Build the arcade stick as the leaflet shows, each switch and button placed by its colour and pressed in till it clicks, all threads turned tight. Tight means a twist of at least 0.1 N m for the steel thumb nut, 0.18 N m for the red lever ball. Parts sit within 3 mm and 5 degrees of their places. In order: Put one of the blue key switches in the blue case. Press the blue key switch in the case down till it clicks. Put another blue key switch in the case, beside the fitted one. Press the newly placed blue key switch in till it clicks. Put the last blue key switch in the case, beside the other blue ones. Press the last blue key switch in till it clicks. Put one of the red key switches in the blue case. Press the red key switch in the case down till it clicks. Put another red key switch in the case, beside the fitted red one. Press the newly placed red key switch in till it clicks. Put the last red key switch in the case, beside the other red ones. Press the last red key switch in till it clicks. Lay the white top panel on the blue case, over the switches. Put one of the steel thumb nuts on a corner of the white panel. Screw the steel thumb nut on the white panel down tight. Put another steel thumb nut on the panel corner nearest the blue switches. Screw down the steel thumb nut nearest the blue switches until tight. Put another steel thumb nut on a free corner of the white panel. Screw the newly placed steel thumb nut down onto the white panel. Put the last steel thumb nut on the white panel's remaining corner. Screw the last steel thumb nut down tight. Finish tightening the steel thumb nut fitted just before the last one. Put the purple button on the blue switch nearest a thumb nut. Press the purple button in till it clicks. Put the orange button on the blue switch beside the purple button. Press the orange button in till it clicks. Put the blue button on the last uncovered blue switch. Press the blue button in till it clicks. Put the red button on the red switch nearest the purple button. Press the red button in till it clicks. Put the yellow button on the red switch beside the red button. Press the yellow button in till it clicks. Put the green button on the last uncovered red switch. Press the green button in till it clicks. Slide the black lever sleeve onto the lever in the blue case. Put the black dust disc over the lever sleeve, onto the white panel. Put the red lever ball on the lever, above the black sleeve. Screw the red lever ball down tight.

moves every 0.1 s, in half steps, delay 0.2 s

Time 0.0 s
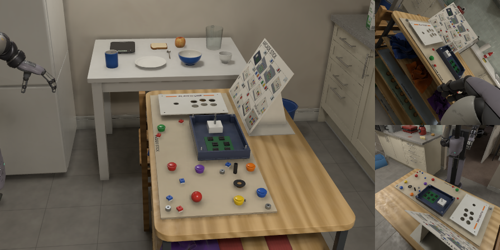C529 R379667601500600500597500526081t513490603i518589604m503590605r489590602e367618520

hold
R500494500
R500480500e500482500
R500460500e500464500
R500444500e500448500
R500438500e500442500
R500442500e500442500
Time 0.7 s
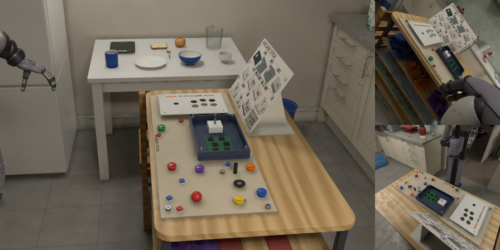C529 R379664601500600500597500526081t513490603i518589604m503590605r489590602e367616520

R500456500e500450500
hold
hold
hold
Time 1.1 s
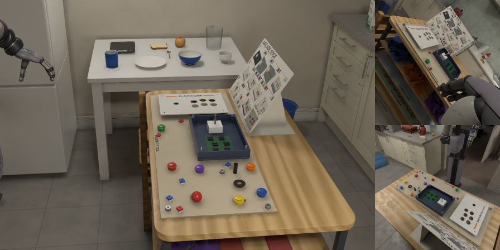C529 R379655601500600500597500526081t513490603i518589604m503590605r489590602e367607520

hold
hold
Re520502503
Re539508508
Re559514513
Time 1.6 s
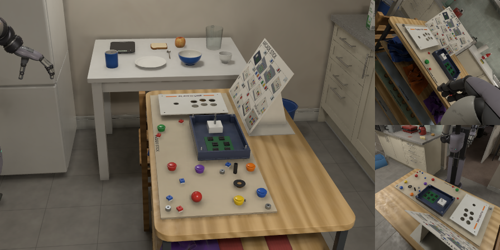C529 R379654601500600500597500526081t513490603i518589604m503590605r489590602e367606520

R502500501e564518515
Re550516513
hold
hold
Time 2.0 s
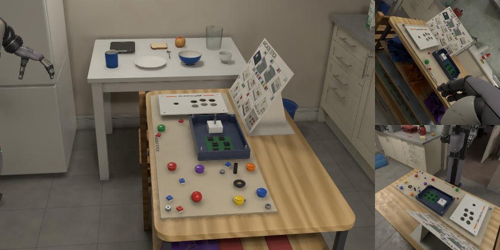C529 R379654601500600500597500526081t513490603i518589604m503590605r489590602e374607521

hold
hold
hold
B501501500
B505504500
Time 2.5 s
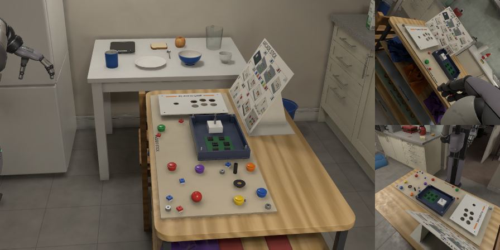C529 R379654601500600500597500526081t513490603i518589604m503590605r489590602e378608522

B512510500
B519516501
R506502508 B526523501
B533528501
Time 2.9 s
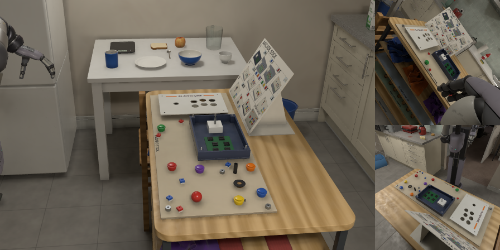C529 R379654603500600500597500526081t513490603i518589604m503590605r489590602e380608524

B539533501
B544537502
B548541502
B551543501
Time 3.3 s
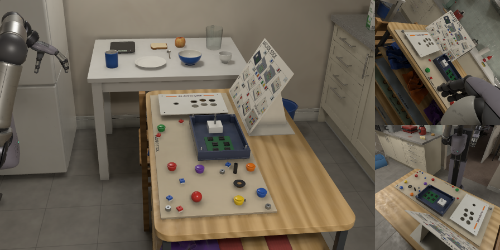C529 R389654617500600500597500526081t513490603i518589604m503590605r489590602e389608538

B554545501
B555547502
B556548502
B556547502
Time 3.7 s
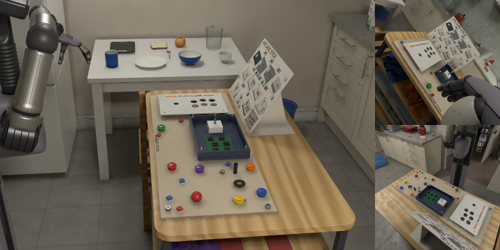C529 R403654637500600500597500526081t513490603i518589604m503590605r489590602e405608561

B555546502
B552544502
B548541501
B544538501
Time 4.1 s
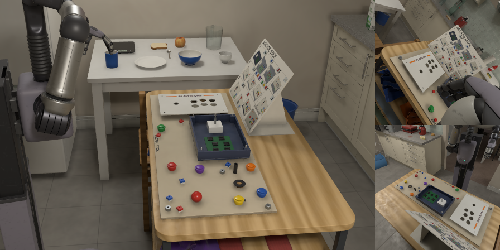C529 R422654666500600500596500527081t513490603i518589604m503590605r489590602e422608586

B540534501
B534529501
B528523501
B521518501
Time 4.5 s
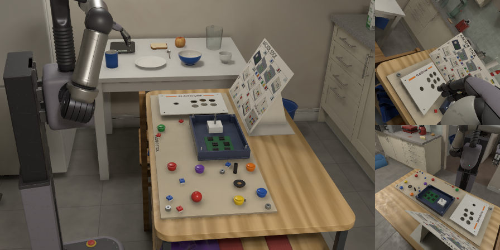C529 R435654686500600500596500527081t513490603i518589604m503590605r489590602e436608607

B514512501
hold
hold
hold
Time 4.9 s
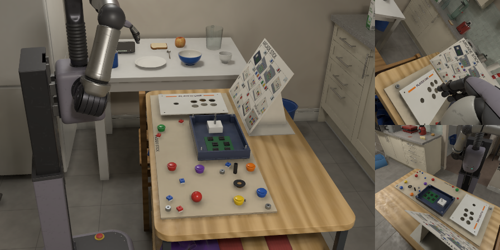C529 R442654696500600500596500527081t513490603i518589604m503590605r489590602e443608617

hold
hold
hold
hold
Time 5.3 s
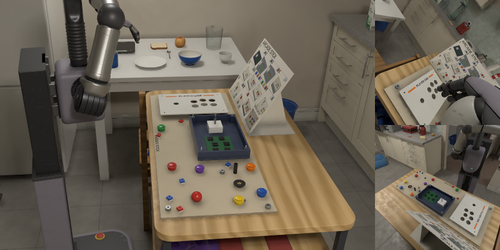C529 R442654696500600500596500528081t513490603i518589604m503590605r489590602e443608617

hold
E500501
E492514
E476542
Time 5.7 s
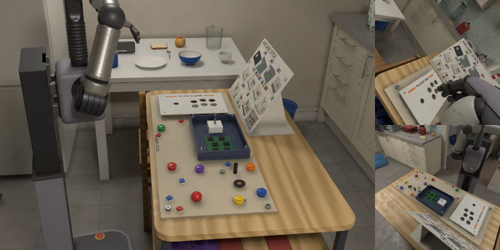C529 R442654696500600500596500527081t513490603i518589604m503590605r489590602e443608617

E457574
E444596
E443597
E456575
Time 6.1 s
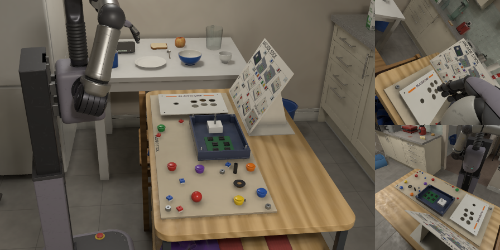C529 R442654696500600500596500527081t513490603i518589604m503590605r489590602e443608617

hold
hold
hold
hold
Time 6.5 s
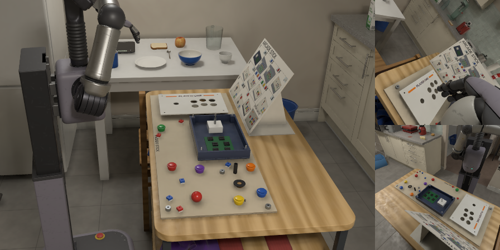C529 R442654696500600500596500527081t513490603i518589604m503590605r489590602e443608617

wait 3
R502498500
R506494498500498500500
R518488492502496502500
R532480486504492504500
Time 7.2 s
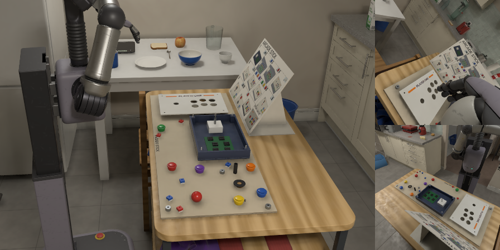C529 R442654696500600500596500528081t513490603i518589604m503590605r489590602e443608617

R550470475506490506500e550502457
R570464467508486506500e565508443
R588460455508484506500e581514429
R607462445510482506500e589522415
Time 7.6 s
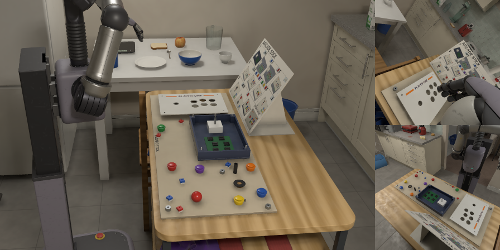C529 R447651694498600502595501531081t513490603i518589604m503590605r489590602e446608614

R625468431510482506500e595534401
R639480419512482504500e599550387
R651496404512482502500e597566377
R659514390510484502500e591582367
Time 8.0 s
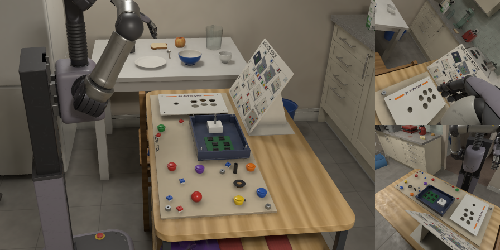C529 R460646687495600506592502539081t513490603i518589604m503590605r489590602e459611602

R663532378508488500500e579596363
R659552366506490498500e562606359
R650572356504494496500e544616360
R636590351500496494500e523620362
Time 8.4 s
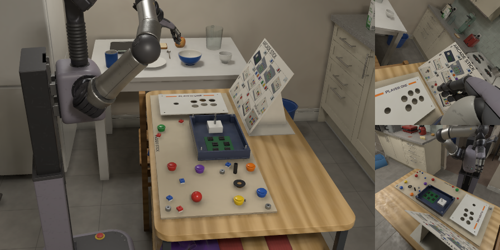C529 R487647669492599512588501548081t513490603i518589604m503590605r489590602e474622582

R618602347496498494500e503620368
R598610347494500492500e483614378
R578612351490502492500e467606386
R558610359488502494500e455596398
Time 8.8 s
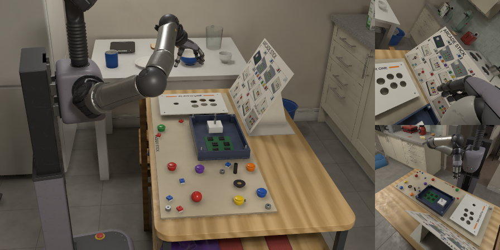C529 R509660646495599513586498550081t513490603i518589604m503590605r489590602e479640560

R543604370486502494500e447582413
R527594384486502496500e445568429
R517580400486502496500e445556439
R507566418488502498500
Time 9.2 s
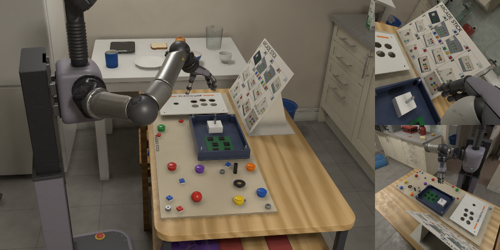C529 R519677624498600508587498550081t513490603i518589604m503590605r489590602e474656544

R503550438490502498500
R500532460492502498500
R498518478
hold
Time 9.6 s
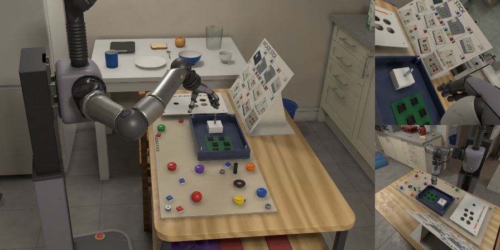C529 R520688611500600502587499549081t513490603i518589604m503590605r489590602e466663536

hold
hold
hold
hold
hold
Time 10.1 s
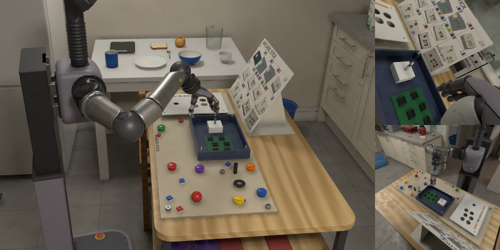C529 R520689609500600500587500549081t513490603i518589604m503590605r489590602e464664534

R498496504
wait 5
Ri499500500m500490501r500495501
Ri497500500m500463490r500472498
Ri496500500m501450470r501448478
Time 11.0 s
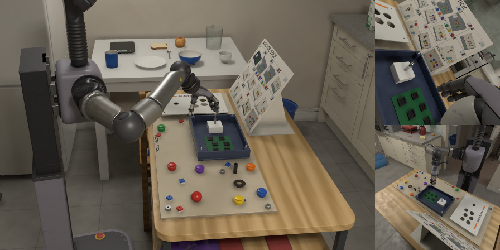C529 R520689609500600500587500549081t513490603i518589604m503589605r489590602e464664534

Ri496500500m502462462r502453460
Rm502483470r501474458
Rm501496486r501493476
Rm500498494
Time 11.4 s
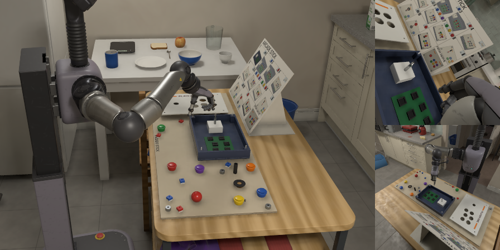C529 R520689609500600500587500549063t513490603i514589604m504541579r491540583e464664534

Rm500499496r500500496
R498496502t500502501i500497501
R498486502500498500500t500509502i500491502m500500497r500500497
R500480502t500504501i500497501m500500499r500500499
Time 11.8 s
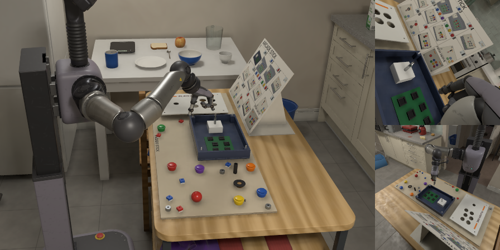C529 R520689609500600500587500549060t513489603i513588604m505536563r492534557e464664534

R502476500t500509502i500492502m500500499r500500499
R506482494500498500500t500499500i500503499m500500501
R510494486500496500500t500501500i500501499
R516508478t500501499i500502498
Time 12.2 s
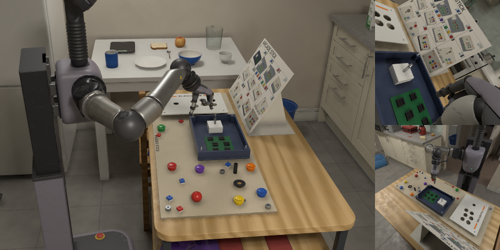C529 R520686609500600500587500549048t513497605i513579607m505536562r491534555e464664534

R522520470500496500500
R526530466500496500500t500502499i500503498
R530538462500496500500t500504500
R532542460500496500500t500505500i500506498
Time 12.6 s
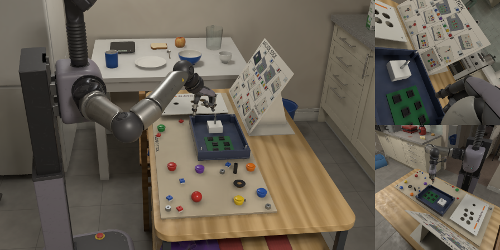C529 R523688606500600500586500551046t513498605i513577607m505536563r491534555e463664534

R532544458498496500500i500507498
R532544456498494500500t500510501i500496501m500500498r500500499
R532544456t500502500i500504499m500500499r500500501
R532544456500496500500t500503500i500496499r500500501
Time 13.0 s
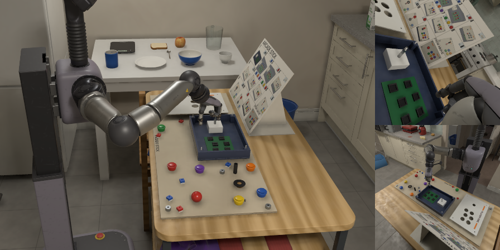C529 R528694599500600500585500553042t513503605i513579607m505536563r491534555e461667532

R532544456500496500500i500497498m500500501
R532544458500496498500t500502500
R532544458500496498500t500502500i500493499
R532544458500496500500t500505500i500492500
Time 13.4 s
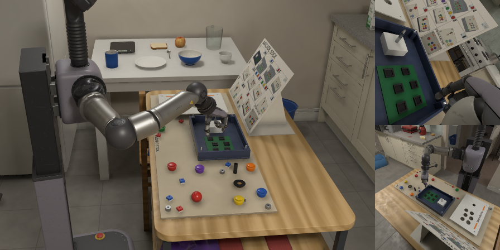C529 R532700593499600500583501555036t513507605i513575606m505536562r491534556e459668530

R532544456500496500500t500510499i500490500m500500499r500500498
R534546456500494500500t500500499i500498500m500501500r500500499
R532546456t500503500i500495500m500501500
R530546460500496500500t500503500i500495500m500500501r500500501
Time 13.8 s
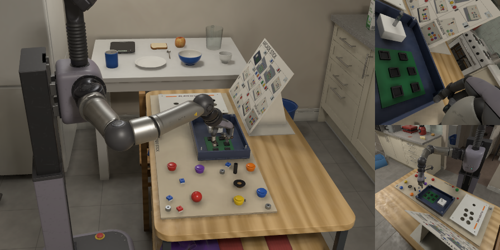C529 R538708585499600500582500557024t513514604i513565605m505536562r491534555e458669530

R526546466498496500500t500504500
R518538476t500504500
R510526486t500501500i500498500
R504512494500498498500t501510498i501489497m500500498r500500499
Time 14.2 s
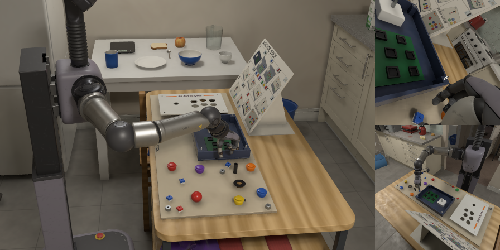C529 R543715579499600500580501559020t513516604i513560605m505537563r491534555e459670530

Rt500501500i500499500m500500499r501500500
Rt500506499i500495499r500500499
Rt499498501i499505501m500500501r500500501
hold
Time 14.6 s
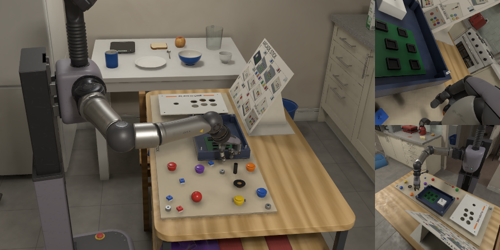C529 R544718578500600500580500560011t514522603i514554604m505537561r492534555e459671531

R494496504500504500500
R486494504500514500500
R472492504500524500500
R454490506500532500500
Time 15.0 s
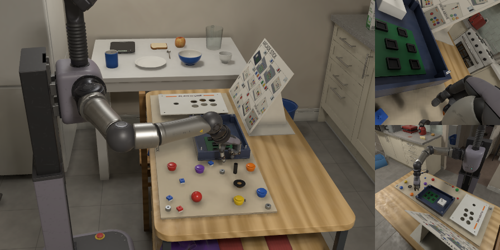C529 R543718577500600500580500560015t513520604i513558605m505537562r492534556e459671531

R438490507500536500500
R430492509500540500500
R434496507500538500500
R448504507500532500500
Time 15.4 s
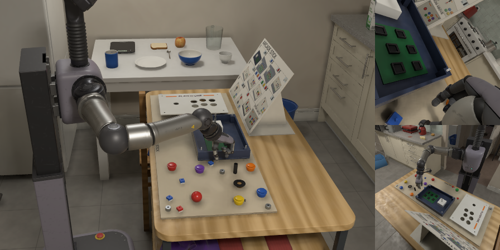C529 R537717578500600500589500546015t513520604i513559605m505537562r492534556e454671528

R466508504500522500500
R482508504
hold
hold
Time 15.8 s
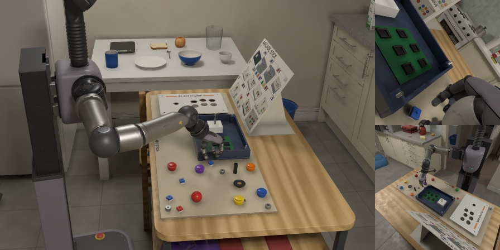C529 R529717579500600500595500531015t513520604i513559605m505537562r492534556e448672526

hold
hold
R500502504500488500500
R500506504500476500500
R500510506500466500500
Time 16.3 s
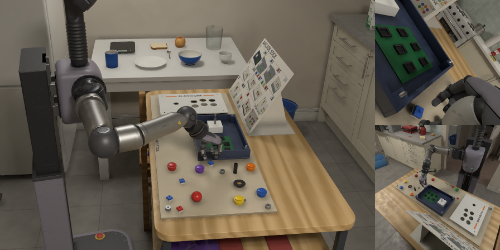C529 R528718579500600500596500530015t513520604i513559605m505537562r492534556e447673525

R498512506500460500500
R500516508500460500500
R500520508500462500500
R500526506500472500500
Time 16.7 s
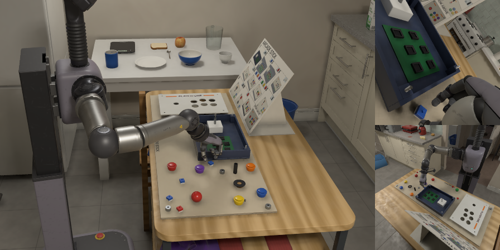C529 R528719579500600500589500545015t513520604i513559605m505537562r492534556e447673525

R498530504
R498526502
hold
hold
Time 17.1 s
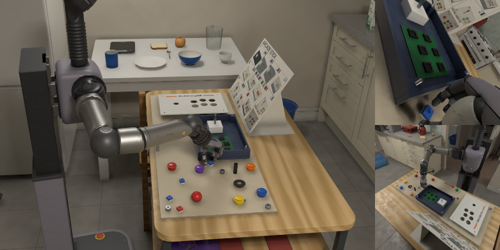C529 R528723580499600500581501558015t513520604i513559605m505537562r492534556e448673526

Rt500505500i500497500
Ri500496500
Rt500505500i500496500
Rt500504500i500496500
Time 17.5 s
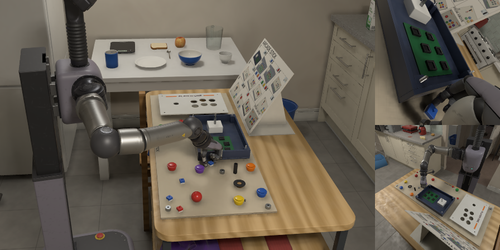C529 R528725580500600500581500558013t513522604i513558605m505537562r492534556e448673526

Rt500504500i500496500
Rt500504500i500495500
Rt500504500i501495500
Rt500501500i500498500
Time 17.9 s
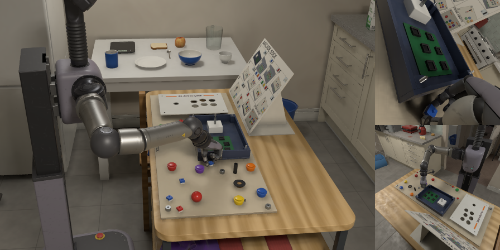C529 R528725580500600500581500558006t513526604i513554605m505537562r492534556e448673526

Rt500505498i501494498m500500499r500500498
Rt500507497i501492497m500500497
Rt500509497i501491497r500500497
Ri501492498m500500497
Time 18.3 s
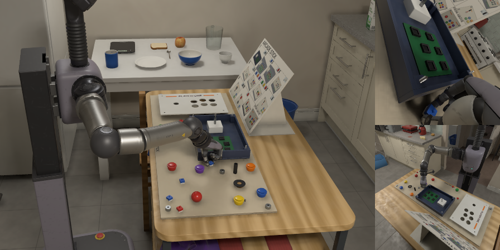C529 R528725580500600500581500558004t513528604i513552606m505537562r492534555e448673526

Rt501508498m500500497r500500498
Rr500500498
hold
Rm500500497r500500498
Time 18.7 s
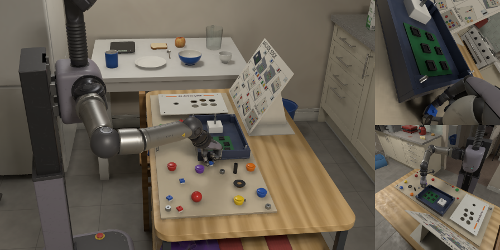C529 R528725580500600500581500558004t512528604i513552605m505537558r492534552e448673526

hold
R500498502r500500498
R500492502
R500484502
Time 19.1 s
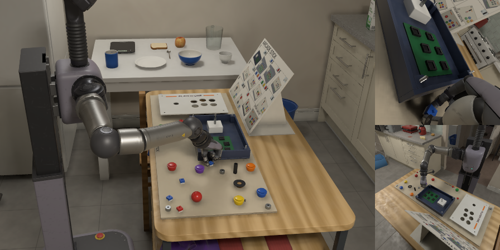C529 R528725580500600500581500558004t513528604i513552606m505537555r492534550e448673526

R500468502500502500500m500501499r500501499
R500454504500506500500
R508438514500514500500
R518430526500522500500
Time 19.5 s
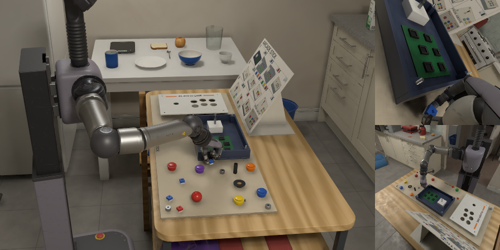C529 R528722580499600500581500558004t513528604i513552606m505537554r492535549e448673526

R537442548500532500500
R551460565500538500500
R561480579498542500500
R565494585498544500500e597490553
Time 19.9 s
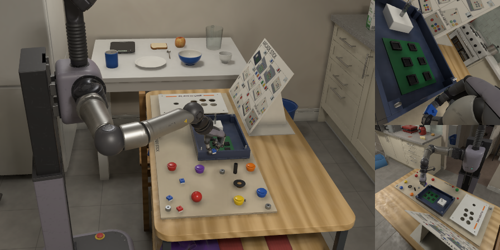C529 R532713584499600500588500548004t513528604i513552606m505538554r492535549e451672527

R559510579498544498500
R551524569500542498500
R535536548502536498500
R518540528502526498500
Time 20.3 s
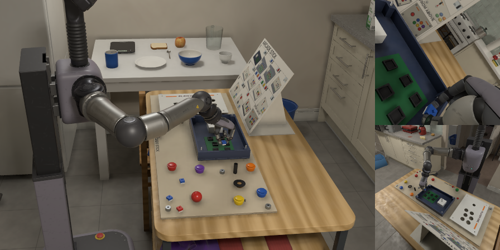C529 R541712596499600499596501527004t513528604i513552606m505538554r492535549e465669534

R506530512500516498500
R500518504
hold
hold
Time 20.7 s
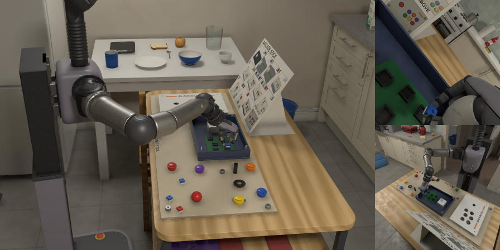C529 R545718601499600500599501513004t513528604i513552606m505538554r492535549e472670540

hold
hold
R498502502500504500500
R496504504500506500500
R496508504500506500500
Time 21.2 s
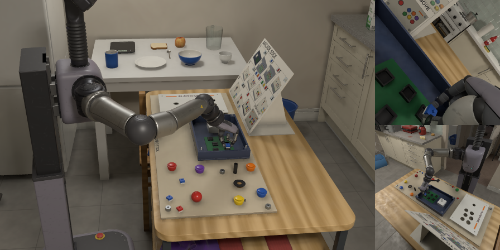C529 R545718601500600500599500512004t513528604i513552606m505538554r492535549e472670540

R498508504
R498510502
R498510502
Rt502508498r500501499
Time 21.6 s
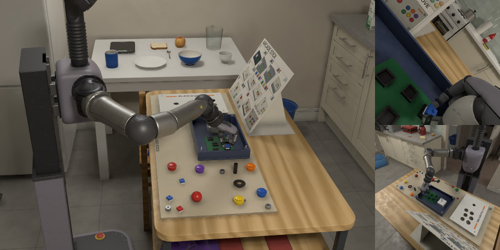C529 R545720601500600500600500509004t513528604i513552606m505538554r492535549e473670540

hold
hold
Rt501504499i501496499
Rt499500500i500499500r500499501
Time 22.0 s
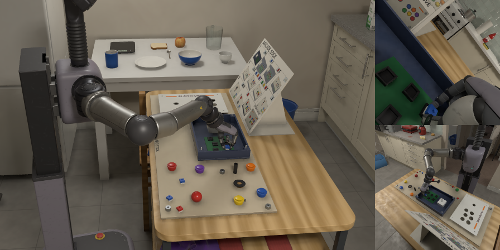C529 R544721601500600500600500509004t513528604i513552606m505538554r492536548e473671540

Rt500498500i500501500
Rt500497500i500503500
Rt500497500i500503500
hold
Ri499503500
R500498502
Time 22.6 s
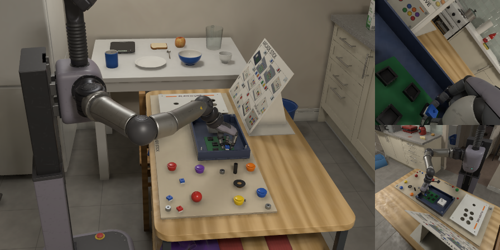C529 R544721601500600500600500509008t513525604i513554605m505538554r492535549e473671540

Ri499502500
Ri500501500
R500494500i500499500m500500502r500500502
R500488498t500499500r500499504
R500486498t501503499i501496499m500499508r500499506
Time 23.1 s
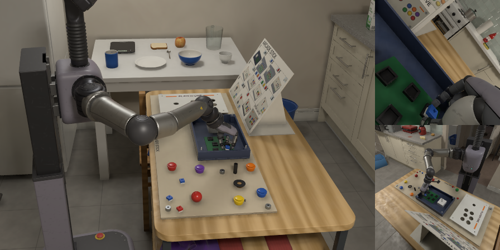C529 R545721601500600500600500509011t512524604i512557606m505538554r492535549e473671540

R498488498t501514496i502486496m500499505r500499504
R498492500t501504499i501494499m500499505r500500503
Rt501514495i502485495m499500500r500500499
Rt503525489i505475488m500500498r500500498
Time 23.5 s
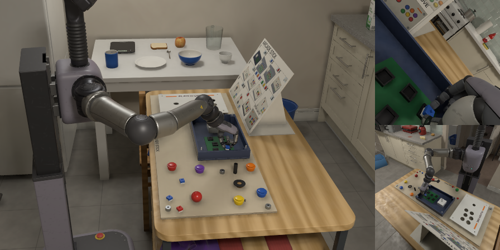C529 R545719600500600500600500509004t513528603i513552604m506537560r492534554e473670540

Rt503528486i505474485
Rt503527486i506473485m500500497r500500498
Ri506472484r500500498
R498506502m500500497r500500498
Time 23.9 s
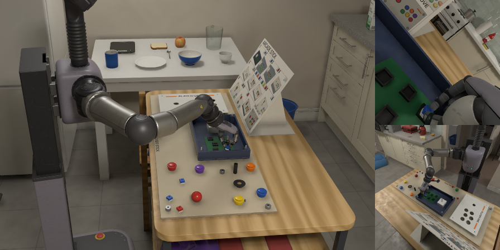C529 R545719600500600500600500509000t514532602i514549604m505537559r492534553e472670540

R498514502t502525487i506471483r500500498
R498524502
R498532502m500500498r500500498
R500532502
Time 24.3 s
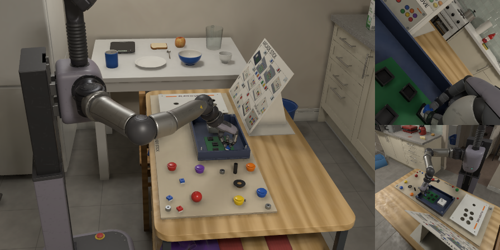C529 R545719600500600500600500509000t514533602i513549604m505537556r492534551e472670540

R500530500
R500518500i506472484m500501498r500501499
R500506500t502520491i504478489
R500498500t501507497i502492497m500500501r500500499
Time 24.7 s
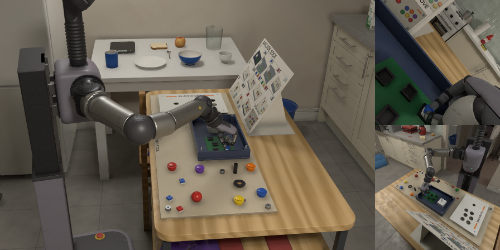C529 R544720600502600501600498509000t513533602i513549604m505537554r492534549e472670540

R500490502t500499500i500501500m500499501r500499501
R500486502t500498500i499502500r500499501
R500482502t499497500i499503500
R496480498t500496500i500504500
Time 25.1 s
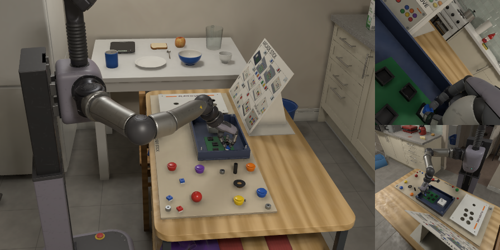C529 R544719600500600500600500509000t514531602i514550604m506537554r492534548e472670540

R494480494t500492501i500507500m500499503r500500503
R494484494t500492502i500505501m500500506r500500504
Rt499493502i499503501r500500505
Rm500501505r500500504
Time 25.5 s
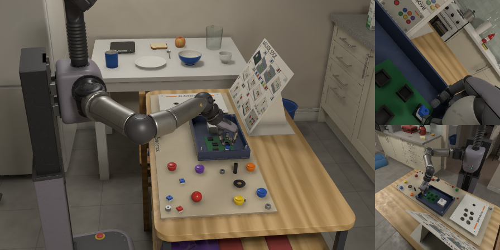C529 R544717600500600500600500509006t513527603i513555605m506536555r492534549e472669540

Ri500501500m500500502
Rm500500502
hold
R498500502500500502500
R502502502500500512500
R506504504498498522500
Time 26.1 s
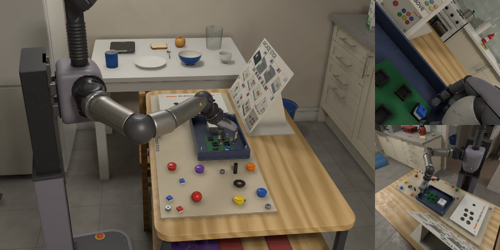C529 R544716599500600500600500509016t512520605i513559605m506536562r492533555e471669539

R510504506498496532500
R512506508498496536500
R510508508498494540500e538498542
R508512508498494538500e538506542
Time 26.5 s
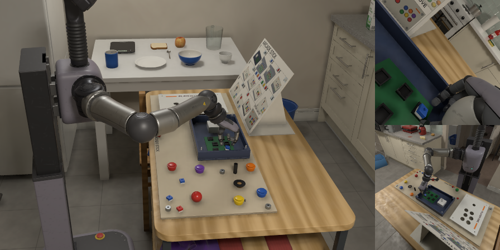C529 R545716599491600500599509510016t512520605i513559605m506536562r492533555e474668542

R502518506498496528500e528510532
R496522504e514510516
R494518502e506506506
R494510502500500502500
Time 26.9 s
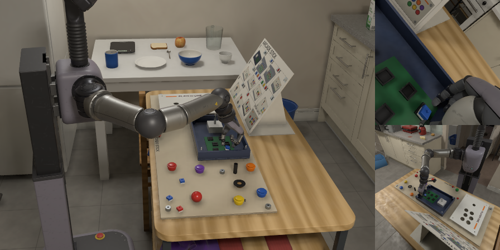C529 R546718600471596498595529512016t512520605i513559605m506536562r492533555e479668548

hold
Rt500505500i499496500
Rt500506500i499495500
Ri500495500
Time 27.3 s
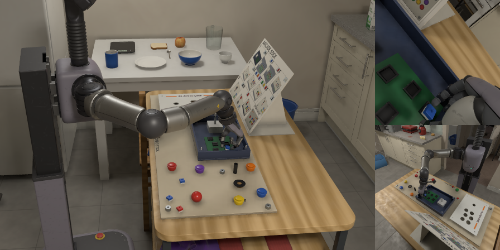C529 R545720601469595498594531513016t512520605i513559605m506536562r492533555e480669548

R498500500t500505500i500501500
Rt500505500i500501500
Rt500505500
Rt500505500
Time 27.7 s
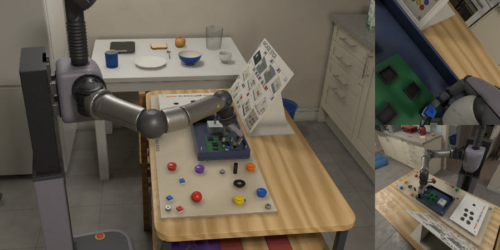C529 R545720601469595498594531513008t513526605i512556606m506536562r492533555e480669548

Rt500502499i500497499
Rt501506498i501492498m500500499r500501499
Ri501491498m500500497r500500497
Rt500506498
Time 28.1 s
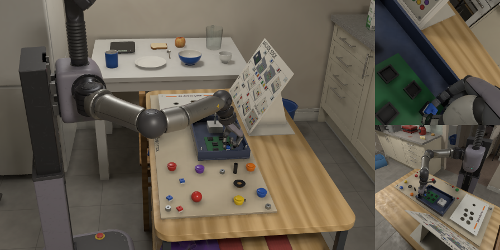C529 R545720601469595498594531513005t513529605i512557606m506537562r492533555e480669548

Rt500506498m500500497r500500498
Rm500500497r500500498
R496494502500500496500t501506498r500500498
R496488502500500488500m500500497r500500498
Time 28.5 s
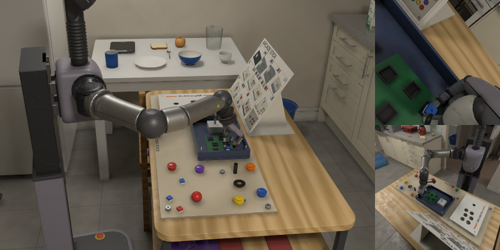C529 R545720601469595498594531513003t513530604i513554605m506537559r492534552e480669548

R494486502502500474500
R494486502502502462500
R492490500504502454500m500501498r500501499
R490492502504502454500
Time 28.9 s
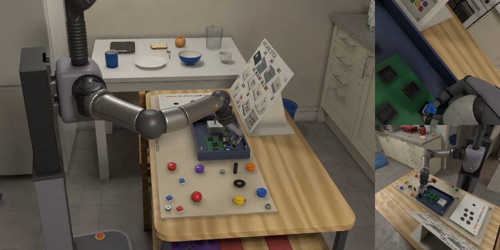C529 R545719601474596498596527513002t513531604i513554605m506537556r492534550e479669547

R492494502502500466500
R494496504r500501499
hold
hold
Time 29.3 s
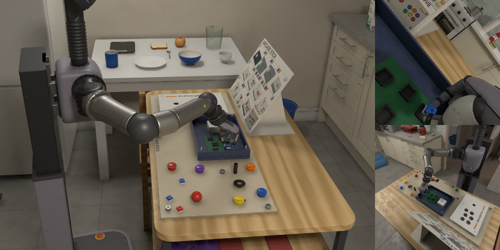C529 R545718600496600500599504512003t513530604i513554605m506538554r492535549e473670541

hold
hold
R498502500
R498506500500502500500
R498510500
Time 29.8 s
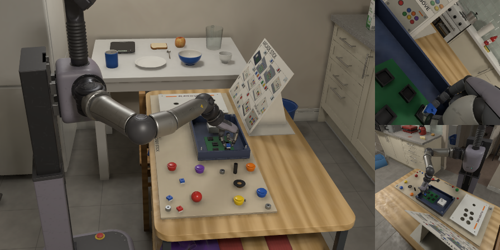C529 R545718601500600500599500512003t513530604i513554605m506538554r492536548e472670540

R498510502
R498510502
R498510502
hold
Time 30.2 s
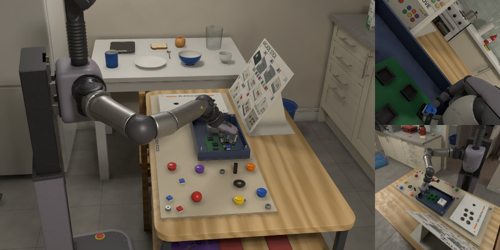C529 R545720601500600500599500511003t513530604i513554605m506538554r492536548e472670540

hold
hold
Rt500504499i501495499
Rt500501500i500498500
Rt500499500i500501500
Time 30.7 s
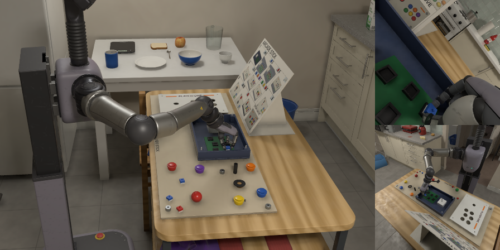C529 R545721601500600500599500511004t513529604i513554605m506538554r492536548e472670540

Rt500498500i500502500
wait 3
R498496502i500498500
hold
R498490502t500499500
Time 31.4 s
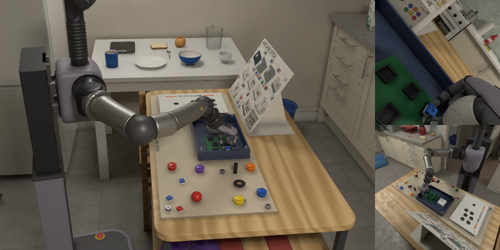C529 R545721601500600500599500511007t513528604i513556605m506538554r492536548e472670540

R498488500i500497500m499499509r500498507
R500486500t501507498i501492498m499499508r500498506
Rt502517494i503484494m500500504r500499503
R500492500t502522491i503480491m500500497r500500498
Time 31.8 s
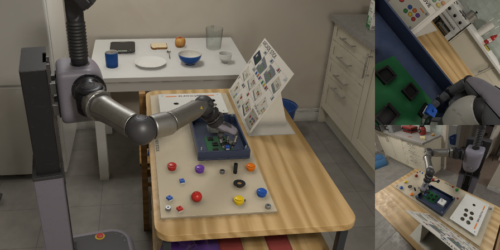C529 R545720600500600500599500511006t513527604i513554605m505536558r492534552e472670540

R498496502t502519493i503483493m500500497
Rm500500497r500500498
R498498502t503522491i504480492m500500497r500500498
Rt504530485i505473486r500500498
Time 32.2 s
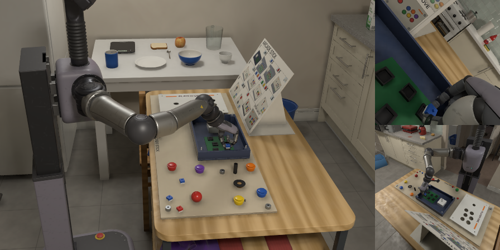C529 R545719600500600500599500511002t513529604i513551604m505537558r492534552e472670540

R498500502t504530484i505472485m500500498r500500498
R498506502t504531484i506470484m500500498r500501498
R498516502
R498524502m500501498
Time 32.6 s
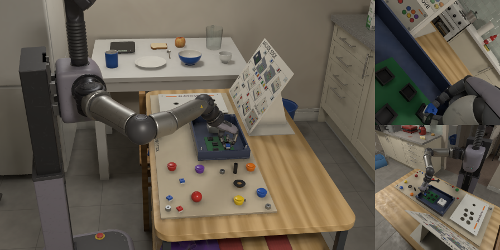C529 R545719600500600500599500511001t513530604i513552605m505537555r492534549e472670540

R498530500
R498524500r500501499
R498522500
R498508500
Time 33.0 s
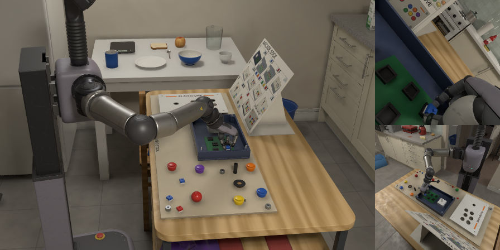C529 R545721600501600500599499511002t512530604i513552605m505538553r492535548e472670540

R498494500t504524489i504477490
R498486500t501509497i501492497
R498480500t500499500i500501500
R498476502t500498500i500502500
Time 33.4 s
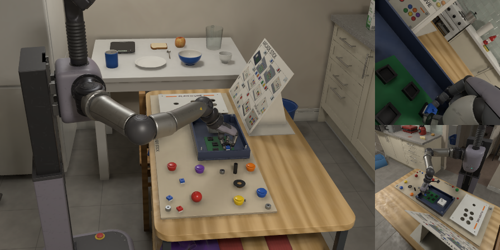C529 R545721600501600500599499511002t512530604i513552605m505538553r492536547e472670540

R498476502t500497500i500502500
R496478498t500496500i500503500
R496480494t500491500i500506500m500499504r500499504
R494484494t500493500i500505500m500500505
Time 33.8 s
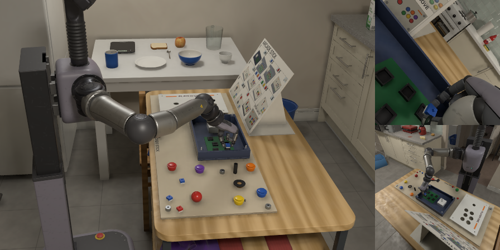C529 R544718600500600500599500511007t512527604i513555605m505538553r492536547e472669540

Ri499502500m500500506r500499505
Rm500500505r500499504
Rm500499504r500499504
Rm500499503
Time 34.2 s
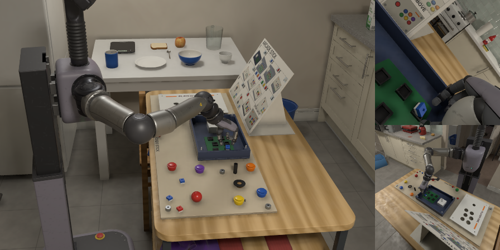C529 R544716599500600500599500511016t512520604i513560605m505537558r492534552e471669539

Rm500500502
R498500500502500500500
R500502500514502502500
R502504498530504504500
R502506494542506504500e472516476
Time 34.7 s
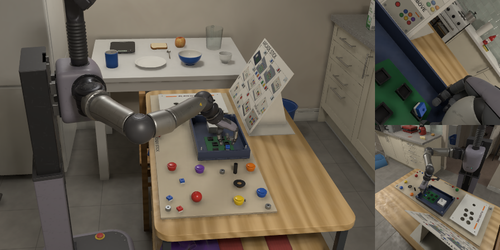C529 R544716599500600500599500511016t512520604i512560605m505536562r492534555e471669539

R502506494548508503500
R502508492550508503500
R502508496550508503500
R502516500540506504500
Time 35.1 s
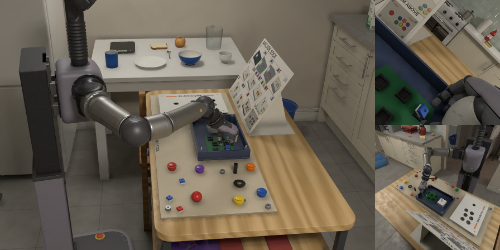C529 R544717599498598518600501509016t512519604i512559605m505537562r492534555e468670536

R500522506528504502500
R500520508516502502500
hold
hold
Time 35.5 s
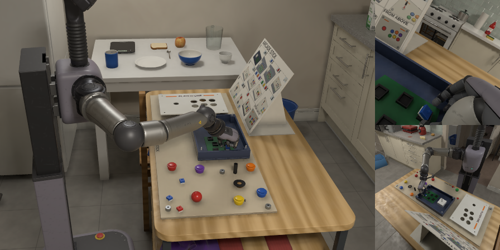C529 R545719599497592540600501506016t512519604i512559605m505537562r492534555e464672534

Rt500503500i500497500
Rt500504500i500496500
Ri500496500
Rt500503500i500496500
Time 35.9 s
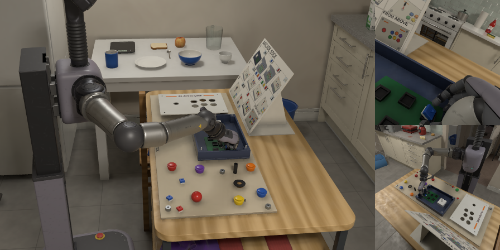C529 R545720600497590543600501505015t512520604i512559605m505537562r492534555e464672534

Rt500503500i500496500
Ri500496500
Rt500503500i500496500
Rt500503500i500501500
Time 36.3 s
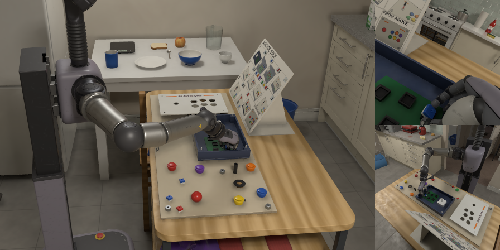C529 R545720600497590543600501505009t512524604i513554605m505537562r492534555e464672534

Ri500501500
Rt500503501
Rt500501500i500496499
Rt501503499i501493499m500500498r500501498
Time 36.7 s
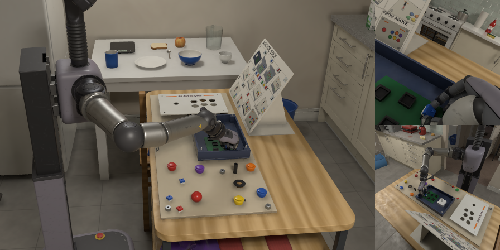C529 R545720600497590543600501505006t513527604i513554605m505537562r492534555e464672534

Rt500503498m500500497r500500497
R498494502494500500500t500505499i501494499
R498488504488498498500t500505499m500500497r500500498
R498484506476496496500r500501498
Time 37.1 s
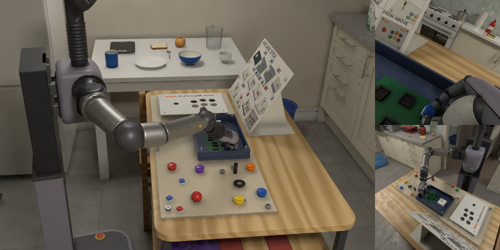C529 R545720600497590543600501505005t513527604i513552605m505537561r492534554e464672534

R498486508464494496500t501504499m500500498
R498488510456494494500i500495499
R498492510452494495500
R500494510452492495500
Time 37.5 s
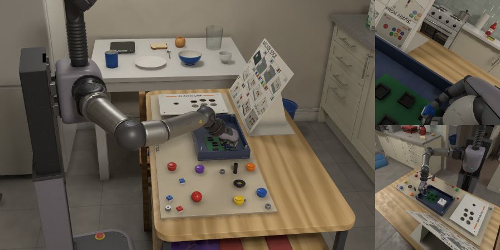C529 R545719600497594533600501507004t512527604i513552606m506537558r492535551e466672535

R500494508454492494500
R500494506466494496500
hold
hold
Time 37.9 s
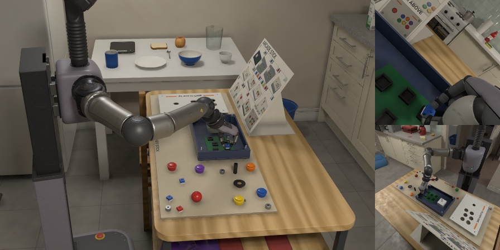C529 R545718601499600509599500510005t513527604i513552606m506537557r492535551e471670539

hold
hold
hold
R498502500500504500500
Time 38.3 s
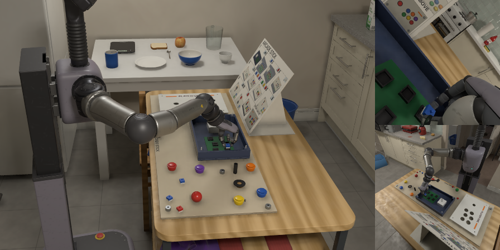C529 R545718601500600500599500512005t513527604i513552606m506537557r492535551e472669540

R500506500500506500500e502510500
R498510500
R500510500500504500500
R500510500
R498510502
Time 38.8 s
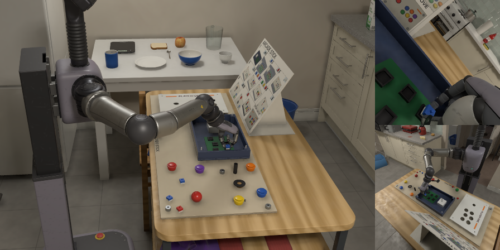C529 R545719600500600500600500510005t513527604i513552606m506537557r492535551e473670540

hold
R498504502
hold
hold
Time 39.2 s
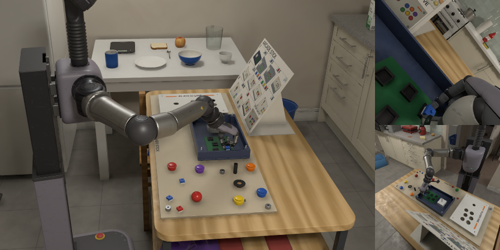C529 R545720600500600500600500509004t513527604i513552606m506537557r492535551e473671540

Rt500503499i500497499
Rt500501500i500499500
Rt500499500i500501500
R498500502t500498500i500502500
Rt500497500i500503500
Rt500496500i499504500
Rt500498500
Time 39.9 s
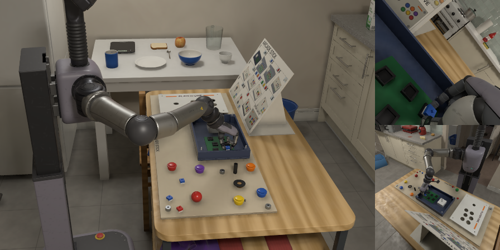C529 R545721600500600500600500509007t513526604i513553606m506537557r492535551e473671540

Rm500500501
Rm500500502r500499502
Ri500499499m500499503r500499503
R500496500m500499503r500499504
R500492500m500500502
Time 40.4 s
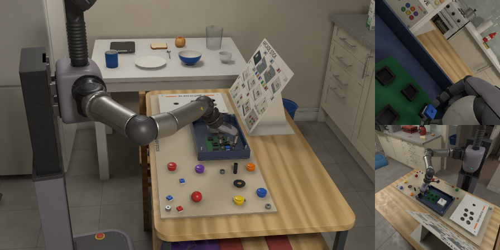C529 R545721601500600500600500509011t512523604i512557606m506537558r492535551e473671540

R500488500t500503500i500496500m500501502r500500502
R498488500t501508498i501492498r500501500
R498490500t500503500i500498500r500500501
Rt501509498i502492498r500500499
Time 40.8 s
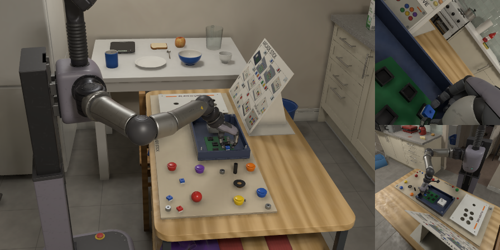C529 R545720600500600500600500509008t513524604i513554605m506536561r492534555e473671540

Rt502518494i503483494m500500497r500500497
Rt502524489i504476489r500500497
Rt503528486i505474486
Rt503523488m500500497r500500498
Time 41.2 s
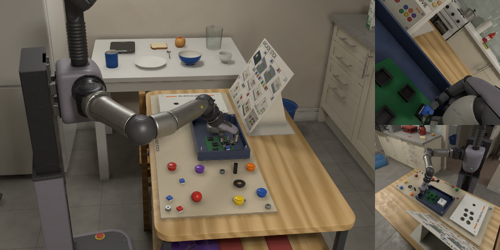C529 R545719600500600500600500509000t513531603i514549604m506537560r492534553e472670540

R498504502t503523487i504476486r500500498
R498512502t504524486m500500497r500500498
R498522502t504525486i505475485r500500498
R498534502m500500498r500500498
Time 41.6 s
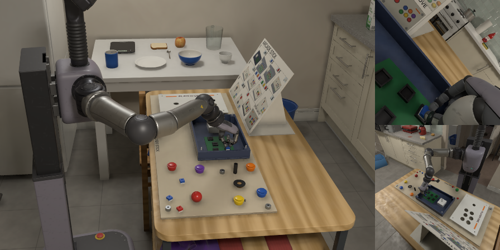C529 R545719600500600501600500509000t513533603i514547604m506537557r492534551e472670540

R498540502
Rm500500498r500501498
R498530502
R498514502
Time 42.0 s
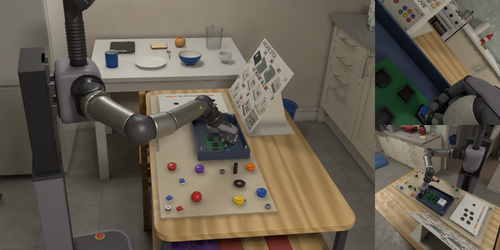C529 R545719600502600501600498509000t513533602i514547604m506537555r492534549e472670540

R498504502t503521489i504478488
R498496502t501508496i501490495m500500502r500499503
R498490502t500493501i499506500m499499506r500499505
R498486502t500487502i499512501m499500505
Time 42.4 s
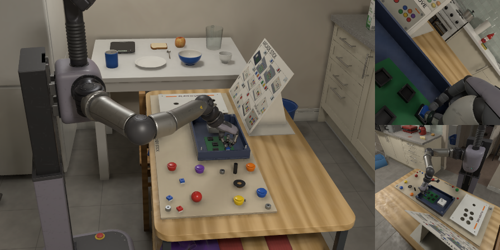C529 R545719600501600501600499509000t513533602i514547604m506537554r492535548e472670540

R496480500t500485502i499513502m500500503r500500505
R494478496t500490502i499508502m500500502
R494482494t500496501m500500502
R494488496
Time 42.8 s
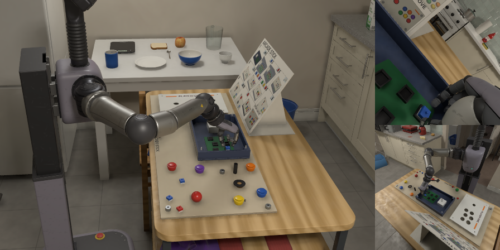C529 R545717600500600500600500509014t513521604i513559605m505537559r492534554e472670540

Rt500501500i500499500m500500502
Rm500500502
hold
hold
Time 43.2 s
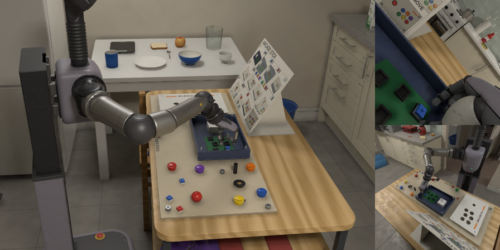C529 R544716599500600500600500509016t513519605i513560606m505536561r492534555e472669539

R494480496
R486466486
R462466458
R435478429
R413494405500498500500
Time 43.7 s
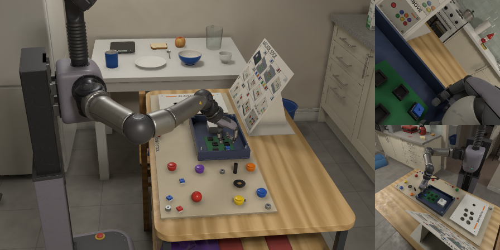C529 R543713598500600500600500509016t513520605i513560606m505536562r492534555e471669539

R401502395
R397508391
R397510391
R397512391
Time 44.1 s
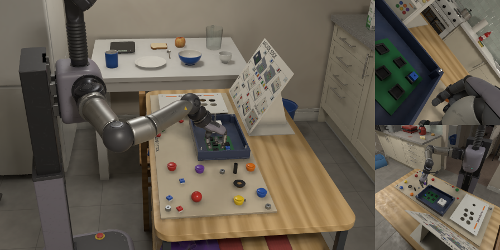C529 R531712584500600501600500510016t513520605i513560606m505536562r492534555e457670529

R397512391498498502500e338520476
R399512391e340520492
R403514397e344514504
R423516417
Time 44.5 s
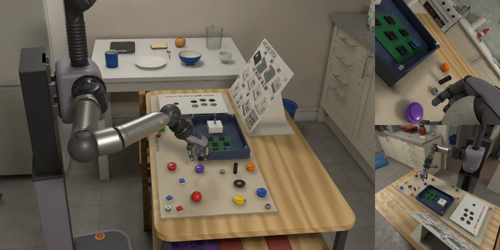C529 R515714567500600500599500510016t513520605i513560606m505536562r492534555e433675522

R443520441500498500500
R468516466
hold
hold
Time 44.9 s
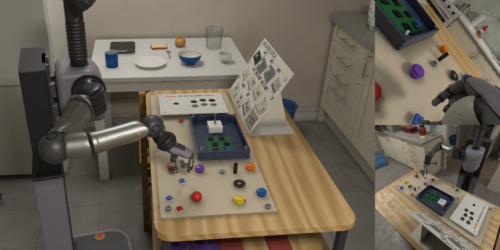C529 R504716555500600500599500511016t513520605i513560606m505536562r492534555e412677523

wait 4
R502500502
hold
hold
R504506502500490500500
R508512504500480500500
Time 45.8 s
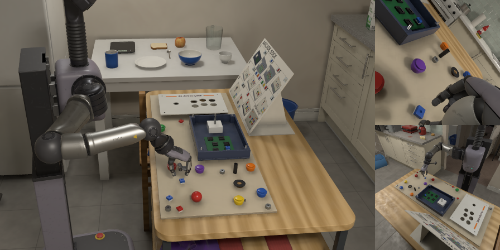C529 R502717552500600500599500511016t513520605i513560606m505536562r492534555e409677524

R510520504500472500500
R508526504500470500500
R506532504500478500500
R502534504500486500500
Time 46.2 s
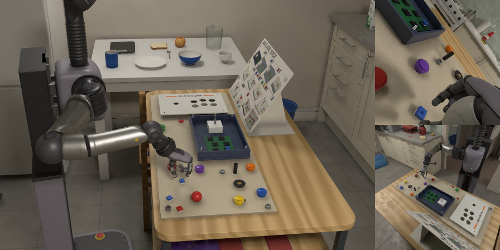C529 R503719553500600500598500521016t513520605i513560606m505536562r492534555e410677524

hold
R500514502
hold
R500502502t500505500i500494500
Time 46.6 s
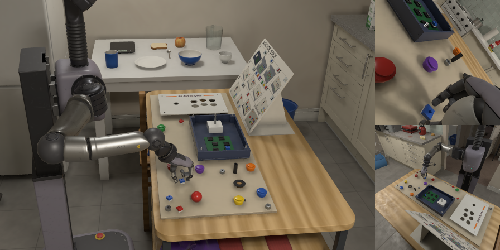C529 R504724553500600500596500529016t513520605i513560606m505536562r492534555e411677524

hold
Rt500505500i500493500
Rt500505500i501493500
Rt500505500i501493500
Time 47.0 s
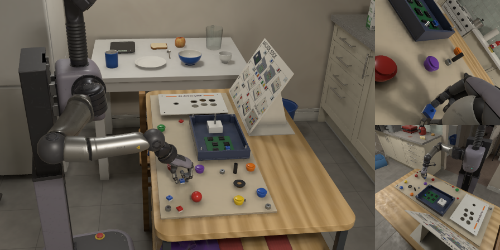C529 R504725553500600500596500529009t513524605i513555606m505536562r492534555e411677524

Rt500505500
Rt500504499i501494498
Rt500507497i501491496m500500498r500500498
Rm500500497
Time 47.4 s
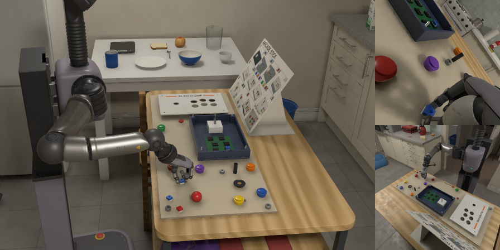C529 R504724553500600500596500529005t513526605i513551607m505536562r492534555e411677524

Rt501511497i501490497r500500497
Rt501510498i501491498m500500497
Rm500500497r500500498
hold
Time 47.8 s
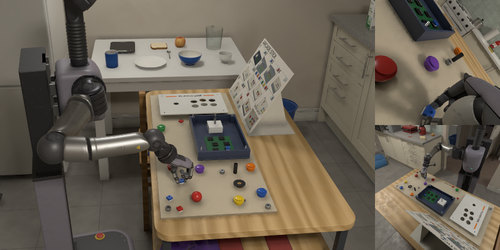C529 R504725553500600500596500529004t512526604i513550606m505536560r492534553e411677524

Rm500500497r500500498
hold
R500498502
R500492502m500501498r500501498
R500484502
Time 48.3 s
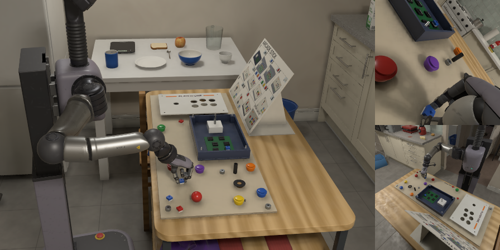C529 R504724553500600500596500529005t512526605i513550606m505537555r492534550e411677524

R500466502
R502448506500502500500
R514426522500504500500
R528416542500508500500
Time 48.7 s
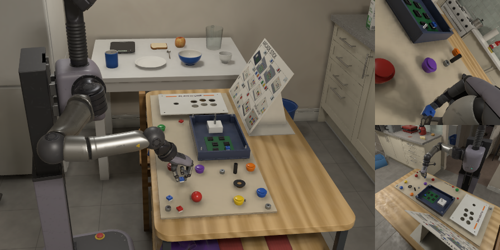C529 R504722553500600500596500529005t512526605i513550606m505538554r492535548e411677524

R551432571500508500500
R567456595500508500500
R579480613500508500500
R583492621500508500500
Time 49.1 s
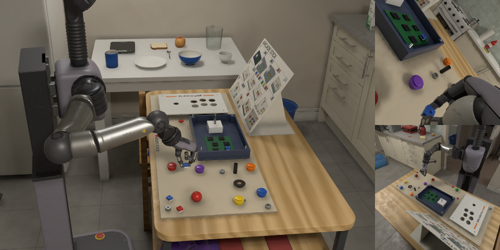C529 R508711559500600500597500525005t512526605i513550606m505538554r492535548e416676523

R585496623500510500500
R585498623
R585500623500508498500
R585500625500508498500t502510497r500501500
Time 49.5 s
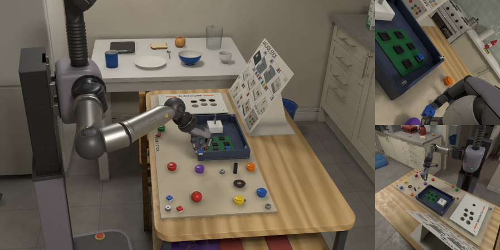C529 R521709577499600500598501521005t512526605i513550606m505538554r492535548e438673523

R583500625500510498500
R583500623500510498500
R577514615500510498500e613496587
R567530599500508498500
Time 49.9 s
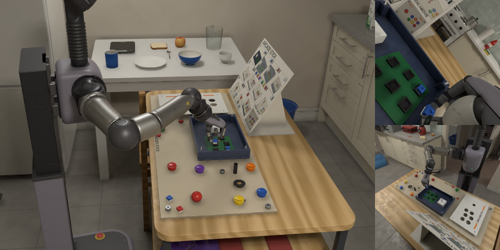C529 R534709595499600500599501517005t513526605i513550606m505538554r492536548e461669532

R545548570500506500500
R524552540500506500500
R508540516
R500524506500502498500
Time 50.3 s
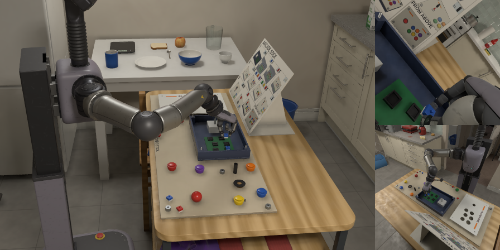C529 R544713609499600500599501513005t513526605i513550606m505538554r492536548e476669544

hold
hold
hold
R498498500
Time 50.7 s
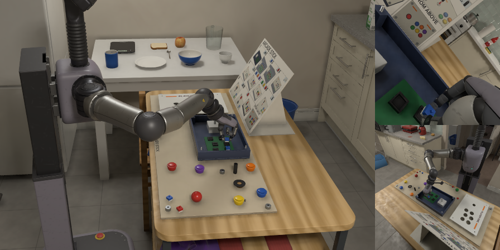C529 R545718611500600500599500511005t513526605i513550606m505538554r492536548e478670546

hold
hold
R496498500
R496496500
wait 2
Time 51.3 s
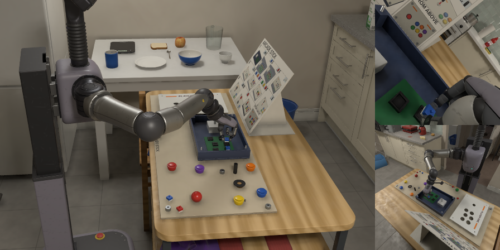C529 R545718611500600500599500511005t513526605i513550606m505538554r492536548e478670546

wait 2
R500504500
R500508500
R500512500
R500512502
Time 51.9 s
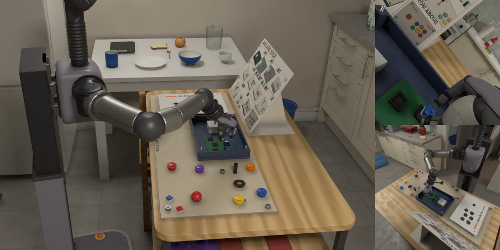C529 R545718611500600500599500511005t513526605i513550606m505538554r492536548e478670546

R498512502
R498510502
hold
hold
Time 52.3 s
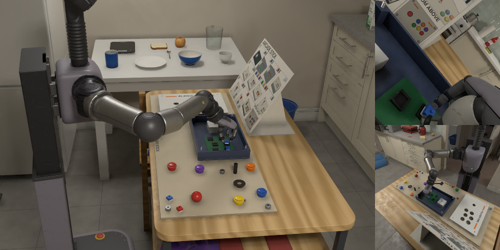C529 R545720611500600500599500511005t513526605i513550606m505538554r492536548e478671546

hold
hold
Rt500504499i501495499
Rt500499500i500499500
Rt500498500i500501500
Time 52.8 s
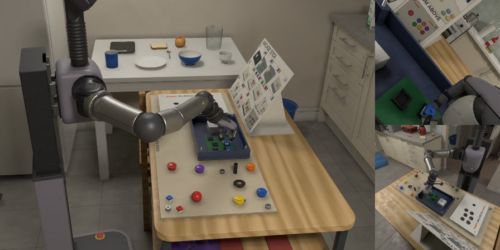C529 R545721611500600500599500511005t513527605i513550606m505538554r492536548e478671546

Rt500497500i499502500
Rt500496500i499504499
Rt500496500i499507499m500500502r500499502
Rt500499500i500506499m500499504r500499504
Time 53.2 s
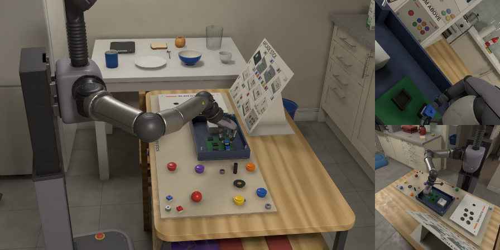C529 R545721611500600500599500511008t513524605i513552606m505538554r492536548e478671546

Rt500501500i500503500m500500504r500499504
Ri500499500m500499505r500499504
Rm500500504r500499503
R498494502m500499503r500499503
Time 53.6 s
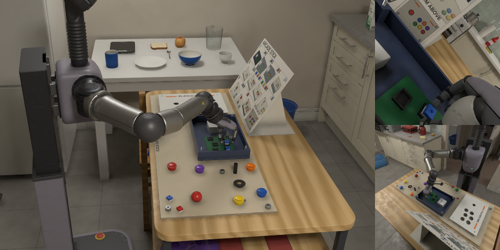C529 R545721611500600500599500511013t513522605i513558606m505537558r492535552e478671546

R498488502m500500502
R496486502t500504499i501495499
R498488500t501515496i502485496m500500499r500500499
R498492500t500505499i501494499m500500501r499500500
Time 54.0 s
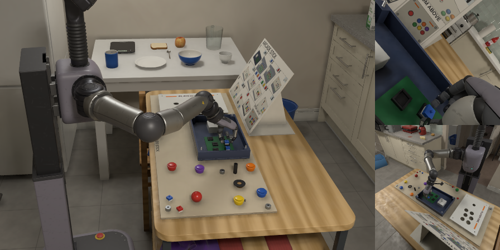C529 R545720611500600500599500511011t513523605i512556606m506536561r492534555e478671546

Rt501515495i502486495m500500499r500501498
Rt502515494i503485493m500500497r500500497
Rt501517493i503482492m500500497
Rm500500497r500500498
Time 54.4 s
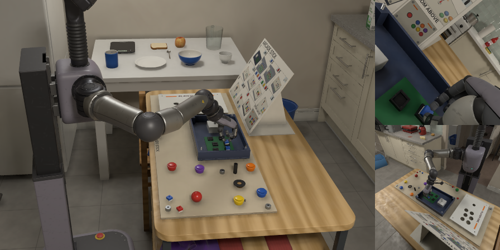C529 R545719610500600500599500511000t513530603i513550604m506536561r491534555e478671546

Rt501515494i502484493m500500497r500500498
R496508504t501516493i501483492
R496516504t501517492i501482491r500501498
R496528504i501481490m500501498
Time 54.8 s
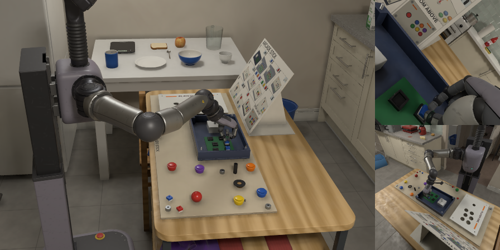C529 R545719610500600500599500511000t514534602i516547604m506536557r492534551e478670546

R496536504t502518491r500501498
R498538502t503519490i502479489
R498534500t504520489i503479488r500501499
R498522500t504521489i504478487m500500499r500501499
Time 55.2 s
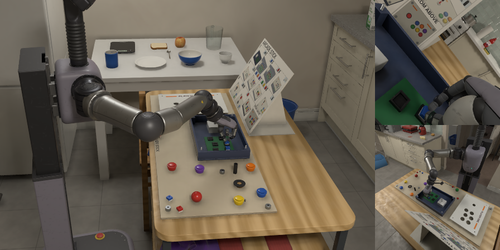C529 R545719611502600501599498511000t512533602i515547604m506537555r492535549e478671546

R498510498t504521490i504478488
R498500498t503514495i502485493m500500501r500499501
R498494498t502498500i500500499m500499504r500499504
R496488498t502488502i499511501m500499507r500499505
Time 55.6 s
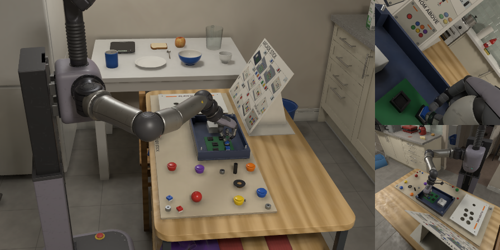C529 R545719611501600501599499511000t511533602i514547604m506537554r492536548e478671546

R496484498t502486502i499513502r500499505
R494480498t501487502i499512502m499500504r500499504
R494480496t500494501i500504501
R494484496t500499500m500500502
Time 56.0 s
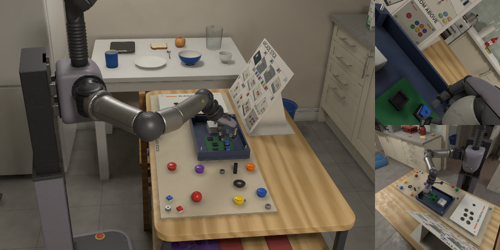C529 R545718610500600500599500511012t513522604i513557605m506536561r492534554e478670545

R496490496i500499500m500500501
hold
hold
hold
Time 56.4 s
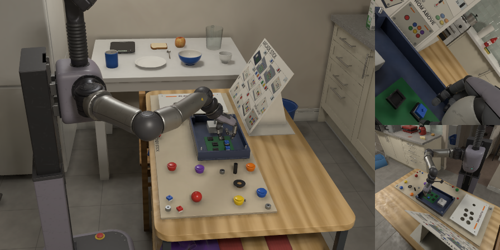C529 R544716609500600500599500511016t513519604i513559605m505536562r492534555e477669545

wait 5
R496480498
R490462488
R470456458
R447464423
R429478393
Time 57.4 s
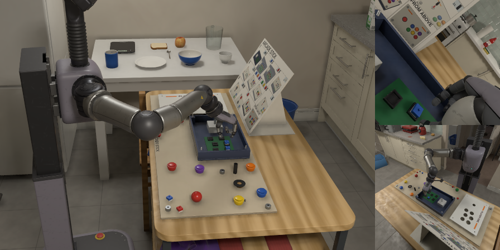C529 R544713608500600500599500511016t513520604i513559605m505536562r492534555e476669544

R419488377
R415496373
R415498373
R415500373
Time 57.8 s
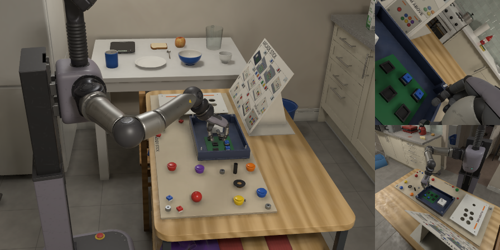C529 R534709592500600500599500511016t513520604i513559605m505536562r492534555e464669533

R415500373e348524458
R415498373e346520472
R415498371
R415498371
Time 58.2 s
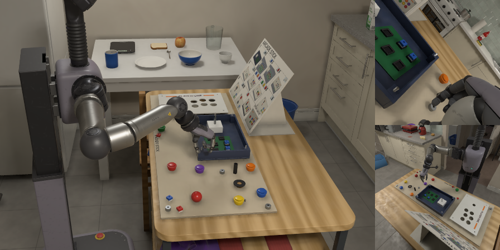C529 R521709573500600500599500511016t513520604i513559605m505536562r492534555e441673524

R415498371
R415498371
R417500373
R421510377
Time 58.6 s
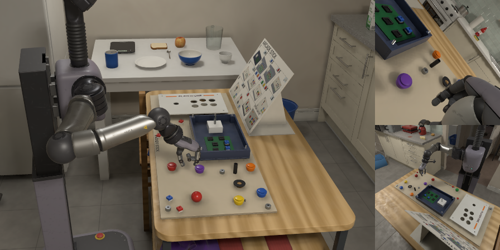C529 R508709552500600500599500511016t513520604i513559605m505536562r492534555e418676522

R427522389
R447540421
R470550454
R488542482
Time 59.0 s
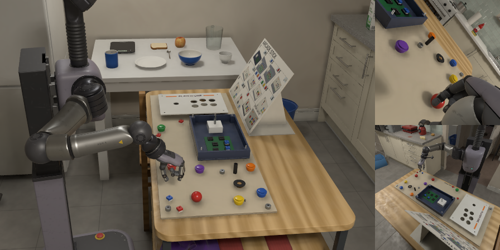C529 R495711533500600500599500511016t513520604i513559605m505536562r492534555e401679527

hold
hold
hold
hold
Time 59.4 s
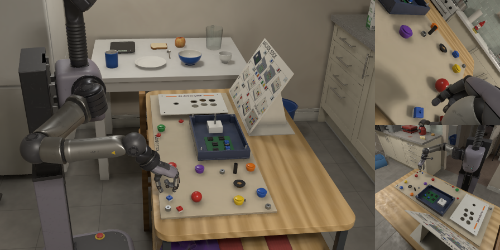C529 R493717529500600500599500511016t513520604i513559605m505536562r492534555e396681529

hold
hold
hold
R504500504
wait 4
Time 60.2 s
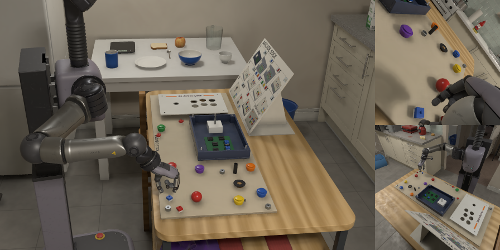C529 R493717530500600500599500511016t513520604i513559605m505536562r492534555e396680529

R502500502500486500500
R502502502500472500500
R502504502500460500500
R502506502500456500500
R502506504500454500500
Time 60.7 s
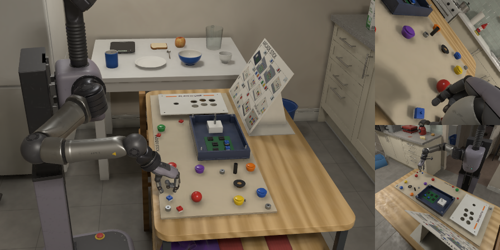C529 R493718530500600500599500516016t513520604i513559605m505536562r492534555e397681528

R502506504500454500500
R504506504500452500500
R504506504500452500500e530514492
R504508504500452500500
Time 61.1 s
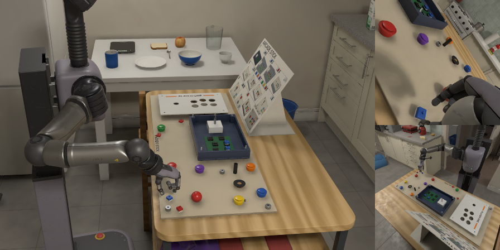C529 R493719530500600500592500539016t513520604i513559605m505536562r492534555e400682527

R502512504500456500500
R502522502500466500500
R500528502
R500526502500490500500
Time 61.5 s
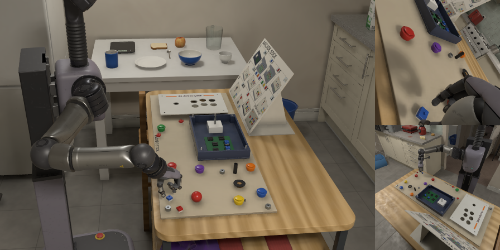C529 R494720530500600500579500561016t513520604i513559605m505536562r492534555e405684526

R500516502
hold
Rt500503500i500496500
Rt500504500i500495500
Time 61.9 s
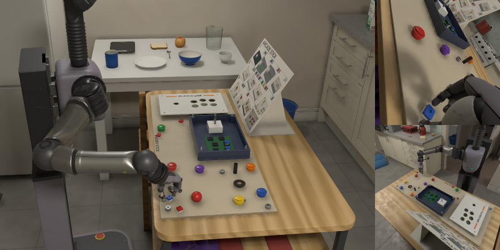C529 R494724530500600500573500568016t513520604i513559605m505536562r492534555e406684526

Ri500495500
Rt499504500i500495500
Ri500495500
Rt499503500i500495500
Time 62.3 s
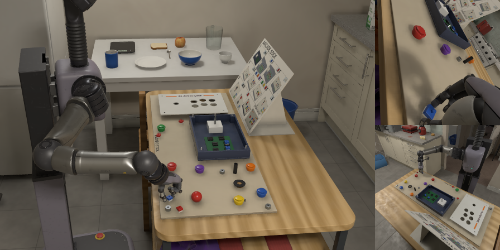C529 R494724530500600500573500568010t513523604i513555605m505536562r492534555e406684526

Rt500504500i500494500
Rt500501500i500497499
Rt501505499i501494498m500500499r500500499
Rt501507498i501493497m500500497r500500497
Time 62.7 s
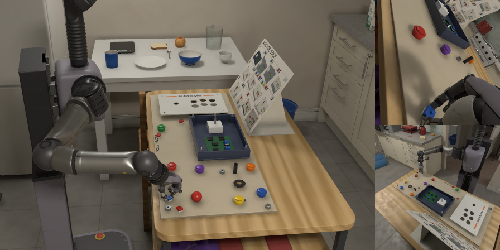C529 R494724530500600500573500568006t512525604i513551606m505536562r492534555e406684526

Rt501509498i501492498
Rm500500497
Rm500500497r500500498
Rr500500498
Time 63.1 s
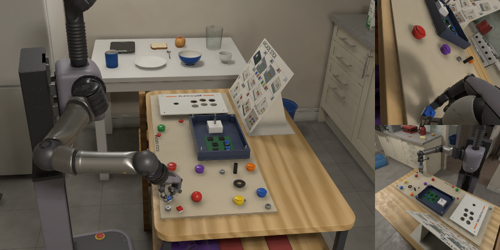C529 R494724530500600500573500568005t512526605i513550605m505536560r492534553e406684526

hold
Rm500500497r500500498
hold
R500498502
R500492502m500501498r500501499
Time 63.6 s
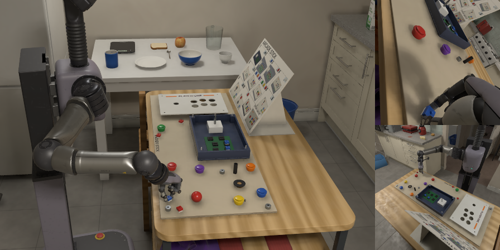C529 R494724530500600500573500568005t512526605i513550606m505537557r492534550e406684526

R500482502
R500464502498502500500
R502446506498506500500
R508422518500512500500
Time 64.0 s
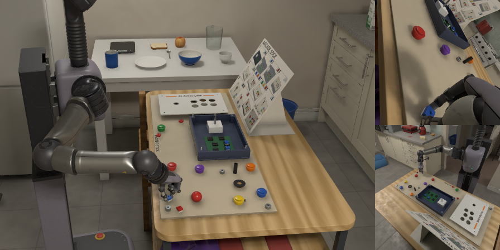C529 R494723530500600500573500568005t513526605i513550606m505538554r492535549e406684526

R518408534500518500500
R535420568500522500500
R549446597500522500500
R561472619500522500500
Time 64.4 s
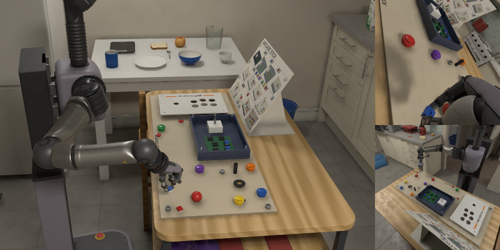C529 R495714532500600500577500564005t513526605i513550606m505538554r492535549e407682525

R567488629500522500500
R569496633500522500500
R567498637502522500500
R567498637502520500500
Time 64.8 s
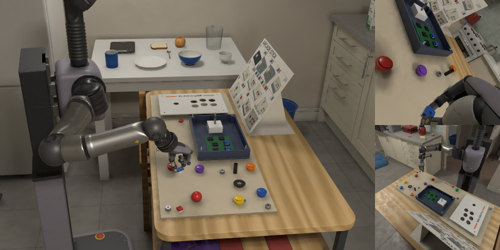C529 R503707547500600499584501555005t513526605i513550606m505538554r492535549e413678523

R567498637502520498500
R567500635500520498500
R567500637500522498500
R567500635500522498500
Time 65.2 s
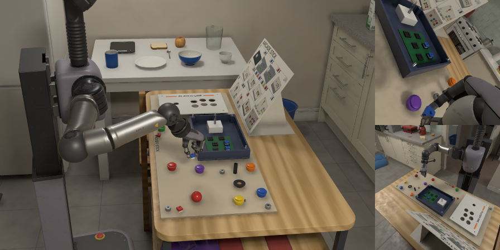C529 R513707567499600500589501545005t513526605i513550606m505538554r492535549e429674522

R567498637502522498500
R567498635502522500500
R567498635502522500500
R567498635500522498500
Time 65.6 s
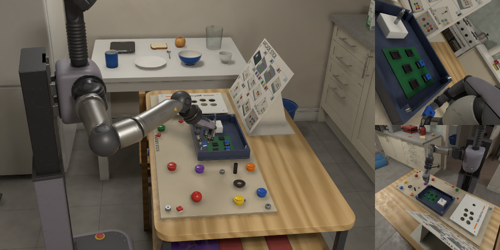C529 R524707588499600499594501535005t513526605i513550606m505538554r492535549e450671526

R565504633500522498500
R557524617500522498500
R545546598500522498500
R529560564500518498500
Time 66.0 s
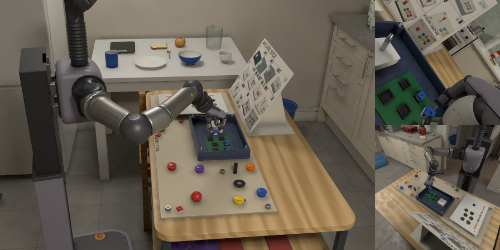C529 R535707608499600500597501524005t513526605i513550606m505538554r492535549e471668539

R514562534500514498500
R504546514
hold
hold
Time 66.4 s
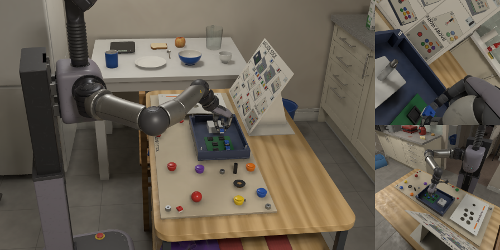C529 R541713620499600500599501514005t513526605i513550606m505538554r492535549e481668550

hold
hold
hold
hold
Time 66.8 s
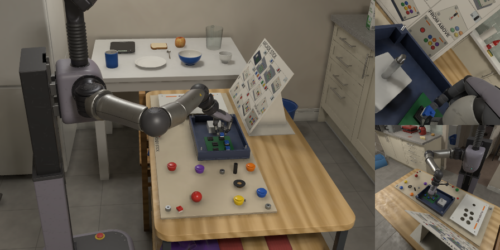C529 R541718621500600500599500512005t513526605i513550606m505538554r492535549e482669551

hold
R496498500
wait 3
R498498500
hold
hold
R500502502500504500500
R500506502500506500500
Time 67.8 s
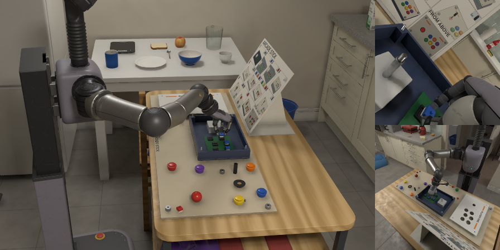C529 R541718621500600500599500512005t513526605i513550606m505538554r492535549e482669551

R500508502
R500510502500504500500
R498510502
R498510502
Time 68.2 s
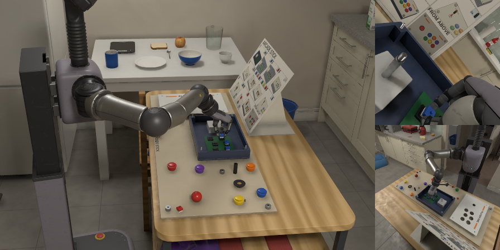C529 R541719621500600500600500509005t513526605i513550606m505538554r492535549e482669551

hold
hold
hold
Rt500506498i501494498r500501499
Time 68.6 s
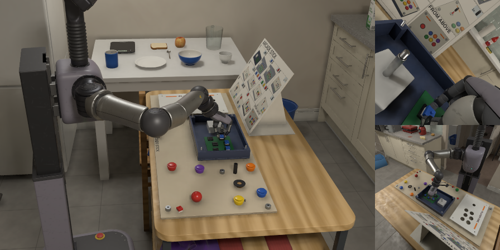C529 R541720621500600500600500508005t512526605i513550606m505538554r492535549e482670551

Rt500502499i500498499r500501500
Rt500499500i500501500r500499500
Rt500498500i500502500r500499501
Rt500496500i499503500
Rt500495500i499504500
Rt500497500
Rt501500500i500504500m500500502r500500501
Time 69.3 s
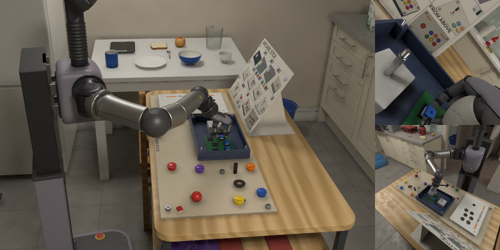C529 R541721621500600500600500509010t512523604i513553606m505538554r492535549e482670551

Ri500502499m500499503r500499504
Rt500502500i500500499r500499505
R498496500t500501500m500498504
R498492500m500499504r500500503
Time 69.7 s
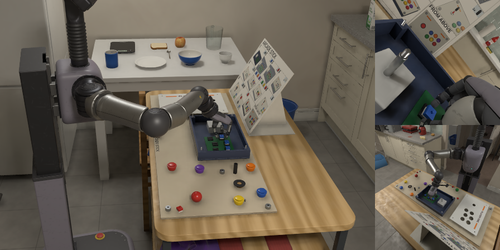C529 R541721621500600500600500508012t513522604i513556605m505537556r492534551e482670551

R496486498t500504500i500497500m500500505
R496486500t501505499i501496499
R496488500t501515496i502486496m500501500r500501498
Rt500503499i500498499m500501501r500501500
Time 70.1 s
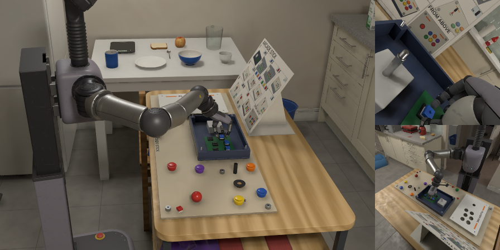C529 R541720620500600500600500509008t513524604i513555605m505536561r492534555e482670551

Rt500507498i501493498m500500499r500500499
Rt500499500i500498500m500500499r500500499
Rt500501500
Rt500501500i500499500m500500499
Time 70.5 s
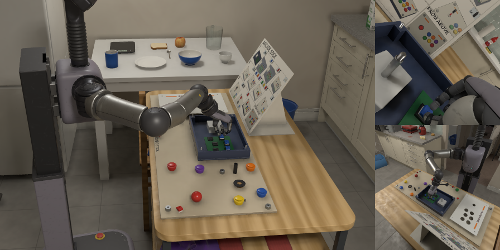C529 R541719620500600500600500509000t513532603i513549604m505536561r492534554e482669551

R498500502i500497499m500500499r500500499
R498508502t500503499i500496499m500500499r500500499
R498516502t501504499i501495499m500500499e502512502
R498526502m500500499r500500499e502516502
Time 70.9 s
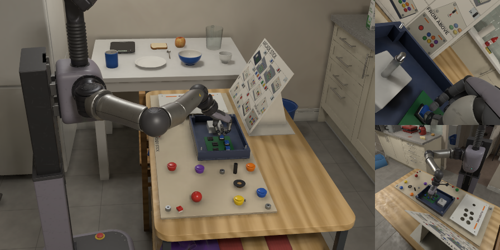C529 R541719620500600500600500508000t513533603i514548604m506536559r492534553e482669551

R498534500t500499500i500500499
R498536500t501500500i500499499
R498532500t500502499i500498499
R498520502i501496500
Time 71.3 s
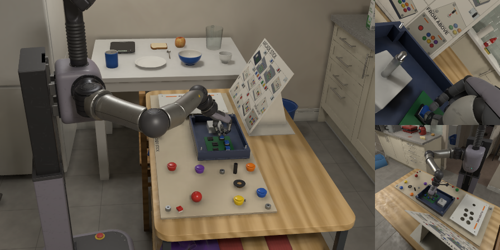C529 R541719620501600501600499508000t513532602i514548603m506537558r492534552e482670551

R498508502t501503499i501495499
R498500502t500499500i500499500m500500501r500500501
R498492502t500492502i499506502m500500502r500500502
R496488502t500488502i499511502r500500503
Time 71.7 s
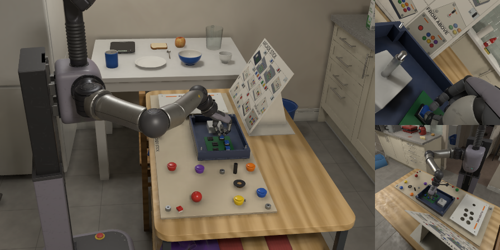C529 R541719620501600501600499508000t513532602i514548603m506536558r492534552e482670551

R496482500t500488502i499512502m500500502r500500503
R496480498m500500502
R494480494i500502500
R494484494
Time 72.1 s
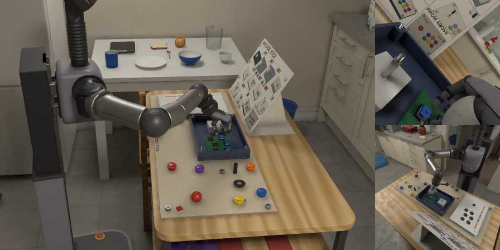C529 R540718620500600500600500509014t513521604i513558605m506536561r492534555e482669551

hold
hold
hold
hold
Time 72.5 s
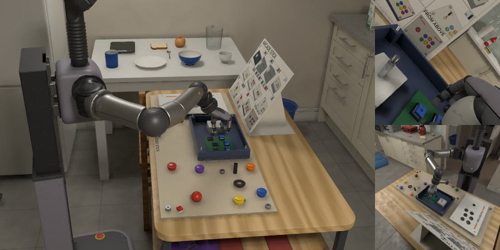C529 R540716619500600500600500508016t513519604i513559605m506536562r492534556e481669550

R498480502500490500500
R498460502500478500500
R490446510500464500500
R482444518500456500500
R468456530500450500500e490494488
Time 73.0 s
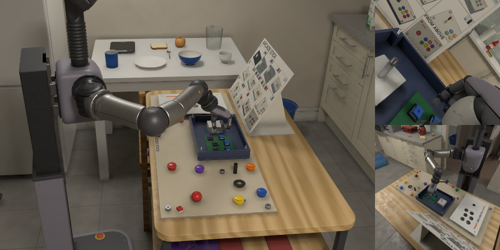C529 R540712619500600500599500514016t513519604i513559605m506536562r492534556e480668549

R458468540500448500500e496498496
R449482551500448500500e498500498
R443490557500448500500e502502502
R441496559500448500500
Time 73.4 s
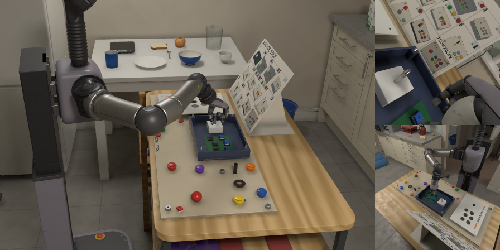C529 R535706624499600500592501539016t513519604i513559605m506536562r492534556e479666547

R439498561500448500500
R439498561500448500500
R437498561500448500500
R439498561500446500500
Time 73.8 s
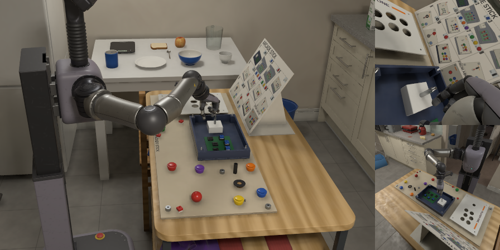C529 R527705632500600500578501563016t513519604i513559605m506536562r492534556e480666548

R439498561500446500500
R439500561502446500500
R439500561502448500500e518504526
R439500559500448500500e520508528
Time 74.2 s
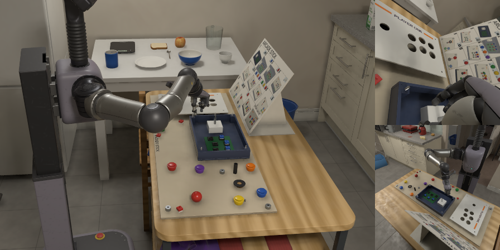C529 R517705641500600499557501582016t513519604i513559605m506536562r492534556e482666551

R441502559500448500500
R445510553500448500500
R452518547500448500500
R464534534500448500500
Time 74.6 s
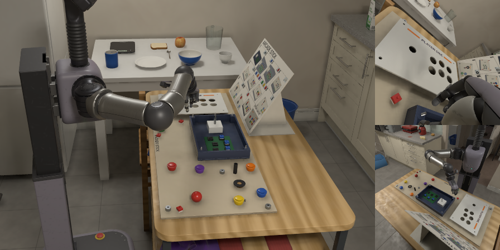C529 R508706650500600499532500595016t513519604i513559605m506536562r492534556e485666555

R474548524500448502500
R484556516500452502500
R492556508502458500500e506538514
R496540504502472500500
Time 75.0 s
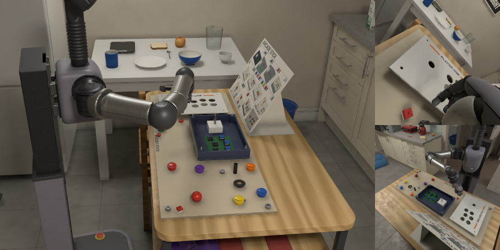C529 R503711655500600499504501600016t513519604i513559605m506536562r492534556e487668560

hold
hold
hold
R498500502
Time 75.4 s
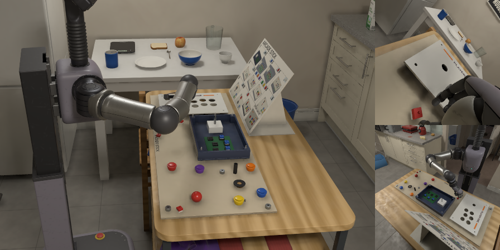C529 R502717656500600500490500599016t513519604i513559605m506536562r492534556e488673562

R498500502
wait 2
R498502502500514500500
R498504502500528500500
R496504502500542500500
R496504502500548500500
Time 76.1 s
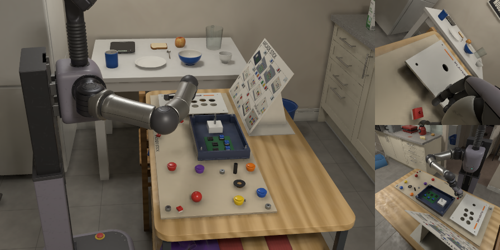C529 R502717656500600500490500600016t513519604i513559605m506536562r492534556e488673562

R494504502500550500500e498494494
R496506502500550500500
R496506502500550500500
R496508502500550500500
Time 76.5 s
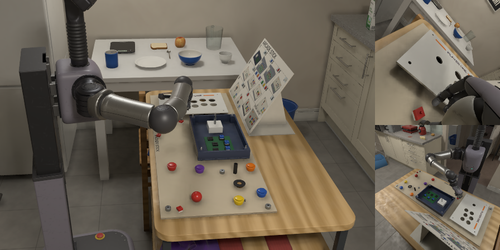C529 R502718656500600500513500599016t513519604i513559605m506536562r492534556e488671560

R496508504500550500500
R496514504500548500500
R496524504500536498500
R498530502
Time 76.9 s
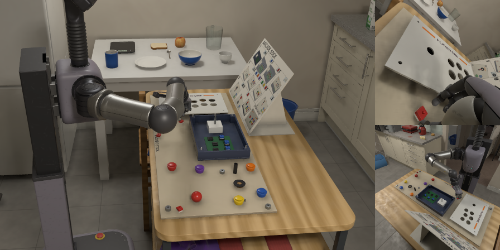C529 R502720656499600500539500592016t513519604i513559605m506536562r492534556e488671560

R498528502
R498516502500504500500
hold
Rt500504500i500496500
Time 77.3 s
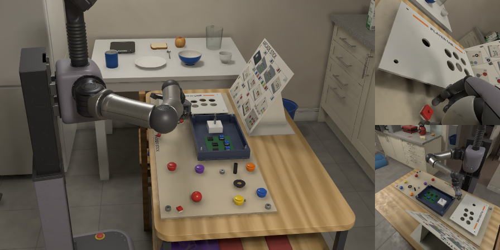C529 R501724656500600500553500585016t513519604i513559605m506536562r492534556e488672561

R498500500t500505500
Ri500495500
Rt500504500i500495500
Rt499503500i500495500
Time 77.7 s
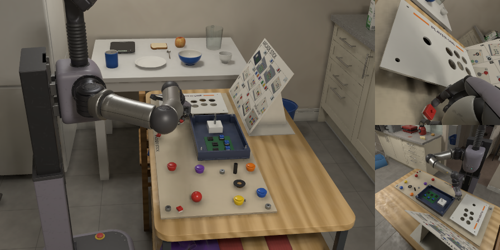C529 R501724656500600500553500585014t513521604i513558605m506536562r492534556e488673561

Rt499503500i500495500
Rt499504500i500495500
Rt500501499i500498499
Rt501505499i501494498m500500499r500500498
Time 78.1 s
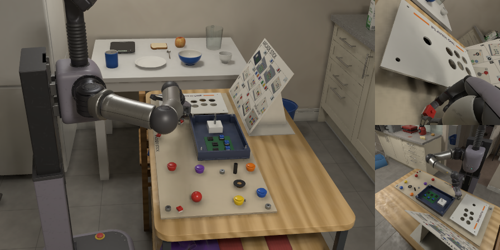C529 R501724656500600500553500585006t513525604i513552606m506536562r492534556e488673561

Rt501504499i501495498m500500497
Rt501506499r500500497
Rm500500497
Rm500500497r500500498
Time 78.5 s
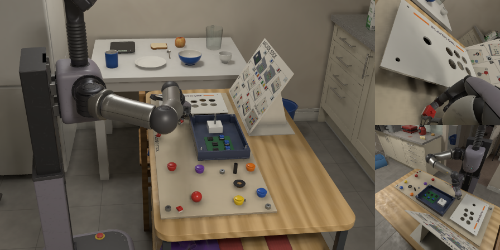C529 R501724656500600500553500585005t512526604i513550605m506537561r492534555e488673561

Rr500500498
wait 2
R500492502
R500484502e500498502
R500466502500504500500e500492500
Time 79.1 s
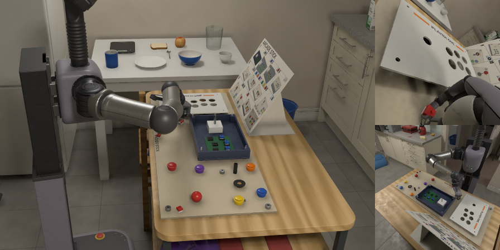C529 R501724656500600500553500585005t513526604i513551605m506537557r492534551e488673561

R500450500500510500500t500504499e500486502
R506430488500520500500
R516418470500528500500
R531432440498536500500t501504499
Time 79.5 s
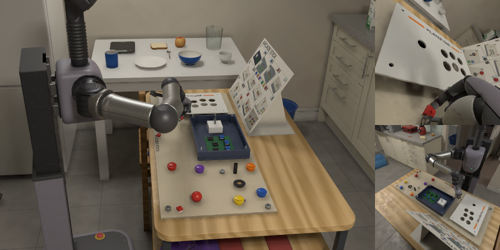C529 R502719656500600500556500583005t513526604i513551605m506537557r492534551e488672561

R547454411498542500500
R561476391498544500500e451496427
R567490381500544500500e443504423
R567496379500544500500e441510427
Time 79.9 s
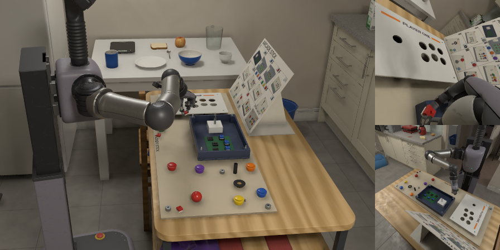C529 R507710647500600500570500571005t513526604i513551605m506537557r492534551e485667556

R567498379500544500500e441512433
R569498379498544500500
R569498377498544500500
R569498377498544500500
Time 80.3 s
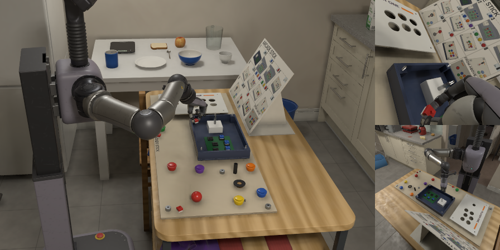C529 R516709631500600500583500555005t513526604i513551605m506537557r492534551e477668544

R567502379500544500500
R561518391500544498500
R551534407500542498500
R533548438498536500500
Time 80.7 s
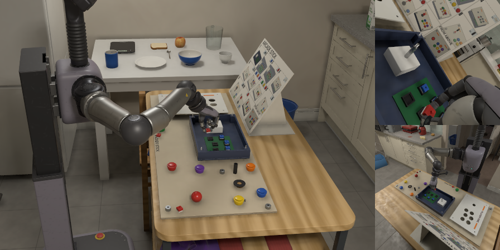C529 R527709612499600500594501535005t513526604i513551605m506537557r492534551e469669537

R518550468498528500500
R506538488
hold
hold
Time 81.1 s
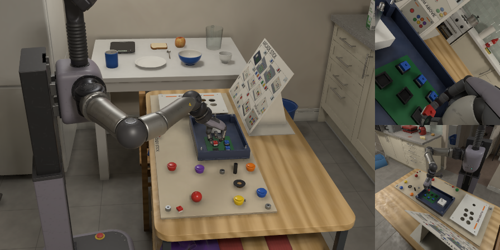C529 R534716599499600500599501514005t513526604i513551605m506537557r492534551e466670535

hold
hold
R500504504
R500508504
R500512504
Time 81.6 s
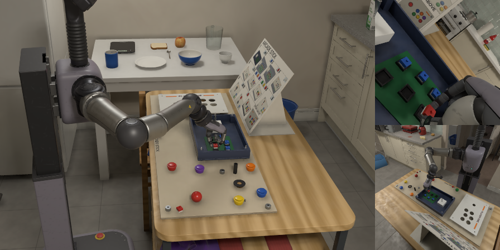C529 R534718599500600500599500511005t513526604i513551605m506537557r492534551e466671535

R500512502
R500512502
R500510502
hold
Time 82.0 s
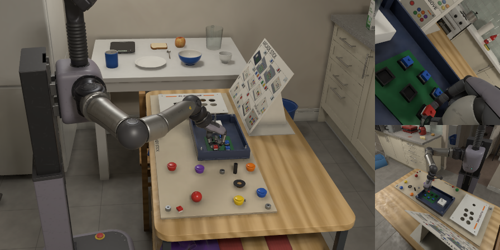C529 R534720599500600500599500511005t513526604i513551605m506537557r492534551e466671535

R498504502
hold
hold
Rt500502500i500498500
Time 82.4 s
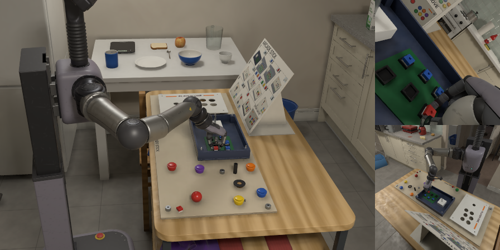C529 R534721599500600500599500511005t513526604i513551605m506537557r492534551e467671535

Rt500499500i500499500
Rt500498500i500501500
R498500502500502500500t500497500i500503500
hold
R498498502i500502500
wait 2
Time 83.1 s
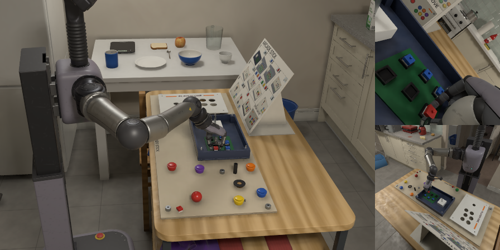C529 R534721599500600500599500511009t513523605i513553606m506537557r492534551e466671535

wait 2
R500494500i500501500m500500501
R498490500m500500502r500500502
R498488500t500504499i500496499m499500505r500499504
R498488500t501513496i502487496m500500503r500500503
Rt500505499i500495499m500500503r500500503
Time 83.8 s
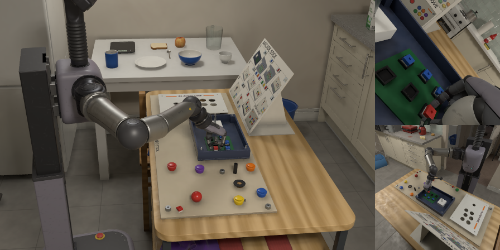C529 R534720599500600500599500511010t513523605i513555606m506537558r492534551e466671535

Rt501513496i502487496m500500499r500500499
Rt501514495i502485494m500500498r500500498
Rt502516494i503483493m500500497
Rt502516494i503483492m500500497r500500498
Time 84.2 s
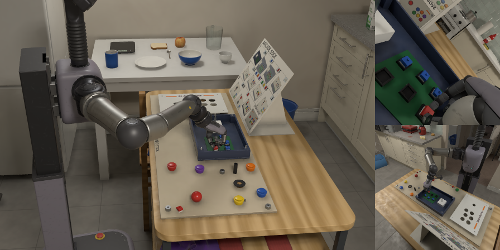C529 R534719599500600500599500511001t513530603i514550605m506536561r492534555e466671535

Rt502516494i503481492r500500498
R498504502t502515494i502483492m500500498r500500498
R498512502i501485494m500501498r500501498
R496522504t501515494i501484493
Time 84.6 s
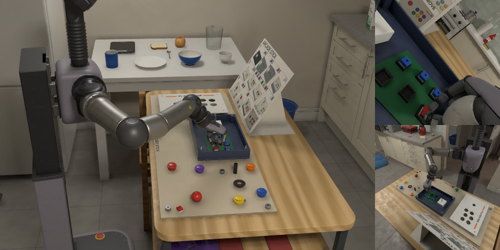C529 R534719599500600500599500511000t513532603i515547604m505536557r492534552e466671535

R496532502
R498538500t502517492i504482491
hold
R498530500t502519491i504480490r500500499
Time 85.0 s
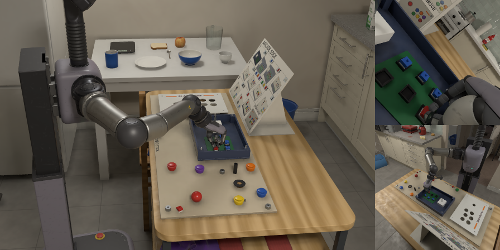C529 R534719599501600500599499511000t513533603i513547604m505537556r492535550e466671535

R498516500
R498506500t502517493i503482491
R498498500t501505498i501493497m500499502r500500502
R498492502t499492501i499507500m500500503r500499505
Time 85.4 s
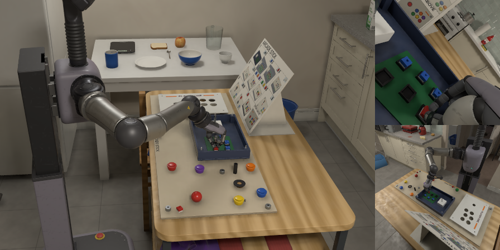C529 R534719599502600501599498511000t513533602i514548604m505537555r492535549e466671535

R498488504t498487502i498512501m500500505r500498506
R496482500t499484502i498513501m500500502r500499504
R494478496t500490501i499508501m500500502r500500502
R494482494t500497500i499502500m500500502
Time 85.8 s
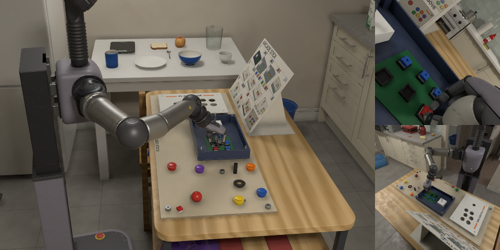C529 R534719599500600500599500511004t513528603i514552604m506537559r492534553e466671535

hold
Ri500499500
Rm500500501
hold
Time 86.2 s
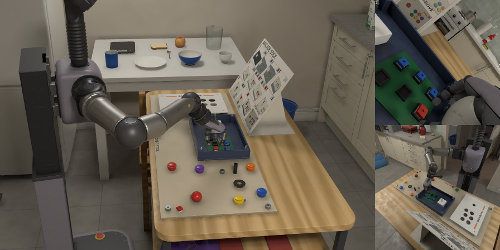C529 R533716598500600500599500511017t513519604i512560605m506537561r492534555e465670534

hold
R498486502500486500500
R498474502500472500500
R490468506500460500500
R478472512500454500500
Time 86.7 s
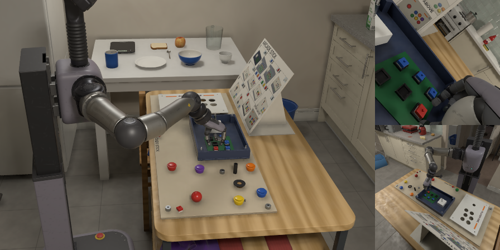C529 R533716598499600500599501512016t513519604i513559605m506537562r492534555e465670534

R466480520500450500500
R454488526500448500500
R446496531500448500500
R440500533502448500500
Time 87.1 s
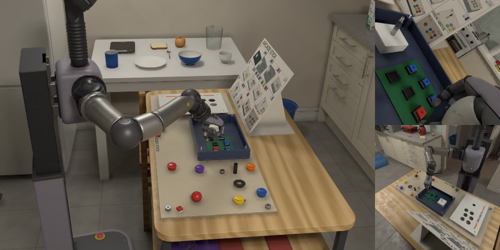C529 R530711600499600500593501537016t513519604i513559605m506537562r492534555e462669532

R436504535502448500500
R436504537502448500500
R436504539500448500500
R436504537500448500500
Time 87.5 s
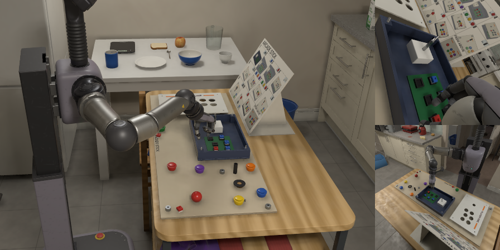C529 R522711604500600500581500558016t513519604i513559605m506537562r492534555e459670530

R436506539500448500500
R434506537500448500500
R434506537500448500500
R434506537500448500500
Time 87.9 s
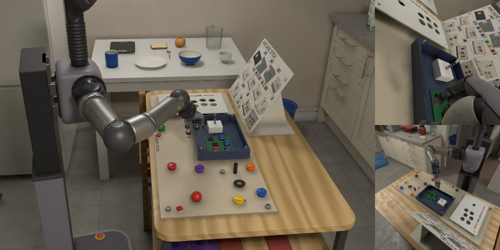C529 R513712609500600500562500578016t513519604i513559605m506537562r492534555e457670530

R436504537500448500500
R436504537500448502500
R436504537500448502500
R436506537500448502500e520504510
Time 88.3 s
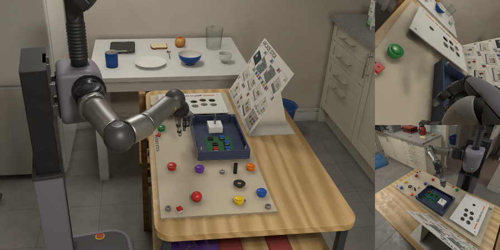C529 R502713615500600500535500594016t513519604i513559605m506537562r492534555e457670530

R434506537500448500500e524504512
R434506539500448500500e524504512
R436506537500448500500e528502516
R438508537500448500500e532502520
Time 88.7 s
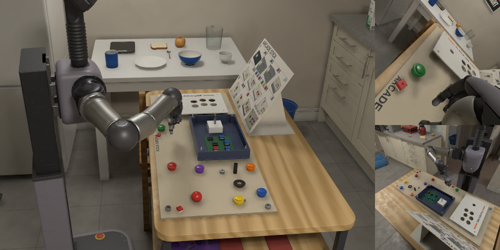C529 R492714621500600499508501600016t513519604i513559605m506537562r492534555e460670531

R448512531500452500500e532506518
R460516524500458502500
R474514514500472502500
hold
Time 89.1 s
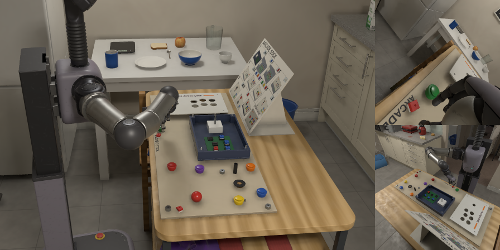C529 R483716626501600499481501598016t513519604i513559605m506537562r492534555e465671534

R494504504
hold
hold
hold
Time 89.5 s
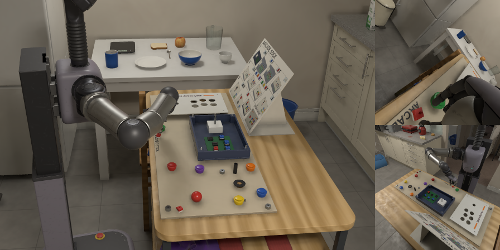C529 R481717627500600500472500596016t513519604i513559605m506537562r492534555e467672536

hold
hold
R500500502
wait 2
R500500502500484500500
R498502502500468500500
R498504502500456500500
R498504504500450500500
R498504504500448500500
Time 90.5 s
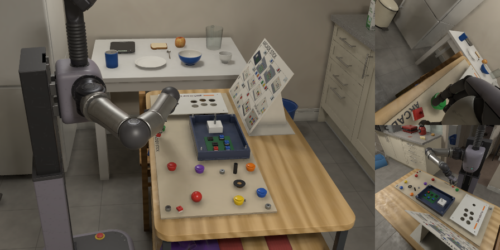C529 R481717627500600500466500594016t513519604i513559605m506537562r492534555e468672537

R498504502500446500500
R498504502500446500500
R498504502500446500500
R498504502500446500500
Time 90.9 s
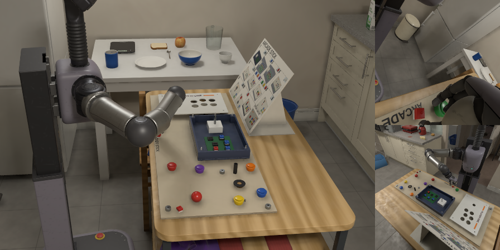C529 R481718627500600500442500582016t513519604i513559605m506537562r492534555e473672541

R498504502500446500500
R496504502500446500500
R496506502500446500500e528508536
R496508502500446500500
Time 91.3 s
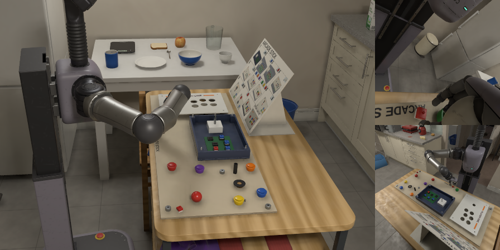C529 R481719627500600500424500565016t513519604i513559605m506537562r492534555e478672546

R498512502500450500500
R498520502500460500500
R498528502500474500500
R498526502
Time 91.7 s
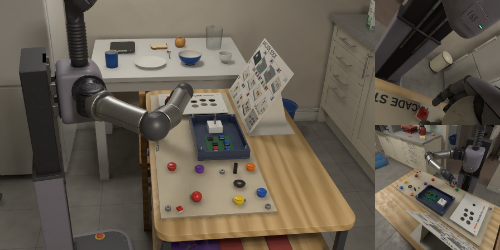C529 R480720627500600500407500537016t513519604i513559605m506537562r492534555e482673551

hold
hold
Rt500503500i500497500
Rt500504500i500496500
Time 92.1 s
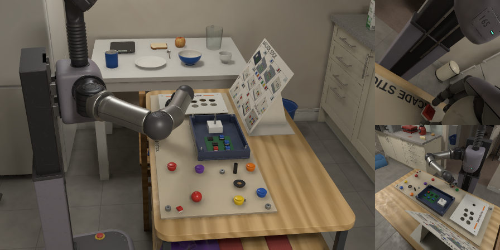C529 R480724627500600500404500526016t513519604i513559605m506537562r492534555e484674554

Rt500504500i500496500
Rt500504500i500496500
Rt500503500i500496500
Rt500503500i500496500
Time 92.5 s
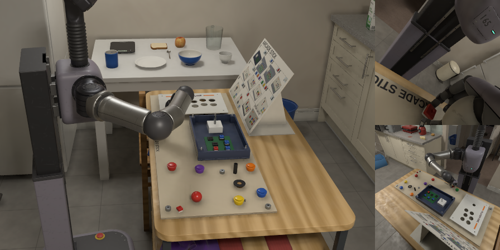C529 R480724627500600500404500526012t513522604i513556605m506537562r492534555e484674554

Rt500503500i501496500
Rt500504500i501496500
Rt500501500i500498500
Rt500505498i500494498m500500499r500500499
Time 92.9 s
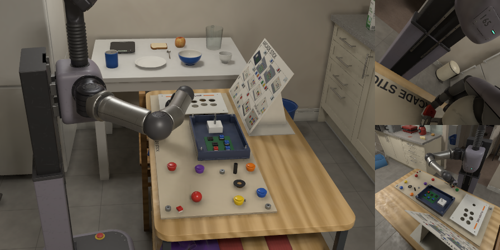C529 R480724627500600500404500526006t513526605i513552606m506537562r492534555e484674554

Rt500506498m500500497r500500497
Rt500508498i501492498
Rm500500497
Rm500500497r500500498
Rr500500498
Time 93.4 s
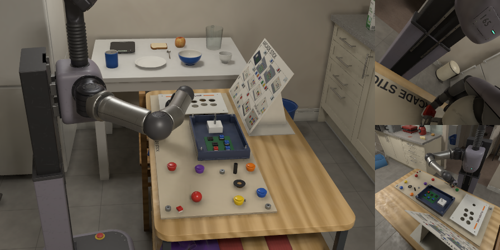C529 R480724627500600500404500526005t513527604i513551605m506537560r492534553e484674554

Rt501508498m500500497r500500498
hold
Rm500500498r500501498
R498492502
R498484502
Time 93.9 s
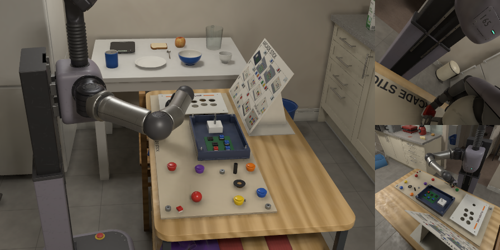C529 R480724627500600500404500526005t513527604i513551606m506537556r492534550e484674554

R498470502500512500500
R500460500500526500500t501507498m500500499r500501499
R500450500500538500500
R504448500500546500500
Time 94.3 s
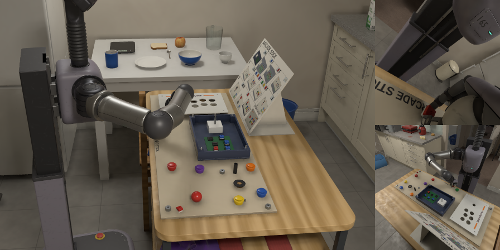C529 R480722628500600500404500529004t513527604i513551606m506537555r492535549e484673554

R510452498500550500500e472488462
R518460496500552500500e472492466
R524472494500552500500e470494464
R530480492500552500500e470498464
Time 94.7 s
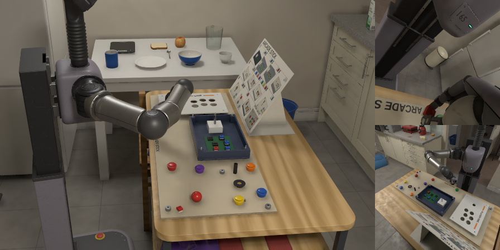C529 R481714627500600500414500551005t513527604i513551606m506537554r492536548e481671549

R534486490500554500500
R538490488500554500500
R540494488500554500500
R544498488500552500500
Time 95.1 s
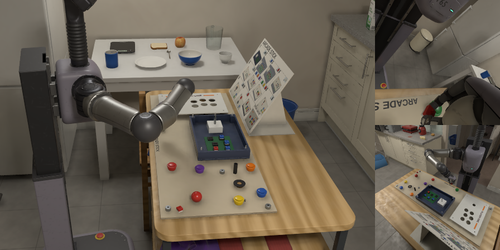C529 R486711626500600500431500573005t513527604i513551606m506537554r492536548e476670544

R544498488500552500500
R544498486500552500500
R544498486500552498500
R544500486500552500500
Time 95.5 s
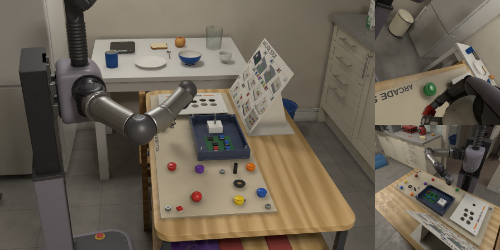C529 R493711623500600500454500589005t513527604i513551606m506537554r492536548e472670540

R544500488500552500500
R544500488500554500500
R544498488500554500500
R544498486500552498500
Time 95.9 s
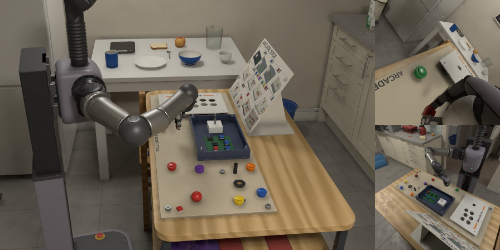C529 R500711621500600500481500598005t513527604i513551606m506537554r492536548e468670537

R544498486500552498500
R544498486500552500500
R544498488500552500500
R544498488500552500500
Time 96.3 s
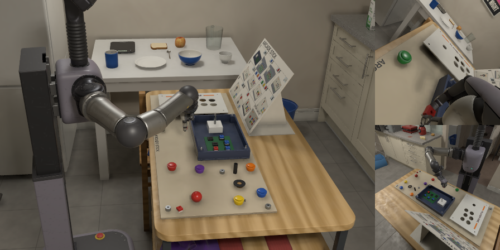C529 R506711619500600500505500600005t513527604i513551606m506537554r492536548e465669535

R544500488498552500500
R544500488500554500500
R544500486500554500500
R544498488500554498500e502504500
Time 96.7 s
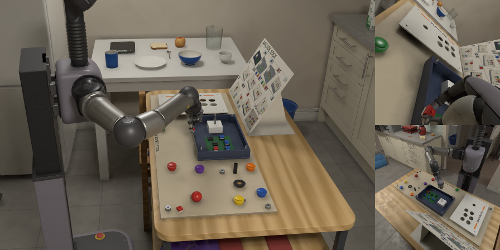C529 R513711616499600500536500593005t513527604i513551606m506537554r492536548e464669534

R544498488500552498500e506506504
R544498488500552498500
R544498488500552500500
R544500486500552500500
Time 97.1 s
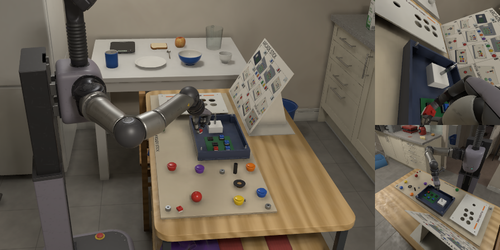C529 R520711614500600500561500579005t513527604i513551606m506537554r492536548e464669534

R542500488498554500500
R542502488498554500500
R538506490500554500500
R534510490500552498500
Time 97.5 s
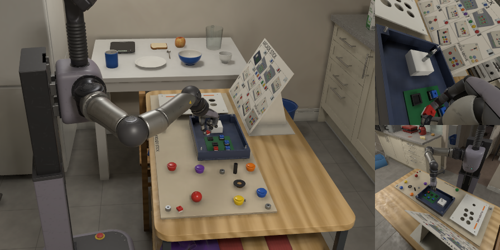C529 R527711612499600500580501559005t513527604i513551606m506537554r492536548e466669535

R528516492500552498500
R522522494500552498500
R514530498500550500500
R506532500500544500500
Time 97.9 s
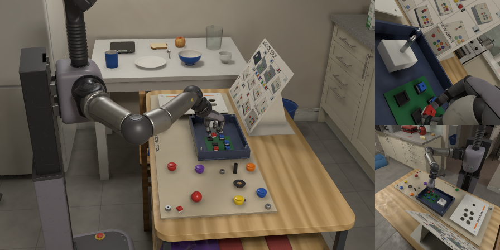C529 R533713610500600500594500535005t513527604i513551606m506537554r492536548e469669538

R500526500500532500500
hold
hold
hold
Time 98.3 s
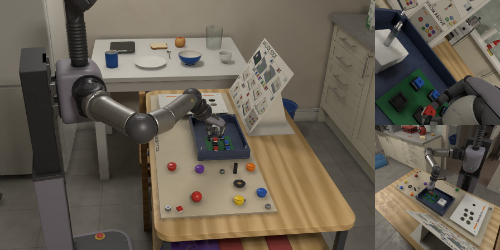C529 R534718610499600501599500513005t513527604i513551606m506537554r492536548e473669540

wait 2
R500504504498502500500
R500508504
R500512504498504500500
R500512502
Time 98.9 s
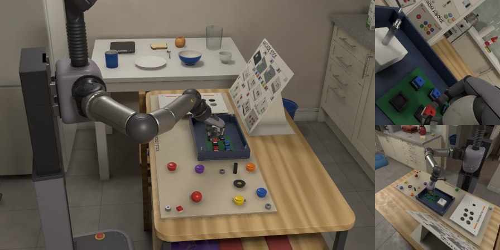C529 R534718610500600501599500511005t513527604i513551606m506537554r492536548e473669541

R498510502
R498510502
hold
R498504502
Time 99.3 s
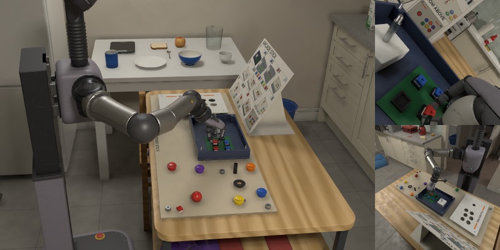C529 R534720610500600500600500509005t513527604i513551606m506537554r492536548e474670541

hold
hold
Rt501503499i501496499
Rt500501500i500500501
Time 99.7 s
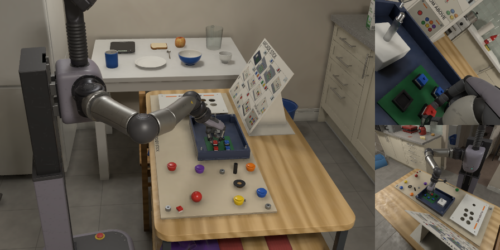C529 R534721610500600500600500509004t513527604i513551606m506537554r492536548e474670541

Rt500499500i500502500
Rt500497500i499503500
Rt500496500i499504499
hold
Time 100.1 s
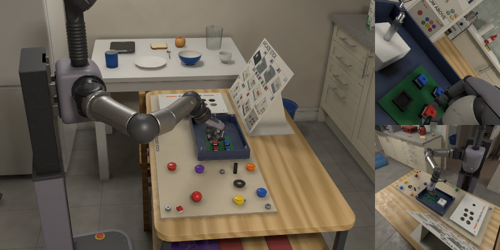C529 R534721610500600500600500509006t513526604i513552606m506537554r492536548e474670541

Rt500499500
Ri500502500m500500501r500500501
Ri500501500m500500502r500499504
R500496502m500499506r500498505
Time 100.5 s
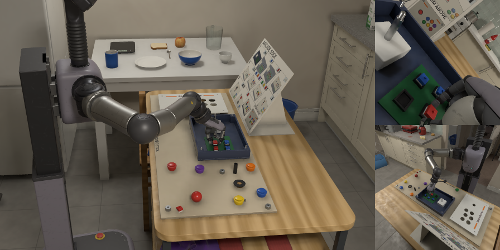C529 R534721610500600500600500509011t513523604i512556605m506537554r492536548e474670541

R498494500i500499500r500499505
R498488500m499500504r500499504
R498486498t500503499i501496499m499500503
R498488500t501514497i502486496m500500501r499500500
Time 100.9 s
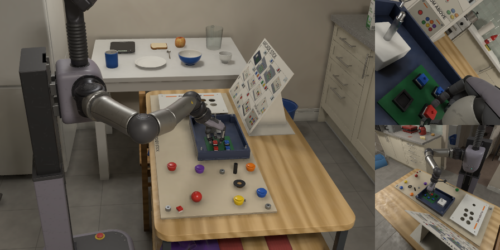C529 R534721610500600500600500509011t513523604i512556606m506536559r492534553e474670541

R498492500t500503499i500496499m500500502r500500501
Rt501513496i502487496m500501500r500500499
Rt502523490i504477489m500500498r500500497
Rt504528486i506473485r500500497
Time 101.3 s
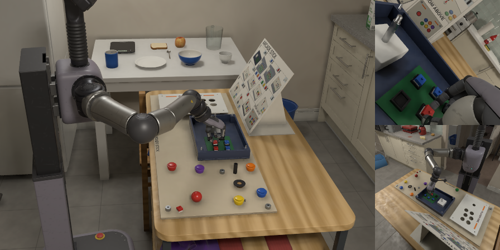C529 R534719609500600500600500509004t513527604i513551604m505536561r492534555e473669541

Ri505473485m500500497
Rt503524488i504476487m500500497r500500498
R498508500t504525487i505475486r500500498
R498518500i505474485m500500497r500500498
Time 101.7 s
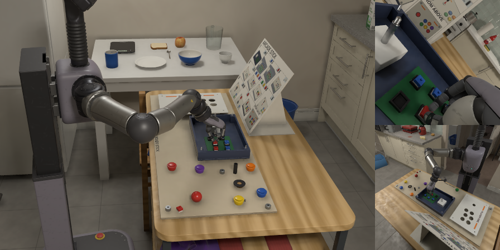C529 R534719609500600500600500509000t513532602i514547604m505536559r492534552e473669541

R498528500t504525486r500500498
R498536500
R498536500m500500498r500501498e502518498
R498534500
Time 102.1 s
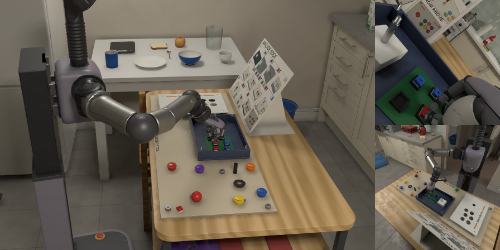C529 R534719609501600500600499509000t513533602i514547604m505537555r492534550e473669541

R498522502
R498510502t504524488i505475485m500501499r500501499
R498502502t502517493i503482491m500500501r500500501
R498494500t501500500i500498498m500498503r500499505
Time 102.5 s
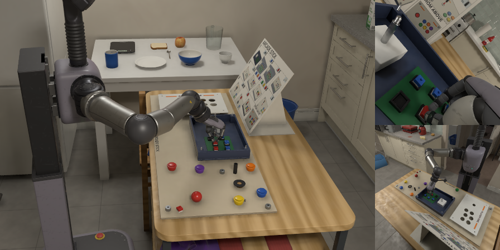C529 R534719609502600501600498509000t513533602i514547604m505537554r492535548e473670541

R496490502t500488502i499511501m500500505r500499507
R496484500t499486502i498513501m500500504r500499506
R494480498t499485502i498512502m500500503
R494480494t500494501i499505501m500500502
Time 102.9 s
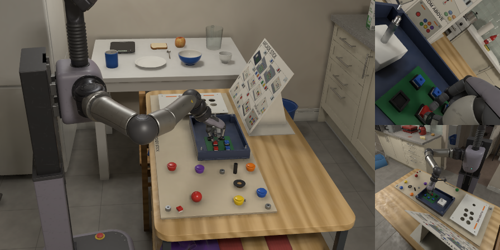C529 R534719609500600500600500509003t513528603i514551604m506536557r492534553e473670541

R494486494m500500502
Ri500499500m500500502
Rt500501500
Rm500500502
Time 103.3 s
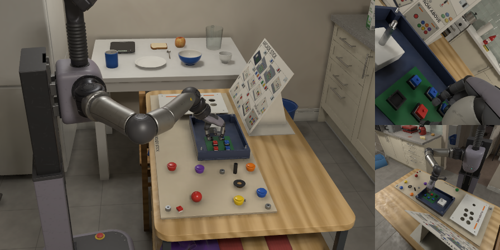C529 R533716608500600500600500509017t513519605i512560606m506536560r492533555e472669540

hold
Rm500501501
R500496502
R500478502500506500500
R498460496500514500500
R486450468500524500500
R473450434500532500500
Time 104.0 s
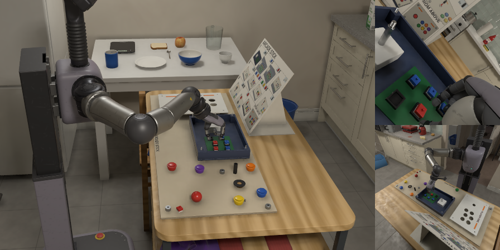C529 R533715608500600500600500509016t513519605i512559605m506537562r492533555e472669540

R461464398500534500500
R455480376500534500500
R451492367500532500500
R449498365500530500500
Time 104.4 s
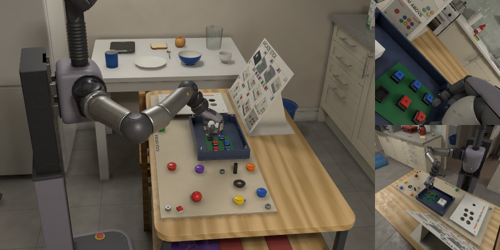C529 R530708601500600500600500495016t513519605i512559605m506537562r492533555e468668536

R449498363500530500500
R449498363498530500500
R449498363498530500500
R449498365498530500500e384520477
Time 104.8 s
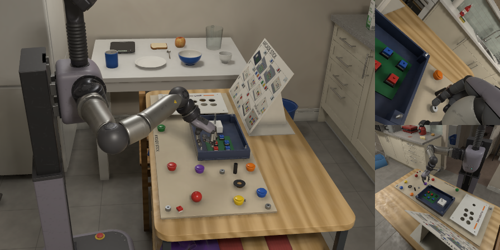C529 R523707580500600501598500478016t513519605i512559605m506537562r492533555e451671527

R449500363500530502500
R449500363500530502500
R449500363500530502500
R449500363498530500500
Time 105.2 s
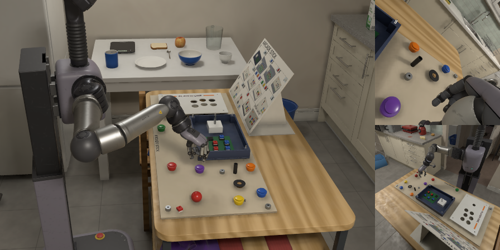C529 R515707558500600500593500463016t513519605i512559605m506537562r492533555e433675522

R449500363498530500500
R451502365498532500500
R455520378498532500500
R461538396500532500500
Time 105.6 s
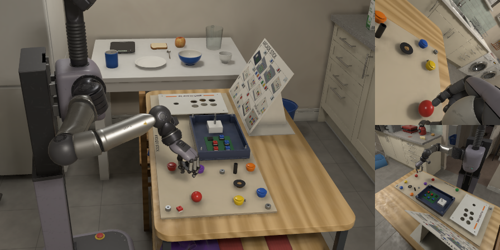C529 R508707537500600501586500449016t513519605i512559605m506537562r492533555e417678523

R473554430500528500500
R486556462500520500500
R496542488498512500500
R500524498
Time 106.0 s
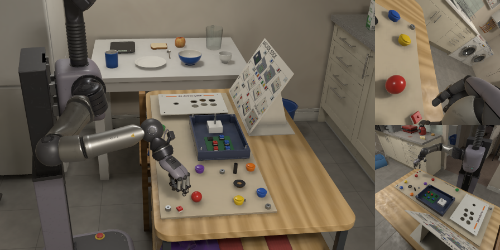C529 R501712519500600501576501435016t513519605i512559605m506537562r492533555e409679524

hold
hold
hold
hold
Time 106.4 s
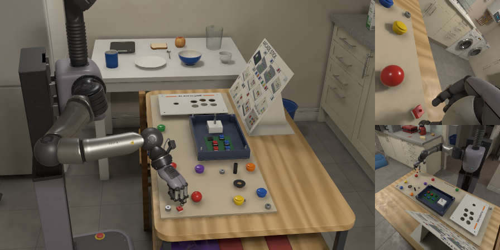C529 R501717517500600500573500431016t513519605i512559605m506537562r492533555e408680525

R502504504500514500500
R504510504500528500500
R506516504500540500500
R508522504500544500500
R506530502500534500500
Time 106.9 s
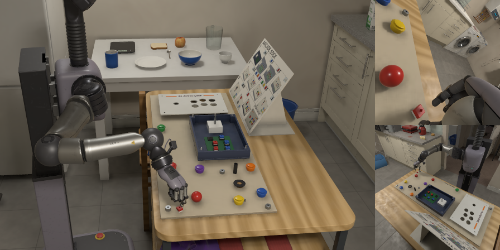C529 R501718517500600500569500427016t513519605i512559605m506537562r492533555e409679524

R504534502
R502528502
hold
hold
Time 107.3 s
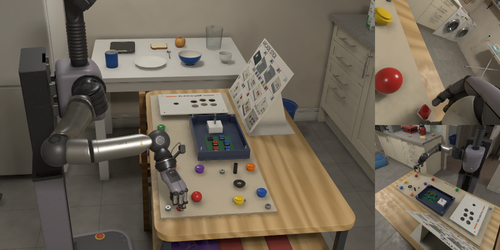C529 R502722517500600501554500416016t513519605i512559605m506537562r492533555e414679523

Rt500505500i500495500
Ri500494500
Rt500505500i500494500
Rt500505500i501494500
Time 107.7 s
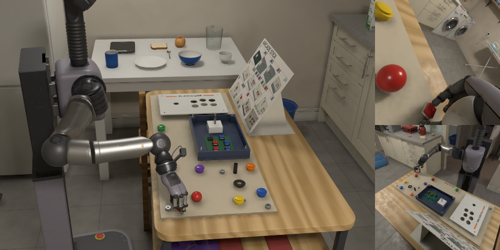C529 R502724518500600500553500415015t513520605i512558606m506537562r492533555e414679523

Rt500505500i501494500
Rt500505500i501494500
Rt500503499i500496499
Rt500507498i501492497m500500498r500501498
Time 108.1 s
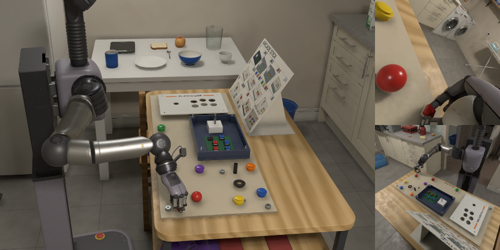C529 R502724518500600500553500415006t513526605i513552606m506537562r492533555e414679523

Rm500500497r500500497
Rt501510497i502491497
Rm500500497r500500498
Rr500500498
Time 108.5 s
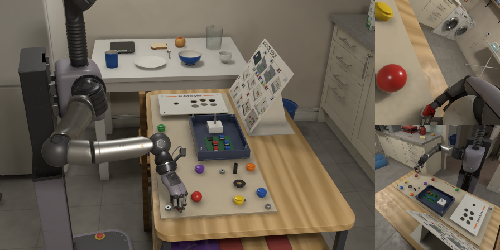C529 R502724518500600501553500415005t512526605i513550606m506537561r492534554e414679523

hold
Rt501509498m500500497r500500498
hold
R500496502
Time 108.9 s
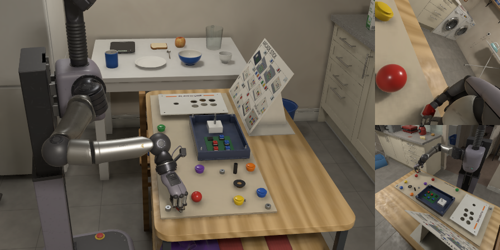C529 R502724518500600501553500415004t513527605i514550606m506537558r492534551e414679523

R500492502m500500498r500501499
R500482502
R500464502500496500500
R502444504500490500500
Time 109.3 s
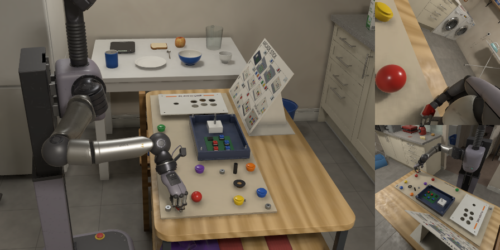C529 R502724518500600501553500415004t512527605i514550606m506537555r492534549e414679523

R506420518500478500500t502509497r500501499
R510406540500468500500
R521420576500462500500
R529446610500460500500
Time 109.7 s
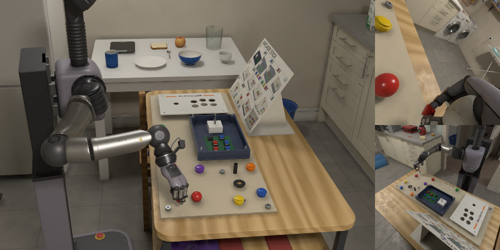C529 R502717518500600501556500417004t513527605i514550606m506537554r492535549e413679523

R537474634498460502500
R540490646500460502500
R542496650500462500500
R540498650500462500500
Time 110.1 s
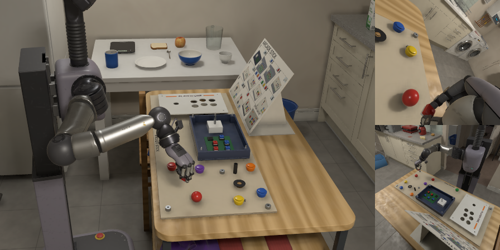C529 R506707534500600500574500432004t513527605i514550606m506537554r492536548e418678523

R540498652500462500500
R540498652500462500500
R540500652502462500500
R540500650502462500500
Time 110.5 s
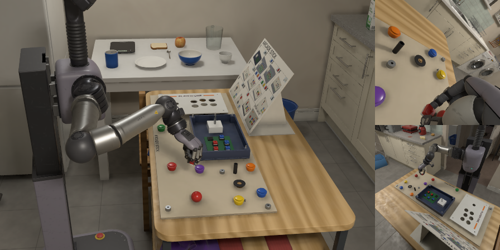C529 R513707557500600500586500449004t513527604i514550606m506537554r492536548e431675522

R540500650502462500500
R538498650500464500500
R538498650500464500500
R538498652500464500500e613476567
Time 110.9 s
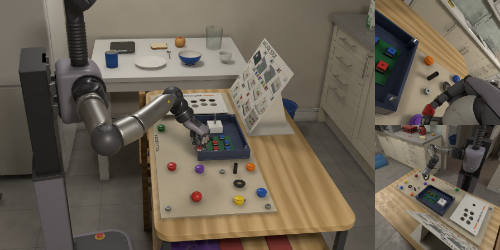C529 R519707580499600500594501467004t513527604i514550606m506537554r492536548e449671526

R540500650500462500500e607482575
R538504648502462500500e597490577
R533524632502460498500e579500571
R527546610502460498500e559510557
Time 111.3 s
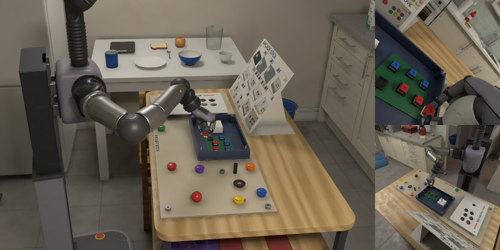C529 R524707600499600500599501483004t513527604i514550606m506537554r492536548e467667536

R517560572500466498500e534514536
R506562540500474500500
R500546516500484500500
hold
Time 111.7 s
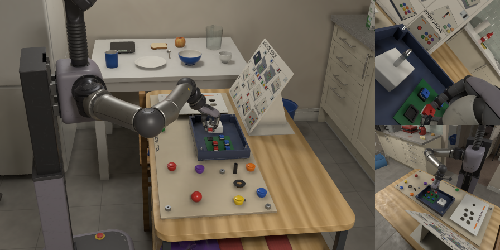C529 R530713618499600500600501506004t513527604i514550606m506537554r492536548e478667546

hold
hold
hold
R500500500
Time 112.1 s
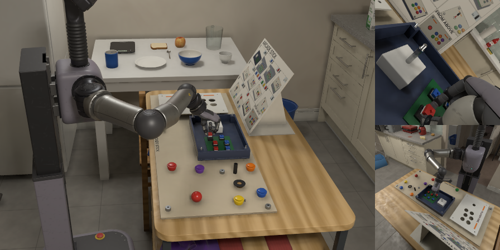C529 R530718620499600500599501511004t513527604i514550606m506537554r492536548e478669546

hold
R500504500
R500508498500502500500
R498510498
R498510500t502509498i500491498
R498510500
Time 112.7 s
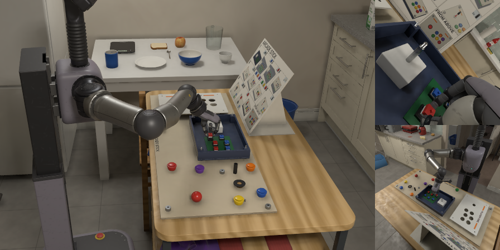C529 R530719619499600500599501510004t513527604i514550606m506537554r492536548e478669546

R498510502
hold
hold
hold
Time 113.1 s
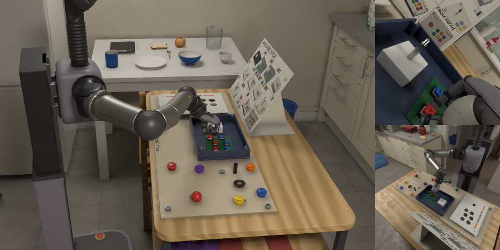C529 R530720619499600500600501510004t515527605i513551606m506537554r492536548e478669546

R498504502500500500500t500506499i501493498
Rt500502499i500497499
R498502502t500499500i500501500
Rt501498500i500502500
Rt500497500i499503500
Rt500496500i499504500
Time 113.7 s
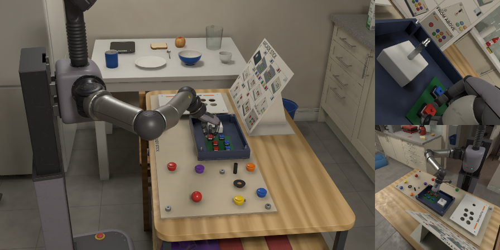C529 R530720619500600500600500510005t514526605i513552606m506537554r492536548e478670546

Rt499496500i500506499m500500504r500499503
Rt499499500i500504499r500498505
Ri500501499r500498505
Rt499501500i500499500m500499503r500499504
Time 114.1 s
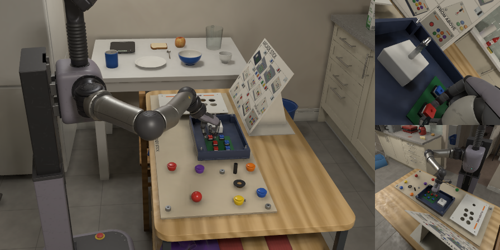C529 R530721619499600500600501510011t514523605i512556606m506537555r492535549e478670546

Ri500498500m500499503
Rr500500502
R500496500m499500502
R498492500
R498488502t499504500i500496500m500501502
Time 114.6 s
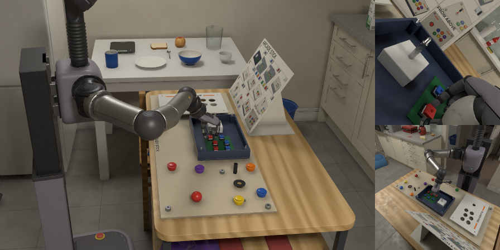C529 R530721619499600500600501510011t513523605i513556605m506536560r492533555e478670546

R498488502t500509498i501491498m500501501r500500499
R498490502t499503500i500497500m500501501r500501500
Rt501510497i502490497m500500499r500500499
Rt500499500i500500501m500500501r500500501
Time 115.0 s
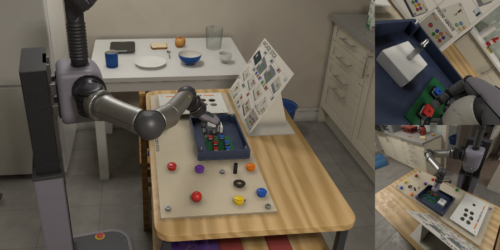C529 R530720619499600500600500510006t513526605i513553605m505536562r492533555e478669546

Rt500499500
Rt501511496i501489496m500500499r500500499
Rt503525490i505476489m500500497r500500497
Rt505533483i507469482
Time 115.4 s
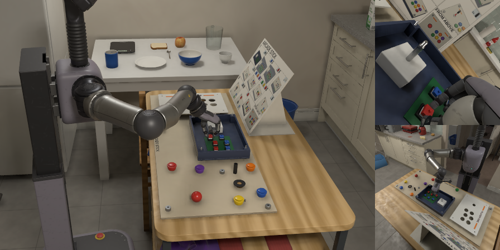C529 R530719619499600500600501510006t513526604i513553606m505536562r492534556e478669546

Rm500500497r500500498
R498502502m500500497r500500498
R498510502t504532484r500500498
R498520502m500500497r500500498
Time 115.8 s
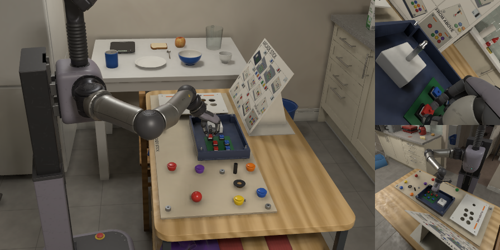C529 R530719619500600500600500510002t513529604i513550605m505537559r492534553e478669546

R498528502
R498528502m500500497r500500498
hold
R498516502
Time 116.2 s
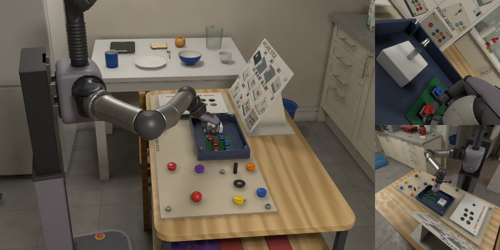C529 R530720619500600500600500510002t512529604i513550605m506537556r492534550e478669546

R498502502m500501498r500501498
R498492502t502517494i503483494m500500499r500500499
R498486502t500499500i500499500m500500501r500500501
R498482502t500499500i500501500
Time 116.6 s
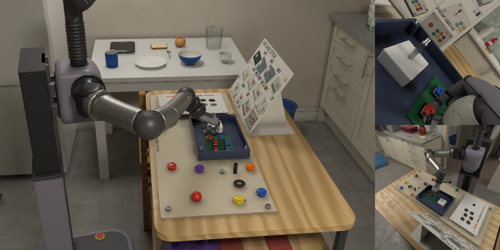C529 R530721619501600500600499510002t512529604i513550605m506537554r492534549e478669546

R498478502t500498500i500502500
R496476500t500497499i500503499
R494478494t500492500i500506500m500500502r500500501
R494482492r500500503
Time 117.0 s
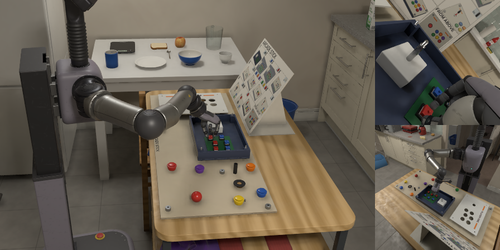C529 R530719619499600500600501510005t512527604i513552605m506537555r492534549e478669546

Rm500498504r500500504
Ri500502500m500500505r500500504
Rm500500505r500500503
hold
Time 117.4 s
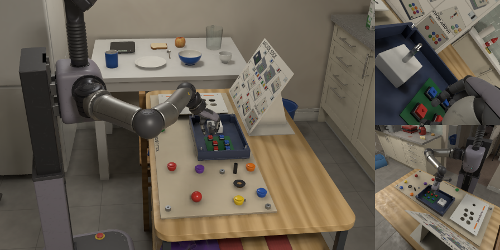C529 R529716618500600500600500510014t512520604i513558605m506537557r492534552e477668545

Rr500500501
hold
R498488502500498500500t501498500i500502500
R498470502500492500500
R498448504500486498500t501496500i500504500e492492492
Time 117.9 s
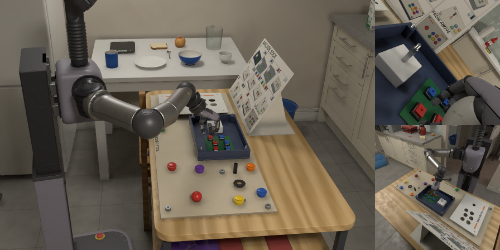C529 R529716618499600500600501510016t512519604i513559605m506536562r492534555e477668545

R498432506500480498500e492486494
R496428514500476498500t500495500i500505500e496486498
R496432528500474500500
R493448552500472500500t500495500i500505500
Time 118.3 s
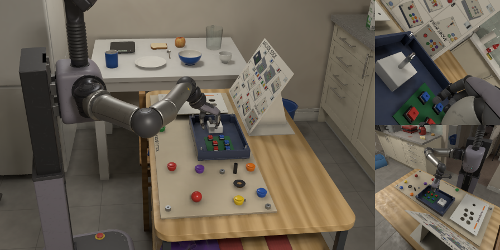C529 R529709618500600500599500517021t513516604i513563605m506537562r492534555e476666544

R489464578500468500500
R487480600500466500500t500495500i500505500
R485490614500464498500
R483496622502464500500t500494500i500505500e549496573
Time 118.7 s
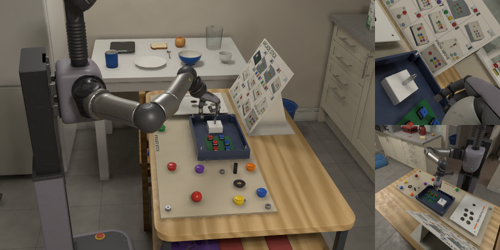C529 R528701626500600500595500532029t513511604i513568605m506537562r492534555e478663547

R483498626502462498500
R481498628502462500500t500495500i500505500
R481498628502462498500
R481498628502464498500t500495500i500505500e537500594
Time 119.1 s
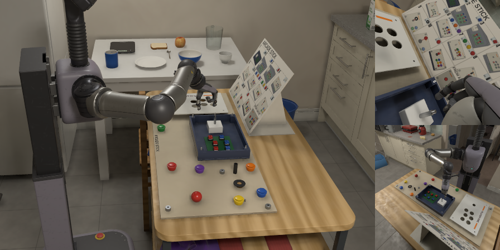C529 R526700644500600500587499550037t513505604i513573605m506537562r492534555e485662558

R481500626502464498500
R481500626502464498500t500494500i500505500
R481498628502464500500
R481498628502462498500t500495500i500505500e517506606
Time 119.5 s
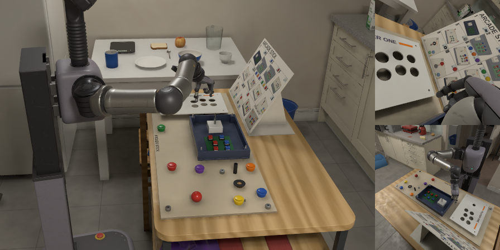C529 R524700664501600501575499566045t513500604i513579605m506537562r492534555e492661572

R481498628502462498500i500503500e511508608
R481498626502462498500t500496500i500504499e505512610
R481500626502464498500e497510610
R483504624502462498500t500496499i500504499e491516614
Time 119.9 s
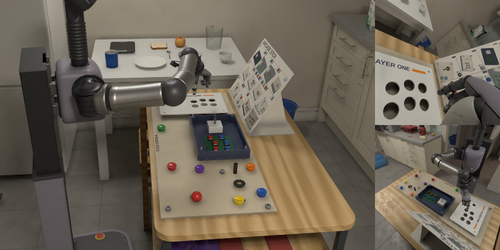C529 R521700683501600502561498579053t512494604i513584605m506537562r492534555e495661588

R483514622502460498500e485526616
R485536604502458498500
R487566574502458498500
R490582544502462500500
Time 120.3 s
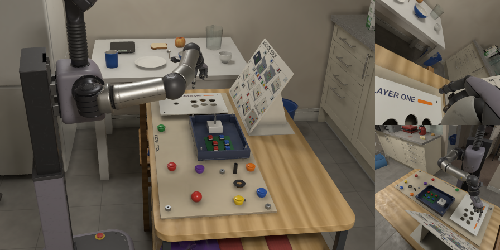C529 R519701702501600502543498590060t512491603i513589604m506537562r492534555e494664605

R496580520502468500500
R498562508502476500500
hold
hold
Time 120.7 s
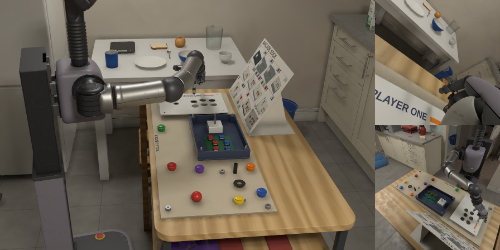C529 R518712710500600503524497597060t512490603i513589604m506537562r492534555e492671614

hold
hold
hold
hold
hold
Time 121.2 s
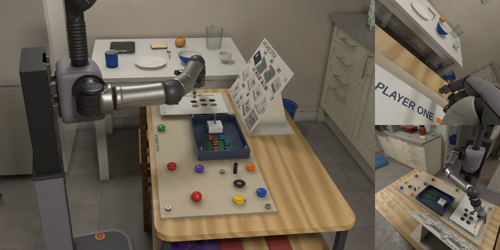C529 R518716710500600503520497598060t512490603i513589604m506537562r492534555e492674615

R498498498
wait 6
Rm500500501
Ri501500500m499500509r500499504
Ri503500500m498507525r499500520
Ri504501500m498530539r498521541
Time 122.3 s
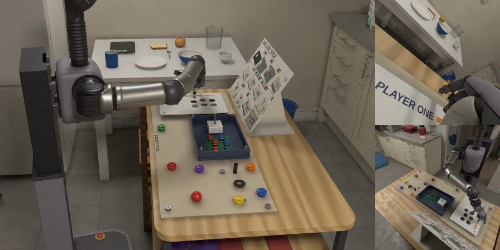C529 R518716710500600503520497598060t512490603i513589604m506536562r492534555e492674615

Ri504502500m498546533r498544543
Rm500542517r499554526
Rm501526504r500535507
Rm500513500r500518498
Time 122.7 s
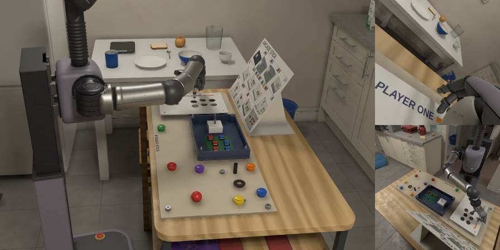C529 R518716710500600503520497598072t512490603i517588605m503561602r490550596e492674615

Rr500508498
hold
hold
hold
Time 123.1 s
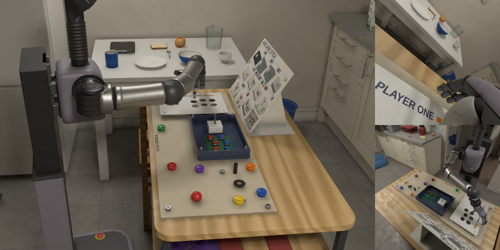C529 R518716710500600503520497598081t512490603i518589604m503588606r490586603e492674615

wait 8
R496508498t500501501i500499501m500499500r500498500
R494518498
R496524498
R496524498e500518498
R498522500
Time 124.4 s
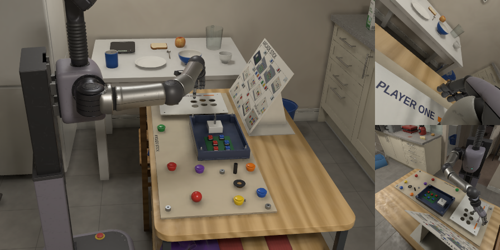C529 R518717710500600503520497598081t512490603i518587605m503589605r490589602e492674614

R498522500
hold
R498508500
hold
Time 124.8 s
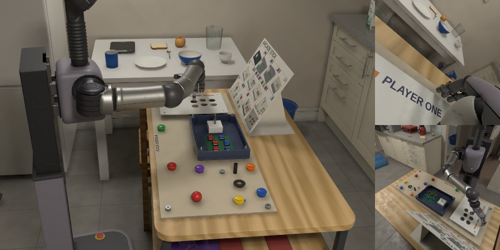C529 R517721709500600503520497598081t512491604i518586605m503588605r490588602e492677614

Rt500507501i500497500m500496500r500499500
Rt500508501i500497500
Ri500498500m500495500
Rt500504500i500504499m500495500
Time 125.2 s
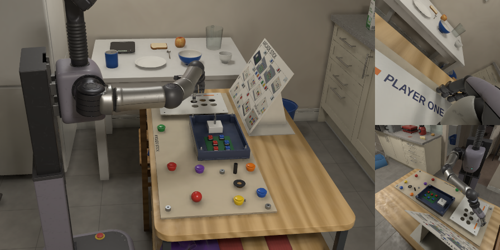C529 R517722709500600503520497598081t512491604i518586605m503588605r490589602e492677614

Rt500501500i500506498m501500500r500498501
Rt500509501i500501500m500498500r500497501
Rt501518501i500494501m500496500r500496501
Rt501523501i500490502m500493501
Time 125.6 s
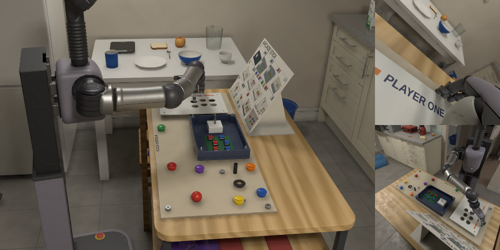C529 R517722709500600503520497598073t512497604i517583606m503584605r490588602e492677614

Rr500495501
Rt501521499i500492501m500490500
hold
hold
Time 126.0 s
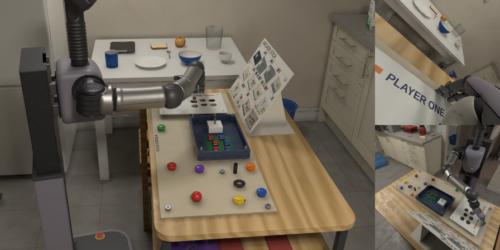C529 R517722709500600503520497598069t513501605i518581607m503585606r490588602e492677614

Rm500491500r500494501
Rt500521500
hold
R498496500
R498482500
R498466500
R498444500
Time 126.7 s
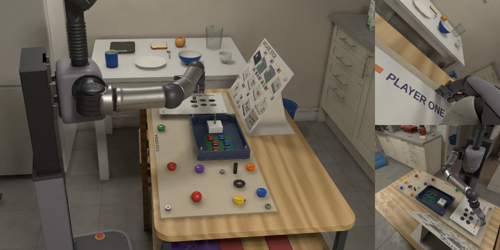C529 R517722709500600503520497598069t513501605i518580607m503584605r489587602e492677614

R498428500
R496418500e500464504
R498416496498502500500e498464498
R502422480498512500500t498521499r502495501e504464482
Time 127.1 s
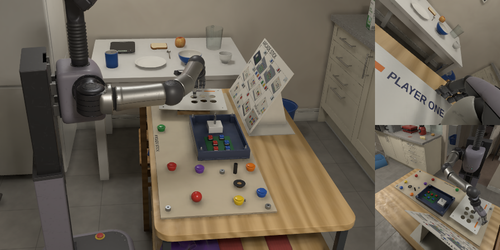C529 R518714709500600504520496598069t514501605i518580607m503584605r489587602e492674614

R508432460498522500500
R513450438498532500500
R519468422498540500500
R521482414500544500500e513478420
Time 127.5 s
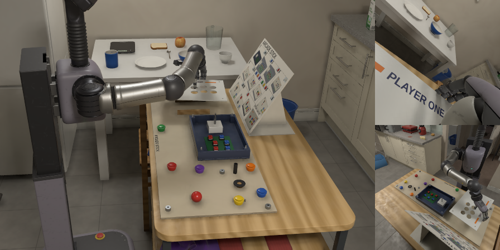C529 R518703706501600503526497596069t513501605i518580607m503584605r490587602e493668612

R523486412500546500500
R523490410500546500500
R523490410498546500500
R523492408498546500500e497484426
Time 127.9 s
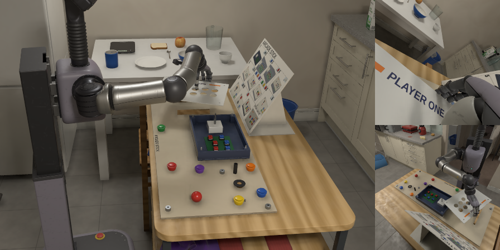C529 R522700693502600503548496588069t513501605i518580607m503584605r490587602e495664600

R525494408498548502500e495490430
R527494406498548502500
R529496406498548502500
R529496404498546500500
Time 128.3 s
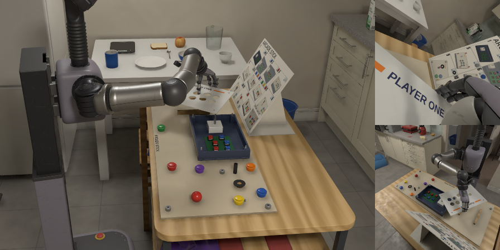C529 R526699679502600503568496573069t513501605i518580607m503584605r491587602e495661588

R531496404498546500500e487496438
R531496404498546500500
R533498404498546502500
R533498406500546502500
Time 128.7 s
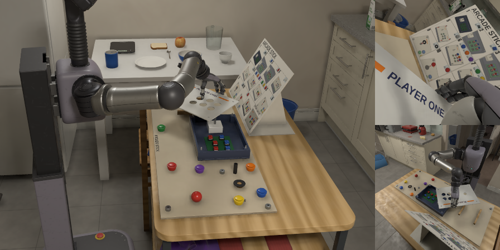C529 R531699664503600502584496554069t513501605i518580607m503584605r491587602e493660578

R535496406500546500500
R537496406500544500500e484504454
R539496406498544500500
R541496406498542500500
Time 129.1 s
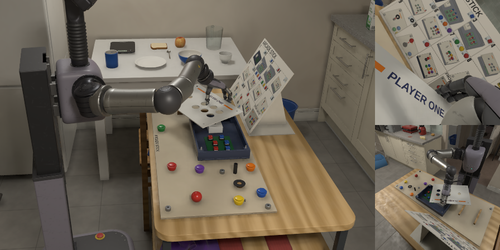C529 R537699649503600502595496532069t513501605i518580607m503584605r491587602e491660569

R541496408498542502500
R541498410498540502500
R541498414500540500500e488506472
R541502424500536500500
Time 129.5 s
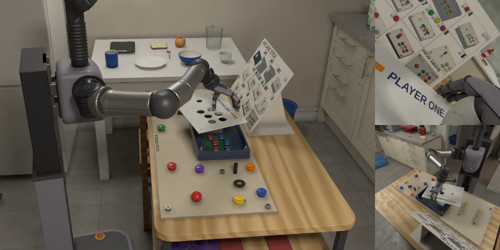C529 R544699635503600500599497510069t513501605i518580607m503584605r491587602e488660563

R539506434500530500500
R535508450500524500500m501491500r499495501
R528508462498518500500
R518504478
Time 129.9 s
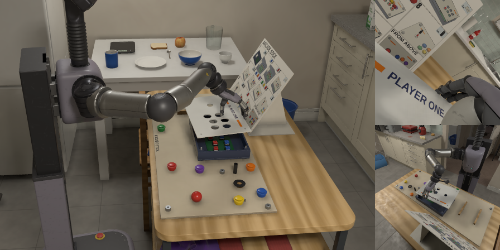C529 R550700623503600500600497491069t513501605i518580607m503584605r491587602e486661559

hold
R502498498500502502500
hold
hold
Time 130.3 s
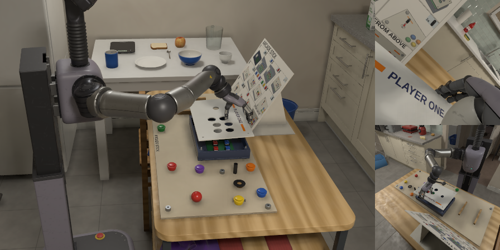C529 R554701619504600499599496485069t513501605i518580607m504584605r490587602e486661559

hold
R496496500
hold
R496500500498502502500
R496508500494502506500
R496518502492504508500
R496526502492502508500
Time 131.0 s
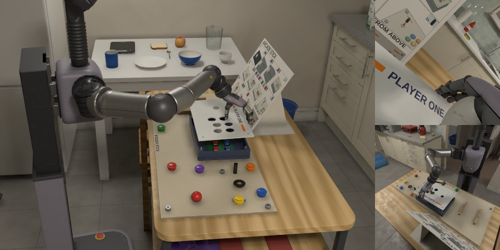C529 R554701618503600499599497485069t513501605i518580607m504584605r490587602e486661559

R496530502494502506500
R496532500
R496534500
R496534500e502522498
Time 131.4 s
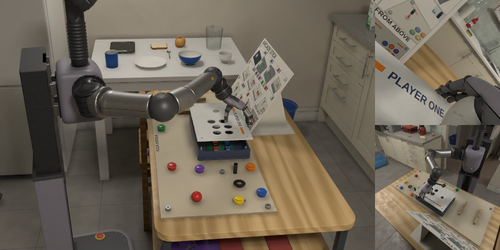C529 R553705618499600495599500483069t513501605i518580607m504584605r490587602e487662561

R496528502e502516500
Re500512498
R498506502
hold
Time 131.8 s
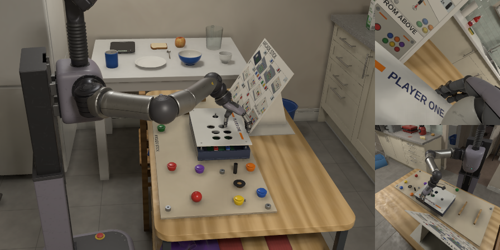C529 R553711618499600494599500483069t513501605i518580607m504584605r490587602e488664561

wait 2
R496498502
R498500502
R498504502498498500500
R498508500
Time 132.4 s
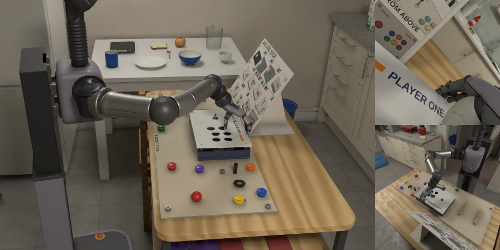C529 R553712618499600494599500483069t513501605i518580607m504584605r490587602e488665561

R496510500
R496508500
hold
R498500502
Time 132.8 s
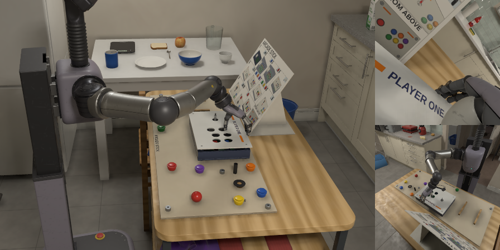C529 R553713618499600493599500484069t513501605i518580607m504584605r490587602e488665561

hold
Rt498520499r501496501
hold
hold
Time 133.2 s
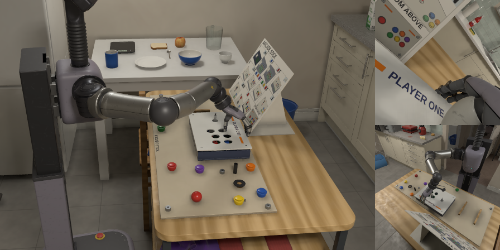C529 R553714618499600493599500484069t513501605i518580607m504584605r490587602e488665561

hold
hold
R496496502
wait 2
R496498502
R496502502
R496506502
R498508502t498515500i500494501m500493501r500497501
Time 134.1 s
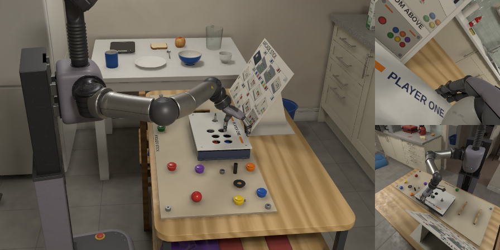C529 R553714618499600493599500484069t513501605i518580607m504584605r491587602e488665561

Rt499505500i500498500m500498500r500499500
Rt500499500i500501500m500501500r500501500
Rt500498500i500502500m500502500r500502500
Rt500497500i500503499m500503500r500502500
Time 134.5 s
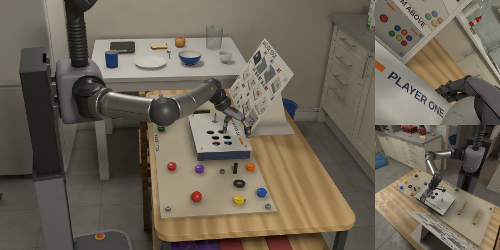C529 R553716618499600493599500484070t513500605i518581606m503585605r490587602e488666561

Rt500496500m500504500r500502500
Rt500493499i500503499
Ri500506498m500499500r499499500
Ri500508498m500498500
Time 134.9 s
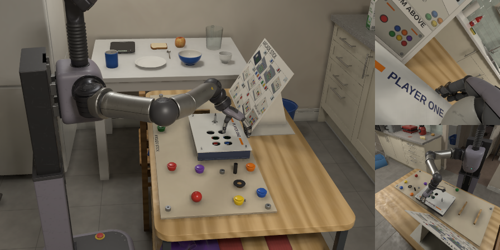C529 R553716618499600494599500484077t513496605i518582606m503589605r490590602e488666562

Ri500505498
Ri500501500
hold
hold
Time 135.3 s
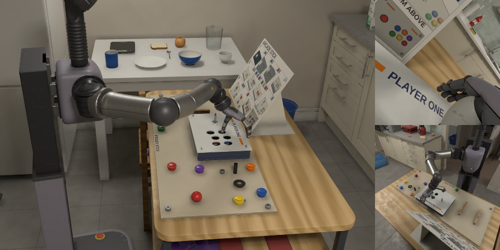C529 R553716618499600494599500484081t513492604i518588604m503588605r490589602e488666562

R498492500
R498486500
R498470500
R498456502
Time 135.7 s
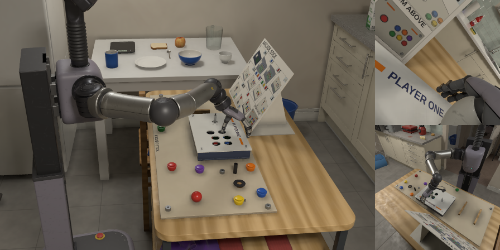C529 R553716618499600493599500484081t513491604i518587605m503588605r490589602e488666562

R496444502
R496440502
R498452502
R498470502
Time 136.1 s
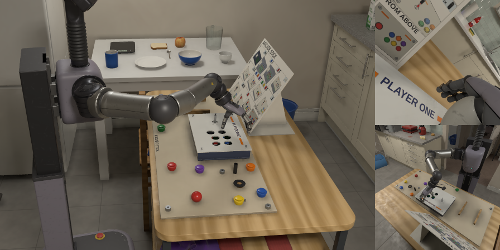C529 R553709618499600494599500484081t513491604i518587605m503587605r490589602e488664561

hold
hold
hold
hold
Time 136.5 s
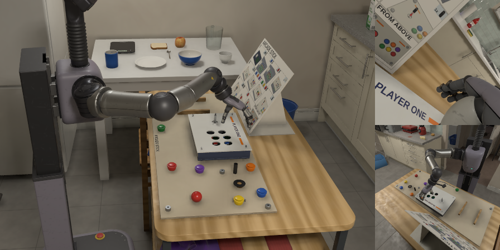C529 R553705618499600494599500484081t513491604i518587605m503587605r490589602e487661562

hold
Ri501501500m500501500r500492501
Rt500499500m501501500r500473497
Rt500498500i502502500m502502500r501451478
Rr502455457
Rr501474461
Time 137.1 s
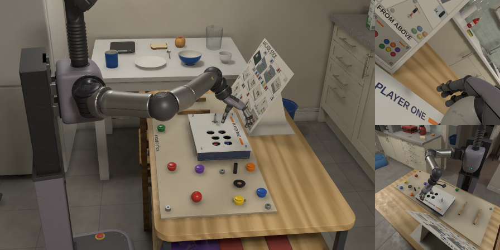C529 R553705618499600494599500484081t513491604i519588605m504588605r490570601e487661562

hold
hold
Rr500500495
hold
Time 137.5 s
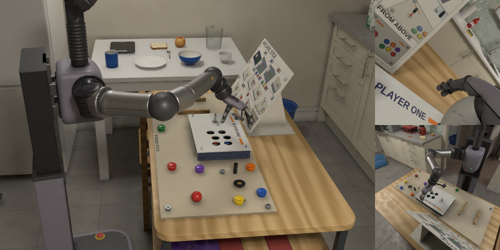C529 R553705618499600494599500484081t513490603i520589604m505589605r491534559e487661562

hold
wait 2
R498490502500504498500t500502501i500498501m500498500
R498480500502506498500t500505501i500495501m500496500e502500502
R496474498502510498500t500508502m500498500
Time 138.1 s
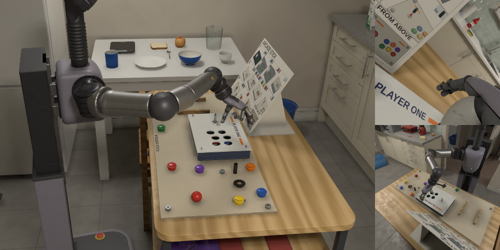C529 R553705618499600494599500484081t513490603i520589604m505589605r491534555e487661562

R494476492502510500500t500513503i500494502m500497501r500500498
R492484480502512500500t500503500i500497500m500495500r501500500
R488492470500514500500t500501499i500496500r500500501
R484502456500516500500i500499499
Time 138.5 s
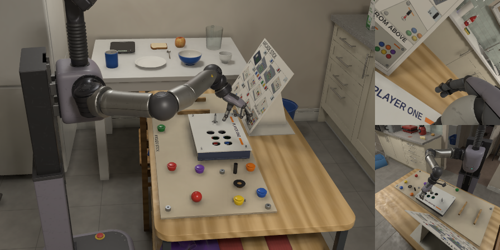C529 R553702618499600494598500480075t513497605i520584606m505586605r491534555e487661562

R479510448502516500500t500501499i500499498m500495500
R477516438502516500500t500503500i500498498m500495500
R475518434502516500500t500505500m500495500
R473520432502518498500t500505500i501500499m500495500
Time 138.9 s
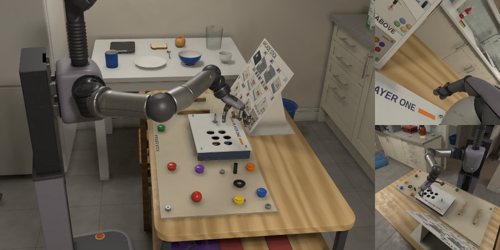C529 R551702612499600495596500473068t513499604i519579607m505581605r491534556e485661558

R473522432502518498500t500505500i501496500m500495500
R473524430502518500500t500505500m500495500e465522452
R473524430502518500500t500505500i500495500m500495500
R473524430502518500500t500504500i500496500m500496500
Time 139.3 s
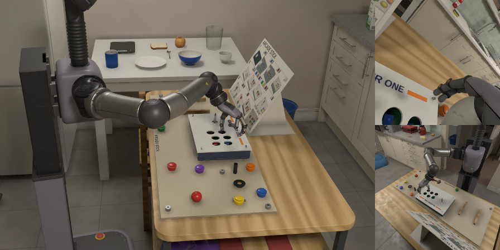C529 R547705602499600497593500464058t513504605i520576605m505574605r491534556e481662550

R473524430502518500500t500504500i500496500m500495500
R475522430500518500500t500504500i500495500m500496500
R475522430500518500500t500502500i500499500m500499500
R475522432502518500500t500509499i499496499m500496499r500500498
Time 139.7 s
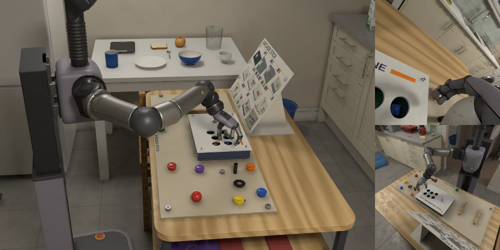C529 R544709591499600498589500455047t513509605i520570606m505569605r491534556e475665543

R473524430502518498500t500504500i500495500m500495500r501500500
R473524430502518498500t500504500i500495500
R475526432502518498500t499503500i500495500m500496500r500500501
R477528442502516500500t500501500i500499500m500499500
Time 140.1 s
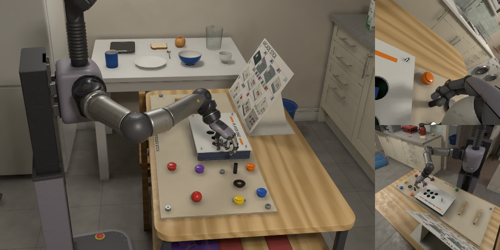C529 R540713580499600499585500447036t513516604i520565605m505564605r491534555e468667537

R484528454500514500500t500507499i500496499m500496499r500500499
R488522470500510500500t500502500i500498500m500498500r500501500
Rt500506499i500497499m500497499r500500499
Rt500499501i500499501m500500501r500500501
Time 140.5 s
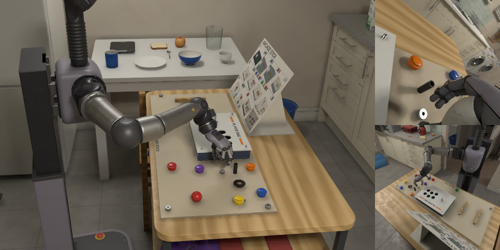C529 R537717570500600500580500440030t513518604i520561605m505561605r492534555e462669532

Rt500505499i500498500m500497500r500500499
Rt500498501i500500501m500501501r500500501
Rt500498500
Ri500501500
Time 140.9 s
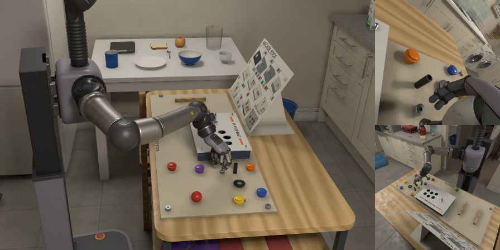C529 R536719568500600500578500438023t513523604i520558605m505558605r492534555e461670532

hold
R500500502
R502500502
hold
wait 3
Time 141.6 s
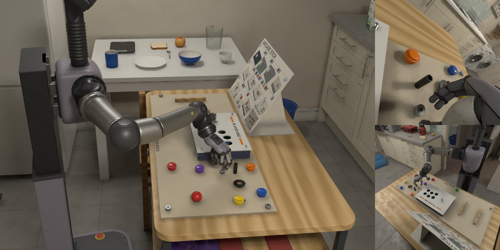C529 R536719568500600500578500438027t513520604i520559605m505559606r492534556e461670532

R504510504
R510520506
R510530506
R508532504
R502524504
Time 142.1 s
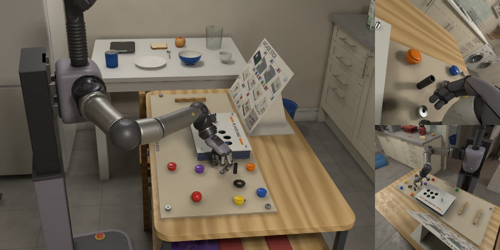C529 R537721569500600500578500438027t513520604i520559605m505559606r492534556e462670532

hold
hold
Rt500504500i500496500m500495500
Ri500495500m500494500
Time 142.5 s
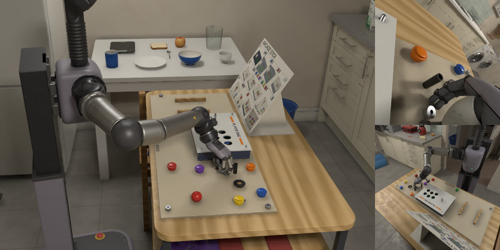C529 R538724569500600500578500438027t513520604i520559605m505559606r492534556e463670533

Rt500504500i500495500
Rt500504500i500495500m500494499
Ri500495500m500494499
Rt500503500i500495500m500495500
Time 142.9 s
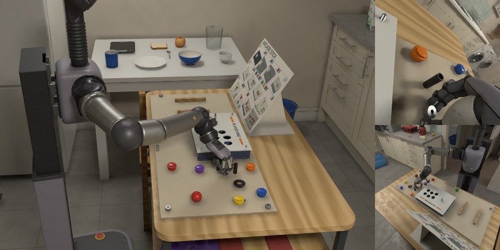C529 R538725569500600500578500438018t513524604i520554605m505554606r492534556e463670533

Rt500499500i500495500m501500500
Rt499500500i500498500m500499500
Rt500505499i499498499m500498499r500500499
Rt501510497i499498498m499496498r500500497
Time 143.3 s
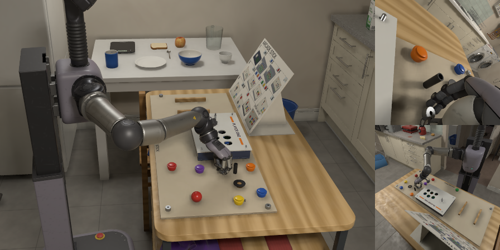C529 R538725569500600500578500438013t513524605i520549606m506550605r492534556e463670533

Rt501509498
Rt501508498i499496499m500496498
Rr500500498
Rr500500498
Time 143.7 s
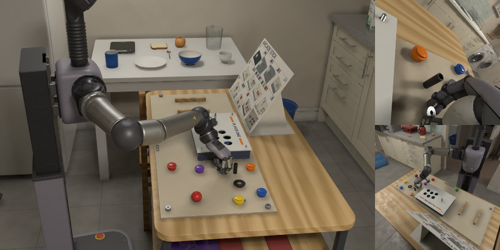C529 R538725569500600500578500438011t513526604i520550605m505550605r492534553e463670533

Rr500500498
hold
Rr500500498
hold
R500492500
R500484502500498500500r500501498
R498474502500486500500
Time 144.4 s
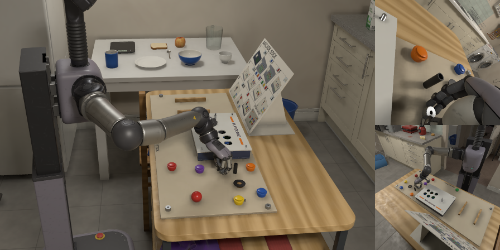C529 R538725569500600500578500438011t513526604i520550605m505549605r492534550e463670533

R494468506500474500500
R488466512500460500500
R482468518500454500500r500501499
R476470524500448500500
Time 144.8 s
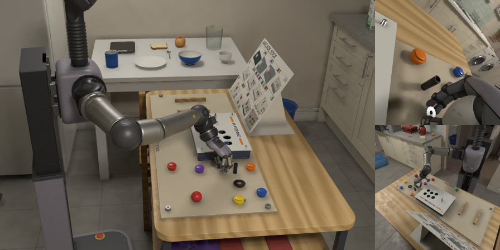C529 R538722569500600500581500442011t513526604i520550605m505549605r492535548e462670532

R472472530500448500500
R468474532500446500500
R468476534500446500500
R466476534500446500500
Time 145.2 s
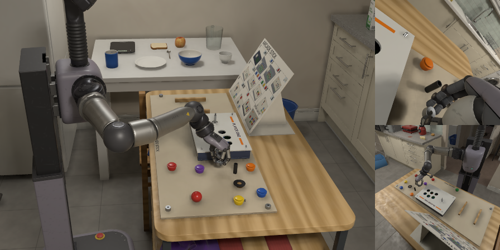C529 R535717572500600500593500464011t513526604i520550605m505549605r492536547e456671529

R466476536500448500500
R466478536500448500500
R468478536500448500500
R468478536500446500500
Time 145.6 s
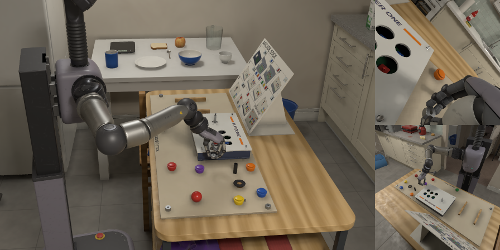C529 R531714576500600500599500489011t513526604i520550605m505549605r492536547e451671527

R468478534500446500500
R466478534502446500500
R468480532502448500500
R472490528502452500500
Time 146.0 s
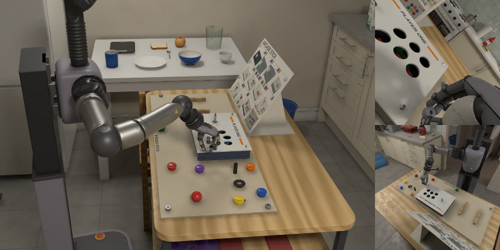C529 R525711582500600499598500520011t513526604i520550605m505549605r492536547e448672526

R480498524500458500500
R488502516500470500500
R494502508
hold
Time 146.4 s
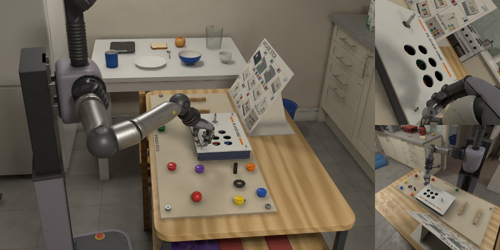C529 R521709587500600500589500545011t513526604i520550605m505549605r492536547e446673525

R498500502
hold
hold
R500504506
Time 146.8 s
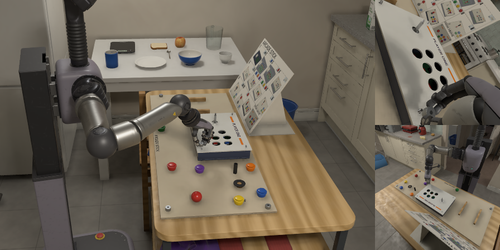C529 R520709588500600500585500552011t513526604i520550606m505549605r492536547e446673525

R502508508
R502512512
R502512512
R502512510
R500512506
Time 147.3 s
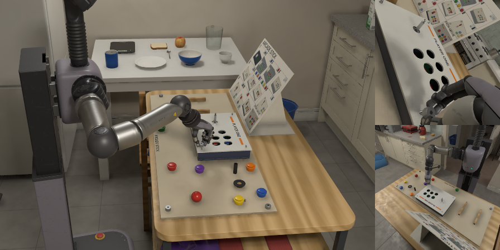C529 R520710589500600500585500552011t513526604i520550605m505549605r492536547e446673525

R500512504t499508498m500496499
R500512502
hold
hold
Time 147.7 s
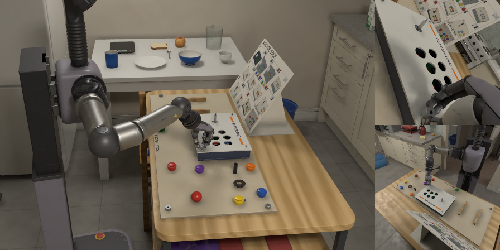C529 R520712589500600500585500552011t513526604i520550606m505550605r492536547e447673525

hold
R498502500t501509497i500495498m499495498
R498500500500506500500t501512497i499493498m499494498
R498500500500540500500t501513496m500493497
R498500500498580502500t501513496i499493498
R498500500498612502500m500493497
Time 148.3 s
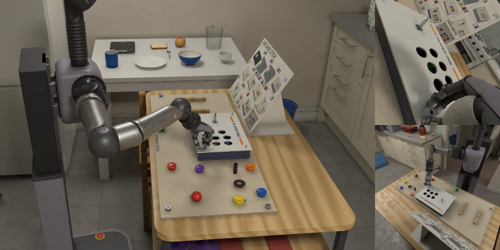C529 R520713589500600500586500552010t512527604i520549605m505549605r492536547e447673525

R498500500500630500500
R498500500500636498500e586480539
R498500500500638496500
R500500502498638498500
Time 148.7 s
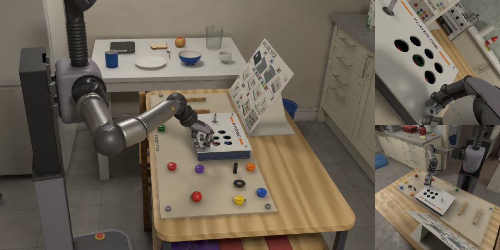C529 R520713589498600500600502507009t512528604i521549606m505550605r492536547e452671527

R500500502498632498500t501509498i498494498m500494498
R498500502496598498500t500503499i499498499m500498499
R498500502496550498500t500499500i500501500m500501500
R498500500498480500500t500499500i500503500m500503500
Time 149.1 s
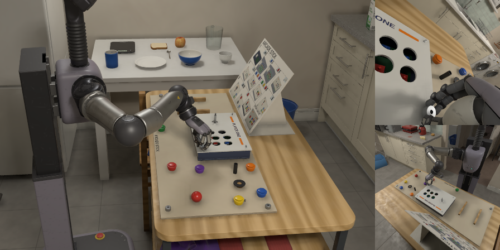C529 R520713589499600501579502439009t512527604i521549606m505549605r492536547e466667535

R498500500500418500500t501498500i500504500m500504500
R498500500500374500500t501497500i500505500m500505500
R496498500500354500500t500495500i500506500m500506500r500499504
R496496502500346498500t500496500m500504500
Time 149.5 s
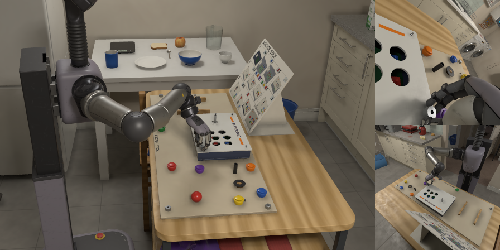C529 R520713589499600500575501433014t512525604i521552605m505552605r492536547e468667537

R498496502502344498500t500499500i499502500r500499505
R500496502502346496500r500499504
R502494502504350496500r500499504
R504494502504352496500
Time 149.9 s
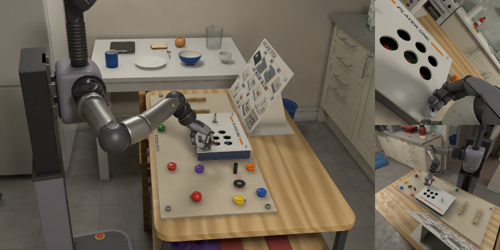C529 R520714589497600499600503505024t512521604i521557605m505557605r492535551e452671527

R504494502504354496500
R504494502504350496500
R504496502506348496500
R502496504506344498500
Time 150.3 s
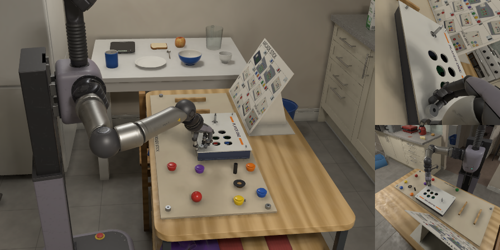C529 R520714589497600498573503568023t512521604i520557605m505557605r492534555e448672526

R502496506504342500500t500501500i500498500m500498500e603482557
R500496506504342500500t500505500i500495500m500495500
R498496506504344500500i500495500m500495500
R498496506504376500500t500504500i500494500m500495500
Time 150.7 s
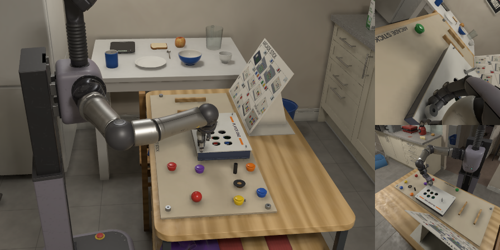C529 R520713588500600498492502600023t512522604i520557605m505557605r492534555e461669532

R498496504502422500500t500504500i500494500m500494500
R498498502500496500500t500504500i500499500m500494500
R498498500498564500500t500501499i500497499m500499499
R498498498498616500500t500507498i499495498m500498498
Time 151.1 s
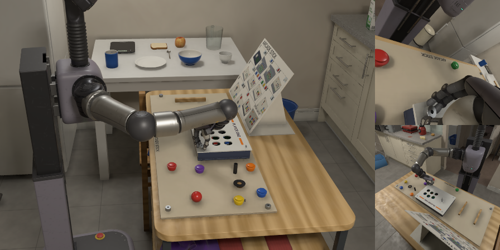C529 R520713589500600500429500571013t513526605i520551606m505551606r492534555e474667541

R498498500500642500500t501512496i498492497m500495496r500500498
R498498500502654500500t503514495i498491497m500492496
R498498502502658500500t503513496r500500497
R498498502502656498500t503512496m499492497
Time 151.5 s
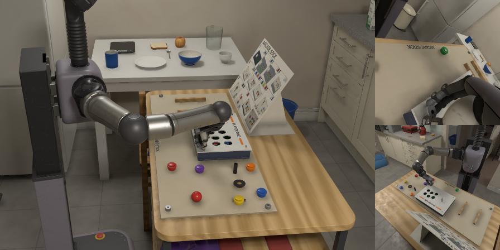C529 R520713589500600498456501590011t512527604i521551606m505551606r492534555e466668535

R498496502502654498500r500500498
R498496502504650496500r500500498
R500496502504648496500r500500498
R500496502504648496500
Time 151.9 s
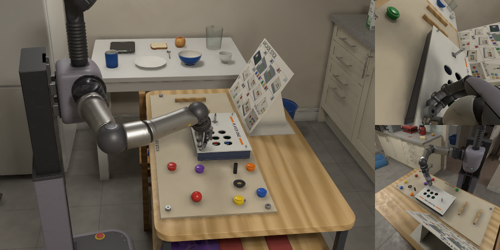C529 R520713589499600497544503590009t512529604i521550606m505551605r492534552e451671527

R500496502502650496500r500500498
R500496502500654496500
R500496502500658494500e590476541
R500496502500660494500r500501499
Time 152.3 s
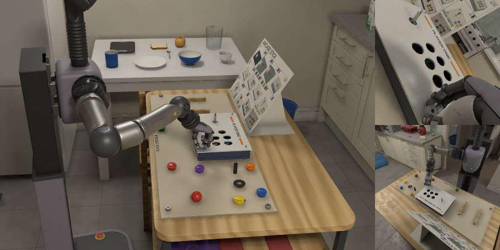C529 R520713589497600499594503533009t513529604i521551606m505550605r492534550e449672526

R500496500498660494500e617476573
R500496500498636496500t500507498i499495498m500497498
R500496500496592496500t500501500i500499500m500501500r500499500
R498498500498528498500t500500499i500502500m500502500
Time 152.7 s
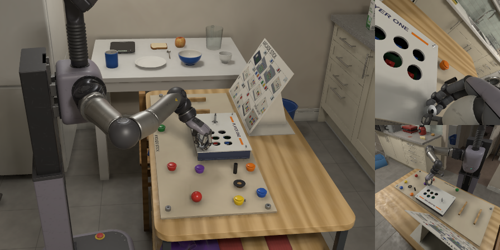C529 R520713589498600501588502452009t514528604i521550606m505549605r492535548e463668533

R498498500498456498500t500499499i500504500m500503500
R498498500500398500500t501498500i500505500m500504500
R498498502500364500500t500496500i500506500m500506500r500500502
R496496502500348498500t500496500r500500504
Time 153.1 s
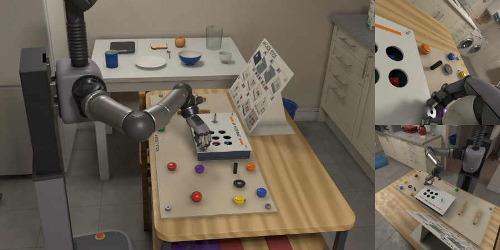C529 R520713589499600501569501428014t513525604i521552606m505551605r492534548e470667538

R496496504500342498500r500499505
R498496502502344496500t500500501r500500505
R500496502504348496500i499500500
R502496502504352496500
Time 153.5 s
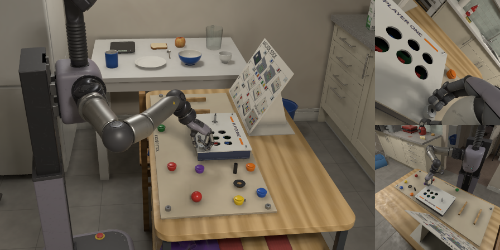C529 R520714589497600500600503493023t513521604i521557606m505557605r492533552e454671528

R504494502504352496500
R504494502506352496500r500500501
R504494502506348496500
R504496504506346498500
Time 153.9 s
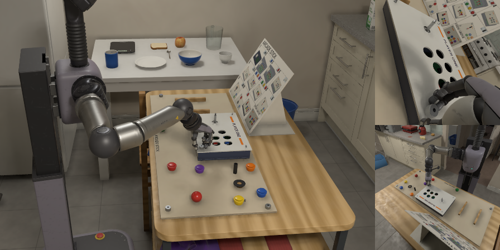C529 R519714589497600498575503566023t513522605i520557605m505557605r492534555e448673526

R502496504504344498500e597478549
R500496506504342498500t499507500i500494500m501496501
R500496506504342500500
R498496506504352500500t500507499i500494499m500495500
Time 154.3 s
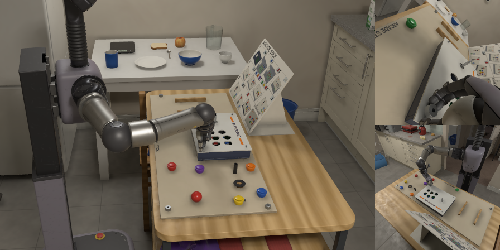C529 R520714589499600498504502600023t513522605i520557605m505557605r492534556e458669530

R498496504502394500500t500507500i500494500m500494500
R498498504502440500500t500502500i500499500m500494500
R498498502500474500500t499506498i500499499m500499499
Rt500512496i499496498m500498498r500501498
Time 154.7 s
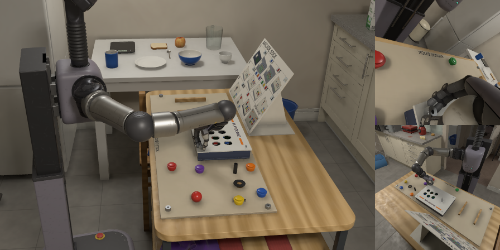C529 R520713589500600500433500574013t513527605i520552606m505552606r492534556e473667541

Rt500516494i499494498m500496497r500500497
Rt500513496i499496499m500496498
Rt500511496r500500498
Rt500512496i499495499m500495498r500500498
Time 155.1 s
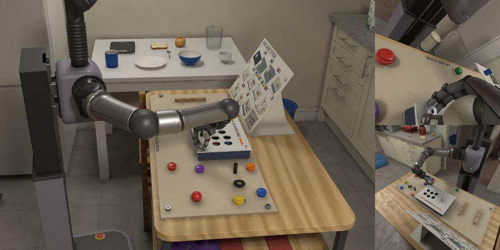C529 R521713589500600500425500566010t514528605i520551605m505552605r492534554e475666543

R496496502500512500500t500514495i499494498m500494497r500500498
R498498502500552500500t500515494r500500498
R498498502500596500500r500500498
R498498502500630500500r500500498
R498496502500648500500
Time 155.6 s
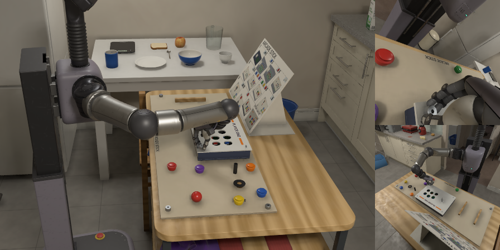C529 R520713589500600500429500571010t513528605i520550605m506551605r492534551e474666542

R498496502500654500500r500501498
R498496502502656500500
R498496504502654498500
R500496504504652498500
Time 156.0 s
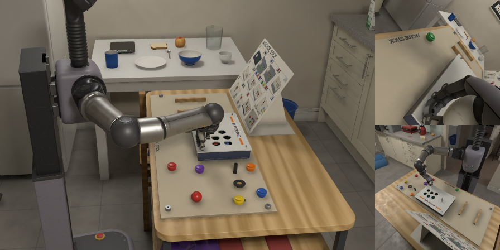C529 R520714589500600498494502600010t513529604i520551605m506552605r492534549e460669531

R500496504504648498500t502513496i499493498r500501499
R500496502504646498500
R500496502502646498500
R502496502500650498500
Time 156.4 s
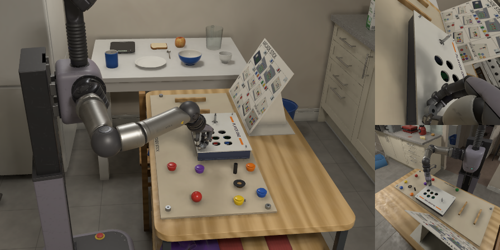C529 R520714589499600498568502573010t513529604i520551605m506552605r492535547e448673526

R502496502500656496500
R502496502500658496500e603472549
R502496500498660496500
R502496500498656496500t501512496i498494498m499494498
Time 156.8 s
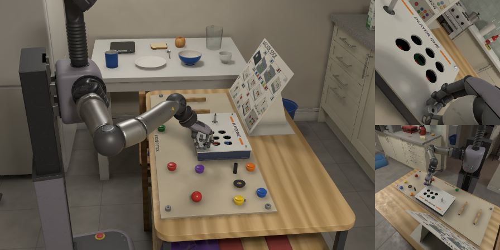C529 R520714589497600500600503505010t513530604i521551605m506552605r492536547e452671527

R502496500498620496500t500505498i499498499m500498499
R500496500t499500500i500501500m500501500
R500496500498498498500t500499499i501503500m501503500
R498496500500430500500t500499499i501504500m500504500
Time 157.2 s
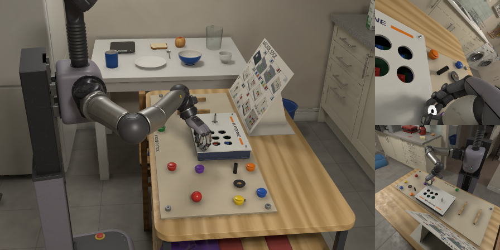C529 R520713589499600501573502431010t514528605i520550605m505551605r492536547e469667537

R498498500500380500500t501498499i500505500m500505500
R496498500500356500500t500496500r500499503
R496498502500346498500t500496500r500499504
R498496502500342498500t499497500i499501500r500500505
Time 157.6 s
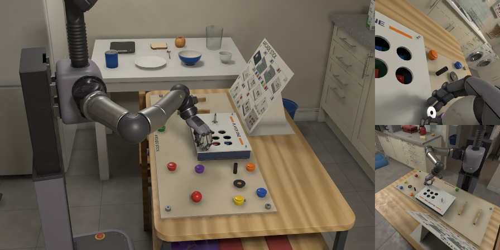C529 R520713589499600501583501444018t513525604i521554605m506555605r492536547e465667535

R498496502502344496500t499499500r500499505e422522467
R502496502504348496500r500499504
R502496502504352496500r500499503
R504496502506354496500
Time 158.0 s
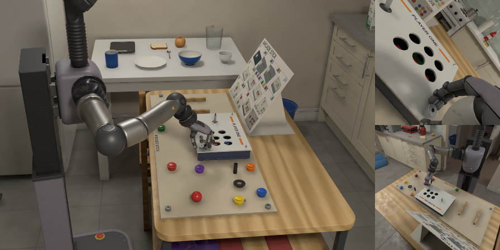C529 R520714589497600499599503512023t513521604i520557605m506557605r492535551e450672526

R504494502506352496500r500500501
R504494502506348496500e568482527
R502494504504344498500
R500496504504342498500e603482555
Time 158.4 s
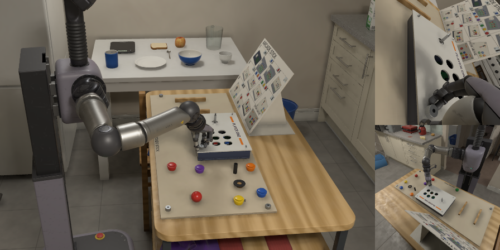C529 R520714589498600498554503584023t512521604i520557605m506557605r492534555e450672526

R500494506504342500500t500505500i500496500m499496500
R500498506504342500500
R500498506504368502500i500496500m500496500
R498498504502412500500t500504500i500496500m500496500
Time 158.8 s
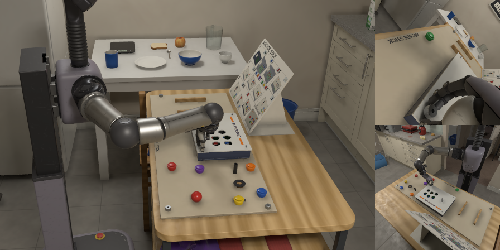C529 R520713589500600498475502597022t512522604i520556605m506557605r492534555e464668534

R498498502500480500500t500504500i500496500m500496500
R496498500500552500500t500502500i500501500m500496500
R498498500500608500500t500499500i500501500m500495500
R498498500500640500500t501505498i499497499m500499499
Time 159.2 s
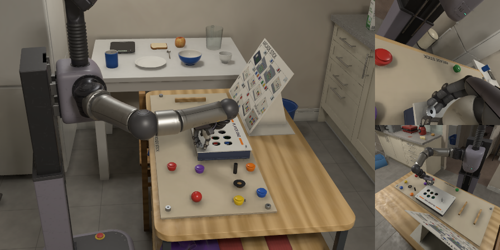C529 R520713589500600500428500569013t513526605i520552605m505551605r492534555e474667542

R498498500500652500500t502511497i499494499m500496498r500500498
R498498500502656500500t502516495i499492498m499494496
R498498502502656500500t502514496m499492497r500500497
R498496502502654498500i499492497
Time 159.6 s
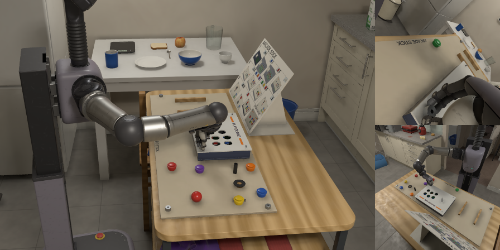C529 R520713589500600499471501596012t512527604i520552605m505551606r492534555e463668533

R498496504502652498500t503512496i498491497r500500498
R500496504504648496500r500500498
R500496502502648496500
R500496502502650496500r500500498
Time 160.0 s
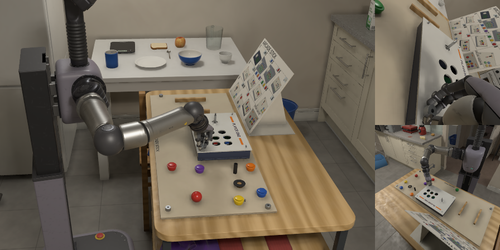C529 R520713589498600497558503581010t512529604i520552605m504551605r492534552e450672526

R500496502500654496500
R500496502500658494500r500500498
R500496502500658494500e607476555
R500496502498660494500
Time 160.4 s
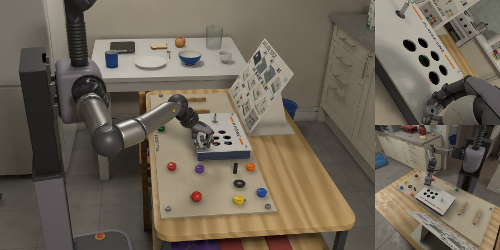C529 R520713589497600499598503517010t513529604i520552606m504550605r492534550e450672527

R500496502498644494500t500508497i499494498m500496498
R500496502496602496500t500502500i500499500m500500499
R500496502498542496500t500499500i500502500m500502500r500500501
R500496500498468498500t501499500i500504500m500503500
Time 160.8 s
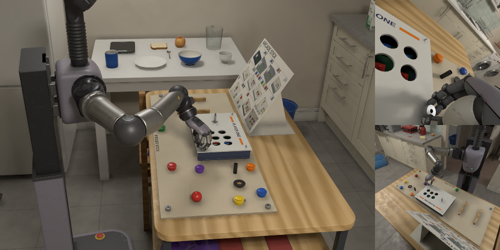C529 R520713589498600501579502439010t513528604i520551605m504549605r492534548e467668536

R498498500500408500500t501498499i500505500m500504500
R498498500500370500500t501497499i500505500m500506500
R498498502500352498500t500497500i500503500r500500503
R498498502500344498500i500501500r500500504
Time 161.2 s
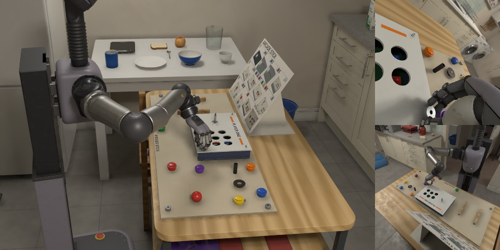C529 R520713589499600501577501436016t513525605i520555605m504552605r492534549e468667536

R498496502502342496500m501501500r500500505
R500496502502346496500
R502494502504352496500
R504494502504354496500r500500501
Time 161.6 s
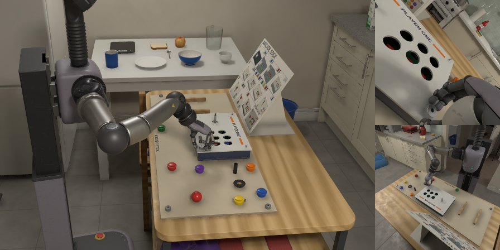C529 R520714589497600499599503510023t513522604i520557605m505557605r492534553e452671527

R504494502504354496500
R504496502506350496500
R502496502506346498500
R502496504506344498500e595476547
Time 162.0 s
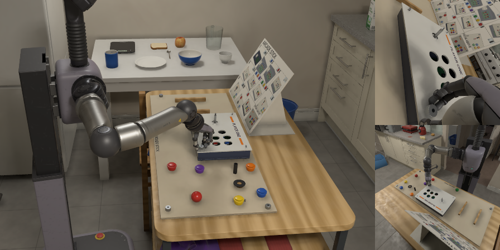C529 R520714589498600498564503577023t513522605i520557605m505557605r492534555e449672526

R500496506504342498500t500504500i500496500m500497500
R500496506504342500500t500505500i500495500m500496500
R498496506504346500500t500505500i500494500m500496500e603488579
R498496504502384500500t500505500i500494500m500495500
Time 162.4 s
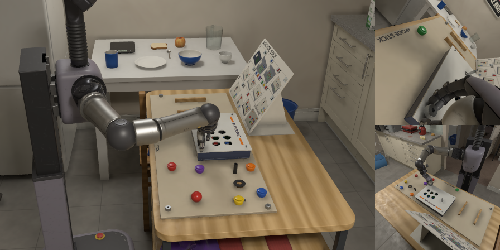C529 R520714589500600498488502599022t513522605i520557605m505557605r492534555e461669532

R498496504502430500500t500505500i500494500m500501500
Rt500502499i500498499m499500500
Rt500508497i499496498m500498499r500500499
Rt500513495i499495497m500494498r500500497
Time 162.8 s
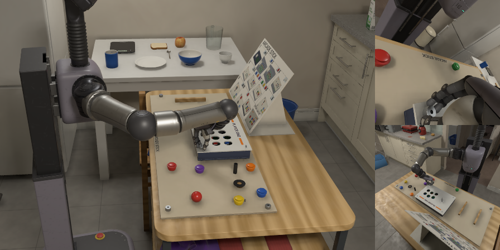C529 R520713589500600500431500572013t513526605i520552606m505552605r492534555e474667542

Rt500510497i499496499m500496499
Ri499496499
Rt501510497i499495499r500500498
R498498504500506500500t501513496i499494498m500495498r500500498
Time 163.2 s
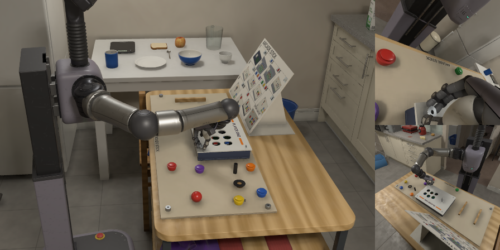C529 R520713589500600500425500566011t513528604i520550605m505552605r492534553e475667543

R498498504500542500500r500500498
R498498502500588500500t501515496i499493498m500494498r500500498
R498498502498626500500t501515495r500500498
R498498502500646500500
R498498502500654500500t501510497i498495498m500496498r500501498
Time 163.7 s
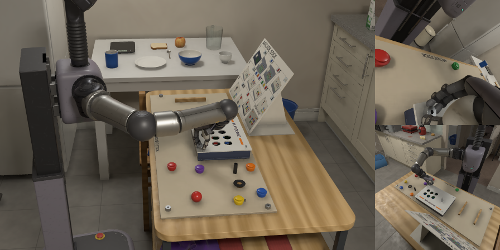C529 R520713589500600500437500577010t513528604i520550605m505551605r492534550e472667540

R500498502502656500500t501511496m500495498
R500498502502654500500t501512496i498494498
R500498502504652498500t502513495i498492497m499493497r499501499
R500498502504648498500
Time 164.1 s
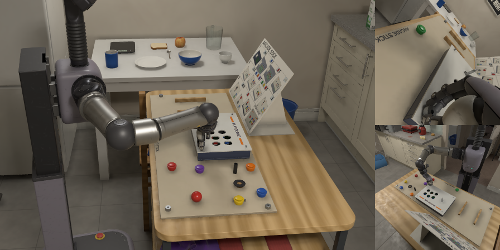C529 R520713589500600498510502599010t513528604i520550605m506552605r492535548e457670530

R500498502504646498500r500501499
R502498502502646498500
R502498502500650498500
R502498500500654498500
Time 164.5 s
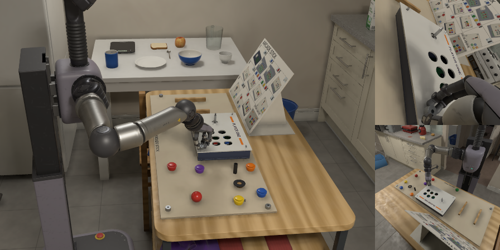C529 R520713589499600499578502563009t514529604i520551605m505552605r491536547e447673525

R502498500500658496500e596474543
R502496500500660496500
R500498500498658496500t499512496m500495498
R500496500498630496500t499506498i499496499m500498499
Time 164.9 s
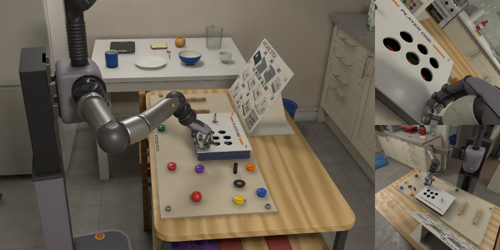C529 R520713589498600500599502488009t514529604i520551605m505551604r492536546e455670529

Rt500501500i500501500m500501500
R498496498498512498500t500499500i500502500m500502500
R498498498500442500500t500499500i500504500m500504500
R498498500500390500500t500498499i500505500m500505500
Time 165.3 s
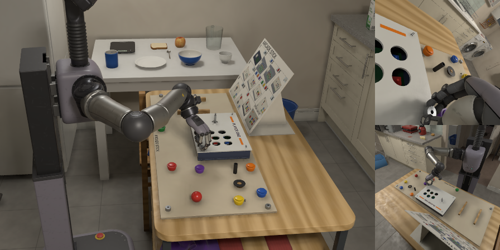C529 R520713589499600501567501426011t514527604i520550605m505551604r492536546e470666539

R498498500500360500500t500498499m500503500
R496498502500346498500
R498496504500342496500t500499500
R498496504502344496500t499499500i500501500r500499503
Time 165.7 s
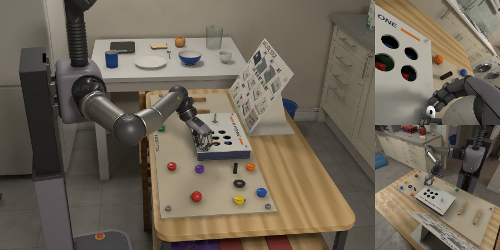C529 R520714589498600501590502457019t514524604i520555605m505556604r492536546e462668532

R500494502504348494500m500501501r500499504
R502494502504352496500t499499501r500498505
R504494502506352496500r500499504
R504494502506352496500
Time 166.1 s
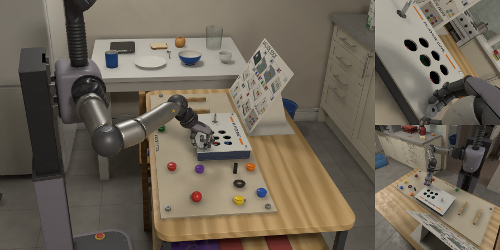C529 R520714589497600498593504537021t514523604i520557605m505556605r492535549e448672526

R504494502506348496500m501500500r500500503
R504494504506346496500e586478539
R502496504504342498500r500500502
R500496506504342498500t499506500i500495500m500495500r500500502
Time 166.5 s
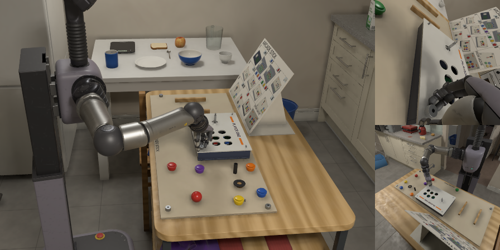C529 R520714589498600498549503587022t513522605i520557605m505557605r492534553e452671527

R500496506504342500500r500500501e605486575
R498496506504360500500t499506500i500495500m500495500
R498498504502402502500t500506500i500495500m500499500
R498498502502464500500t500503499i500498500m500499500
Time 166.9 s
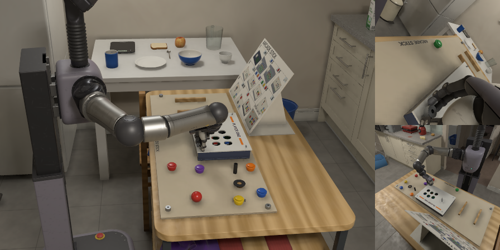C529 R520713589500600499459501591015t513526605i520554605m505554606r492534555e467668536

R498498502500538500500t501509497i499497499m500497499r500500499
R498498500498598500500t501514495i499495498m500494497r500500497
R498498502498634500500t500511496i499496498m500495498
R496498502500650500500t500511496i499495498m500494498
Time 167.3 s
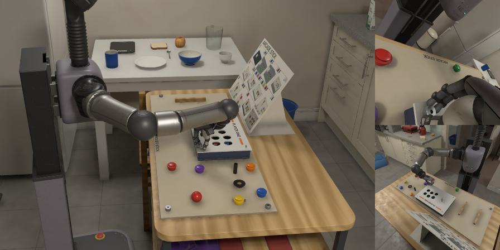C529 R521713589500600500431500573012t513528605i520552606m505552606r492534555e473667541

R498498502502656500500t501512496i499494498r500500498
R498498502502656498500t502513496i499493498m499493497r500500498
R498498502504654498500t502514495m499492497r500500498
R498496504504650498500r500500498
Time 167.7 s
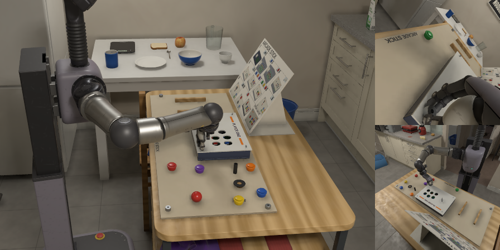C529 R520713589500600498498502600010t512529604i520551605m506552605r492534552e460669531

R500496504504648498500i498492498r500500498
R500496504502646498500r500500498
R500496504500648496500
R502496502500652496500
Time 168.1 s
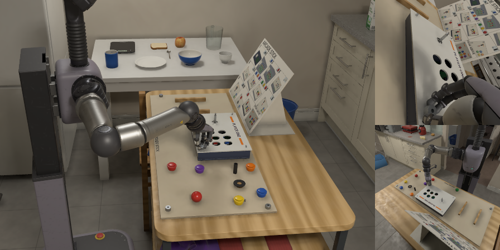C529 R520714589498600498563502577009t512530604i520551605m505552605r492534550e448673526

R502496502500656496500r500501499
R502496500500658496500e605474551
R502496500498658496500
R502498500498650496500t501510497i499494498m500495498
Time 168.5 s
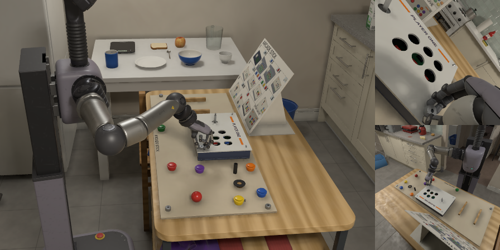C529 R520713589497600500600503500009t513530604i520551606m505551605r492534548e453671528

R500496500498612496500t500504499i500498499m500499499
R500496500498558496500t500501500i500502500m500502500
R498498500498482498500t500499499i500503500m500503500
R498498500500418500500t500499499i500505500m500504500
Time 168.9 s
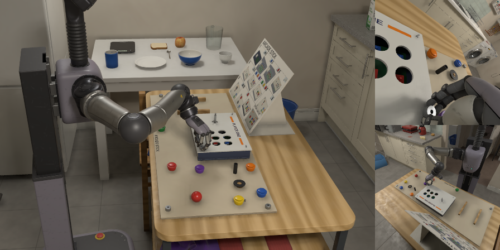C529 R520713589499600501571501430010t513528605i520550605m505550605r492535548e469667538

R498498500500374500500t500498499i500505500m500505500
R498498500500354500500t500496500i500504500r500499504
R496498502500344498500t500496500r500499505
R498496502502342496500
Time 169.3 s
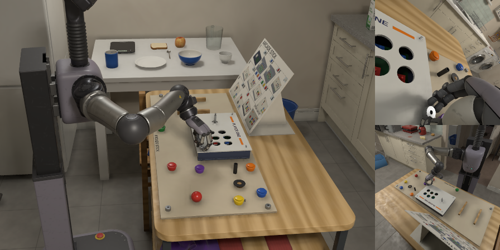C529 R520713589499600501585501447018t513525604i520555605m505555605r492535548e465668534

R498496504502346496500t500499500r500500504
R502494502504350496500r500500503
R502494502504352496500
R504494502506352496500
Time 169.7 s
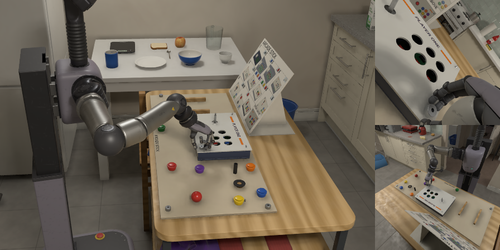C529 R520714589497600499597503525023t513521604i520557605m505557605r492534553e449672526

R504496502506350496500
R504496502506348496500
R502496504504344498500
R500494506504344498500t500501500i500498500m500499500e605476559
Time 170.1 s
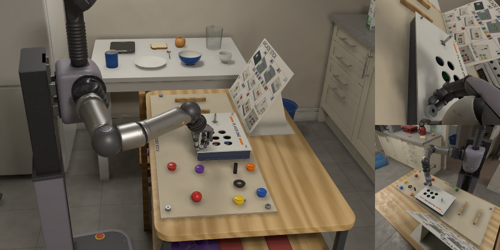C529 R520714589498600498550503586023t513521604i520557605m505557605r492534555e450672527

R500494506504342500500t500504500i500495500m500495500
R500496506504344500500
R500498504504376500500t500504500i500495500m500495500
R498498504502422500500t500504500i500495500m500495500
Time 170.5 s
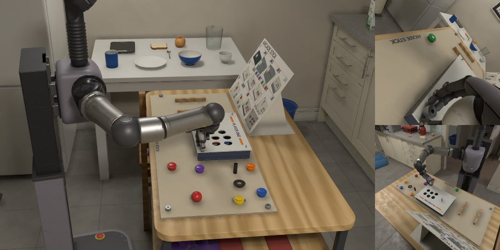C529 R520713589500600498471502596021t513522604i520555605m505555605r492534555e465668534

Ri500498500m500495500
Ri500500499m501500500
R498498500t500504499i499497499m500499499
Rt500508498i499495499m500497498r500500498
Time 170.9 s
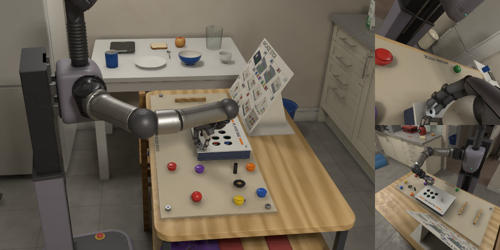C529 R520713589500600500427500568012t513526605i520551606m505550606r492534555e474666542

Rt501509497i499494499m500495498
Rt501509497i499494498m500494498r500500497
hold
R498498500500532500500t500509497r500500498e484510482
R498498500500578500500r500500498
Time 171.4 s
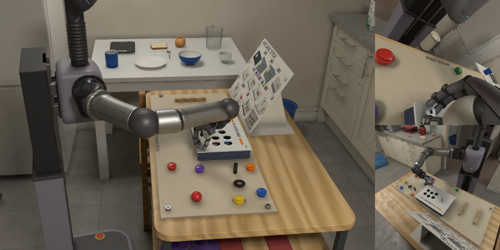C529 R520713589500600500425500567010t513527604i520550606m505550605r492534553e475666543

R498498500500620500500t501510497r500500498
R498498500500644500500i499494498r500500498
R498498500500652500500t502512496m500494497r500500498
R498498500502656500500t502513496i498493498m500492496r500501498
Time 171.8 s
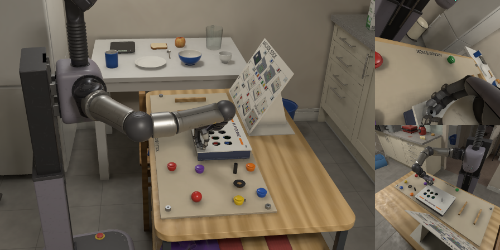C529 R520713589500600499441500580010t512527604i520550605m505550605r492534551e470667538

R498498500502656500500i498493498
R498498502502654498500
R498498502502650498500r500501499
R498498502502646498500
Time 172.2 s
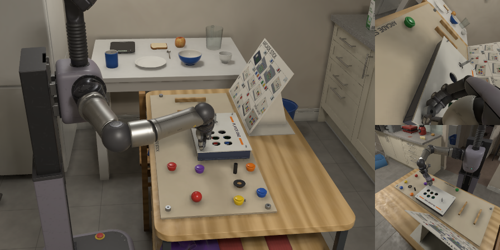C529 R520713589499600498526502597010t512528604i520550605m505551605r492535548e454670528

R498498502502646496500
R498498502502650496500
R500498502502654496500
R500498502500658496500
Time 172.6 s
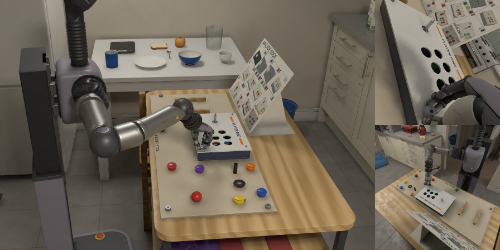C529 R520713589498600498587503550010t513528604i520550606m505551605r492536547e447673526

R500498502500658496500e611470559
R500498500498658496500
R500496500496638496500t501507498i499495498m499495498
R498496502496592498500t500501500i500499500m500501500
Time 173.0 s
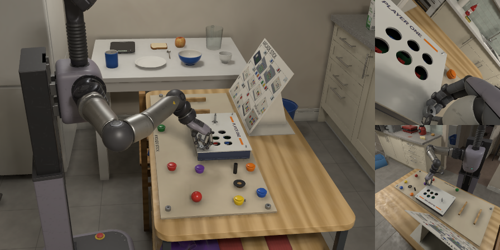C529 R520713589498600501596502471010t513528604i520550606m506550605r492536547e459669530

R498498502498528498500t500499500i500502500m500502500
R498498500500454498500t500499499i500504500m501504500
R498498500500398500500t500497499i500505500m500504500
R498498500500364500500t500496500i500506500m500506500r500499502
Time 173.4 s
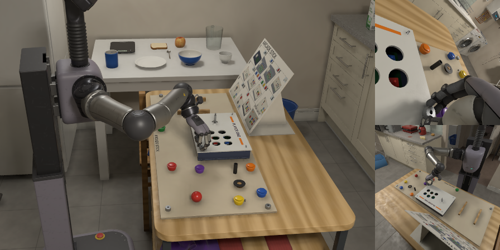C529 R520713589499600500565501424012t513526604i520551606m505551605r492536547e471666539

R498498502500350498500t500495500m500504500r500499504
R498496502500344498500t500498501r500498505
R498496502502344496500r500499505
R500496502502348496500r500499504
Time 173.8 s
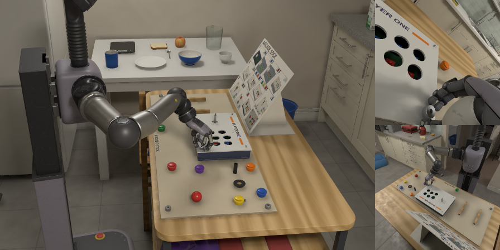C529 R520714589498600501593502463020t513523604i520556605m505556605r492535548e459669530

R502496502504350494500r500500503
R504496502504352496500
R504496502504352496500
R504496502504350498500
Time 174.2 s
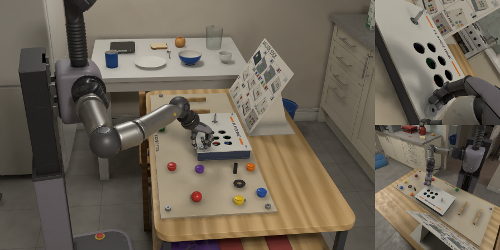C529 R520714589497600498586503551023t513521605i520557605m506557605r492533554e448673526

R502494504506346498500i500499500
R502494504506344498500e597474549
R500494506506342498500
R500496506504342500500
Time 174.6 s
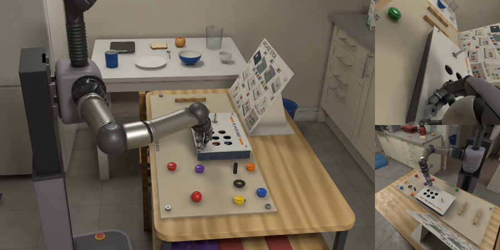C529 R520714588499600498525503597023t513521605i520557605m506557605r492534555e454670528

R498498506504342500500t500506500i500495500m500495500
R500498504502342500500e593492585
R498498504500354500500t500506500i500494500m500495500
R498498502500394500500t500506500i500494500m500495500
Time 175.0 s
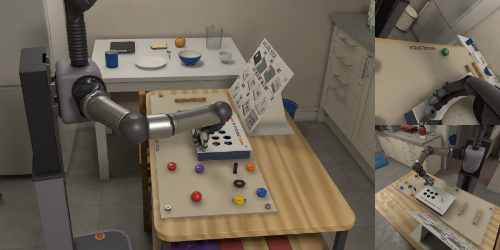C529 R520713589500600499445501583021t513522605i520556605m506556605r492534555e470667538

R498498502500450502500t500501500i500494500m499500500
R498498502498524500500t499504498i499498499m500499499
R498500500498586500500t500510496i499497498m500497498r500500499
R498498500498628500500t500516494i498495497m500494497r500500497
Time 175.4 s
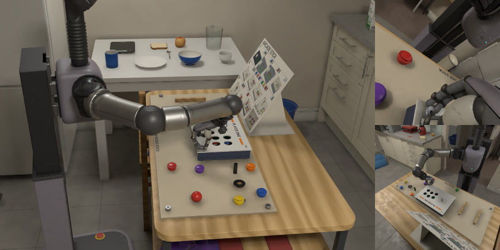C529 R520713589500600501407500537012t514526605i521550606m506552606r492534555e480666548

R498498500500648500500t501516495i499494498m499493498
R498496502500654500500t502514496
R498496502502656500500m500493497r500500498
R498498502502656500500i498493498r500500498
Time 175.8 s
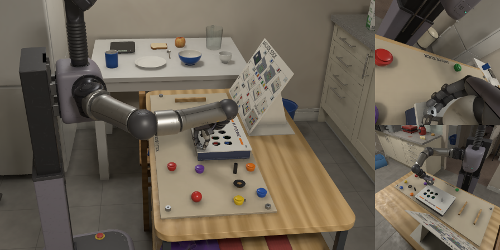C529 R520714589500600499436501577010t512528604i520550605m505552605r492534553e472667540

R498498502502656500500m500493497r500500498
R500498502502654498500
R500498504502652498500m499492497r500500498
R500496502502648496500
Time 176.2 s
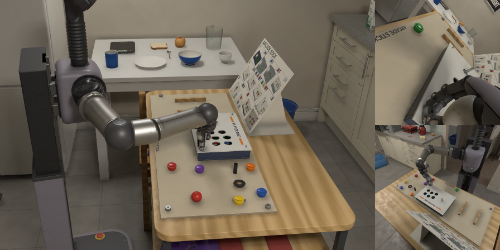C529 R520714589499600498504502600009t512529604i520550606m506552605r492534551e456670529

R500496502502646496500
R502498502502648496500t503512496i498492497r500501499
R502498502502652496500
R502498502500656496500
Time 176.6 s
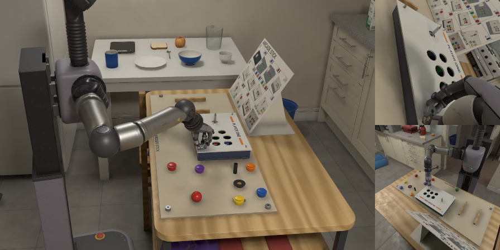C529 R520714589498600498580502560009t512529604i520550606m505552605r492534549e447673525

R502496500500658496500r500501499e603472549
R502496500498658496500
R500496500498654496500t501511496i499493497m500494497
R500496500498620496500t500505498i500497499m500498499
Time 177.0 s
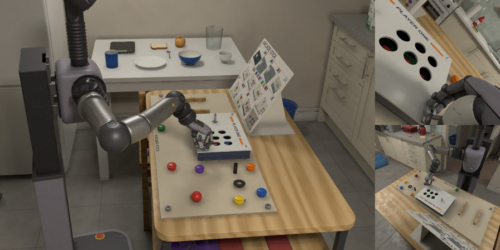C529 R520714589498600500599502483009t514529604i520550606m504551605r492535548e456669529

R500496500498572496500t500501500i500501500m500502500r500499501
R498496500498498498500t500499500i500503501m500503501
R498498500500430500500t500499500i500504501m500504501
R498498500500380500500t500498499i500505500m500505500
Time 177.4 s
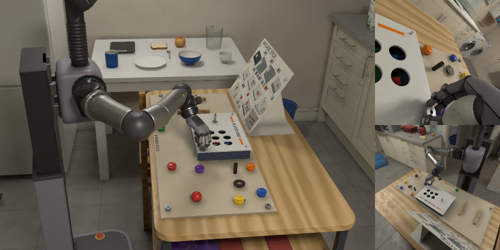C529 R520714589500600501566501425011t513527605i520550605m504551605r492535547e471666539

R498498500500356500500t500496500i500505500r500500503
R496498502500346498500t499496500r500499505
R498496502502342498500t499497500m501501500
R498496504502344496500t499499500r500500504
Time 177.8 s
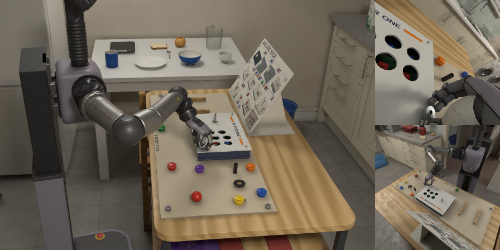C529 R520714589498600500592502461019t514524604i520555606m504556605r492534549e461668532

R500496502504348496500
R502496502504352494500i500500499r500500502
R504496502504354496500
R504496502504352496500
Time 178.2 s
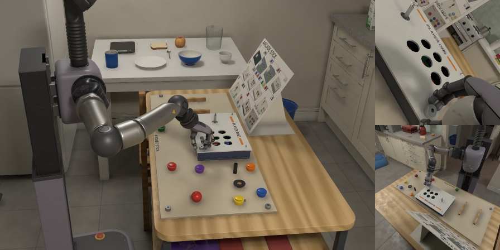C529 R520714589497600499595503531023t513521605i520557606m505557605r492534554e448673526

R504496502504348498500
R502496504504344498500e590476541
R502494504506342498500
R500496506506342500500
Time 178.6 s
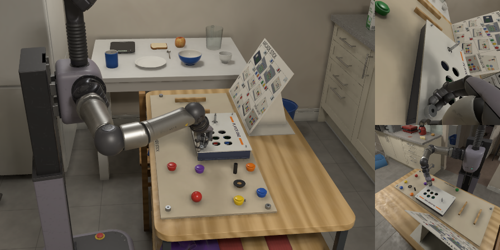C529 R520714589499600498536503593023t513521605i520557605m505557605r492534555e452671527

R500496506504342500500
R498496506502342500500t500506500i500497501m500496501
R498496504502342500500e587486585
R498496504500368502500t500506500i500496500m500495500
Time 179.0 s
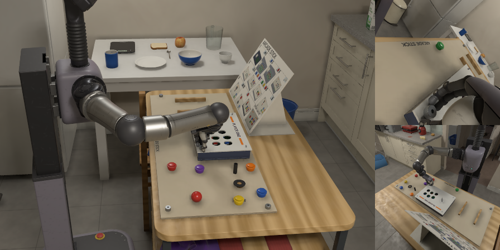C529 R520714589500600499456501590023t513521605i520557605m505557605r492534555e468667537

R498498502500412502500t500505500i500494500m500494500
Rt500500499i500494500m500494500
Ri500494500m500499500
Rt500506498i499498499m500498498
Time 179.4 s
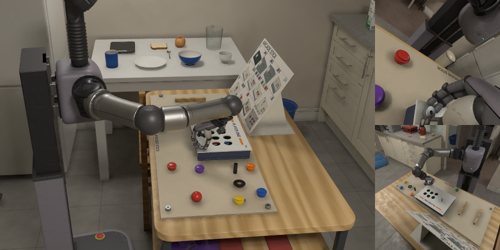C529 R520713589500600500407500537014t513526605i520553605m505552606r492534555e479665548

Rt501513497i499497498m500496497r500500499
Rt501517496i499496498m500494497r500500497
Rt501515496i499495498
Rm499493497
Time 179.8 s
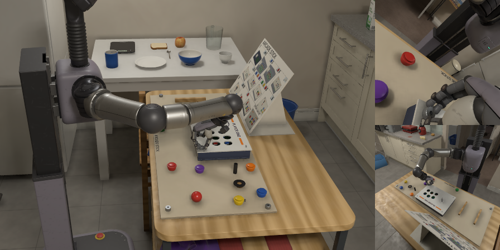C529 R520713589500600500405500530011t513526604i520550606m505550605r492534555e480665549

R498498502500526498500t501514495i498494498r500500498
R498498502500570498500t502515495m499492497r500500498
R498498502500612500500r500500498
R498498500500640500500t501511497i499495498m500495498r500500498
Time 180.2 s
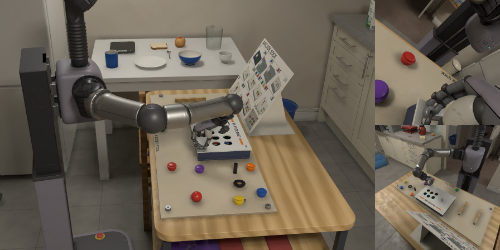C529 R520713589500600500405500532010t513528605i520550605m505550605r492534552e480665549

R498498500500652502500m500494497r500500498
R498498500500656500500r500501498
R498498502502656500500t500512496i499494498m500493497
R498498502502656500500t501514495i499493498m500492497
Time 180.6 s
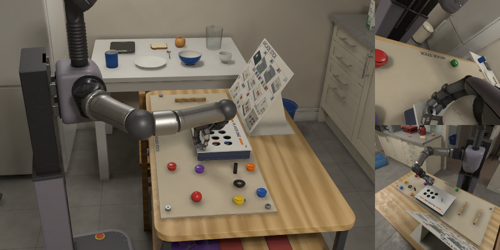C529 R520713589501600499443501582010t513528605i520551605m505550605r492534549e471666539

R498498502504656500500i499492498r500501499
R498498502504654498500
R498498502502650498500m500491496
R500498502502646498500r499501499
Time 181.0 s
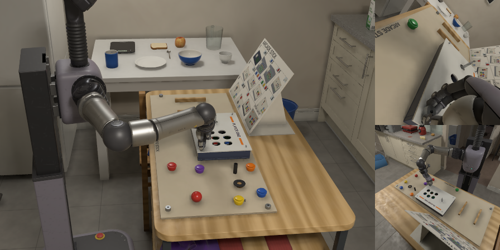C529 R520714589499600498522502597009t513529604i520551605m505551606r492535548e455670529

R500498502502646498500
R500498502500648496500
R500498502500652496500
R500498502498656496500e588470537
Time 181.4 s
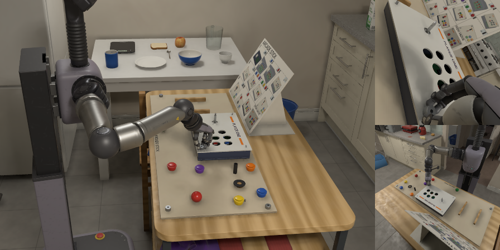C529 R520714589498600499585502553009t513529604i521550606m505551606r491536547e447673525

R502498500498658496500
R502498500498660496500
R500496500498646496500t503509497i498495498m500494497e607474573
R500496500496602496500t502502500i500499500m500499500
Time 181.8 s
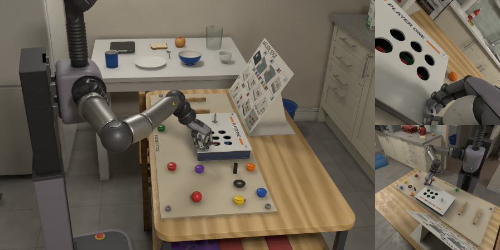C529 R520714589498600501597502476010t510529604i521550606m505551606r491536547e458669530

R500496500496544498500t502499500i500502500m500502500
R498498500498468498500t502498500i500504500m500503500
R498498500500408500500t502498500i500505500m500505500
R498498502500368500500t502496500i500506500m500506500r500500501
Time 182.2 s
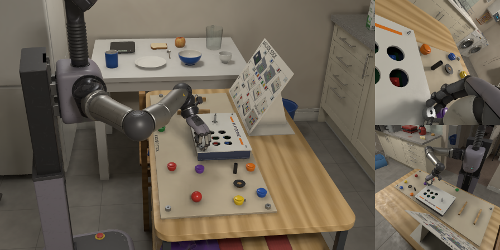C529 R520713589500600500565501424011t509527604i521550606m506551606r491536547e471666539

R498498502500352500500t502495500r500499504
R498498502500344498500i499503500m500502500
R498496502502344496500t501499500i499501500r500499504
R500496502502346496500r500499504
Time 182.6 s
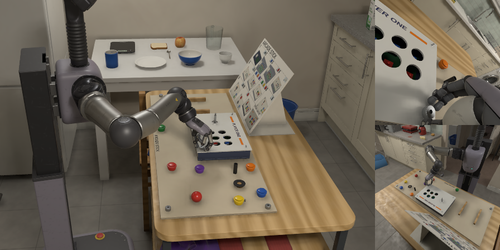C529 R520714589498600500595502469022t511523604i521556605m505557605r491536548e459669531

R502496502504352496500r501499504
R504496502504354496500r501499503
R504496502504354496500
R504496502504350496500r500500501
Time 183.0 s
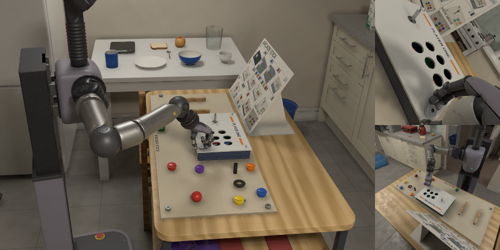C529 R520714589497600498588503548023t512521604i520557605m506557605r491534553e448673526

R502496502504346498500
R502496504504344498500e595474547
R500496506504342500500
R500496506504342500500
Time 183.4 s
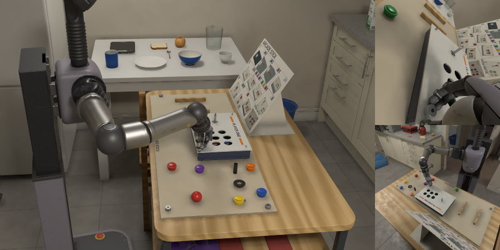C529 R520714589499600498529503596023t512521604i520557605m506557605r492534555e454671528

R500496506504342500500t501503500i500496500m500496500
R498496504504342500500t501505500i500495500m500495500e593488583
R498498504502348502500i500494500m500494500
R498498502500384502500t500504500i500494500m500494500
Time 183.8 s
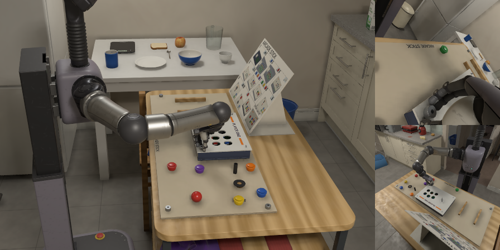C529 R520714589501600499448501586022t512522604i520557605m506557605r492534555e469667538

R498498502498436502500t500504500i500494500m500499500
R498498500498510500500t500499500i500494500
R498498500500576500500t500505498i499497498m500497498
R498498500500622498500t500510497i499496498m499494498r500500498
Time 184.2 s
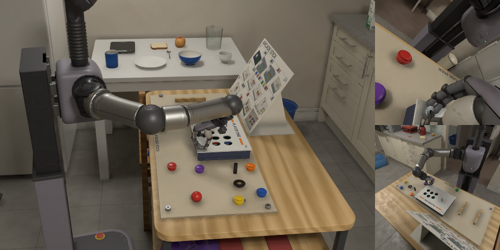C529 R520713589500600500406500535012t513526605i520551606m506551606r492534555e480665548

R500498500500646500500t501512496i499496497m499493497
R500498502500656500500t502512496i499495498m499492497r500500497
R498496502502654500500t504512496i498494498m500492496
R500496504504618500500m500491496r500500498
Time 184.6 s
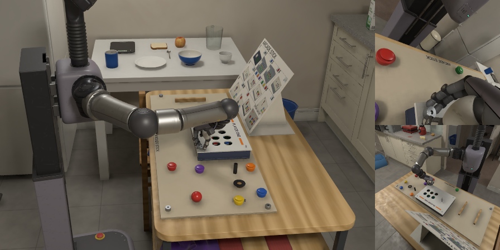C529 R520714589501600499433501574010t511528604i520549605m505551605r492534554e473666541

R500496504504572500500t507512497r500500498
Rt509512497r500500498
hold
Rm499490496r500500498
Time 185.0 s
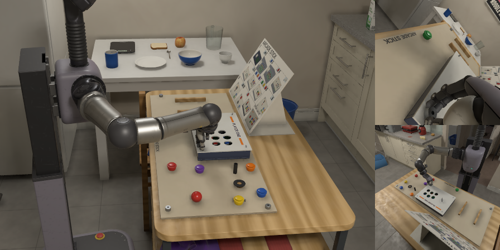C529 R520714589500600499493501600009t510528604i520548605m505552606r492534551e460668531

hold
Rt503510497i499497499m500492497
Rt501504499i500499500m500497499
Rt500499500i500501500m500501500r500500501
Rt500498500i500502500m500502500
R504498502500496498500t500497500i500503500m500503500
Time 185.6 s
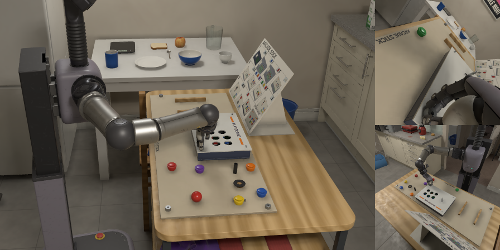C529 R520714589499600500498500600010t512528604i520548605m506552606r492534549e459669531

R502498502500458498500t500496500i500504500m500504500
R500498502500414500500t500496500i500506500r500500503e562492539
R500500502500374500500t501497500i500506500m500502499r500500504
R500500504500354500500t501504500i500496500m500495499r500500505
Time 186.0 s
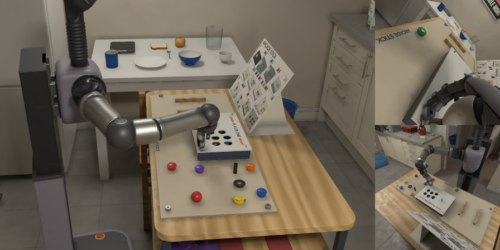C529 R520713589500600500494500600017t512524604i520552605m505556606r492534550e460668531

R500498504500346500500t501506500i500495500m500494499
R498496504500350500500m500495500
R498496502500386502500t500504500i500496500m500495500
R498498502500436502500t500502499i500498499m500499499
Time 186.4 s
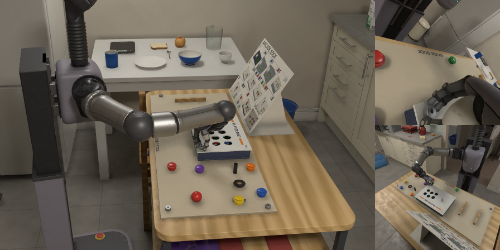C529 R521714589501600500431501573015t513525604i520553606m505554605r492534555e473666541

R498498502500510502500t500510497i499494498m500496498r500500499e496504496
R498498500498576500500t500518493i498491496m499493496r500500497
R498498500500622500500t501521492i498489496m499492496
R498496500500644500500m499492496
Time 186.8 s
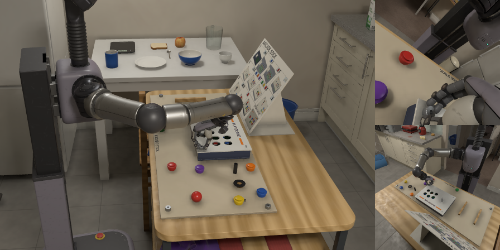C529 R521714589500600500407500535012t514527604i520551605m505551605r492534555e480665548

R498496502500652500500t502513495i499493498m500493497r500500498
R498496504502650500500r500500498
R498496504502614500500t506512496m500492497r500500498
R500496506504570500500t509514495i498494498m500490496r500500498
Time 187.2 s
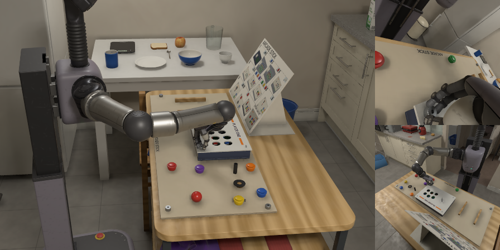C529 R520714589500600499449501586008t509530603i521549605m504552605r492534552e469667538

Rt511517494m500488495r500500498
Rt512518494i498495498r500500498
Rt512518493r500501498
Rt513518493
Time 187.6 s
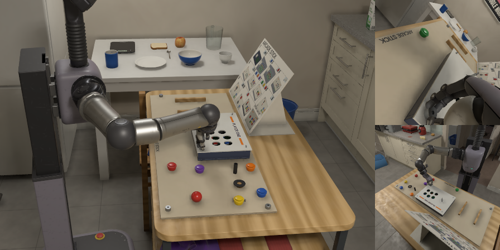C529 R520714589500600500496500600007t506530603i520546604m506553605r492534549e459669531

Rt511515495i498496498m499490496
Rt504506499i499498500m499496499
R502496504500496500500t500499500i500501500m500501500r500499501
Rt500498500i500502500m500502500
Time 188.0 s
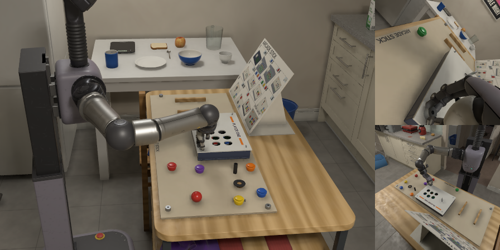C529 R520714589500600500498500600007t506530603i520546604m506553605r492535547e459669531

Rt501497500i500504500m500503500
R504492502498490500500t501496500i500505500m500504500
R502488502498484500500t504493501i500509500m500505500r500500503
R500480500500494500500t505494501i500509501m500503500r500499505
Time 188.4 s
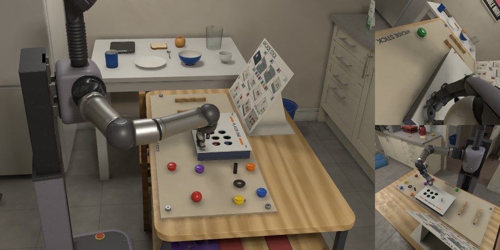C529 R520713589500600500496500600014t506526603i521550605m506555605r492534548e459669531

R500472500500512500500t505496501i499506501
R504470494500530500500r500500504
R510472484500542500500t502499500
R522482468500548500500m499500500
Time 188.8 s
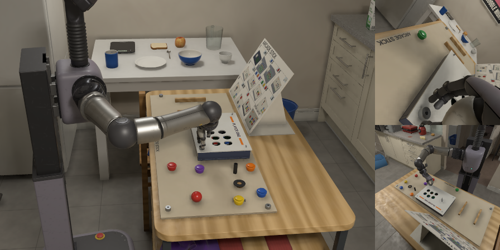C529 R521711589500600500493500600026t510520604i521559605m506559605r492533553e460668531

R534490454500550500500r500500501
R541500442500552500500
R549504433500552500500
R551508427500552500500
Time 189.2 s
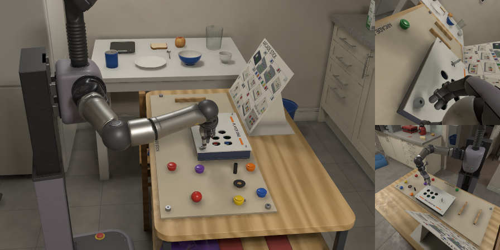C529 R524708584500600500520500598027t512520604i520559606m505559605r492534555e456669529

R553510425498550500500
R553510425498550500500
R553510425498550500500
R553510427500552498500
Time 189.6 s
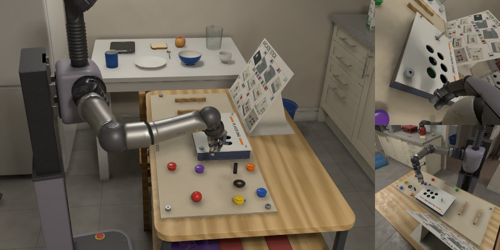C529 R532709573499600500546500589027t512520604i520559606m505559605r492534555e454670528

R553510427500552498500
R553510427500552498500
R553510425498550500500
R553510425498550500500
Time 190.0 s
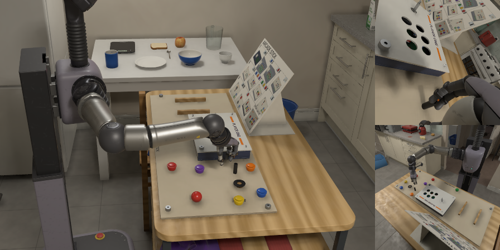C529 R540711561500600500568500573027t512520604i520559606m505559605r492534555e454670528

R553510425498550500500
R553510425498552500500
R553510425500552498500
R553510427500552498500e530498516
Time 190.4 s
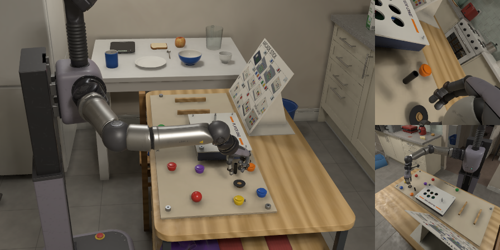C529 R549713550499600500585501553027t512520604i520559606m505559605r492534555e456669529

R553510427498552498500e532500518
R553508427498550498500
R553510427498550500500
R553510427500550500500
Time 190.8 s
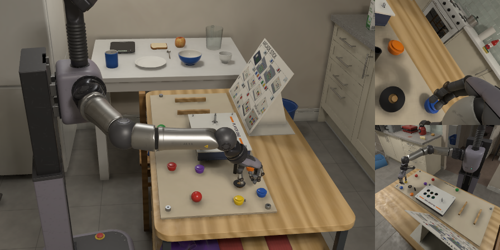C529 R557714538499600500596500527027t512520604i520559606m505559605r492534555e461669532

R551512429500550500500
R543514440498546498500
R532518454498540498500
R518514472498528498500
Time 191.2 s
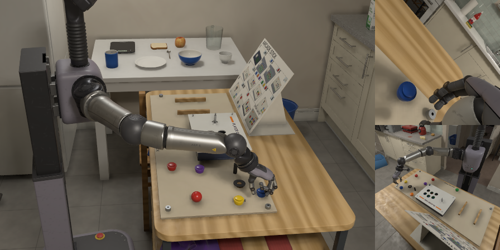C529 R565716528499600501600501504027t512520604i520559606m505559605r492534555e468668537

hold
R502502496
hold
hold
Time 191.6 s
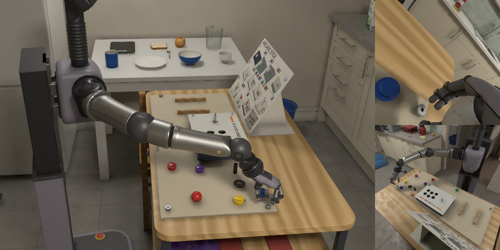C529 R569719522500600500599500487027t512520604i520559606m505559605r492534555e473669541

hold
R504510506
R508520510
R508530510
R506532508
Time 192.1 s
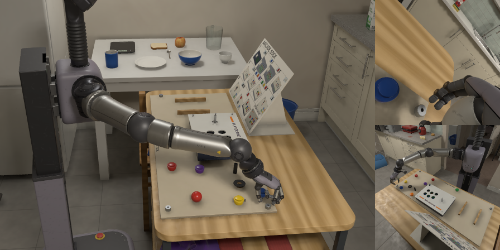C529 R569720522500600500599500486027t512520604i520559606m505559605r492534555e474669542

R502522504
R498512502
hold
Rt501504500i500495500m500495500
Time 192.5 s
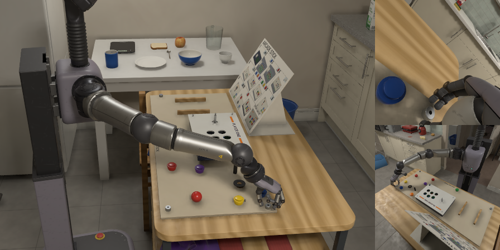C529 R571724523500600500599500486027t512520604i520559606m505559605r492534555e476671543

Ri500494500
Rt500504500i500494500m500494500
Rt500504501i500494500m500494500
Rt500503500i500494500m500494500
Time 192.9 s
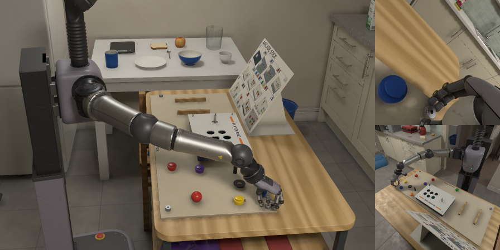C529 R570725523500600500599500486019t513523604i520554606m505555606r492534555e476671543

Rt500504500i500494500m500494500
Rt500502499m500499499
Rt500506498i499498498m500498498
Rt501511497i499496498m500497498r500500498
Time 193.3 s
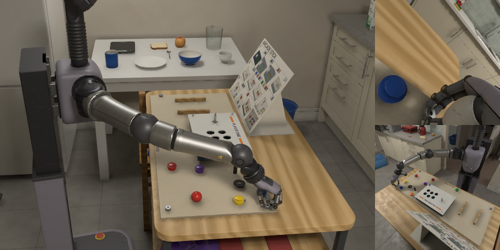C529 R570725523500600500599500486012t513525605i520549606m505550606r492534555e476671543

Rt501514496i499495498m500495498
Rt501512497r500500497
Ri499494498m500494498
Rm500494497r500500498
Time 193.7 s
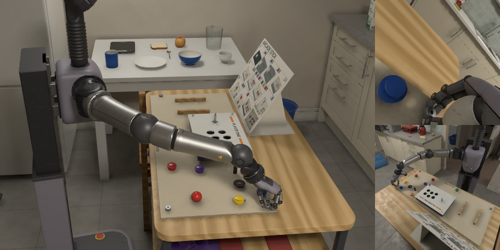C529 R570725523500600500599500486010t513527604i520549606m505550605r492534554e476671543

Rr500500498
hold
Rr500500498
hold
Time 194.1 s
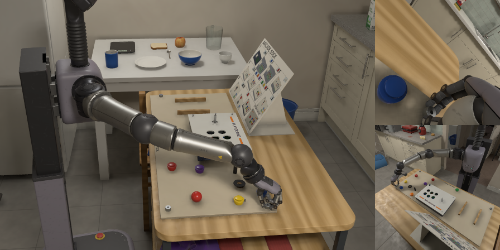C529 R570725523500600500599500486010t513527604i520549605m505550605r492534551e476671543

Rr500500498
R498490502
R498484502500498500500
R498472508500488500500r500501499
R496464520500476500500
R491460552500466500500
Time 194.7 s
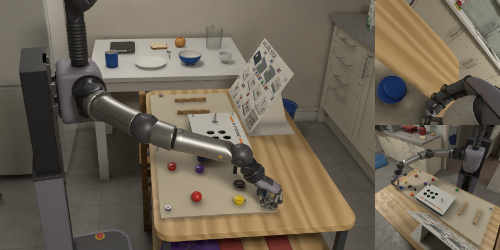C529 R571724523500600500599500486010t513527604i520549605m505550605r492534549e476670543

R485462588500460500500
R481466618500456500500r500501499
R479470636500454500500e474492478
R478472644500454500500e486494486
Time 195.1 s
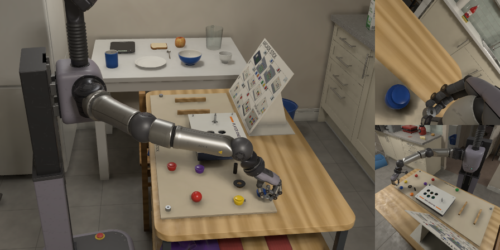C529 R570719528500600500600500500010t513527604i520549605m505550605r492535548e474668542

R478472646500454500500e490498492
R478472646500454500500
R476472646500456500500
R476472646502456500500
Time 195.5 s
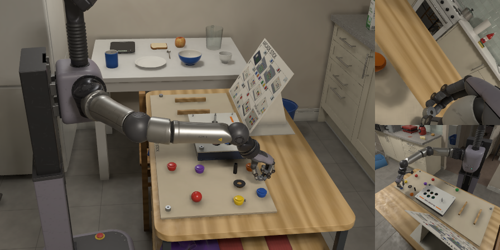C529 R567715549500600500597500524010t513527604i520549605m505550605r492535547e471667539

R478472646502456500500
R478474642502456502500
R479478634500458502500
R483488608500464500500
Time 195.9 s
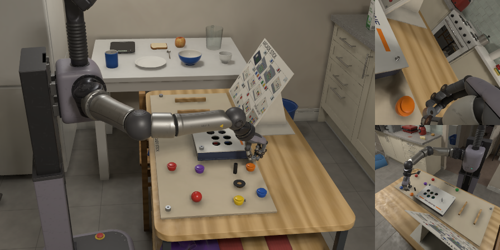C529 R564711572500600500589500547010t513527604i520549605m505550605r492535547e472665540

R487498578500472500500
R490504546500482500500
hold
hold
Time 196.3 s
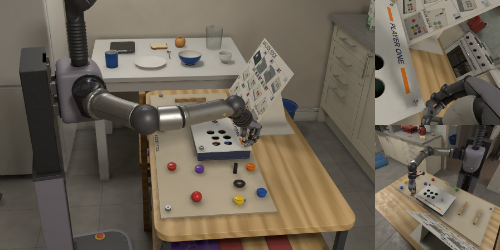C529 R561708588500600500578500562010t513527604i520549605m505550605r492535547e476664545

hold
hold
hold
Re498510498
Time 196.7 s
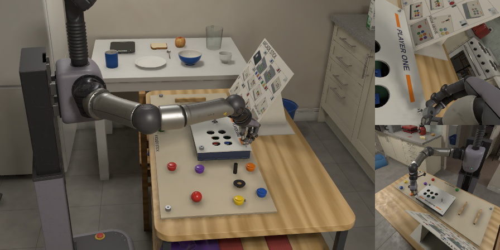C529 R561709592500600500575501567010t513527604i520549605m505550605r492535547e477664545

Re500520498
Rt502511497i498494498m500495498r499501500e502530498
Re502534498
Re502538498
Re502538498
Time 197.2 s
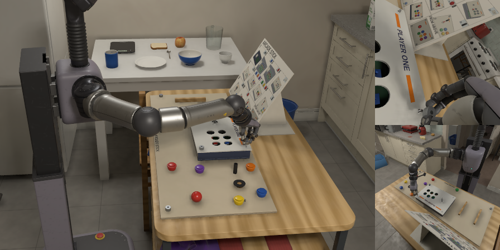C529 R561709592499600500575501567010t513527604i520549606m505550605r491536547e477666545

hold
hold
hold
hold
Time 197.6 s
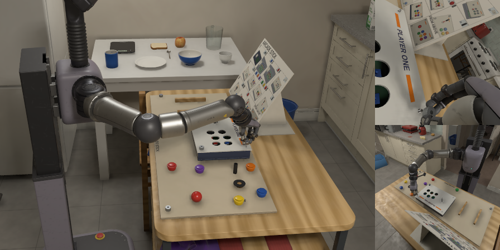C529 R561709592499600500575501567010t513527604i520549606m506550605r491536547e477671545

hold
R498502506
R498506508
R498508512
R498510512
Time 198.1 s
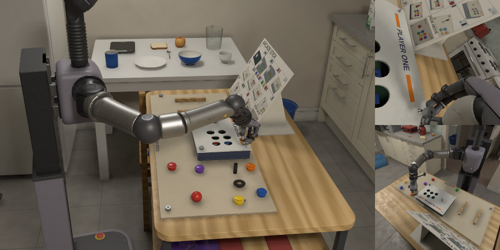C529 R561709592499600500575501567010t513527604i520549606m506550605r491536547e478672545

R498510510
R498510506
R498512504
R498512502
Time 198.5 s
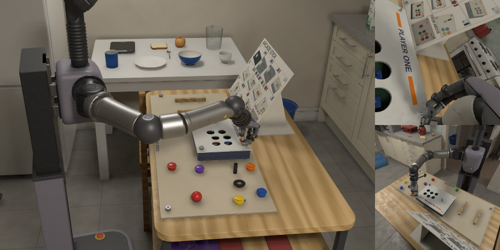C529 R561711594499600500575501567010t513527604i520549606m506550605r491536547e478672546

hold
hold
hold
Rt500513496i499493497
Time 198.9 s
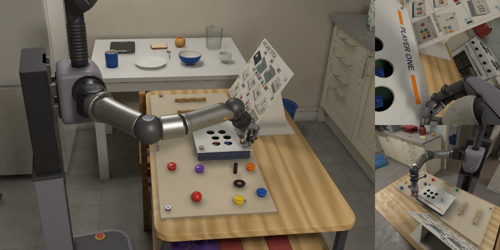C529 R561713594499600500575501567010t514526605i520549606m506549605r491536547e478673546

R498498500500506500500t500514495m499494497
R498498500500542500500
R498498500500582500500
R498498500500616500500m500494498e496490494
R498498500500632498500t501513496
R500498500500638498500
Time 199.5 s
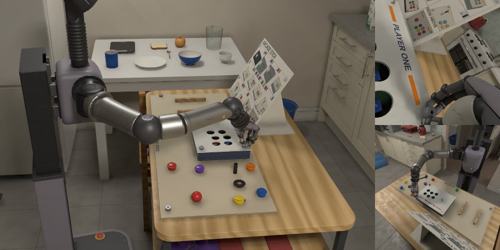C529 R561713594499600499584501554009t513527604i520549605m505550605r491536547e477672545

R500496500500642496500
R500496500500642498500e551496567
R500496500498644498500
R500498500498642498500
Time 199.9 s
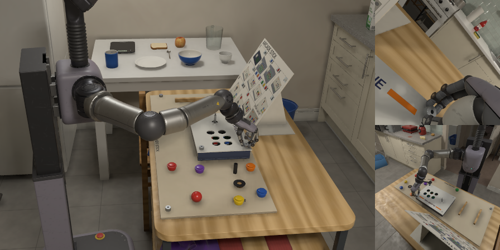C529 R561713594498600500599502487009t512528604i521549605m505550605r491536547e480670548

R498496502498636498500t501510497i498494498m500495498
R498496502498600498500t501504499i500498499m500499499
R496496502498552498500t501500500i500501500m500501500
R496498502498478498500t500499500i500503500m500502500e492506480
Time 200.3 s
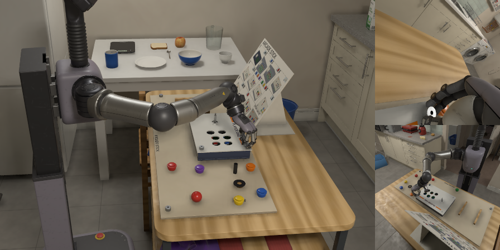C529 R561713594499600501563501423010t512526604i520548605m505549605r491536547e488669562

R496498502500416500500t500498500i500504500m500503500
R498498500500374500500t500496500i500505500m500504500
R496496500500354500500t501495500i500506500m500507500r500499504e439508395
R496496502500346498500t501497500m500505500r501498505
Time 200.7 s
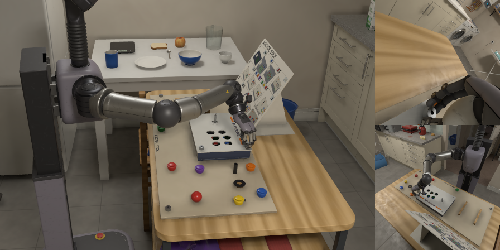C529 R561713594499600500557501418014t512524605i520551605m505552605r491536547e489670563

R496496504502344498500t500499500r501498506
R496496502502346498500t500501500r500499504
R498496502502350498500t500504500i500499500m500497500r500499504e470512464
R500494500502354496500t500506500i500496500m500495500
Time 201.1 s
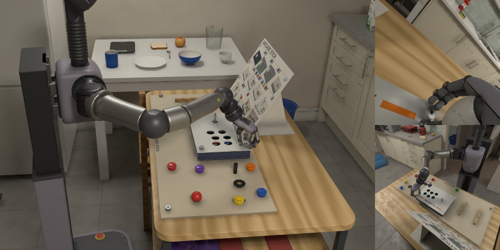C529 R561713594498600500598502482024t513520605i520557605m505558605r492534552e480670549

R502494500504356496500t500506500m500495500
R502494502506384496500t500505500i499496500m500495500
R502494504504424496500t500505500i499496500m500495500
R500496504502488496500t500503500i500501500m500500499
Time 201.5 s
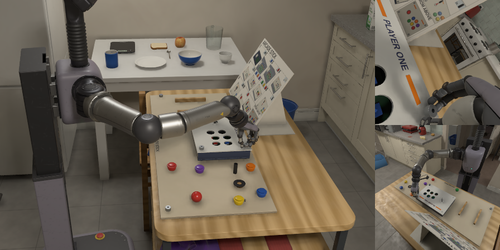C529 R560713594498600498582503557016t513525605i520554605m505554605r492533555e477672545

R498496502500552498500t500506498i500499500m500498499r500500499e486496478
R498498502500602498500t501512496i499496499m500496498r500500498
R498498502500628498500t501515494i499494498m500494497r500500497
R498496504500638498500i499494498
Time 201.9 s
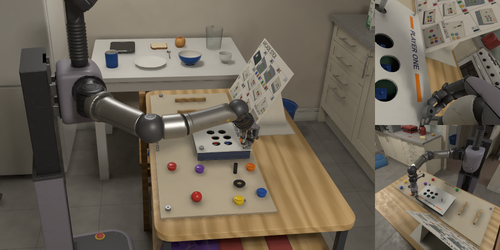C529 R561713594499600499568501573013t513527605i520553605m505552605r492533555e479672547

R500496504502646498500t502514496i499493498m500493498r500500498e522492524
R500496504500652496500t502513496r500500498
R502496504500656496500r500500498
R502496502498658496500t503514495r500500498
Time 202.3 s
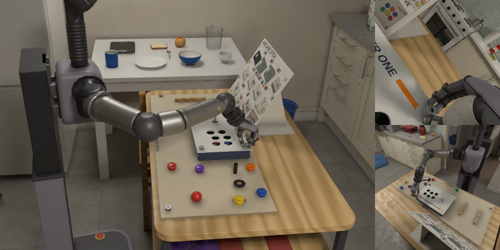C529 R560713594498600499599502513010t512529604i520552605m505551605r492533552e478670545

R502496502498658496500e563496607
R500496502498644498500t502510497i499496499m500496498
R500496502498602498500t501503500i500499500m500499500
R498496502498544500500t501500500i500502500m500502500r500500501
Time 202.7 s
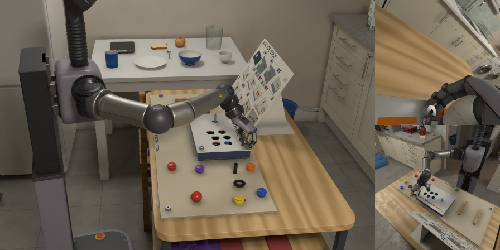C529 R560713594499600501577502437010t512528605i520551605m506550605r492534550e486669557

R498496502498470500500t501499500i500504500m500503500
R498498500500410500500t502498499i500505500m500504499e465504426
R496498500500370500500t501496499i500506500m500506500r500500501
R496498500500352500500t502496499i500503500r500500502
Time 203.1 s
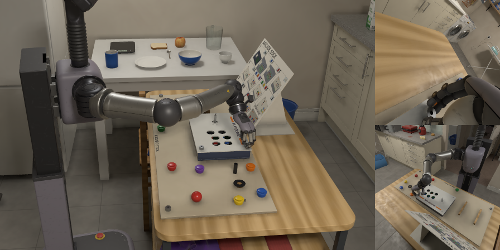C529 R561713594500600500549500413014t511525605i520552605m506552606r492534551e490669565

R494498502500346500500t501497500r500500503
R496496504500344500500r500500503e441512425
R496496502502348498500t500500501
R498496500502352498500t500505500i500497500m500495500r500500502
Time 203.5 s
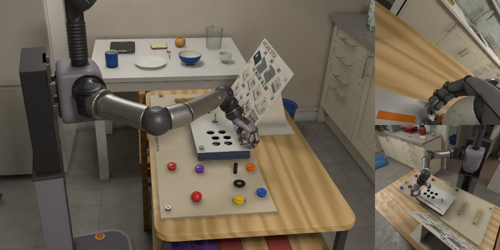C529 R561713594499600500594501466023t512521604i520557605m506557605r492533553e482669551

R500494498504356496500t500506500i500496500
R502494500504360496500t500506500m500494500
R502494502504392496500t500505500i500496500m500494500
Rt500505500i500501500m500500499
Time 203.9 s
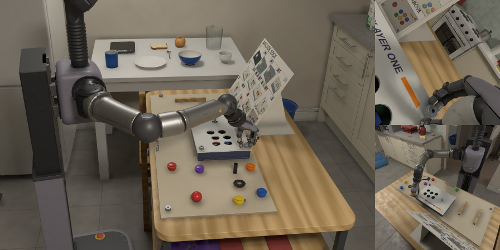C529 R560713594498600498590503544018t513524605i520555605m506554606r492533555e477671545

R498496504502500498500t500502500i499500500m500499499e500506496
R498496502500560498500t500506498i499498500m500497499r500500499e484498480
R498498502500604500500t501511496i499495499m499493498r500500498
R498498504500628498500t502515495i499493498m499492497r500500497
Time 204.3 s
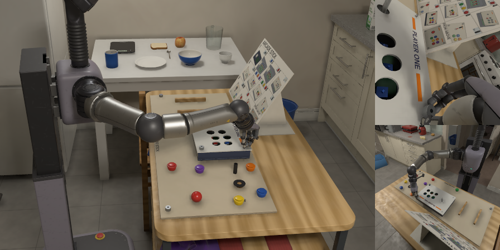C529 R561713593499600499563501578014t513527605i520554605m506552605r492533556e479672547

R498496504500638498500
R500496504500646496500i499492497m500493497r500500498e522488526
R500496504500652496500i499493498r500500498
R502496502500656496500r500500498
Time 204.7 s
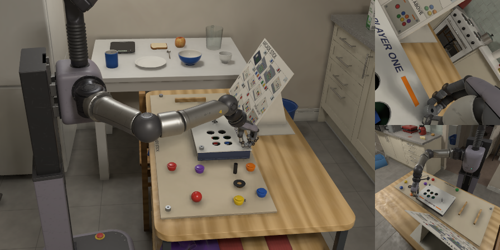C529 R560713593498600499592502538010t512529604i519553605m505550605r492533553e477670545

R502496502500658496500r500500498e561494591
R502496502498658496500
R500496502496642498500t502509497i500496499m500496499
R498496502496598498500t501502499i500501500m500499500r500500501
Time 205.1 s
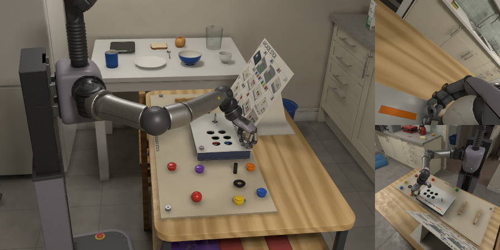C529 R560713594498600501588502452010t512528605i520552605m505549605r492533551e484668553

R498496502498538500500t501500500i500502500m500502500
R498496502500462500500t502499500i500504500m500503500e486502468
R498498500500404500500t502498500i500505500m500504499
R498498500500366500500t502496500i500505501m500506500r500500501e445510397
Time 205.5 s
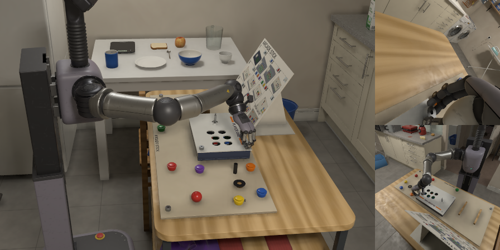C529 R561713594500600500546500411012t510526605i520552605m505550606r492533551e490668566

R496498500500352500500t501496500i500502501m500505500r500500502
R494498502500346500500t501497499i500501500r500500503
R496496502500344498500t500499500r500500503
R496496502500348498500e457514448
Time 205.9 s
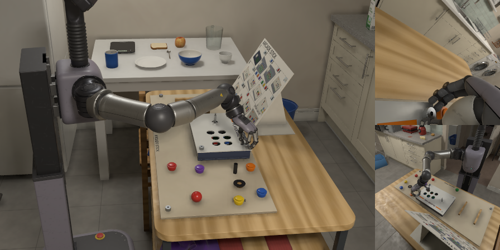C529 R561713594499600501586501450022t512522605i520557606m505556605r492533552e484669554

R498494500502352496500t500505500i500495500m500495500r500500502
R500494500502358496500t500506500i500496500
R502494500504364496500t500506500i500495500m500495500
R502494502504396496500t500505500i500499500m500495500
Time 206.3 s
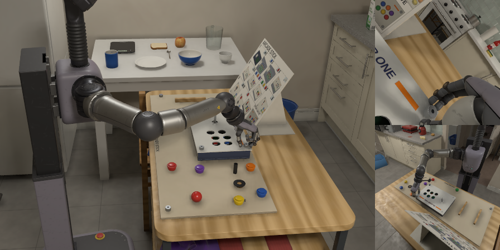C529 R560713594498600499596502528022t513522605i520556605m505556605r492533555e477670545

R502496502504436498500t500505500m500499500
R500496504502470498500t500502499i500498499m500499499
Rt500508497i500496499m500497498r500501499
Rt500513495i499494498m500494497r500500497
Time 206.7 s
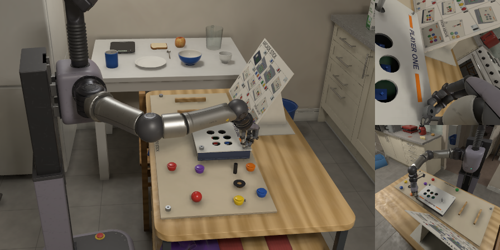C529 R561713594499600499563501577013t513527605i520553605m505551606r492533556e479672547

Rt500511496i499496499m500496498
R498496502t500511497i499496499m500496499r500500498
Rt500512496i499495499m500496498r500500498
R498496502500502500500t500514495i499494498m500495498r500500498
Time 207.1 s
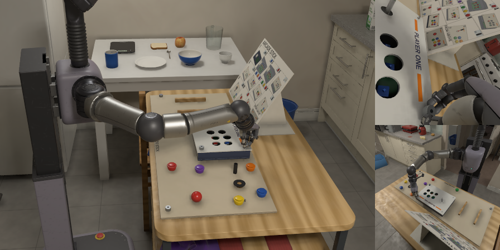C529 R561713594500600500560500580011t513528604i520551605m505550605r492534553e480672548

R498496502500532500500t500510497i499496499m500497499r500500498e490500486
R498496502500572500500r500500498
R498498502500606500500r500500498
R498498502500624498500r500500498e484486482
R500498502500634498500t501512496i499495498m500495498r500501498
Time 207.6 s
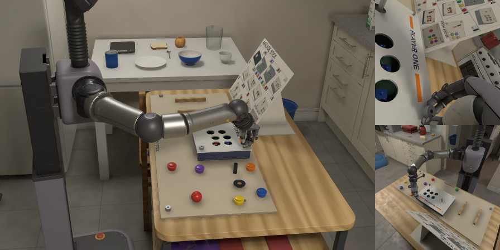C529 R561713594499600499569501572011t513528604i520551605m505551605r492534551e478672546

R500498502500642498500t502513495i499494498m500494497
R500496502500650498500r500501499e538488548
R500496502500656496500r500501499
R500496502498658496500t502513496
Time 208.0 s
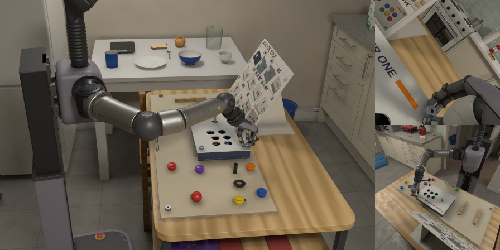C529 R560713594498600499599502513010t512528604i520551605m505551605r492535548e478669546

R502496500498658496500r500501499e565494609
R500496500498644498500t502509498i500497499m500496499
R498496500498604498500t501503499i500499500m500499500
R498496500498546500500t501500499i500502500m500502500r500499501
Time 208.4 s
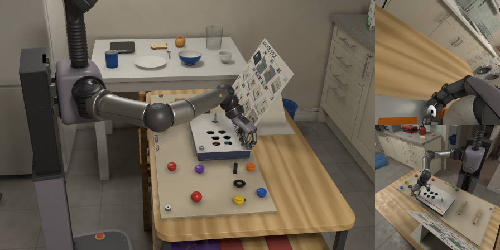C529 R561713594499600501577501437010t511528604i520550605m506551605r492536547e486667557

R498496500498470500500t501499499i500504500m500503500e490502476
R498498500500408500500t501498500i500505500m500504500
R496498500500370500500t501498500m500504500
R494498500500352500500e439508397
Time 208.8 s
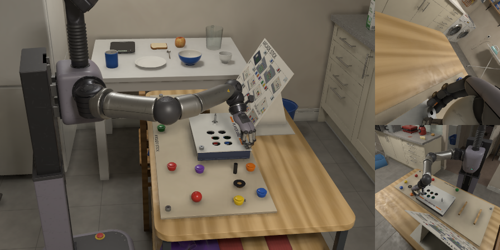C529 R561713594500600500549500413014t511525604i520551605m506552605r492535548e490667566

R494498502500346500500i500501500
R496498504500344500500
R496496502502350498500t500499500i500501500m500501500r500499503e457514446
R498496502502356498500t501503500i500498500m500497500r500499508
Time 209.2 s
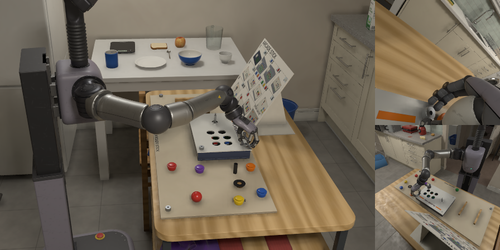C529 R561713594499600500594501466020t512523604i520555605m506556605r492535548e482668551

R500494500504360496500t501504500i500497500m500496500r500499507
R502496500504362496500m500496500
R502494502504388496500t500503500i500496500e522518522
R500494502504428496500t500503500m500501500
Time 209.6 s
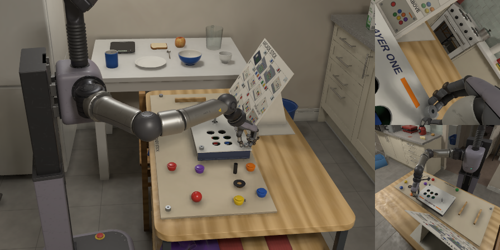C529 R560713594498600499591503542017t512525604i520554605m506554605r492534554e477670545

R498496504502490496500t500499500i500501500m500499500
R498498500500550498500t500505498i499499499m500497499r500500499
R498498502500596500500t501511497i499497499m499494498r500500497
R498498502500620500500t501513496i499495499m499494498e484486482
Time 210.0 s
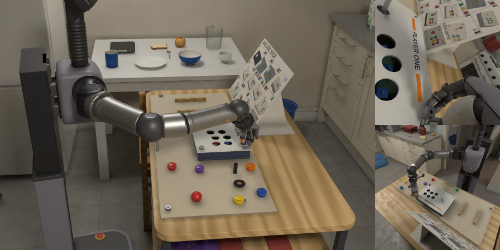C529 R561713594499600500562501578014t513526605i520552605m506553605r492534555e479672547

R498496504500632498500
R500496502500642498500t501511497i499493498m500494498r500500498
R502496502500650496500r500500498
R502496502500654496500t502511497r500500498e551490565
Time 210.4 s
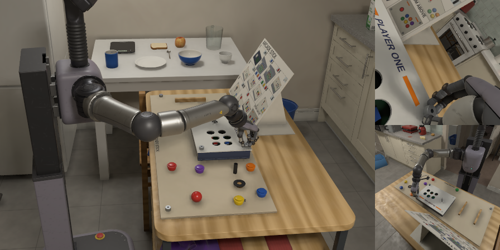C529 R560713594498600499590502543010t512529604i520552605m505551605r492534553e477669545

R502496502498658496500i499494498r500500498
R500496500498658496500
R500496500498650498500t502510497i499497499m500496498
R498496502498612498500t501504499i500499500m500499500
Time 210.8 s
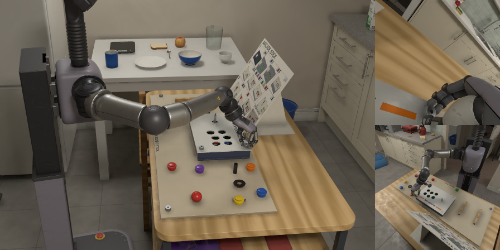C529 R561713594498600501591502458010t512528604i520550605m505550605r492534550e483667552

R498496502498560498500t501500500i500501500m500501500r500500501e523506550
R498498500498484500500t501499500i500503500m500503500
R498498500500420500500t501497500i500504500m500504500
R496498500500374502500t501497500i500505500m500504500e449504403
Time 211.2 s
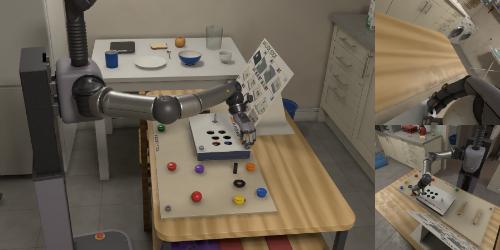C529 R561713594500600501549501413011t511527604i520550605m505550605r492534550e490667566

R496498500500354500500i500503500
R494498502500346500500t500499499i500501500
R496496502500344498500
R496496504502348498500t500499500i500501500m500501500r500500502e455516442
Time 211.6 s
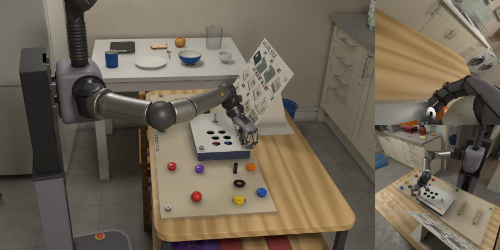C529 R561713594499600501583501444020t512523605i520555605m505555605r492534550e485667555

R498494502502354498500r500500503
R500496500502360496500m500501500r500500504
R502496500504362496500t501500500m500501500
R502496500504362496500t501505500i500497501m500495500r500500502
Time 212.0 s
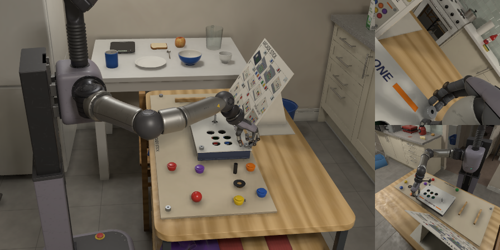C529 R560713594498600499599502512021t512522604i520556605m505556605r492534551e477669545

R502494502504356498500m500495500e555520567
R500494504504370496500i500496500m500495500
R498496506504408498500t500504500i500494500m500495500
R496496506504470498500t500504500i500499499m500495500
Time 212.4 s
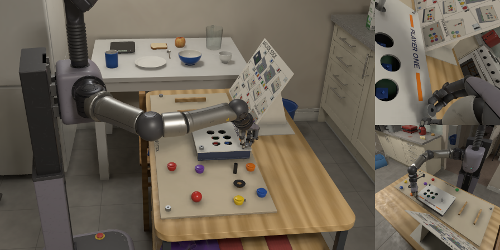C529 R561713593498600498559503581017t513525604i520555606m505553605r492534555e480671549

R496498502500544498500t500499500m500495500
R496498500500598498500t500503499i500497499m500499499e451490429
R496498500500628498500t501508497i499494499m500498498r500500499
R496498502502636498500t501513496i499492499m500495497r500500497
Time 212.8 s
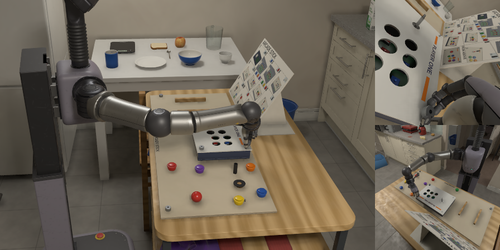C529 R561713594499600500528500596012t513526605i520552605m505549606r492534555e484672554

R496496504502636498500t502514496i499491498m500492497e470484466
R496496504502636496500
R496496504502640496500r500500498
R498496504500648496500i498492497m499492496r500500498
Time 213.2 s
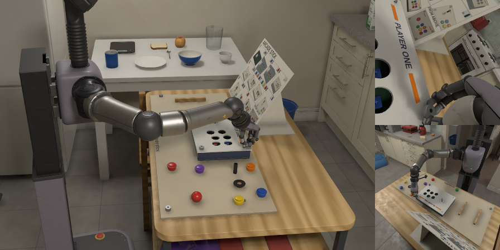C529 R561713593498600498579502561010t512528604i520551606m505550605r492534553e477669545

R498496506500654496500t504512496r500500498e547486562
R500496504498658496500
R500496504498658496500t505513496m500493497r500500498e563494601
R500496504496656496500t504511497i499494498m500495498
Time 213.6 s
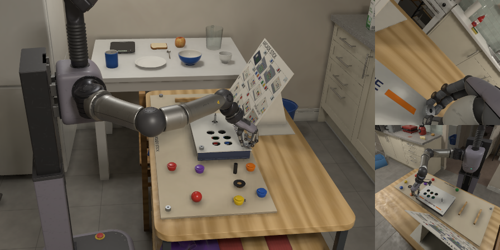C529 R560713593497600500600503491009t511528604i521551606m505549605r492534551e480667549

R500496504496620496500t502505498i499498499m500498499r500500499
R500496504496572498500t500501500i500501500m500501500r500500501
R500496504498498498500t500499500i500503500m500502500e500506498
R500496502498430498500t501498500i500504500m500503500
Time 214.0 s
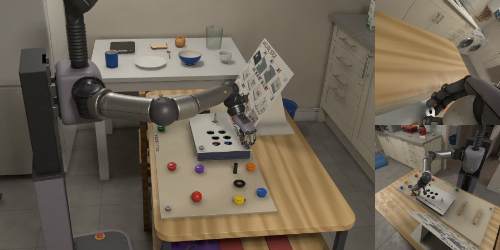C529 R560713594499600501555502417010t511527604i520550605m505549605r492534549e489666564

R498498502500382500500t501497499i500505500m500504499
R496498500500358500500t502496500i500505501m500507500r500500502
R496498502500348500500t502496500i500503500m500505500r500500504e435508401
R496496502500344498500t501498500r500500504
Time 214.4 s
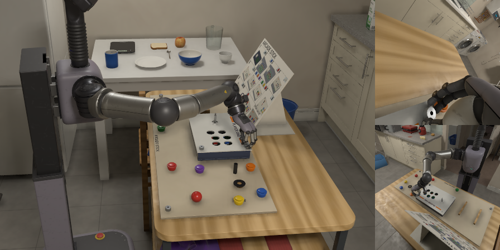C529 R561713594499600501568501427017t511524604i520554605m505552605r492534550e487666560

R496496502502348496500t501500500r500500503
R498494502502354496500r500500502e464520456
R500494500502360496500
R502494500502362496500
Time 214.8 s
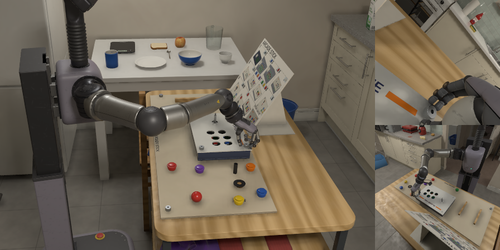C529 R560714594498600499600502499023t512521604i520557605m505557605r492534554e479667547

R502496500504362498500t500504500i500496500m500495500
R502496502504356498500
R500496504504362496500t500504500i500496500m500495500
R500496506504400496500t500504500i499500500m500495500
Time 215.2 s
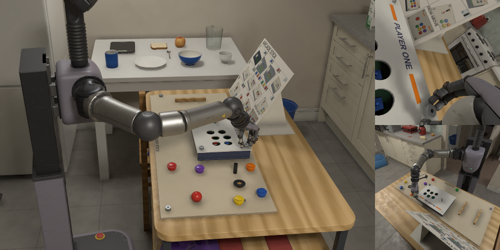C529 R560713593498600498575503566021t513522604i520556605m505556605r492534555e478670546

R498496506504442496500i500501500m500497500
Rt500501500m500501500
Rt500504499i500497499m500499499
Rt501508498i499494499m500497498r500500498
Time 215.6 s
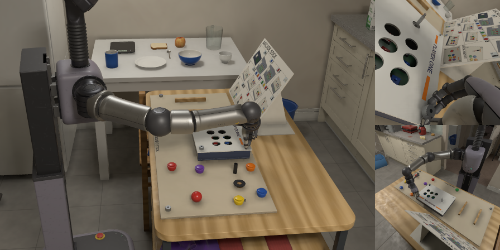C529 R561713594500600499525501597014t513526605i520554605m505550605r492534555e485671556

Rt501509497i499494499m500495498
Rt501509497r500500497
Rt501509497
Ri500496499m500496499r500500498
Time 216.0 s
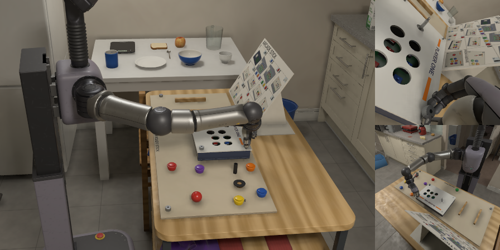C529 R561713594500600500522500598011t512527604i520552605m505550605r492534553e486671557

Rr500500498
R496496502r500500498
R494496502
Rr500500498
hold
Rt502510497m500495498r500501498
Rt502512497i499495499
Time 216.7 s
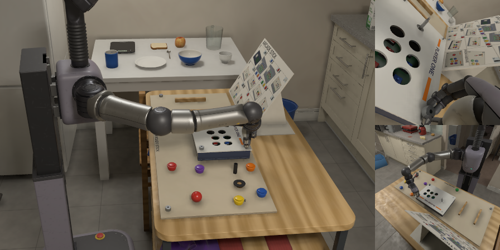C529 R561713594500600500522500598011t512527604i520551605m505550605r492534550e486671557

R496496502t502513496i499495498m499494497
Rr500501499
R496496502500532500500e484504470
R496496502498578500500t503513496r500501499
R496496502500616500500
R494496502500634498500e443484429
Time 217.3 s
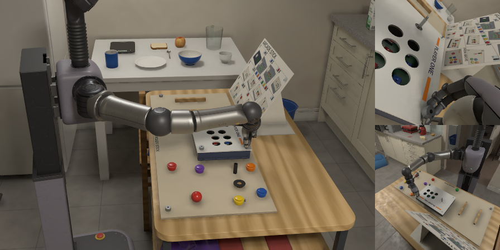C529 R561713594500600500524500597010t512527604i520551605m505549605r492535547e485671556

R494496504504636498500
R496496504504636498500
R496496506502636496500i499493498
R498496506500642496500e518488522
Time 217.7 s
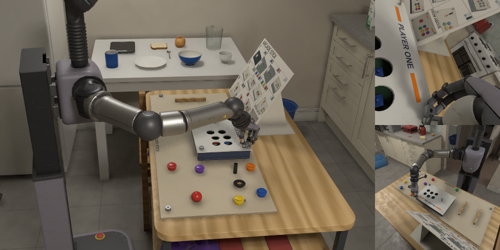C529 R561713593498600498582502556010t513528604i520552605m504550605r492536547e478669546

R498496504500650496500
R500496504500656496500
R500496504498658496500
R500496504498658496500e565490609
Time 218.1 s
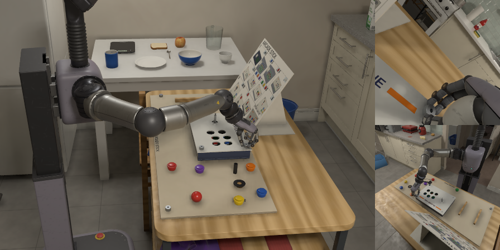C529 R560713594498600500599502485010t512528604i520552605m504550605r492536547e479667547

R500494502496648498500t502508498i499495499m500496499
R500496502496608498500t501503500i500499500m500499500
R500496502496552498500t501500500i500502500m500501500
R498496502498476498500t501499500i500503500m500503500e492500480
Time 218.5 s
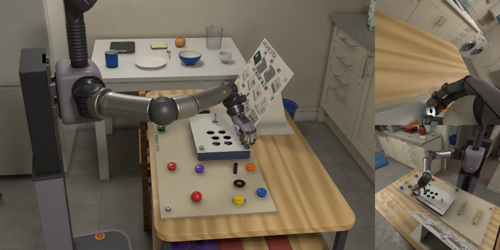C529 R560713594499600502558502418010t512527604i520551605m504549605r492536547e488665561

R498496500500414500500t501498499i500504500m500504499
R498498500500372500500t501497499i500504500e449506401
R496498500500354500500i500502500
R496498502500346498500m500501500
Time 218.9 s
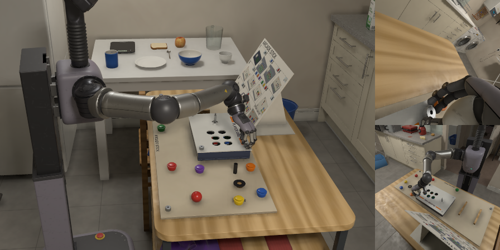C529 R561713594499600501565501424016t512525604i520554605m504553605r492536547e489665563

R496496502500344498500t500499500m500502500r500499503e441516421
R496496502500348498500t500499501i500501501m501502501r500498505
R498496500502356496500m501502501r500498506
R500494500502360496500i500501500r500499505
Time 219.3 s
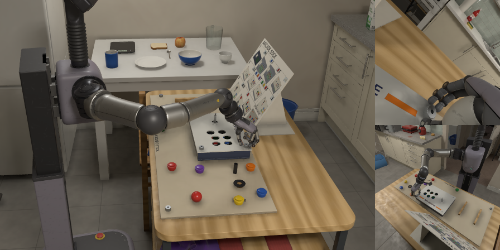C529 R560713594498600500600502495020t512523604i520556605m504555604r492535548e480666548

R502494500504364496500r500500504e512526510
R504494500504360498500t501506500i499493500m500495500
R502496500504354498500i499495500
R500498504504372496500t500506500i500494500m500495500
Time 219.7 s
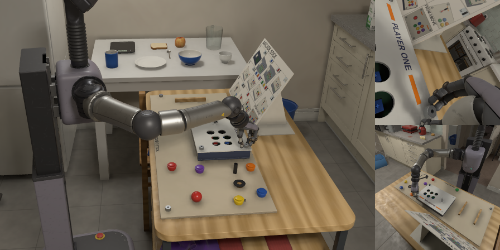C529 R560713594498600499577502564022t512522605i520557605m505556605r492534555e477668545

R498498506504412496500t500505500i500499499m500497500
R496498504502480496500t500502499i500497499m500499499
R496498502500552498500t501508498i499496499m500498499r500500499
R496498502500604500500t501513495i499494498m500496498r500500497e449490429
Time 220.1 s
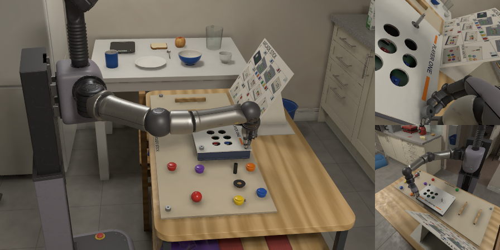C529 R561713594499600499529501596013t513527605i520552606m505551605r492534555e485671555

R496496502500628500500t501515495i499493498m500494498
R496496504502634498500t502514495
R498496504502636496500i498492497m500493497r500500498
R498496504502636496500i498492498r500500498e494484494
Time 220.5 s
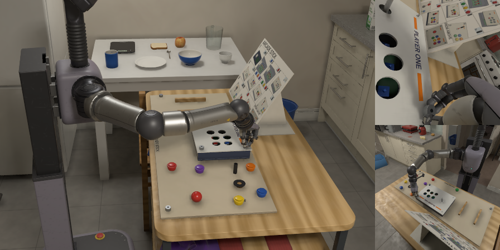C529 R560713593498600498568503573010t512529604i521552605m505551605r492534553e480670548

R498496504502642496500r500500498
R500496504502648496500
R500496504500654496500r500500498
R500496502500658496500e559486585
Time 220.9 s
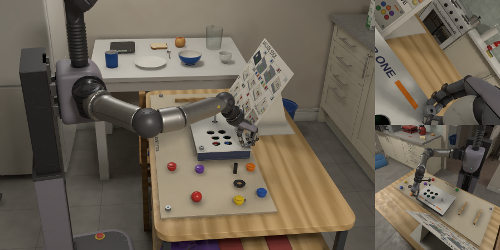C529 R560713594498600499600502509009t512529604i520551606m505551605r492534550e477667545

R500496502498660498500
R500496500498654498500t503511497i499494498m499494498r500501499
R498496502498618498500t501505499i500498500m500498500r500501500
R498496502498566500500t500501500i500502500m500501500r500500501
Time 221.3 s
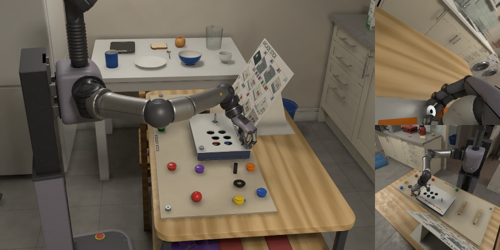C529 R560713594499600501575501433010t511528604i520550605m506550605r492534549e485664556

R498496500498490500500t501499499i500503500m501503500e498506492
R498498500500424502500t501498500i500505500m500504500
R496498500500378500500t501497500i500505500m500505500
R496498500500356500500t501496500i500505500r500500502
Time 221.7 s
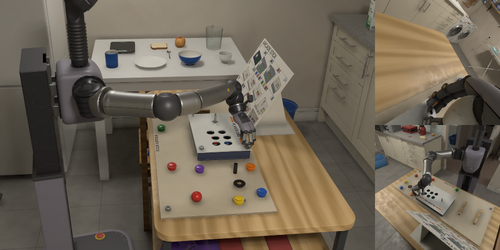C529 R561713594500600500551500414014t511526604i520552605m506552605r492534549e490664567

R494498502500348500500t501496500r500500504e437514403
R494496502500344500500i500501500r500500505
R496496502502348498500t501499500
R498494500502354496500
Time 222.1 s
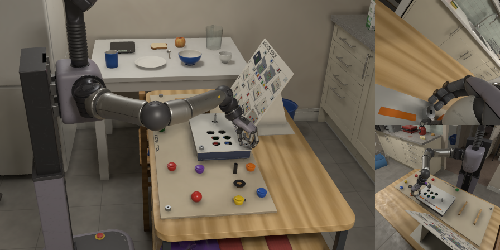C529 R560713594498600500595502470023t512521605i520557605m505557605r492534552e482664552

R500494500502360496500r500500501e486522482
R502494500502362496500
R502496502504362498500t500506500i500494500m500495500
R502496502504356498500
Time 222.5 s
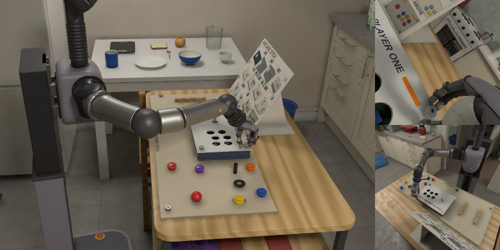C529 R560713594498600499589502546024t512521605i520557605m505557605r492534555e477667545

R500496504504366498500i499494500m500495500
R498496506504404496500t500505500i499498500m500500499
Rt500505500m500501500
Rt500501499i500497499m500499500
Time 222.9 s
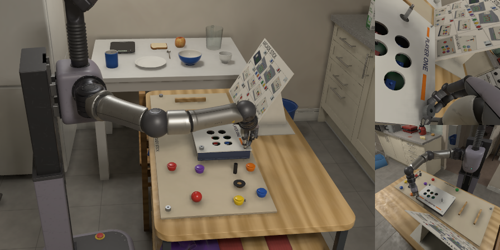C529 R561713593498600498544502590014t513526605i520553606m505553606r492534555e482670552

Rt501507497i500494498m500495499r500500499
R500498502500498500500t501512496i499492498m500493498r500500497
Rt502514495i499493498m499493497
hold
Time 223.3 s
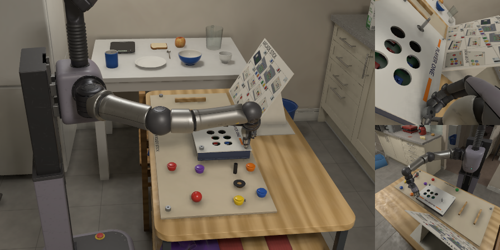C529 R560713594500600500522500598011t513527604i520550605m505552605r492534555e486671556

R498498502t501514495m499494497r500500498
R498498502500518500500i498493498m500494498r500500498
R498498502498560500500r500500498e467502448
R498498502498602500500
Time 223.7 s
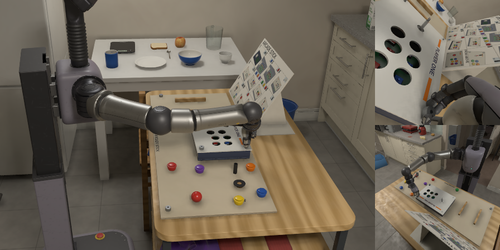C529 R560713594500600500522500598009t513528604i520550605m505550605r492534552e486671557

R498498502500628500500r500500498
R498498502502634498500
R498498502504636498500
R498498502504636496500t501513496r500501498
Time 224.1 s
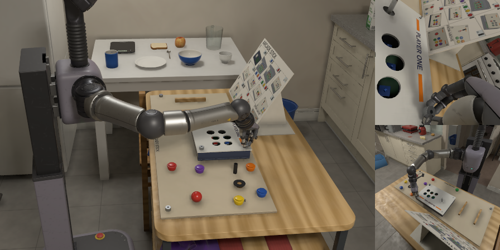C529 R560713594499600498566503575009t512528604i520550606m505551605r492534549e480670548

R498498502502640498500e508482512
R498498502500646498500
R500498502500654498500
R500498500498658496500t502512496i499492497m500493497r499501499e557488581
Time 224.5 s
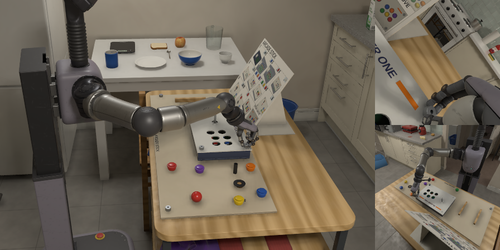C529 R560713594498600499597502522009t512529604i520550606m505551605r492535548e477666545

R500496500498660496500
R498498500498658498500t502511496i499493497m500494497r500501500
R498498500498624498500t501506498i499498499m500498499
Rt500501500i500501501m500501501r501499501
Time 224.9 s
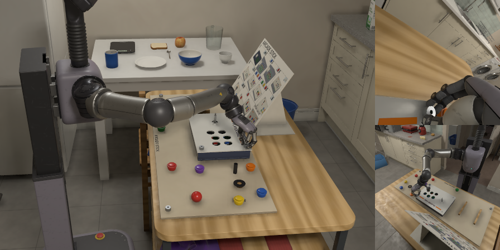C529 R561713594499600501583501445009t512528604i520549605m505550605r491536547e484664555

R496498500498504498500t500499500i500503501m500503501r500499500
R496498500500436500500t500498500i500504500m500504500e475502446
R496498500500386500500t500497500i500505500m500505500
R496496502500358500500t500496500i499506500r500499503
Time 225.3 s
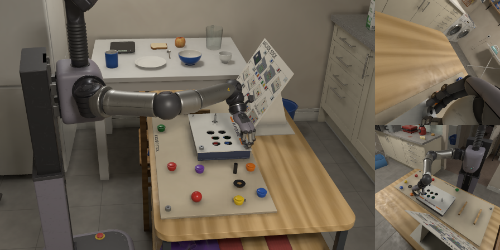C529 R561713594500600500549500413013t512526604i520551606m505552606r492535547e490663567

R496496502500346498500t501496500m500503500r500499504e437514399
R496496504500342498500r500499505
R496494504502346498500t501499500r500499505
R498494502502352496500r500500504
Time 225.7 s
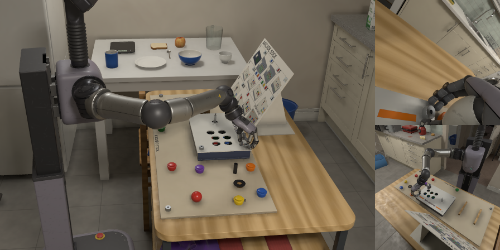C529 R560714594498600500594502466023t512521604i520557606m505557605r492534550e483663553

R500494500502358496500t500501500r500500503e484522478
R502494500502362496500
R502494500504362496500t500505500i501493499m500495500r500500501
R502496502504358496500t500505500
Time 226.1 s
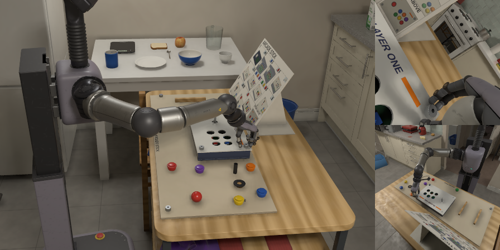C529 R560713594498600499590503542024t513521604i519557606m505557605r492534555e477666545

R502496504506360496500t500505500i500494500m500495500
R500496506506396496500t500504500i499500500m501500500
R496496506504448498500t500504500m500501500
R496496502500524498500t500501500i500497500m500499500e484504476
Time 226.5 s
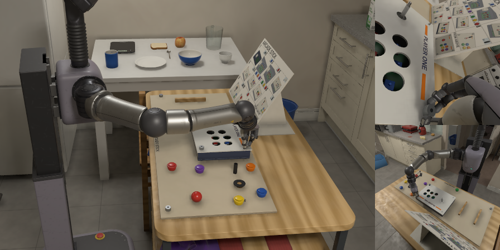C529 R561713593498600498547502588015t513526604i521553606m505553605r492534555e482669551

R496496502498584498500t500506498i500494499m500496499r500500499
R496496502500620498500t501511496i499492498m500493498r500500498
R496496502502630498500t502514495i498491497m500493497
R496496504504632496500r500500497e468480462
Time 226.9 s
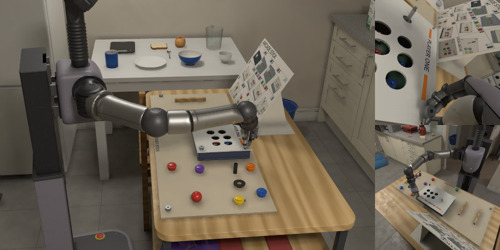C529 R561713593499600498548502588012t512528604i520552606m505552605r492534555e483670552

R498496504502632498500i499490497m499493497
R498496504502638496500i499490497r500500498
R498496504500644496500r500500498
R500496502500652496500r500500498e541480554
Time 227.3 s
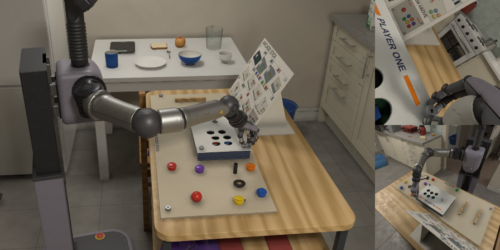C529 R560714594498600499590502544010t512529604i520552606m505551605r492534552e477667545

R500496502498656496500
R500496502498658496500t504513496r500501498
R500494500496658498500e563494613
R498494502496638498500t502508498i499495499m500497499r500500499
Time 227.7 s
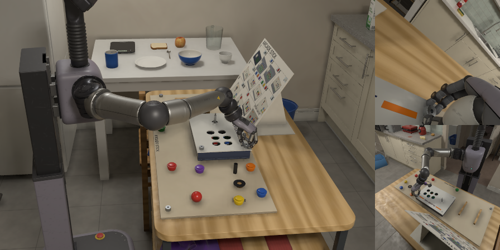C529 R560714594498600501595502469009t512529604i521551606m505550605r492534550e481663551

R498496502496594500500t500501499i500501500m500501500r500499501
R498496502498530500500t500500499i500502500m500502500
R498496500498456500500t500499500i500503500m500503500
R496496500500398500500t501498500i500504500m500504500e461498418
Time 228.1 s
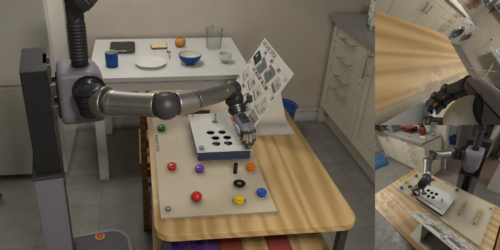C529 R561713594500600501549501413011t511527604i521550606m505550605r492534549e490663566

R496498500500364500500t501496500i500506500m500505500r500500501
R494498502500350500500t501496500r500500503
R496496502500344498500t501497500r500500504e439522407
R496496504500346498500t501499500i499500499r500500504
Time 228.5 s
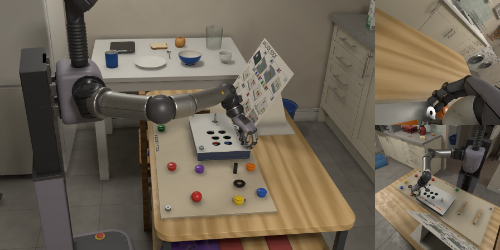C529 R561713594499600501582501443020t512523604i521556606m505555605r492534550e486662558

R498496502502354496500m501501500r500500503
R500496500502362496500i499500500
R500494498502366496500
R502494500502368496500e514524514
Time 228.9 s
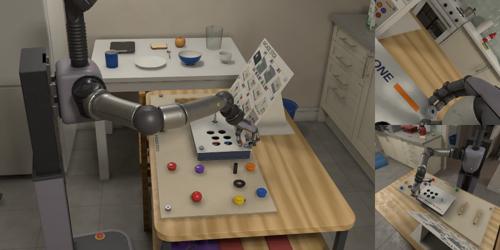C529 R560714594498600499599502510023t512521604i520557605m505557605r492533554e478665546

R502496500502364498500t500504500i500495500m500496500
R502498502502358498500
R500496506504378498500t500504500i500494500m500496500
R498496506506418498500t500504500i500499499m500496500
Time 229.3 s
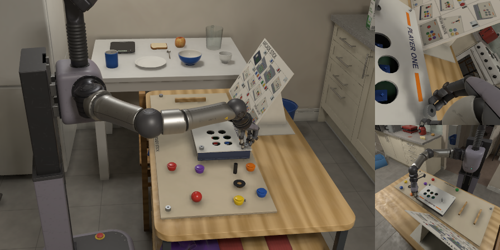C529 R560713593498600498569502572022t513522604i520557606m506557605r492533555e478668547

Rm500496500
R496496502502484498500t500499500i500501500m500496500
Rm500495500
Rt500504499i500499500m500498499
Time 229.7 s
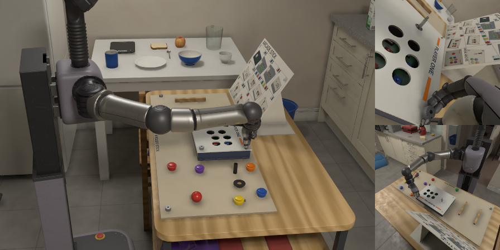C529 R561713594499600500524500597014t513526605i520553605m506552605r492533555e486670556

Rt501509498i499497499m499497498r500501498
R496498500t501508498m499499498r500500497
Rm500498499
Rm500496499r500500498
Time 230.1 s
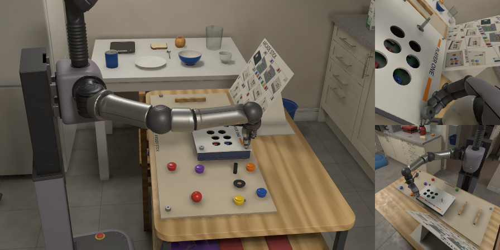C529 R561713594500600500522500598012t513527604i519552605m505550605r492534554e486670557

Rt501508498i500497499m500495498r500500498
R498498502500528500500t501509498i500496499r500500498
R498498502498574500500r500500498e459496440
R496496502498612500500i500497499r500500498
R496496502500628498500r500501498
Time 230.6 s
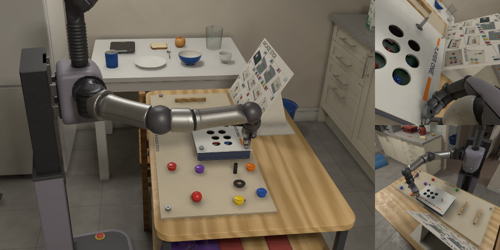C529 R561713594500600500528500596011t512527604i520551605m505550605r492534551e485670556

R496496502502632498500t501510497i499496499m500495498r500501498
R496498504504630496500t501511496i499495498m500494497
R498498504504630496500t501512496i499494498m500493497r500501499e492478494
R498498504502636496500r500501499
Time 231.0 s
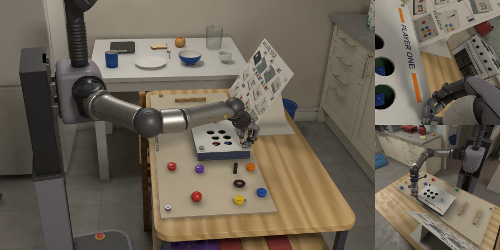C529 R560713593498600498581503559011t513528604i520552605m505551605r492535548e478667546

R498496504502646498500e530482540
R500496502500654498500r500501499
R500496502498658498500
R500496502498658498500e563492603
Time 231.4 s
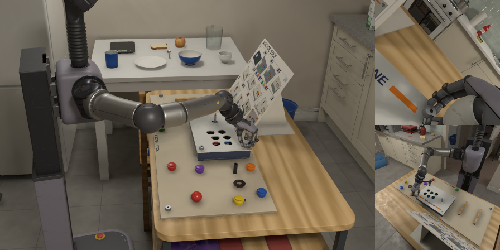C529 R560713594498600500600502491010t512528604i520552604m506551605r492536547e478663547

R500496502496656498500t502510497i499496499m499494498
R498496502496620498500t501505499i500498500m500498499
Rt500501500i500501500m500501500
R496498502498498500500t500499500i500503500m500503500
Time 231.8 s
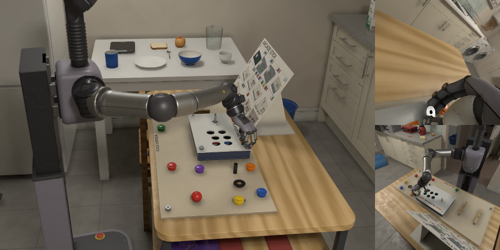C529 R561713594499600501562501421011t511527604i520551604m505550605r492536547e487661560

R498498500500432500500t501498500i500504500m500503500
R496498500500382500500t501497500i500504500m500503500e453504405
R496498500500358500500i500501500
R494498502500348500500m500502500
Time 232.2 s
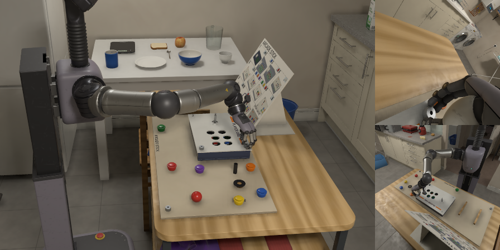C529 R561713594500600501561501421016t511525605i520554605m506553605r492536547e489661565

R496496502500344498500t501499500i500500501m500502500r500499503
R496496502500348498500t501499500i500501501m500502500r500498505e449524433
R498496502502356498500i500502500r500498506
R500496500502364498500r500499505
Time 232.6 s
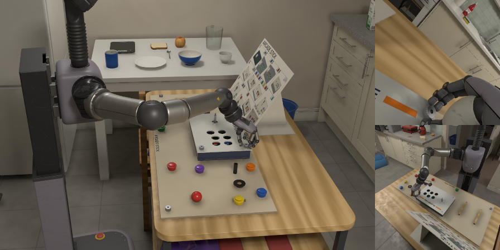C529 R560714594498600500599502488020t512523605i520555605m506556605r492536548e480663550

R502494500502368496500t500499500i500501500r500499504
R502494500504368496500t500505500i500497500m500496500
R502496500504362498500m500495500r500500502
R502496502504360498500t500505500i500496500e559528579
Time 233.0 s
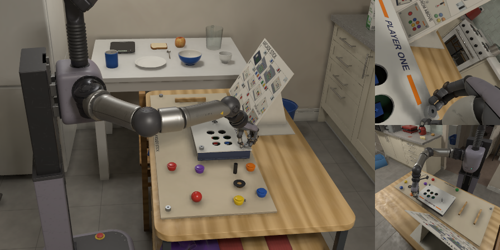C529 R560713594498600499582502557022t512522605i520557605m506557605r492534554e477666545

R500496506504392496500t500505500i500501500m499500500
R496498506504442496500t500505500m500501500
R496498504502518498500t500502499i500499500m500498500
R496498502500580500500t501508497i500495499m500495498r500500498
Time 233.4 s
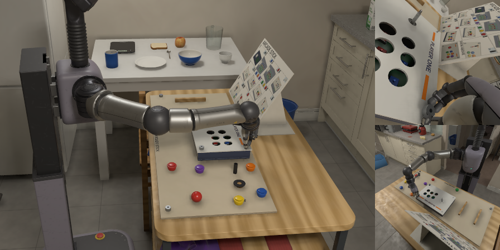C529 R561713594499600499529501596014t512527605i520554605m505553605r492534556e484669554

R496498502500618500500t502513495i499493498m500493497
R496496504500630498500r500500497e449480439
R496496506502630496500t502513495i499494498
R496496506502630496500t502512496r500500498
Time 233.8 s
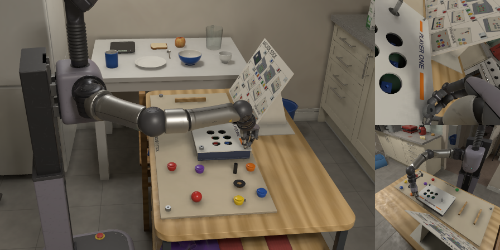C529 R561714593499600498562502579010t512529604i520553605m505551604r492534554e481668549

R498496506502632496500r500500498
R498496506502640496500t503512496r500500498
R500496506500648496500
R500496504500654496500t504512496m499494498r500500498e553478575
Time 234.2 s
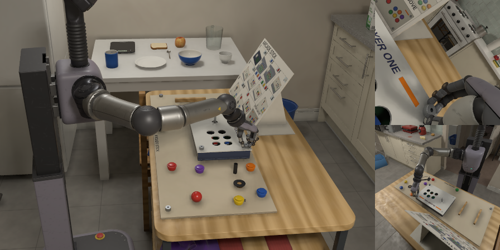C529 R560714593498600499598502521010t511529604i520553605m506552604r492534551e477665545

R502496502498656496500
R502496502498658498500
R502494500496644498500t503508498i499497499m500497499r500500499e557500613
R500494500496604498500t500502499i500499500m501500500r500500501
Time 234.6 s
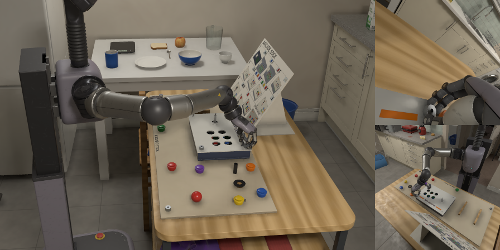C529 R560714594499600501584502445010t511529604i520552605m505551604r492534549e483661554

R500496500498546498500t500500499i500502500m500502500r500500501
R498496500498470500500t501499499i500503500m500504500
R498498500500410500500t501498500i500505500m500504500
R496498500500370502500i500502500e447502399
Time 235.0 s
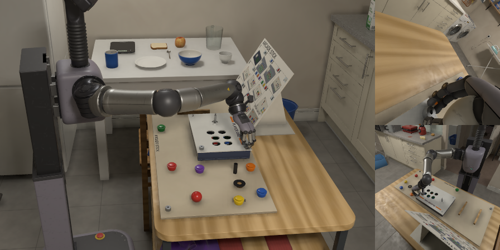C529 R561713594500600501546500411013t510526604i520552604m505552605r492534550e490661567

R496498500500352500500
R494498502500344500500
R496496502500344498500t500499500e445526421
R496494502500352496500t501498500i500501500m500501500r500500502
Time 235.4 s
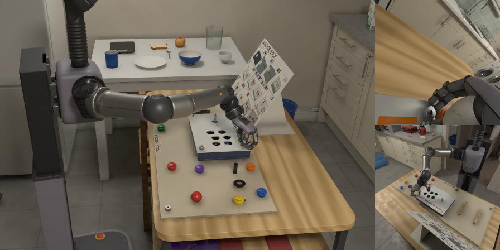C529 R561714594499600501590502457018t511524604i520555604m505555605r492534550e484660556

R500494500502360496500r500500504
R502494498502366496500i500501501r500500504
R502494500502368496500t501499501i500501501m500501501r500500503
R502496500502366498500t501504501i500497501m500496501r500500502
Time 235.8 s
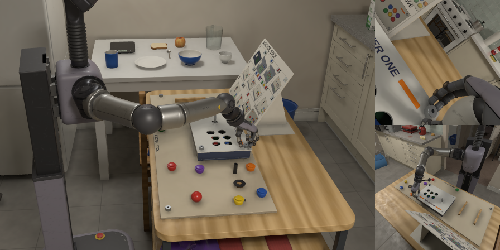C529 R560714594498600499594502533021t511523604i520556604m505556605r492534553e477664545

R502496502502358498500t501505500i500495500e551530563
R500496504504370498500t501506500i500494500m500494500
R498496506506408498500t500506500i500499500m500494500
Rm500494500
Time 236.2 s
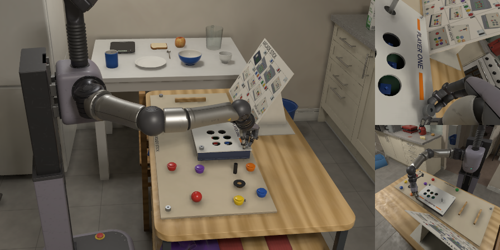C529 R561713593498600497550503587015t512526605i520554606m505553606r492534555e480667549

Rt500502499i499497499m500499499
Rt501508497i499494499m500497498
Rt501512496i499493498m500495497r500500497
Rt501516494i499492497m500493496
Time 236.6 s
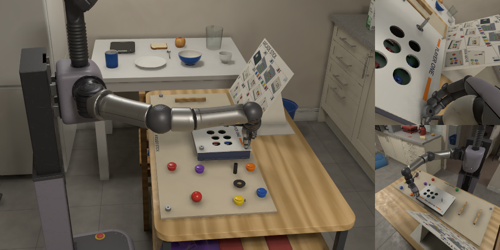C529 R561713594499600500522500598012t513527605i520552606m505550606r492534555e486669557

Ri499493498
Rr500500498
R496498502500522498500r500500498
R496498502498564500500t501514495r500500498
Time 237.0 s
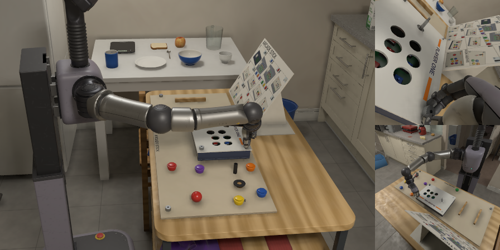C529 R561713594499600500522500598009t513528604i520551605m505550605r492534552e486669557

R496496502498604500500
R496496502500624500500t502513496i499494498m500494498r500500498
R496498502502628498500t502514495m500493497
R496498504504626496500i498493498r500501498
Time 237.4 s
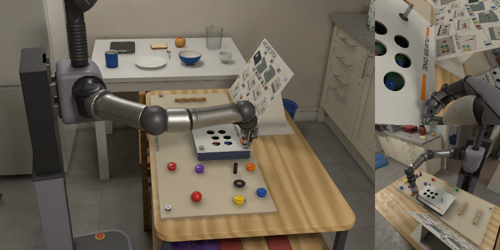C529 R561713594499600498552502585009t512529604i521551606m505550605r492534550e482668551

R498498504502624496500m499492497
R498498504502630498500r500501499
R498498504500638498500
R500498502500648498500e541472560
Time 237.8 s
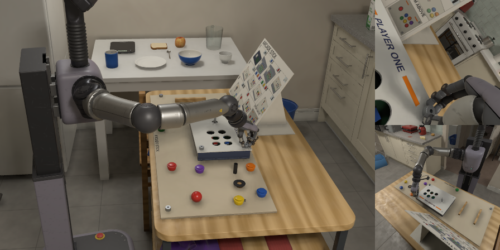C529 R560713594499600499594502534009t512529604i521551606m505550605r492535548e476663545

R500496502498654498500r500501499
R500496500498658496500
R500496500496660498500e563492619
R498496500496638498500t502508498i499496499m500496498
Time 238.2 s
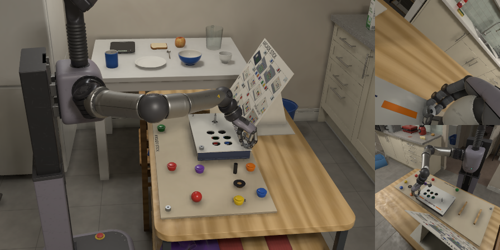C529 R560713594498600501592502460009t512529604i520551606m505550605r492536547e481658552

R498498502496594500500t500501500i500501500m500501500
R498498502498528500500t500500499i500502500m500502500r500499501
R498498500500456500500t500499499i500504500m500503500
R498498500500398500500t501498500i500504500m500504500e461502414
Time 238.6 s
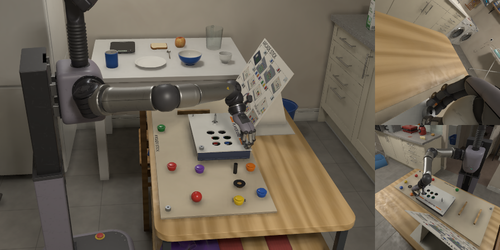C529 R561713594500600501547501412011t511527605i520551606m505550605r492536547e489657568

R496496500500366500500t501496500i500506500m500506500r500500501
R494496502500350500500t501495500i500504500r500499504
R496496502500344498500r500499505
R496496504500346498500t501499500m501501500r500499505e447530421
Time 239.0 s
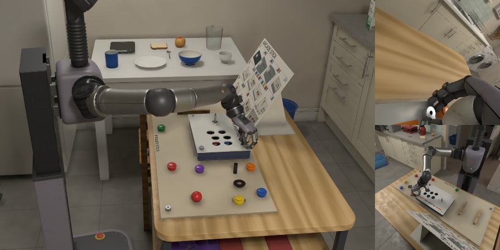C529 R561714594499600501582501443020t512523604i520556606m505556605r492535548e486657560

R498496502502356496500r500500504
R500496500502366496500
R502496498502372496500
R502496500502374496500
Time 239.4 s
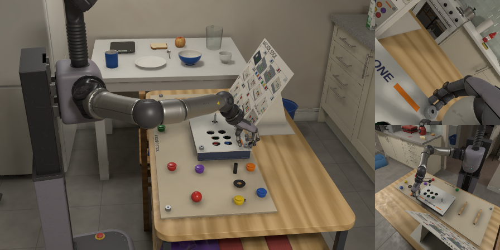C529 R560714594498600499598502519024t513521604i520558606m505557605r492534554e478660547

R502496500502370498500t500504500i500494500m500495500
R500496502502360498500
R500496504504372498500i500493500m500494500e559532577
R498496506506410498500t500503500i500498499
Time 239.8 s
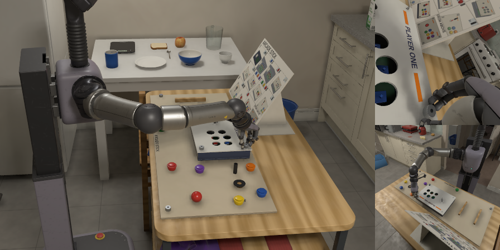C529 R560714593498600498572502570022t513522604i520557606m506557605r492534555e478664547

R496496506504472498500t500503500m500500499
R496496502502544498500t500503500
R496496500498598498500t500502499i499497499m500498499
R496496502500622498500t500507498i499494499m499494499r500500499e445452437
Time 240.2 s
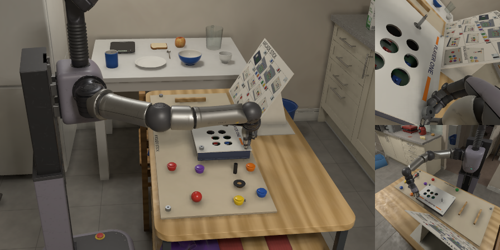C529 R561713594499600499528501596014t513526604i520552605m506552605r492534555e485668556

R496498504502628498500t501511496i498491498m499492498r500500498e456432460
R496498504504624496500t502512496
R496498504504622496500i499492498r500500498
R496496502504608496500t503512496r500500498
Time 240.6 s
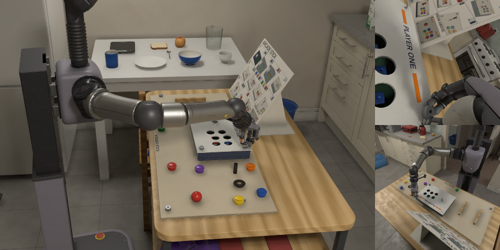C529 R561713594499600498578502563010t512527604i520551605m505549605r492534554e478662547

R498496502502576498500m500494497r500500498
Rr500500498
hold
Rt505512496i498493497r500500498
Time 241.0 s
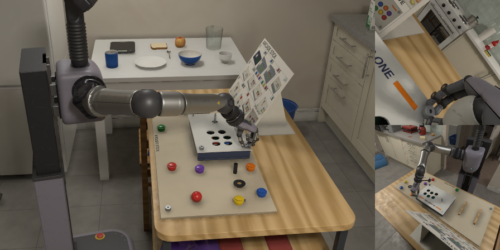C529 R560713594500600500599500515009t510528604i521550605m505549605r492534551e477652549

Rt505508498i498495498m500496499r500500498
Rt506509498i498494498
Rt503506499i499496499m500498499
R498498504t500502500i500499500m500500499r500500501
R498498504500498500500t499500500i500501500m500501500
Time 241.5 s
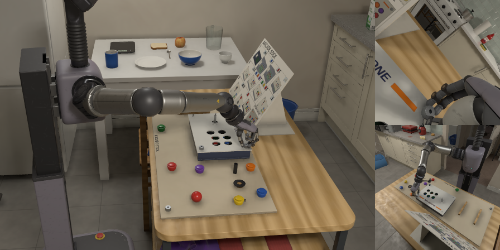C529 R561713594500600500599500510010t511527604i521550605m505549605r492534549e477651549

Rt500498500i500503500m500502500
R498498502500486500500t500497500i500504500m500503500
R498498502500456500500t501497500i500504500m500504500
R498498502500424500500
R498498500500400500500i500503500m500503500r500500502
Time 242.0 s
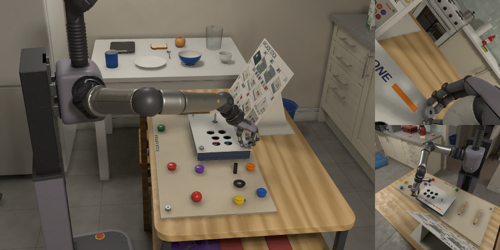C529 R561713594499600500599501514016t510524604i521553606m505552605r492534550e477651549

R498498498500388498500t501499500r500500503e508558490
R500498498500380498500t502505500i499494500m501496500r500500505
R500498500502368498500i499494500
R500496502504364498500i499493499
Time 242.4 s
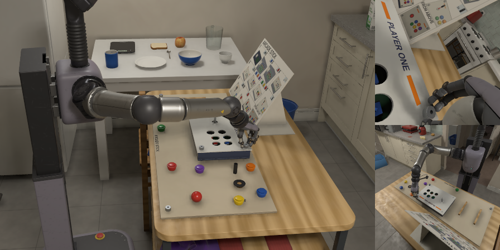C529 R560713594498600499580502559021t511523604i521557606m505556605r492534552e477657547

R498496506506394498500t501504500i500498499m500501500
R496496506506442496500t500504500m500501500
R494496504502516496500t500504499i499496499m500498499
R496498502498576498500t501512496i499492498m499493498r500500498
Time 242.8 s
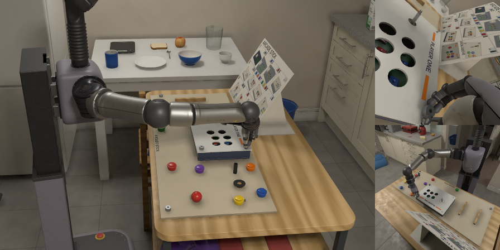C529 R561713594499600499529501596013t513527605i520552606m506552605r492534555e484664555

R496498502498614500500t502519492i498489497m499490496
R496498504500626498500t503520492i498488496m499490496r500500498e452430459
R496498508502628498500t505520492m500490496r500500498e466398498
R496498510504626498500r500500498e483360554
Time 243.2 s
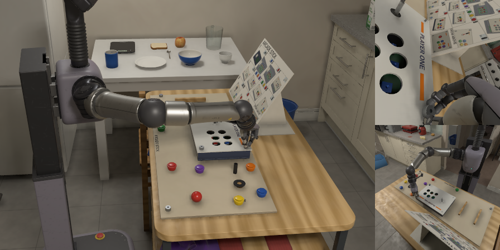C529 R561713593499600498560503580009t510529604i521551605m505550605r492534553e481661551

R496498506504620498500t508520492r500500498e493346604
R496496500502590498500t511520492i498492497r500500498
Rt515520493i498494498r500500498
Rt516519493m499489495r500500498
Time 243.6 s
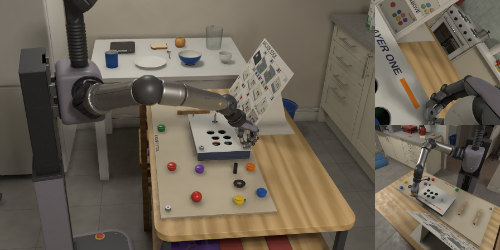C529 R561714594499600500596501527006t504530603i520547604m505550605r492534551e477644555

hold
R498496500500504500500t515519492i497491496r500501498
R500496502
hold
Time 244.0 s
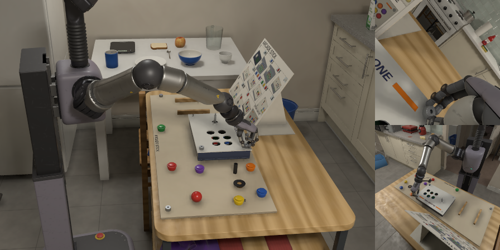C529 R560713594500600500599500512007t506530603i521549605m505550605r492534549e477635563

R500496502500504500500
R500498502500524500500m501490495r500501499
R500498502500546500500
R500496502500564500500
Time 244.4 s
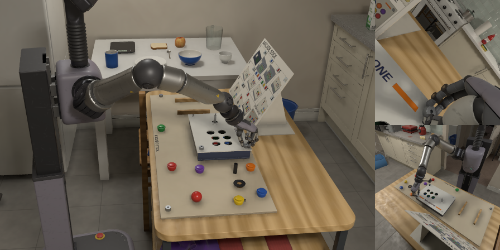C529 R560713594499600500599501511008t512529604i520549605m504550605r492535548e477635563

R498496502498574498500
R498496502498576498500
R498496502498578498500e513490586
R500496500500578500500
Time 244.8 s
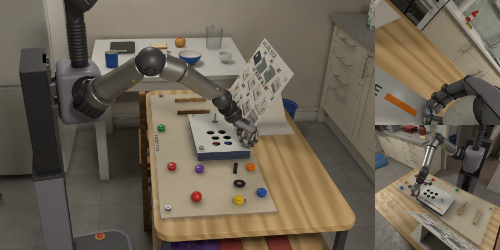C529 R560713594499600500598501479009t512529604i520550605m506551605r492536547e478629575

R500498500500584500500
R500498498500602500500
R498498502500616500500
R498498506500596500500
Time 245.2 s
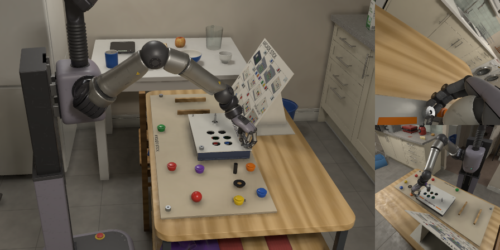C529 R560713594499600500581501441009t510528604i520549605m506550605r492536547e480628587

Rt513521491m499494497
hold
hold
Ri498488496m500499500
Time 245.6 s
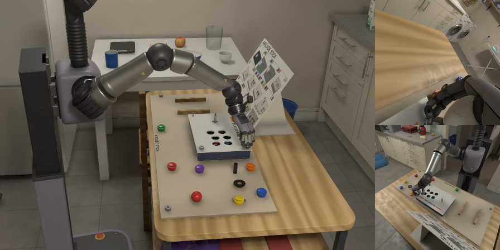C529 R560713593500600500545501411005t509530603i520550605m505545603r492536547e484634597

Ri498486495m500501501
R506498506500500500500t510514495i498489496
Rt504504499i499496499m500500499
R506500504500492500500t500498500i499501499m500500499
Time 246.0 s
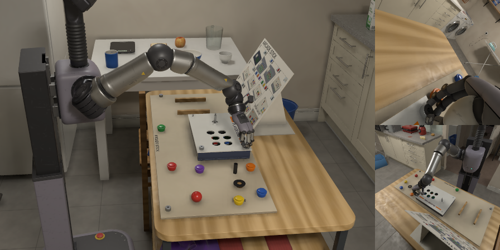C529 R559713593500600500543500410003t509532603i520551606m505543602r492536547e484634598

R504504504500452500500t499494501i500502500m500501499e488478470
R504504504500412500500t499493501i500503500m500503500
R504504506500394500500t499492501i500504500m500505500
R502504506500396500500t500489503i500504500m501512503r500499504
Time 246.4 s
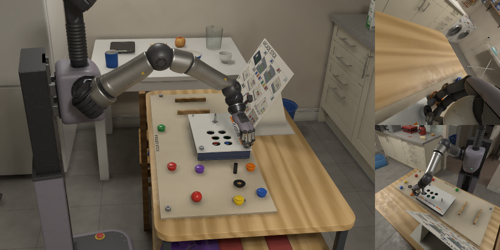C529 R560713593500600500551500414003t510533602i520553605m505544602r492536547e484634597

R502502506500408500500t502488503m501516505e479482426
R502500508502414500500t503493502m501516505r500499504
R498498504502418500500t502498501m500505502r500499504
R496496502502420498500t501501500m500499500r500499504
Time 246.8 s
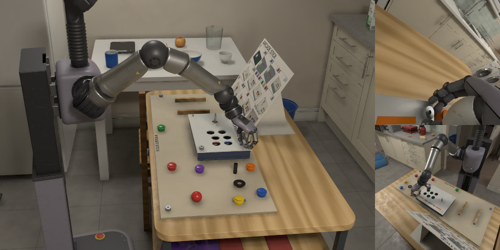C529 R561713594499600500588500452023t511521604i520557606m505556605r492535550e480628587

R496498502500422498500r500499504
R498498504500422500500
R498498504500422500500
R498498500500422500500
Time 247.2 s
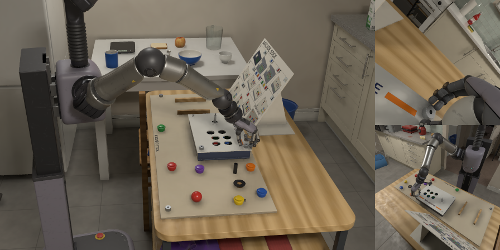C529 R560713594499600500599501487024t512521605i520557606m505557605r492534554e478629574

R498498498500422498500
R498498498500422498500
R500496498502422498500
R500496498502422498500
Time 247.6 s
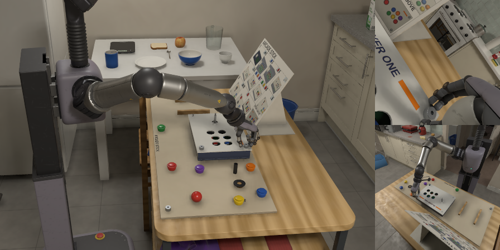C529 R560713594499600500594501533023t512521604i520557606m505557605r492534556e477639558

R498496498502422498500
R498498498500418498500t500504500i500495500m500496500
R498498500500400498500t500505500i500494500m500495500
R498498502500384498500i500494500m500495500
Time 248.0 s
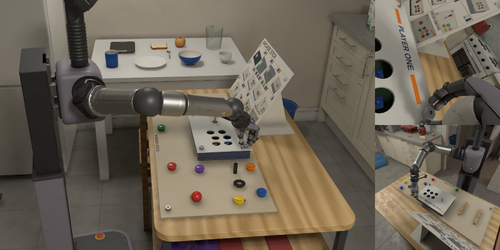C529 R561713594499600500573501568023t512521604i520557606m505557605r492534556e478652550

R498498504502404498500t500505500i500494500m500495500
R496498504502446498500t500504500i500499499m500495500
R496498502502518500500t500501500i500497499m500499500
R496498500500576500500t501508497i499494498m500498498r500500499e459470450
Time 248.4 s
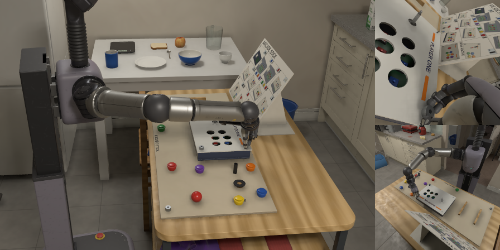C529 R561713594500600499529501596013t513526605i520552606m505551605r492534556e484660556

R496498502500602500500t502515494i498490497m499494496r500500497
R496498502502600498500t502516495i498490497
R496496504502588498500t504516494i498489496m499491496e468452478
R498496504502582498500t505514495i498491497m500493497r500500498
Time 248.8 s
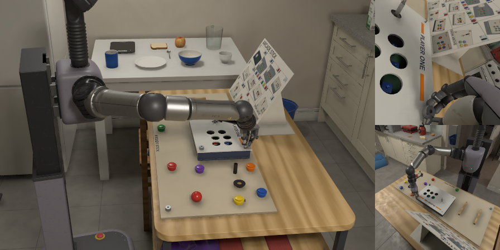C529 R561713594499600499558502581010t510528604i520550606m505551605r492534554e481657552

R498498504500578498500t507513496i498492497r500500498
R498498504500578498500r500500498
R498498502500578500500r500500498
R498496500502574500500t508515495r500500498
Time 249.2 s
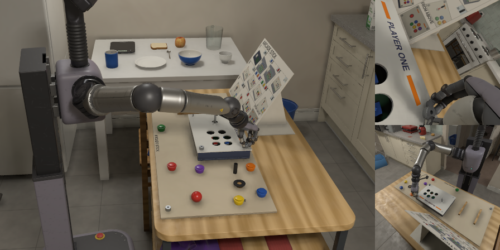C529 R560713594499600499587501549009t509528604i520548605m505550605r492534551e477649551

R500496498502556500500t509517494m500491496r500500498
Rt510519493i498494498m500489495r500501498
Rt511519493i498494498m499488495
Rt512519493
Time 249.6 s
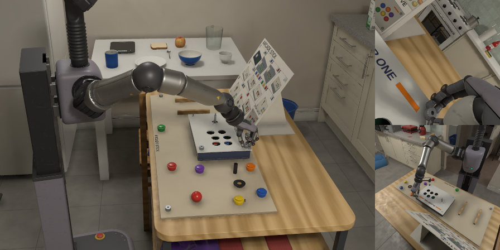C529 R560714594499600500598501518008t507528603i520547604m505552605r492534549e477636561

Rt513520492r500501499
hold
Rt511515495i499495498m500491496
Rt504505499i499498499m500497499
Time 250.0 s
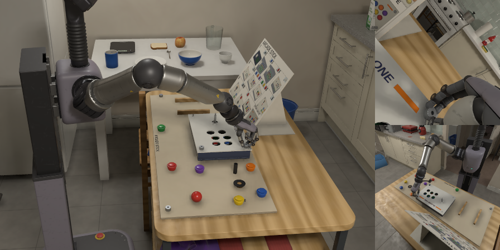C529 R560713594500600500599500512008t507529603i520547605m504551605r492535548e477635563

R500496498500500500500t500499500i500501500m500501500r500499501
R500496498500498500500t500498500i500502500m500502500
Rt500497500i500504500m500503500
R500492496500490500500t501496500i500504500m500504500
R498486500500480500500t503493501i499509500m500505500r500499503
R498468502500474500500t504494501i500510500r500499505
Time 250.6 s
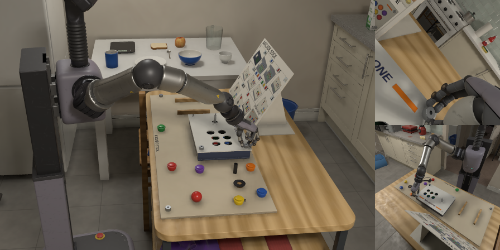C529 R561713594500600500599500513014t507526603i521551605m504554605r492535548e477635563

R494450506500472500500t504496501i499507500m501502500
R482436528500468500500t503499500i500502500r500500504
R465430554500462500500r500500503e480500472
R443446587500462500500e482488488
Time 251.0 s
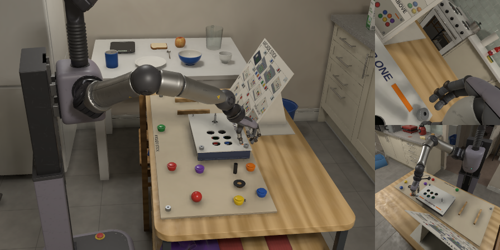C529 R560709594499600500597501525027t511520604i520560605m505559605r492534553e476637558

R427466609500466500500e486478504
R419484621500470500500t501499500
R415494629500470500500
R413498629500472500500
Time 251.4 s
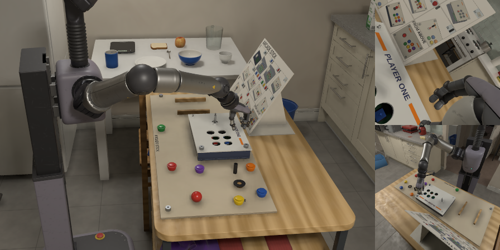C529 R552701606500600500590500543026t512520604i520559605m505559605r492534555e473636555

R413500631500472500500
R413498629500472500500e503466556
R413500631500472500500e505470560
R413500631500472500500
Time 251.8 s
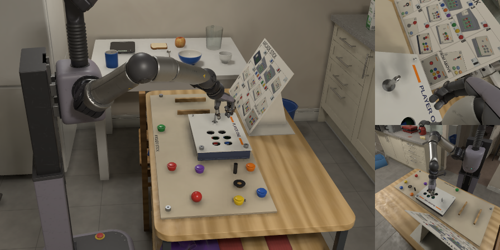C529 R540701626500600500583500556027t513519604i520559605m505559605r492534555e472629562

R411500631500472502500
R411500631502472500500
R411500629502472500500
R413500629502472500500e505484582
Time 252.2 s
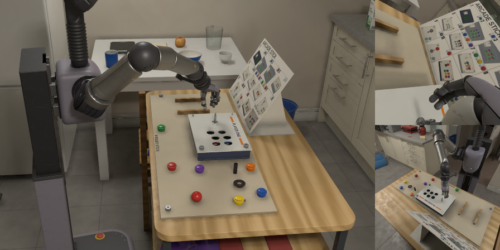C529 R527701646500600499573501568027t513519604i520559605m505559605r492534555e473625572

R413498629500472500500e505492584
R413498631500472502500
R413500631500472502500
R413500631500472500500
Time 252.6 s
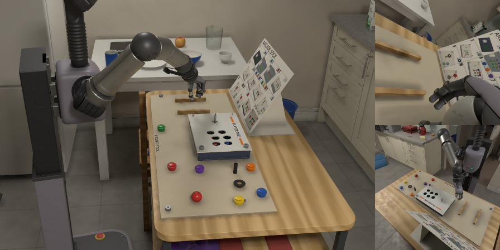C529 R515701663500600500564500577027t513519604i520559605m505559605r492534555e473621585

R413500631502472500500
R413498631502472500500e501516592
R413500629502472500500e503526590
R413500629500472500500
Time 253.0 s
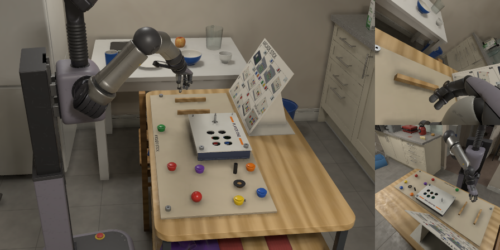C529 R501701686500600499550501586027t513519604i520559605m505559605r492534555e473621600

R413502629500472500500
R415510625500470500500
R421526617502470500500
R439556589502470500500
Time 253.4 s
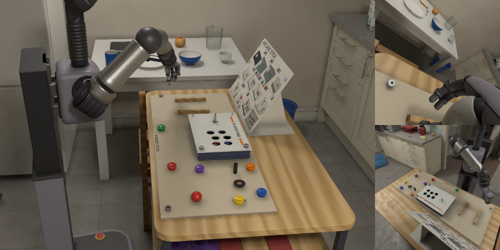C529 R488701705500600499537501593027t513519604i520559605m505559605r492534555e473626614

R461584556502470500500
R478592528502474500500e524566536
R492584512502480500500
R496556504
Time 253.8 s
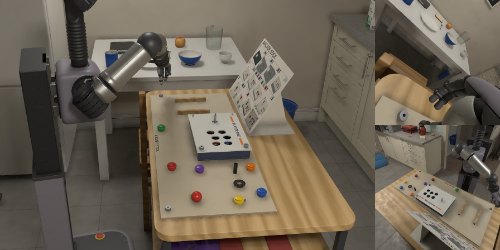C529 R479709719500600499521501598027t513519604i520559605m505559605r492534555e473634627

R498530500500494500500
hold
hold
hold
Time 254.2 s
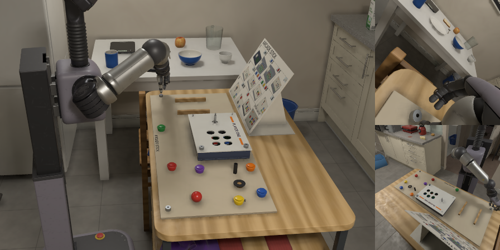C529 R478718720500600500515500599027t513519604i520559605m505559605r492534555e476642630

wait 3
R500500498
hold
hold
R500500498
hold
hold
R494512498
R490524496
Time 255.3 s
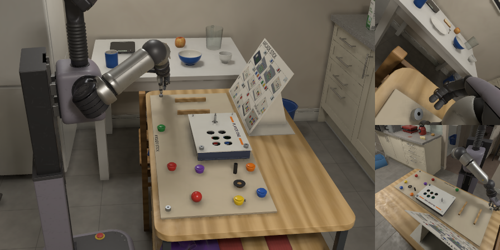C529 R478719720500600499514501599027t513519604i520559605m505559605r492534555e476642630

R490532494
R492534496
hold
R496514498
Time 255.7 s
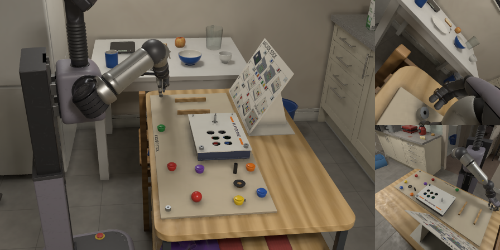C529 R478722719500600499515501599027t513519604i520559605m505559605r492534555e476642631

hold
Rt500504500i500497500m500496500
Rt500505500i500496500m500495500
R500500500i500496500m500495500
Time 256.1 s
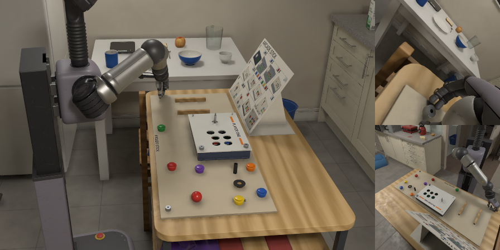C529 R477725719500600499514501599027t513519604i520559605m505559605r492534555e475642632

Rt500504500i500496500m500495500
Rt500503500i500496500m500495500
Rt500503500i500496500m500495500
Rt500504500i500496500
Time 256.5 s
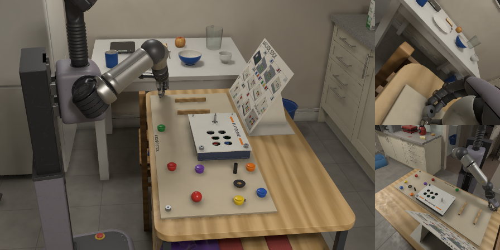C529 R477725719500600499514501599016t513525604i520554605m505552605r492534555e475642632

Rt500499500i500496500m500500499
Rt500501500i500499500m500498499
Rt500505498i499499499m500496498
Rt501511497i499497499m500494498r500500498
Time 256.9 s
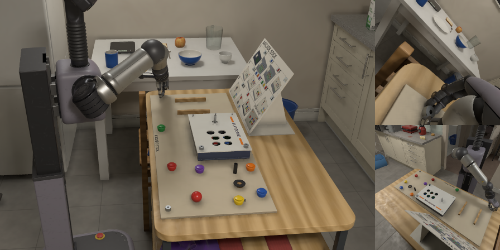C529 R477725719500600499514501599013t513525605i521551605m505550606r492534555e475642632

Rt501510498i499497499m500496499
Rt500508498r500500497
Ri499496499m499496499
Rt500508498m499495498r500500498
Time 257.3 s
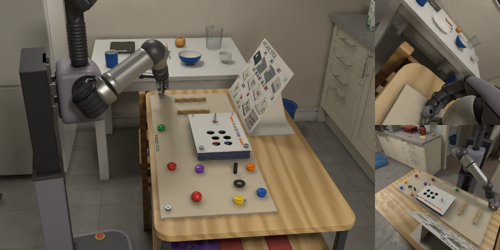C529 R477725719500600499514501599011t513527604i520551605m506549605r492534554e475642632

Rr500500498
Rr500500498
Rt500509497r500500498
Rr500500498
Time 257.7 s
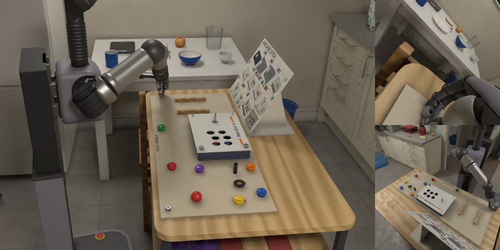C529 R477725719500600499514501599011t513526604i520551605m505549605r492534551e475642632

R498498500i499495498r500501498
R498492500t500509497
R500484500r500501499
R506472494500510500500t500510497r500501499
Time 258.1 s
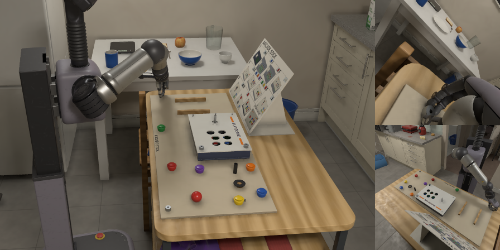C529 R477725719500600499514501599011t513527604i520551605m505549605r492534548e475642632

R518464484500520500500
R546464460500526500500
R573468437500528500500m500495498r499501499
R597474417500528500500t501511497
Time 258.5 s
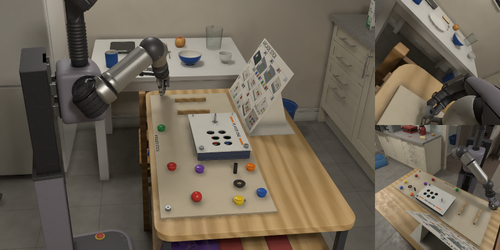C529 R479721718500600499520501598010t512527604i520551605m505549605r492535547e474640631

R611476407500528500500e529476422
R615478401500528500500e533484416
R617480401500528500500e535492414
R617480399500528500500e533498414
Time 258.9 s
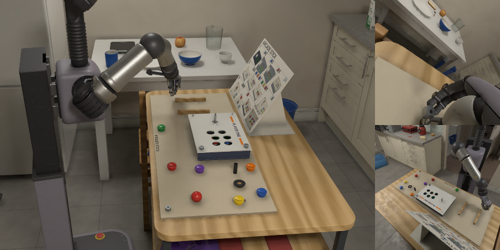C529 R493717706500600500534500594010t513527604i520551605m505549605r491536547e475634623

R615480401500526500500
R615482401498526500500
R615482401498526500500
R617482401498528500500
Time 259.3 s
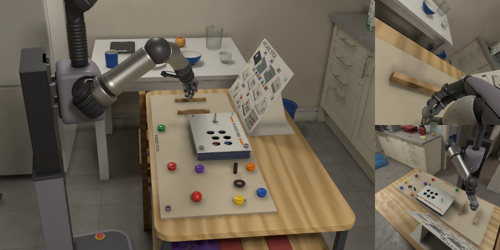C529 R511714690500600500547500588010t513527604i520551605m505549605r491536547e481633609

R617480401500528500500
R617480401500526500500e521528430
R615480401500526498500e519530436
R613482401500526498500
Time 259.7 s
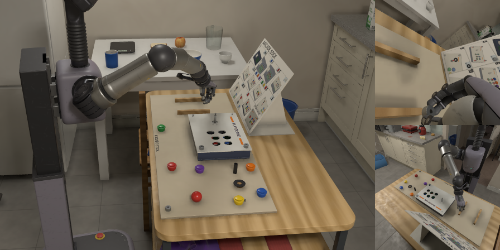C529 R530711675499600500560500580010t513527604i520551605m505549605r491536547e484635598

R607482407500526498500t500510497
R587492425498522500500
R563500445498518500500
R536506470
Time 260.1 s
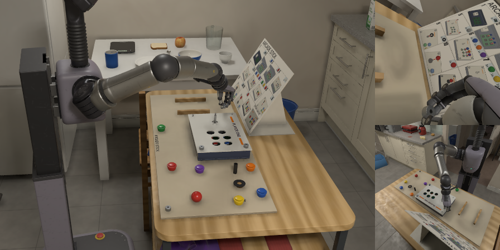C529 R547708660500600500570500571010t513527604i520551605m505549605r491536547e487640588

R518504486
hold
hold
hold
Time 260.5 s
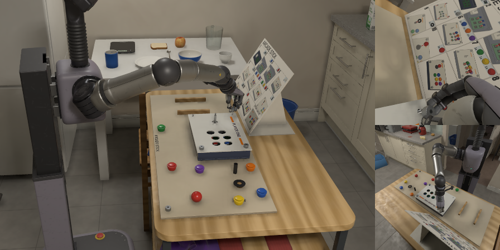C529 R553709655499600500574501567010t513527604i520551605m505549605r491536547e489642586

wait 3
R496496504
hold
hold
R496498502
hold
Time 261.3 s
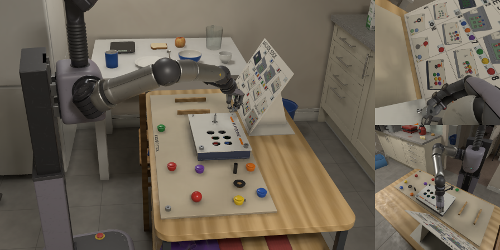C529 R554709655500600500574501567010t513527604i520551605m505549605r491536547e489642587

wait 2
Re504510490
Re510526480
Re516544470
Re518556466
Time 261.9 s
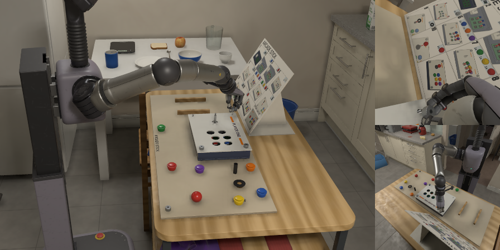C529 R553709655500600500574501567010t513527604i520551605m505549605r491536547e489643587

R498498500e518564466
Re516568470
Re514570474
Re512574478
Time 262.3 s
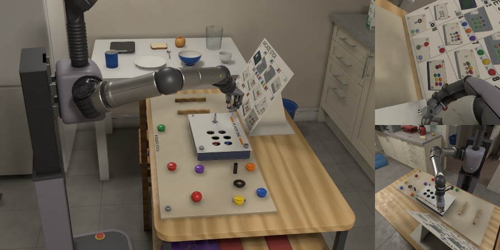C529 R553709655499600499574501567010t513527604i520551605m505549605r491536547e491650582

Re510574484
Re510576492
Rt499510497e508576498
hold
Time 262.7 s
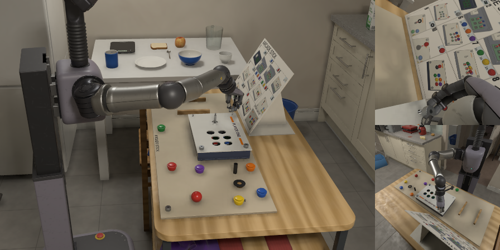C529 R553709655499600500574501567010t513527604i520551605m505549605r491536547e493661578

hold
hold
hold
hold
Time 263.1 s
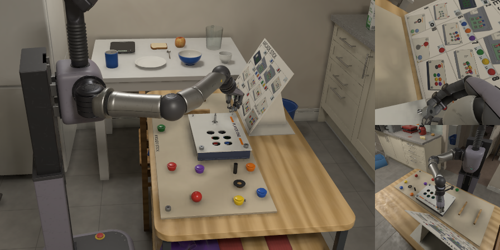C529 R553709655500600500574501567010t512527604i520551605m505549606r491536547e494670578

hold
R498502504
R498506506
R498510510
R498510510
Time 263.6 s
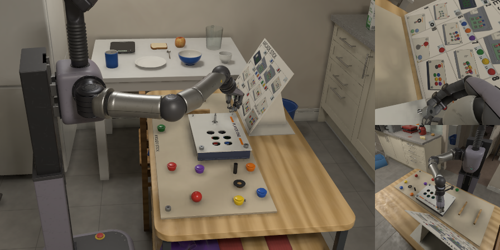C529 R553709655500600500574501567010t512527604i520551605m505549606r491536547e494670578

R498510508
R498512506
R498512504
R498512502
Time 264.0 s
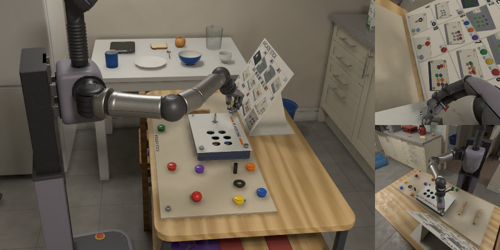C529 R554711656500600500574501567010t512527604i520551605m505549606r491536547e494671579

hold
hold
R496500502
hold
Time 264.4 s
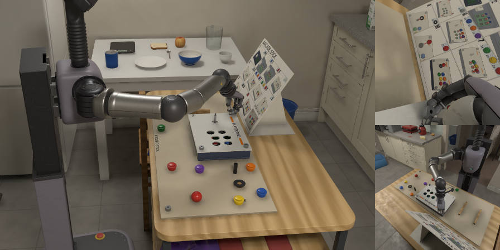C529 R554713656500600500574500567010t512527604i520551605m505549606r491536547e494672579

hold
Rt501512496i500494498m499493497
R496498500500508500500
R496498500500544500500t502513496
R496498500500588500500e504486524
R496498502500624500500
R496498504500644498500i498493498
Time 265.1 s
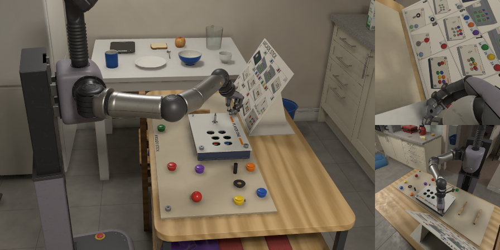C529 R554713656499600500578501563010t512528604i521551605m504549605r491536547e494671579

R498498504500654498500e505486606
R498498504498656496500
R500496502498652496500
R500496502498644496500e480508654
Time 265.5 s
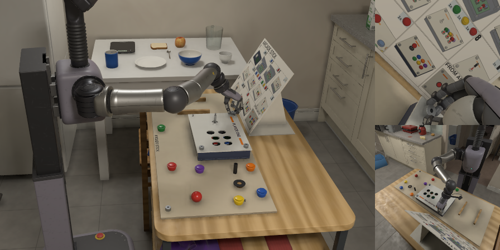C529 R553713656498600500600502500008t511528604i521551605m504548605r491536547e495668588

R498496502498618498500t502506498i499497499m500497499
R498498502498576498500t501501500i500501500m500501500
R498498502498516498500t501499500i500503500m500502500
R498498500500452498500t501498500i500504500m500503500
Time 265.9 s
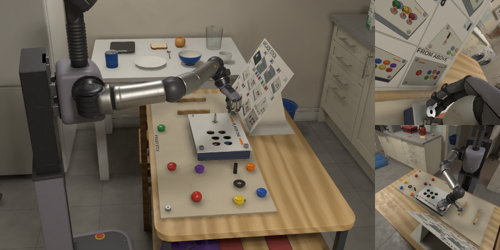C529 R553713656499600501572501431009t510527604i520550605m504548605r491536547e493669610

R498498498500402498500t501497500i500504500m500503500e527494388
R498498498502370500500t501496500i500504500m500507500r500499502
R496498500500354500500t502496500m501506499r500499504e512502356
R494496500500346500500t502498500i500502500r500500505
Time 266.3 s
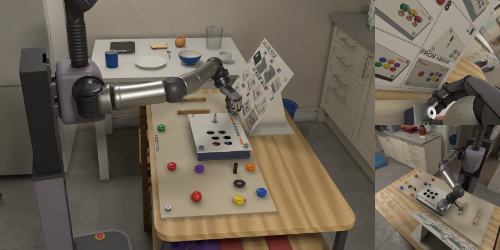C529 R554713656500600500582500443017t510524604i520554605m504552606r491536547e494668607

R494496500500344500500m501501500r501499505e495514382
R496496500502346500500r501499504
R498496500502350498500t500505500i500496500m501496500r501498504e491530434
R500494500504352498500m500495500
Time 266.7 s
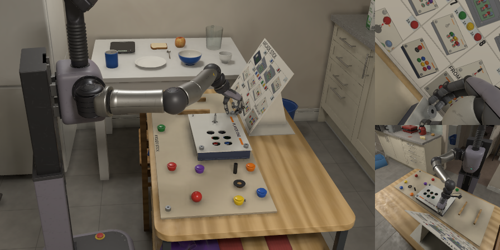C529 R553713656498600499598502520023t512521604i520557605m505557605r491535552e495668587

R502494500504362498500m500495500
R502494502506398498500t500503500i499496500m500501500
R500496504504448496500t500503500i499501500m500501499
R498496502502516496500t500503500m500502500
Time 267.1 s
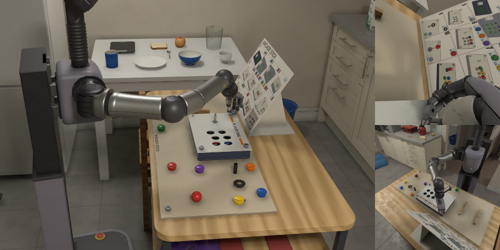C529 R553713656498600498557503582015t512526604i521553605m505553606r492533555e494673580

R496498500500574498500t501503499i500498499m500496499e498482482
R498498502500616500500t501508498i500495499m500494499r500500498
R498498504500636500500t502512495i499493498m500492497e500474514
R498498504500646498500r500500497
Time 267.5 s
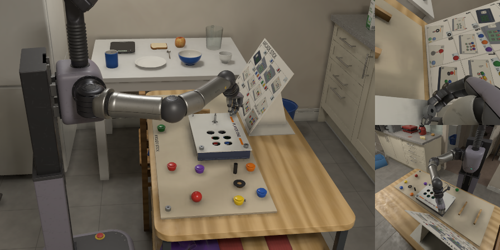C529 R553713656499600499562501578013t512527604i520553605m505553605r492533555e494672580

R498496502500652496500t502512496i499494498m500493498e507480572
R500496502500656496500r500500498
R500496502500658496500r500500498
R500496502498652496500r500500498e491500640
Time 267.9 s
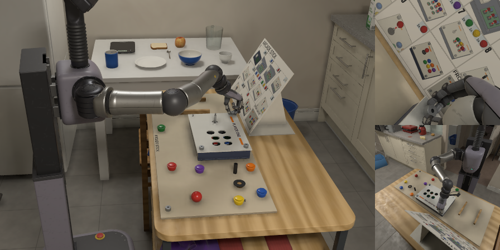C529 R553713656498600499597502524011t512528603i520552605m505552604r492533553e495668584

R498496500498646496500
R498496500498624498500t502508498i499498500m500497499
R496496500498584498500t501502500i500501500m500499500r500500501
R496496500498530500500t501499500i500502500m500501500
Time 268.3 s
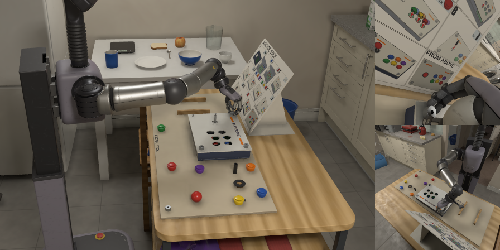C529 R554713657499600501579501439011t511527604i520550604m506551605r492533550e494668603

R496498500498464500500t501498500i500503500m500502500e512498460
R498498498500410500500t501497499i500504500m500503499
R498498498500374500500e525494364
R496498498500356500500i500501500
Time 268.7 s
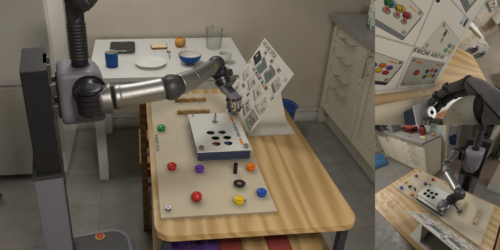C529 R554713657500600500570500429015t511525604i520552604m506553605r492533551e492668613

R494498500500348500500m500501500e505508362
R494496500502344500500
R494496500502346500500t500500501i500501500m500502500r500500502
R496496500502348498500t501502501i500499501m500497501r500500504e493526430
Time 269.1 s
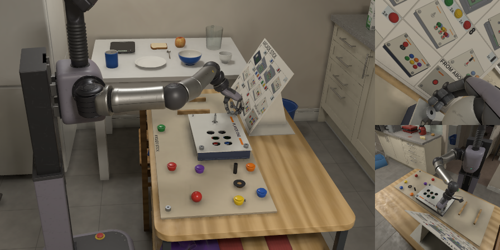C529 R554713656499600499600501495019t512523603i520554604m506555605r492533551e495667592

R498496500502354498500t501503501i500498501
R500496502504358498500t501504500m500495500
R502496502506390498500t500504500i500495500m500500499
Rt500504500i500499499
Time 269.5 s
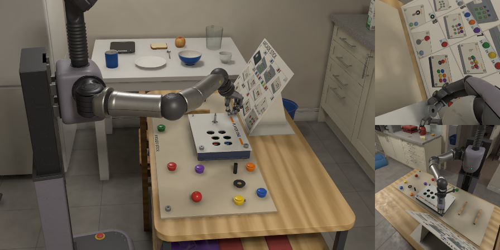C529 R553713656498600498573503568016t512525604i520554606m506554606r492533555e494670580

R498496502502496498500t500499500i500499500m500499500e500506496
R498496500500556498500t501506498i499497499m499496499r500500499e498488484
R498498502498602500500t501511496i499494498m499493498r500500498
R498496502500628498500t501514495i499492497m499493497r500500497e500464504
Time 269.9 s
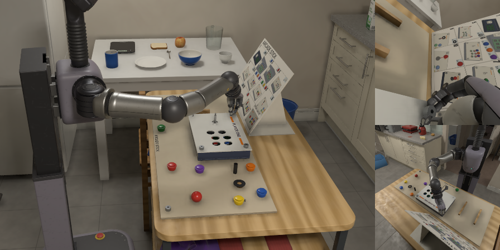C529 R553713656499600500548501588014t513526605i520553605m506553605r492533555e494673581

R498496502500642498500t501512496m500493497
R498496502502650496500r500500498e507472562
R500496502502654496500r500500498
R500496502500656496500r500500498e501490612
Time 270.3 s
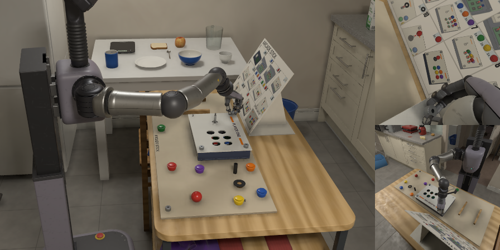C529 R553713656498600499591502541010t512529604i520551605m505552605r492533552e494669581

R500494500500654496500r500500498
R498496500498648496500
R498496500498638498500t502510497i499496499m500495498r500500498
R496496500498600498500t501504499i500499500m500498500r499500500
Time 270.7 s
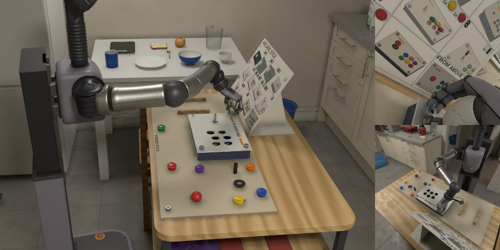C529 R553713656498600500596502471010t512528604i520550604m505551604r492533550e495666596

R496496500500556498500t501500500i500501500m500501500r500500501e483512566
R496496500500488500500t501499500i500503500m500502500
R498496498500430500500t501497500i500504500m500503499
R498498498500386500500i500504500m500503500e525490370
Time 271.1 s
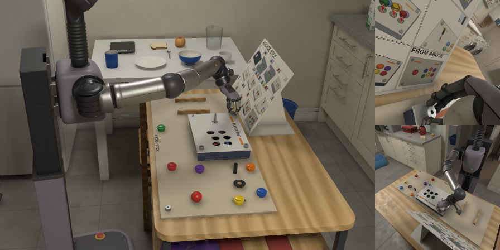C529 R554713657500600500562500422013t511526604i520550605m505552605r492533550e492667614

R496498498500362500500t500498500
R494500500500350502500e508504358
R494498500500344500500
R494498500502344500500i500501500m500501500r500500501e495518390
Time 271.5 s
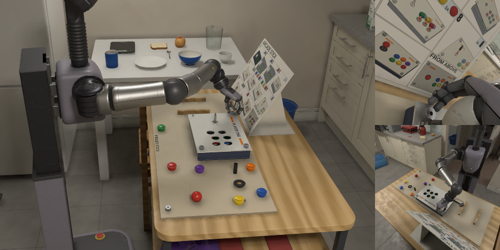C529 R554713656500600500594500466019t512523604i520554605m505555605r492533550e495666600

R496496500502346500500t501501500m500499500r500500505
R496496502504350500500t501505500i500497500m500495500e493532446
R500494502504356498500
R500496502506374498500m500495500
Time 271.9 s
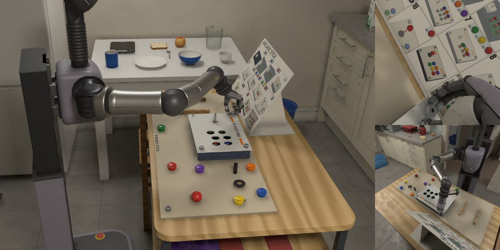C529 R553713656498600498589503546019t512523604i520555605m505555605r492533553e495668582

R500496504506414496500t500504501i499501501m500501500
Rt500501500i499500500m500499499
Rt501506498i499498499m500496498r500500499
R498498502500494500500t501510497i499495499m500494498r500500497
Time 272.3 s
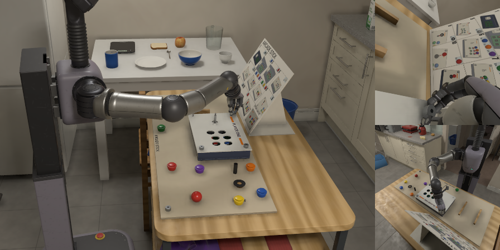C529 R554713656499600499549501587013t513527605i520553605m505552606r492533555e494672580

Rt500506498i500498500m500496499
Rt500507498
Rt500508497i500498499m499496498r500500498
Rt500509497m499495498r500500498
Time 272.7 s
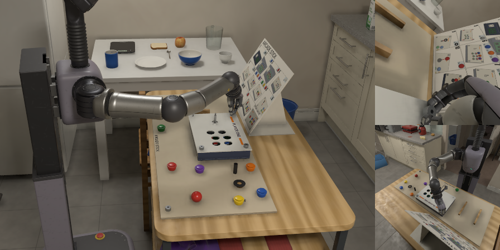C529 R553713656500600500541500591012t513527605i519552605m506552605r492534553e495673581

R498498502500516498500t500510497i500496499m500494498r500500498
R498498502500552500500r500500498e498488484
R498498500498590500500r500500498
R498498500498620500500e500470500
R496498502500638498500t501512496i499497499m499493497r500501498
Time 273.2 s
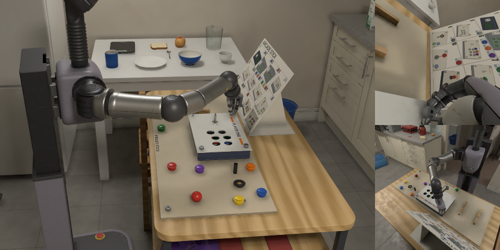C529 R553713656499600500553501585011t513527604i520551605m506551605r492534550e494672580

R498498502502648498500t502513496i499496499m499492497
R498498502502654496500i498495498e507478580
R500496502500656496500r499501499
R500496502498656496500
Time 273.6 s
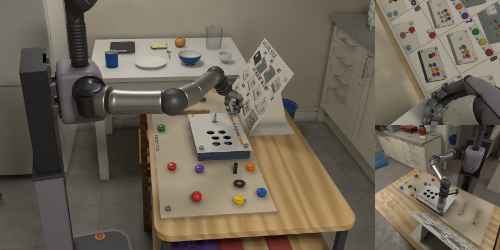C529 R553713656498600500595502530010t512529604i520551605m505551605r492534548e494667582

R500496500498652498500e487504638
R498496500498644498500
R498498500498616498500t501507498i500498500m500497499
R496498500498576498500t500501500i500501500m500501500
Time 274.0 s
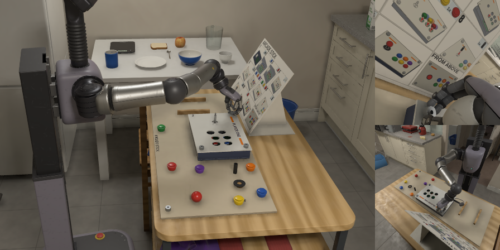C529 R554713657499600500592501460010t512527604i519550604m505550605r491535547e495665599

R496498500500516500500t501499500i500502500m500502500
R496498498500452500500t501498500i500504500m500503500e515494438
R498498498500402500500t501497499i500504500m500503499
R496498498500370500500t501497499m500503499e522490360
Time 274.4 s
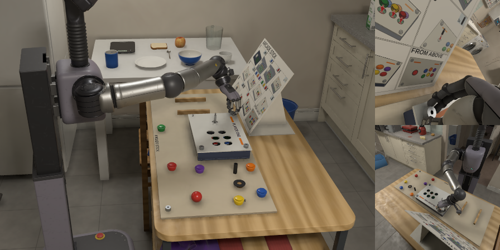C529 R554713657500600500564500423014t511526605i519551604m505552606r491535547e491667615

R494498498500354500500t500497500i500501500m500502500
R494498500500346502500t500498500e503504364
R494496500502344500500m500502500r500499502
R494496502502344500500i500501500r500499504e493528404
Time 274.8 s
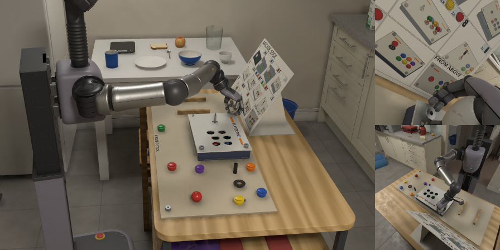C529 R554713656500600500598500478021t512522604i519555605m505555605r491535547e495665597

R496496502502348498500i500502501m500501500r501498505
R498496500502354498500r500499505
R502496500504358498500t500503500i501499500m500497500r500500505e502542502
R502496502504360498500t500504500i501495500m500495500
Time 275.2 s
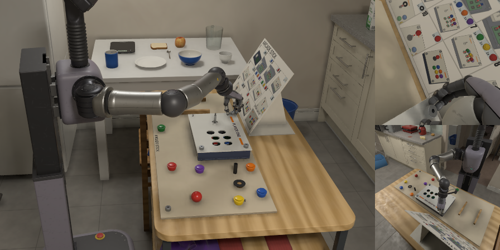C529 R553713656498600499588502548022t512521604i519555605m505557605r491534551e494668581

R502496504504360500500t500504500i500495500
R500498504506388498500t500504500i500496500m500495500
R496498504t500503500i499500500m500495500
R496498502504496498500t500503500m500495500
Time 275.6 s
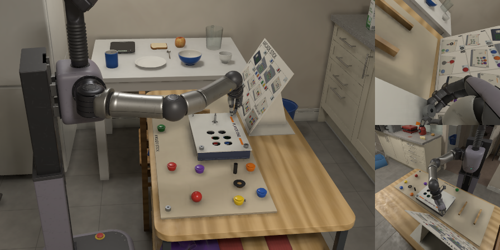C529 R554713656499600498532503595016t512524604i520554606m505553605r491534555e495673584

R496496500500558498500t501500500i500499500m501500500
R496498500498602500500t501505499i500495499m500498499r500500499e491482422
R494498500500626500500t501509497i499493498m500496497r500500497
R494498502502634500500t501512496i499493498m499494497e492464458
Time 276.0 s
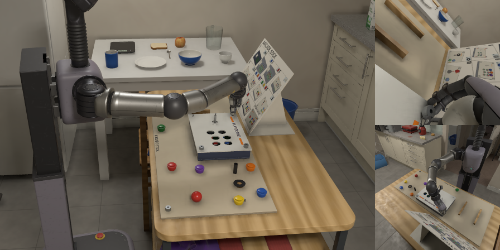C529 R554713656500600499521501598013t513526604i520553606m506550606r491534555e495674587

R496498502502638498500t502512496i499492497m499493496
R496498502502640498500r500500498e500466520
R498496502502646496500m500493497r500500498
R498496502500652496500i498493498r500500498e505480580
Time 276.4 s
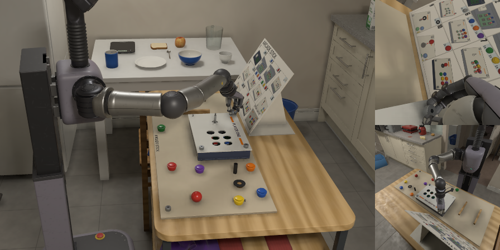C529 R553713656498600498573502568010t512528604i520552605m505550605r491534553e494668579

R498496502500656494500r500500498
R498496502498656496500
R498496502498654496500m500494498r500501498e488506646
R498496502496648496500t502510497i499494498m500495498
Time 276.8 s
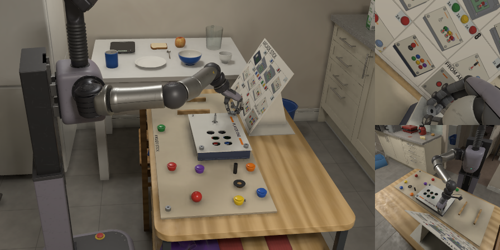C529 R553713656498600500600502498010t512528604i520551605m505550605r491534550e495664589

R496496502496612498500t501505499i500498499m500498499r500500499
R496496500498566498500t501501500i500501500m500501500r500499501
R496496500500498498500t501499500i500503500m500502500
R498496500500438498500t501498500i500504501m500503500e517490422
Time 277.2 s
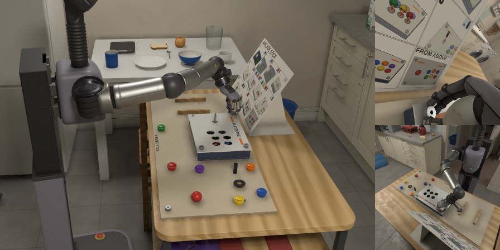C529 R554713656499600501566501425011t511526604i520551605m505550605r491535548e492666611

R498498500500390500500t501497499i500504500m500503499
R496498500500364500500t501497500m500503500e518490358
R496498500500350500500i500502500
R494498500500346500500t500499500m500502500r500500501e501508368
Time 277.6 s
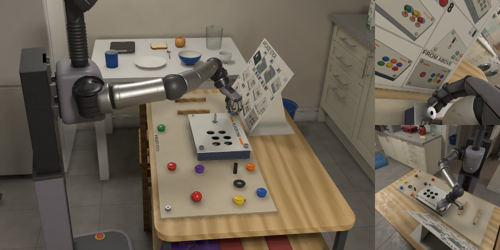C529 R554713657500600500585501448018t512524604i520555605m505553605r491534550e494665606

R494496500500346500500i500501500m500502500r500500503
R496496500502350498500m500502500r500500504e493526412
R498496500502354498500t501499501r500500504
R500496500504358498500r500500503e498542472
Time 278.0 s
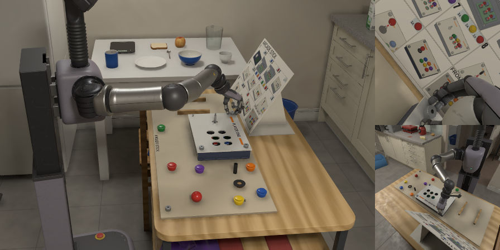C529 R553713656498600499597502525021t512522604i520556605m505556605r491534551e495665586

R502494500504362498500t501504500i500495500m500496500
R502496502504362498500t500506500
R502496504504364498500i500495500m500496500
R498498504504394498500t500504500i500499500m499500500
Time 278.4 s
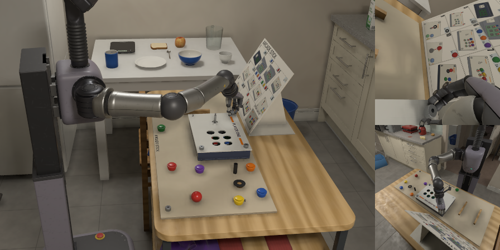C529 R553713656499600498554502584019t513523604i520555605m505555605r491534555e494670579

Rt500504500m500501500
Rt500503499i500497499m500499500
Rt501508498i499495499m500496499r500500499
Rt501510496i499494498m500495498r500500497
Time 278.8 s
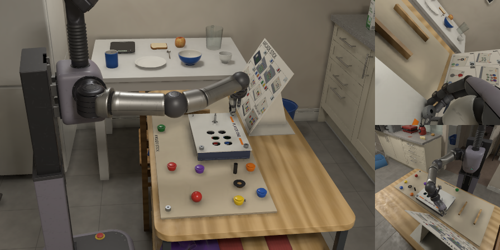C529 R554713656500600499504501600014t513527605i520553606m505554605r491534555e495673590

Rt501509497
Rt501510497i499494498m500496499
Rr500500498
R498496502500504500500r500500498
R498496502500538500500r500500498
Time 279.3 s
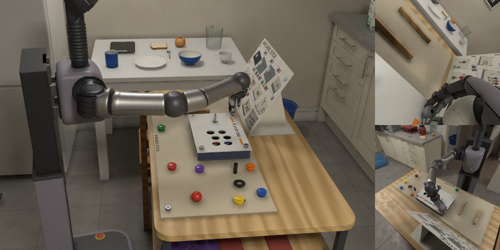C529 R553713656500600500501500600011t512528604i520551605m505551605r491534552e495673591

R498496502500578500500e495490430
R496498500500612500500t502511497r500501498e493480420
R496498500502628498500t502512496i499494498m500496498
R496498502502634498500t502513496i499493498m500495498r500501498e494460466
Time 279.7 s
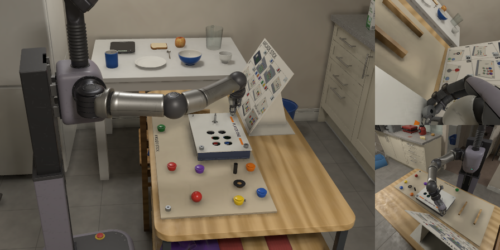C529 R554713656500600498524502597011t512528604i520551605m505551605r491534550e495673587

R496498502504638498500t502514496i499492498
R498498504504642498500r500501499
R498496504502648498500t502513496r500501499e505466564
R500498502500654498500i498492497m499494497
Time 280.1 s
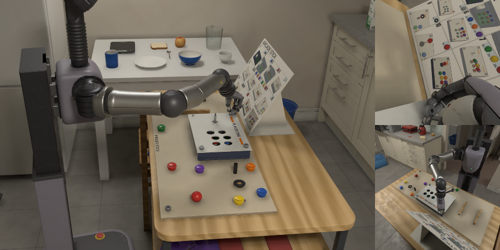C529 R553713656499600499581502559010t512529604i521552605m506551605r491535548e494667579

R500498502500656498500e503492616
R500496500500658496500
R500496500498654496500
R498496500498644498500t502511497i499495499m500497499
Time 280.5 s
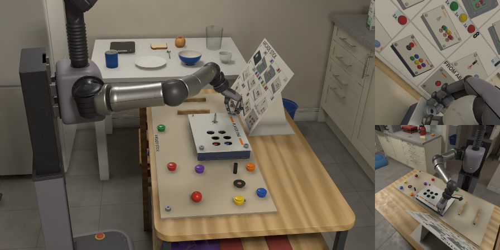C529 R553713656498600500599502484010t512528605i520551605m505550604r491536547e495663590

R498496500498604500500t501504499i500499500m500499500
R496496500498554500500t501500500i500502500m500501500
R496498498500486500500t501499500i500503500m500502500e506500478
R496498498500428500500t501498500i500504500m500503500
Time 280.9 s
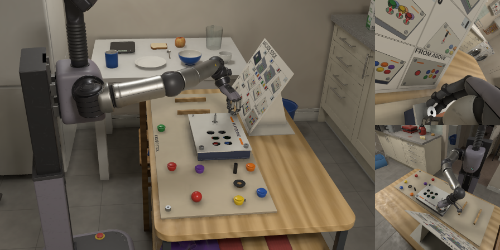C529 R554713657500600500565500424012t511526605i520550605m505551605r491536547e492664612

R496498498500384500500t501497500i500505500m500505500e525484370
R496498500500360500500t501495499r500499504
R494498500500348502500t501496499e508498360
R494498500500344502500t501498499r500499504
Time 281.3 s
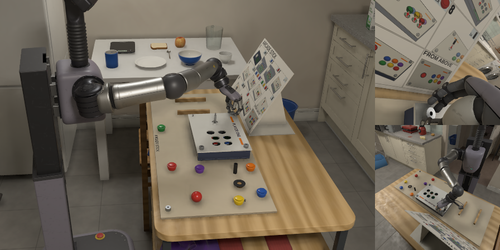C529 R554713656500600500587500451019t512523605i520555605m505555605r491536547e494663605

R494498500500346500500r500499504e495522390
R496496500502350500500t500501500r500499504
R498496502504356498500
R500494502504360498500r500500502e500544478
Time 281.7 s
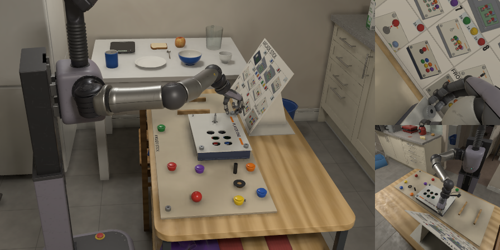C529 R553713656498600499596502529023t513521604i520557605m505556605r491534553e495663585

R502496502504362498500t500504500i500496500m501496500
R502496502504360498500
R500498502504368500500t500504500i500496500
R498498504504402500500t500503500i500496500m500496500
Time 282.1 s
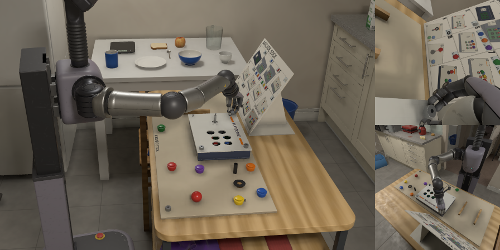C529 R553713656499600498551502586019t513523604i520555605m505555605r491534555e494669580

R496498504504452498500t500503500i499500500m500496500
R496496502502522498500t500503500m500501500e500502472
R496496500500578498500t500502500i499498500m499500500
R496498500500616500500t501506498i500495499m500498499r500500498e489474420
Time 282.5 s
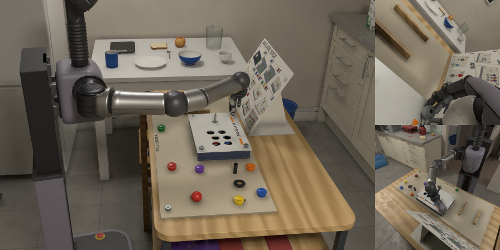C529 R554713656500600499505501600014t513526604i520553605m506551605r491534555e495673590

R494498502502630498500t501507497i500494498m500495498
R494498504502634498500t501508497i499494498m500495498r500500497
R496498504504638498500t501509498i498494498m500495498e496452504
R496498502504642498500t502511497i498493498m500495498r500500498
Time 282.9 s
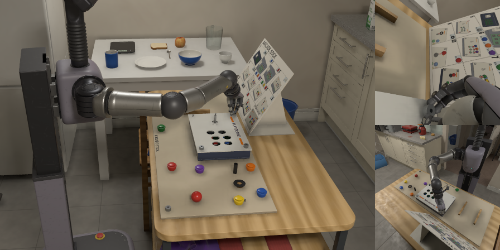C529 R554713656499600498558502581011t512528603i520551605m505551605r491534554e494670581

R498496502502648498500r500500498e505474568
R498496502500654498500r500500498
R500496502500658498500m499494498r500500498
R500496502500658496500r500501498e493504638
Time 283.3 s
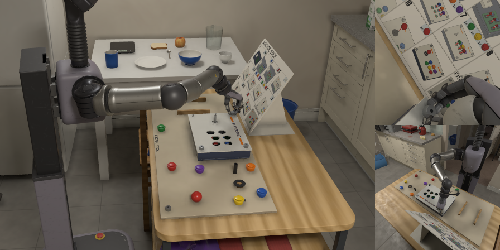C529 R553713656498600499595502530010t512528604i520551605m506551605r491534551e494663583

R500496502498654496500
R498498500498636498500t502508498i499497499m500498499r500500499
R496496500498596500500t501503499i500501500m501500500r500499501
R496498500498540500500t501500500i500503500m501502500
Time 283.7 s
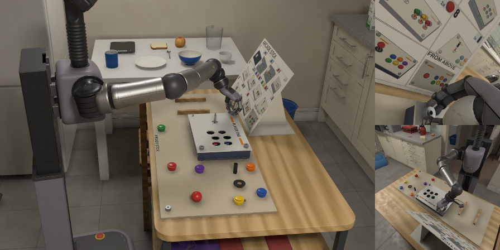C529 R554713656500600501582501443010t511526604i519549605m505549604r491535549e494662602

R496498500500472500500t501499500i500504500m500503500e510494466
R496498500500416500500t501497500i500504500m500504500
R496498498500378500500t501497500i500504500
R494498498500358502500e516486358
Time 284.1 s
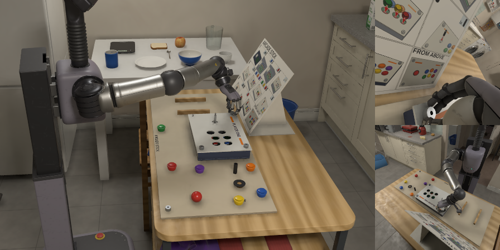C529 R554713656500600500569500428015t511525604i519553605m505552605r491534550e491664614

R492498500500348502500
R492498502500344502500
R494498502502346500500t501500500m500502500r500500503e495524394
R496496500502352500500i501501500r500500504
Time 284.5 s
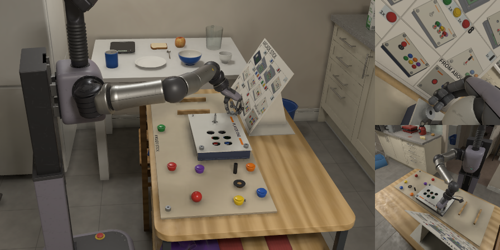C529 R554713656499600499600501493020t512522604i519556605m505554605r491534550e495661594

R498496500504356498500t501499500m500502500r500500504
R502496500504360498500r500500503e502548484
R502496502504362498500t500504500i500497500m500496500
R502496502504360498500
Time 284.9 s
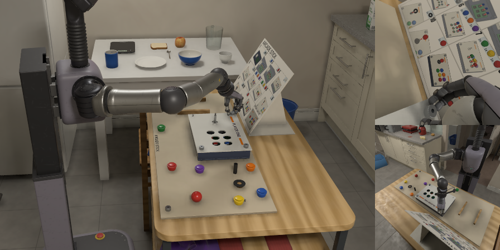C529 R553713656498600498581502558022t512522604i520557605m505556605r491534553e494665580

R500496504504374498500i500497500m500496500
R496498504504410500500t500504500i500497500m500496500
Ri500501500m500496500
R494498502502480500500t500501500m500496500
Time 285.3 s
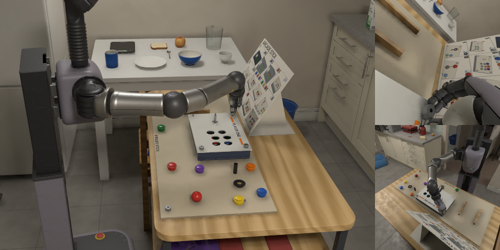C529 R554713656500600498516502599015t513526604i520554605m505552605r491534555e495671585

Rt500502499i499500500m500499499
Rt501507498i499496499m500497498r500500499
Rt501513496i499493499m500495497r500500497
Rt501513496m500494498
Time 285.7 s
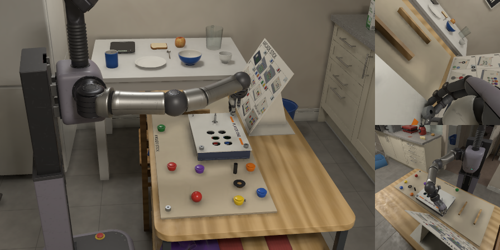C529 R554713656499600500501500600013t512527604i520554605m505551605r491534555e495672591

hold
R498498502500516498500t501513496i499495498m500493497r500500498
R498498502498554498500r500500498e495498444
R496498500498594498500r500500498
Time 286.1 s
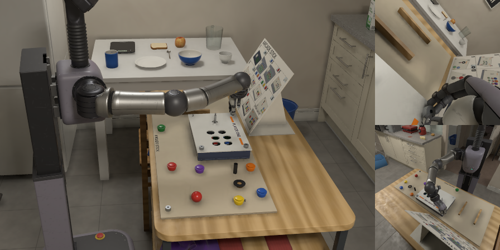C529 R554713656499600500501500600010t513528604i520551605m505551605r491534552e495672591

R496498500500618500500t501509497i500498499m499496498r500500498
R496498502502628500500t501510497i500497499m499495498r500501498e489456448
R496498502504632500500t502511496i499495499m499494497r500501498
R496498504504636498500t502512496m500493497r500501498
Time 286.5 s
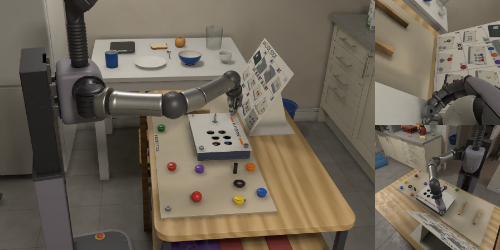C529 R554713656500600498538502593010t512528604i520552605m505551605r491534550e495670582

R498498504502642498500e500458542
R498498502502648498500i499494498r500501499
R500498502502654498500t501511496
R500498502500658496500e499494622
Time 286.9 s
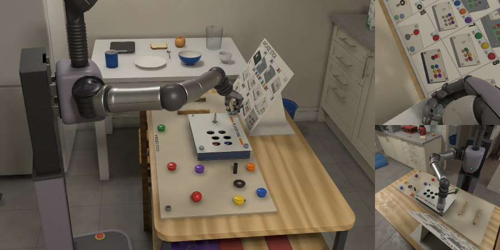C529 R553713656498600499593502537010t513529604i520552605m505551605r491535548e494663581

R500496502498656496500
R500496502498652498500
R498496500498632498500t501508498i499498500m500497499
R496498500500592498500t501502500i500501500m500499500
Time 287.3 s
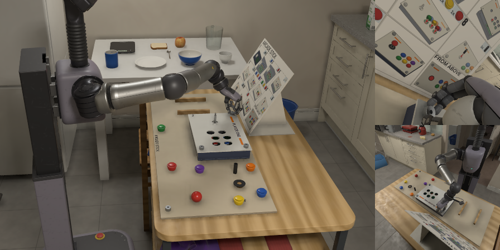C529 R554713656499600500591501458010t512527604i520550604m505549604r491536547e494660598

R496498500500534500500t501500500i500502500m500502500
R496498500500466500500t502499500i501503500m500503500e512494460
R496498500500412502500t502498499i500504500m500504499
R496498500500376500500t501498500m500503500
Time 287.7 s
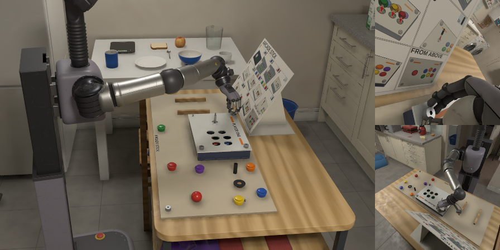C529 R554713656500600500564500423013t511525604i520552604m505551605r491536547e491663615

R496498500500356500500i500501500e514484358
R494498500500348500500t500499500
R494498500500344500500e501516374
R494496500502348500500m500502500r500499502
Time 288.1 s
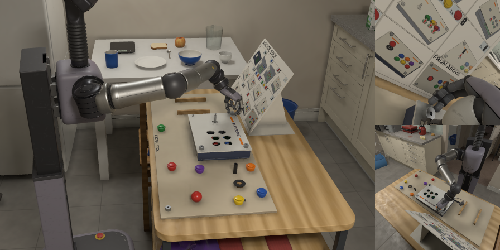C529 R554713656500600500597500475019t513523604i520555605m505554605r491536547e494660599

R496496500502352500500t500499500i500502500r500499504
R498494500504358500500m500502500r500498505e497542452
R500496502504364498500r500499505
R502496502504366498500t500504501i500497501m500496501r500500505
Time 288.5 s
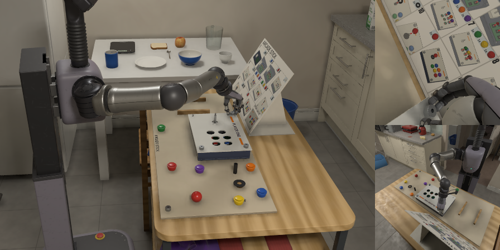C529 R553713656498600498585502552020t513522604i520555605m505556605r491535550e494662582

R502496502504364498500i500497501r500500503
R500498504504376498500t500505500i500497500m500495500
R498498504504410500500t500506500i500494500m500494500
R496498504504466498500t500506500i500499500m500494500
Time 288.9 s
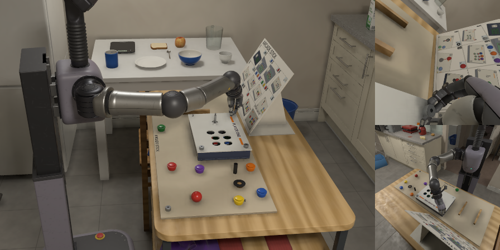C529 R553713656499600498539502592017t513525605i520554605m505554606r491534555e495669582

R496498502502536498500t500502499m500499499e500498466
R496498502500590498500t500508497i499498499m500498498e491460430
R494498502500618500500t501513495i499494498m500496497r500500497e485424434
R494496502502626500500t502515495i499493498m500493497e482394464
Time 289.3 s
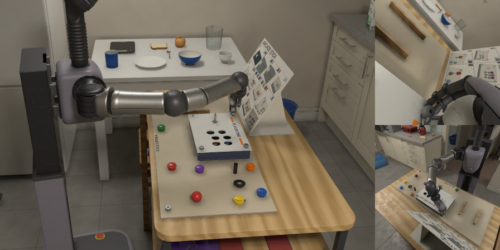C529 R554713656500600499516501599012t513527605i520553606m505550606r491534555e495671588

R494498502504626500500
R494498502504626500500i499493498r500500498
R496498502502628498500t504514495r500500498e487424558
R496498504500636498500t505514495m499493497r500500498
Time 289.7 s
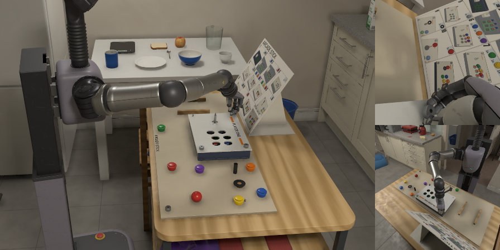C529 R554713656499600499573502568010t511528604i520551605m505550605r491534552e493659581

R498496504500646498500r500500498e491468604
R498496504498654496500
R500496504498650496500r500501498
R498496504498630496500
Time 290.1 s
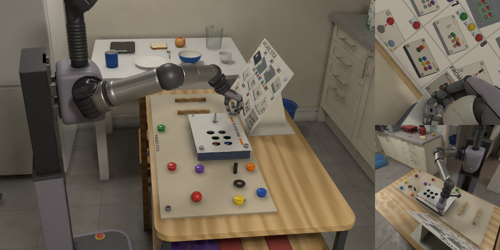C529 R553713656498600500600502504008t511529604i521552605m505549605r491534550e491649591

R500496504498608498500m500497499r500501498e489540602
R500496504498592498500
R500496502500576500500t504510497i499496498m500498499
R500496502500552500500t501502500i500499500m500499500r500500501
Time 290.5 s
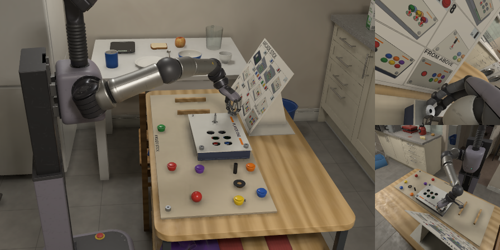C529 R553713656499600500580501440009t511528604i520551605m504548605r491535548e490651609

R500496502500522500500t501499500i500501500m500501500
R500498502500484500500t501498500i500503501m500502500
R498498502500454500500t501497499i500504500m500503499
R498498502500434500500t502496500i500505500m500506500e511460434
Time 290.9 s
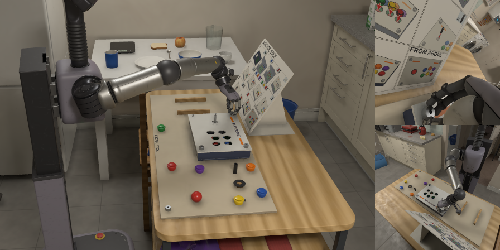C529 R553713656500600501562501421012t510526605i520551605m504549605r491535548e488656619

R496498500500420500500t502496500m501507500r500499504
R496498500500396500500r500499505e511462400
R496498500500372500500t501499500r500499505
R494498500500356500500r500500503e511490372
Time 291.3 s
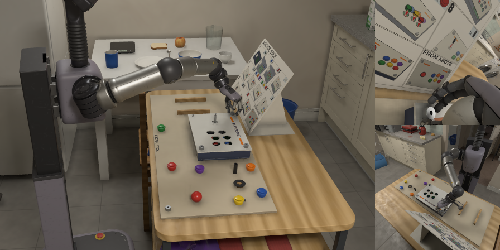C529 R554713656500600500584500446022t512522604i520556605m505555605r491534550e490651611

R494496502500350500500r500500502
R496496502502356500500
R498496502502364498500r500500501e509550414
R500496500502370498500
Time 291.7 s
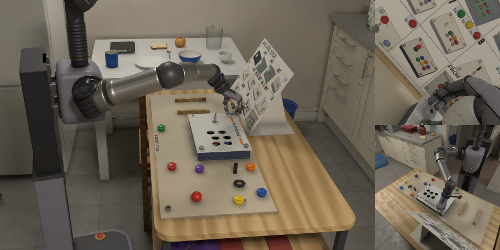C529 R553713656499600499598501517023t512521604i520557605m505557605r491534555e491648593

R502496500502374498500
R502496500502372498500t500505500i499495500m500496500e516590490
R502496500502366500500
R500498500504368500500i500495500m500496500
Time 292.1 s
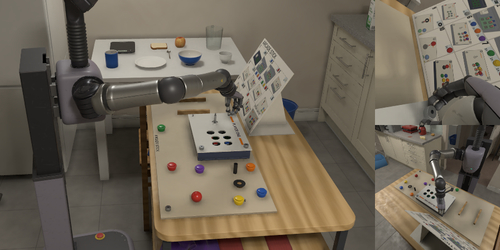C529 R553713656499600498565502576023t512521604i520557605m505557605r491534555e493656582

R498500500504400500500t500504500i500494500m500496500
Rt500504500i500499499m500496500
Rt500499500m500496500
Rt500501500i500497499m501500500
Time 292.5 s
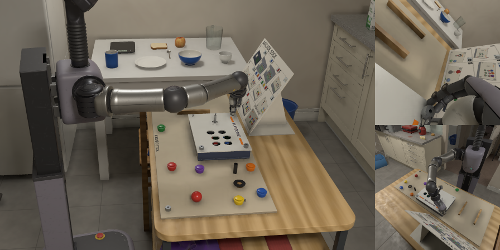C529 R554713656499600499508501600013t512526605i520551606m505552605r491534555e495668589

Rt501506498i499493499m500498499r500500499
Rt501512497i499492499m500495498r500500497
Rt502515495i498491498m499493497
hold
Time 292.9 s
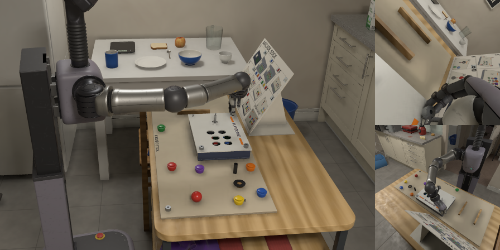C529 R554713656500600499501501600012t512526604i520551606m506551605r491534555e495669591

R498498502500510500500r500500498
R498498502500548500500i499491497r500500498e495486452
R498498502500590498500r500500498
R496498502500616498500e481410438
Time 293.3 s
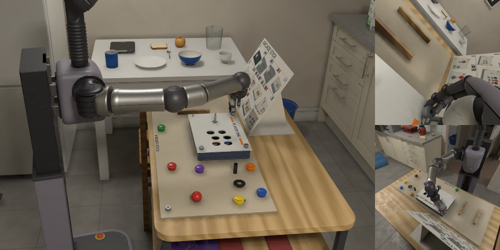C529 R554713656500600499504501600010t513527604i520550606m505551605r491534552e495669591

R496498502502622498500r500501498
R496498502504622500500
R496500502504622500500
R496498500504626500500r500501498
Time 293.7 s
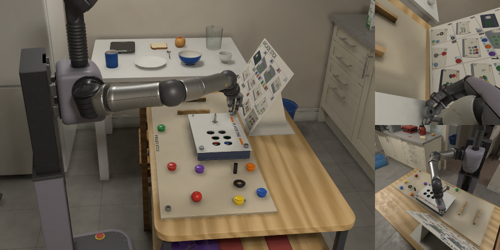C529 R553713656500600498557502582009t511528604i521549606m505550605r491534550e493659583

R498498500502634500500
R498498500500644498500
R500498500498652498500
R500498500498654496500
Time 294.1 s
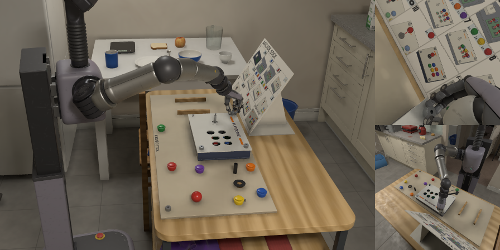C529 R553713656499600500593501538009t510528604i521548606m505551605r491536548e489643592

R498498500498638498500t505513496m500494497e489542616
R498498500500616498500
R498498500500596498500
R498498500500582500500t504512497i498495498m500496499
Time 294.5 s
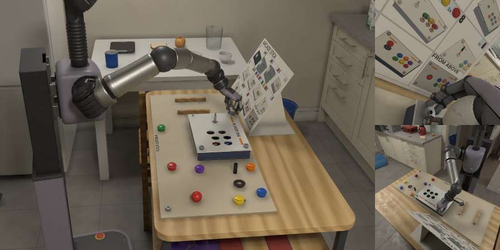C529 R553713656499600500592501461009t511527604i521548605m505550604r491536547e485641612

R496498500500558500500t501505499i499498500m500499500
R496498500500532500500t500499500i500501500m500501500
R496498500500494500500t500498500i500502500m500502500
R498500500500462500500t501497500i500503500m500503500
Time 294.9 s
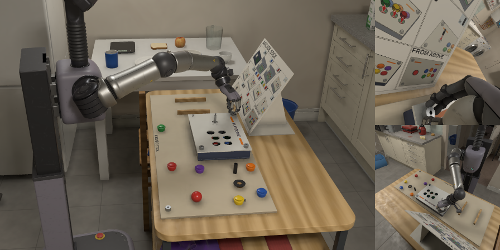C529 R554713656500600500563500422010t511526605i521549606m505550605r491536547e485651623

R498498500500438500500t501496500i500504500m500504500e503448448
R496498500500424500500t501496500i500507500m500505500r500499503
R496498500500402500500r500499504
R496498502500378500500t501500500i499504500r500499505e507448398
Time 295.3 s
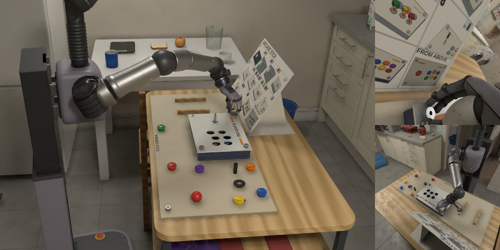C529 R554713656500600500575500434018t511522605i521552606m505554605r491536547e485648620

R494498502500360502500r500499505
R494498502502350502500r500499504
R494496502502354500500
R496496502502360498500e531558378
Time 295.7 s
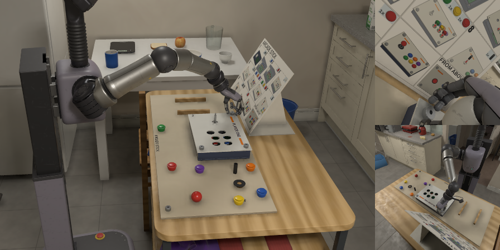C529 R554713656499600499600501491023t512521605i520557606m505556605r491534553e486640607

R498496502502370498500r500500501
R502496498502376498500
R504496496504378498500t500503500i500496500m500498501e531616450
R504498496504374498500t500505500i500494500m500496501
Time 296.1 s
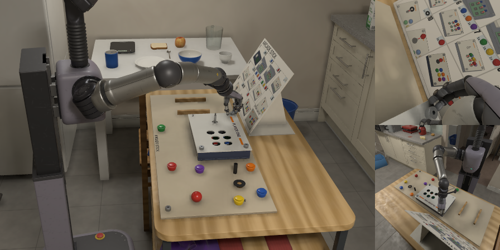C529 R553713657499600498579502561023t512522605i520557606m505557605r491534555e490645589

R502498496502368500500t500505500i500494500m500496500
R500500498504388500500t500505500i500493500m500494500
R496500502504424500500t500505500i500498500m500494500
R496500502504488498500t500501500i500498499e502516500
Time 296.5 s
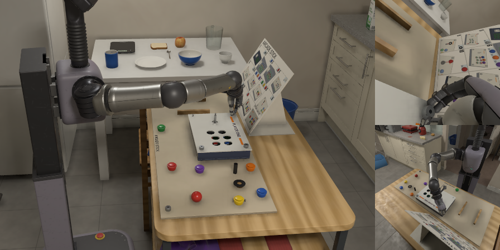C529 R554713656499600498526502597014t513526605i520553606m505553605r491534556e494662584

R496500502500554498500t500503499i499495499m500499499
R496500500500600498500t500509497i499493498m500497498r500500499e485430440
R496498500500620500500t501514495i499491497m500495497r500500497
R496500500502622500500t502516495i498491497m500494497
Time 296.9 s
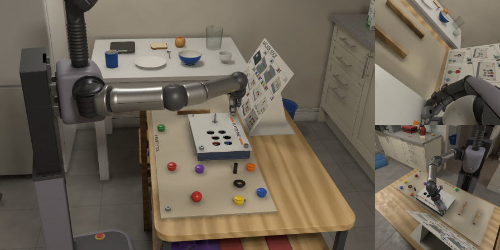C529 R554713656500600499520501598011t512526605i520551606m505550606r491534556e495666588

R496498500504612500500e472394528
R496498500504598500500t504515495m500494497r500500498
R496498500502588498500r500500498
R498498500500584500500
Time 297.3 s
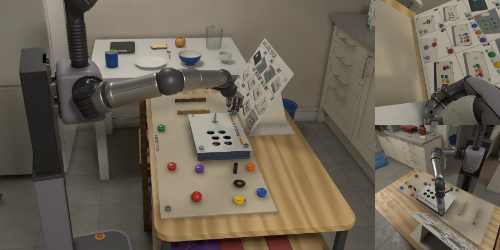C529 R553713656499600499573501568009t511528604i520550606m505550605r491534553e491650585

R498498502500600500500i498491497m500493497r500500498e471450592
R498498502500622500500
R498498502498642498500r500501498
R498498502498650498500e481526628
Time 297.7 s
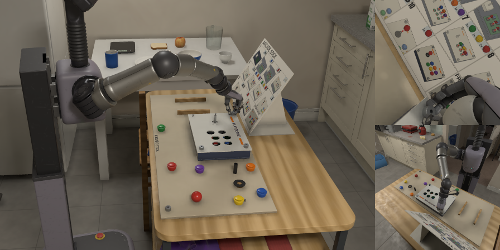C529 R553713656498600500596501526009t512528604i520550606m505550605r491534550e487640595

R498498502498636496500
R498498502500614498500r500501498
R498498500500594498500
R498498500500582500500t502512496i499493498m500496498
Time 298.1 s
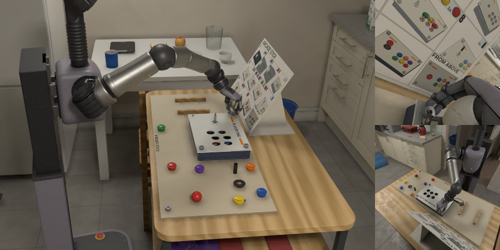C529 R553713656499600500589501454009t512527604i520549606m505549605r491535549e484640614

R498498502500560500500t501505499i500498499m500498499r500500501
R496498502500532500500t500499500i500501500m500501500
R498498500500494500500t501498500i500503500m500502500r500499501
R498498500500462500500t501497500i500504500m500503500
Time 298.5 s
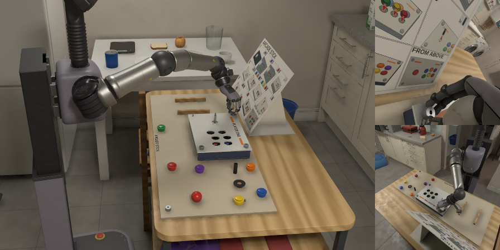C529 R554713656500600500563500422010t511526605i521549606m505549605r491535548e484650624

R498498500500438500500t501496500i500504500m500504500e501444450
R496498500500424500500t501495500i499507500m500506500r500499503
R496498500500402502500t501497500i499505500r500499505
R496498502500378502500t500499500
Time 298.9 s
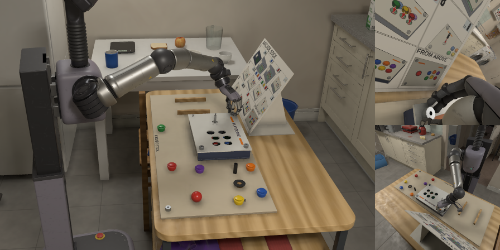C529 R554713656500600500575500434018t512523605i521554606m505553605r491534548e483647622

R494498502502360502500t500501500i500500499r500500504e513460382
R494498502502352500500
R494496502502366498500
R496496502502386498500r500500501
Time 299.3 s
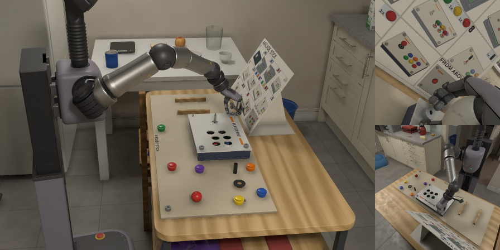C529 R554714656499600499600501491024t513521605i520557605m505557605r491533554e484638609

R498496502502406498500
R500498500502416500500
R500498498502422500500
R500498498502422498500
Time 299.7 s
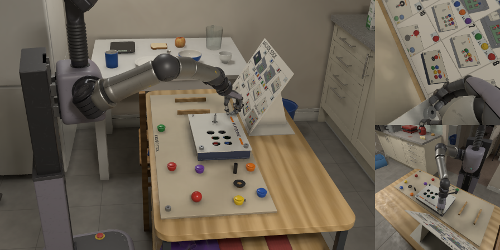C529 R553713657499600499589501546023t513521605i520557605m505557605r491533555e488641592

R500498498502422498500
R500498500500420498500t500504500i500498500m500497500
R500498500500404498500t500506500i500496500m500495500
R500498500500386500500
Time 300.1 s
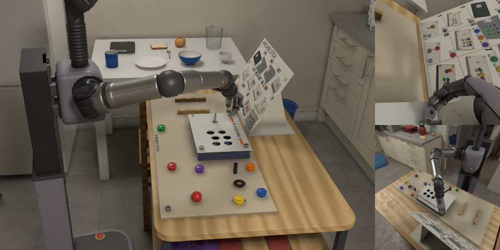C529 R553713656499600500559501581023t513521605i520557605m505557605r491533555e492652584

R498500500502400500500t500505500i500496500m500495500
R496500502504432500500t500500499i500496500m500495500
Rt500499500i500501500m500495500
Rt500503499i499500500m500500499
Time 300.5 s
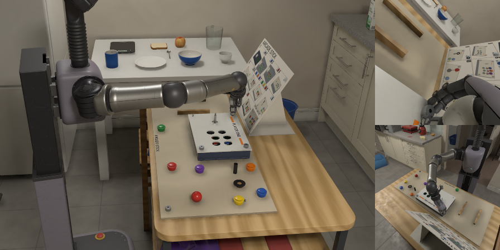C529 R554713656499600499511501599013t513527605i520553605m505551605r491533555e495663588

Rt501510498i499498499m500499499r500500499
Rt501515496i499495499m500496498r500500497
Rt501512497
Rm500495498
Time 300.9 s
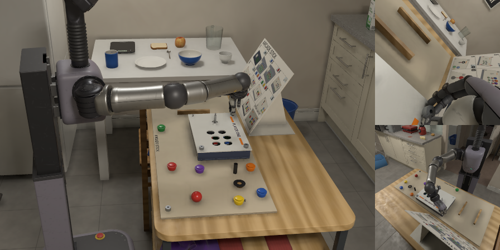C529 R554713656500600500501500600012t513527604i519553605m505550605r491533555e495666591

Rt501512496i500494498m500494497r500500498
Rt501514495m500493497r500500498e502516498
Ri499494498r500500498e502528496
Rr500500498e502534496
Rr500501498e502536498
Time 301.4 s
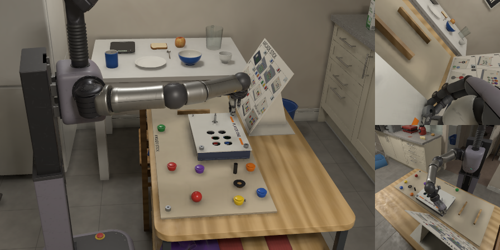C529 R554713656500600500501500600010t513528605i520552605m505550605r491534552e495666591

hold
hold
Rr500501498
hold
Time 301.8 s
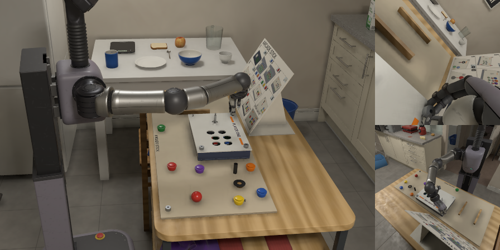C529 R554713656500600500501500600010t513528604i520552605m505550605r491534549e495671591

Re498546510
hold
hold
hold
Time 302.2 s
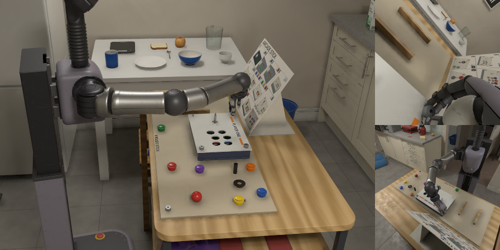C529 R554713656500600500501500600010t513528604i520552605m505550605r491535547e495673591

hold
hold
hold
R496498502498544500500
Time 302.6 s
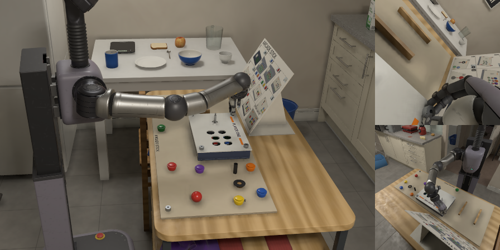C529 R554713656500600500501500600010t512528604i520552605m506550605r491535547e495677592

R496498502498588500500e493500422
R496498500498624500500
R496498502502636498500e493484436
R496498502502642498500
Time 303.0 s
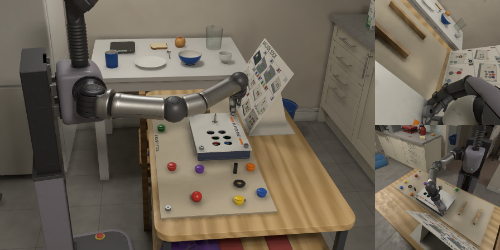C529 R554713656499600499518501598010t512528604i520552605m506550605r491535547e495677587

R496498502502648498500e502476502
R496498502502654498500
R498498502502656496500t503513495m499492496r500501500e509482570
R498498502500658496500
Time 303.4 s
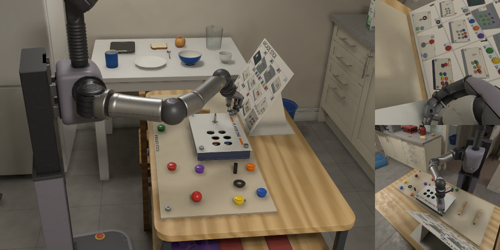C529 R553713656498600498579502561010t512529604i520552605m506551605r491535547e494674580

R500498502500658496500e501490624
R500496502498654496500
R500496502498646498500t502514496m500494498
R498496502498624498500t502509498i500497499m500497499e472500640
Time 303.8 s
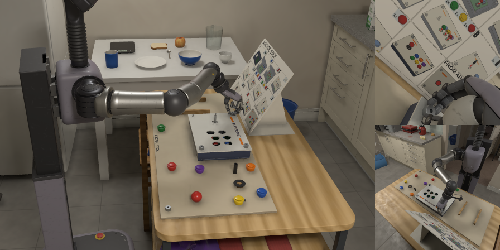C529 R553714656498600501599502484010t513528604i520552605m505550605r491536547e495671592

R498496500498584498500t501502500i500501500m500499500
R498498500498530498500t501500500i500502501m500501500
R498498500498466500500t501498499i500503500m500503499
R498498500500412500500t501497499i500504500m500504499e523502398
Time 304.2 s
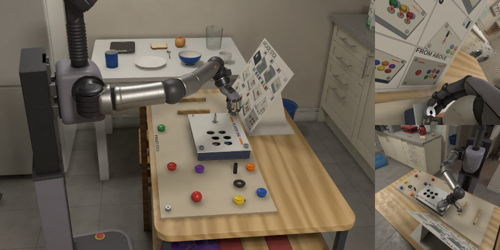C529 R554713657500600501566501425011t512527605i520551605m505550605r491536547e492671612

R498498498500374502500i500503500
R496498498500356500500t501498500i500501500m500502500e516510356
R494496498500348500500
R492498500500344500500
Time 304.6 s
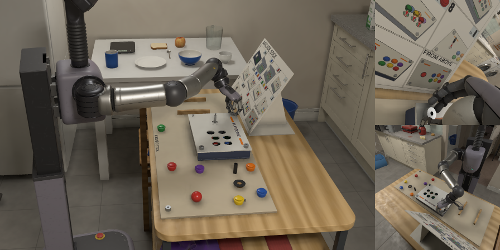C529 R554714657500600500585501448018t513524604i520555605m505554604r491536547e495671603

R494496500500344500500t500499500m500502500r500499502e491516402
R496498500502344500500i500501500r500499504
R500496500504348498500m500502501r500499504e496530466
R502494500504352498500t500503500i500498500m500498501r500498507
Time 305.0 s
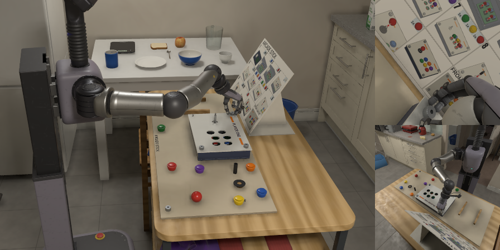C529 R553714656499600499599502516019t513523604i520555605m505554604r491536547e495672584

R502496500504354498500t500504501i500496501m500496501r500499505
R502496502504356498500i500496500m500495500e507518580
R500496504506386498500t500504500i500495500m500495500r500500501
Rt500506500i500500499m501500500
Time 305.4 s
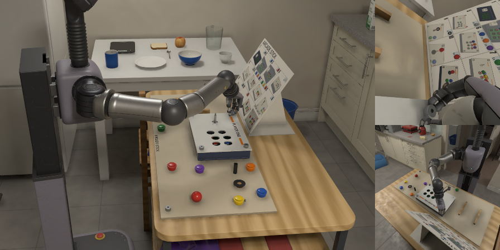C529 R553714656499600498549503587018t513524604i520554605m505555605r492534554e494676581

R494498502502502498500m500502500
R496498500500566498500t500504498i500497499m500498499
R496498500500612500500t500509496i499494499m500494498r500500498e493490418
R496498502502632500500t501513495i499491498m500492497
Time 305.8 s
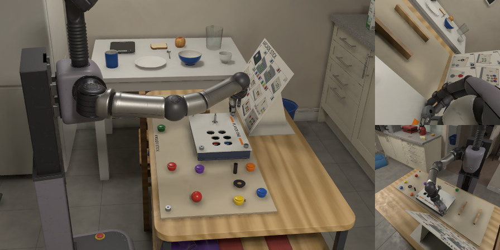C529 R554713656500600500505500600013t513527605i520553605m505552606r491534555e495677590

R494498504502640500500t502513495r500500497
R494498504502644498500i499492498e500472494
R496498504502648498500t503513496r500500498
R496498504502652496500r500500498e509484564
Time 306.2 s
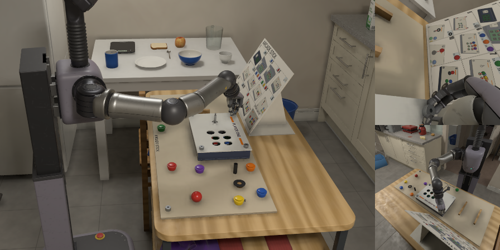C529 R554713656499600498563502578010t512529604i520552605m505550605r492534553e494674580

R498496504502656496500r500500498
R498496504500658496500e503492618
R498496502498656496500t504513496r500500498
R498498502498648498500
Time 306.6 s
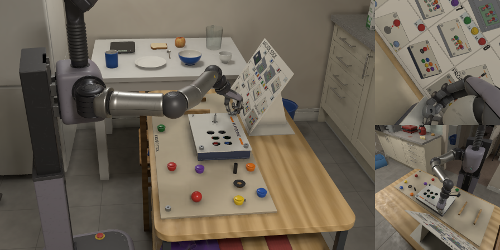C529 R553714656498600500599502511010t511529604i521551605m505550605r492534551e495671586

R498498502498634498500t504511497i499495499m500496499
R498498502498598500500t501504499i500499500m500499500r500500501
R498498502498550500500t500500499i500501500m500501500
R498498500498484500500t501498500i500503500m500502500e504506478
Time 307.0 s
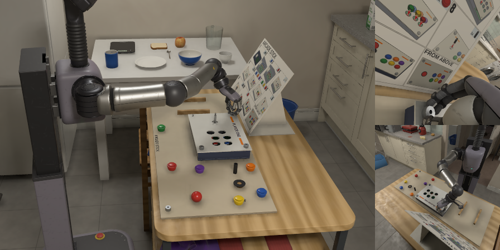C529 R553713656500600501578501437010t511527605i520550605m505549605r492534549e494670607

R498498500500426500500t501497500i500504500m500503500
R496498500500382500500t502497500i500505500m500504500
R496498498500360500500t502496500i500504500m500505500r500500502e518502356
R492498500500350502500t502497500r500500504
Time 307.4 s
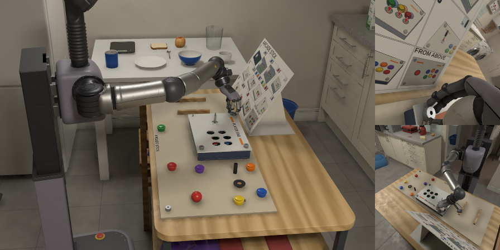C529 R554713657500600500572500431015t510525604i520553605m506552605r492534550e493670610

R492498500500346502500t501499500r500500504e499516374
R494496500500344500500r500500503e493518394
R496498500502346500500
R498496500502350498500r500500501e491526450
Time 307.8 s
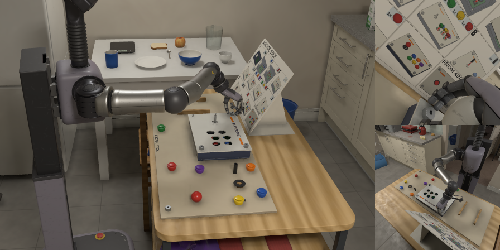C529 R554714656499600500600501499023t512521604i520556605m506557605r492534554e495670589

R500496500504354498500
R502496500504356498500t500505500i500494500m500495500
R502496502504354500500e507522566
R500496504504372500500t500505500i499494500m500495500
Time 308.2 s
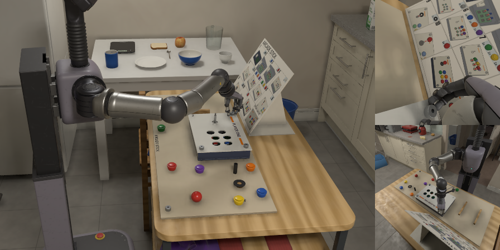C529 R553714656499600498570503571023t512521604i520556605m506557605r492534555e494674579

R498496506506410498500t500504500i499499499m500499500
R496496504504472498500t500504500
R496496500502542498500t500503499i500496499m500498499e496506456
R496498500500596498500t501508497i499493499m500495498r500500499
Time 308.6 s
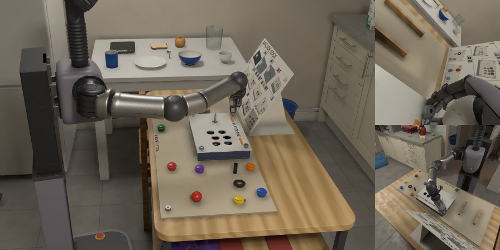C529 R554713656499600499510501600014t513526605i520552606m506552605r492534555e495676590

R496498502500626500500t502513495i499491498m499493497r500500497
R496498502502638498500t502513495i498491497m499493497
R496498502502644498500t502512496e498470482
R496498502504640498500m500495498r500500498
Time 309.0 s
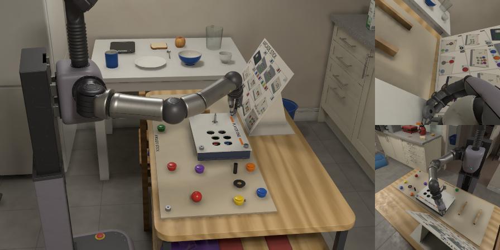C529 R554713656499600498541502591011t512528604i520551606m505551605r492534554e495676582

R498496502504604496500r500500498
R498496502502564496500r500500498
hold
Rt504512496r500501498
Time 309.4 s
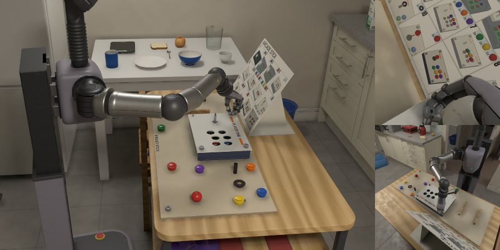C529 R553714656499600499591501542010t511528604i520550605m505551604r492534551e495671581

Rt504508498i499495498m500497499
R498496500500500500500r500501498
Rt503506499i499496499
Rt501502500i500499500m500499500r500499500
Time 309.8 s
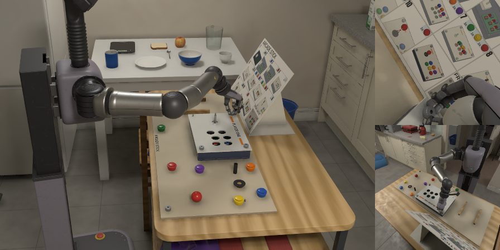C529 R553713656500600500595500530010t511528604i520550605m505551605r492534549e495670582

R498498500500498500500t499500500i500501500m500501500r500499501
Rt500498500i500502500m500502500
R498498500500492500500t500497500i500503500m500503500r500500501
R498500502500456502500t500497500i500504500m500504500
R498500502500414502500e496518474
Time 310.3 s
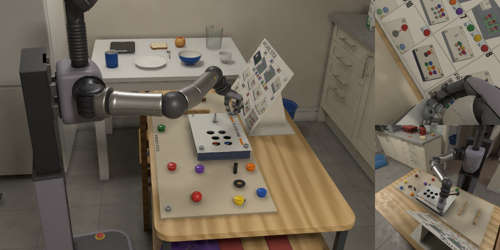C529 R553713656500600500595500531013t511526604i520552605m505552605r492534549e495670582

R498498500500380500500t501498500i500503500r500500502
R498496500502366498500t502503500i500498500m500499500r500500506
R500496500502358498500t502506500i500495500m500496500e504534534
R500496502502356498500t501505500r500500504
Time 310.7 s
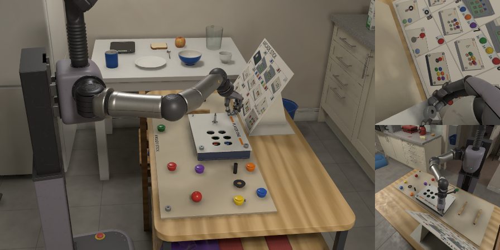C529 R553714656498600499579502561020t511523604i520556605m505556605r492534550e494672580

R498498504504378498500t501505500i499499500m500495500
R496498504506420498500t500501500m500495500
R496498504504486498500t500506498i499495498m500499499
R496498502500554498500t501514495i499491498m500496498r500500498e495500450
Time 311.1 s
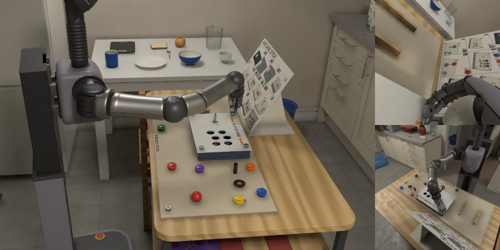C529 R554713656499600498527503596013t513527605i521553606m505552605r492534555e495676587

R496498500498604500500t501516494i499491497m500496497
R494496502500630498500t502516494m500495498r500500497
R494496502502638498500t504518493i498490497m500493497e496468456
R496498504504642498500t505519492i498489496m500492496r500500498
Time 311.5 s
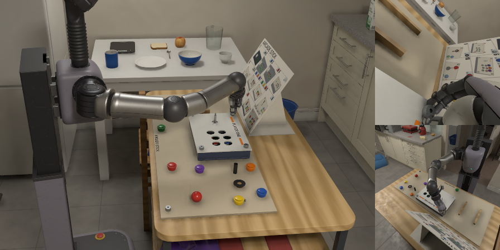C529 R554714656499600498528502596010t511529604i520552606m505551605r492534554e495676585

R498496504504632498500r500500498
R500496504504596496500r500500498
Rt508518493i497491497r500500498
R500496500502524498500
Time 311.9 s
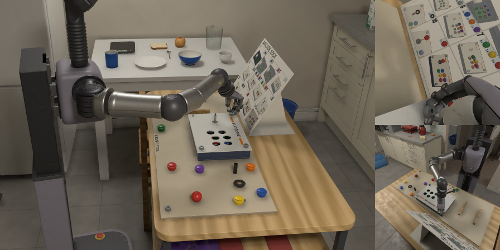C529 R553714656499600498585502553008t509530603i521550605m505552605r492534552e494670580

R500496500t510519493m499491496r500501498
hold
Rt511519492r500501498
Rt507513496i498494498m500494498r500500499
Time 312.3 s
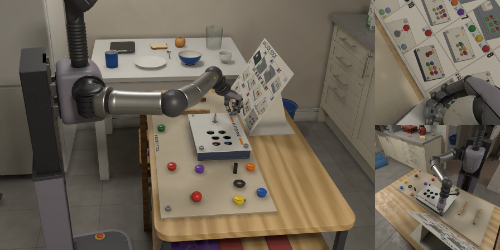C529 R553714656500600500595500532008t508530603i521549605m505551605r492534549e495669582

Rt502503499i500499499m500499499r500500501
Rt499499500i500501500m500501500
Rt500498500i500502500m500502500
R500496500500486500500t500497500i500504500m500504500
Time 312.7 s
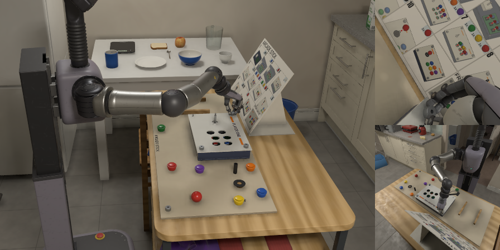C529 R553714656500600500595500532009t508529604i521550605m505552605r492535548e495668582

R498498500500448500500t501495500i500505500m500505500r500499501e498514480
R496498500500406502500t503494500i499505500m500503500r500499503
R498500500500376500500t504496500r500499504e498534482
R500496500502364500500t504504501i499497501m500498501r500500505
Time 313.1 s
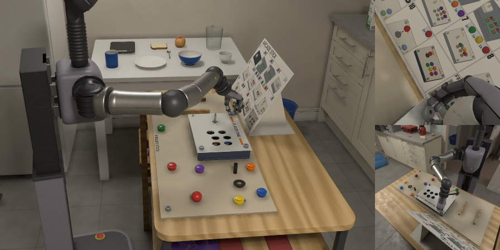C529 R553713656500600500592500538017t508525604i521554605m505555605r492535549e494669581

R500496502504358498500i500496500m500496500
R500496504504358498500i500494500
R498496504504388498500t501505500i500495500m500495500r500500501
Rt500505500i500498500m500496501
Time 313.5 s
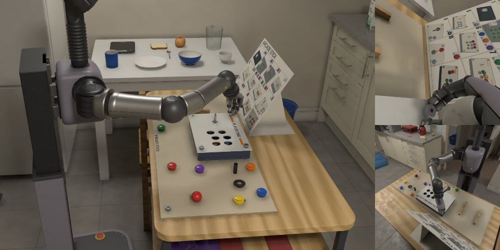C529 R553714656498600498549503587017t512525605i520554606m505555605r492534555e495673581

R496498502502502498500t500501499m500496500e498508492
R496498500500566498500t500505498i499496498m500499499e497502444
R496498500500610498500t501513495i499492497m500496497r500500498
R496498500502632498500t502519493i498489497m500493496
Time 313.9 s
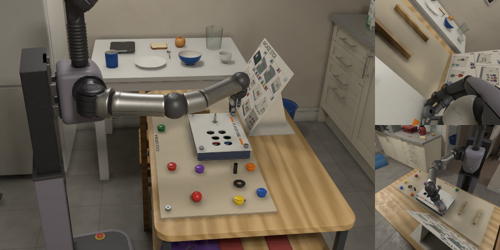C529 R554713656499600499506501600012t513527605i520552606m505551606r492534555e495675590

R496496502502638498500t504522492i498487496m500490496r500500497e494460462
R498496502504644498500t505520492m499490495
R498496502504626498500t508520493m499489495r500500498e502474518
R498496502504588496500t510519493r500500498
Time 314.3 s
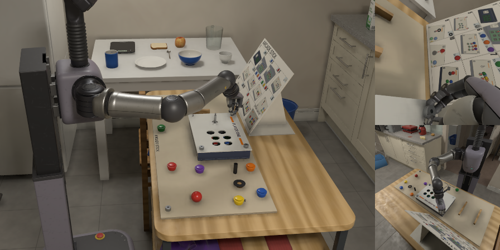C529 R553714656499600498563502578008t509530604i521550606m506551605r492534553e494672580

Rt512518493r500500498
hold
Rt514518493r500500498
Rt515518493i496489496r500501498
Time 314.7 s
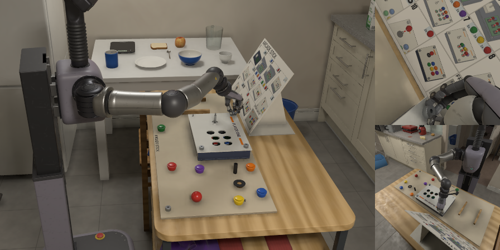C529 R553714656500600500594500534005t506532603i522549605m505550604r492534551e494669581

hold
Rt509511497i497493498m500495498r500500499
R498496504500498500500t500501500i500499500m500499500r500499501
Rt499499500i500501500m500502500
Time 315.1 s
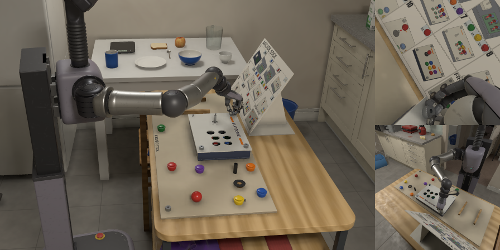C529 R553714656500600500595500532005t506531603i522549605m505549604r492535549e495668582

R498496502t500498500i500503500m500503500
R496494502500494500500t501497499i500504499m500504499
R496490502500486500500t503493500i500508499m500507500r500500502
R496480500500484500500t506490501i499508500m500507501r500500503
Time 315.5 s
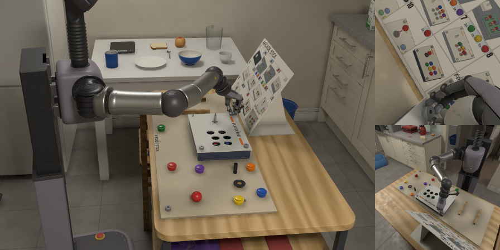C529 R554713656500600500594500533009t504529604i522551606m505551605r492534550e495668582

R498464498498494500500t506492501r500500504
R490454482500506500500t505496501r500500504
R473454448500516500500i499500500
R457464412500518500500
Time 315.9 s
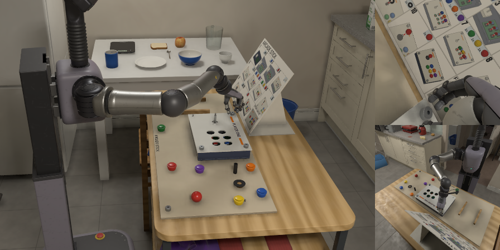C529 R553711656500600500592500539026t510520604i521559605m505558605r492534552e494667581

R447478385500518500500e465490388
R441488371500516500500e455504378
R437496367498516502500
R437498367498516502500
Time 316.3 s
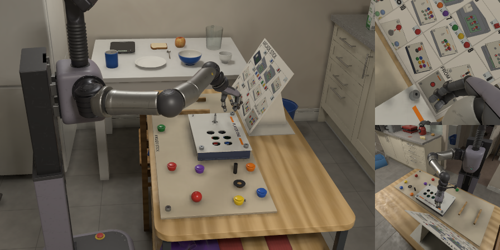C529 R549705646500600500595500531027t512519605i520559605m505559605r492534555e492664571

R435498367498516502500
R435498365500516500500
R435500365500514500500
R437500365500514500500
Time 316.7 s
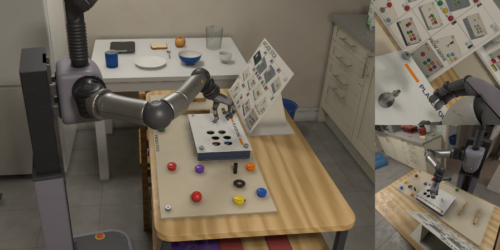C529 R540705625500600500597500523027t512519605i520559605m505559605r492534555e482665552

R437500365498514502500
R437498367498516502500
R437498367498514502500
R437500367500514502500
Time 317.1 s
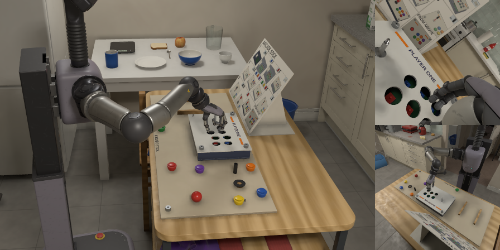C529 R530705604500600501599499515027t512519605i520559605m505559605r492534555e467667536

R437500367500514502500
R437500367500516500500
R439498367498516500500e364532473
R439498367498516500500e366528485
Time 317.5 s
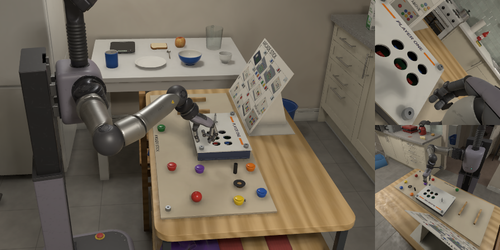C529 R521705583500600500600500507027t512519605i520559605m505559605r492534555e447672525

R439500367498514502500
R439500367500514502500
R439498367500514500500
R439498367500516500500
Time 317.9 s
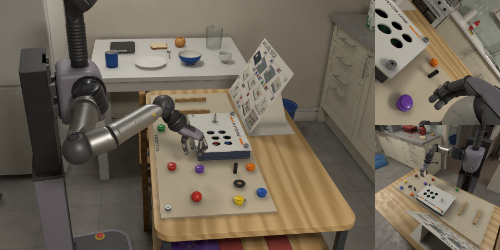C529 R511705562500600500600500499027t512519605i520559605m505559605r492534555e426677522

R439498367498516500500
R439502367498516500500
R439504367498516500500
R445520381500516500500
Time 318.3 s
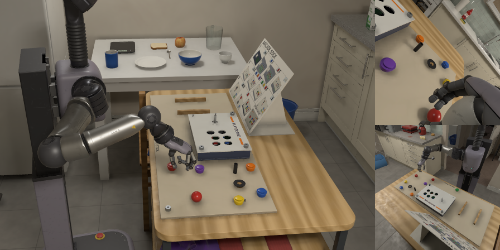C529 R502705541500600501600500491027t512519605i520559605m505559605r492534555e409681524

R457548404500516502500
R471572436500514502500
R484578466498512502500
R492564486498508500500
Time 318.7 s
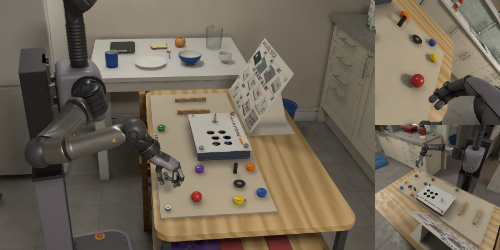C529 R493707522500600501599500483027t512519605i520559605m505559605r492534555e398684528

R498540498
hold
R502506502500502500500
hold
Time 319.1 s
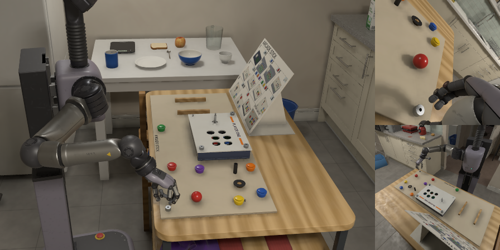C529 R491718518500600500598500478027t512519605i520559605m505559605r492534555e395685530

hold
hold
hold
hold
R504500502
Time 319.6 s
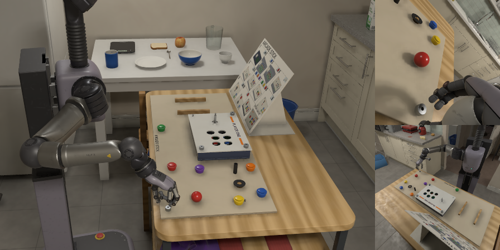C529 R491719518500600500597500477027t512519605i520559605m505559605r492534555e395685530

hold
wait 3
R508510506e504510500
R512520508
R514530508
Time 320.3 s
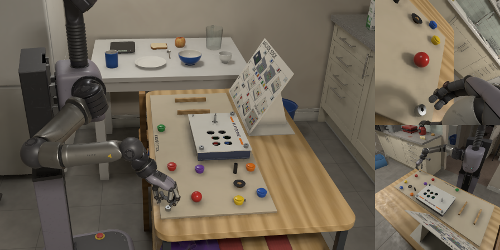C529 R492719517500600500597500477027t512519605i520559605m505559605r492534555e395685530

R510532508
R504524504
hold
hold
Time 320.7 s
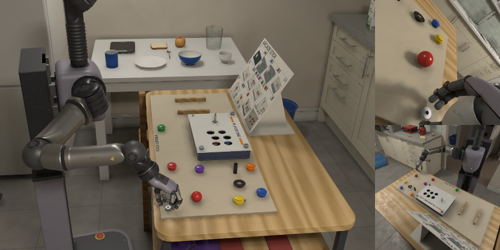C529 R493723518500600500597500477027t512519605i520559605m505559605r492534555e397687530

Rt501505500i500495500m500496500
Rt501506500i500494500m500495500
Ri500494500m500495500
Rt500505500i500494500m500495500
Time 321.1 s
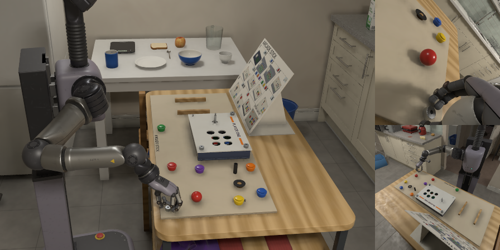C529 R493724518500600500597500477026t512520605i520558606m505558605r492534555e396687530

Rt500504500i500494500m500495500
Rt500504500i499494500m500495500
Rt500502499i499498499m500499499
Rt500507498i499497499m500498499
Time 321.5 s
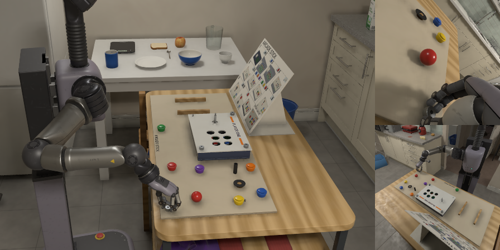C529 R493724518500600500597500477013t513526605i521551606m505552606r492534555e396687530

Rt501511497i499496498m500496498r500500498
Rt501513496i499494498m500495498
Rr500500497
Ri499494498m500493497
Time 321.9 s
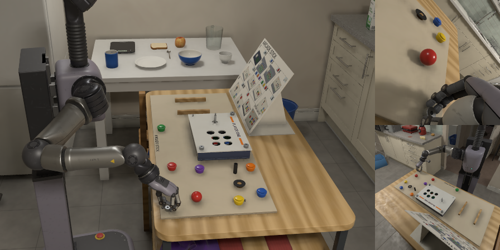C529 R493724518500600500597500477012t512526605i520550606m505551605r492534555e396687530

Rr500500498
Rr500500498
hold
Rr500500498
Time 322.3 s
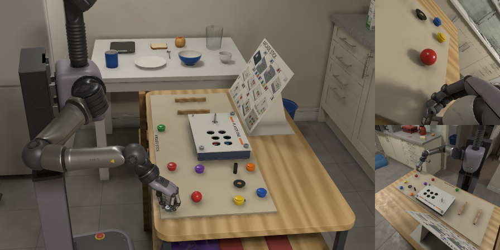C529 R493724518500600500597500477010t513528604i520549606m505551605r492534552e396687530

hold
Rr500501498
R502492502
R502484504
R504468510
R506454522r500501499
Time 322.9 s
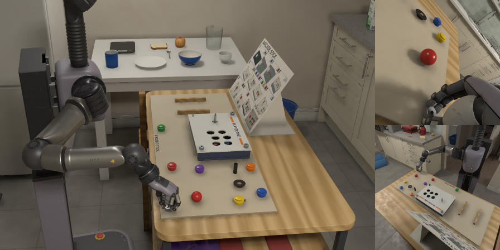C529 R493724518500600500597500477010t513528604i520549606m505551605r492535548e396687530

R517452556
R529460592
R539472624
R545480640
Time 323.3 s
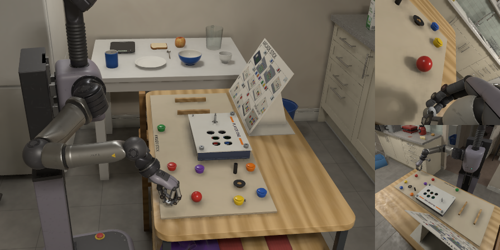C529 R494719521500600500597500477010t513528604i520549605m505551605r492535548e397685529

R546486648
R544488650
R540488652
R536488652
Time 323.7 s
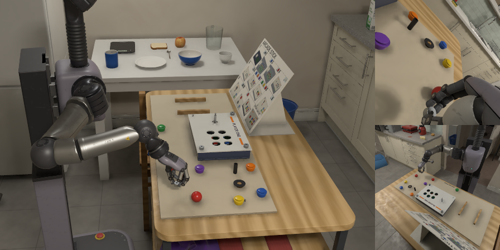C529 R500715540500600500597500477010t513528604i520549605m505551605r492536547e406683525

R530488654
R526488654
R520488654
R518488656
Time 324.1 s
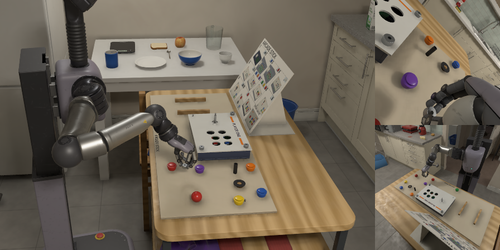C529 R506713563500600500597500477010t513528604i520549605m505551605r492536547e424679522

R516488656
R516488656
R514488656
R510488656t502511497r500501499
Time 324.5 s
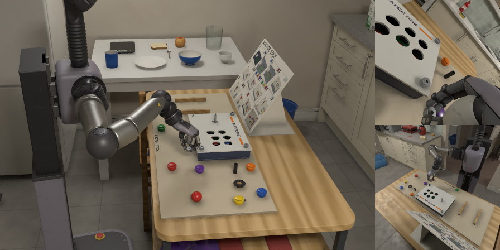C529 R509712587500600500597500477010t513528604i520549605m505551605r492536547e449672526

R506488656
R504488656e619462631
R502486656e604468643
R500488658e590478649
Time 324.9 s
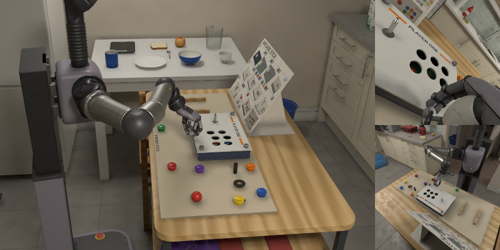C529 R512710610500600500597500477010t513528604i520549605m505551605r492536547e473664541

R500488654e572480649
R498490648e556484643
R497498620e537492618
R497504588
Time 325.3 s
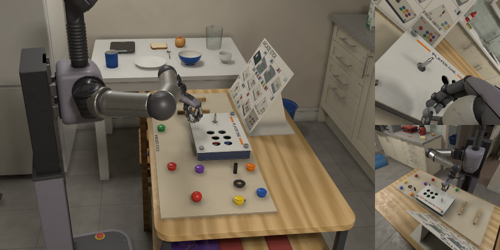C529 R512708634500600500597500477010t513527604i520549605m505551605r492537546e488660563

R497508552
hold
R498502510
hold
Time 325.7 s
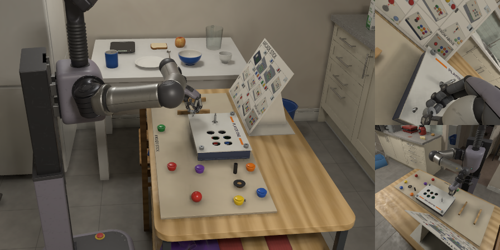C529 R512709650500600500597500477010t513527605i520549605m505551605r492537546e493659579

hold
hold
hold
R496498500
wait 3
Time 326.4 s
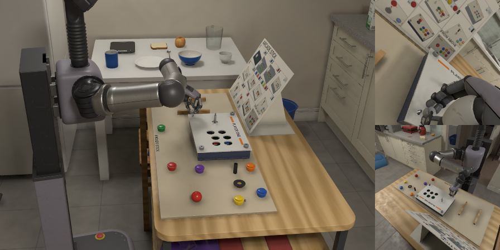C529 R512709651500600500597500477010t513527605i520549605m505551605r492537546e493659580

hold
R500502504
R502506506
R504510508
R506512508
R504512508
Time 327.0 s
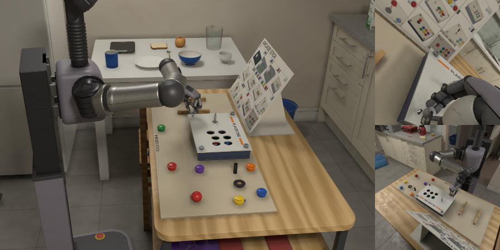C529 R512709651500600500597500477010t513527605i520549605m505551605r492537546e493659581

R502512506
R498512504
R498512502
hold
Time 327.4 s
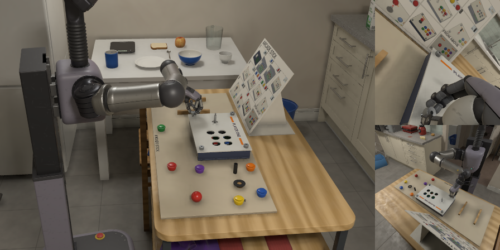C529 R513711652500600500597500477010t513527605i520549605m505551605r492537546e493660582

hold
hold
R496500498t500513496m499493497
R496500498500508500500t500514495i499493498
R496500498500546500500e500482538
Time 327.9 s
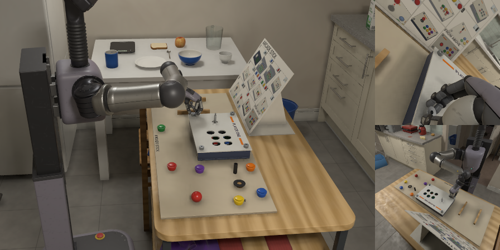C529 R513713652500600500597500477010t514528605i520549606m505551605r492537546e494660582

R496500498500584500500t500510497i499495499m500494498e497456572
R496500498498582500500t500503499i499498499m500498499e493448572
R496498498498548500500t500499500i499501500m500501500e490452544
R498500498498480500500t500498500i499502500m500502500
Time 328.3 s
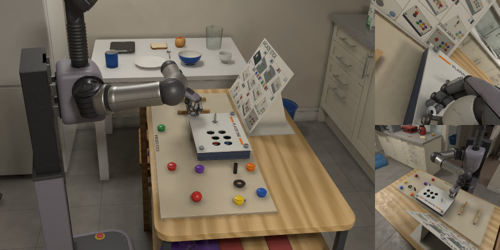C529 R513713652500600501592501461010t514528604i521550606m505551605r492537546e494658586

R498498498500418500500t500496500i500503500m500503500
R498498498500374500500t500496500i500504500m500504500
R496498500502354500500t499495500i500506499r500499504
R496496500502346500500t499497500i500504500e473514370
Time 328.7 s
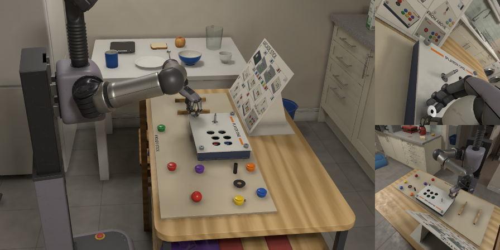C529 R513713652499600500589501455015t514525604i520552606m505553605r492537546e492651589

R496498502502346498500r500499504
R498496500502350498500r500499504
R498498500502358498500i499500500r500499504
R500496502504368498500r500499504
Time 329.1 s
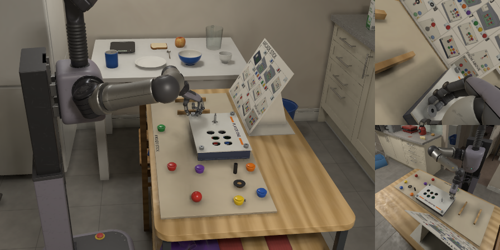C529 R513713652498600499595502532023t513521604i521557606m505557605r492536550e489652570

R502494504504376498500
R502494504504380498500t500501500
R504494504504378498500
R502496502504372498500i500498500m500499500
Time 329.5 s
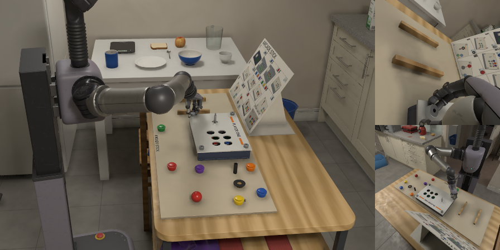C529 R512713651498600498550502587023t513521604i520557606m505557605r492534555e485655560

R500498502504362500500t500505500i500494500m500495500
R498498504504354502500i500494500e539552576
R496498506504376502500t500505500i500493500m500494500
R494498504504418502500t500504500i500498499m500500499
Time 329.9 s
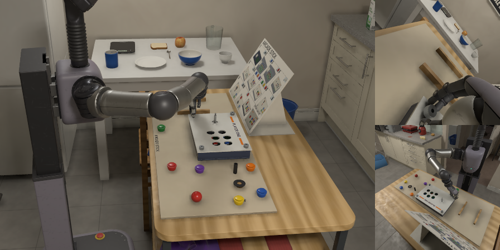C529 R513713651500600498486502599020t513523604i520555606m505555606r492534555e488661563

R496498502502488500500t500502500
R496498500500558498500t500505499i500496499m500497499
R498498500500610498500t501510496i499493498m500494498r500500498e469468430
R496498502500636498500t501514495i499490497m500492497
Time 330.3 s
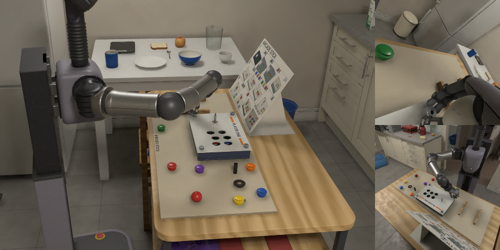C529 R513713652500600499440500580014t513526605i520551605m505553605r492534555e492666572

R496496502504638500500r500500498e457414448
R496496504504626500500t502512496r500500498e458380484
R496496502506614500500r500500498e458364516
R496496502504606500500m500494498r500500498
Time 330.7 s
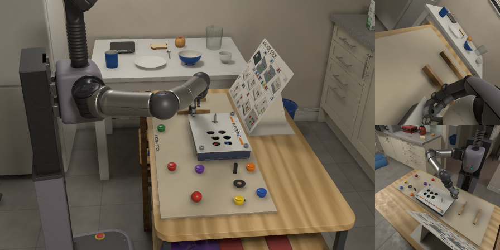C529 R513713652501600497497503600009t512528604i521550605m505551605r492534553e487659562

R496496500502604500500i498493498r500500498
R498496500502604500500
R498496500502612500500t503512496r500500498e495452560
R498496500500626500500
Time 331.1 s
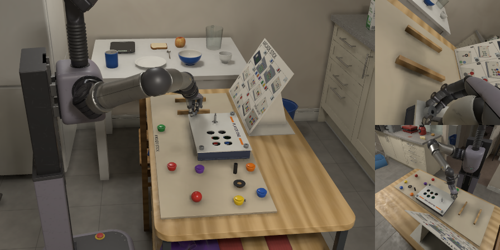C529 R513713652500600499553501585010t512528604i521549605m505551605r492534551e482640566

R498496502500642498500
R498496502500652498500i498491497m500493497r500501498e507476622
R498496500500656496500
R498496500500656496500
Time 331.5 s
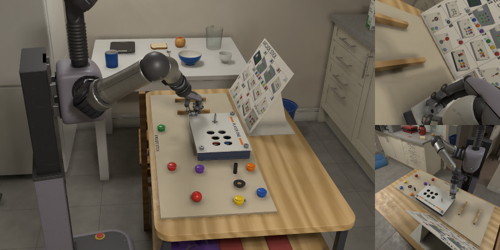C529 R513713652498600500593502537010t513528604i521550606m505551605r492534549e481633577

R496496500498636498500t501507498i498495498m500497498e503510608
R496496500498592498500t500501500i500501500m500501500r500499501
R496498500498528500500t500499500i500502500m500502500
R496498500500454500500t500498499i500503500m500503500e500496466
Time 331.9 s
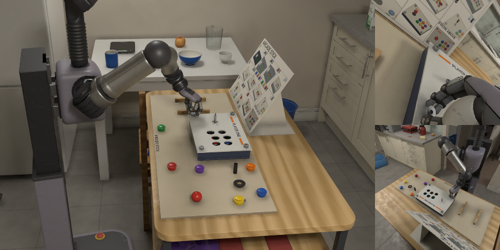C529 R513713652499600501591501458010t514527604i521549606m506550605r492535547e482631596

R496498500500398500500t500497500i500504500m500504500
R498498500500364500500t500496500i500507500m500505500r500500502e499498386
R496498500500348500500i500505500r500500504
R496498500502344500500r500499505
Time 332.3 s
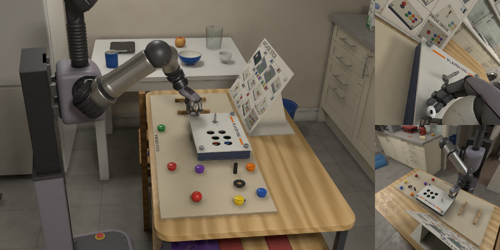C529 R513713652499600500592501461016t513525604i521553606m506553605r492534548e482631596

R496498500502350498500i499500499r500500504
R496498500502366498500t499500500r500500503
R496498502502382498500i499500500e487510442
R498496504502396498500
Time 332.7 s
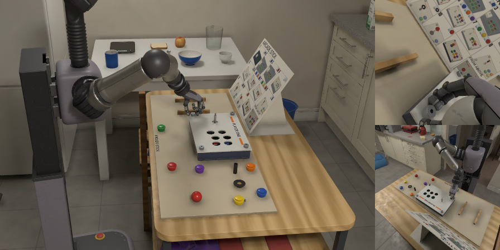C529 R513713652498600499592502539023t513522604i521557605m506557605r492534553e481633577

R500496504504402498500r500500501
R504496504504404498500
R502498502504402498500
R502498500502392498500
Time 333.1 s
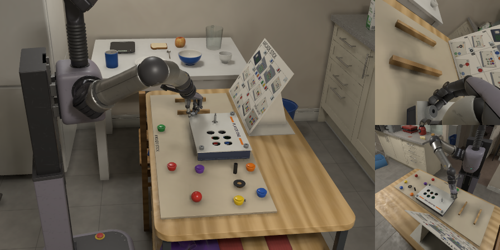C529 R512713652499600499554502584023t512522604i520557605m506557605r492534555e480636568

R500498500502380500500i500499500
R498498502502366500500t500504500i500495500m500496500
R498498502502356502500i500495500e545578562
R496498504504376502500t500504500i500494500m500496500
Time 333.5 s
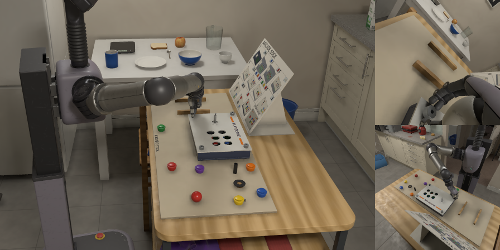C529 R513713652500600499511501599023t512522604i520557605m506557605r492534555e486651564

R496498504504418502500t500504500i500494500
Ri500494500m500501500
R496498500t500499500i500497499m500501500
Rt500505498i499497498m500498499r500500499
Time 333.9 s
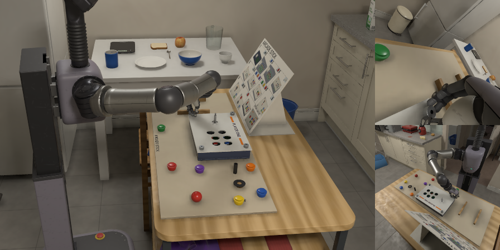C529 R513713652500600499441500581014t513526604i520551606m506553605r492534555e491660572

Rt501511496i499495497m499494498r500500497
Rt502515495i499494498m499493498
Rt501513496
Ri499493498r500500498
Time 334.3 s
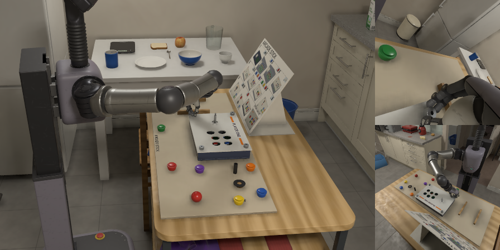C529 R513713652500600500436500577012t513527604i520550605m505552604r492534554e492661573

Rr500500498
Rr500500498
R498498504r500500498
hold
Rr500501498
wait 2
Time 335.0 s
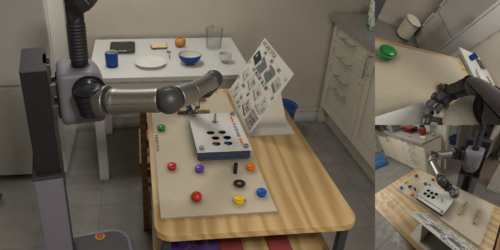C529 R513713652500600500436500577010t513527604i520549605m505551604r492534549e492661573

Rt500512496r500501498
Re502516498
Re504536496
Re504550494
Re504558496
R498498504e504562498
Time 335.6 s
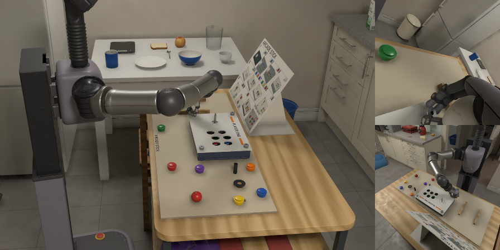C529 R513713652500600500436500577010t513527604i520549605m505551604r492536547e492663573

hold
hold
hold
hold
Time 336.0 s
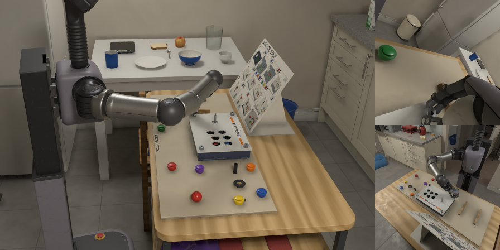C529 R513713652500600500436500577010t513527604i520549605m505551604r492536547e493671573

hold
R498498504500506498500
R498498504500546498500
R498498502498590498500
R498498502500626500500e469498418
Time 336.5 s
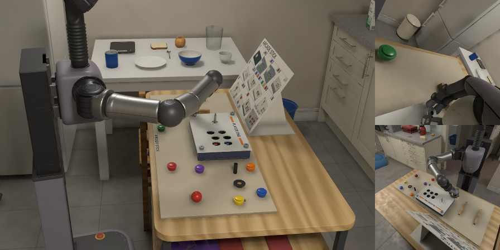C529 R513713652500600500436500577010t513527604i520548605m505551604r492536547e493673573

R498498502500642500500e467496424
R498498502504644500500
R498496502504642500500e482480466
R498498502504640500500m500494497r500501500
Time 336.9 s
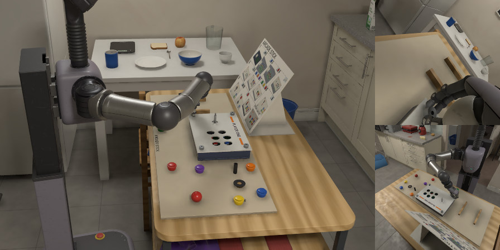C529 R513713652501600498485502599010t512527604i520548605m505551605r492536547e489671563

R498498502504642500500
R500498502502648498500e523478550
R500496500502654498500
R500496500500658498500e537482602
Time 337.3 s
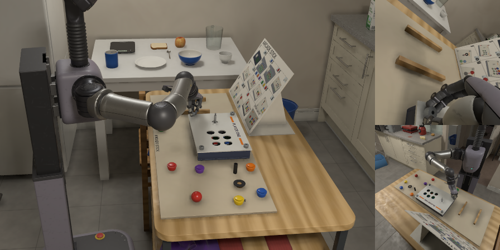C529 R513713652499600498556502583010t511528603i520548605m505552604r492536547e487668559

R500496500500658496500
R498498500498658498500e527466634
R496498500496658498500e513438638
R496496498496632496500t501505499i499497499m500496499e501430616
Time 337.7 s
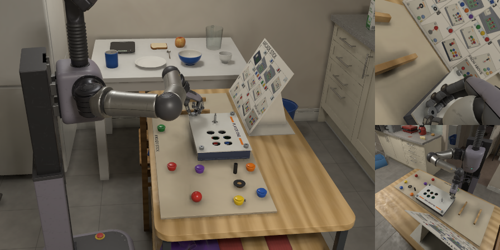C529 R513713652498600501599502516010t511528603i520549605m505552604r492537547e492665572

R496496498496588496500t500499500i500499500m500499500e493438580
R496496498498520496500t500498500i500501500m500502500e488448526
R496498498500450498500t500498500i500503500m500503500
R496498498500394500500t500497500i500504500m500504500
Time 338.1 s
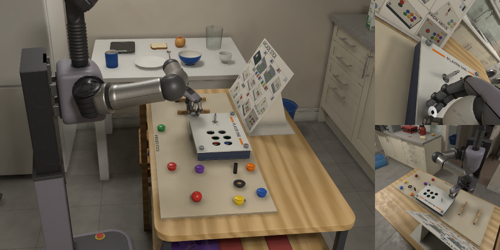C529 R513713652499600501587501451011t511528604i520549605m505553605r492537547e494656590

R496498498500362500500e483494386
R496498498500348500500m500500499
R496498500500344500500t501499500i500504500m500499500r500499503
R496498500502346500500t501498501m500500501r500498505e469530386
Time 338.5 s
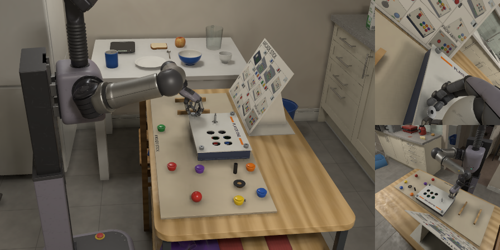C529 R513713652499600500598501481018t511524604i521553605m505557605r492537547e491651582

R498498502502352500500i499503500m500501501r500498505e469520408
R498496502504360498500r500498505
R502494502504368498500r500499504
R502494502506374498500t501500500
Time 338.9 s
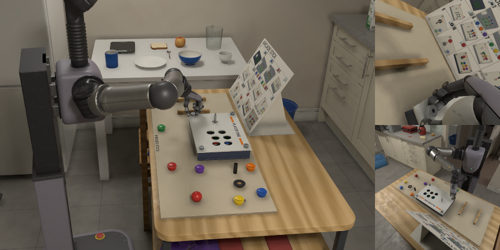C529 R512713652498600498581503558022t512522604i521557605m505557605r492535551e487654565

R504496504504374498500
R502496504504372500500
R502498504504364500500e530556544
R498496504504356500500
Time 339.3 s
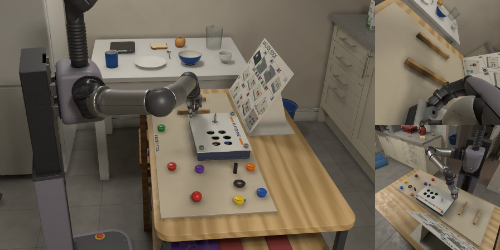C529 R513713652499600498526502597023t512522605i520557605m505557605r492534555e486658560

R496498504504348502500t500506500i500495500m500495500
R496496504504344502500e537530614
R496496504504360502500i500494500m500495500
R496496504504402502500t500505500i500494500m500495500
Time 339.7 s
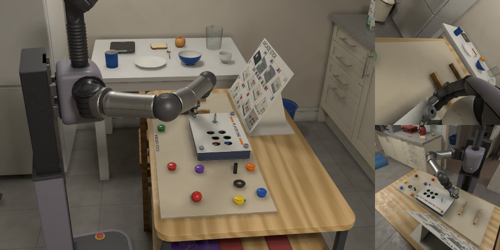C529 R513713651501600498455502589021t513523605i520556605m505556605r492534555e491665568

R496498502502464500500t500500499i500494500m500499500
R496500500500538500500
R496500500498596498500t499508498i499498499m500498499e481490418
R498500500498634498500t500515496i499496498m500495498r500500498
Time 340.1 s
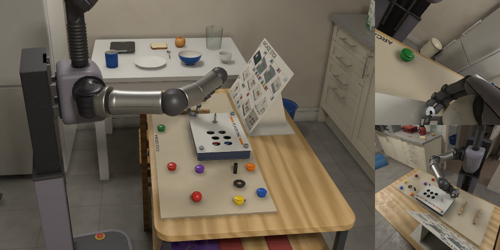C529 R513713652500600500413499549012t514526605i520550606m505551606r492534555e494667582

R498498500500648500500t501512497i499498498e463472394
R498498502502652500500t503511497i499496498r500500497
R496496504504646500500t503512497i499494498m499494498e457426434
R496496504504632500500t503513496i499493498m499493497r500500498e460394470
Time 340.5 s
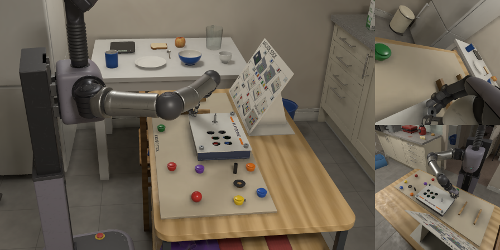C529 R513713652501600498453502588010t512528604i520550606m505551605r492534554e491665569

R496496504506618500500t502514495i498492497m500492496r500500498e460372506
R496496502504608502500t502515495m500493497r500500498
R496498502502604502500r500500498
R496496500502606500500r500500498
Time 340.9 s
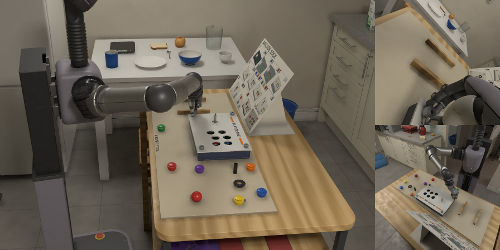C529 R513713652501600498524502597009t513528605i520549605m505550605r492534551e485651562

R498498500500612500500e493446558
R498498502500626498500
R500498502500640498500t504514495m500491496r500501499
R500496502500652496500e509474620
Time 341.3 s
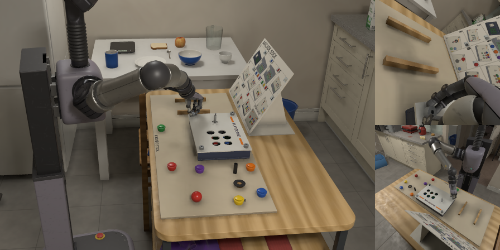C529 R513713652499600499572501570009t512529604i520550605m505552606r492534549e481637569

R498496502500656496500
R498496502498658496500
R496496502498644498500t501509497i499494498m500495498r500501499e505508616
R496496502498602498500t500503500i500499500m500499500r500501500
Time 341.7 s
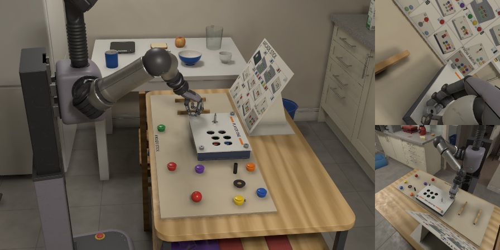C529 R513713652499600500600501501009t514528605i520550605m505551605r492535548e482632585

R496496500500542498500t500499500i500501500m500502500r500499500
R496498500500468500500t500498500i500503500m500503500r500499501
R496498500500408500500t500497500i500504500m500504500e499492428
R496498500500368500500t500495500i500505500m500505500r500500501
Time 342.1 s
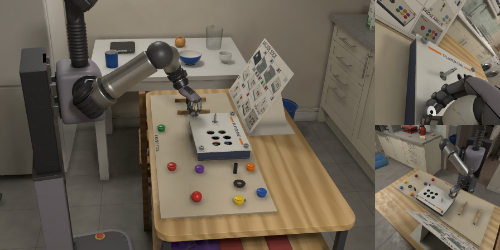C529 R513713652500600500583500445011t513527605i520550605m505551606r492535547e483633599

R498498500500350500500i500504500r500500504
R496498500500344500500r500499505e495522366
R496498500502348500500r500499505
R496498500502362498500r500500504
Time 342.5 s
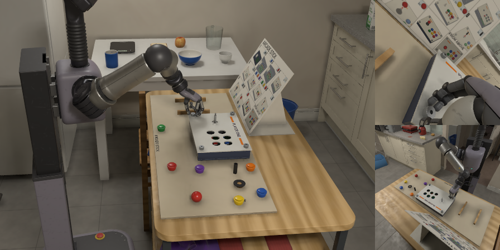C529 R513713652499600500599501485020t513523605i520555605m505556606r492534549e483632587

R496498500502378498500e485512436
R500498502502392498500
R500496504504400498500
R502496504504404498500
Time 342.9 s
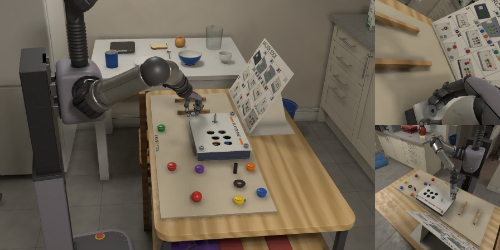C529 R513713652499600499581502559023t513521605i520557605m505557606r492534555e481636570

R502496502504404498500
R502498500502394498500
R500498502502382500500
R498498502502366500500e542594528
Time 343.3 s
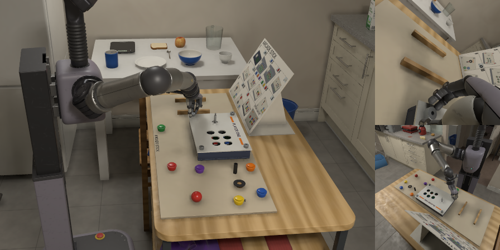C529 R513713652499600499539501592023t513521605i520557605m505557606r492534555e483643565

R498498504502356502500
R498498502504348502500t500506500i500495500m500494500
R496498504504344502500
R496498504504366502500t499506500i500494500m500494500
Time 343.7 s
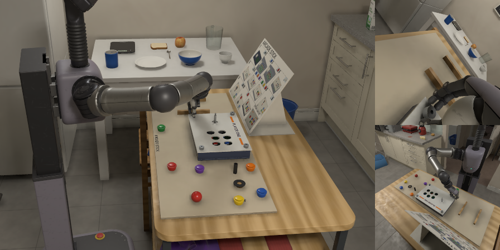C529 R513713652500600498469502595023t513521605i520557605m505558606r492534555e489657567

R494498504502410502500t499506500i500494500m500494500
R496496502t499501500i500494500m500494500
Rt500504499i500498500m500498500
Rt500510497i499498499m500498498
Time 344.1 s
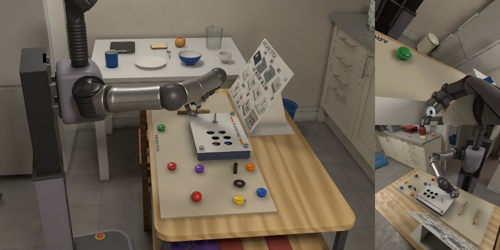C529 R513713652500600500414500551012t513526605i520551606m505551606r492534555e494662582

Rt501516495i499496498m500496497r500500497
R498498500500500498500
R496498502t500513496i499495498
Rr500500498
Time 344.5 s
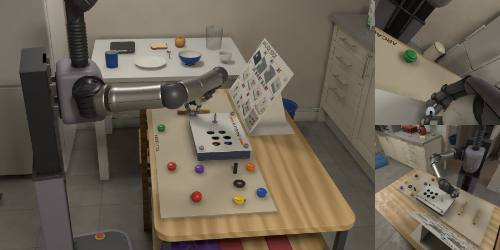C529 R513713652499600500410500544010t513527605i520549606m505550606r492534555e494662584

Rt500513496m500495497r500500498
R496498502500526500500t500515495i499494498m500494497r500500498e498506476
R496498502498570500500t501517494m500493497r500500498
R496498500498612500500i498494498r500500498
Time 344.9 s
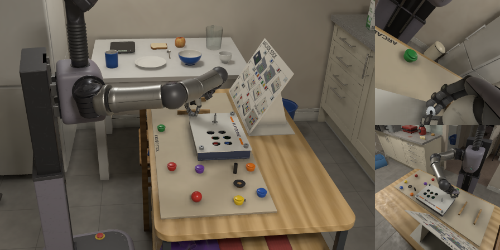C529 R513713652500600500410500544010t513527605i520549605m505550605r492534551e494662584

R496498500500638500500r500500498
R496498500502638500500r500501498e461462402
R496498502504620500500
R496496502504600500500
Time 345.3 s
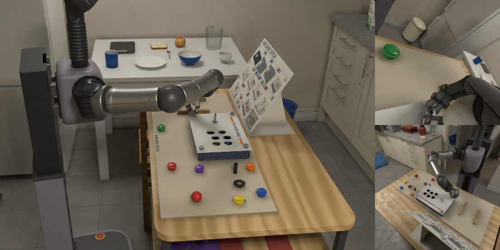C529 R513713652501600499439502579009t512528605i520549605m506550606r492534549e492660573

R496496502502586502500
R496496502502580502500m499491496r500501499e474442486
R496496502500578500500
R496496502500578500500e472420516
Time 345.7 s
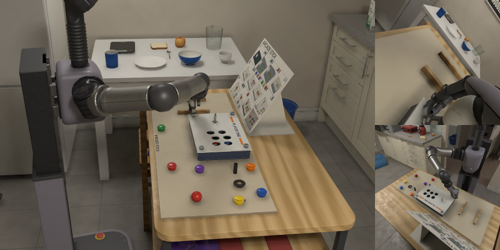C529 R513713652500600499494501600009t512528605i520549605m506550606r492535548e486653564

R498496502500578500500
R498496502502578500500e468410546
R496498502500578500500
R496498502500580500500e479440552
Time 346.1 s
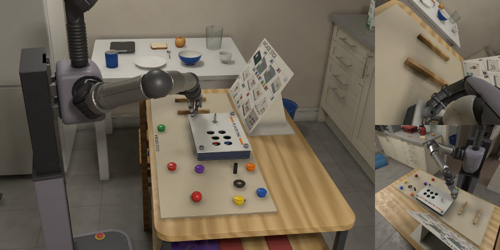C529 R513713652500600499535501594009t512528605i520549605m505550606r492536547e482642565

R498498502500580500500t504516495i499493497
R498498502502580500500
R498496502502580500500
R498496502500580500500
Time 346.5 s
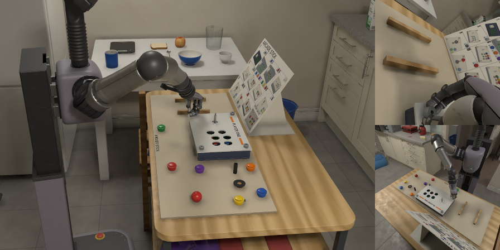C529 R513713652500600499570501572009t512528605i520549605m505551606r492536547e479631573

R498496502500580500500
R498498502500592500500
R498498502500614500500e501488594
R498498502498634498500
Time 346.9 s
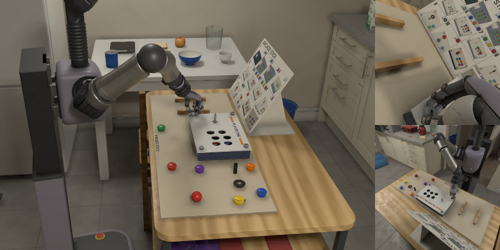C529 R513713652499600500591501542009t513529605i520550605m505550606r492536547e478628581

R498498502498648498500e503508618
R496498502498628498500t500508498i499496499m500496498
R496498502500586500500t500501500i500501500m500501500
R496498502500520500500t500499500i500502500m500502500
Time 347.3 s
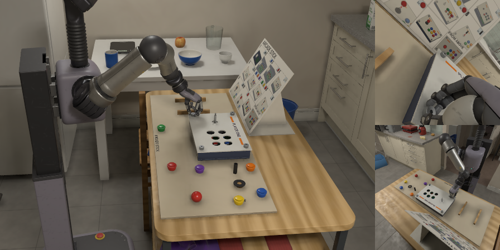C529 R513713652499600500597501474009t514528605i520550605m505549605r492536547e478627596

R496498500500448500500t501498500i500503500m500503500e500492462
R498498500500394500500t501496500i500504500m500503500
R498498500500362500500t500494500i500506500m500506500r500499502e501494386
R496498500500362500500t499496499i500504500r500499504
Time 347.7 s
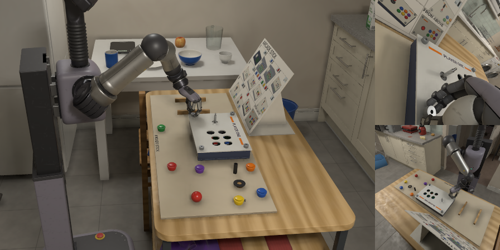C529 R513713652500600500586500449013t513526605i520552605m505552606r492536547e478628602

R494498500500378500500m500503499r500499504
R496498500500398498500r500499505
R496498502502412498500m501499500r500499504
R498498502502420498500r500499504e501520438
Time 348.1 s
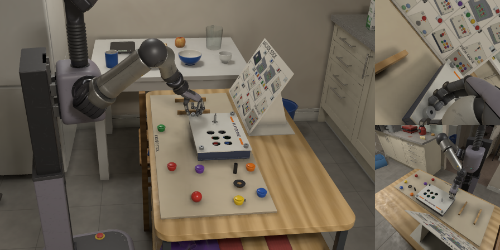C529 R513713652499600500599501516023t513522605i520557605m505558606r492535550e479627586

R498498502502422500500
R498500500500422500500
R500500500500422500500e506524460
R500498502500422500500
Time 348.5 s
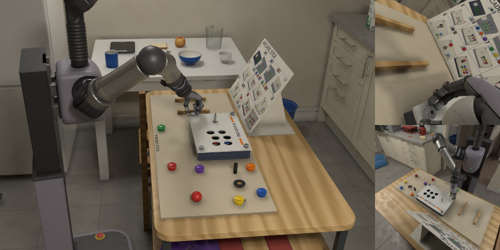C529 R513713652500600500581500558023t513522604i520557605m506557605r492534555e478630576

R502498502502422498500
R500498502502422498500
R500498502502422498500
R498498500500420500500
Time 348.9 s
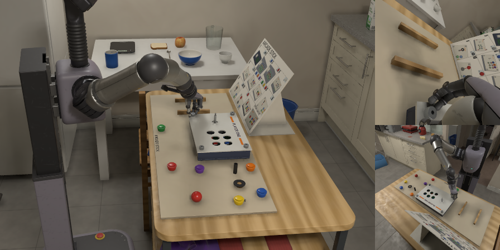C529 R513713652499600499551501586023t513522604i520557605m506557605r492534555e480634570

R498498500500420500500
R498498502502420500500
R498498502502420500500
R498498502502408500500e530562530
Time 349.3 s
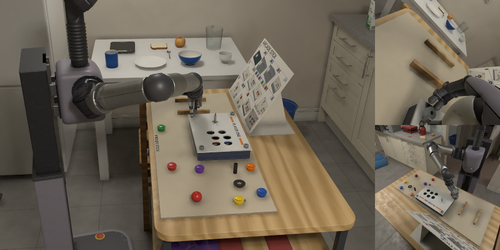C529 R513713652500600499513501599023t513522604i520557605m506557605r492534555e485648564

R498500502500386500500
R498500502500364500500t500504500i500495500m500494500
R498498502502352500500
R496498504502370502500t500504500i499495500m500494500
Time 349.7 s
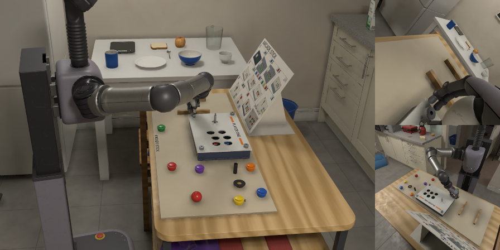C529 R513713652500600499466501594023t513522604i520557605m506557605r492534555e489657567

R496496504502412502500t500504500i499494500m500494500
R496498502i500495500m500498499
Rt499499500i500494500m500500499
Rt500505499i500498499m499497499
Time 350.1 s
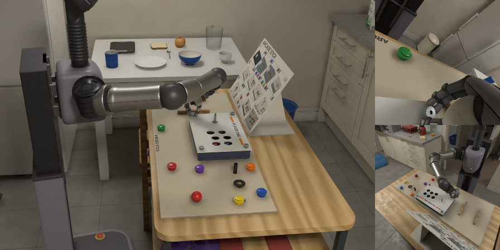C529 R513713652500600500414500551013t513525604i520551606m506550606r492534555e494661582

Rt500511497i499497498m499494498r500500498
hold
Rr500500497
Rt500511497i499495499m500494498
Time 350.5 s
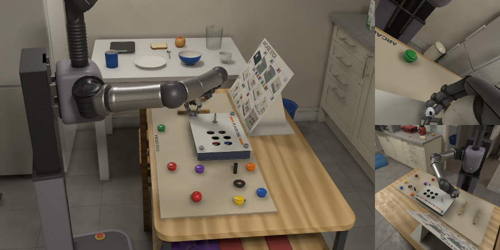C529 R513713652500600500410500544011t513525605i520549605m505549605r492534555e494662584

R496498500500526498500r500500498
R498498500500570498500r500500498e487494434
R498498500500612498500i499495498r500500498
R498498500500640500500t501512496m500494497r500500498
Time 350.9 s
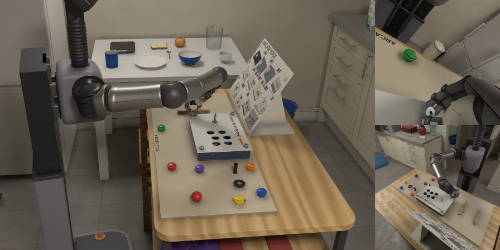C529 R513713652500600499413500549010t513526604i520549606m505549606r492534552e494662584

R498498500502638502500t502513496i499495498m500493497r500500498
R498498500504620502500t502514495i499494497m500491496r500501498e463460426
R496498500504600502500
R496498500502588500500i498493498r500501499
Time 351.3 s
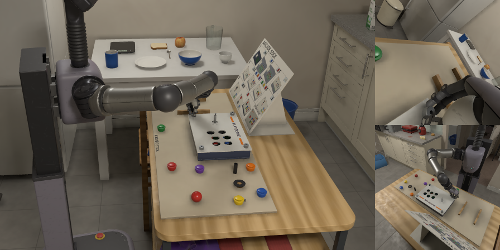C529 R513713652501600498455502589010t512527604i520549605m505549606r492534549e490658570

R496498502502582500500r500501499
R496498500500580500500e472426504
R496498502500578500500
R496498502500578500500
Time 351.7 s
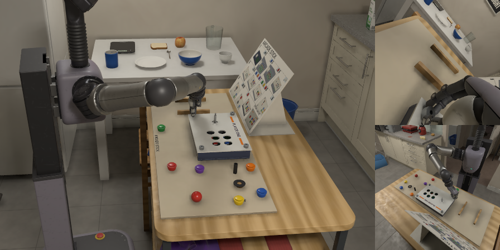C529 R513713652500600500510500599010t512527604i520549605m506549606r492535548e485650564

R496498500500578500500e461394562
R496498500500578500500
R494498500500578500500t504514496r500501499
R496498500500578500500
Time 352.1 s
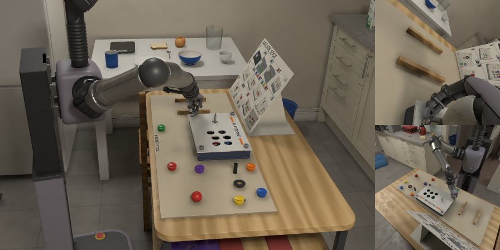C529 R513713652500600500549500587010t512527604i520548605m506549606r492535547e480636569

R496498500500580500500
R496498500500580500500
R496498502500580498500
R496498502500578498500
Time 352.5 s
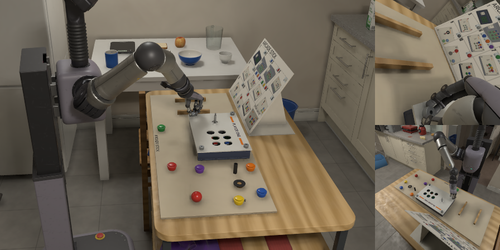C529 R513713652499600500580501560010t513527604i520549606m506550606r492536546e476626578

R496498502500590498500
R496498502500614500500e497494592
R496498502498636500500
R496498502498650500500e501514616
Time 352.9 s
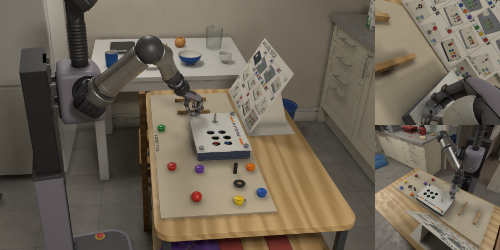C529 R513713652499600501598500520010t513527604i520549606m506550606r492536546e476624586

R494498502498630500500t501507498i499496499m500495498
R494498504498586498500t499500500i500501500m500501500
R494498502498520500500t500499500i500502500m500502500
R496498502500448500500t500497500i500503500m500503500e500492466
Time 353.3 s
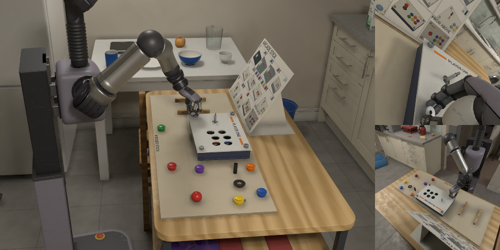C529 R513713652499600501587501450010t514526604i520549606m506549606r492536546e476625602

R496498500500394500500t500496500i500503500m500503500
R498498500500362500500t500495500i500507500m500507500r500499502e503490390
R496498500500362498500t500498500i500505500m500506499r500499504
R496498502500378498500t500499500i500503499m500503499r500499504
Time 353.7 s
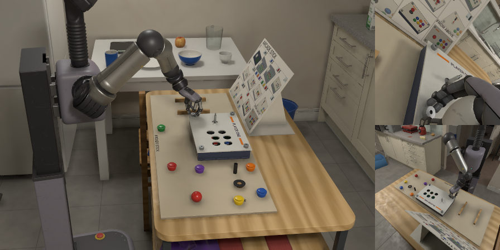C529 R513713652499600500593501463016t513524604i520553606m506553606r492536546e476624601

R496500502500400498500r500499505
R496498502502412500500r500499504
R498500502500420500500r500499504
R498498500500422500500e503516448
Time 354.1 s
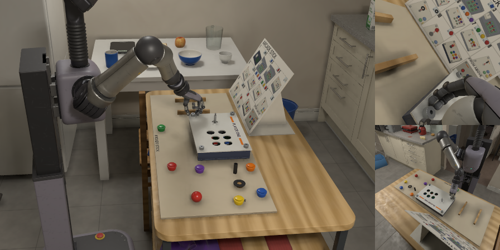C529 R513713652500600500594500535023t513521605i520557605m506558605r492535552e476624586

R500500500500422500500
R500498500502422500500r500500501
R500498502502422500500
R500496504502422498500
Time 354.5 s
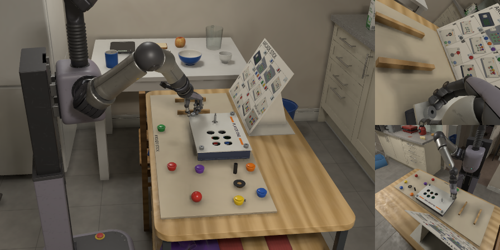C529 R513713652499600499571501570023t513521605i520557605m506558605r492534555e476626578

R500498504502422498500
R500498500502420498500
R500500500500410500500e542622454
R500498498500390500500
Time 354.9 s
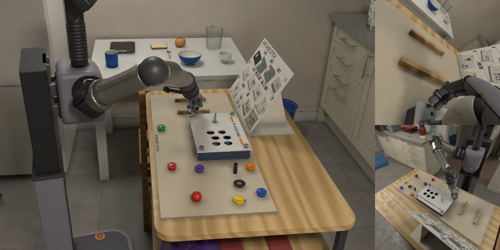C529 R513713652499600499542501591023t513521605i520557605m506558605r492534555e480635569

R498500500500368500500
R498498500502354500500
R496498502504344500500t499505500i500496500m500495500e545564586
R496496504504342502500
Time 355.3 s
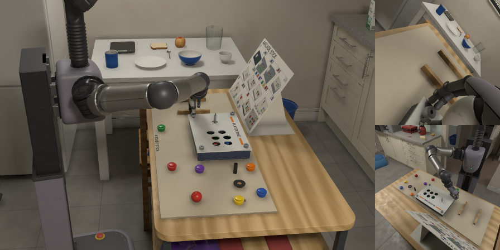C529 R513713652500600497482502598023t513521605i520557605m506558605r492534555e487653565

R496498504504362502500t500505500i500496500m500495500
R496498502502406502500t500505500i500496500m500494500
Rt500499500i500496500m500495500
Ri500496501m500494500
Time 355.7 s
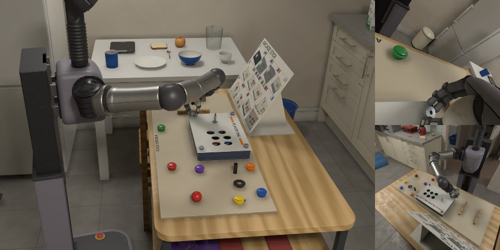C529 R513713652500600500417500557015t513525605i520553605m506553605r492534555e493661579

Rt500500499i500496500m499500499
Ri500495500
Ri500493500
Rt500504499i499498499m500497499
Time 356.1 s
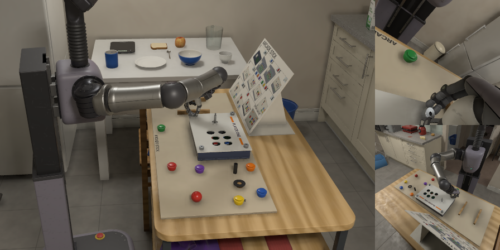C529 R513713652500600500410500544013t513524605i520549606m506550606r492534555e494662584

Rt500509498i498496498m500494498r500500499
Rr500500497
Rt500510498i499495498m500494498
hold
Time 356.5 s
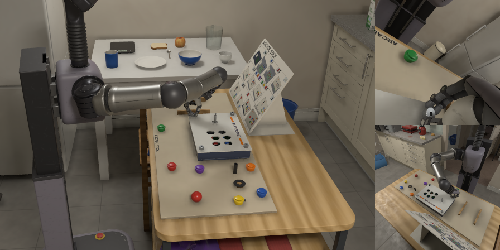C529 R513713652500600500410500544011t513525604i520547606m505550605r492534555e494662584

R500498500r500500498
Ri498495498r500500498
Rr500500498
hold
Rt501510496i499493497m500493497r500500498
Rt501512496
R498498500500506500500t501513496i498492497m500492497r500500498
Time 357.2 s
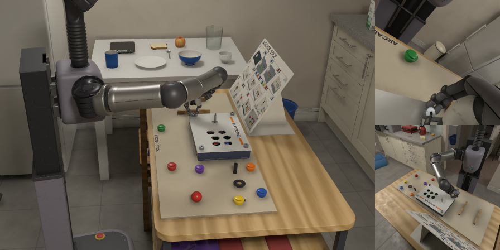C529 R513713652500600500410500544010t513526605i520548606m505550606r492534550e494662584

R498498500500542500500r500501498
R500498500500588500500e483492422
R500498500500626500500m499491496
R500498500500644500500
R498498500502632500500r499501499
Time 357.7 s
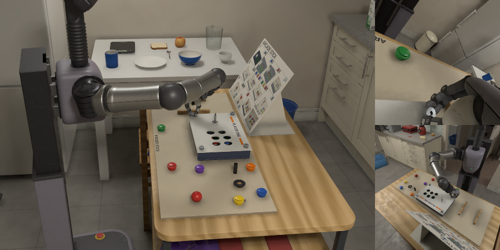C529 R513713652501600499424501565010t513527604i520548606m506550606r492535548e493661580

R498498500504612500500e465458436
R498498500504594500500
R498498500502584502500
R498498500502580502500
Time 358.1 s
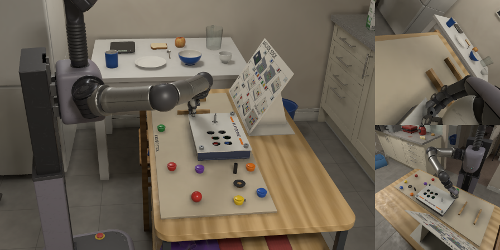C529 R513713652501600499481501598009t512527604i520548606m505550606r491536547e488655566

R498498500502580500500e470422510
R498498500500580500500
R498498500500578500500
R498498498500578500500e461396566
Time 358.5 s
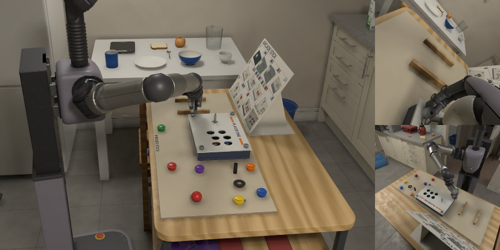C529 R513713652500600499524501597009t512527604i520548606m505550606r491536547e484646564

R498498498500578500500
R498498498500578500500
R498498498500578500500
R498498498500580498500e494478544
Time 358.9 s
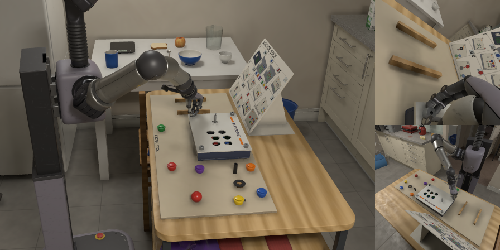C529 R513713652499600499561501579009t512527604i520548606m505550606r491536547e479631572

R498498498500580498500
R496498498500580498500
R496498498500582498500
R496498498500600500500
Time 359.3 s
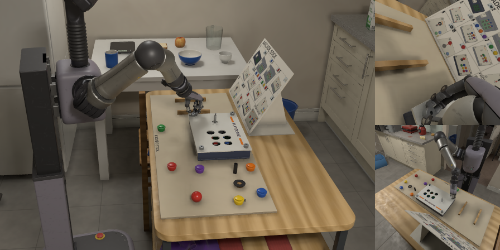C529 R513713652499600500588501547009t512527604i520548606m505550606r491536547e477626580

R496498498498622500500
R496498498498642500500e497504614
R496498498498646500500t501510497i499493497m500493497
R494498500498612498500t500504499i500498499m500498499
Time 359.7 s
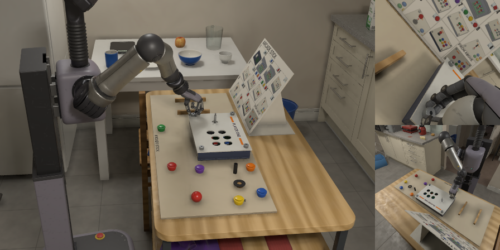C529 R514713652499600501600501495009t513527604i520548606m505549605r491536547e476624591

R494498500498562498500t499500500i500501500m500501500
R494498500500488500500t500499500i500503500m500503500e502498494
R496498500500424500500t500497500i500503500m500503500
R496498498500378500500t500496500i500504500m500504500e503488404
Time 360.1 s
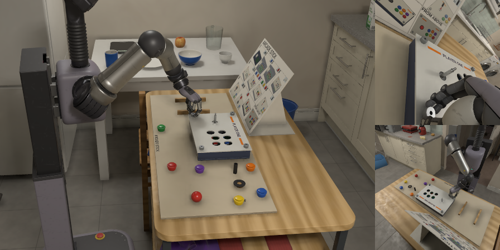C529 R514713652500600500583500444011t513526605i520548606m506550606r491536547e476626605

R496498500500356500500t500495500i500508500m500506500r500499504
R494500500500366500500t500498500i499506500m500504500r501498505
R496498502500386500500r501498506
R496500502502406498500r500499505
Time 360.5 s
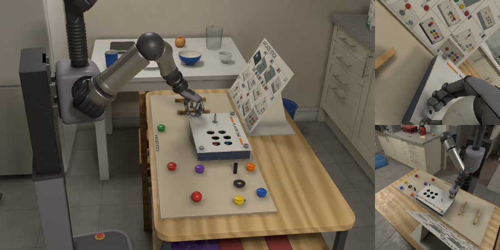C529 R513713652499600500600501498022t512521605i520555606m506556606r491535548e476624595

R498498502502416498500r500500504
R498498500502420500500e501516444
R498498500500422500500
R498498500500422500500
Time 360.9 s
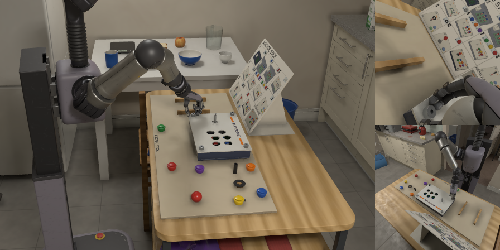C529 R513713652500600500587500549024t512521605i519557606m506557606r492534555e477626582

R500498502500422500500e512532456
R500498504502422498500
R502498504502422498500
R502498500502422498500
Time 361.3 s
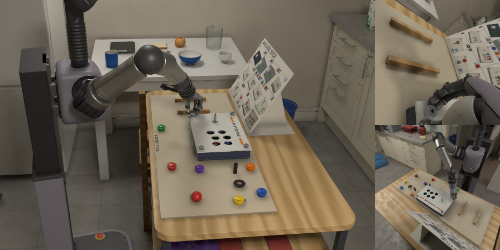C529 R513713651499600499564501577024t512521605i519557606m506557606r492534555e477628575

R500498500500420500500
R498498500500402500500e540618464
R498500500500380500500
R498500500502362500500
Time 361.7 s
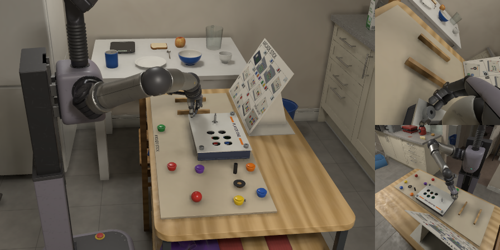C529 R513713652500600499524501597024t512521605i519557606m506557606r492534555e482642566

R498500500504350500500t500503500i500497500m500496500
R498498502504344502500t500505500i500494500m500494500
R496496504504344502500t500505500m500494500e537544614
R496496504504378502500t500505500i500494500m500494500
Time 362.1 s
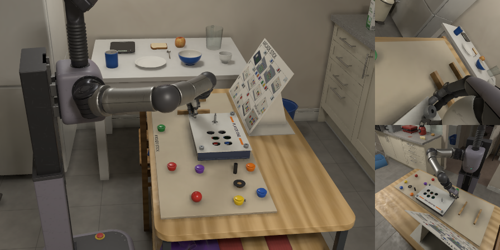C529 R513714651501600498455502589021t512522605i519556606m506556606r492534555e489657568

Rt500505500i500499499m500499499
R496498500500466500500t500501499i500498499m500498499
Rt500507498i500496499m500496498r500500499
Rt501512496i499493498m499493497r500500497
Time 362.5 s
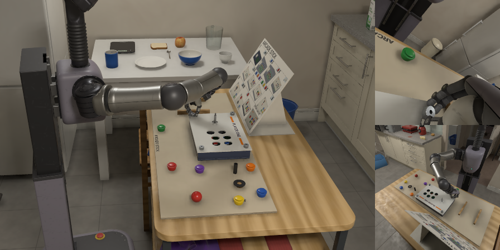C529 R513713652500600500412500547013t513526605i520552606m506551606r492534555e494663582

Rt501515495i499493498m499492497
hold
Rr500500498
R496498500500504500500r500500498
R496498500500538500500r500500498
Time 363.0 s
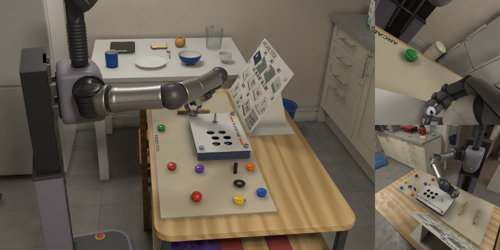C529 R513713652500600500410500544010t513527604i520550605m505550605r492534552e494663584

R498498500500582500500
R496498500500622500500i499494498r500500498
R496498500500642500500t501512496i499495498e463466392
R496498500502634500500t502514496i499494498r500501498
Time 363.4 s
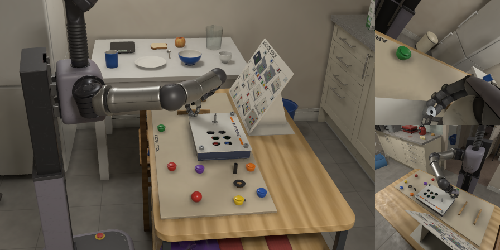C529 R513713652501600499423501564009t512528604i520550605m505550605r492534550e494662580

R496496500504614502500
R498496502504596502500r500501499
R498496502502584500500r500501499
R496498502502580500500e472434492
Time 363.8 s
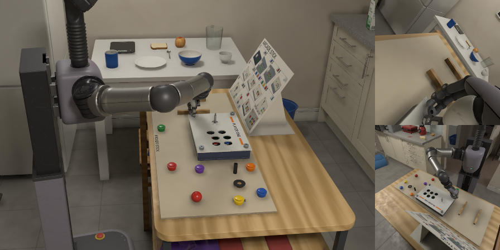C529 R513713652500600499480501598009t512528604i520550605m505550606r492535548e488656566

R496498502500578500500
R496498502500578500500e468410528
R498498502500578500500
R498498502500578500500e463400562
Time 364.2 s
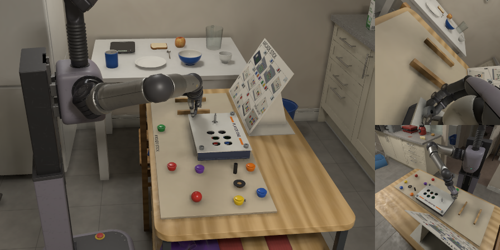C529 R513713652500600499523501597009t512528604i520550605m505550606r492536547e484647564

R498498500500578500500
R498498500502580502500
R498498500502580500500
R498498502502580500500
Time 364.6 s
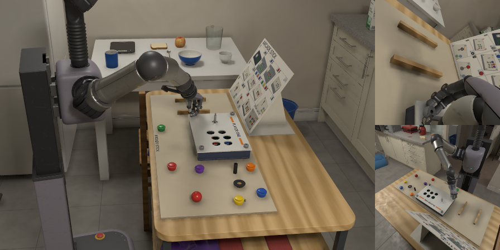C529 R513713652500600499560501580009t512528604i520550605m505550606r492536547e479632572

R498498502500580498500
R498498502500580498500e503490550
R498498502500580500500t502511496
R498498500500598500500t502508497i498495498m501494497
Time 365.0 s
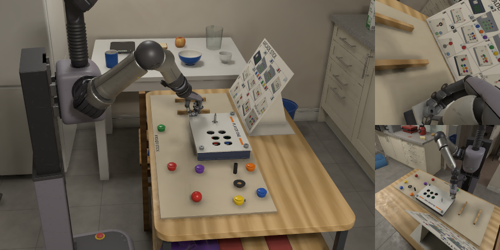C529 R513713652499600500585501553009t512529604i520550605m505550606r492536547e477626580

R500498500500620500500
R498498500500640500500t501509497e497500614
R496498502500648498500t501509497i499495499m500496498
R496496502500616498500t500504499i500498500m500498500
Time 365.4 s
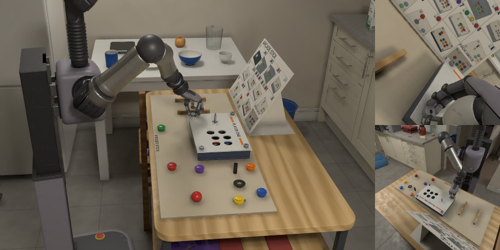C529 R513713652499600500600501497010t513527604i520550605m506550605r492536547e477625590

Rt500501500i500501500m500501500
R496498500500494500500t500499500i500503500m500502500e502502496
R498498500500428500500t501497500i500504500m500503500e501492446
R498498500500380500500t501496500i500504500m500504500
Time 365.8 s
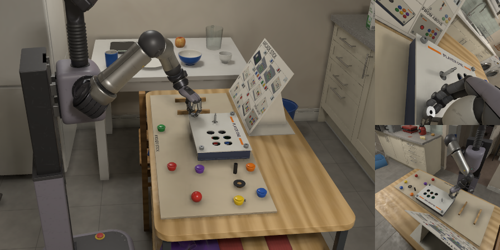C529 R513713652500600501582500443012t512526605i520551605m506551606r492536547e476626605

R498498500500358500500t500496500i500504500m500506500r500499503e503494384
R494498500500366500500r500498505
R494498500500386498500i500502500m499502500r500498505
R496498502500404498500r500499505
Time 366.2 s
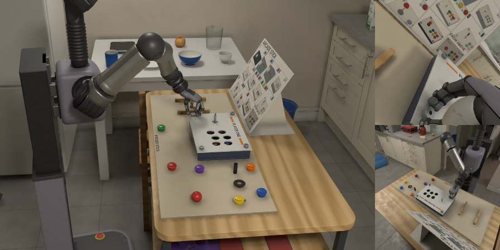C529 R513713652499600500600501496021t513522605i520556605m506556606r492535549e476624595

R498498502500416498500
R498498502500420500500
R498500500500422500500r500500501
R498500500500422500500r500500501e504518458
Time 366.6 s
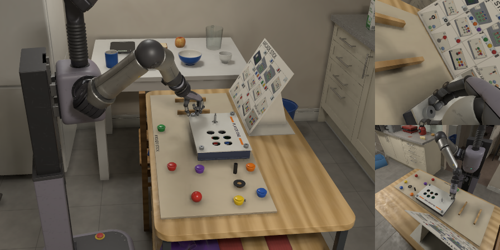C529 R513713652500600499588501547023t513521605i520557605m505557606r492534554e477626582

R500498502502422500500
R500498502502422500500
R502498502502422498500
R500498502502422498500
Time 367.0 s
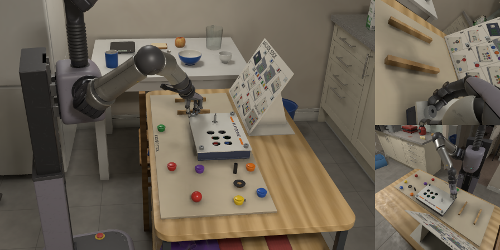C529 R513713652499600499561501579023t513521605i520557605m505557606r492534555e477628575

R500498500502420498500
R498498500502420500500
R498498500500420500500
R498498500500420500500
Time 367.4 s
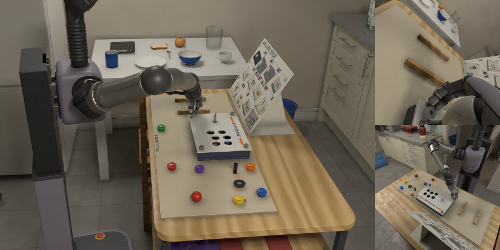C529 R513713652500600499530501595023t513521605i520557605m505557606r492534555e482641566

R498498502500418500500
R498500502502402500500
R498500502502380500500t500503500i500497500m500497500e539556566
R498500502502360500500t500505500i500495500m500494500
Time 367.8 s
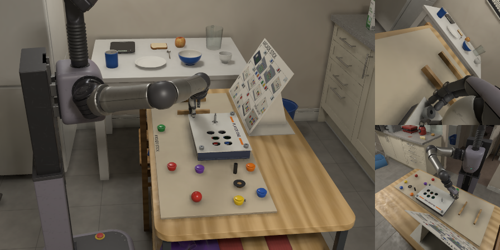C529 R513713652500600499488501599023t513521605i520557605m505557606r492534555e487653565

R498498502502352500500t500505500i500495500
R496498504502382502500t500505500i500495500m500494500
R496498502502426502500t500504500i500495500
R496498500t499500500i500494500m500500499
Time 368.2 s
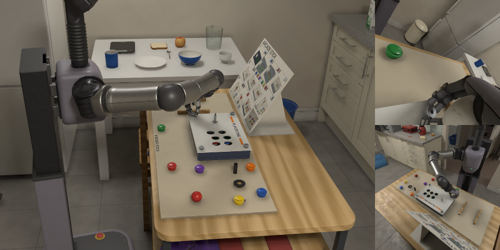C529 R513713652501600499423501564014t513526605i520553606m505552606r492534555e492660576

Rt500503499i499498499m500498499
Rt500509497i499497498m500495497r500500499
Rt501515495i499496498m500492497r500500497
Rt501516495i499494498m500492497
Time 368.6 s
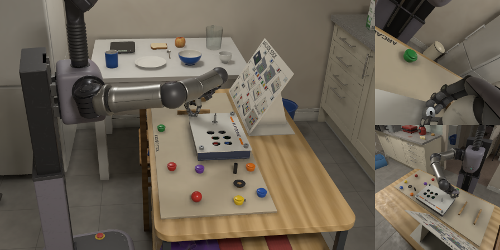C529 R513713652500600500411499545012t513526605i520549606m505551606r492534555e494661584

Rt501514495
Rr500500498
Rr500500498
R496498502500516498500r500500498
R496498502498560498500e491498448
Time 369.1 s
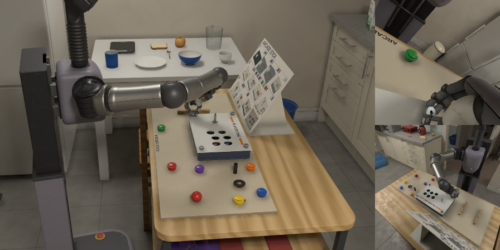C529 R513713652500600500411500545009t513528604i520549605m505550606r492534552e494661584

R498498500498604498500r500500498
R498498500500636500500
R498498500502640500500
R498496500502624502500r500501498
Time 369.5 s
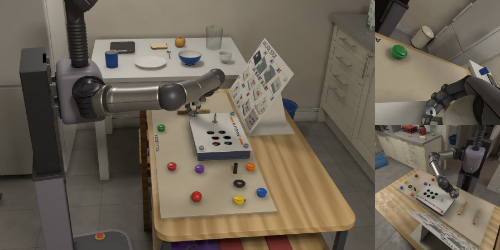C529 R513713652501600499429501570010t513527604i520549605m505550606r492534550e493661578

R498496500504604502500
R498496502502590502500
R498496502502582500500e472440484
R496496502500580500500m500491496r500501499
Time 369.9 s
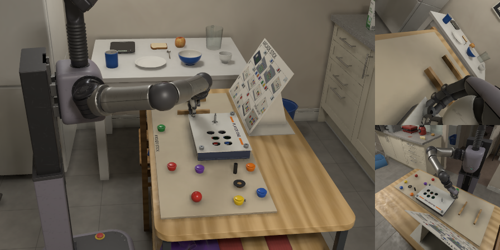C529 R513713652500600499486501599009t513528604i520549605m505550606r492535548e488654565

R496498502500578500500
R496498502500578500500
R496498502500578500500e455384572
R496496500500578500500
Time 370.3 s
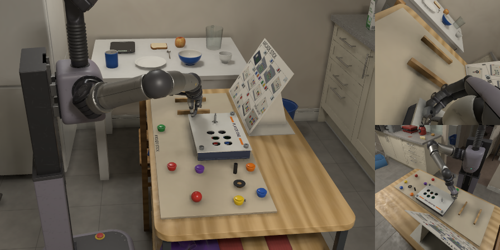C529 R513713652500600499529501596009t513528604i520549605m506550606r492535547e483644565

R496498500500578500500e457414580
R498498500500578500500
R498498500502580500500
R498496500502580500500
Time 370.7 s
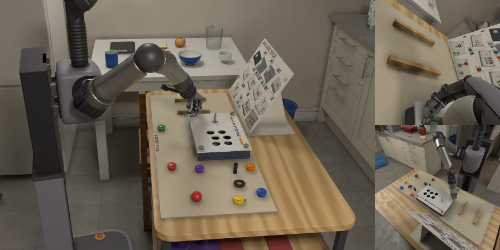C529 R513713652500600499564501576010t512528604i520549605m506551606r492536547e476627576

R498496500500580498500
R498498500500580498500
R498498500500588500500
R498498500500608500500
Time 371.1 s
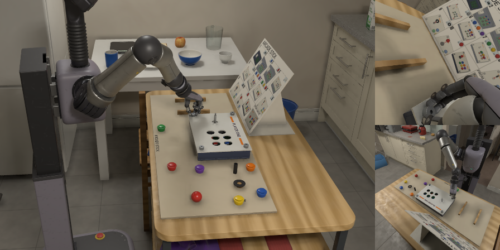C529 R513713652499600500590501544010t513528604i520549605m506551606r492536547e475623583

R498498500500630500500
R498498500498646500500e497512614
R496496502498636500500t501508498i499496499m499495498
R496498500498594500500t500502500i500499500m500499500
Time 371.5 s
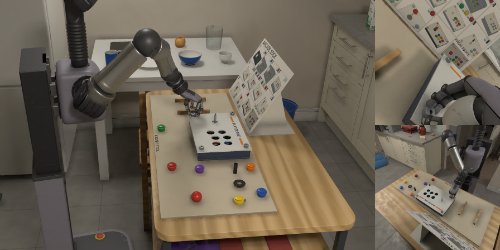C529 R513713652499600500599501487010t513527604i520549605m506550606r492536547e474621596

R496498500500534500500t500499500i500502500m500502500
R496498500500460500500t500498500i500503500m501503500e500492472
R496498500500402500500t500497500i500504500m500504500
R498498500500366500500t500496500i500507500m500507500r500500501e503486396
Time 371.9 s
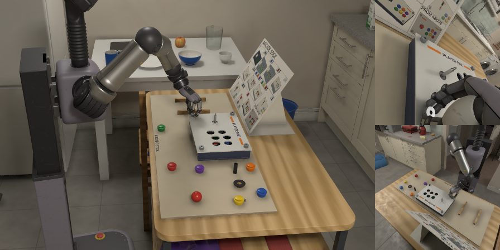C529 R513713652499600500583501444013t513526605i521550605m506551606r492536547e473624608

R496498500500358500500t500496500i500505500m500505500r500499504
R494498500502374500500t500498500m500503499r500498505
R494498500502396498500m500500499r500498506
R496498502502412498500r500499505
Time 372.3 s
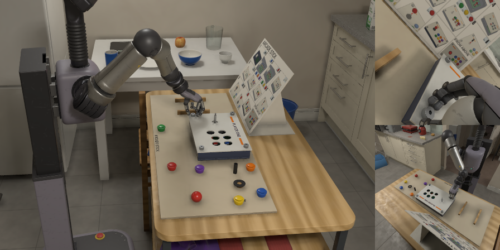C529 R513713652499600499600501505023t513522605i521557605m506558606r492535549e474622596

R496500502500418500500i499500500
R498500502500420500500
R498500500500422500500e502510464
R500498500500422500500r500500501e510520460
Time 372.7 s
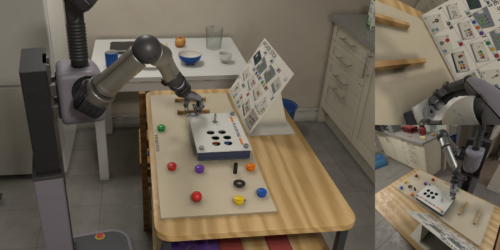C529 R513713652499600500585501552023t513521605i520557605m506557605r492533555e474623584

R500498502502422498500
R502496504502422498500
R502498502502422498500
R502498500500422500500
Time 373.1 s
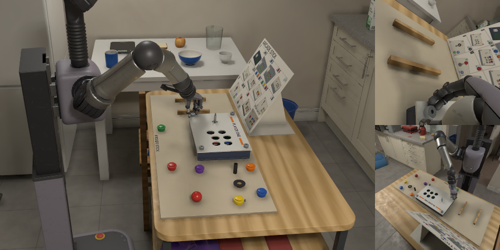C529 R513713652499600499561501579023t513521605i520557605m506557605r492533555e475626578

R500498498502420500500
R498498500502420500500
R498498500502420500500
R498498500502420498500
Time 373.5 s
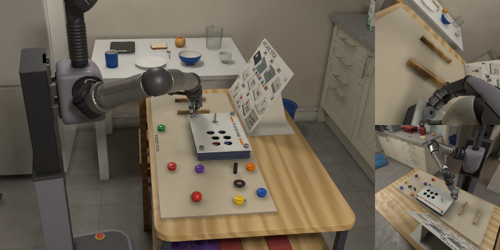C529 R513713652499600499525501597023t513521605i520557605m506557605r492533556e483642566

R498498500500412498500
R498500502500390500500
R498500502500368500500t500505500i500495500m500495500e541554580
R498500504502354502500
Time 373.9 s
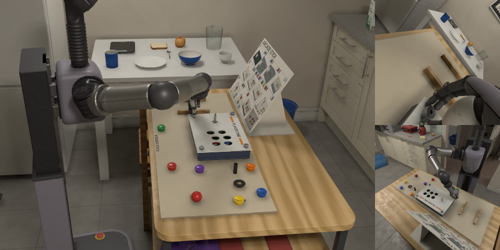C529 R513713651500600499476501597023t513521605i520557605m506557605r492533556e487653565

R496498504502364502500t500505500i500494500
R496498502502404502500t500505500i500494500m500495500
Rt500505500i500499500
Rt500501499i500498499m499500500
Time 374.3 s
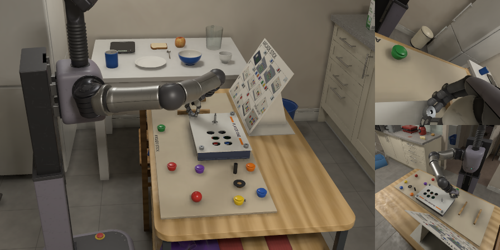C529 R513713652500600499418500558014t513526605i520552606m506553605r492533556e493660578

Rt500506498i500496499m499499499r500501499
Rt500511496i499494498m499496498r500500498
Rr500500497
Rt500511497m500495498
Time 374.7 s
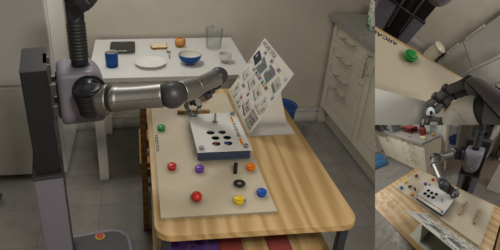C529 R513713652500600500411500545012t513527605i520550605m505552605r492534555e494661584

Rr500500498
Rr500500498
Rr500500498
R496496502i499495499r500500498
Rr500500498
Rt500511496r500500498
Rt500512496i499495498m500495498r500501498
hold
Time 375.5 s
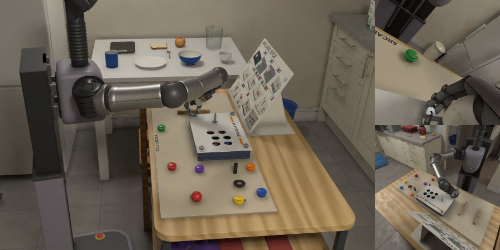C529 R513713652500600500411500545010t513527604i520549606m505551605r492534549e494661584

Ri499494498r500501499
Rt500513496r500501499
R496498502500502500500
R496498502500536498500m500494498r500501499
R496498502500582498500
R496498502500622498500t500514495e473480398
R496496502500644500500
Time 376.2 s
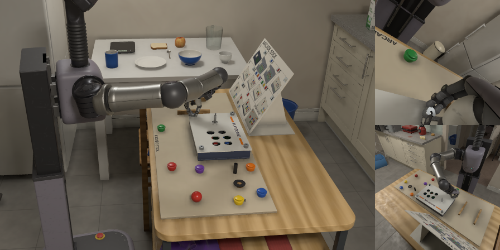C529 R513713652500600500412500548010t513527604i520549605m505551605r492535547e494661583

R496496502502634502500
R496496502504614502500
R498496502504594502500
R498496502502584500500
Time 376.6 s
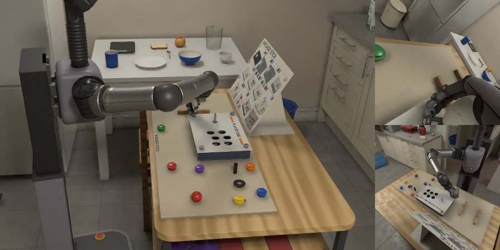C529 R513713652501600498461502592009t511528604i520549605m505551605r492536547e489656569

R498496502502580500500t503513496i499493497m500493496e470430496
R498498502500578500500
R498498504500578500500
R498496502500578500500e453380571
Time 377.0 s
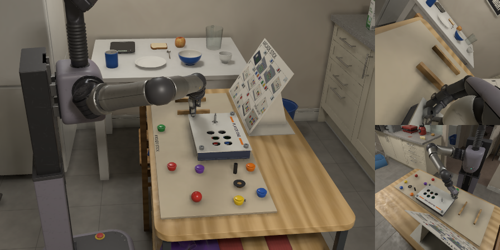C529 R513713652500600499508501600009t511528604i520549605m505551605r492536547e485648564

R498496502500578500500e443374595
R498496500500576500500e445394597
R498496500500576502500
R498496500502578500500
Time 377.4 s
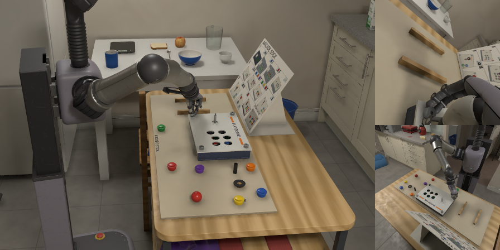C529 R513713652500600499547501588009t511528604i520548605m505551605r492536547e478631573

R498496500502580500500
R498496500502580498500t504513496i498494498
R498496500502580498500
R498496500500580498500
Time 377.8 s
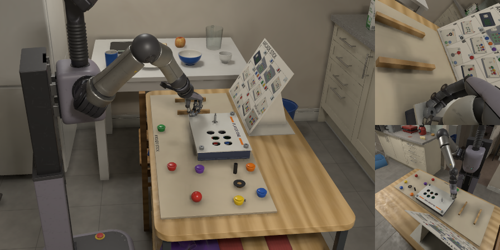C529 R513713652499600499578501563009t511528604i520548605m505552605r492536547e473621584

R498496500500596500500e495494568
R498498498500618500500
R498498498500638500500t506513496i498493497
R498498498498650500500t506510497i499494498m500494498e499520608
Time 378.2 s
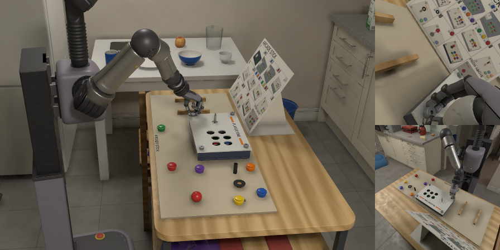C529 R513713652500600500595500530009t511528604i520549605m505552605r492536547e472620592

R496498498498622500500t503505499i499498499m500497499
Rt499500500i500502501m499500500
R494498494500504500500t498498500i500503501m499501500
R494498496500436500500t499497499i500504500m500502499e498486456
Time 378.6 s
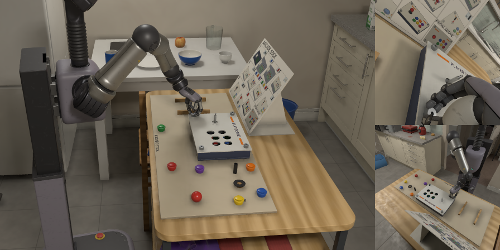C529 R513713653500600501592501461009t512528604i520547605m506552605r492536547e472622607

R496498498500386500500t499496500i500504500m500504500
R496498498500358500500t500496500i500507500r500499503e505486390
R496498500500362500500t501497500i500505500r500499504
R494500502500382500500t502498500r500500505
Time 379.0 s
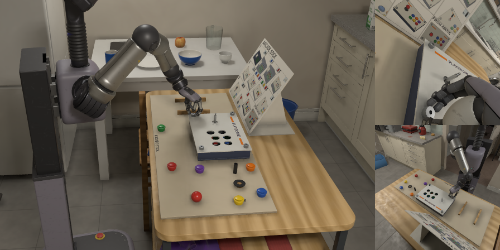C529 R513713652500600500594500466016t511525604i520552605m505555605r492536547e472621605

R494500502500402500500r500499505
R496498502502414500500r500499504
R496498502502420500500r500499503
R498498500502422500500
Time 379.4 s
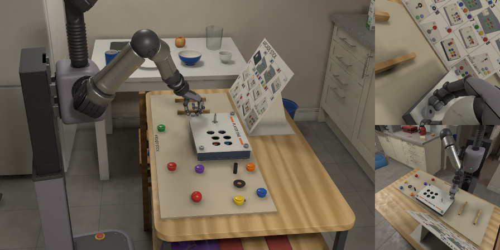C529 R513713652499600499595501532023t512522604i520557605m505557605r492535552e473621590

R500500500500424500500e504508468
R500498502500424498500e519532450
R500498504500424498500
R500498504502424498500
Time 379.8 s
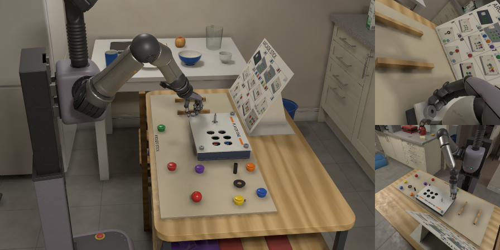C529 R512713652499600499573501568023t512522604i520557605m505557605r492534555e473622583

R500500500502422500500
R500498498502420500500
R500498498502420500500
R500498498502420500500
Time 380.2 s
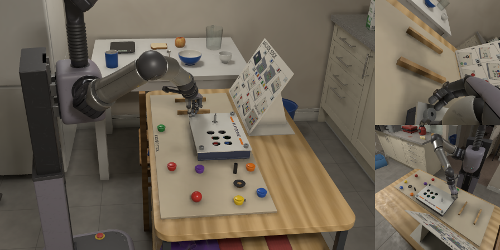C529 R513713652500600499542501591023t512522604i520557605m505557605r492534555e480634570

R498498500502420498500
R498498500502420498500
R498498502500406498500
R498500502500384500500i500499500m500499500
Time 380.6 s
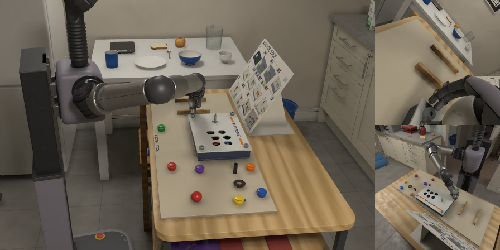C529 R513713652499600499501501600023t512522604i520557605m505557605r492534555e485650564

R498500502500364500500t500505500i500495500m500495500e541550588
R498498504502350500500
R496498502502374502500i500494500m500495500
R496496502502418502500t500504500i500494500m500495500
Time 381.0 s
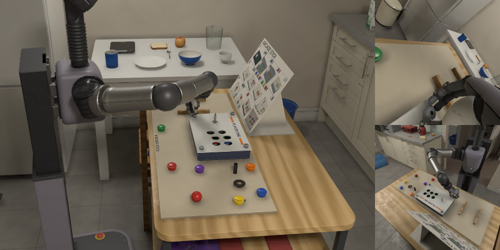C529 R513713651501600499448501585021t512522604i520556605m505556605r492534555e491657571

R496498502500488500500t500499500i500494500m500495500
R496498500500558500500i500494500m501500500e489494450
R498498500498610498500t500503499i499498499m500499499
R498498498500640500500t501510497i499498498m500497498r500500499
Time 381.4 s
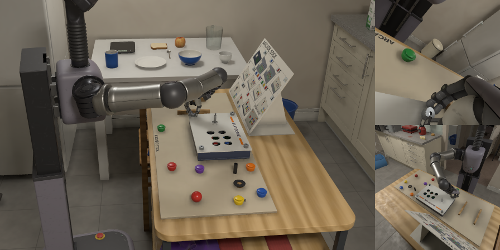C529 R513713652500600500413500548012t513525605i520549606m505550606r492534555e494661583

R498498500500638500500t502515496i499496498m499493497r500500497
R498496502504620500500t502515496i499494498m499491496e463456430
R500496504504600500500m499489495
R502496504504588500500r500500498
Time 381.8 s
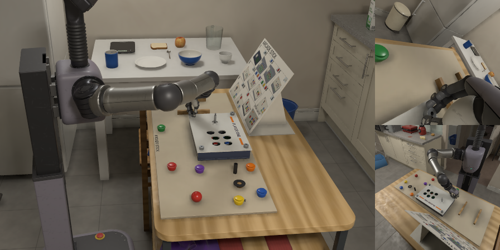C529 R513713651501600498456502590010t512528604i520548605m505552606r492534554e490656569

R500496502502568500500t505513496r500500498
R500496502502542500500t505511497m500490496r500500498
Rt507512496m500489495r500500498
Rr500500498
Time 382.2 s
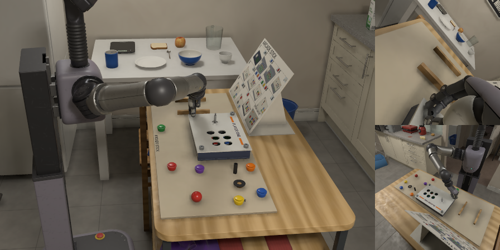C529 R513713652500600499501501600008t510528604i521546605m504551606r492534551e485649564

Rt508513496r500501498
hold
Rt507512496r500501499
Rt500505499i499499500m500495498
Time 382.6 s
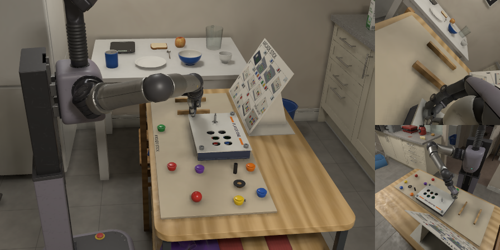C529 R512713652500600500513500599008t510528604i520545605m505552606r492534549e484646564

Rt495499500i500501500m500501500r500499501
R502498502500486500500t495497500i500502500m500502500r500499501
R502498502500462500500t496496500i500503500m500503500
R502500502500442500500t498496500i500504500m500503500
R500500502500428500500t500494500i501509500m500504500r500500502
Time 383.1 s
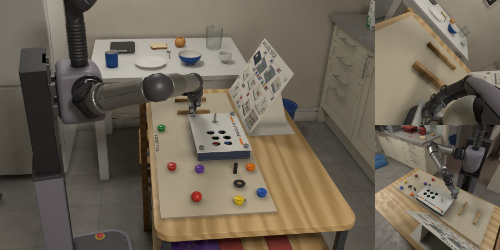C529 R512713652500600500513500599010t512527604i520547605m505554606r492534549e484646564

R500500502500408500500t501496500i500510500m500502499r500500504
R498500502500384500500t502501500i500507500m501499499r500500506
R496500502500364500500t502507500i499497500m501494499e541552588
R496498504502350500500t502506500i499496500r500500503
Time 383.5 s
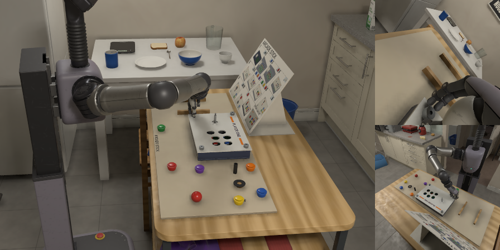C529 R513713652500600499479501598022t511521604i521555605m505557606r492534551e488654566

R496498504502374502500t501505500i499496500m500495500
R496496504502418502500t500499500i500496500m499500500
R496498502500488502500i500496500m500501500
R496498500500558500500i500496500
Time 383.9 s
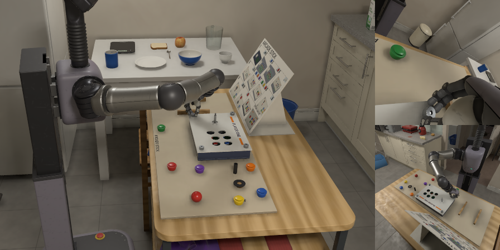C529 R513713652501600499420501560014t513526605i520553605m506552605r492534555e493660580

R496498498500610500500i500496500e477482408
R498498498500640500500t500502500i500501500
R498496500502636500500t501510498i499497499m500496499r500500499
R498496502502618500500t502517495i498493497m499492497r500500497
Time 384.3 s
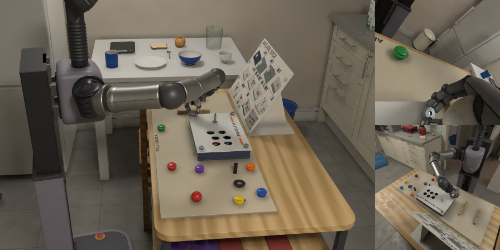C529 R513713652500600499426501567015t512524605i520550605m506553605r492534555e493660577

R498496504504598500500t502520492i498490496m499489495
R498496504504586500500e472448474
R498496504502566500500t504519493i499491497m499488495r500500498
R500496504502542500500r500500498
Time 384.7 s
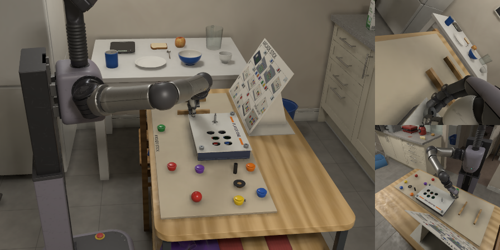C529 R513713651500600499484501599009t511529604i520548605m505553605r492534553e487653565

R500496504t507519493r500500498
Rt508519492i498494497m500489495r500500498
hold
Rt509519492r500500498
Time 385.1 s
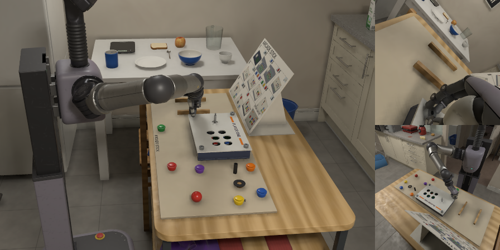C529 R513713652500600500512500599007t508529604i521546604m504552605r492534551e484647564

Rt509518493i498494498
Rt504509498i499497499m500495498
Rt499500500i501500500m499500500r500500501
R500496502500484500500t500499500i500502500m500502500
R500498502500462500500t501498500i500503500m500503500
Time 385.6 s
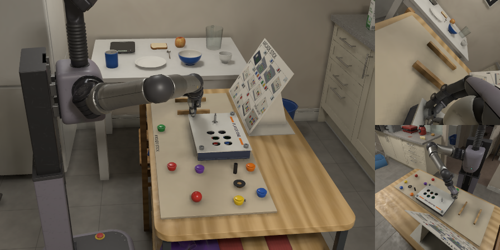C529 R513713652500600500513500599009t508528604i520547604m505552605r492534548e484647563

R500498502500442500500t501497500i500504500m500504500
R500500502500430500500t502496500i500507500r500500502
R498500502500410500500t503496500i500508500m501502500r500500504
R498500502500386500500t504499501i499504501m501499500r500500506
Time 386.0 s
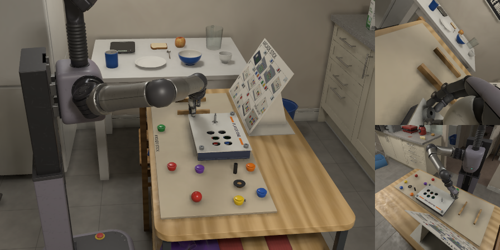C529 R513713652500600500494500600015t508525604i521550604m504556605r492534550e486651564

R496500502500364500500t503505501i499498501m501495500r500500504e539548588
R498498502500352500500i499497501
R496498504502374502500t501506500i500495500m500495500
R496496504502418502500t500501500i500494500m500495500
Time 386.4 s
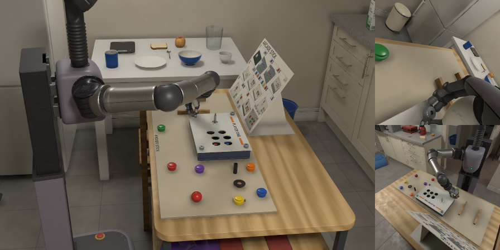C529 R513713652501600499440501580017t512525605i520555605m505554605r492534555e491658571

R496498502500488502500i500494500m500500499
R496498500500558500500i500494500e489496448
R496498500498610498500t500508498i499498499m500497499
R498498498500640498500t501516495i499495498m500493498r500500498
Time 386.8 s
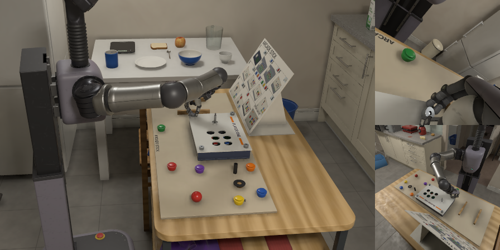C529 R513713652500600500414500551013t513525605i520549606m505551605r492534555e494661583

R498498500502636500500t503520493i498493496m500491497
R496496502504618500500t505520492i498491496m499489495r500500497
R498496504504598500500t507521492i498491496m499487494
R500496504502586500500t507521492m499485494r500500498e472448474
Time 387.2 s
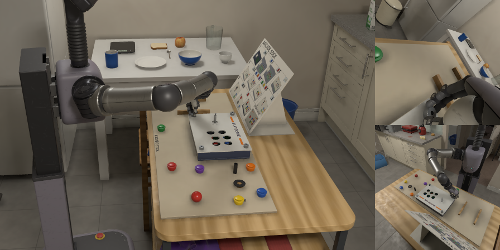C529 R513713651501600498464502593009t510528604i520548605m506552606r492534554e490657569

R500496504502566500500t508519493i498494498m499486494r500500498
R498496502502542502500t508517494i498495498m498487494r500500498
Rt510519493m498486493r500500498
Rt511521492i498494498m499485493r500500498
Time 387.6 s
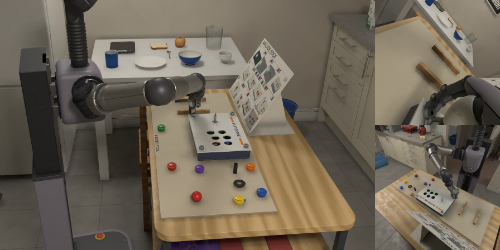C529 R513713652500600499507501600008t508529604i520546604m506552606r492534551e485649564

Rt512521492r500500498
Rm498485492r500501498
hold
R500496502500500498500t506510497i499497499m500493497
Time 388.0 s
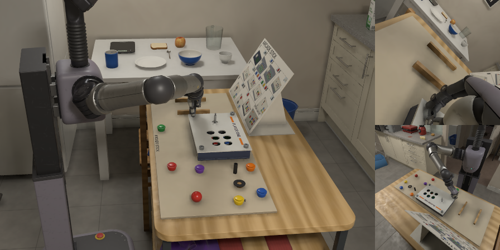C529 R513713652499600500512500599008t508529604i520546605m506552606r492534549e484648563

R500498502500498498500t500499500i501500500m503500501r500499501
Rt500498500i500502500m503502501
R500498502498498500500t500497500i500503500m501503500
R500494502498492500500t500497500i500504500m501504500
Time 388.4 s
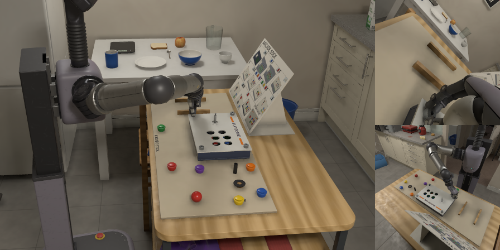C529 R513713652500600500512500599010t507527604i520547605m506552606r492534548e484648563

R500490502500484500500t502495500i500507500m500505499r500500502
R500484502500482500500t503493500i499511500m500507499r500500503
R498480502t504492500i499511500m499506499r500500504
R498474502r500500504
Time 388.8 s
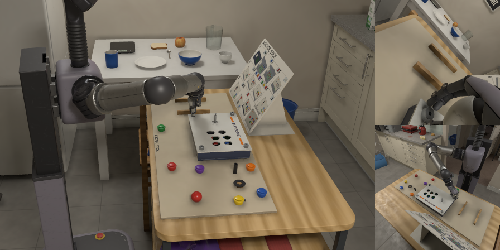C529 R513712652500600500507500600019t508523604i520553605m506557606r492534550e485648563

R496472502t502497500i500503500r500500504
R508474502500504500500
R524480504500516500500
R554486507500526500500
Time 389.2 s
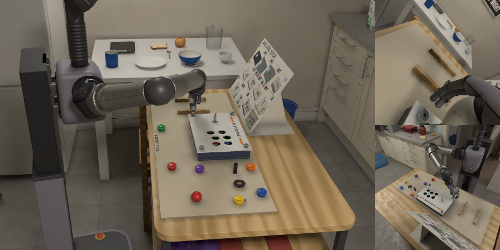C529 R513709652500600500503500600033t512517604i520562605m505562605r492534554e485649563

R588490513500534500500
R618492517500538500500
R636494519500542500500
R642494518500542498500e529516572
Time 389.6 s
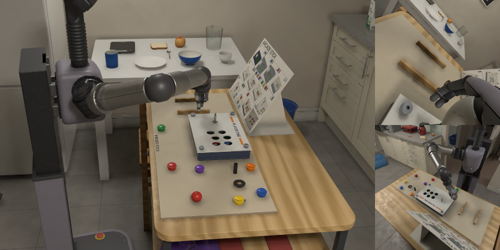C529 R519707652500600500513500599033t512517604i520562605m505562605r492534555e485647565

R640494519500542498500e529522578
R620498517500536498500
R590506513500530498500
R556510507500520498500
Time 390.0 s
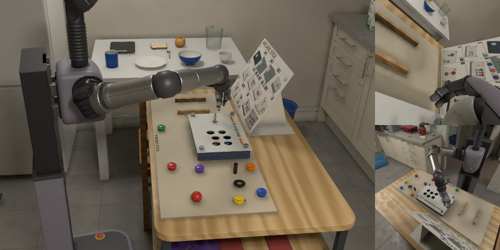C529 R541706655499600500535500594033t512517604i520562605m505562605r492534555e489649576

R528508504
hold
R502500502
hold
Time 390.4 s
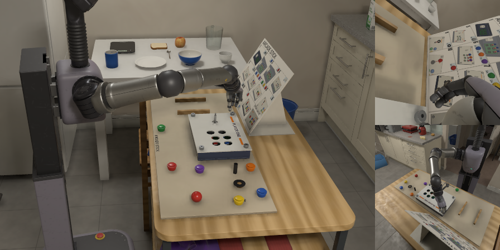C529 R553707656500600500547500588033t512517604i520562605m505562605r492534555e492651583

hold
Rt501501500m500499500
R498504500t501503500i500499500
R498512500t501507499i500497499m500497499r500500498
R500520500t500501500i500499500m500499500r499500500
R500524500t500504500i500498500m500497500
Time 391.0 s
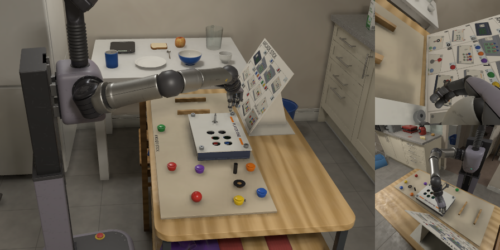C529 R553708656500600500547500588031t513518604i520562605m505561605r492534555e492652584

R500526502t500499501r500500501
R498524502t500503500
Rt500499500i500499500
Rt500499500
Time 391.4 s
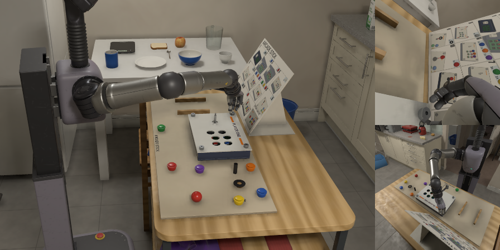C529 R554712656500600500547500588025t513521604i520559605m505559605r491534555e492653584

hold
R498500500t500503500i500497500m500496500
Rt500504500i500496500
Rm500495500
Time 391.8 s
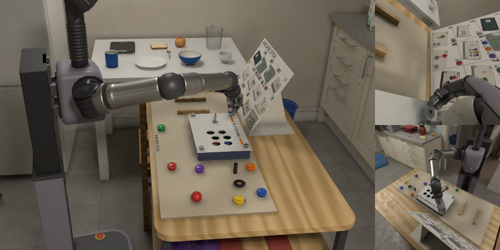C529 R554713656500600500547500588025t513521604i520559605m505558605r492534555e492654584

R498498502t500503500i500496500m500495500
Rt500503500i500496500m500495500
Rt500503500i500496500m500495500
Rt500503500i500496500m500495500
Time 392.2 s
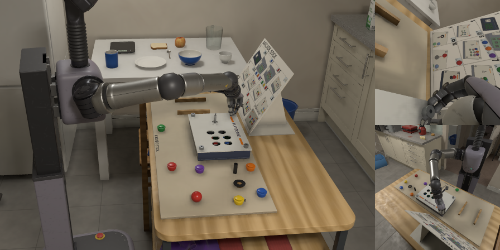C529 R554713656500600500547500588017t513525604i520555605m505553605r492534555e493654584

Rt500501500i500500499m500499500
Rt500506498i500498499m500498498r500500499
Rt501511497i499496499m500496497r500500497
Rt501512496i499495499m499494497
Rt501512496i499494498
Rt501512496m499493497r500500498
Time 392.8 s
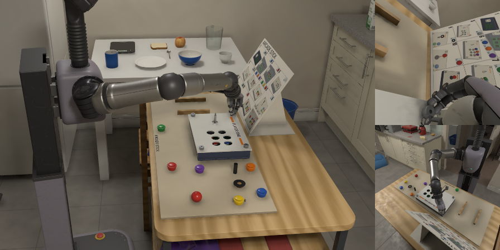C529 R554713656500600500547500588011t513527604i520552605m506550605r492534553e493654584

Ri499494498r500500498
Rt501510497i499495499m500495498r500500498
Rt501508498i499496499m501496499r500500498
Rr500500498
R498498502500504500500t501510497i499495498m500495498r500501498
R496498502498524500500t502513496i499493498m499493497
R496498502498546500500t502514495r500501499
R496498502498564500500t502515495i499493498m500493497r500501499
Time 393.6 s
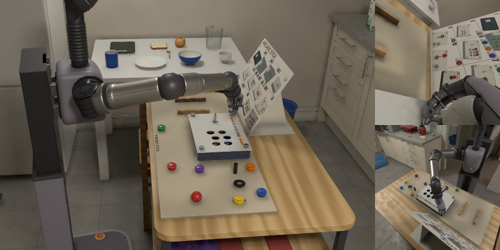C529 R554713656500600500547500588011t513527604i519551605m506549605r492534549e493654584

R496498502500572500500t503517494m500492496e472424546
R496498502500576500500t504518494i499493498m500491496r500501499
R496498500500578500500t506520493i499492497m499489495
R498498500500578500500t508520492m499488494
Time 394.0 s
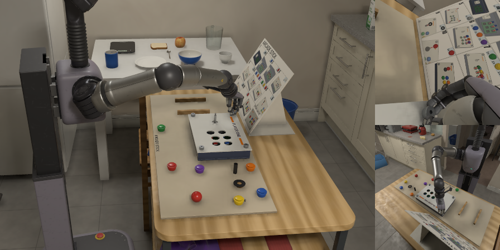C529 R554713656500600499566501575010t510527604i519550605m505549605r492535548e490645588

R498498500500578498500t510520492
R498496500500578498500
R498496500500580498500
R498496500500580500500t512519493m499487494e469494586
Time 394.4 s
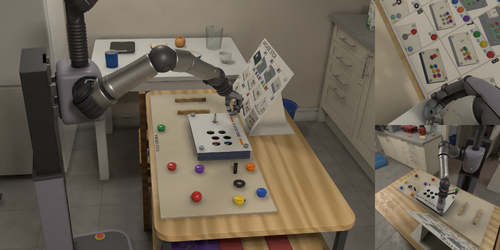C529 R554714656499600500592501539008t507529603i520549604m506550606r492536547e484635601

R498496502500576500500
R498496502498556500500t514519493i497491497
hold
R496498508500514498500t507518493i498492497m498492496
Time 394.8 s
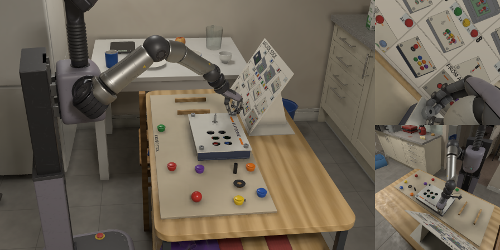C529 R554714656499600501600501504007t507529603i521549605m506549605r492536547e479633615

Rt506519493i498489496m499495498
R498498510
R498498508500500500500
hold
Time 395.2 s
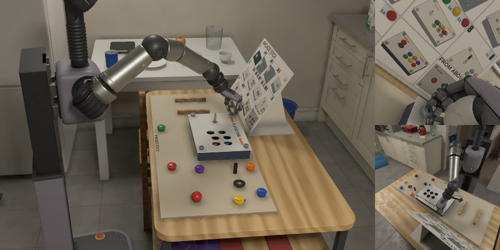C529 R554713655500600500599500484002t507531603i520550605m505541602r492536547e477633619

Rt508508497i499493498m500501500r500499502
Rt507495501i500501499m500509501r500498505
Rt506486503i500506500m500514502r500499505
R498500508500494500500t507485503i500507500m501515502r500499505
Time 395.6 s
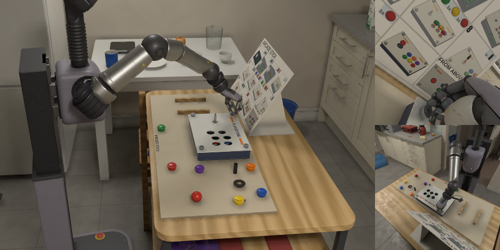C529 R554713655500600500599500484000t506536602i520551605m505542603r492535548e477633619

R496500508500474502500t508486503r500499505
R498500504500454500500t507492501i500502500m500504501
R498498500500436500500t501498500r500500502
R498498498500426500500t499502500e529502418
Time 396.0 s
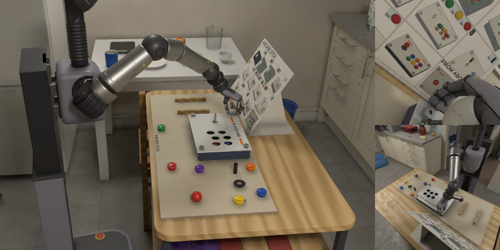C529 R554713657500600500599500490024t513520605i520557605m506557605r492534555e477633618

R498498500500422500500
R498498502500422500500t499502500
R498498502500422500500
R498498500502422500500
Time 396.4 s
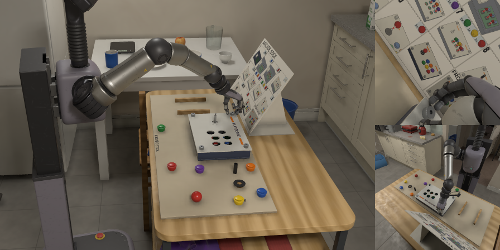C529 R553713656499600500596501527024t513521605i520557605m505558606r492534556e481633608

R498498500502422500500
R500496498502422498500t500505500i500497500m500495500
R500496498500422498500i500496500
R500496498500426498500t500505500i500496500m500494500
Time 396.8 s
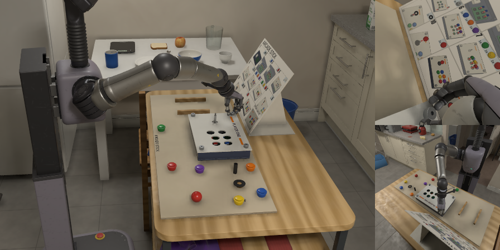C529 R553714657499600500577501564023t513521605i520557605m505558606r492534556e488641593

R500498498500446498500t500505500i500496500m500494500
R500498498502472500500t500501500i500496501m500494500
R498498500502508500500i500496500m500499499
R498498502500540500500t499503499i500499500m500498499e490464508
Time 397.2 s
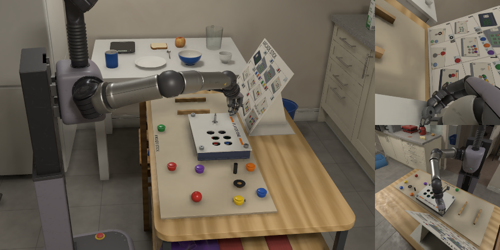C529 R554713656500600499550501587013t513526605i520552605m505551606r492534556e492652585

R496500502498562500500t500512496i499496498m500494497r500500499
R496498502500572500500t501519493i499494497m500491496r500500497
R496498502500574500500t502518494i499493497
R498498502500576498500t504518494m499491496
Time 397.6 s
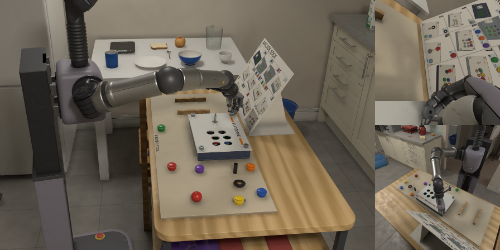C529 R554713656499600500561501579011t512527605i520551606m505550606r492534556e491649586

R498498500500576498500t506520493i498492497m499489495r500500498
R500496500500574498500t508522491i498492497m499488494r500500498
R500496500500556498500t509523491i498491497m499487494r500500498
Rt511523491i498492497r500500498
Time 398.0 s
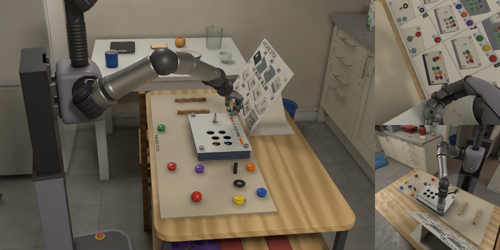C529 R553714657499600500589501545009t508529604i520549604m505551606r492534552e486637596

Rt511522491r500500498
R500496502500506500500i498490496m501490495r500500498
hold
Rt512522491r500501498
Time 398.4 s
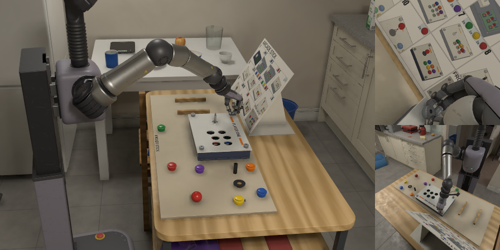C529 R553713656500600500596500528006t508530604i520550605m504548605r492534550e482633605

R498496504500506500500
R498496506500530500500
R496496506500552500500t512522490i496489495r500501499
R496496506500552500500e481498554
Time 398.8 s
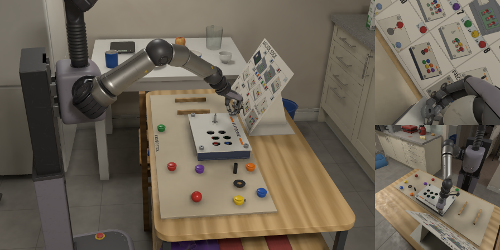C529 R554713656500600500597500525007t509530604i522550605m506548605r492535548e482633606

hold
Rt514522490r500501500
hold
R498496510t514521491i498486495m499500500
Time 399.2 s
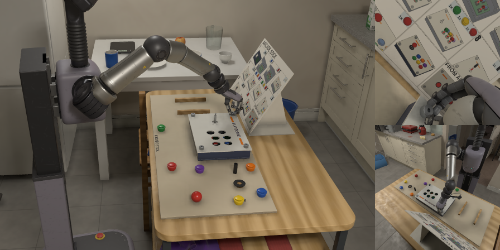C529 R554713655500600500600500502004t509531603i520551605m506544603r492536547e479632613

Rt514520491i498486495m499499499
Rt511516494i498490496
R498496510500498500500t504505499i499497499m500499500
R498498510500496500500t500499500i499501500m501500500
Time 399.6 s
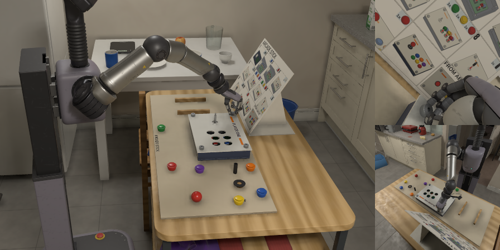C529 R553713655500600500600500500003t510531604i520551605m504541601r492536547e479632613

R498496510t500498500i500502500m501502500
R498496510500494500500t501498499i500503500m501504500
R498492510500488500500t501497500i500505500m501506501
R498488508500478500500t502496500m501511503r500499502
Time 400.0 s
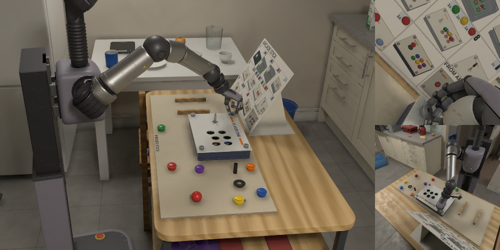C529 R554713655500600500600500502006t509528604i520553605m505540600r492536547e479632613

R498476508502468500500t503491500i500507500m501520504r500498505
R496466502502460500500t502495500i500502500m501520504r500498505
R488464478500456500500t502494500i500503500m499512502r500499505
R477468448500452500500t501496501i500502500m499504501r500499504
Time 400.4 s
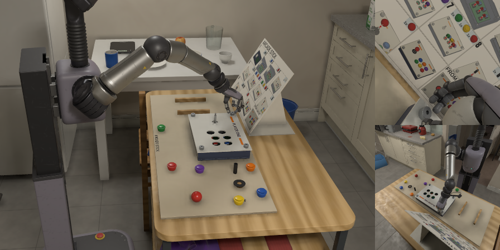C529 R554712656500600500599500510019t510523604i520558605m506551603r492535549e480632611

R465478416500448500500
R455488392500446500500t500497500i500502500
R447496379500446500500e486510318
R443500371500446500500i500501500m500501500e478532306
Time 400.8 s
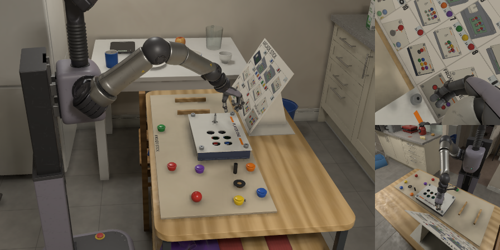C529 R551707648500600500593500537033t512517605i520562605m505562605r492533555e480629597

R443500369502446500500i500501500
R443500369500446500500t501499500i500502500m500502500
R443502369500446502500i500501500
R443502369500446502500t500498500i500502500m500502500
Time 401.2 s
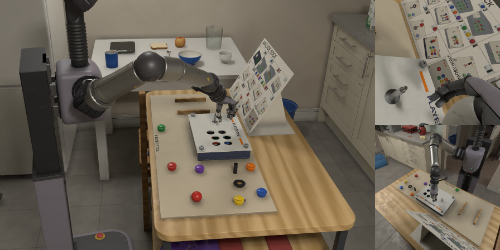C529 R544707631500600500581500559035t512516604i520563605m505563605r492533555e477631569

R443502367500446502500i500501500
R443502367500446502500t500498500i500502500
R443502367500446502500i500501500m500501500
R443502367500446502500t500498500i500501500m500501500
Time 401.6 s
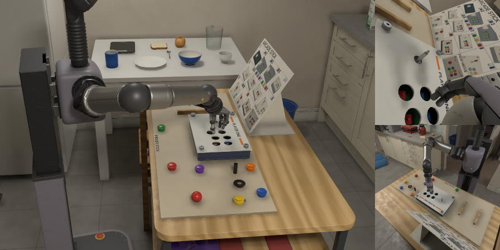C529 R534707607500600500558500581039t512514604i520565605m505565605r492533555e468645544

R445502367500446502500i500501500
R445504367498446502500m500501500
R449516377498446502500i500501500
R455528392498446502500
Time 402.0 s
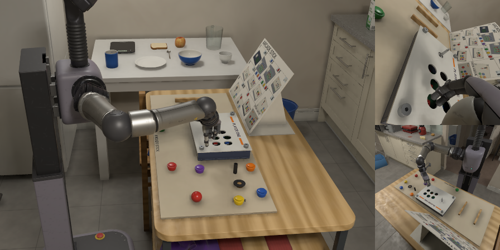C529 R527707589501600500536499593041t512512604i520566605m505566605r492533555e457662530

R467542424498454502500
R482548456498464502500
R490540482498478502500
R496524494
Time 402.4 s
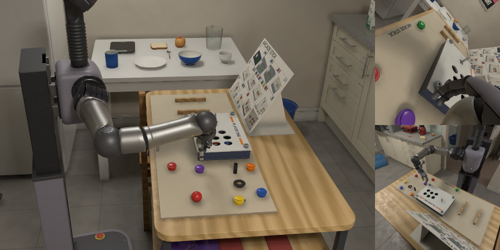C529 R520712571501600500507500600042t512512604i520567605m505567605r492533555e451673527

hold
hold
hold
hold
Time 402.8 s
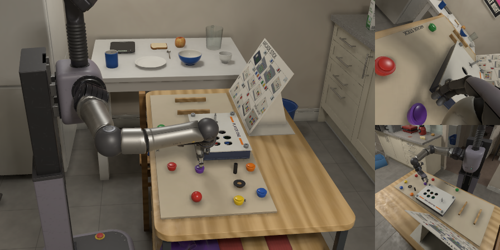C529 R519716570500600500500500600042t512512604i520567605m505567605r492533555e451672527

hold
hold
R502498502
hold
hold
R500500502
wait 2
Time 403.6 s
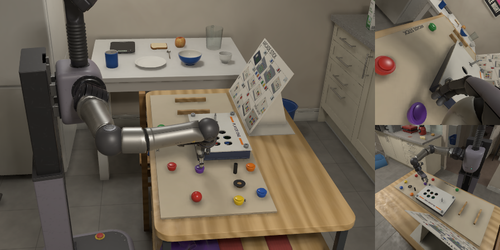C529 R519716570500600500500500600042t512512604i520567605m505567605r492533555e452672527

R496514506
R494530508
R494542508
R496542506
R498530504
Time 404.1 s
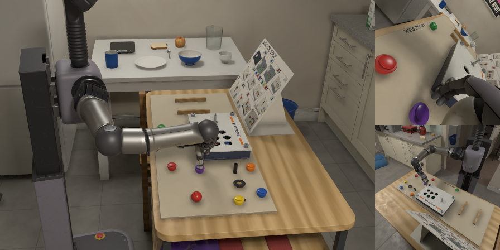C529 R519719570500600500500500600042t512512604i520567605m505567605r492533555e451672527

R498518502
hold
Rt500504500i500496500m500496500
Rt500505500i500495500m500495500
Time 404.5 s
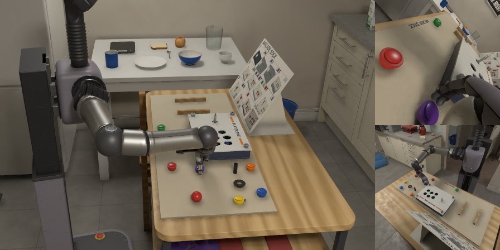C529 R519723570500600500500500600042t512512604i520567605m505567605r492533555e451672527

hold
Rt500504500i500496500m500495500
Rt500503500i500496500m500495500
Rt500503500i500496500m500495500
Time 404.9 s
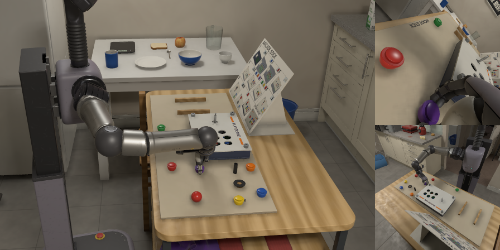C529 R519724570500600500500500600034t512516604i520563605m505562605r492533555e451672527

Rt500498500i500496500m500501500
Rt500502500i500499500m500499500
Rt501506499m500498499r500501498
Rr500500498
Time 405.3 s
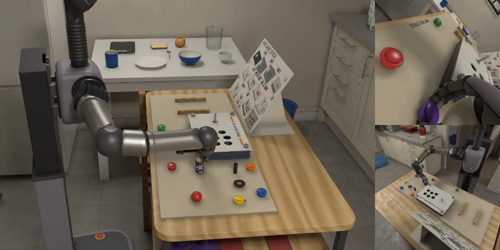C529 R519724570500600500500500600031t512516604i520559605m505559605r492533555e451672527

Ri500499500r500500497
Rt500504500i500498500m500497500r500500498
hold
Ri499497499r500501499
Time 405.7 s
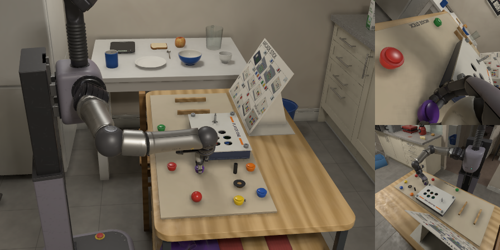C529 R519724570500600500500500600029t513518604i520560606m505559605r492534552e451672527

hold
hold
R500492502
R500482502t500505499m500498499r500500499
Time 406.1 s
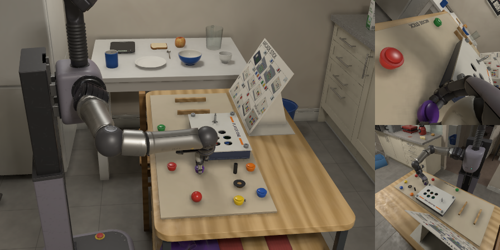C529 R519724570500600500500500600029t513517605i520559605m505558606r492535551e451672527

R500466502500506500500
R500448502500516500500
R502434508500528500500i500498500
R508426514500538500500m500497499
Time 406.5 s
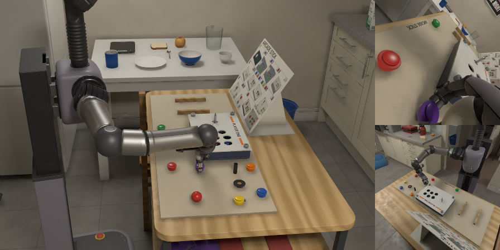C529 R519721570500600500501500600029t513517604i520559605m505558605r492535550e451673527

R516438524500544500500t500506499
R524454532500548500500
R530472538500550500500
R536482542500552500500
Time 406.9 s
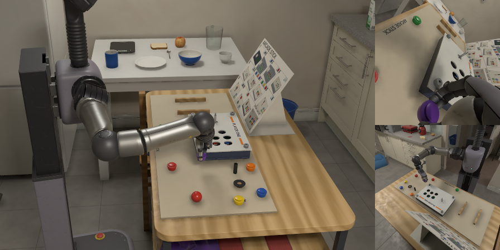C529 R520711572500600500520500598029t513518604i520559605m505558605r492535550e449676526

R536490546500552500500
R539494548502552500500
R539496548500552500500
R539498548500552500500e526464512
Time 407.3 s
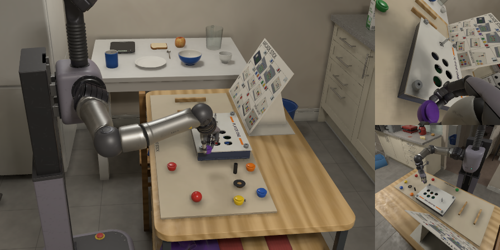C529 R526708578499600499546501589029t513518604i520559605m505558605r492535550e451673527

R539498548500552500500e528462516
R539500548500550498500e534458522
R539498550502550498500
R539498550500550498500
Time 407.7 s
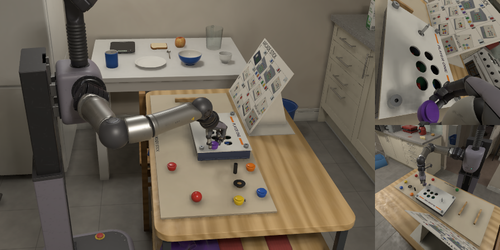C529 R531708584499600499566501575029t513518604i520559605m505558605r492535550e454667528

R539498548500552498500
R539498548500552498500
R539500548502552498500
R536502546502552500500
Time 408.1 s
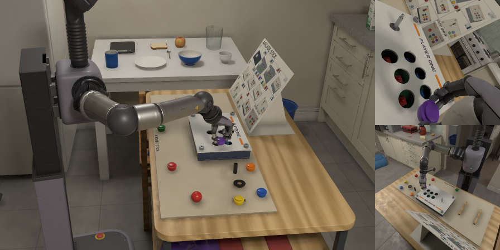C529 R538708592499600499586501552029t513518604i520559605m505558605r492535550e460658533

R530506540502548498500
R524510532500542498500
R514510520500528498500
hold
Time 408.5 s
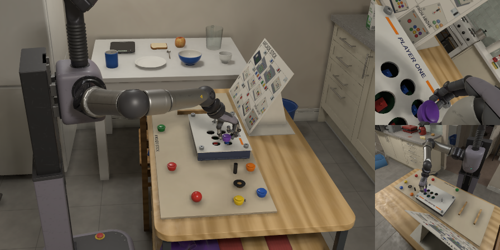C529 R544709599499600500596501527029t513518604i520559605m505558605r492535550e467649541

hold
hold
hold
hold
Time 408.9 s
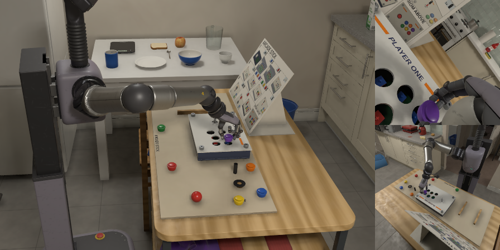C529 R545710600500600500598500518029t513518604i520559605m505558605r492535550e470646545

Re502518492
Re504538484
Re504556478
Re504562478
Re504562482
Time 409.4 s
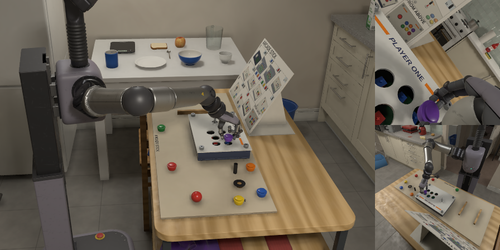C529 R545710601500600500598500518029t513518604i520559605m505558605r492535550e470648544

Re504558486
Rt499506499r500501499e504558488
Re502550490
Re502550492
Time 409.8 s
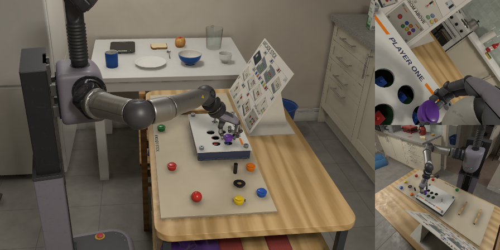C529 R545710601500600500598500518029t513518604i520559605m505558605r492535550e471657541

Re502550494
Re504546498
Re504546498
Re504542500
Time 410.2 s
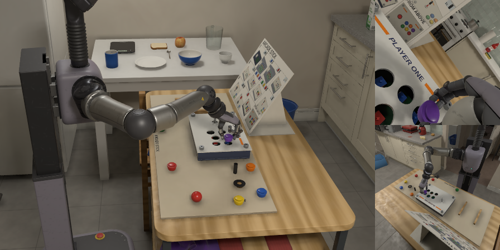C529 R545710601500600500598500518029t512518604i520559605m505559605r492536549e472665540

hold
hold
hold
hold
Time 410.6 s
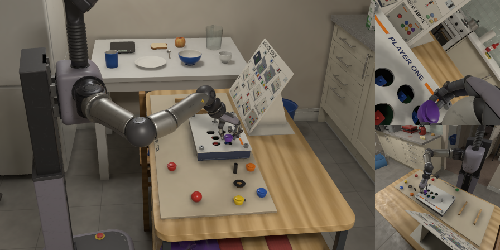C529 R545710601500600500598500518029t512518604i520559605m505559605r492536549e472672540

hold
R498504502
R498512502
R498516502
R498516502
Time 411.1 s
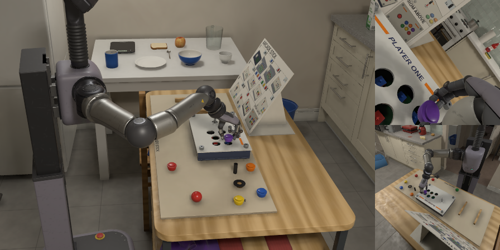C529 R545710601500600500598500518029t512518604i520559605m505559605r492536549e472672540

R498514502t501505499
R498512502
R498508502
hold
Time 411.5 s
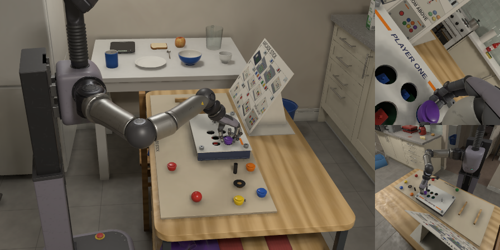C529 R545713601500600500598500518029t512518604i520559605m505559605r492536549e472673540

hold
hold
hold
Rt500503500i500499500m500499500
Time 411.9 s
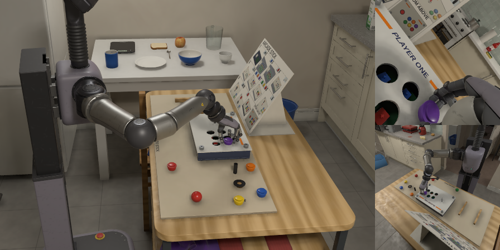C529 R545714601500600500598500518029t512518604i520559605m505559605r492536549e472673540

Rt501500500i500501500m500499500
Rt500498500i500502500m500501500
Rt500497500i500503500m500503500
hold
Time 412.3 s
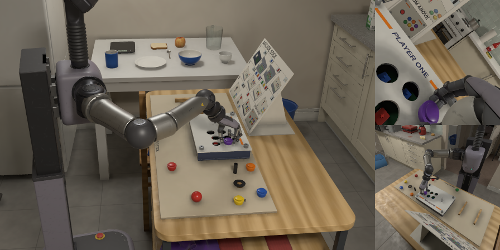C529 R545714601500600500598500518030t512517604i520560605m505559606r492536549e472673540

Rt500499500i500502500m500503500r500500501
Rt500501500r500499503
Rr500499504
R498496502r500499504
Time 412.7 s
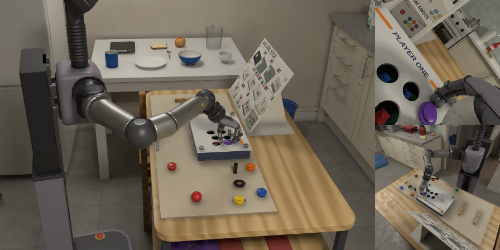C529 R545714601500600500598500518035t512515604i520563605m505562606r492536550e472673540

R498496500r500499503
R498494500t500505500i500495500m500494500r500499502
hold
Rt500505500i500495500
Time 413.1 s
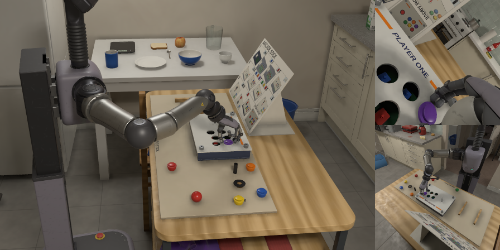C529 R545714601500600500598500518034t512516604i520563605m505563606r492534554e472673540

Rm500498499
Rt501506499i500496499m500496498r500500499
Rt501507499m500495499
Ri499496499r500501498
Rt500507499m500495499
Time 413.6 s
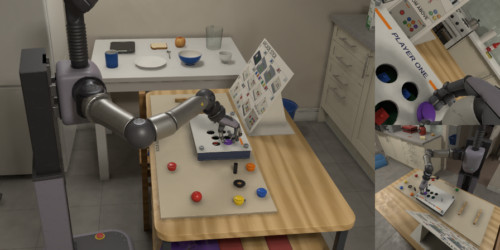C529 R545713600500600500598500518023t513521604i520557605m505557605r492534555e472673540

R498500502t501508498i499496500m500493498r500500498
R498502502t501510497i500495499r500500498
R498506502t501510497m500492497r500500498
R498514502t500507499i500497499m500493498r500500498
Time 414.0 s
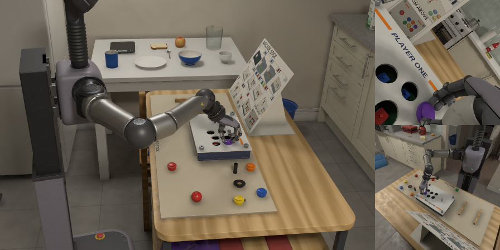C529 R545713600500600500598500518020t513523604i519555605m505557606r492534553e472673540

R498520502t500504499m499495498r500500498
R498528502t500503500i500499500r500501498
R498530502t500502500m500496499r500501499
Rt501501500m500497499r500500501
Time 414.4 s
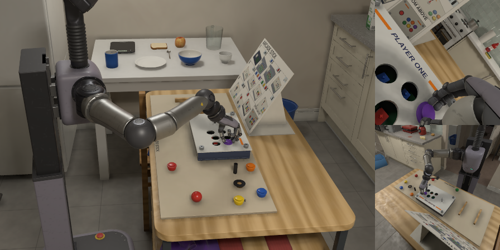C529 R545713601501600500598499518020t513523604i520555605m506557606r492534550e472673539

R498530502i500499500r500500502
Rt501500500i500500501r500499503
hold
Rt501503500i500499500m500496499
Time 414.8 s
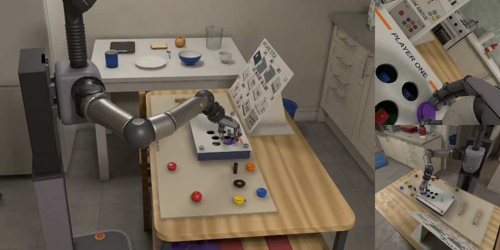C529 R545713601502600501598498518020t512523604i520555605m505557606r492535550e472673539

Rr500500499
R498522502t500502500m500498500r500500499
R498510502t500499500m500499500r500501500
R498498502t500498500i500501500m500502500r500500501
R498486502t500496500i500503500m500503500
R500472500t500499500i500501500m500502500
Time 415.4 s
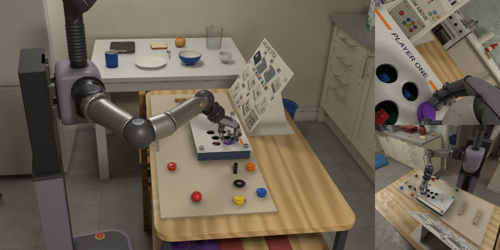C529 R545713601501600501598498518020t512523604i520555605m505557606r492534552e472673539

R504458494t500498500i500503500m500502500
R516456476t500492500i500509500m500507499r500500501
R537470446t501493501r500500502
R557488417t501493501m500506500
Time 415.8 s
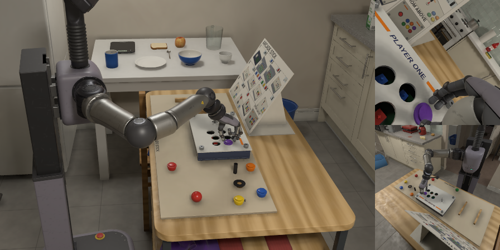C529 R545711600500600500598500518025t512521604i520557605m505559606r492534552e472672540

R571504397i500503500r500500502e494508492
R575516389t500498500i500502500
R573526391
R559534411
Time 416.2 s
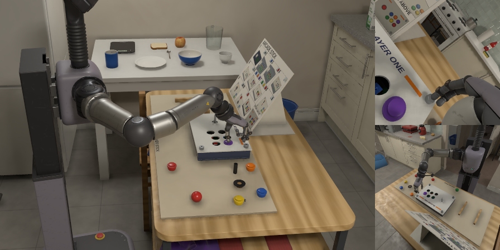C529 R551707592500600500598500518040t513513605i520565605m505566605r492534554e471671539

R537542442
R518540470
R506528490
hold
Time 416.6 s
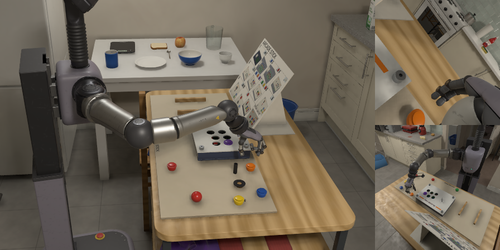C529 R563712575499600500598501518042t513512604i520567605m505567605r492534555e472673540

hold
hold
hold
R498514504
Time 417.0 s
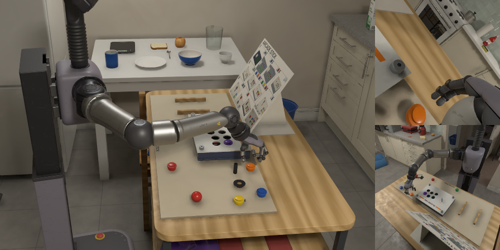C529 R563716574500600500598500518042t513512604i520567605m505567605r492534555e472674540

R496530506
R496542506
R496544504
R498532502
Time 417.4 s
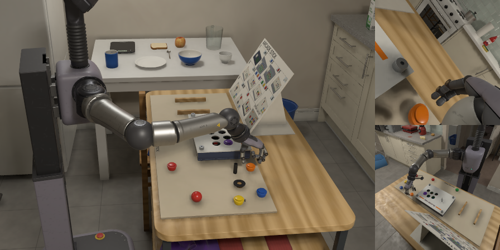C529 R563719574500600500598500518042t513512604i520567605m505567605r492534555e472674540

hold
hold
Rt500505500i500496500m500496500
Rm500495500
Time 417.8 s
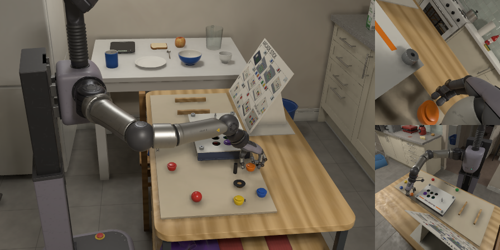C529 R563723574500600500598500518042t513512604i520567605m505567605r492534555e472675540

Rt500505500i500495500m500495500
R498498502t500504500i500496500m500495500
Rt500504500i500496500m500495500
Rt500504500i500496500m500495500
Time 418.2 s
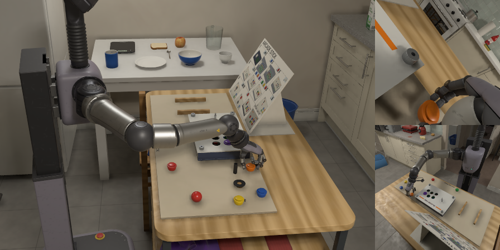C529 R563724574500600500598500518033t513517605i520562605m505562605r492534555e472675540

Rt500501500i500501500m500499500
Rt500505499i500499500m500498499r500500499
Rt500507499r500500497
Ri500497500m500496499
Rm500496499
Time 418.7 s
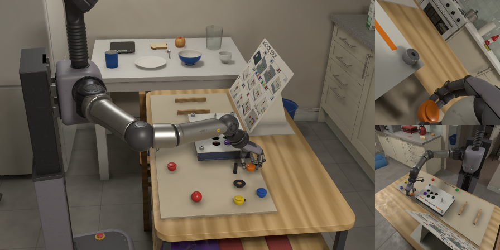C529 R563724574500600500598500518030t513518605i520561605m505559606r492534555e472675540

Ri499496500r500500498
Ri499497499r500500498
hold
hold
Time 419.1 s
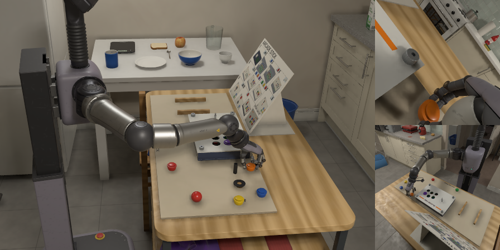C529 R563724574500600500598500518028t513519605i520560606m505559606r492534552e472675540

R498492502r500501499
R498482502
R498462502
R496442504
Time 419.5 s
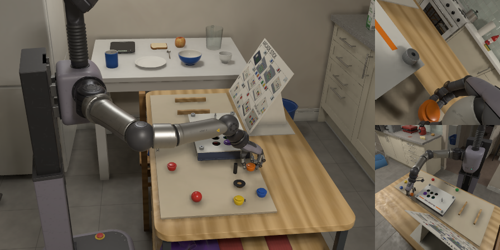C529 R563724574500600500598500518028t512519605i520560605m505559605r492534550e472675540

R490418518e500484498
R480404536e504482502
R465418568e502486502
R449446599e508492506
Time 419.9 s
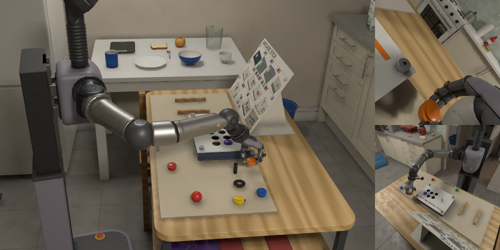C529 R563717575500600500598500518028t512519605i520560605m505559605r492535550e472674539

R437474623
R433488633
R433498633
R435502625
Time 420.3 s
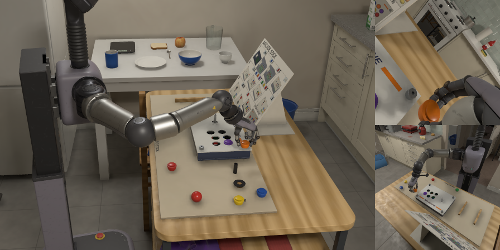C529 R557707587500600500598500518028t512519605i520560605m505559605r492535550e472672540

R449514599
R465524568
R480522536
R490514518
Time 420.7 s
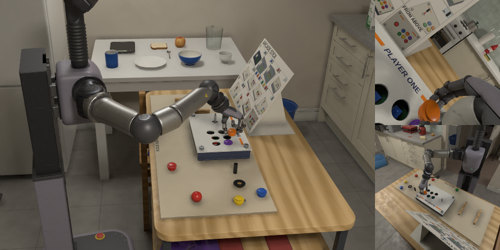C529 R547707607500600500598500518028t512519605i520560605m505559605r492535550e476671544

hold
hold
hold
hold
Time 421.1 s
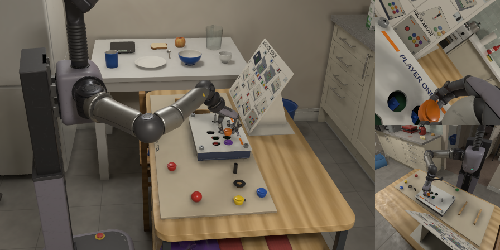C529 R545710611500600500598500518028t512519605i520560605m505558605r492535550e477671545

R496506500
R496512500
R496516500
R496516500
R498514502
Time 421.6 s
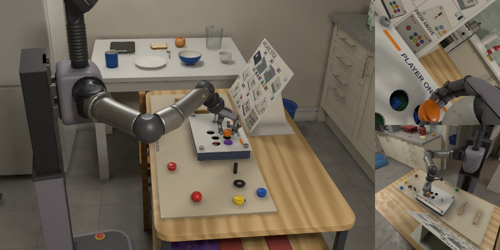C529 R545711611500600500598500518028t512519605i520560605m505558605r492535550e477672545

R498512502
R498508502
hold
hold
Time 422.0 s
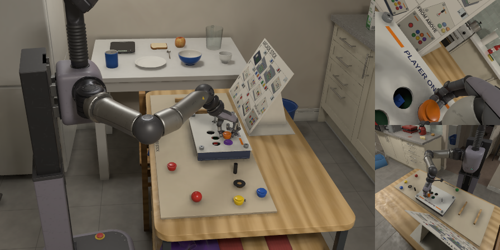C529 R545713611500600500598500518028t512519605i520560605m505558605r492535550e477672545

hold
hold
Rt500503499i500499500m500498499
Rt500499500i500499500m500499500
Rt500498500i500502500m500502500
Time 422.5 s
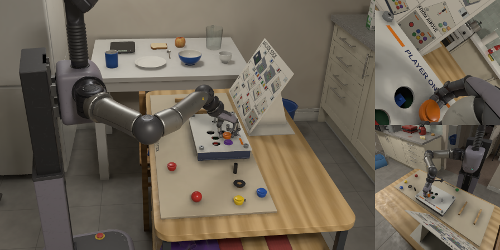C529 R545714611500600500598500518028t512519605i520560605m505558605r492535550e477672545

Rt500497500i500503500m500503500
Ri500503500m500503500
hold
Rt500499500i500499500m500502500
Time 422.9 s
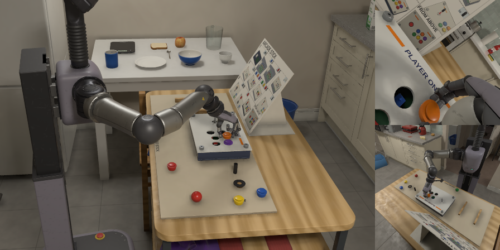C529 R545714611500600500598500518032t512517605i520562605m505560605r492535550e477672545

Rt500499500m500502500
hold
hold
R500496502
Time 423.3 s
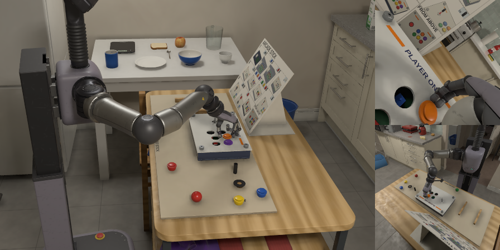C529 R545714611500600500598500518035t512515605i520562605m505563605r492535550e477672545

hold
R500494502t500506500i500496500m500495500r500499506
hold
Rt500506500i500496500m500495500
Rt501504499i500499500m500498499r500500501
Rt501508499i500497500m500496499r500500499
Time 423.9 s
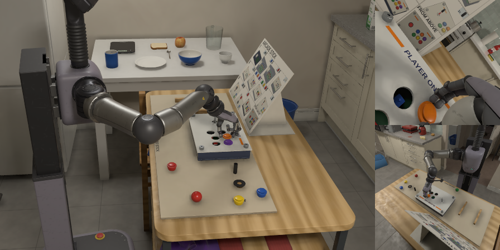C529 R545713611500600500598500518029t512518605i520559605m505560605r492534554e477672545

Ri500496500r500500498
Rt500506499
Rt500507498i500496499m500495499r500500498
Rt500508498i499496499m500494498
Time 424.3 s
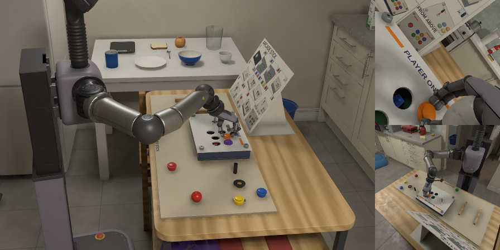C529 R545713611500600500598500518022t513523604i520557605m505558605r492534555e477672545

R498502502t501509498i499495499m500493498r500500498
R498506502t501510498r500500498
R498514502t501509498i500497499r500500498
R498520500t501506498i500498499m500495498r500500498
R498528500t500504499i500499500m500496499r500500498
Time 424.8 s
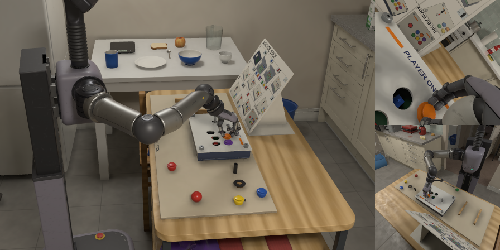C529 R545713611500600500598500518020t513524604i520555605m505557606r492534552e477672545

R498530500t500502500r500501499e498516502
R498530502t500503500i500499500
hold
hold
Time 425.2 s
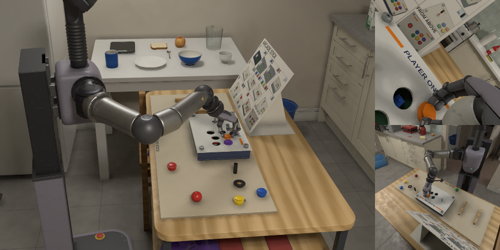C529 R545714611502600501598498518020t513524604i520555605m505558605r492534550e477673545

Rm500496499r500500501
hold
Ri500498500
R498522502i500499500
R498510502t500499500i500501500m501499499r500499502
R500498502t500492501i500508501m501505500r500499504
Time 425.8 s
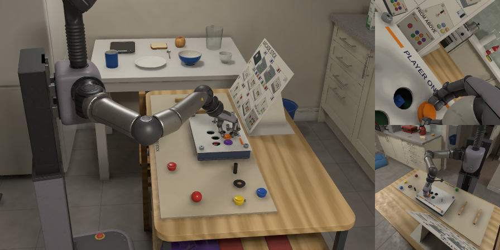C529 R545714611502600501598498518020t512524604i520555605m505558606r492535550e477674545

R500488502t500490501i500509501m500507500r500499504
R500474498t500489501i500510501m500507500r500500503
R502456494
R506454474t500497500
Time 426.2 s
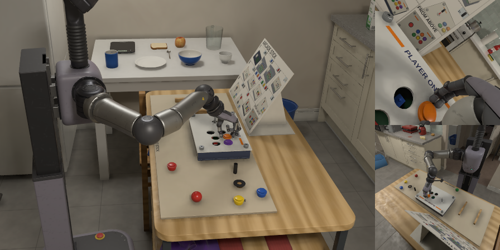C529 R545713611500600500598500518033t512517605i520562606m505563606r492534554e477673545

R515468440
R527484408
R535500384
R537508374
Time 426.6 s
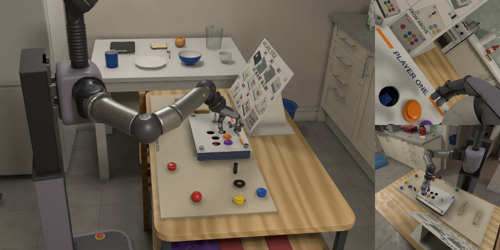C529 R546708608500600500598500518040t512513605i520566606m505566605r492534555e476671544

R539512370
R539512368
R539512368e474510478
R539512368t500499500m500501500
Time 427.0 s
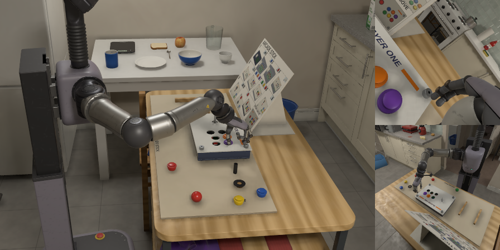C529 R552709587500600500598500518040t512513605i520566606m505566605r492534555e470671538

R539514368
R539514368i500501500
R539514368
R537514370
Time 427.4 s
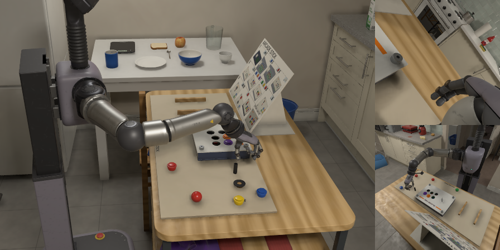C529 R558711566500600500598500519041t512512605i520566606m505566605r492534555e466672535

R537514376
R531516394
R523518420
R513518448
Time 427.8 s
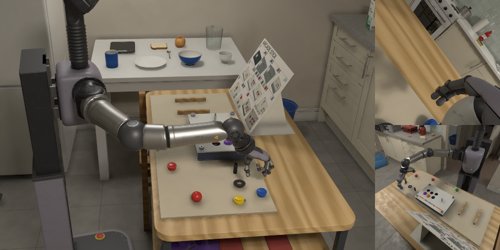C529 R564713548499600500598500518042t512512605i520567606m505567605r492534555e467673536

hold
hold
R500500498
hold
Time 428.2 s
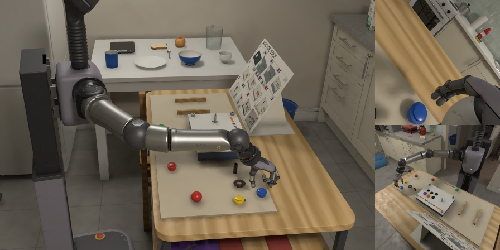C529 R567716537500600500598500518042t512512605i520567606m505567605r492534555e471673539

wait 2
R500514506
R504528510
R504542510e504518508
R502542508e504518504
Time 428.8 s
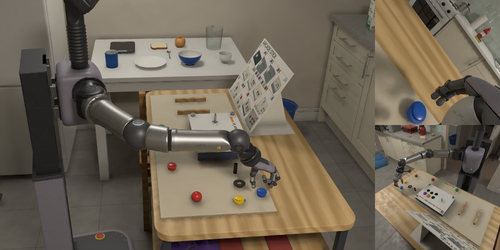C529 R567716537500600500598500518042t512512605i520567606m505567605r492534555e471673539

R500532504e502518504
hold
hold
Rt500505500i500495500m500496500
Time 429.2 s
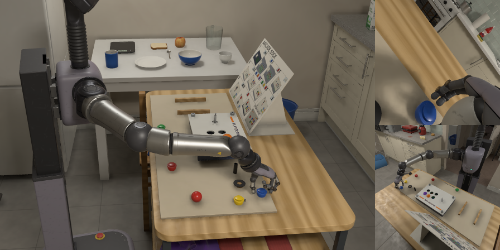C529 R568723538500600500598500518042t512512605i520567606m505567605r492534555e472676539

Rm500495500
Rt500506500i500494500m500495500
Rt500505500i500494500m500495500
Rt500505500i500494500m500495500
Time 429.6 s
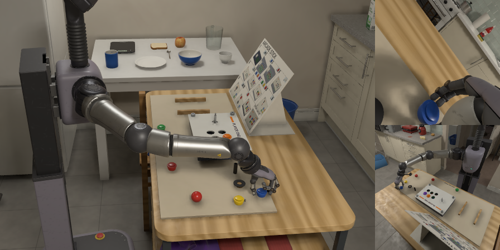C529 R568724538500600500598500518036t512515605i520563606m505564605r492534555e472677540

Rt500500499i500498500m500495500
Rm500497500
Rt501507499i500496499m500499499
Rt501510499i500495499m500499499r500500498
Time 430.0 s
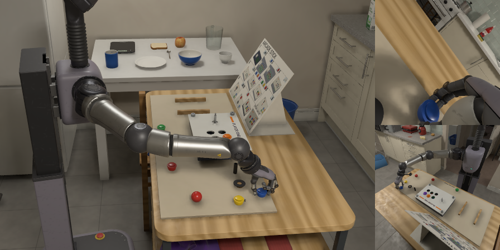C529 R568724538500600500598500518029t512518605i520559606m505559606r492534555e472677540

hold
Rm500498499r500500497
Ri499495499
Rr500500498
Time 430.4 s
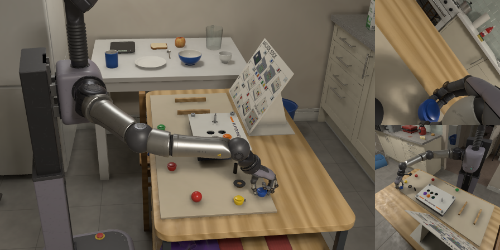C529 R568724538500600500598500518027t512519605i521559606m505559605r492534554e472677540

hold
Rr500500498
R498496502
R498492502
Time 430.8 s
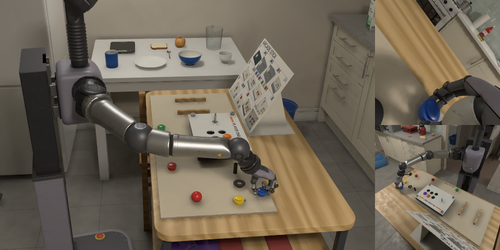C529 R568724538500600500598500518027t512519605i520559606m505558605r492534551e472677540

R498482502
R498464502
R498442504
R492418518
R486404538
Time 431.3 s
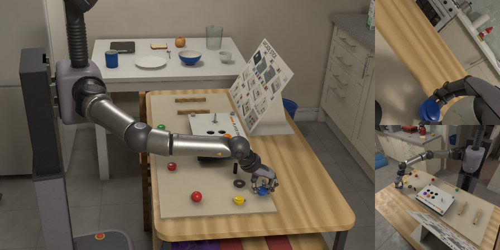C529 R568722538500600500598500518027t512519605i520559606m505558605r492534550e472676540

R475420572
R463446604
R455474628
R451488639
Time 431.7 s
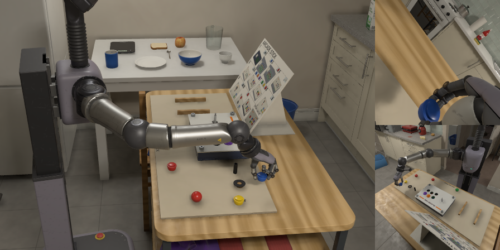C529 R567709543500600500598500518027t512519605i520559606m505558605r492534550e470672538

R450494645e492504492
R450498645
R450498647
R452498645
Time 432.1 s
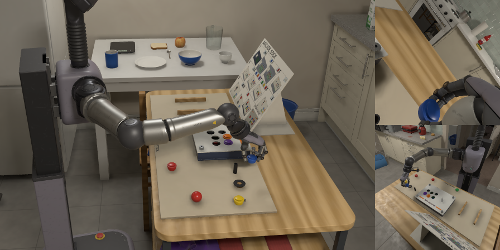C529 R560706562500600500598500518027t512519605i520559606m505558605r492534550e466671535

R452498645
R452498645
R452498645e542502536
R450500645
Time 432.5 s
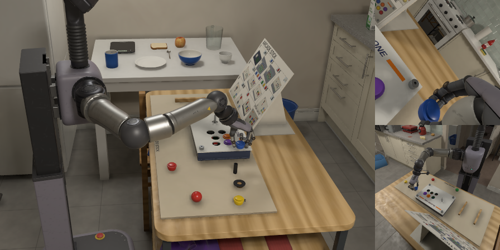C529 R554706582500600500598500518027t512519605i520559606m505558605r492534550e469671537

R452500641
R453504633
R463514604
R475522572
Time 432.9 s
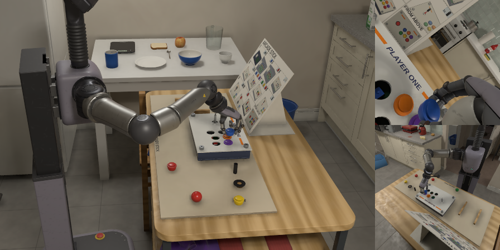C529 R546706604500600500598500518027t512519605i520559606m505558605r492534550e476671543

R486520540
R492514518
hold
hold
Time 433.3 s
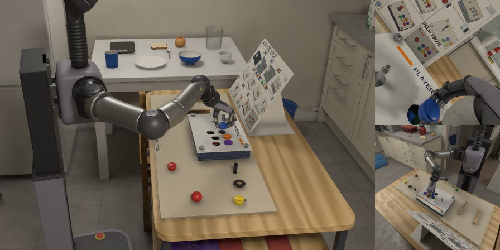C529 R541709620500600500598500518027t512519605i520559606m505558605r492534550e481671549

hold
R496506500
R494512500
R494516500
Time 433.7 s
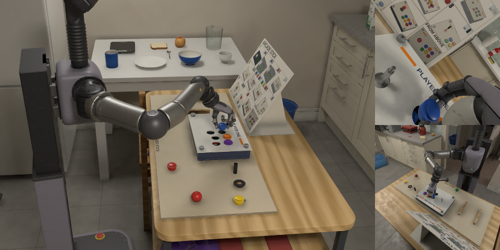C529 R541710621500600500598500518027t512519605i520559606m505558605r492534550e481671550

R496514500
R498514502
R498512502
hold
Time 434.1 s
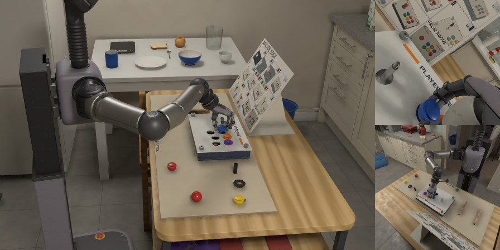C529 R540712620500600500598500518027t512519605i520559606m505558605r492534550e481672549

R498504502
hold
hold
hold
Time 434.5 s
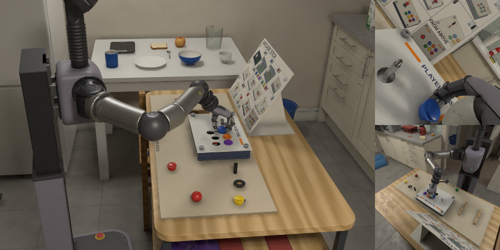C529 R540714621500600500598500518027t512519605i520558606m505559605r492534550e481672549

Rt500505499i499496499m500498500r500501500
Rt500502500i500499500m500499500
Rt500499500i500501500m500501500r500499500
Rt500498500i500502500m500502500r500499500
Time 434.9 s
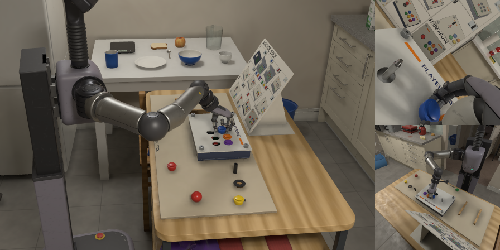C529 R540714621500600500598500518027t512520605i520559606m505559605r492535550e481672549

Rt500496500i500503500m500503500
Ri500503500m500504500
Ri500503500m500502500
hold
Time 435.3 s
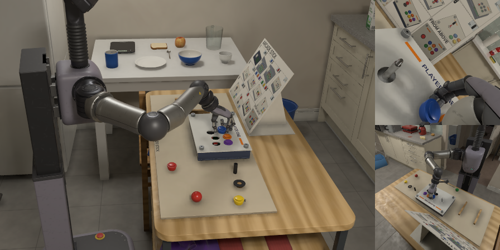C529 R540714621500600500598500518031t512517605i520561606m505561605r492534550e481672549

hold
Ri500501500r500500501
Rt501500500r500500503
R500496502i500500499r500500504
Rt501505500i500494500m500496500r500500505
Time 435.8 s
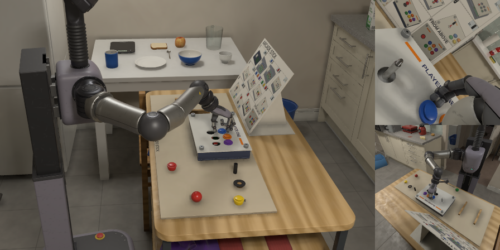C529 R540714621500600500598500518036t512515605i520564606m505563605r492534550e481672549

R502494504t500506500m500495500
Rm500495500
R500496502t500504499i499498499m500498499
Rt501506498i499497499m500498499r500500498
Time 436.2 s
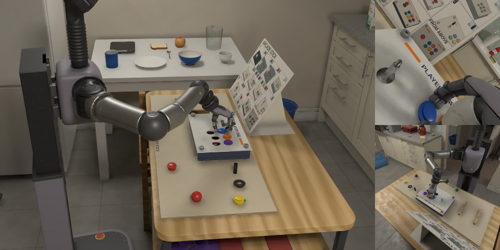C529 R540713621500600500598500518027t513519605i520559606m505559605r492534556e481672549

Rt501508498i499496499m500496499
Rr500500498
R498500502t500506499i500497500m500495499r500500498
R498504502t500507498i500497499
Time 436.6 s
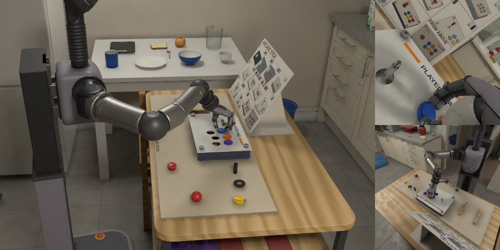C529 R541713621500600500598500518021t513523604i519556605m505558605r492534554e481672550

R498510502t500509498i500496499m500494498r500501498
R498516502t500510498m500493498
R498524502t501511497i500496499r500501498
R498530502t501512497i499495499m499492497r500500498
R498530502t501513496i499494498
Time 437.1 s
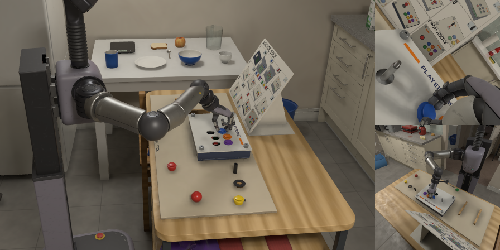C529 R541713621501600500598499518020t513524604i520555605m505558605r492535552e481672550

Rt501512497i499495499m500493498r499500498
Rt502510497r499500498
hold
Rr500501498
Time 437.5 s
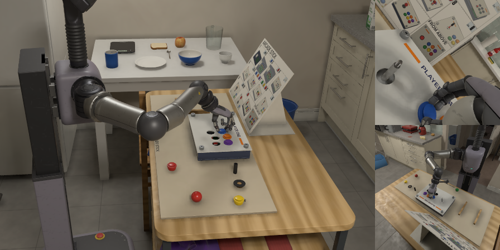C529 R540714621502600501598498518019t512525603i519556605m505558605r492535549e481672549

hold
R498526502
R498516502t501507499i500497500m500495499r500500502
R498504502t501498500i500502500m500500499r500498505e502506500
R500492502498500504500t500490501i500508501m500506500r500498506
R498480502t500492501i500506501m500504500r500498506
R496464498500494502500t500488501i500510501m500507500r500500504
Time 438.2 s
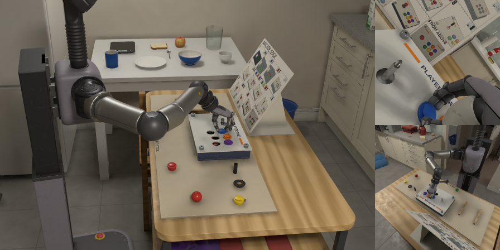C529 R540714621501600501598499518020t512525603i520556605m505558605r491535549e481672549

R488452490500486500500t500495501i500504500m500503500
R464458464500480500500t500497500i500503500m500503500
R437474439500476500500t500499500
R415488415500474500500
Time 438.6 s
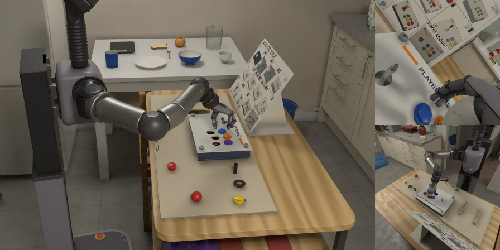C529 R540710620500600500598500520039t512514604i520565606m505565605r491534555e481671549

R403498403500472500500
R399504399500472500500
R397508399500472500500t500499500i500501500m500501500
R397510399500474502500
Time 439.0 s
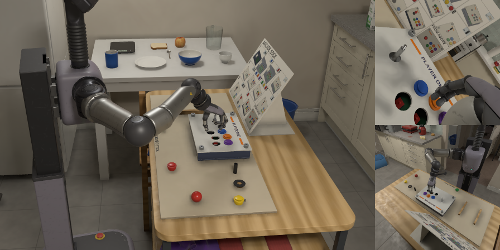C529 R530707609500600500594500533040t512513604i520566606m505566605r491534555e468671537

R397510397500474502500
R397508397500474502500e330508458
R399508397500472500500i500501500m500501500e326506474
R403514401498472500500
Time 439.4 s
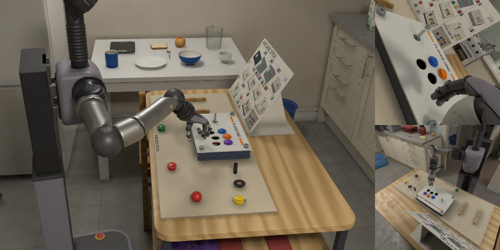C529 R514708593500600500589500546042t512512604i520566606m505566605r491534555e446673525

R411522409498474500500
R433534435500478500500
R460542462500484502500
R482534484500490502500
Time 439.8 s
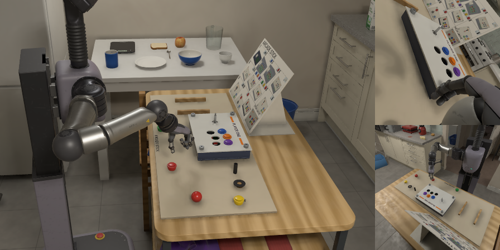C529 R499710578500600500581500559042t512512604i520567606m505567605r491534555e420674522

hold
hold
hold
hold
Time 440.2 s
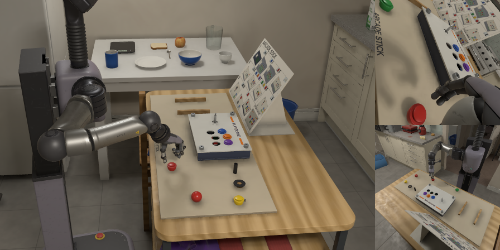C529 R494716573500600500577500564042t512512604i520567606m505567605r491534555e411675523

R502516506
R504532508
R504544508
R502546506
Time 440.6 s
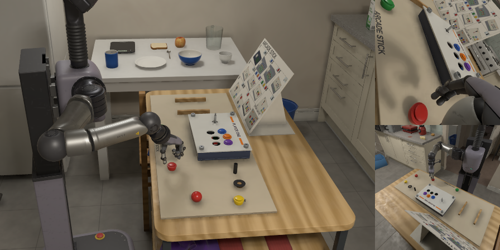C529 R494717573500600500576500564042t512512604i520567606m505567605r491534555e411675523

R502534504
hold
hold
R500502502t500504500i500496500m500496500
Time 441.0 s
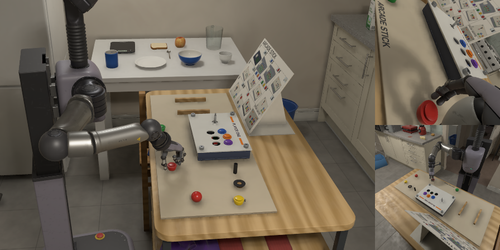C529 R495723573499600500576500564042t512512604i520567606m505567605r491534555e413674523

Rt500505500i500495500m500495500
Rt500505500i500495500m500495500
Rt500504500i500494500m500495500
Rt500504500i500494500m500495500
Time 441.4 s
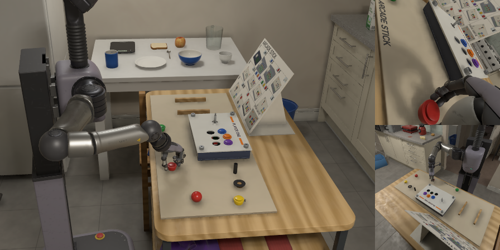C529 R495724573500600500576500564035t512515605i520563606m505564605r491534555e413674523

Rt500504500i500494500m500495500
Rt500499500i500499500m500495500
Rt501504499i500497499m500499499
Rt501507499i500496499m500499499r500500498
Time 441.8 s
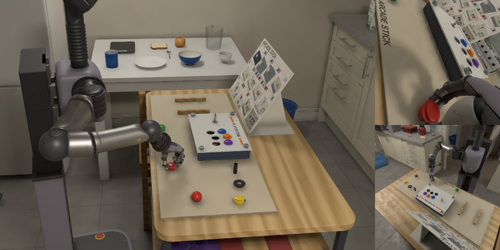C529 R495724573500600500576500564029t512517605i520559606m505559605r491534555e413674523

hold
Rt500508499m500498500r500500497
Rt500507499
Ri499496499r500500498
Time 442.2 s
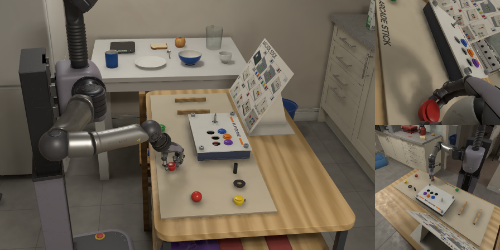C529 R495724573500600500576500564028t513518605i520558606m505559605r491534554e413674523

Rt501506499r500500498
hold
R500498502
R500492502m500498499r500501499
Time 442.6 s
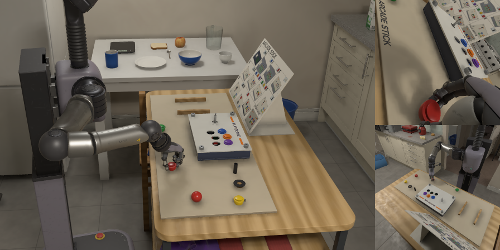C529 R495724573500600500576500564027t512518605i520558605m505558605r491534551e413674523

R500484502
R500466502500502500500
R502448504500504500500
R510424510500510500500
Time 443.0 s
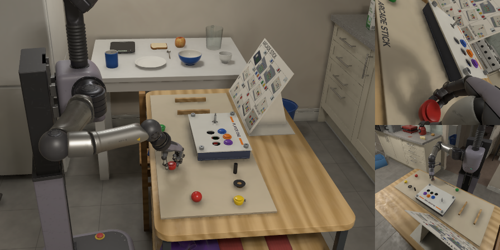C529 R494723573500600500576500564027t512518605i520558605m505558605r491535550e413674523

R524410520500518500500
R552420537500526500500
R583444555500532500500
R605470569500536500500
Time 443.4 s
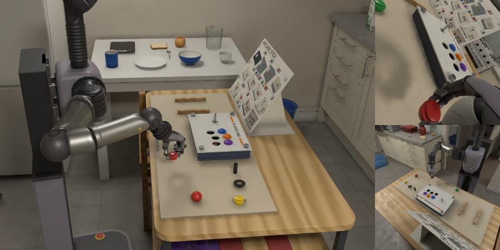C529 R496712574500600500580500560027t512518605i520558605m505558605r491535550e414674523

R615486579500538500500
R617494583500538498500
R617498583500538498500
R613502579500536498500
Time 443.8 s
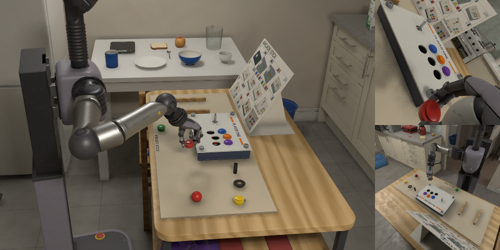C529 R512706584499600500590501544027t512518605i520558605m505558605r491535550e434672522

R605506573500536498500
R583516557500530498500
R554522539498524498500
R528520522
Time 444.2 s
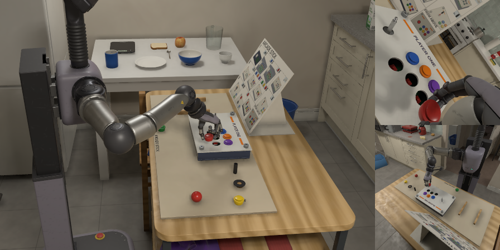C529 R529707596499600500597501526027t512518605i520558605m505558605r491535550e457672530

hold
hold
R500502502
hold
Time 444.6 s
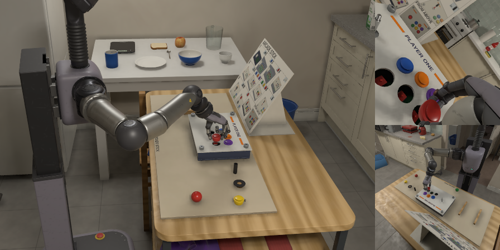C529 R534710599500600500598500518027t512518605i520558605m505558605r491535550e465672535

hold
R498506502
R498512500
R498516500
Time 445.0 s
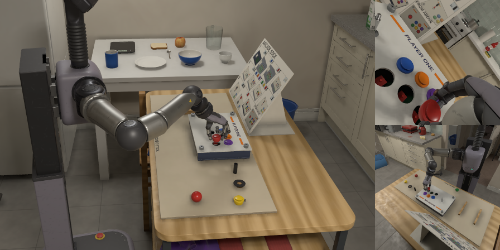C529 R534710599500600500598500518027t512518605i520558605m505558605r491535550e466672535

R498516500
R498514502
R498512502
R498510502
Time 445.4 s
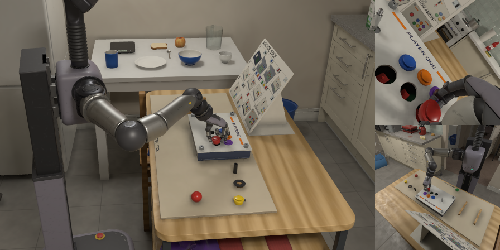C529 R534712599500600500598500518027t512518605i520558605m505558605r491535550e465672535

hold
hold
hold
Rt500505499i500497500m500499500
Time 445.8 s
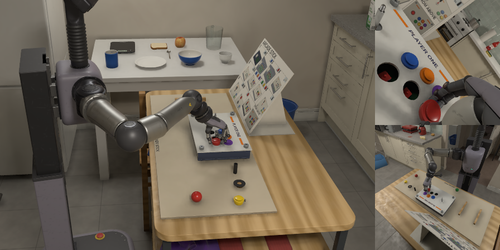C529 R534714599500600500598500518027t512518605i520558605m505558605r491535550e465673534

Rt500502500i500499500
R500498502t500499500i500501500m500501500
Rt500498500i500502500m500502500
Rt500497500i500504500m500504500
Rt500497500
Rt500498500
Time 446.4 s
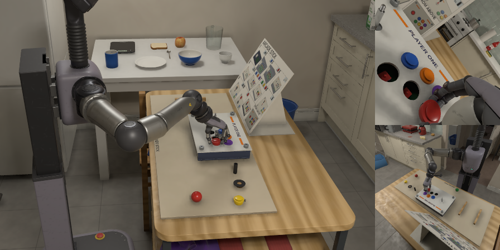C529 R534714599500600500598500518030t512517605i520559606m505559605r491535550e465673534

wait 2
R498498502i500501500r500499502
Rt500501500m500501500r500499504
R498496502
R500496502t501505500i500494500m500496500r500500504
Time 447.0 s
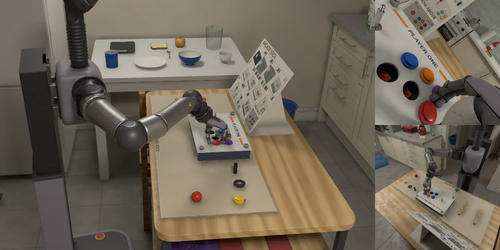C529 R534714599500600500598500518035t512514605i520562606m505562605r491535550e465673535

Rt500506500m500495500
R500496502t500506500i500494500m500495500
Rt500504499i499497499m500499499
Rt501506498i499496499m500498499r500500499
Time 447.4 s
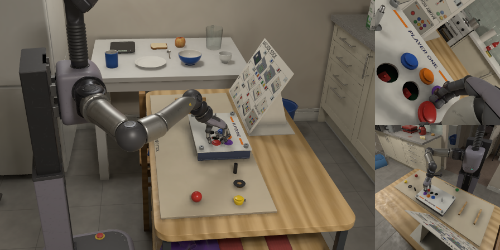C529 R534714599500600500598500518031t512517605i520560606m505561605r491534555e465672535

Rt501508498i499495499m500496499r500500498
Rm500497500
R500502500t500506499i500496499m500496499r500500498
R500504500t500507499i500496499r500500498
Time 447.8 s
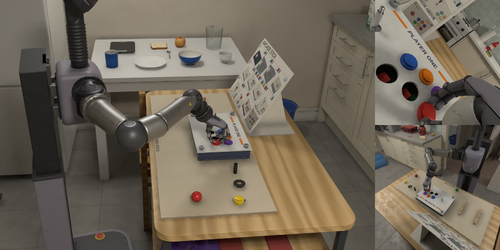C529 R534713599500600500598500518021t513523604i520556605m505558605r491534554e465672535

R498510500t500508498i500496499m500495498
R498516500t501510498i499495499m500494498r500500498
R498524502t501511497r500500498
R498530502500500502500t501512497i499494499m499493498r500500498
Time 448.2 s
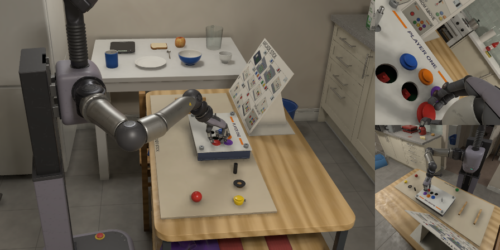C529 R534713599500600500598500518020t513523604i520555605m505557605r491534552e465672535

R498530500t501509498m500494499r500500498
Rt501507498i500495499m500495499r500501498
Rt501506499i500496499m500496499r500501498
Rt501504499i500497499m500497499
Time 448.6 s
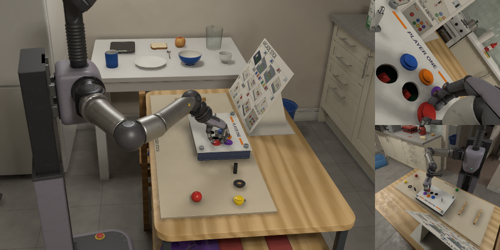C529 R534714599502600501598498518019t512524604i520555605m505557605r491534550e465673534

Rr500501499
hold
R500526502t501506500i499496500m500496499
R500516502t500503500i499498500m500498499r500499502
R500504502t500497501i500503501m500502500r500498505
R500494500t500490501i500509500m500507500r500498506
R500482500t500493501i500506500m500504500r500499505
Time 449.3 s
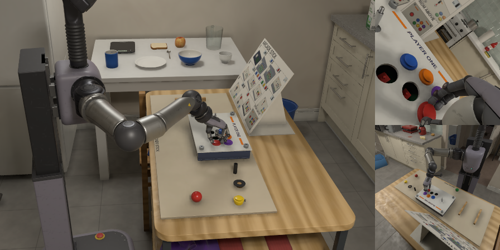C529 R534714599501600501598499518019t512524604i520555605m505558605r491535549e465673534

R500464494500502500500t500489500i500511500m500505500r500500503
R502452484500504500500t500495500i500504500m500502500
R507460450500508500500i500503500m500503500
R515478412500508500500
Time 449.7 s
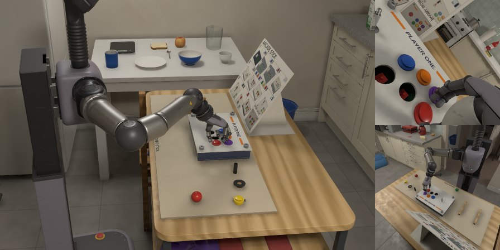C529 R534711599500600500598500518036t512515604i520564605m505563605r491534555e465672534

R521496380500510500500
R523508362500510500500t500499500i500501500m500501500
R524512356500510500500
R524514354498510500500
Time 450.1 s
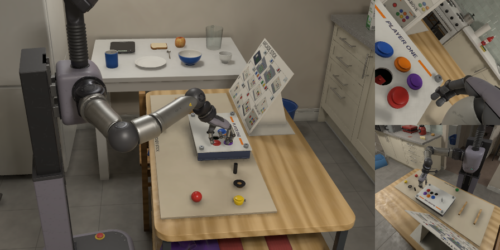C529 R536707588499600500599500514040t512513604i520565605m505566605r491534555e460671531

R524516354498508500500
R524516356498508498500m500501500
R524516354500508498500
R524516356500510498500t500499500i500501500
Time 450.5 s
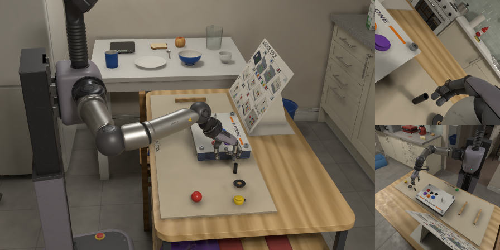C529 R541710563499600500600501508041t512512604i520566605m505566605r491534555e452672527

R524516358500510500500
R525516366498510500500
R519520390
R513522422498506500500
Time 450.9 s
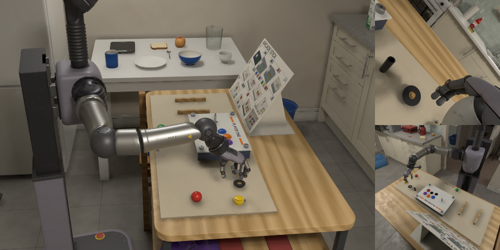C529 R545713541499600501600500504043t512512604i520567605m505567605r491534555e448673526

R508516456
R502510480
hold
hold
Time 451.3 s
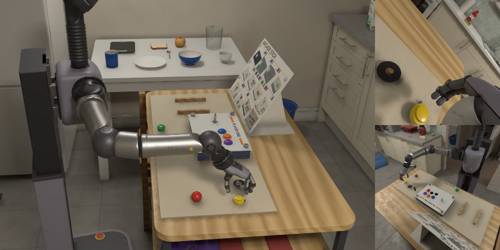C529 R547716528499600500600501501043t512512604i520567605m505567605r491534555e449673526

hold
R500498502
R502500502
R506514504
R510528504
R508540506
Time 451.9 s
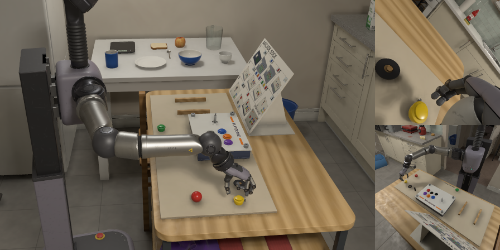C529 R547716528499600500600501501043t512512604i520567605m505567605r491534555e449673526

R506542504
R502532502
hold
hold
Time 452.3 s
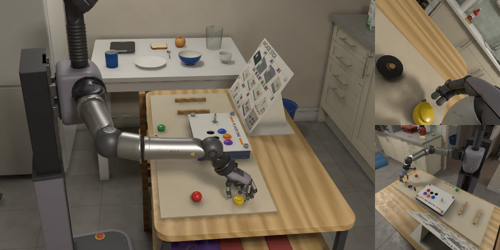C529 R548721528499600500600501501043t512512604i520567605m505567605r491534555e451673527

Rt500505500i500496500m500496500
Ri500495500m500495500
Rt500505500m500495500
Rt500504500i500495500m500495500
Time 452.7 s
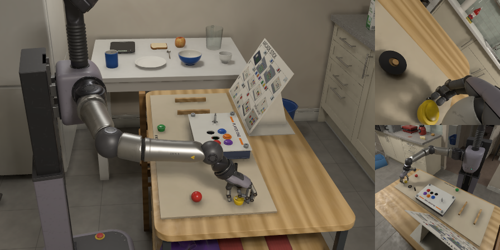C529 R549724528499600500600501501041t512512604i520566605m505566605r491534555e451673527

Rt500504500i500495500m500495500
Rt500504500m500495500
Rt501500500i500499500m500499500
Rt500504499i500498499m500498499
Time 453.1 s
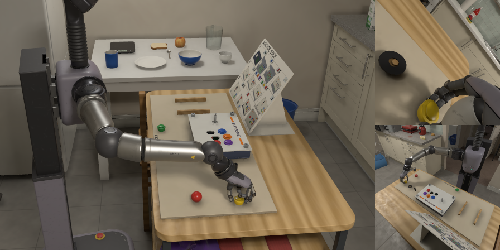C529 R549724528499600500600501501031t512517605i520562605m505560605r491534555e451673527

Rt500506499i500497499r500500498
Ri500496499m500497499
Rr500500498
Rr500500498
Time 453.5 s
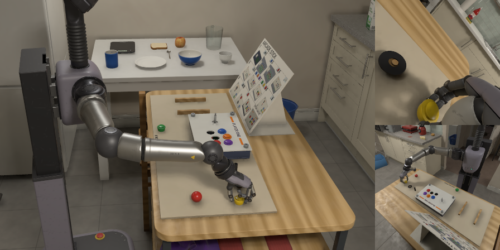C529 R549724528499600500600501500030t513518604i520562605m505559605r491534555e451673527

Rr500500498
Rr500500498
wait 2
R498492502m500496499r500501499
R498482502
R498464502
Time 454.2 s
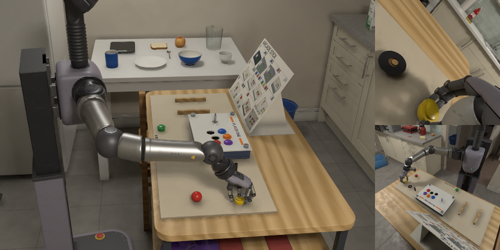C529 R549724528499600500600501500029t513519604i520562605m505559605r491534551e451673527

R498444504500498498500
R496422516500496500500
R494406534500494500500
R487420570500494500500
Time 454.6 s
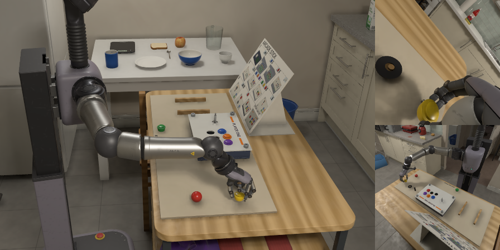C529 R549718528500600500600500501028t513519605i520561605m506559605r491535550e451673527

R481442602500492500500
R475470626500492500500
R473486638500492500500
R474494644500492500500
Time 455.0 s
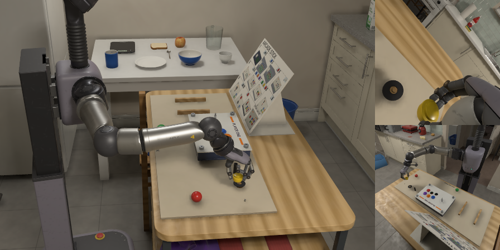C529 R547707538500600500600500504028t513519605i520560605m506559605r491535550e450672527

R472498644500492500500
R472498646500492500500
R472500646500492500500
R472500646
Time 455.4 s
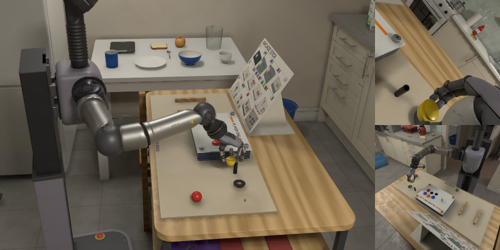C529 R543706560500600500600500509028t513519605i520560605m506559605r491535550e451672527

R474498644502492500500
R474498644502492500500
R474500644502492500500e564490539
R474502640500492502500e568494545
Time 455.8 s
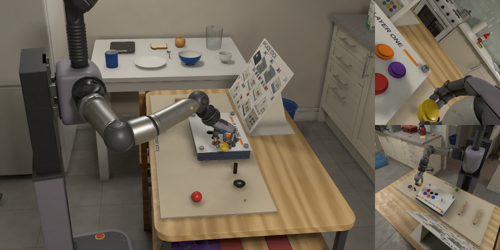C529 R539706579500600500599500512028t513519605i520560605m506559605r491535550e457670530

R473506632500492500500
R479514604
R485522570500494500500
R490522538
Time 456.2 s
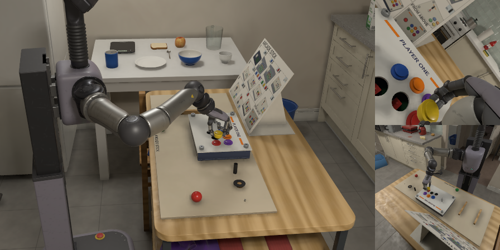C529 R535707603500600500599500516028t513519605i520560605m506559605r491535550e467669536

hold
hold
hold
hold
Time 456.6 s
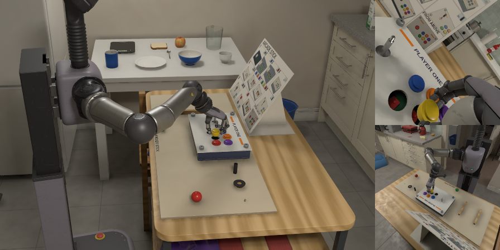C529 R534710609499600500598501518028t513519605i520560605m506559605r491535550e472669540

hold
R500504500
R500510498
R500514498
R500516498
R500514500
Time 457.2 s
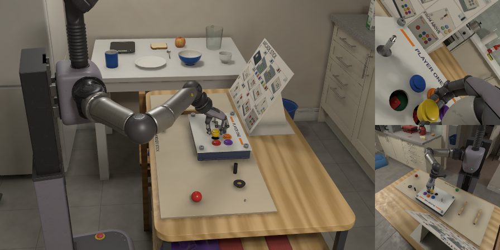C529 R534710609499600500598501518028t513519605i520560605m506559605r491535550e472669540

R498514502
hold
hold
hold
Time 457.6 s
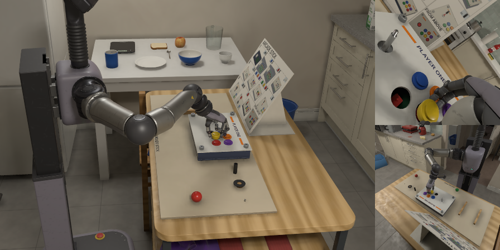C529 R534713609499600500598501518028t513519605i520560605m506559605r491535550e472670540

hold
Rt500504499i499498500m500498499
Rt500501500i500499500m500499500
Rt500499500i500501500m500501500
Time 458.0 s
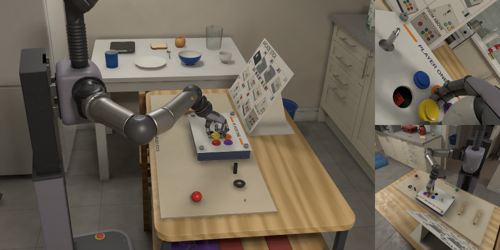C529 R534714609499600500598501518028t513519605i520560605m506559605r491535550e472670540

Rt500498500i500502500m500502500
Rt500498500i500503500m500503500
Rm500502500
Ri501500500m500502500r500500502
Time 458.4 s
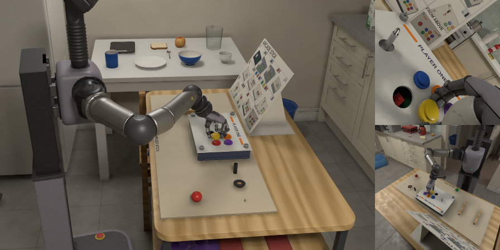C529 R534714609499600500598501518032t512517605i520562605m506560605r491535550e472670540

Ri500499500r500499504
R500498502
R500496502i499500500r500499503
R498496504t500505500i499497500m500496500r500500502
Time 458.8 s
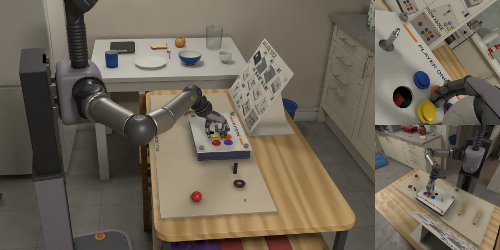C529 R534714609499600500598501518034t512516605i521563605m506563605r491534553e472670540

R498496504t500506500i500496500m500495500
R498496504i500496500m500495500
Rt500503500i500496500m500497500
Rt501508498m500496499
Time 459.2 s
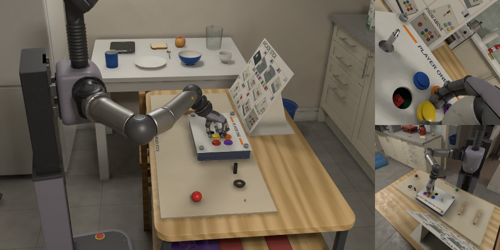C529 R534713609499600500598501518027t512520605i520560605m506559605r491534555e472670540

Rr500500499
Rt501507498i500498499r500500498
Rt500508498i500497499m500495498
Rt500509498m499494498r500500498
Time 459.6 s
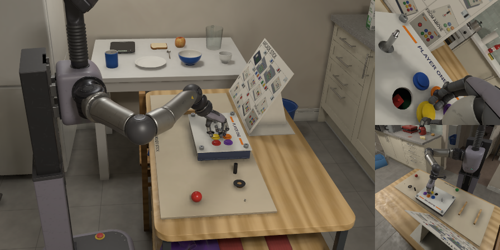C529 R534713609499600500598501518021t513524604i520557605m506558605r491534555e472670540

R498500502t501509498i499497500m499493498r500500498
R498502502t501511497m499492497r500500498
R498508502t501511497i499496499m500491497r500500498
R498516502t501508498i500497499m500494498r500500498
R498524502t500505499i500499499m501495498r500501498
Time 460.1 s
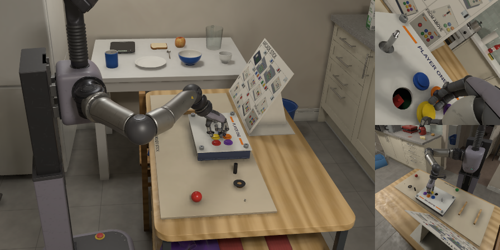C529 R534713610500600500598500518019t513525604i520556605m505558606r491534552e472670540

R498530502i500499500
Rt500504499r500501499
R500528502t501506499i500498500r500501499
R500528502t501507499i500497500
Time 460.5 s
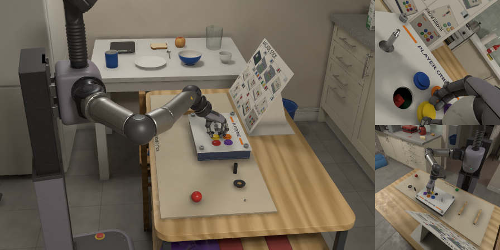C529 R534714609501600500598499518019t513525604i520556604m505558605r491535550e472670540

Rt501509498m500493498
Rt501510498i500496499
Rt501511497m500492498r500500499
R500526502
R500516502t501507499i500498500m500495499r500499501
R500502502t500498500i500502500m500500499r500499504
R500492502t500490501i500508501m500506500r500499505
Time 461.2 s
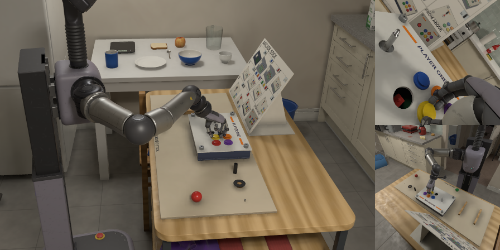C529 R534714609501600501598499518019t513525604i520556604m505558605r491536548e472670540

R500480502t500492501i500506501m500504500r500499505
R500468504500488500500t500488501i500509501m500507500r500499504
R494458504500476500500t500495500i500503500m500503500
R482462510500464500500t500497500i500503500m500503500
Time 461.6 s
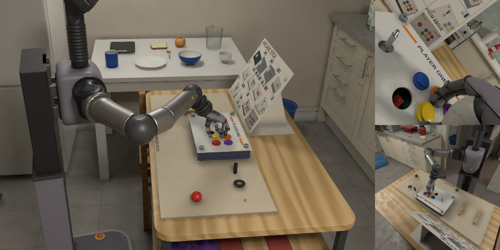C529 R534713609499600500598501518032t513518604i520562605m505562605r491534553e472670540

R470472518500456500500
R454484528500452500500
R442494537500450500500
R432502543500450500500
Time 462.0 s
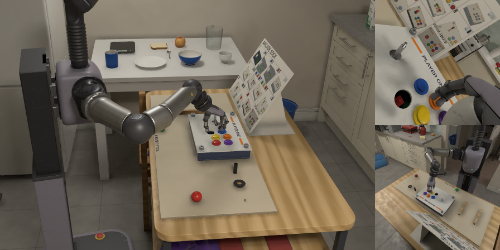C529 R532708610499600500594501533039t512513605i520565605m505565605r491534555e470668539

R426508547500450500500t500499500e490510490
R424512547500450500500
R424512547500450500500
R424512547502450500500
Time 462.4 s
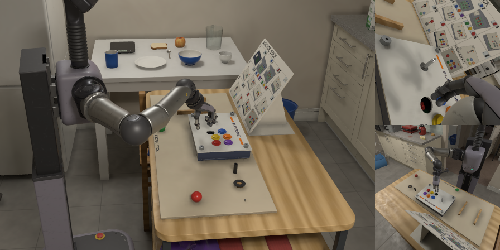C529 R522708617500600499581500559040t512513605i520566605m505566605r491534555e468669537

R424510547502450500500i500501500m500501500
R425512547500450500500
R424512547500450500500
R423512549500450502500
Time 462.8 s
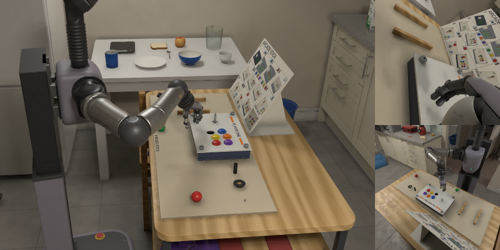C529 R510709624500600500562500578041t512513605i520566605m506566605r491534555e468670536

R422512547500450502500t500499500
R424512547500450502500
R424512547500450500500m500501500
R424512547500450500500e528508526
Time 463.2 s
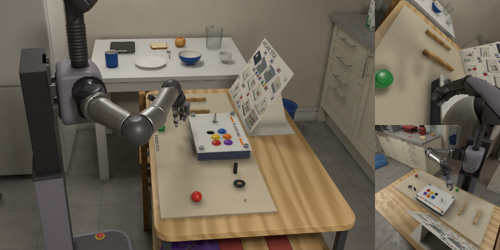C529 R499711631500600500539500592042t512512605i520566605m506566605r491534555e470670538

R428514545500450500500
R440516539500456500500
R454520528502462500500
R470516518
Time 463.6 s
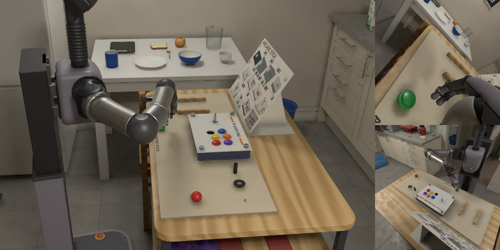C529 R487714638500600499513501599042t512512605i520566605m506567605r491534555e473670541

R484510510500486500500
hold
hold
hold
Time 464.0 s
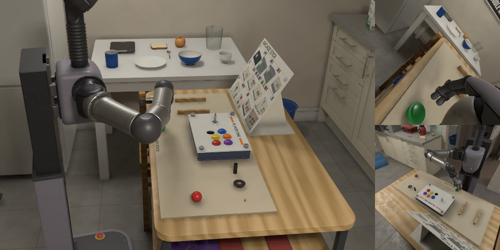C529 R483716641500600500500500600042t512512605i520566605m506567605r491534555e476671544

hold
R494514504
R492530504
R490544504
R494546504
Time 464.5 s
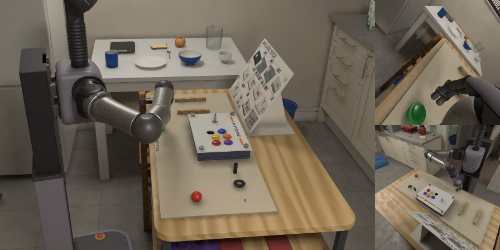C529 R483716641500600500499500600042t512512605i520566605m506567605r491534555e477671544

R496534502
hold
hold
Rt500504500i500496500m500496500
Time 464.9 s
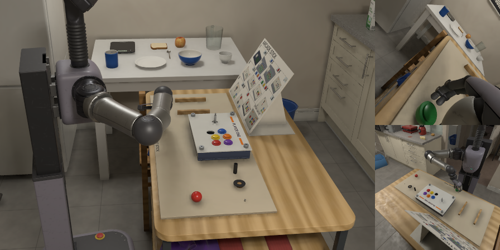C529 R482723641500600500499500600042t512512605i520566605m506567605r491534555e477673545

Rt500505500i500495500m500495500
Rt500505500i500495500m500495500
Rt500505500i500494500m500495500
R500498502t500504500i500494500m500495500
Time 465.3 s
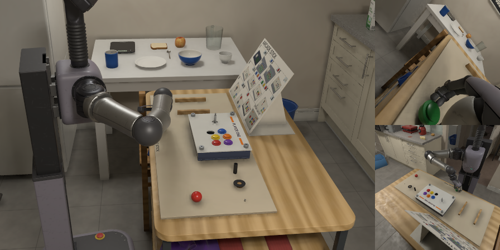C529 R482724641500600500499500600037t512514605i520564606m506564605r491534555e477674545

Rt500504500i500494500m500495500
Rt500499500i500500499m500497500
Rt501505499i500498499m500499499
Rt501508498i499497499m500499499r500500498
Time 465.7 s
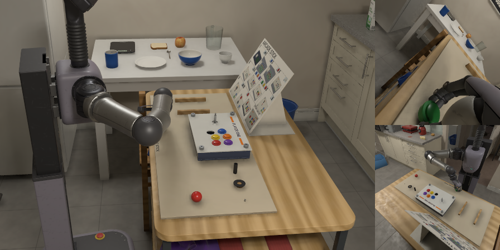C529 R482724641500600500499500600029t512517605i520558606m506559606r491534555e477674545

hold
Rm500498500r500500497
Rm500497499
Rt500505499r500500498
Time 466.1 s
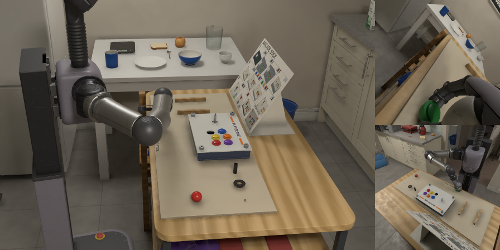C529 R482724641500600500499500600028t513519604i520558605m506559605r491534554e477674545

Rr500501498
hold
hold
R498492502
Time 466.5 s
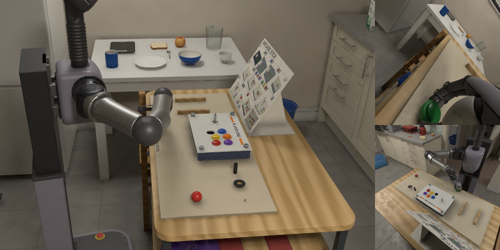C529 R482724641500600500499500600028t513518604i520558605m506559605r491534551e477674545

R498484502500502500500
R498466502500508500500
R500452502500518500500
R508440498500530500500
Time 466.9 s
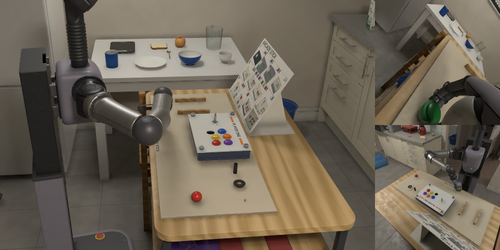C529 R482722641500600500500500600028t513518604i520558605m506559605r491535550e477673545

R520436494500540500500
R534446486500546500500
R548458479500548500500e484492484
R558474473500550500500
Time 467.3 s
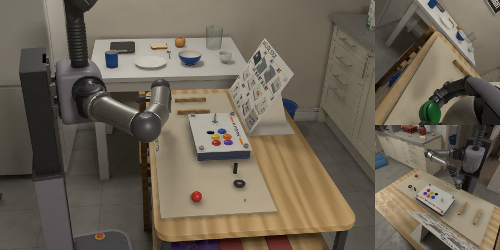C529 R483714641500600500515500599028t513518604i520558605m506559605r491535550e476670544

R566486471500550500500
R570492469500552500500
R570494469500552500500
R570494469500552500500
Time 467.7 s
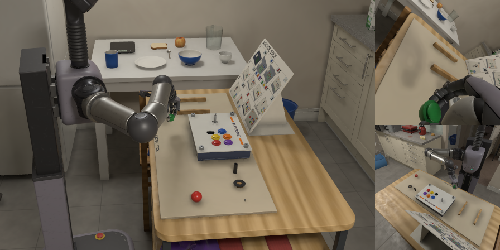C529 R492710636500600500541500591028t513518604i520558605m506559605r491535550e473669541

R570494469500552500500
R572496469500552500500
R572496469498552498500
R572496469498550498500
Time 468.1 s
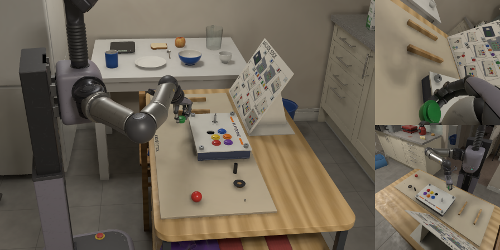C529 R503709631499600500564500577028t513518604i520558605m506559605r491535550e472669540

R570496469498550498500
R570494469500550500500
R570494469500552500500
R570496469500552500500e514504512
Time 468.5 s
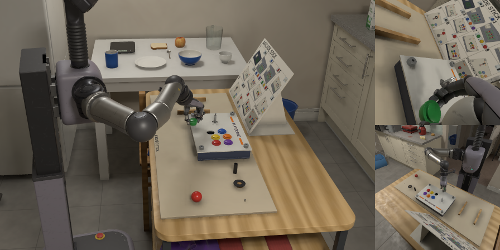C529 R513709627500600500580501560028t513518604i520558605m506559605r491535550e473668541

R568498469500552498500
R556504475500546498500
R544510482500540498500
R526510490
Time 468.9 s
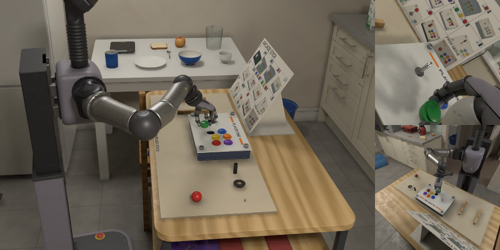C529 R525708621499600500595501532028t513518604i520558605m506559605r491535550e475668543

R512506496498514500500
R504502500
hold
hold
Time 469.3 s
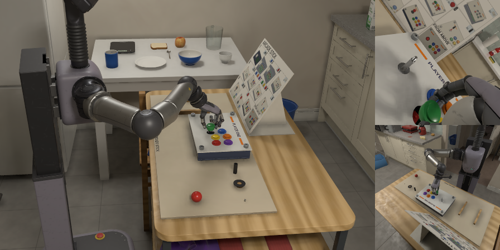C529 R530710620500600500598500519028t513518604i520558605m506559605r491535550e477668545

Rt499506500i500497500r500501499
hold
R498504502
R496510502
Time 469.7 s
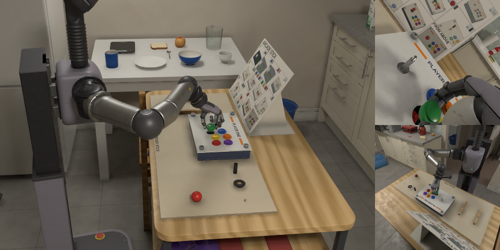C529 R530710619499600500598501518028t512518604i520558606m506559605r491535550e477668545

R496516502
R498516502
R498516502
R498514502
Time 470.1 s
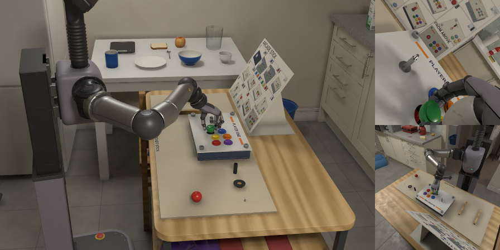C529 R530711619500600500598501518028t511518605i520558606m506559605r491536550e477668545

Rt502506499i500497499
hold
hold
hold
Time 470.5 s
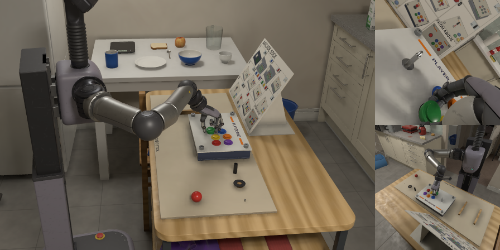C529 R530714620499600500598501518027t512518605i520558605m506559605r491536550e477669545

Rt500505499i500498500m500499500
Rt500501500i500499500
Rt500499500i500501500m500501500
Rt500498500i500502500m500502500
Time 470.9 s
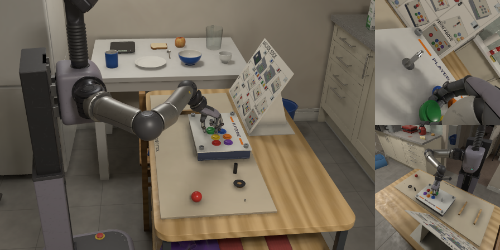C529 R530714620499600500598501518028t512518605i521558606m506559605r491536550e477669545

Rt500497500i500503500m500504500
Rt500497500i500503500
Ri500503500r500499501
Rt500499500r500499503
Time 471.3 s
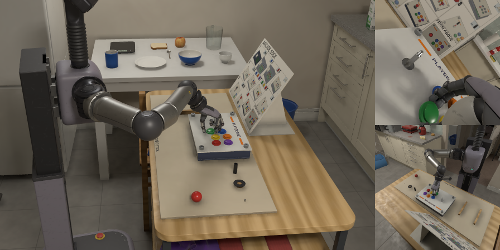C529 R530714620499600500598501518033t512516605i521561606m506562605r491536550e477669545

Ri499501500r500499504
hold
R500498500r500500501
R500496500
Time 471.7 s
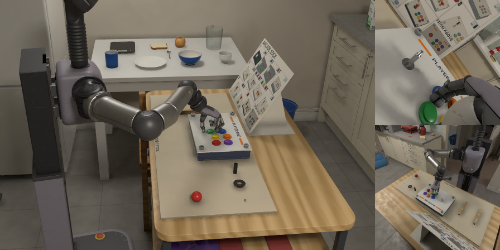C529 R530714620499600500598501518036t512514605i520563606m506563605r491534553e477669545

Rt501506499i500495499m500496500r500499502
R500494500t501507499i500494499m500495500
Ri500495500
Rt500501500i500499500m500499500
Rt500507499i500498500m499497499
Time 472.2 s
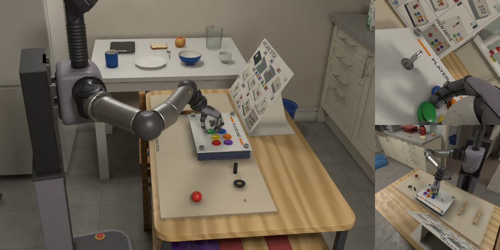C529 R530713619499600500598501518027t513519604i520558605m506559605r491533555e477669545

Rt500501500i500499500m500498500
Rt500508498i500496499m500496499r500500499
Rt502518495i499490498m500491497r500500498
Rt502520493i499490497m499490496r500500497
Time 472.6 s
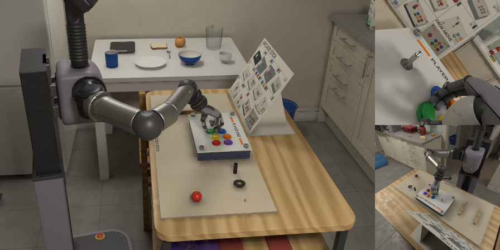C529 R530713619499600500598501518022t513523604i520557605m505557605r491533555e477669545

Rt501514496i499493498m499491497
Rt501508498i499494499m500495499r500500498
R498506502t501507498i499496499r500500498
R498508502t500503499i500498500m500498500r500500498
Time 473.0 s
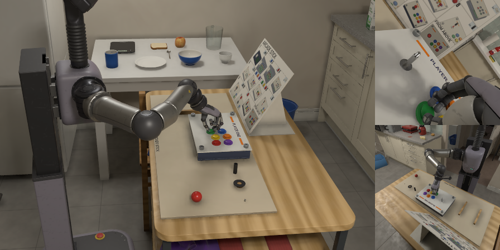C529 R530712619500600500598500518010t513529603i520552604m505553604r491533552e477669545

R498514502t500501500i500500501m500499500r500500498
R498520502t500499500i500501500m501500500r500501498
R498528502t500497501m500501501
R498534502t500496501i500502500r500501500
Rt500496501m500501500r500500502
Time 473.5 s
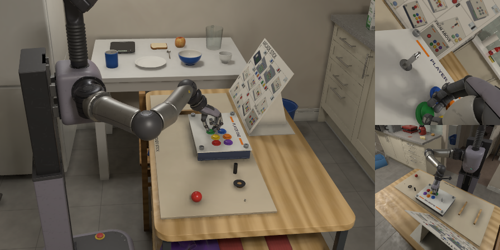C529 R530713619501600500598499518011t513528603i519551604m505553604r491534549e477669545

R498532500
Rr500500503
R498532500498500504500
Ri501502502m500500501r500500502
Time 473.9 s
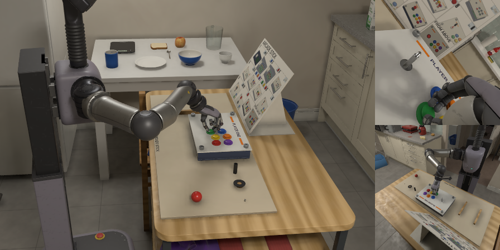C529 R530713619502600501598498518012t512528602i519551604m505554604r491534551e477669545

hold
Rt500495502r500500501
R498534502
R498536502i500505501m500502500r500500501
R498538502
hold
R500538500
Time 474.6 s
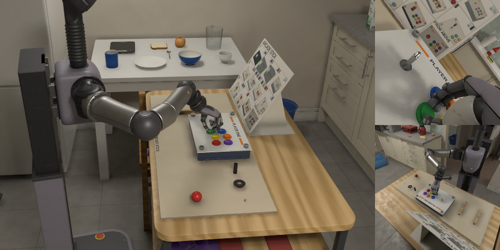C529 R530713619502600501598498518012t512528603i519551604m505554605r491534554e477669545

hold
Rt501495502
Rt501497502i501502502m500499500
Rt501498501i501502501r500500499
Rr500500498
R500536500
R500522500t501496502i500504501m500501500
R500506500t501492502i500506501m500504500r500500502
R500494500t501485503i500511502m500509501r500499503
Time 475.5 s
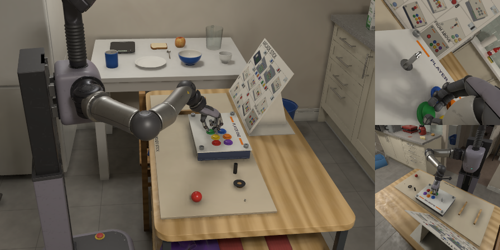C529 R530713619502600501598498518013t512529602i519552604m505555605r491534553e477669545

R500484500t500487503i501508502m500505501
R500468498t500484502i500506500m500504500
R502454490500502500500t500495500i500501500m500501500
R514460460500504500500t500499500m500501500
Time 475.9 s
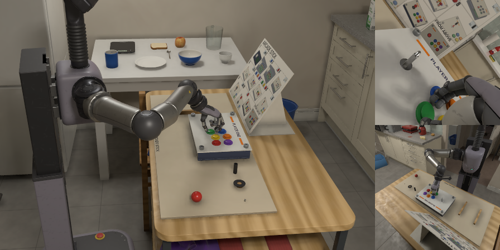C529 R530713619499600500598501518030t513520604i520562606m505562605r491533555e477669545

R525474428t500503500e462506460
R537490398500504500500t500509499i500498499m500497499e449512453
R541502382500504500500t500504500i500497500m500497500e443520449
R545506376500506500500t501509498i500495499m500496499r500501499
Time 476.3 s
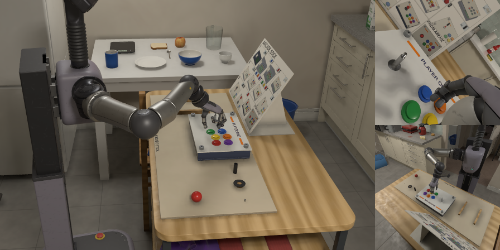C529 R531707616499600500599501517036t513515605i520563606m505563605r491533555e474667542

R545510374t500499500i500498500m500498500r500501500
R545510372t500504500i500499500m500498500
R545512372500504498500t500509498i500496499m500496499r500500498
R543510376500504498500t500502500i500499500m500499500r500499500
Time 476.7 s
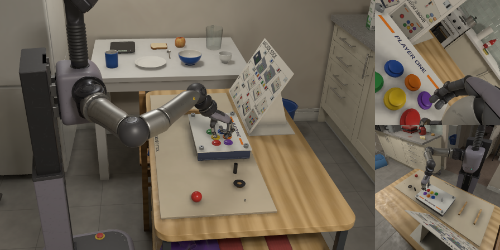C529 R538708596499600500599501515024t513523604i520559605m505559605r491534555e466670535

R541512384500506498500t500505499i500496500m500497500r500500498
R533514408t500493501i500501501m500501501r500500502
R523518436
R514516464498502500500
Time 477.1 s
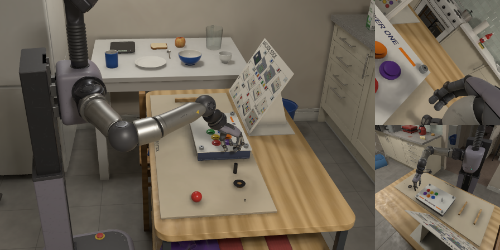C529 R545709576500600501599500513018t513527603i520557605m505557605r491534554e460671531

hold
hold
hold
hold
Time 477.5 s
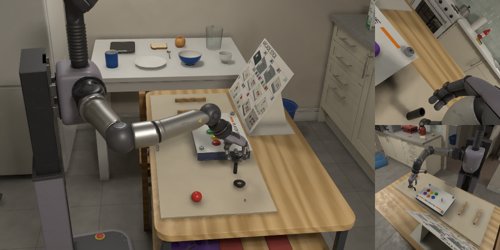C529 R548712568500600500599500511024t513521604i520557605m505557605r491534556e459671530

R500514506
R502530508
R502542510
R500544506
R500532504
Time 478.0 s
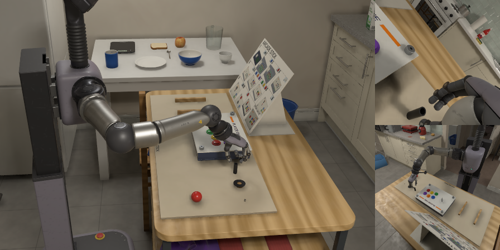C529 R549714568500600500599500511024t513521604i520557605m505557605r491534556e459672531

R498518502
hold
Rt500503500i500496500m500496500
Rt500504500i500495500m500495500
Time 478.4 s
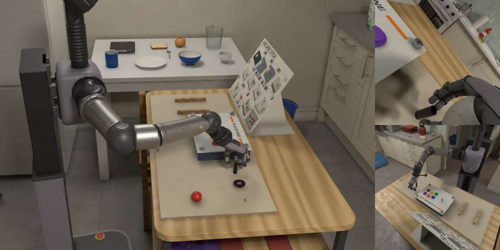C529 R549719569500600500599500511024t513521604i520557605m505557605r491534556e459672531

Ri500495500m500495500
Rt500503501i500495500m500495500
Rt500503501i500495500m500495500
Rt500503500i500495500m500495500
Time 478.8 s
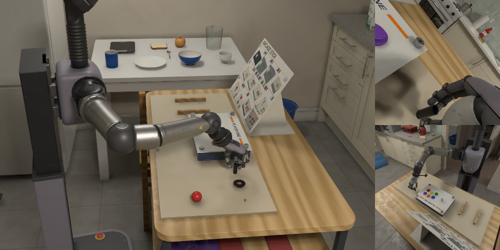C529 R549720569500600500599500511017t513524604i520553605m505553605r491534556e459672531

Rt499506500i500494500m500495500
Rt499506500i500494500m500495500
Rt500504499i500498499m500499499r500500499
Rt501508497i499497498m500497498r500500497
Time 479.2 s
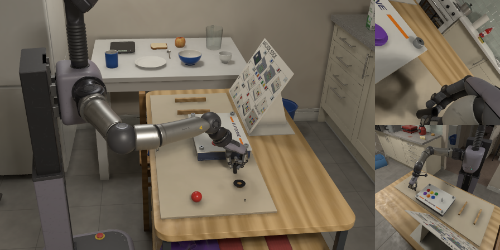C529 R549720569500600500599500511009t513527605i520548606m505548606r491534556e459672531

hold
Rt501510497i499494498m500494497
Rt501509498m500493498r500500498
hold
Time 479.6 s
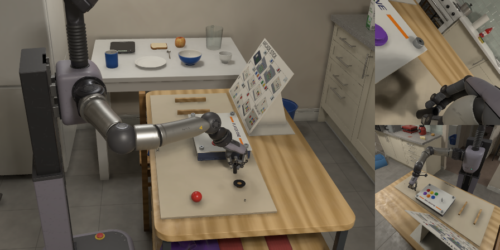C529 R549720569500600500599500511007t513528604i520547606m505548606r491534553e459672531

hold
Rm499494497r500500498
hold
R498496502
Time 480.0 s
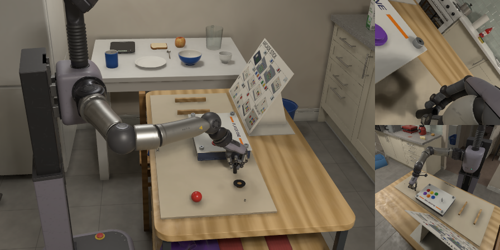C529 R549720569500600500599500511006t513528605i521546605m506547606r491534552e459672531

R498484502r500501498
R498466502
R498448504500496500500
R496436512500492500500
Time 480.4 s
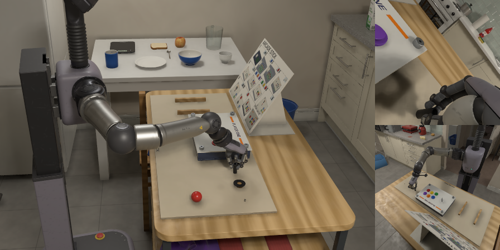C529 R549719569500600500599500511006t513528605i521546605m505547606r491534550e459672531

R490434544500488500500
R483438584500484500500
R477450618500482500500
R473460638500480500500e546492530
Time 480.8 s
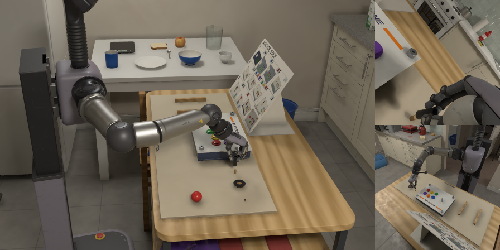C529 R549711570500600500599500514006t513528605i521546605m505547606r491535548e460671531

R470468646500482500500e552490537
R470470650500482500500
R468470652500482500500
R468470652500482500500
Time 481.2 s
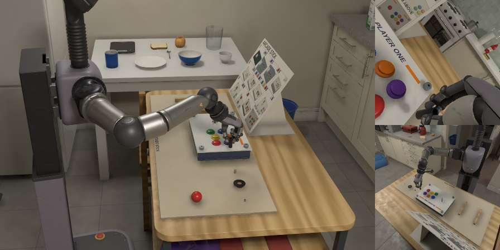C529 R545704589500600500597500523006t513528605i521546605m505547606r491535548e466669535

R468470652500482500500
R468472650500482500500e565480575
R470472648502482500500t502510497r500501500
R470476642502482500500
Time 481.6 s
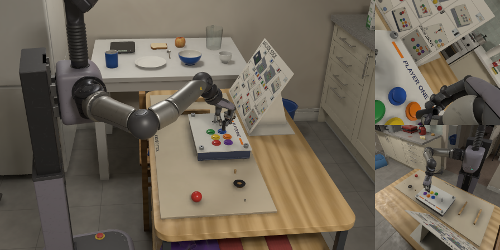C529 R541700612500600500595501532006t513528605i521546605m505547606r491535548e475666543

R475484616502484500500
R481496586500488500500
R487502550500492500500t501509498i498496499
R492504526t501507498m500496498
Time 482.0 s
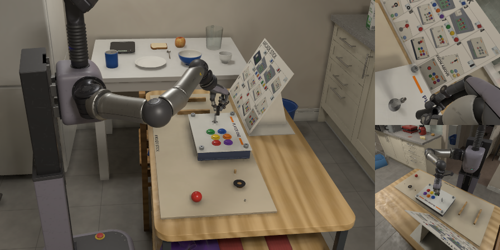C529 R536696634500600500591500541006t514528605i521546605m505547606r491536548e484662556

Rr500499501
Rt500508498
hold
R498498502
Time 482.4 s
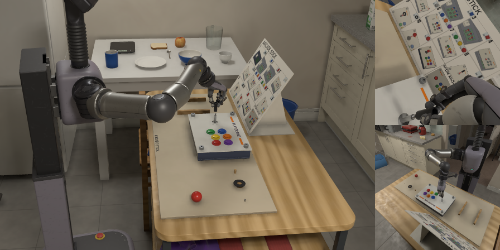C529 R535697640499600500590501544006t514528605i520547606m506547606r491536549e486662560

hold
R500504502
R500510502
R500514502
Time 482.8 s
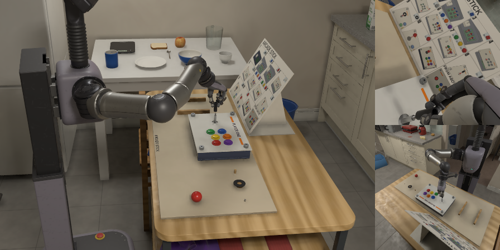C529 R535697640499600500590500544006t514527605i520546606m506547606r491535549e486662560

R498516502
R498516500
R498516500e502514500
R498514500
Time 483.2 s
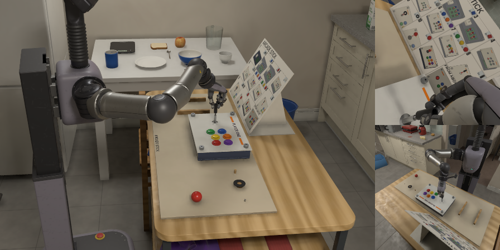C529 R535699640499600500590500544006t514527605i520546606m506547606r491535549e487662560

R498514502
hold
hold
hold
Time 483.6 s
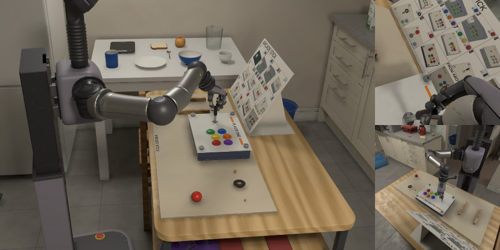C529 R535701640499600500590501544006t514527605i520546606m506547606r491535549e487664559

hold
R498510502
R498522502
R496532502
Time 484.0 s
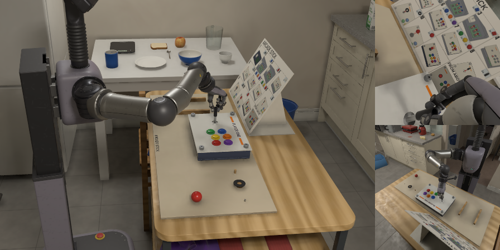C529 R535702640499600500590500544006t514527605i520546606m506547606r491535549e487664559

R496536502t499508498i500496499r500500501
R496538502
R496536502
R496526502
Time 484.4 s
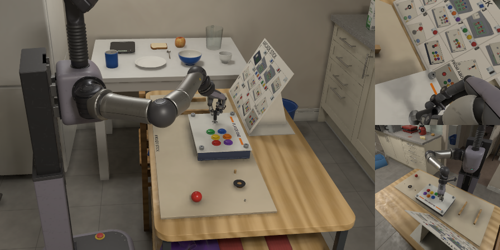C529 R535707640499600500590500544006t514528605i520546606m506547606r491535550e487666559

hold
Rt501508498
hold
Rm499494498r500500499
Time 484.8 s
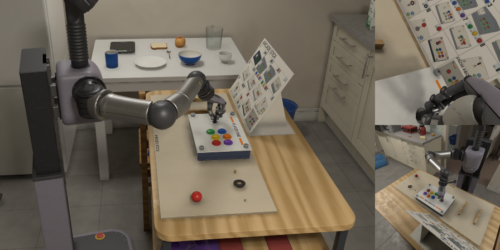C529 R535711640499600500590500544006t513528605i521546606m506547606r491535550e487667559

Rt501509497i498496498
Rt501507498i499497499m500495498
Rt500502499i500499499m500499499
Rt500499500i501500500m501501500r500500501
Rt500498500i500502500m500502500
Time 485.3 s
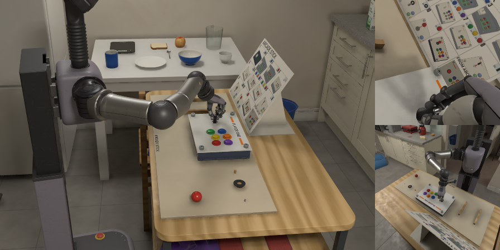C529 R535711640499600500590500544006t513529605i520547606m505548606r491535549e487667559

Rt500496500i500503500m500503500
Rt500495500i500504500m500504499
Rt500490500i499513500m500512499r500499502
R500498500t500494499i499511499m500510499r500499504
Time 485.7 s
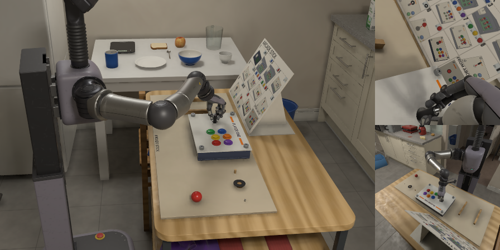C529 R535711640499600500590501544012t513525605i521549606m506550606r491535550e487667559

Rt500497500m500506500
Ri500502500r500500503
hold
R498496502
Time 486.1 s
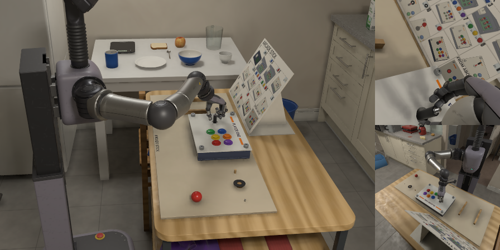C529 R535711640499600500590500544029t513519605i520560605m506560605r491534554e487667559

R498494502t500497500i500502500m500503500
R498486502
R498476502
R500464496500502500500t500498500i500502500m500502500
R502456484500504500500t500497500i500503500
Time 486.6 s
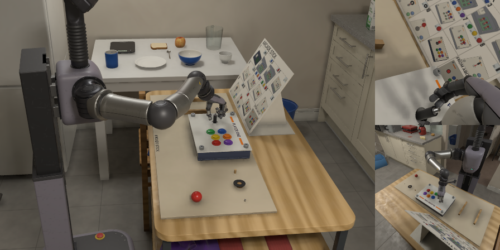C529 R535710640499600500590500544032t513517605i520561606m506562605r491534555e487667559

R507464448500506498500e480498466
R513480412500508500500m500502500
R517498382498508500500
R521508366498508500500t500499500i500501500
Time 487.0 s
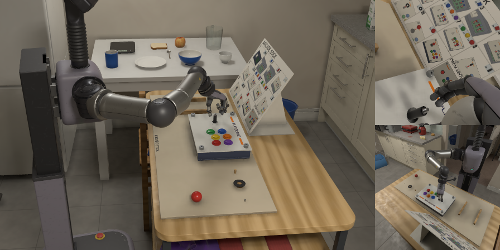C529 R535705638500600500590500543037t512514605i520564606m506564605r491534555e486665557

R520514360498506500500
R522516358500506500500t500498500i500502500m499501500
R522516356500506500500
R522516356500508500500m500501500
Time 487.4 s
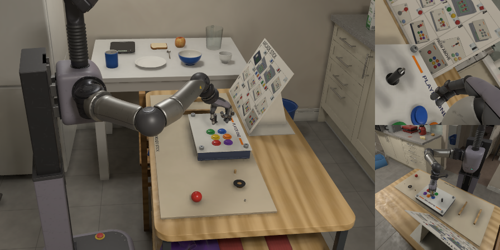C529 R538705621500600500592500540039t512514605i520565606m506566605r491534555e477667546

R522516356500508500500m500501500
R522516358500508500500t500499500i500501500m500501500
R522516358500508500500m500501500
R522518358t500498500i500502500m500502500
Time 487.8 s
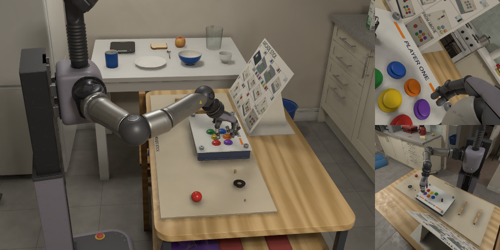C529 R542708596499600500593500536042t512512605i520567606m505567605r491534555e467669536

R522518356498506500500m500501500
R522518358498506498500m500501500
R523518360498508498500m500501500
R521522370500508500500
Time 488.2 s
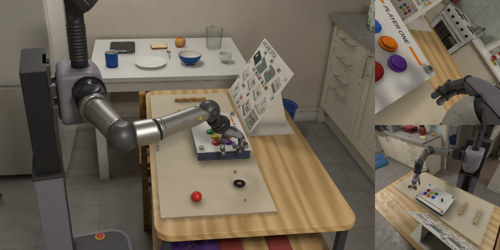C529 R546711574499600500594501533045t512511605i520568606m505568605r491534555e459671531

R517528400500506500500
R509534434
R506528466
hold
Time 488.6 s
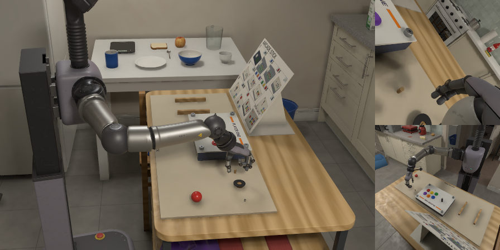C529 R550714554499600500596500529046t512510605i520569606m505569605r491534555e456672529

hold
hold
hold
R500510506500502500500
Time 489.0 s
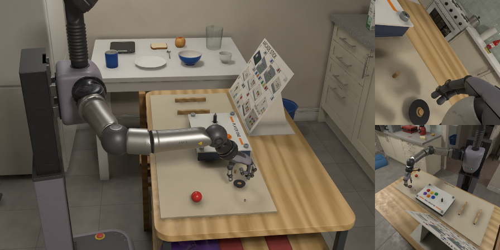C529 R550718549499600500596500529046t512510605i520569606m505569605r491534555e456672529

R502520510
R502528510
R502530508
R502524504
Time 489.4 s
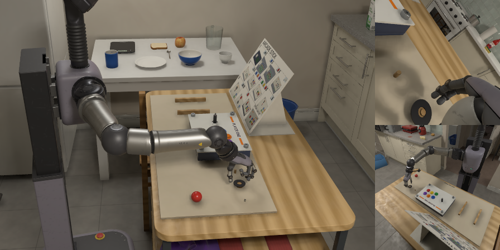C529 R551720550499600500596500528046t512510605i520569606m505569605r491534555e456672529

R500516502
hold
R498504502
hold
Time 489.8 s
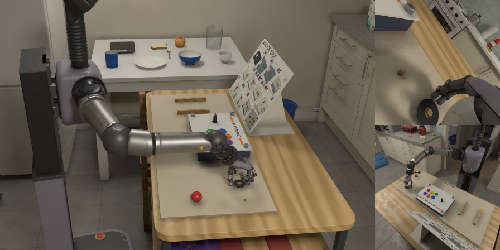C529 R551724550500600500596500528046t512510605i520569606m505569605r491534555e457673529

Rt500504500i500496500m500496500
Rt500505500i500495500m500495500
Rm500495500
Rt500505500i500494500m500495500
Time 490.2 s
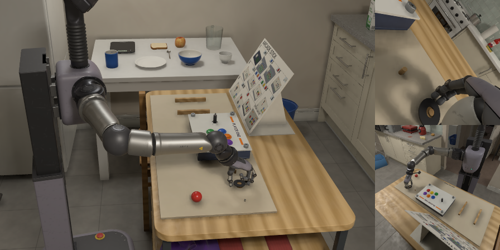C529 R551724550500600500596500528043t512512605i520567606m505567605r491534555e457673529

Rt500505500i500494500m500495500
Ri500494500m500495500
Rt500502499i499498499m500499499
Rt501502499
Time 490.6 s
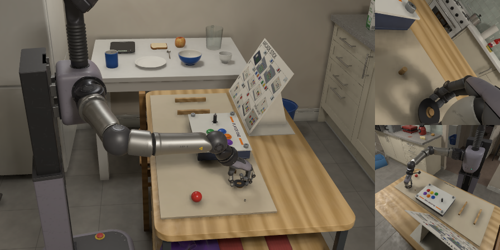C529 R551724550500600500596500528034t512515605i521561606m505562606r491534555e457673529

Rr500500499
hold
hold
R498492502
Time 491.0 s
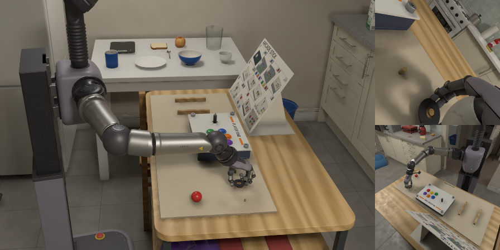C529 R551724550500600500596500528034t513515604i520561605m505562605r491534555e457673529

R498482502
R498464502500498500500
R498448508
R494434534500494500500
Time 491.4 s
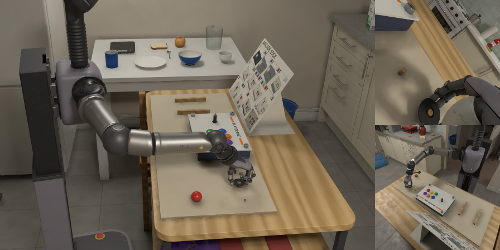C529 R551723550500600500596500528034t513515604i520561605m505562605r491534554e456673529

R487432568500492500500
R481442604498492500500
R475458628498492500500
R474470642
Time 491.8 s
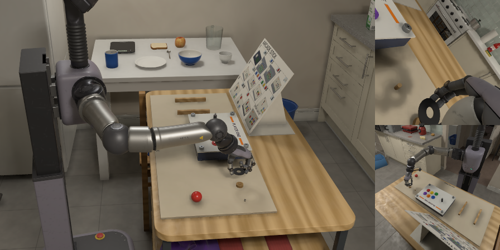C529 R550714556499600500595500531034t513515604i520561605m505562605r491534554e456672529

R474476646500492500500
R472480648
R472480648502492500500
R472480648502492500500e552488535
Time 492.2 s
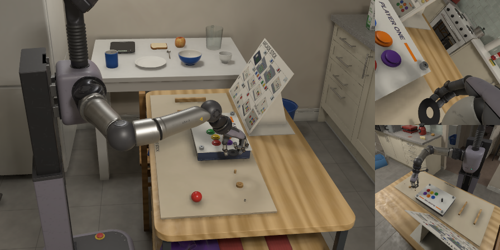C529 R546709577500600499594501534034t513515604i520561605m505562605r491534554e460670531

R472480648502492500500e556482543
R472480648500492500500e561484549
R472480648500492500500
R472480648500492500500
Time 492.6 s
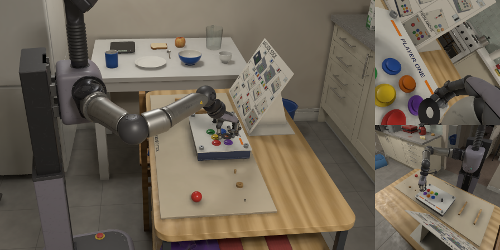C529 R542706599500600500593500538034t513515604i520561605m505562605r491534554e467667536

R470480648500492500500
R472480644
R473482636500494500500e557478583
R477492610
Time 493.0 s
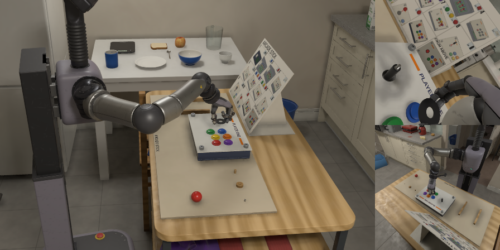C529 R538703622499600500591501542034t513515604i520561605m505562605r491534554e477664546

R483502582502494500500
R489506548
hold
hold
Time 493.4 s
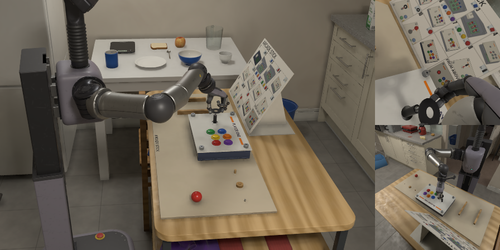C529 R535702639499600500590501544034t513515604i520561605m505562605r491534554e485661557

R498498504500500498500
hold
R498498502
hold
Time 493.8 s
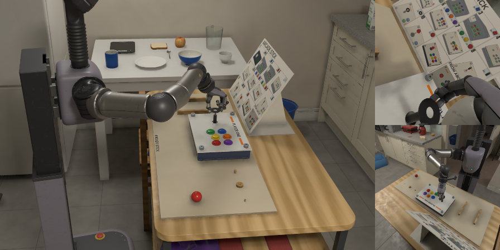C529 R535703640500600500590500545034t513515604i520561605m505562605r491534554e486661559

R498500502498500502500
R502504502492500514500
R508508504486500526500
R510514506480500536500
R510516508480500538500
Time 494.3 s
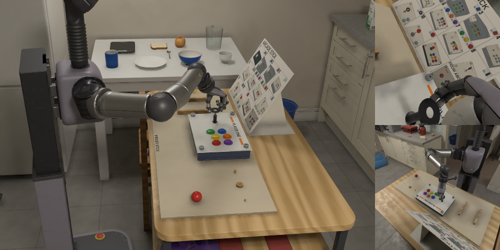C529 R535703640498600499590502545034t513515604i520561605m505562605r491534554e486660560

R504516506484500530500
R500516504
R498514502
R496512502
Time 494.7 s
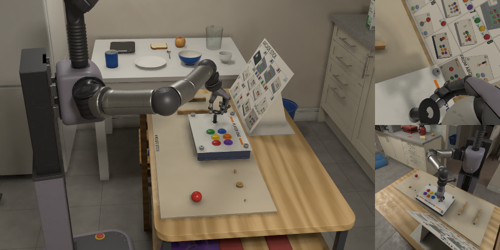C529 R536705641480597490587523543034t513515604i520561605m505562605r491534554e490659568

R496508500
hold
R494502500
R492502498
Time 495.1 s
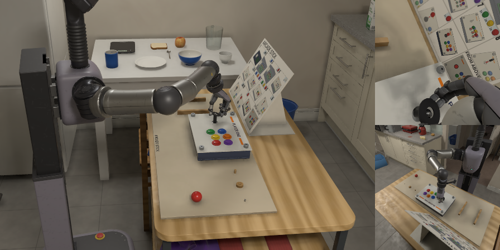C529 R536708641477596488586526543034t513515604i520561605m505562605r491534554e490660569

R492502498504500494500e498512486
R494502500506500488500e494510478
R494504500510500480500
R494506500514500474500
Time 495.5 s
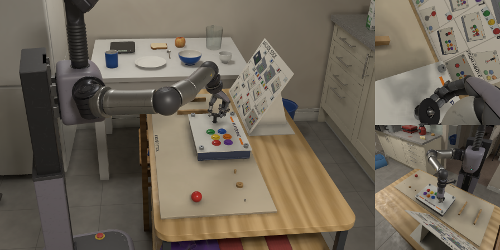C529 R535708640477597488587526543034t513515604i520561605m505562605r491534554e490660568

R494510500516500468500
R494512500516500468500
R494518500512500476500
R494522502
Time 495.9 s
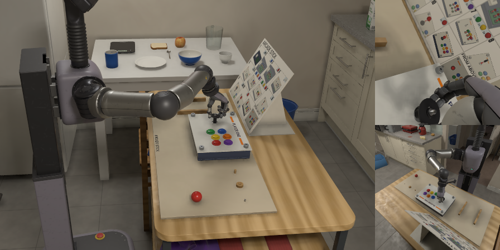C529 R535709640487599493589515544034t513515604i520561605m505562605r491534554e488662563

R496522502504500494500
R498520502t499502500i500499500
R500512502t500501500
Rt500499500i500501500m500501500
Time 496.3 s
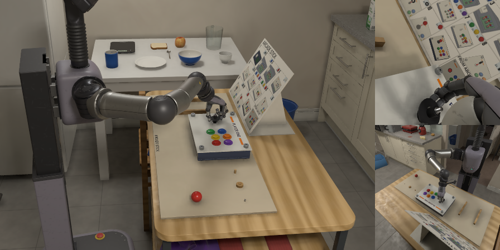C529 R535713640499600500590501544034t513515604i520561605m505562605r491534554e487663560

Rt500498500i500502500m500502500
Rt500496500i500504500m500504500
Ri500504500m500504500
Rt501496500i500504500
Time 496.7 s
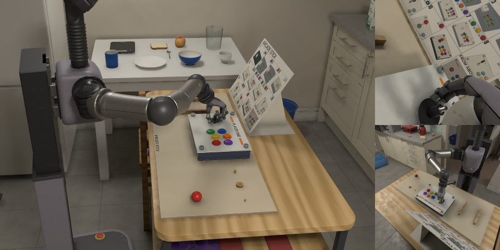C529 R535714640500600500590500544035t512514604i520562605m505562605r491534554e487664559

hold
Ri500503500
hold
R498498502
R498492500
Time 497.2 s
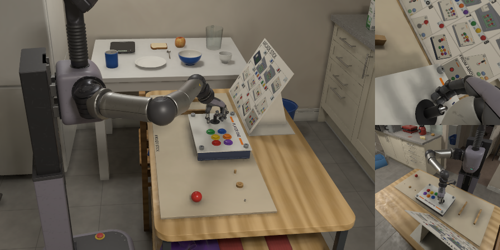C529 R535714640500600500590500544044t513510604i520567605m505567605r491534554e487664559

R498484502
R498482502t500501500
R498486502r500500501
Rm500501500
hold
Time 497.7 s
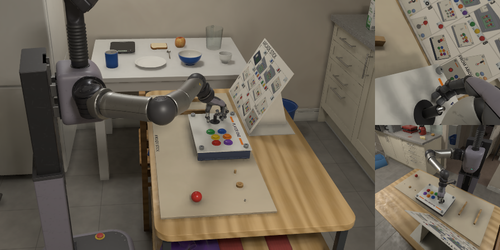C529 R535713640500600500590500544045t513510604i520568605m505567605r491534554e487663559

hold
R498482496
R496466484e490498482
R489462450
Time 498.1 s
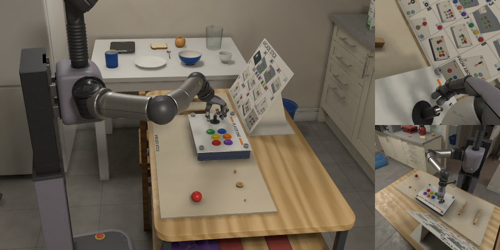C529 R535712640500600500590500544044t513510604i520568605m505567605r491534555e487663559

R481472414
R477484384
R473494368
R471500362
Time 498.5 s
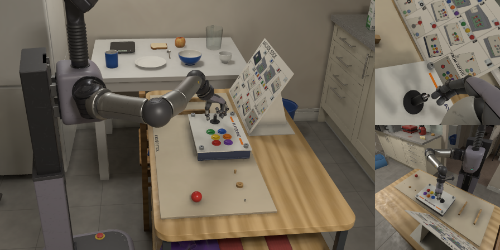C529 R534708635500600500590500544044t513511604i520568605m505568605r491534555e483663554

R470502360
R470502358
R472502358
R472502358
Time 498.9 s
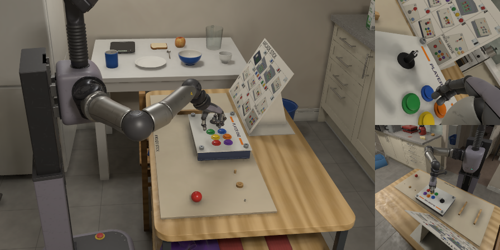C529 R530707611500600500590500544044t513511604i520568605m505568605r491534555e470666539

R473504360
R473504360
R472504358
R472502358e404530475
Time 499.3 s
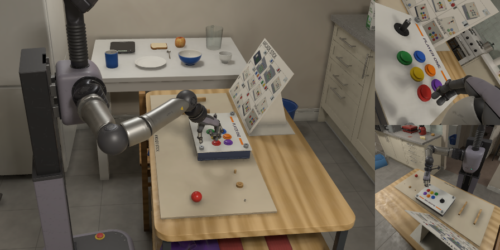C529 R526708589500600500590500544044t513511604i520568605m505568605r491534555e453671528

R472502358t500502500i500499500e410528483
R472502358t499501500e420522489
R472502358
R472504358
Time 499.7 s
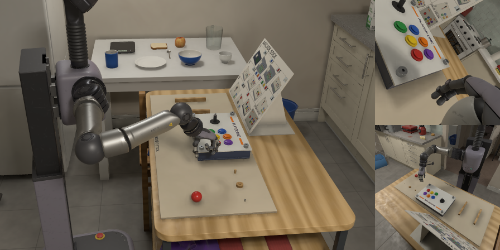C529 R522708567500600500590500544044t513511604i520567605m505568605r491534555e438677523

R472504358
R475504362
R475508372
R481518402
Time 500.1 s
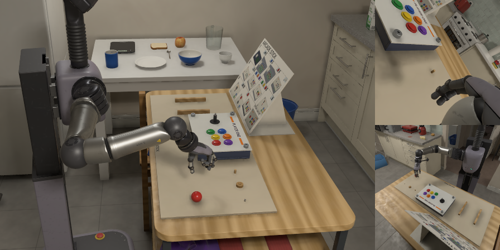C529 R518709545500600500590500544043t512512604i520567605m505568605r491534555e427680522

R487528436
R494526468
R498516486
hold
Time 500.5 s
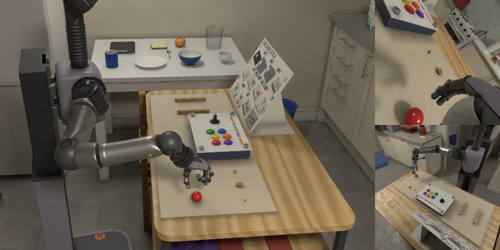C529 R515712529500600501590500544043t512512604i520567605m505568605r491534555e423682522

hold
hold
R502510508
R504522514
R504534514
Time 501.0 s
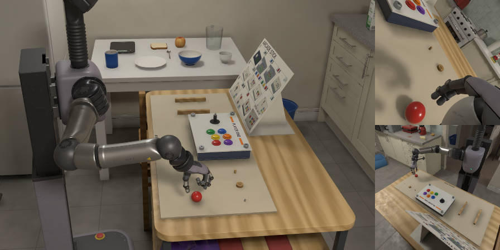C529 R515713528500600500590500544043t512512604i520567605m505568605r491534555e422682522

R504540510
R502542506
R500538504
R500526502
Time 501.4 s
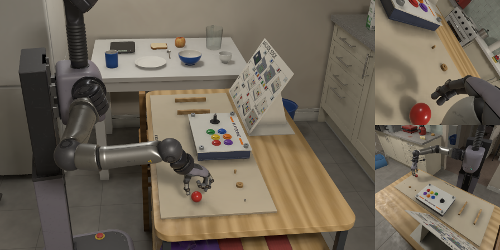C529 R515718530500600500590500544043t512512604i520567605m505568605r491534555e422682523

hold
hold
Rt500504500i500496500m500496500
Rt500505500i500495500
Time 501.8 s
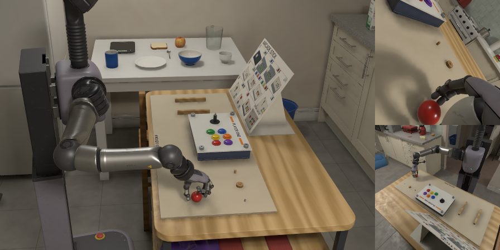C529 R515722530500600500590500544043t512512604i520567605m505568605r491534555e422682523

Ri500495500m500496500
Rt500504500i500495500m500496500
Rt500504500i500496500m500496500
Rt500504500i500495500m500496500
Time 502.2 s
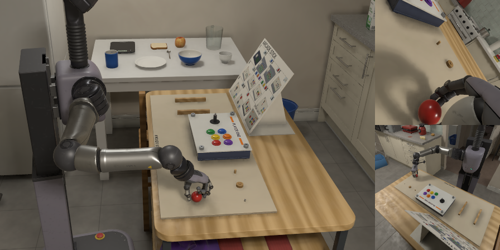C529 R515723530500600500590500544035t512515604i520562605m505564605r491534555e422682523

Rt500499500i500501500m500496500
Rt500499500i500501500m500498501
Rt501505499i500498500m500499500
Rt501509498i500496499r500500498
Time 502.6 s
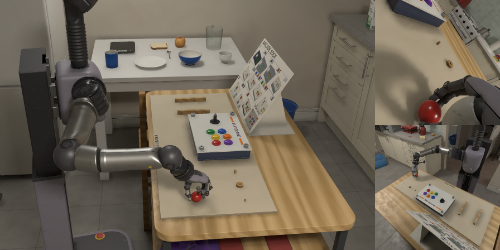C529 R515723530500600500590500544030t512517605i520560605m505560605r491534555e422682523

Rt500505499i500497499
Rt500505499i499497499m500497499r500500498
Rr500500498
Rr500500498
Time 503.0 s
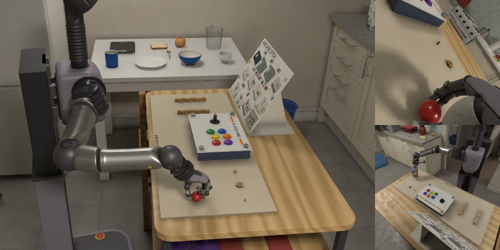C529 R515723530500600500590500544029t513519604i520560605m505560605r491534554e422682523

hold
Rr500501498
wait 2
R500492502
R500484502
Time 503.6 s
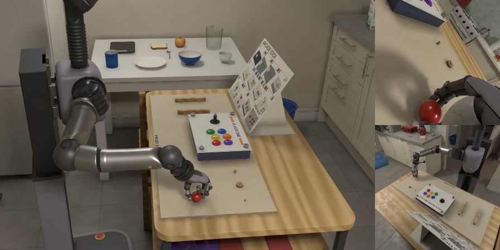C529 R515723530500600500590500544029t513518604i520560605m505560605r491535550e422682523

R500466504
R502452512
R508444542
R513444576
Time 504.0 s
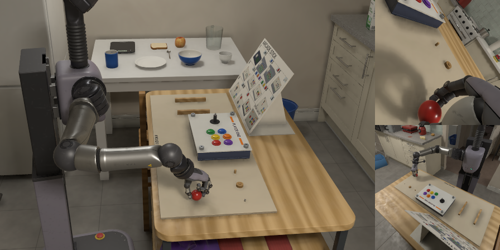C529 R515720530500600500590500544029t513518604i520560605m505560605r491535550e422682523

R519454610
R521464630
R523472640t500506500i500496500
R524478644t500506499m500497499
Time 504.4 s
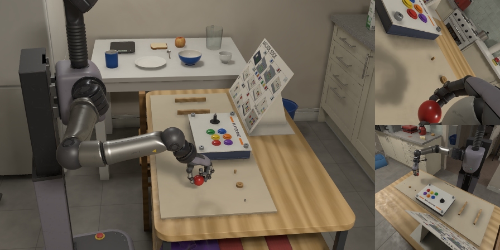C529 R517712541500600500590500544029t513518604i520560605m505560605r491535550e424681522

R524478644t500507499r500500499
R524480644t500508499i500496499m500496499
R524478644
R524478646r500501499
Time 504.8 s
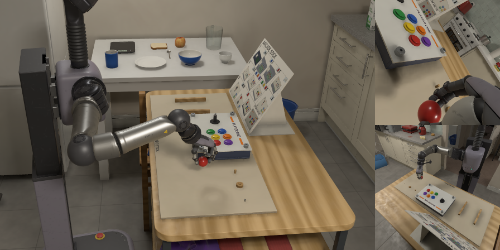C529 R521709562499600500590501544029t512518604i520559606m505560605r491535549e432678522

R524478646
R524478646t501507499m500497499
R524480644t501505499i499497500r500499500
R524478644r500499501
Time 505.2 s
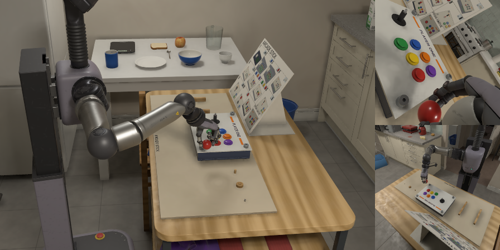C529 R525705584499600500590501544028t512518605i521559605m505559605r491536548e446673525

R524478644
R524478644t500506499m500498499
R524480644
R522480644e593464595
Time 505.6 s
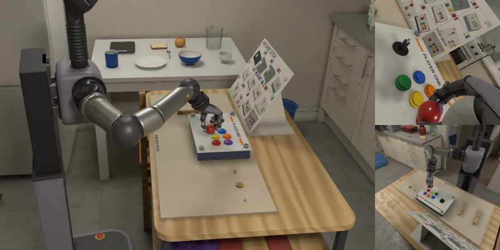C529 R529702606499600500590501544029t512518605i520559606m505559605r491535549e463667533

R522480642e585472599
R519482634
R515492610
R511500580
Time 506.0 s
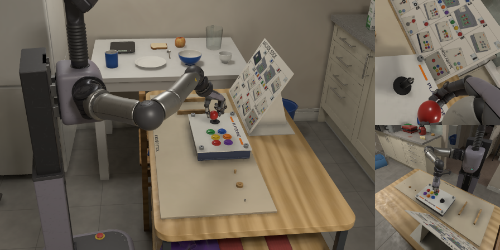C529 R533699627499600500590501544029t512518605i520559606m505560605r491535549e478661547

R504504546t501507499
hold
hold
R498500504m500497500
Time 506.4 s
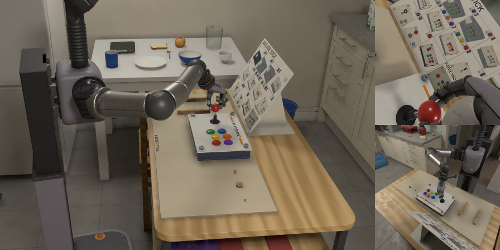C529 R535699640499600500590501544029t512518605i520559606m505560605r491535549e485659559

hold
hold
hold
R500504502
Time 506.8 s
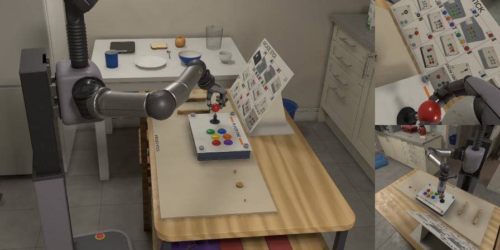C529 R535700640500600500590500544029t512518605i520559606m505560605r491535549e486659559

R500510502
R500512502
R500512502
R498510502
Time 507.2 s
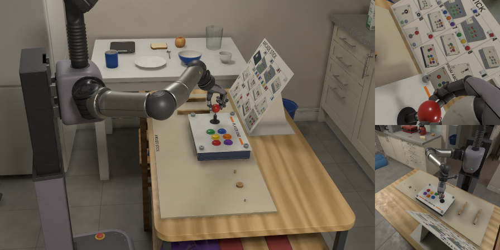C529 R535701640500600500590500544029t512518605i520559606m505560605r491535549e486659559

R498510502
R498510502
R498508502
R498506502
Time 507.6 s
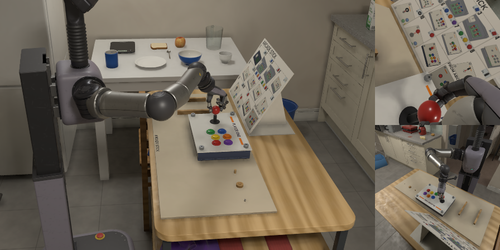C529 R535702640500600500590500544029t512518605i520559606m505560605r491535549e486660559

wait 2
R498500500t501510498i499495499m500496499
R496500500500508500500t501515497i499492498m500494498r500500499
R496500500500546500500t502518495i499491497m500492497r500501499
R496500500498590502500t502519495i499489497m500491497r500501498e521484550
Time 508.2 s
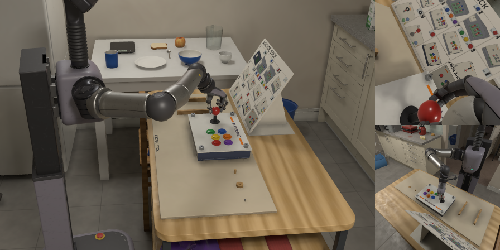C529 R535703640500600500590500544028t512518605i520559606m505559605r491535549e486660559

R498500502498628500500t502518495
R498500502498648500500
R498500502498656498500
R498500502498650498500t502513497i498492498m500493498e521472626
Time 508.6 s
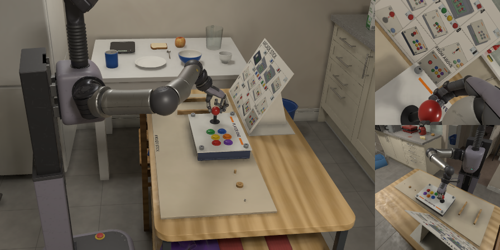C529 R535703640498600500599502511027t512520604i521559605m505559605r491536548e488658565

R498500502498612498500t501505499i499497499m500498499e509470596
R496498502498558498500t500499500i500501500m500501500e499468554
R498498500500482498500t500498500i500503500m500502500
R498498500500418500500t501497500i500504500m500503500
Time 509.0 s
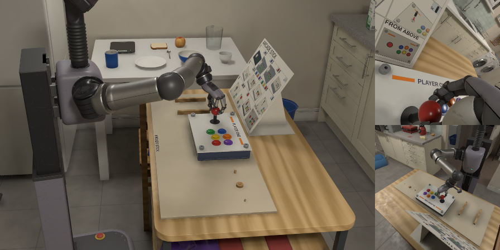C529 R535703640499600501576501435028t511519604i520559605m506560605r491536547e492654583

R498498500500376500500t501497500i500504500m500504500
R496498498500354500500t500497500m500502500
R496498500500346498500m500501500e469526382
R496498500502344498500t500499500r500499503
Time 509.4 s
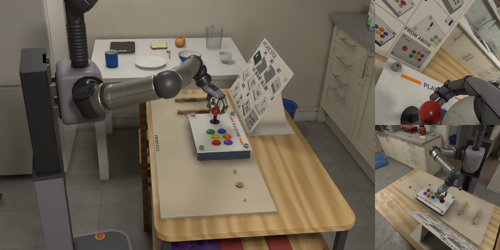C529 R535703640499600500591501458035t512516604i521563605m506563605r491536547e490650578

R498496502502346498500r500499504
R498494502502352498500i499500500r500499504e479544436
R500494502504356498500r500499504
R502494502504360498500r500499504
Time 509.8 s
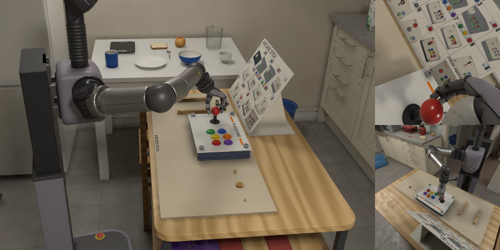C529 R534704640498600498589503546037t512514604i521564605m506564605r491535550e485654562

R504496500506360498500
R502496502506354498500e530546542
R500496504506348498500t501505500i500495500m500495500r500500501
R498496504504344500500
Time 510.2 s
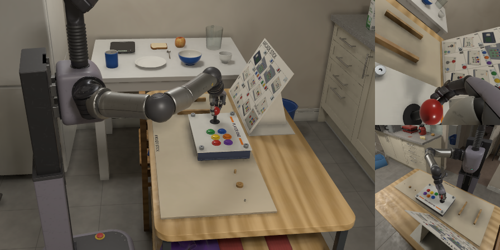C529 R535704640498600498542503591037t512514604i520564605m506564605r491534554e485660558

R496496504506366500500t500505500i500495500m500495500e541522604
R496498504504410500500t500504500i500501500m500501500
R496498500504478500500t500500499i500499500m500499500
R496498500500552498500t500507499i500496499m500497499
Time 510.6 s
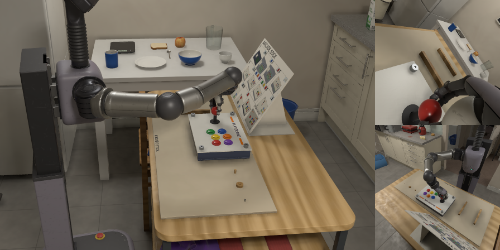C529 R535703640500600499459501591030t513518605i520561606m505560605r491534555e492665571

R496498500498608498500t501513497i499492499m500493498r500500497e467486410
R496498500498638500500t502517496i499491498m500491497
R496496500502648500500
R496496502504646498500i499490498m499490497r500500498
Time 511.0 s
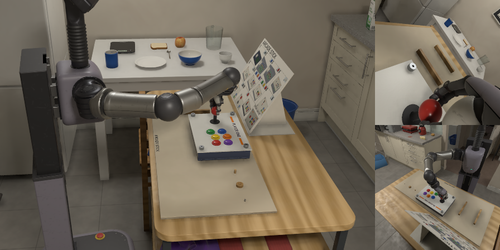C529 R535704640500600498481502598028t512520604i520560605m506560605r491534554e491665569

R496496502504642498500r500500498
R496496504504638498500r500500498
R496496502504638498500t503516496r500500498
R496496504502642496500
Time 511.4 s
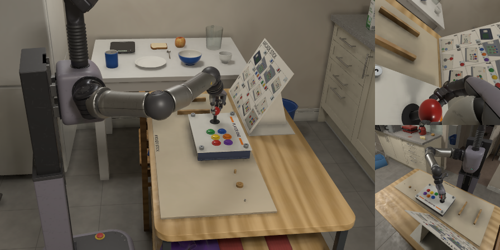C529 R535704640499600498554503584027t512520604i520560605m505559605r491534551e485658558

R498496502502648496500r500501498e515448572
R498496502500654496500
R498496502500658494500e527466614
R498496502498658494500m500492498r500501499
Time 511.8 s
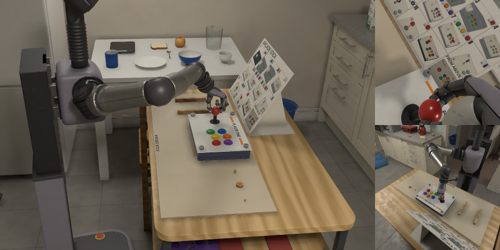C529 R535704640497600499597503524027t512520604i520560605m505559605r491535549e484649563

R498496502498654496500t502513497i499493498m500494498
R498496502498616496500t501505499i500497499m500498499e515498598
R498498502498566496500t500500499i500501500m500501500r500499501
R498498502498490498500t500499500i500503500m500502500
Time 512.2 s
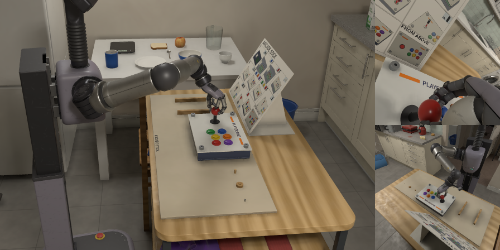C529 R535704640498600501589502454027t512520604i520560605m505559605r491536548e488644580

R498498500500426498500t501498500i500504500m500503500e491500438
R498496500500378500500t501497500i500504500m500503500
R498498500500356500500m500503500e479520378
R496498500500346498500i500501500
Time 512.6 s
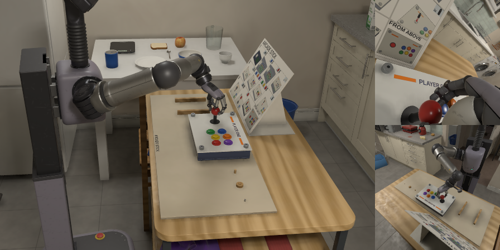C529 R535704640499600500586501449033t512517604i520563605m505562605r491535549e489644584

R496498502502344498500r500500501
R498496502502348498500r500499503e475546406
R498496502502354498500r500499505
R500496502504360496500r500499505
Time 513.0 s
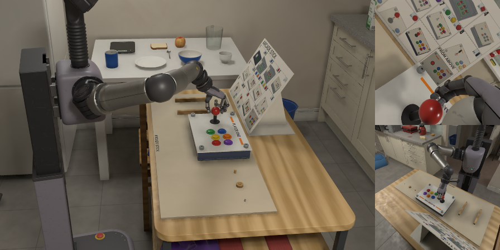C529 R535704640498600499599502516036t512515604i520565605m505564605r491535549e485647566

R502496502504362498500
R502496502504362498500e520560506
R502496502504356498500
R500498502504350498500t500504500i500495500m500495500r500500501
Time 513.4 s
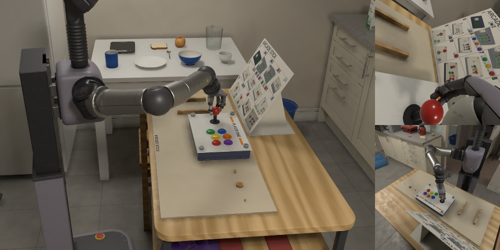C529 R535704640499600498553502585037t512515604i520565605m505564605r491533554e484655558

R500498504504344500500
R496496504506358500500t500504500i500495500m500495500
R494496504506400502500t500503501i499500500m501501500
R494496502504446500500t500500501
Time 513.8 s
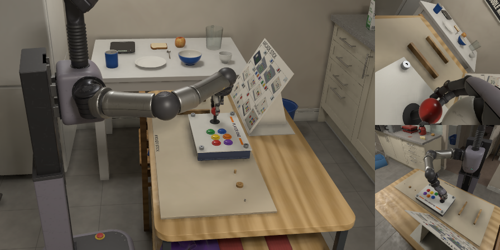C529 R535704640500600498478502598031t512518604i520562605m505561606r491533555e489662565

Rt501505499i499497499m500497499
Rt501511497i500493499m500492498r500500498
R498500502t501514496i500491498m500491497
Rt501510497i500494499m500494498r500500497
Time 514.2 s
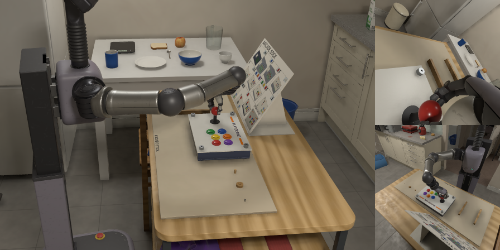C529 R535703640500600500448500586031t513518605i520562605m505562605r491533555e493664575

Rt501511497m500493498
Rr500500498
Rr500500498
hold
Ri499495499r500500498
R496498500
Rt500511498r500501498e500510496
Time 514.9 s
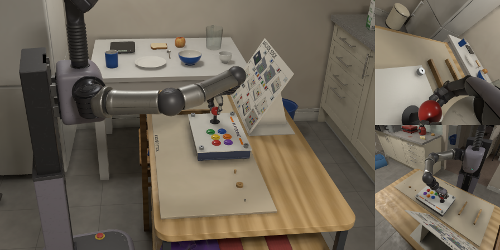C529 R535703640500600500448500585028t513519604i520559605m506560605r491533551e493664575

hold
hold
Rr500501499
hold
R498498500500502500500
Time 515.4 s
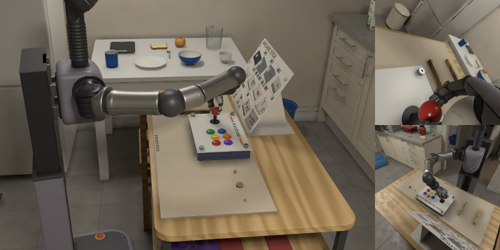C529 R535703640500600500448500585028t512519604i520559605m506560605r491534549e493665575

R498498500500536500500r500501499
R498500500498582500500
R498498500498622500500t501512497i499494499
R498498500500644500500t502514497i499493499m499492498e453462405
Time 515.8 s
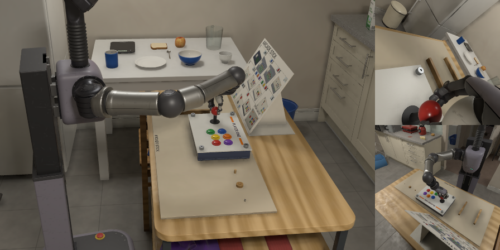C529 R535703640500600500455500589028t512519604i520559605m506560605r491536548e493665574

R498498500502646500500t502515496m499491497
R496498502504640498500t502516496i498491498e456422454
R496498500504632498500m500490497
R496498500504628498500
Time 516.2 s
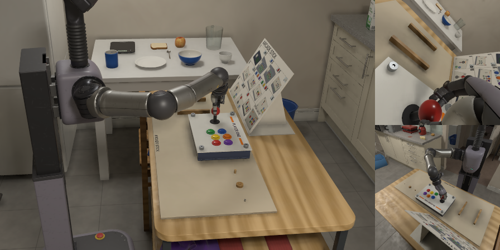C529 R535703640500600497525503597027t513520604i520560605m505560605r491536547e487660561

R496500500504626498500
R498500500502632498500
R498500500500642498500
R498498500500652498500
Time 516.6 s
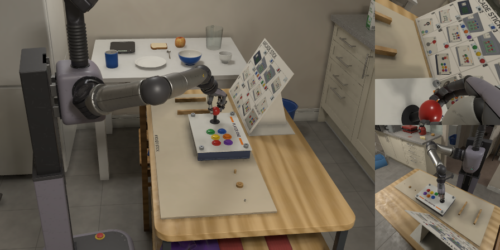C529 R535703640499600499575501566027t513520604i520560605m505560605r491536547e482647560

R498498500498656498500e513454626
R498498500498658498500
R498498500498656498500t501513497i499492498m500492498e517494634
R496498500498620498500t500506499i500497499m500497499
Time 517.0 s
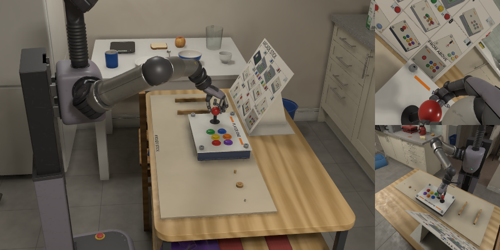C529 R535703640498600501599502485027t513520604i520559605m505560605r491536547e483637574

R496500500498570498500t499500500i500501500m500501500
R496500500498496498500t500499500i500503500m500503500
R496500500498428500500t500498500i500504500m500504500e493496442
R496498500500380500500t500498500
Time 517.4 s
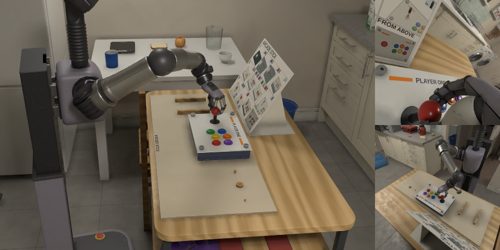C529 R535703640500600501573501432030t513518605i520560605m505561605r491536547e485636591

R498498500500356500500
R496498500502346498500e483530368
R496496502502344498500t500499500r500499502
R496496502502350498500r500499504
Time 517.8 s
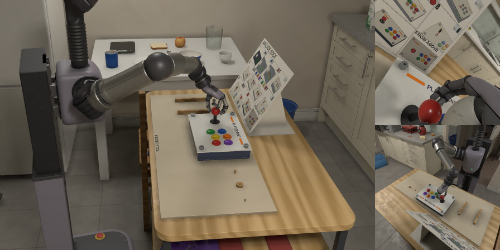C529 R535704640498600500598501483035t513516605i520564605m505564605r491536547e483636580

R498496502502360498500r500499504e495562416
R500496502502368496500r500499505
R502496502504372496500e516582460
R502496500504372498500
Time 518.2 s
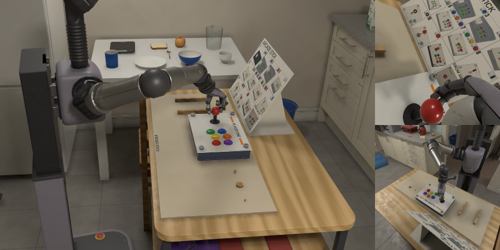C529 R534704640498600499582503557036t513515605i520564605m505564605r491535551e481642563

R502498500504366498500r500500502
R500498500502356498500t499503500i500498500m500498500e540570542
R498498504504348500500t499505500i500496500m500495500
R498496504504346500500i500496500
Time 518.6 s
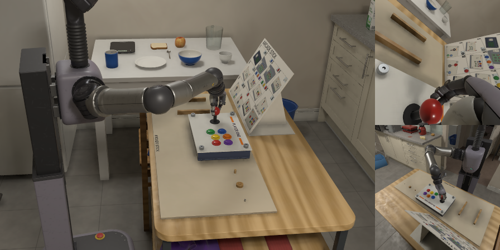C529 R535704640499600498528502596036t513515605i520564605m505564605r491534554e484654559

R496498504506380502500t500505500i500501500m500501500
Rt501500500i499500500m500499500
R494498500502502500500t501506499i499497500m500497499
R496498500500570498500t501512497i499493499m500493498r500500498e479492438
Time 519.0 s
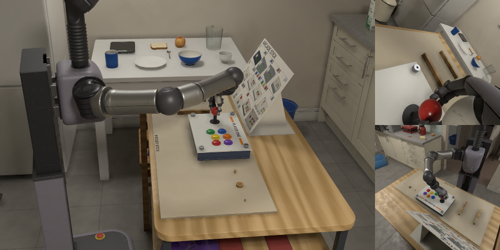C529 R535704640500600499456501590031t513519605i520563605m505562605r491534555e491661572

R498498500498620498500t501516496i500493499m500492498
R496498500500644498500t501513497i500495499m500494498r500500498
R496496502502648498500t501513497i499494499m500493498r500500498e447424433
R496498506504644498500t502514496i499492498m500491497r500500498e446384475
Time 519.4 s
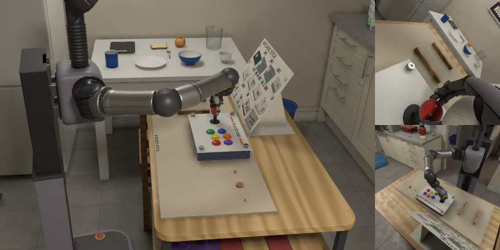C529 R535704640500600498487502599028t513521604i520561605m505561605r491534553e490661567

R496498506504638498500t502515496r500500498e442342531
R496498506504630500500r500500498e433312595
R496498500502628500500t503517495i499495499m499493498r500500498
R498496498502632498500
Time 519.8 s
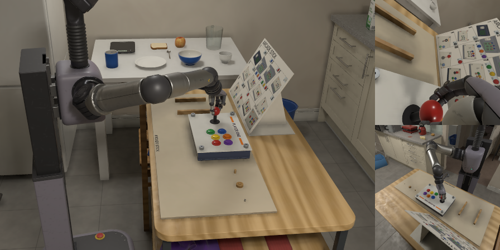C529 R535704640500600498559502581028t511519604i520560605m505560605r491534551e482646561

R500496496500638498500t507518495r500501498
R502494496500646496500
R502496496498652496500t506515496i499493499m501491498r500501498e462474660
R500496498498656496500
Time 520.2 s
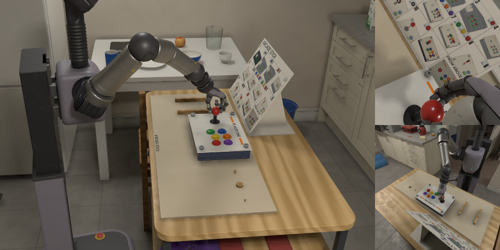C529 R534704640498600500597502525027t511521604i520561605m504561605r491535549e472621584

R500496500498654496500t502513497i499493499m500493498r500501499
R498498502498620498500t499506499i500498500m499498500
R498498502498570498500t499501500i500501500m499502500r500500501e511524550
R498498500498496500500t499500500i500503500m500503500r500499501
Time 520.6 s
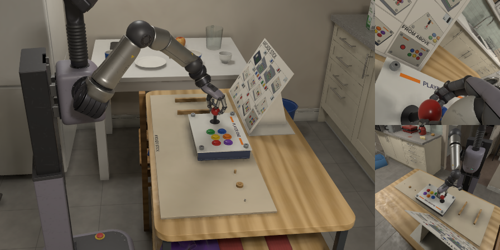C529 R535704640499600501585501447028t515519604i520560605m505559605r491536547e467618607

R498498500500430500500t500499500i500504500m500504500
R498498498500382500500m500503500e491468410
R496498500500356500500t500500499i500500499m500501500
R494500500500348500500i500499500
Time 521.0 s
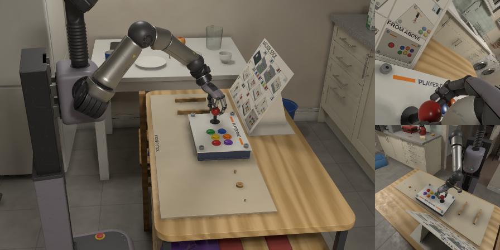C529 R535704640500600500580500441033t514517605i520563605m505562605r491535548e467620611

R494500502500350500500e534526338
R494500504502356500500
R496498504502364498500t499498500r500499502e564604319
R500498500502372498500r500499504
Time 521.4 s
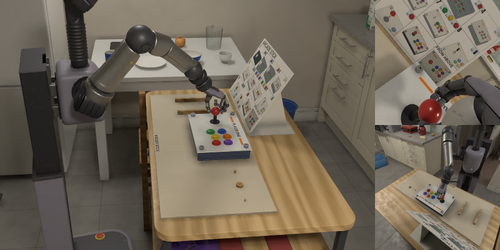C529 R535704640499600499598502521034t514517604i520563605m505564605r491535548e469618592

R502496498502376498500m501500500
R504496496502376498500r500500503
R502496496502370498500i500501500r500500503
R502498496504360500500
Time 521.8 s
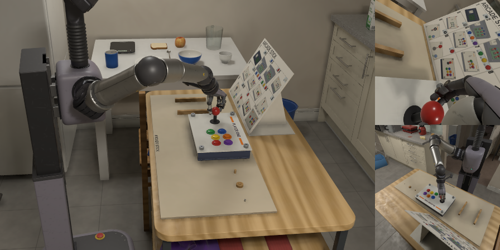C529 R534704641499600498562502578035t513516604i520563605m505564605r491534552e478634567

R500498498504350500500t499504501i500495500m500495500r500500503
R498498500504344500500i500495500
R496498504506366500500t500504500i500498500m500498500r500500501
R494498502504410500500t500505500i500501500m500501500e529534566
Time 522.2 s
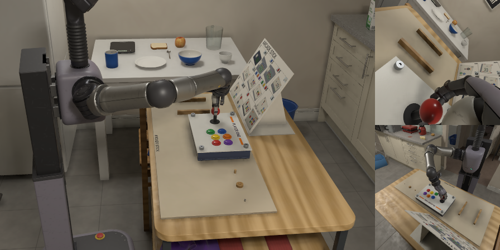C529 R535704640500600498494502600033t513517604i520563605m505562605r491534555e486651564

Rt500501500i500499500m500499500
Rt500508498i500495499m500495498r500500499
Rt500513496i499492498m500491497r500500497
Rt501517495i499491498m500489496
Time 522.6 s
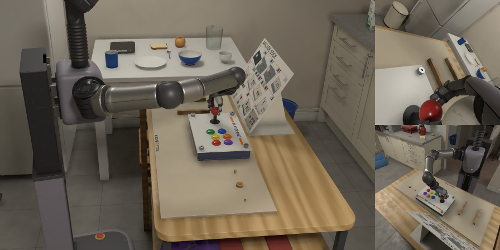C529 R535704640500600500449500586031t513519605i520562605m505562606r491534556e492658575

R498498502500500500500t500511497i499495499m500492498
Rt500511498r500500498
Rr500500498
Rm500493498r500500498
hold
R496498502r500500498e504520496
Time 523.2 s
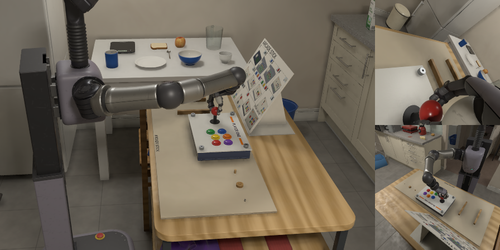C529 R535704640500600500448500585028t513520604i520560605m505561605r491534551e492658576

Re506534494
Re506546492
Rr500501498e506544496
Re504548496
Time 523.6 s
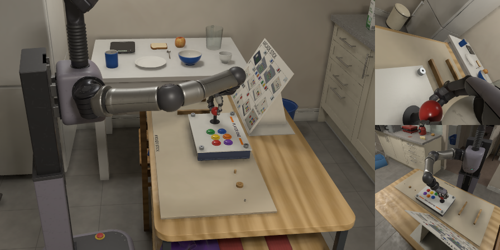C529 R535704640500600500447500585028t513519604i520560605m505560605r491534550e492660576

Rt500513497e504546500
Rm500493498r500501499
Rt500514497
Rt500512497r500501499
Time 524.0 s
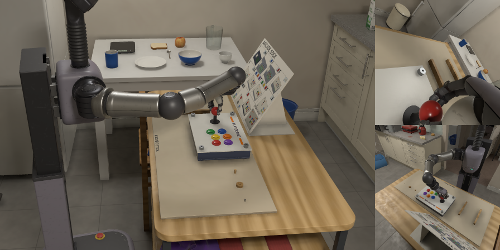C529 R535704640500600500448500585028t513520604i520560605m505560605r491535548e493667575

R498498502
hold
hold
R498498502500546500500
R498498500500592500500e475496420
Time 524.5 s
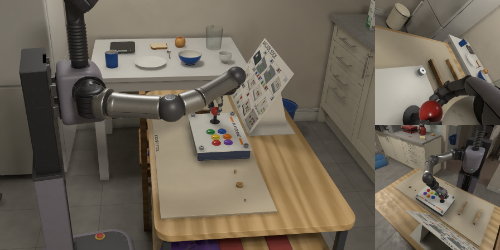C529 R535704640500600500448500585028t513520604i520560605m505560605r491536547e493669575

R498498500500632500500
R498498500500648500500t500513497e457480402
R498498500502650500500t500514496i499494499m500492497
R498498502504648498500t500516496i499493499m500490497
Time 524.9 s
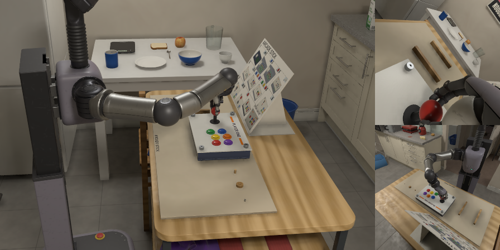C529 R535704640500600498490502599028t512520604i520560605m505561605r491536547e490669567

R498498502504646498500e480464472
R498498502504646498500i499492499
R498498500502650498500t501515496
R500498500500654498500e523464558
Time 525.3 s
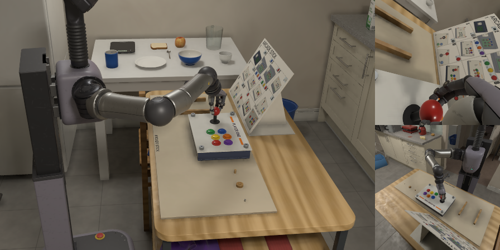C529 R535704640499600498563502577027t512521604i521560605m505561605r491536547e485663557

R500498500500656496500
R500498500498658496500
R500498498498658496500e533478620
R498498498498658498500t502514496i498493498m500491497e525472630
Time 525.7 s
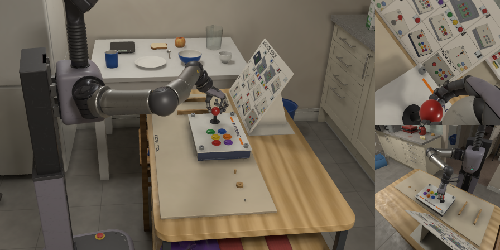C529 R535704640498600500600502508027t512521604i521560605m505561605r491536547e488658564

R498498498498624498500t501507499i499497500m500496499e513470608
R496498498498578498500t499500500i500501500m500501500e501464572
R496496498498504498500t499499500i500502500m500503500
R496498498500436498500t499498500i500504500m500504500
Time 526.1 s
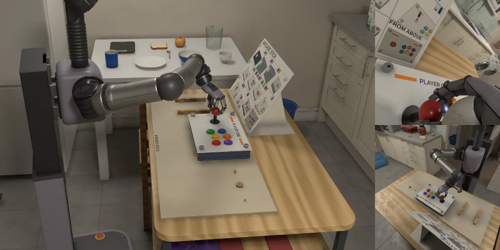C529 R535704640499600501577501437028t513519604i521560605m506560605r491536547e492653582

R498498498500384500500t500498500i500504500m500504500
R498498500500358500500m500501500
R496498502500346498500t500499499e469520380
R496496502502342498500t499499500
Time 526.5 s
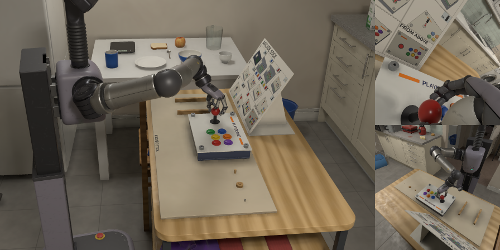C529 R535704640499600500592501461035t512516605i521564605m506565605r491536547e490649579

R496496502502346498500t500499500r500499504
R498494502504352498500t500499500i499499500r500497505e477544428
R500494502504358496500r500498506
R502494504504362496500r500499505
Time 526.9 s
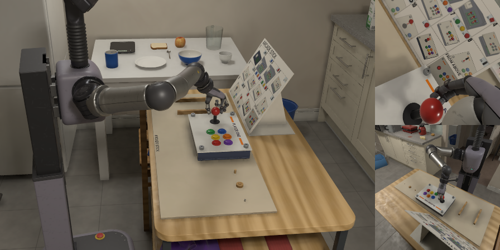C529 R534704640498600499591503540037t512515604i521565605m506564605r491535549e485652562

R502494502504362496500e514550504
R502496502504356498500
R500498502504350500500t501505500i500494500m500495500r500500501
R498498504504344500500
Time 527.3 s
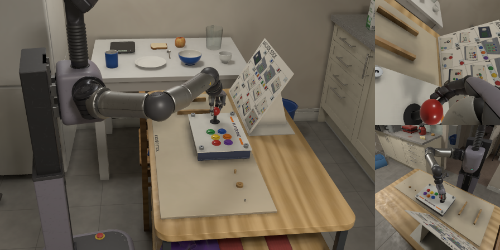C529 R535704640499600498541502591036t512515604i520564605m506564605r491534554e485659557

R496496504506352500500i500499500m499500500e545530606
R494496504506392500500t500503501m500502500
R494496502504448500500t500503499i499496499m500497499
R496498500502524500500t500509498i499492499m500493499r500500498
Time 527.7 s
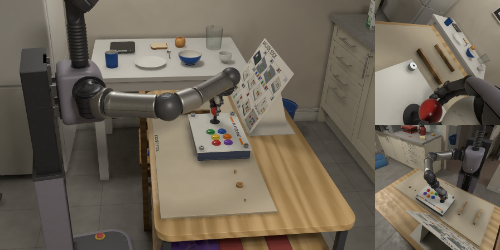C529 R535704640500600498473502596030t513519604i520562606m505562605r491534555e491665569

R498498500498586500500t501515496i499489498m500490498
R498498500498630500500t501514496i499492498m500493498r500500497e459476402
R498498500500646498500t502515496i499492498m500493498
R498498500502646498500t502515496i499491498r500500498
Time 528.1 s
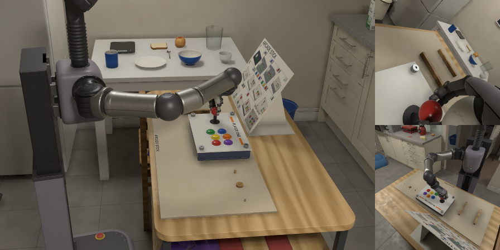C529 R535704640500600499473501596028t513520604i520560605m505560605r491534553e492666570

R498498500504640498500r500500498
R496498502504636498500r500500498
R496498502504636498500
R498498502502638498500m500492497r500501498
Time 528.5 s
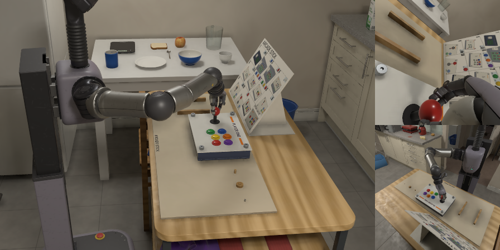C529 R535704640499600498539503592027t513520604i521560605m505560605r491534551e485659558

R498498500502646498500
R498498500500652496500e519448586
R498498500500656496500r500501498
R498498500498658496500
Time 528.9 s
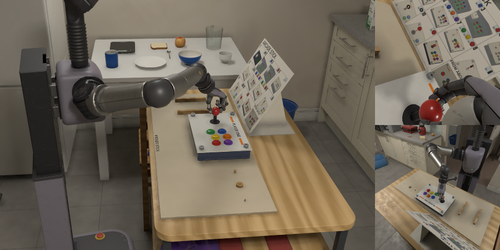C529 R535704640497600500594503534027t513520604i521560605m506561605r491535549e484650562

R498496500498658496500e523482630
R498496500496638496500t501508498i499495499m500496499
R498496500498592496500t500501500i500499500m499500500r500500501
R496498500498528498500t500499500i500502500m500502500
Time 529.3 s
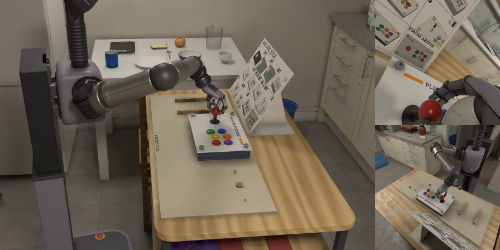C529 R535704640498600501588502453027t514520604i521560605m506560605r491535547e488644578

R496498498500454498500t500498500i500503500m500503500e496498462
R496498498500398500500t500498500i500504500m500504500
R498498500500364500500e481512384
R498498500500350500500m501500500
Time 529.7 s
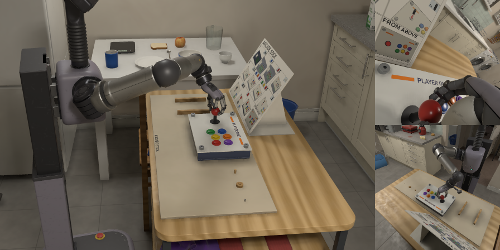C529 R535704640499600500577501436031t513518604i521561605m506562605r491535548e489643586

R496498502500344498500m500499500
R496496502502344498500t500499500r500499503e475544396
R496496502502350498500i499500500r500499504
R498496502504356498500m500501500r500499505
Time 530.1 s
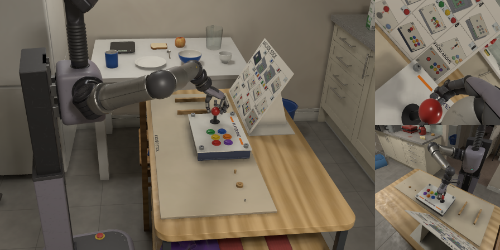C529 R535704640498600499599502515035t513516604i521564605m506563605r491535548e486646569

R502496502504362496500r500499504e502560466
R502494504506366498500
R502496502504362498500
R502496500504356498500r500500501
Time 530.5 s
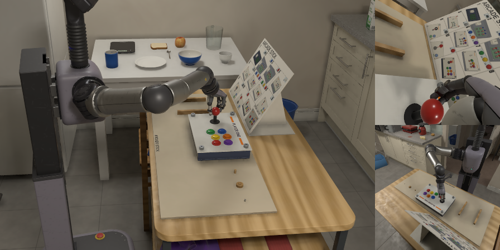C529 R534704640498600498561502579036t513515604i520564605m506564605r491534554e483653558

R498498502504348498500
R498496504504344500500t500501500i500498500m500499500r500500501e547540604
R496496506504342500500t500505500i500495500m500496500
R496498504504342502500i500497500
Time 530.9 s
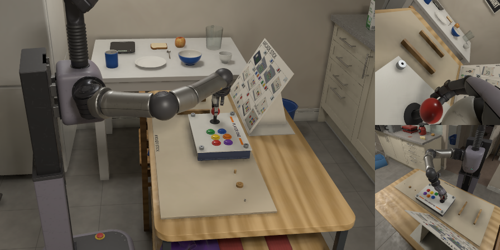C529 R535704639500600498490502600036t513515604i520564605m506564605r491534555e488661563

R494498504504374502500i499500500m500496500
R494498502502420502500t499499500i499499500m500501500
Rt500506499i499495499m500498500
Rt500514497i499492499m500496499r500500498
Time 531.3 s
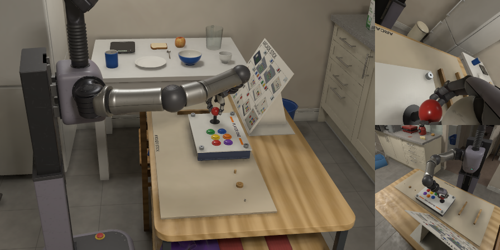C529 R535704640500600500424500565031t513518605i520562606m506561605r491534555e494665584

Rt501518496i499491498m499493498
Rt501516496r500500497
Rt501512498i500494499m500495499
Rr500500498
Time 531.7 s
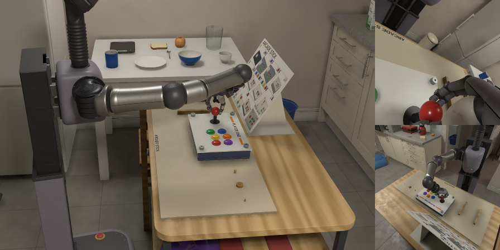C529 R535704640500600500418500557028t513520604i519559605m505560605r491534553e495665589

Rt501512497r500500498
Rr500500498
R498498502500514500500
R498498502500556498500r500501498
R498498500500600498500e483500384
R498498500500634498500r500501498
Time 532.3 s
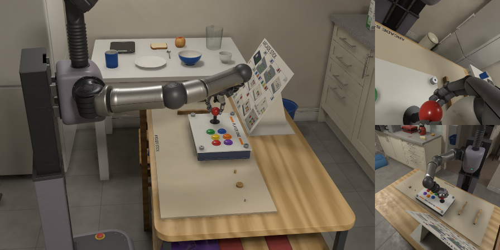C529 R535704640500600500418500558028t513519604i520559605m506560605r491534550e495665589

R498498500502650500500t500514496i499493498m499494498
R498498500502656500500t501515496i499492498m499492498r500501499
R498498502504654500500t501516496i498491498r500501499
R498498502504646500500e451426439
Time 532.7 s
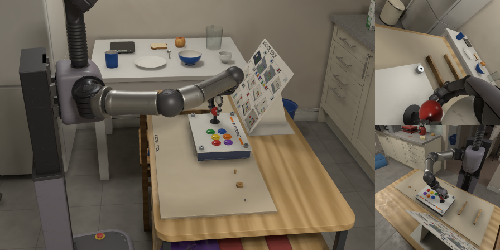C529 R535704640501600498464502593028t513520604i520560605m505561605r491535548e491663571

R498498504506640498500m500491497r500501499e452392476
R498498502504632498500e452360520
R498498500504628498500
R498498498502630500500
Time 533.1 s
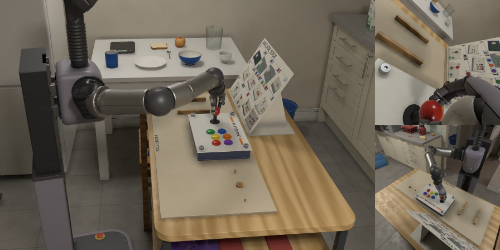C529 R535704640500600498541502591027t513520604i520559605m505560605r491536547e484654559

R500498498502640500500
R500498498500648498500
R500498498500654498500e493444632
R500498498498658496500
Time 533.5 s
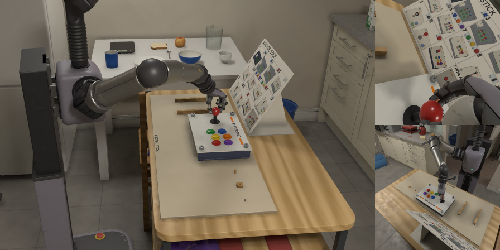C529 R535704641498600500590502545027t512520604i519559605m505561605r491536547e479634569

R498498498498658498500e509496636
R496498498498642498500t500510498i499495499m500496499
R496498500498598498500t499502500i500499500m500499500
R496498500498536498500t499499500i500502500m500502500
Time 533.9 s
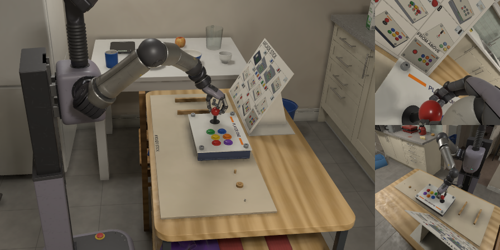C529 R535704640499600501594501465027t514520605i520559605m505560605r491536547e478627589

R496498498498460500500t499498500i500503500m500503500e498494468
R496498498500402500500t500497500i500504500m500504500
R496498498500366500500e493496380
R496498500502350500500m500501500
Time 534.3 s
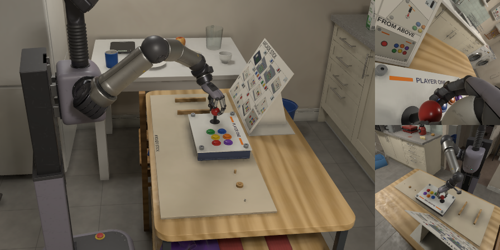C529 R535704640500600500576500435031t514517605i520561605m505562605r491536547e479628598

R496498504502344500500t500500499m500499500
R496496504502346498500t499499500m500499500r500499504e503552368
R496496504502356496500t499499500r500497505
R498496502502366496500m500501500r500498506e517590400
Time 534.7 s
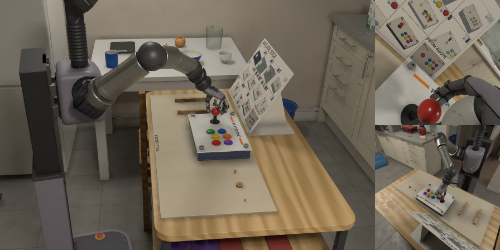C529 R535704640498600500600502503036t514515605i520564605m505564605r491536547e478628579

R500496502504374496500r500499504
R502498500504378498500r500500503
R502498500502376498500
R502498500502366498500r500500502
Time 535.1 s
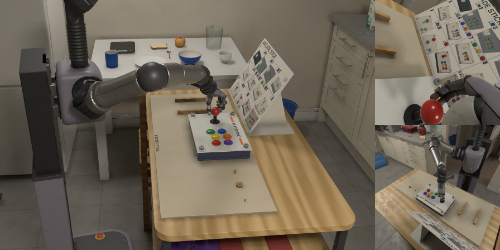C529 R534704640499600499572502569037t513514605i520564606m505564605r491534553e480640563

R500498500502356498500e548582541
R498498502504346500500
R498498502504342502500t500505500i500494500m500496500
R496498504504340502500
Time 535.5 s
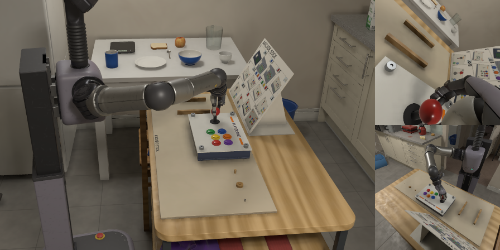C529 R535704640500600498513503599037t513514605i520564606m505564605r491534555e486653562

R494496504504352502500t500506500i500499500m500496501
R494496502504394502500t500505499i500501499m500501500
R494496500502450500500t500502500i500497500m501500500
R496498500500524500500t500508498i500493499m500496498r500500499e496502470
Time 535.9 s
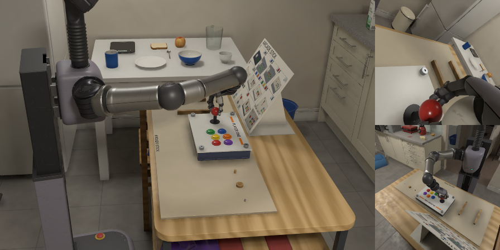C529 R535704640500600499436501576030t513518605i520561606m505561605r491534555e493660581

R496498500498586498500t500514496i499490498m500493498r500500497
R498498500498628498500t500513497i499493499m500495499
R498496500500648500500m500495499
R498496500502656500500t501513497i499492499m500493499r500500498e449460379
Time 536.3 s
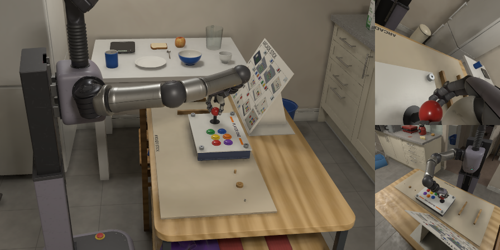C529 R535704640500600499430501572028t513519604i520559605m505561605r491534554e494661583

R498496502504656500500t502515496i499491498m499492498r500500498
R498496504504646498500t502516495i498490497m499491497r500500498e443408449
R496498504504636498500r500500498e440366501
R496498502504630498500m500492498r500501498
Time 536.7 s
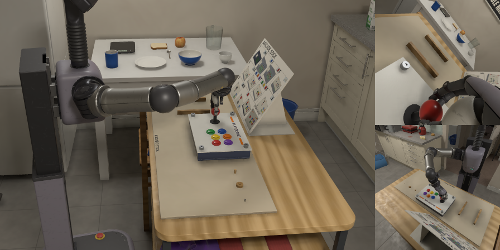C529 R535704640500600497492503600028t513520604i521560606m506561605r491534552e487655564

R498496500504624498500t502518495i499492498m500494498r500501498
R498496498502624500500
R498496496502630500500
R500496496500640498500m500493498r500501498
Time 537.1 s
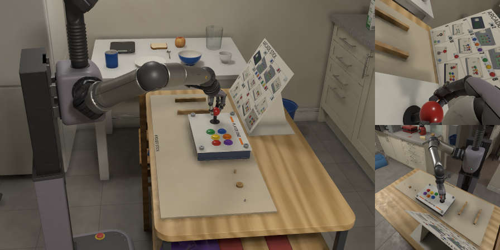C529 R535704641499600498560502580027t512519604i519558605m505560605r491535549e478634568

R500496496498648496500
R500496496498654496500e454484673
R500496496498658496500t503516496i498490498m500491498
R498496498498652498500t502513497i499492498m500493498
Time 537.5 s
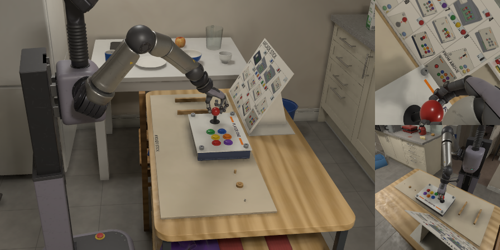C529 R535704641498600500597502523027t512521604i520559605m505561605r491536547e467616595

R496496500498614498500t500505499i500497500m500498500e511536580
R496498500498564500500t498501500i500501500m500502500
R496498500500488500500t498499500i500503500m500504500
R496498498500424500500t499498500i500504500m500504500
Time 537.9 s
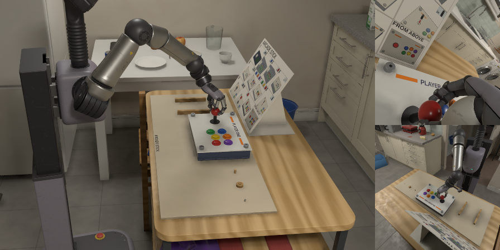C529 R535704640500600500579501439028t515519604i520559605m505559605r491536547e465620615

R496498498500378500500e489464414
R496498500500356500500t500499499m500501500
R496498502500350500500m500499500
R494500504502352500500i500501500r500500501
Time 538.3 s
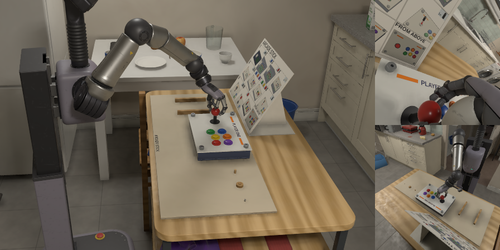C529 R535704640499600500590500456035t514516605i521563606m505564605r491536547e464618611

R494500504502360500500t499499500m501500500r500499504
R496500504502368498500m500501500r500498505e576604299
R500498500502376498500i499500500m500501500r500498505
R502496496502378498500r500499504
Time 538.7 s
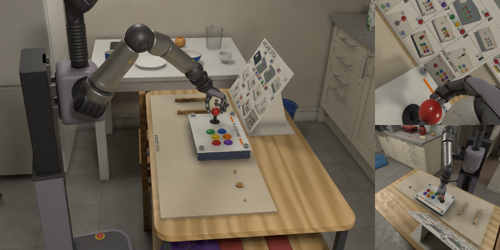C529 R534704640498600499595502532035t514516604i521564606m505563605r491536548e469618589

R504494494502378498500r500500503
R502496494502370498500r500500502
R502496496504360500500r500500502
R500498498504350500500
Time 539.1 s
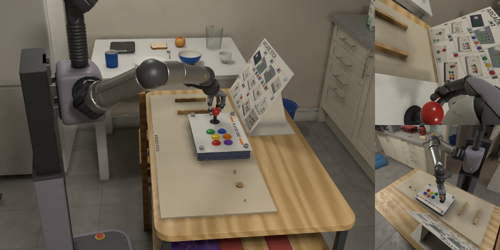C529 R534704641499600498562502578036t513515604i520564606m505564605r491534553e480639565

R498498502504344500500
R496498504504342500500t500504500i500494499m500495500e553560613
R496498504504342502500i500499499
R494498502504366502500t500504500
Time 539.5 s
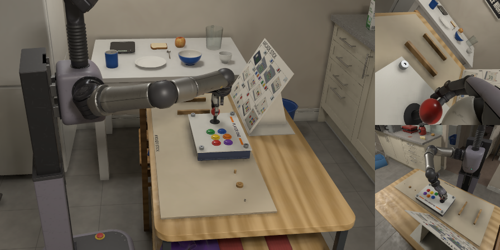C529 R535704640500600498484502599036t513515604i520564606m505564605r491534555e488654568

R494498502502412502500t500503500i500501500m501500500
R494498500t500498500i500501500m501500500
Rt500505499i500498500m500497499r500500499
Rt500511498i500494499m500493498r500500497
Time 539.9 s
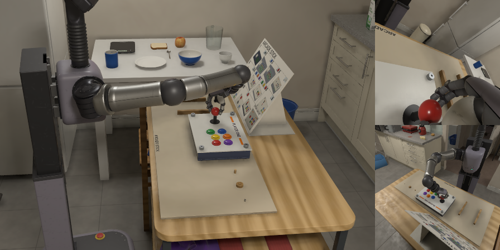C529 R535704640500600500425501567031t513518604i520563605m505560605r491534555e494660587

Rt500509499i500496500m500495499
Rt501506499
R498498502500500500500t501508499m500495499r500500498
Rt501510498i500497499m500494498r500500498
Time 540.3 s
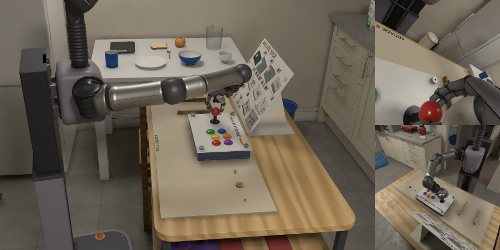C529 R535704640500600500418500557028t513519604i520560605m505560605r491534553e494660589

Rr500500498
Rt501511498i499496500m500492498r500500498
R498498502500524500500i499496500r500501498
R498500502500568500500r500501498
R498500500500612500500
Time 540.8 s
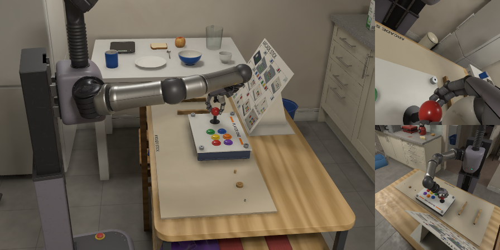C529 R535704640500600500418500557028t513519604i520559604m506560605r491534551e494660590

R498500500500640500500e460468358
R498500500500652500500t499513497i499495499m499492498r500501498
R498500500502656500500t500515496m499491497
R498498500504644500500t500516496i499494499m499490497
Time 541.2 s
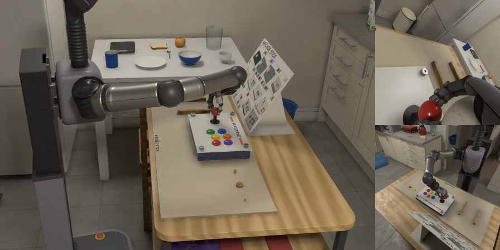C529 R535704640501600499451501587027t514520604i520559605m506560605r491535549e492657576

R498498500506622500500e452432456
R498498500504600500500i499493498r500501500
R498500502502586500500
R498500502500582500500e466414534
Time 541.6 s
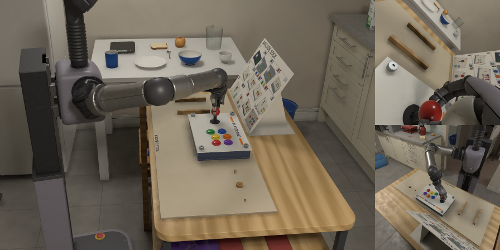C529 R535704640500600499526501597027t514520604i520559605m505560605r491536547e484648562

R498500502500580500500t499510498i500496500m500492498
R498500500500578500500
R498500500500578500500t500512497i500495499
R498500498500578500500t501515496m500490497
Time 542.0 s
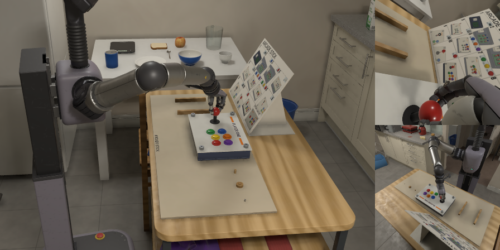C529 R535704640499600499561501579027t513520604i519559605m505560605r491537547e479635566

R500498498500580498500t501516495i499494498e455428610
R500498498500580498500t501516496
R500498498500580498500
R498498498500580500500
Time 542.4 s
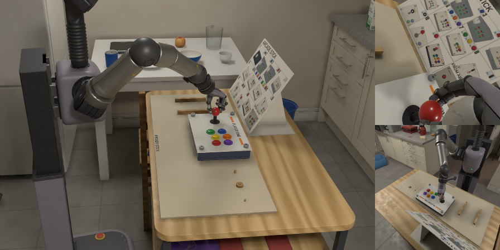C529 R535704640499600500590501544027t513520604i520559605m505560606r491537547e472622581

R498498498500580500500
R498498500500580500500
R498500500500578500500e493504572
R498500498500592500500
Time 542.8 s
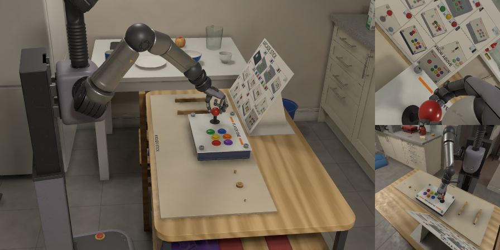C529 R535704640499600500600501503027t513520604i520559605m506560606r491537547e467617596

R498500498500612500500e511530582
R496500500498610500500t500508498i499497499m500495498
R496500500498578500500t500501500i500501500m500501500
R496500500500516500500t500499500i500502500m500502500
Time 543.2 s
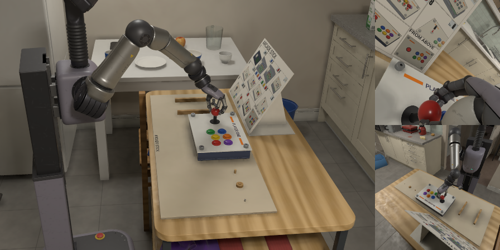C529 R535704640500600501593500465027t514520604i520559605m506559606r491537547e466618608

R496500498500446500500t500498500i500503500m500503500e494482462
R496498498500406500500t500497500i500504500m500504500
R496498500500396500500i500503500
R496498502500404500500i500501500
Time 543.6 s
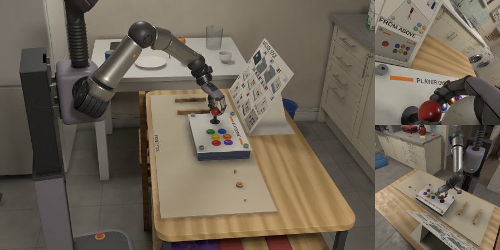C529 R535704640500600500578500438031t514517605i520561605m506561606r491537547e467620612

R496500504500414500500t499499500r500499501
R496500504500418500500r500499504e513500420
R498498502500420500500r500499504
R498498500502422500500i500501501r500499504
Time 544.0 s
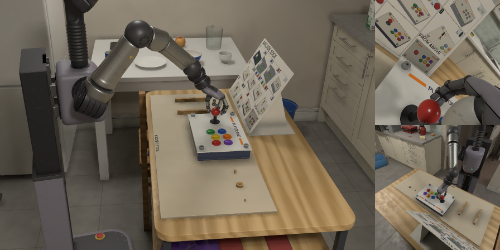C529 R535704640500600500599500485036t514515605i520563605m506565606r491536547e466617601

R498498500502422500500r500499504
R498498502502422500500t499500500m500499500r500499504
R500498502500422500500r500499503
R500500502500422500500
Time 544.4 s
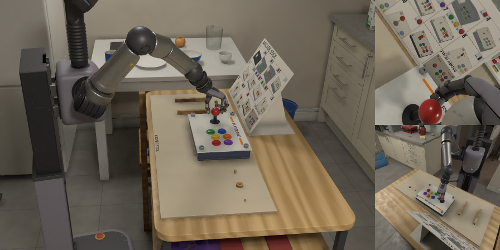C529 R535704640500600500596501527037t513515605i520564606m506565606r491535552e469618588

R500498500500422500500
R500498500500422500500
R500498498502422498500
R500498498502422498500
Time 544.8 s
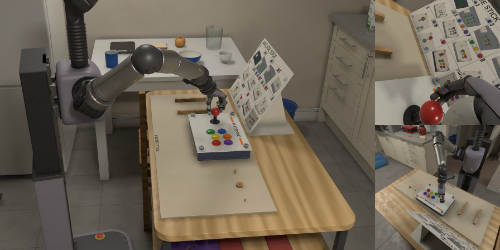C529 R534704640499600499577501563037t513515605i520564606m506564606r491534555e476629572

R500498498502422498500
R500498500500408498500
R498498500500386500500
R498500502500364500500
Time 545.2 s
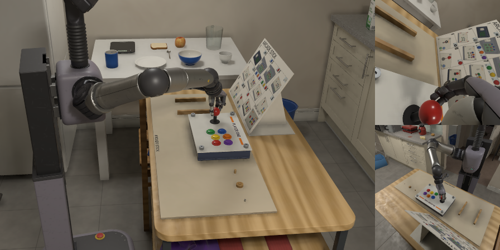C529 R535704640500600500546501589037t512515605i520564606m506564606r491534555e481643562

R498498502502350500500e555570583
R498498504504344500500t500506500i500494500m500494500
R496498504504342502500m500499500
R494500502504368502500i500493500
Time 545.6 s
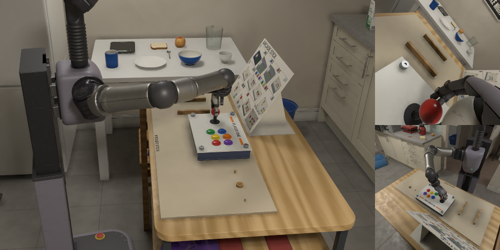C529 R535704640500600498484502599037t512515605i520564606m506564606r491534555e488654568

R494500502502412502500t500505499i500499499
Ri500496499m500496499
Rt501512497i499493498m499492498r500500498
R496498500t501517495i499490498m499490497
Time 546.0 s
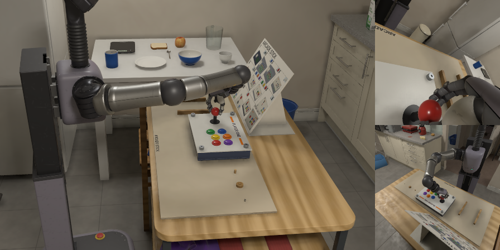C529 R535704640500600500422500563031t513518605i520560606m506563606r491534555e494660587

Rt501518495i499490498r500500497
hold
Rr500500498
Rr500500498
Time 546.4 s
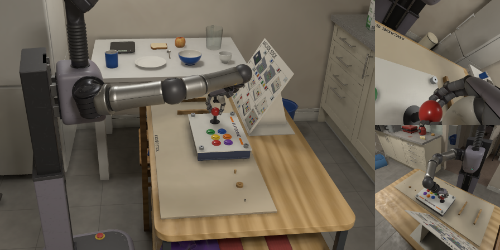C529 R535704640500600500418500557027t512520604i520559605m505559605r491534552e494660590

R498498502500524500500r500500498
R498498500498568500500
R498498500500612500500r500501498e475478376
R496498500500640500500
R498498500502652500500
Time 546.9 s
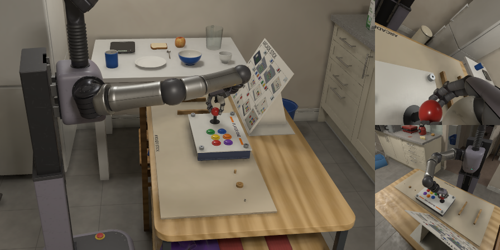C529 R535704640500600500424500565027t512520604i520559605m505559605r491534550e494660586

R498498500502656500500r500501498e443446391
R498498502504644500500
R498498502504622498500
R498498500504602498500
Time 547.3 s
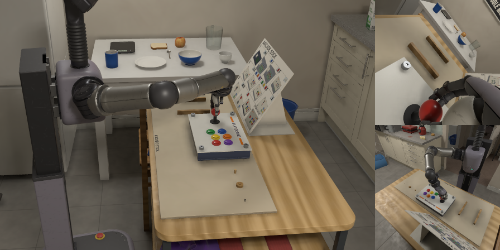C529 R535704640500600498500502600027t512520604i521560606m505560605r491535548e488654567

R498498502502588498500e466420512
R498498502502582500500
R498498502502578500500t503515496m500493498r500501500
R498498502502578500500t503512498i498493499m500495499
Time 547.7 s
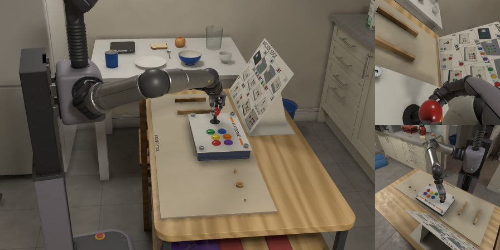C529 R535704640500600499553501585027t511520604i521559606m505560605r491536547e481642563

R498498500500578500500
R498498500500578500500t503512497i498492498
R498498500500580500500t503514496m500494498e457430608
R498498500500580500500t503516496i499490498m500493498
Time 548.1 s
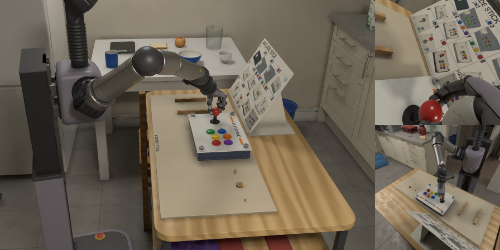C529 R535704640500600500579500561028t512520604i520560606m505560605r491536547e476628572

R498498500500580500500t503517495i499489497m500492497
R498498500500580500500
R498498500500580500500t502515496i499490498m500493498
R498498500500580498500t502517496i498490498m500493498
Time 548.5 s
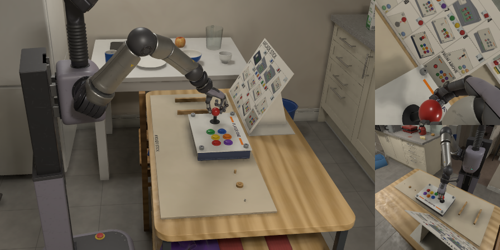C529 R535704640499600500598501519027t512520604i520560606m505560605r491536547e470618588

R498498500500578498500t502512498i499492499m500495499e493504570
R498498500498590500500t502512497
R498498500500612500500
R498498500500608500500t502506499i499496499m500498499
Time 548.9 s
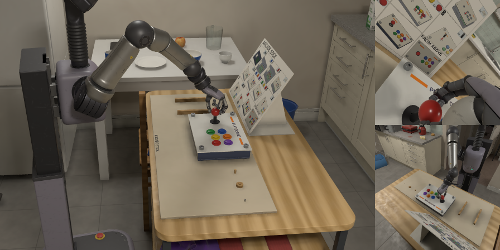C529 R535704640500600500597500477027t512520605i520560606m505560605r491536547e467617602

R496498502500578500500t501501500i499501500m500501500
R496498500500516500500t502499500i499503500m500502500e504508508
R498498500500446500500t503498500i500504500m500503500
R498498500500406500500t503497500i500504500m500504500
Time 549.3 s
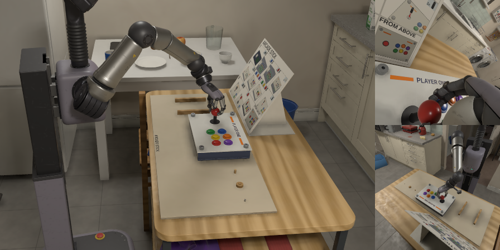C529 R535704640500600501574500432029t509518604i520560606m506560605r491536547e467621613

R498498500500396500500t501497500i500504500e493474422
R496498502500404500500m500501500
R496500502500414500500t500499500r500499503
R496500502500420500500i500500499r500498505
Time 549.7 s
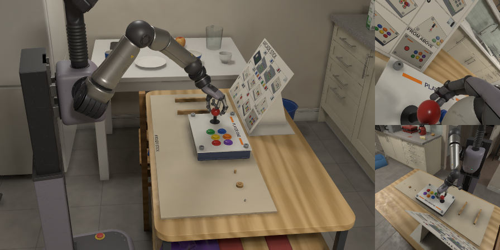C529 R535704640500600500595500468037t512515605i520564606m506564605r491537547e467618606

R498498502500422500500t501500500r500498505e517508418
R498498502500422498500i500499500r500499505
R498498502500422498500r500499504
R498500500502422500500
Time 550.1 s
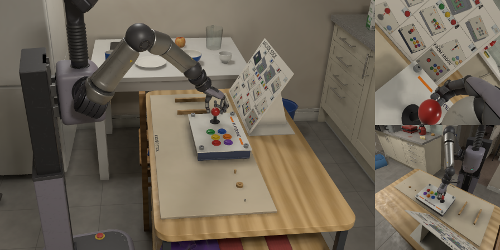C529 R535704640499600500599501511037t512514604i520565605m506564605r491534552e468617595

R498500502502422500500
R500500500500422500500
R500498500500422500500
R500498500500422498500
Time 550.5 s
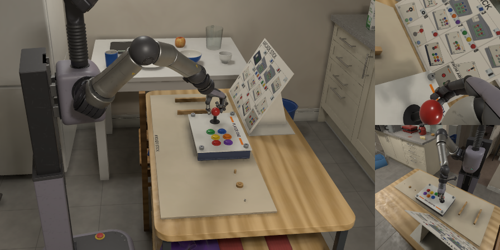C529 R534704640499600500586501551037t513514605i520564606m506564605r491534555e472622580

R500498500500422498500
R500498498502422498500
R500498498502422500500
R500498500500408500500
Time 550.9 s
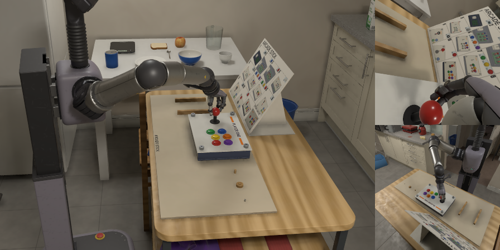C529 R535704640500600499559501581037t513514605i520564606m506564605r491534555e479636566

R498498500500386500500
R498498502500364500500
R498498502502350500500e555570583
R498498504504344500500t500505500i500494500m500495500
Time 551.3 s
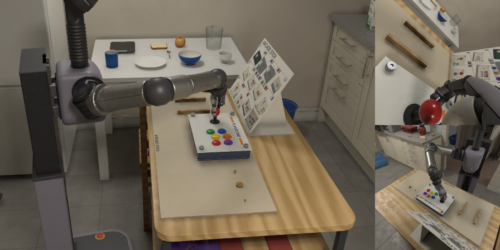C529 R535704640500600498513502599037t513514605i520564606m506564605r491534555e484649563

R496498504504342502500m499500500
R494498502504368502500t500505500i500494500m500501500
R494498502502412502500t500504500i500499499
R496498498502480500500t500502499i500497499m500498499
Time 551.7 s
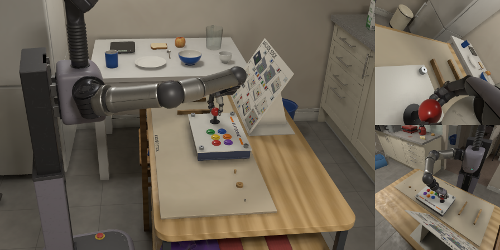C529 R535704640501600499437501578031t513518605i520562606m505562605r491534555e492658578

R496498500498552500500t499509498i499495499m500494499r500500499
R498498500498606498500t500515496i499491498m500492498r500500497e477476386
R496498500498638500500t501517496i499490498m500493498
R498498500500652500500m500492498
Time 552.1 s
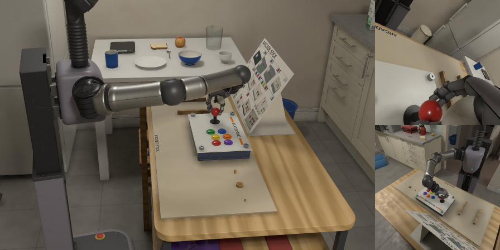C529 R535704640500600499429500571028t513519604i520559605m505561605r491534555e494660586

R500498502502658500500t505516496i498491498m499492498r500500498e443446391
R500498502504634500500t508515496m499491498r500500498
R500496502506588498500t510515496r500500498
R502496502506546498500
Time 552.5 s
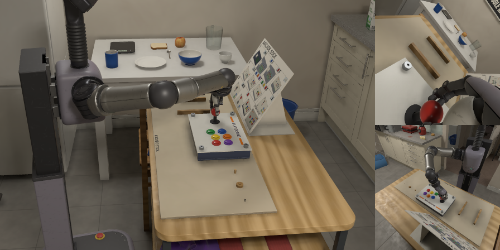C529 R534704640500600497499503600026t507521604i522558605m506561605r491534551e488653567

Rt513515496r500501498
hold
Rt515516496m499491497r500501498
hold
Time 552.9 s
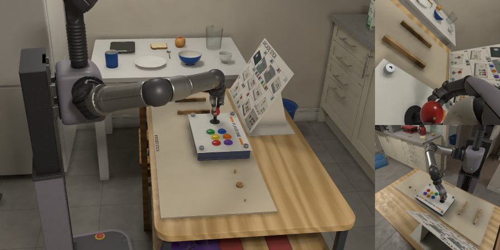C529 R534704640499600500526500597026t507521604i522557605m505561605r491534549e484649561

hold
Rt507508499i498496499m500495499
Rt499500500i500499500m501500500r500500501
Rt499499500i500502500m500502500
R504498500498494498500t500498500i500503500m500503500
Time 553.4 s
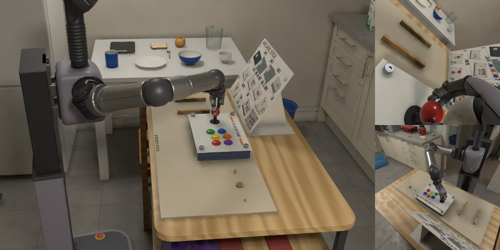C529 R534704640500600500526500596026t508521604i522557605m505561605r491535548e483649561

R502500500498456500500t501497500i500504500m500504500
R500500500498410500500m500502500
R498500502500372500500i500502500m500499500
R498500502502352500500t506505501i497494500m500496500r500499507
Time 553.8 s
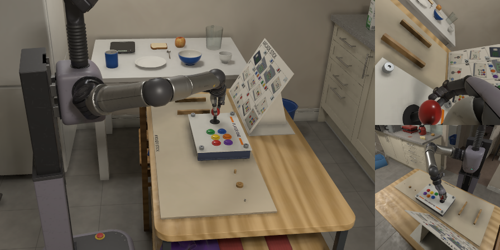C529 R535704640500600500525500597031t507518604i522560605m505564605r491535549e484649562

R496498504502346502500m500495500
R496498504504350502500i498499500m500495500
R494498502502388502500t501501500m500495500
R494498500502440502500t499507498i500494498m500498499
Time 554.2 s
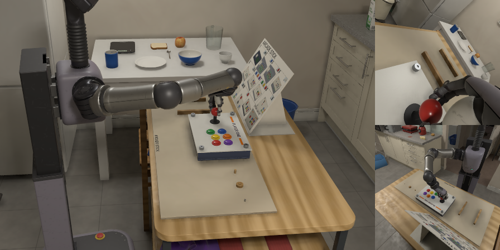C529 R535704640501600498454502589030t511519605i521561606m505562605r491534554e491657575

R496498500500506500500t499517495i499489498m500494498r500500498e500508490
R496498500500560500500t500527491i499486497m500491496e491494430
R498496500500594500500t500528490m500489496r500500497
R498496502500604500500t500520494i498491498m500493497
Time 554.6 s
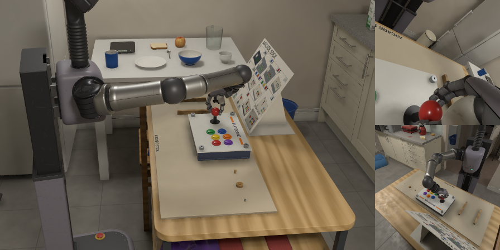C529 R535704640500600500421500561027t514519605i520559605m505560605r491534555e494660588

R498496504502582500500t504521494i498491498m499490497r500500498
Rt508523493i497490497m499487496r500500498
Rt512525491i497489497m499486495r500500498
Rt514526491r500500498
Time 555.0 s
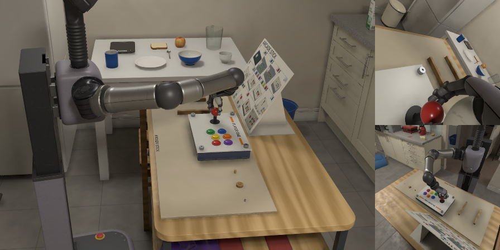C529 R534704639500600499457501590025t505521604i521557605m506562605r491534552e491657573

Rt515526491r500500498
Rt516526491r500501498
Rt513520495i498492498m499490497r500500499
Rt504507499i499497499m500496499
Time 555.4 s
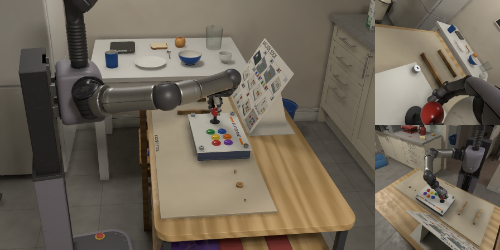C529 R534704640499600500465500594024t504522604i522556605m506561605r491534549e490657571

R502496504500500498500t500499500i500501500m500501500r500499501
Rt500498500i499503500m500502500r500500501
R502496504500498498500t500497500i499504500m500504500
R500494502498490500500t500497500i499504500m500505500
R498486500500484500500t504492500i499508500m500506500r500500503
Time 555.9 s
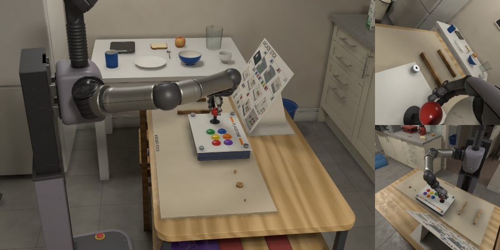C529 R535704640500600500465500594029t504519604i522559605m506562605r491534550e490656571

R498470500500492500500t506494500i499506500m500502500r500500504
R498454500500510500500t507497500m500499500r500500504
R496442494500528500500t505499500i499501500m500499500r500500503
R492438484500542500500
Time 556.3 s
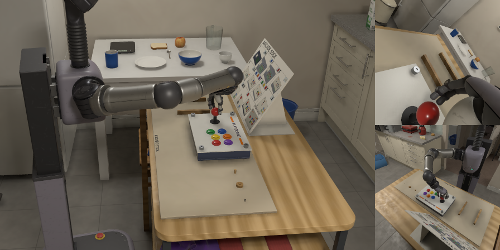C529 R535702640500600500460500592042t508512604i521566605m506568605r491534553e491656572

R486446470500548500500e465472438
R482456456500552500500i500501500e459478426
R477468444500552500500t501500500e453486419
R475476438500552500500
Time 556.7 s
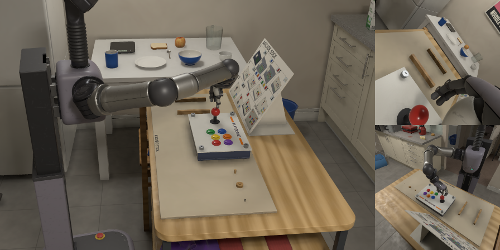C529 R534693637500600500481500598042t512512604i520566605m506567605r491534555e487651567

R473484434500552500500
R473486434500552500500t500499500
R473488432500552500500
R473488432500552500500
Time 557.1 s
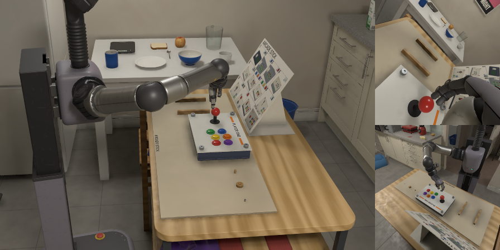C529 R531690627500600500509500600042t512512604i520567605m506567605r491534555e479649554

R473488432500552500500
R473488432500552500500m500501500
R473488432500552500500
R473488432500552500500
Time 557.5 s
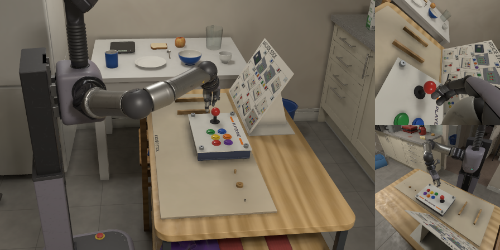C529 R527688616500600500536500593043t512511604i520567605m506567605r491534555e470650543

R473488432500552502500
R473488434500552502500i500501500
R473488434500552500500
R475488432498552500500
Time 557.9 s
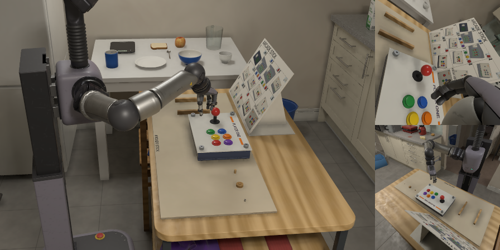C529 R523687606500600500560500580043t512511604i520567605m506568605r491534555e461655534

R475488432498552500500
R475488432498552500500
R475490432500552500500
R475492434500552500500
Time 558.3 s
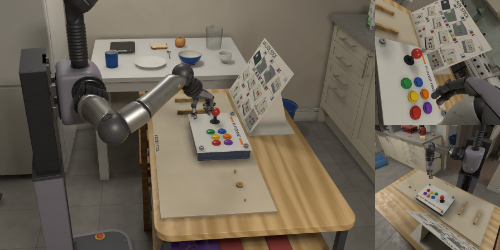C529 R519685595500600500580500560044t512511604i520568605m506568605r491534555e454663529

R479498444500548502500
R484504458498540502500
R490506476498528502500
Re490506496
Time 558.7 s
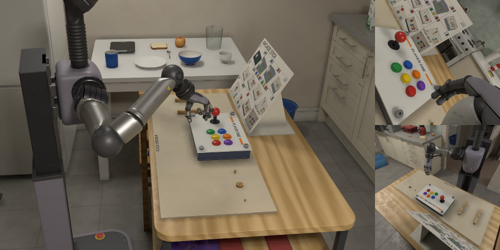C529 R516684585500600501593500537044t512511604i520568605m506568605r491534555e449673526

R498502496
hold
hold
hold
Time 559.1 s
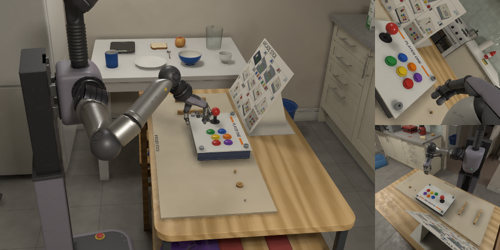C529 R515685582499600500596500528044t512511604i520568605m506568605r491534555e448675526

hold
hold
hold
hold
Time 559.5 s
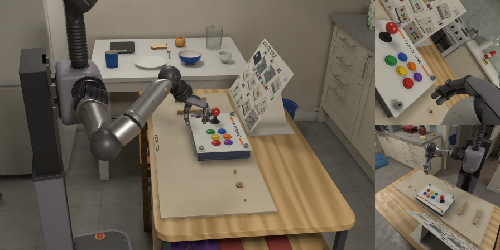C529 R515685582499600500596501528044t512511604i520568605m506568605r491534555e448675526

hold
hold
hold
hold
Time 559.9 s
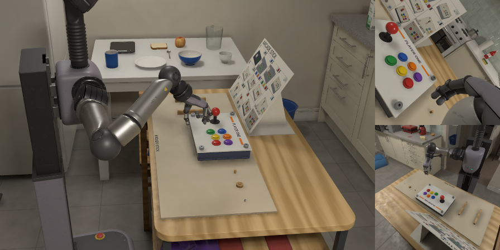C529 R515685582499600500596501528044t512511604i520568605m506568605r491534555e448675526

done
